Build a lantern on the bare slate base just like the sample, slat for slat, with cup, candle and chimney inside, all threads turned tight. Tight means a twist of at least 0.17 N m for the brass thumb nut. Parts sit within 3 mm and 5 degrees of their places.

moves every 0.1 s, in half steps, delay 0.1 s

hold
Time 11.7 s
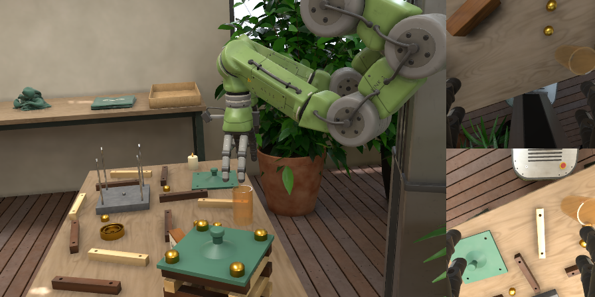C518 R510592565500600500474500403126t518426647i518574647m482574647r482426647e582556553 L504592498500600500526500597126t518574647i518426647m482426647r482574647e559554451

R500494500 L502494500
R500486500e500486500 L502486500e500486500
R502480500e500480500 L502480500e500480500
R502486500e502486500 L500486500e500486500
hold
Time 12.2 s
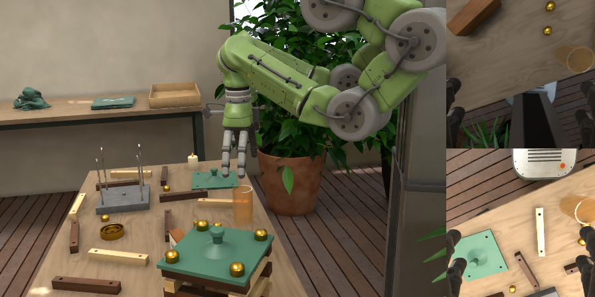C518 R510589566500600500474500403126t518426647i518574647m482574647r482426647e582553553 L504589498500600500526500597126t518574647i518426647m482426647r482574647e559551451

hold
hold
R498498500 Lt500499500i500501500m500501500r500499500
R483496506500502500500 L499498502500498500500t500494500i500506500m500506500r500494500
R462494513500504500500 L492498508500496500500t500488500i500512500m500512500r500488500
R428488526500508500500 L483496514500494500500t500489500i500512500m500512500r500488500e479506517
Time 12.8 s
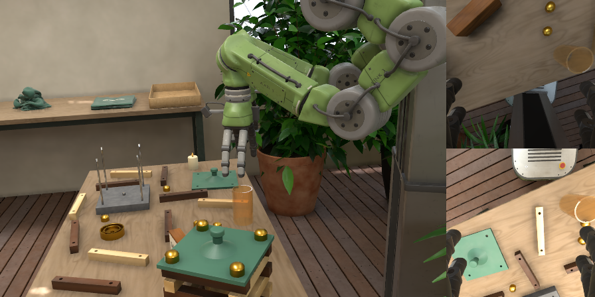C518 R508588566500600500473500404126t518426647i518574647m482574647r482426647e577552554 L503589499500600500525500597124t518570647i518430647m482430647r482570647e558550452

R400484538500512500500 L476494520500490500500t500491500i500511500m500511500r500489500e473506523
R401484557500516502500e438490515 L471494524500488500500t500494500i500511500m500511500r500489500e471504525
R421486575500522502500e417492530 L469494524500488500500t500495500i500511500m500511500r500489500e483500514
R468488598500530502500e451502520 L473494523500488500500t500495500i500511500m500511500r500489500e471500524
R514492616500536502500e482504535 L475492525500488500500t500493500i500511500m500511500r500489500e481502515
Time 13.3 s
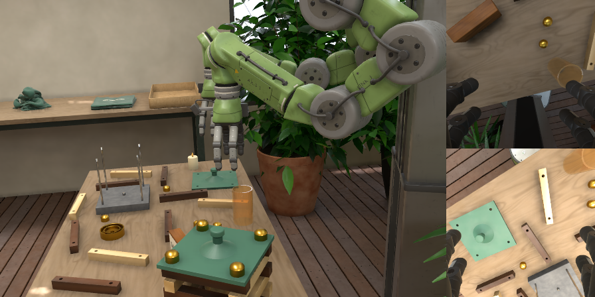C518 R485585581501600499459500409126t518426647i518574647m482574647r482426647e554548561 L496588504500600500516500599092t518556647i518449647m482449647r482551647e550551459

R548496622500540502500e506504534 L477490524500488502500t500492500i500511500m500511500r500489500
R566496620502540501500 L477492524500488502500t500491500i500512500m500512500r500488500
R577500615502540501500 L473492523500490502500t500491500i500512500m500512500r500488500
R582500610502540500500 L471494524500488500500t500491500i500512500m500512500r500488500
R591500604502542500500 L471494524502488500500t500492500i500512500m500512500r500488500
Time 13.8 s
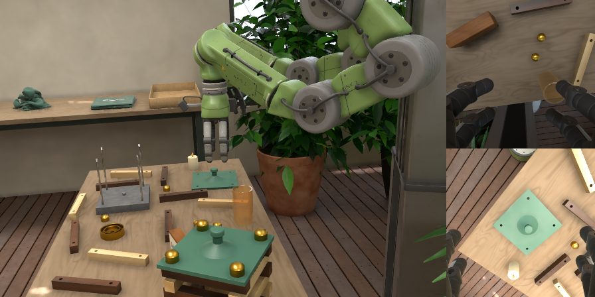C518 R498585611500600499431499427126t518426647i518574647m482574647r482426647e557549568 L489586511500600499506501600065t518545647i518464647m482464647r482536647e544550464

R597500596502542500500 L472492521502488501500t500489500i500506500m500506500r500494500
R607500585501540498500 L474492521500488502500t500488500i500505500m500505500r500495500
R615498577501540498500 L475492523500488502500t500488500
R622498569502542500500 L474492521500490502500t500494498i500512497m500512497r500488497
R624498561501542498500 L476494518500490502500t500498500i500501500m500501500r500499500
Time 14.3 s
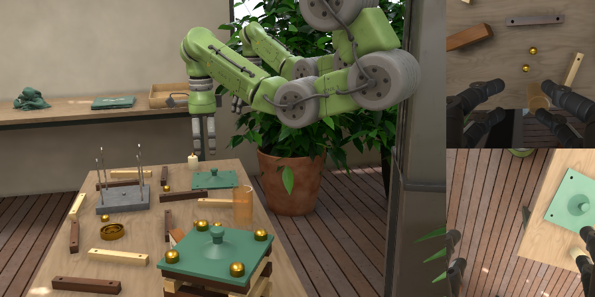C518 R525585636499600499409499458126t518426647i518574647m482574647r482426647e563549575 L481585517500600500494500600037t518528647i518475647m482475647r482525647e536548471

R630500551501540498500 L483494514502492501500t500499500i500498500m500498500r500502500
R633500540501540498500 L490496509502494500500
R635498523501538498500 L496498501
R635498505501534498500 L500498498
R633498478501532498500
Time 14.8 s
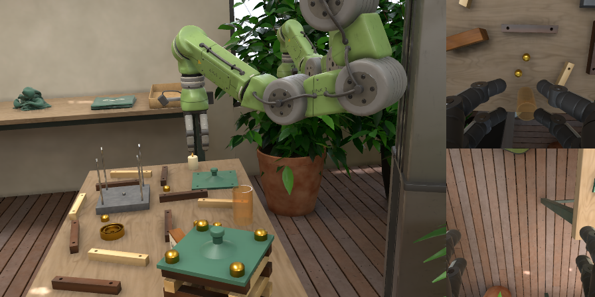C518 R563585650499600500400499498126t518426647i518574647m482574647r482426647e574549577 L476584521501600500487500599033t518525647i518476646m482476646r482524646e532548475

R623498454501532498500
R601498431500530498500
R577498420500526498500
R548500435500520498500
R523500459498512499500
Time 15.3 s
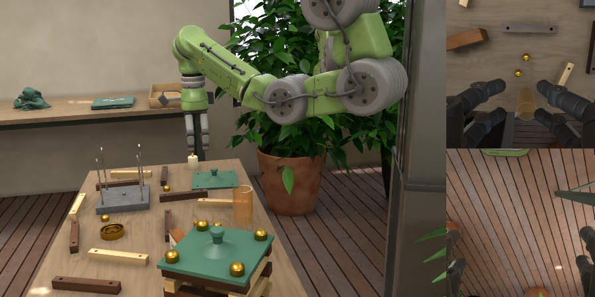C518 R589585637499600501403499523126t518426647i518574647m482574647r482426647e578550565 L477583521500600500488500599034t518525647i518476646m482476646r482524646e531548475

R510500481
R502502493498502499500
hold
hold
hold
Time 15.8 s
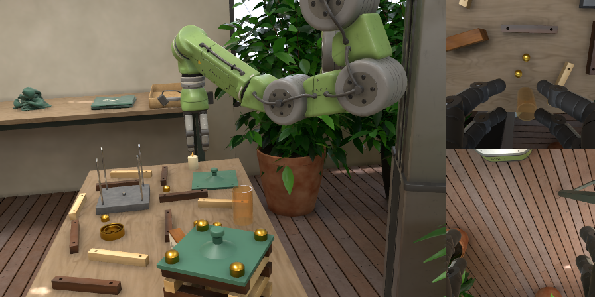C518 R592585632500600500404500528126t518426647i518574647m482574647r482426647e578550561 L476584521500600500488500599034t518525647i518476646m482476646r482524646e531548475

hold
R503496495 L503500495
R503496495 L502498493
hold
hold
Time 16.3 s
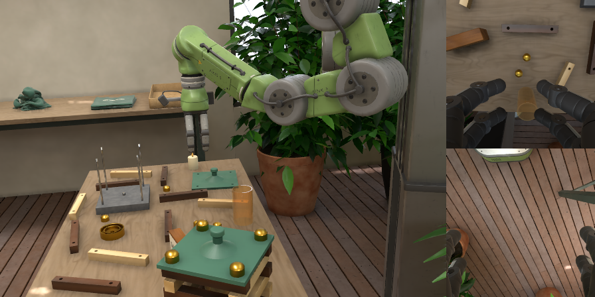C518 R592585631500600500404500528126t518426647i518574647m482574647r482426647e578549561 L477583521500600500488500599034t518525647i518476646m482476646r482524646e532548474

hold
B502498500
B507493501
B515485501
B523477502
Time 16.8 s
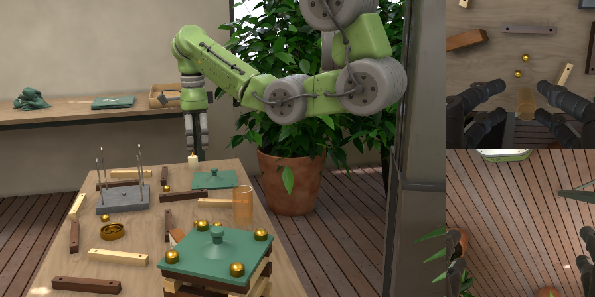C518 R591584633500600500404499528126t518426647i518574647m482574647r482426647e577549562 L476583522500600501487499599034t518525647i518476646m482476646r482524646e531548476

L494504510498500500500 B530471502
L495504512 B535465503
B540460503
B544456503
B546454503
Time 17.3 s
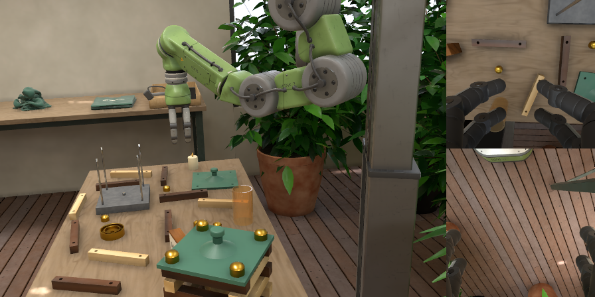C518 R574585659500600500404500527126t518426647i518574647m482574647r482426647e561549589 L460583547500600500486500599034t518525647i518476646m482476646r482524646e516548502

B547453504
B546454504
B544456503
B541459503
B537464503
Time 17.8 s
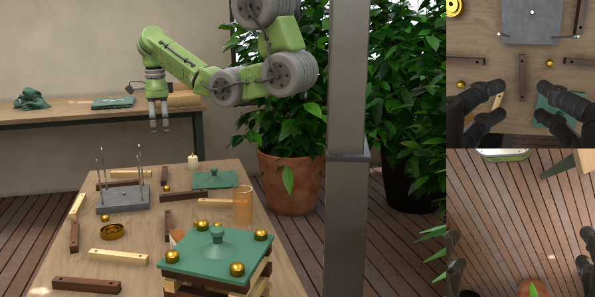C518 R556585687500600500403500526126t518426647i518574647m482574647r482426647e546549613 L444584574500600500485500599034t518525647i518476646m482476646r482524646e502548526

B531470502
B524476502
B516483501
B509491501
hold
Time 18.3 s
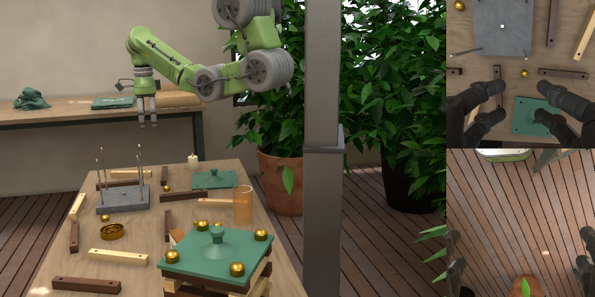C518 R545585703500600500403500525126t518426647i518574647m482574647r482426647e534549631 L433584589500600500485500599034t518525647i518476646m482476646r482524646e491548543

hold
hold
hold
R499502502
hold
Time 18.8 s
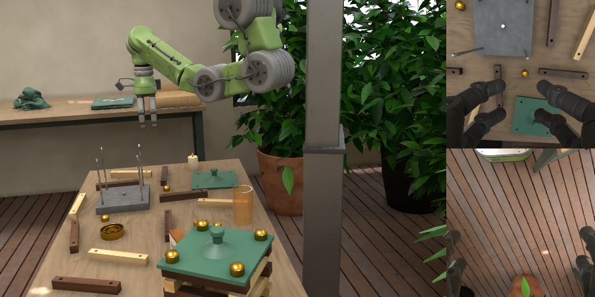C518 R545584702500600500403500525126t518426647i518574647m482574647r482426647e533549632 L434583588500600500484500599034t518525647i518476646m482476646r482524646e490548544

hold
hold
hold
L486504501
L465512510
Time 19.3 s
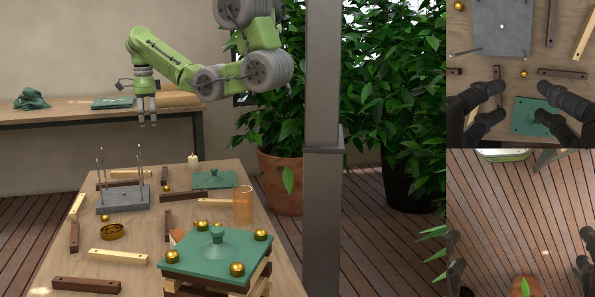C518 R545585703500600500403500525126t518426647i518574647m482574647r482426647e533549632 L433584589500600500484500599034t518525647i518476646m482476646r482524646e490548544

L433524522e452496530
L407534533e433492539
L392538538
L388540539
L392536536
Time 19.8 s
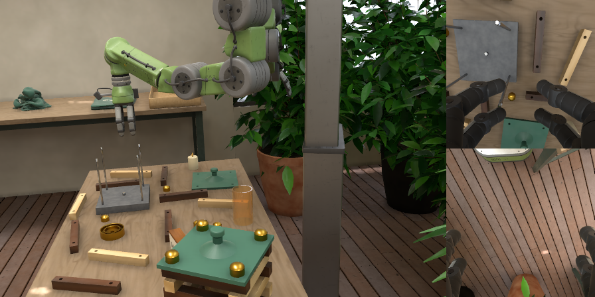C518 R545585703500600500403500525126t518426647i518574647m482574647r482426647e533550632 L411592597501600499485501599034t518525647i518475646m482475646r482525646e474547554

L405532531
L431520523
L460510512
L484504504
L498500499
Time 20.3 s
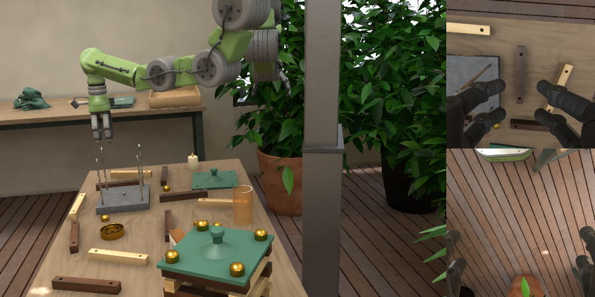C518 R545585703500600500403500525126t518426647i518574647m482574647r482426647e533550632 L391599604501600499484501599034t518525647i518475646m482475646r482525646e456542563

hold
hold
hold
hold
L500500500
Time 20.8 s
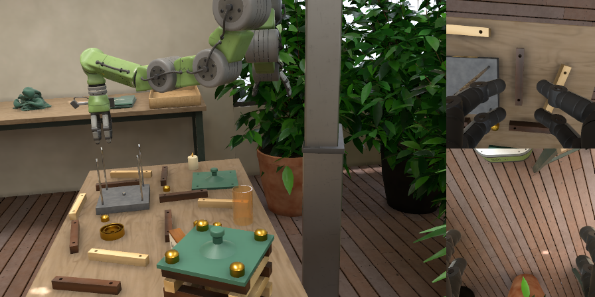C518 R545585703500600500403500525126t518426647i518574647m482574647r482426647e533550632 L391599604500600500484500599034t518525647i518475646m482475646r482525646e456543563

hold
hold
hold
L503508497
L505522497
L510542498
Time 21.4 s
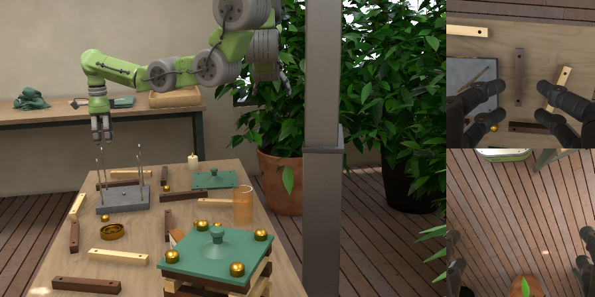C518 R545585703500600500403500525126t518426647i518574647m482574647r482426647e533550632 L392601605500600500484500599034t518525647i518475646m482475646r482525646e457544563

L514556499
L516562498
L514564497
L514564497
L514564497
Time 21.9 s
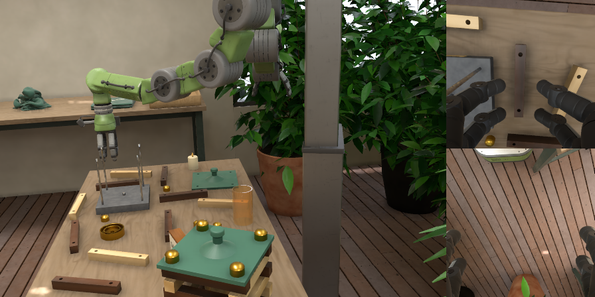C518 R545585703500600500403500525126t518426647i518574647m482574647r482426647e533550632 L395617605500600499484501599034t518525647i518475646m482475646r482525646e459550562

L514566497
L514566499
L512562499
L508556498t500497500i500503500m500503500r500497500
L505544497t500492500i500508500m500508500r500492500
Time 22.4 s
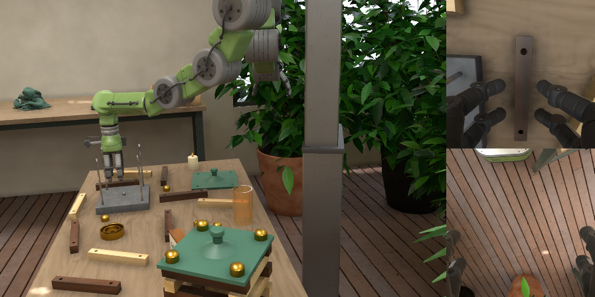C518 R545585703500600500403500525126t518426647i518574647m482574647r482426647e533550632 L398636605500600499484501599033t518524647i518476646m482476646r482524646e460555563

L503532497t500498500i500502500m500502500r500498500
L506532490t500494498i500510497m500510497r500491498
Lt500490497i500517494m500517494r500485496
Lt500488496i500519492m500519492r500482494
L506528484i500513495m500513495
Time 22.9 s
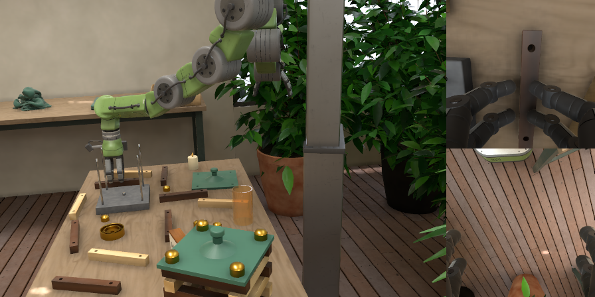C518 R546585703500600500403500525126t518426647i518574647m482574647r482426647e533550632 L397637606498600502485498599007t518514643i518491643m482491643r482511643e459555563

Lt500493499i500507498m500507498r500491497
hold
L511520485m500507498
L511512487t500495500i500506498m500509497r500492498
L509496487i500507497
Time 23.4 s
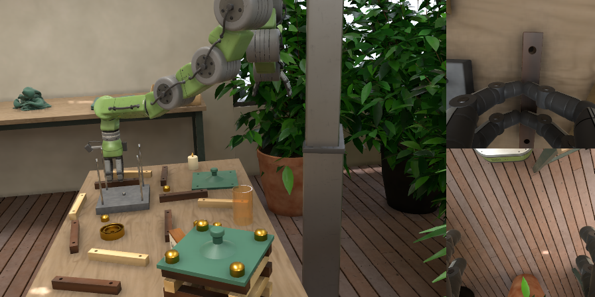C518 R545585703500600500403500525126t518426647i518574647m482574647r482426647e533550632 L397638606498600501485498599000t518508642i518496641m482494642r482506642e459556563

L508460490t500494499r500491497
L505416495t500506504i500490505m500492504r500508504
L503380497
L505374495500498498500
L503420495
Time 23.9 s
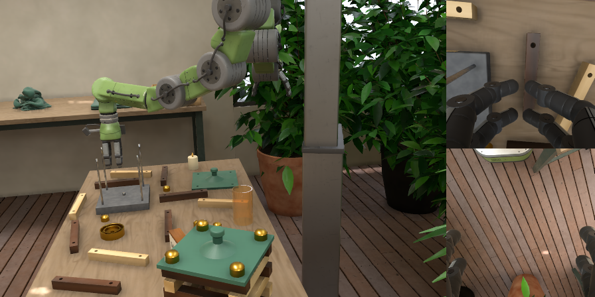C518 R545585703500600500403500525126t518426647i518574647m482574647r482426647e533549632 L398619604499600501484499599009t518513646i518488646m482488646r482512646e463555561

hold
L500498498m500499500
L500498498500500500500t500502500i500499500m500498500r500502500
L500486498t500507500i500493500m500493500r500507500
L500470498t500511500i500489500m500489500r500510500
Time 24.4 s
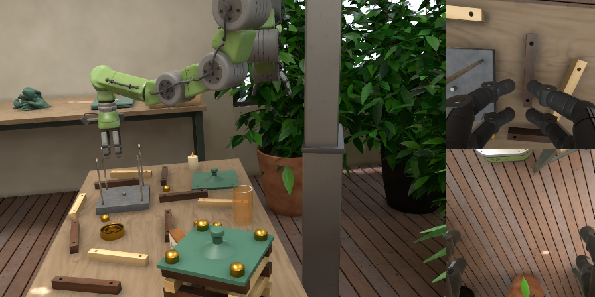C518 R545585703500600500403500525126t518426647i518574647m482574647r482426647e533550632 L398613604500600500484500599013t518515647i518486647m482486647r482515646e462552561

L487480505i500491500m500491500r500509500
L472506513500502500500
L468552514
L472596511500502500500
L483596506
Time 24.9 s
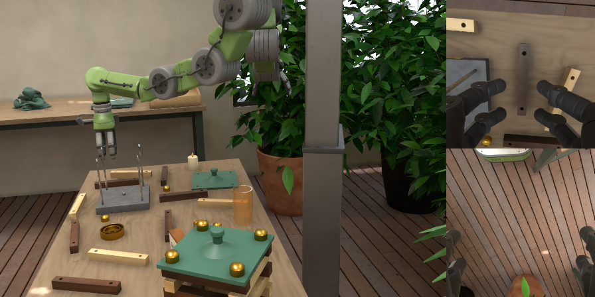C518 R545585703500600500403500525126t518426647i518574647m482574647r482426647e533550632 L392617607500600500485500599033t518525647i518476647m482476647r482524646e457548564

L494566501
L500534498
hold
hold
hold
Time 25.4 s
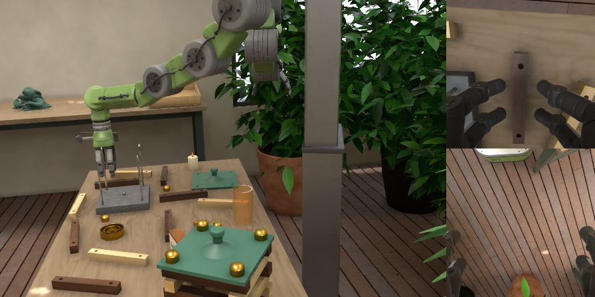C518 R545585703500600500403500525126t518426647i518574647m482574647r482426647e533549632 L390630608500600500485500599034t518525647i518476647m482476647r482525646e453547567

L510506500
L518516500
L525530500
L527540500t500497500i500503500m500503500r500498500
L520542499500502500500t500492500i500505500m500509500r500492500
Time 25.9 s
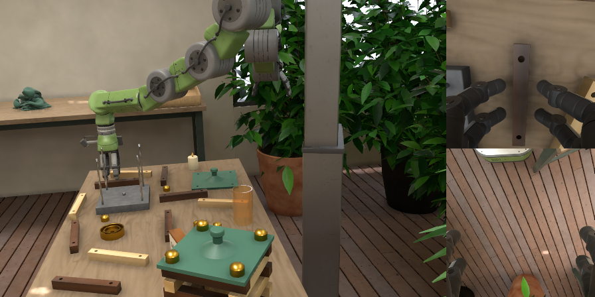C518 R545585703500600500403500525126t518426647i518574647m482574647r482426647e533550632 L394635608500600500485500599033t518525647i518476647m482476647r482525646e455550566

L508534498t500490500i500505500m500505500r500490500
L502518500t500495500i500505500m500505500r500495500
L500508498t500496500i500505500m500505500r500495500
Lt500499500i500503500m500502500r500499500
Lt500494498i500507497m500508497r500492497
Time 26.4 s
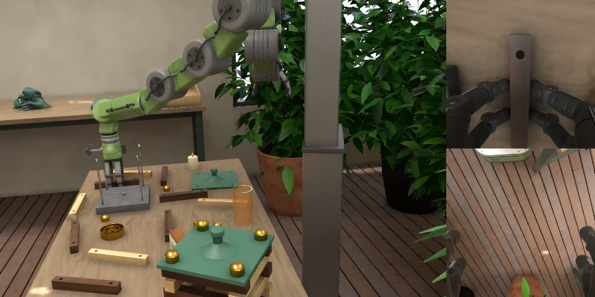C518 R545585703500600500403500525126t518426647i518574647m482574647r482426647e533550632 L395641609500600500486500599018t518516647i518482647m482483647r482517647e455551567

L503498497t500489496i500514494m500515494r500485494
Lt500486494i500518492m500519492r500481492
L501496498i500518492r500481492
L501488498m500518492
L501474498
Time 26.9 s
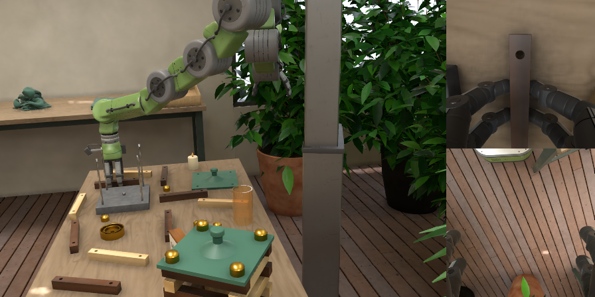C518 R545585703500600500403500525126t518426647i518574647m482574647r482426647e533550632 L396640609500600500486500599015t518514646i518483646m482484646r482515646e455551567

L503444495500498500500
L504414491500494500500
L503390489500490500500
L504376485500486498500
L508376471500472498500
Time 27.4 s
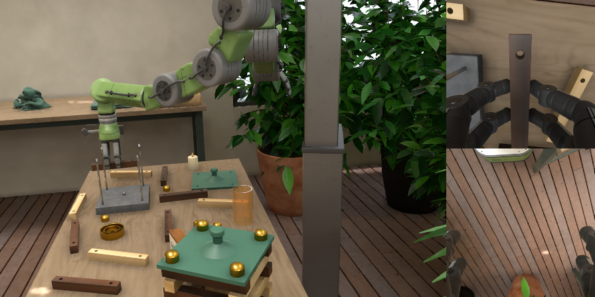C518 R545585703500600500403500525126t518426647i518574647m482574647r482426647e533549632 L396620607499600501481499598015t518514646i518483646m482484646r482515646e460553563

L510384454500456498500
L512406439500438498500
L513428427500426498500
L514454421497420497500
L516476420497418497500
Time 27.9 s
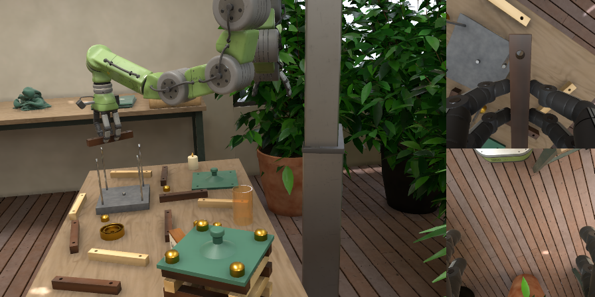C518 R545585703500600500403500525126t518426647i518574647m482574647r482426647e533549632 L399594590499600501429498570015t518514646i518484646m482484646r482515646e465551554

L516492420499418496500
Re500502500 L516500420500418498500e524508461
L516504422498420499500
L515506426498426499500
L511506444500444498500
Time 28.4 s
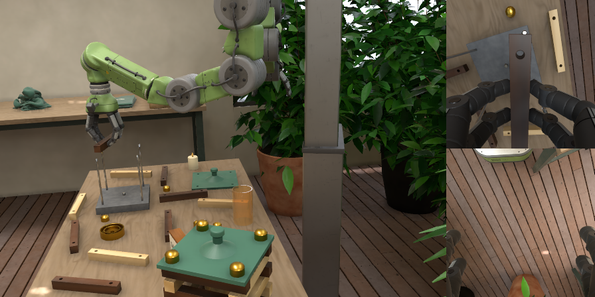C518 R545585703500600500403500525126t518426647i518574647m482574647r482426647e533550632 L403593572499600500401499510015t518514646i518484646m482484646r482515646e471554545

L506504464500462498500
L504502483498482499500
hold
hold
L501498498500500500500
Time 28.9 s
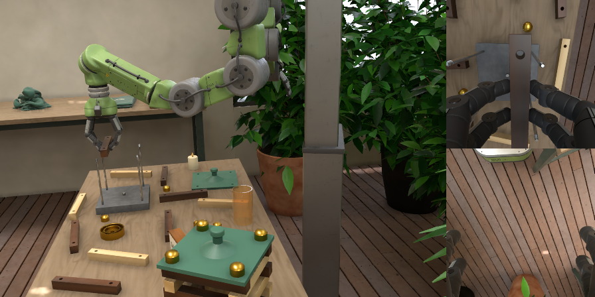C518 R545585703500600500403500525126t518426647i518574647m482574647r482426647e533550632 L404594566500600500401500486015t518514646i518484646m482484646r482515646e473556542

hold
L494500501
L487502505
L476504510e475490508
L468504514e472486511
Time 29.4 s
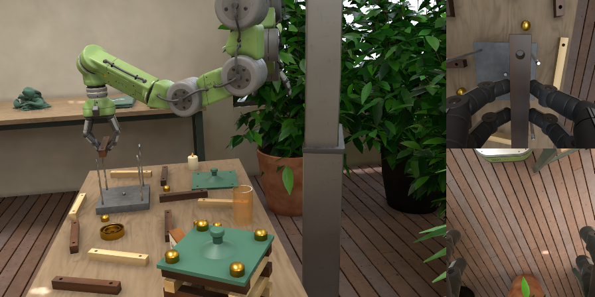C518 R545585703500600500403500525126t518426647i518574647m482574647r482426647e533550632 L402595566500600500401500486015t518514646i518484646m482484646r482515646e471556542

L474504510
L485506506
L494508501
L500514500
L501526498
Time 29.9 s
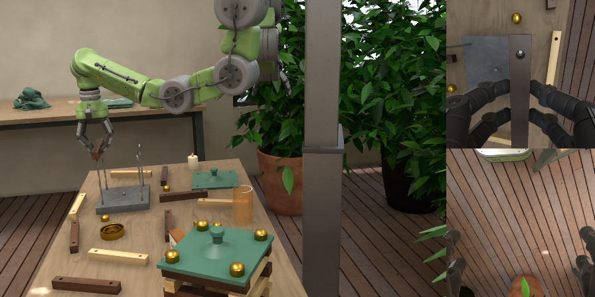C518 R545585703500600500403500525126t518426647i518574647m482574647r482426647e533550632 L396597569500600500401500486015t518514646i518484646m482484646r482515646e466554544

L501540498
L501558498500492502500
L504574499500482502500
L504582499500476500500
L504588499502472500500t501486494i500516494
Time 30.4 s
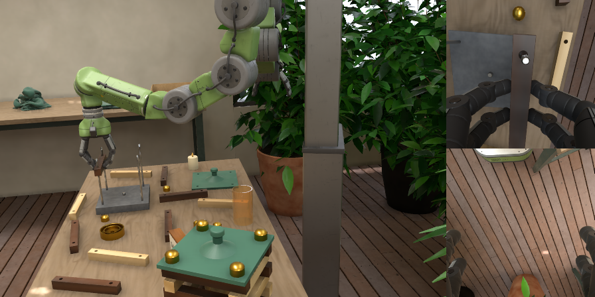C518 R545585703500600500403500525126t518426647i518574647m482574647r482426647e533550632 L396612569500600499402500478015t518515646i518485645m482483646r482513646e468561544

L506586499502478501500i500514495m500520492r500485493
L505580497502486501500
L506562499i500512496
L508544498500494500500t501488495i500508497m500516494r500490496
L506524499t500496498i500503499m500506498r500497499
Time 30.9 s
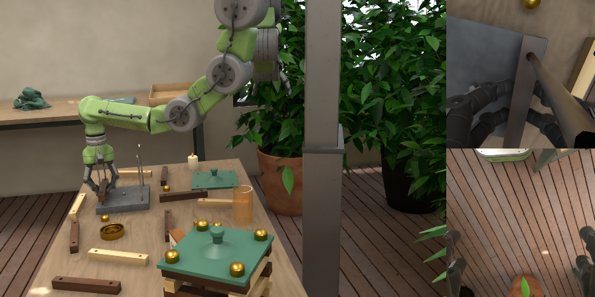C518 R545585703500600500403500525126t518426647i518574647m482574647r482426647e533550632 L396632569500600500406500467015t518517647i518486645m482481647r482512645e469567543

L506514499t500500499i500499500m500501500r500501500
Lt500501500i500498500m500499500r500502500
Li500497500m500499500r500502500
Lt500501500i500497500m500498500r500502500
Lt500504499i500494500m500495499r500507500
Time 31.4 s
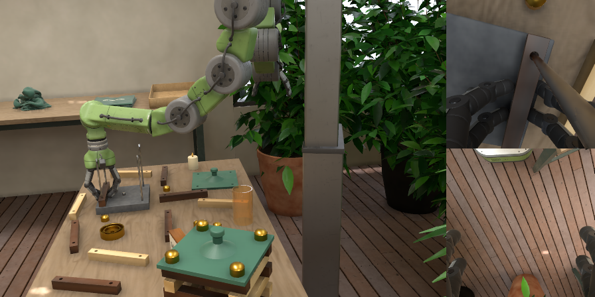C518 R545585703500600500403500525126t518426647i518574647m482574647r482426647e533550632 L397635569500600500406500465021t518521647i518484645m482479647r482515646e469568543

Lt501507499i500491501m500493500r500510501
Li500492501m500495500r500509501
Lt501502500m500498500r500506501
Li500497501
hold
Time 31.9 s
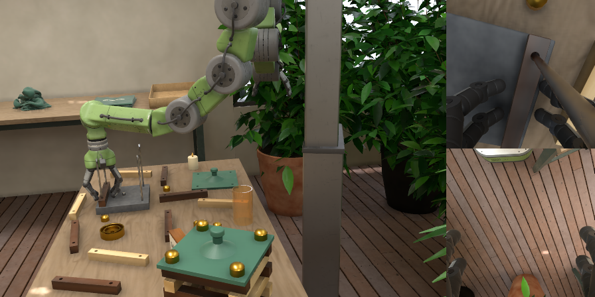C518 R545585703500600500403500525126t518426647i518574647m482574647r482426647e533550632 L397635569500600500406500465037t519527646i518474647m482473647r482526647e469568543

Lr500501500
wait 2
L502480500
L502456500
L501422498
L501396498
L501380498
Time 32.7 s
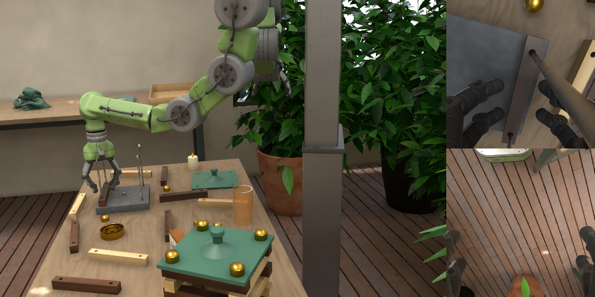C518 R545585703500600500403500525126t518426647i518574647m482574647r482426647e533550632 L397622569499600500406499465037t519527646i518474647m482473647r482526647e470565543

L500380492t500498500i500502500m500502500r500498500
L498396467500502498500t500496499i500506498m500506498r500494498
L496418439t500498500i500501500m500502500r500498500
L494454409500504498500
L491488387500504498500r500502501
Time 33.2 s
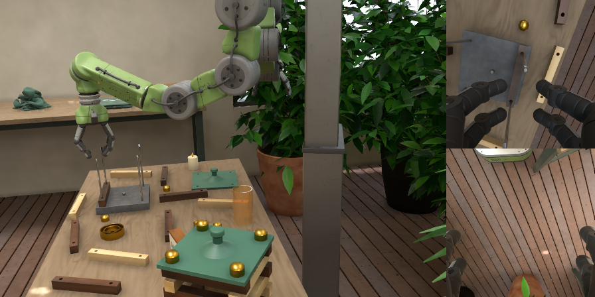C518 R545585703500600500403500525126t518426647i518574647m482574647r482426647e533550632 L396597562499600500406499466031t519524646i518477646m482477646r482523646e468557541

L492526383500504498500
L492554391500504498500
L492574399
L493582403498504500500
L495586404
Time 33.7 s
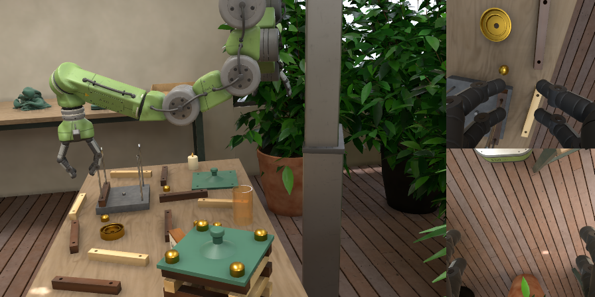C518 R545585703500600500403500525126t518426647i518574647m482574647r482426647e533550632 L393608530501600501405501469033t519524646i518475647m482475647r482524647e468562529

L494582407499502502500
L496576417499502502500
L495564429499504502500
L497542453
L499518478
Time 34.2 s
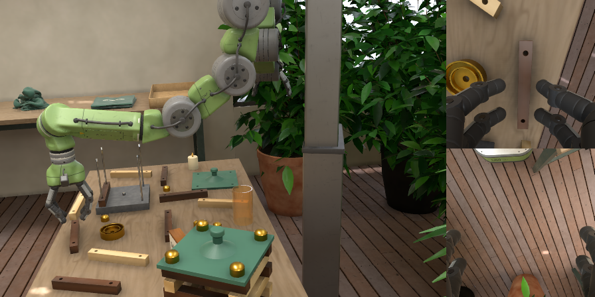C518 R545585703500600500403500525126t518426647i518574647m482574647r482426647e533550632 L392627510501600500404501472033t519524646i518475647m482475647r482524647e467565522

L501504494
L502498500
hold
hold
L500506508
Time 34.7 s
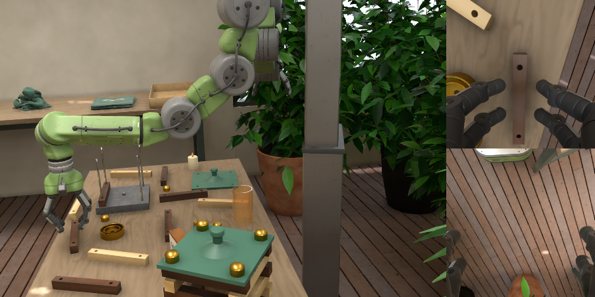C518 R545585703500600500403500525126t518426647i518574647m482574647r482426647e533550632 L391629507500600500404500472033t519524646i518475647m482475647r482524647e467565521

L498516519
L496530526
L498540527t500498500i500503500m500503500r500497500
L500540518500498502500t500492500i500509500m500508500r500491500
L499534506t500499499i500503499m500503499r500497499
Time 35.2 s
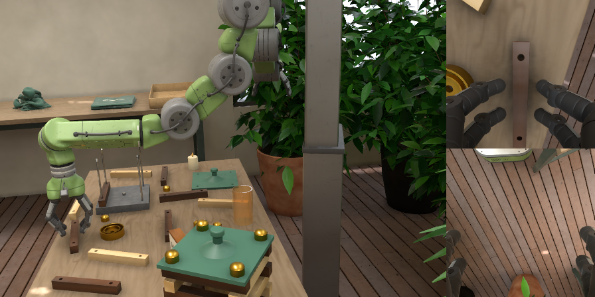C518 R545585703500600500403500525126t518426647i518574647m482574647r482426647e533550632 L391636512501600500404500472032t519524646i518476647m482476647r482524647e466566523

L502520500t500494498i500510497m500509497r500491497
L504508499t500497500i500504500m500504500r500496500
Lt500498501r500497501
Lt500501500i500500501m500500501r500499500
L502500500t500496498i500508496m500508497r500492496
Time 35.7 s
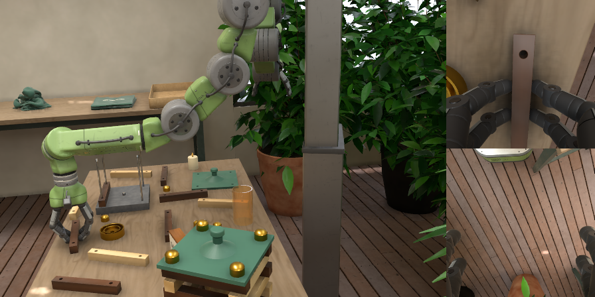C518 R545585703500600500403500525126t518426647i518574647m482574647r482426647e533550632 L390641513499600500404499472019t519518646i518483647m482483647r482517647e466567523

Lt500490496i500515493m500515493r500485493
Lt500489495i500517492m500517492r500483492
Lt500490496i500515494m500516493r500484493
L502492500
L502482500
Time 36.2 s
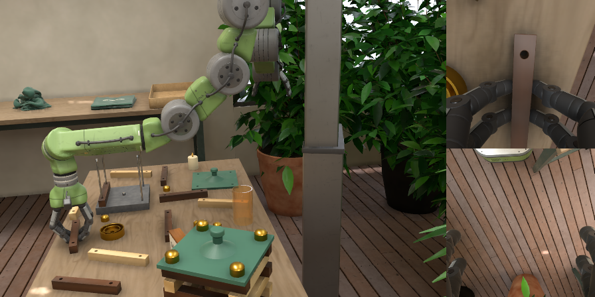C518 R545585703500600500403500525126t518426647i518574647m482574647r482426647e533550632 L390641513500600500404500472015t519517645i518486645m482485645r482515645e466567523

L505462505
L514436515500502500500
L523414527
L532398540500504498500
L536388549
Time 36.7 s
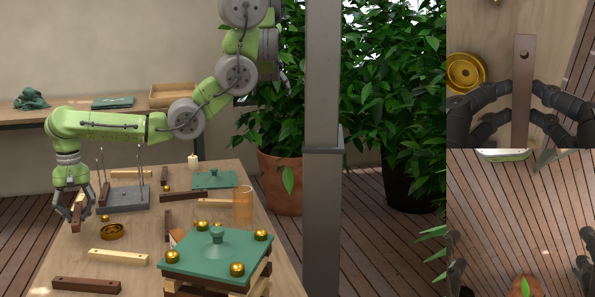C518 R545585703500600500403500525126t518426647i518574647m482574647r482426647e533550632 L395622518499600500404499473015t519517645i518486645m482485645r482515645e472567526

L539384552501504498500
L542392556501504498500
L546404563501504498500
L555424575501506498500
L567454589501508496500
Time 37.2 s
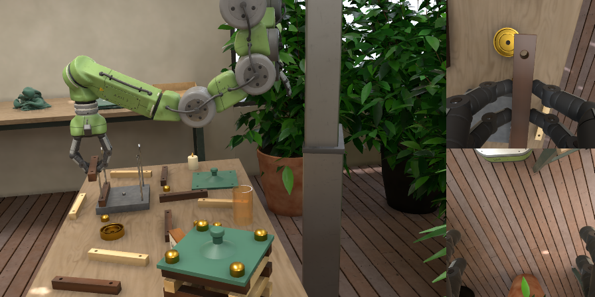C518 R545585703500600500403500525126t518426647i518574647m482574647r482426647e533550632 L407595535498600500403498477015t519517645i518486645m482485645r482515645e481559531

L575478597501508496500
L578492603501506498500
L578500603501506498500
L577504599501508498500
L565506581501508498500
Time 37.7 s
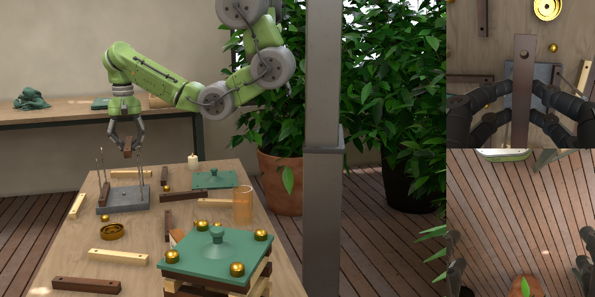C518 R545585703500600500403500525126t518426647i518574647m482574647r482426647e533550632 L425593559499600500402499483015t519517645i518486645m482485645r482515645e492558535

L547506557
L526504531501502498500
L511504512
hold
hold
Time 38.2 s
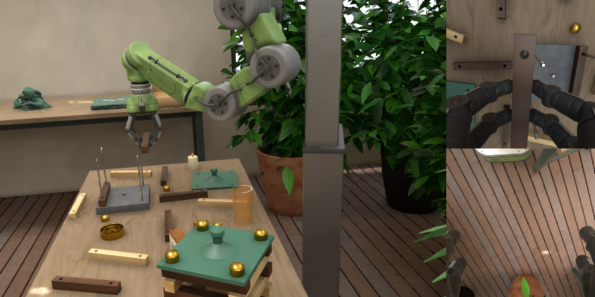C518 R545585703500600500403500525126t518426647i518574647m482574647r482426647e533550632 L434594570500600500401500486015t519517645i518486645m482485645r482515645e497559536

hold
hold
L494500501
L485502506500498500500
L474504510e478494511
L468504512500498500500e474492512
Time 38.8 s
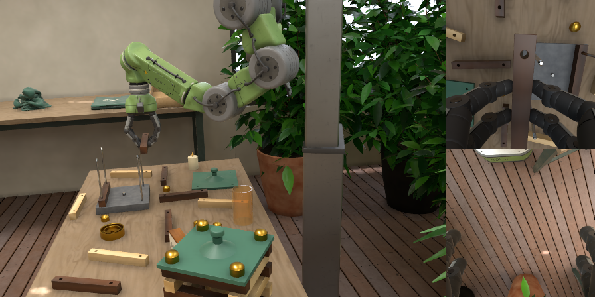C518 R545585703500600500403500525126t518426647i518574647m482574647r482426647e533550632 L432594571500600500401500485015t519517645i518486645m482485645r482515645e495560537

L474506510e478496511
L485508506500498502500e489500505
L496508501e498504500
L502514500e501506498
L501526498e507510496
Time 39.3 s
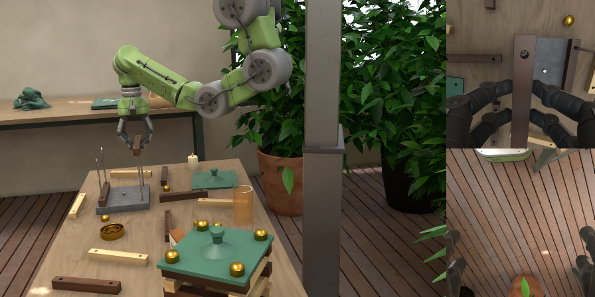C518 R545585703500600500403500525126t518426647i518574647m482574647r482426647e533550632 L426597573500600500401500484015t519517645i518486645m482485645r482515645e491559539

L501542498500498502500e507516496
L501560498500490500500
L504574499502482500500
L504582499502476501500
L503588497500472502500t500488496i500513495m500516494
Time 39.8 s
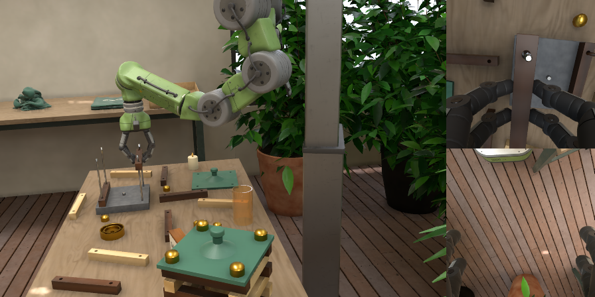C518 R545585703500600500403500525126t518426647i518574647m482574647r482426647e533550632 L426610573500600500403500477015t519517645i518487645m482484645r482515645e492565538

L503586497500478500500i500511496r500487495
L504580499500486500500
L504562499i500509496r500489496
L503544497t501489496i500506497m500515495r500492497
L503526497t500496499i500502499m500505499r500497499
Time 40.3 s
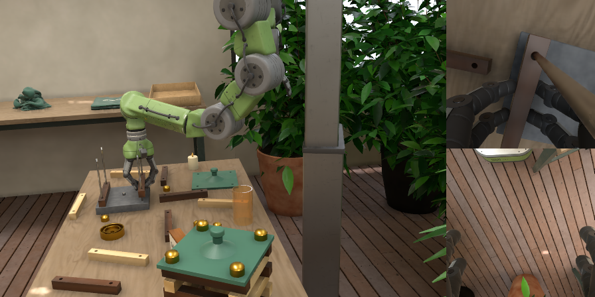C518 R545585703500600500403500525126t518426647i518574647m482574647r482426647e533550632 L426631574500600499407500464016t518520646i518489645m482481646r482513644e494573537

L503514497t500501500i500499500m500499500r500501500
Lt500501500i500499500r500501500
L503500497t500501499i500498500m500499499r500502499
Lt500501500i500497500m500498500r500502500
Lt500505500i500492501m500495500r500508501
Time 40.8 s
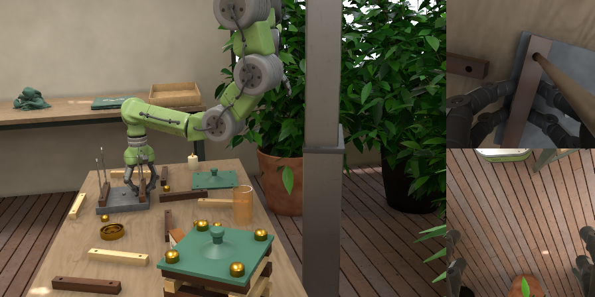C518 R545585703500600500403500525126t518426647i518574647m482574647r482426647e533550632 L427635573500600500407500463020t518523647i518487645m482479646r482515645e495574537

Lt501505500i500489501m500495500r500509501
Li500490501r500508501
Lt501500500m500498500r500505501
L502486500i500497501r500503501
L502468500
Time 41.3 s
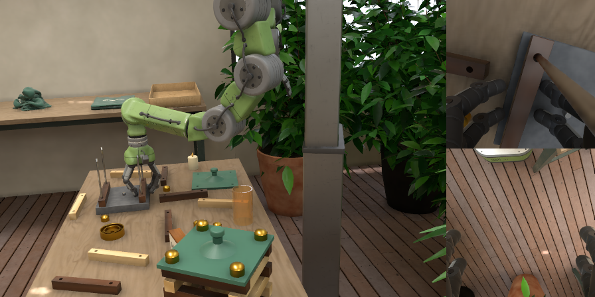C518 R545585703500600500403500525126t518426647i518574647m482574647r482426647e533550632 L427635573500600500407500462037t519528646i518475646m482474646r482524646e495574537

L501436498
L501404498
L500382498500498500500
L499376496t500501500i500498500m500498500r500502500
L490390478500486498500t500507500i500493500m500493500r500508500
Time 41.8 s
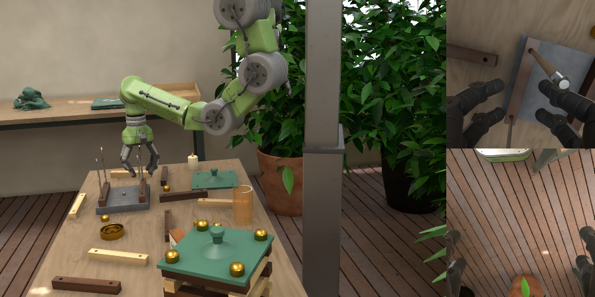C518 R545585703500600500403500525126t518426647i518574647m482574647r482426647e533550632 L427615573499600500408499462037t519527646i518474647m482474646r482526646e494568538

L481410455500468498500t500512500i500487500m500488500r500513500
L475440424500448498500t500513500i500486500m500486500r500514500
L471468398500432498500
L476498384500426498500
L486520384500426498500
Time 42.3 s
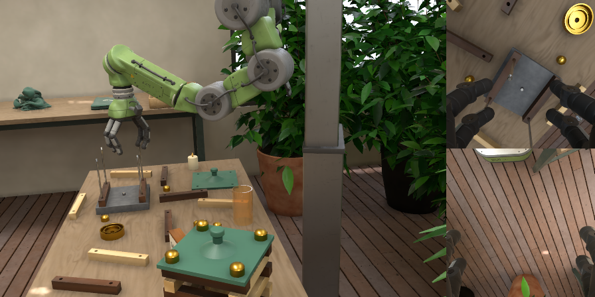C518 R545585703500600500403500525126t518426647i518574647m482574647r482426647e533550632 L421594558499600500427500431065t519540647i518460647m482460646r482540646e490559535

L494550397498432500500
L496578408498442500500
L497596420498450500500
L496604425498452500500
L498598431498456500500
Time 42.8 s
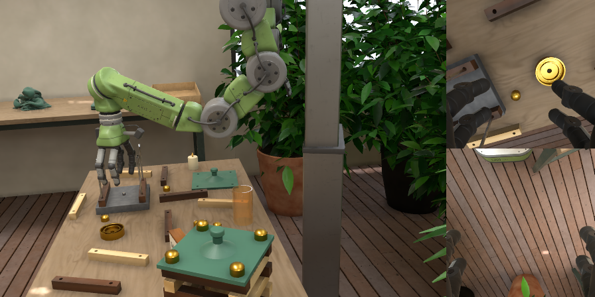C518 R545585703500600500403500525126t518426647i518574647m482574647r482426647e533550632 L419610532500600501478501402068t519541647i518458647m482458646r482542646e492571530

L500586438498462500500
L500562457499472502500
L501534477499484502500
L502512491
hold
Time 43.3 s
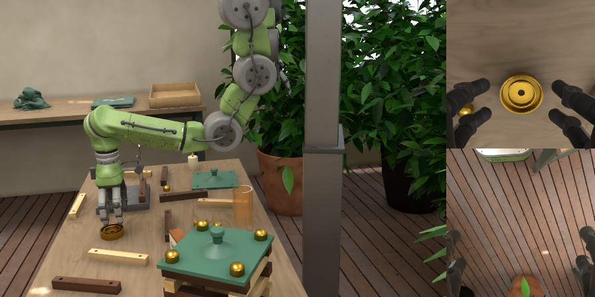C518 R545585703500600500403500525126t518426647i518574647m482574647r482426647e533550632 L418630518500600500508500400068t519541647i518458647m482458646r482542646e494578527

hold
L502500500
hold
hold
L502502500
hold
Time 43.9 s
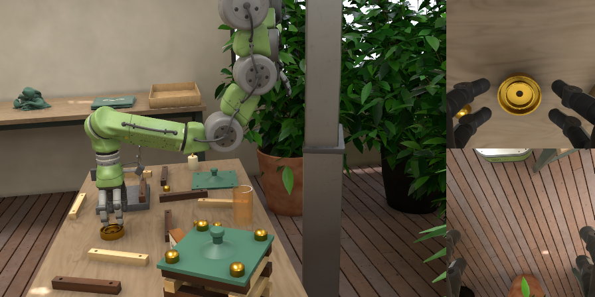C518 R545585703500600500403500525126t518426647i518574647m482574647r482426647e533550632 L418630518500600500508500400068t519541647i518458647m482458646r482542646e494578527

hold
L496506501
L490516500
L484530500
L484542500t500497500i500503500m500503500r500497500
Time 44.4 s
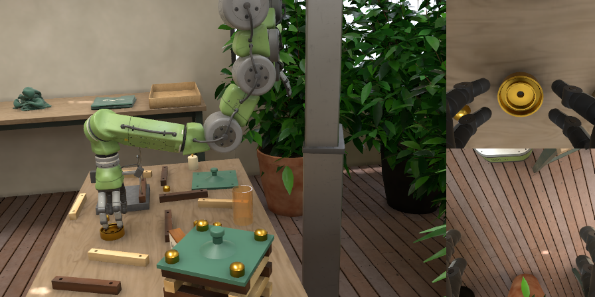C518 R545585703500600500403500525126t518426647i518574647m482574647r482426647e533550632 L417632518500600500508500400068t519541647i518458647m482458646r482542646e493578527

L492540500t500491500i500508500m500508500r500492500
L498532499t500488500i500512500m500512500r500488500
L502518500t500496500i500504500m500504500r500496500
Lt500495499i500508499m500508499r500492499
Lt499486496i500520494m500521495r500480495
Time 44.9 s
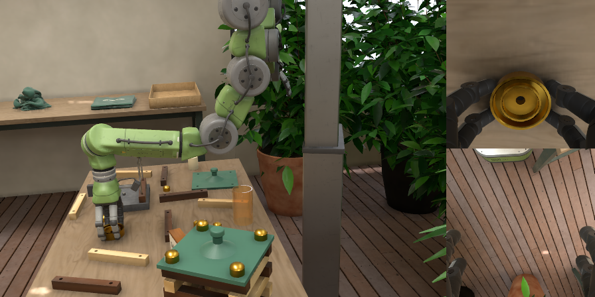C518 R545585703500600500403500525126t518426647i518574647m482574647r482426647e533550632 L414641518500600500508500400053t519534647i518466647m482465646r482534647e491579527

Lt499478493i500532489m500533489r500468489
Li500530490m500531490r500469490
Lt500479494
hold
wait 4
L502488500
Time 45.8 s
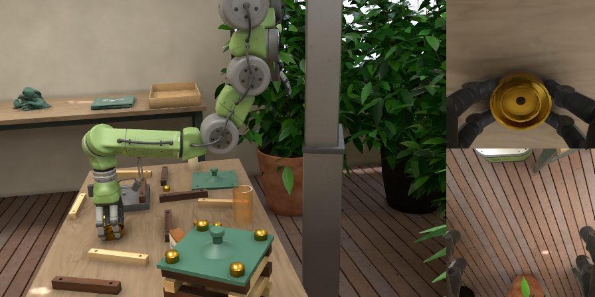C518 R545585703500600500403500525126t518426647i518574647m482574647r482426647e533550632 L414641518500600500508500400049t519532646i518468646m482467646r482533646e491579527

L502474501
L501448512
L500424527500498500500
L502406543
L503392557500498500500
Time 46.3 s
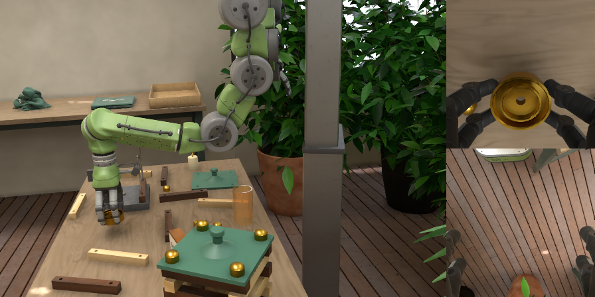C518 R545585703500600500403500525126t518426647i518574647m482574647r482426647e533550632 L415629522500600500509500400049t519532646i518468646m482467646r482533646e491578528

L501386565
L500388570502498500500
L500396576
L502410584501498498500
L504436600501496498500
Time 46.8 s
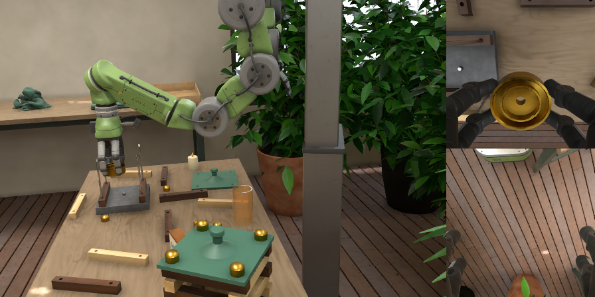C518 R545585703500600500403500525126t518426647i518574647m482574647r482426647e533550632 L415601541499600500511500401048t519532646i518468646m482467646r482533646e487568532

L504460612
L505480614500496500500
L503490606
L502496578
L502496543502498501500
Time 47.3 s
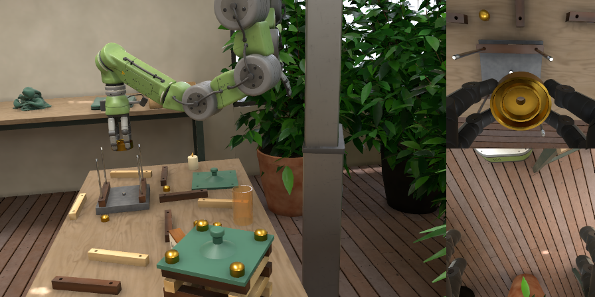C518 R545585703500600500403500525126t518426647i518574647m482574647r482426647e533550632 L416594571500600499514498401048t519532646i518468646m482467646r482533646e481559542

L504498516
hold
hold
Le509458496
hold
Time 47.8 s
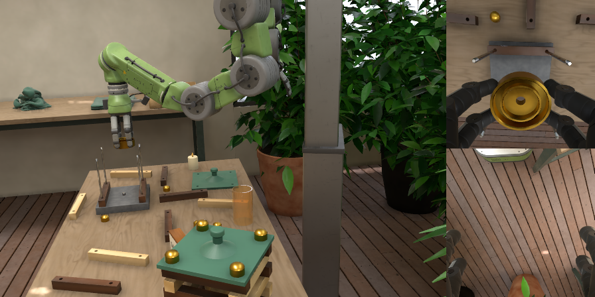C518 R545585703500600500403500525126t518426647i518574647m482574647r482426647e533550632 L416594573500600499515499401048t519532646i518468646m482467646r482533646e481559543

hold
L495504497
L489516497e494506499
L482540494e494514499
L480562493
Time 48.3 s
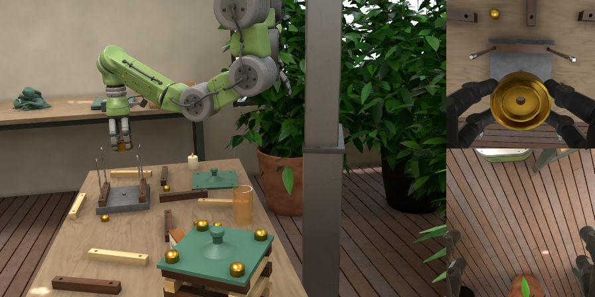C518 R545585703500600500403500525126t518426647i518574647m482574647r482426647e533550632 L414597573500600499514499401048t519532646i518468646m482467646r482533646e480560543

L486582495
L493594498e511536493
L500598498
L503594497502500501500
L504576499
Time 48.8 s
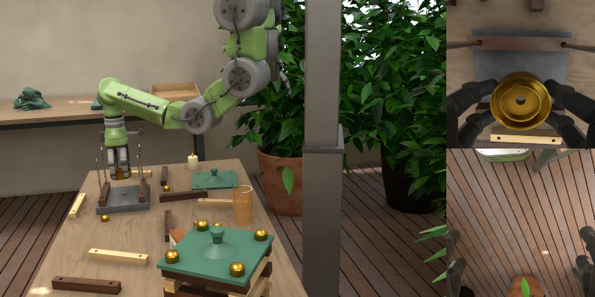C518 R545585703500600500403500525126t518426647i518574647m482574647r482426647e533550632 L411621573501600499514499401048t519532646i518468646m482467646r482533646e480569542

L504558499
L501536498
L503526497t499485496i501522494m501523494r501477494
L501514498t500495499i500508499m500508499r500492499
L502508500t500501500i500499500m500499500r500501500
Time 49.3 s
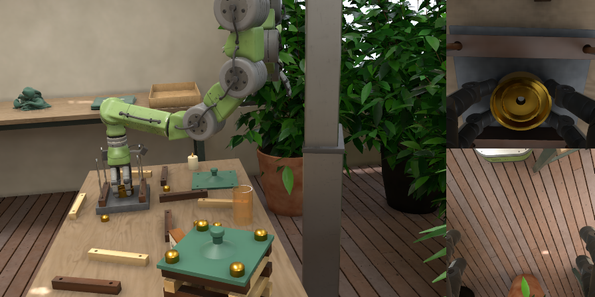C518 R545585703500600500403500525126t518426647i518574647m482574647r482426647e533550632 L411635573500600500514500401049t519533646i518468646m482467646r482533646e482573541

Lt500501500i500499500m500499500r500501500
Lt500501500i500498500m500498500r500501500
Lt500501500i500498500m500498500r500501500
Lt500505500i500494500m500495500r500505500
Lt499508500i500493500m500493500r500507500
Lm500495500
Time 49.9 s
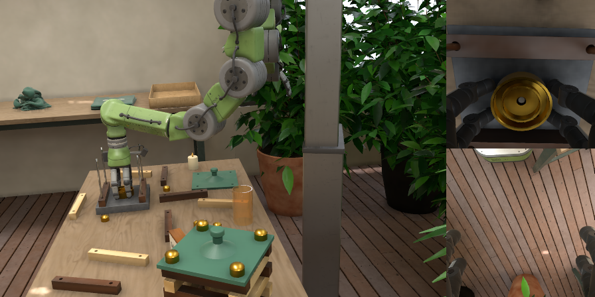C518 R545585703500600500403500525126t518426647i518574647m482574647r482426647e533550632 L411635573500600500514500401059t520538646i518463646m482462646r482538646e482573541

Lt499503500r500503500
L501490498
L501472498
L501440498
L501404498
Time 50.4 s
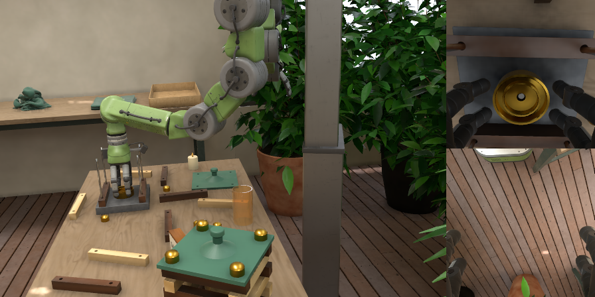C518 R545585703500600500403500525126t518426647i518574647m482574647r482426647e533550632 L411631573500600500514500401068t519542646i518459646m482459646r482542646e482573541

L501384498
L500374498500502498500
L491386496500512498500t500494500i500506500m500506500r500494500
L479408491500530498500t500489500i500511500m500511500r500489500
L465438482498550499500t500488500i500512500m500512500r500488500
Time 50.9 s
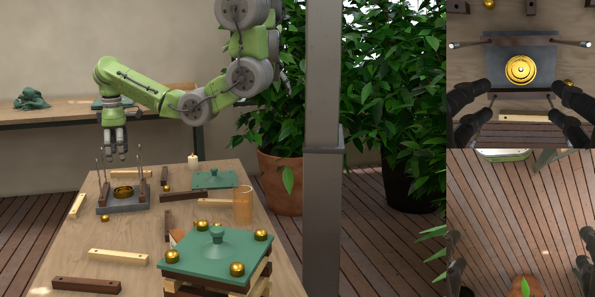C518 R545585703500600500403500525126t518426647i518574647m482574647r482426647e533550632 L409599572500600501503501400058t519537646i518463646m482463646r482537646e477560543

L451464475498566499500t500489500i500512500m500512500r500488500
L444482472500576500500t500498500i500504500m500504500r500496500
L443492470500580500500t500491498i500514497m500514497r500486497
L443498470500582502500t500497500i500503500m500503500r500497500
L443502470500582502500t500494499i500508498m500508498r500492498
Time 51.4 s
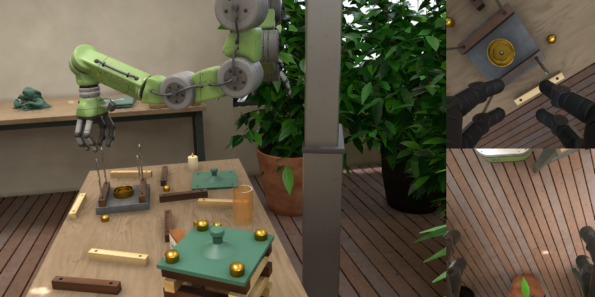C518 R545585703500600500403500525126t518426647i518574647m482574647r482426647e533550632 L396594566501600500444500417032t519525645i518477645m482477645r482523645e467552543

Re500502500 L443514470500580502500t500487496i500518494m500517494r500482494e461460493
L442532471500580502500t500499500i500501500m500501500r500499500e459472493
L446558474500574502500t500505502i500492503m500492503r500507503
L458586477501564504500
L470604485501544504500
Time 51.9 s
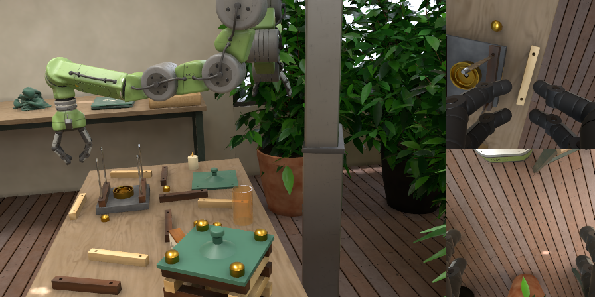C518 R545585703500600500403500525126t518426647i518574647m482574647r482426647e533550632 L380604559502600500403502475027t519523646i518480646m482480645r482520645e455545542

L486616491501522504500
L497600495501508504500
L501572498
L502540500
L504518501
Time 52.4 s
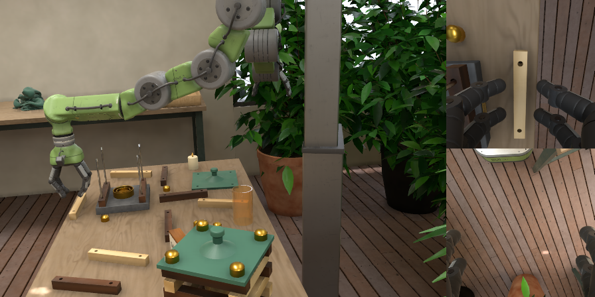C518 R545585703500600500403500525126t518426647i518574647m482574647r482426647e533550632 L377628557501600500400501491033t519525646i518476647m482476646r482524647e450550541

hold
hold
hold
L501506506
L500516516
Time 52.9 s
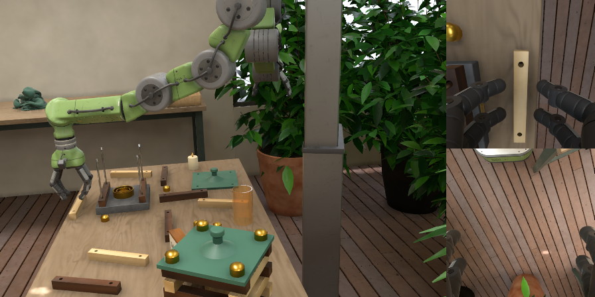C518 R545585703500600500403500525126t518426647i518574647m482574647r482426647e533550632 L377630557500600500400500491033t519525646i518476647m482476646r482524647e451552541

L501530522
L501540522t500498500i500503500m500502500r500497500
L501540514t500492500i500508500m500508500r500495500
L501532504t500490500i500505500m500510500r500495500
L502520500t500495500i500505500m500505500r500495500
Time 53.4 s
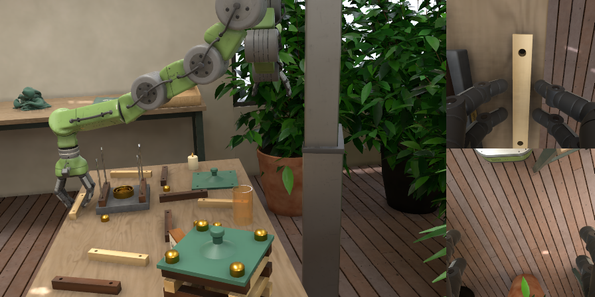C518 R545585703500600500403500525126t518426647i518574647m482574647r482426647e533550632 L377640562501600500400501491021t519518646i518481647m482481647r482520647e447551545

Lt500496500i500505500m500505500r500495500
Lt500499500i500502500m500501500r500498500
Lt500495498i500507497m500508497r500493497
Lt500489496i500514494m500515494r500486494
Lt500486494i500519491m500520491r500481491
Li500518492m500519492r500482492
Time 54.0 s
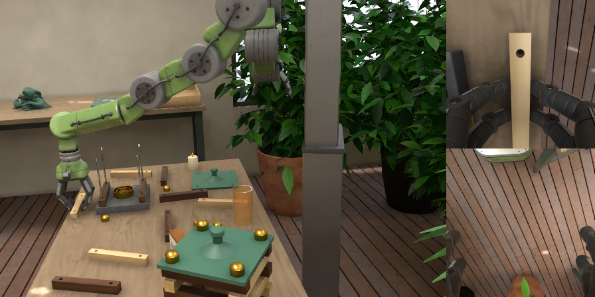C518 R545585703500600500403500525126t518426647i518574647m482574647r482426647e533550632 L377641562500600500400500491016t519515646i518484646m482485646r482516646e447551545

L501488498
L501472498r500483493
L502442500
L504416499
L504390499
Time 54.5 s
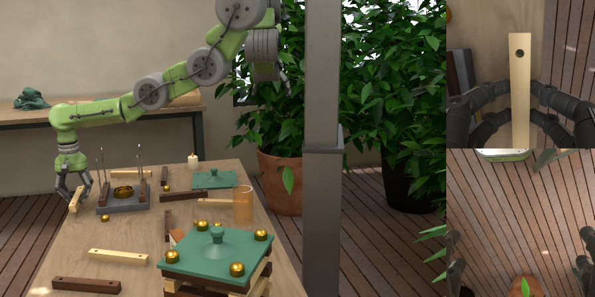C518 R545585703500600500403500525126t518426647i518574647m482574647r482426647e533550632 L377632562500600500400500491015t519514646i518484646m482485646r482516646e449551544

L506376501500506500500
L516374508500524498500
L529382518500544498500
L541402527500562498500
L549426531499576496500
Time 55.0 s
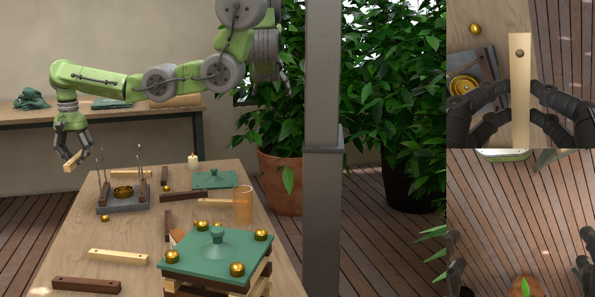C518 R545585703500600500403500525126t518426647i518574647m482574647r482426647e533550632 L381601565498600501401498514015t519514646i518484646m482485646r482516646e455546544

L551456533497582497500
L553480532498584499500
L553496532500584498500
L551500531500582498500
L551504531500578498500
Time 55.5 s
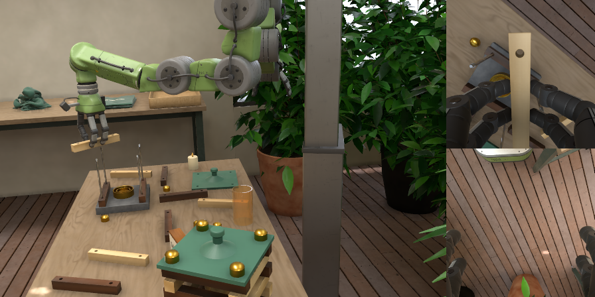C518 R545585703500600500403500525126t518426647i518574647m482574647r482426647e533550632 L395593574499600500438500579015t519514646i518484646m482485646r482516646e465542546

L548504528500572498500
L536504520501556498500
L522502513501536498500
L512500505500516500500
L504500501500504500500
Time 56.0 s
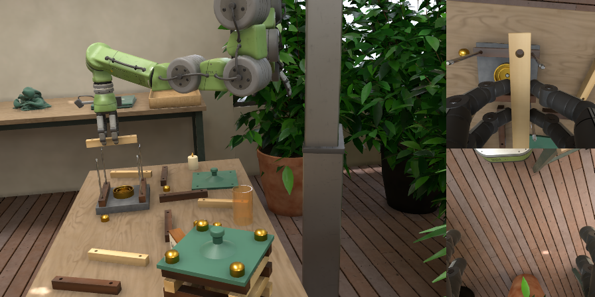C518 R545585703500600500403500525126t518426647i518574647m482574647r482426647e533550632 L404594580500600500486500599015t519514646i518484646m482485646r482516646e473541547

L501500498
hold
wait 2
L503498497
hold
hold
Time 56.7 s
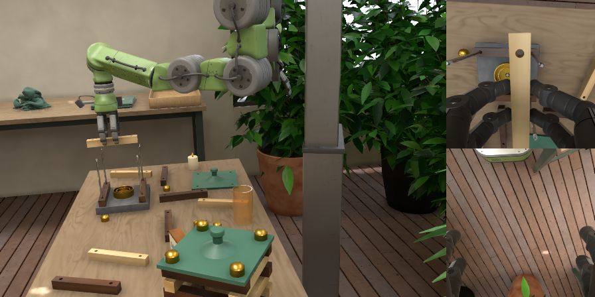C518 R545585703500600500403500525126t518426647i518574647m482574647r482426647e533550632 L404594580500600500486500599015t519514646i518484646m482485646r482516646e473541547

hold
L505500505500502500500
L510502514
L516506523500504500500
L520506530500506500500
L516506525
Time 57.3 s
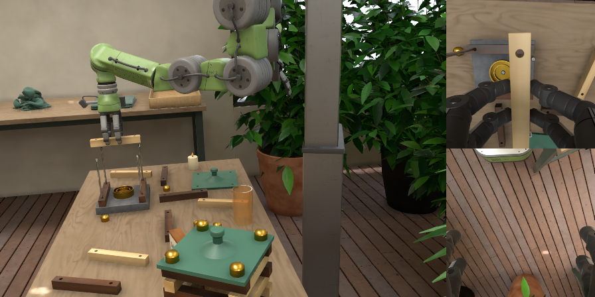C518 R545585703500600500403500525126t518426647i518574647m482574647r482426647e533550632 L406595584500600500488500599015t519514646i518484646m482485646r482516646e474542548

L510506514502502501500
L505512505
L501518498
L501530498
L501546498500496500500
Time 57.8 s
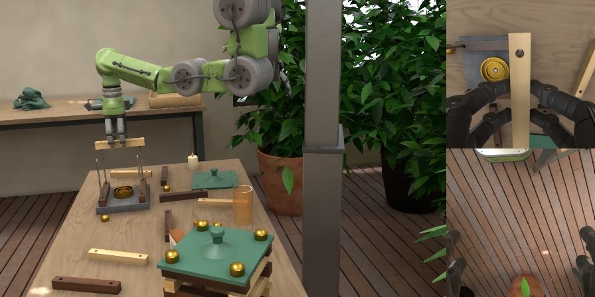C518 R545585703500600500403500525126t518426647i518574647m482574647r482426647e533550632 L408599587500600500490500599015t519514646i518484646m482485646r482516646e475544549

L501566498500488500500e500516500
L501578498500480500500e500520500
L501586496500474500500
L503586495500472502500t500486494i500516494r500486495
L501572496500480502500
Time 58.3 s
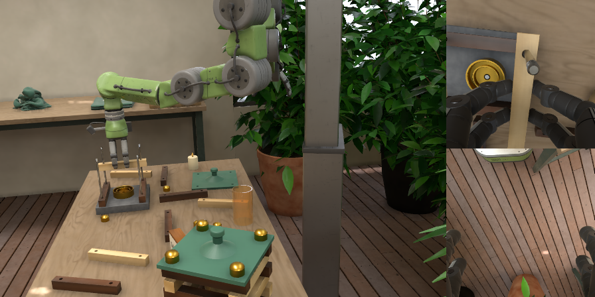C518 R545585703500600500403500525126t518426647i518574647m482574647r482426647e533550632 L408619587501600500475500597015t518517646i518486645m482483646r482514645e474550549

L503556495500488502500t501488496i500510497m500516494r500491497
L503534495t501495499i500503499m500507498r500497499
L503518497t500499500i500499500m500501500r500501500
L503508497t500500499i500498500m500500499r500502500
Lt500501499i500497500m500500499r500502500
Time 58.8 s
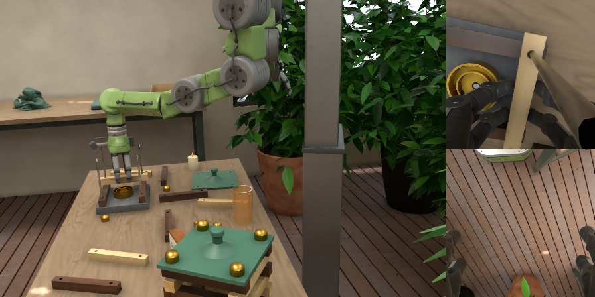C518 R545585703500600500403500525126t518426647i518574647m482574647r482426647e533550632 L408629587500600500469500595018t518520647i518485646m482480647r482515645e475555549

Lt500501499i500497500m500499500r500503500
Lt500504499i500493500m500495500r500506500
Lt501507500i500491501m500492500r500509501
Li500492501m500494500r500508501
Lt501503500m500497500r500506501
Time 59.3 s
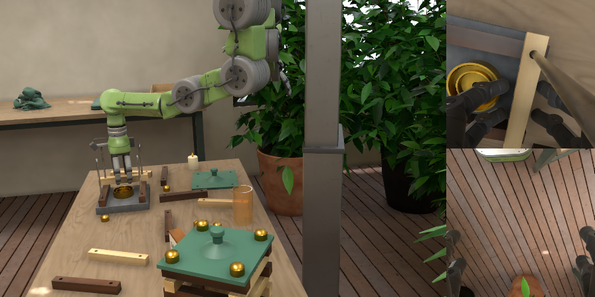C518 R545585703500600500403500525126t518426647i518574647m482574647r482426647e533550632 L408629587500600500468500595032t518526646i518478646m482475647r482522646e475555549

Li500497500
L500484498t500499500
L500462498
L501428498
L503398497
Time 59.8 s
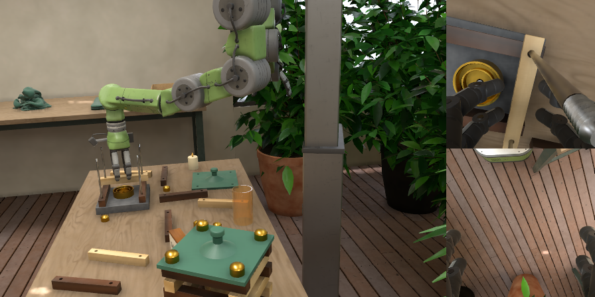C518 R545585703500600500403500525126t518426647i518574647m482574647r482426647e533550632 L408624587499600500468500595037t519527647i518474646m482473647r482526647e475554549

L501380498500500498500
L501378498
L502402500
L502436500
L500468498
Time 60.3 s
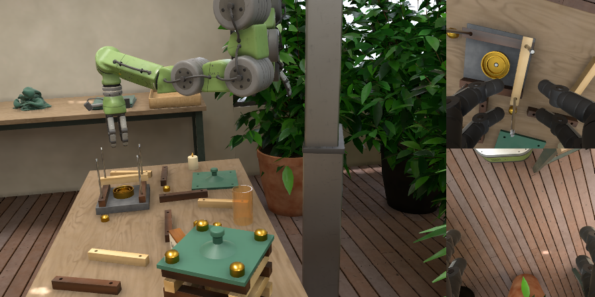C518 R545585703500600500403500525126t518426647i518574647m482574647r482426647e533550632 L408595587500600500468500595037t519526647i518474646m482473647r482526647e475542549

L500486498
hold
hold
L503500497
B501506506
B502517519
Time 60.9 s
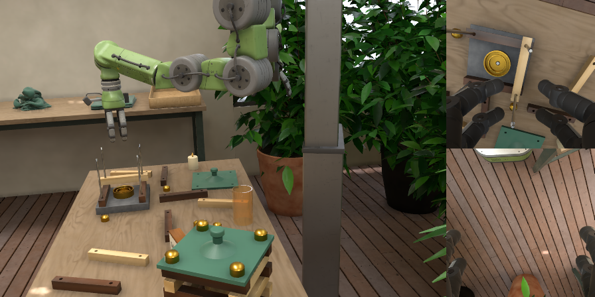C518 R545585703500600500403500525126t518426647i518574647m482574647r482426647e533550631 L408593587500600500468500595037t519526647i518474646m482473647r482526647e474541548

B503531534
B505543546
B506552555
B505557560
B505557561
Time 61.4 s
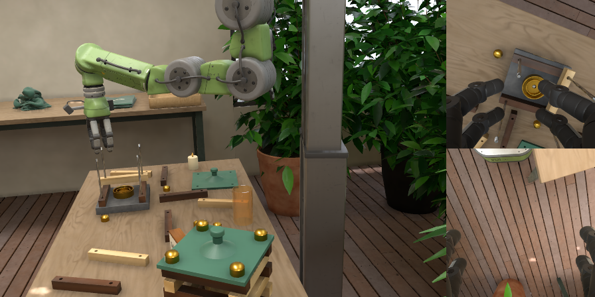C518 R522585685500600500401500512126t518426647i518574647m482574647r482426647e520550613 L402593552500600500455500589037t519526647i518474646m482473647r482526647e473541523

B505553557
B504545549
B503534537
B502521523
hold
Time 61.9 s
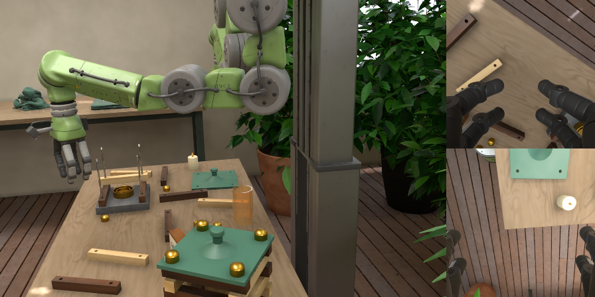C518 R493584653500600500400500492126t518426647i518574647m482574647r482426647e505550583 L402593498500600501439500579037t519526647i518474646m482473647r482526647e477541485

hold
hold
hold
hold
hold
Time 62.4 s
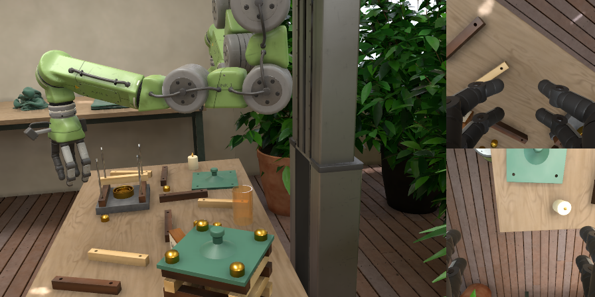C518 R491585653500600499400500491126t518426647i518574647m482574647r482426647e504550581 L402593497500600500437501578037t519526647i518474646m482473647r482526647e477541483

hold
hold
hold
L503506485500494500500t500499500i500501500m500501500r500499500
L503516460500486500500t500498499i500503499m500503499r500497499
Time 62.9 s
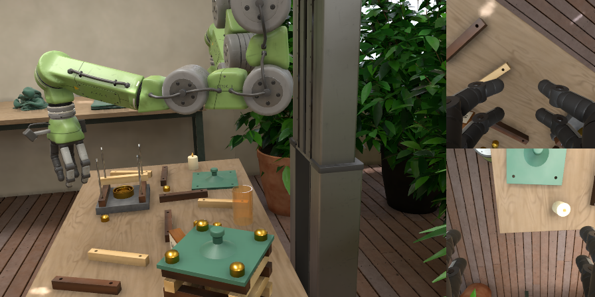C518 R491585651500600500400500491126t518426647i518574647m482574647r482426647e504550581 L402593495500600500437500578037t519526647i518474646m482473647r482526647e477541483

L504530423500478500500t500493498i500509498m500510497r500490497
L503540394500468500500t500498500i500502500m500503500r500497500
L503548378500462500500t500495499i500507498m500507498r500492498
L503548376499462502500t500503501i500496501m500496501r500505501
L505550375498462500500m500496501r500505501
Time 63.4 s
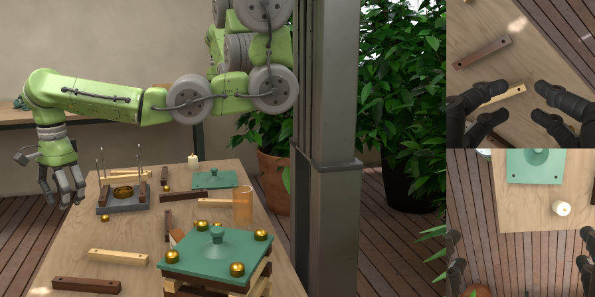C518 R491585651500600500400500491126t518426647i518574647m482574647r482426647e504550581 L402602474501600501421500561027t519522646i518479645m482479645r482520645e478546475

L505550377498462500500i500495502
L503550378498462500500
L503548378498460500500
L503548376499460502500
L503550376499462502500
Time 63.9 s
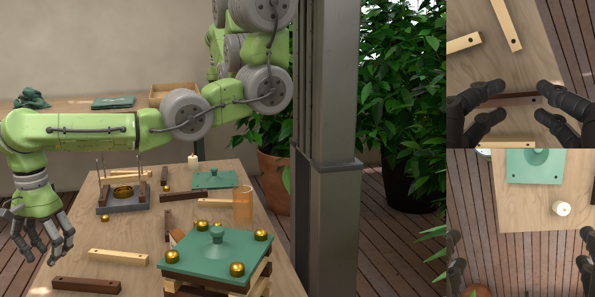C518 R491585651500600500400500491126t518426647i518574647m482574647r482426647e504550581 L403616440501600501404501528034t519524646i518475647m482476646r482524646e475551463

L504548380496464501500
L504542388496464501500
L502532415499472502500
L501520446499482502500
L500506475
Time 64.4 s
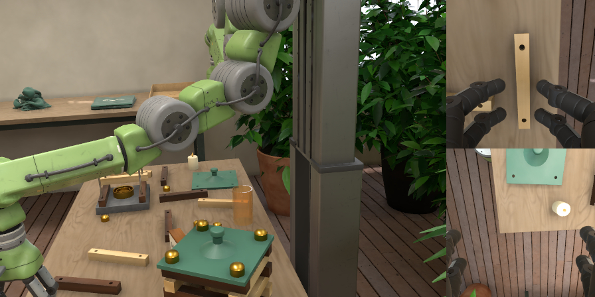C518 R491585651500600500400500491126t518426647i518574647m482574647r482426647e504550581 L403628410501600501400501496034t519524646i518475647m482476646r482525646e468551448

L501498494
hold
hold
hold
hold
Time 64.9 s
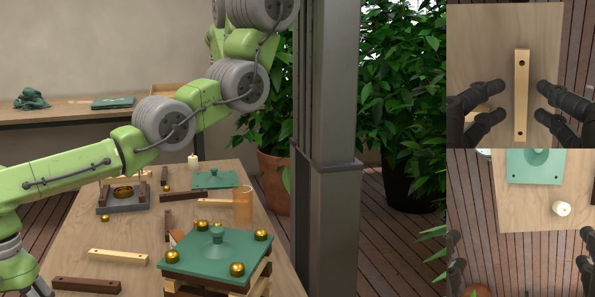C518 R491585651500600500400500491126t518426647i518574647m482574647r482426647e504550581 L403629407500600500400500492034t519524646i518475647m482476646r482525646e467551446

L500500502
L500500502
hold
hold
L500506508
L500516516500498500500
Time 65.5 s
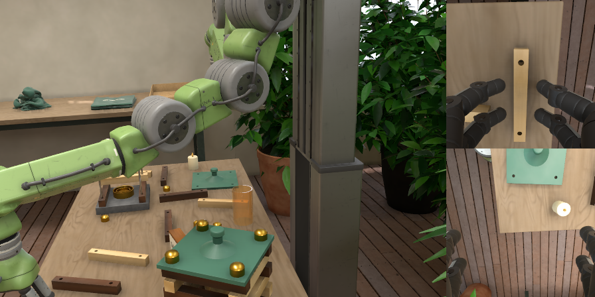C518 R491585651500600500400500491126t518426647i518574647m482574647r482426647e504550581 L403630407500600500400500493034t519524646i518475647m482476646r482525646e467551446

L501530520
L501540520t500498500i500503500m500502500r500498500
L501540514t500492500i500509500m500508500r500492500
L501532506t500499500i500502499m500502500r500498500
L502518500t500495499i500509498m500508498r500491498
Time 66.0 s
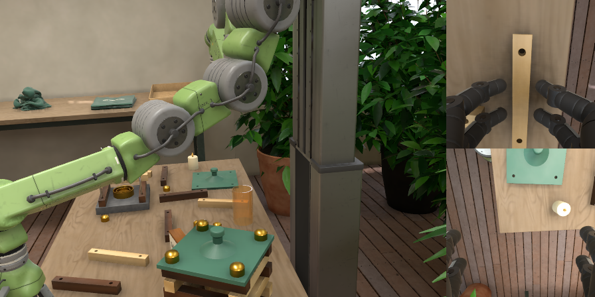C518 R491585651500600500400500491126t518426647i518574647m482574647r482426647e504550581 L402638411501600500400501492028t519522646i518478647m482478646r482522646e466553448

L502506500t500497500i500504500m500503500r500497500
Lm500504501r500496501
Lt500497501i500498501m500498501r500502501
Lt500497499i500505498m500504498r500495498
Lt500493497i500513495m500512495r500488495
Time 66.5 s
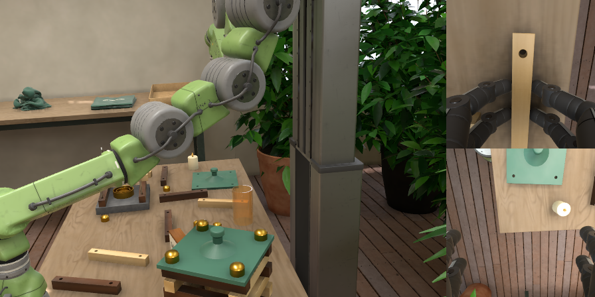C518 R491585651500600500400500491126t518426647i518574647m482574647r482426647e504550581 L402641411500600500400500492019t519517647i518483647m482483647r482518647e466554447

L502496500t500488494i500521491m500519492r500481492
L502488500i500519492
L502476500m500516493r500483493
L502452501
L502434501
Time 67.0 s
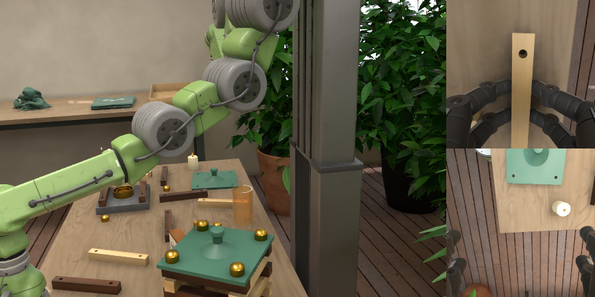C518 R491585651500600500400500491126t518426647i518574647m482574647r482426647e504550581 L402639411500600500400500492015t519516646i518485646m482485645r482516646e467554448

L502438501
L502456501e500480502
L500476500e498484500
Re500502500 L500492500e498492499
Re500504500 Le500498500
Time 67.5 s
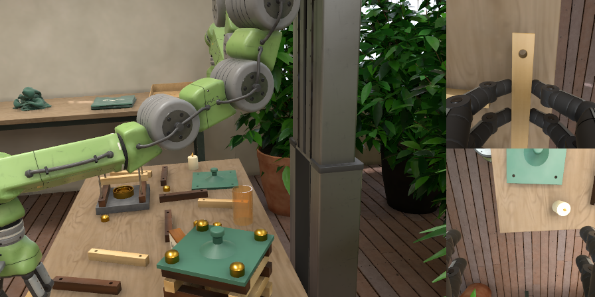C518 R491584651500600500400500491126t518426647i518574647m482574647r482426647e504550581 L402626411500600500400500492015t519516646i518485646m482485645r482516646e469550449

hold
B500499499
B499493492
B496481479
B493468464
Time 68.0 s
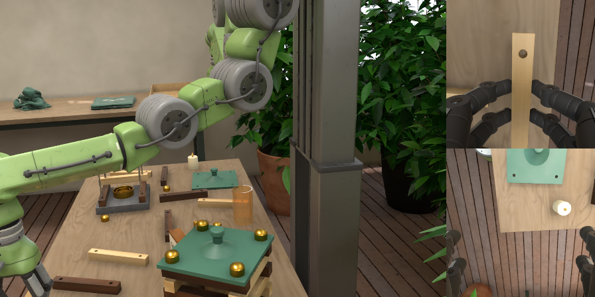C518 R492584652500600500400500492126t518426647i518574647m482574647r482426647e505550582 L401626413500600500400500493015t519516646i518485646m482485645r482516646e468550450

B491457451
B489450443
B488446439
Lm500515494 B488446439
B489450443
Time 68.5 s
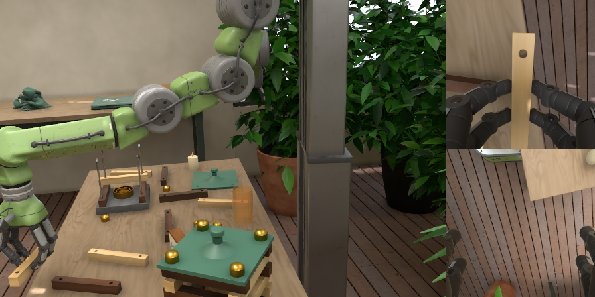C518 R519585682500600500400500510126t518426647i518574647m482574647r482426647e519550610 L386626464500600500401501511015t519516646i518485646m482485645r482516646e459550487

B490457451
B493468463
B496481477
hold
hold
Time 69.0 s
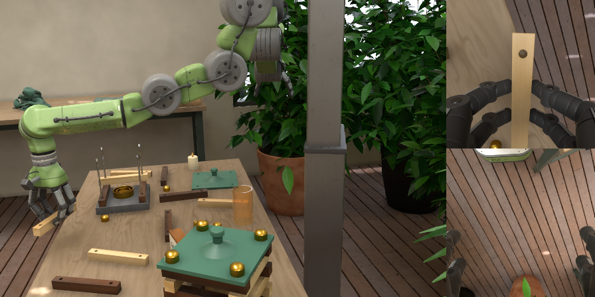C518 R549585703499600499404500526126t518426647i518574647m482574647r482426647e535550631 L381625510500600499404500527015t519516646i518485646m482485645r482516646e455550520

hold
hold
hold
hold
hold
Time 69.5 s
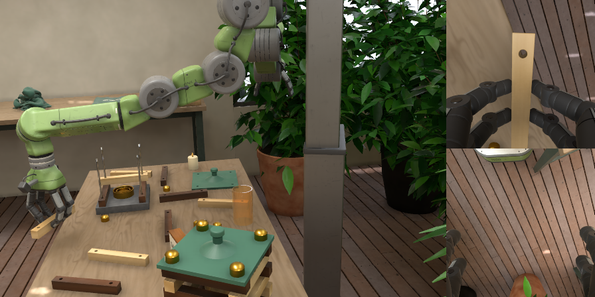C518 R547584701500600500403500526126t518426647i518574647m482574647r482426647e535550631 L380626507500600500404500527015t519516646i518485646m482485645r482516646e456550520

hold
Li500519491
hold
L504496501500502500500
L512486516500512500500
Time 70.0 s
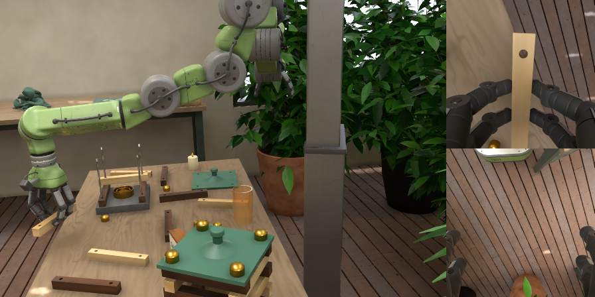C518 R547584702500600500403500526126t518426647i518574647m482574647r482426647e535550631 L381626508500600500404500527015t519516646i518485645m482485645r482516646e456550520

L523472534500526500500
L541454558500544500500
L553438576500560500500
L559430584500568500500
L560428588501570498500t500488495m500514495
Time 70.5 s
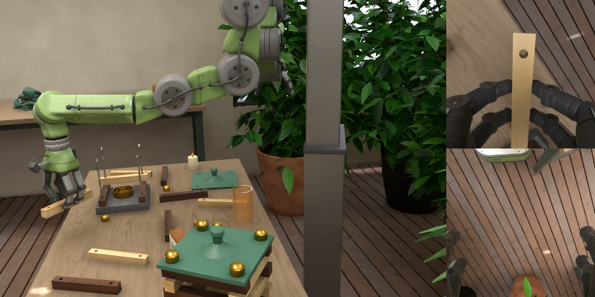C518 R547585702500600500403500526126t518426647i518574647m482574647r482426647e535550631 L388617520499600500417500556015t519516646i518486645m482485645r482516646e466551525

L559430591501572498500
L558432589501572498500
L555440581500566498500
L547452569499556496500e527488518
L534470545501538496500e513500511
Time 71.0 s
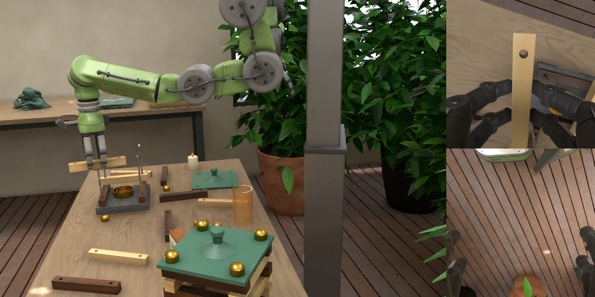C518 R547585702500600500403500526126t518426647i518574647m482574647r482426647e535550631 L404598543498600500468500595015t519516646i518485645m482485646r482515646e480545533

L516484523501520498500e503500505
L506494507e499498502
Le498500500
hold
L502498500
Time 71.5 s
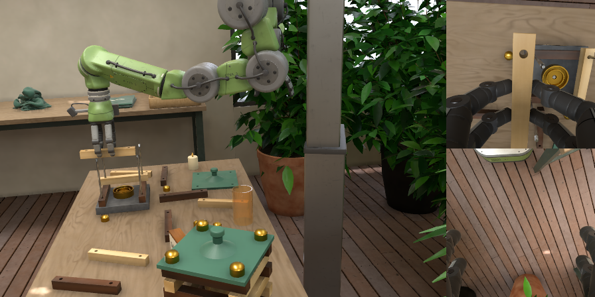C518 R547585702500600500403500526126t518426647i518574647m482574647r482426647e535550631 L408594550500600500486500599015t519516646i518485645m482485646r482515646e482546534

hold
hold
L504498499
hold
hold
L506500507
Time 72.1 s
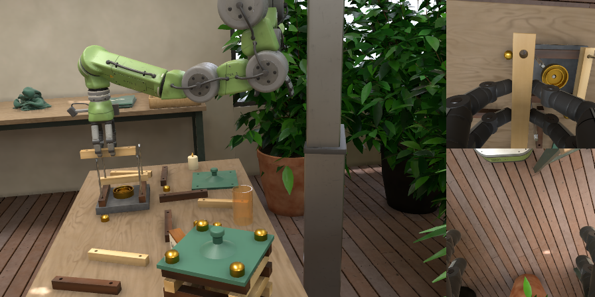C518 R547585702500600500403500526126t518426647i518574647m482574647r482426647e535550631 L408594550500600500486500599015t519516646i518485645m482485646r482515646e482546534

L510502516
L516504525500498500500
L520504530
L516504525
L510506514
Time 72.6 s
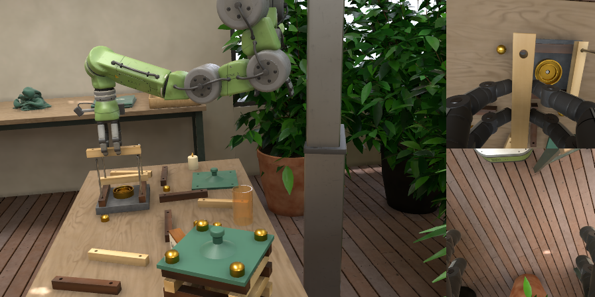C518 R548585702500600500403500526126t518426647i518574647m482574647r482426647e535550631 L412595557500600500485500599015t519516646i518485645m482485646r482515646e485547536

L505512505
L502518500
L501532498502498500500
L501546498502496500500
L502564500500488500500
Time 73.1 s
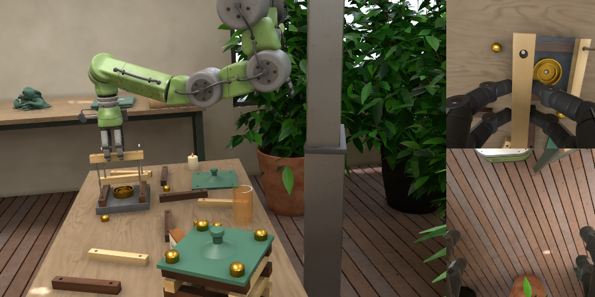C518 R548585702500600500403500526126t518426647i518574647m482574647r482426647e535550631 L412601557501600500484500599015t519516646i518485645m482485646r482515646e485549536

L501578498500480502500
L501586498500474502500t500487494r500485494
L503586497500472502500
L503570497500480502500i500517492r500488495
L501552498500488502500t500489496i500512495m500514496r500492497
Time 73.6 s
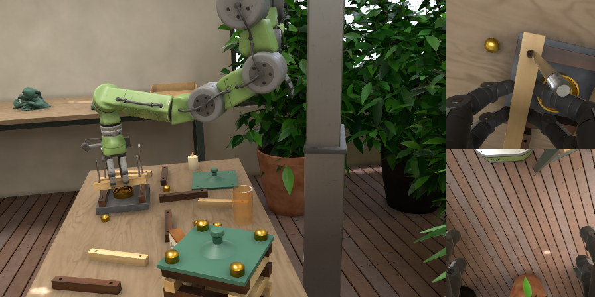C518 R548585702500600500403500526126t518426647i518574647m482574647r482426647e535550631 L412624557501600500465500594015t518518646i518487645m482481647r482512645e486560536

L502532500t500496499i500504499m500505499r500498500
L504518499t500499500i500499500m500501500r500501500
Lt501500499i500498500m500500499r500502500
L501500498t501501499i500497500m500500499r500502499
Li500497500m500499499r500503500
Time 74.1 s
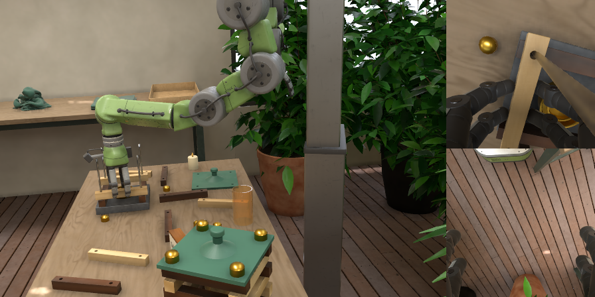C518 R548585702500600500403500526126t518426647i518574647m482574647r482426647e535550631 L412629557500600500463500593019t518521646i518486645m482479647r482514645e486562536

Lt500504500i500492501m500496500r500508501
Lt500506500i500491501m500494500r500510501
Lt500507500i500492501r500509501
Lt500502501i500495501m500498500
L501500498r500503501
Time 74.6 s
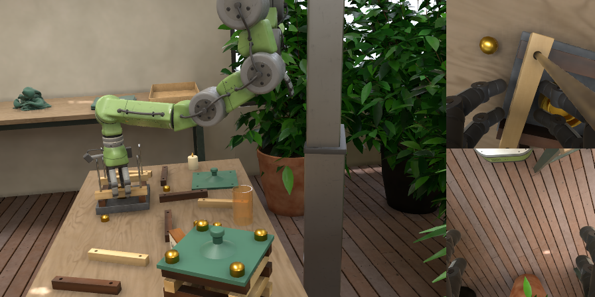C518 R548585702500600500403500526126t518426647i518574647m482574647r482426647e535550631 L412629557500600500462500593036t518528646i518476646m482473647r482524646e486562536

hold
Lt500499500i500499500
hold
Li500499500
L501488498
L501470498
L502442500
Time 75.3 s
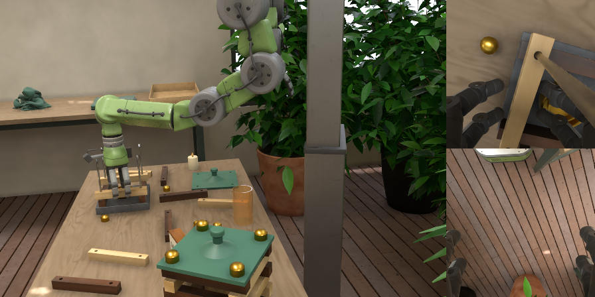C518 R547585702500600500403500526126t518426647i518574647m482574647r482426647e535550631 L412628557500600500462500593037t518526647i518474647m482473647r482526647e486562535

L502410500
L501388494500498500500t500497499i500503499m500504499r500496499
L503384485500492498500t500493498i500509498m500509498r500491498
L510404463500478498500t500498500i500502500m500502500r500498500
L516438430500460498500t500501501i500499501m500499501
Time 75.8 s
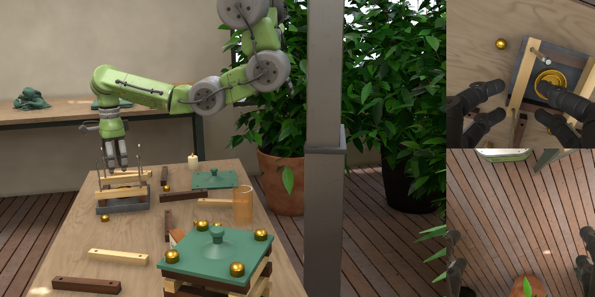C518 R548585702500600500403500526126t518426647i518574647m482574647r482426647e535550631 L412602555499600501458499591028t518522646i518478645m482479646r482521646e487552534

L522474402500444498500
L526504385500434498500r500502500
L528524376500428498500m500499500
L528532376498428499500r500501500
L528536376498428499500
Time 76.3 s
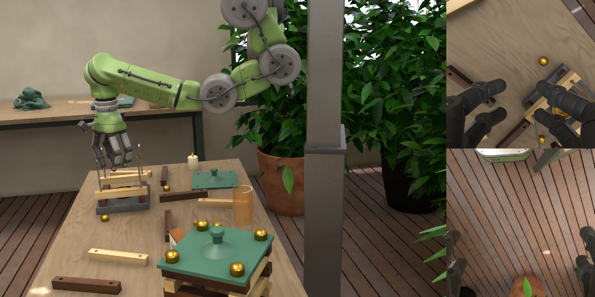C518 R548585702500600500403500526126t518426647i518574647m482574647r482426647e535550631 L418599530499600501420499560032t518524647i518476647m482476647r482524646e493553529

L528536376498428499500
L528534376498428499500
L528534376498428500500
L528536376498428500500
L528534376498426499500e489508470
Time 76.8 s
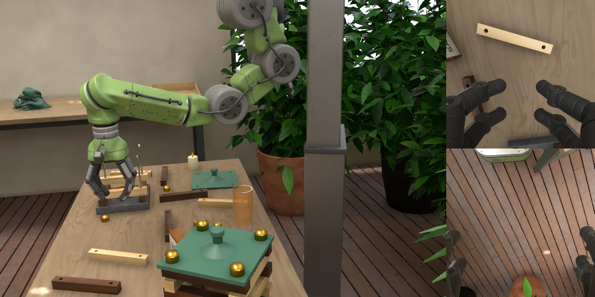C518 R548585702500600500403500526126t518426647i518574647m482574647r482426647e535550631 L425609494499600501401500490033t518524647i518476647m482476647r482524646e495561522

L528534376498426499500
L528534376498428500500
L528534376498428500500
L528534376498428500500
L528534376496428499500
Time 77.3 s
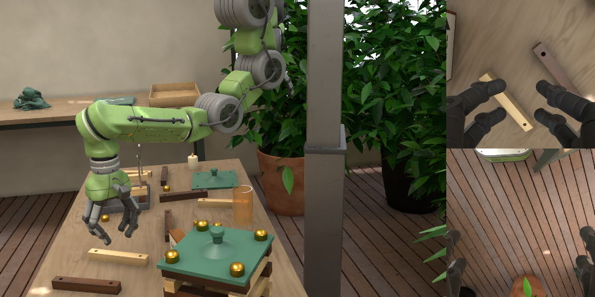C518 R548585702500600500403500526126t518426647i518574647m482574647r482426647e535550631 L432618464500600501424501435033t518524647i518476647m482476647r482524646e491562512

L528534376496428499500
L528532378498428500500
L527530382498430500500
L524524402496442501500
L517516432496460501500
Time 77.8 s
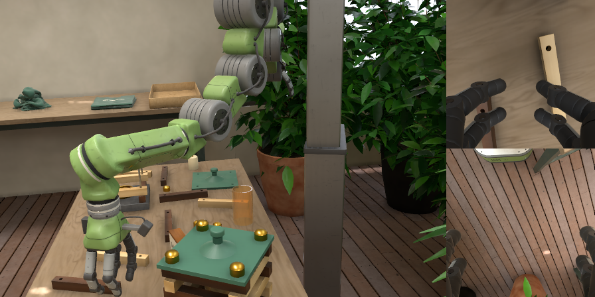C518 R548584702500600500403500526126t518426647i518574647m482574647r482426647e535550631 L439628429500600501486501401033t518524647i518476647m482476647r482524646e483560489

L510508463496476501500
L505502486
hold
hold
hold
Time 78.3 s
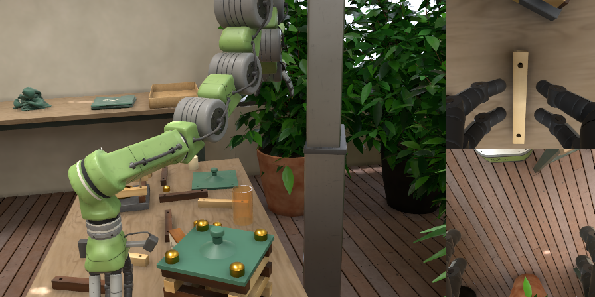C518 R548584702500600500403500526126t518426647i518574647m482574647r482426647e535550631 L441630421500600500501500400033t518524647i518476647m482476647r482524646e483559486

hold
hold
L500498502
hold
hold
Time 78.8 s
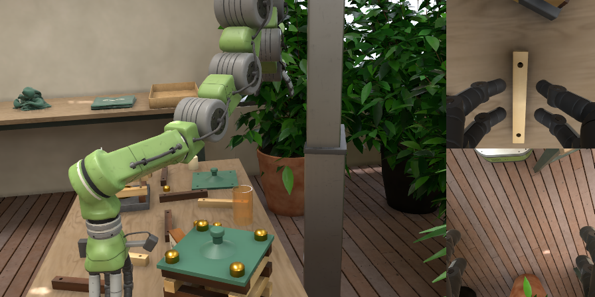C518 R548584701500600500403500526126t518426647i518574647m482574647r482426647e535550631 L441630421500600500501500400033t518524647i518476647m482476647r482524646e483559486

hold
L494506501
L486516503
L480530503
L478540501500500500500t500496500i500503500m500503500r500498500
L486538501t500494500i500505500m500509500r500492500
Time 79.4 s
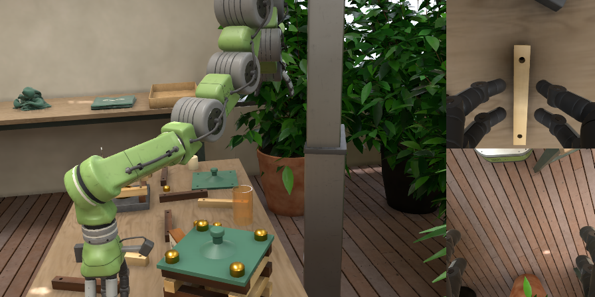C518 R548584702500600500403500526126t518426647i518574647m482574647r482426647e535550631 L438634422500600500501500400033t518524647i518476647m482476647r482524646e481559485

L496532501t500494500i500505500m500505500r500490500
L502518501t500494500i500505500m500505500r500495500
Lt500495500i500505500m500505500r500496500
L502498501t500499500i500501500m500502500r500499500
Lt500495497i500508497m500509496r500492497
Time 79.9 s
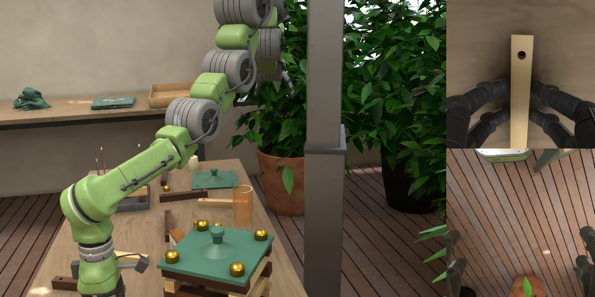C518 R547584701500600500403500526126t518426647i518574647m482574647r482426647e535550631 L436641422500600500501500400019t518516647i518482647m482482647r482517647e478558483

Lt500489495i500514494m500515493r500484494
Lt500487494i500518492m500518492r500481492
Lt500487495r500481492
L500488502m500518493
L500476508500502500500i500517493m500518492
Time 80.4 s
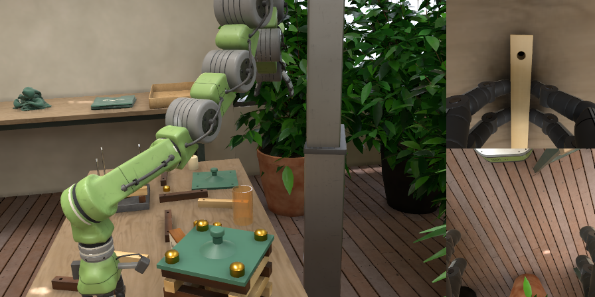C518 R547584701500600500403500526126t518426647i518574647m482574647r482426647e535550631 L436641422500600500501500400015t518515646i518484646m482484646r482515646e479558483

L496460528500508500500
L492452553500514500500
L483450584500524500500
L477452608502530500500
L473454620502534500500
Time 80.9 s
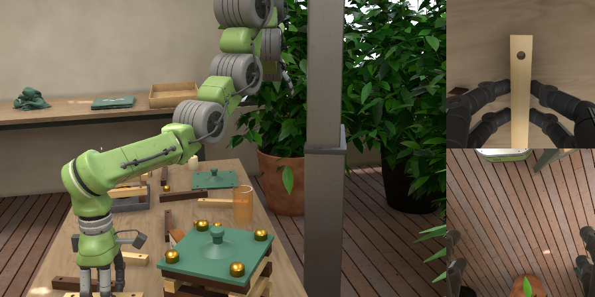C518 R548584701500600500403500526126t518426647i518574647m482574647r482426647e535550631 L433631432500600499490499400015t518515646i518484646m482484646r482515646e482562493

L474454623502536500500
L474456623501536498500
L474456623501536498500
L474456622502534500500
L474456622504534499500
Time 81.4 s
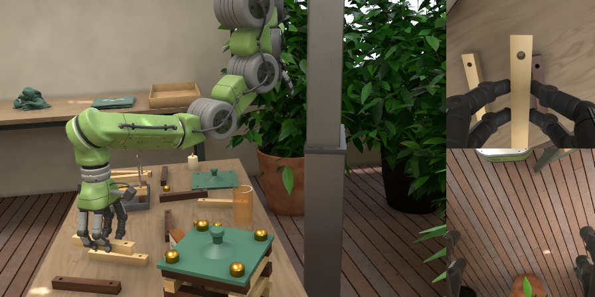C518 R548585702500600500403500526126t518426647i518574647m482574647r482426647e535550631 L426619465500600499459499409015t518515646i518484646m482484646r482515646e488565512

L472456624504536499500
L472456624502536500500
L474456623502536500500
L474454622504536499500
L474456622504536499500
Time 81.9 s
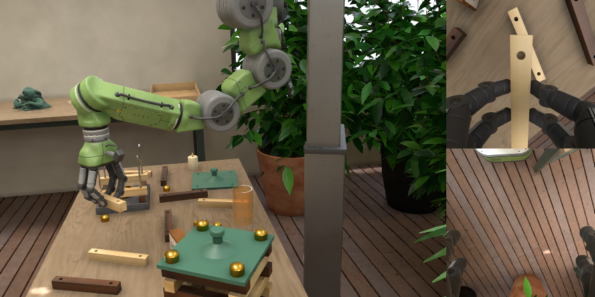C518 R548585702500600500403500526126t518426647i518574647m482574647r482426647e535550631 L419607498500600499432499427015t518515646i518484646m482484646r482515646e490562522

L474456622502536500500
L474456623502536500500e477468526
L472460624502536500500
L472470624502536500500
L473482626502536500500
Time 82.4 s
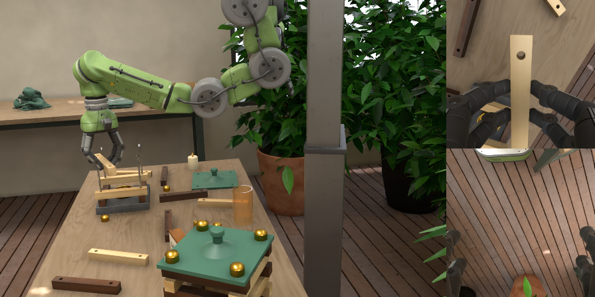C518 R548584702500600500403500526126t518426647i518574647m482574647r482426647e535550631 L411595532500600499411500454015t518515646i518484646m482484646r482515646e485554530

L472492624502536501500r500481491
L475500617502534501500
L482504589502526501500
L491504556502516501500
L498500525502508501500
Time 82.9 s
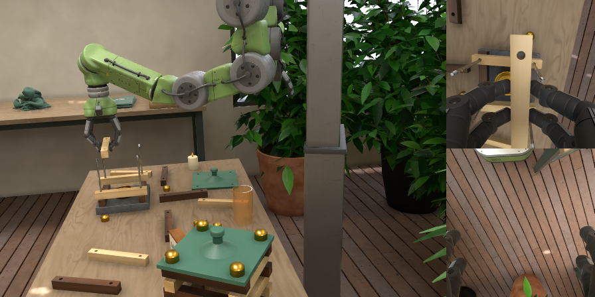C518 R547585702500600500403500526126t518426647i518574647m482574647r482426647e535550631 L404594562500600499402500482015t518514646i518484646m482484646r482515646e475551540

L501498506
hold
hold
hold
hold
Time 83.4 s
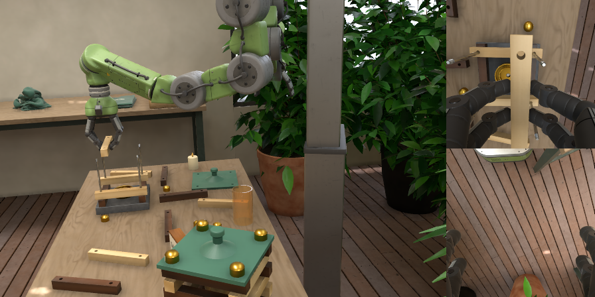C518 R548585702500600500403500526126t518426647i518574647m482574647r482426647e535550631 L404594566500600500401500486015t518514646i518484646m482484646r482515646e474552541

L500498498
hold
hold
hold
L494500501
L485502506
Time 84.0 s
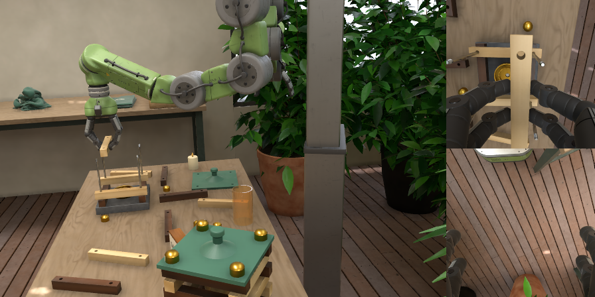C518 R548585702500600500403500526126t518426647i518574647m482574647r482426647e535550631 L404594566500600500401500486015t518514646i518484646m482484646r482515646e474552541

L474504510
L468506512
L475506508
L488508503
L498514499
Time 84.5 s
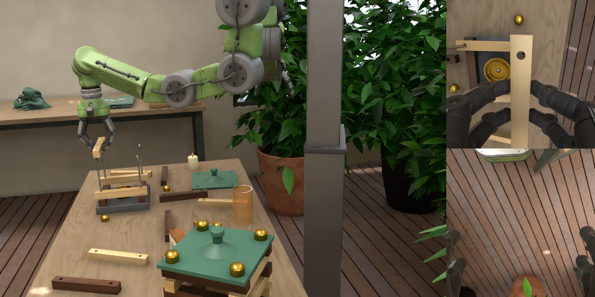C518 R547585702500600500403500526126t518426647i518574647m482574647r482426647e535550631 L397596569500600500401500486015t518514646i518484646m482484646r482515646e467551544

L501522498
L501542498
L502564500
L502580500
L501584498
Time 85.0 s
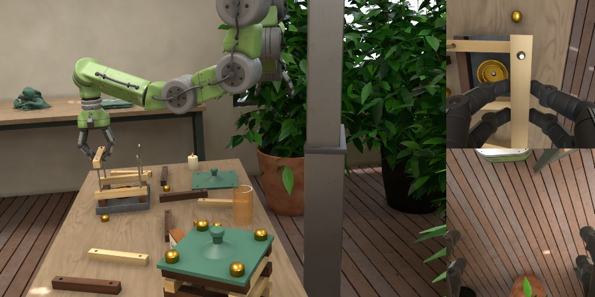C518 R548585702500600500403500526126t518426647i518574647m482574647r482426647e535550631 L396606569500600500401500486015t518514646i518484646m482484646r482515646e468555543

L501574498
L501556498t500491496i500513495m500514495r500485494
L501532498t500497499i500505499m500505499r500495499
L504514499t500501500i500499500m500499500r500501500
L504504499502502500500t500501500i500499500r500501500
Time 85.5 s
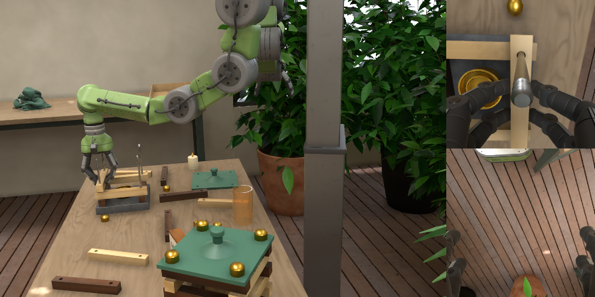C518 R548585702500600500403500526126t518426647i518574647m482574647r482426647e535550631 L396623569500600500401500486016t518515646i518483646m482483647r482515646e469561543

Lt500502500i500498500m500499500r500501500
L501500498500500500500t500502500i500498500m500498500r500502500
Lt500506500i500495500m500494500r500506500
Lt500506500i500494500m500493500r500507500
Lt500505500i500496500m500495500
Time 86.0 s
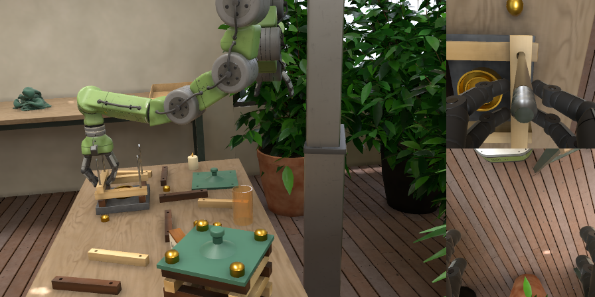C518 R548585702500600500403500526126t518426647i518574647m482574647r482426647e535550631 L396624569500600500401500486023t518519646i518480646m482480646r482519646e469561543

L501496498
L501482498
L502462500
L502430500
L501400496
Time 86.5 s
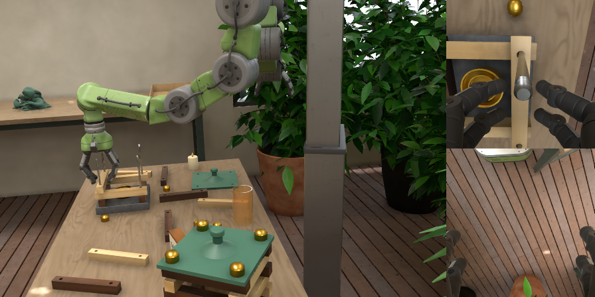C518 R548585702500600500403500526126t518426647i518574647m482574647r482426647e535550631 L397620569500600500401500486032t518524646i518476646m482476646r482524647e469560543

L508394482500494500500
L517406461500484498500
L532436428500472498500
L542466401500464498500
L547500388500460498500
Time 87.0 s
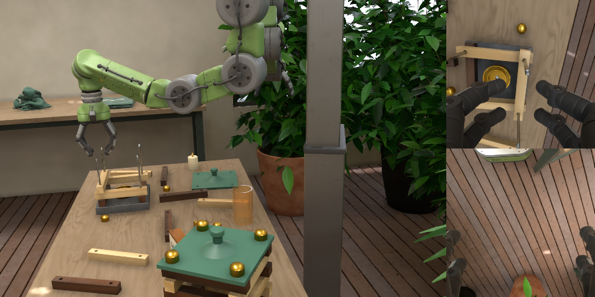C518 R548585702500600500403500526126t518426647i518574647m482574647r482426647e535550631 L401595558499600501404499472032t518524646i518476646m482475646r482524647e475554537

L547526386500458498500
Re500502500 L547544388499456496500e553524465
L548554392499458496500
L548558392498458499500
L546558392498458499500
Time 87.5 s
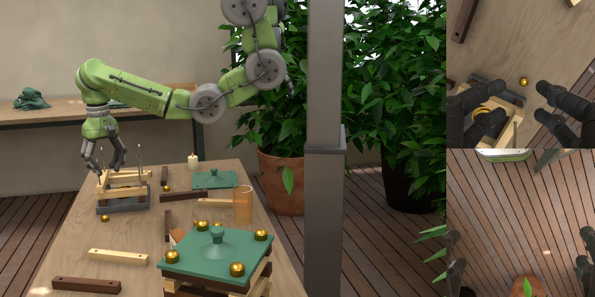C518 R548585702500600500403500526126t518426647i518574647m482574647r482426647e535550631 L412603531500600501420500440032t518524646i518476646m482475646r482524647e487560529

L546558392498460499500
L548558392498460500500
L548558394498460500500
L546558394498460500500
L542552401498462500500
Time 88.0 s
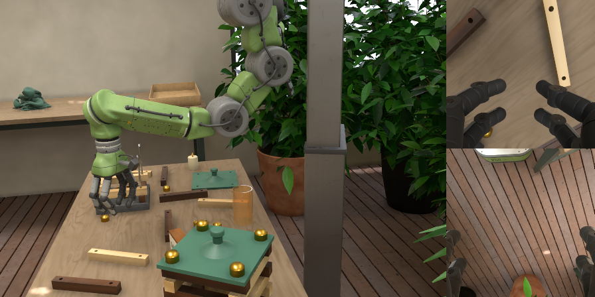C518 R548585702500600500403500526126t518426647i518574647m482574647r482426647e535550631 L424619502500600501448501415032t518524646i518476646m482475646r482524647e497568524

L539546413498466499500
L528532438498476499500
L514518466498486500500
L507508486
hold
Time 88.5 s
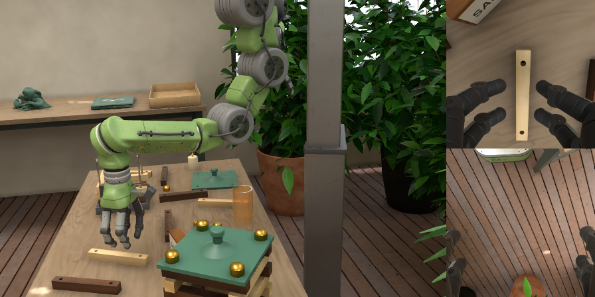C518 R548585702500600500403500526126t518426647i518574647m482574647r482426647e535550631 L433629482500600501473501404032t518524646i518476646m482475646r482524647e499571522

hold
L500498500
L500500500
L492506502
L485514506
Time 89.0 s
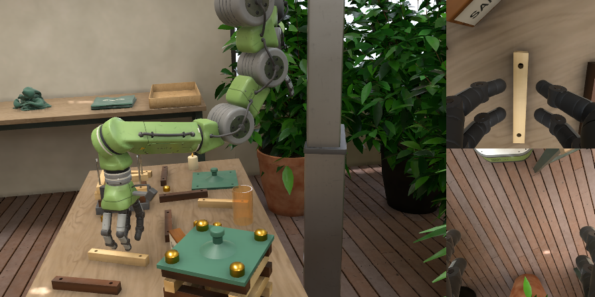C518 R548585702500600500403500526126t518426647i518574647m482574647r482426647e535550631 L433630482500600500472500404032t518524646i518476646m482475646r482524647e499571522

L479528507
L477540508t500498500i500502500m500502500r500498500
L485540506t500493500i500507500m500508500r500492500
L496534501t500497500i500501500m500502500r500498500
L502522500t500495499i500508498m500508498r500492498
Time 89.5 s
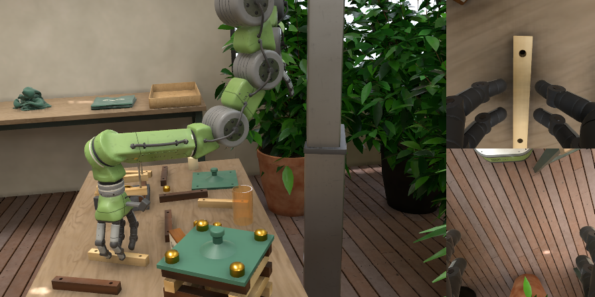C518 R548585702500600500403500526126t518426647i518574647m482574647r482426647e535550631 L428638484500600500472500404028t518521646i518478646m482478647r482522647e495572520

L502508500t500497500i500503500m500503500r500497500
Lt500496500i500504500m500504500r500496500
Lt500496501i500499501m500503501r500502501
Lt500498499i500503499m500503499r500497499
Lt500493497i500511496m500511496r500489496
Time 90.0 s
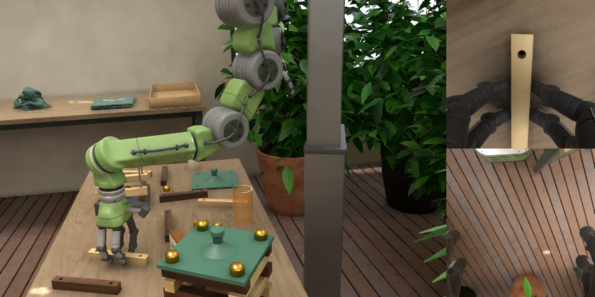C518 R548585702500600500403500526126t518426647i518574647m482574647r482426647e535550631 L428641484500600500472500404018t518516647i518482646m482483647r482518647e495573520

Lt500489494i500519492m500518492r500482492
L502490500t500488494i500519492m500518492r500482492
L500478502t500488495r500483493
L498460517500506500500i500517493
L495442538500514500500
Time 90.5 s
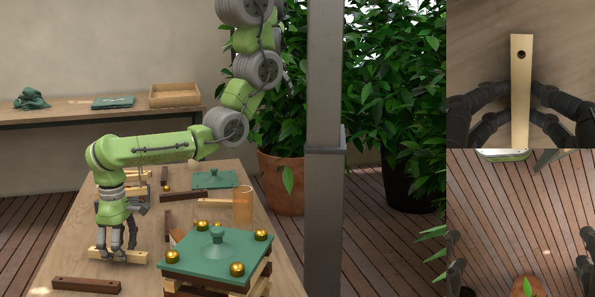C518 R548585702500600500403500526126t518426647i518574647m482574647r482426647e535550631 L428639484500600500472500404015t518515645i518484645m482485646r482515645e496573521

L491430564500524500500
L486424586500532498500
L483422599501536498500
L483422601502536500500
L483422601502538500500
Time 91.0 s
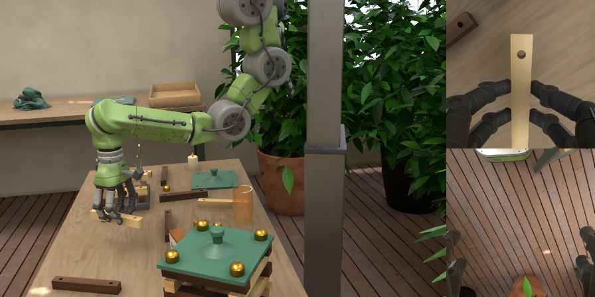C518 R548585702500600500403500526126t518426647i518574647m482574647r482426647e535550631 L425620502500600499451499413015t518515646i518484645m482485646r482515645e497569525

L483422601501538498500
L482424603501538498500
L484426603502538500500
L492436605502540500500
L502450609502542500500
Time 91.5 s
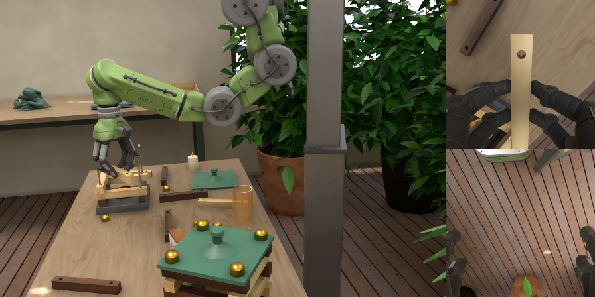C518 R548585702500600500403500526126t518426647i518574647m482574647r482426647e535550631 L420600530500600499424499435015t518515646i518484645m482485646r482515645e493560529

L525470611502544500500
L545488610502544500500
L556500604502544500500
L556504596502540500500
L544506570504530499500
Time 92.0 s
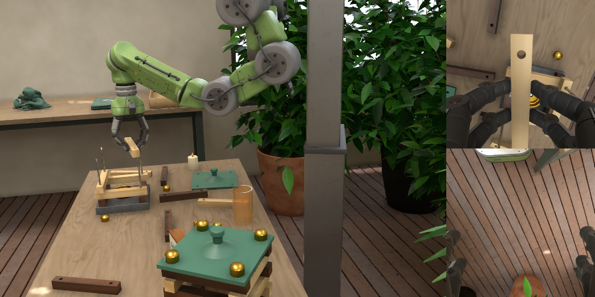C518 R548585702500600500403500526126t518426647i518574647m482574647r482426647e535550631 L429593562499600499403499474015t518515646i518484645m482485646r482515645e497556535

L526506539503518497500
L512504516501508498500
hold
hold
hold
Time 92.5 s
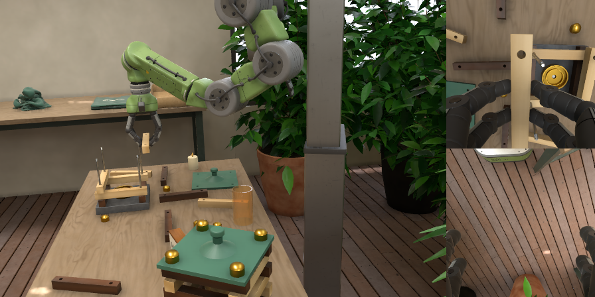C518 R548585702500600500403500526126t518426647i518574647m482574647r482426647e535550631 L434594570500600500401500486015t518515646i518484645m482485646r482515645e498556535

L495500503
L483502508
L472504511500502500500
L466504514
L474506510i500518492r500484494
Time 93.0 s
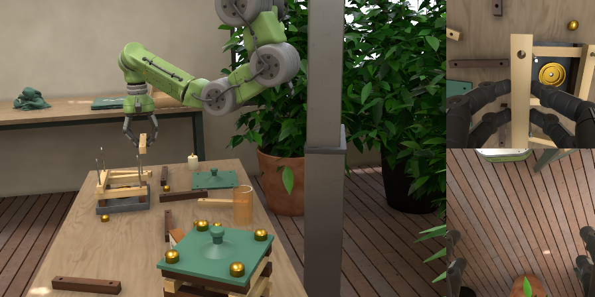C518 R548585702500600500403500526126t518426647i518574647m482574647r482426647e535550631 L430594571500600500401500486015t518515646i518484645m482485646r482515645e494556537

L487508505
L498514500
L502522500
L501542498
L501564498
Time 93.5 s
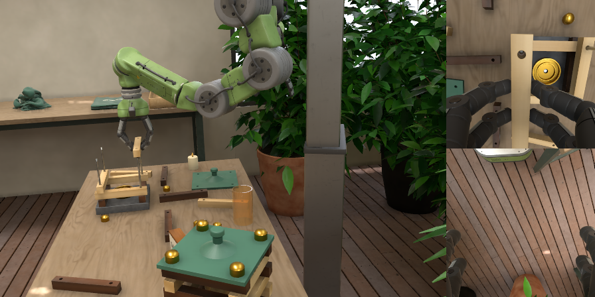C518 R548585702500600500403500526126t518426647i518574647m482574647r482426647e535550631 L426600573500600500401500486015t518515646i518485645m482485646r482516646e491560539

L501580498
L501586498
L501574498
L502554500t500491497i500513495m500513495r500488496
L502532500t500497499i500505499m500505499r500496499
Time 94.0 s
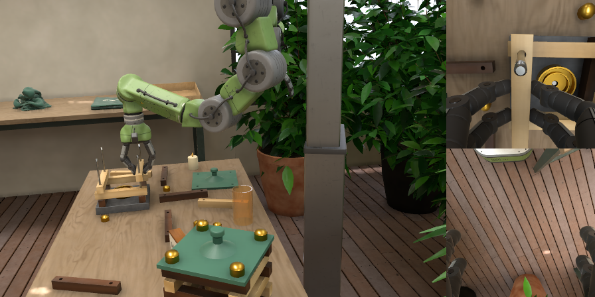C518 R547585702500600500403500526126t518426647i518574647m482574647r482426647e535550631 L426619573501600499401501486015t518515646i518485645m482485646r482516646e493568538

L501516498t500501500i500499500m500499500r500501500
Li500499500m500499500r500501500
Lt500502500i500498500m500498500r500502500
Lt500502500i500498500m500498500r500502500
Lt500506500i500495500m500494500r500505500
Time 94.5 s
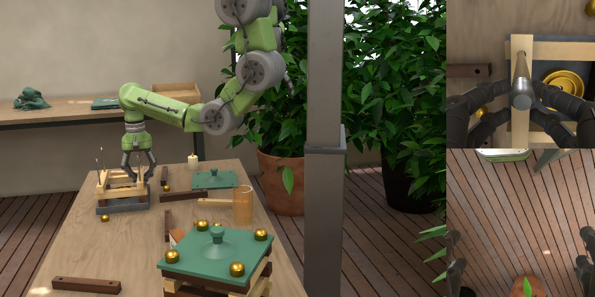C518 R548585702500600500403500526126t518426647i518574647m482574647r482426647e535550631 L426624573500600500401500486020t518518646i518482646m482482646r482518646e493569538

Li500495500r500505500
Lt500504500m500495500
Lt500502500i500497500r500503500
L502486500
L502468500i500499501
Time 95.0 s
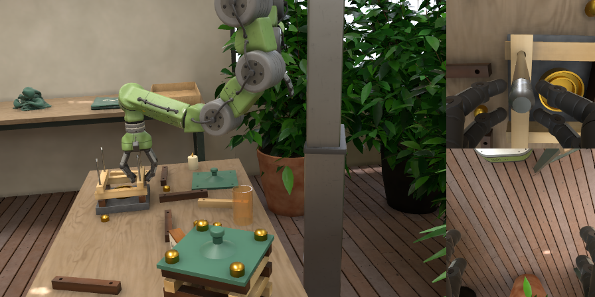C518 R548585702500600500403500526126t518426647i518574647m482574647r482426647e535550631 L426623573500600500401500486031t518524646i518477646m482476646r482524646e493569537

L501436498i500499501
L501404498t500502500i500498500m500498500r500502500
L509394510500494500500t500503500i500497500m500497500r500503500
L517402529500484500500
L529430553500468498500
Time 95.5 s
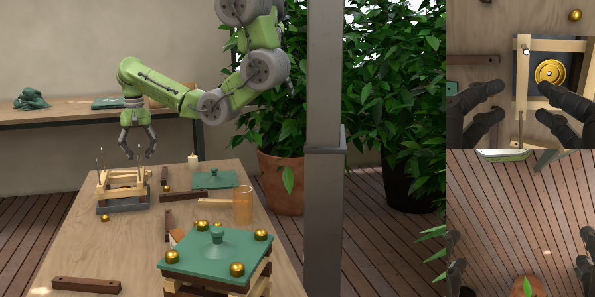C518 R548585702500600500403500526126t518426647i518574647m482574647r482426647e535550631 L427602575499600500401499483037t518526646i518474646m482474646r482526646e492563538

L541462577500454498500
L549496593500446498500
L554522596500442500500
L554538598502440500500
L554546598502438500500
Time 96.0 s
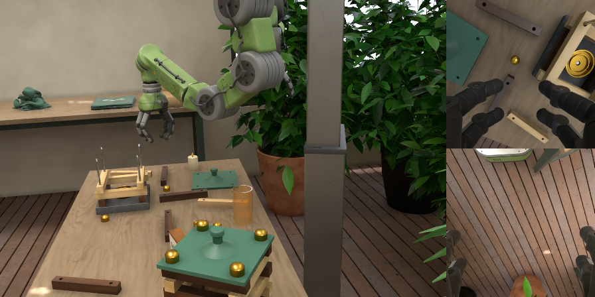C518 R548585702500600500403500526126t518426647i518574647m482574647r482426647e535550631 L441600601499600499423499436038t518527646i518473646m482473646r482527646e491564549

L554550598502438500500
L555552600504438499500
L557552601504438499500
L557550601502438501500
L554550598502440501500
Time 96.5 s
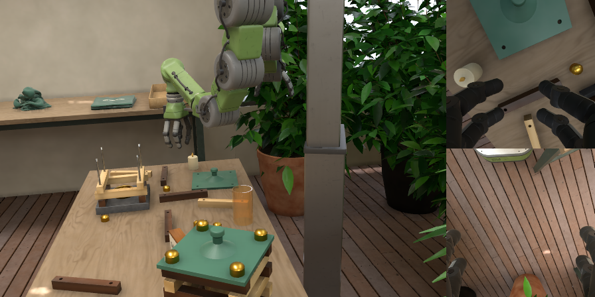C518 R548585702500600500403500526126t518426647i518574647m482574647r482426647e535550631 L456614628500600498472498404038t518527646i518473647m482473646r482527646e491570564

L554548594504442501500
L543538574506454501500
L528524549504470501500
L516512523504484499500
L506502507504494499500
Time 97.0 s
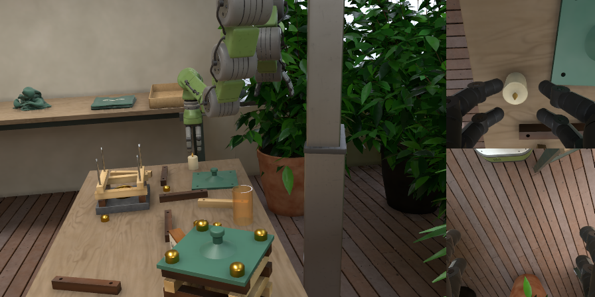C518 R548585702500600500403500526126t518426647i518574647m482574647r482426647e535550631 L465623646499600498507498400039t518527646i518473647m482473646r482527646e493566574

hold
hold
L496508499
L492518500
L488530501
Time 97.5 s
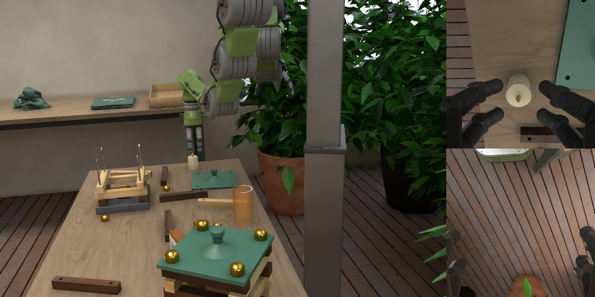C518 R548585702500600500403500526126t518426647i518574647m482574647r482426647e535550631 L464625646500600499508499400039t518527646i518473647m482473646r482527646e492566575

L486540501t500498500i500503500m500502500r500498500
L488542501t500493500i500508500m500507500r500492500
L495538497t500489500i500512500m500511500r500489500
L500526498t500490500i500510500m500511500r500489500
L501514498t500497500i500506499m500505499r500495499
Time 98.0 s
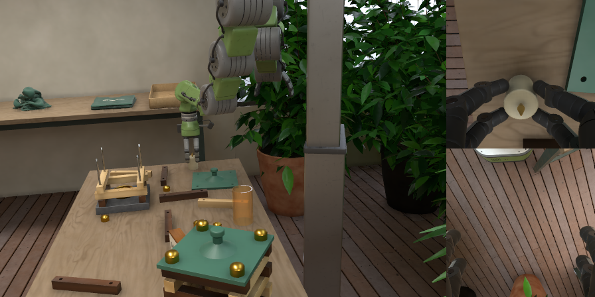C518 R548585702500600500403500526126t518426647i518574647m482574647r482426647e535550631 L462636647500600499508499400020t518518646i518482647m482482646r482518647e491565576

L501504498t500494497i500511495m500511496r500489496
Lt500489495i500518492m500517492r500482492
Lm500517493
Lt500492497i500513495m500513495r500486495
Lt500495498i500509497m500510497r500490497
hold
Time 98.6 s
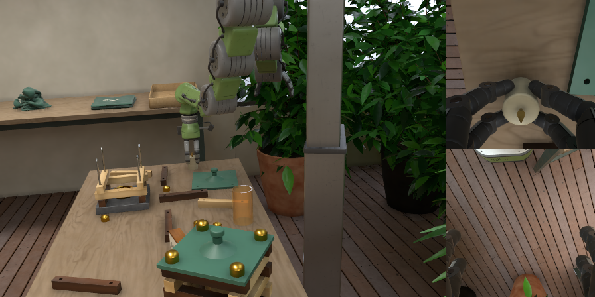C518 R548585702500600500403500526126t518426647i518574647m482574647r482426647e535550631 L462636647500600500508500400015t519516645i518485645m482484645r482517646e491565576

L501498498r500489496
L501490496
L499476494
L489454478
L477438456500498500500
L461430431t499494498i500511496m500511496r500488496
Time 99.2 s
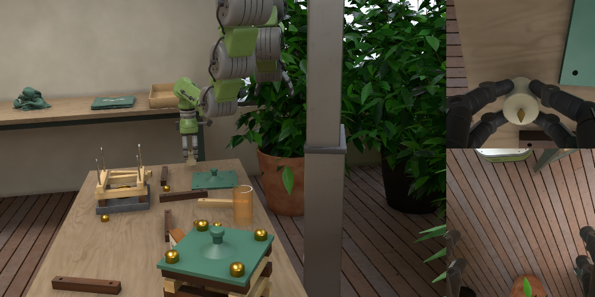C518 R548585702500600500403500526126t518426647i518574647m482574647r482426647e535550631 L460629644500600500508500400015t519516645i518485646m482484645r482517646e491566574

L448428412500498500500t499492497i500513495m500513495r500486494
L442428403t499491496i500515494m500515494r500484493
L440428405498498499500t500490496m500516494r500483493
L446434414496496499500
L452440421
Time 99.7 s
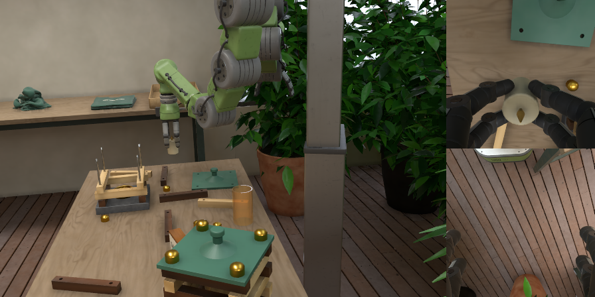C518 R548585702500600500403500526126t518426647i518574647m482574647r482426647e535550631 L445610621500600502510501401015t519515645i518485645m482484645r482516645e488571561

L453444425498498500500
L453442423
L454442419
L447444410498498500500
L439452400498496500500
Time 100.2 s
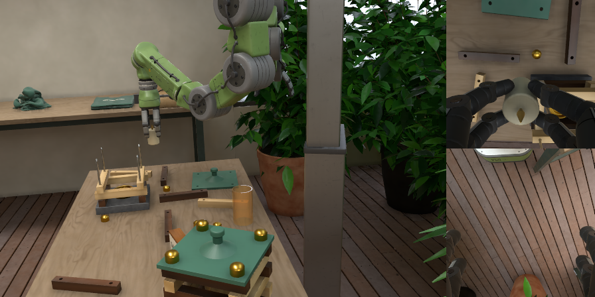C518 R548585702500600500403500526126t518426647i518574647m482574647r482426647e535550631 L432594600500600501512501401014t519515645i518485645m482484645r482516645e486562552

L435468394
L435486394
L449496416496498501500
L468498444
L485498473t499493497i501512495m501513495r501486495
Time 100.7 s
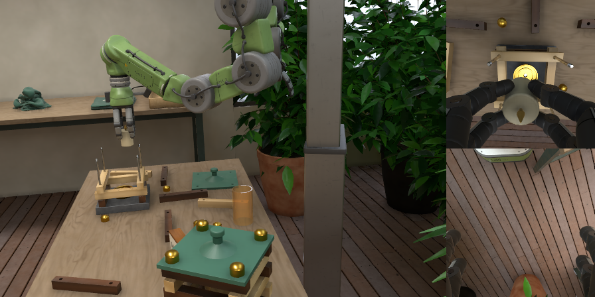C518 R547585702500600500403500526126t518426647i518574647m482574647r482426647e535550631 L417589575500600501514501401014t519515645i518485645m482484645r482516645e481554543

L498498490t499495498i501509496m501510496r501489496
Li501509496m501510496r501489496
Li501509497m501510496r501489496
Li501509497m501510496r501489496
L495506497i501509497m501510496r501489496
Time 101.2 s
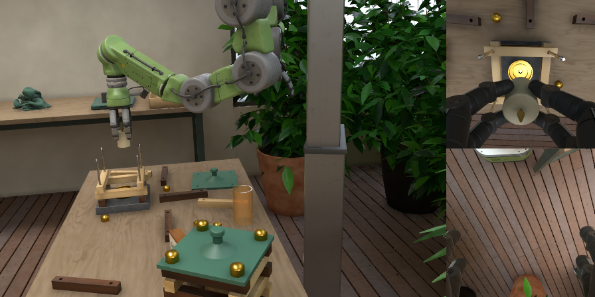C518 R548585702500600500403500526126t518426647i518574647m482574647r482426647e535550631 L416589573500600500514500401015t519515645i518485645m482484645r482516645e481554543

L491516496i501510496m501510496r501489496
L486536495i501510496m501510496r501489496e494516499
L483558496i501510497m501510496r501489496e497520497
L487578497i501510497m501511496r501488496
L495592497t499493498i501512496m501513495r501486495
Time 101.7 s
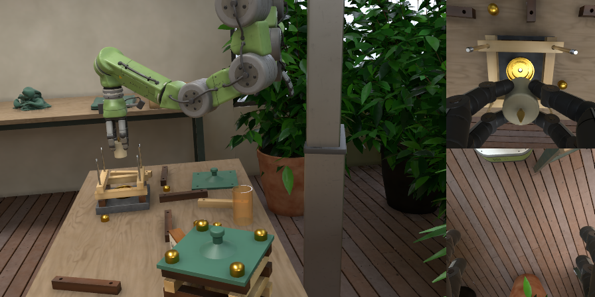C518 R547585702500600500403500526126t518426647i518574647m482574647r482426647e535550631 L412602573500600499514499401015t519515645i518485646m482484645r482516645e479559543

L500594498t499491497i501514494m501515494r501484494
L504592499i501515493m501516493r501483493
L504574499t499491496i502515494m502516493r502483493
L501554498i502515494m502516493r502484493
L501534498i502514494m502516494r502483493
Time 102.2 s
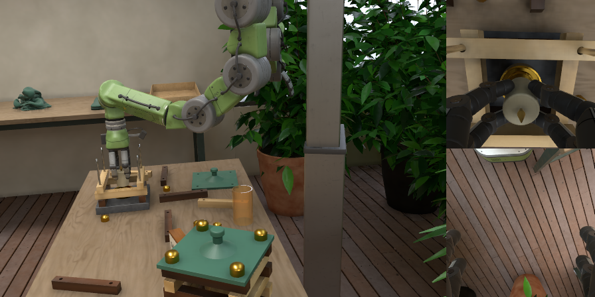C518 R548585702500600500403500526126t518426647i518574647m482574647r482426647e535550631 L411623573500600499514499401014t518515645i518485645m482484645r482516645e481568542

L504522499t499493497i501512496m501513495r501487495
L502514500t500497499i501505498m500505498r501495498
L504512499502500500500t500501500i500499500m500499500r500501500
Lt500501500i500499500m500499500r500501500
Lt500502500i500498500m500498500r500501500
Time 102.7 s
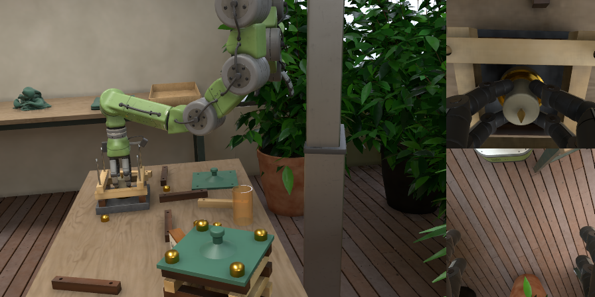C518 R548585702500600500403500526126t518426647i518574647m482574647r482426647e535550631 L411627573500600500514500401017t519517645i518484646m482483645r482518646e482569541

Lt500502500i500498500m500498500r500502500
Lt500505500i500494500m500495500r500505500
L501500498t500509501i500489501m500491501r500508501
Li500491501r500508501
Lm500496501r500504501
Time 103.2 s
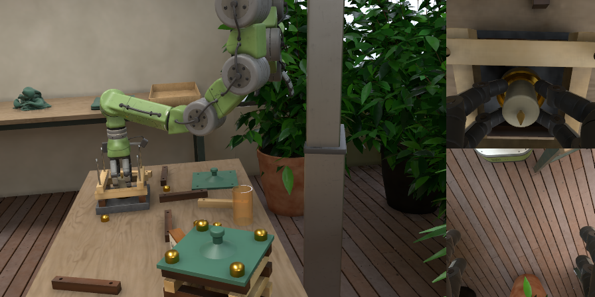C518 R548585702500600500403500526126t518426647i518574647m482574647r482426647e535550631 L412627573500600500514500401035t519525646i518475646m482474646r482526646e482570541

L501496498
L501482498
L500462500
L502428500
L504400499t500498500i500502500m500502500r500498500
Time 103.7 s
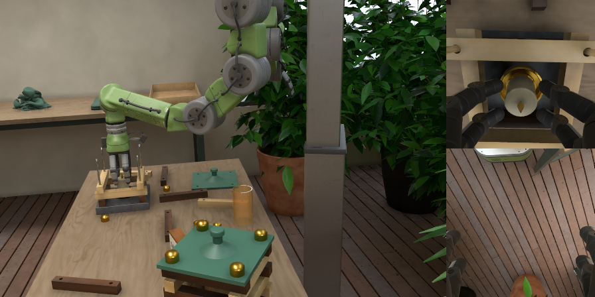C518 R548585702500600500403500526126t518426647i518574647m482574647r482426647e535550631 L412622573500600500514500401038t519527646i518473647m482473647r482527647e482569541

L512388499t500497500i500504499m500505499r500495499
L525392500t500499500i500501500m500502500r500498500
L558420502500498498500t500497499i500505499m500505499r500495499
L592452505t499500500i500500501m500499500r500501500
L608492505498498499500
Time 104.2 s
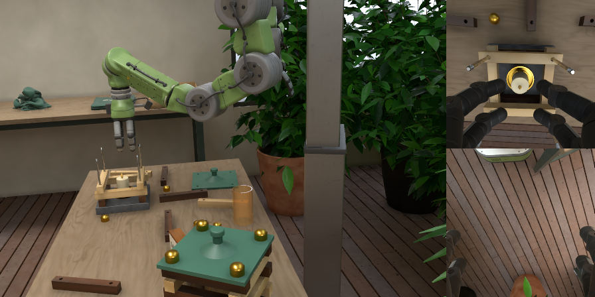C518 R547585702500600500403500526126t518426647i518574647m482574647r482426647e535550631 L423595573499600501515501401031t519524646i518477646m482478646r482523646e488559540

L611524506498496499500t500501501
L602558506
L592584505
L587596504501498496500
L585598504
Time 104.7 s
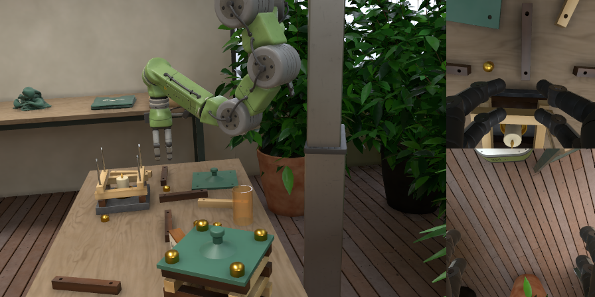C518 R548585702500600500403500526126t518426647i518574647m482574647r482426647e535550631 L448609575499600500517500401033t518525647i518475647m482476646r482524646e505569532

L579590504
L568578502500498500500
L548552501
L525526500
L510510500
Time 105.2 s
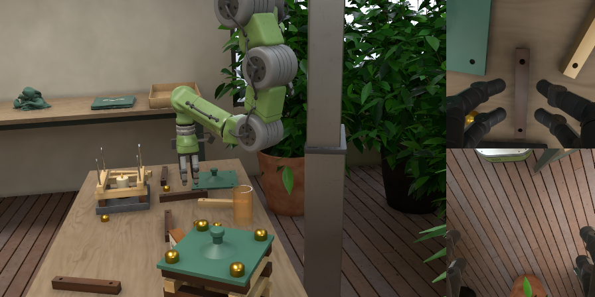C518 R548585702500600500403500526126t518426647i518574647m482574647r482426647e535550631 L465629576500600499518499402033t519525647i518475647m482476646r482525646e517577521

hold
L500500500502500500500
hold
hold
L491506496
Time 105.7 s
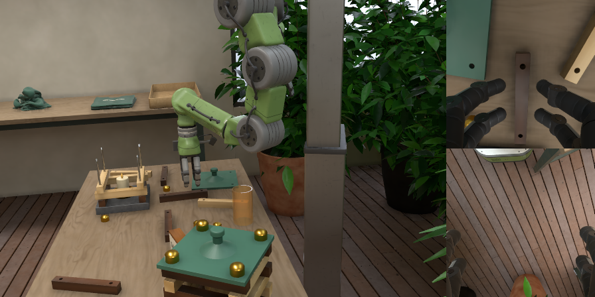C518 R548585702500600500403500526126t518426647i518574647m482574647r482426647e535550631 L465630576500600500519500402033t519525647i518475647m482476646r482525646e518577521

L482516494
L478530493
L478542493t500497500i500504500m500502501r500498501
L485540496t500494500i500506500m500507501r500492501
L495534497i500506500m500510500r500490500
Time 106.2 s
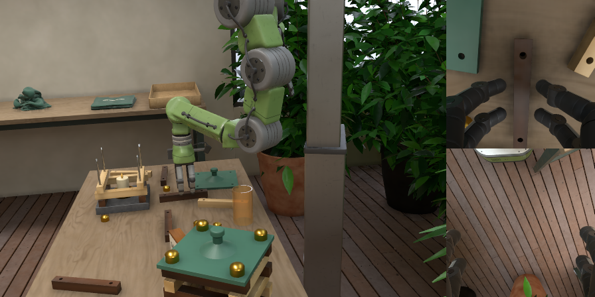C518 R548585702500600500403500526126t518426647i518574647m482574647r482426647e535550631 L460638575500600500518500402028t519522647i518478647m482478647r482523647e517579523

L501520498t500494500i500506500m500506500r500494500
L501508498t500495500i500506500m500505500r500495500
Lt500496499i500506498m500505498r500494498
Lt500493496i500512494m500513494r500486494
Lt500489494i500518491m500519491r500481491
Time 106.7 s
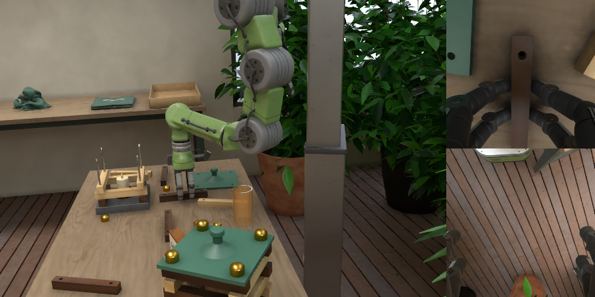C518 R548585702500600500403500526126t518426647i518574647m482574647r482426647e535550631 L460641575500600500518500402016t519516646i518484646m482484646r482516647e517579523

Lt500488495i500517493
L501496498i500516493r500481491
L501488498m500518492
L500476500
L494450501r500481492
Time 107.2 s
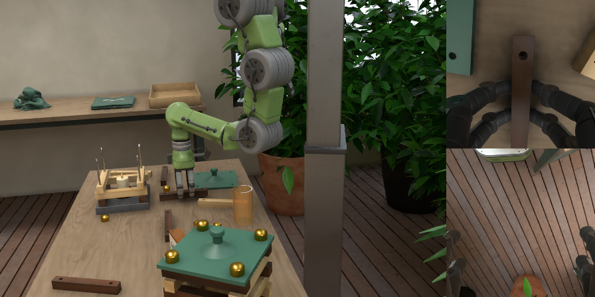C518 R548585702500600500403500526126t518426647i518574647m482574647r482426647e535550631 L460638575500600500519500402015t519516646i518485646m482485646r482515646e517579522

L490422500
L484398500
L478382501
L472376505
L468380506
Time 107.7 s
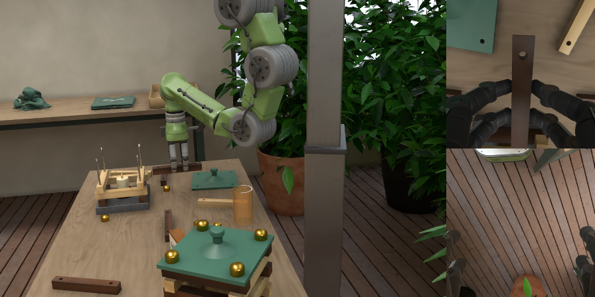C518 R548585702500600500403500526126t518426647i518574647m482574647r482426647e535550631 L456614575499600501518501402015t519516646i518485646m482485646r482515646e513575526

L450396508498502499500
L429418511
L404452513500504500500
L384480516
L381496516500504502500
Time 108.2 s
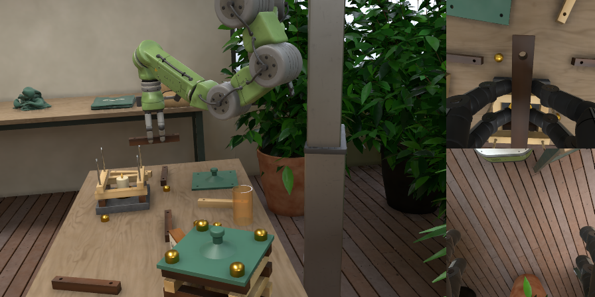C518 R548585702500600500403500526126t518426647i518574647m482574647r482426647e535550631 L437593578501600500516500401015t519516646i518485646m482485646r482515646e499559537

L392502514
L424504508500502502500
L458502504
L486500501
L500498498
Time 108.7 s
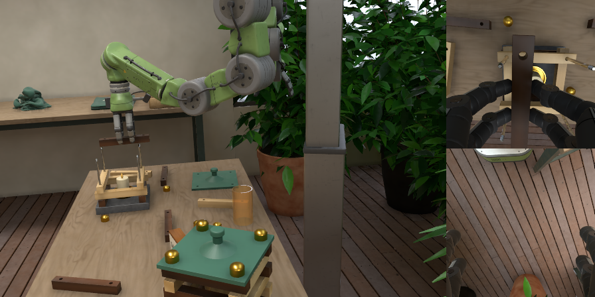C518 R547585702500600500403500526126t518426647i518574647m482574647r482426647e535550631 L416594582501600500515499401015t519516646i518485646m482485646r482515646e479556546

L501498498
hold
hold
L495500505
L490502511
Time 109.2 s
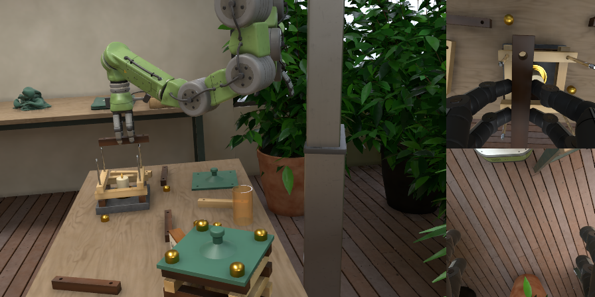C518 R548585702500600500403500526126t518426647i518574647m482574647r482426647e535550631 L416594582500600500514500401015t519516646i518485646m482485646r482515646e479557546

L484502520e482494512
L479504526e479488517
L482504521e482490512
L490506511e491496506
L497510503e500502500
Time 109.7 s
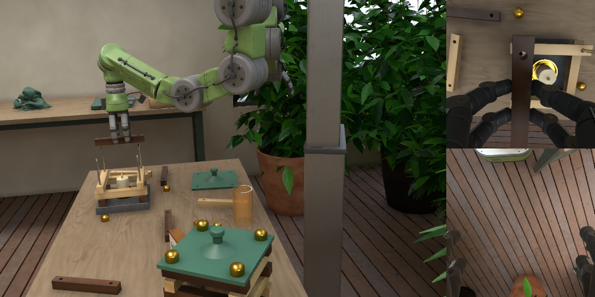C518 R547585702500600500403500526126t518426647i518574647m482574647r482426647e535550631 L411596588501600500514499401015t519516646i518485646m482485646r482515646e474555550

L500516500
L503532497
L503548497
L501568498
L500574498
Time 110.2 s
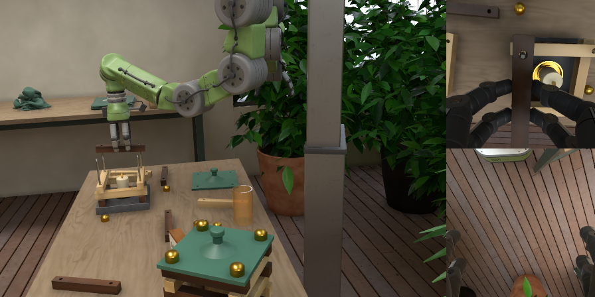C518 R548585702500600500403500526126t518426647i518574647m482574647r482426647e535550631 L411604588500600500514500401015t519516646i518485645m482485645r482515646e475558550

L501564498
L501546498t500491496i500512496m500513495r500485494
L503526497t500497499i500504499m500505499r500495498
L503512497t500501500i500499500m500499500r500501500
Lt500501500m500499500r500501500
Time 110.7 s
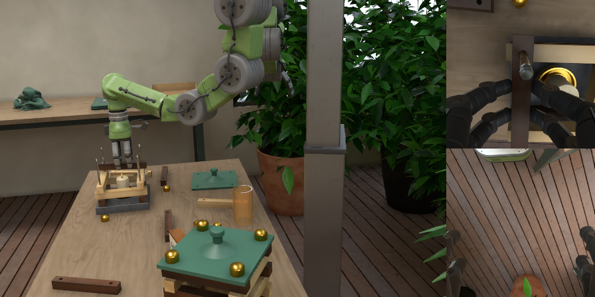C518 R548585702500600500403500526126t518426647i518574647m482574647r482426647e535550631 L411618588500600500515500401017t519517646i518484646m482484646r482517647e476564549

Lt500502500i500498500m500499500r500501500
Lt500502500i500498500m500498500r500502500
Lt500506500i500494500m500494500r500507500
Lm500494500
Li500495500
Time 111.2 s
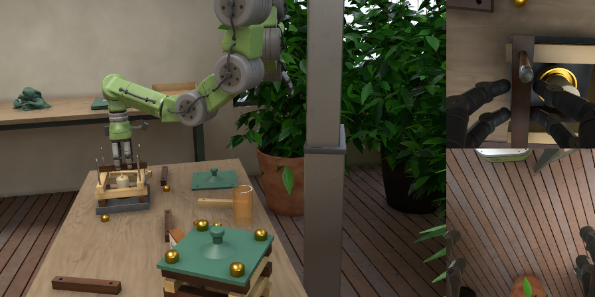C518 R548585702500600500403500526126t518426647i518574647m482574647r482426647e535550631 L411618588500600500514500401026t519522646i518480646m482480646r482521647e476565549

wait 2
L501500498i500499501
Lm500499501
Lm500499500
hold
L503488497
L501472498
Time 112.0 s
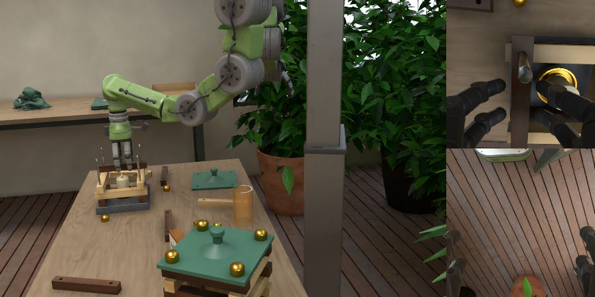C518 R548585702500600500403500526126t518426647i518574647m482574647r482426647e535550631 L411618588500600500514500401033t519524646i518476647m482476646r482524647e476565549

L501444496
L502414491
L504406472500502500500
L507420443500504500500
L509446411500506498500
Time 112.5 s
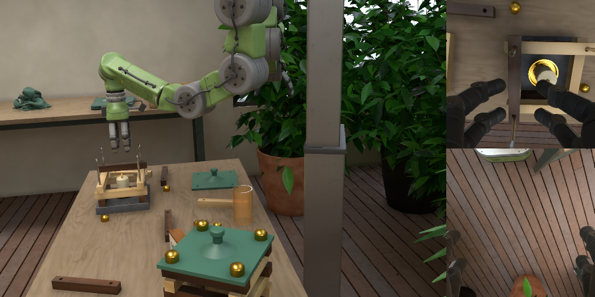C518 R548585702500600500403500526126t518426647i518574647m482574647r482426647e535550631 L411599584499600501513501401033t519524646i518476647m482476646r482524647e476559548

L511472384500508498500
L512492372498510499500
L512504370498510499500
L512514372498510499500
L511526374498510499500
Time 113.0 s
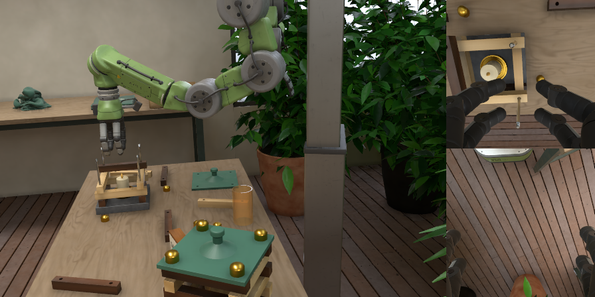C518 R548585702500600500403500526126t518426647i518574647m482574647r482426647e535550631 L414595552499600501505501400033t519524646i518476647m482476646r482524647e484556536

L511536376498510499500
L513544375498508499500
L512546378498508500500
L512546378498510500500
L512546378498510500500
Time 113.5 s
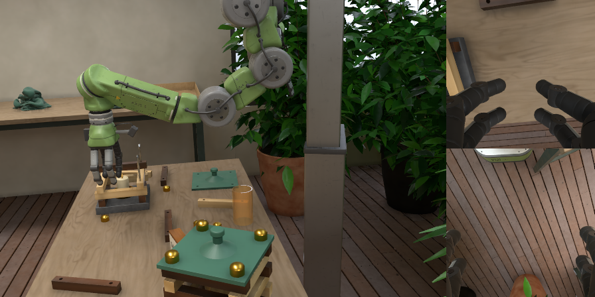C518 R548585702500600500403500526126t518426647i518574647m482574647r482426647e535550631 L416605519500600501497501400033t519524646i518476647m482476646r482524647e490561527

L513546375498508500500
L512546378498508500500
L512546378498510500500
L512546378498510500500
L512544378498510500500
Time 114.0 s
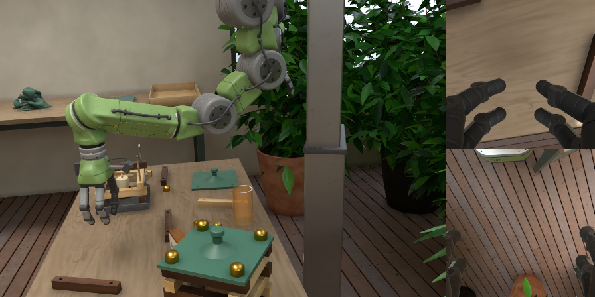C518 R548585702500600500403500526126t518426647i518574647m482574647r482426647e535550631 L419619483501600501487502401033t519524646i518476647m482476646r482524647e487564517

L512544380496510501500
L511542384497508503500
L510536405499506502500
L509524434498504500500
L506512464
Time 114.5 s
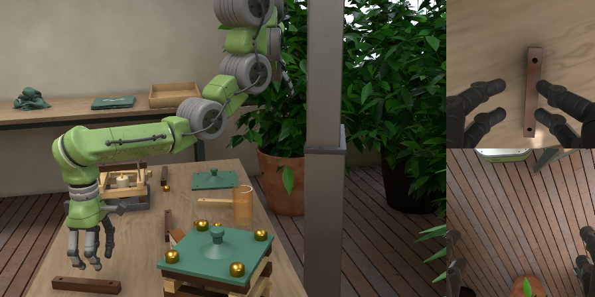C518 R547584701500600500403500526126t518426647i518574647m482574647r482426647e535550631 L421629456501600501480501402033t519524646i518476647m482476646r482524647e481563504

L504504485496502501500
hold
hold
hold
hold
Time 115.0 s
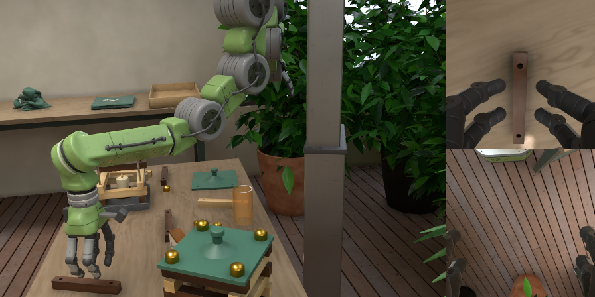C518 R548585702500600500403500526126t518426647i518574647m482574647r482426647e535550631 L422630454500600500480500402033t519524646i518476647m482476646r482524647e480563504

hold
L500500502
hold
L500498502
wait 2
L495506503
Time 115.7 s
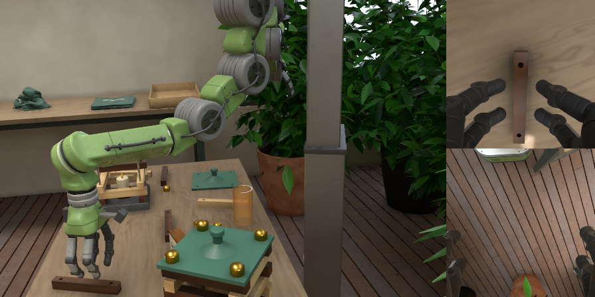C518 R548585702500600500403500526126t518426647i518574647m482574647r482426647e535550631 L421630455500600500480500402033t519524646i518476647m482476646r482524647e480563504

L485516506
L481530507
L479538505t500498501i500504500m500502501r500497500
L486540503t500493501i500506500m500508501r500491500
L496534501500498502500t500493500i500506500m500510500r500495500
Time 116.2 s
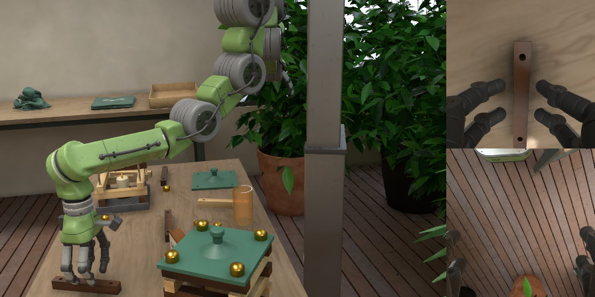C518 R548585702500600500403500526126t518426647i518574647m482574647r482426647e535550631 L417636456501600500480500402032t519524646i518476647m482476647r482524647e477563503

L502520501t500494500i500506500m500506500r500494500
Lt500498499i500502499m500502499r500498499e497486497
Lt500495498i500507497m500507497r500492497
Lt500490496i500514494m500515494r500486494
Re500502500 Lt500486494i500520492m500520491r500481492e500492498
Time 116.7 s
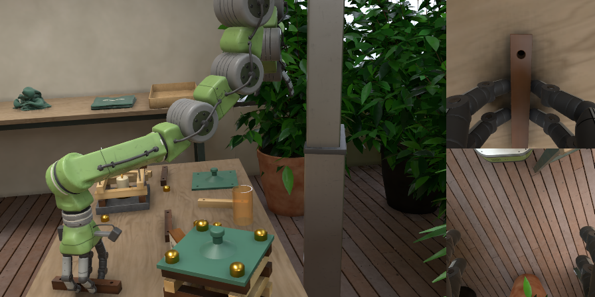C518 R548584702500600500403500526126t518426647i518574647m482574647r482426647e535550631 L417641456500600500480500402018t519516646i518483646m482483646r482517646e476563502

Lt500487495i500518493
hold
hold
L502488500
L501476504
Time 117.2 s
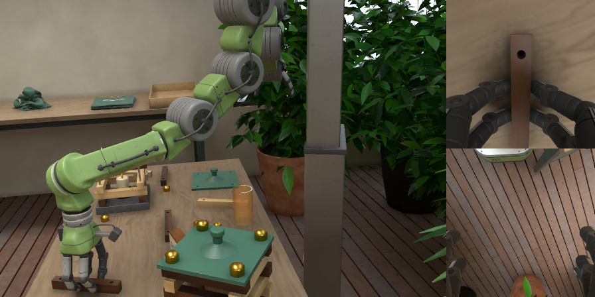C518 R547585702500600500403500526126t518426647i518574647m482574647r482426647e535550631 L417641456500600500480500402015t519515646i518484646m482485646r482516646e476562502

L502462524500498500500
L505452548500496500500
L505446579500492500500
L504448604502490500500
L505448616502488500500
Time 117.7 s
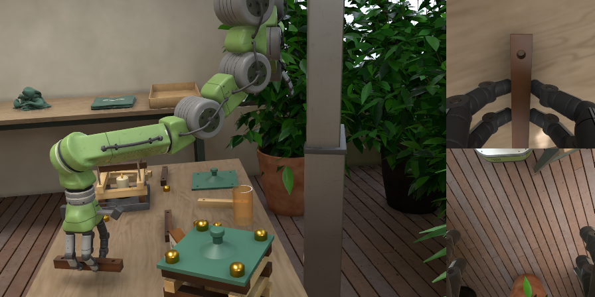C518 R547584701500600500403500526126t518426647i518574647m482574647r482426647e535550631 L417631466499600500484500401015t519515646i518484646m482485646r482516646e481563509

L506448620501488498500
L506450620501488498500
L506452620502488500500
L506452620502488500500
L506450618502488500500
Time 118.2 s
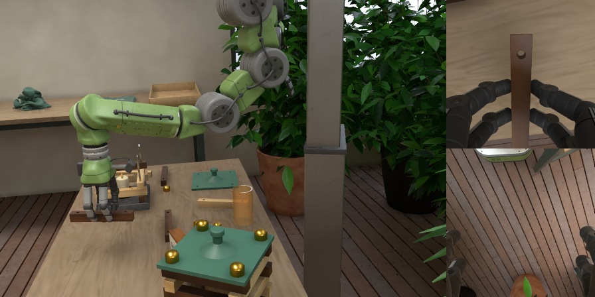C518 R548585702500600500403500526126t518426647i518574647m482574647r482426647e535550631 L418616501499600499496499400015t519515646i518484646m482485646r482516646e493563524

L504450618504488499500
L504450620503488497500
L504450620501488498500
L506450618502488500500
L506452610502488500500
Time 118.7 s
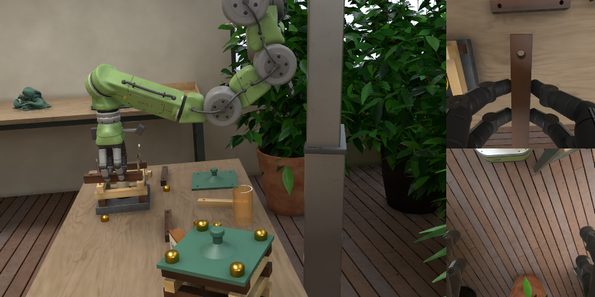C518 R548585702500600500403500526126t518426647i518574647m482574647r482426647e535550631 L419602533500600499507499400015t519515646i518484646m482485646r482516646e494560530

L505458598504490499500
L504470569504494499500
L503484538502496500500
L502494516
hold
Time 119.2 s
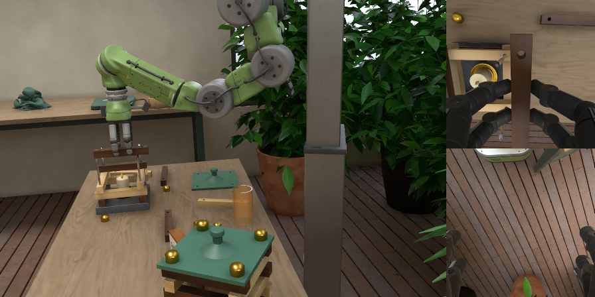C518 R548585702500600500403500526126t518426647i518574647m482574647r482426647e535550631 L420594552500600500514500401015t519515646i518484646m482485646r482516646e491557534

L501498498
hold
hold
hold
L497500503
L490502511500502500500
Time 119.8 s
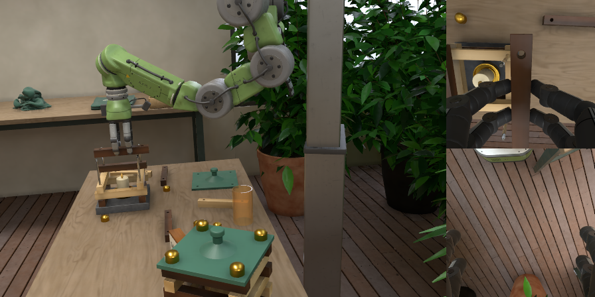C518 R548585702500600500403500526126t518426647i518574647m482574647r482426647e535550631 L420594552500600500514500401015t519515646i518484646m482485646r482516646e491557534

L480504519e478494510
L475506525500504500500e476490510
L480506521e481492509
L490506511e491496504
L497510505e500504500
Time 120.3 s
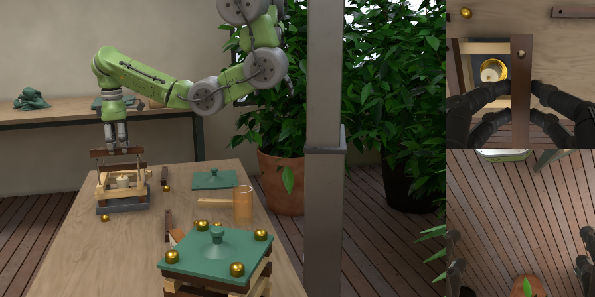C518 R547585702500600500403500526126t518426647i518574647m482574647r482426647e535550631 L415596558500600500512500401015t519515646i518484646m482485646r482516646e485555536

L502516500e504510499
L503530497e506516499
L501546498
L502564500
L502572500
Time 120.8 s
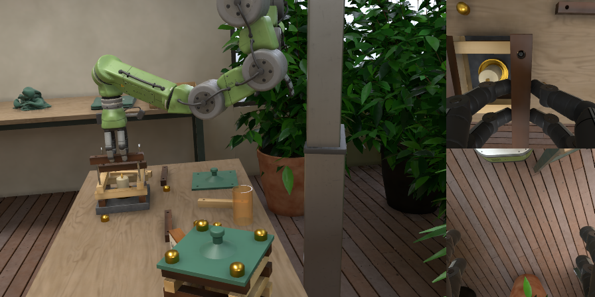C518 R548585702500600500403500526126t518426647i518574647m482574647r482426647e535550631 L415603558500600500512500401015t519515646i518484646m482485646r482516646e486558536

L501564498
L501548498t500490496i500513495m500514495r500486495
L502528500t500497499i500505499m500505499r500495499
L502514500t500501500i500499500m500499500r500501500
Lt500501500i500499500r500501500
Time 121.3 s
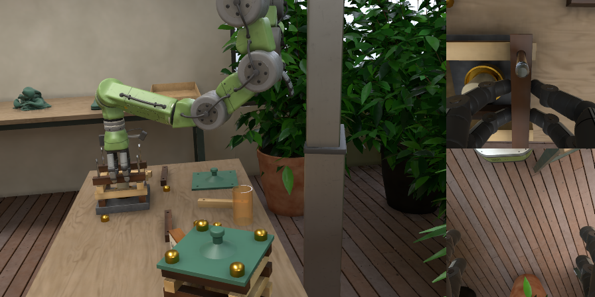C518 R547585702500600500403500526126t518426647i518574647m482574647r482426647e535550631 L414618558500600500512500401016t519516646i518484646m482484646r482516646e487565536

Lt500502500i500498500m500498500r500502500
L501500498t500502500i500498500m500498500r500502500
Lt500506500i500494500m500494500r500506500
Lt500506500m500494500
Lm500495500
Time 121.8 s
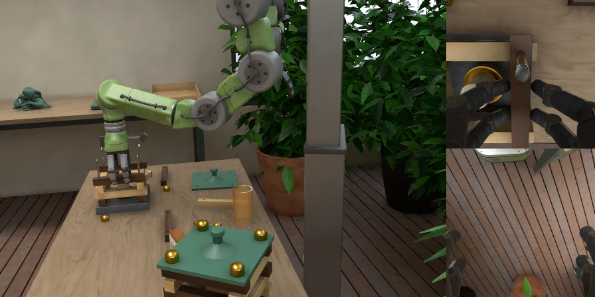C518 R547585702500600500403500526126t518426647i518574647m482574647r482426647e535550631 L414619558500600500512500401026t519521646i518479646m482480646r482521646e488565535

L503498497i500498500
Lt500501500m500498500
Li500499500
hold
hold
L501480498
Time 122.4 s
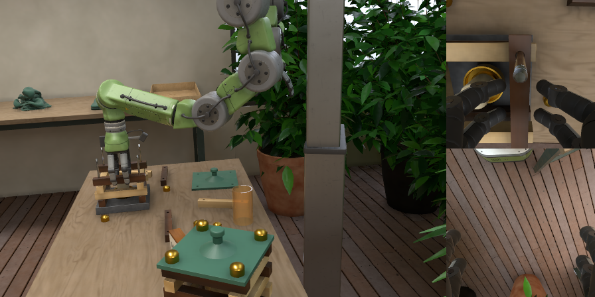C518 R548585702500600500403500526126t518426647i518574647m482574647r482426647e535550631 L415618558500600500512500401033t519524646i518476646m482475646r482524646e488565535

L501458498r500501500
L506428499
L514406499500502500500
L541410498500506500500
L573432497500508498500
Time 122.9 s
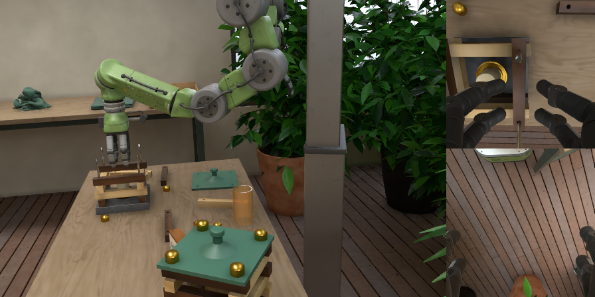C518 R547585702500600500403500526126t518426647i518574647m482574647r482426647e535550631 L417602558499600500511500401033t519524646i518476646m482475646r482525646e488560535

L600466496500510498500
Re500502500 L616498497500512498500e604486469
L622528495500512498500e608500462
L618548494500512498500
L616560495499514496500
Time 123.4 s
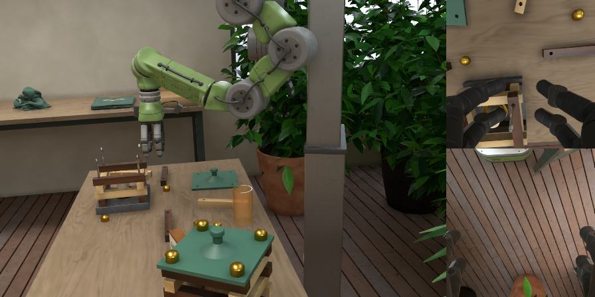C518 R548585702500600500403500526126t518426647i518574647m482574647r482426647e535550631 L445599557498600500501500400033t519524646i518476646m482475646r482525646e511556528

L616562495499514496500
L616562495501512498500
L614560495501512498500
L612560496501512498500
L608558495501512498500
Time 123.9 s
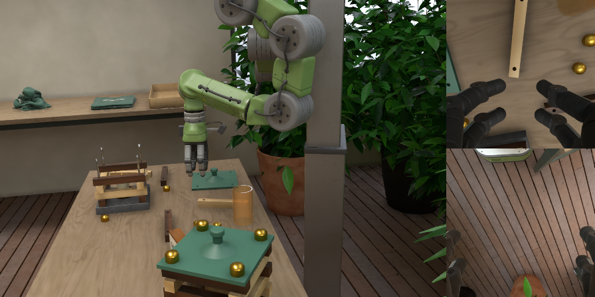C518 R548585702500600500403500526126t518426647i518574647m482574647r482426647e535550631 L476615556499600500489500401033t519524646i518476646m482475646r482525646e535561510

L596550495502510500500
L580540497502508500500
L551528498501506498500
L527516500
L511506502e489534488
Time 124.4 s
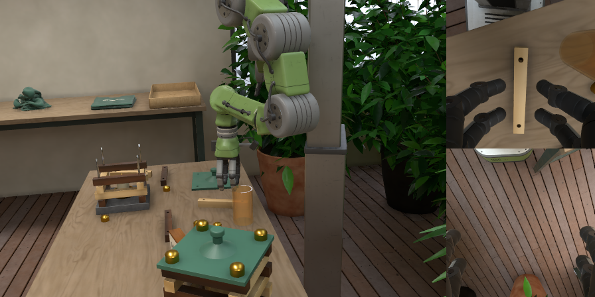C518 R548584702500600500403500526126t518426647i518574647m482574647r482426647e535550631 L497626555500600500481500402033t519524646i518476646m482475646r482525646e531558486

Le497540497
Le498528500
hold
Le496520501
Le496520501
Le496522501
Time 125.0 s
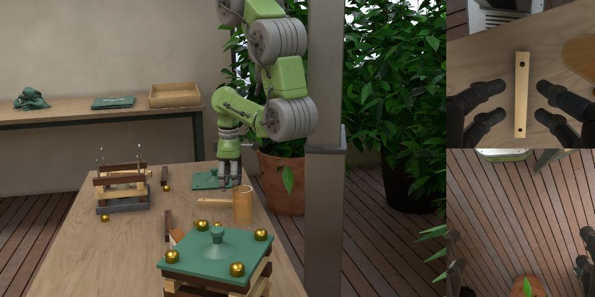C518 R548585702500600500403500526126t518426647i518574647m482574647r482426647e535550631 L497627555500600501481501402033t519524646i518476646m482475646r482525646e531561486

L499500502
Le497524503
Le496522501
Le498518499
Le498516499
Le498516499
Le498516499
L498504500
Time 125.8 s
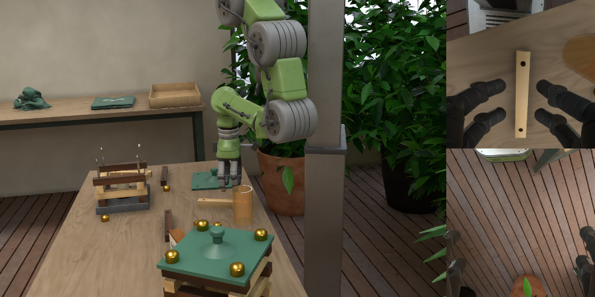C518 R548585702500600500403500526126t518426647i518574647m482574647r482426647e535550631 L497627555500600501481501402033t519524646i518476646m482475646r482525646e531562486

L492510500
L484522502
L478536503
L480544503
L485548499
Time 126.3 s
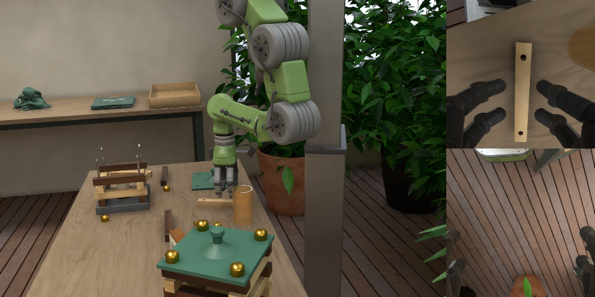C518 R548585702500600500403500526126t518426647i518574647m482574647r482426647e535550631 L494633556500600500481501402033t519524646i518476646m482475646r482525646e534563490

L492540500t500495500i500505500m500505500r500495500
L498528499t500490500i500510500m500510500r500490500
L500516498t500498499i500504499m500504499r500496499
Lt500493498i500510497m500510497r500490497
Lt500496500i500503500m500503500r500497500
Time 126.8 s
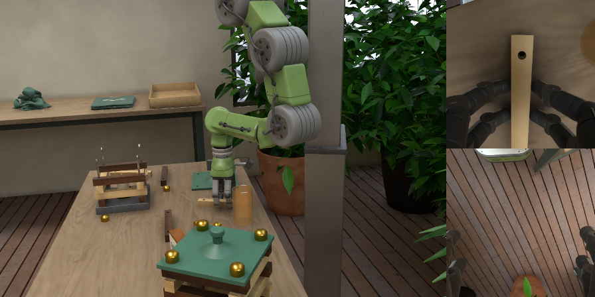C518 R548585702500600500403500526126t518426647i518574647m482574647r482426647e535550631 L492641556500600500481501402021t519519646i518482646m482482646r482518646e535566493

Lt500498501m500499501r500502501
Lt500499499i500504499m500504499r500496499
L500500500t500494497i500512495m500512495r500488495
Lt500489495i500518492m500518492r500482493
L500494500
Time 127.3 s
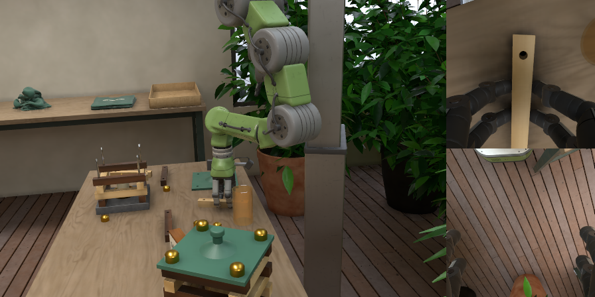C518 R548585702500600500403500526126t518426647i518574647m482574647r482426647e535550631 L492641556500600501481501402016t519517646i518485645m482485645r482516645e535566492

L500484500i500515494m500516494
L490468500498504500500r500484494
L474450502498510500500e510506524
L450434506500520500500e512514551
L426426508500530500500
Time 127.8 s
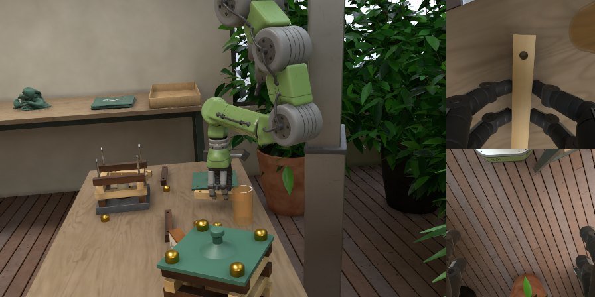C518 R548585702500600500403500526126t518426647i518574647m482574647r482426647e535550631 L488632556500600500476500403015t519516646i518485645m482485645r482516645e536566495

L408420512498536500500
L402420511498540500500
L398418510498540500500
L400418510498540500500
L400418510498540500500
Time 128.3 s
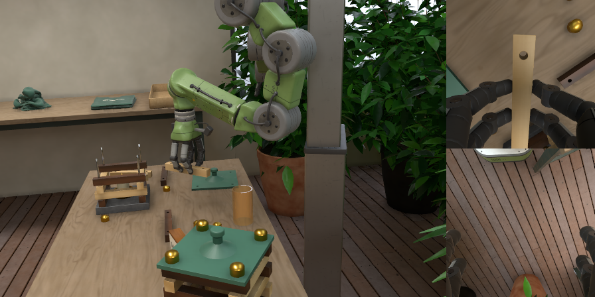C518 R548585702500600500403500526126t518426647i518574647m482574647r482426647e535550631 L463611559500600500444500417015t519516646i518485645m482485645r482516645e528568517

L400420510500540500500
L394432511500544500500
L387452511500546502500
L382470512500548502500
L375486512499550502500
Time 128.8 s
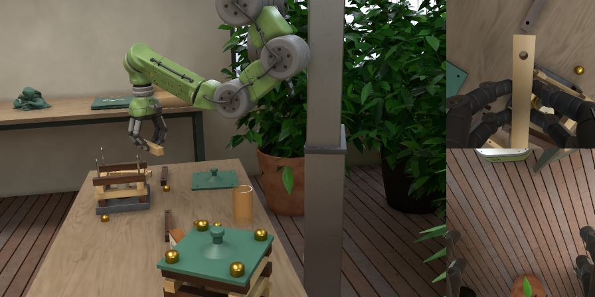C518 R548585702500600500403500526126t518426647i518574647m482574647r482426647e535550631 L434594562501600500416501446015t519516646i518485645m482485645r482516645e503557532

L377498511501550504500
L387504511501546504500
L412504509501536504500
L446502505501524504500
L478502501501512506500
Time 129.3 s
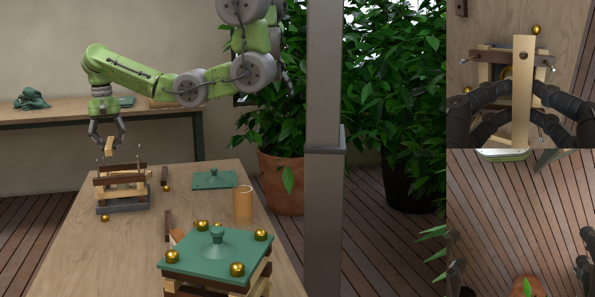C518 R547585702500600500403500526126t518426647i518574647m482574647r482426647e535550631 L406594565502600499402502483015t519516646i518486645m482485645r482516645e476550541

L494500501
hold
hold
hold
L492502502
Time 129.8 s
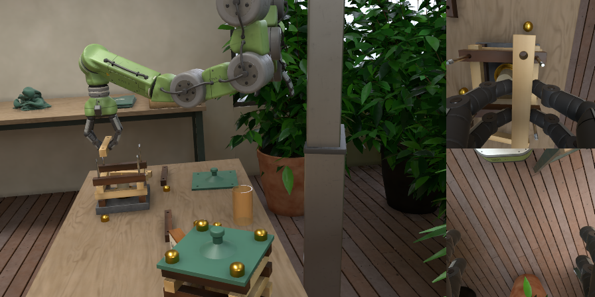C518 R548585702500600500403500526126t518426647i518574647m482574647r482426647e535550631 L404594566500600500401500486015t519516646i518485645m482485645r482516645e474550541

L485502506
L476504510500498500500
L470506513
L478506510
L489508505
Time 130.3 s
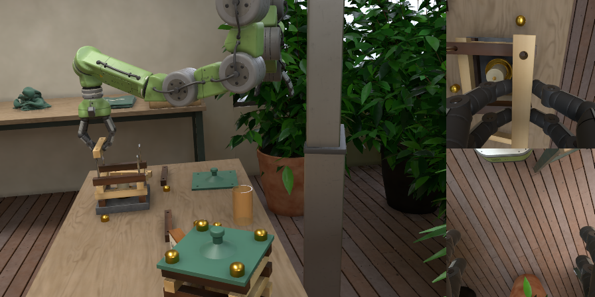C518 R548585702500600500403500526126t518426647i518574647m482574647r482426647e535550631 L398596569500600500401500485015t519516646i518485645m482485645r482516645e469549543

L496514501t500489495i500515493r500485494
L501522498
L501538498
L501556498
L501558498
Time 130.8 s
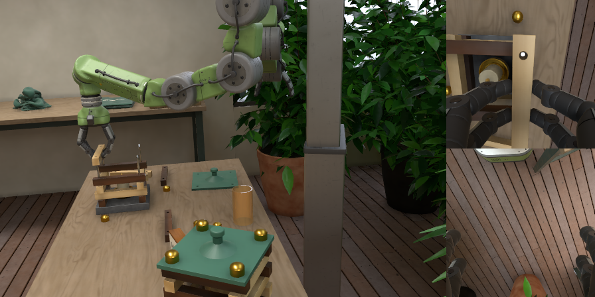C518 R548585702500600500403500526126t518426647i518574647m482574647r482426647e535550631 L397603569500600500401500485015t519516645i518486645m482485645r482516645e468552544

L501550498t500492497i500512496m500512495r500489496
L502532500t500497499i500504499m500504499r500496499
L504514499t500501500i500499500m500499500r500501500
L501504498t500501500i500499500m500499500r500501500
Lt500502500i500498500m500498500r500502500
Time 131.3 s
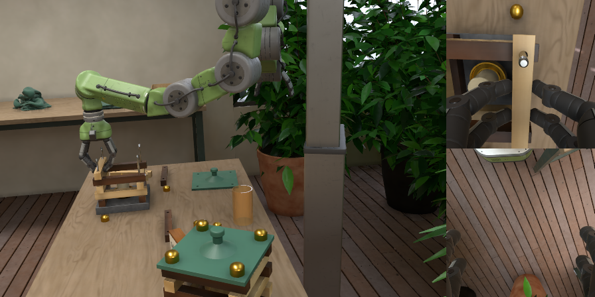C518 R547585702500600500403500526126t518426647i518574647m482574647r482426647e535550631 L397613569500600500401500485018t519518646i518484645m482484646r482518646e469557543

Lt500502500i500498500m500498500r500502500
Lt500504500i500496500m500496500r500504500
Lt500503500i500496500m500496500r500504500
Lt500503500i500495500m500495500r500504500
L503496497t500502501i500496501m500496501
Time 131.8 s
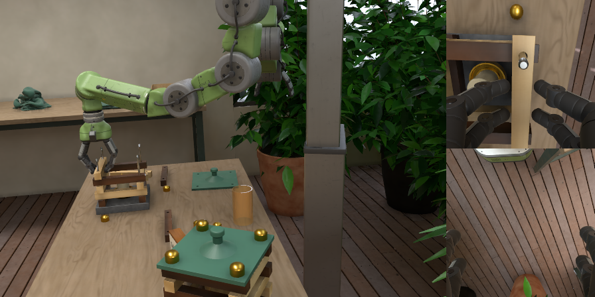C518 R547585702500600500403500526126t518426647i518574647m482574647r482426647e535550631 L396613569500600500401500485027t519522646i518480646m482480646r482522646e469557543

Li500497501
L503498497t500501501i500498501m500498501r500501501
Lt500501500
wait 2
L502480500
L502458500
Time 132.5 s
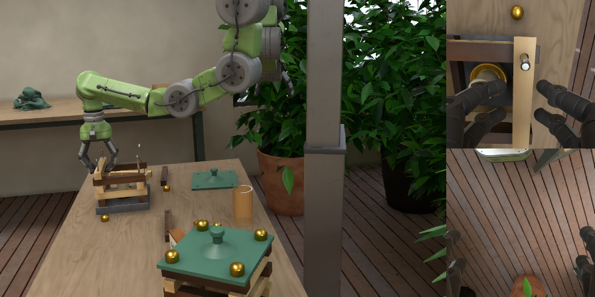C518 R548585702500600500403500526126t518426647i518574647m482574647r482426647e535550631 L397613569500600500401500485033t519524646i518476647m482476647r482524647e469557543

L501430498
L501414498
L502426500
L502452500
L501476498
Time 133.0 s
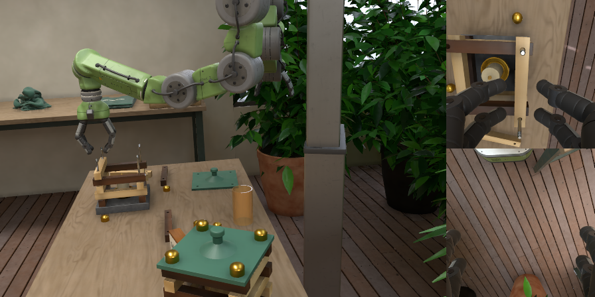C518 R548585702500600500403500526126t518426647i518574647m482574647r482426647e535550631 L397596569499600500401499485033t519525646i518476647m482476647r482524647e468550543

hold
hold
hold
B500499499
B498493492
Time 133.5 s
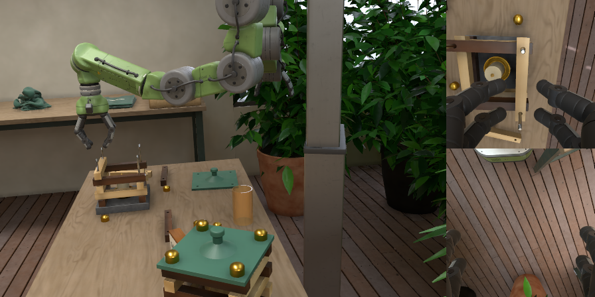C518 R548585702500600500403500526126t518426647i518574647m482574647r482426647e535550632 L397593569500600500401500485033t519525646i518476647m482476647r482524647e468548544

B494481479
B489467465
B485457455
B483452448
B483451447
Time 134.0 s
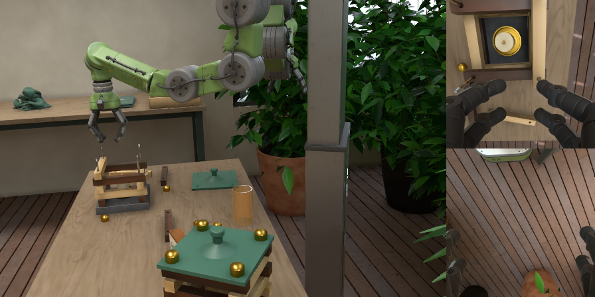C518 R571584713500600500407500537126t518426647i518574647m482574647r482426647e554550648 L406593598500600500400500497033t519525646i518476647m482476647r482524647e476548570

B485455451
B487463460
B491475472
B496489486
hold
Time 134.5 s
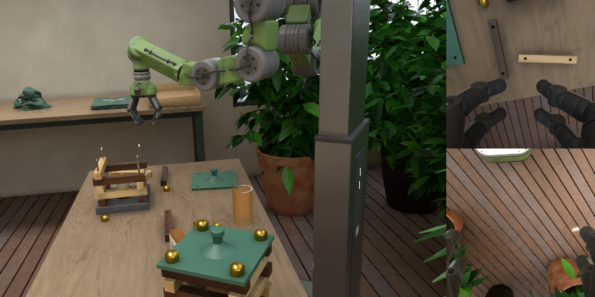C518 R605585726499600500414500550126t518426647i518574647m482574647r482426647e574550659 L425593636499600499401500512033t519525646i518476647m482476647r482524647e486548593

hold
hold
L505498505500500500500
hold
L507496502
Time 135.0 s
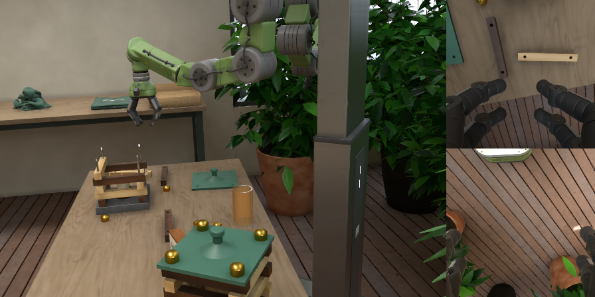C518 R603584724500600500414500551126t518426647i518574647m482574647r482426647e574550660 L423593635500600500401500512033t519525646i518476647m482476647r482524647e485548593

hold
hold
hold
L497508495500488500500
L495520495500474500500
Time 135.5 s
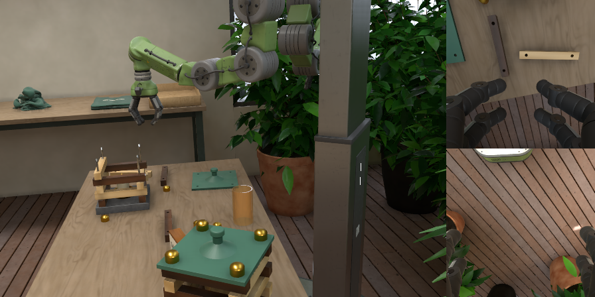C518 R604585725500600500414500551126t518426647i518574647m482574647r482426647e574550660 L424593636500600500401500512033t519525646i518476647m482476647r482524647e485548593

L488536495500456500500
L486550491500438500500
L481558488500426502500
L478562487502422501500
L478562487502420501500
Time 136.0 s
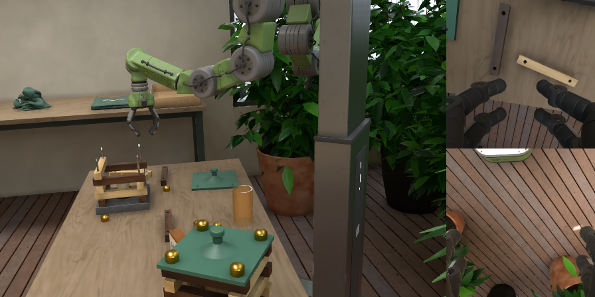C518 R604585725500600500414500551126t518426647i518574647m482574647r482426647e574550660 L420604634500600499406500466033t519525646i518476647m482476647r482524647e483555593

L478562487500420502500
L478562487500422502500
L479560489502422501500
L481556490502426501500
L483550490500434502500
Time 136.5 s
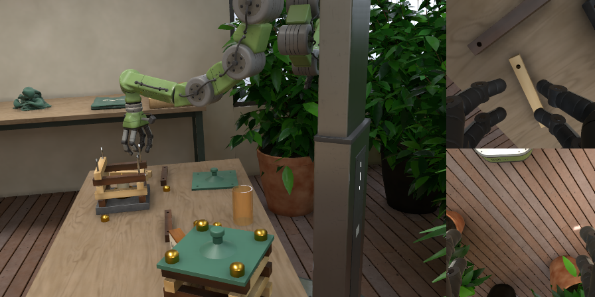C518 R604585725500600500414500551126t518426647i518574647m482574647r482426647e574550660 L414621631500600500455500411033t519525646i518476647m482476647r482524647e480561592

L489534490500456502500
L495518495500476502500
L500506498500490502500
hold
L501498498
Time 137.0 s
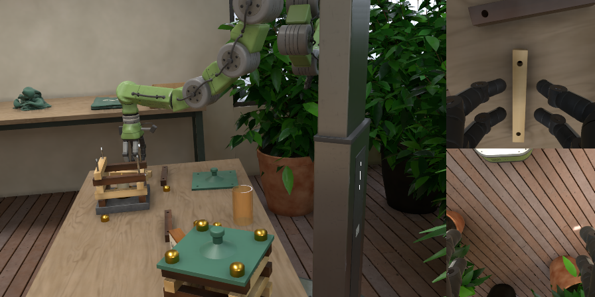C518 R604585725500600500414500551126t518426647i518574647m482574647r482426647e574550660 L411630630500600500489500401033t519525646i518476647m482476647r482524647e478562592

hold
L500500498
L494506499
L486516501
L480530503500498500500
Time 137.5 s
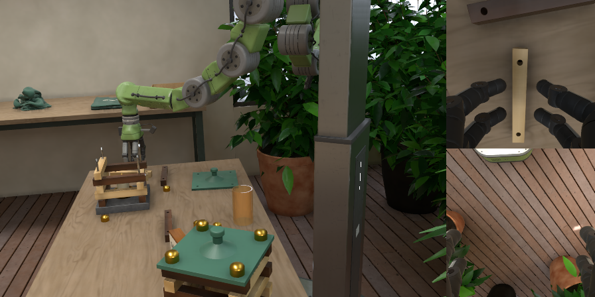C518 R604585725500600500414500551126t518426647i518574647m482574647r482426647e574550660 L410631630500600500489500401033t519525646i518476647m482476647r482524647e478561592

L480540503t500498500i500503500m500503500r500496500
L488538501t500492500i500505500m500509500r500494500
L498532500t500490500i500505500m500505500
L501518498t500495500i500505500m500505500r500494500
L501504498t500496500i500505500m500504500r500495500
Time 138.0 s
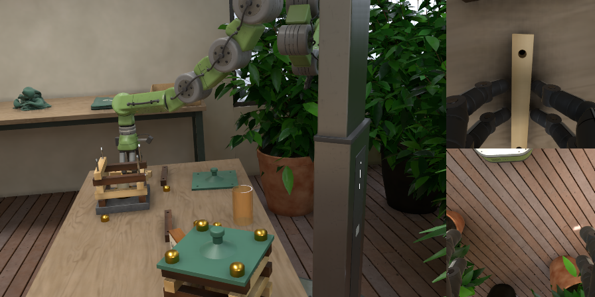C518 R604585725500600500414500551126t518426647i518574647m482574647r482426647e574550660 L406641631500600500490500400020t519517647i518481647m482482647r482519647e472557595

L501500498t500499500i500501500m500502500r500498500
Lt500494498i500508497m500508497r500492497
Lt500489495i500515493m500515493r500485493
Lt500486494i500519492m500520491r500481491
L502496500
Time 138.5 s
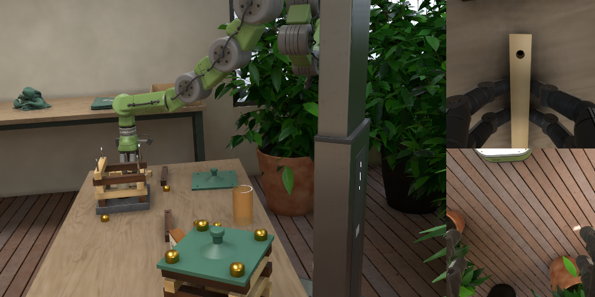C518 R604585725500600500414500551126t518426647i518574647m482574647r482426647e574550660 L406641631500600500490500400015t519514646i518484646m482484646r482515646e472558595

L502488500
L503476495502502500500
L508452484502510500500
L513430470500518500500
L523414449500528500500
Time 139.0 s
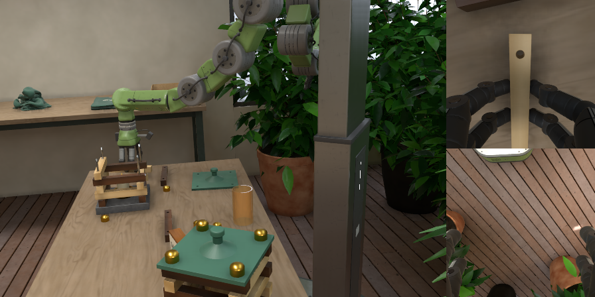C518 R604585725500600500414500551126t518426647i518574647m482574647r482426647e574550660 L407633629500600501485501401015t519514646i518484646m482484646r482515646e474559593

L529404433498538499500
L532400428498544499500
L532398427500546498500
L533402424499548496500
L535408422497548497500
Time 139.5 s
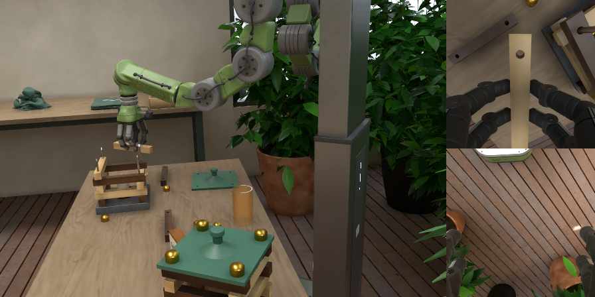C518 R604585725500600500414500551126t518426647i518574647m482574647r482426647e574550660 L416605609499600501446501416015t519514646i518484646m482484646r482515646e486561581

L539426414498552499500
L543448405498558499500
L545474399497562497500
L547492396497564497500
L544502401498562499500
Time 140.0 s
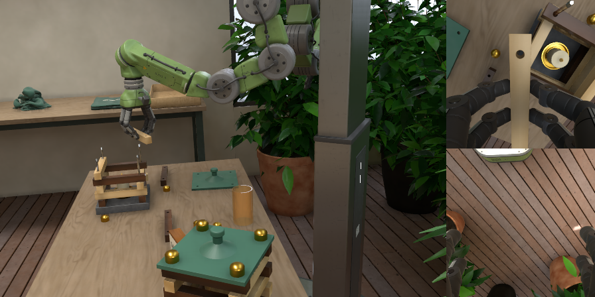C518 R604585725500600500414500551126t518426647i518574647m482574647r482426647e574550660 L427593584499600501410500456015t519514646i518484646m482484646r482515646e500554571

L539504413498554499500
L528506438498538499500
L516506463498522499500
L506502484498510499500
L502500493
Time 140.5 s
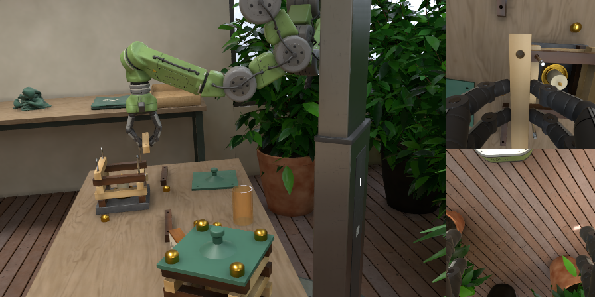C518 R604585724500600500414500551126t518426647i518574647m482574647r482426647e574550660 L433594570500600501401500485015t519514646i518484646m482484646r482515646e507553568

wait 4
L502500500
hold
hold
L500500500
hold
hold
Re500502500 L495500503e498486500
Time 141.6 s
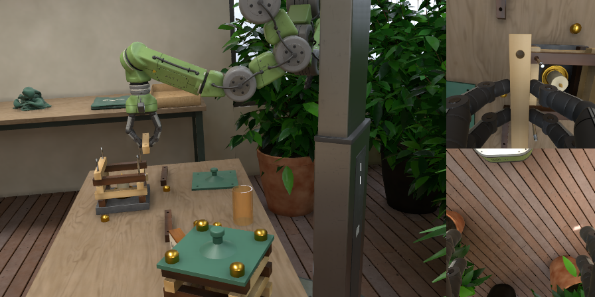C518 R604585725500600500414500551126t518426647i518574647m482574647r482426647e574550660 L433594570500600500401500486015t519514646i518484646m482484646r482515646e507552568

L485502508500502500500
L474504512500504500500
L467506516
L472506513500502502500
L485508506
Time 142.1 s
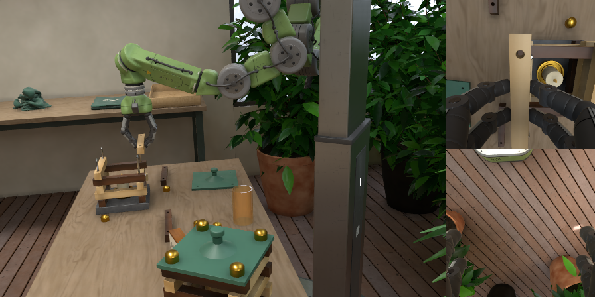C518 R604585725500600500414500551126t518426647i518574647m482574647r482426647e574550660 L428595572501600500401501487015t519514646i518484646m482484646r482515646e502551568

L496512501
L502520500
L502538500
L502556500m500518492r500483493
L502560500
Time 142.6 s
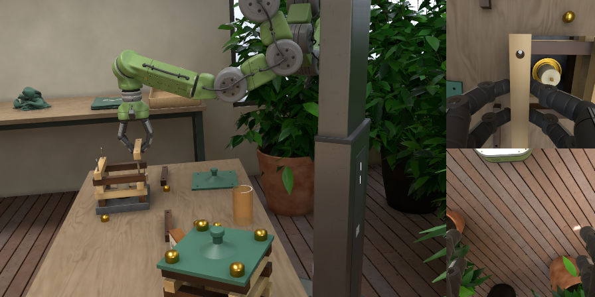C518 R604585725500600500414500551126t518426647i518574647m482574647r482426647e574550660 L426601573500600500401500488015t519514646i518484646m482484646r482515646e501554569

L501552498t500490496i500514495m500514495r500487495
L501532498t500497499i500505499m500505499r500496499
L502516500t500501500i500499500m500499500r500501500
Lt500501500i500499500m500499500r500501500
Lt500502500i500498500m500498500r500502500
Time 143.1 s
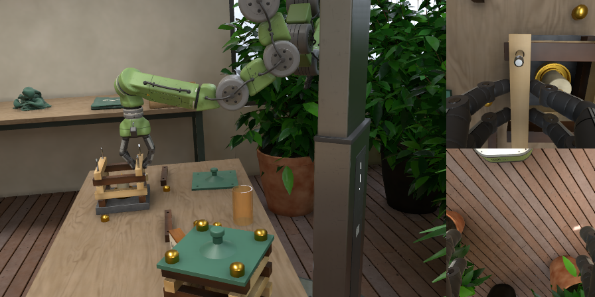C518 R604585725500600500414500551126t518426647i518574647m482574647r482426647e574550660 L426613573500600500401500488017t519515646i518482646m482483646r482516646e502559569

Lt500502500i500498500m500498500r500502500
Lt500506500i500495500m500495500r500506500
Lt500507500i500495500m500495500r500506500
Lm500495500r500505500
L501486498
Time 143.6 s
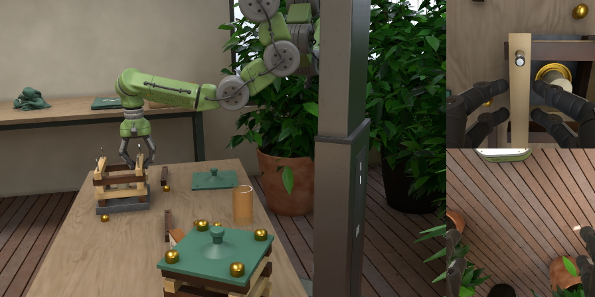C518 R604585725500600500414500551126t518426647i518574647m482574647r482426647e574550660 L426613574500600500401500488028t519522646i518478646m482479646r482522646e502559569

L501468498
L503444489500498500500t500506500i500494500m500494500r500506500
L507420476500492500500t500511500i500489500m500489500r500512500
L512424446502482500500t500511500i500489500m500489500
L519450409501470498500m500493500
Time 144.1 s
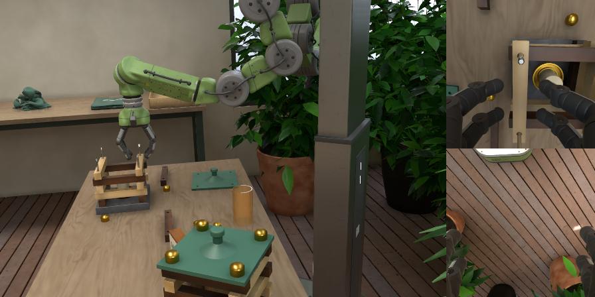C518 R604585725500600500414500551126t518426647i518574647m482574647r482426647e574550660 L426601571499600500401499485043t519529646i518471646m482471647r482529647e502555568

L524480385500462498500
L525502373500458498500
L533514373500458498500
L547518380498458499500
L566520389498456499500
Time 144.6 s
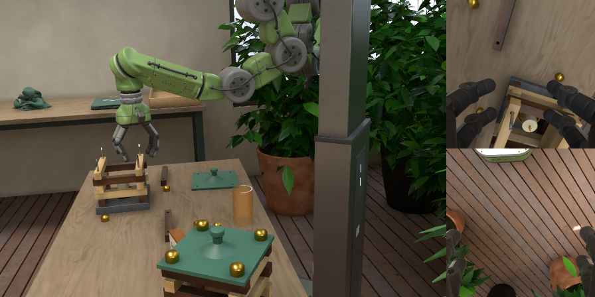C518 R604585724500600500414500551126t518426647i518574647m482574647r482426647e574550660 L433596542500600501412501453056t519536646i518464646m482465647r482535646e504553562

L583520400498456500500
L595522407498456500500
L600520410498456499500
L601520424500456498500
L602522445500456498500
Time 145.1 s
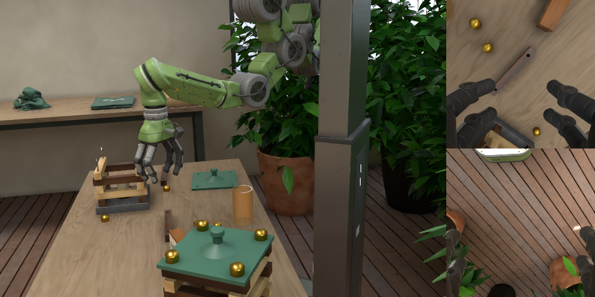C518 R604585724500600500414500551126t518426647i518574647m482574647r482426647e574550660 L454602515499600501437500422056t519536646i518464646m482465647r482536646e514557560

L605522483497456497500
L609522527497456497500
L612522555500456498500
L613522567500458498500
L610520570500458498500e552510605
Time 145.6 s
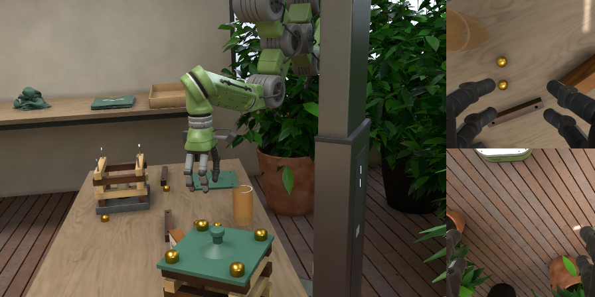C518 R604584724500600500414500551126t518426647i518574647m482574647r482426647e574550660 L483607514499600500474500403056t519536646i518464646m482465647r482536646e528560575

L607520569501458498500
L586518557501466498500
L559512539501476498500
L532508521501486498500
L512504507
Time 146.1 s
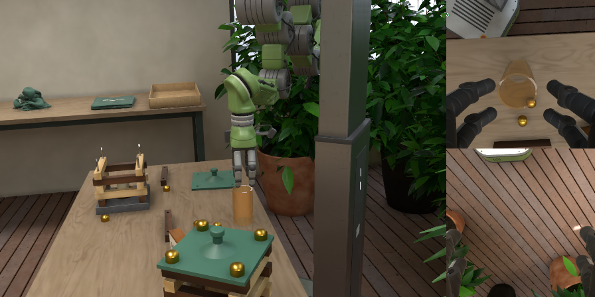C518 R605585725500600500414500551126t518426647i518574647m482574647r482426647e574550660 L507611530499600499506500400056t519536646i518464646m482464647r482536646e536559601

hold
hold
hold
hold
L493508498
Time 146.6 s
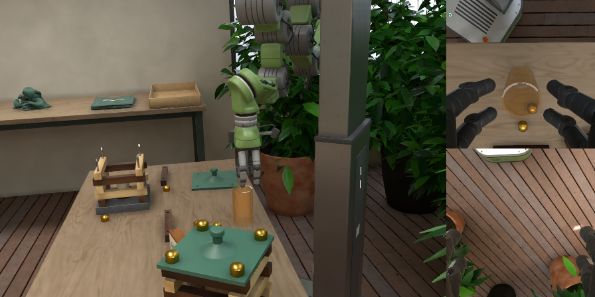C518 R605585725500600500414500551126t518426647i518574647m482574647r482426647e574550660 L509612531500600500509500400056t519536646i518464646m482464647r482536646e536558602

L485518496
L481532496
L483542496t500497500i500503500m500503500r500497500
L491538496t500492500i500508500m500508500r500492500
L498528499t500488500i500512500m500512500r500488500
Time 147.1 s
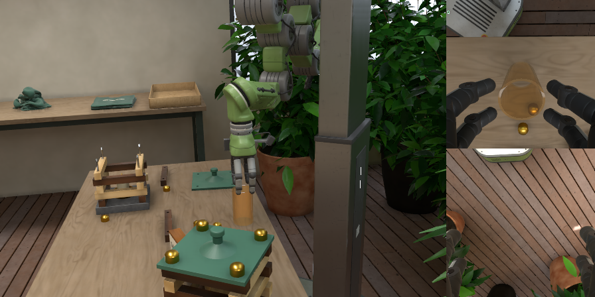C518 R605585725500600500414500551126t518426647i518574647m482574647r482426647e574550660 L505618530500600500509500400055t519536646i518465646m482465647r482535646e538561599

L500514500t500499500i500503500m500503500r500497500
L500504500t500497499i500506498m500507498r500494498
Lt500493497i500512496m500514496r500487496e497530497
Lt500489497i500514496m500516495r500483495
L500502498m500515496r500484496
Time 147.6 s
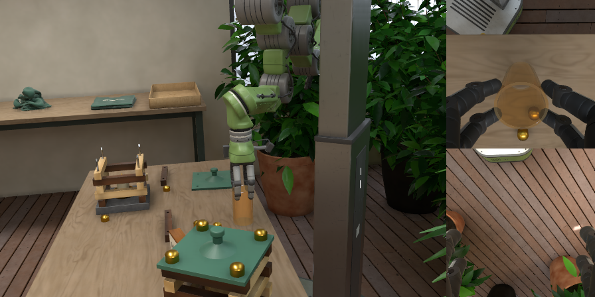C518 R605585725500600500414500551126t518426647i518574647m482574647r482426647e574550660 L505622530500600500509500400041t519529646i518472646m482471646r482529646e538563599

Lt499491498
L500500498
L500490498
L495478495
L477464483
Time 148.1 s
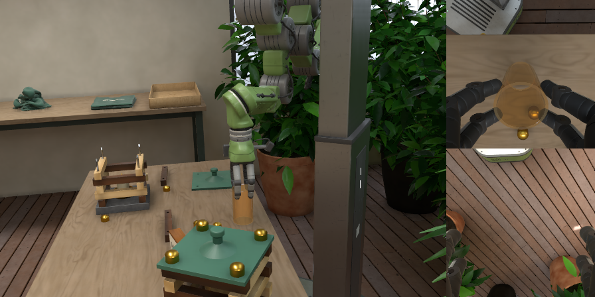C518 R605585725500600500414500551126t518426647i518574647m482574647r482426647e574550660 L505621530500600500509500400041t518528646i518472646m482471646r482529646e538563599

L457454467
L432452447
L411456429
L401460421502498500500e435518382
L399460422e428502390
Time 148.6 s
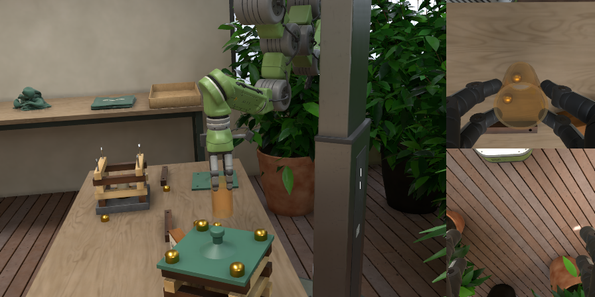C518 R605585725500600500414500551126t518426647i518574647m482574647r482426647e574550660 L488609517500600500509500400041t518528646i518472646m482471646r482529646e532565582

L397458424
L401456429499498502500
L402456454
L404456486
L406456529
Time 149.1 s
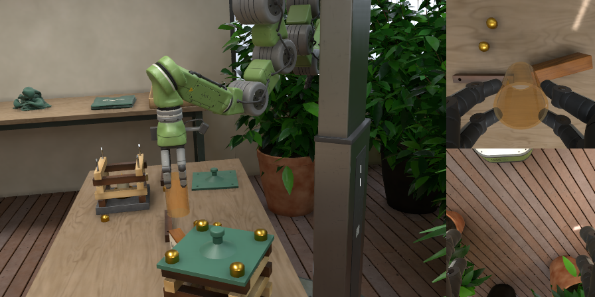C518 R604584724500600500414500551126t518426647i518574647m482574647r482426647e574550660 L460598501501600501511501401041t518528646i518472646m482471646r482529646e512561555

L409458565499498502500
L411458583
L414458589500498502500
L415458590
L420460593
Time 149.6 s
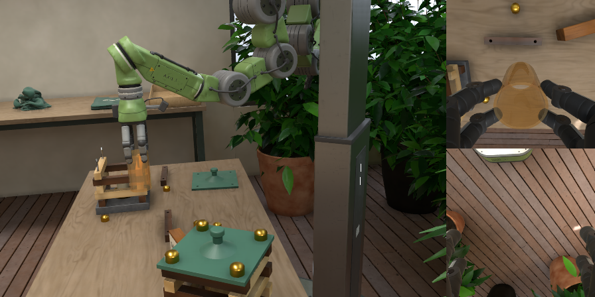C518 R604585724500600500414500551126t518426647i518574647m482574647r482426647e574550660 L435587520500600500512500401041t518528646i518472646m482471646r482529646e499553554

L434458600502498501500
L452458608
L467464619
L474470623
L478480623500498500500
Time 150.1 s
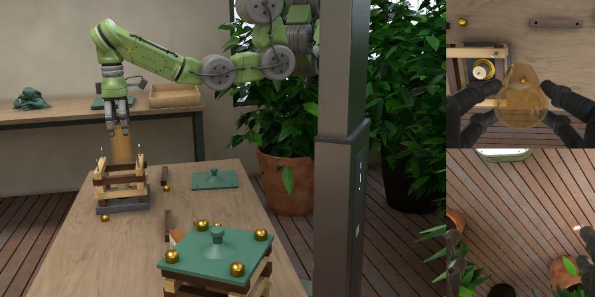C518 R604585724500600500414500551126t518426647i518574647m482574647r482426647e574550660 L419576553500600500513500401041t518528646i518472646m482471646r482529646e490541563

L481490616
L484498588
L490500554
L497498523502500501500
hold
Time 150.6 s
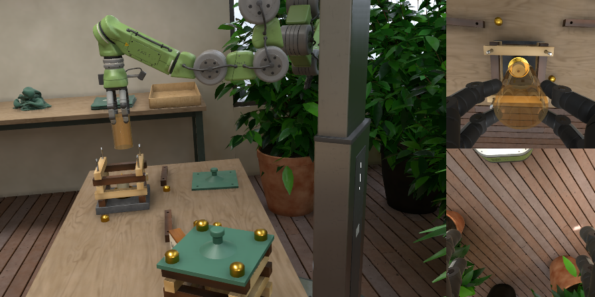C518 R604585725500600500414500551126t518426647i518574647m482574647r482426647e574550660 L415575573501600499514499401041t518528646i518472646m482471646r482529646e487540569

L503498497502500501500
hold
hold
L496508499
L489518498e490510500
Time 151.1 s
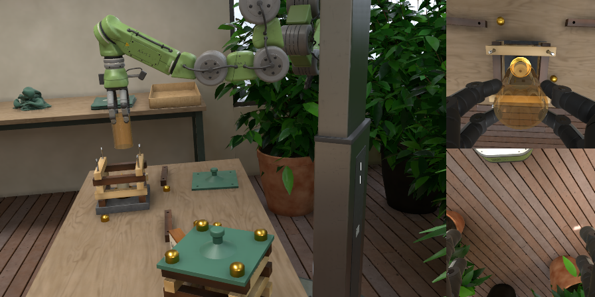C518 R604585725500600500414500551126t518426647i518574647m482574647r482426647e574550660 L415575573500600500514500401041t518528646i518472646m482471646r482529646e487540569

L483534496e489514498
L482552494e491522498
L488570495
L495578497
L500576498
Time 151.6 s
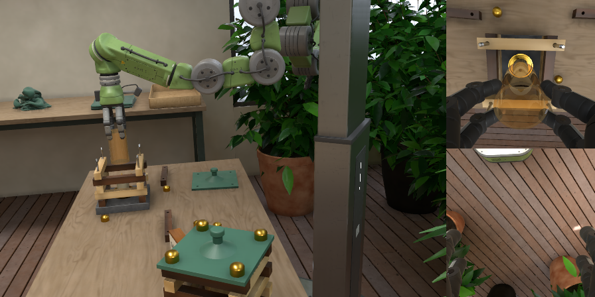C518 R604585724500600500414500551126t518426647i518574647m482574647r482426647e574550660 L411589573501600500514500401041t518528646i518472646m482471646r482529646e485546569

L502570500
L504564499
L504558499
L502548500
L502536500
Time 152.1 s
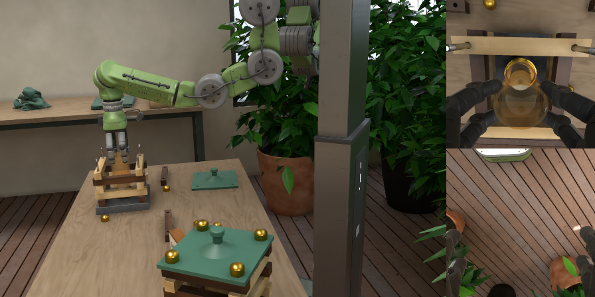C518 R604585725500600500414500551126t518426647i518574647m482574647r482426647e574550660 L411608573500600500514500401041t518528646i518472646m482471646r482529646e487558569

L502524500
L502518500t500493498i500510498m500511497r500489497
L502510500t500498499i500503499m500504499r500496499
L501504498t500501500i500499500m500499500r500501500
Lt500501500i500499500m500499500r500501500
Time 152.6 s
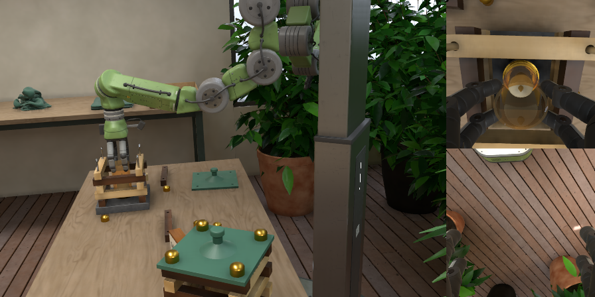C518 R604585725500600500414500551126t518426647i518574647m482574647r482426647e574550660 L411613573500600500514500401042t519529646i518471646m482470646r482530646e487561569

Lt500502500i500498500m500499500r500502500
L502502500t500503500i500498500m500498500r500502500
Lt500505500i500495500m500496500r500505500
Lt500504501m500495501
L504496499i500496501r500503501
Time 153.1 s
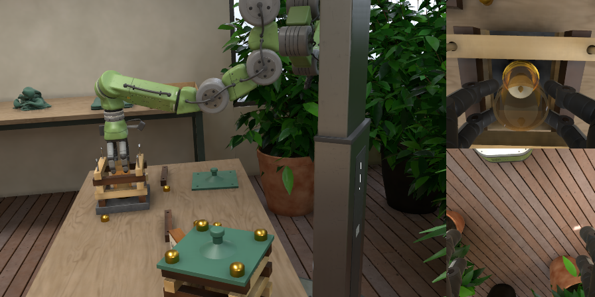C518 R604585725500600500414500551126t518426647i518574647m482574647r482426647e574550660 L411614573500600500514500401051t519534646i518467646m482467646r482534646e487561569

L504482499
L502462500t500498500i500502501m500502500r500498501
L503436505500506500500t500492500i500508500m500509500r500492500
L510418514500516500500t500498500i500502500m500502500r500498500
Re500502500 L523430534500536498500t500495499i500507499m500508499r500492499e509456510
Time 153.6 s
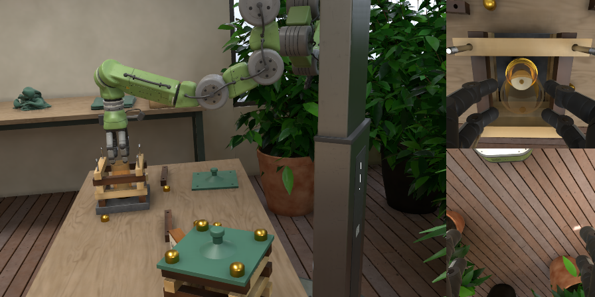C518 R604585724500600500414500551126t518426647i518574647m482574647r482426647e574550660 L412603573499600500511500401046t519531647i518469647m482468647r482532647e487558569

L534452554500556498500t500496500i500504500m500504500r500496500
L541474566500570498500i500505500m500505500r500495500
L544490574500576498500t500496500i500504500m500504500r500496500
L544498574500580500500t500497499i500506499m500506499r500494499
L544504574502578500500t500499500i500501500m500502500r500499500
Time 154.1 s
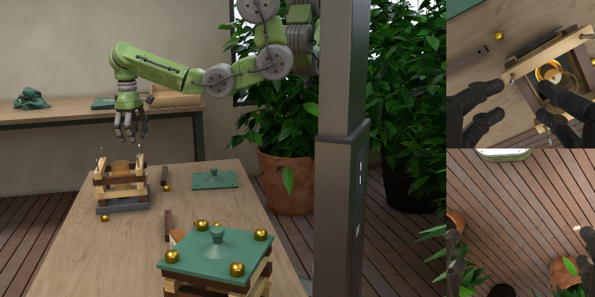C518 R604585725500600500414500551126t518426647i518574647m482574647r482426647e574550660 L422594592500600499447499415034t519525646i518475646m482475646r482525646e495551574

L544526572501576498500t500497500i500504499m500505499r500496499
L541552566500572500500t500500501i500499501m500499501r500501501
L537580559502564500500m500498500
L531600552502556500500
L528608547502550500500i500499500r500501500
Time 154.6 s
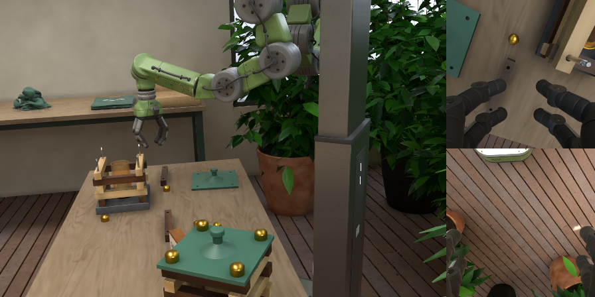C518 R604585725500600500414500551126t518426647i518574647m482574647r482426647e574550660 L432608608500600499408500460033t519524647i518476647m482476647r482524647e501555577

L527604543502546501500
L520580532502534501500
L513552520502522501500
L508524506502510501500
hold
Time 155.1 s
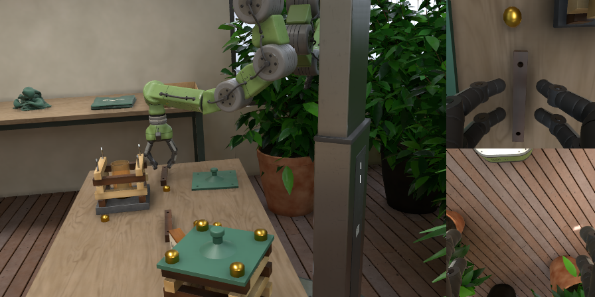C518 R604585725500600500414500551126t518426647i518574647m482574647r482426647e574550660 L437630617501600499400501492033t519524647i518475647m482475646r482525647e503563579

L501500498
hold
L500500500500500500500
L499506506
L501514512
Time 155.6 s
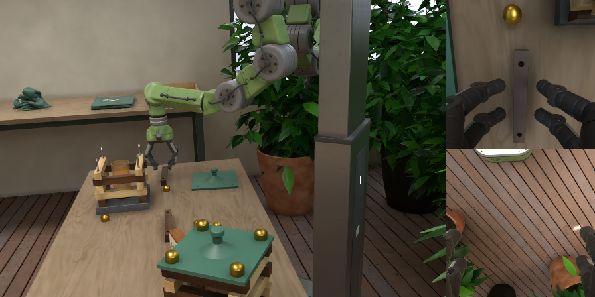C518 R604585725500600500414500551126t518426647i518574647m482574647r482426647e574550660 L437630618500600500400500492033t519524647i518475647m482475646r482525647e503563579

L500528518
L499540521t500497500i500502500m500502500r500498500
L499540513500498502500t500494500i500508500m500507500r500492500
L501534504i500510500m500511500r500490500
L502520500t500494500i500505500m500504500r500495500
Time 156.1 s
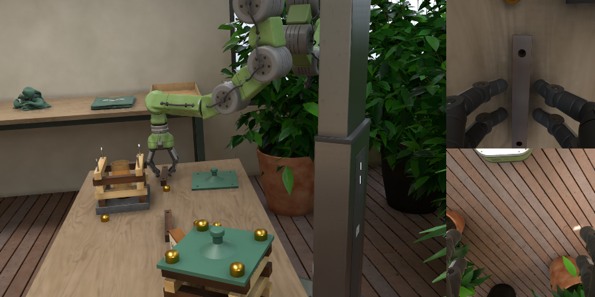C518 R604585725500600500414500551126t518426647i518574647m482574647r482426647e574550660 L437639622500600499400500491025t519520647i518479647m482479646r482521647e501565581

L501506498t500495500i500505500m500505500r500495500
L501500498t500497499i500504499m500503499r500495499
Lt500493497i500512495m500511496r500488495
Lt500488494i500519491m500518492r500482491
Lt500488494i500519491m500519492r500481491
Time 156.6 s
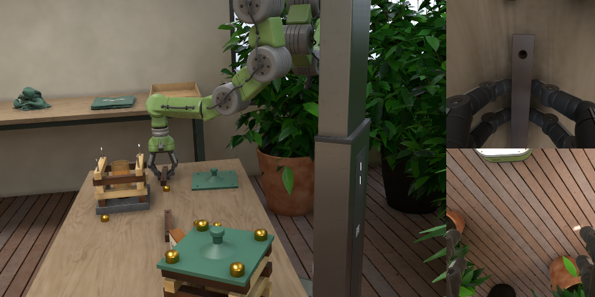C518 R604585725500600500414500551126t518426647i518574647m482574647r482426647e574550660 L437641622500600500400500491015t519516646i518485646m482484646r482515646e501566581

Lr500482492
L501490498i500518492
L500478498500498500500
L494456491500486500500
L487434480500472500500
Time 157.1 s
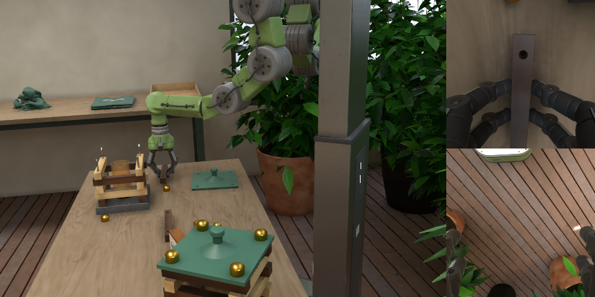C518 R604585725500600500414500551126t518426647i518574647m482574647r482426647e574550660 L437638622500600500401500489015t519516646i518485646m482484646r482515646e501565581

L476418469500450500500
L467410458500432498500
L463404456500424498500
L462402454500420500500
L462408452500420500500
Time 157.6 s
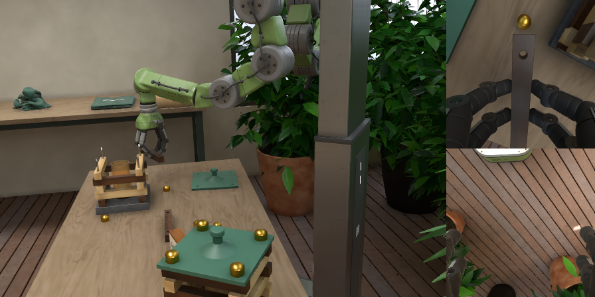C518 R604585725500600500414500551126t518426647i518574647m482574647r482426647e574550660 L428612611499600500426500433015t519516646i518485646m482484646r482515646e498559579

L462418452500420498500
L460434452498420499500
L462450452498420499500
L464464455500426500500
L470474460500434500500
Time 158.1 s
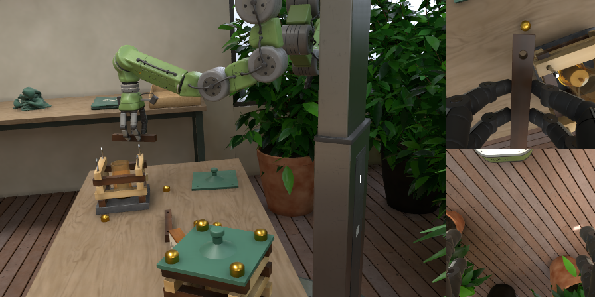C518 R604585725500600500414500551126t518426647i518574647m482574647r482426647e574550660 L417596599500600500490500400015t519516646i518485646m482484646r482515646e489553577

L479484472500454500500
L490492484498476500500
L496496493498490500500
hold
hold
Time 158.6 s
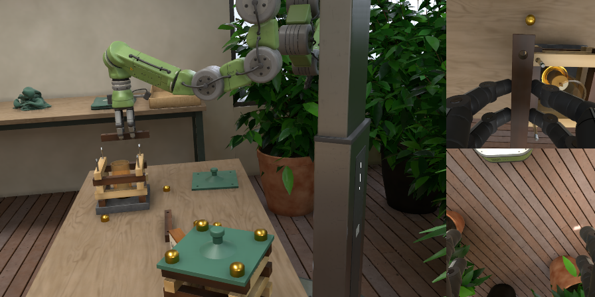C518 R604585725500600500414500551126t518426647i518574647m482574647r482426647e574550660 L414594595500600500514500401015t519516646i518485646m482484646r482515646e486553577

hold
L500500490
L496502483
L489504472500498500500
L485504464
L489504472500498500500
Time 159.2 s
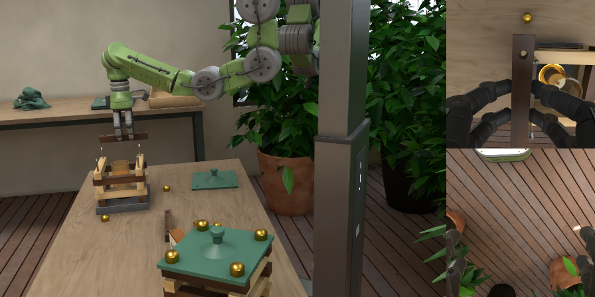C518 R604585725500600500414500551126t518426647i518574647m482574647r482426647e574550660 L413595592500600500515500401015t519516646i518485646m482484646r482515646e485553576

L494506483
L498510492
L501514496500500502500
L504526499
L504536499
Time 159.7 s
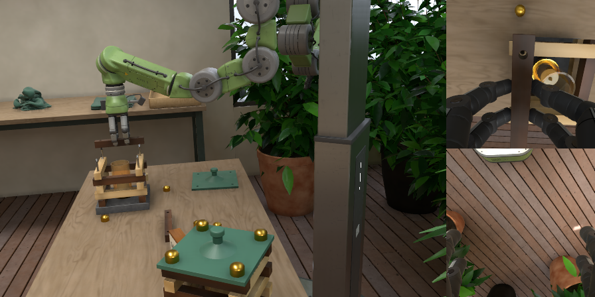C518 R604585725500600500414500551126t518426647i518574647m482574647r482426647e574550660 L411598587500600500516500401015t519516646i518485646m482484646r482515646e484555574

L502538500
L502538500t500492497i500513495m500514495r500487495
L502524500t500497499i500505498m500505498r500495498
L502510500t500501500i500499500m500499500r500501500
Lt500501500i500499500r500501500
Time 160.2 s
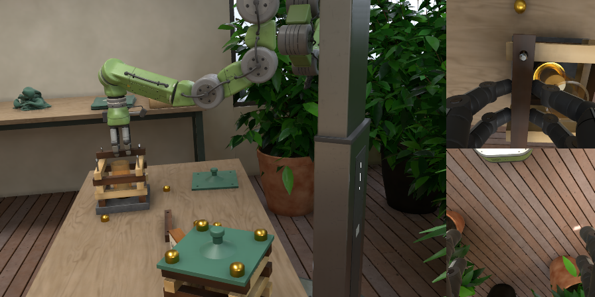C518 R604585725500600500414500551126t518426647i518574647m482574647r482426647e574550660 L411607588500600500516500401016t519516646i518485646m482484646r482516646e485559574

Lt500502500i500498500m500498500r500501500
L501500498t500502500i500498500m500498500r500502500
Lt500505500i500494500m500495500r500506500
Li500494500m500495500r500506500
L502498500t500504500m500495500r500505500
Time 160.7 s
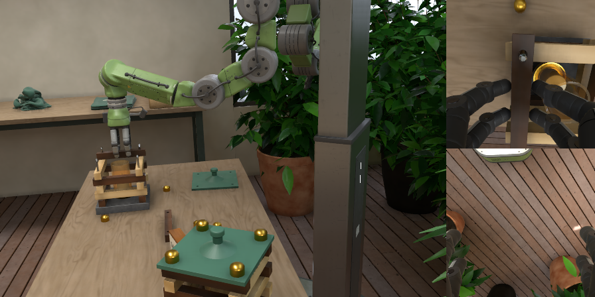C518 R604585725500600500414500551126t518426647i518574647m482574647r482426647e574550660 L411607587500600500516500401023t519520646i518481646m482481646r482519646e485559574

L502480500
L502452500t500501501i500498501
L502436500
L502434500
L501454498m500500501
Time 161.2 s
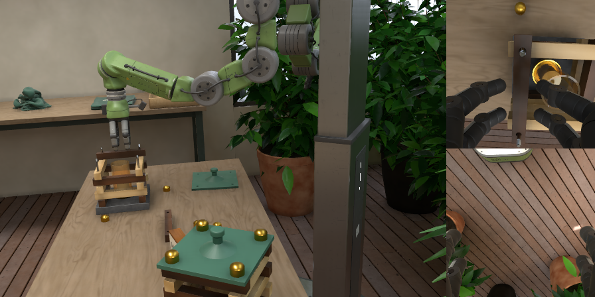C518 R604585725500600500414500551126t518426647i518574647m482574647r482426647e574550660 L411597588499600500516500401033t519524647i518475647m482476646r482524646e484553574

L501482498
hold
hold
hold
B498495493
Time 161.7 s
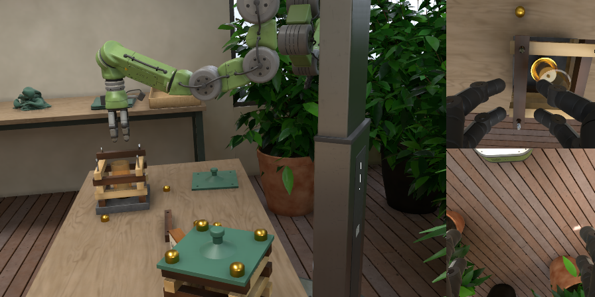C518 R604585725500600500414500551126t518426647i518574647m482574647r482426647e574550660 L410593587500600500515500401033t519524647i518475647m482476647r482524646e483552574

B493485481
B489477472
B490479474
B495489487
hold
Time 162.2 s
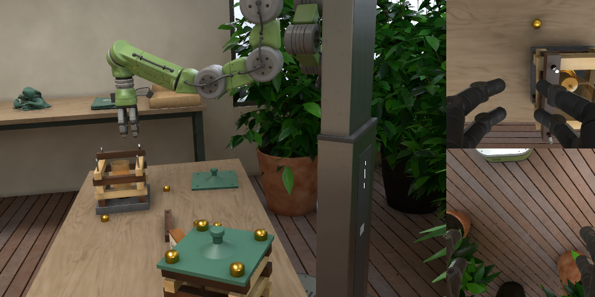C518 R620585726500600500417500556126t518426647i518574647m482574647r482426647e585550664 L417593603500600500509500400033t519524647i518475647m482476647r482524646e489552585

hold
hold
hold
hold
hold
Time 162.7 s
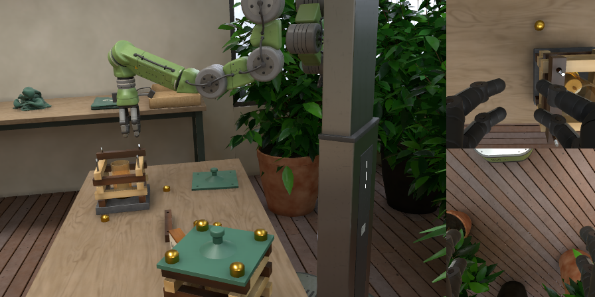C518 R619584725500600500418500557126t518426647i518574647m482574647r482426647e585550664 L416594602500600500509500400033t519524647i518475647m482476647r482524646e489552585

hold
hold
hold
L503502477500508500500
L514502457500520500500
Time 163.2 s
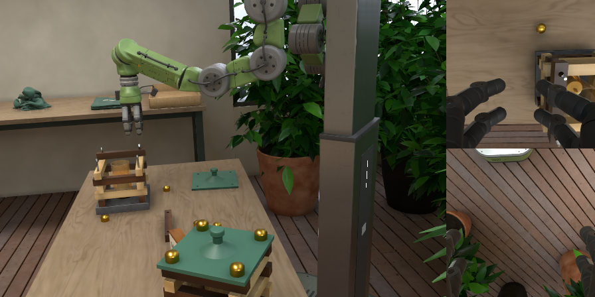C518 R621585727500600500418500557126t518426647i518574647m482574647r482426647e586550664 L418593604500600500508500400033t519524647i518475647m482476647r482524646e489552585

L532500427500536500500
L546500400500550500500
L551500387500558500500
R504500499 L550502383500560498500
L548506383498558499500
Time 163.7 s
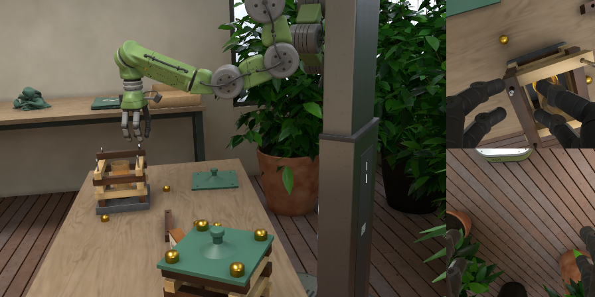C518 R621585726500600500418500557126t518426647i518574647m482574647r482426647e585550664 L426594583499600501472500404033t519524647i518475647m482476647r482524646e500552577

L545512386498558499500
L544528391498556499500
L543546395498554499500
L542564399498550499500
L541576404498548499500
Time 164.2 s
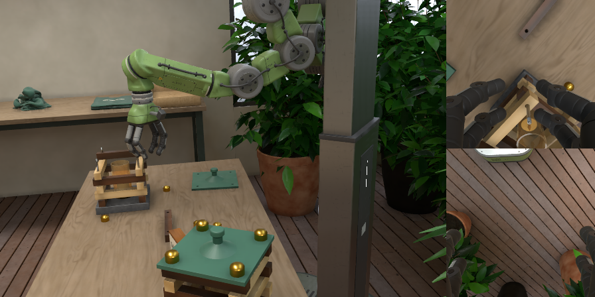C518 R621585726500600500418500557126t518426647i518574647m482574647r482426647e585550664 L438600553500600501427500432033t519524647i518475647m482476647r482524646e511552571

L539582404498548500500
L539584404498548500500
L540582408498546500500
L535574415498544500500e497512480
L528556436498534500500e496506483
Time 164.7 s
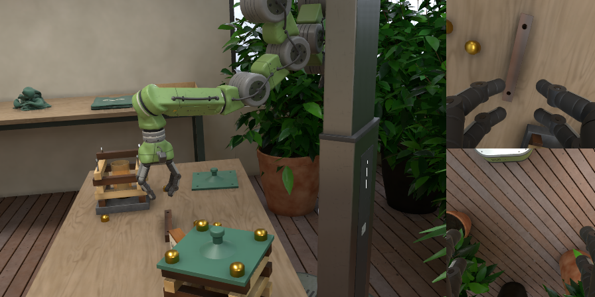C518 R621585726500600500418500557126t518426647i518574647m482574647r482426647e586550664 L449621527501600501405501470033t519524647i518475647m482476647r482524646e514557567

L519536458496520501500
L509516479496510501500
L502504493
hold
hold
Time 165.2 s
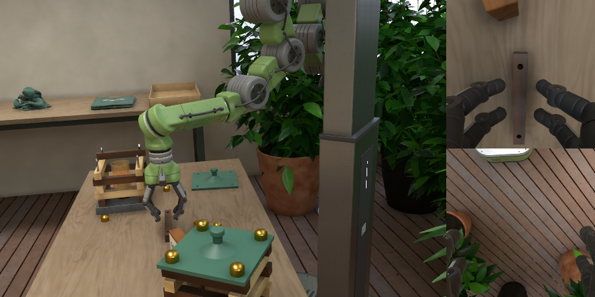C518 R621585726500600500418500557126t518426647i518574647m482574647r482426647e585550664 L453630517501600500401501488033t519524647i518475647m482476647r482524646e513559564

hold
hold
hold
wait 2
L498506511
L499514521
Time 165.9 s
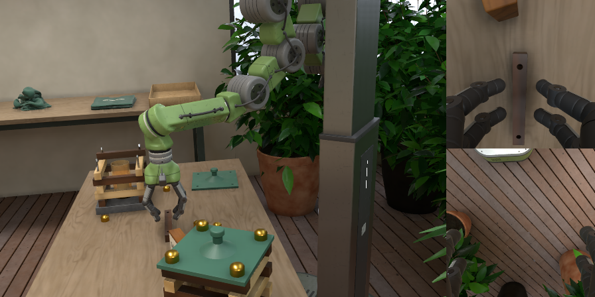C518 R621585726500600500418500557126t518426647i518574647m482574647r482426647e585550664 L453630517501600499401501488033t519524647i518475647m482476647r482524646e513559564

L500528525500498502500
L502540524t500496500i500504500m500504500r500498501
L502542518t500494500i500509500m500506500r500492501
L500534508t500494500i500506500m500506500r500490500
L500520500t500494500i500506500m500506500r500494500
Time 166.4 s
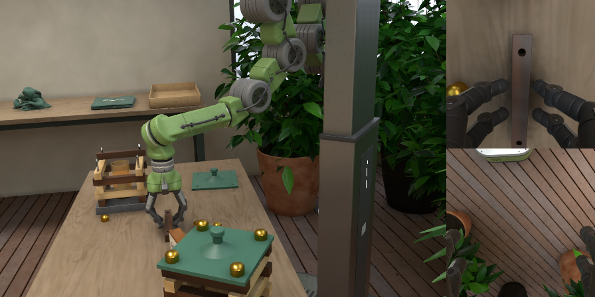C518 R621585726500600500418500557126t518426647i518574647m482574647r482426647e585550664 L452639523500600500401500487024t519520647i518480647m482480647r482520647e514562566

L500508498t500498499i500503499m500503499r500497499
L502502500t500495498i500508497m500508497r500493497
Lt500491496i500515494m500514494r500486494
Lt500486494i500520491m500520491r500480491
Li500519492m500519492
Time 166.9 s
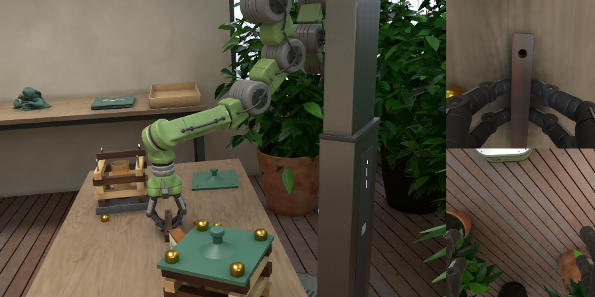C518 R621585726500600500418500557126t518426647i518574647m482574647r482426647e585550664 L452641523500600500401500487016t519516646i518484646m482484646r482515646e514562566

L500498500m500518493
L500488500t500488495
L498476500500498500500
L489452507500486500500
L477426514500470500500
L463408525502452500500
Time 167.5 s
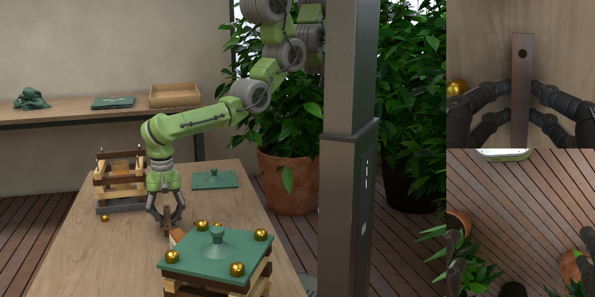C518 R621585726500600500418500557126t518426647i518574647m482574647r482426647e585550664 L451635523500600499402500483015t519515646i518485646m482484646r482515646e514561566

L448398533502438500500
L441394539502430500500
L442398543501426498500
L445414546501426498500
L446430548500426500500
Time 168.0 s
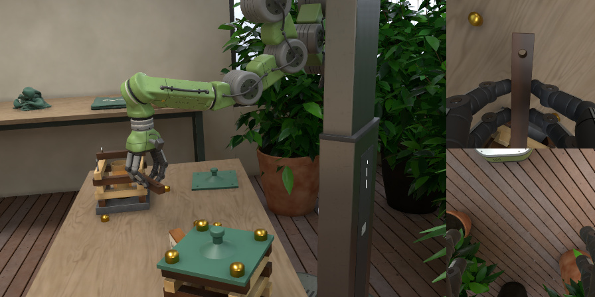C518 R621585726500600500418500557126t518426647i518574647m482574647r482426647e585550664 L438609532500600500427500432015t519515646i518485646m482484646r482515646e507554566

L448452550500426500500
L453468551502426500500
L457474552502428501500e465492506
L460478549500434502500e469492509
L472484538500450500500
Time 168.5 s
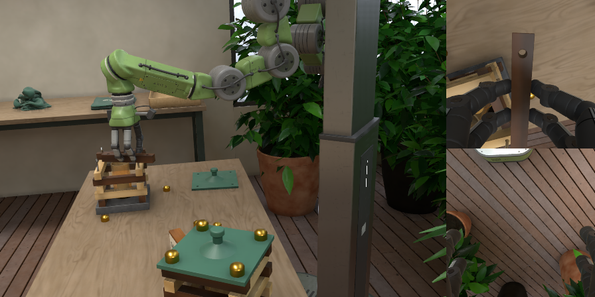C518 R620585726500600500418500557126t518426647i518574647m482574647r482426647e585550664 L424596546500600500487500401015t519515646i518485646m482484646r482515646e497551567

L483488525502468500500
L493492512502484501500
hold
hold
hold
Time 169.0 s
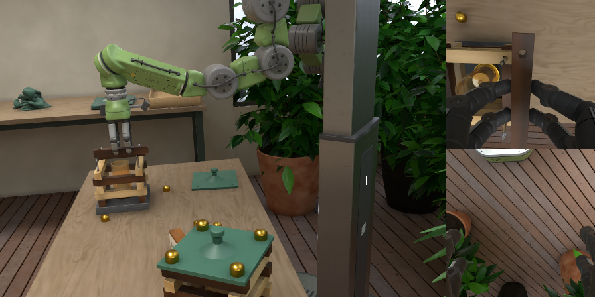C518 R620585726500600500418500557126t518426647i518574647m482574647r482426647e585550664 L420594552500600500515500401015t519515646i518485646m482484646r482515646e493550568

hold
hold
L504498499
hold
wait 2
L497500505
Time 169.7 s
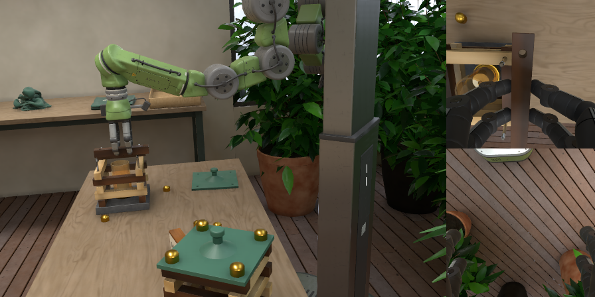C518 R620585726500600500418500557126t518426647i518574647m482574647r482426647e585550664 L420594552500600500515500401015t519515646i518485646m482484646r482515646e493550568

L490502511
L482504519
L477504524
L480504521
L489506513
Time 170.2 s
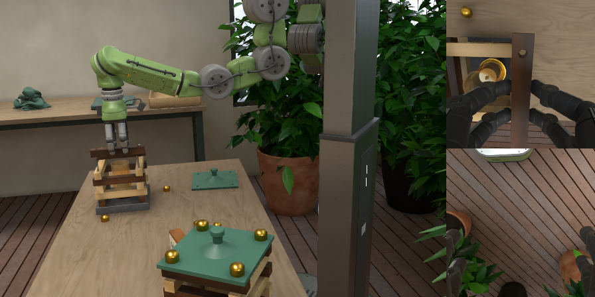C518 R620585726500600500418500557126t518426647i518574647m482574647r482426647e585550664 L415595557500600500514500401015t519515646i518485646m482484646r482515646e489550569

L497510505
L502516501
L504526499
L504536499
L502538500
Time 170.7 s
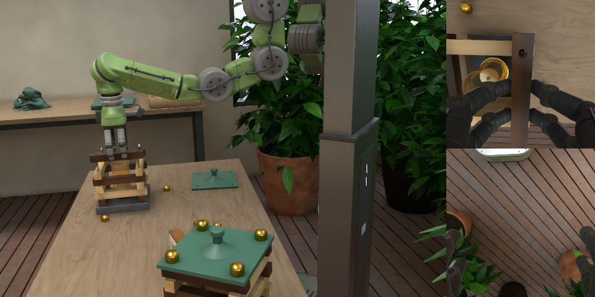C518 R621585726500600500418500557126t518426647i518574647m482574647r482426647e585550664 L415602558500600500515500401015t519515646i518485646m482484646r482515646e489554569

L502534500t500491496i500514495m500513495r500486494
L500522500t500497499i500505499m500505499r500495499
L502510500t500501500i500499500m500499500r500501500
Lt500501500i500499500m500499500r500501500
Lt500502500i500498500m500498500r500502500
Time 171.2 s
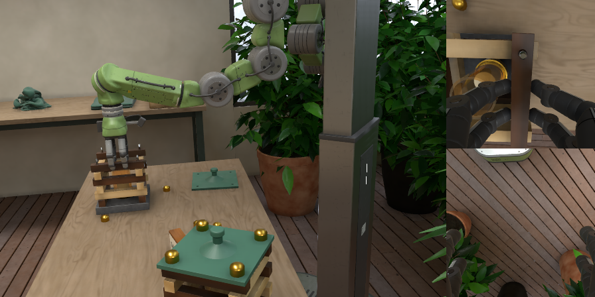C518 R620585726500600500418500557126t518426647i518574647m482574647r482426647e585550664 L414607558500600500515500401018t519517646i518483646m482483646r482516646e490556569

Lt500502500i500498500m500498500r500502500
Lt500506500i500494500m500494500r500507500
hold
Lt500504500i500495500
Lm500498500
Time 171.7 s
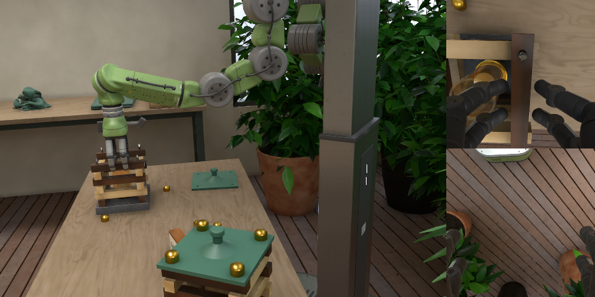C518 R620585726500600500418500557126t518426647i518574647m482574647r482426647e585550664 L415607558500600500515500401030t519523646i518477646m482477646r482523646e490556569

L502486500t500501500r500501500
L502470501t500502500i500498500m500498500r500502500
L514452517
L528440539
L545448567500502500500m500499500r500501500
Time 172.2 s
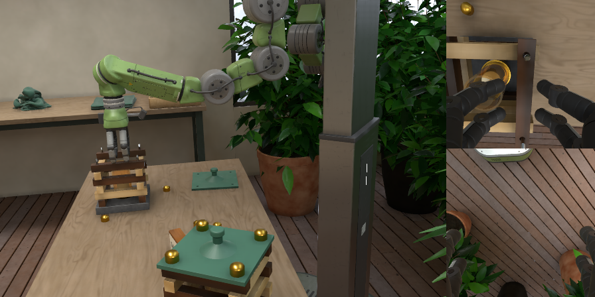C518 R620584726500600500418500557126t518426647i518574647m482574647r482426647e585550664 L417598562500600500514500401035t519525646i518474647m482475646r482525646e492553571

L561468592500504498500
L570490604500504498500
L573506606501504498500
L572522604501504498500
L568532603
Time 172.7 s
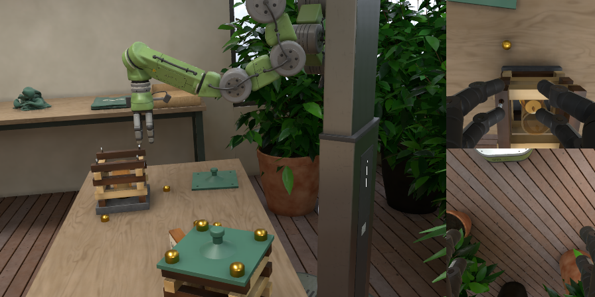C518 R621585727500600500418500557126t518426647i518574647m482574647r482426647e585550664 L435596589499600499511499401035t519525646i518474647m482474646r482526646e508557578

L568540601501504498500e548524511
L569544601
L569544601502504500500
L569542601
L574544585502504500500
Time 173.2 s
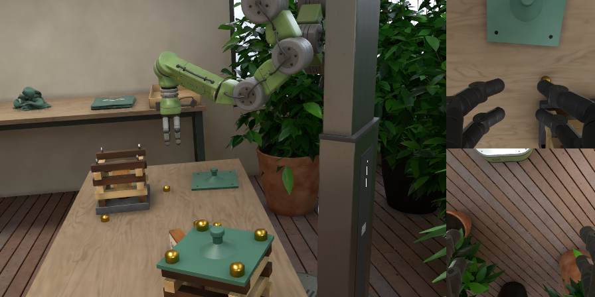C518 R621585727500600500418500557126t518426647i518574647m482574647r482426647e585550664 L451606613499600499508499400036t519525646i518474647m482474646r482526646e517563580

L579544561
L589544520504504499500
L599544476503504497500
L601542451501504498500
L597538444
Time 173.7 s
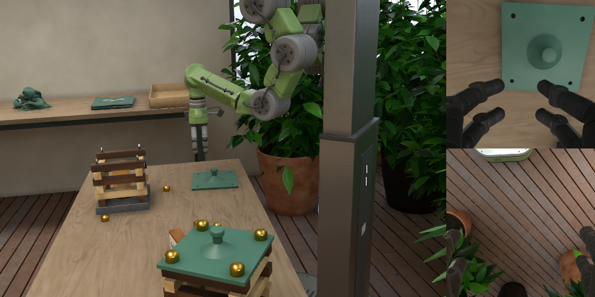C518 R621585727500600500418500557126t518426647i518574647m482574647r482426647e585550664 L477619619500600499505499400036t519525646i518474647m482474646r482526646e535570569

L576530455502502500500
L547520472
L523510486
hold
L500502500
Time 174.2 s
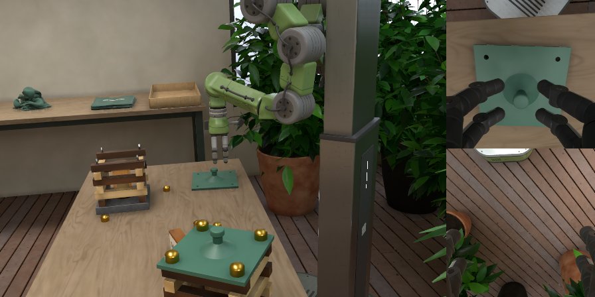C518 R621585726500600500418500557126t518426647i518574647m482574647r482426647e585550664 L489624612500600500504500400036t519525646i518474647m482474646r482526646e545569559

hold
hold
hold
hold
L498500499
hold
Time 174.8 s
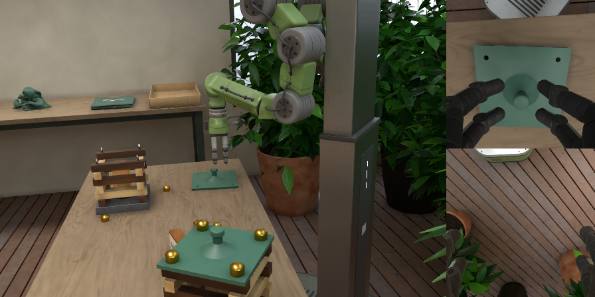C518 R621585726500600500418500557126t518426647i518574647m482574647r482426647e585550664 L489624612500600500504500400036t519525646i518474647m482474646r482526646e545569560

hold
hold
L491504498
L481508496
L466516496
L456524498
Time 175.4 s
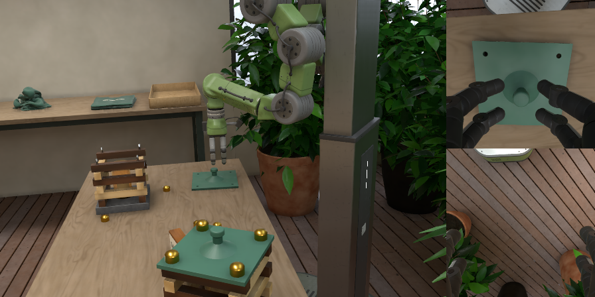C518 R621585726500600500418500557126t518426647i518574647m482574647r482426647e585550664 L486625611500600500504500400036t519525646i518474647m482474646r482526646e544570562

L463532499
L475536498t500498500i500503500m500503500r500497500
L487534497t500493500i500508500m500508500r500492500
L498526499t500489500i500512500m500512500r500488500
L501514498t500489500i500512500m500512500r500488500
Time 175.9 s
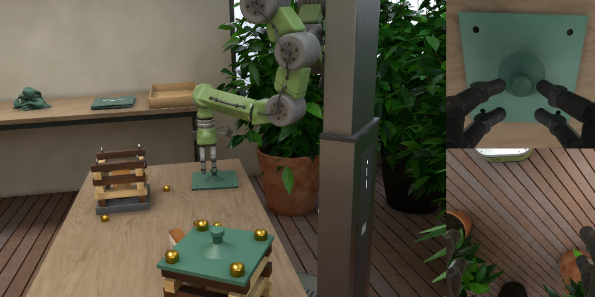C518 R621585727500600500418500557126t518426647i518574647m482574647r482426647e585550664 L479634611501600500504500400027t519521646i518479647m482479647r482521647e541573566

L500504500t500499500i500503499m500503499r500497499
Lt500490495i500516492m500514493r500486493
Lt500480489i500530483m500526485r500474485
Lt500474486i500535479m500530481r500470481
Lt500476487m500522486r500478486
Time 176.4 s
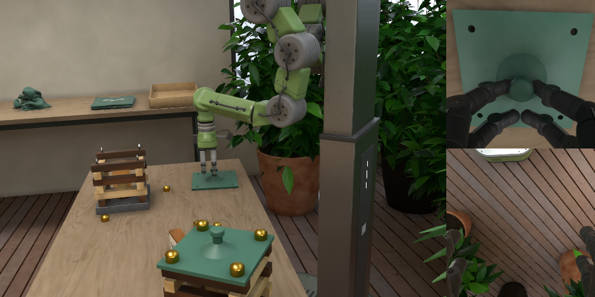C518 R621585727500600500418500557126t518426647i518574647m482574647r482426647e585550664 L479635611500600500504500400017t519517646i518484646m482494642r482506642e541573566

Lt500473486i500537478m500525485r500475485
Lt500474487i500537479
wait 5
L502496500
hold
L500496498
hold
L500496500
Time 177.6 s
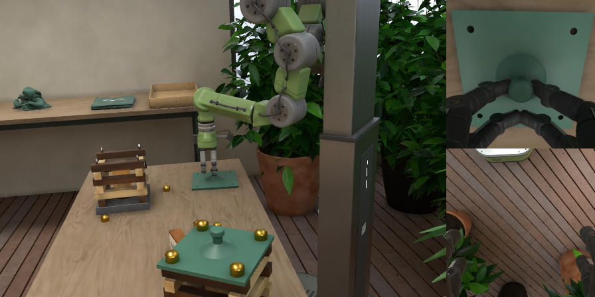C518 R621585727500600500418500557126t518426647i518574647m482574647r482426647e585550664 L479635611500600500504500400016t519516645i518484646m482495642r482505642e541573566

L500492500
L500486500
L497476503
L492466510e486490510
L480450519
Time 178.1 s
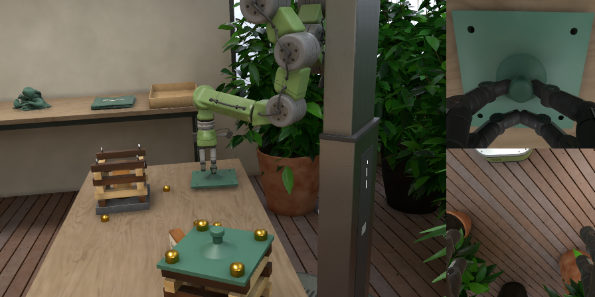C518 R621585727500600500418500557126t518426647i518574647m482574647r482426647e585550664 L478633611500600500504500400016t519516645i518484646m482495642r482505642e541573566

L466438531
L456434539500498498500
L447432546
L440432541500498500500
L439432527500496500500
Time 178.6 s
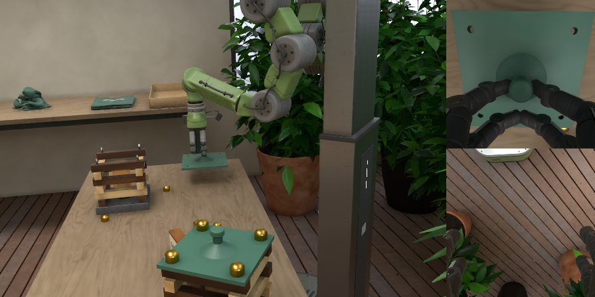C518 R621585727500600500418500557126t518426647i518574647m482574647r482426647e585550664 L467616622500600500505500400016t519516645i518484646m482495642r482505642e525569577

L439432504
L438430482500498500500
L438432464500498500500
L437432453500498500500
L436438448500498500500
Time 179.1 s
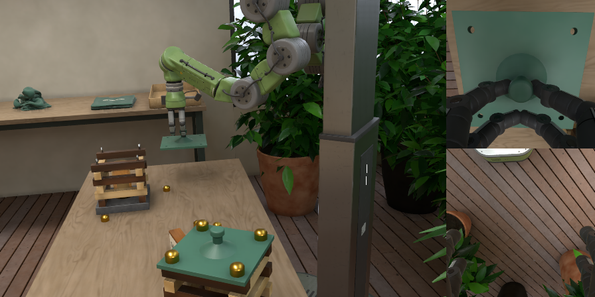C518 R621585727500600500418500557126t518426647i518574647m482574647r482426647e585550664 L450598619500600500507500400016t519516645i518484646m482495642r482505642e512559584

L433446444500496500500
L432458440
L431470436498498500500
L430480431498496500500
L431488426
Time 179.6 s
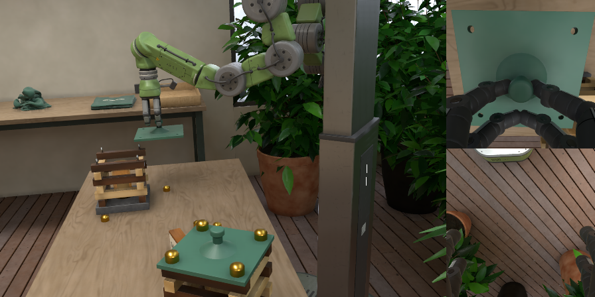C518 R620585727500600500418500557126t518426647i518574647m482574647r482426647e585550664 L432588605501600500509500400016t519516645i518484646m482495642r482505642e501551584

L436494421500498502500
L441496416500498502500
L445496417499496502500
L451496423
L460496436499498502500
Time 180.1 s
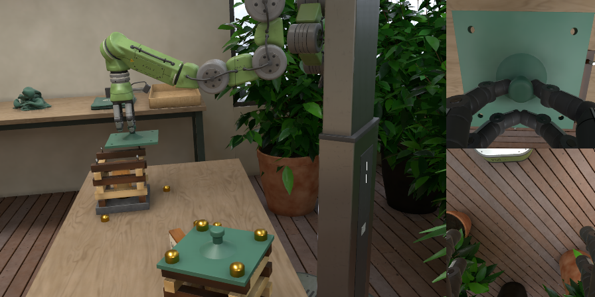C518 R620585726500600500418500557126t518426647i518574647m482574647r482426647e585550664 L413587582501600500513500401016t519516645i518484646m482495642r482505642e485547577

L470496452
L480496470500498500500
L492494485
hold
hold
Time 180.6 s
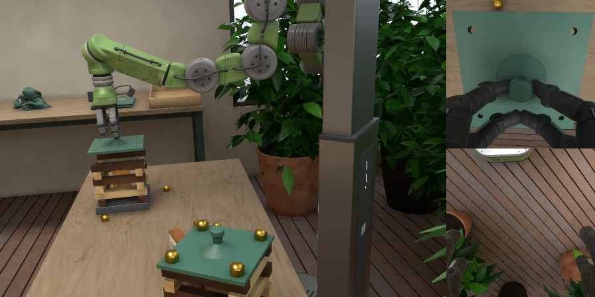C518 R620584726500600500418500557126t518426647i518574647m482574647r482426647e585550664 L406587572501600500514500401016t519516645i518484646m482495642r482505642e480546574

hold
L502496500
hold
L502498500
L504502501
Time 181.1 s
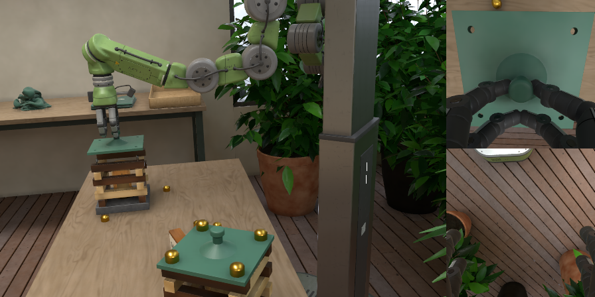C518 R620585726500600500418500557126t518426647i518574647m482574647r482426647e585550664 L406587572500600500514500401016t519516645i518484646m482495642r482505642e480546574

L504504501500502500500
L504506501
L504506501
L502506500i501537478
L502506500
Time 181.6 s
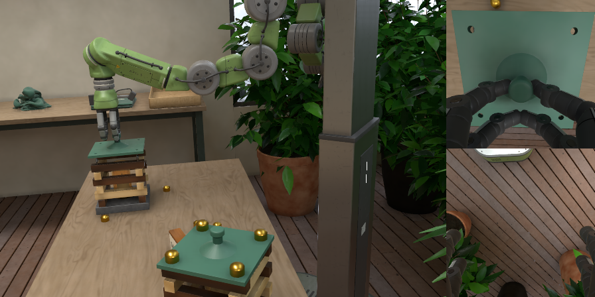C518 R620585726500600500418500557126t518426647i518574647m482574647r482426647e585550664 L407590572500600500513500401016t519516645i518484646m482495642r482505642e481548574

L504508499
L504510501
L502510501
L502510500
L502514500t499480491i501530485m500519489r500481489
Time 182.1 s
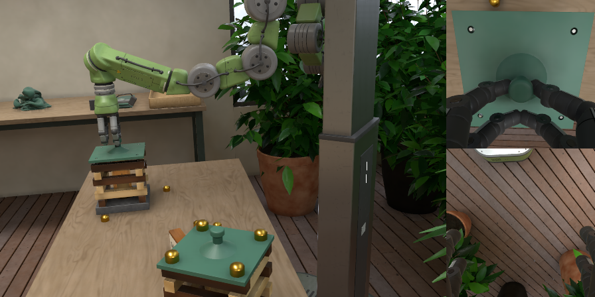C518 R620585726500600500418500557126t518426647i518574647m482574647r482426647e585550664 L407594572500600500513500401016t519516645i518484646m482495642r482505642e481550574

L504512499t500493497i500511496m500507497r500493497
L504504499t500501500i500499500m500499500r500501500
Li500499500
Lt500501500i500499500m500499500r500501500
Lt500502500i500499500m500498500r500502500
Lt500506500i500495500m500492501r500508501
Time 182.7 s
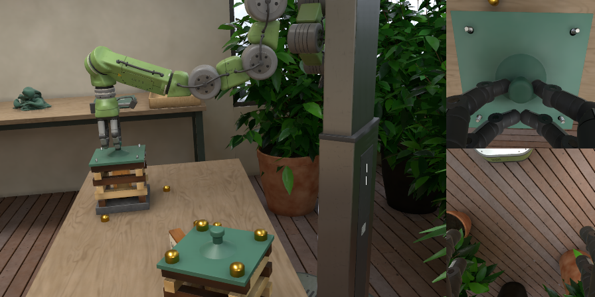C518 R621585726500600500418500557126t518426647i518574647m482574647r482426647e585550664 L407596572500600500513500401021t519518646i518482646m482493642r482507642e481551574

Lt500509501i500492500m500486503r500514503
Lt500506500m500486503r500514503
Lt500502500i500496500m500489502r500511502
L504500501m500494501r500506501
Lm500496501r500504501
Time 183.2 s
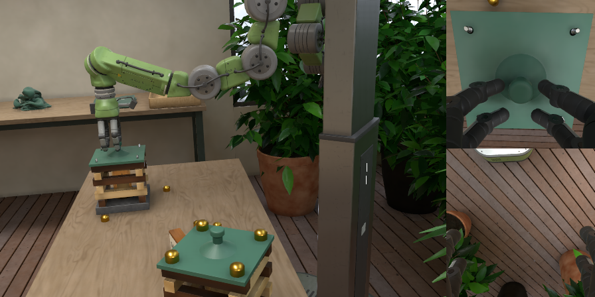C518 R620585726500600500418500557126t518426647i518574647m482574647r482426647e585550664 L407596572500600500513500401036t519526646i518474646m482478645r482522645e481551574

hold
hold
hold
L502498500500500502500
L502494500
L503490497499500502500i500501500m500501500r500499500
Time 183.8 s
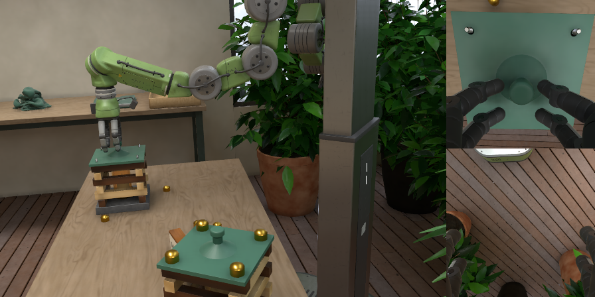C518 R620585726500600500418500557126t518426647i518574647m482574647r482426647e585550664 L407596572500600500513500401036t519526646i518474646m482475646r482525646e482552574

L508474490499496502500t500497500i500505499m500505499r500495499
L514458480499488502500t500499500i500501500m500501500r500499500
L532460453499470502500t500497500i500505499m500505499r500495499
Re500502500 L550474426496454501500t500501501i500499501m500498501r500502501e538494478
L563498413496442501500
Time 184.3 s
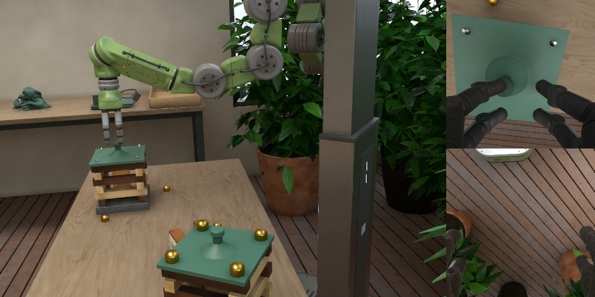C518 R620585727500600500418500557126t518426647i518574647m482574647r482426647e585550664 L412589565497600498529499404030t519523646i518477646m482478646r482522646e485550573

L572522406496436501500
L579542409496436501500i500499500
L583552416496438501500e563540489
L587558426498438499500e567538496
L591562433498438500500
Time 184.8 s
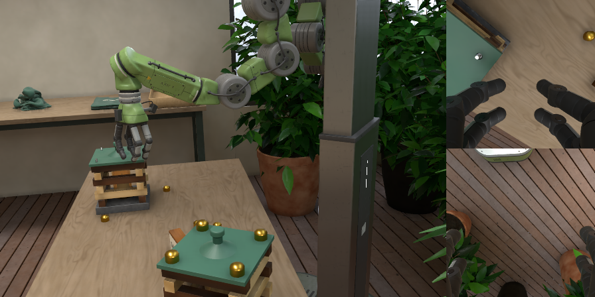C518 R621585726500600500418500557126t518426647i518574647m482574647r482426647e585550664 L432597541498600494577498436034t519525647i518475647m482475647r482525647e501558567

L594564438496440501500
L597564444496440501500
L601564451498440500500
L603562459498440500500
L606562468498440500500
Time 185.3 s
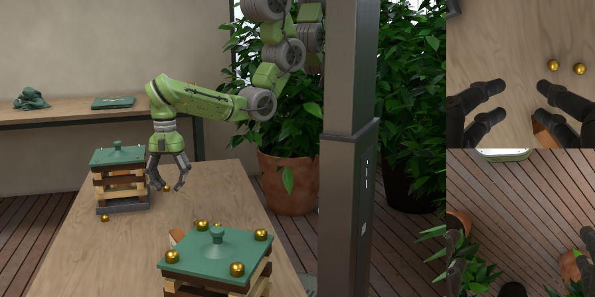C518 R621585726500600500418500557126t518426647i518574647m482574647r482426647e585550664 L461616524501600492600499494034t519525647i518475647m482475647r482525647e522570572

L608562478498442500500
L602560486498446500500
L589552493498452500500
L561536498498466499500
L534520498498482499500
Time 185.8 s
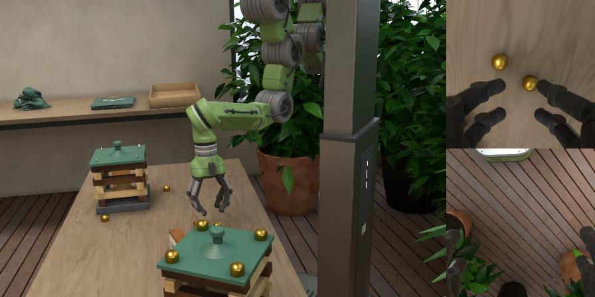C518 R621585726500600500418500557126t518426647i518574647m482574647r482426647e585550664 L485630521503600493593500537034t519525647i518475647m482475647r482525647e533574581

L514508499
hold
hold
hold
hold
hold
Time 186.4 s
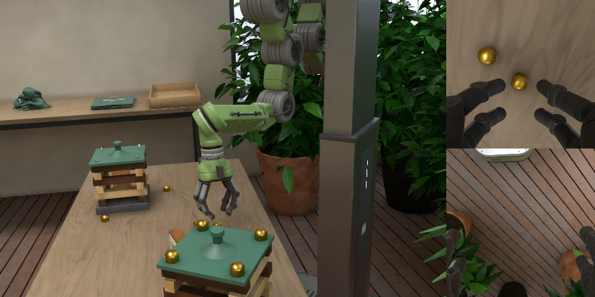C518 R621585726500600500418500557126t518426647i518574647m482574647r482426647e585550664 L487632521504600492591500541034t519525647i518475647m482475647r482525647e535574584

L498500499
hold
hold
hold
L501504494500510500500
L501512487500522500500
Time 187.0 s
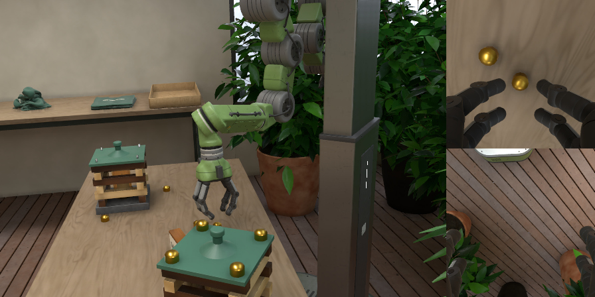C518 R621585726500600500418500557126t518426647i518574647m482574647r482426647e585550664 L487632520504600492591500541034t519525647i518475647m482475647r482525647e535574584

L502524483500532500500
L502532483500534500500t500496500i500503500m500503500r500497500
L501536487500522500500t500494500i500509500m500509500r500491500
L501534496t500494500i500505500m500505500r500495500
L500522498500502500500t500494500i500506500m500506500r500494500
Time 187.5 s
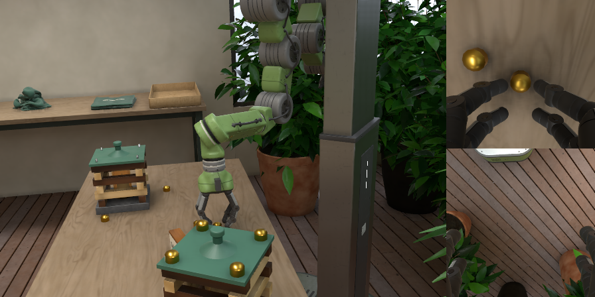C518 R621585726500600500418500557126t518426647i518574647m482574647r482426647e585550664 L487640517502600492598500518024t519520647i518480647m482480647r482520647e533575583

L500510500t500498499i500502499m500502499r500498499
Lt500495497i500509497m500508497r500492497
Lt500490496i500515495m500513495r500487495
Lt500488495i500518493m500514494r500486494
Lt500489496m500510496r500490496
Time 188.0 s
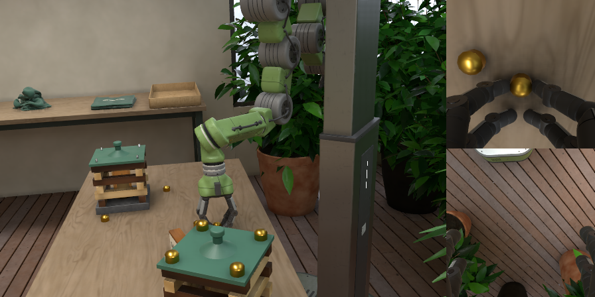C518 R621585727500600500418500557126t518426647i518574647m482574647r482426647e585550664 L487641517502600492598500518020t519518646i518482646m482491643r482509643e533575582

Lt500488496
Li500517494
hold
L500490500
L494478501
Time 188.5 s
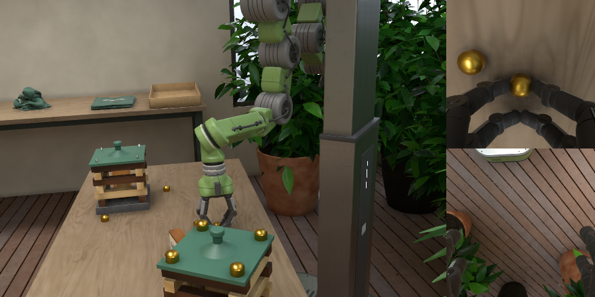C518 R621585726500600500418500557126t518426647i518574647m482574647r482426647e585550664 L487641517502600492598500518019t519517646i518482646m482494642r482506642e533575583

L472458505498498500500
L447444511500494500500
L415440516500488500500
L392440520500486500500
L380440523502486500500
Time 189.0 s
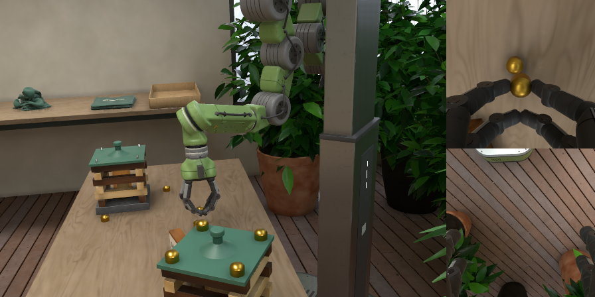C518 R621585727500600500418500557126t518426647i518574647m482574647r482426647e585550664 L470627521503600491597500525019t519517646i518482646m482494642r482506642e527574575

L379440525502486501500
L380440531500484502500
L384440538502484501500
L388440546502486501500
L389438553500486502500
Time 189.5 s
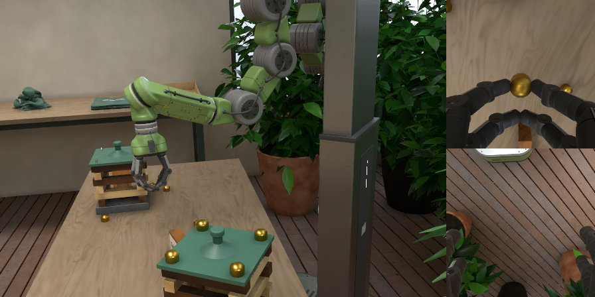C518 R620585726500600500418500557126t518426647i518574647m482574647r482426647e585550664 L441613529504600492593499537019t519517646i518482646m482494642r482506642e509570566

L392438557500484502500
L394440556500484502500
L396442556500486502500
L404446552502488501500
L427458540500490502500
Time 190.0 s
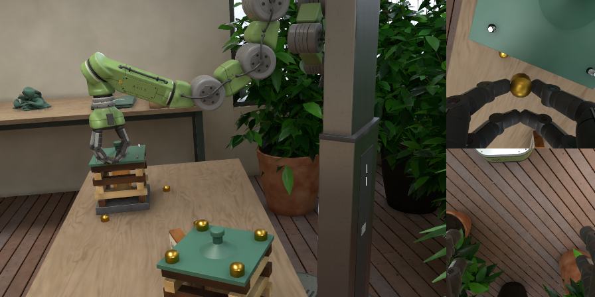C518 R620585726500600500418500557126t518426647i518574647m482574647r482426647e586550664 L411597544505600492587499550019t519517646i518482646m482494642r482506642e483558565

L455474525500494502500
L480488511
hold
L506498499500500502500
hold
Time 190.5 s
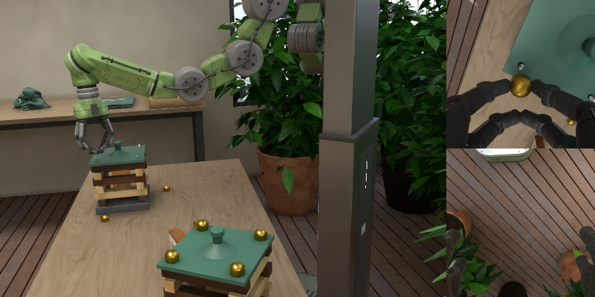C518 R620585726500600500418500557126t518426647i518574647m482574647r482426647e585550664 L402592549505600492585499553019t519517646i518482646m482494642r482506642e472551566

L502500500500496502500
L499506506500484502500
L499512513500470500500
L501516514500462500500
L501516512500462500500
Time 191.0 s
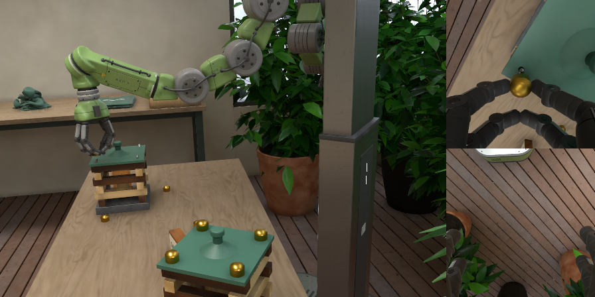C518 R620585726500600500418500557126t518426647i518574647m482574647r482426647e585550664 L402595551506600493575500566019t519517646i518482646m482494642r482506642e472552567

L502516508500478500500
L503512503500492502500
L502510501
L502510500500504500500
L501506498500522500500
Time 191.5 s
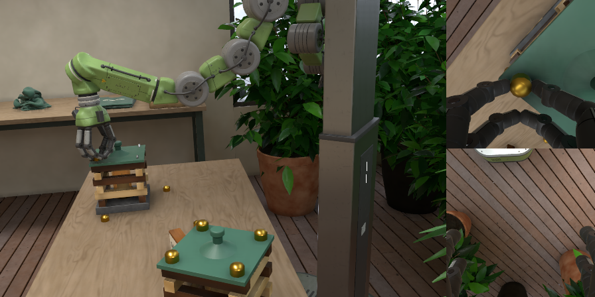C518 R620585726500600500418500557126t518426647i518574647m482574647r482426647e585550664 L402599553507600495565500576019t519517646i518483646m482494642r482506642e472554567

L499502494500544500500
L494502493500576500500
L490502492500602500500
L486502495500614500500
L487502497500618500500
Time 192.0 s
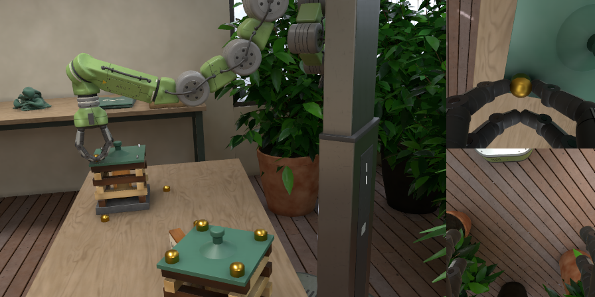C518 R621585726500600500418500557126t518426647i518574647m482574647r482426647e585550664 L399599551501600492599500511019t519517646i518483646m482494642r482506642e472554567

L486502503500618500500
L487502505500618500500
L490500509500618500500
L491502513500618502500
L495502514500618502500
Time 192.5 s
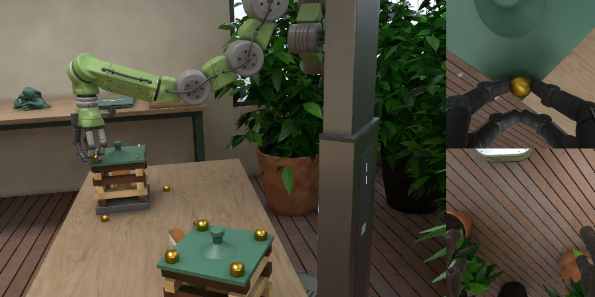C518 R620585726500600500418500557126t518426647i518574647m482574647r482426647e585550664 L395599553493600496555500416019t519517646i518482646m482494642r482506642e474553567

L497500515500616500500
L502502516500616500500
L506500517500618500500
L508500515500618500500
L512500514500616502500
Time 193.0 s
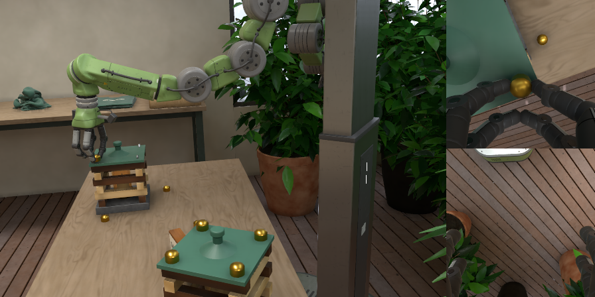C518 R620585726500600500418500557126t518426647i518574647m482574647r482426647e585550664 L395599558493600504450500413019t519517646i518482646m482494642r482506642e474551567

L515500511500616502500
L516500508500616500500
L518500506500616500500
L519500502500618500500
L520500497500616500500
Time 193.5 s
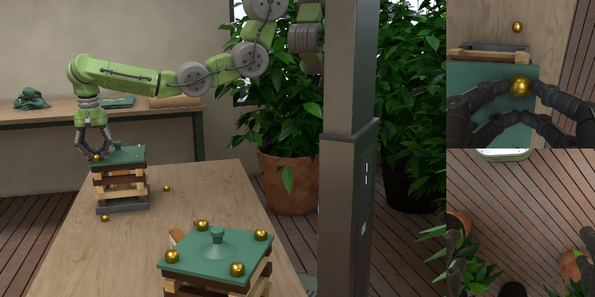C518 R620585726500600500418500557126t518426647i518574647m482574647r482426647e585550664 L398599560499600508400500494019t519517646i518482646m482494642r482506642e474548567

L519500493500616500500
L517500492500616500500
L516500488500616500500
L513500485500618500500
L508500484500616498500
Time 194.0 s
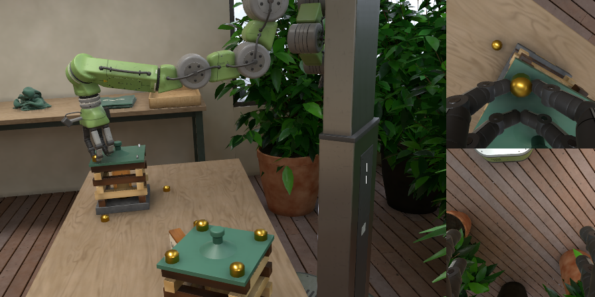C518 R620585726500600500418500557126t518426647i518574647m482574647r482426647e585550664 L402599558507600504449500586019t519517646i518483646m482494642r482506642e474542567

L507500486500600498500
L503500489500580500500t500491497i500513496m500504499r500496499
L502500493500546500500t500497499i500505499m500501500r500499500
L503500497500516500500t500501500i500499500m500499500r500501500
L502500500500500500500t500501500e498492500
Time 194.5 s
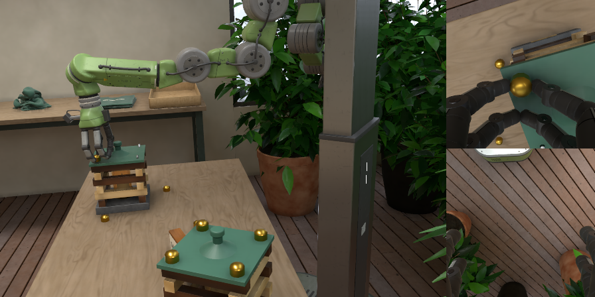C518 R620585726500600500418500557126t518426647i518574647m482574647r482426647e585550664 L403599555508600498518500598021t519518647i518482647m482493643r482507643e474537567

L502500501500490500500t500502500i500498500m500498500r500502500e498492500
L501496506500458500500t500502500i500498500m500497500r500503500
L500494510500424500500t500504500i500496500m500496500r500504500
L497492513500402500500t500502500
L497494515500390500500i500499500m500492502r500508502
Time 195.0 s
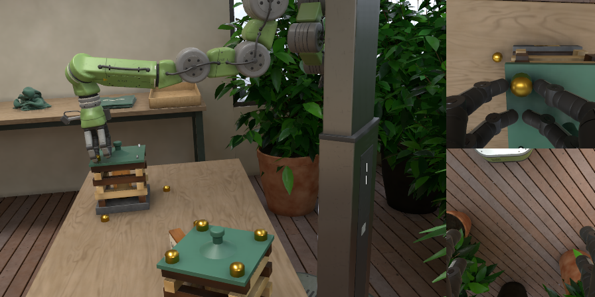C518 R620585726500600500418500557126t518426647i518574647m482574647r482426647e585550664 L403599556509600502478500598028t519522647i518478647m482490643r482510643e474537567

L493496514500384500500m500491503r500509503
L490498511500384500500t499500500m500491503r500509503
L487498507500384502500
L487498505500384502500m500497501r500503501
L488498501500384500500m500498501r500502501
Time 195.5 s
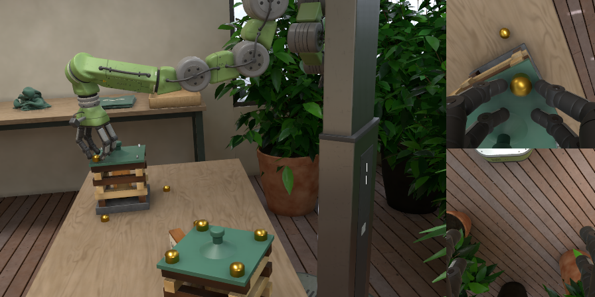C518 R620585726500600500418500557126t518426647i518574647m482574647r482426647e585550664 L400599560502600508404500527029t518522647i518478647m482479646r482521646e474544567

L487498497500382500500
L486498495500382500500
L488498493500384500500
L489498488500384500500
L492500485500384500500
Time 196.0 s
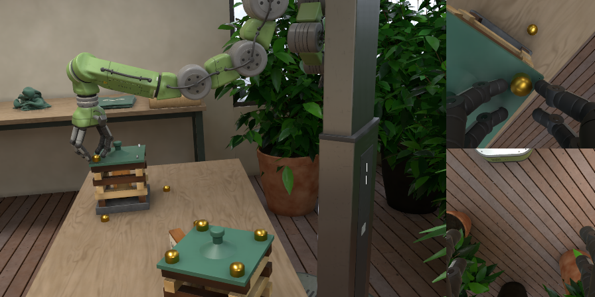C518 R620585726500600500418500557126t518426647i518574647m482574647r482426647e585550664 L395598558494600506433500426029t518522647i518478647m482478647r482522647e474550567

L496498484500384500500
L500498484500384500500
L504498485500384500500
L508498484500384500500
L511498485498384500500
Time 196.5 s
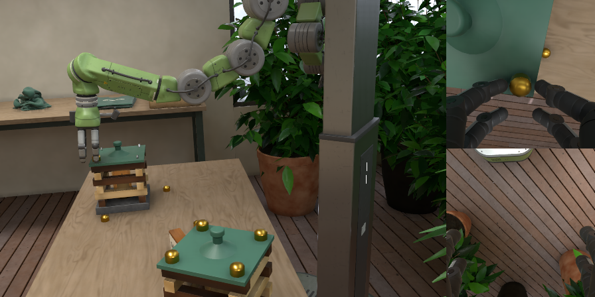C518 R620585726500600500418500557126t518426647i518574647m482574647r482426647e585550664 L395599553493600497545500411029t518523647i518478647m482478647r482522647e474553567

L514498488500384500500
L515498492500382500500
L517498494500382500500
L518500498500384500500
L518500500500384500500
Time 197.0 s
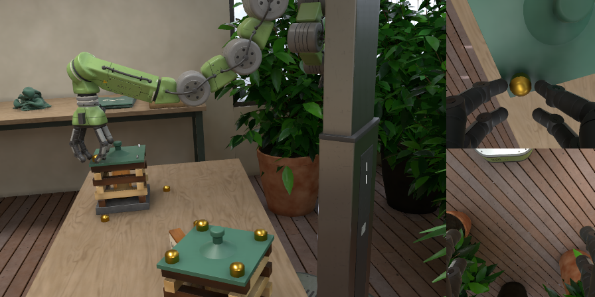C518 R620585726500600500418500557126t518426647i518574647m482574647r482426647e585550664 L399599551500600492600500500029t518522647i518478647m482478647r482522647e473554567

L517500504500384500500
L516502506500390500500t500497500i500503500m500503500r500497500
L514504505500416500500t500494500i500505500m500505500r500495500
L509502504500446500500i500505500m500505500r500495500
L505500503500474500500t500497500i500505500m500506500r500494500
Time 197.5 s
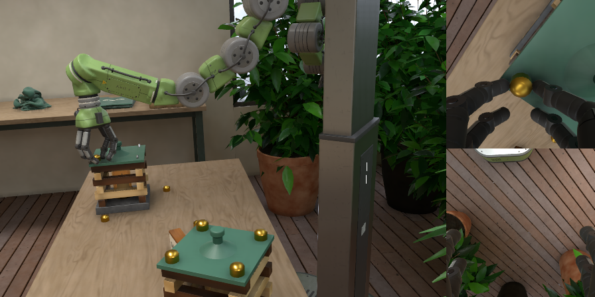C518 R620585726500600500418500557126t518426647i518574647m482574647r482426647e585550664 L402600552506600495565500576022t518519647i518481647m482482647r482518647e472555567

Lt500497499i500504499m500503499r500497499
Lt500492497i500510496m500508496r500492496
Lt500488495i500516493m500513494r500487494
Lt500487495i500517493m500513495r500487495
Lt500487495i500517493
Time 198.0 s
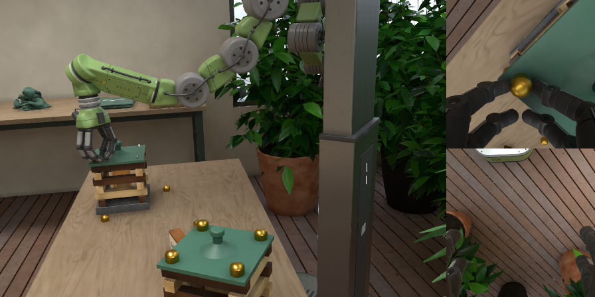C518 R620585726500600500418500557126t518426647i518574647m482574647r482426647e585550664 L402600553507600495562500578019t518518647i518483646m482494642r482506642e472555567

L504496501
hold
hold
hold
L502496500500518500500t500486494i500521491m500508496r500492496
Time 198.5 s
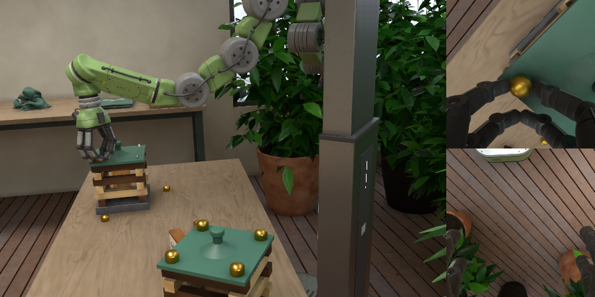C518 R620584726500600500418500557126t518426647i518574647m482574647r482426647e585550664 L402600553507600495562500578019t518517646i518482646m482494643r482506643e472556567

L497496497500540500500t500482492i500526488m500513493r500487493
L493496496500572500500i500527488m500514493r500486493
L490496494500602502500t500481492
L487496497500614502500
L485496499500616500500
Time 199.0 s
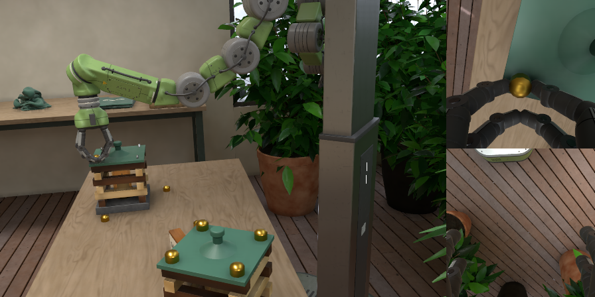C518 R620584726500600500418500557126t518426647i518574647m482574647r482426647e585550664 L400600551502600492596500527019t518516646i518482646m482495642r482505642e473555567

L486496503500616500500t501482492
L487496507500618500500
L488496511500618502500t500483493i500526489m500512494r500488494
L491496514500616502500
L496496515500616500500
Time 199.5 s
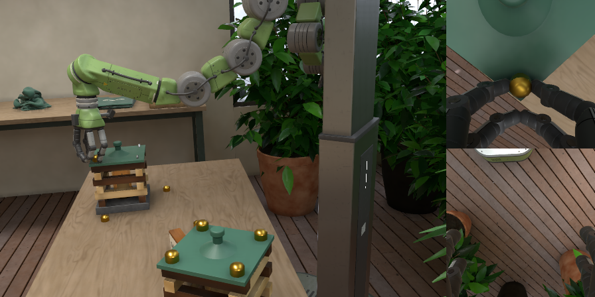C518 R620584726500600500418500557126t518426647i518574647m482574647r482426647e585550664 L395600552494600494568500427019t518517646i518482646m482495642r482505642e473555567

L498496517500618500500
L500496518500618500500t500484493i500524489m500511495r500489495
L505496519500616500500i500523490m500510495r500490495
L510496516500616500500
L512496516502616500500i500522490m500509495r500491495
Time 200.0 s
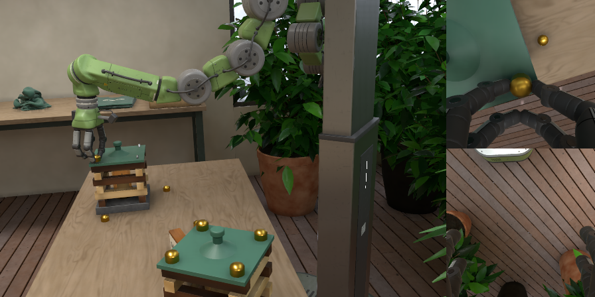C518 R620584726500600500418500557126t518426647i518574647m482574647r482426647e585550664 L394600557492600503465500406019t518517647i518483647m482494642r482506642e474553567

L515498513500616500500
L517496510500618500500
L520496507500618500500
L521496503500616500500
L520496499500616500500
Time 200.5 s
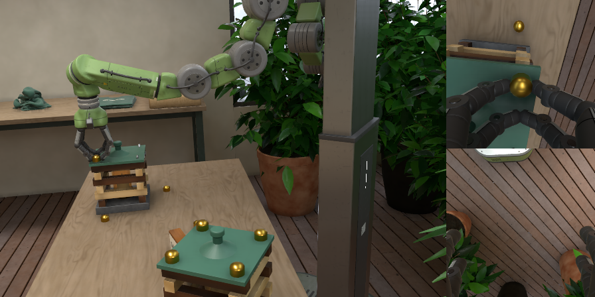C518 R620585726500600500418500557126t518426647i518574647m482574647r482426647e585550664 L398600560499600509401500489019t518517647i518483646m482494642r482506642e474549567

L519496495500616500500i500523490m500511495r500489495
L519496491500616500500
L516498490500616500500
L513496487498618500500
L509496486498616500500
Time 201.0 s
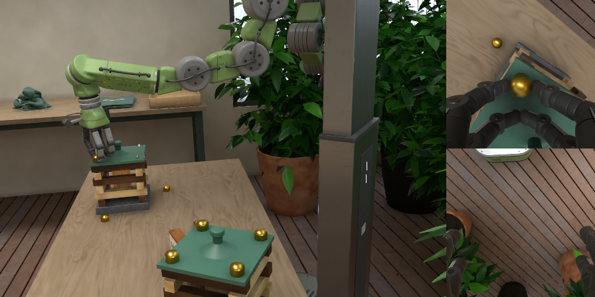C518 R620585726500600500418500557126t518426647i518574647m482574647r482426647e585550664 L402600558507600505445500583019t518517647i518483646m482494642r482506642e474543567

L507496486500606500500
L503496487500588500500t500487495i500518493m500508496r500492496
L502498493500554500500t500496499i500506498m500503499r500497499
L501496498500522500500t500501500i500499500m500499500r500501500
Lt500501500i500499500m500499500r500501500
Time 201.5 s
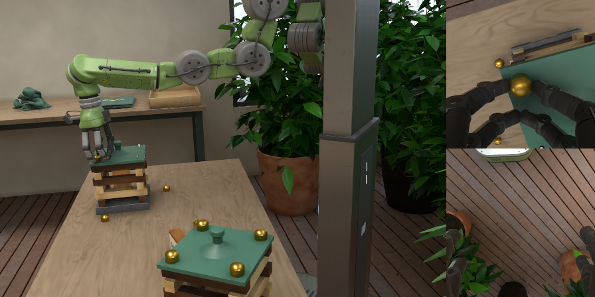C518 R620585726500600500418500557126t518426647i518574647m482574647r482426647e585550664 L403600555509600498517500598020t518518647i518482647m482494643r482506643e474539567

L502498501500494500500t500502500i500499500m500498500r500502500
L503498505500466500500t500502500i500499500m500498500r500502500
L502494510500434500500t500504500i500496500m500493501r500507501
L499494513500406502500i500496499m500490502r500510502
L497494515500390502500m500489503r500511503
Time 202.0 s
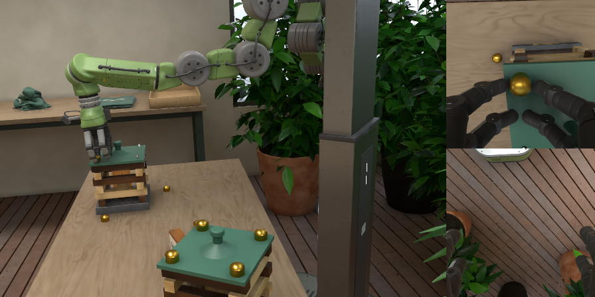C518 R620585726500600500418500557126t518426647i518574647m482574647r482426647e585550664 L403599556509600501484500599028t518522647i518478647m482489643r482511643e474540567

L495496514500386500500t500500499i500500499m500492502r500508502
L491496513500384500500i500501500m500495501
L488498509500382500500m500497501r500503501
L487498505500384500500
L486498501500384500500
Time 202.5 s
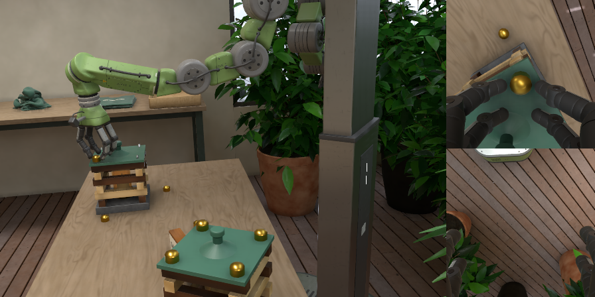C518 R620585726500600500418500557126t518426647i518574647m482574647r482426647e585550664 L399599560502600508402500521030t518522646i518477646m482478646r482522646e474547567

L485498499500384500500
L486500495500384500500
L487500491500384502500
L491498488500382502500
L493498487500382500500
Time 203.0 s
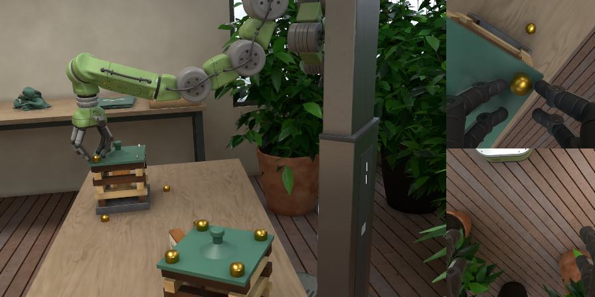C518 R620585726500600500418500557126t518426647i518574647m482574647r482426647e585550664 L395599558493600506437500422029t518522646i518477646m482478647r482522646e474552567

L496498484500384500500
L498498484500384500500
L502498483500384500500
L506498484500384500500
L511498485500384500500
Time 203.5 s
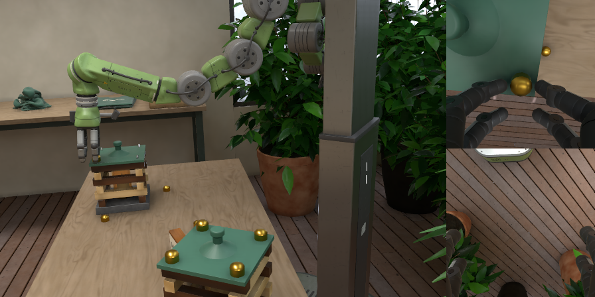C518 R620585726500600500418500557126t518426647i518574647m482574647r482426647e585550664 L394599554492600498530500405029t518522646i518477646m482478647r482522646e473554567

L513498487500382500500
L516498490500384500500
L517498494500384500500
L518498498500384500500
L518498500500384500500
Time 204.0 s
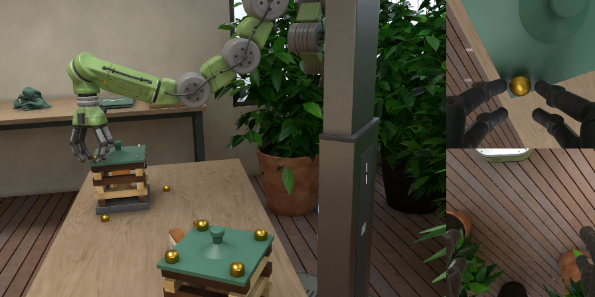C518 R620585726500600500418500557126t518426647i518574647m482574647r482426647e585550664 L398599551499600492599500484029t518522646i518477646m482478647r482522647e473555567

L519500504500384500500
L518504506500388500500t500498500i500502500m500503500r500497500
L512504507500408500500t500496500i500504500m500505500r500495500
L510502506500434500500i500504500
L507500504500464500500t500496500i500504500m500505500r500495500
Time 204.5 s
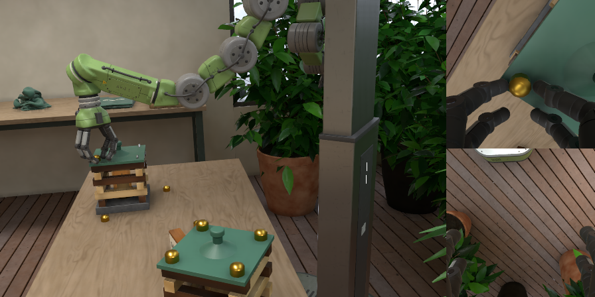C518 R620585726500600500418500557126t518426647i518574647m482574647r482426647e585550664 L402600553506600494569500573025t518520646i518479646m482481647r482519647e472556567

L504498501t500496500i500499500m500504500r500496500
Lt500501500i500501500m500501500r500499500
Lt500491496i500516494m500514494r500486494
L502498500500504500500t500481491i500530486m500527486r500473486
L500498498500518500500t500474487i500538478m500534479r500466479
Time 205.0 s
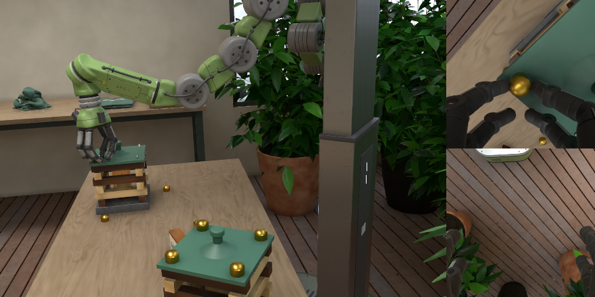C518 R620585726500600500418500557126t518426647i518574647m482574647r482426647e585550664 L402600553507600494561500579020t518517646i518481646m482491644r482509644e472556567

L497498497500540500500i500537479m500525484r500475484
L492498494500572500500t500474487m500525484r500475484
L488496493500600500500i500536481m500524485r500476485
L486496495500614500500t500475488i500535481
L485498499500616502500
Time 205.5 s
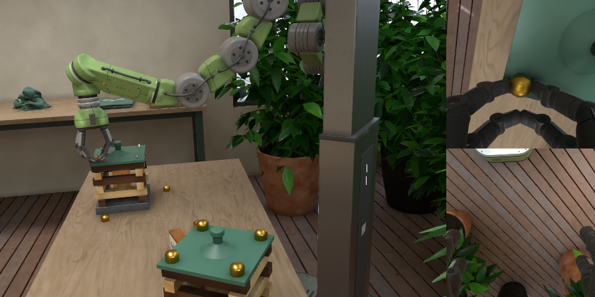C518 R620585726500600500418500557126t518426647i518574647m482574647r482426647e585550664 L400600551503600492596500528018t518516646i518483646m482495642r482505642e472556567

L484498502500616502500t500476489i500534482m500523487r500477487
L485496506500616500500t501477489m500522487r500478487
L488498509500616500500i500533483
L491498513500616500500i500532484m500521488r500479488
L494498516500618500500t500478489i500531484
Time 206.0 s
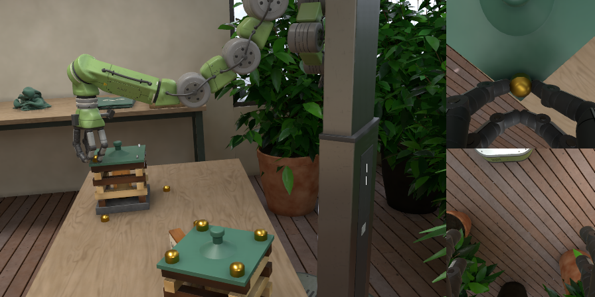C518 R620584726500600500418500557126t518426647i518574647m482574647r482426647e585550664 L395600552494600494569500427018t519516646i518483646m482495642r482505642e473555567

L496498517500616500500
L500498518502616500500t499479490i500530485m500520489r500480489
L504498517502616500500
L508498517500616500500
L512498516500616502500r500481489
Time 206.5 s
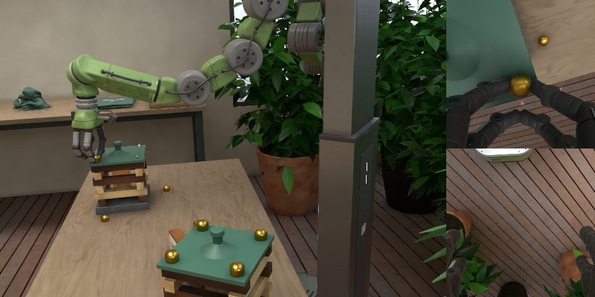C518 R620584726500600500418500557126t518426647i518574647m482574647r482426647e585550664 L394600557492600503466500406018t518516646i518483646m482495643r482505643e473554567

L513498513500618500500
L517498510500618500500
L518498506500616500500
L519498504500616500500i500529486m500519489
L518498500500616500500
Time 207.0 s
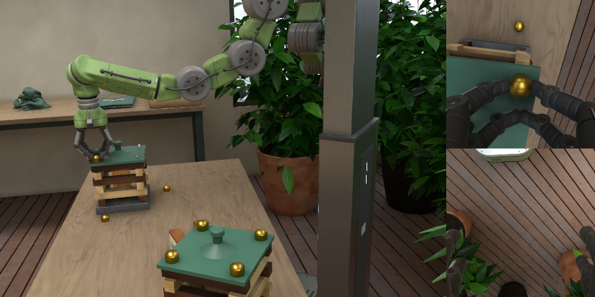C518 R620585726500600500418500557126t518426647i518574647m482574647r482426647e585550664 L398600560500600508400500498018t518516646i518483646m482495643r482505643e473550567

L519498495500616500500
L517498492500618500500
L516498488500618500500
L513498487500616500500
L509498486500614500500
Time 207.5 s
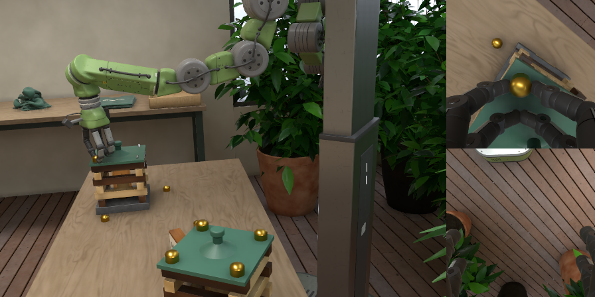C518 R620585726500600500418500557126t518426647i518574647m482574647r482426647e585550664 L402600558508600504453500588018t518516646i518482646m482495643r482505643e474544567

L504498485500606500500
L503498487500590500500t501485493i500523490m500514492r500486492
L502498491500556500500t500495498i500508498m500505498r500495498
L501498496500524500500t500501500i500499500m500499500r500501500
Li500499500m500499500r500501500
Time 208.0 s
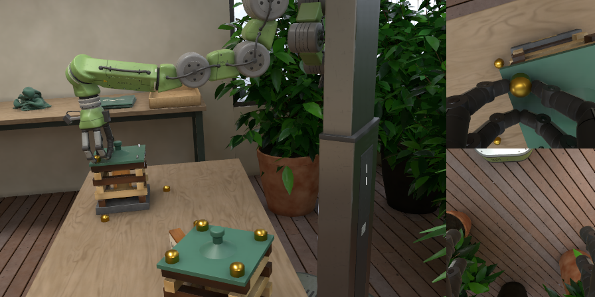C518 R620585726500600500418500557126t518426647i518574647m482574647r482426647e585550664 L403600555509600498518500598021t518518646i518482646m482494643r482506643e474541567

L502498501500494500500t500501500i500498500m500499500r500501500
L501496506500466500500t500502500i500498500m500498500r500502500
L502494510500436500500t500504500i500497500m500497500r500503500
L499494513500408500500t500503500i500497500
L497494515500390502500t500500499i500498500m500496501r500504501
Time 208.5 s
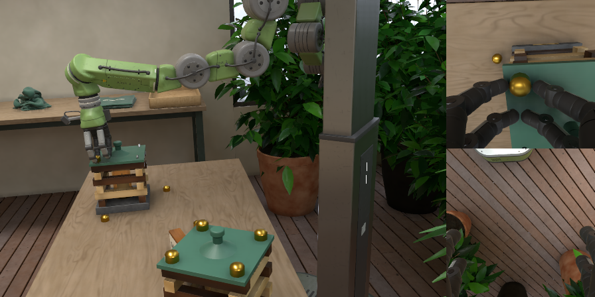C518 R620585726500600500418500557126t518426647i518574647m482574647r482426647e585550664 L403599556509600501484500599028t518521646i518478646m482491643r482509643e473542567

L495496514500386500500t500499500i500501500m500491502r500509502
L493498512500384500500t500500501i500501500m500490503r500510503
L488498509500382500500t500501501m500491502r500509502
L487498505500384500500
L486498501500384500500r500503501
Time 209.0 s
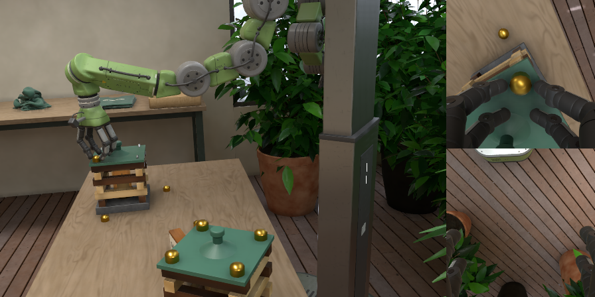C518 R620585726500600500418500557126t518426647i518574647m482574647r482426647e585550664 L400599560503600508405500532028t518522646i518478646m482480646r482520646e473547567

L485498497500382500500
L486498495500382502500m500499500
L488498493500384502500r500501500
L489498490500384500500
L492498485500384500500
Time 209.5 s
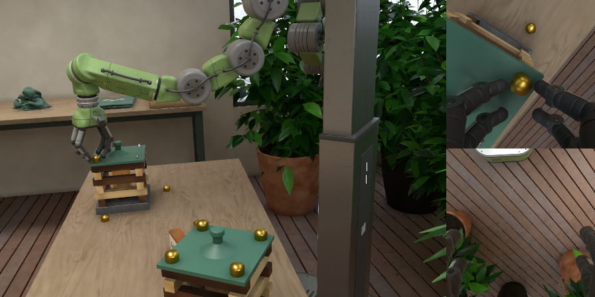C518 R620585726500600500418500557126t518426647i518574647m482574647r482426647e585550664 L395599559494600506428500430028t518522646i518478646m482478646r482522647e473552567

L496500484500382500500
L498498484500382500500
L502498483500384500500
L506498484500384500500
L511498485500384500500
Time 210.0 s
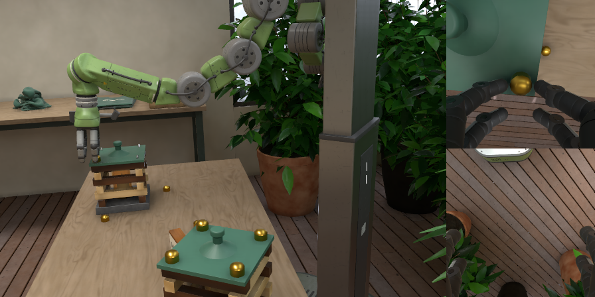C518 R620585726500600500418500557126t518426647i518574647m482574647r482426647e585550664 L394599554492600498530500405028t518522646i518478646m482478646r482523647e473555567

L513498487500384500500
L516498490500384500500
L517498494500384500500
L518500498500384500500
L518498500500384500500
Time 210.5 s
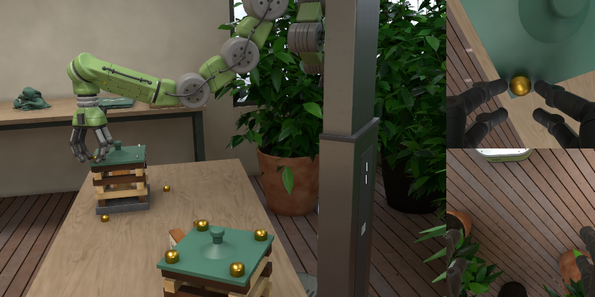C518 R620585726500600500418500557126t518426647i518574647m482574647r482426647e585550664 L398599551499600492600500495028t518522646i518478646m482478646r482523647e472556567

L519502504500384500500
L518502506500386500500t500497500i500502500m500502500r500497500
L512502507500408500500t500495500i500505500m500504500r500495500
L508502506500434500500r500495500
L507500504500464500500i500505500m500504500r500495500
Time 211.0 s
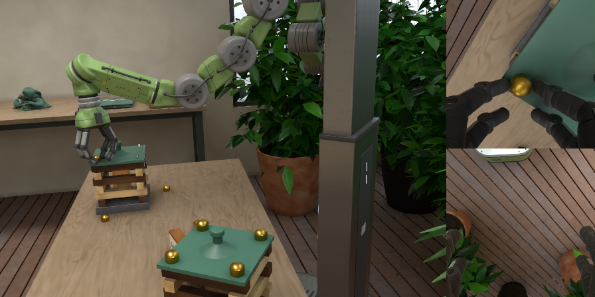C518 R620585726500600500418500557126t518426647i518574647m482574647r482426647e585550664 L402600553506600494569500572023t518519647i518480647m482480646r482520647e472556567

L504498501t500501500i500499500m500504501r500495500
hold
Lt500494498i500508497m500505498r500494497
L502500500500504500500t500483493i500524490m500520490r500480490
L500498498500522500500t500474488i500536481m500531482r500469482
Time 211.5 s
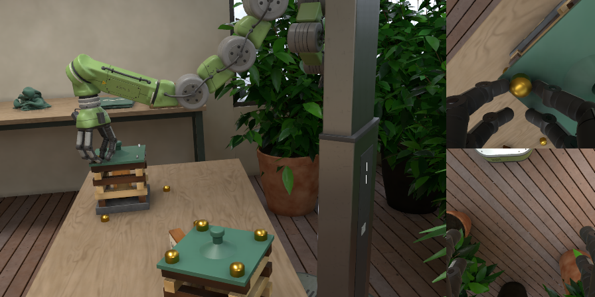C518 R620585726500600500418500557126t518426647i518574647m482574647r482426647e585550664 L402600553507600494562500578020t518517646i518482646m482490644r482508643e472557567

L497498495500548500500t500473486i500538478m500529482r500471482
L494498493500578500500i500537480m500524486r500476486
L490498492500604500500t500475488i500536481m500522487r500478487
L486498495500614500500t500476488i500534482m500521488r500480488
L485498497500616500500t500477489i500533483m500520489r500481489
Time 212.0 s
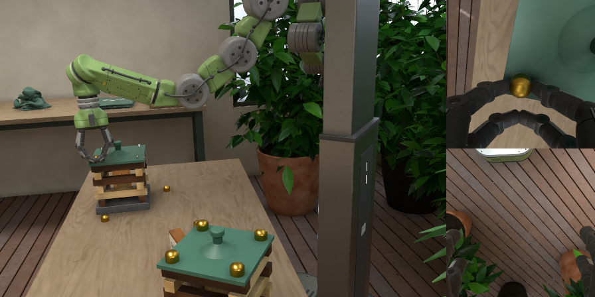C518 R620585726500600500418500557126t518426647i518574647m482574647r482426647e585550664 L399600551501600491599500513018t518516646i518483646m482494642r482504642e472556567

L486498501500616500500m500519489
L487498505500616502500t501478490i500532484m500519490r500482490
L488498509500616502500
L491498513500616500500t500478490i500531485m500518490
L494498516500616500500r500483490
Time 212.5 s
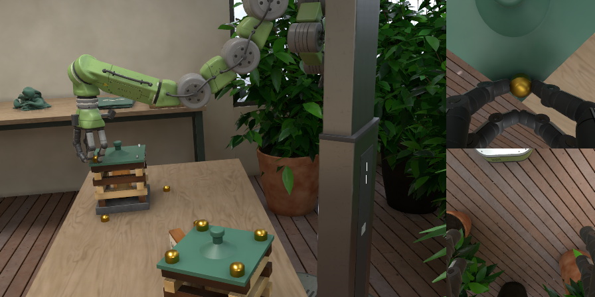C518 R620584726500600500418500557126t518426647i518574647m482574647r482426647e585550664 L395600553493600495557500418018t519516646i518483646m482494642r482504642e473556567

L498498517500616500500
L500498516500618500500t500479491i500530486m500517491r500484491
L504498517500618500500
L508498517500616500500
L512498514500616500500i500529486m500516492
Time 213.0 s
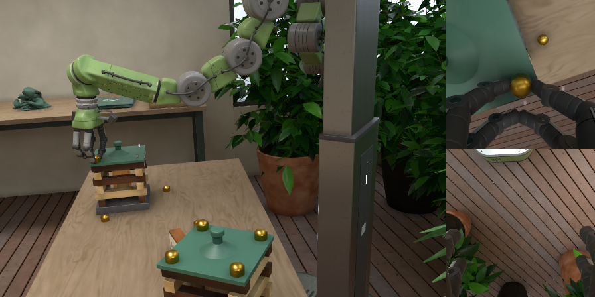C518 R620585726500600500418500557126t518426647i518574647m482574647r482426647e585550664 L394600557492600503462500407018t519517646i518483646m482494642r482504642e473555567

L513498511500616500500t500480491i500528487r500485492
L517498510500616500500m500515492
L518498506500618500500i501527487r500486492
L519498502502618500500
L520498499502616500500t499481492i501527488m500514493r500487493
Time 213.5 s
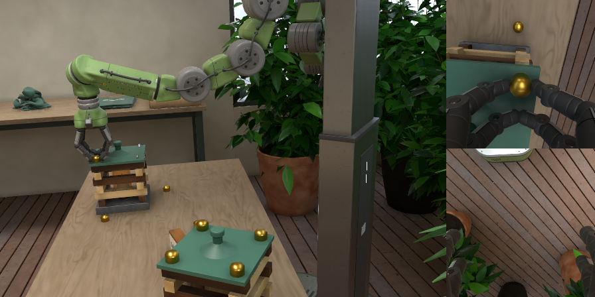C518 R620585726500600500418500557126t518426647i518574647m482574647r482426647e585550664 L398600560501600508400501503018t519517646i518483646m482493643r482504642e473550567

L519498495500616500500
L517500492500618500500
L516500490500618500500i501526488
L513500487500618500500t500482492i501526488
L509500486500614500500i501526488m500513493
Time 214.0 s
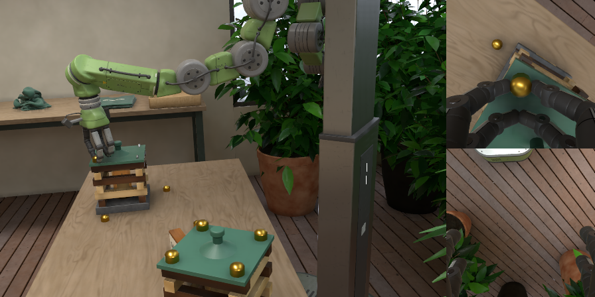C518 R620585726500600500418500557126t518426647i518574647m482574647r482426647e585550664 L402600558507600504447500585018t518517646i518483646m482493643r482504642e473546567

L505500486500602500500i501526489r500488494
L503500487500584500500t500486494i501520492m500510495r500491495
L502500491500552500500t500495499i500507498m500504499r500497499
L501500498500520500500t500501500i500499500m500499500r500501500
Lt500501500i500499500m500499500
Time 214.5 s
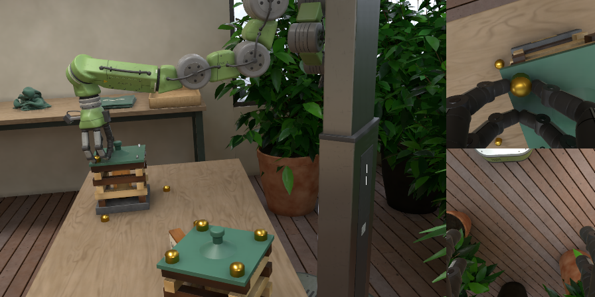C518 R620585727500600500418500557126t518426647i518574647m482574647r482426647e585550664 L403600555508600498518500598020t519518647i518482647m482492643r482505643e474542567

L502500501500492500500t500502500i500499500m500498500r500501500
L501498506500460500500t500502500i500498500m500498500r500502500
L500496510500428500500t500505500i500496500m500493501r500507501
L499494513502404500500t500505500i500495500m500491502r500512502
L497492513500390500500t500503500m500490503r500512503
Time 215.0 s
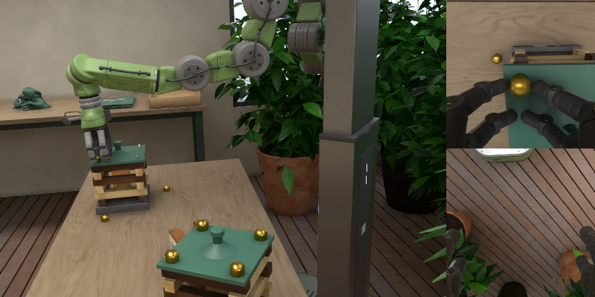C518 R620585726500600500418500557126t518426647i518574647m482574647r482426647e585550664 L403600557508600501481500598028t519522647i518478647m482488644r482510643e474543567

L495494514500384500500t500499500i500499500m500493502r500509503
L491498513500384500500t500499500i500501500m500495501r500506502
L488498509500384500500i500502500
L487498505500384500500
L486498501500382502500
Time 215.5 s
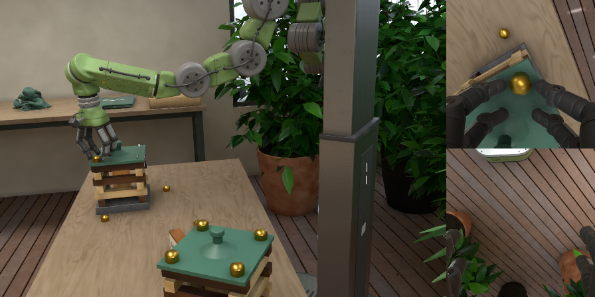C518 R620585726500600500418500557126t518426647i518574647m482574647r482426647e585550664 L399599560502600508402501518030t519523647i518477647m482478646r482522646e473549567

L485498497500382502500
L486498495500384500500
L487498491500384500500
L491498488500384500500
L495500487500384500500
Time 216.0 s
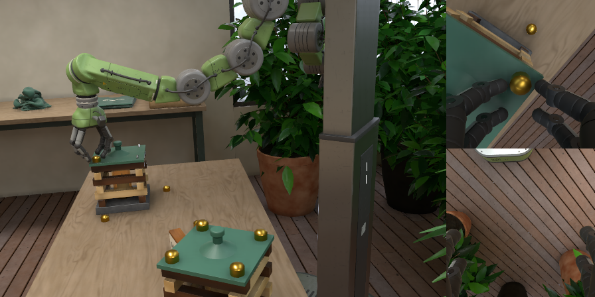C518 R620585726500600500418500557126t518426647i518574647m482574647r482426647e585550664 L395599559494600506431500428030t519523647i518477647m482478646r482522646e473553567

L496498484500384502500
L500498484500382500500
L504498483500382500500
L506498484500384500500
L509498486500384500500
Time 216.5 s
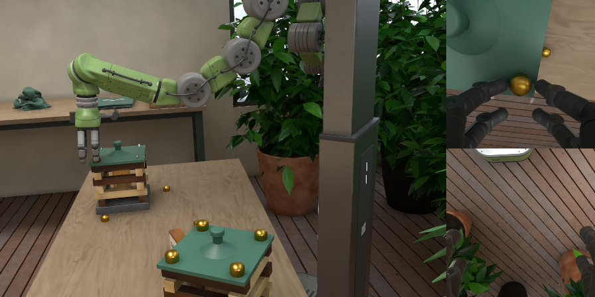C518 R620585726500600500418500557126t518426647i518574647m482574647r482426647e585550664 L394599554492600497533500406030t519523647i518477647m482478646r482522646e473556567

L512498489500384500500
L517500492500384500500
L517498494500384500500
L519498495500384500500
L518498500500384500500
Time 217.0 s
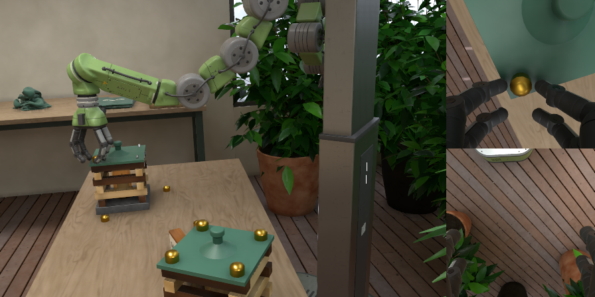C518 R620585726500600500418500557126t518426647i518574647m482574647r482426647e585550664 L398599551500600492600500498030t519523647i518477647m482478646r482522646e472556567

L517502504500384500500
L516502506500390500500
L514504507500414500500
L510502506500442500500
L505500503500470500500
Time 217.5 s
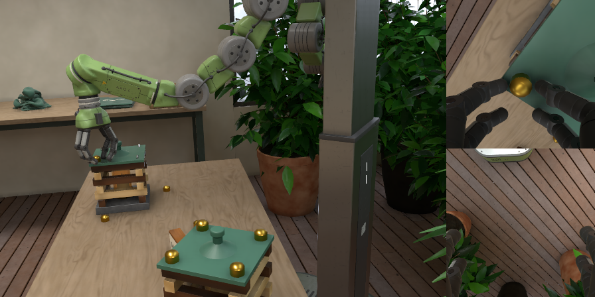C518 R620585726500600500418500557126t518426647i518574647m482574647r482426647e585550664 L402600553506600494569500573029t519523647i518478647m482478646r482522646e472557567

hold
hold
L504500501500498500500t500497500i500503500m500502500r500497500
L504500501500496500500t500491500i500508500m500507500r500492500
Lt500489500i500511500m500511500r500489500
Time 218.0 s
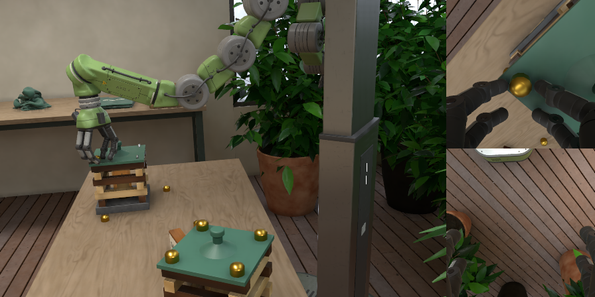C518 R620585726500600500418500557126t518426647i518574647m482574647r482426647e585550664 L402600553506600495561500579027t519521647i518479647m482479646r482521647e472557567

L502502500t500495498i500508497m500507498r500493497
Lt500487492i500522489m500518491r500481490
Lt500477487i500535480m500528483r500472482
Lt500475487i500537479m500526484r500474484
L502500500500506500500t500473487i500537479m500524486r500477486
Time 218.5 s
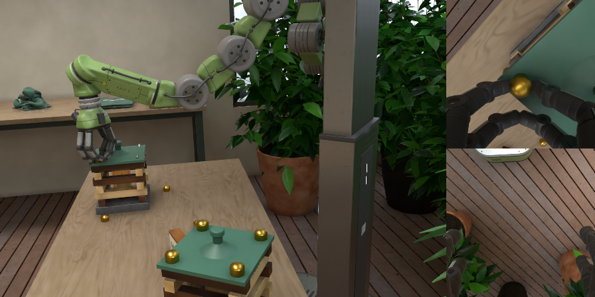C518 R620585726500600500418500557126t518426647i518574647m482574647r482426647e585550664 L402600553506600495561500579018t519517645i518483645m482494641r482504641e472557567

L500498498500532500500
L497498495500562498500
L492498494500588500500i500538479
L488500495500602500500
L487500497500610500500
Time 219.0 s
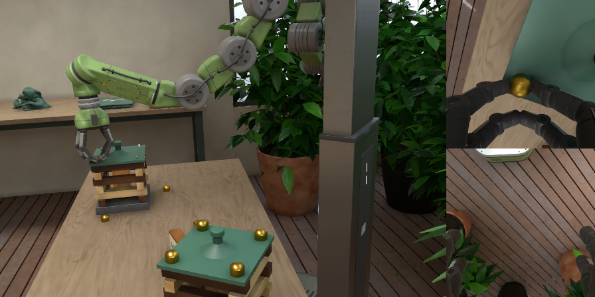C518 R620584726500600500418500557126t518426647i518574647m482574647r482426647e585550664 L400600551503600492596500529018t519516645i518483645m482495641r482504641e472557567

L485500499500612500500
L486500503500612500500
L487500507498612500500
L490500509500612500500
L493500512500610500500
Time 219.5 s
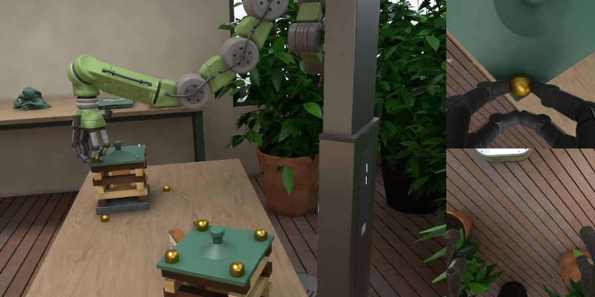C518 R620585726500600500418500557126t518426647i518574647m482574647r482426647e585550664 L396600552495600493579500439018t519516646i518483645m482495641r482504641e473556567

L495500514500610502500
L497500515500612502500
L500500516500612500500
L504500517500612500500
L508500517500612500500
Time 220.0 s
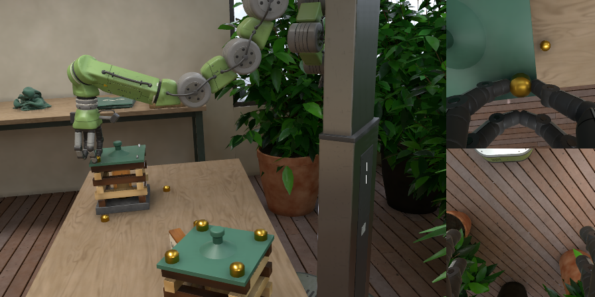C518 R620585726500600500418500557126t518426647i518574647m482574647r482426647e585550664 L394600556492600501487500401018t519516646i518483646m482495641r482504641e473555567

L510500514500612500500
L513500513500610500500
L517500510500610502500
L518500506502610501500
L517500504500606500500
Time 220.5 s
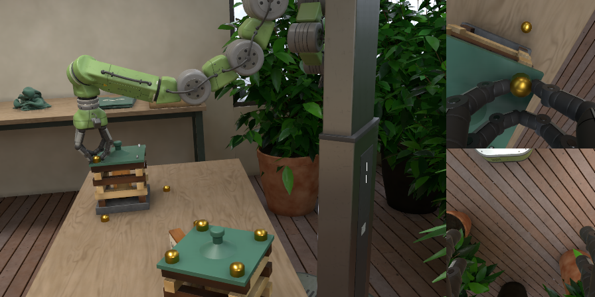C518 R620585726500600500418500557126t518426647i518574647m482574647r482426647e585550664 L397600560497600508404500471018t519516646i518483645m482495641r482504641e473552567

L516500500500592500500
L514500499500574500500
L510500498500552500500
L508500498500532500500
L504500499500516500500
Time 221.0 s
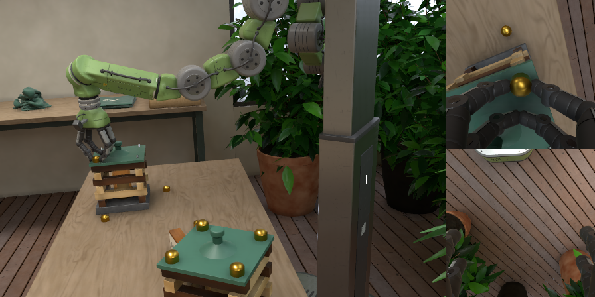C518 R620585726500600500418500557126t518426647i518574647m482574647r482426647e585550664 L400600560502600508404500529018t520516646i518483646m482495641r482504641e473550567

hold
hold
L504500499502514500500
L505500497502528500500
L507500496500544500500i501537479
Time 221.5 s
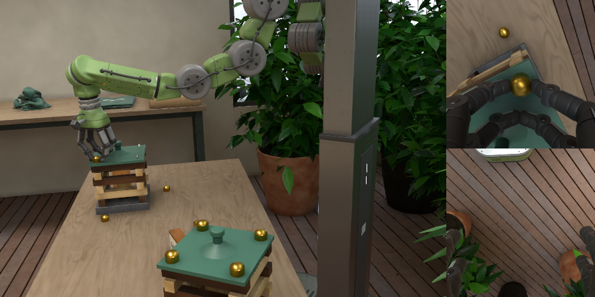C518 R620585726500600500418500557126t518426647i518574647m482574647r482426647e585550664 L400600560503600508408500540018t520516646i518483646m482495641r482504641e473549567

L509500496500552500500i501537479
L507500496500540500500i501537479
L505500497500522500500i502537479
Li502537479
Li502537479
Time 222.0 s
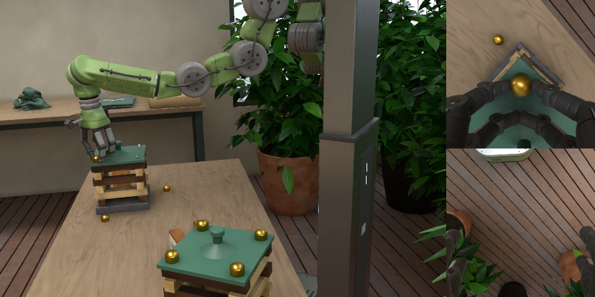C518 R620585726500600500418500557126t518426647i518574647m482574647r482426647e585550664 L401600559505600506425500566018t520516646i518483646m482495641r482504641e474548567

Li502537479
Li502537479
L502500500500502500500i502537479
L503500497500514500500t498474486i502537479
L505500497500528500500i502537479
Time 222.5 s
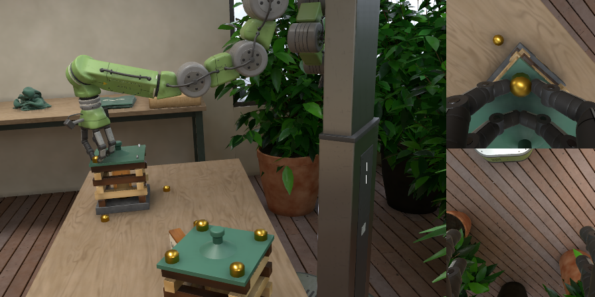C518 R620585726500600500418500557126t518426647i518574647m482574647r482426647e585550664 L402600559505600506426500567018t520516646i518483646m482495641r482504641e474548567

L505500495500542500500i502537479
L507500494500550500500i502537479
L505500495500540500500i502537479
L503500497500522498500i502537479
L504500499500510498500i502537479
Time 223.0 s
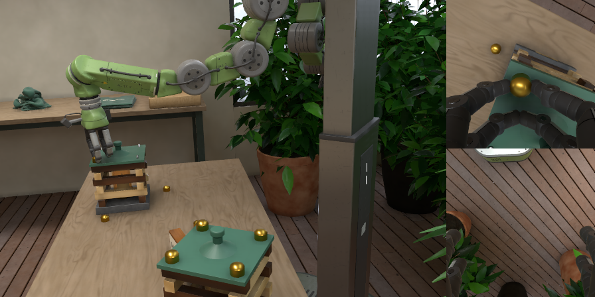C518 R620585726500600500418500557126t518426647i518574647m482574647r482426647e585550664 L402600558507600504453500588018t519516646i518483646m482495641r482504641e474546567

Li502537479
Lt499474487i502537479
Li502538479
L502500500502504500500i503537479
L503500497502514500500i503538479
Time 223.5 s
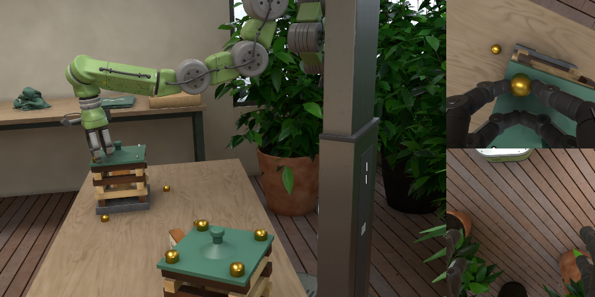C518 R620585726500600500418500557126t518426647i518574647m482574647r482426647e585550664 L402600558508600503455500589018t519516645i518483646m482495641r482504641e473546567

L505500497500526500500i503538479
L505500495500542500500i503537479
L504500493500552500500i503537479
L504500493500542500500i503538479
L503500495500526500500i503538479
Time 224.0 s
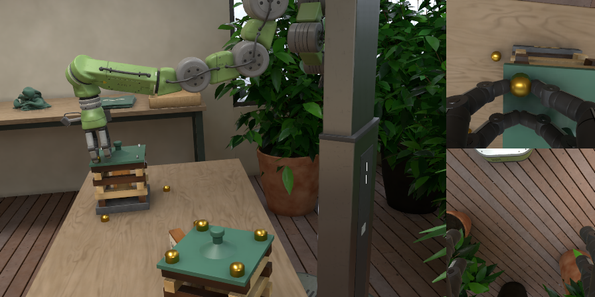C518 R620585726500600500418500557126t518426647i518574647m482574647r482426647e585550664 L403600556508600501489500599018t519516646i518483646m482495641r482504641e474544567

Li503538479
Li503538479
Li503538479
Li503538479
L502500500500504500500i503538479
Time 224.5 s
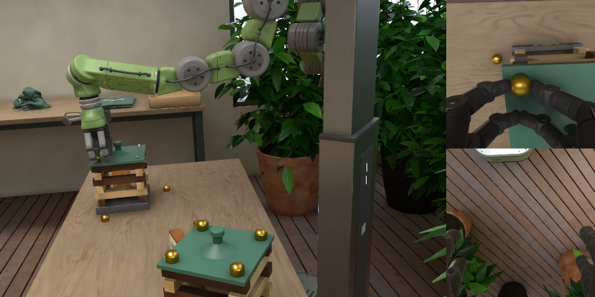C518 R620585726500600500418500557126t518426647i518574647m482574647r482426647e585550664 L403600556508600500493500600018t519516646i518483646m482495641r482504641e474544567

L501500498500514500500i503538479
L503500495500526500500i503538479
L502500493500540500500i503538479
L501500494500548500500i503538479
L501500496500536500500i503538479
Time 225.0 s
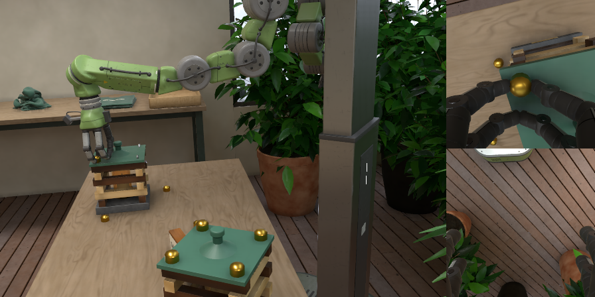C518 R620585727500600500418500557126t518426647i518574647m482574647r482426647e585550664 L403600555508600498515500599018t519516646i518483646m482495641r482504641e474543567

L501500498500518498500i503538479
L502500500500508498500i503538479
L502500500i503538479
Li503538478
Li503538478
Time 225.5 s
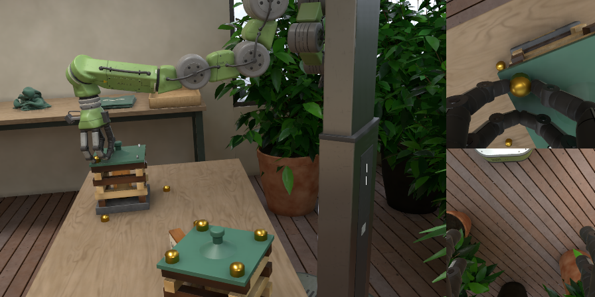C518 R620585726500600500418500557126t518426647i518574647m482574647r482426647e585550664 L403600554509600497527500596018t519516646i518483646m482495641r482504641e474542567

Lt499479490i503532484m500519489r500481489
Lt500492497i501513496m500508497r500492497
Lt500501500i500500501m500500501r500500501
Lt500501500i500499500m500499500r500501500
Lt500501500i500498500m500499499r500501499
Lt500502500i500498500m500498499r500502499
Lt500503500i500497500m500498500r500502500
Li500497500m500498500r500502500
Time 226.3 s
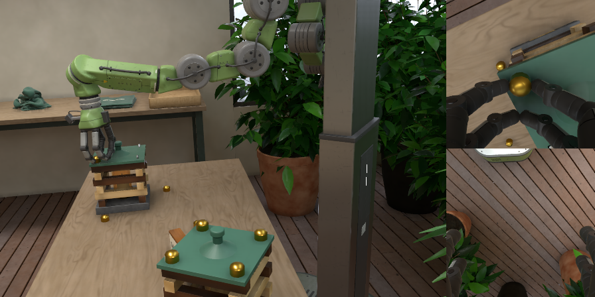C518 R620585726500600500418500557126t518426647i518574647m482574647r482426647e585550664 L403600554508600497528500596023t519519646i518480646m482492642r482507641e474542567

Lt500503500i500497500
hold
Lt499503500
Li500498501
hold
Li500498501
L502500500500498500500t500500501
L502500500500486500500t501499500
L502498501500470500500i500497501
L502496508500438500500t501499500
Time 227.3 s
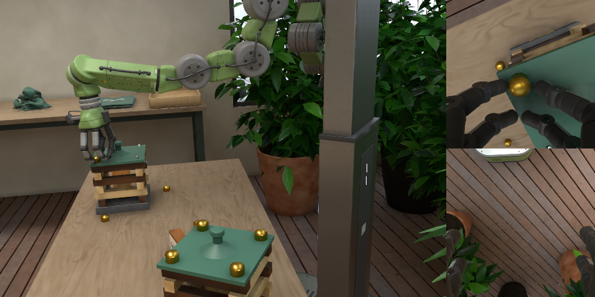C518 R620585727500600500418500557126t518426647i518574647m482574647r482426647e585550664 L403600555509600498525500597029t519522646i518478646m482490642r482509641e474542567

L501494512500406500500t500498500i500498501
L499496513500394502500
L497498513500398502500t499500500i500502500m500494502r500507502
L497500511500410500500t499501501m500491504r500510504
L494500510500422500500t499502501m500490504r500510504
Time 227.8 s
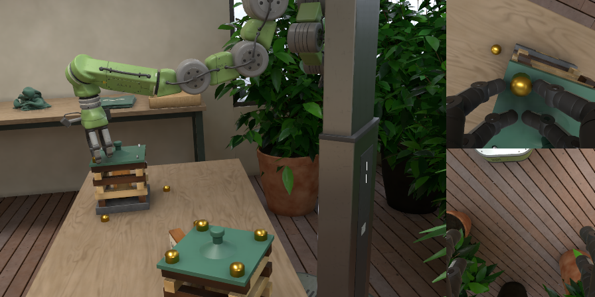C518 R620584726500600500418500557126t518426647i518574647m482574647r482426647e585550664 L402600558507600505441500580028t519521646i518477647m482487643r482512642e473547567

L497500505500448500500r500507503
L500500502500474500500
hold
Li500499500m500499500
L502498500
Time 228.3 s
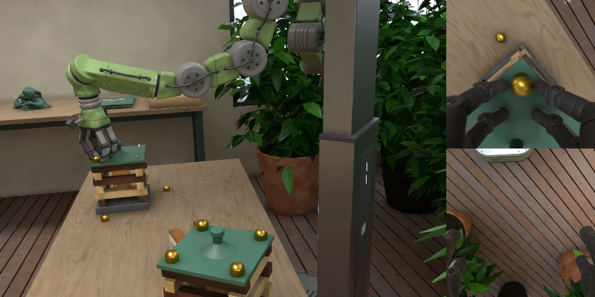C518 R620585726500600500418500557126t518426647i518574647m482574647r482426647e585550664 L401600559505600507418500557028t518522646i518478646m482479646r482521646e473548567

hold
Lt500498500i500501500m500502500r500499500
L502500500t500493500i500508500m500507500r500493500
L502500501500502500500i500506500m500505500r500495500
L502500501t500490497i500515495m500514495r500486495
L502502500502502500500t500481491i500527487m500526487r500474487
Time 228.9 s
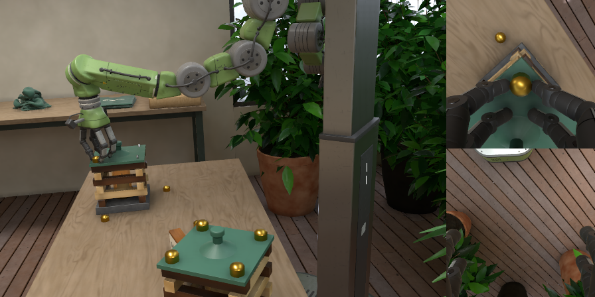C518 R620585726500600500418500557126t518426647i518574647m482574647r482426647e585550664 L401600559505600506418501557021t518518647i518481647m482484646r482516646e473548567

Lt500474486i500538478m500533480r500467480
L502500500i500537479m500524485r500476485
Lt500473486i500539478m500525485r500475485
L502500500500502500500
L504500499500514500500i500538478
L505498497500530502500
L507498494500546502500
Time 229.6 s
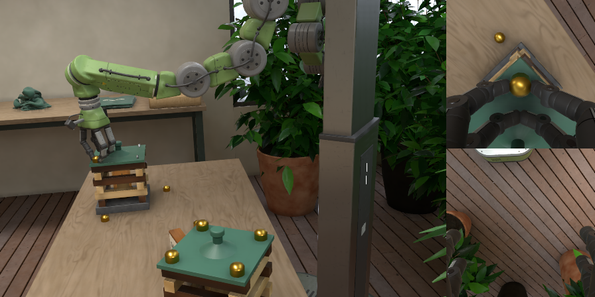C518 R620585726500600500418500557126t518426647i518574647m482574647r482426647e585550664 L401600559506600507423500564018t519516646i518482646m482495642r482505642e473548567

L507500494500554500500
L505500495500542500500
L503500497500524500500
L499500496500512500500
hold
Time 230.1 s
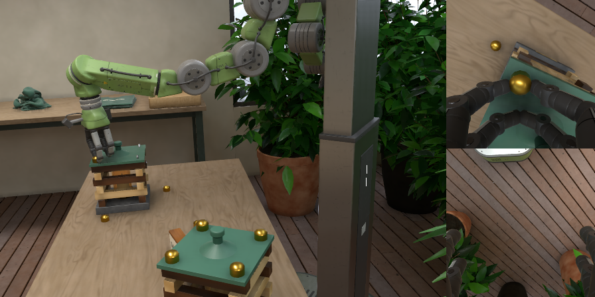C518 R621585727500600500418500557126t518426647i518574647m482574647r482426647e585550664 L403600559507600504448500585017t519516646i518483646m482495642r482505642e474546567

hold
Lt500479490i500532484m500521488r500479488
Lt500492497i500513496m500508496r500492496
L497498497t500501500i500500501m500499500r500501500
Lt500501500i500499500
Lt500501500i500498500m500499500r500501500
Lt500501500m500499500r500501500
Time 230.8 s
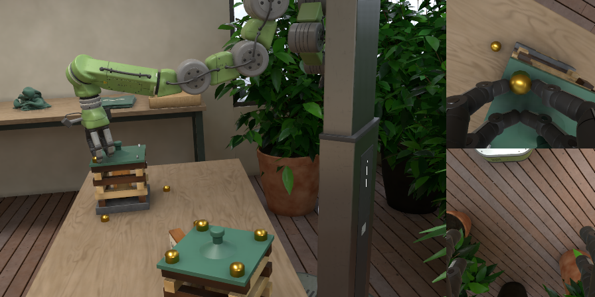C518 R621585727500600500418500557126t518426647i518574647m482574647r482426647e585550664 L403600558508600504449500586022t519518646i518480646m482493642r482507642e473546567

Lt500504500i500496500m500494501r500506501
L502500500t500508500i500493500m500487503r500513503
Lt500509500i500492500m500486503r500514503
Lt499508500i500492500m500489502r500511502
Li500497500m500494501r500507501
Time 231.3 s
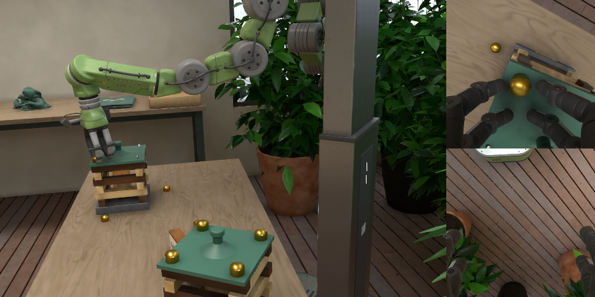C518 R620585726500600500418500557126t518426647i518574647m482574647r482426647e585550664 L402600558508600504449500586035t519525646i518475646m482482645r482517645e473546567

Li500502500m500496501r500504501
Lt500501501
Li500503501
Lt500500501
L502496500i500501500
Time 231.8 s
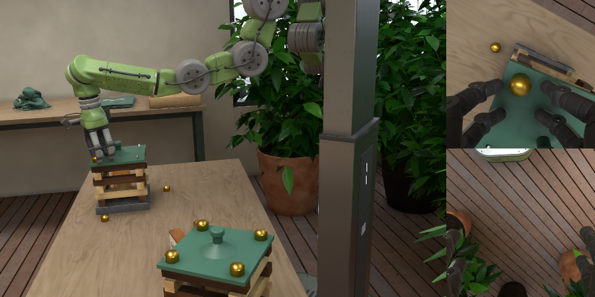C518 R620585726500600500418500557126t518426647i518574647m482574647r482426647e585550664 L402600558507600505449500586039t518529647i518474647m482475646r482524646e473546567

L504492499500498500500
L505480495500492500500t500497499i500505498m500504499r500496499
L507468488500482500500t500491498i500513497m500512497r500488497
L514468474500460500500t500499499i500500501m500500501r500501500
L522478462500438500500t500500501i500496501m500496501
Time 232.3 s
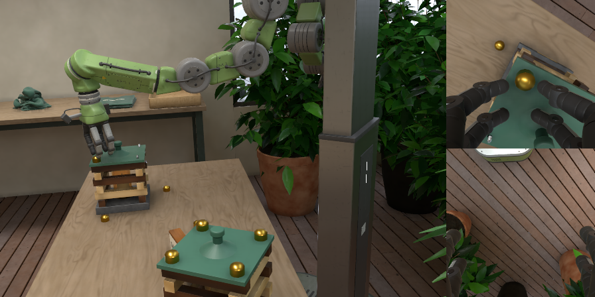C518 R620585726500600500418500557126t518426647i518574647m482574647r482426647e585550664 L403595556507600505441500580026t518524646i518482645m482482645r482518645e474545566

L526488455500426500500r500507502
L530498452500422500500
L532510453500420500500
L532518455500420498500m500499500
L535524457501420498500
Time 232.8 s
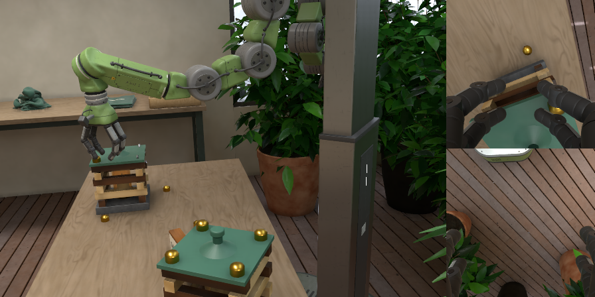C518 R620585726500600500418500557126t518426647i518574647m482574647r482426647e585550664 L411596543501600509401500514034t518525647i518475646m482475646r482525647e482551560

L537526458500418500500
L542528461500418500500
L545528464500420500500
L545528466500420500500
L546528468500418498500
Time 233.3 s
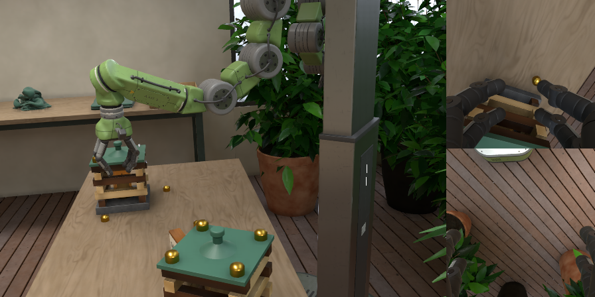C518 R620584726500600500418500557126t518426647i518574647m482574647r482426647e585550664 L420603533495600508415500448034t518525647i518475646m482475646r482525647e490560559

L549528472500418498500
L550528476500420500500
L551528480500420500500
L553526481500420498500
L554528483500418498500
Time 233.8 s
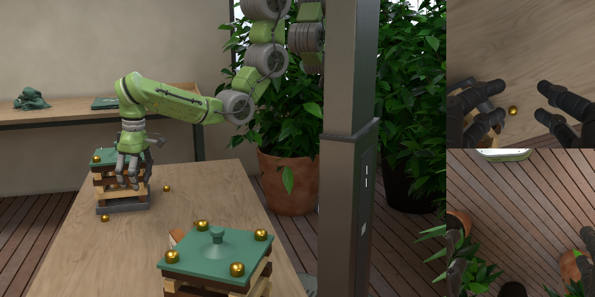C518 R620585726500600500418500557126t518426647i518574647m482574647r482426647e585550664 L433610526491600502475500403034t518525647i518475646m482475646r482525647e502569561

L552528487500418500500
L553528489500420500500
L553528491500420498500
L556528495500418498500
L555528499500418500500
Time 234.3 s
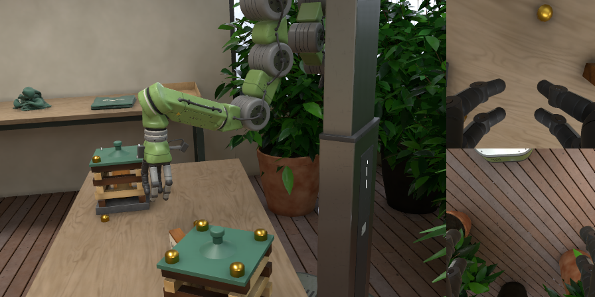C518 R621585726500600500418500557126t518426647i518574647m482574647r482426647e585550664 L448618523493600496550500413034t518525647i518475646m482475646r482525647e513574566

L554528501500418500500
L554528501500420500500
L554530503500420500500
L555528505500418498500
L553528508500420498500
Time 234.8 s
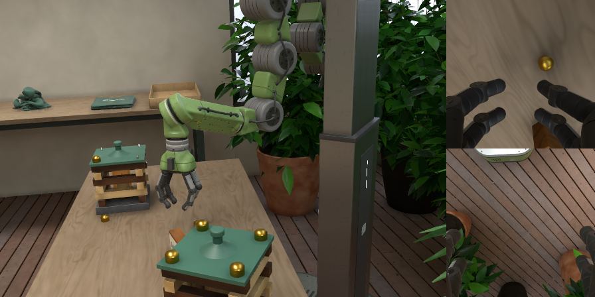C518 R621585726500600500418500557126t518426647i518574647m482574647r482426647e585550664 L465627523498600492598500480034t518525647i518475646m482475646r482525647e526578574

L549526509500426500500
L539520507500444500500
L524512505500462500500
L511506503500480500500
L504502499
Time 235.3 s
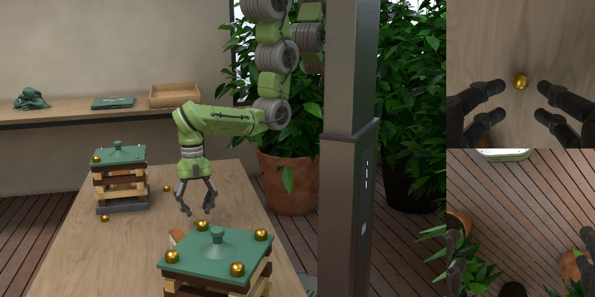C518 R621585726500600500418500557126t518426647i518574647m482574647r482426647e585550664 L473631525502600492597500526034t518525647i518475646m482475646r482525647e531578578

hold
hold
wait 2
L498500500
hold
hold
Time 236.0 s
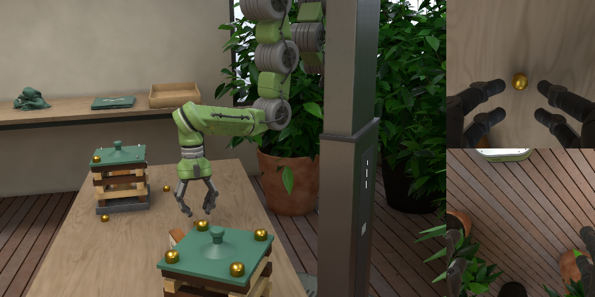C518 R621585726500600500418500557126t518426647i518574647m482574647r482426647e585550664 L473631525502600492597500526034t518525647i518475646m482475646r482525647e531578578

hold
L502506493500498500500
L503514487500494500500
L504526483500492500500
L506536484500492500500t500496500i500502500m500503500r500497500
L504536491t500491500i500508500m500508500r500491500
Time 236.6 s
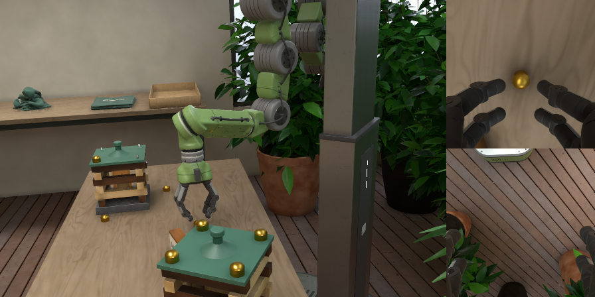C518 R621585726500600500418500557126t518426647i518574647m482574647r482426647e585550664 L474636522503600492595500530034t518525647i518475646m482475646r482525647e530579577

L501532498t500498500i500502500m500502500r500497500
L502520500t500494498i500508498m500508498r500492498
L500508500t500498499i500503500m500504500r500496500
Lt501500500i500504500r500496500
Li500498501m500503501r500498501
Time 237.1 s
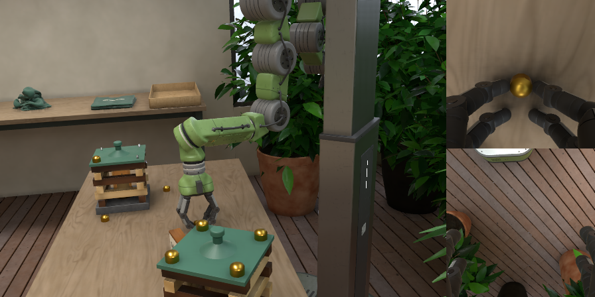C518 R621585726500600500418500557126t518426647i518574647m482574647r482426647e585550664 L474641521503600492595500531022t518519646i518481646m482483646r482516646e530579577

Lt500497499i500503499m500503499r500497499
Lt500492498i500509497m500508497r500491497
Lt500488496i500515495m500513494r500486494
Li500515494m500512495r500488494
L500500500t500488496i500516494m500509497r500491496
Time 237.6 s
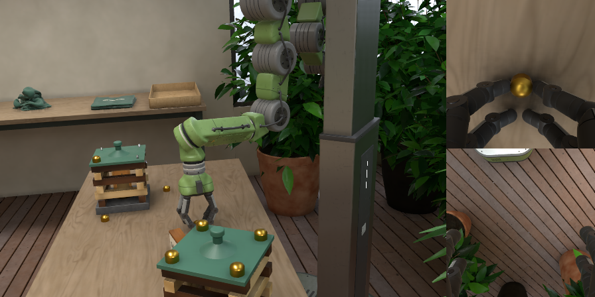C518 R621585726500600500418500557126t518426647i518574647m482574647r482426647e585550664 L474641521503600492595500531020t518518646i518482646m482491644r482507644e530579577

L500490500i500516494
L494476499r500494498
L476456502
L450440508
L421430515
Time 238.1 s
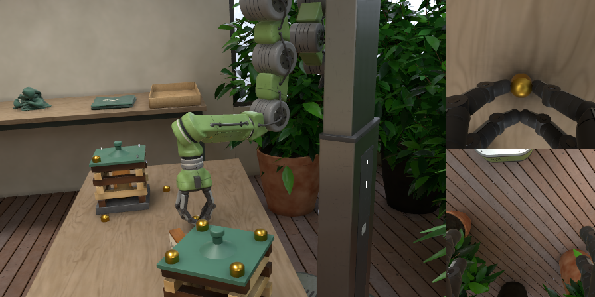C518 R621585726500600500418500557126t518426647i518574647m482574647r482426647e585550664 L472636521503600492595500531019t518518646i518483646m482494643r482506643e529579576

L400428522
L392428530
L392428538502498500500
L396426548
L402426554
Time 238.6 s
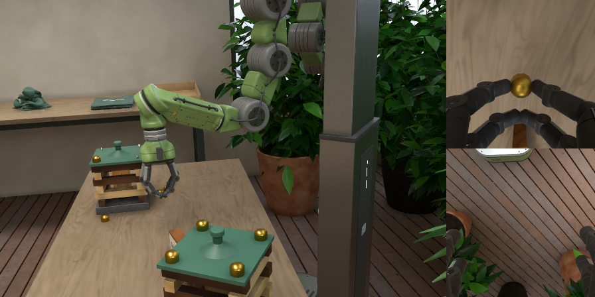C518 R620584726500600500418500557126t518426647i518574647m482574647r482426647e585550664 L443615530503600491595500532019t518518646i518483646m482494643r482506643e506573566

L406426562
L409428567
L413430574
L419434581500498502500
L423442589
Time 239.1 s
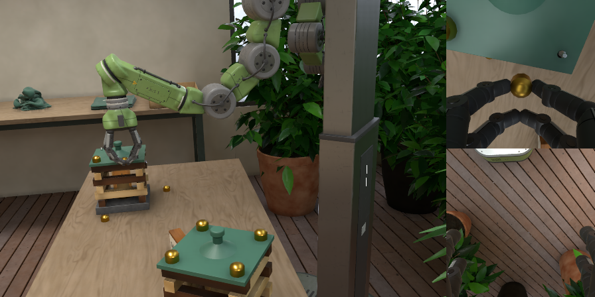C518 R620585726500600500418500557126t518426647i518574647m482574647r482426647e585550664 L420598546504600491595499532019t518518646i518483646m482494643r482506643e488563567

L426454594
L431478599
L441504597
L458516572
L476516545i501516495m500506497r500493497
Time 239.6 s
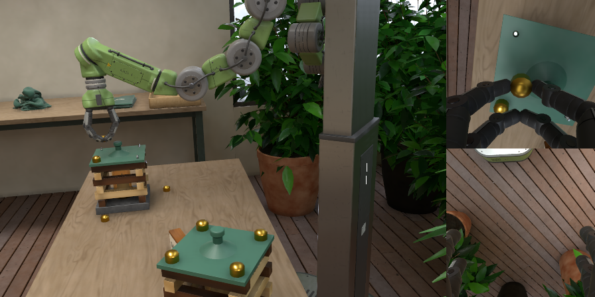C518 R620585727500600500418500557126t518426647i518574647m482574647r482426647e585550664 L400590572504600491594499533019t518518646i518483646m482494643r482506643e471552576

L491510521i501516495
Li501516494
Li501517494
Li502517494
Li502517494
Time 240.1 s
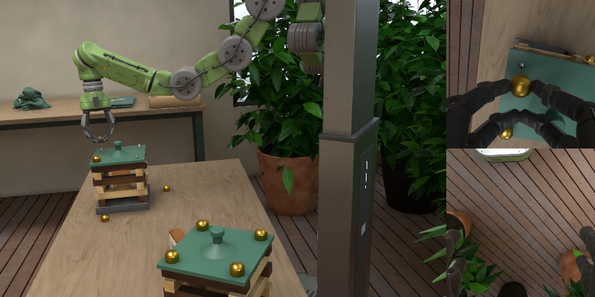C518 R621585726500600500418500557126t518426647i518574647m482574647r482426647e585550664 L397592578503600491594500533019t518517646i518483646m482494643r482506643e468552579

Li502517494
L503502503500490500500i502517494
L502508510500474500500i502517493
L503514514500464500500i502517493
L504518516500462500500i502517493
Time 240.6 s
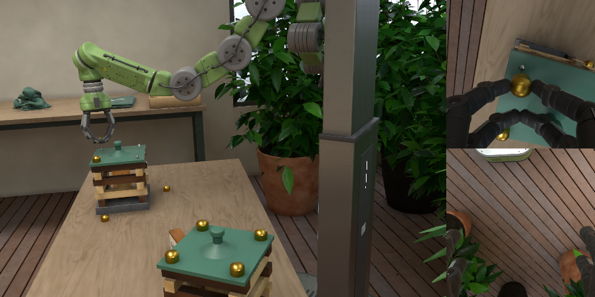C518 R620585726500600500418500557126t518426647i518574647m482574647r482426647e585550664 L397593579504600492591500541019t518518646i518483646m482494643r482506643e468552579

L503518512500470502500i502516494
L501514506500486502500i502516494
L502510501i502516494
L504510499i502516494
L501508498502510500500i502516494
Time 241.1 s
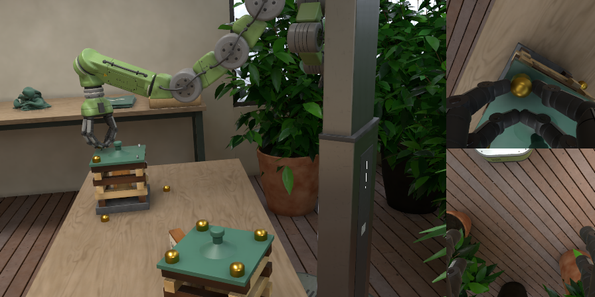C518 R620585727500600500418500557126t518426647i518574647m482574647r482426647e585550664 L397598582505600493580500559019t518518646i518483646m482494643r482506643e468554580

L499504496502528500500i502517494
L495502495500556500500i502516494
L489502497500590500500i502516494
L487502497500610500500i502516494
L485502499500616500500i502516494
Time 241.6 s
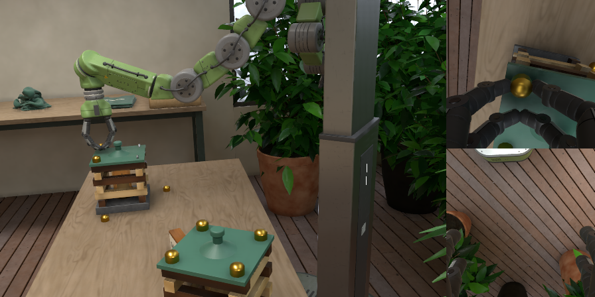C518 R621585727500600500418500557126t518426647i518574647m482574647r482426647e585550664 L395599581501600492599500511019t519518646i518483646m482494643r482506643e469554580

L484502504498618500500i502516494
L487502507498618500500i502516494
L490502511500618500500i503516494
L491502513500618500500i503516494
L495502514500618500500i503516494
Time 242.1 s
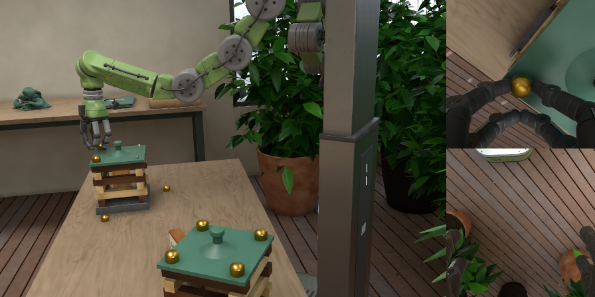C518 R621585727500600500418500557126t518426647i518574647m482574647r482426647e585550664 L391599583494600494564500424019t519518646i518483646m482494643r482506643e469554580

L498502517500618502500i503516494
L502502516500618502500i503516494
L506502515500618500500i503516494
L510502514500618500500i503516494
L512502514500618500500i503516494
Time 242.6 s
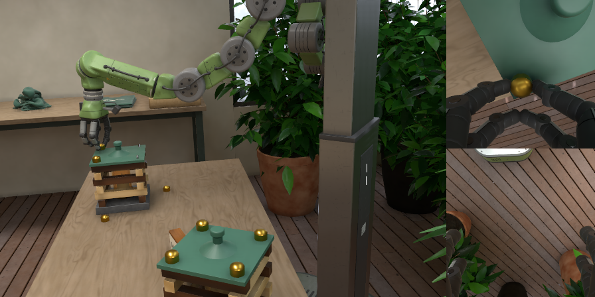C518 R621585726500600500418500557126t518426647i518574647m482574647r482426647e585550664 L390599587492600503461500408019t519518646i518483646m482494643r482506643e470553580

L515502511500618500500i503516494
L516502506500618500500i503516494
L517502504500618500500i503516494
L518502500500618500500i503516494
L517500496500618500500t499489496i503517494
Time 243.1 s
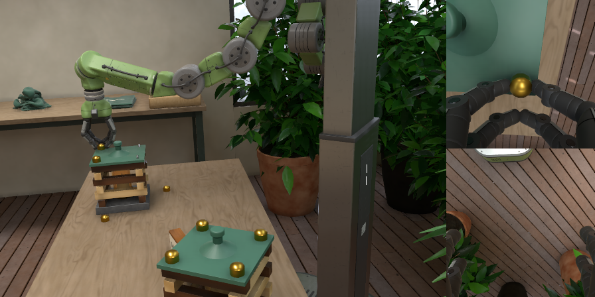C518 R621585726500600500418500557126t518426647i518574647m482574647r482426647e585550664 L394599590499600508400500493019t519517646i518482646m482494643r482506643e470551579

L517500492502618500500i503517494
L516502490502618500500i504517494
L513502487500618500500i504517493
L511500485500618500500i504517493
L506500484500618500500i504517493
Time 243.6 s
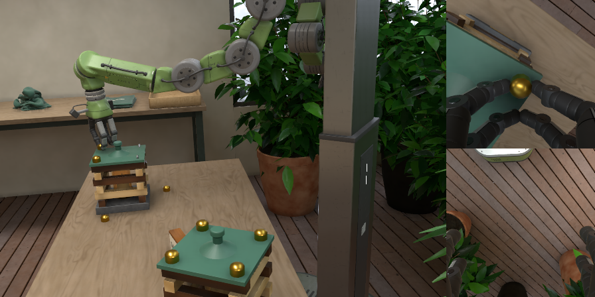C518 R621585726500600500418500557126t518426647i518574647m482574647r482426647e585550664 L398599587507600504459500591019t518517646i518482646m482494643r482506643e470545579

L504500485500608500500i504517494
L501500485498594500500i503517494
L500500490500566498500t500494498i502509497m500503498r500497498
L501500496500532498500t500499500i500500501m500501500r500499500
L501500498500508500500t500501500i500499500m500499500r500501500
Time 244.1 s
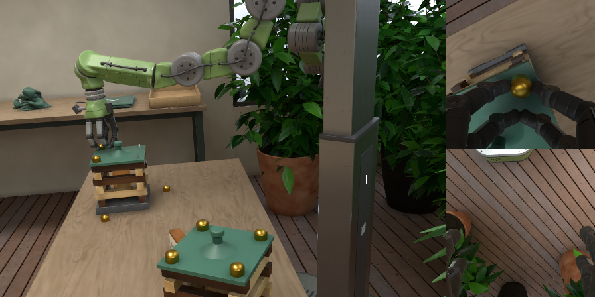C518 R621585727500600500418500557126t518426647i518574647m482574647r482426647e585550664 L398599584508600497538500592020t518518646i518482646m482493643r482506643e470541580

L502500500500498500500t500502500i500499500m500498500r500502500
L502500501500476500500t500502500i500499499m500498500r500502500
L504496507500442500500t500502500i500498500m500497500r500503500
L505494511500414500500t500504500i500495500m500490502r500511502
L501492514500394502500i500496500m500489502r500512502
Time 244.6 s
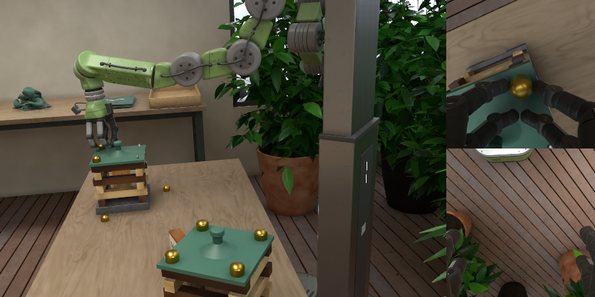C518 R620585726500600500418500557126t518426647i518574647m482574647r482426647e585550664 L398599584509600498520500598025t518520647i518480646m482491643r482508644e470542580

L498494517500386502500t501501500i500498500m500490502r500510502
L496498515500384500500i500501500r500506502
L493498512500384500500i500501500m500497501
L490498509500384500500m500498501r500502501
L487498507500384500500
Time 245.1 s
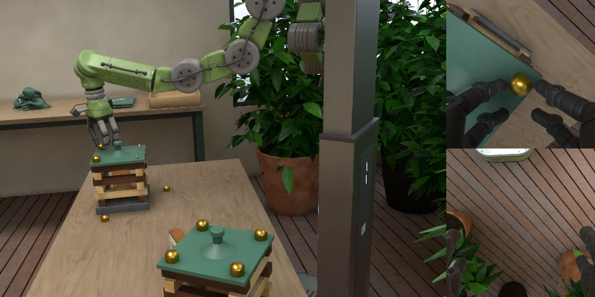C518 R620585726500600500418500557126t518426647i518574647m482574647r482426647e585550664 L397599589506600506425500566030t519523647i518477646m482479646r482521647e470547579

L486500503500384500500r500501500
L485500499500384500500
L485498497500382502500
L488498493500382502500
L489498490500384500500
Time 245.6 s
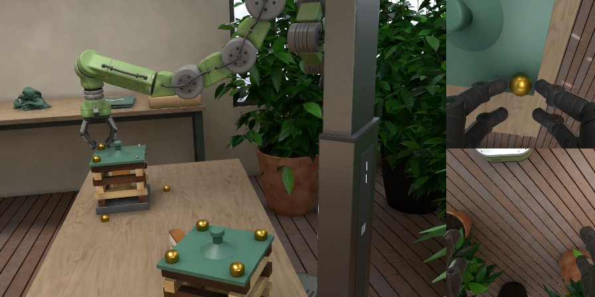C518 R620585726500600500418500557126t518426647i518574647m482574647r482426647e585550664 L392599589497600508407500463030t519523647i518477646m482478647r482522647e470552579

L490498486500384500500
L494498485500384500500
L498498484500382500500
L500498484500382502500
L504500483500384500500
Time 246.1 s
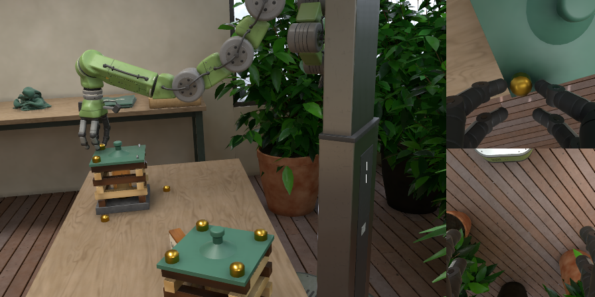C518 R620585726500600500418500557126t518426647i518574647m482574647r482426647e585550664 L390599586492600501491500400030t519523647i518477646m482478647r482522647e470554580

L508498484500384500500
L511498487500384500500
L514498488500384500500
L516498490500384500500
L519500493500384500500
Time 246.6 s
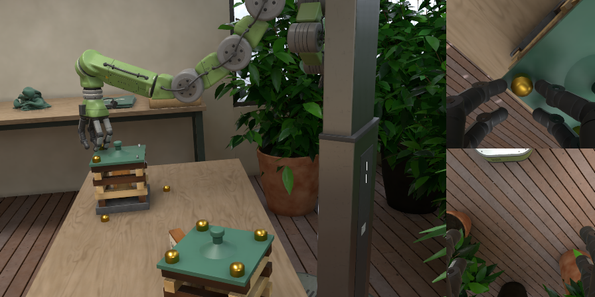C518 R620585726500600500418500557126t518426647i518574647m482574647r482426647e585550664 L392599582496600493585500447030t519523647i518477646m482478647r482522647e469554580

L518500498500384500500
L519502502500384500500
L517502504500400500500t500495500i500505500m500505500r500495500
L511502503500430500500
L507500502500460500500t500495500i500505500m500505500r500495500
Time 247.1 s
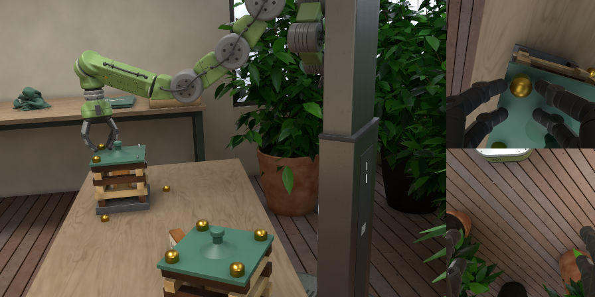C518 R620585726500600500418500557126t518426647i518574647m482574647r482426647e585550664 L396599581505600493585500552025t519520647i518479647m482480647r482520647e468554580

L504500501500484500500t500499500i500505500m500505500r500495500
L502500500500496500500t500497499i500503499m500502499r500497499
Lt500493497i500509497m500508497r500492497
Lt500488495i500514494m500512494r500487494
L502498500t500487495i500516493m500513494r500487494
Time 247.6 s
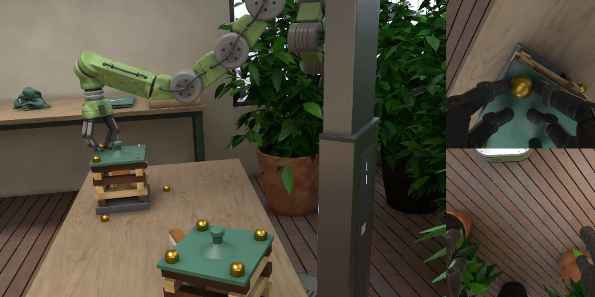C518 R620585726500600500418500557126t518426647i518574647m482574647r482426647e585550664 L397600582506600493578500563021t519519647i518482647m482486646r482514646e468554580

L502498500500504500500t500485494i500520491m500512494r500488494
L501498498500518500500t500478490i500530485m500519490r500481490
L499498496500538500500t500475488i500533482m500522488r500478487
L493498496500570500500t500475488i500534482m500522488
L489498497500600502500m500521488r500479488
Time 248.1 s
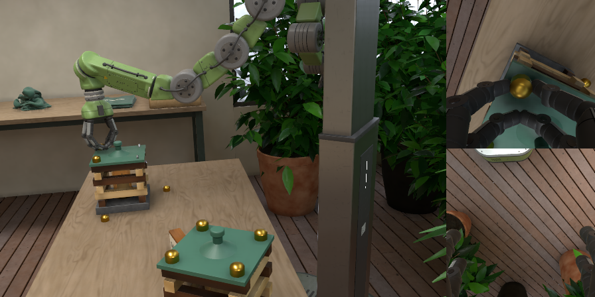C518 R620585726500600500418500557126t518426647i518574647m482574647r482426647e585550664 L396600581504600492590499544018t519517646i518483646m482495642r482505642e468554580

L487498497500612502500t500477489i500532484m500519489r500480489
L486498501500616500500i500531485m500518490r500481490
L487498505500616500500t499478490i500530485r500482490
L487498507500616500500t499479490m500517491
L490498511500616500500t500479491i500529486m500516491r500483491
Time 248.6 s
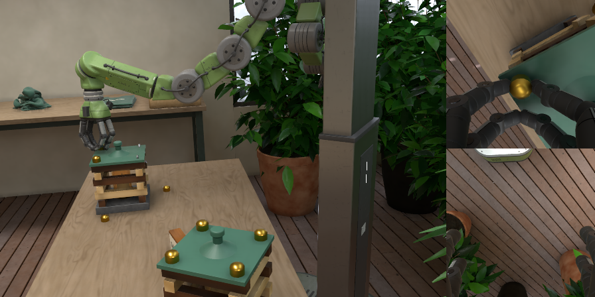C518 R620585726500600500418500557126t518426647i518574647m482574647r482426647e585550664 L392600582495600493582500443018t519517646i518483646m482495642r482505642e470554580

L493498514500616500500t500480491
L496498515500616500500
L498498517500616500500m500516492r500484491
L502498516500616502500i500528487m500515492
L506498515500616500500r500484492
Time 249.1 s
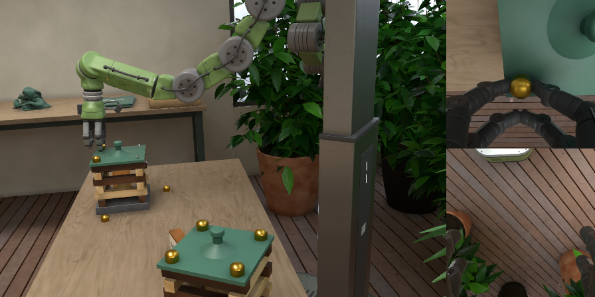C518 R620585726500600500418500557126t518426647i518574647m482574647r482426647e585550664 L390600586492600501487499401018t519517646i518483646m482495642r482505642e470554580

L510498514500616500500
L513498513502618500500
L515498511500618500500
L516498508500616500500
L519498504500616500500t500481492i500527488m500514493r500485492
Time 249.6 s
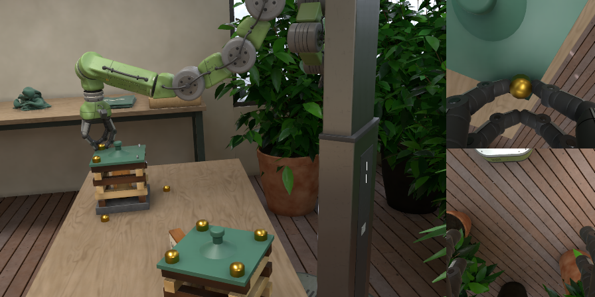C518 R620585726500600500418500557126t518426647i518574647m482574647r482426647e585550664 L392600589496600508410500457018t519517646i518483646m482495642r482505643e470552579

L518498500500616500500
L517498496500616500500
L517498494500618500500
L516498490500618500500t500483493i500526488m500513493r500486493
L513498487500616500500r500487493
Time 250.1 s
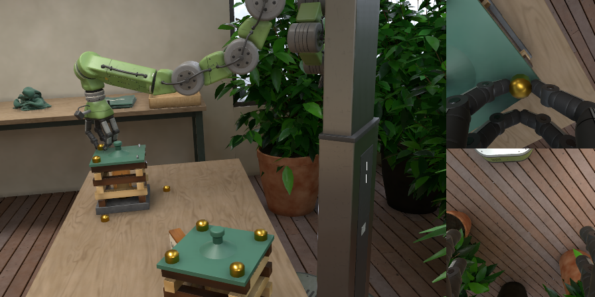C518 R620585726500600500418500557126t518426647i518574647m482574647r482426647e585550664 L397600589505600507420500561018t519516646i518482646m482495642r482505643e470548579

L509498486500616500500i500525489m500512494
L506498484500616500500r500488494
L504498485500606500500
L501498487500590500500t499488495i500519493m500509496r500491496
L500498492500556500500t500496499i500507498m500503499r500497499
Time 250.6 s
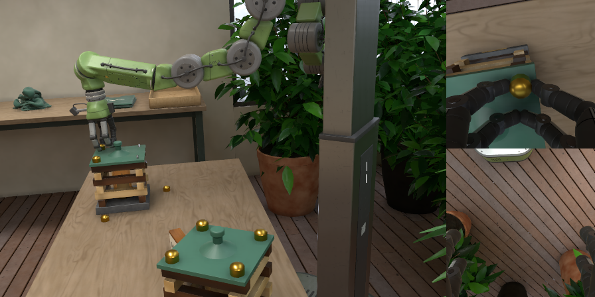C518 R620585726500600500418500557126t518426647i518574647m482574647r482426647e585550664 L399600585509600499514500599019t519517646i518482646m482495642r482505643e470543580

L501498496500524500500t500501500i500499500m500499500r500501500
Lt500501500i500499500m500499500
L502500501500494500500t500501500i500498500m500498500r500501500
L503498505500466500500t500502500i500498500m500498500r500502500
L504496509500436500500t500505500i500495500m500493501r500507501
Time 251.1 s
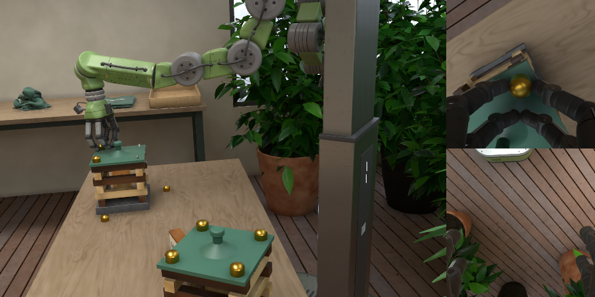C518 R621585726500600500418500557126t518426647i518574647m482574647r482426647e585550664 L398600584508600497538500592023t519519647i518480647m482492643r482507643e470541580

L503494512500410500500t500503500m500490502r500511502
L501492514500392500500m500489503r500511503
L497494515500384500500i500501500m500492502r500508502
L493498514500384500500m500495502r500505502
L490498511500384500500m500497501r500503501
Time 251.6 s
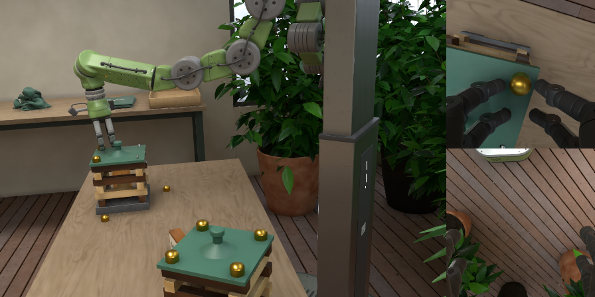C518 R620585726500600500418500557126t518426647i518574647m482574647r482426647e585550664 L398599587508600504455500589031t519522647i518476647m482481646r482519646e470545580

L488498509500382502500
L487498505500384502500
L486500501500384500500r500501500
L485498499500384500500
L486498495500384500500
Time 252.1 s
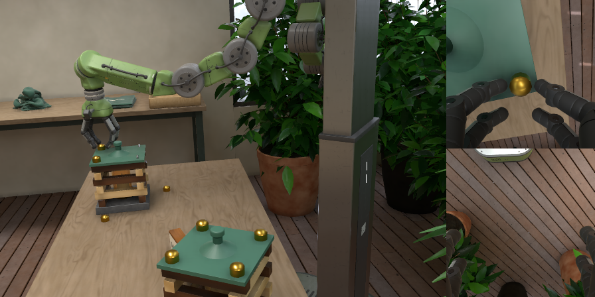C518 R620585726500600500418500557126t518426647i518574647m482574647r482426647e585550664 L394599590500600509400500501029t519522647i518477647m482478647r482522647e470550579

L487498491500382500500
L489498488500382500500
L493498487500384502500
L496498484500384502500
L500498484500384500500
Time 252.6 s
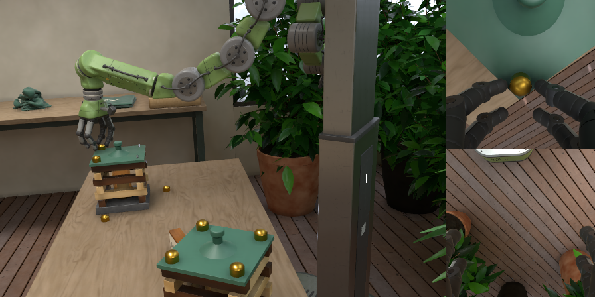C518 R620585726500600500418500557126t518426647i518574647m482574647r482426647e585550664 L390599587492600504454500411029t519522647i518477647m482478647r482522647e470553579

L502498483500384500500
L504498485500384500500
L508500484500382500500
L513498487500382500500
L516498490500384500500
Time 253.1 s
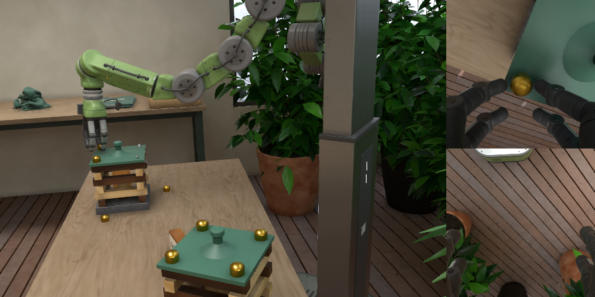C518 R620585726500600500418500557126t518426647i518574647m482574647r482426647e585550664 L391599583493600495558500419029t519522647i518477647m482478647r482522647e470554580

L517498492500384500500
L519500495500384500500
L518500500500384500500
L517502502500388500500t500496500i500503500m500503500r500496500
L513502503500410500500t500494500i500505500m500505500r500494500
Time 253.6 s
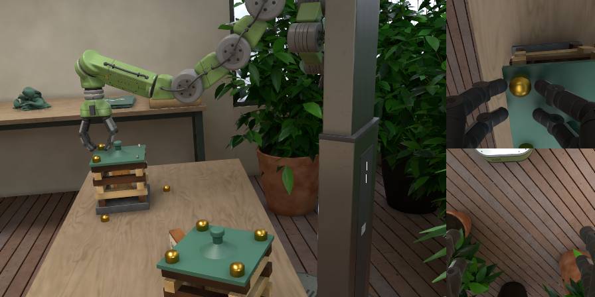C518 R620585726500600500418500557126t518426647i518574647m482574647r482426647e585550664 L395599581502600491599500515029t519522647i518477647m482478647r482522647e469554580

L511502503500436500500t500494500i500505500m500505500
L507500502500466500500t499499500i500505500m500505500r500494500
Lt500493497i500508497m500507497r500492497
Lt500483493i500523490m500520491r500479490
Lt500475488i500533482m500530483r500470483
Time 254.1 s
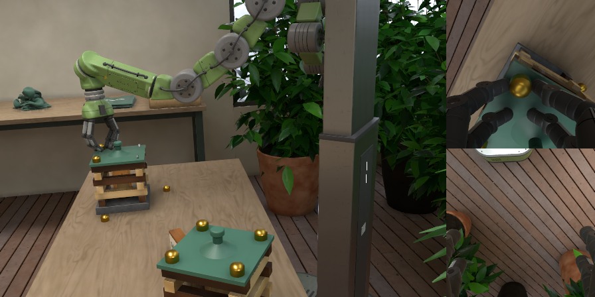C518 R621585726500600500418500557126t518426647i518574647m482574647r482426647e585550664 L397600582506600493579500562021t518518647i518481647m482485646r482514646e468554580

Lt500477489i500532483m500523487r500478487
Li500532484m500519490r500482490
Lt500479491i500530486m500517492r500484492
L504498499i500529486m500516492
Lt500480491i500528487m500515492r500485492
Lt500481492i500527488m500514493r500486493
Lt500482493i500526489m500512494r500487494
Lt500483493i500525489r500488494
L501498498500510500500t500484493i500524490m500510495r500490495
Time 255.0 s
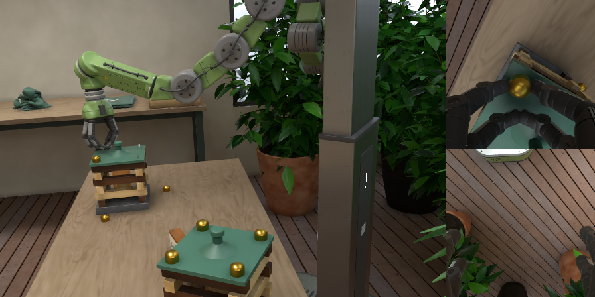C518 R620585726500600500418500557126t518426647i518574647m482574647r482426647e585550664 L397600582506600493579500561018t519516647i518482646m482494642r482505643e469555580

L499498496500528500500t500485494i500522491m500509496r500491496
L495498495500558502500t500486494i500521491m500508496r500492496
L488498495500590502500i500520492m500507497r500493497
L486498495500610500500t500487495
L485498499500616500500i500519493m500506497r500494497
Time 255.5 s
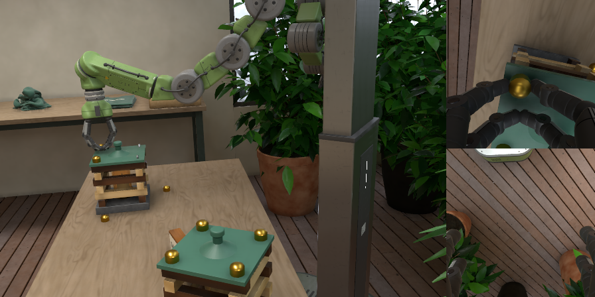C518 R621585726500600500418500557126t518426647i518574647m482574647r482426647e585550664 L395600581501600492599500513019t519516647i518482646m482494643r482505643e469555580

L484498504500616500500
L487498507500616500500
L490498511500616500500
L491498513500616502500t499487495i500518493
L496498515500616502500
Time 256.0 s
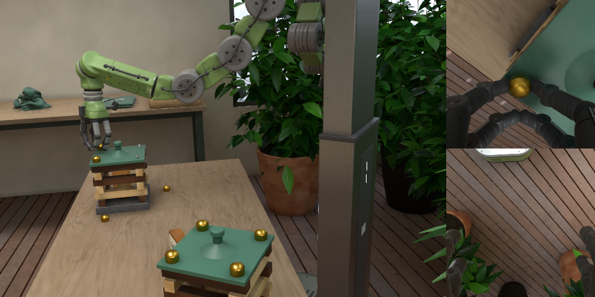C518 R620585726500600500418500557126t518426647i518574647m482574647r482426647e585550664 L391600582494600494565499424019t519516647i518482647m482494643r482506643e470554580

L500498516500618500500
L502500516500616500500
L506498517500616500500
L510498516500616500500
L512500514500618500500
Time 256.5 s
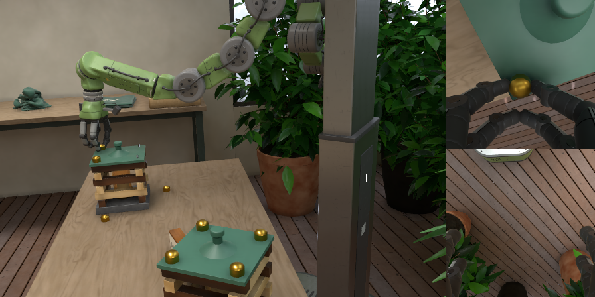C518 R620585726500600500418500557126t518426647i518574647m482574647r482426647e585550664 L390600587492600503462500407019t518517647i518482647m482494643r482506643e470554580

L515500511500618500500
L518498508500616500500t500488495i499517494m500505498r500495498
L520500506502616500500
L521500501502616500500e498494499
L520500497500616500500t500487495i499518493m500506497r500494497
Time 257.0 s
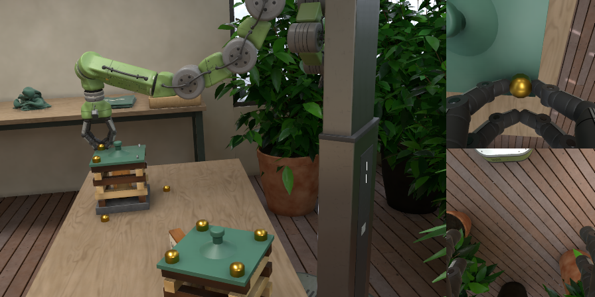C518 R620585726500600500418500557126t518426647i518574647m482574647r482426647e585550664 L394600590500600509400500503019t519517647i518482647m482493643r482506643e470551579

L519500493500616500500
L516500490500618500500t500486495i499519493m500507497r500493497
L513500487500618500500
L511500485500616500500
L508500484500616500500
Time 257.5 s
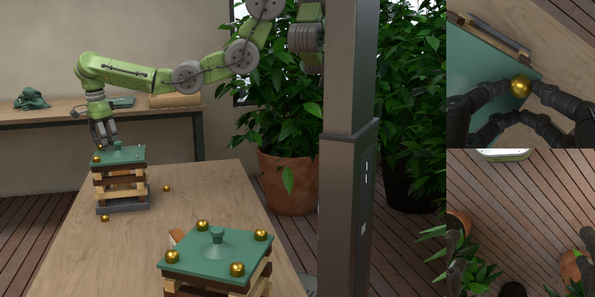C518 R621585727500600500418500557126t518426647i518574647m482574647r482426647e586550664 L398600587507600504457500590019t519517647i518482647m482494643r482505643e470546579

L504500483500610498500i499518493m500506497r500494497
L501500485500596498500
L502500489500568500500t500493498i499509497m500503499r500497499
L502500493500534500500t500501500i500501500m500501500r500499500
Li500499500m500499500r500501500
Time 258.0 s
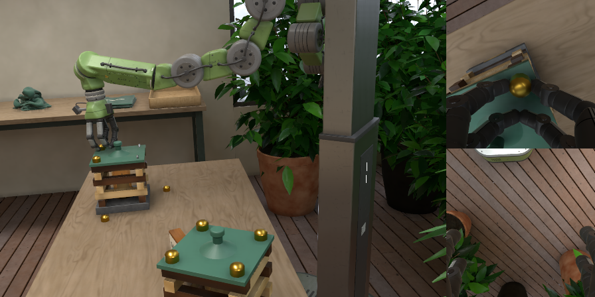C518 R620585727500600500418500557126t518426647i518574647m482574647r482426647e585550664 L398600584508600497538500593020t519517647i518481647m482493643r482506643e470543580

Lt500502500i500499500m500498500r500502500
L503498503500478500500t500502500i500498500m500498500r500502500
L504496507500444500500t500503500i500497500m500497500r500503500
L503496512500416500500t499505500i500494500m500491502r500510502
L501494514500396500500t499503499m500489502r500512502
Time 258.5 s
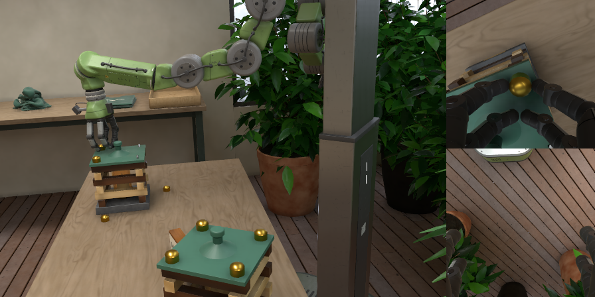C518 R620585726500600500418500557126t518426647i518574647m482574647r482426647e585550664 L399600585509600499513500599027t519521647i518478647m482490644r482509643e470544580

L497494515500386500500i500499499m500490502r500511502
L493496514500384500500i500502500r500507502
L493498512500384500500
L490498511500384500500m500498501
L487498507500382500500r500501500
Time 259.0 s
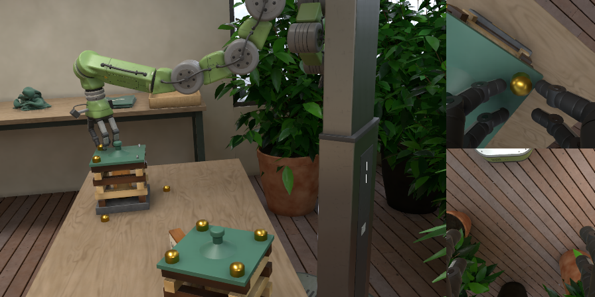C518 R620585726500600500418500557126t518426647i518574647m482574647r482426647e586550664 L397599589506600507426500568031t518523646i518477647m482479646r482521646e470548579

L486498503500382500500
L485498499500384500500
L485498496500384500500
L486498493500384500500
L489498490498382500500
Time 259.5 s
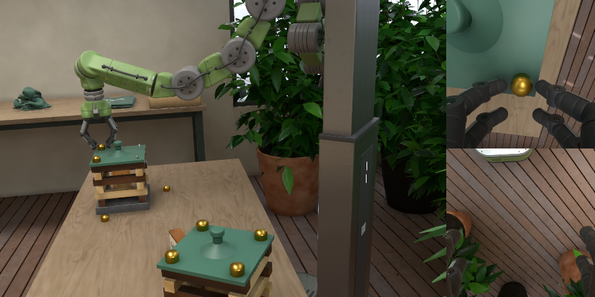C518 R620585726500600500418500557126t518426647i518574647m482574647r482426647e585550664 L393599589497600508406501465030t518523646i518477647m482478647r482522646e470552579

L493500487498382500500
L494498485500384502500
L496498483500384502500
L500498484500384500500
L506498484500384500500
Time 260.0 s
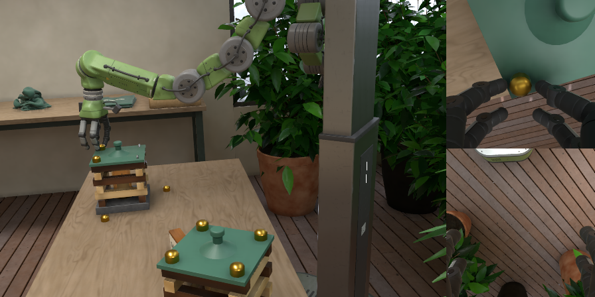C518 R620585726500600500418500557126t518426647i518574647m482574647r482426647e585550664 L390599585491600500500500400030t518523646i518477647m482478647r482522646e470555580

L508498484500384500500
L511498487500384500500
L514498488500384500500
L517500492500384500500
L519500493500384500500
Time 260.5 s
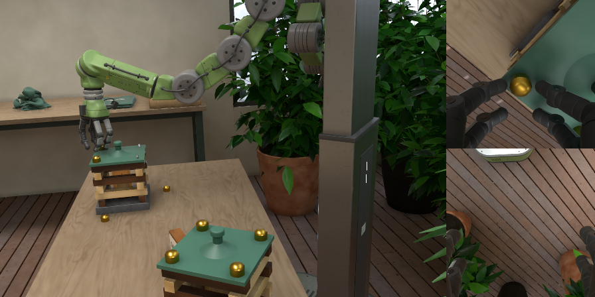C518 R620585726500600500418500557126t518426647i518574647m482574647r482426647e586550664 L392599582495600493583500445030t518523646i518477647m482478647r482522646e469555580

L520500497500384500500
L519500502500382500500
L515504504500398500500t500496500i500506500m500505500r500495500
L511502503500424500500
L509500502500454500500t500496500i500506500m500505500
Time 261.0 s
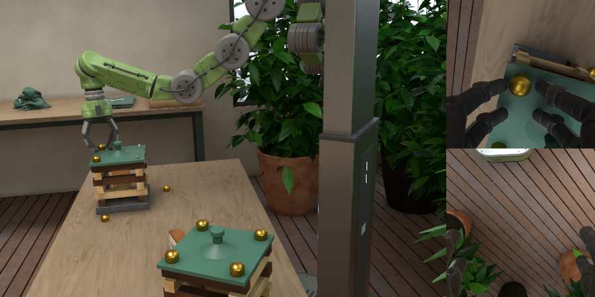C518 R620585726500600500418500557126t518426647i518574647m482574647r482426647e586550664 L396600581504600492589500546028t518522646i518478647m482479647r482522646e469555580

Lt500496500i500500499m500505500r500495500
L504500499500496500500t500496500
Lt500495498i500511496m500508497r500493497
L502500500t500486494i500527489m500521490r500479490
Lt500477488i500538480m500531481r500469481
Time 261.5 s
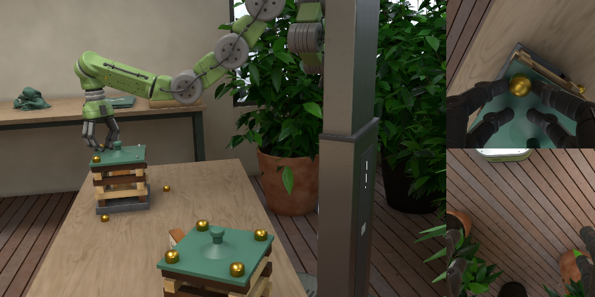C518 R621585727500600500418500557126t518426647i518574647m482574647r482426647e586550664 L397600582506600493577500564021t518518647i518481646m482486646r482514646e469555580

Lt500475487i500538478m500526483r500473483
L502498500500510500500i500538479m500524485r500476486
L500498498500526500500t500475488i500537480m500523487r500477487
L493498498500554500500t500476488
L489498497500588500500i500537481r500478487
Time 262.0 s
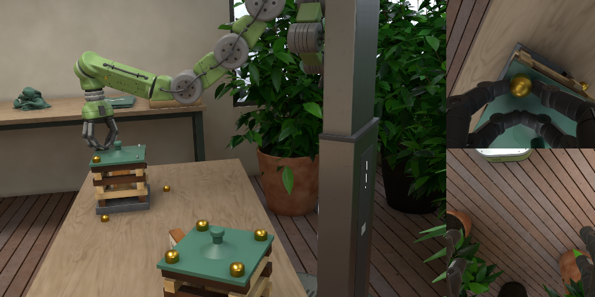C518 R620585726500600500418500557126t518426647i518574647m482574647r482426647e585550664 L397600581505600493582500557018t518517646i518483646m482495642r482505642e469555580

L487498497500608500500
L485498499500616500500t500477489i500535482m500521487r500479488
L485500506500618500500m500521488r500480488
L487500507500618500500t500478490i500534483m500520489r500480489
L490500511500618500500i500533483r500481489
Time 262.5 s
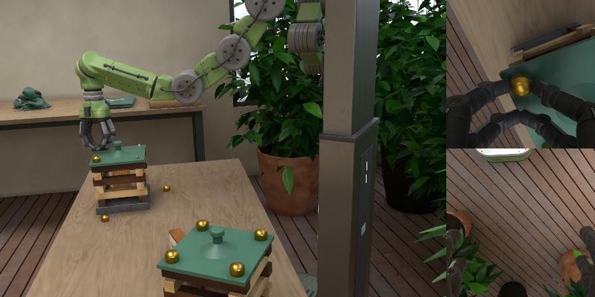C518 R620585726500600500418500557126t518426647i518574647m482574647r482426647e585550664 L392600581497600491593500464018t518517646i518483646m482495642r482505642e469555580

L491500513500616500500
L496500515500616500500t500479490i500532484m500518489r500482490
L498500517500618500500i500531485m500518490
L502500516500618500500i500530485m500517490
L506500517500616500500t500479491i500530486r500483491
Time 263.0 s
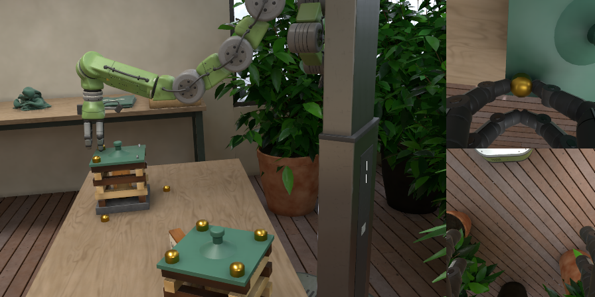C518 R620585726500600500418500557126t518426647i518574647m482574647r482426647e586550664 L389600585491600499510500400018t518517646i518484646m482495642r482505642e470555580

L510500514500616500500
L512500514500618500500
L515500511500618500500
L516500508500618500500t500480491i500529486m500516491r500484491
L517500504500616502500i500528487r500484492
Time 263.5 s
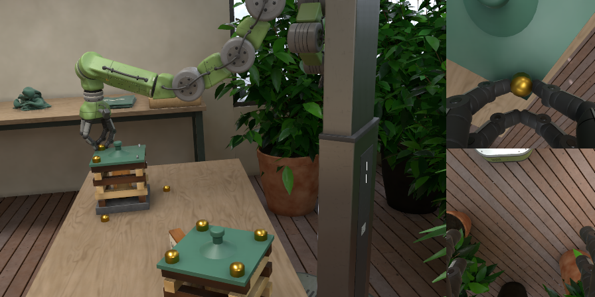C518 R621585727500600500418500557126t518426647i518574647m482574647r482426647e585550664 L392600589496600507416500447018t519517646i518484646m482495642r482506642e470553579

L518500500500616502500
L517500496500618500500m500515492r500485492
L517500492500618500500
L514500490500618500500e500488500
L511500487500618500500e497492503
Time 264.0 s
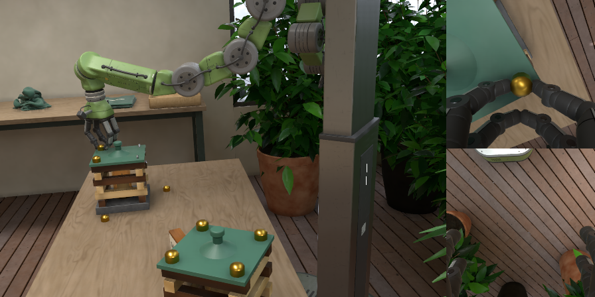C518 R621585727500600500418500557126t518426647i518574647m482574647r482426647e585550664 L397600589505600507414500551018t519517646i518483646m482495643r482506643e470549579

L509500486500618500500
L506500484500618500500
L503500485500612500500t499481492i501527488
L499500486502602500500
L498500490502574500500t500490496i500515495m500508496r500492496
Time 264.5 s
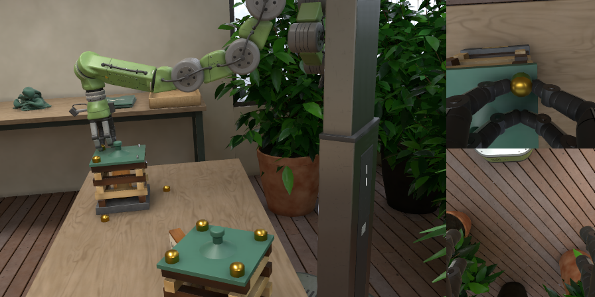C518 R620585726500600500418500557126t518426647i518574647m482574647r482426647e585550664 L399600585509600499505501600018t519517646i518483646m482495643r482506643e470545580

L499500496500538500500t501500500i500501500m500501500r500499500
L500500500500514500500t501501500i500499500m500499500r500501500
L500502502500502500500t500501500i500499500m500499500r500501500
L501500504500480500500t500502500i500499500m500498500r500502500
L504498507500450500500t500503500i500498500m500498500r500502500
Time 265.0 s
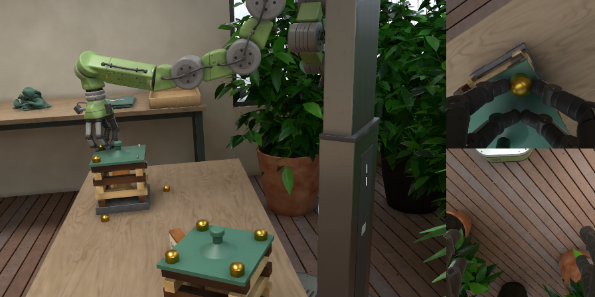C518 R621585726500600500418500557126t518426647i518574647m482574647r482426647e585550664 L398600584508600496540500592022t519519647i518481647m482493643r482508643e470544580

L503496512502420500500t500504500i500496500m500490502r500509502
L501494514502398500500t500502500m500488503r500511503
L499494515500386500500i500497500m500489503r500511503
L495496514500384500500i500499500m500493502
L493498512500384500500i500501500r500504501
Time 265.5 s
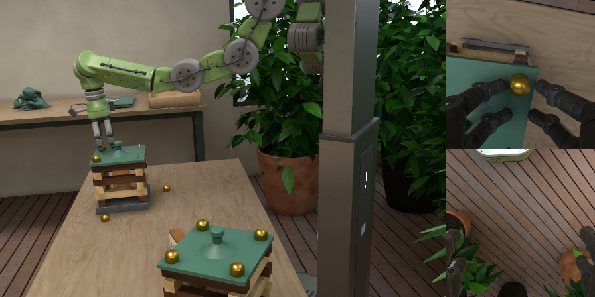C518 R620585726500600500418500557126t518426647i518574647m482574647r482426647e585550664 L398599588508600504454500589031t519523647i518476647m482481646r482519646e469548580

L490498511500382500500m500498500
L487498507500382502500
L486498503500382500500m500499500r500501500
L485498499500382500500
L485498496500384500500
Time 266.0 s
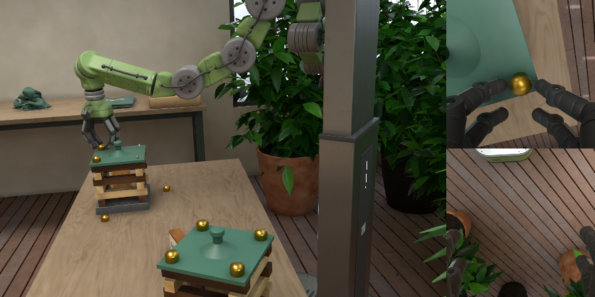C518 R620585726500600500418500557126t518426647i518574647m482574647r482426647e585550664 L394599590500600509400500499030t519523647i518477647m482478647r482522647e469552579

L486500493500384500500
L487498491500382500500
L493498487500382500500
L494498485500384500500
L496498484498384500500
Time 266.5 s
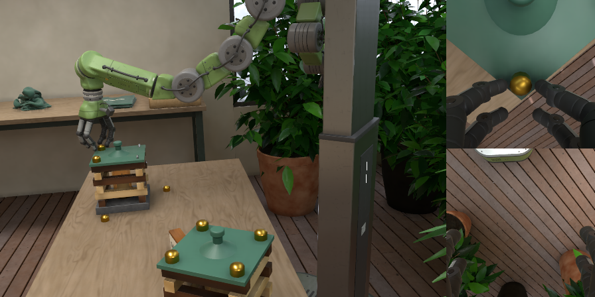C518 R620585726500600500418500557126t518426647i518574647m482574647r482426647e585550664 L390599588493600505446500416030t519523647i518478647m482478647r482522647e470554579

L500498484498384500500
L506498482500382502500
L508498484500382502500
L511500485500384500500
L514498488500384500500
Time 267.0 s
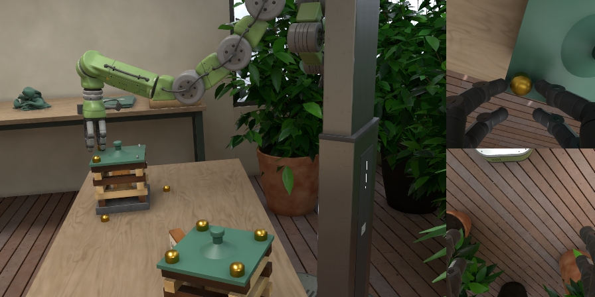C518 R620585726500600500418500557126t518426647i518574647m482574647r482426647e585550664 L390599583492600495551500414030t519523647i518478647m482478647r482522647e470555580

L517498492500382500500
L519500495500382500500
L520500497500384500500
L519502502500384500500
L515502503500396500500
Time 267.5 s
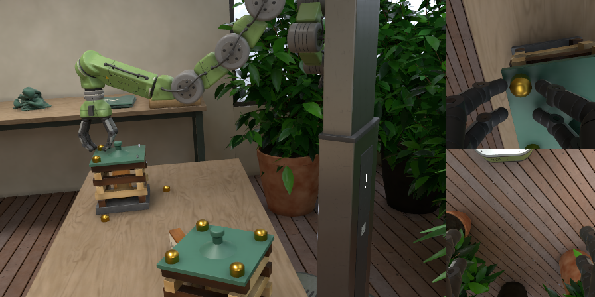C518 R620585726500600500418500557126t518426647i518574647m482574647r482426647e585550664 L395600581502600491598500518030t519523647i518478647m482478647r482522647e469555580

L511502503500420500500
L509502504502450500500
L506502501500478500500t499500500
hold
hold
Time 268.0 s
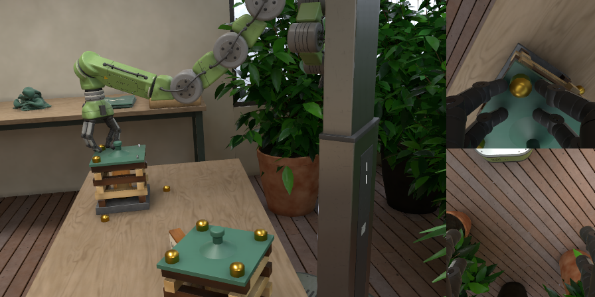C518 R621585726500600500418500557126t518426647i518574647m482574647r482426647e585550664 L397600582506600493576500565029t519522647i518478646m482478647r482522647e468555580

L504502499500500500500t500498500i500503500m500503500r500497500
L504502499500498500500t500492500i500508500m500509500r500491500
Lt500495500i500503500m500503500r500497500
Lt500490496i500516494m500516494r500484494
Lt500481490i500530485m500527485r500473485
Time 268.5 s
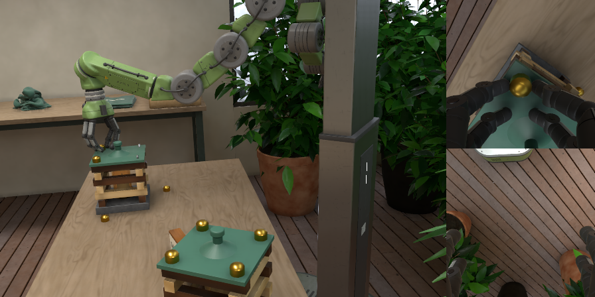C518 R621585726500600500418500557126t518426647i518574647m482574647r482426647e585550664 L397600582505600494575500567022t518518647i518481647m482483647r482517647e469555580

Lt500475486i500538478m500534479r500466479
Lm500523485r500477485
L501500498500508500500t500474487i500538479m500524486r500476486
L499500496500534500500
L495500495500564500500
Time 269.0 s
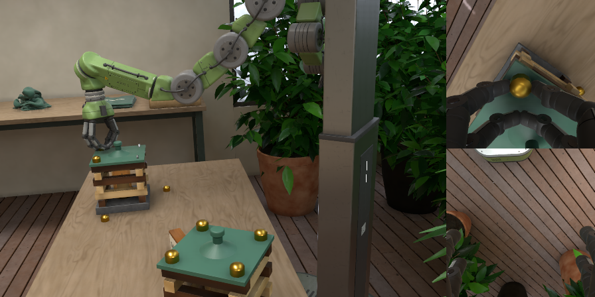C518 R620585727500600500418500557126t518426647i518574647m482574647r482426647e585550664 L397600582505600493576500565018t518516645i518483645m482495641r482505641e469555580

L490500494500590500500
L486500495500606500500
L485500499500612500500
L486500501500612500500
L487500505500612500500
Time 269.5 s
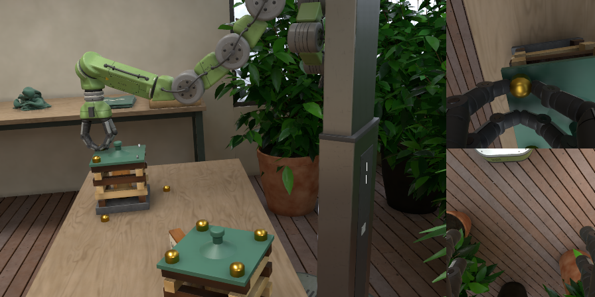C518 R621585726500600500418500557126t518426647i518574647m482574647r482426647e585550664 L394600581499600492599500487018t518516645i518483645m482495641r482505641e469555580

L488500509498612500500
L490500511498612500500
L493500514500612500500
L497500515500612500500
L500500516500612500500
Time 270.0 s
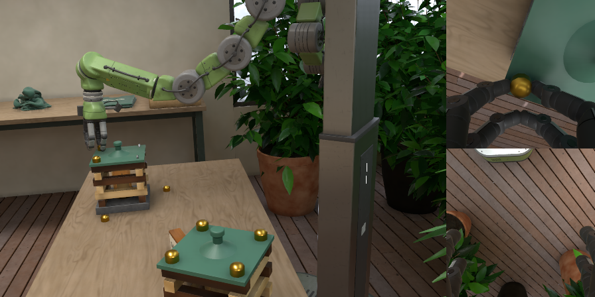C518 R620585726500600500418500557126t518426647i518574647m482574647r482426647e585550664 L390600584492600497537500407018t518517645i518483645m482495641r482505641e470555580

L504500516500612500500
L508500515500612500500
L510500514500614502500
L513500511500614502500
L514500509500612500500
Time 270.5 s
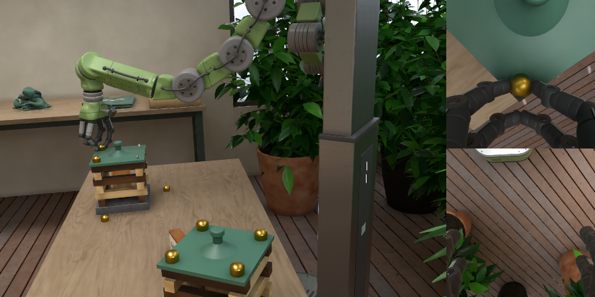C518 R620585727500600500418500557126t518426647i518574647m482574647r482426647e585550664 L391600588494600506437500422018t518517645i518483645m482495641r482505641e470554579

L516500506500612500500
L517500504500612502500
L518500500500612502500
L517500496500612500500e498492500
L517500494500608500500e494496501
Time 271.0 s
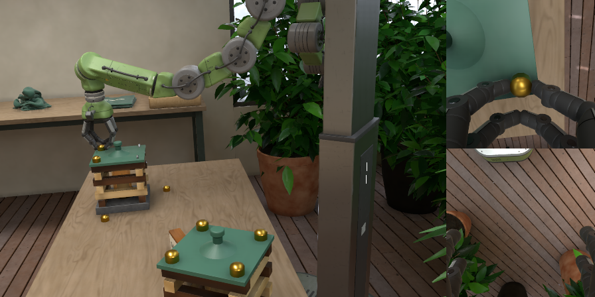C518 R621585726500600500418500557126t518426647i518574647m482574647r482426647e585550664 L395600590501600509401500516018t519517645i518483645m482495641r482505641e470551579

L513500493500594500500e496494501
L510500491500576500500
L507500494500554500500
L505500497500534500500
L503500497502518500500
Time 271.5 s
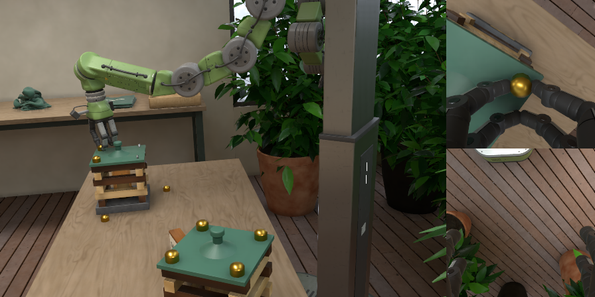C518 R620585726500600500418500557126t518426647i518574647m482574647r482426647e585550664 L398600588507600505441500581018t519516645i518483645m482495641r482505641e469549580

hold
hold
L501500498500514500500
L503500497500528500500
L505500495500544500500
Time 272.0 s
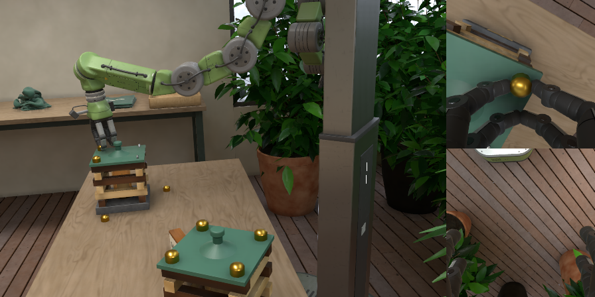C518 R621585726500600500418500557126t518426647i518574647m482574647r482426647e585550664 L398600588508600504451500587018t519516645i518483645m482495641r482505641e469549579

L504500493500552500500
L502500493500540500500
L503500495500524500500
Li501537479
Li501537479
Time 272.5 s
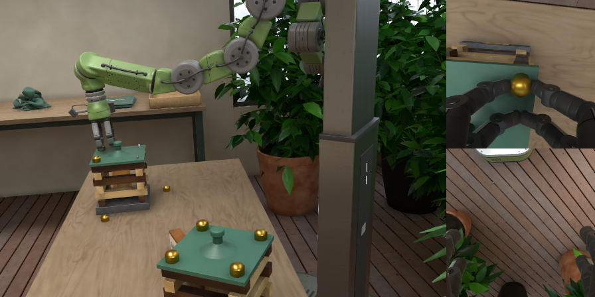C518 R621585726500600500418500557126t518426647i518574647m482574647r482426647e585550664 L399600586509600501483500598018t519517645i518483645m482495641r482505641e470547580

L502500500i501537479
Li502537479
L502500500502504500500i502537479
L501500498502516500500i502537479
L503500495500528500500i502537479
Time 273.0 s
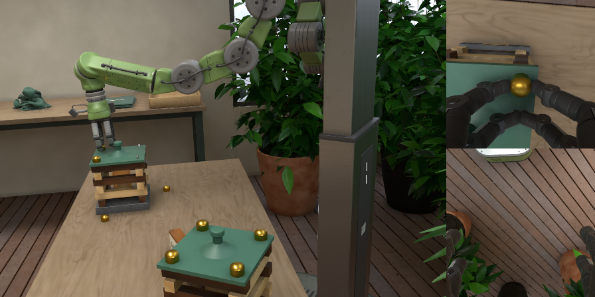C518 R621585726500600500418500557126t518426647i518574647m482574647r482426647e585550664 L399600586509600501484500599018t519516645i518483645m482495641r482505641e470547580

L502500493500542500500i502537479
L501500494500548500500i502537479
L501500496500536500500i502537479
L501500498500518500500i502537479
L501500498500508500500i502537479
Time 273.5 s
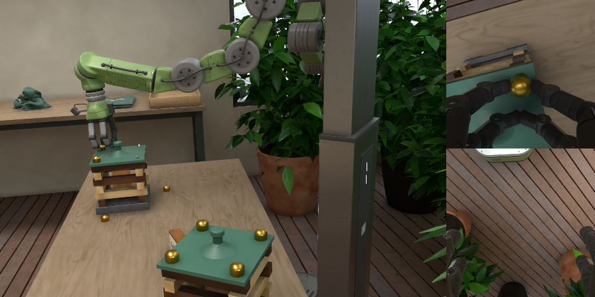C518 R621585726500600500418500557126t518426647i518574647m482574647r482426647e585550664 L399600585509600498516500599018t519516645i518483645m482495641r482505641e470546580

Li502537479
Li502537479
Li503537479
L502500500502504500500i503537479
L501500498502520500500i503537479
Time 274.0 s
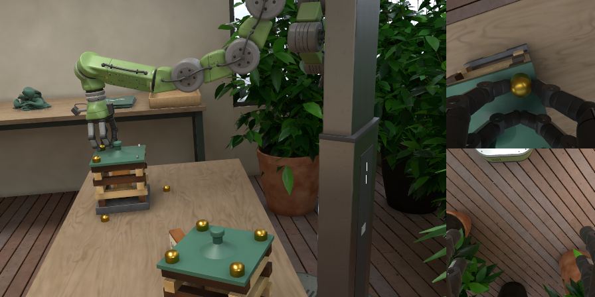C518 R620585727500600500418500557126t518426647i518574647m482574647r482426647e585550664 L399600584508600498519500598018t519516645i518483645m482495641r482505641e470546580

L501500496500536500500i503537479
L499500494500544500500i503537479
L499500494500544500500i503537479
L499500496500528500500i503537479
Li503537479
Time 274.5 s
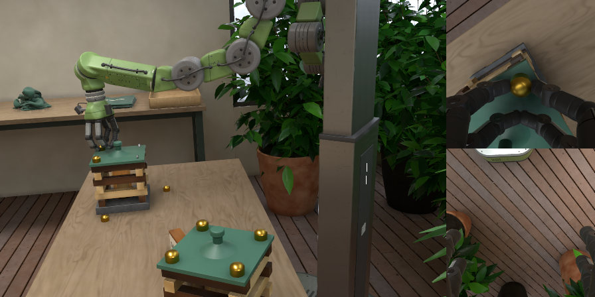C518 R621585726500600500418500557126t518426647i518574647m482574647r482426647e585550664 L398600583508600496546500589018t519517645i518483645m482495641r482505641e470545580

Li503537479
Li504537479
Lt499480491i503529486m500519490r500481490
L502500500t500493498i501511497m500507497r500493497
Lt500501500i500500501m500499500r500501500
Lt500501500i500499500
Lt500501499i500498499m500499499r500501499
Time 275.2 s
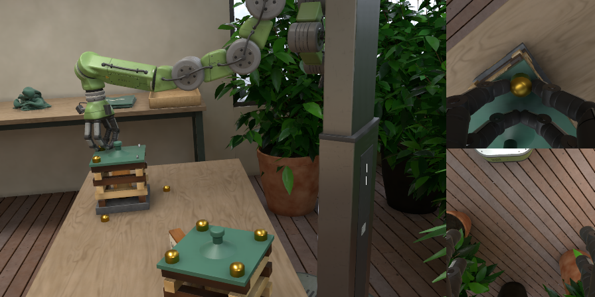C518 R621585726500600500418500557126t518426647i518574647m482574647r482426647e585550664 L398600583507600496550500587021t520518646i518482646m482494642r482507642e470545580

Lt500502500i500498500m500498500r500502500
Li500497500m500498500r500502500
Lt500503500
hold
Li500498501
hold
Lt500498500i500498501
L502502500t500497500
Li500497501
L502500500500498500500
L502500501500486500500
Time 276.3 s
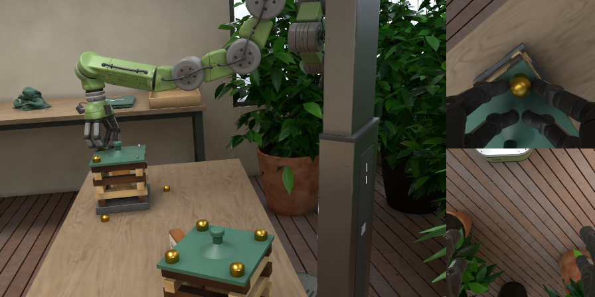C518 R621585727500600500418500557126t518426647i518574647m482574647r482426647e585550664 L398600583507600496550500587025t520519645i518479645m482491642r482509642e470545580

L503498503500468498500
L504496507500436498500
L505496511500406500500
L503496514500394502500
L499496515500396502500i500501500
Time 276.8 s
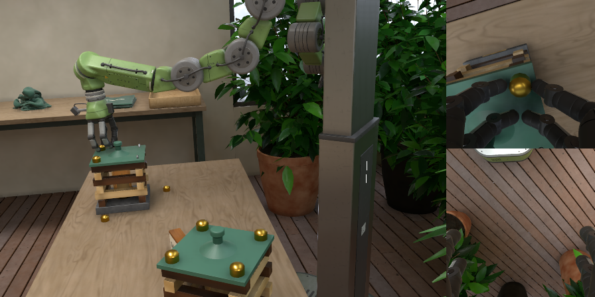C518 R620585727500600500418500557126t518426647i518574647m482574647r482426647e585550664 L399600585509600499506500600027t520519645i518477646m482491642r482509642e470546580

L497498511500408500500i500503500
L496500509502422500500
L498502507502448500500
L500500502500474500500
L502500500500490500500
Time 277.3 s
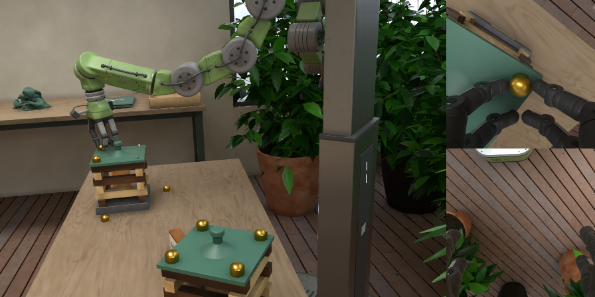C518 R620585726500600500418500557126t518426647i518574647m482574647r482426647e585550664 L397600588507600506433500574024t520519645i518480646m482491642r482509642e469549579

Li500500499
hold
hold
Lt499503501i500504501m500496504r500504504
L504500501i500509501
Li500509501m500498503
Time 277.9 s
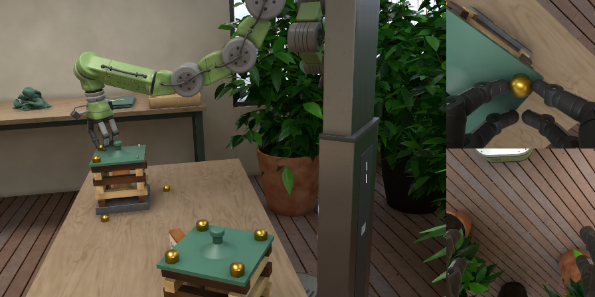C518 R620585726500600500418500557126t518426647i518574647m482574647r482426647e585550664 L397600588506600506431500573024t519521646i518481646m482489644r482512644e470549579

Li500499500m500499501
Lt500490497i500513494m500512495r500487495
L500502502t500479492i500527486m500526486r500474486
Lt500473487i500537478m500533478r500467478
L502500501500504500500m500528482r500473482
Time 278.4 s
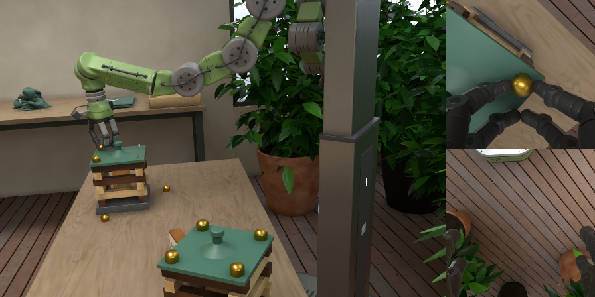C518 R620585726500600500418500557126t518426647i518574647m482574647r482426647e585550664 L398600588507600506431500573019t519518646i518484646m482494643r482506643e470550579

L504500499500518502500t500475488i500538478m500528482r500472482
L505498497500534502500i500537479
L505498495502548500500
L505498495502556500500
L505500495500546500500
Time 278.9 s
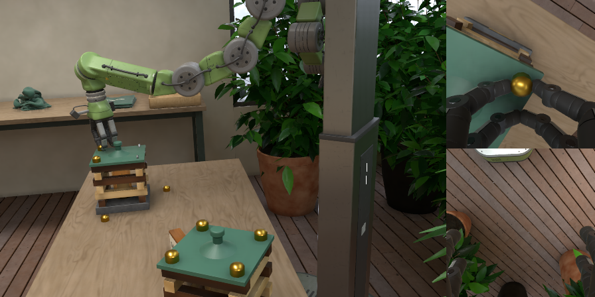C518 R621585726500600500418500557126t518426647i518574647m482574647r482426647e585550664 L398600588508600505449500586018t520517645i518484645m482495642r482505642e470549579

L501500496500530500500
L497500497500516500500
hold
hold
Lt499482492i500529486m500522488r500478488
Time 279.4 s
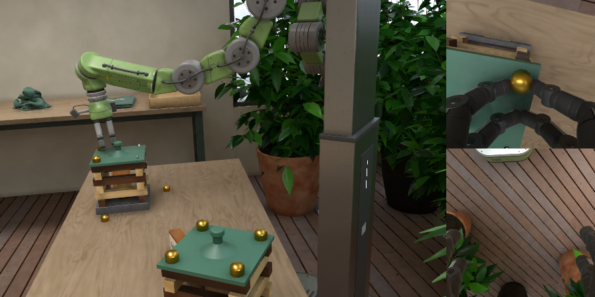C518 R621585727500600500418500557126t518426647i518574647m482574647r482426647e586550664 L400600587509600502471500596017t519516645i518484645m482495643r482505642e470548580

L496498499500502502500t500494498i500511497m500508497r500492497
Lt500501500i500500501m500499500r500501500
L496500499t500501500i500499500
L496500499500500502500t500502499i500499499m500499499r500501499
L498500499499500504500i500498499m500499499r500501499
L498498499t500506500i500495500m500493501r500507501
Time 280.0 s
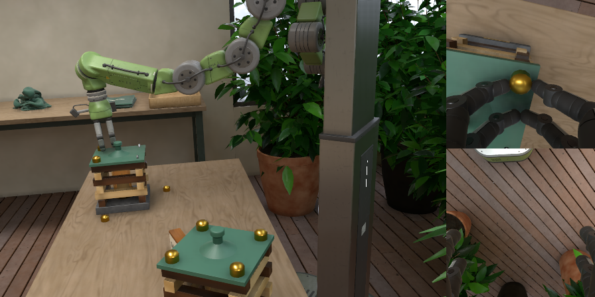C518 R621585727500600500418500557126t518426647i518574647m482574647r482426647e585550664 L399600587508600502471500596022t519519645i518481646m482493643r482507643e470548580

L500490498500500502500t500507501i500494500m500486502r500514502
L504474491500494502500t500505502i500494501m500486503r500514503
L507458480499482502500t499501501i500498500m500489502r500511502
L510446456496460501500i500500501r500506502
L513444435496442501500m500496501
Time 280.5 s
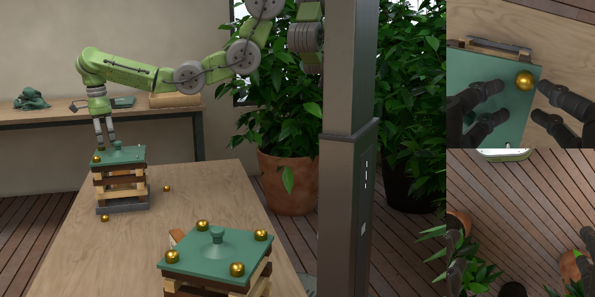C518 R620585727500600500418500557126t518426647i518574647m482574647r482426647e585550664 L399595585505600502465500594036t519525646i518474646m482479646r482521646e471548579

L514462421496430501500
L514484414496422499500r500501500
L514504412498420499500
L514516412498420500500
L516522412496420501500
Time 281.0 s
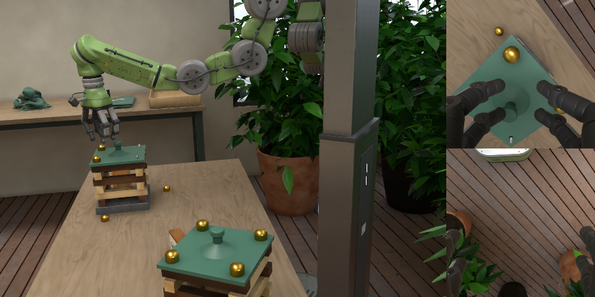C518 R621585726500600500418500557126t518426647i518574647m482574647r482426647e585550664 L402588564503600502415502553034t518525646i518475647m482475647r482525647e474547570

L515528416496422501500
L515548424496428501500
L514572431496438501500
Re500502500 L510596446498450500500e519526483
L507612459499462502500e520526489
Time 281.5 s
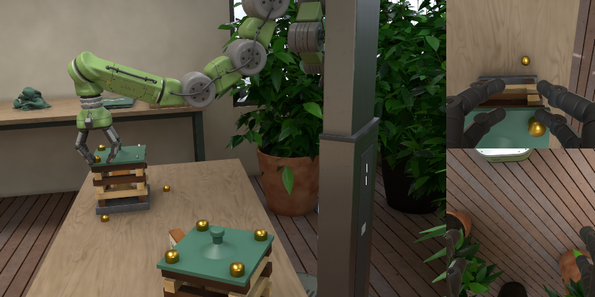C518 R620585726500600500418500557126t518426647i518574647m482574647r482426647e585550664 L405600542502600501401502486034t518525646i518475647m482475647r482525647e476556562

L507618469497470505500
L508612475497476505500
L504582485499484504500
L504554491499490502500
L503524495499496502500
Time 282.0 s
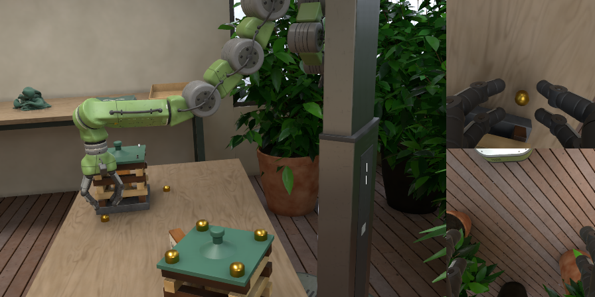C518 R620584726500600500418500557126t518426647i518574647m482574647r482426647e585550664 L407629534501600501408501460034t518525646i518475647m482475647r482525647e479561559

hold
L502498501
hold
hold
hold
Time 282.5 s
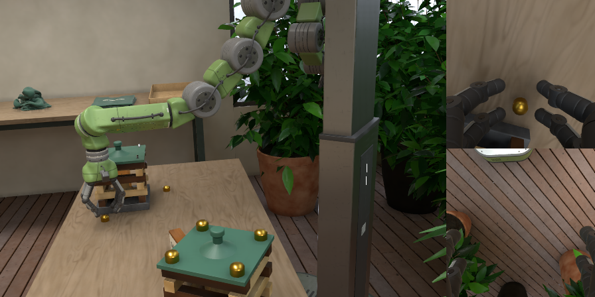C518 R620585726500600500418500557126t518426647i518574647m482574647r482426647e585550664 L407632533500600500409500458034t518525646i518475647m482475647r482525647e479561559

L499504506500492500500
L499510513500484500500
L498522519500478500500
L498532519500478502500t500498500i500503500m500503500r500497500
L501536512500486502500t500492500i500509500m500508500r500492500
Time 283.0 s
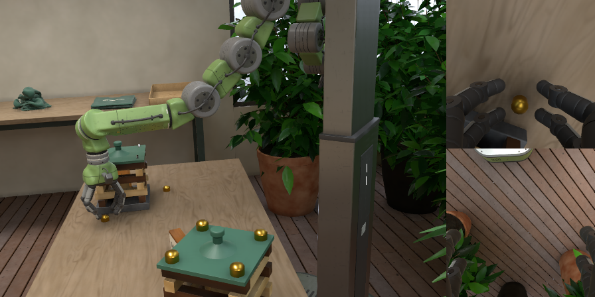C518 R620585726500600500418500557126t518426647i518574647m482574647r482426647e585550664 L406636536500600500415500447034t518525646i518475647m482475647r482525647e478561559

L501530506500494500500t500497500i500502499m500502500r500498500
L502518501t500496499i500508498m500507498r500493498
L502508500t500492498i500513496m500513496r500487496
Lt500488496i500518494m500517494r500482494
Li500513495
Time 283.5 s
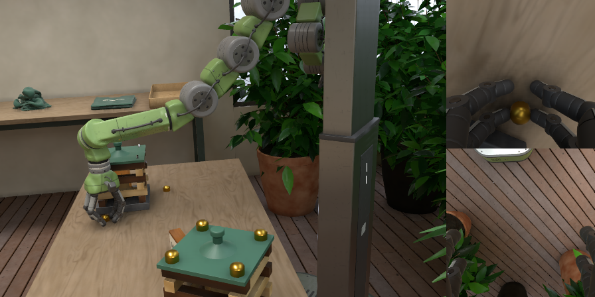C518 R620584726500600500418500557126t518426647i518574647m482574647r482426647e585550664 L406642538500600500418500443011t518515645i518488644m482482646r482518646e477561560

Lt500496498
Li500502500r500485495
Lt500502501i500498501m500511496r500489496
Lt500507503i500490504m500503500r500497500
Lt500503501i500496501m500509497r500492497
L502492500t500497498i500504498m500515494r500485494
L502484500m500516494
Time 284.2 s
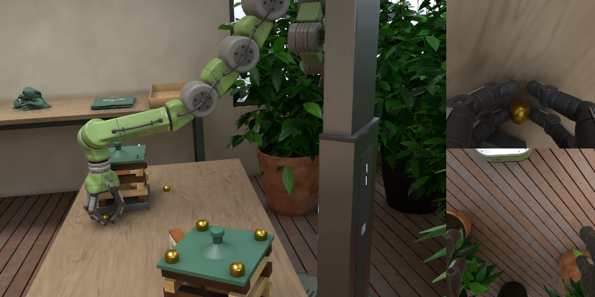C518 R620585726500600500418500557126t518426647i518574647m482574647r482426647e585550664 L406642538500600500418500443008t518514645i518490644m482482646r482518646e477561560

L502458500
L504430501t500499500
L502402500
L502384500500500500500
L503378505500492500500t500499500
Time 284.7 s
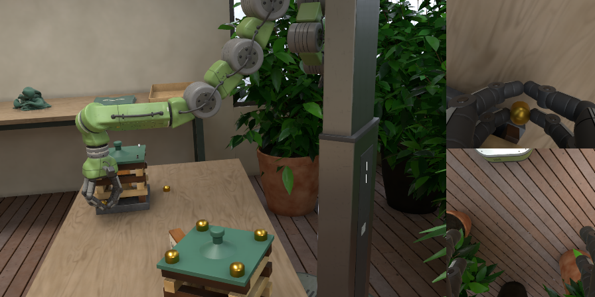C518 R620584726500600500418500557126t518426647i518574647m482574647r482426647e585550664 L406625537499600500418499443000t518510643i518496641m482482646r482517646e480561561

L507382513500480498500
L511400522501462498500
L516424533501440498500
L520448540501428498500
L521466542501422498500
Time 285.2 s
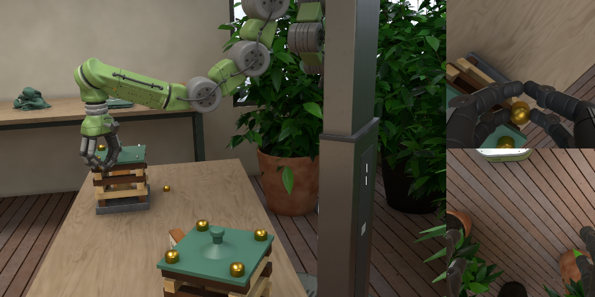C518 R620585726500600500418500557126t518426647i518574647m482574647r482426647e585550664 L408600542499600499437499423000t518510643i518496641m482482646r482517646e480558562

L521476542502420500500
L521480544502420500500
L521480544501420498500
L521480544501420498500
L521480544500420500500
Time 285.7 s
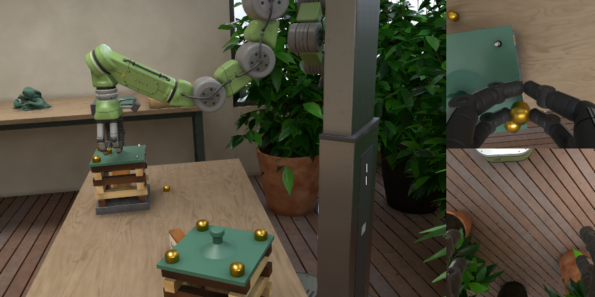C518 R620585726500600500418500557126t518426647i518574647m482574647r482426647e585550664 L414593555500600500513500401000t518510643i518496641m482482646r482517646e485558568

L523482544500420500500
L523484544502420500500
L521484542502420500500
L521488542502422500500
L521494542502422500500
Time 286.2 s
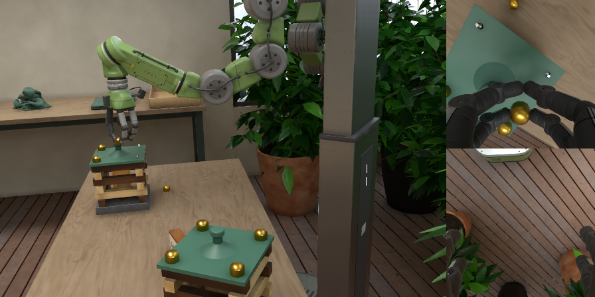C518 R620585727500600500418500557126t518426647i518574647m482574647r482426647e585550664 L419589566500600499573500431000t518510643i518496641m482482646r482517646e490554572

L521500542502422500500
L522508542500420500500
L522512540500424500500
L520516538502430500500
L515514529502444500500
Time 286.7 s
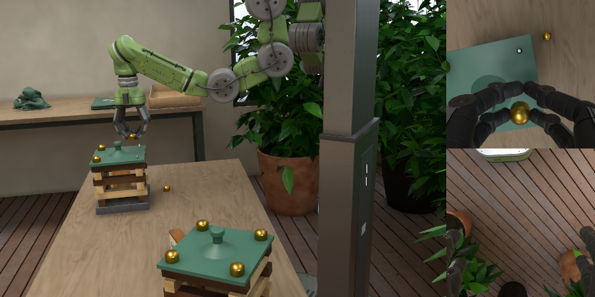C518 R620585727500600500418500557126t518426647i518574647m482574647r482426647e585550664 L425590579500600500600500504000t518510643i518496641m482482646r482517646e497556577

L511510518500464500500
L506504507500482500500
hold
hold
hold
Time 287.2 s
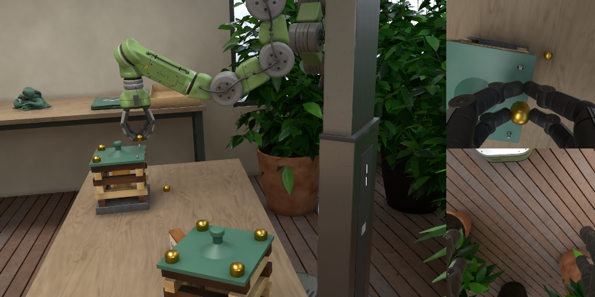C518 R620585727500600500418500557126t518426647i518574647m482574647r482426647e585550664 L426592582500600500596500528000t518510643i518496641m482482646r482517646e498557578

hold
L498502507500492500500
L492506518500482500500e491500506
L488510528500472500500e490498509
L485514532500464500500e490502511
L486516534500464502500
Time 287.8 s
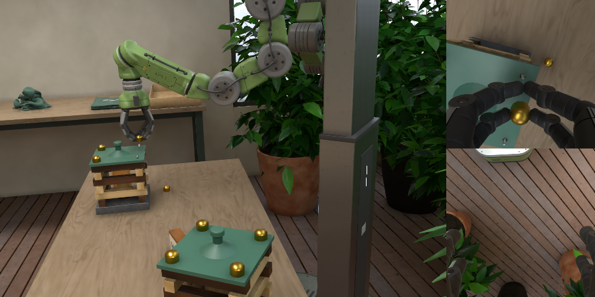C518 R620585726500600500418500557126t518426647i518574647m482574647r482426647e585550664 L424594586501600500592500539000t518510643i518496641m482482646r482517646e496557579

L487514532500466502500
L493510520500476502500
L498508509502488500500
L500510502
L502512500
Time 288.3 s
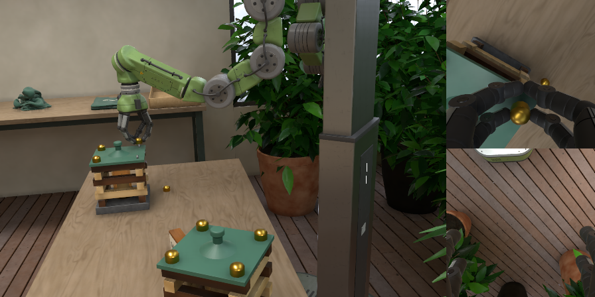C518 R620585727500600500418500557126t518426647i518574647m482574647r482426647e585550664 L421598593501600500579500561000t518510643i518496641m482482646r482517646e493560581

L502510500500504502500
L502506500500512502500
L507502502500542500500
L511502503500576500500r500485495
L515502503500600500500
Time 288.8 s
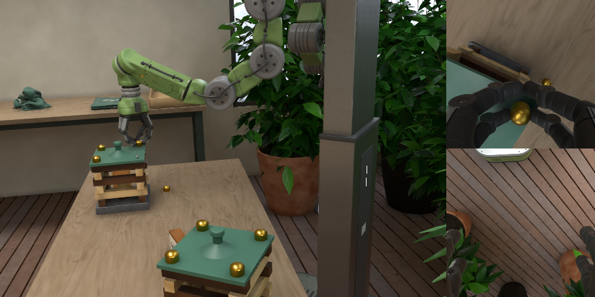C518 R621585727500600500418500557126t518426647i518574647m482574647r482426647e585550664 L422600593500600500590500543000t518510643i518496641m482483646r482518646e494561581

L519502502500612500500
L518502498500618500500
L517502494500618500500
L516502490500618500500
L513502487500618498500
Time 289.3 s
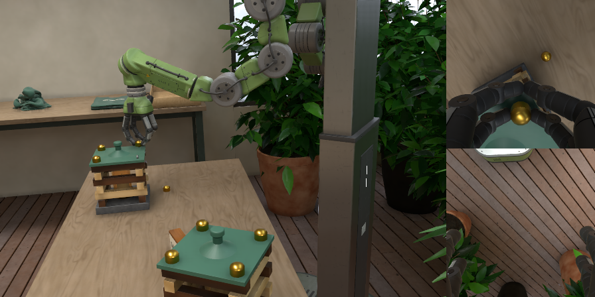C518 R621585727500600500418500557126t518426647i518574647m482574647r482426647e585550664 L426600593500600500582500442000t518510643i518496641m482483645r482518646e500558580

L511502485500618498500
L506502484500616498500
L502502483500618500500
L500502482500618500500
L496502483500618498500
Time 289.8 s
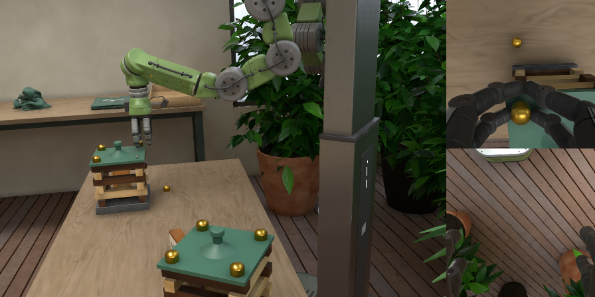C518 R621585727500600500418500557126t518426647i518574647m482574647r482426647e585550664 L428600590500600500497500400000t518510643i518496641m482483645r482518646e502554579

L492502483500618498500
L488502486500616500500
Re500502500 L487502489500616500500e493474498
L486502493500616500500
L485502497500616500500
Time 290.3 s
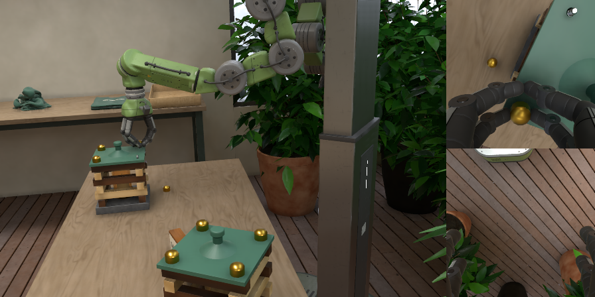C518 R621585726500600500418500557126t518426647i518574647m482574647r482426647e585550664 L426600586500600500409500458000t518510643i518496641m482483646r482518646e501548578

L484502502500616502500
L484502504500616502500
L485502508498616500500e486494503
L488502511498618500500
L491502514500616500500
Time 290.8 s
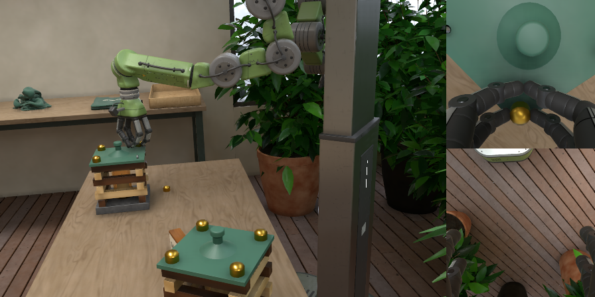C518 R621585726500600500418500557126t518426647i518574647m482574647r482426647e585550664 L421600586500600500421500562000t518510643i518496641m482482646r482517646e497544579

L494502516500616500500e495494505
L497500515500616502500e497504505
L501500514500608502500m500515495r500486495
L503502512500578500500t500502501i500497502m500511497r500490497
L503502505500546500500t500508503i500488504m500502500r500499500
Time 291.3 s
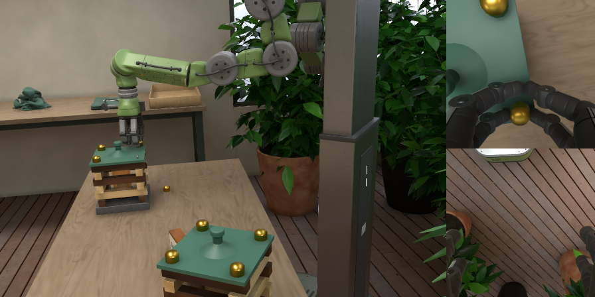C518 R621585727500600500418500557126t518426647i518574647m482574647r482426647e585550664 L420600591500600500524500597000t518510643i518496641m482482646r482517646e496541580

L502502501502520500500t500512504i500483505m500496501r500505501
L502498500m500496501r500506501
L501486498500500500500t500506501i500491502m500496501
L501472498m500498500e500500500
L502470500r500501500e498500500
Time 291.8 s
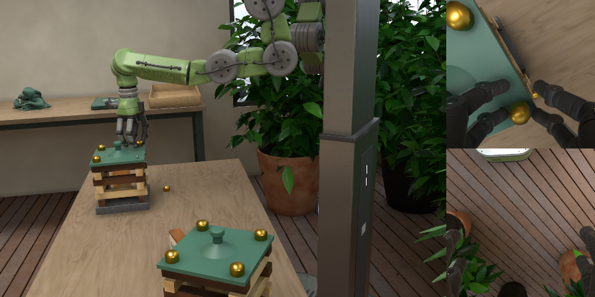C518 R620585727500600500418500557126t518426647i518574647m482574647r482426647e585550664 L420599591500600500538500593027t518522647i518479647m482478647r482522647e496541580

L502474500
L502484500
hold
hold
hold
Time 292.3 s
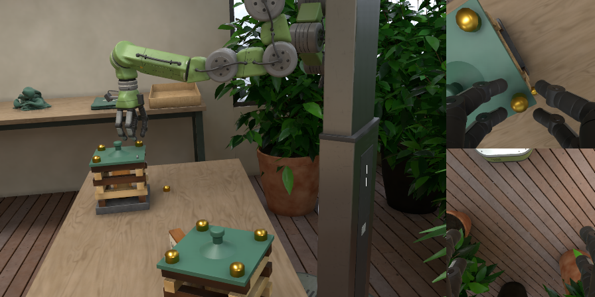C518 R621585727500600500418500557126t518426647i518574647m482574647r482426647e585550664 L420594591500600500538500593030t518523647i518478647m482477647r482523647e496540580

L502498500502486500500
L504498501504466499500
L506498507504440499500
L507500511505416497500
L505500511507402496500
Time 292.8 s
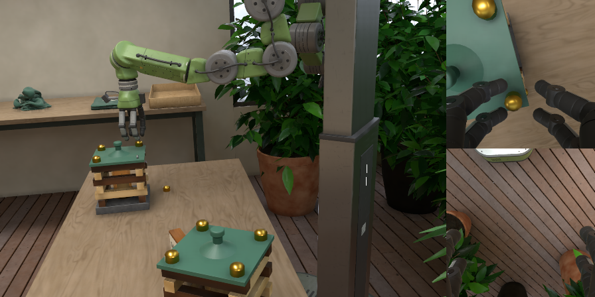C518 R620585727500600500418500557126t518426647i518574647m482574647r482426647e585550664 L421594593501600503505497600030t518523647i518478647m482477647r482523647e496541580

L502498510507398496500
L500498508507398496500
L498498509507398496500
L496498507507398496500
L493498504507396496500
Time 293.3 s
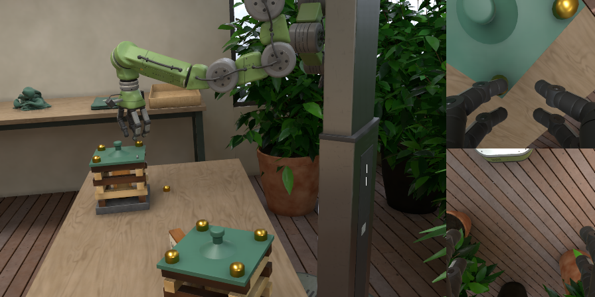C518 R620585727500600500418500557126t518426647i518574647m482574647r482426647e585550664 L420594596498600509421493561030t518523647i518478647m482477647r482523647e496547580

L492498500507396496500
L491498498505398497500
L493500496505398497500
L492500494505396497500
L493498489505396497500
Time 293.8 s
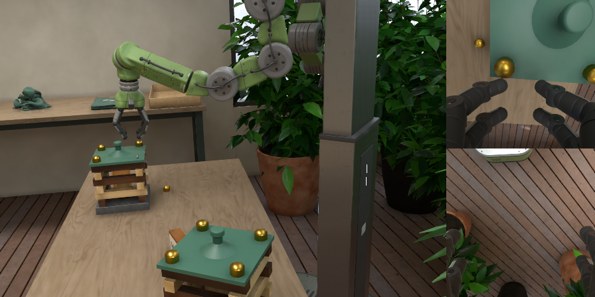C518 R620585727500600500418500557126t518426647i518574647m482574647r482426647e585550664 L417594596492599510405495468030t518523647i518478647m482477647r482523647e496554580

L495498489505398497500
L497498486505398497500
L500498484505396497500
L502498481503396497500
L504498483503396497500
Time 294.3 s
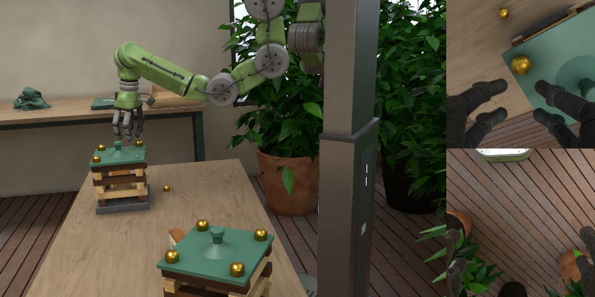C518 R620585727500600500418500557126t518426647i518574647m482574647r482426647e585550664 L416594592487599504474501404030t518523647i518478647m482477647r482523647e495559580

L508498484503398497500
L510498483503398497500
L512498483503398497500
L517498484503396497500e500494500
L518498488503396497500
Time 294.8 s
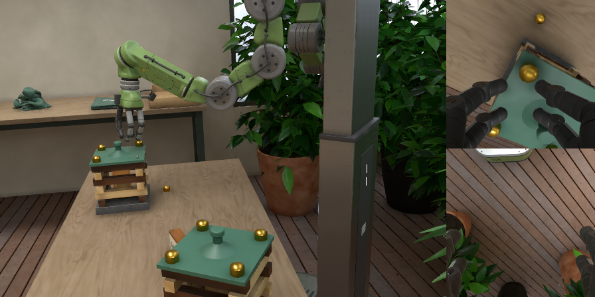C518 R620585727500600500418500557126t518426647i518574647m482574647r482426647e585550664 L418593587490599496565503424030t518523647i518478647m482477647r482523647e494561580

L520498489501398498500
L521500493501398498500
L521498495501396498500
L520498497501398498500
L520500499501402498500
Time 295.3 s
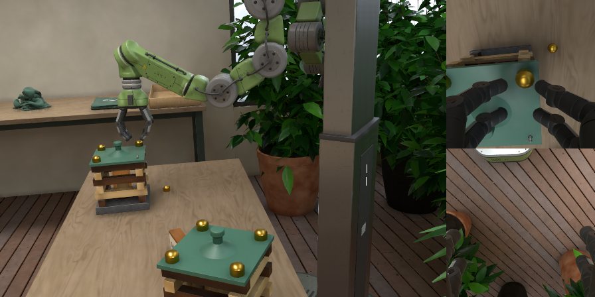C518 R620585727500600500418500557126t518426647i518574647m482574647r482426647e585550664 L423593585499600492599502512030t518523647i518478647m482477647r482523647e495559580

L519506502501418498500
L515512501501438498500
L506520501500464500500
L502524501500486500500
L502520500
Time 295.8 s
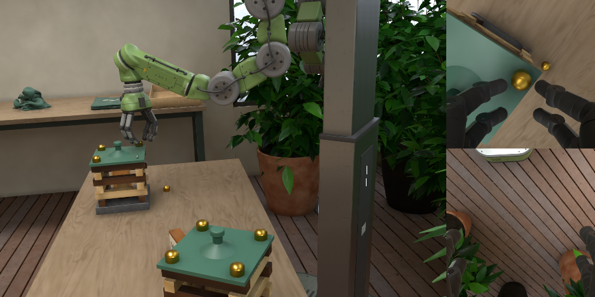C518 R621585727500600500418500557126t518426647i518574647m482574647r482426647e585550664 L427597586505600494576500565030t518523647i518478647m482477647r482523647e496557580

L501514498
Le502488500
L502500500
L502498500500500500500
hold
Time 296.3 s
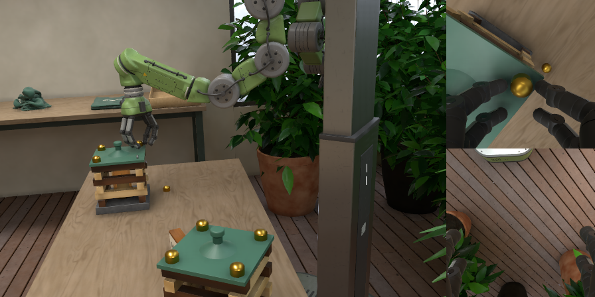C518 R620585727500600500418500557126t518426647i518574647m482574647r482426647e585550664 L427599586505600494576500565030t518523647i518478647m482477647r482523647e496559580

Le500484502
L502500500
hold
hold
Lt500497500i500503500m500503500r500497500
Lt500494500i500506500m500505500r500495500
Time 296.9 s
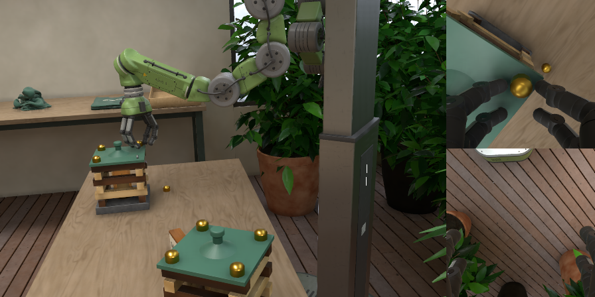C518 R620585727500600500418500557126t518426647i518574647m482574647r482426647e585550664 L427599586505600494576500565029t518522647i518478647m482478647r482523647e496559580

Lm500505500r500495500
Lt500494500i500506500m500505500r500495500
Lt500498499i500502499m500501499r500499499
Lt500488495i500517493m500515494r500485494
Lt500479490i500530485m500527487r500473487
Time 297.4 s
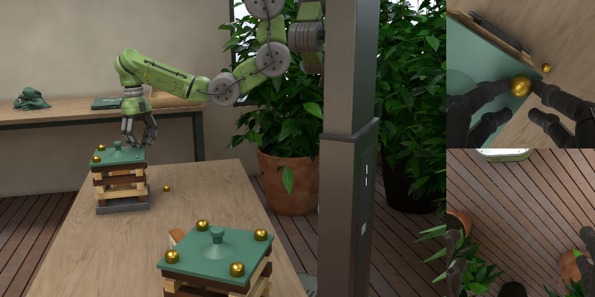C518 R621585727500600500418500557126t518426647i518574647m482574647r482426647e585550664 L427599586505600494576500565020t518518647i518482647m482486645r482515645e496559580

Lt500474487i500536480m500531483r500469483
L501498498500502500500t500475488i500535481m500520488r500480488
L501498498500506500500i500534482m500519489r500481489
L499498496500518500500t500477490i500532484m500517491r500482491
L495498495500552500500t500478490i500531485m500516492r500483492
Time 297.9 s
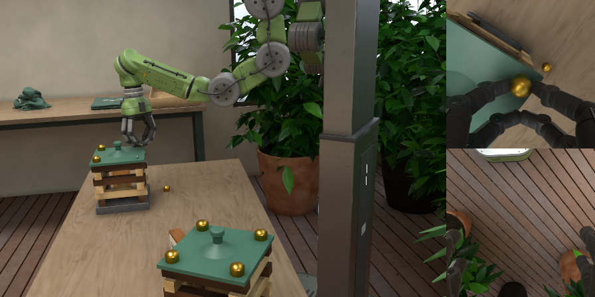C518 R620585727500600500418500557126t518426647i518574647m482574647r482426647e585550664 L427600586505600494579500562018t518517646i518483646m482495642r482505642e496558580

L490498492500586500500i500530485r500484492
L486498495500606500500t500479491i500529486m500515492r500485492
L485498497500614502500t500480492i500528487m500514493r500487493
L484498500500616502500t500481492i500527488m500513494
L484498504500618500500i500526488m500512494r500488494
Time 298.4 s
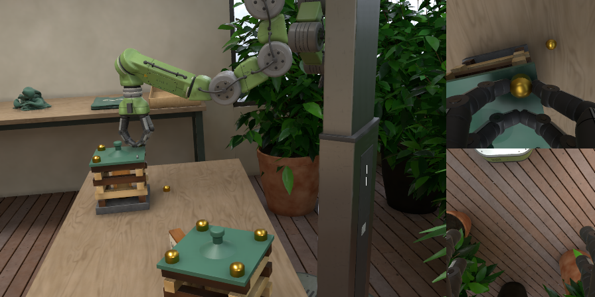C518 R620585727500600500418500557126t518426647i518574647m482574647r482426647e585550664 L423600585498600492598500478018t518517647i518483646m482494642r482505642e497557580

L487498507500618500500t500482493i500525489r500489495
L490498511500616502500i500524489m500511495r500490495
L493498512500616502500t500483493i500524490m500510495
L495498514500618500500t500484493i500523490r500491495
L499498515500618500500i500522491m500508496r500492496
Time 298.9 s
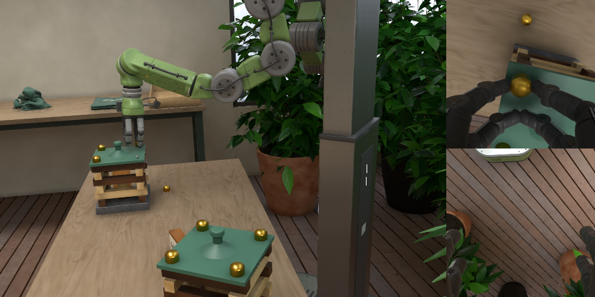C518 R621585727500600500418500557126t518426647i518574647m482574647r482426647e585550664 L419599589492600499513500401019t518517647i518483647m482494643r482505643e499555579

L504498516500618500500t500485494r500493496
L506498515500618500500i500521491
L509498512500618500500
L513498509500618502500
L516500508500618502500
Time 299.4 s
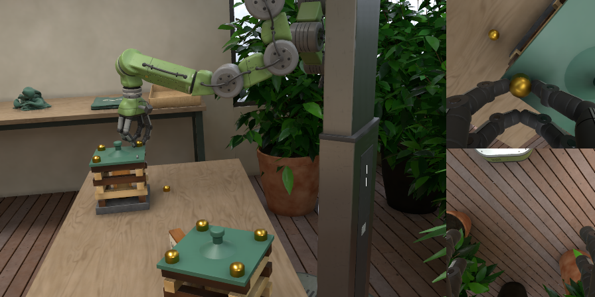C518 R621585727500600500418500557126t518426647i518574647m482574647r482426647e585550664 L421600593494600506424500436019t519517647i518482647m482494642r482506642e499552579

L517500504500618500500
L518498500500618498500
L517498496500618500500
L517500494500618500500
L516498490500618500500e496486501
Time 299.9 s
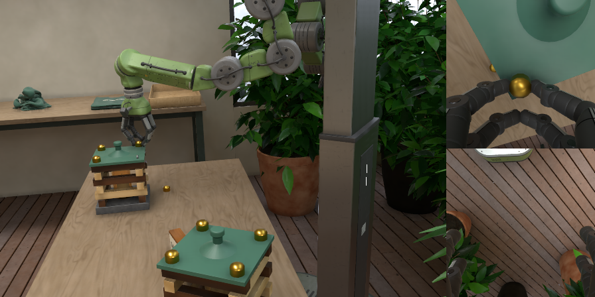C518 R620585727500600500418500557126t518426647i518574647m482574647r482426647e585550664 L425600594503600508408500540019t518516647i518482647m482494642r482506642e499546579

L513498487500618500500e496494501
L510500483500618500500
L508500482500618500500e498494500
L504498483500614500500e498498500
L500498484500602500500t500489496i501517494m500505498r500494498e499500502
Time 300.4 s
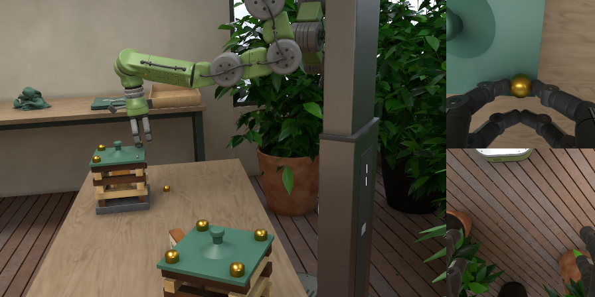C518 R621585727500600500418500557126t518426647i518574647m482574647r482426647e585550664 L428600590509600501495500600019t518517647i518482647m482494642r482506642e499543579

L499498488500568500500t500496499i500506498m500502499r500498499
L501498494500534500500t500501500i500499500m500499500r500501500
Lm500499500r500501500
L502500500500498500500t500501500i500498500m500498500r500502500
L502498501500476500500t500502500i500498500m500498500r500502500
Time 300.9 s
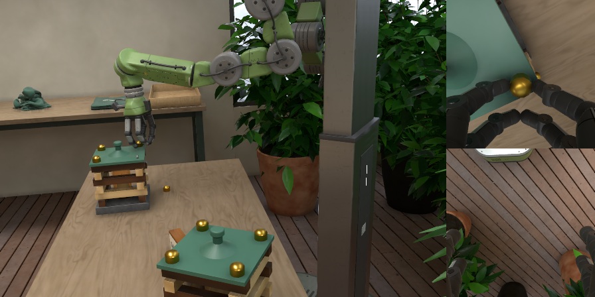C518 R620585727500600500418500557126t518426647i518574647m482574647r482426647e585550664 L428599588508600497537500593023t519519647i518480647m482493643r482508643e499543579

L503496505500448500500t500505500i500495500m500492501r500508501
L500494510500416500500t500504499i500497499m500490502r500510502
L499496515500394500500t500502500i500499500m500490503r500510503
L497496515500386500500m500492503r500508503
L495498514500382500500t500499500
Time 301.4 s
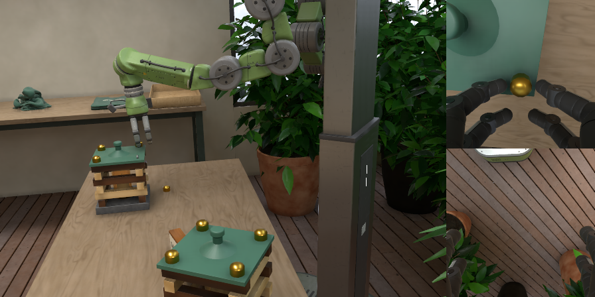C518 R620585727500600500418500557126t518426647i518574647m482574647r482426647e585550664 L428599591508600503469500595031t518523647i518477647m482482645r482518645e498546579

L491498513500382500500m500497501
L488498509500382500500
L487500505500382500500r500501500
L486500501500382502500m500499500
L485498497500382502500
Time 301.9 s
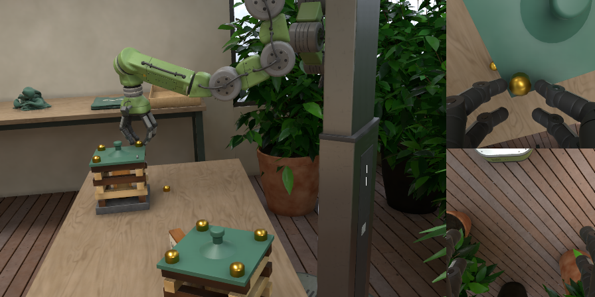C518 R620585727500600500418500557126t518426647i518574647m482574647r482426647e585550664 L424599594501600508401500514029t518522647i518477647m482478647r482522647e498554579

L485498496500382500500
L486500491500382500500
L489500488500382500500
L492498485500382500500
L494498483500382500500
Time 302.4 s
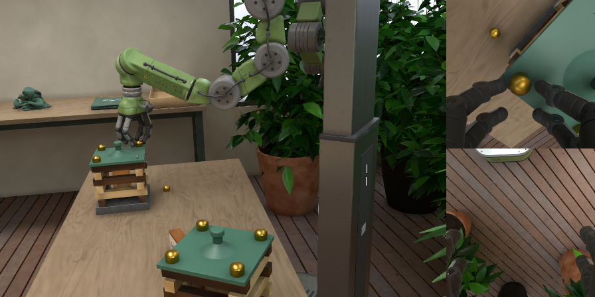C518 R620585727500600500418500557126t518426647i518574647m482574647r482426647e585550664 L420599592493600505444500417029t518522647i518477647m482478647r482522647e497561579

L500500482500382500500
L502498483500384500500
L506498484500384500500
L508498484500382500500
L511500485500382500500
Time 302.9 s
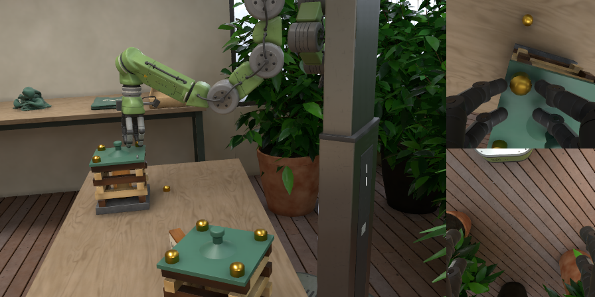C518 R620585727500600500418500557126t518426647i518574647m482574647r482426647e585550664 L420599587493600495558500419029t518522647i518477647m482478647r482522647e495565580

L514500488500382500500
L517500492500382500500
L519498495500382500500
L520500499500384500500
L519502502500388500500t500497500i500504500m500503500r500497500
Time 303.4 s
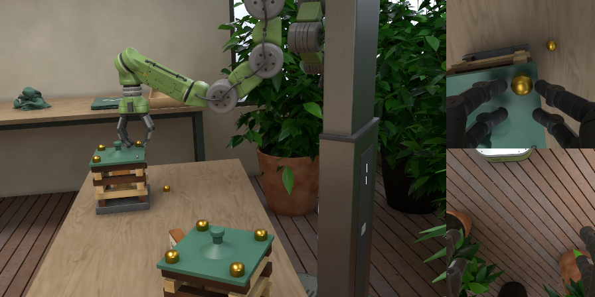C518 R620585727500600500418500557126t518426647i518574647m482574647r482426647e585550664 L424599585501600491600500506029t518522647i518477647m482478647r482522647e495564580

L515504503500408500500t500494500i500506500m500505500r500495500
L509504504500432500500i500506500m500505500r500495500
L505502503500464500500i500503500m500505500r500495500
L502500500500488500500t500494498i500509497m500507498r500493498
Lt500484493i500523490m500520491r500480491
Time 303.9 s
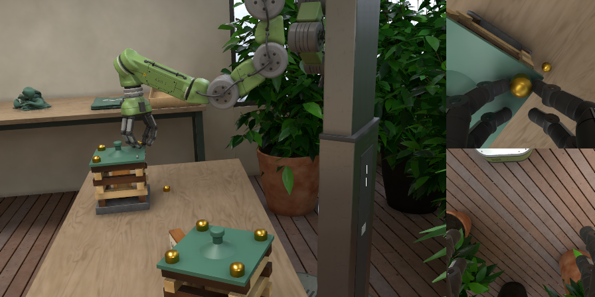C518 R621585727500600500418500557126t518426647i518574647m482574647r482426647e585550664 L427600586506600493577500564022t518519647i518481648m482483647r482516647e496560580

Lt500475488i500535481m500530483r500470483
L501498498500502500500i500533483m500523487r500477487
L500498498500518500500i500532484m500518491r500482491
L497498497500540502500t500478490i500531485m500516492r500484492
L493498496500572502500i500530485
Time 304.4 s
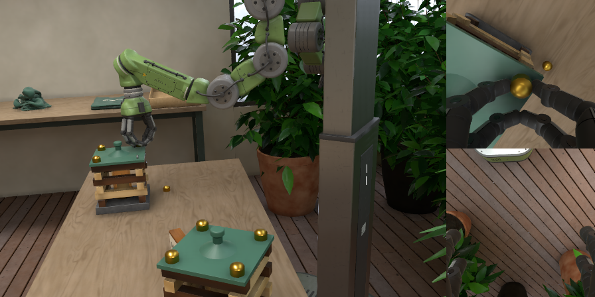C518 R620585727500600500418500557126t518426647i518574647m482574647r482426647e585550664 L426600586506600493582500557018t518517646i518483646m482495642r482505642e496560580

L488498495500600500500t500479491i500529486m500514492r500485492
L487498497500614500500t500480491i500527487m500513493r500487493
L485498499500616500500t500481492i500527488m500513494r500487494
L486498503500616500500i500526488m500512494r500488494
L487498507500616500500t500482492
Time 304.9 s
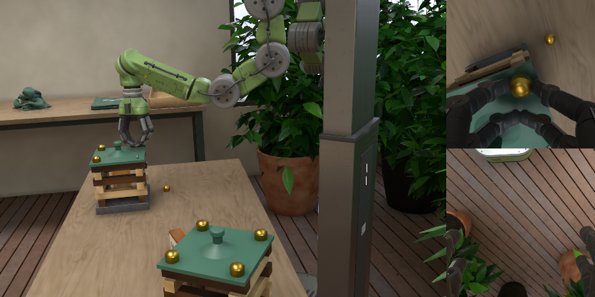C518 R620585727500600500418500557126t518426647i518574647m482574647r482426647e585550664 L422600585497600492593500464018t519517647i518483647m482494642r482505642e497560580

L490498511500616500500i500525489m500511495r500489495
L493498512500616500500t500482493
L495498514500616500500
L499498515502616500500t500483493
L502498516502616500500i500523490m500510495r500490495
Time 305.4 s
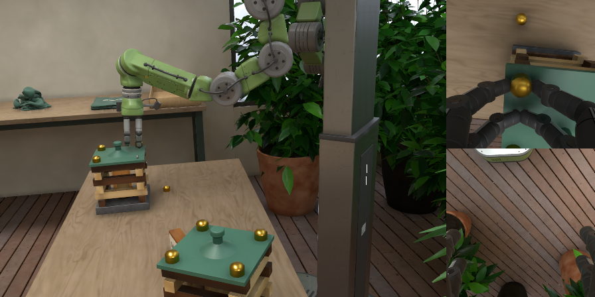C518 R620585727500600500418500557126t518426647i518574647m482574647r482426647e585550664 L419600589492600500500500400018t519517647i518483647m482494643r482505643e498557579

L506498515500616502500t500484494i500522491m500509496r500491496
L509498512500616502500m500508496r500492496
L513498511500616500500t499485494i500521491
L514498509500616500500i500521492m500507497r500493497
L516500506500618500500t500486494i500520492m500506497r500494497
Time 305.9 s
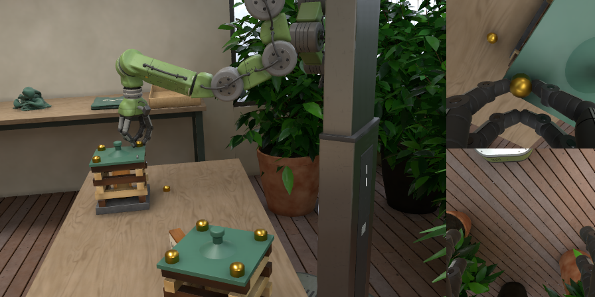C518 R621585727500600500418500557126t518426647i518574647m482574647r482426647e585550664 L421600593495600507416500445019t518517647i518483647m482494643r482506643e499554579

L517500502500618500500i500519492
L518500500500616500500t500487495i500519493m500505498r500495498
L517500494500616500500
L517500492500618500500
L514500488500618500500
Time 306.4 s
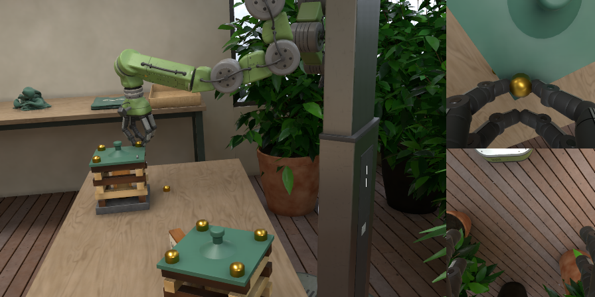C518 R621585727500600500418500557126t518426647i518574647m482574647r482426647e585550664 L426600593505600507413500550019t519517647i518482647m482494643r482506643e499548579

L511500485500616500500
L508500484502616500500e500486500
L506500482502616500500t500488495i500517493m500504498r500496498e500498500
L502500483500606500500
L501500485500590500500t500490496i500514495m500503498r500497498e502498501
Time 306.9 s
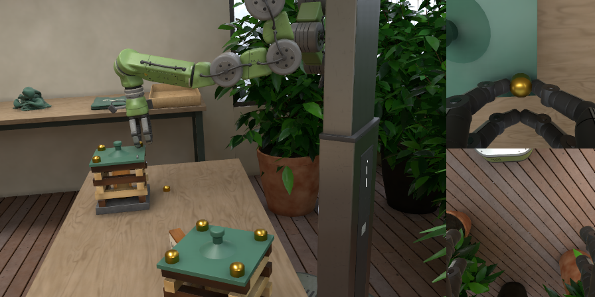C518 R621585727500600500418500557126t518426647i518574647m482574647r482426647e585550664 L428600589509600499512500599019t519517647i518483647m482494643r482506643e499543579

L500500492500556500500t500496499i500505499m500501500r500499500e500504500
L501500496500522500500t500501500i500499500m500499500r500501500
Li500499500
L502500500500496500500t500502500i500498500m500498500r500502500
L501498504500466500500t500502500i500498500m500498500r500502500
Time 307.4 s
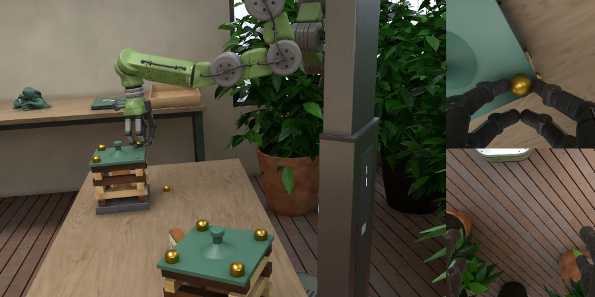C518 R621585727500600500418500557126t518426647i518574647m482574647r482426647e585550664 L428600588508600497537500593022t519519647i518481647m482492643r482507643e499543579

L502496510502434500500t500505500i500495500m500493501r500507501
L501494512502408500500t500503500i500495500m500490502r500511502
L499494515500392500500t500501499i500498499m500490502r500511502
L497496513500386500500m500492502r500508502
L493498514500384500500i500501500
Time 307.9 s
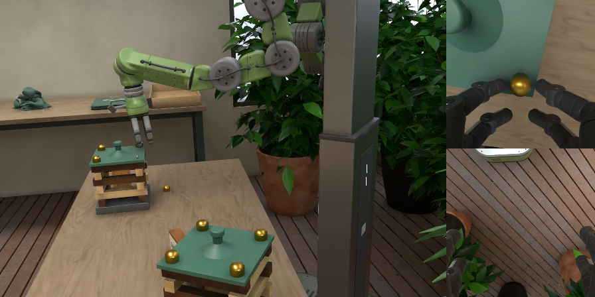C518 R620585727500600500418500557126t518426647i518574647m482574647r482426647e585550664 L428599591508600503463500593030t519523647i518477647m482482645r482518645e498547579

L490498511500384500500m500497501r500503501
L487498507500384500500
L486500503500384500500
L484500502500384500500
L485500497500382500500
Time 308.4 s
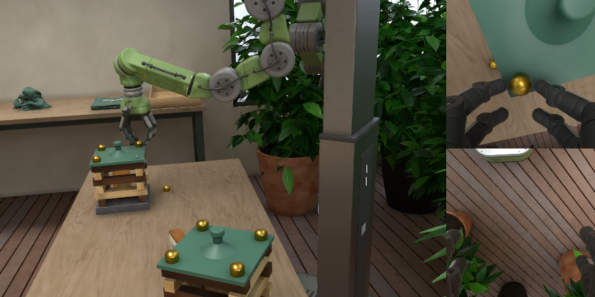C518 R620585727500600500418500557126t518426647i518574647m482574647r482426647e585550664 L424599594500600509400500498030t519522646i518477647m482478646r482522646e497556579

L486498495500382500500
L487498491500384502500
L489498488500384500500
L492500485500384500500
L496500483500384500500
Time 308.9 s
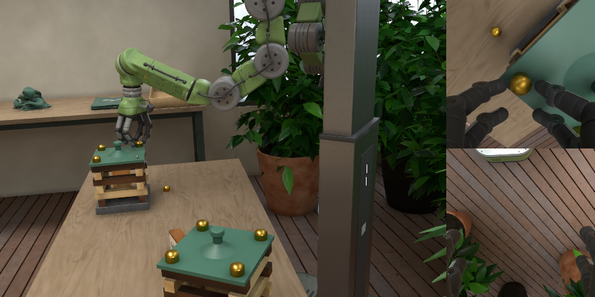C518 R620585727500600500418500557126t518426647i518574647m482574647r482426647e585550664 L420599592493600505447500415030t519522646i518477647m482478646r482522646e497561579

L500498482500384500500
L502498483500382500500
L506500484500384500500
L510500483500384500500e497500503
L513498485500384500500
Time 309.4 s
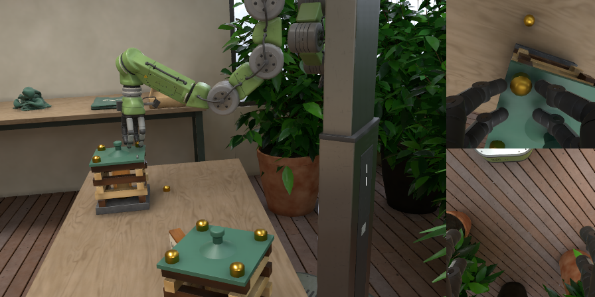C518 R620585727500600500418500557126t518426647i518574647m482574647r482426647e585550664 L420599587493600495561500421030t519522646i518477647m482478646r482522646e496565580

L516498488500384500500
L517500492500384500500
L517500496500384500500
L516500500500384500500
L519504504500386500500t500498500i500503499m500501500r500498500
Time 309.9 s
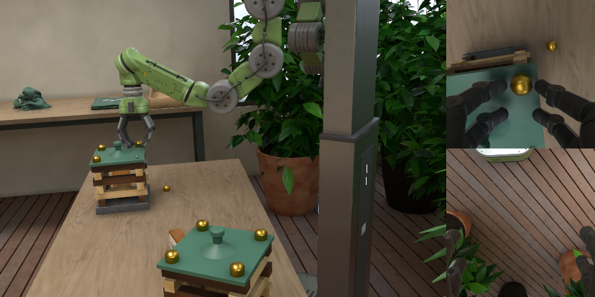C518 R620585727500600500418500557126t518426647i518574647m482574647r482426647e585550664 L424599585501600491600500507030t519522646i518477647m482478646r482522646e495564580

L515504504500406500500t500496500i500506499m500504500r500496500
L511502503500432500500t500496500i500505500r500496500
L506500501500462500500t500496500i500501500m500504500r500496500
Lt500496500i500499500m500504500r500496500
Lt499500500i500501500m500501500r500498500
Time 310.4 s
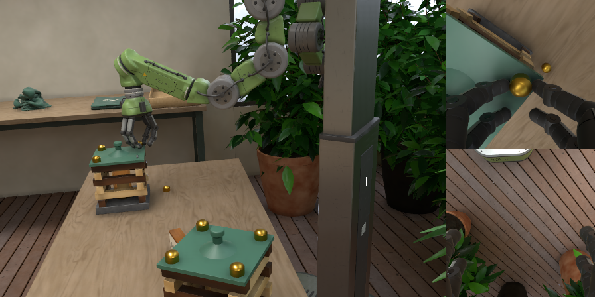C518 R620585727500600500418500557126t518426647i518574647m482574647r482426647e585550664 L427600586506600493575500566023t519518647i518480647m482483646r482517646e496560580

Lt500491496i500515495m500512495r500488495
Lt500481491i500530487m500526487r500474487
Lt500473485i500539477m500534479r500466479
L500498498500508500500t500474486i500538478m500525485r500476485
L497498497500528500500t500473487r500476486
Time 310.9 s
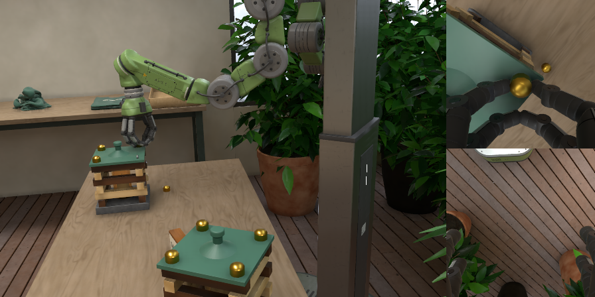C518 R620585727500600500418500557126t518426647i518574647m482574647r482426647e585550664 L427600586506600493575500566018t519516646i518483646m482495641r482505641e496560580

L493498496500556502500
L488498495502588501500i500537479
L486498495500608500500
L483498498500616500500t500475488i500535481m500522487r500478487
L484498502500616500500t500476489i500534482m500521488r500479488
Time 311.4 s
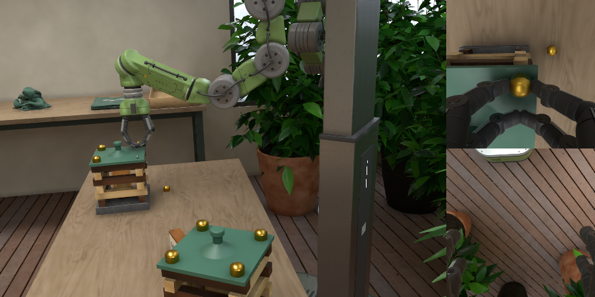C518 R620585726500600500418500557126t518426647i518574647m482574647r482426647e585550664 L423600585499600491599500488018t519516646i518483646m482495642r482505642e497560580

L485498506500616500500t500477489i500533483m500520489r500480489
L488498509500616500500i500532483m500519489r500481489
L490498511500616502500t500478489i500531484r500482489
L493498514500618502500t500478490m500518490r500482490
L496498515500616500500i500530485
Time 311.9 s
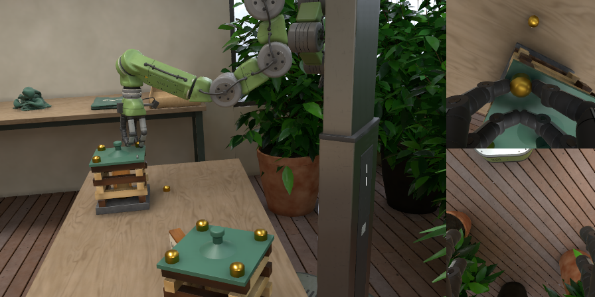C518 R620585727500600500418500557126t518426647i518574647m482574647r482426647e585550664 L420600587492600496544500410018t519517646i518483646m482495642r482505642e498559580

L500498516500616500500t499479490r500483490
L504498516500616500500
L508498515500616500500
L510498514500616500500
L513498511500616500500
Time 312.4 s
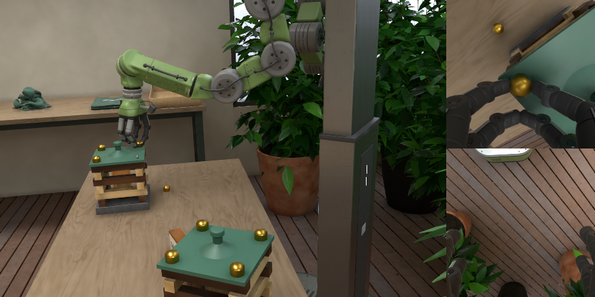C518 R620585727500600500418500557126t518426647i518574647m482574647r482426647e585550664 L420600593494600506432500427018t518517646i518483646m482495642r482505642e499555579

L514498507500618500500
L515498504500618500500
L516498500500616500500
L518498498500616500500
L517498494500616500500
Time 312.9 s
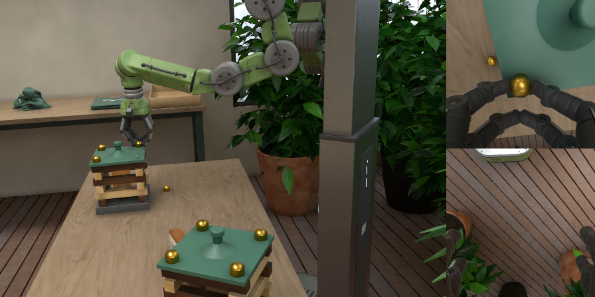C518 R621585727500600500418500557126t518426647i518574647m482574647r482426647e585550664 L425600594501600508401500517018t518516646i518483646m482495642r482505642e499550579

L514500490500618500500
L513500487500618500500
L511498485500618500500m500517491r500483491
L506500484500618500500e498490500
L502500483500612500500e498500500
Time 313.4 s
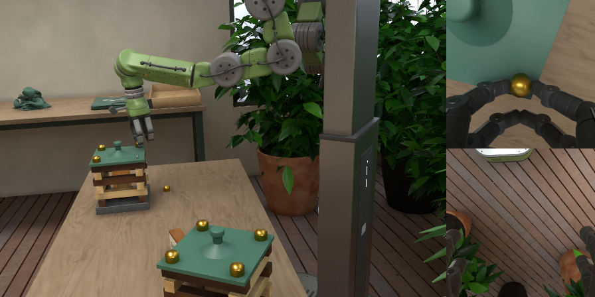C518 R621585727500600500418500557126t518426647i518574647m482574647r482426647e585550664 L428600590509600501482500598018t518516646i518483646m482495642r482505642e499543579

L500500484500600500500
L499500488500576500500t500488495i500518493m500510495r500490495
L499500494500540500500t500499500i500502500m500501500r500499500
L500500498500514500500t500501500i500499500m500499500r500501500
Lt500501500i500499500m500499500r500501500
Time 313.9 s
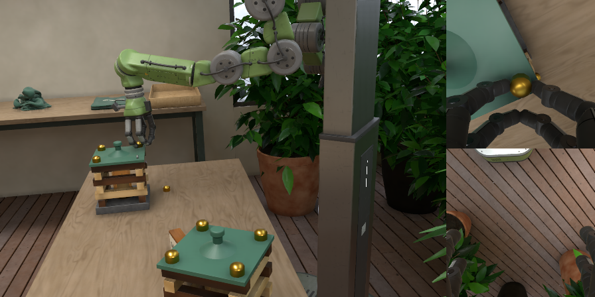C518 R621585727500600500418500557126t518426647i518574647m482574647r482426647e585550664 L428600588508600497537500593021t518518647i518481647m482493643r482506643e499542579

L502500501500484500500t500501500i500498500m500498500r500502500
L503498505500452500500t500502500i500498500m500498500r500502500
L502496510502422500500t500504500i500496500m500497500r500503500
L499494513502400500500
L497494515500388500500t500501500i500499500m500494501r500506501
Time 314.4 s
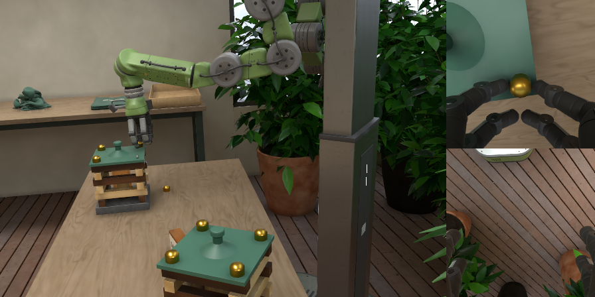C518 R620585727500600500418500557126t518426647i518574647m482574647r482426647e585550664 L428599590509600502485500599029t518522646i518478646m482490643r482510643e499544579

L495496514500384500500m500491502r500509502
L493498512500384500500m500491503r500510503
L490500511500384500500m500493502
L487500507500384500500m500495502r500505502
L486498503500382500500t500501500
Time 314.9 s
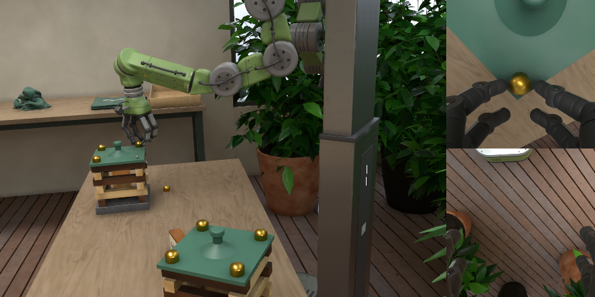C518 R620585727500600500418500557126t518426647i518574647m482574647r482426647e585550664 L425599594503600508405500532029t518522646i518478646m482479646r482520646e498552579

L485498499500382502500
L485500496500384502500r500501500
L486500491500384500500
L489498488500384500500
L490498486500384500500
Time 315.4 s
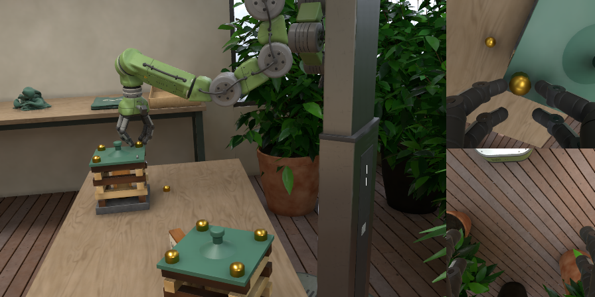C518 R620585727500600500418500557126t518426647i518574647m482574647r482426647e585550664 L420599593494600506429500430029t518523646i518478646m482478647r482522647e497559579

L494500485500384500500
L496498484500384500500
L500498484500382502500
L504500483500382502500
L508500484500384500500
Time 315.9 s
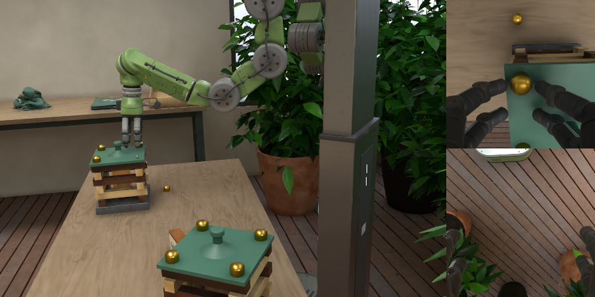C518 R620585727500600500418500557126t518426647i518574647m482574647r482426647e585550664 L419599589491600498520500402029t518523646i518478646m482478647r482522647e497563580

L511498485500384500500
L513498487500384500500
L516500490502384500500
L517500494500384500500
L517500496500384500500
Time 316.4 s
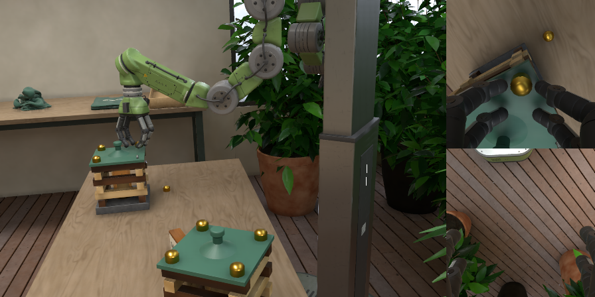C518 R620585727500600500418500557126t518426647i518574647m482574647r482426647e585550664 L423599585498600492596500474029t518523646i518478646m482478647r482522647e495565580

L518502500500384500500
L517504502500396500500
L514502505500418500500
L509502504500446500500
L504500501500476500500
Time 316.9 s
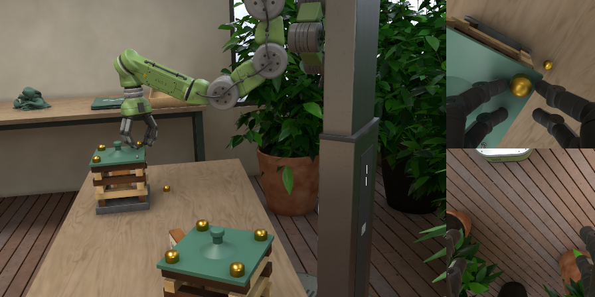C518 R621585727500600500418500557126t518426647i518574647m482574647r482426647e585550664 L427600586506600493579500561029t518523646i518478646m482478647r482522647e496561580

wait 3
Lt501499500
Li500499501
L501502498
hold
Lt500499500
hold
Li500498500
Lt500495500i500505500m500505500r500495500
Lt500490500i500511500m500511500r500489500
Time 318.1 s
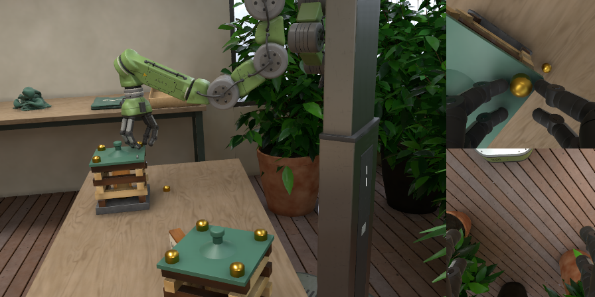C518 R621585727500600500418500557126t518426647i518574647m482574647r482426647e585550664 L427600586506600493576500565028t519522647i518478647m482478647r482522647e496561580

L501504498500502500500t500495499i500507498m500507498r500493498
Lt500486494i500521491m500520491r500480491
Lt499476487i500534481m500530482r500470482
Lt499474486i500537478m500529482r500471482
Lt500473486i500539478m500525485r500476485
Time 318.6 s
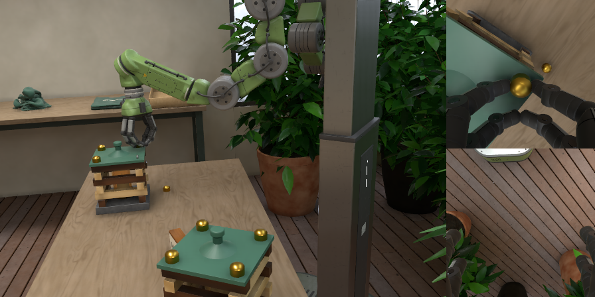C518 R621585727500600500418500557126t518426647i518574647m482574647r482426647e585550664 L427600586506600494576500565018t518516646i518483646m482495641r482505641e496561580

Lr500476486
L499502496500516500500
L495502495500544500500
L490500494500572500500
L488500495500596500500
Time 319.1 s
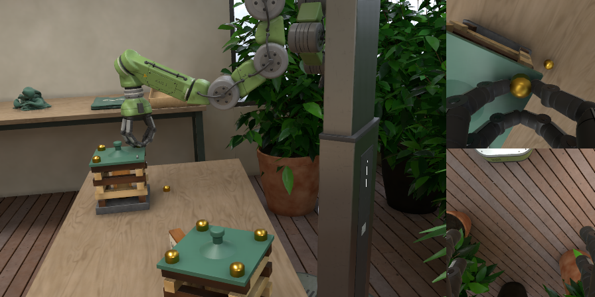C518 R621585727500600500418500557126t518426647i518574647m482574647r482426647e585550664 L426600586504600493589500546018t519516646i518483646m482495642r482505642e496561580

L485502496498608500500
L484502500498610500500
L486502503500612500500
L487502505500612500500
L488502509500612500500
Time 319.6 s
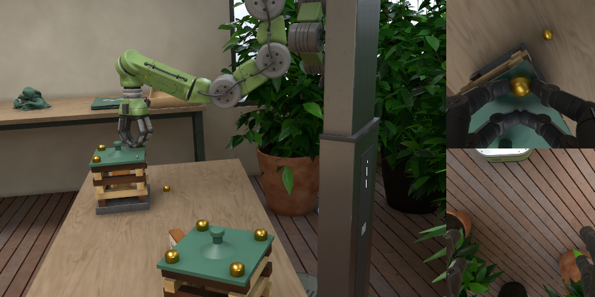C518 R621585727500600500418500557126t518426647i518574647m482574647r482426647e585550664 L421600586495600493580500441018t519516646i518483646m482495642r482505642e497560580

L491502513500612500500
L493502514500610500500
L497502515500610502500
L499502515500612502500
L504502516498612500500
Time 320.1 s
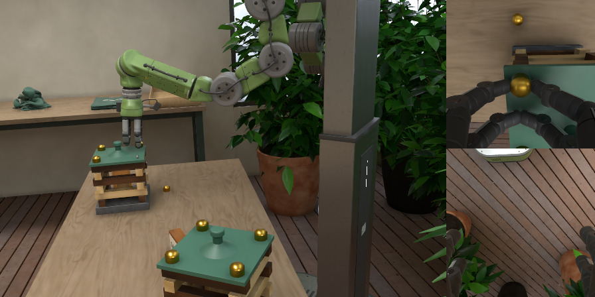C518 R621585727500600500418500557126t518426647i518574647m482574647r482426647e585550664 L419600589492600500499500400018t519516646i518483646m482495642r482505642e498558579

L508502515498612500500
L509502512500612500500
L513502509502610500500
L514502507500608502500
L515502504500600502500
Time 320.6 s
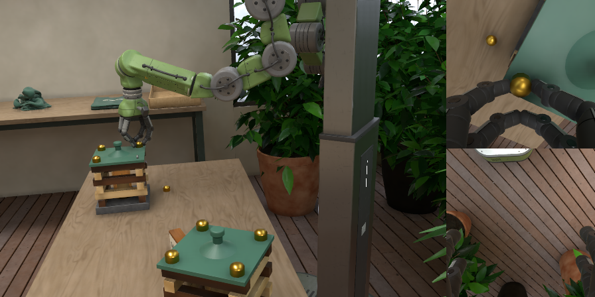C518 R621585727500600500418500557126t518426647i518574647m482574647r482426647e585550664 L422600593496600508413500451018t520516646i518483646m482495642r482505642e498554579

L513502501500584500500
L510502500500562500500
L508502498500542500500
L503502497500526500500
L501502498
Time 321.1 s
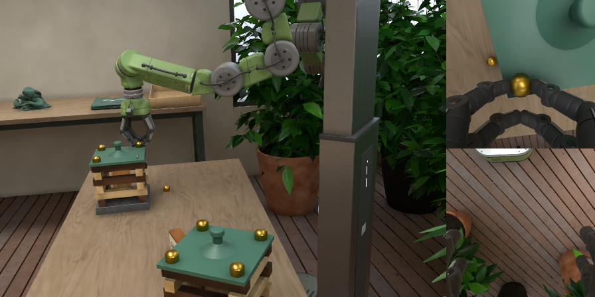C518 R621585727500600500418500557126t518426647i518574647m482574647r482426647e585550664 L424600594501600508400500510018t520516646i518483646m482495642r482505642e499551579

hold
hold
L501502498500514500500
L505502497500528500500i501538479r500476485
L507502496500542500500t498474487i501538479
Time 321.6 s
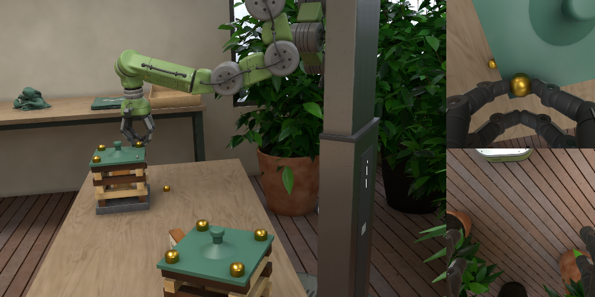C518 R621585727500600500418500557126t518426647i518574647m482574647r482426647e585550664 L425600594502600508402500519018t520516646i518483646m482495642r482505642e499550579

L507502496502552500500i501538479
L505502497502540500500i501538479
L503502497500522502500i502538478
L501502498500510502500i502538478
L501502498500504500500i502538479
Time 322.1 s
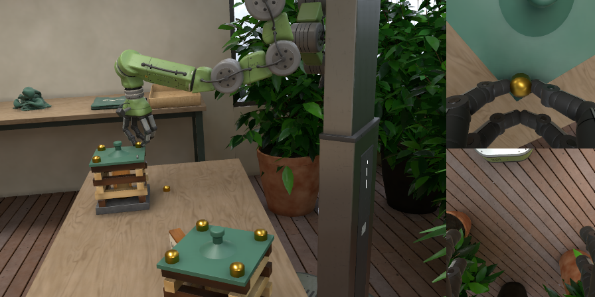C518 R621585727500600500418500557126t518426647i518574647m482574647r482426647e585550664 L426600593504600507413500549018t519516646i518483646m482495642r482505642e499548579

Li502538479
Li502538478
L501502498502502500500i502538478
L501502498502514500500i502538478
L503502497500528500500i502538478
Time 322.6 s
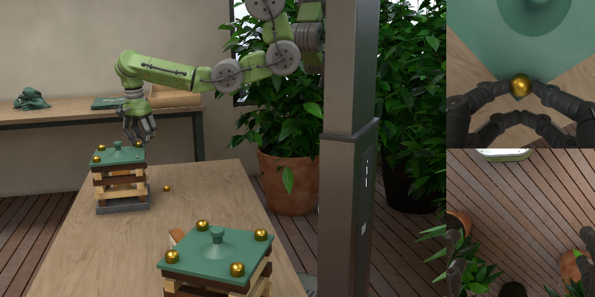C518 R621585727500600500418500557126t518426647i518574647m482574647r482426647e585550664 L426600593504600508414500551018t519516646i518483646m482495642r482505642e499548579

L505502495500544500500i502538479
L507502494500552500500i502538478
L505502495500542500500i502538478
L503502495500524500500i502538478
L501502498502512500500i502538478
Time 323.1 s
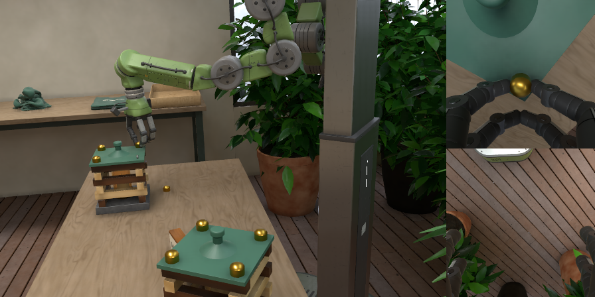C518 R621585727500600500418500557126t518426647i518574647m482574647r482426647e585550664 L427600592506600505438500579018t519516646i518483646m482495642r482505642e499546579

Li502538478
Li502538478
L500502500500500500500i502538478
Li502538478
L501502498500504500500i502538478
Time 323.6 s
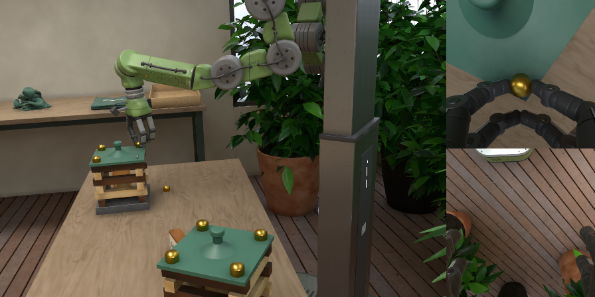C518 R621585727500600500418500557126t518426647i518574647m482574647r482426647e585550664 L427600592507600505440500580018t519516646i518483646m482495642r482505642e499545579

L501502498500516500500i502538478
L503502495500530500500i502538478
L502502493502538500500i502538478
L502502493501538498500i502538478
L501502496500524500500i502538478
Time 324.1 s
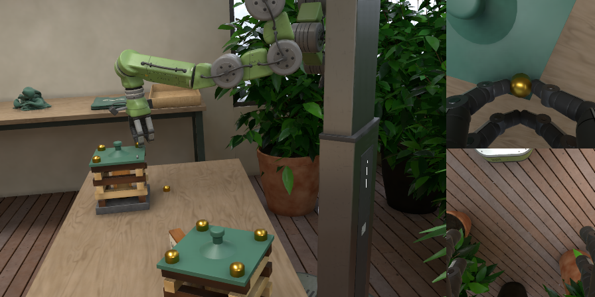C518 R621585727500600500418500557126t518426647i518574647m482574647r482426647e585550664 L428600591508600504459500591018t519516646i518483646m482495642r482505642e499544579

L501502498500510500500i502538478
Li502538478
Li502538478
L500502498500502500500i502538478
L501502498500512500500i502538478
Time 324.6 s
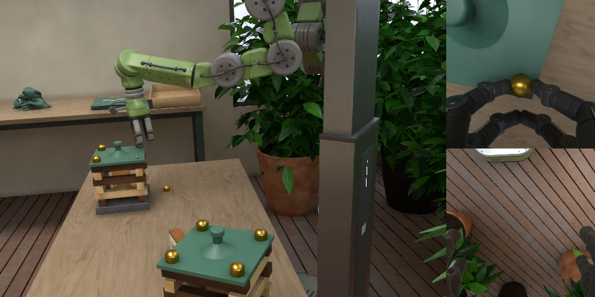C518 R621585727500600500418500557126t518426647i518574647m482574647r482426647e585550664 L428600591508600503466500594018t519516646i518483646m482495642r482505642e499544579

L501502496500524500500i502538478e498502500
L501502496501524498500i502538478
L501502496501518498500i502538478
L501502498500510500500i502538478
Li502538478
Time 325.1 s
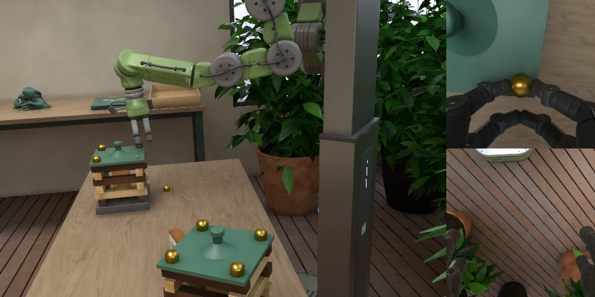C518 R621585727500600500418500557126t518426647i518574647m482574647r482426647e585550664 L428600590509600502481500598018t519516646i518483646m482495642r482505642e499543579

Li502538478
Li502538478
L500502498500504500500i502538478
L501502498500514500500i502538478
L501502496500522498500i502538478
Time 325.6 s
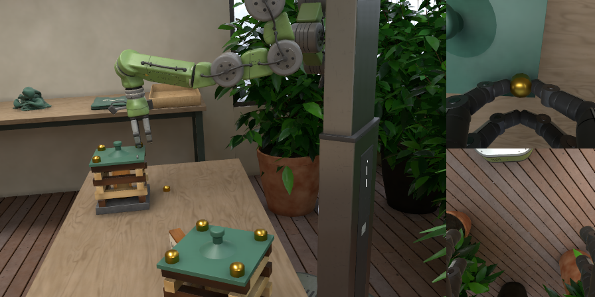C518 R621585727500600500418500557126t518426647i518574647m482574647r482426647e585550664 L428600590508600501484500599018t519516646i518483646m482495642r482505642e499543579

L501502496500522498500i502538478
L501502496500516500500i502538478
L501502498502510500500i502538478
Li502538478
Li502538478
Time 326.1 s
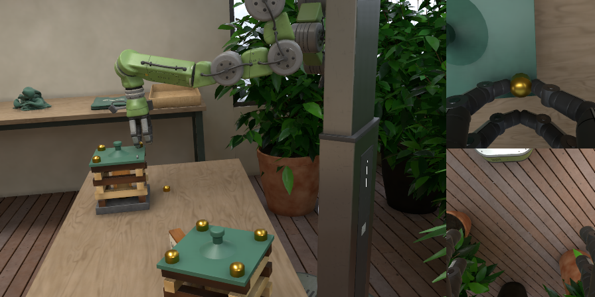C518 R621585727500600500418500557126t518426647i518574647m482574647r482426647e585550664 L428600590508600501497500600018t519517646i518483646m482495642r482505642e499542579

Li502538478
L500502500500502500500i502538478
L500502498500512500500i503538478e498506500
L501502496500522498500i503538478
L501502496500522498500i503538478
L499502496500518500500i503538478
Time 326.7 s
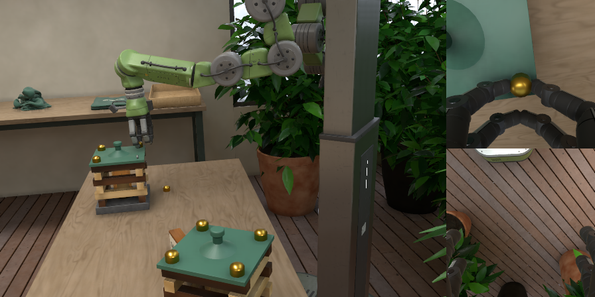C518 R621585727500600500418500557126t518426647i518574647m482574647r482426647e585550664 L428600589509600499507500600018t519516646i518483646m482495642r482505642e499543579

Li503538478
Li503538478
Li503538478
Li503538478
L500502498500504498500i503538478
L500502498500514498500i503538478
L499502496500522500500i503538478
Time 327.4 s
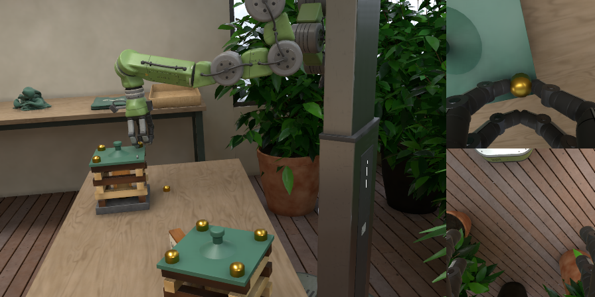C518 R621585727500600500418500557126t518426647i518574647m482574647r482426647e585550664 L428600589509600499514500599018t519517646i518483646m482495642r482505642e499542579

L499502496500522500500i503538478
L499502496500518500500i503538478
Li503538478
Li503538478
Li503538478
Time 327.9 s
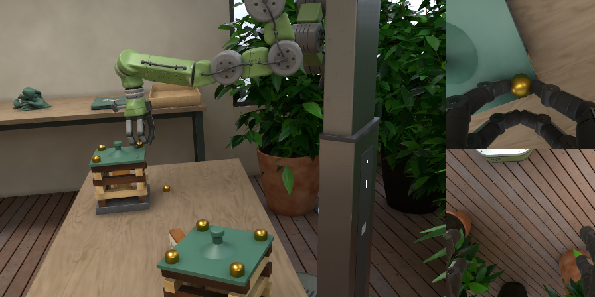C518 R621585727500600500418500557126t518426647i518574647m482574647r482426647e585550664 L428600588508600498528500596018t519517646i518483646m482495642r482505642e499542579

Li503538478
L502502500t499479490i503530485m500519489r500481489
Lt500493497i501511496m500507497r500493497
Lt500501500i500500501m500499500r500501500
Lt500501500i500499500
Lt500501500i500498500m500499500r500501500
L502502500t500502500i500498500m500498500r500502500
Lt500503500i500497500m500497500r500503500
Lt500503500i500497501
Li500496501
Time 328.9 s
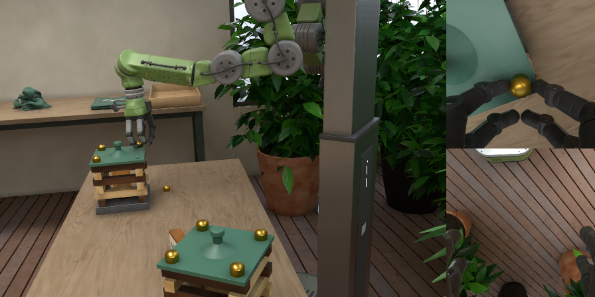C518 R621585727500600500418500557126t518426647i518574647m482574647r482426647e585550664 L428600588508600497529500596026t519522646i518480645m482490642r482510642e499542579

Lt500499500
Li500496501
hold
Li500496501
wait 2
L502502500500490500500
L502500501500476500500
L501500504500450498500i500496502
L501500506502428500500
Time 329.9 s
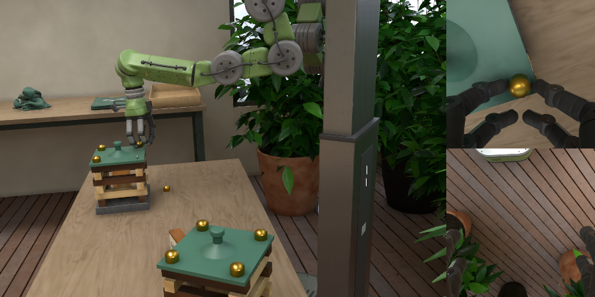C518 R621585727500600500418500557126t518426647i518574647m482574647r482426647e585550664 L428600589508600498517500599028t519521646i518477646m482490642r482510642e499543579

L500500510502418500500
L500500510500420500500i500498501
L499502506500440500500
L500502502502464500500i500499500
L502500501501482498500
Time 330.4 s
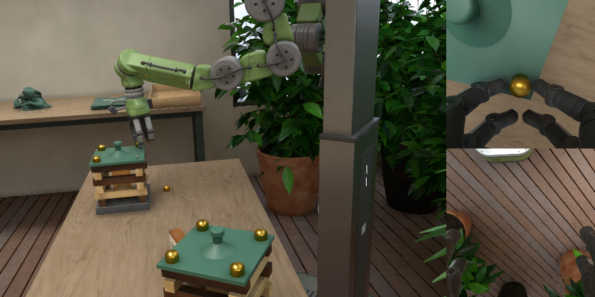C518 R621585727500600500418500557126t518426647i518574647m482574647r482426647e585550664 L428600591507600504455500589029t519521646i518476647m482490642r482510642e499547579

Li500499500e500510500
L502500500500500500500i500500501
Li500501500
Lt499499500m500494504r500506504
L501502498t499493500i500507500m500497504r500503504
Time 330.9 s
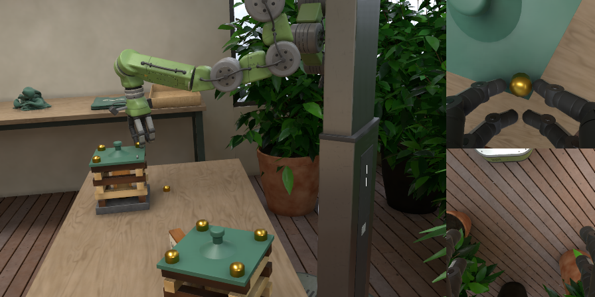C518 R621585727500600500418500557126t518426647i518574647m482574647r482426647e585550664 L428600592508600504451500587028t519521646i518476647m482490642r482510642e499547579

Lt499490500i500512500
L502502500500502500500t500501500m500502501r500498501
Lt500495498i500505498m500506498r500495498
Lt500484492i500520490m500520490r500480490
L502504500502500500500t500473487i500532482m500531481r500469481
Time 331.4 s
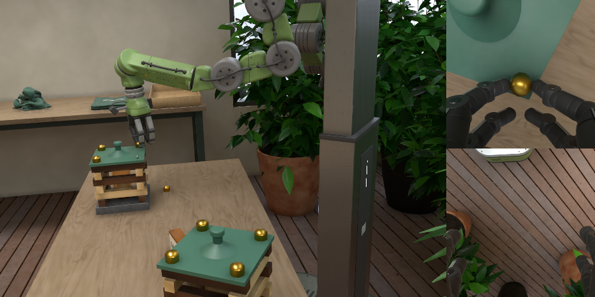C518 R621585727500600500418500557126t518426647i518574647m482574647r482426647e585550664 L428600592507600503452500588021t518519647i518482647m482488646r482512646e499547579

Lt500472485i500536479m500529481r500471481
L501500498500506500500t500472486
L503500495500524500500t500473486
L504500493500540500500
L504500491500542500500
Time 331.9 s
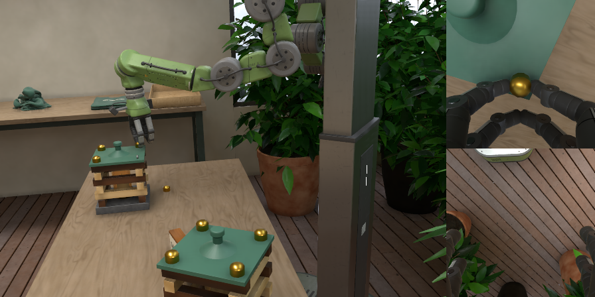C518 R621585727500600500418500557126t518426647i518574647m482574647r482426647e585550664 L428600591508600503462500593018t519516646i518483646m482495642r482505642e499546579

L502500493500536500500
L501500496500522500500
hold
L501500498
hold
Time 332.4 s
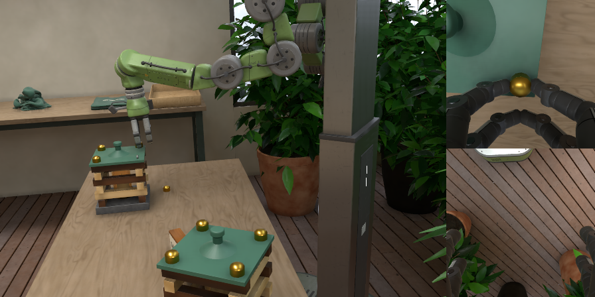C518 R621585727500600500418500557126t518426647i518574647m482574647r482426647e585550664 L428600590508600501482500598018t520516646i518483646m482495642r482505642e499545579

L501500498502504500500
L501500496502514500500
L503500495500522500500
L503500495500522500500
L501500496500518500500i501536479
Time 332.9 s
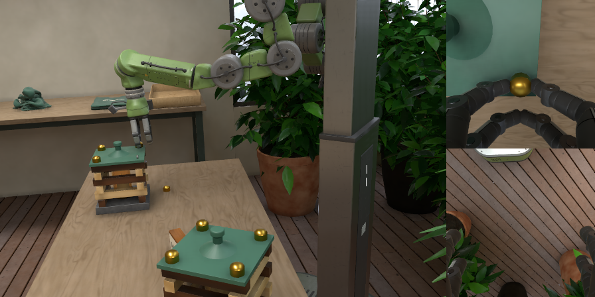C518 R621585727500600500418500557126t518426647i518574647m482574647r482426647e585550664 L429600590508600501490500600018t520516646i518483646m482495642r482505642e499545579

Li501537479
Li502536479
Li502536479
Li502536479
Li502536479
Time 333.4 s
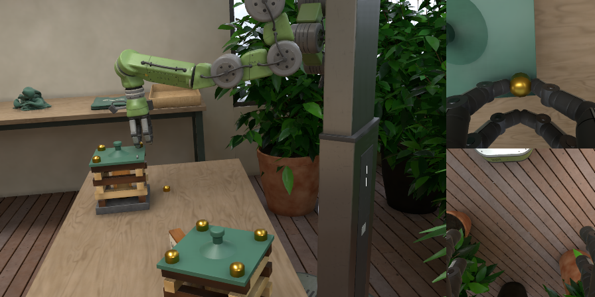C518 R621585727500600500418500557126t518426647i518574647m482574647r482426647e585550664 L429600590508600500497500600018t520516646i518483646m482495642r482505642e499544579

L501500498500508500500i502536479
L501500496500520500500i502536479
L501500494500524500500i502536479
L501500496500522500500i503537479
L503500497500514500500t498473486i503536479
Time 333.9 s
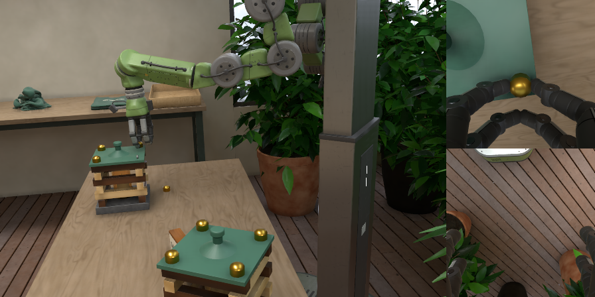C518 R620585727500600500418500557126t518426647i518574647m482574647r482426647e585550664 L428600589508600499507500600018t520516646i518483646m482495642r482505642e499544579

L505500497i503536479
Li503536479
L505500497501502498500i503536479
Li503536479
Li503536479
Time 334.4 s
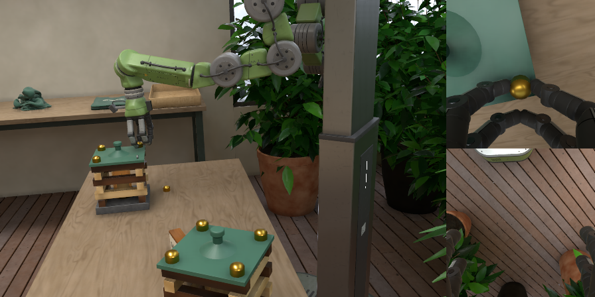C518 R620585727500600500418500557126t518426647i518574647m482574647r482426647e585550664 L428600589509600499514500599018t520516646i518483646m482495642r482505642e499543579

Lt499485494i502522491m500516492r500484492
Lt500499500i500502500m500502500r500498500
L508500498500500500500t500501500i500499500m500499500r500501500
Lt500501500i500498500r500501500
L504502499500500502500t500501499i500498500m500499499r500501499
Lt500501499i500498500m500498499r500502499
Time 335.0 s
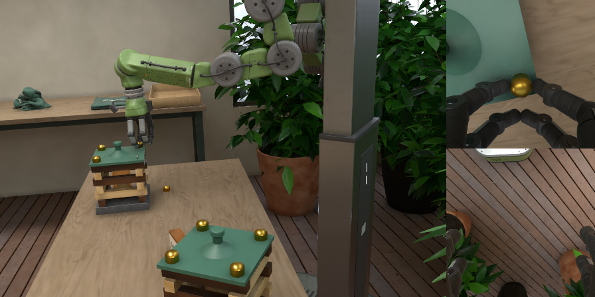C518 R621585727500600500418500557126t518426647i518574647m482574647r482426647e585550664 L428600589508600499514500599023t520519646i518481646m482493643r482508643e500543579

L502500500t499507499i500493500m500488501r500512501
L502498500t499507501i500491501m500485503r500514503
L501490498500498502500t499504501i500490501m500486503r500513503
L504476499499490502500i500494501r500508502
L506470501499476502500i500501500m500496501
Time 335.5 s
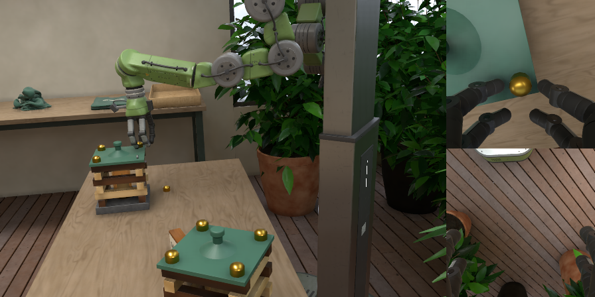C518 R620585727500600500418500557126t518426647i518574647m482574647r482426647e586550664 L428600589507600499514500599038t519526646i518473646m482480645r482520645e500543579

L509476504498456500500i500504500m500498501
L511486503496438501500m500498501r500502501
L512492505496428501500
L512496507496422501500
L514498507496422501500
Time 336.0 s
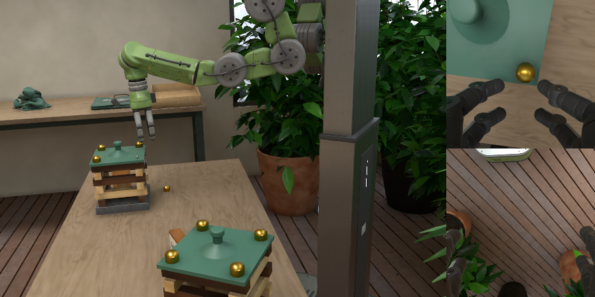C518 R621585727500600500418500557126t518426647i518574647m482574647r482426647e585550664 L431594590506600500462502592035t519526647i518474647m482475647r482525647e503545579

L514498505496422501500
L514500505496420501500
L514500507496420501500
L514500507496422501500
L514500507496422501500
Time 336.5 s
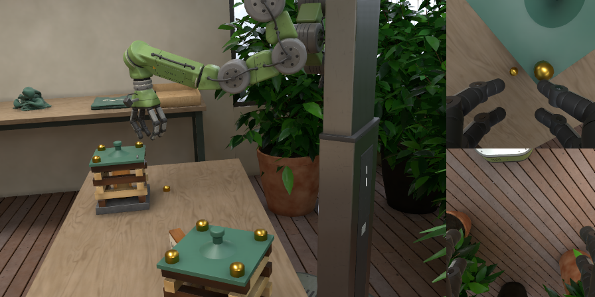C518 R621585727500600500418500557126t518426647i518574647m482574647r482426647e585550664 L434594592505600500409504541035t519526647i518475647m482475647r482525647e505550580

L514502505496422501500e512506499
L514502505497420503500e512500499
L514502507499420502500e514500499
L514502507498422500500
L514502507498422500500e510506500
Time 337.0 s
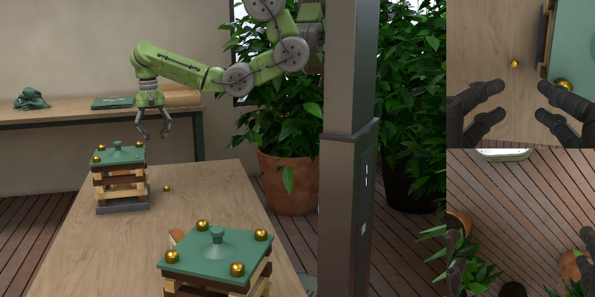C518 R621585727500600500418500557126t518426647i518574647m482574647r482426647e585550664 L438595594503600499405503468035t519526647i518475647m482475647r482525647e509552579

L512506505498420500500e510508500
L512512505499420502500
L514522505499422502500e512518499
L514534505498422500500
L514546507500420500500
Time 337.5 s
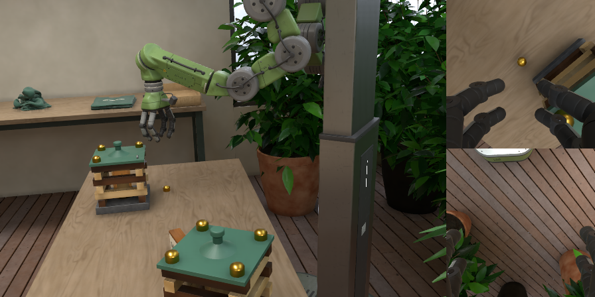C518 R621585727500600500418500557126t518426647i518574647m482574647r482426647e585550664 L440598596502600499446500416035t519526647i518475647m482475647r482525647e512555579

L514556507500420502500
L514564505499422502500
L512566505499422502500
L512564507500420502500
L514564507500420502500
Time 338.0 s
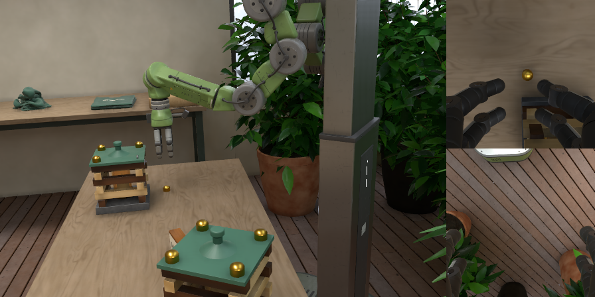C518 R621585727500600500418500557126t518426647i518574647m482574647r482426647e585550664 L444613598501600499517499402035t519526647i518475647m482475647r482525647e516567579

L514564505500422502500
L514560505500426502500
L511548503500440502500
L507530502500460502500
L504516501500478502500
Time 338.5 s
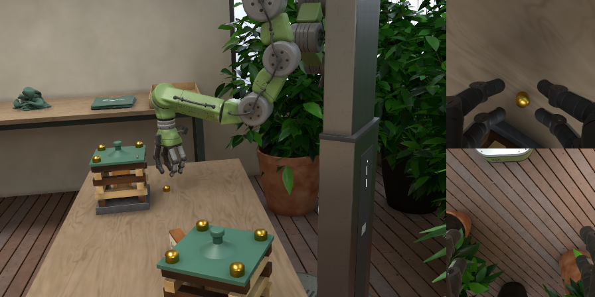C518 R621585727500600500418500557126t518426647i518574647m482574647r482426647e585550664 L447630600501600499576499435035t519525647i518475647m482475647r482525647e520574578

hold
hold
hold
hold
L497504495502490500500
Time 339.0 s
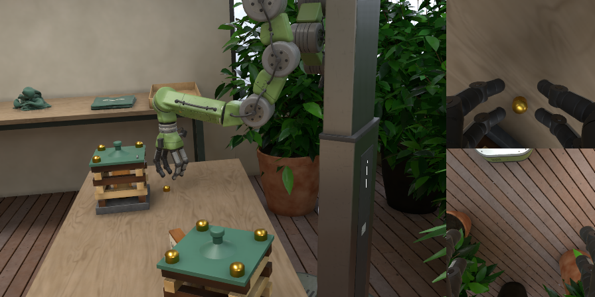C518 R621585727500600500418500557126t518426647i518574647m482574647r482426647e585550664 L447632600500600499582500442035t519525647i518475647m482475647r482525647e520575578

L492512492502478500500
L487524489500470500500
L487534487500470500500t500497500i500503500m500503500r500496500
L492536492500480500500t500492500i500508500m500509500r500491500
L497532497t500496500i500503500m500502500r500498500
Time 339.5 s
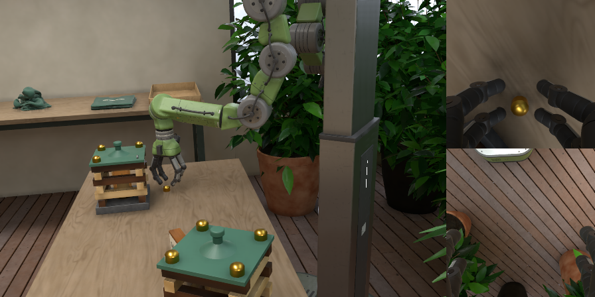C518 R621585727500600500418500557126t518426647i518574647m482574647r482426647e585550664 L444639598501600500593499462029t519522647i518477647m482478647r482522647e518576578

L500520498t500495499i500507498m500508498r500492498
L502508500500500502500t500491497i500513496m500513495r500486495
L502502500t500488496i500517494m500518493r500482493
hold
Lm500516494r500484494
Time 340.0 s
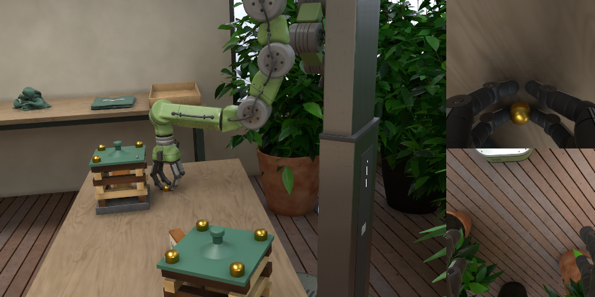C518 R621585727500600500418500557126t518426647i518574647m482574647r482426647e585550664 L444642598500600500593500463002t519510643i518493642m482482646r482517646e518576578

Lt500499499i500502499
Li500501500
Lt500502501i500497501m500512496r500488496
Lt500499500i500501500m500516494r500484494
L501494498
L501484498
L500460500
L500430500
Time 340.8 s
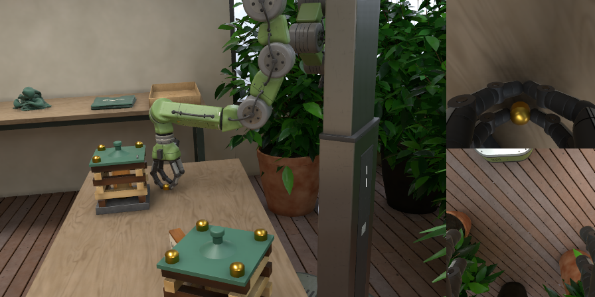C518 R620585727500600500418500557126t518426647i518574647m482574647r482426647e585550664 L444638598500600500593500463000t519509643i518495642m482482646r482517646e519576578

L500404500
L502386500
L500380490500494498500
L494384475500484498500
L485402448500468498500
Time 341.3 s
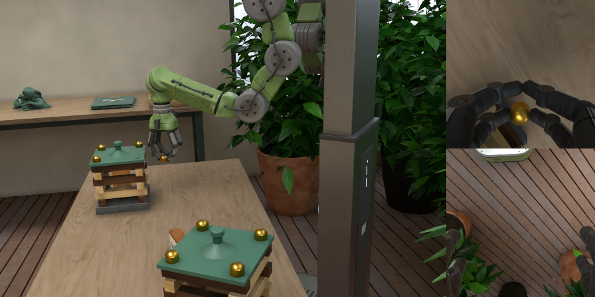C518 R621585727500600500418500557126t518426647i518574647m482574647r482426647e585550664 L444612596499600500594501465000t519509643i518495642m482483646r482517646e517571578

L478426417500450498500
L472446394500436498500
L469458382500428498500
L469468380500428500500
L472478383498430500500
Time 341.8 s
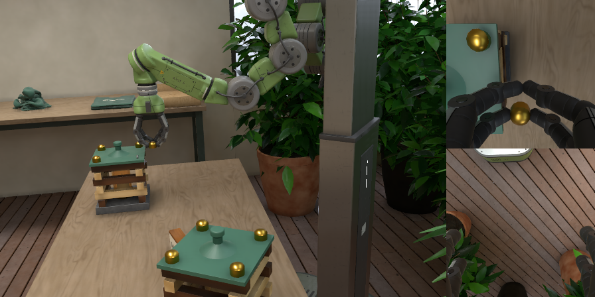C518 R621585727500600500418500557126t518426647i518574647m482574647r482426647e585550664 L436594568500600501597500524000t519509643i518495642m482483646r482517646e508560574

L477484407498442500500
L485490438498462500500
L492496467498480500500
hold
L501498498498498500500
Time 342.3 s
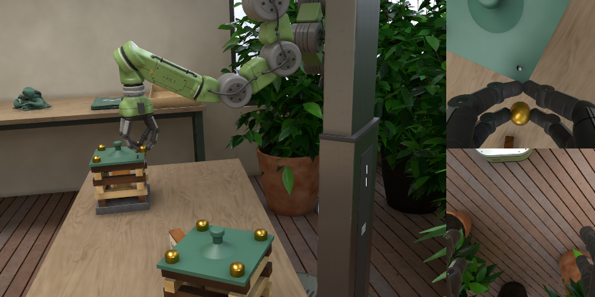C518 R620584726500600500418500557126t518426647i518574647m482574647r482426647e585550664 L432592553500600501585499553000t519509643i518495642m482483646r482517646e502558569

hold
L502498500
L500500502500498500500
L494502508500490500500
L485506516500480500500e491500504
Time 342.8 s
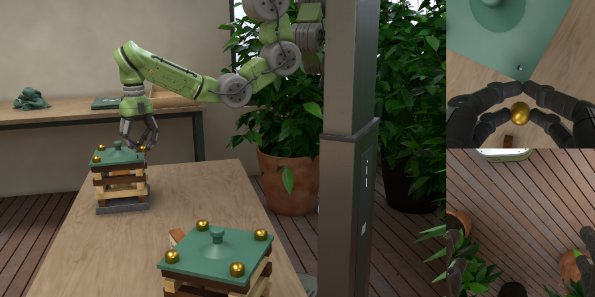C518 R621585726500600500418500557126t518426647i518574647m482574647r482426647e585550664 L432593554500600500583500555000t519509643i518495642m482483646r482517646e502558569

L479510526500470500500e489498507
L476512530500464500500e485504508
L476514530500462500500
L479512526500468502500
L487508515500480502500
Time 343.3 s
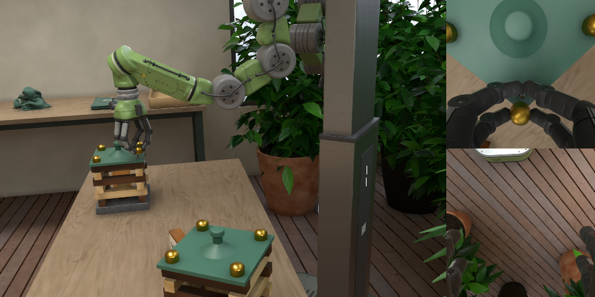C518 R620585726500600500418500557126t518426647i518574647m482574647r482426647e585550664 L426596561501600500563499578000t519509643i518495642m482483646r482517646e498559571

L496510507500490500500
L500512502
L502510500500502502500
L504508499500504502500
L504506501500518500500
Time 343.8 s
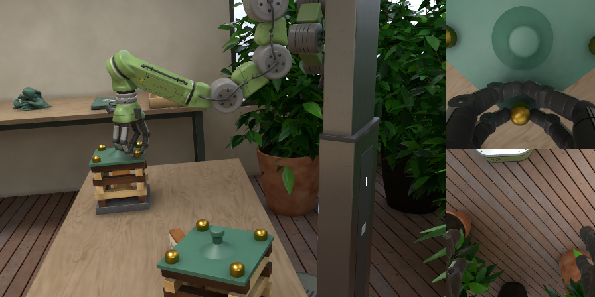C518 R620585726500600500418500557126t518426647i518574647m482574647r482426647e585550664 L424599563500600500558500581000t519509643i518495642m482482646r482517646e496562571

L507502504500552500500
L512500507500582500500
L516500506500602500500
L518500506500612500500
L519500502500616500500
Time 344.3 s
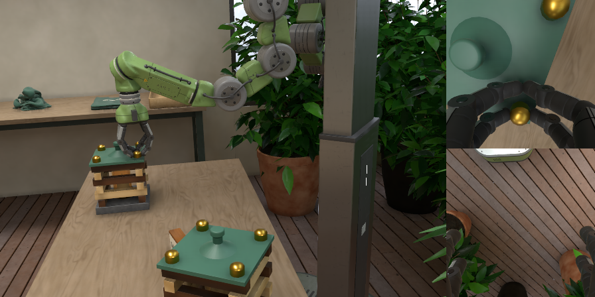C518 R620585727500600500418500557126t518426647i518574647m482574647r482426647e585550664 L427600564500600500598500517000t519509643i518495642m482482646r482517646e500560572

L518502498500618500500
L517500494500618500500
L517500492500616500500
L514502488500616500500
L511500485500616498500
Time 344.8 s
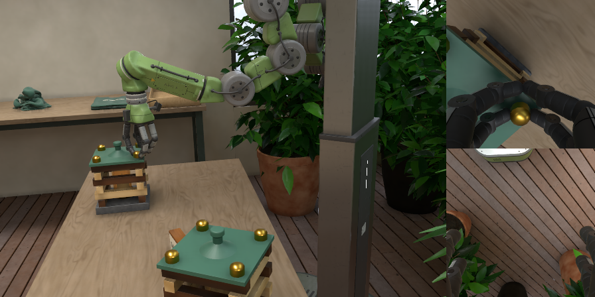C518 R621585726500600500418500557126t518426647i518574647m482574647r482426647e585550664 L432600562499600500560500420000t519509643i518495642m482483646r482517646e506556572

L508500484500616498500
L504500483500616500500
L500500484500616500500
Re500502500 L496500484500618500500e497470497
L492500485500618500500
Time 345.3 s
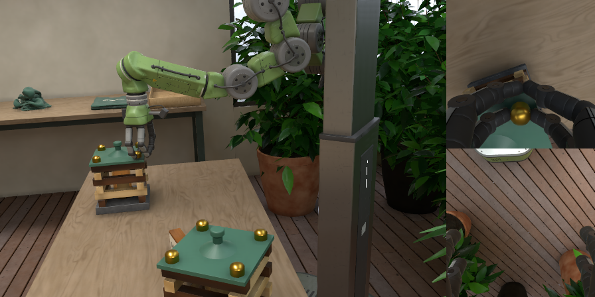C518 R621585726500600500418500557126t518426647i518574647m482574647r482426647e585550664 L432600558500600500466500406000t519509643i518495642m482483646r482518646e507552572

L491502488500616500500
L487500491498616500500e489496497
L486500493498616500500
L485500497500616500500
L484500502500616500500e485498497
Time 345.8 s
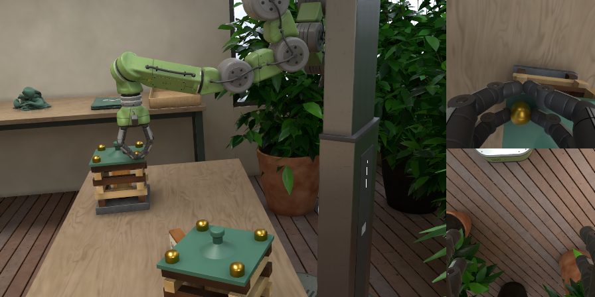C518 R620585726500600500418500557126t518426647i518574647m482574647r482426647e585550664 L428600555500600500400500498000t519509643i518495642m482483646r482518646e503546570

L484500504500618500500
L487500507500618500500
L488500511500616502500e492496502
L491500514500616502500e495502503
L496500515500616500500e495502505
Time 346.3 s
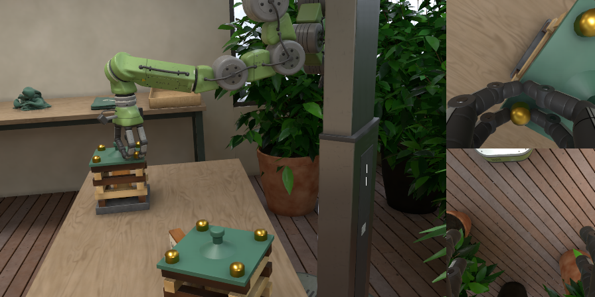C518 R620585726500600500418500557126t518426647i518574647m482574647r482426647e585550664 L425600557500600500444500583000t519509643i518495642m482483646r482518646e500545570

L497500515500602500500t500500499i500501500m500514495r500485495e499496504
L500500510500570500500t500504501i500495502m500508497r500491497e501496504
L501500506500540502500t500510503i500487504m500499500r500501500
L503500503500518502500t500512504i500483505m500495501r500505501
L502494500500504500500i500487503m500495501r500505501
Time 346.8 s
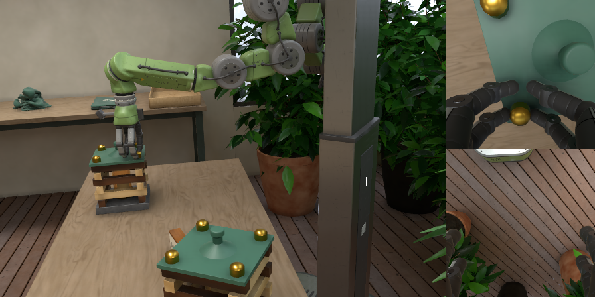C518 R621585727500600500418500557126t518426647i518574647m482574647r482426647e585550664 L424600560500600500509500600013t519516645i518487644m482481646r482519646e500544571

L502482500t500505501m500496501e498498499
L500472500m500498500e496498499
L500472500e496494499
L501476498e498492499
L502486500m500501500
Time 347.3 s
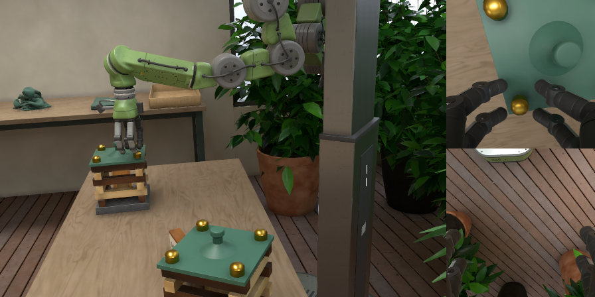C518 R620585726500600500418500557126t518426647i518574647m482574647r482426647e585550664 L424594560500600500509500600030t519523647i518477647m482477647r482523647e499543571

hold
hold
L502500500502486500500
L503500503504466499500
L502498508504440499500
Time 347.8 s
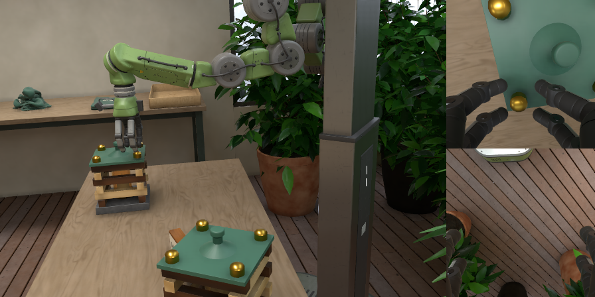C518 R620585727500600500418500557126t518426647i518574647m482574647r482426647e585550664 L424594561500600501502499600030t519523647i518477647m482478647r482523647e499543571

L502498510506416499500
L501500512508402498500
L499500513508398498500
L496498509508398498500
L496498507508398500500
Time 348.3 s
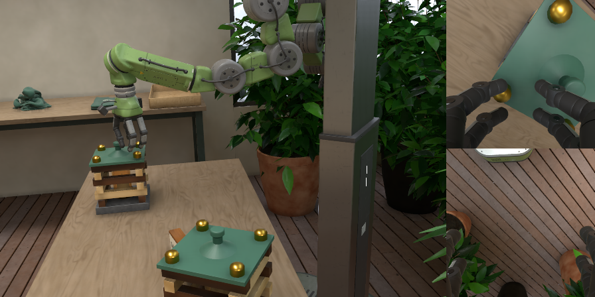C518 R620585726500600500418500557126t518426647i518574647m482574647r482426647e585550664 L423594564498600507421494561030t519523647i518477647m482478647r482523647e498549571

L495500503508396500500
L492500502508396498500
L491498498508398498500
L493498496508398498500
L492498494506396499500
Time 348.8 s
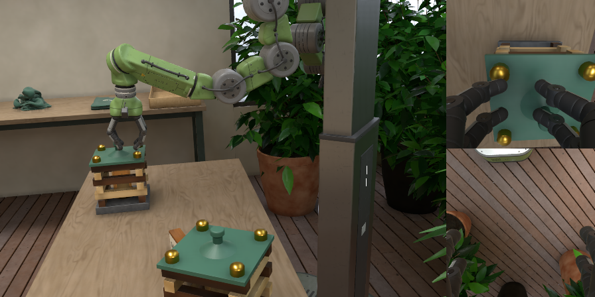C518 R620585726500600500418500557126t518426647i518574647m482574647r482426647e585550664 L421594565492599509403494478030t519523647i518477647m482478647r482523647e499555571

L494500491505396497500
L497498488506396499500
L499498486506396499500
L501498485506398499500
L504500485506398499500
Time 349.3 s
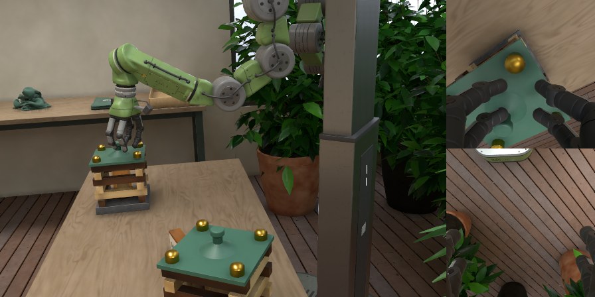C518 R620585726500600500418500557126t518426647i518574647m482574647r482426647e585550664 L419593561487599503474499403030t519523647i518477647m482478647r482523647e498561571

L506498484504396499500
L508498484503396497500
L513498485506396499500
L515500486506398499500
L518500488503398497500
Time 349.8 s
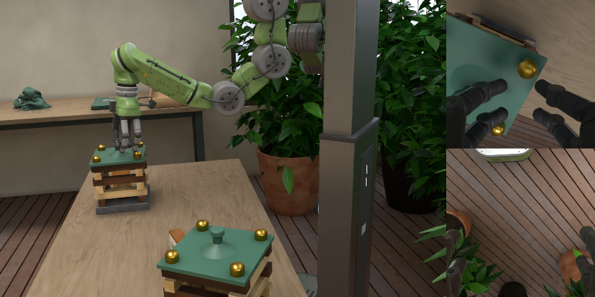C518 R620585727500600500418500557126t518426647i518574647m482574647r482426647e585550664 L422593557489599496558503419030t519523647i518477647m482478647r482523647e497564571

L519498491503396497500
L519498493504396499500
L521498495502398500500
L522498499501398498500
L523498503503398497500
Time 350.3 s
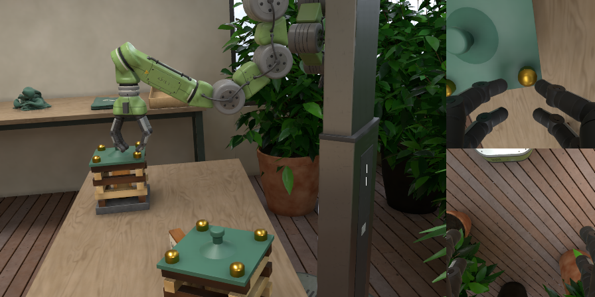C518 R620585726500600500418500557126t518426647i518574647m482574647r482426647e585550664 L427593555499600491599503512030t519523647i518477647m482478647r482523647e498561571

L522498505504398499500
L520500506502400500500
L514506505501416498500
L510514506501438498500e504486501
L505520503500464498500e506498501
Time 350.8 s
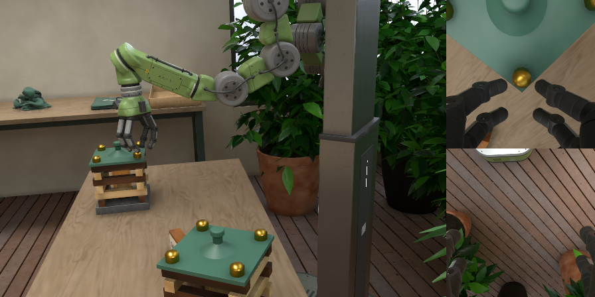C518 R621585726500600500418500557126t518426647i518574647m482574647r482426647e585550664 L431594557506600495562500578030t519523647i518477647m482478647r482523647e500556571

L504524501500486500500e504512501
L502522500
L502514500500500500500
hold
hold
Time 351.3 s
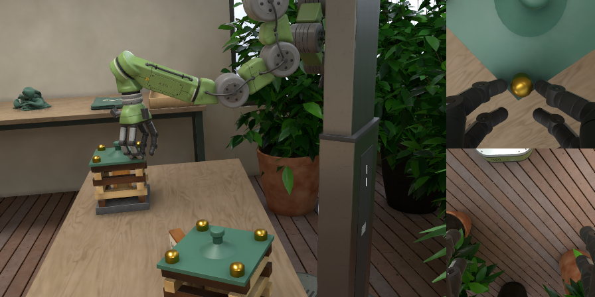C518 R620585726500600500418500557126t518426647i518574647m482574647r482426647e585550664 L432599557507600496553500585030t519523647i518477647m482478647r482523647e501558571

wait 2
Lt500497500i500503500m500503500r500497500
Lt500495500i500505500m500505500r500494500
Lt500495500m500505500
Lt500495500i500505500m500505500r500494500
Lt500499500i500501500m500501500r500498500
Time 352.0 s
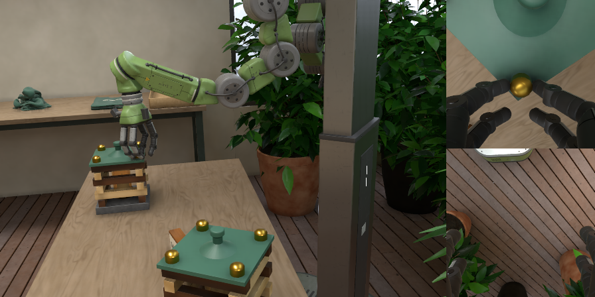C518 R620585727500600500418500557126t518426647i518574647m482574647r482426647e585550664 L432599557507600496553500585022t519519647i518481647m482482647r482518647e501558571

Lt500489495i500516494m500514494r500485494
Lt500479490i500529485m500527486r500473485
Lt500475488i500535481m500530483r500470482
Lt500477489i500533482m500521488r500480488
Lt500476489i500533483r500480489
Lm500520489
L500498498500506500500t500477489i500532484m500519490r500481490
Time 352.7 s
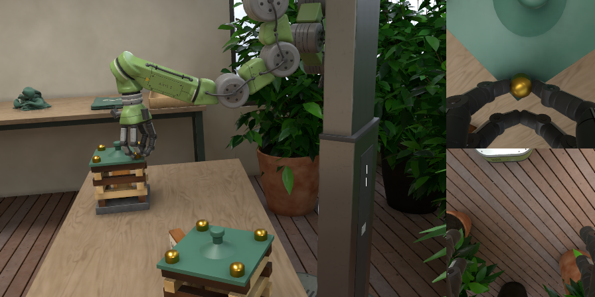C518 R620585726500600500418500557126t518426647i518574647m482574647r482426647e585550664 L432599557507600496553500585018t519517646i518483646m482495642r482505642e501558571

L499498496500516500500i500531484
L496498493500548500500t500478490i500530485m500518490r500482490
L491498490500582500500
L487498491500604500500t500479491i500529486m500517491r500483491
L486498493500614500500
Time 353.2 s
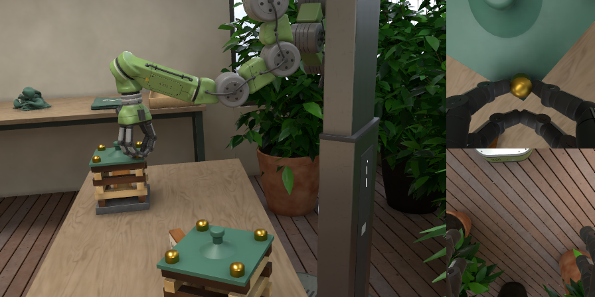C518 R621585727500600500418500557126t518426647i518574647m482574647r482426647e585550664 L431599556506600493580500561018t519517646i518483646m482495642r482505642e501557571

L485498496500616502500m500516491e509490502
L484498500500616502500t499480491i500528487m500516492r500484492
L486500503500616502500i500527487m500515492
L487498507500616500500
L488498509500616500500t500481492i500527488r500485492
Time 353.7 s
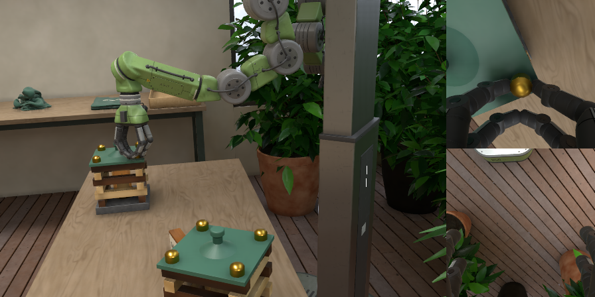C518 R620585726500600500418500557126t518426647i518574647m482574647r482426647e585550664 L426600556496600492590500457018t518517646i518483646m482495642r482505643e502555572

L491498513500616502500i500526488m500514493r500486492
L495498514500616502500r500486493
L497500515500616500500t500482492
L501500514500616500500i500525489m500513493r500487493
L506498515500616500500
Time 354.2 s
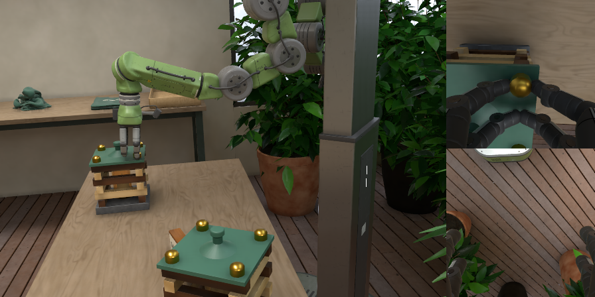C518 R621585726500600500418500557126t518426647i518574647m482574647r482426647e585550664 L424600560492600500503500400018t519517646i518483646m482494642r482505643e503552572

L508498515500616500500
L511500512500616500500
L514498509500616502500
L516498506500618500500e500490498
L517500502500618500500e496498499
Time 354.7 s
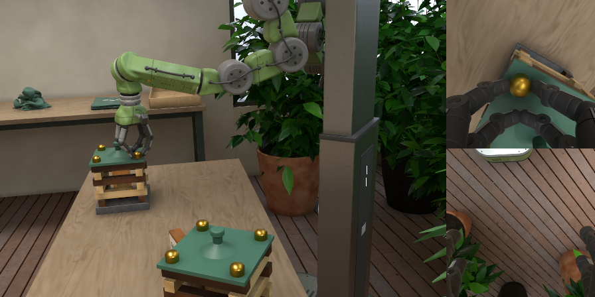C518 R621585726500600500418500557126t518426647i518574647m482574647r482426647e585550664 L426600564496600508413500451018t519517646i518483646m482494642r482505643e504547571

L518500498500616500500e496498499
L517498496500616500500e496494499
Re500502500 L517498492500618500500e496492501
L514498488500618500500
L513498485500616500500e498496500
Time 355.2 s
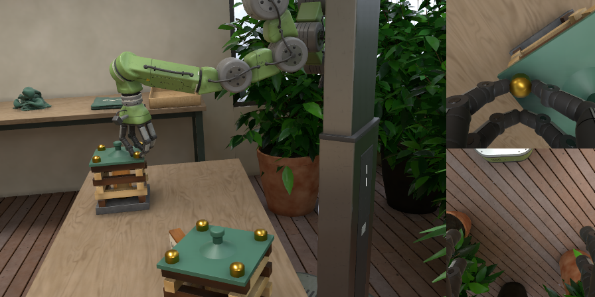C518 R621585727500600500418500557126t518426647i518574647m482574647r482426647e585550664 L431600563506600507424500565018t518517646i518483646m482494642r482505643e503545571

L508500484500616500500e498502500
L504500485500608500500t500487495i500519492m500510495r500490495e498502500
L503498487500580500500t500496499i500507498m500503499r500497499e500500502
L502498491500548500500t500501500i500499500m500499500r500501500e500498500
L501500496500522500500t500501500m500499500r500501500e500498500
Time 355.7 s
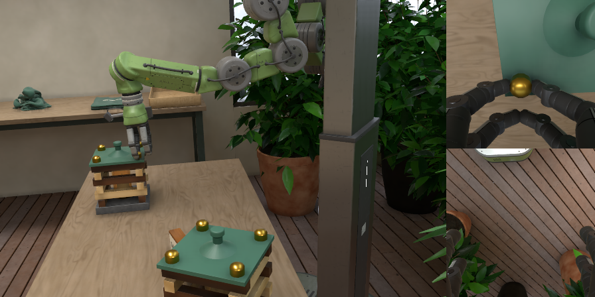C518 R621585727500600500418500557126t518426647i518574647m482574647r482426647e585550664 L433600560509600500500500600019t519518647i518483646m482494643r482506643e503546571

L500500500500504500500t500501500i500498500m500499500r500502500
L500498502500486500500t500501500i500498500m500498500r500502500
L501498504500468500500t500504500i500495500m500493501r500507501
L500496508500434500500i500496500m500489502r500511502
L499494513500402500500i500499500m500489503r500511503
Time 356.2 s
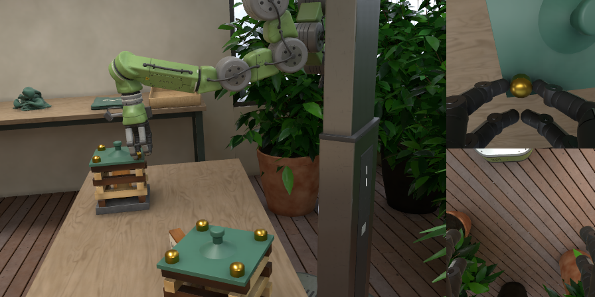C518 R621585727500600500418500557126t518426647i518574647m482574647r482426647e585550664 L432599560509600501492500600028t519522647i518478647m482489644r482511644e502547571

L495494514500388500500t500500499m500492502r500508502
L491498513500386500500t500499500i500501500r500505502
L488500509500384500500m500497501r500503501
L487500507500382500500
L486498503500384500500r500501500
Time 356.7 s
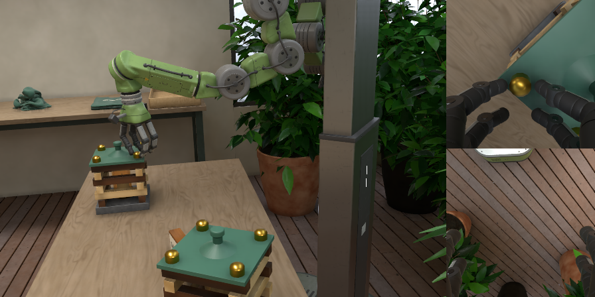C518 R621585726500600500418500557126t518426647i518574647m482574647r482426647e585550664 L430599563505600507414500551029t519522647i518478647m482479646r482521647e501552571

L485498499500384500500
L485500496500384500500
L486500493500384502500
L489498490500384502500
L491498488500382500500
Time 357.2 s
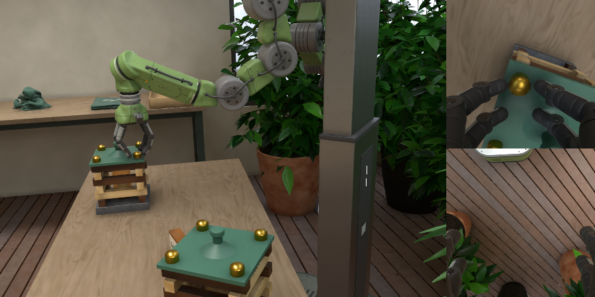C518 R620585726500600500418500557126t518426647i518574647m482574647r482426647e585550664 L425599563495600507415500447029t519522647i518478647m482478647r482522647e500561571

L492498485500382500500
L496500483500384500500
L502500483500384500500
L504500485500384500500
L506498484500384500500
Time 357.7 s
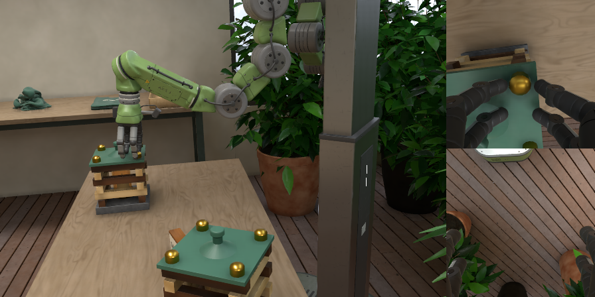C518 R620585726500600500418500557126t518426647i518574647m482574647r482426647e585550664 L424599559491600499510500400029t519522647i518478647m482478647r482522647e499566571

L511498485500384500500
L514498488500384500500
L517500492500384500500
L517500494500384500500
L518500498500384500500
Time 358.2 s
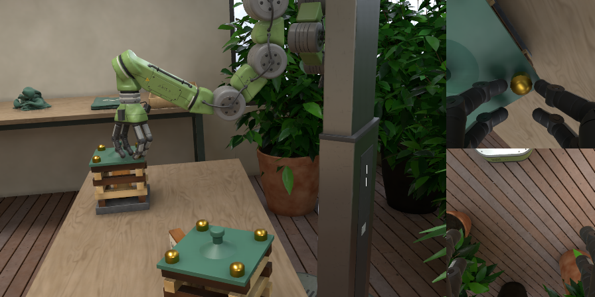C518 R620585726500600500418500557126t518426647i518574647m482574647r482426647e585550664 L426599556497600492593500463029t519522647i518478647m482478647r482522647e498567571

L519500502500384500500
L517502504500386500500
L516502506500392502500
L512504507500406502500t500496500i500503500m500503500r500497500
L508502506500438500500t500494500i500505500m500505500r500495500
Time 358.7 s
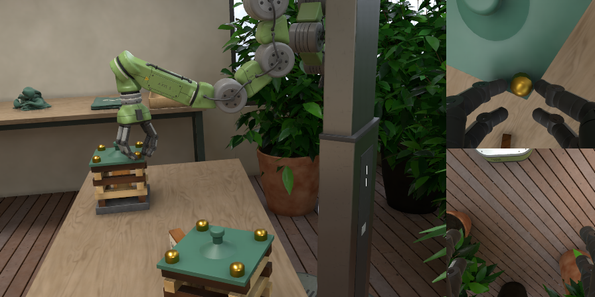C518 R621585727500600500418500557126t518426647i518574647m482574647r482426647e585550664 L431599556506600493577500564029t519522647i518478647m482478647r482522647e499562571

L505500503500472500500t500494500i500505500m500505500r500495500
L502500500500492500500t500499500i500505500m500505500r500495500
Lt500494498i500507498m500507498r500493498
Lt500483493i500522491m500520491r500480491
Lt500474487i500533482m500530483r500470483
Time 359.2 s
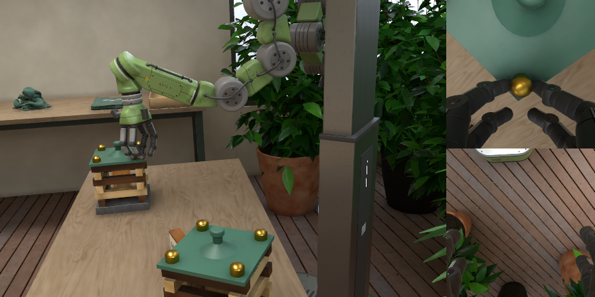C518 R621585727500600500418500557126t518426647i518574647m482574647r482426647e585550664 L432600557507600495555500584021t519519647i518482647m482485646r482515646e500561571

L500498500500504500500t500476488i500531484m500523487r500477487
L500498498500518500500t500479490i500528486m500515492r500485492
L497498497500540500500t500480491i500527487m500514493r500486493
L492498494500572500500m500513493
L490498492500600502500t500481491i500526487r500487493
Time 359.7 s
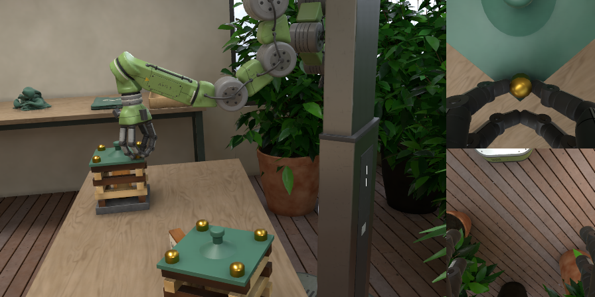C518 R620585726500600500418500557126t518426647i518574647m482574647r482426647e585550664 L431600557507600493572500569018t519517646i518483646m482495642r482505642e500560571

L486498493500614502500i500526488
L485498496500616500500t500481492m500512494
L484498500500616500500
L484498504500616500500
L487498507500616500500
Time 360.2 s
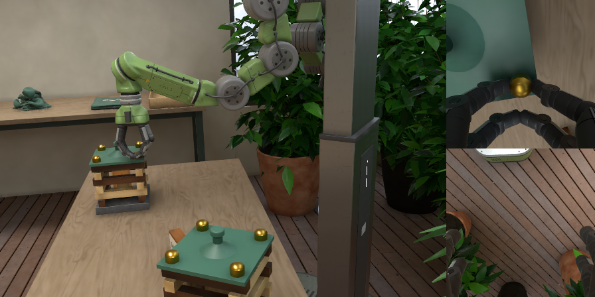C518 R621585726500600500418500557126t518426647i518574647m482574647r482426647e585550664 L427600555498600492595500470018t519517647i518483646m482495642r482505642e501559571

L488498511500616500500t500481492i500525488r500488494
L491498513500616500500
L494498516500616500500
L498498517500616500500t500482492i500524489m500511494r500489494
L502498516502616500500
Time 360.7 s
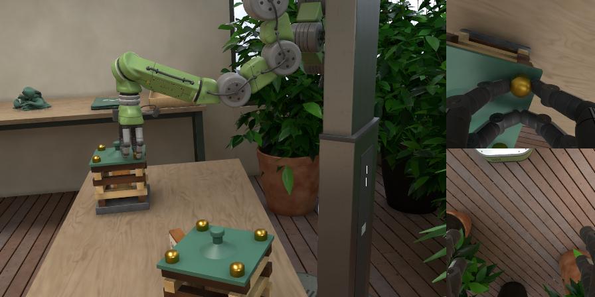C518 R620585726500600500418500557126t518426647i518574647m482574647r482426647e585550664 L424600559492600497528499404018t519517647i518483646m482495642r482506642e502557572

L506498515502618500500i500523489m500511495r500489495
L508498515500616502500
L512498514500616502500
L515498511500616500500
L516498506500616500500
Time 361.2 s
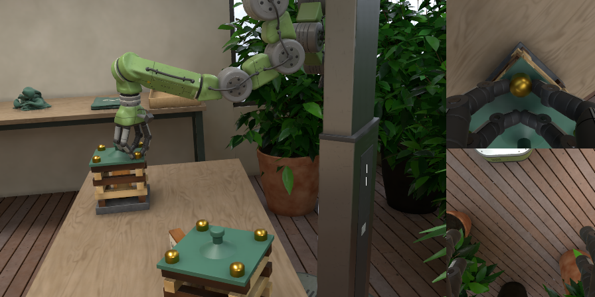C518 R620585726500600500418500557126t518426647i518574647m482574647r482426647e585550664 L425600563494600506427500432019t519517647i518483646m482494642r482506642e503553571

L517498504500616500500
L518498500500618500500
L517498496500618500500
L517498492500616500500e498488500
L514498490500616500500e498498500
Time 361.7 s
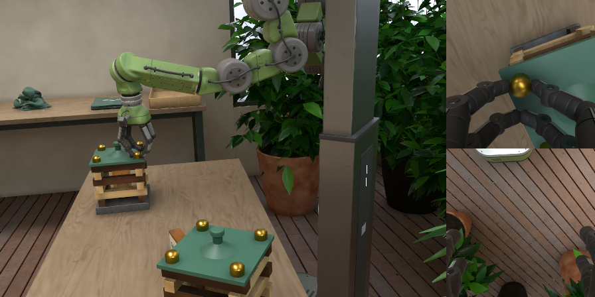C518 R621585727500600500418500557126t518426647i518574647m482574647r482426647e585550664 L430600564504600508410500544019t519517646i518482646m482494642r482506642e503546571

L511498487500618500500e498498500
L509498486500616500500e500498500
L506498484500606500500
L503498487500590500500t500487495i500519492m500508496r500492496
L500498492500554500500t500496499i500507498m500503499r500497499
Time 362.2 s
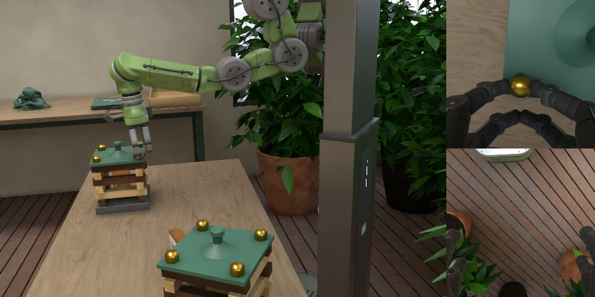C518 R621585727500600500418500557126t518426647i518574647m482574647r482426647e585550664 L433600560509600501492500600019t519517646i518482646m482494642r482506642e503544572

L501498496500522502500t500501500i500499500m500499500r500501500
Lt500501500i500499500m500499500r500501500
L500500500500494500500t500501500i500498500m500498500r500502500
L501498506500464500500t500502500i500498500m500498500r500502500
L500496510500432500500t500504499i500496500m500493501r500507501
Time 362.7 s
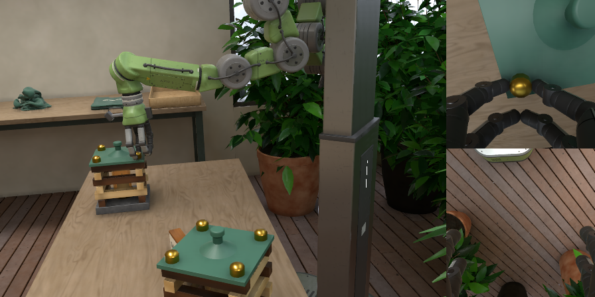C518 R621585726500600500418500557126t518426647i518574647m482574647r482426647e585550664 L432600560509600500508500600023t519519647i518480647m482492643r482508643e503544572

L499494513500408500500m500490502r500510502
L495496514500392500500t500502500i500498500m500489503r500511503
L490496511500384500500i500501500m500492503
L490498509500384500500i500501500m500495502r500505502
L487498507500384500500m500497501r500503501
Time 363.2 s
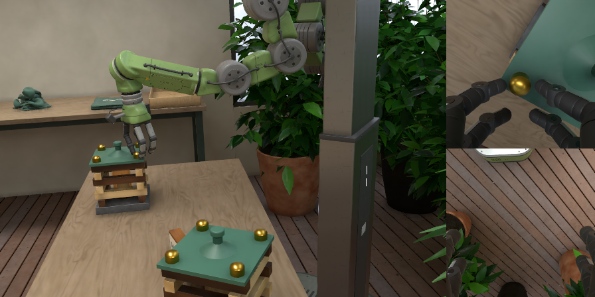C518 R621585726500600500418500557126t518426647i518574647m482574647r482426647e585550664 L431599563505600507421500562030t519523647i518477647m482480646r482520646e502551571

L487500505500384500500
L484500500500384500500
L485500497500384500500m500499500
L486498493500382500500
L487498491500384502500
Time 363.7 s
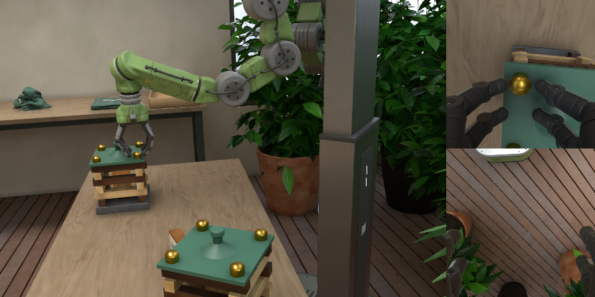C518 R620585726500600500418500557126t518426647i518574647m482574647r482426647e585550664 L426599564498600508405500469030t519523647i518477647m482478647r482522646e501557571

L490500486500384502500
L494500485500384500500
L496498484500384500500
L500498484500384500500
L504500483500382500500
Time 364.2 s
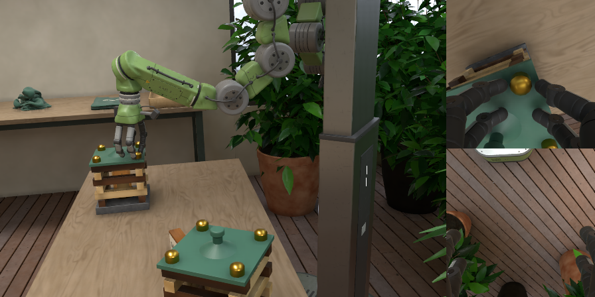C518 R621585726500600500418500557126t518426647i518574647m482574647r482426647e585550664 L424599560491600501485500401030t519523647i518477647m482478647r482522646e500563571

L506500484500382500500
L509498486500384500500e496502501
L513500487500384500500
L516500490500384500500
L517498494500384500500
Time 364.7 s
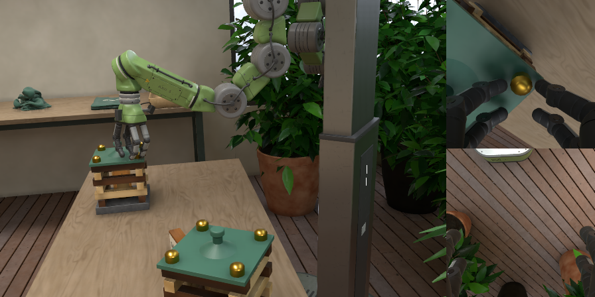C518 R620585726500600500418500557126t518426647i518574647m482574647r482426647e585550664 L425599556495600493582500442030t519523647i518477647m482478647r482522646e499566571

L518498498500384500500
L517500502500384500500
L518502506500384500500
L518504508500388500500t500497500i500503500m500503500r500498500
L514504507500408500500t500494500i500505500m500505500r500495500
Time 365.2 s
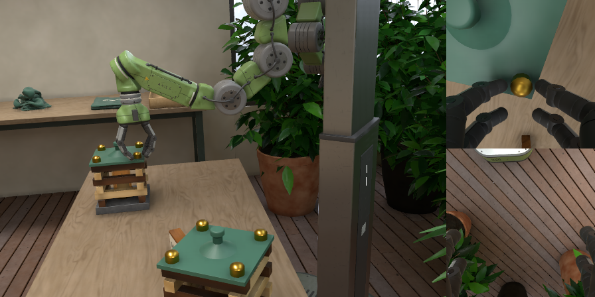C518 R620585726500600500418500557126t518426647i518574647m482574647r482426647e585550664 L430599556504600492589500547030t519523647i518477647m482478647r482522646e499562571

L507502504500434500500i500505500
L505500503500466500500t500494500i500505500m500505500r500495500
Lt500498500i500502500m500501500r500499500
Lt500488495i500516493m500514494r500486494
L500500500500500500500t500479489i500530485m500527486r500474486
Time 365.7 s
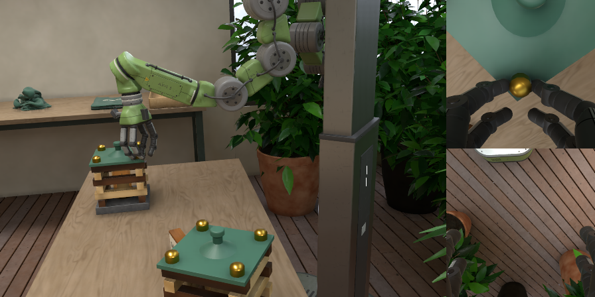C518 R620585726500600500418500557126t518426647i518574647m482574647r482426647e585550664 L432600558508600495554500584022t519518648i518481647m482483647r482517646e500560571

Lt500477488i500534482m500529484r500471484e506488501
Li500532484m500518491r500482491e506488501
Lt500479490i500531484m500516491r500483491
hold
Lt500480490i500530485m500516491r500484491
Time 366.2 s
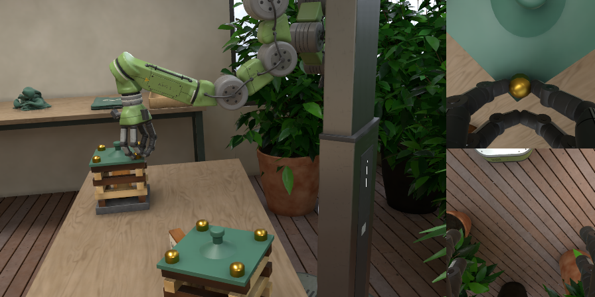C518 R621585726500600500418500557126t518426647i518574647m482574647r482426647e585550664 L432600558508600495554500584018t519516646i518482646m482495642r482505642e500559571

L499498496500510502500t500480491m500515492r500485492
L499498494500530502500t500481491i500529486
L496498491500560500500
L489498490500592500500
L486498491500610500500
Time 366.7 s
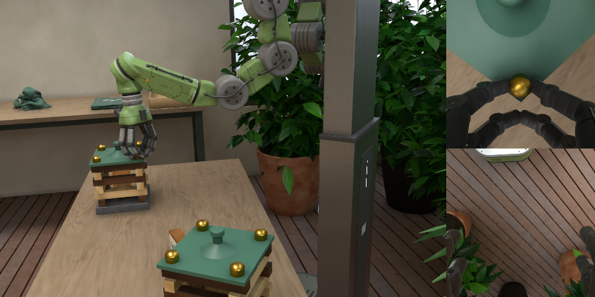C518 R621585727500600500418500557126t518426647i518574647m482574647r482426647e585550664 L431600556506600493578500562018t519516646i518482646m482495642r482505642e500559571

L484498494500616500500
L485498497500616502500
L484498502500616502500
L485498506500616500500
L488498509500616500500
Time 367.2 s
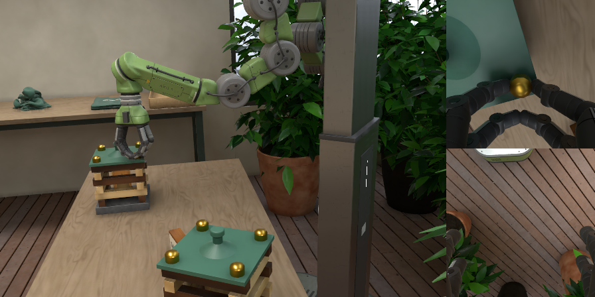C518 R620585726500600500418500557126t518426647i518574647m482574647r482426647e585550664 L427600555497600492595500469018t519517646i518483646m482495642r482505642e502558572

L490498511500616500500
L493498514500616500500
L496498515500616500500
L500498516502616500500
L504498516502616500500
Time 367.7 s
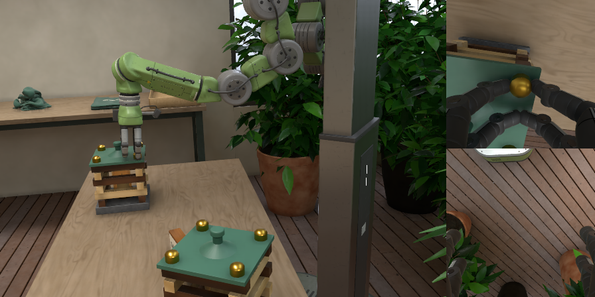C518 R620585726500600500418500557126t518426647i518574647m482574647r482426647e585550664 L424600559492600498516499401018t519517646i518483646m482495642r482505642e503555572

L506498515500616502500
L510498514500616502500
L513498511500618500500
L514498509500618500500
L518498506500616500500
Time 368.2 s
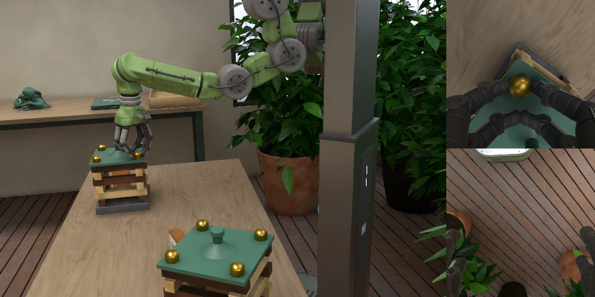C518 R621585726500600500418500557126t518426647i518574647m482574647r482426647e585550664 L426600564496600508413500451018t519516646i518483646m482495642r482505642e503550571

L519498502500616500500
L518498498500616500500e498486500
L517498494500616500500e496496501
Re500502500 L517498492500618500500e496494501
L514500488500618500500
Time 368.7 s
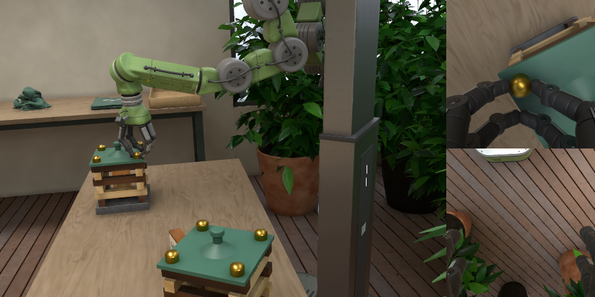C518 R621585727500600500418500557126t518426647i518574647m482574647r482426647e585550664 L430600564505600507416500554018t519516646i518483646m482495642r482505642e503546571

L511500485500616500500e498496500
L508498484500610500500e498504500
L504498485500598500500
L502500489500572500500t500489496i500515494m500508496r500492496
L501500494500536500500t500501500i500501500m500501500r500499500
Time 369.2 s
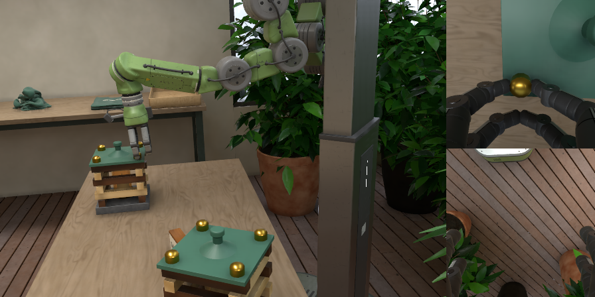C518 R620585727500600500418500557126t518426647i518574647m482574647r482426647e585550664 L433600560509600501493500600018t519517646i518483646m482495642r482505642e503545572

Li500499500m500499500r500501500
Lt500501500i500499500m500499500r500501500
L501498504500480500500t500501500i500498500m500498500r500502500
L502496508500448500500t500502500i500497500m500498500r500502500
L498496511500418500500t500504500i500496500m500497500r500503500
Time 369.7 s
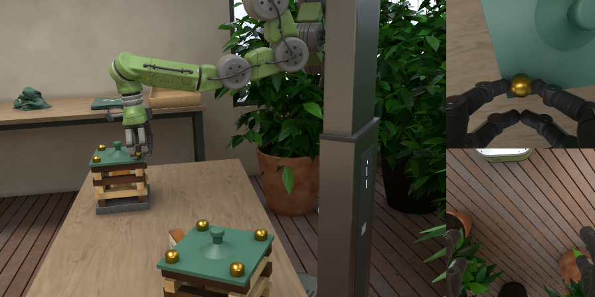C518 R621585726500600500418500557126t518426647i518574647m482574647r482426647e585550664 L433600560509600500503500600023t519519647i518480646m482492642r482507642e503544572

L497496513500396500500t500502500i500497500
L493496512500386500500i500499500m500492502r500508502
L490498511500384500500t499500500m500491503r500510503
L488498509500384500500m500491503r500510503
L487498505500384500500m500494502r500507502
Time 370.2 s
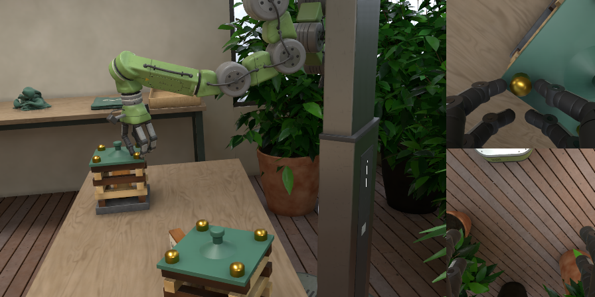C518 R621585726500600500418500557126t518426647i518574647m482574647r482426647e585550664 L430599564505600507415500552029t519522647i518477647m482483645r482517644e502552571

L484498502500384500500m500496502
L485500499500384500500m500497501r500502501
L486500495500382502500
L487498491500382502500
L489498488500384500500
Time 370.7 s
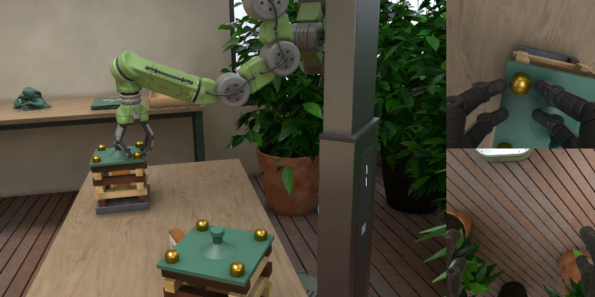C518 R620585726500600500418500557126t518426647i518574647m482574647r482426647e585550664 L426599564496600508410500457029t518522647i518477647m482478647r482522646e501559571

L490500486500384500500
L494500485500384500500
L498498484500384500500
L502498483500384500500
L506500482500384500500
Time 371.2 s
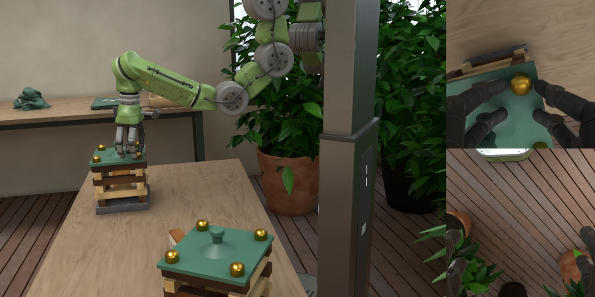C518 R620585726500600500418500557126t518426647i518574647m482574647r482426647e585550664 L424599559491600499508500400029t518522647i518477647m482478647r482522646e500565571

L508500484500384500500
L511500487500384500500
L514498490500384500500
L517498494500384500500
L517498496500384500500
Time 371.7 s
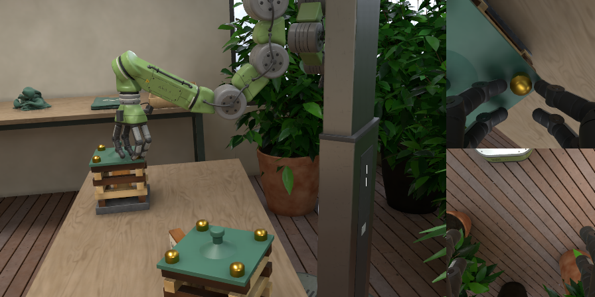C518 R620585726500600500418500557126t518426647i518574647m482574647r482426647e585550664 L426599556496600492588500452029t518522647i518477647m482478647r482522646e498567571

L518500498500384500500
L519502502500384500500
L518502506500384500500
L514502509500398500500
L510504508500422500500
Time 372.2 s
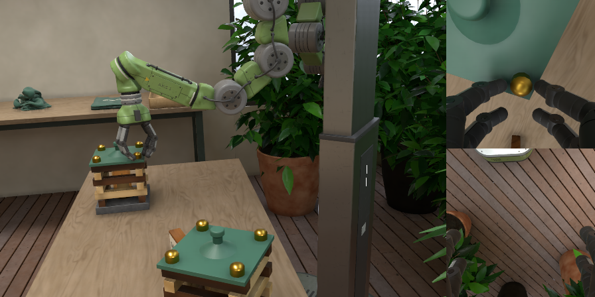C518 R621585726500600500418500557126t518426647i518574647m482574647r482426647e585550664 L431599556505600493583500556029t518522647i518477647m482478647r482522646e499562571

L505502505500450500500
L502500501500478500500
L502500500
hold
hold
L502500500500498500500t500494500i500505500m500506500r500495500
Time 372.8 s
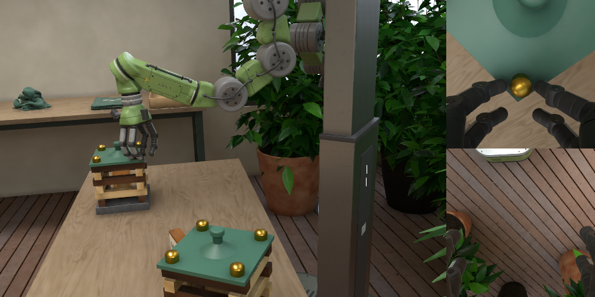C518 R620585726500600500418500557126t518426647i518574647m482574647r482426647e585550664 L432600557508600495553500585029t518522647i518477646m482478647r482522646e500561571

Lt500489500i500511500m500511500r500489500e509488502
L504500499500498500500t500494500i500506500m500506500r500495500
L504502499t500491495i500514494m500513494r500487494
Lt500481489i500528485m500524486r500476486
Lt500474485i500538477m500531479r500469480
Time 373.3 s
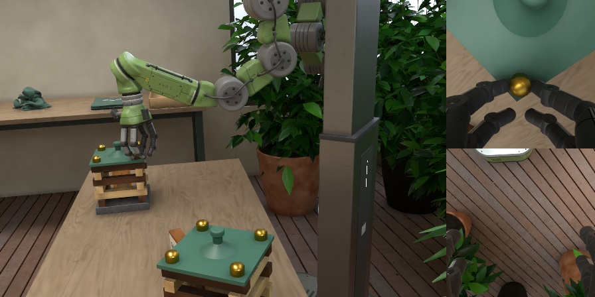C518 R621585727500600500418500557126t518426647i518574647m482574647r482426647e585550664 L432600558508600495552500585020t518517646i518482646m482490644r482510643e500560571

Lt500475487i500536479m500523486r500477486
L501498498500506500500t500473486i500537479m500523486r500477486
L499498496500532500500t500474487r500477487
L496498493500560500500
L492498492500586500500
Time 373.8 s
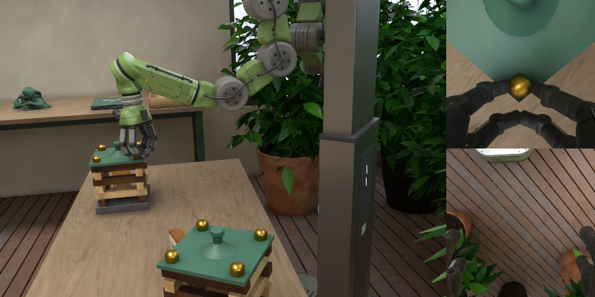C518 R620585727500600500418500557126t518426647i518574647m482574647r482426647e585550664 L432600557507600494565500576018t518516645i518482645m482495641r482505641e500560571

L489498490500604502500
L486498493500610502500
L485498497500610500500
L486498501500612500500
L486498503500610500500
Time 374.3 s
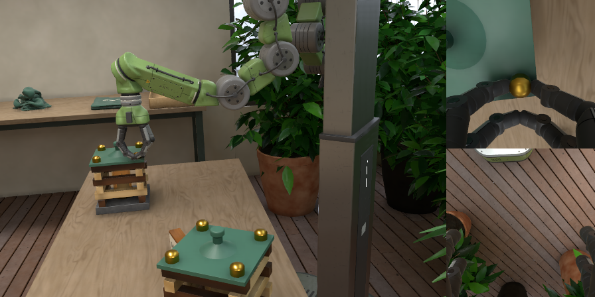C518 R620585726500600500418500557126t518426647i518574647m482574647r482426647e585550664 L427600555498600492597500477018t518516645i518482645m482495641r482505641e501559572

L487498507500610500500
L490498511500612500500
L493498512500612502500
L495498514500610502500
L497500515500610500500
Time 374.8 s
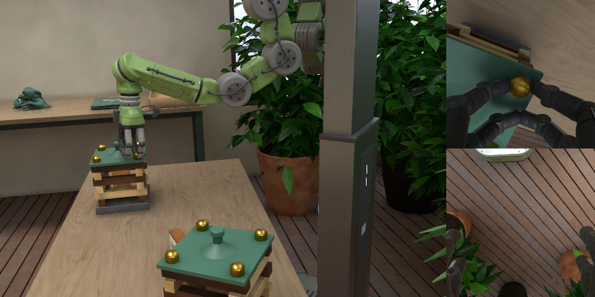C518 R620585726500600500418500557126t518426647i518574647m482574647r482426647e585550664 L424600558492600497529500404018t518516645i518483645m482495641r482505641e503557572

L502500516500612500500
L506500515500612500500
L508500515500610500500
L512500514500610500500
L515500511500612500500
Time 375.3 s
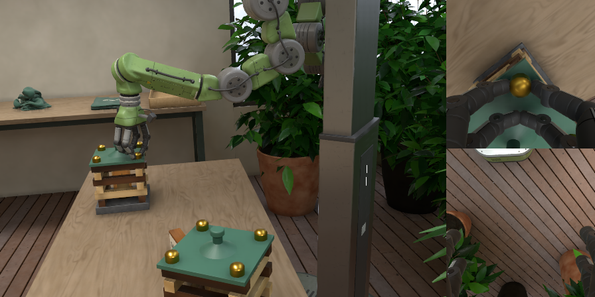C518 R620585726500600500418500557126t518426647i518574647m482574647r482426647e585550664 L425600563494600506432500427018t519516646i518483645m482495641r482505641e503553571

L516500508500612500500
L518500506502612500500
L519500502502610500500
L518500498500610500500
L517500496500608500500e500486500
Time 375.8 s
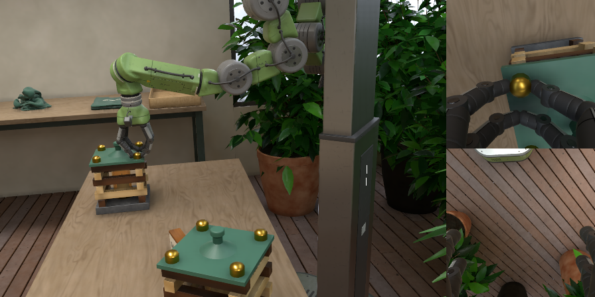C518 R620585726500600500418500557126t518426647i518574647m482574647r482426647e585550664 L429600564501600509401500513018t519516646i518483645m482495641r482505641e503548571

L517500492500602500500e498496500
L512500491500584500500e498498500
L509500494500564500500e498502500
L507500494500540500500
L505500497500522500500
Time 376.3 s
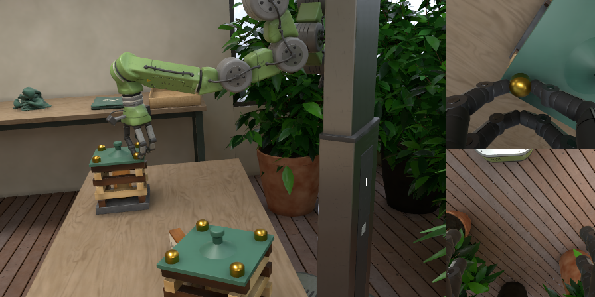C518 R621585727500600500418500557126t518426647i518574647m482574647r482426647e585550664 L432600563506600505440500580018t519516646i518483645m482495641r482505641e503546572

L501500498500510498500
hold
hold
L503500497500514500500
L505500495500530500500
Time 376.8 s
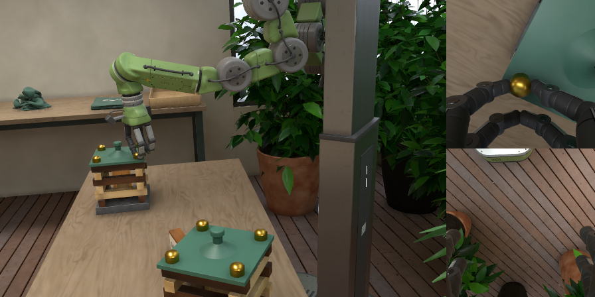C518 R621585727500600500418500557126t518426647i518574647m482574647r482426647e585550664 L432600562507600504447500585018t519516645i518483645m482495641r482505641e503546572

L504500493500544500500i501537479m500524486e498502500
L504500491500552500500i501537479
L504500493500542500500i501537479
L503500495500526498500i501537479
L501500498500512498500i502537479
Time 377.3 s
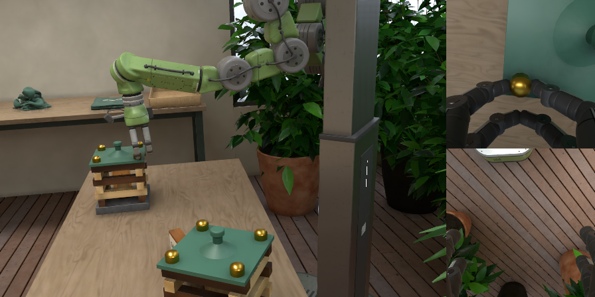C518 R621585727500600500418500557126t518426647i518574647m482574647r482426647e585550664 L433600561508600502480500598018t519516645i518483645m482495641r482505641e503545572

L501500498i502537479
L501500498500502500500i502538479
Li502537479
L501500498500504500500i502537479
L501500498500514500500i502537479
L503500495500526500500i502537479e500502500
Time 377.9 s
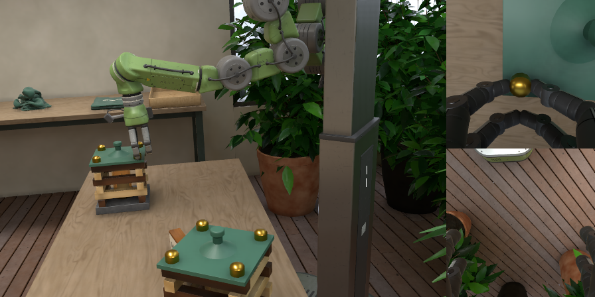C518 R621585727500600500418500557126t518426647i518574647m482574647r482426647e585550664 L433600561508600501485500599018t519516645i518483645m482495641r482505641e503545572

L502500493500532500500i502538479
L501500494500530500500i502538479e498502500
L501500496500520500500i502537479
Li503537478
Li503538478
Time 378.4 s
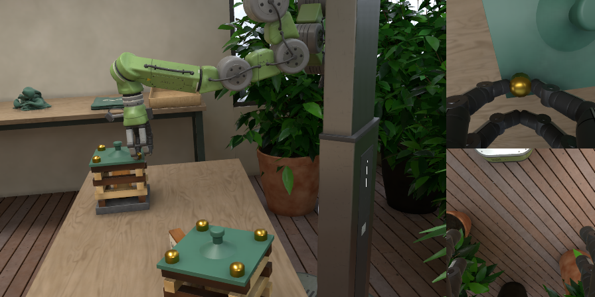C518 R621585727500600500418500557126t518426647i518574647m482574647r482426647e585550664 L433600560508600500505500600018t520516646i518483645m482495641r482505641e503545572

Li503538478
Lt499480491i502530486m500518490r500482490
Lt500493497i501511496m500507497r500493497
Lt500501500i500499500m500499500r500501500
Lt500501500i500499500
Lt500501500i500498500m500499500r500501500
Lt500502500i500498500m500498500r500502500
Lt500503500i500497500m500498500r500502500
L502500500i500497500r500502500
Li500497500
Lt499502500
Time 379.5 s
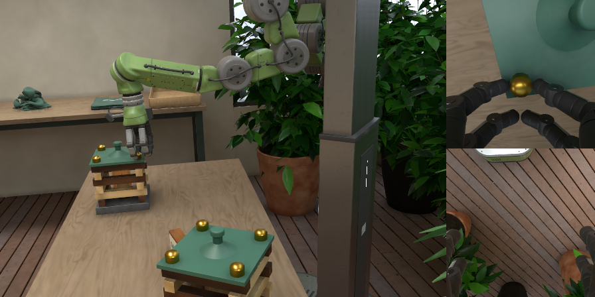C518 R621585726500600500418500557126t518426647i518574647m482574647r482426647e585550664 L433600560508600500506500600027t520521646i518479646m482491642r482509642e503545572

hold
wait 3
L502500500500498500500
L500500500500490500500t501500500i500499501
L500500502500478500500
L499500506500452500500t501499500
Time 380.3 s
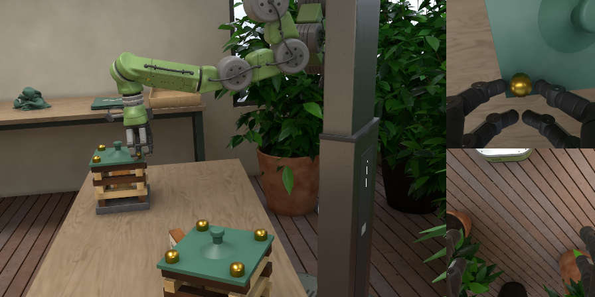C518 R621585727500600500418500557126t518426647i518574647m482574647r482426647e585550664 L433600560508600500500500600029t519522646i518477646m482491642r482509642e503545572

L500500510500430500500t500498500
L498498509500424500500i500502500m500496501r500503501
L496498507500428500500
L498498507502450500500i500504499
L500498502500476500500t499501500i500502499m500495501r500505501
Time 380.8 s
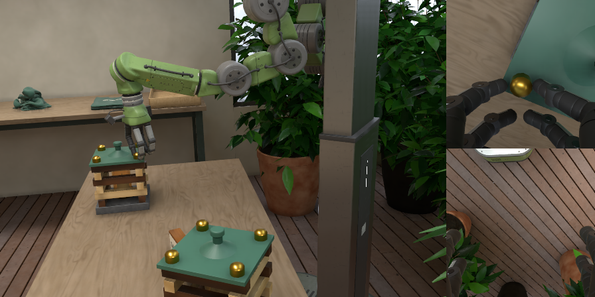C518 R621585726500600500418500557126t518426647i518574647m482574647r482426647e585550664 L432600562507600505443500582027t520520646i518478646m482488643r482512643e503549571

L500500500500492500500i500501500
Lt499501500i500499500m500494502r500507502
L502498500t500501501i500499501m500494503r500506503
Lt500501501i500498501m500495502
Lr500503501
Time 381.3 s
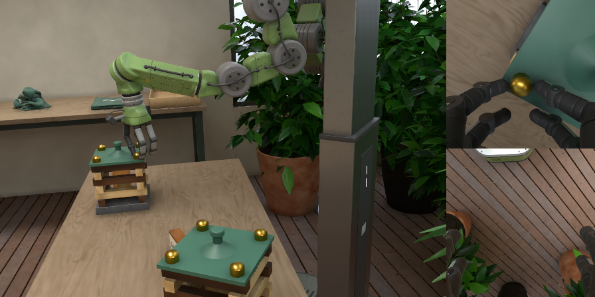C518 R621585726500600500418500557126t518426647i518574647m482574647r482426647e585550664 L432600563507600505438500578028t519522646i518478646m482481646r482519646e502550571

Lt500496500i500504500m500504500r500497500
L502500500500498500500t500490500i500510500m500510500r500491500
Lt500497499i500504499m500503499r500496499
L502502500500498500500t500490496i500516494m500514494r500485494
Lt500480490i500529485m500525486r500474486
L502500500t500473486i500537479m500531481r500468481
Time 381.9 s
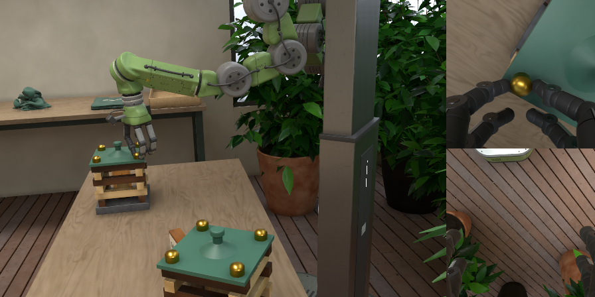C518 R621585727500600500418500557126t518426647i518574647m482574647r482426647e585550664 L432600563507600505436500577020t519518646i518482646m482491643r482509643e503550571

Lm500523486r500477486
L502498500500502500500t500473487i500537479m500524486r500476486
L504498499500512500500
L505498497500530500500
L505498495500542500500
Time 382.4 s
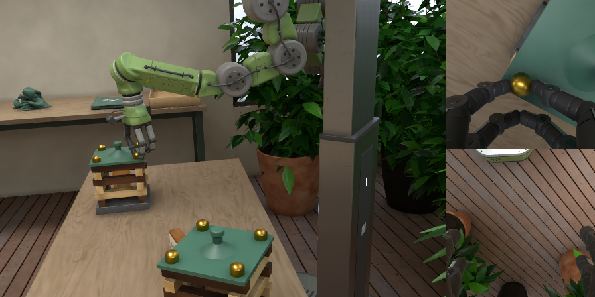C518 R620585726500600500418500557126t518426647i518574647m482574647r482426647e585550664 L432600563507600505440500580018t519517646i518483646m482495641r482505642e503549571

L505498495500540500500
L503498495500530500500
L501498498500516500500
L501498498
hold
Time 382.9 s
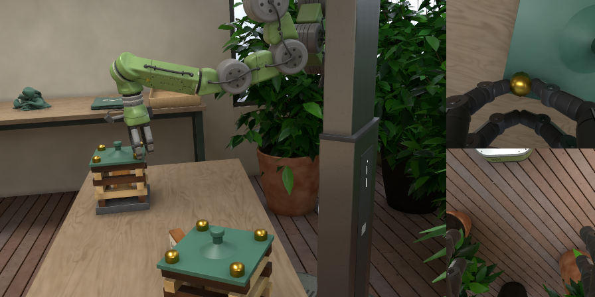C518 R621585726500600500418500557126t518426647i518574647m482574647r482426647e585550664 L433600562508600503465500594018t520516646i518483646m482495642r482505642e503547572

hold
L501498498500512500500
L503498495500524500500
L503500495500524500500
L501500498500518500500
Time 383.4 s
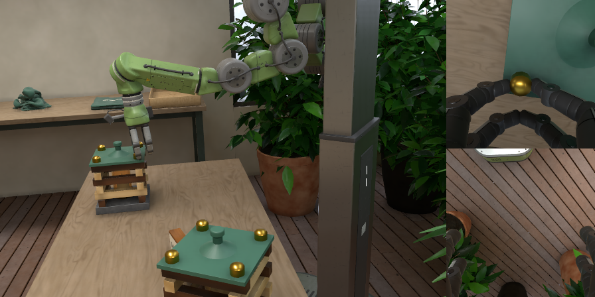C518 R621585727500600500418500557126t518426647i518574647m482574647r482426647e585550664 L433600561509600502476500597018t520516646i518483646m482495642r482505642e503547572

Lt498474487i501538479r500476485
Li501538479
Li502538479
Li502538478
L501500498500504502500i502538478
L501500496500514502500i502538478
L501498496500524500500i502538478
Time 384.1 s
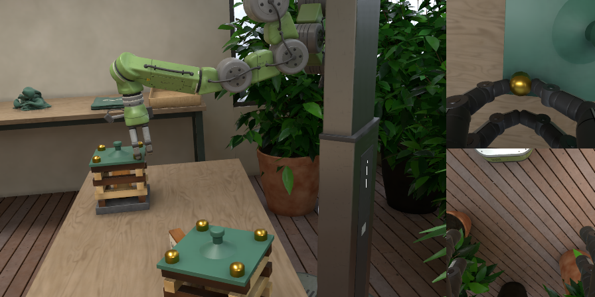C518 R621585727500600500418500557126t518426647i518574647m482574647r482426647e585550664 L433600561508600502479500598018t520517646i518483646m482495642r482505642e503547572

L499498496500524500500i502538479
L497498497500518500500i502537479
Li502537479
L496498499500504500500i502537479
Li502537479
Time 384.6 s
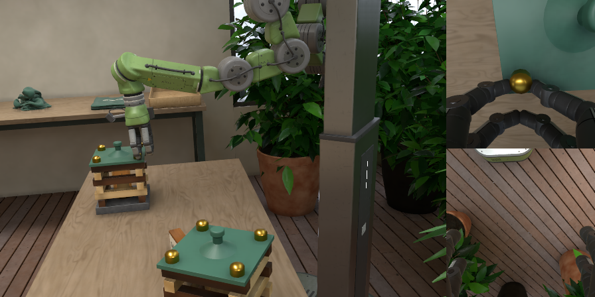C518 R621585726500600500418500557126t518426647i518574647m482574647r482426647e585550664 L434600560509600500495500600017t519516646i518484646m482495642r482505642e504546572

Li502537479
Lt499480491i502529485m500519489r500481489
Lt500493497i501511496m500507497r500493497
Lt500501500i500499500m500499500r500501500
Lt500501500i500499500
Lt500501500i500499500m500499500r500501500
Lt500502500i500499500m500498500r500502500
Lt500506500i500496500m500492501r500508501
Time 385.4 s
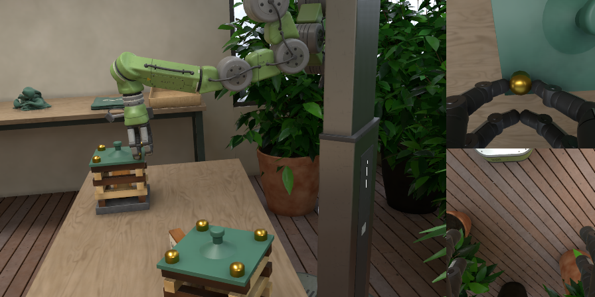C518 R621585726500600500418500557126t518426647i518574647m482574647r482426647e585550664 L433600560509600500496500600023t519519646i518480646m482492642r482507642e503546572

L500500500t500508500i500494500m500488503r500513503
Lt500505500i500493500m500487503r500514503
Lt500501500i500494500m500490502
Li500498500m500494501r500506501
Li500501500m500496501r500504501
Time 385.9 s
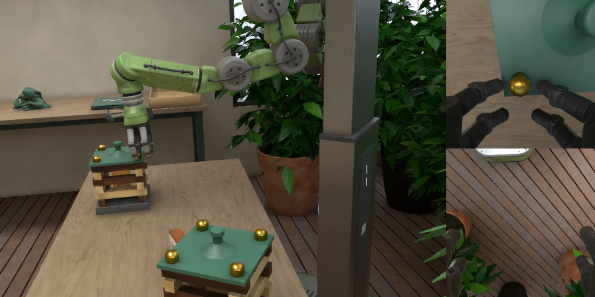C518 R621585727500600500418500557126t518426647i518574647m482574647r482426647e585550664 L433600560509600500496500600037t519525646i518473646m482478645r482522645e503546572

Li500502500m500498501
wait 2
L501498498
L502494500
L501482504500494500500
L498472509500484500500
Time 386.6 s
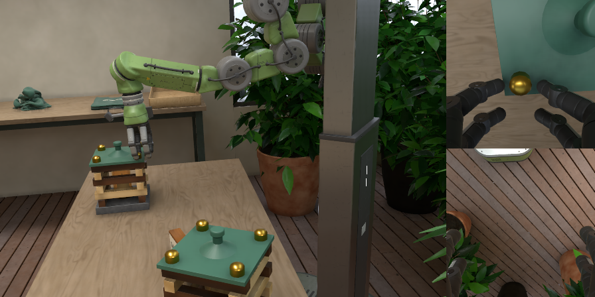C518 R620585726500600500418500557126t518426647i518574647m482574647r482426647e585550664 L433598560509600500494500600035t519525646i518474646m482475646r482525646e503545572

L495474522500464500500
L490482533500446500500
L488492542500434500500
L487496546500426500500
L487498546502424500500
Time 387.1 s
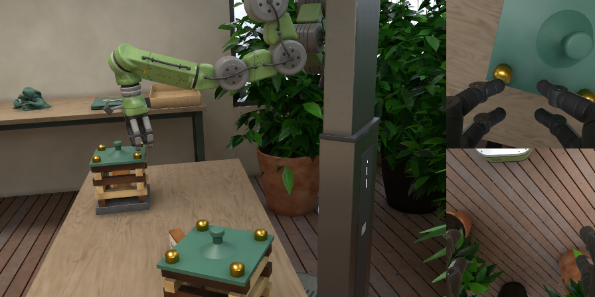C518 R621585726500600500418500557126t518426647i518574647m482574647r482426647e585550664 L430595569508600503452501588035t519525646i518474646m482475646r482525646e501545573

L487498546502424501500
L487498548500424502500
L489498548500424500500e495516512
L487498548502422500500
L487498548502422500500
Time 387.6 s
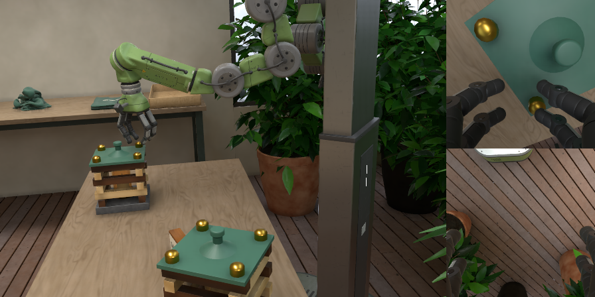C518 R620585727500600500418500557126t518426647i518574647m482574647r482426647e585550664 L426594582503600508406500534035t519525646i518474646m482475646r482525646e499551576

L487498546500424502500
L489500542500430502500
L493498531500448500500
L494498520500468500500
L498498509502484500500
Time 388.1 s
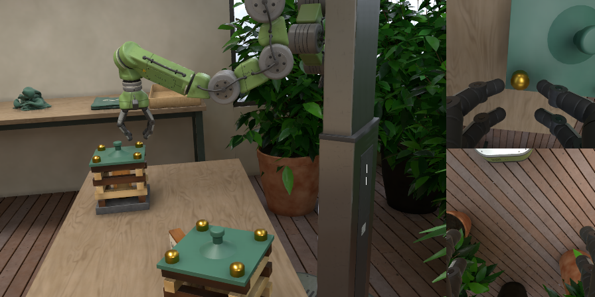C518 R620585727500600500418500557126t518426647i518574647m482574647r482426647e585550664 L423594594498600508404500473035t519525646i518474646m482475646r482525646e496557579

hold
L503500497
hold
hold
hold
L502508500500498500500
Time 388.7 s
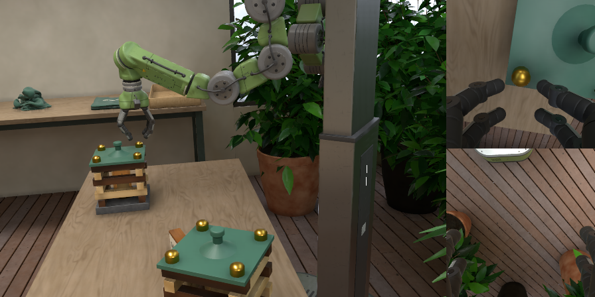C518 R620585727500600500418500557126t518426647i518574647m482574647r482426647e585550664 L423594594498600509404500471035t519525646i518474646m482475646r482525646e496557579

L502518500
L502524500500498500500
L502524500t500498500i500502500m500502500r500498500
L502516500t500493500i500508500m500508500r500492500
L502508500t500489500i500511500m500511500r500489500
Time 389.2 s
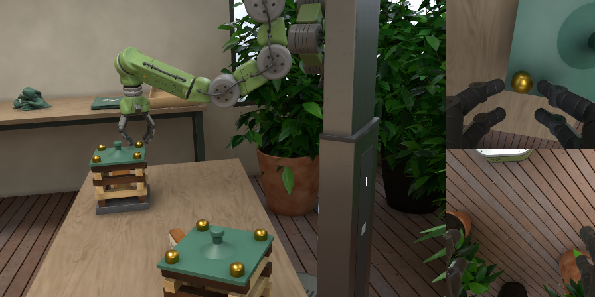C518 R620585727500600500418500557126t518426647i518574647m482574647r482426647e585550664 L423599594498600508405501469034t519524646i518475646m482476646r482524646e497560579

Lt500489500i500511500m500511500r500489500
Lt500499499i500502499m500502499r500498499
Lt500490494i500516492m500514493r500486493
Lt500479489i500530484m500526485r500474485
Lt500474486i500534480m500530481r500470481
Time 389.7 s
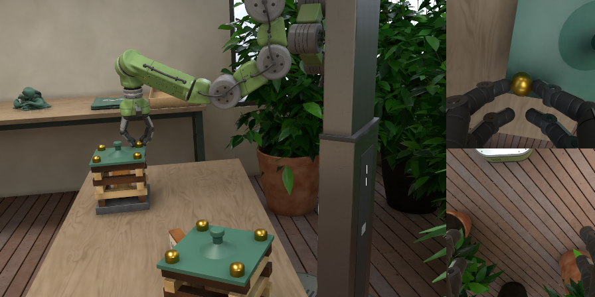C518 R620585727500600500418500557126t518426647i518574647m482574647r482426647e585550664 L423600594498600508405500469020t519519646i518483646m482488645r482512645e497560579

Lt500475487m500522486r500478486
Lt500473487i500535480m500524486r500476486
Lr500477486
L504498499500510502500
L506498499500526502500
L508498500500542500500
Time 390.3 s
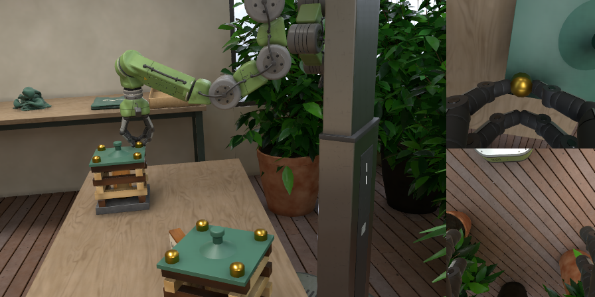C518 R620585727500600500418500557126t518426647i518574647m482574647r482426647e585550664 L423600594497600508403500475018t519517645i518484645m482495641r482505641e498560579

L510498500500554500500
L510498500500550500500
L508498498500538500500
L506498499500522500500
hold
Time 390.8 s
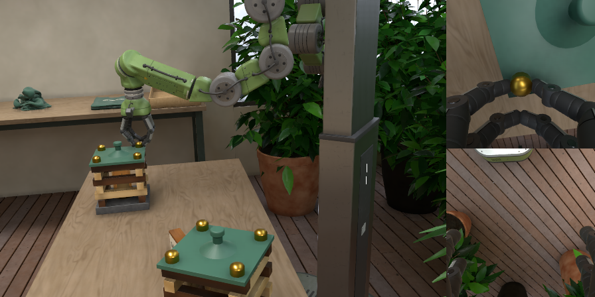C518 R620585727500600500418500557126t518426647i518574647m482574647r482426647e585550664 L424600594501600509401500512018t520517645i518483645m482495641r482505641e498558579

hold
L503498497500516500500
L507498496500532500500
L507498496500540500500
L507498494498538500500
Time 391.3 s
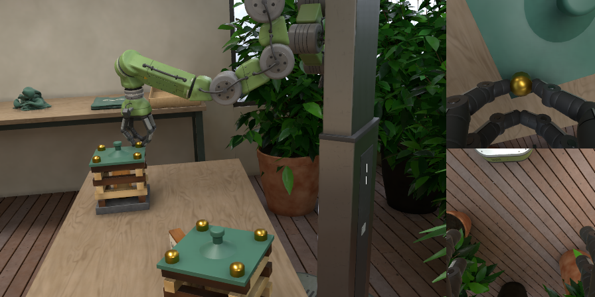C518 R620585727500600500418500557126t518426647i518574647m482574647r482426647e585550664 L425600594502600509403500526018t520517645i518484645m482495641r482505641e498557579

L502498493498522500500i501536480
L500498492500508500500
hold
hold
Lt499480491i501528486m500518490r500482490
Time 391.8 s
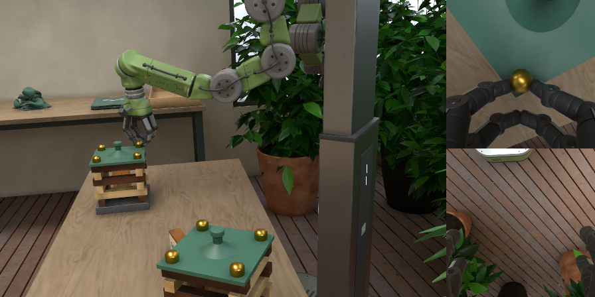C518 R621585727500600500418500557126t518426647i518574647m482574647r482426647e586550664 L426600595504600508410500543017t519516645i518484645m482495641r482505641e498556579

Lt500493498i500510497m500507497r500493497
Lt500501500i500499500m500499500r500501500
Lt500501500
Lt500501500i500499500m500499500r500501500
Lt500501500i500499500m500498500r500502500
Lt500502499i500498500m500498500
hold
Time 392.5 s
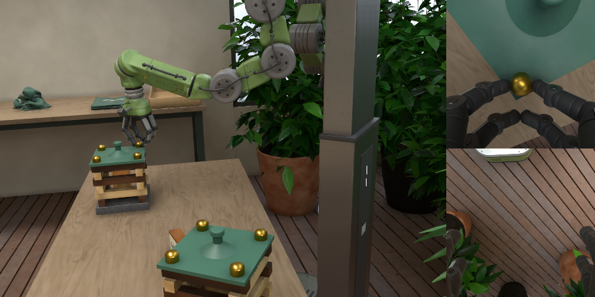C518 R620585727500600500418500557126t518426647i518574647m482574647r482426647e585550664 L426600594504600508410500543023t519519646i518481646m482492642r482508642e498555579

hold
Lt500499500i500498500
Lt500498500
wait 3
L502498500500498500500i500499500
L500498500500490500500
L498498500500478500500i500501500
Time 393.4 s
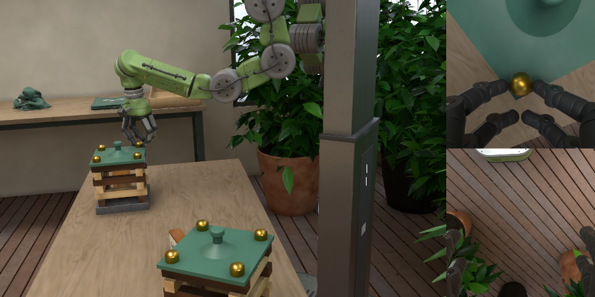C518 R620585727500600500418500557126t518426647i518574647m482574647r482426647e585550664 L426600594504600508408500540026t519520645i518478646m482491642r482509642e498556579

L496498499500454500500
L492498500500436502500i500502500
L494498499500444502500
L498498499500466500500
L500498498500484500500
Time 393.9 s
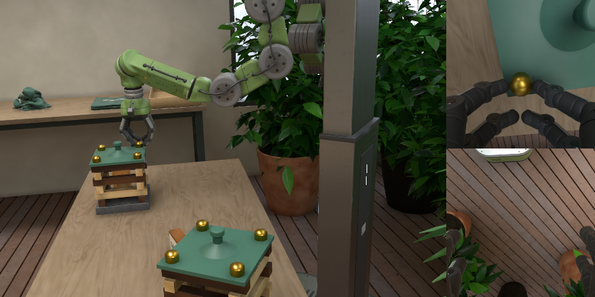C518 R620585727500600500418500557126t518426647i518574647m482574647r482426647e585550664 L424600594500600509400500498024t519520645i518480646m482491642r482509642e497559579

hold
hold
L502500500t500503501i500501501m500494504r500506504
L502502500500500500500i500506501m500496504r500504504
Li500509501
Li500499500m500502501r500498501
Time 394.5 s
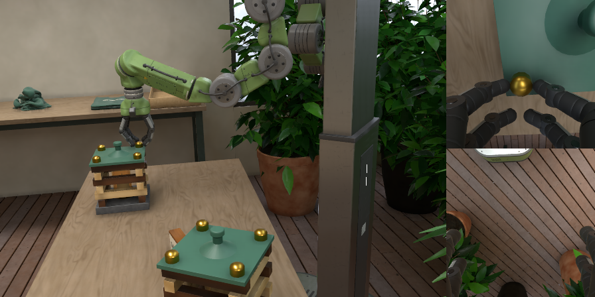C518 R621585727500600500418500557126t518426647i518574647m482574647r482426647e585550664 L424600594499600509400500495025t519522646i518481646m482487645r482513645e497559579

L501502498t499495499i500507497m500506498r500494498
Lt499484494i500522489m500521490r500480490
Lt500475489i500534481m500531481r500469481
L500500498500502500500t500475488i500536479m500528481r500472481
L504498499500516500500t500475488i500537478m500528481r500472481
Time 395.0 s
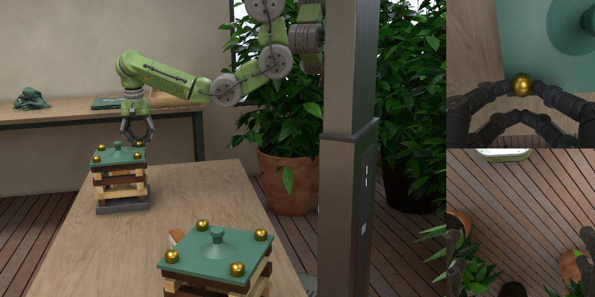C518 R620585727500600500418500557126t518426647i518574647m482574647r482426647e585550664 L424600594500600509400500495019t518518645i518484645m482495643r482505643e498559579

L506498499500532500500r500472482
L508498498500548500500
L510498498500556500500i500537479
L507498496500546502500
L502498493500530502500
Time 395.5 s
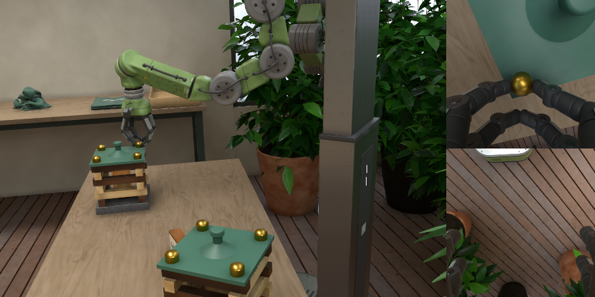C518 R621585727500600500418500557126t518426647i518574647m482574647r482426647e585550664 L426600595503600508404500527017t519518645i518485645m482495643r482505643e498557579

L500498492500516500500
hold
hold
Lt500482492i500528486m500522487r500478487
Lt500494498i500510497m500508497r500492497
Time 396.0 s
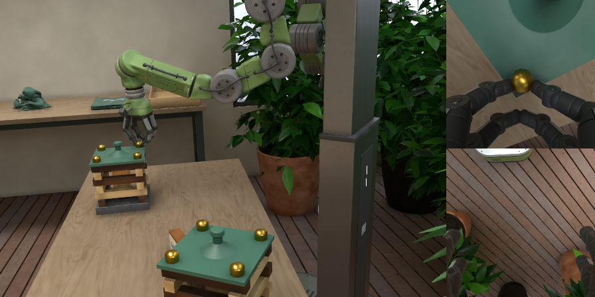C518 R621585727500600500418500557126t518426647i518574647m482574647r482426647e586550664 L426600595504600508409500541017t519518645i518485646m482495643r482505643e498556579

Lt500501500i500499500m500499500r500501500
Lt500501500
Lt500501499i500499499m500499499r500501499
Lt500502500i500499500m500499500r500502500
Lt500506500i500496500m500493501r500507501
Lt500508501i500494500m500486502r500514502
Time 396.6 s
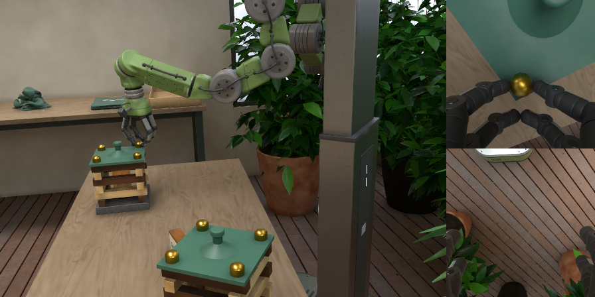C518 R620585726500600500418500557126t518426647i518574647m482574647r482426647e585550664 L426600594504600508409500541024t518521645i518481646m482492643r482508643e498556579

Lt500505501i500493501m500486503r500514503
Lt500501501i500493501m500489502r500511502
Lt500498500i500494501
hold
Lt500499500m500498500
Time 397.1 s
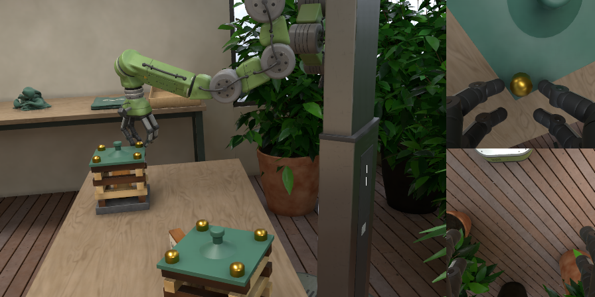C518 R620585727500600500418500557126t518426647i518574647m482574647r482426647e585550664 L426600594504600508409500541037t518525646i518472647m482476646r482524646e498556579

Li500501500
Li500503500
L502498500
L501494498
L496480493500498500500
L488466484500496500500
L473462463500488500500
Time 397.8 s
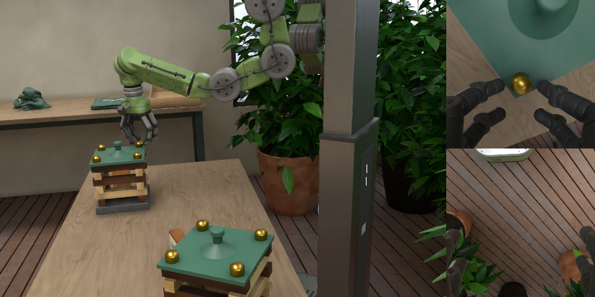C518 R620585727500600500418500557126t518426647i518574647m482574647r482426647e585550664 L425597593504600508408500540035t518525646i518475647m482475646r482524646e497555579

L458466444500482500500
L448472430500478500500
L442480423500476500500
L440488422500474502500
L440496422499474502500
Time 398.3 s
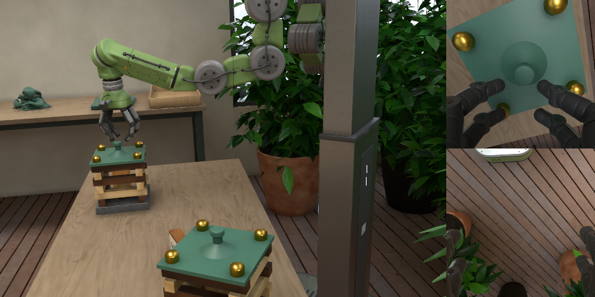C518 R620585727500600500418500557126t518426647i518574647m482574647r482426647e586550664 L412590576503600509402501522035t518525646i518475647m482475646r482524646e486548575

L446508429499476502500
L454516437499480502500
L469518456499486502500
L484514477499492502500
L494508493
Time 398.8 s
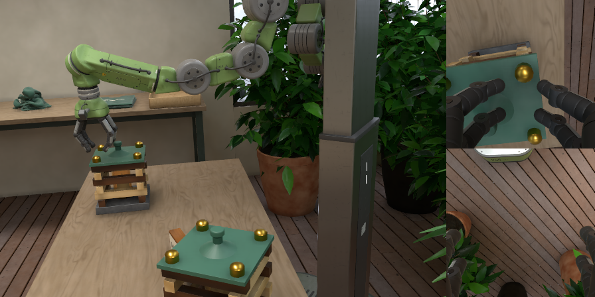C518 R620584726500600500418500557126t518426647i518574647m482574647r482426647e586550664 L399593561501600509400501504035t518525646i518475647m482475646r482524646e474546567

hold
hold
hold
L502498500
hold
L502502500
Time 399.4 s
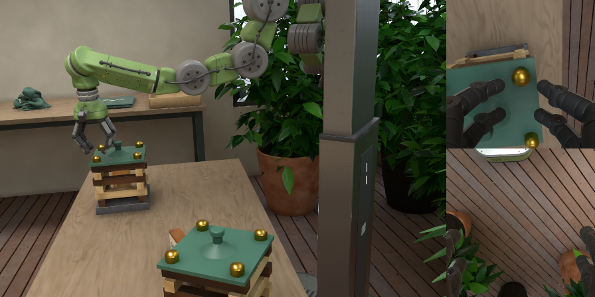C518 R620585726500600500418500557126t518426647i518574647m482574647r482426647e585550664 L399594560500600508400500504035t518525646i518475647m482475646r482524646e473546567

L502510500
L502520501
L504526501
L504522499t500495500i500506500m500505500r500496500
L502512500t500489500i500511500m500510500r500490500
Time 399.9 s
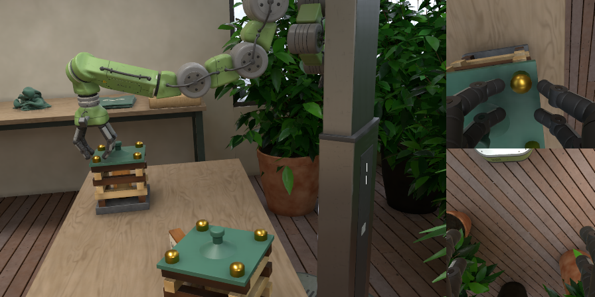C518 R620585726500600500418500557126t518426647i518574647m482574647r482426647e585550664 L399599560500600508400500504034t518525646i518475647m482475646r482524646e474548567

Lt500489500i500512500m500511500r500489500
Lt500495500i500505500m500505500r500495500
Lt500491496i500515494m500512495r500489495
Lt500481490i500529485m500524487r500477487
Lt500473485i500538477m500532480r500469480
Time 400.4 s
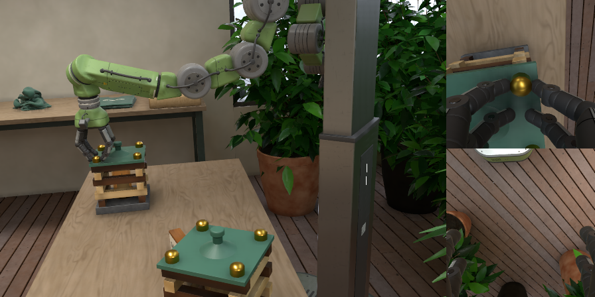C518 R620585726500600500418500557126t518426647i518574647m482574647r482426647e585550664 L399600560500600508400500504020t518518647i518482647m482490644r482510644e474549567

L502500500t500474486m500523486r500477486
Lt500472486i500539478m500524486r500476486
hold
L504498499502504500500
L506498499502514500500
L508498498500530500500
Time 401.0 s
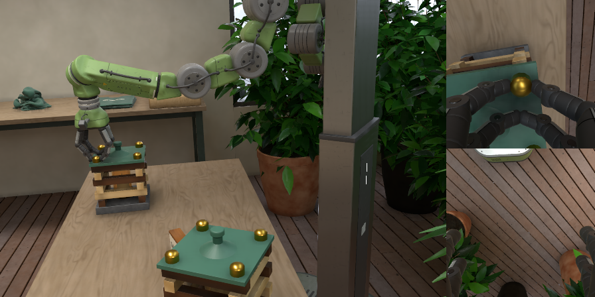C518 R620585726500600500418500557126t518426647i518574647m482574647r482426647e585550664 L399600560501600509400500506018t519517646i518483646m482495642r482505641e474549567

L510500498500548500500
L510500498500552500500
L510500498500542502500
L506500499500526502500
L504500499500512500500
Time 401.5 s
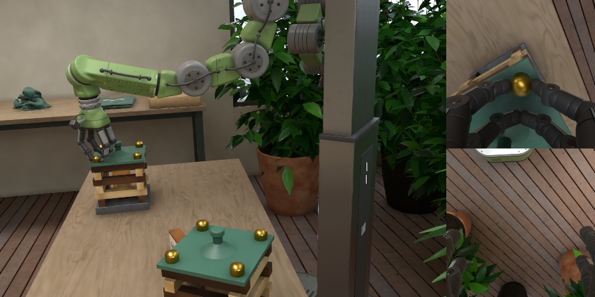C518 R620585726500600500418500557126t518426647i518574647m482574647r482426647e585550664 L400600560503600508409500542018t520517646i518483646m482495642r482505641e474547567

hold
hold
L503500497500514500500
L505500497500524500500
L505500497500524500500
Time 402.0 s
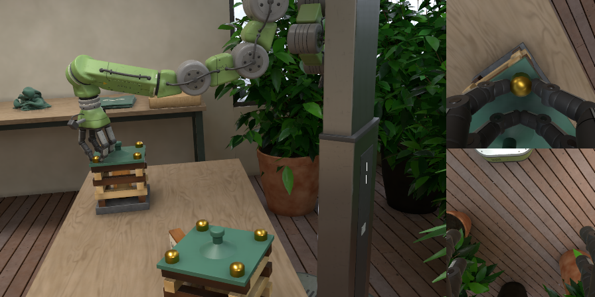C518 R620585727500600500418500557126t518426647i518574647m482574647r482426647e585550664 L401600560505600507414500552018t520517646i518483646m482495642r482505641e474546567

L503500497500518500500i501538478m500524485
L504500499i501538478
Li502539478
L504500501502502500500i502538478
Li502538478
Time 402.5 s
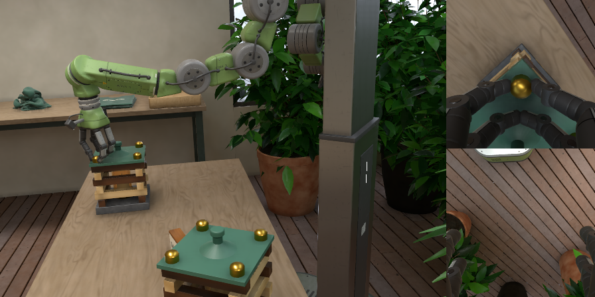C518 R620584726500600500418500557126t518426647i518574647m482574647r482426647e585550664 L401600559505600507419500558018t520517646i518483646m482495642r482505641e474546567

Li502538478
Lt499478490i502530485m500519489r500481489
Lt500492497i501511496m500507497r500493497
L505498503t500501500i500500501m500499500r500501500
Lt500501500i500499500
Lt500501500i500498500m500499500r500501500
L503500503t500501500i500498500m500498500r500502500
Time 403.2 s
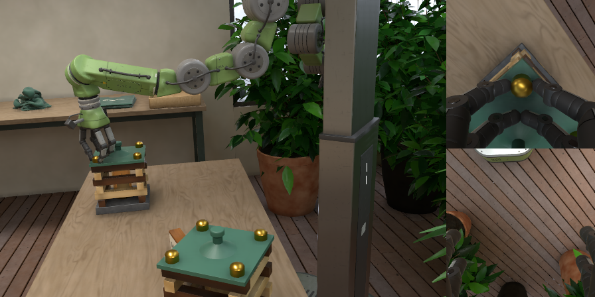C518 R620585726500600500418500557126t518426647i518574647m482574647r482426647e585550664 L401600559505600507419500558022t520519647i518482647m482493642r482507642e473545567

Lt499505500i500495500m500492501r500508501
Lt499507500i500493500m500487503r500512503
Lt499508500i500492500m500487503r500513503
Lt499506500i500493500m500490503r500510503
Lt499501500m500494502r500506502
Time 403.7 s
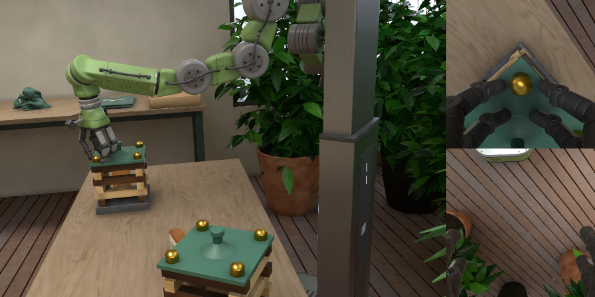C518 R620585726500600500418500557126t518426647i518574647m482574647r482426647e586550664 L401600559505600507419500558037t519527647i518475646m482480645r482520645e474546567

Lt500497500i500496501m500496501r500504501
hold
Li500498501
Li500499501
L502494500
L504488499500498500500i500500501
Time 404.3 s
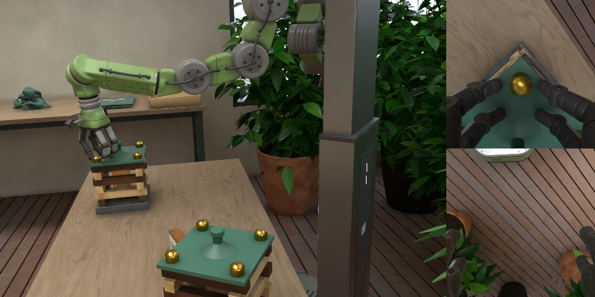C518 R620585726500600500418500557126t518426647i518574647m482574647r482426647e585550664 L401600559505600507419500558038t519525646i518472647m482475647r482525646e473545567

L513476501500488500500i500502500
L523468503500474500500i500503499
L539470507500452500500
L556478509500432500500
L564486509500420500500i500501500
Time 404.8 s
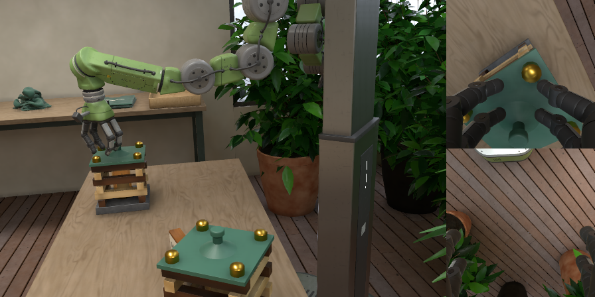C518 R620584726500600500418500557126t518426647i518574647m482574647r482426647e585550664 L406594560503600508409500541036t519525646i518474646m482475647r482525646e478546567

L566492511500418500500
L564500511501418498500e566522511
L560508510501424498500e564518511
L545508508501442498500e547516509
L530508505501462498500
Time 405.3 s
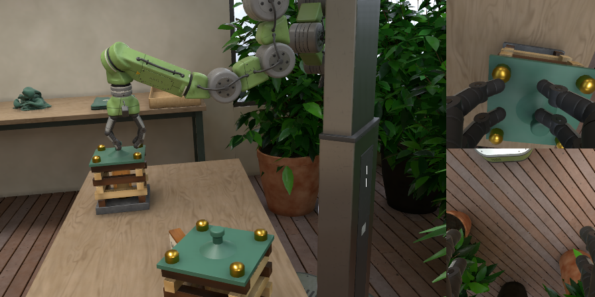C518 R621584727500600500418500557126t518426647i518574647m482574647r482426647e585550664 L422593563496600508405499468035t519525646i518475646m482475647r482525646e497554570

L515504501500480498500
L504502499
hold
hold
L502508501500504500500
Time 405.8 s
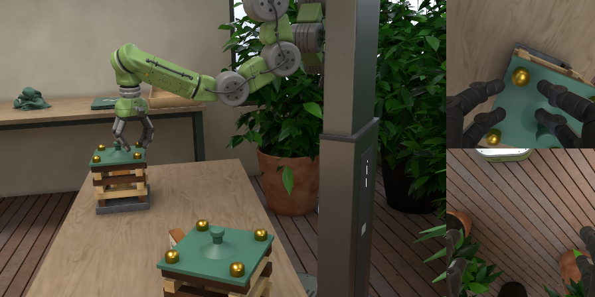C518 R620585726500600500418500557126t518426647i518574647m482574647r482426647e585550664 L426594564496600507413500451035t519525646i518475646m482475647r482525646e501556571

L502518501
L502524501500504500500
L502526500t500497500i500502500m500503500r500498500
L502520500t500492500i500508500m500508500r500492500
L502508500t500488500i500512500m500512500r500489500
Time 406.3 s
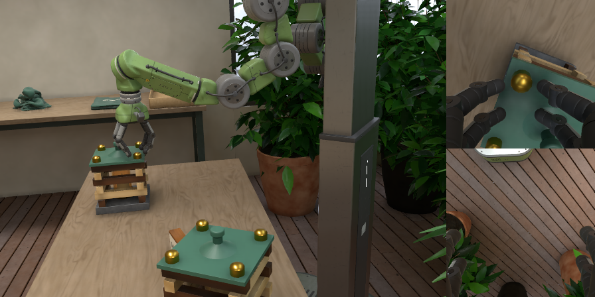C518 R621585727500600500418500557126t518426647i518574647m482574647r482426647e585550664 L426600564496600507411500454032t519523646i518476646m482477647r482524646e501559571

L500502500t500489500i500512500m500511500r500489500
Lt500496498i500507497m500507497r500494498
Lt500486493i500522489m500518490r500482491
L502502500t500476486i500534480m500528482r500472482
Lt500474486i500535479m500526483r500473483
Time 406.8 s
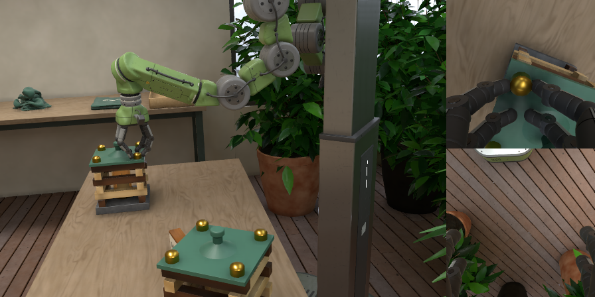C518 R621585727500600500418500557126t518426647i518574647m482574647r482426647e585550664 L426600564496600507411500454020t519518647i518482646m482492643r482510644e501559571

L502500500t500472486i500537479m500524486r500475485
hold
L502498500502502500500
L504500501502510500500
L504500501500520500500
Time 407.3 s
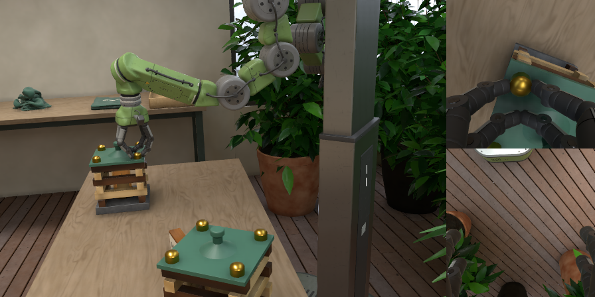C518 R620585726500600500418500557126t518426647i518574647m482574647r482426647e585550664 L426600564496600508410500457018t519516646i518483646m482496641r482506642e501559571

L509500502500538500500
L511500502500552500500
L511500502500548500500
L508500500500536500500
L506500499500520500500
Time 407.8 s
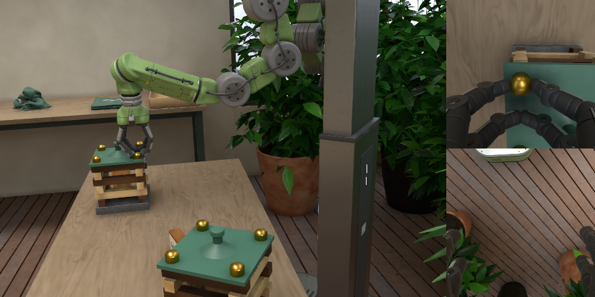C518 R620585727500600500418500557126t518426647i518574647m482574647r482426647e585550664 L428600565499600509400500493018t520516646i518483646m482496641r482506642e502557571

hold
hold
L504500499500512500500
L506500499500524500500
L506500499502524500500
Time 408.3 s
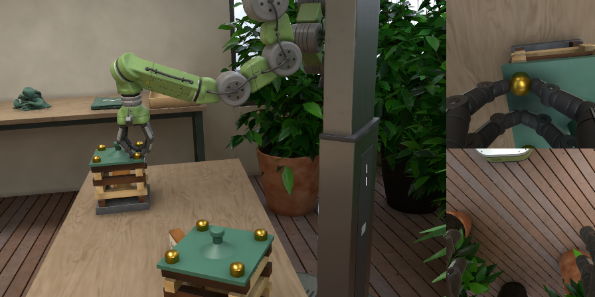C518 R620585727500600500418500557126t518426647i518574647m482574647r482426647e585550664 L428600565500600508400500501018t520516646i518483646m482496641r482506642e502556571

L504500499502518500500
Lt498473486i501538479m500524485
L502500500500504500500i501538479
Li502538479
Li502538479
L501500498500504500500i502538479
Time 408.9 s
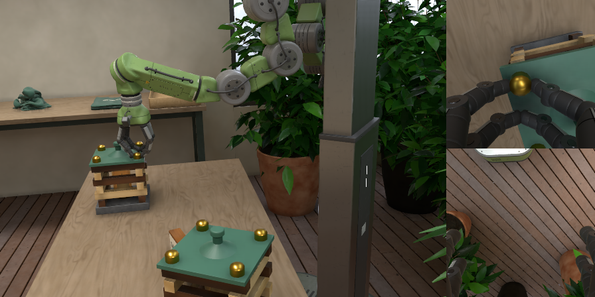C518 R621585727500600500418500557126t518426647i518574647m482574647r482426647e585550664 L428600565501600509401500511018t520516646i518483646m482496641r482506642e502555571

L504500499500514500500i502538479
L506500499500522500500i502538478
L505500497500522500500i502538478
L503500495500518500500i502538478
Li502537478
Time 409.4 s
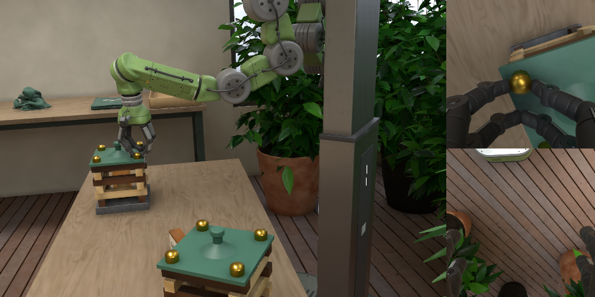C518 R621585727500600500418500557126t518426647i518574647m482574647r482426647e585550664 L429600565502600508403500523017t519516646i518483646m482496641r482506642e502555571

L501500494i502537479
Li502537479
Li502537479
Lt499480490i502529485m500519489r500481489
Lt500493497i501511496m500507497r500493497
Lt500501500i500499500m500499500r500501500
Lt500501500i500499500
Lt500501500i500498500m500499500r500501500
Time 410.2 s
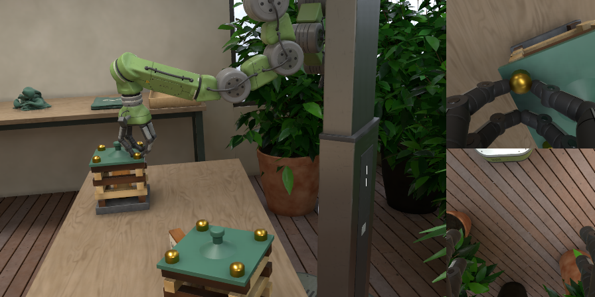C518 R621585727500600500418500557126t518426647i518574647m482574647r482426647e585550664 L429600565503600508404500527020t519518646i518482646m482494642r482508643e502554571

Lt500502500i500498500m500498500r500501500
Lt500505500i500495500m500492501r500508501
Lt500508501i500492501m500487503r500512503
Lt500509501i500492501m500486504r500513503
Lt500508501i500492501m500489503r500510503
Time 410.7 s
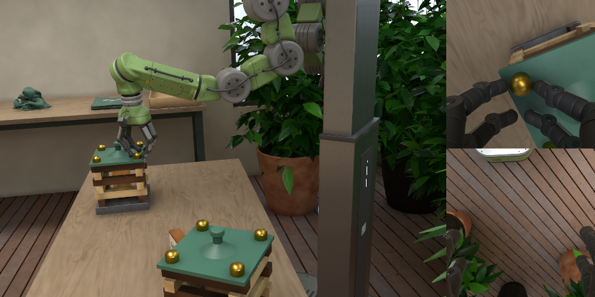C518 R621585727500600500418500557126t518426647i518574647m482574647r482426647e585550664 L429600564503600508404500527028t518522646i518478646m482487643r482514644e502554571

Lt500506500i500497500
Lt500505501i500502500m500496501r500503501
Lr500502500
Lt500502501
Lt500501501
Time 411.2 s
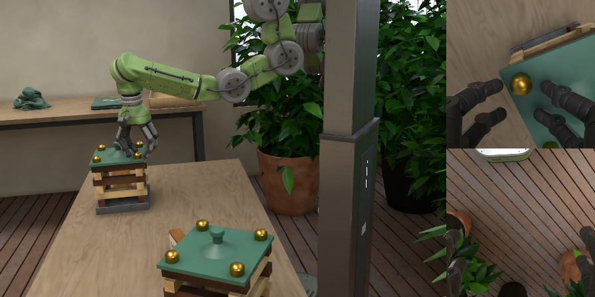C518 R621585726500600500418500557126t518426647i518574647m482574647r482426647e585550664 L429600564503600508404500527040t518529646i518473647m482476646r482524647e502554571

L500498500
L500494500t500500501
L494480499500498500500t500499500
L483464496500492500500t500496499
L459458493500480500500
L436460491500468500500
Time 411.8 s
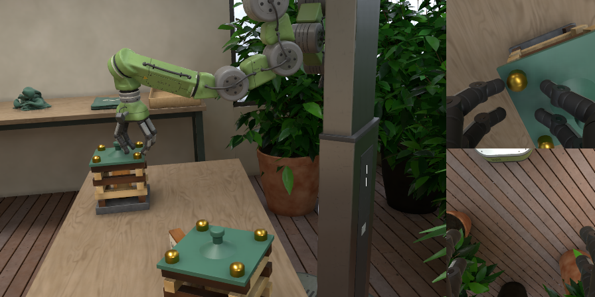C518 R621585726500600500418500557126t518426647i518574647m482574647r482426647e585550664 L427596564502600508403500524038t518528647i518475647m482476647r482525646e500552571

L417476487500460500500
L408494485500456502500t500499500
L410508487500456502500
L423514488500462502500
L449512492499474502500
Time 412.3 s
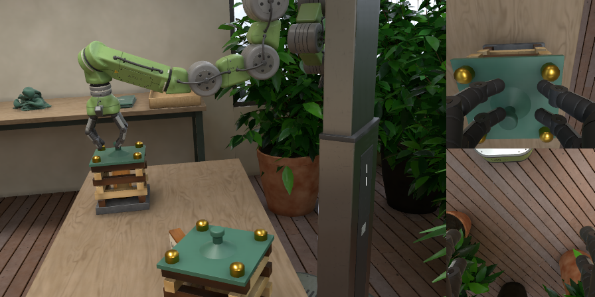C518 R620585726500600500418500557126t518426647i518574647m482574647r482426647e585550664 L403592561500600509401502485035t518525646i518475647m482475647r482525646e476547567

L472508494499484504500
hold
hold
hold
hold
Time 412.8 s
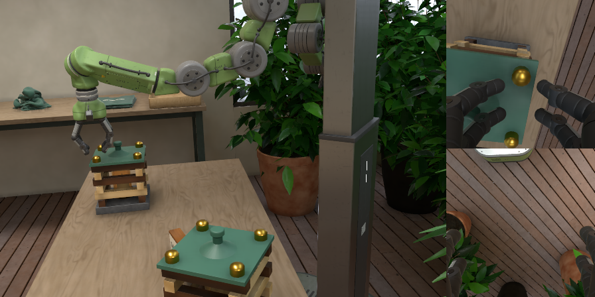C518 R620585726500600500418500557126t518426647i518574647m482574647r482426647e585550664 L397594560498600509403500475035t518525646i518475647m482475647r482525646e473547567

L500508500
L500518500500502500500
L502524500500504500500
L502526500t500498500i500503500m500503500r500498500
L504518499t500492500i500508500m500508500r500492500
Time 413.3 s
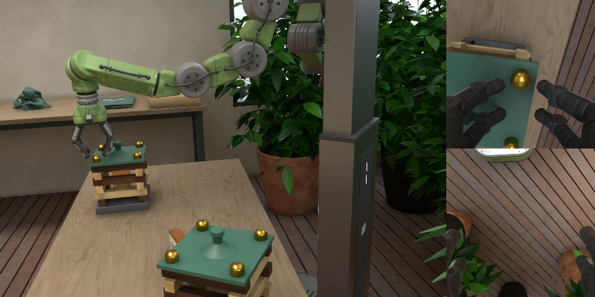C518 R620585726500600500418500557126t518426647i518574647m482574647r482426647e585550664 L397598560498600509403500476035t518525646i518475647m482475647r482525646e473548567

L502506500t500488500i500512500m500512500r500488500
L502502500t500489500i500512500m500511500r500488500
Lt500496498i500508497m500507497r500493497
Lt500486493i500523489m500519490r500482491
Lt500476486i500535479m500529481r500472482
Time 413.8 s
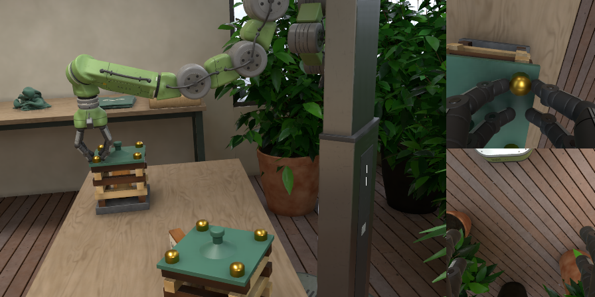C518 R621585727500600500418500557126t518426647i518574647m482574647r482426647e585550664 L397600560498600508403500477020t518518647i518482647m482489645r482511645e473549567

Lt500474486i500537479m500527483r500474484
Lt500473486i500539478m500525485r500475485
hold
L502500500500502500500
L504500501500510500500
L506500501500520502500
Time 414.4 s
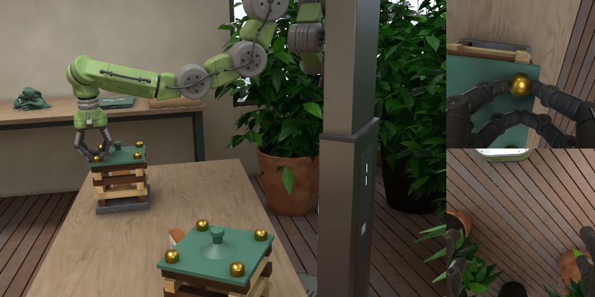C518 R620585726500600500418500557126t518426647i518574647m482574647r482426647e585550664 L397600560499600508402500478018t518516646i518483646m482496642r482506642e473549567

L508500500500538502500
L510500500500552500500
L510500500500548500500
L508500498500536500500
L505500497500520500500
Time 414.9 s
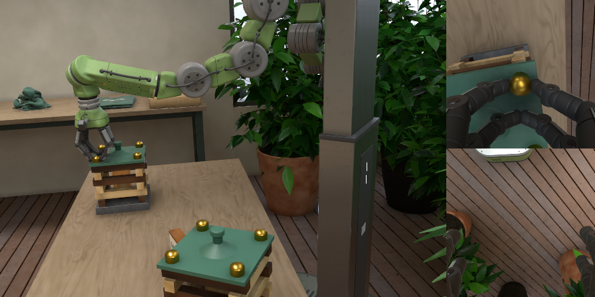C518 R620585727500600500418500557126t518426647i518574647m482574647r482426647e585550664 L399600560501600508401500511018t520516646i518483646m482496642r482506642e474548567

L503500497500508500500
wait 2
Lt500486494i500521491m500513493r500486493
Lt500501500i500501500m500501500r500499500
Li500499500m500499500r500501500
Lt500501500i500499500m500499500r500501500
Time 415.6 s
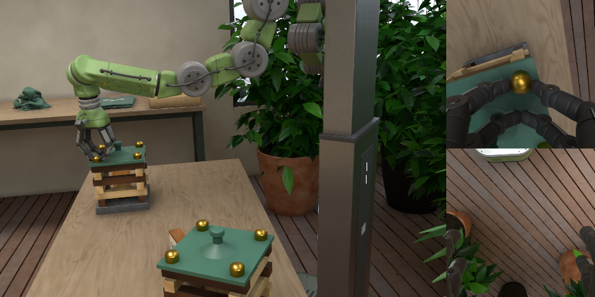C518 R621585727500600500418500557126t518426647i518574647m482574647r482426647e585550664 L399600561502600508402500520019t519517646i518483646m482495642r482506643e474547567

Lt500501500i500498500m500499500r500501500
Lt500502500i500498500m500498500r500502500
Lt500507500i500493500m500488502r500511502
Lt500509501i500491501m500485503r500513503
Li500491501m500486503r500512503
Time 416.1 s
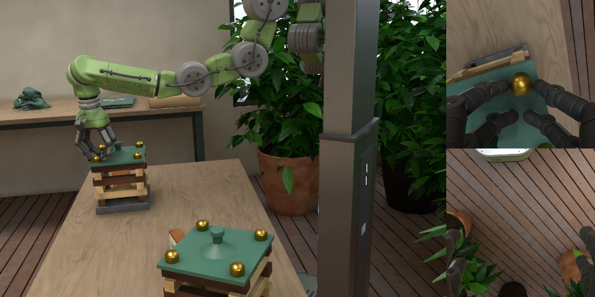C518 R620585726500600500418500557126t518426647i518574647m482574647r482426647e585550664 L399600560502600508402500520032t519525646i518478646m482485644r482516645e474547567

Lt500501500i500492501r500508502
Li500493501m500495501r500505501
Lt500498500
hold
Li500496501
L502496500i500497502
L502492500
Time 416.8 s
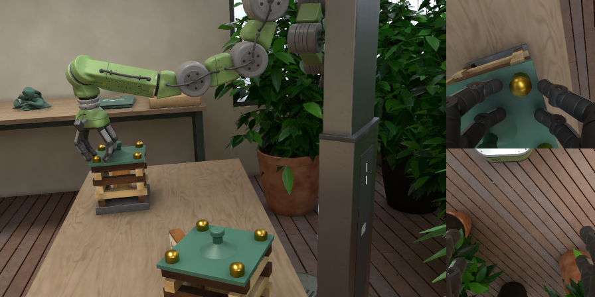C518 R620585726500600500418500557126t518426647i518574647m482574647r482426647e585550664 L399600560502600508402500520038t519525647i518472646m482476646r482524646e473547567

L502478508
L499460523i500503500
L495458547i500505499
L491472574500502500500i500505499
L488488594
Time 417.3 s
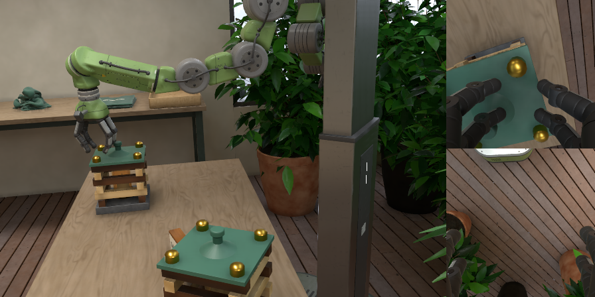C518 R620584726500600500418500557126t518426647i518574647m482574647r482426647e585550664 L398594565502600508402500520038t519525647i518472647m482475646r482524646e473545569

L487502600500502500500
L490510587
L494508559
L499502531
L500498510
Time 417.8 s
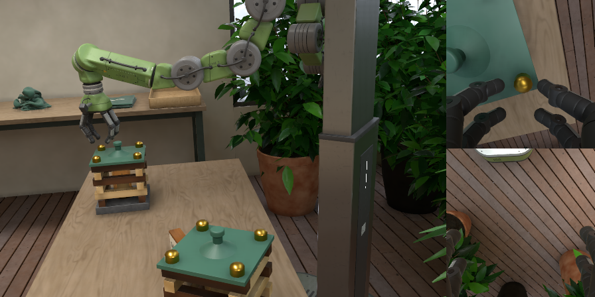C518 R620585727500600500418500557126t518426647i518574647m482574647r482426647e585550664 L395594588502600508402501521035t519525647i518474647m482475646r482524646e470544579

hold
hold
hold
L504508501500502500500
L504518501500504500500
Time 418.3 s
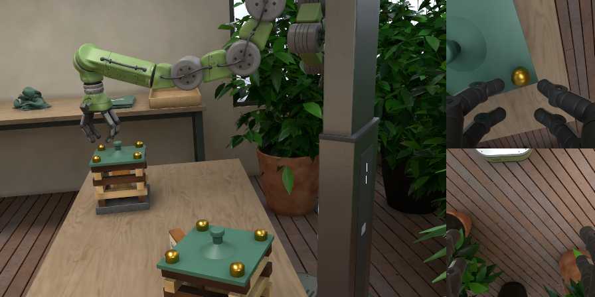C518 R620585726500600500418500557126t518426647i518574647m482574647r482426647e585550664 L395594590502600508402500521035t519525647i518474647m482475646r482524646e470544579

L504524499502504500500
L503524497t500497500i500503500m500502500r500497500
L504518499t500491500i500509500m500508500r500492500
L502508500t500488500i500512500m500511500r500488500
L502502500t500489500i500512500m500511500r500489500
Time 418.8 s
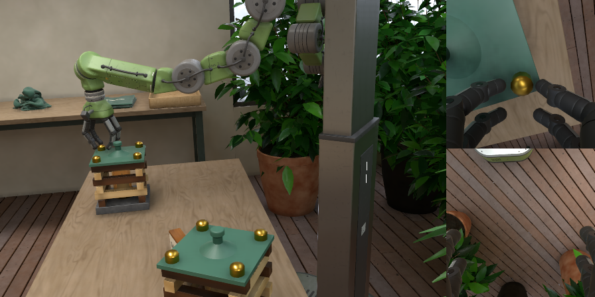C518 R620585726500600500418500557126t518426647i518574647m482574647r482426647e585550664 L395600590503600509403500523025t519520647i518479647m482480646r482520647e470547579

Lt499494497i500509497m500508497r500492497
Lt499484491i500524488m500519490r500481489
Lt500474485i500536478m500529481r500471480
Lt500474486r500476484
Lt500471486i500537479m500524486r500476486
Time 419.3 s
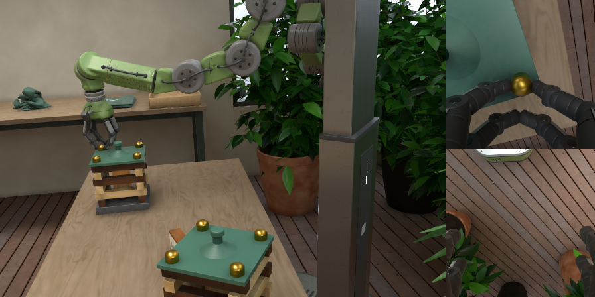C518 R620585727500600500418500557126t518426647i518574647m482574647r482426647e585550664 L395600590502600509403500523018t518517646i518483646m482495641r482505641e470547579

Lt500472486
L504500499500502500500
L504500499500510500500
L506500499500522500500
L507500496500536500500
L509500496500546500500
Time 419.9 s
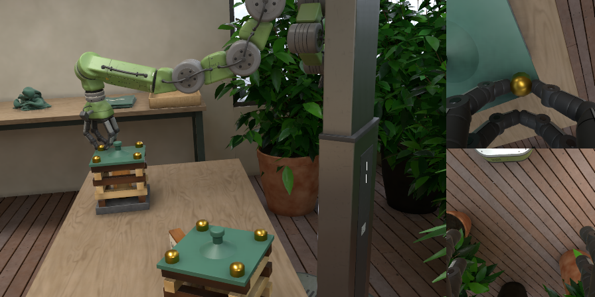C518 R620585727500600500418500557126t518426647i518574647m482574647r482426647e585550664 L396600590503600508405500531018t519517646i518483646m482494642r482504641e470547579

L507500496500536500500
L503500497502518500500
L501500498502508500500
hold
hold
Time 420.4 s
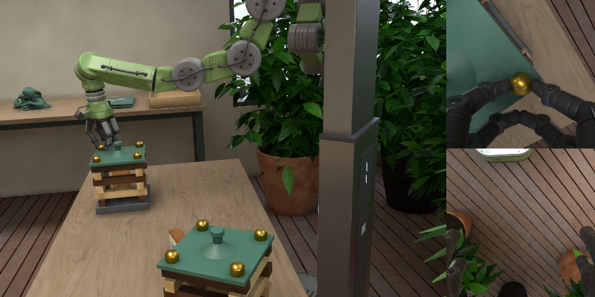C518 R621585727500600500418500557126t518426647i518574647m482574647r482426647e585550664 L397600589505600508416500554018t520517646i518483646m482494642r482504641e470545579

L503500497500512500500
L505500497500524500500
L505500497500524500500
L503500497500518500500
hold
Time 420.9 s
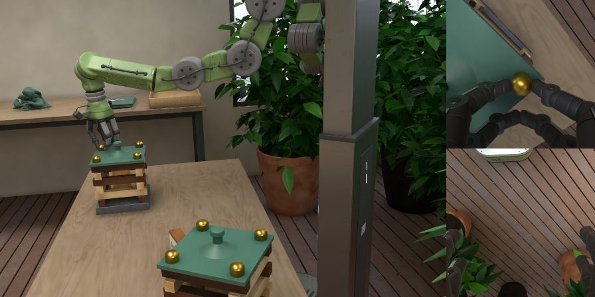C518 R620585727500600500418500557126t518426647i518574647m482574647r482426647e585550664 L397600589506600507424500564018t520517646i518483646m482494642r482504641e470545579

hold
L503500497500514500500
L505500497500524500500
L503500497500524500500
L503500497500518500500
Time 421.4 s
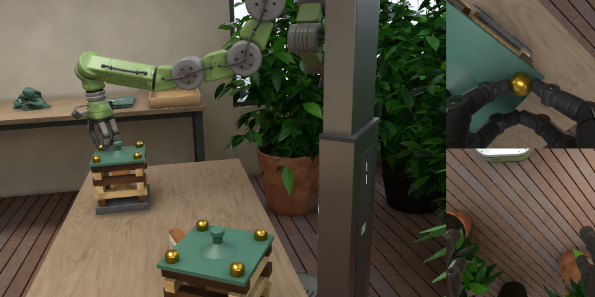C518 R620585727500600500418500557126t518426647i518574647m482574647r482426647e585550664 L398600589506600506430500572018t520517646i518483646m482494642r482504641e470544579

L501500496500510500500i501538478m500524485r500476485
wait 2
Lt500479490i501530485m500519489r500482489
Lt500493497i500511496m500507497r500493497
Lt500501500i500500501m500499500r500501500
Lt500501500i500499500
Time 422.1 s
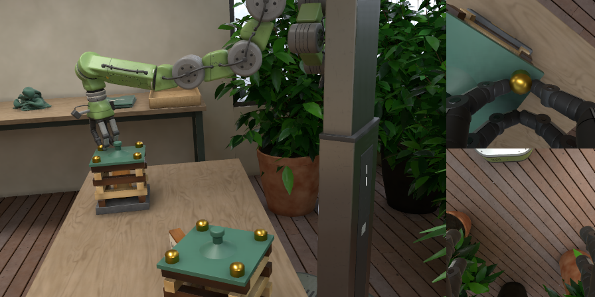C518 R621585727500600500418500557126t518426647i518574647m482574647r482426647e585550664 L398600589507600505437500577019t519517646i518483646m482493642r482505642e470544580

L499500496t500501500i500498500m500499500r500501500
Lt500501500i500498500m500498500r500502500
Lt500505500i500495500m500492501r500508501
Lt500508500i500492500m500488503r500513503
Lt500509500i500492500m500487503r500514503
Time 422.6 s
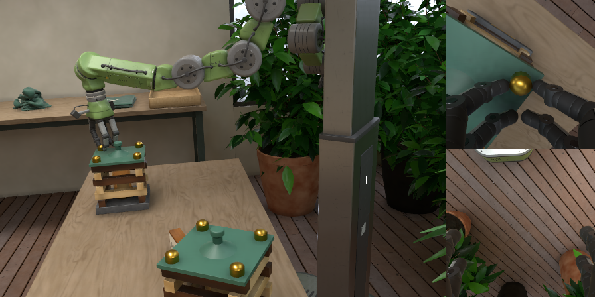C518 R620585727500600500418500557126t518426647i518574647m482574647r482426647e585550664 L398600588507600505437500577026t519521646i518479646m482488643r482511643e470544580

Li500493501m500490503r500511503
Lt500500501i500494501
Lt500497500m500497501
Lt500497500i500496501
Lm500499500r500501500
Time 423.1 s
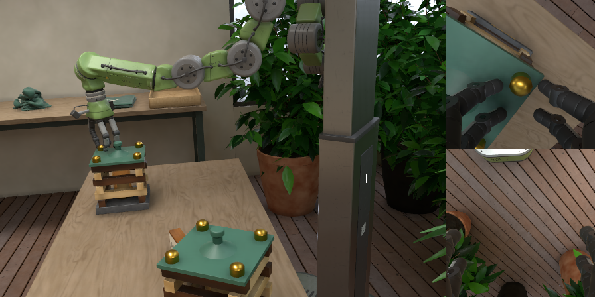C518 R620585727500600500418500557126t518426647i518574647m482574647r482426647e585550664 L398600588507600505437500577037t519525646i518472646m482476646r482524646e470544580

Lm500499500
L502496500i500498501
L504490499
L515478501502494500500i500501500
L530470505502486500500i500504500
L558474511500470500500
L584484517500458500500
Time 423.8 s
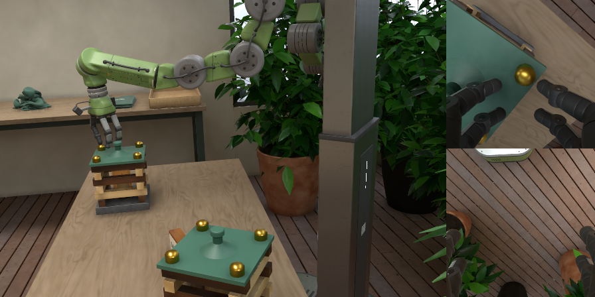C518 R620584726500600500418500557126t518426647i518574647m482574647r482426647e585550664 L402596589506600506431500572036t519525646i518473647m482475646r482524646e477545579

L597492520500452500500
L595496518500452498500
L571498514500464498500
L546500510501476498500
L521500503
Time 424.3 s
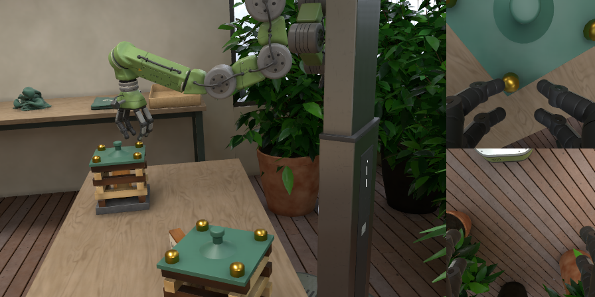C518 R621585727500600500418500557126t518426647i518574647m482574647r482426647e585550664 L423594593502600508410499543035t519525646i518475647m482475646r482524646e495553579

hold
L500500498500500498500
hold
L502500500
L504508499500506500500
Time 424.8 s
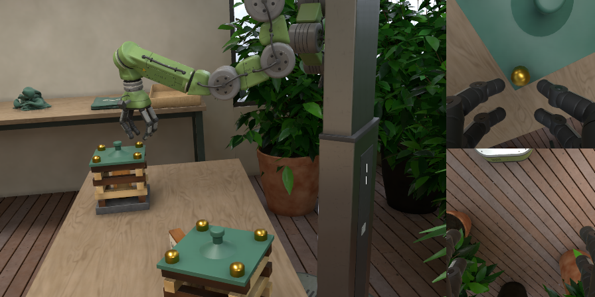C518 R620585727500600500418500557126t518426647i518574647m482574647r482426647e585550664 L425594594503600508407500538035t519525646i518475647m482475646r482524646e497553579

L503518497500512500500
L503524497500512500500
L501526498t500498500i500503499m500503500r500498500
L502518500500502500500t500492500i500509499m500508500r500493500
L502508500t500489500i500512500m500512500r500489500
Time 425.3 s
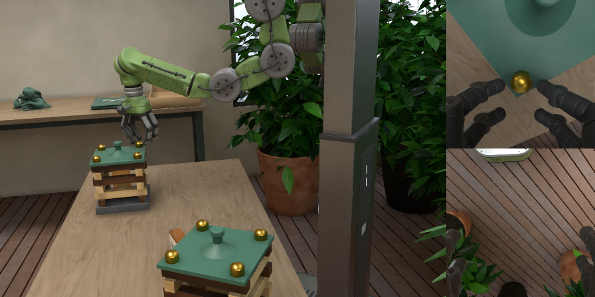C518 R620585727500600500418500557126t518426647i518574647m482574647r482426647e585550664 L426599594504600508410500544034t519525646i518475647m482476646r482524646e497555579

Lt500489500i500511500m500511500r500489500
Lt500497499i500507498m500506498r500494498
Lt500487493i500521490m500517491r500483491
Lt500477487i500534480m500528482r500472483
Lt500474486i500535479m500527482r500474483
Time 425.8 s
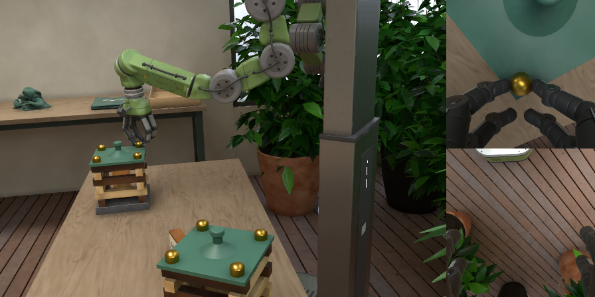C518 R621585727500600500418500557126t518426647i518574647m482574647r482426647e585550664 L426600594504600508411500545020t519518647i518482646m482491644r482510644e497556579

Lt500472486i500538479m500525485r500476486
hold
L501500498500502500500
L501500498500510500500
L503500497500520500500
L507500494500538500500
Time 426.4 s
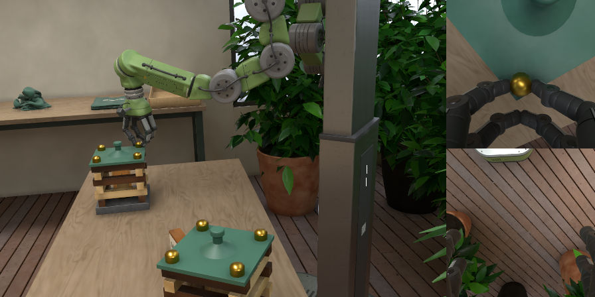C518 R621585727500600500418500557126t518426647i518574647m482574647r482426647e585550664 L426600594505600507413500549018t519516646i518483646m482496642r482505641e497555579

L507500494500550500500
L505500495500540500500
L505500495502524500500
L503500495502512501500
hold
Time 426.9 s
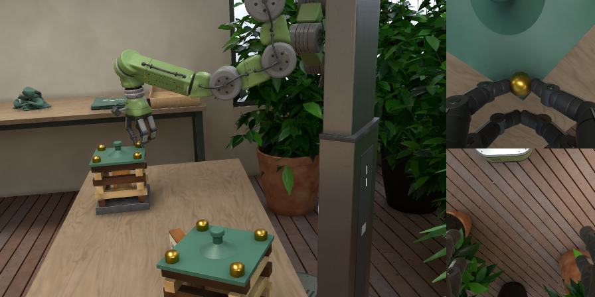C518 R621585727500600500418500557126t518426647i518574647m482574647r482426647e585550664 L427600593507600506431500573018t520516646i518483646m482496642r482505642e498553579

L501500498500502500500
hold
hold
L501500496500514500500t498473486i501538478r500476485
L503500495500524500500
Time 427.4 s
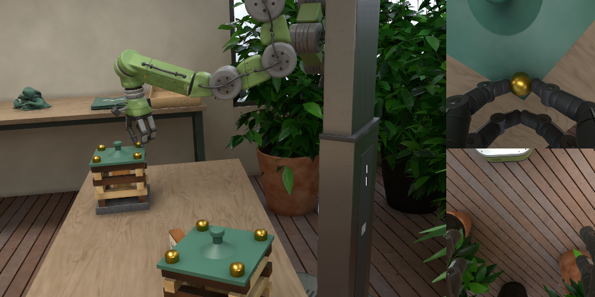C518 R621585727500600500418500557126t518426647i518574647m482574647r482426647e585550664 L427600593507600506433500575018t520516646i518483646m482496642r482505641e498553579

L503500495500522500500
L503500495500518500500i501538478
Li502538478
L501500498i502538478
Li502538478
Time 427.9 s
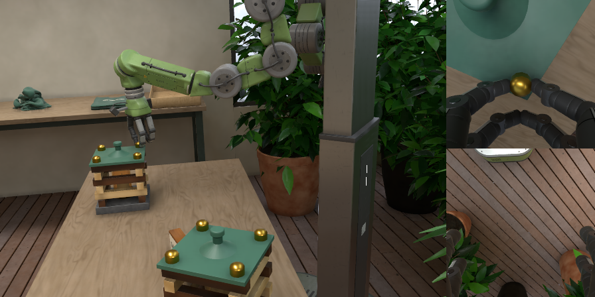C518 R620585727500600500418500557126t518426647i518574647m482574647r482426647e585550664 L428600592508600504445501583018t520516646i518483646m482496642r482505641e498552579

Li502538478
L501500498502504500500i502538478
L501500498502514500500i502538478
L503500495500524500500i502538478
L503500495500524502500i502538478
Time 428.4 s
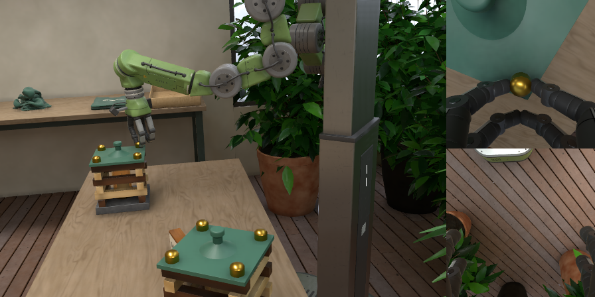C518 R621585727500600500418500557126t518426647i518574647m482574647r482426647e585550664 L428600592508600505448500585018t520516646i518483646m482496642r482505641e498552579

L501500498500518502500i502538478
L501500498500510500500i502538478
Li503538477
Li503538478
Li503538478
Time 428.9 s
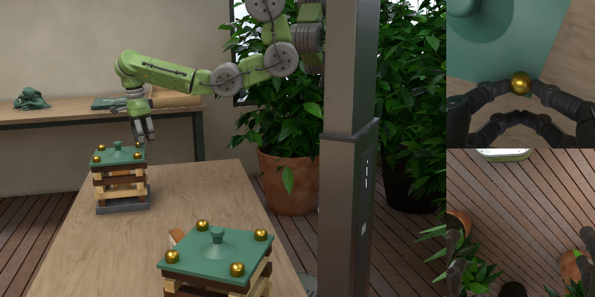C518 R621585727500600500418500557126t518426647i518574647m482574647r482426647e585550664 L429600592508600503459500591017t519516646i518483646m482496642r482505641e498551579

Lt500480491i502530485m500519489r500481490
Lt500493497i501511496m500507497r500493497
Lt500501500i500499500m500499500r500501500
Lt500501500i500499500
Lt500501500i500499500m500499500r500501500
Lt500502500i500498500m500498500r500502500
Lt500506500i500495500m500492501r500508501
Lt500507500i500493500m500487502r500512502
Lt500504500i500492500m500486503r500513503
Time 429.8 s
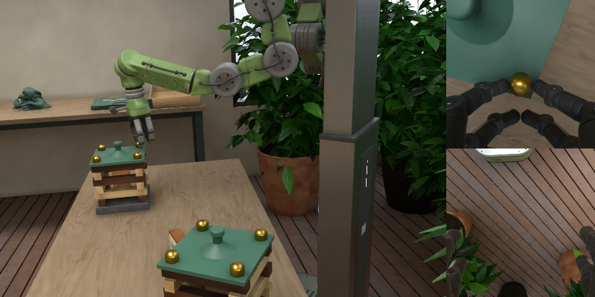C518 R621585727500600500418500557126t518426647i518574647m482574647r482426647e585550664 L428600592508600503459500591028t519522646i518479646m482489643r482512643e498551579

Li500493501m500490503r500510503
Li500494501m500494502r500506502
Lm500497501
Li500497501m500498500r500502500
Lr500501500
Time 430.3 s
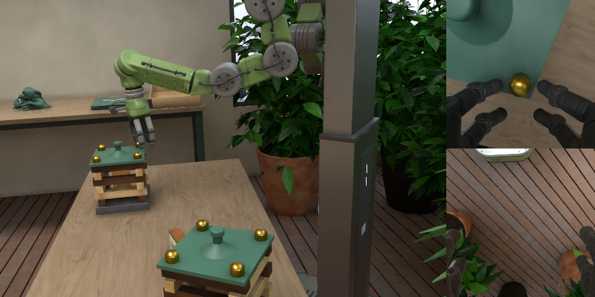C518 R621585727500600500418500557126t518426647i518574647m482574647r482426647e585550664 L428600592508600503459500591037t519525646i518472646m482476646r482524646e498551579

Lm500499500
L501498498i500499501
L501492498i500499502r500501501
L502480493500492500500
L501470485500480500500i500503500
L501472469500460500500i500504499
L501480454500440500500
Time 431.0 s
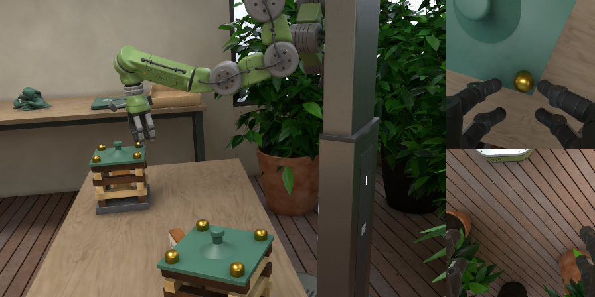C518 R620585727500600500418500557126t518426647i518574647m482574647r482426647e585550664 L428596590508600504453500588038t519525646i518472648m482476646r482525647e498549579

L501488446500426500500e508500482
L500492442500422500500e510500481
L500494442500420500500e508506482
Re500498500 L501498444500420500500e506514484
L501502444500422500500e506508484
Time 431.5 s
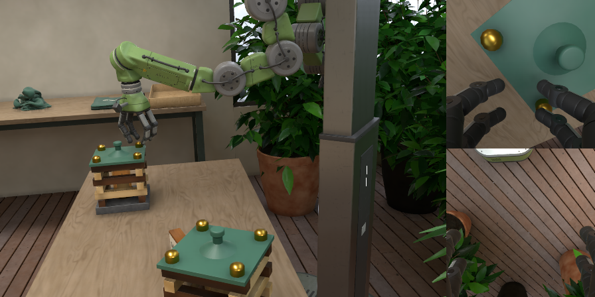C518 R621585726500600500418500557126t518426647i518574647m482574647r482426647e585550664 L428593576503600508408500540035t519525646i518475647m482476646r482525647e500550574

L500504449500428500500
L501504463500446500500
L502502475498466500500
L501500487498484500500
hold
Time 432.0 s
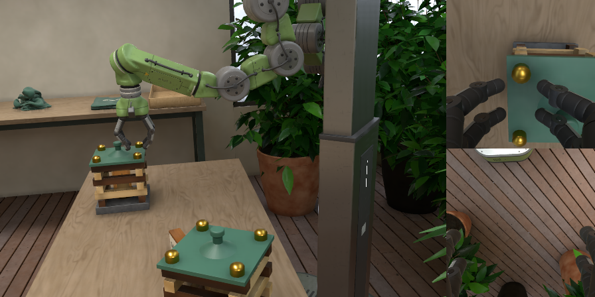C518 R621585726500600500418500557126t518426647i518574647m482574647r482426647e585550664 L427594564498600509402500483035t519525646i518475647m482476646r482525647e501553571

hold
L502498500500500500500
L502500500
L502508500500506500500
L504516501500514500500
L504524501500512500500
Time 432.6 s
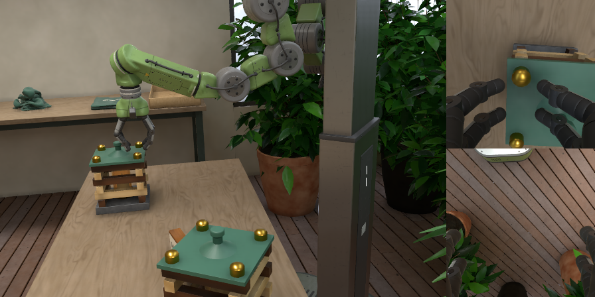C518 R621585726500600500418500557126t518426647i518574647m482574647r482426647e585550664 L427595564499600509401500485035t519525646i518475647m482476646r482525647e502554571

L502526500500508500500t500498501i500503500m500502501r500496500
L502518500t500493501i500509500m500508501r500491500
L502508500t500489500i500513500m500512500r500487500
L502502500t500493499i500506499m500507499r500494499
Lt500494497i500510496m500508496r500491496
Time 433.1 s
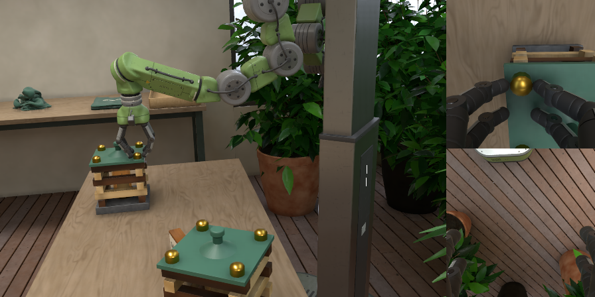C518 R620585726500600500418500557126t518426647i518574647m482574647r482426647e585550664 L428600565499600509401500490024t519519647i518480647m482482647r482518647e502556571

Lt500493497i500511495m500507496r500493496
Lt500489497i500516495m500510497r500490497
Lt500489497i500517495m500508498r500492498
Lt500488496i500518494m500507498r500493498
Lt500487495i500520492m500506497r500494497
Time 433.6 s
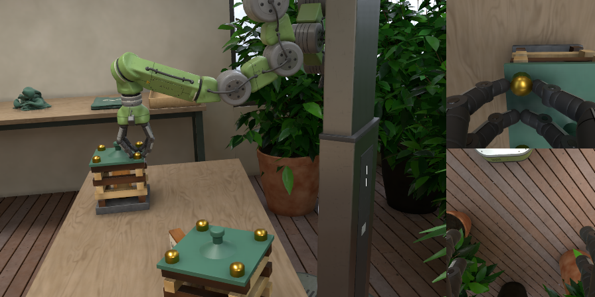C518 R621585727500600500418500557126t518426647i518574647m482574647r482426647e585550664 L428600565499600508401500490022t519518647i518480648m482493643r482507643e502556571

Lt500486495i500521492m500507497r500493497
L502500500500510500500t500485494i500522491m500508496r500492496
L504502499500522500500i500524490m500509496r500491496
L508502498500538500500t500484494i500525489m500510495r500490495
L510500498500552500500t499483493i500527488m500511494r500489494
L507500496500544500500t499482493i500528487m500512494r500488494
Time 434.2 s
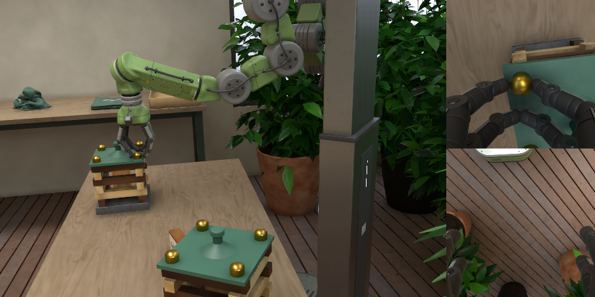C518 R621585727500600500418500557126t518426647i518574647m482574647r482426647e585550664 L428600565501600509400500506022t520518647i518480648m482494643r482506643e502555571

L504500493500526502500t499482492i500529486m500513493r500487493
L502500491500512502500t499481492i500530486m500514493r500486493
Li500531485m500515492r500485492
Lt500480491i500532484m500516491r500483491
Lt500479490i500534483m500518490r500482490
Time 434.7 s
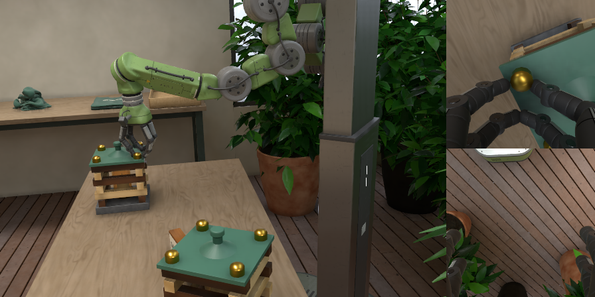C518 R621585727500600500418500557126t518426647i518574647m482574647r482426647e585550664 L430600566503600509404500527021t518517646i518480648m482494643r482505643e502553571

L500502490498504500500
L500502490498516500500t500477489i500536481m500520489r500481489
L501500487499526502500i500537480m500521488r500480488
L501500487499528502500t500477489i499538479m500522487r500479487
L499500486500524502500t500477488i500539478r500477486
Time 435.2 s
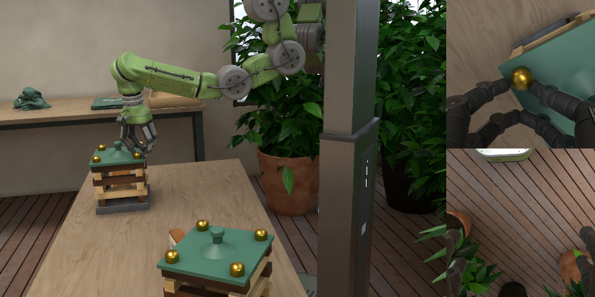C518 R621585727500600500418500557126t518426647i518574647m482574647r482426647e585550664 L431600566504600508408501538019t518515646i518480648m482495642r482505642e502552571

L497500486500516502500t500476488i500540478m500523486
Lt500475487i500541476m500525484r500475484
Li500542475m500526483r500474483
Lt501475486i500543474r500473482
L494500491499500504500t501481491i500534483m500521488r500479488
Lt500493498i500513496m500508497r500492497
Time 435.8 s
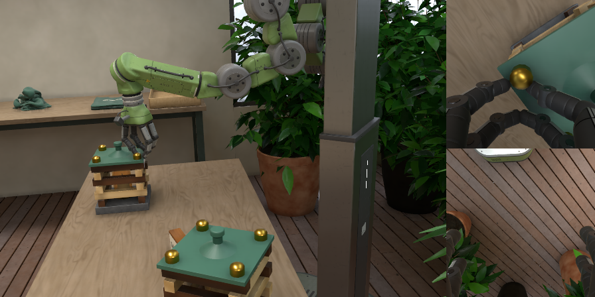C518 R621585727500600500418500557126t518426647i518574647m482574647r482426647e585550664 L431600565506600508411502546017t517513645i518481648m482495642r482505642e502551571

Lt500501500i500499500m500499500r500501500
Lt500501500i500499500r500501500
Lt500502499i500498499m500499499r500501499
Lt500502500i500498500m500498500r500502500
L497500488t500506500i500495500m500492501r500508501
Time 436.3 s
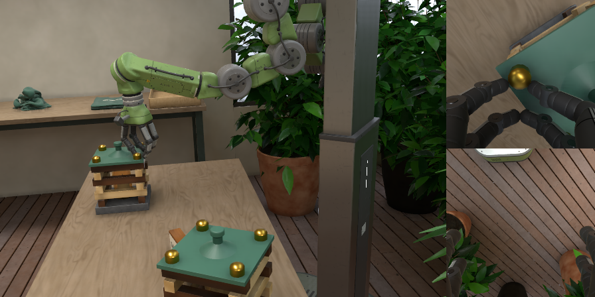C518 R621585727500600500418500557126t518426647i518574647m482574647r482426647e585550664 L431600565505600508411501546021t517515645i518479647m482492643r482507643e502551571

Lt501509501i500492500m500487503r500514503
Lt501509501i500493499m500487503r500514503
Li500499499m500490502r500510502
Lt500504501i500502500m500494501r500506501
Lt500503501i500503500
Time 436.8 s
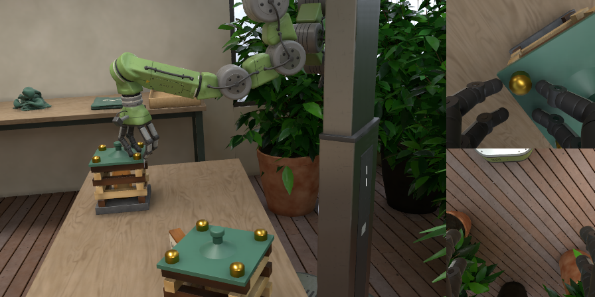C518 R620584726500600500418500557126t518426647i518574647m482574647r482426647e585550664 L430600564504600508411500546036t518524646i518473647m482477646r482523646e503552571

hold
hold
hold
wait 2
L500498500
L500494500
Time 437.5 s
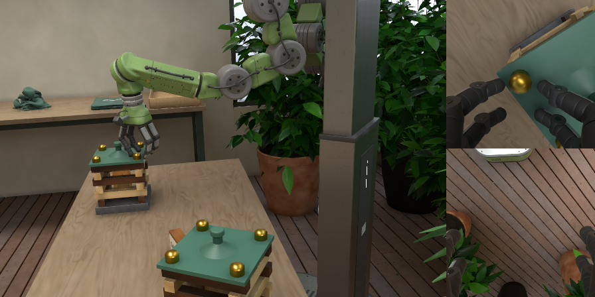C518 R621585726500600500418500557126t518426647i518574647m482574647r482426647e585550664 L430600564504600508411500546035t518525647i518475647m482476646r482524646e503552571

L495478503500498500500
L486464510500494500500t500499500
L469456524500488500500
L450456539500482500500
L433468547500474500500
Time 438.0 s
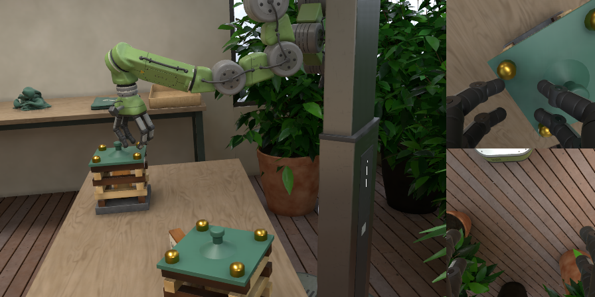C518 R621585726500600500418500557126t518426647i518574647m482574647r482426647e585550664 L425592568503600508408500540035t518525647i518475647m482476646r482524646e499548572

L424482553500472500500
L421496556500470500500
L421504556500470502500
L424514553501472504500
L434522549501474504500
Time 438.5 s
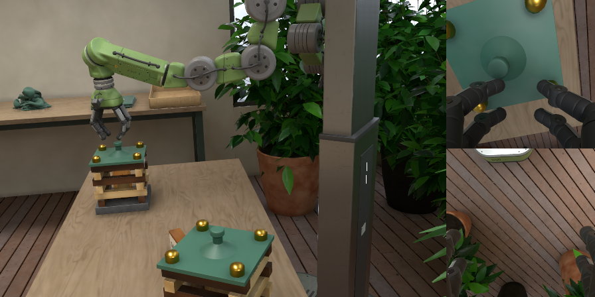C518 R620585727500600500418500557126t518426647i518574647m482574647r482426647e585549664 L404590583503600508401502515035t518525647i518475647m482476646r482524646e479545576

L453520536501480504500
L472512521501488504500
L488506509
hold
hold
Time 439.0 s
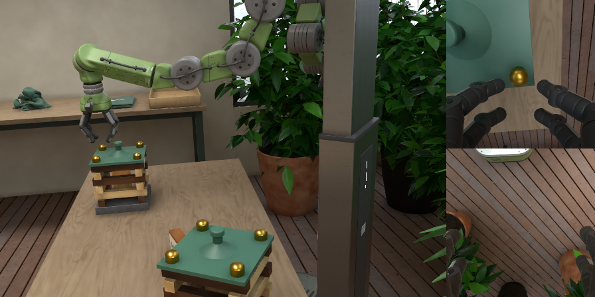C518 R620585727500600500418500557126t518426647i518574647m482574647r482426647e585549664 L394594590501600508400501502035t518525647i518475647m482476646r482524646e470544579

hold
L506506499500502500500
L508516500500506500500
L506524501
L506526501500504500500t500496500i500503500m500502500r500498500
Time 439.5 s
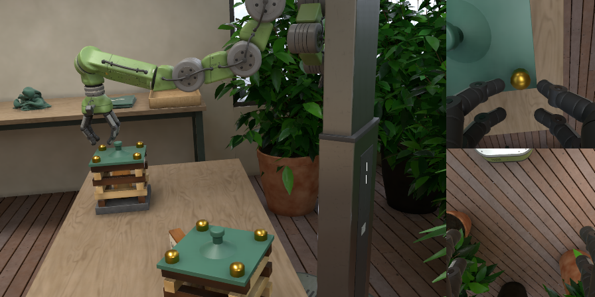C518 R620585726500600500418500557126t518426647i518574647m482574647r482426647e585550664 L395597590501600508400500505035t518525647i518475647m482476646r482524646e471546579

L504518499t500491500i500509500m500507500r500492500
L502508500t500487500i500512500m500511500r500488500
L502502500t500494500i500512500m500511500r500489500
Lt500500499i500501499m500504500r500495500
Li500500499m500504500r500496500
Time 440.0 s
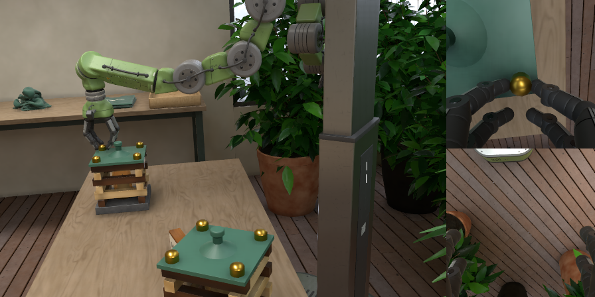C518 R621585726500600500418500557126t518426647i518574647m482574647r482426647e585550664 L395600590501600508400500506021t518519648i518482648m482487646r482513647e471547579

Lt500484494i500517493m500512494r500487494
Lt500473489i500530486m500526486r500474485
Lt500467483i500541476m500533478r500467477
Lt500469484m500528482r500472481
L506500499502500500500r500473482
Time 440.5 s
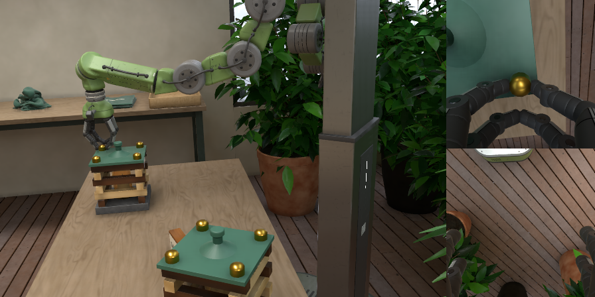C518 R620585727500600500418500557126t518426647i518574647m482574647r482426647e585550664 L395600590501600508400500506018t518516647i518482646m482495642r482505642e471547579

L506500499502508500500
L508500498500520500500
L510500498500538500500
L512500497502550500500
L510500498502540500500
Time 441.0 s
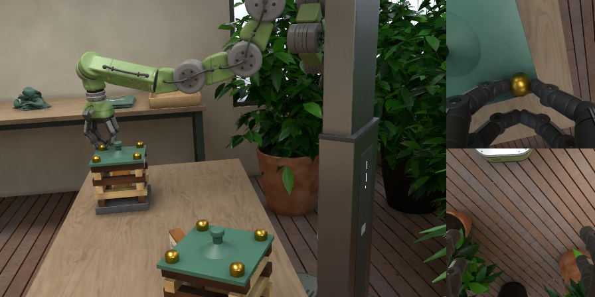C518 R620585727500600500418500557126t518426647i518574647m482574647r482426647e585550664 L396600590502600508404500526018t519516647i518483646m482495642r482505642e471547579

L507500496500524498500
hold
L504500499500504500500
hold
hold
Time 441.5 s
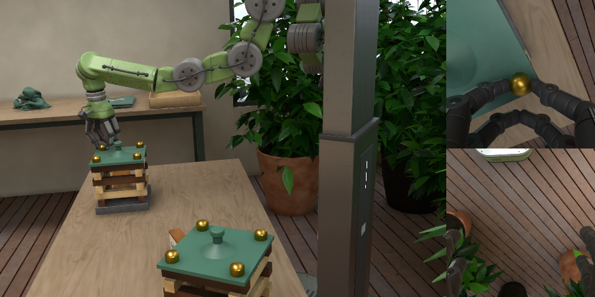C518 R620585726500600500418500557126t518426647i518574647m482574647r482426647e585550664 L397600590503600508408500540018t520516647i518483646m482495642r482505642e471546579

Lt499484494i500522491m500514493r500485493
Lt500499500i500501500m500501500r500499500
Lt500501500i500499500m500499500r500501500
Lt500501500i500499500m500499500
Lt500501499i500498499m500499499r500501499
Lt500502500i500497500m500498500r500502500
Lt499508500i500491500m500488502r500513502
Lt498509500i500490501m500486503r500515503
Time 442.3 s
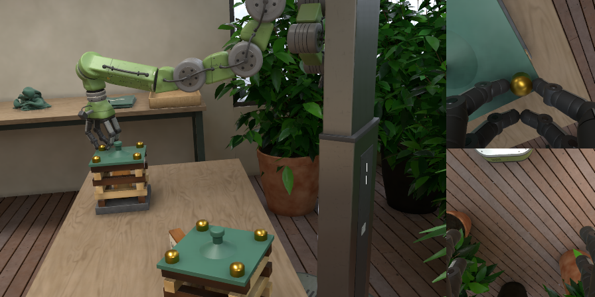C518 R620585726500600500418500557126t518426647i518574647m482574647r482426647e585550664 L397600590503600508409500541027t520521647i518479646m482489644r482510644e471546579

Lt498509499i500490500m500487502r500513502
Lt499502499m500492501r500508501
Lt500498500i500494500m500495501r500504501
hold
Lt500498501i500497501r500502501
Lt500499500i500499501
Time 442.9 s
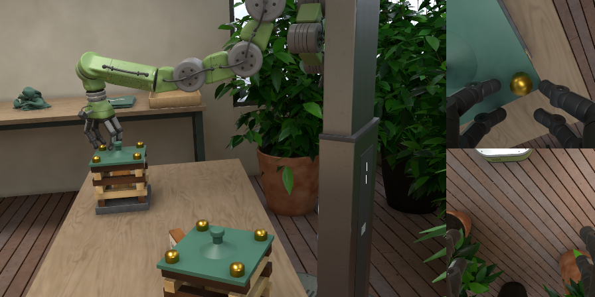C518 R620585726500600500418500557126t518426647i518574647m482574647r482426647e585550664 L397600590504600508409500541040t518526647i518470646m482475646r482524646e471546579

L501498498
L501496498i500500501
L503482497t500506500i500493501m500493500r500507500
L505462495500498500500t500512500i500489500m500488500r500512500
L514446480500490500500t500516500i500486500m500483500r500517500
L527442459500478500500t500512500i500492499
L542450434500464500500
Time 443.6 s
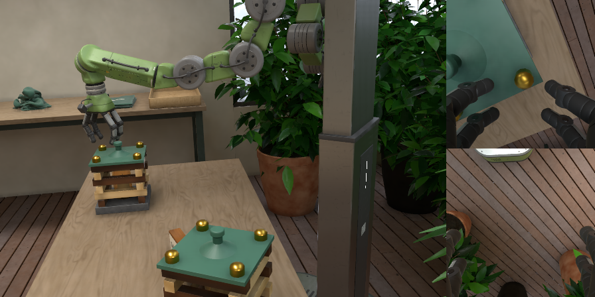C518 R620585727500600500418500557126t518426647i518574647m482574647r482426647e585550664 L398593588503600508408500538061t518536647i518460647m482465647r482536647e472544578

L554466415500452498500
L561480403501446498500
L562488399501446498500e553500465
L560492399500446498500
L559492403500446498500
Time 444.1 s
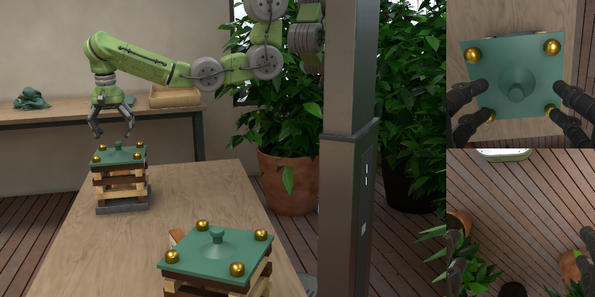C518 R621585726500600500418500557126t518426647i518574647m482574647r482426647e585549664 L411585565499600510400499496071t518543647i518457646m482457646r482543647e485545569

L551494420500454498500
L534494444500468498500
L519498469500482498500
L509498487
hold
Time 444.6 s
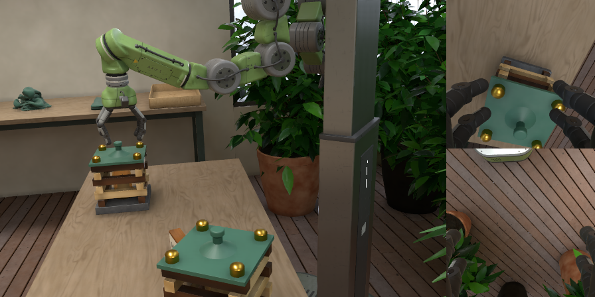C518 R621585726500600500418500557126t518426647i518574647m482574647r482426647e585549664 L422583547496600509408500461071t518543647i518457646m482457646r482543647e494546564

L502500500498500499500
Le502476501
hold
hold
Le502484500
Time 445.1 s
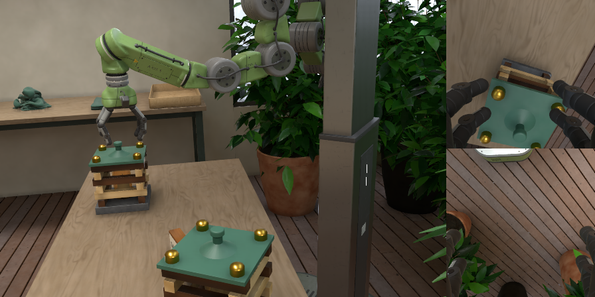C518 R620585726500600500418500557126t518426647i518574647m482574647r482426647e585549664 L422583547497600508408500461071t518543647i518457646m482457646r482543647e494545564

Le502484500
Le502484500
hold
hold
hold
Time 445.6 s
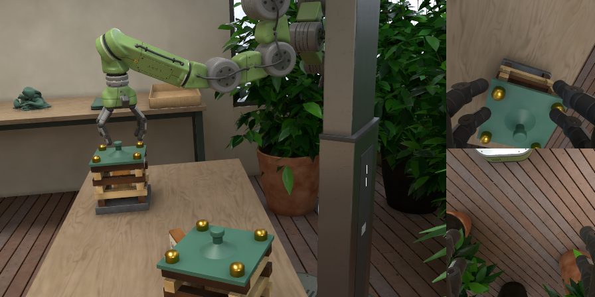C518 R620585726500600500418500557126t518426647i518574647m482574647r482426647e585549664 L422583547497600508408500461071t518543647i518457646m482457646r482543647e494545564

hold
hold
hold
hold
hold
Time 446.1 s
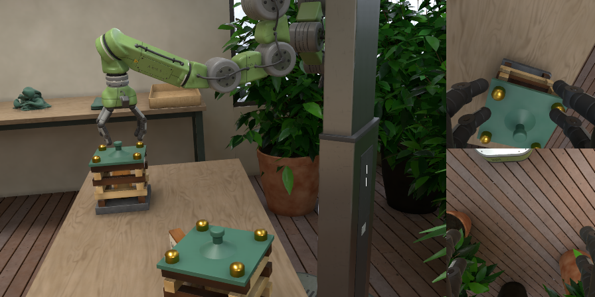C518 R620585726500600500418500557126t518426647i518574647m482574647r482426647e585549664 L422583547497600508408500461071t518543647i518457646m482457646r482543647e494545564

done
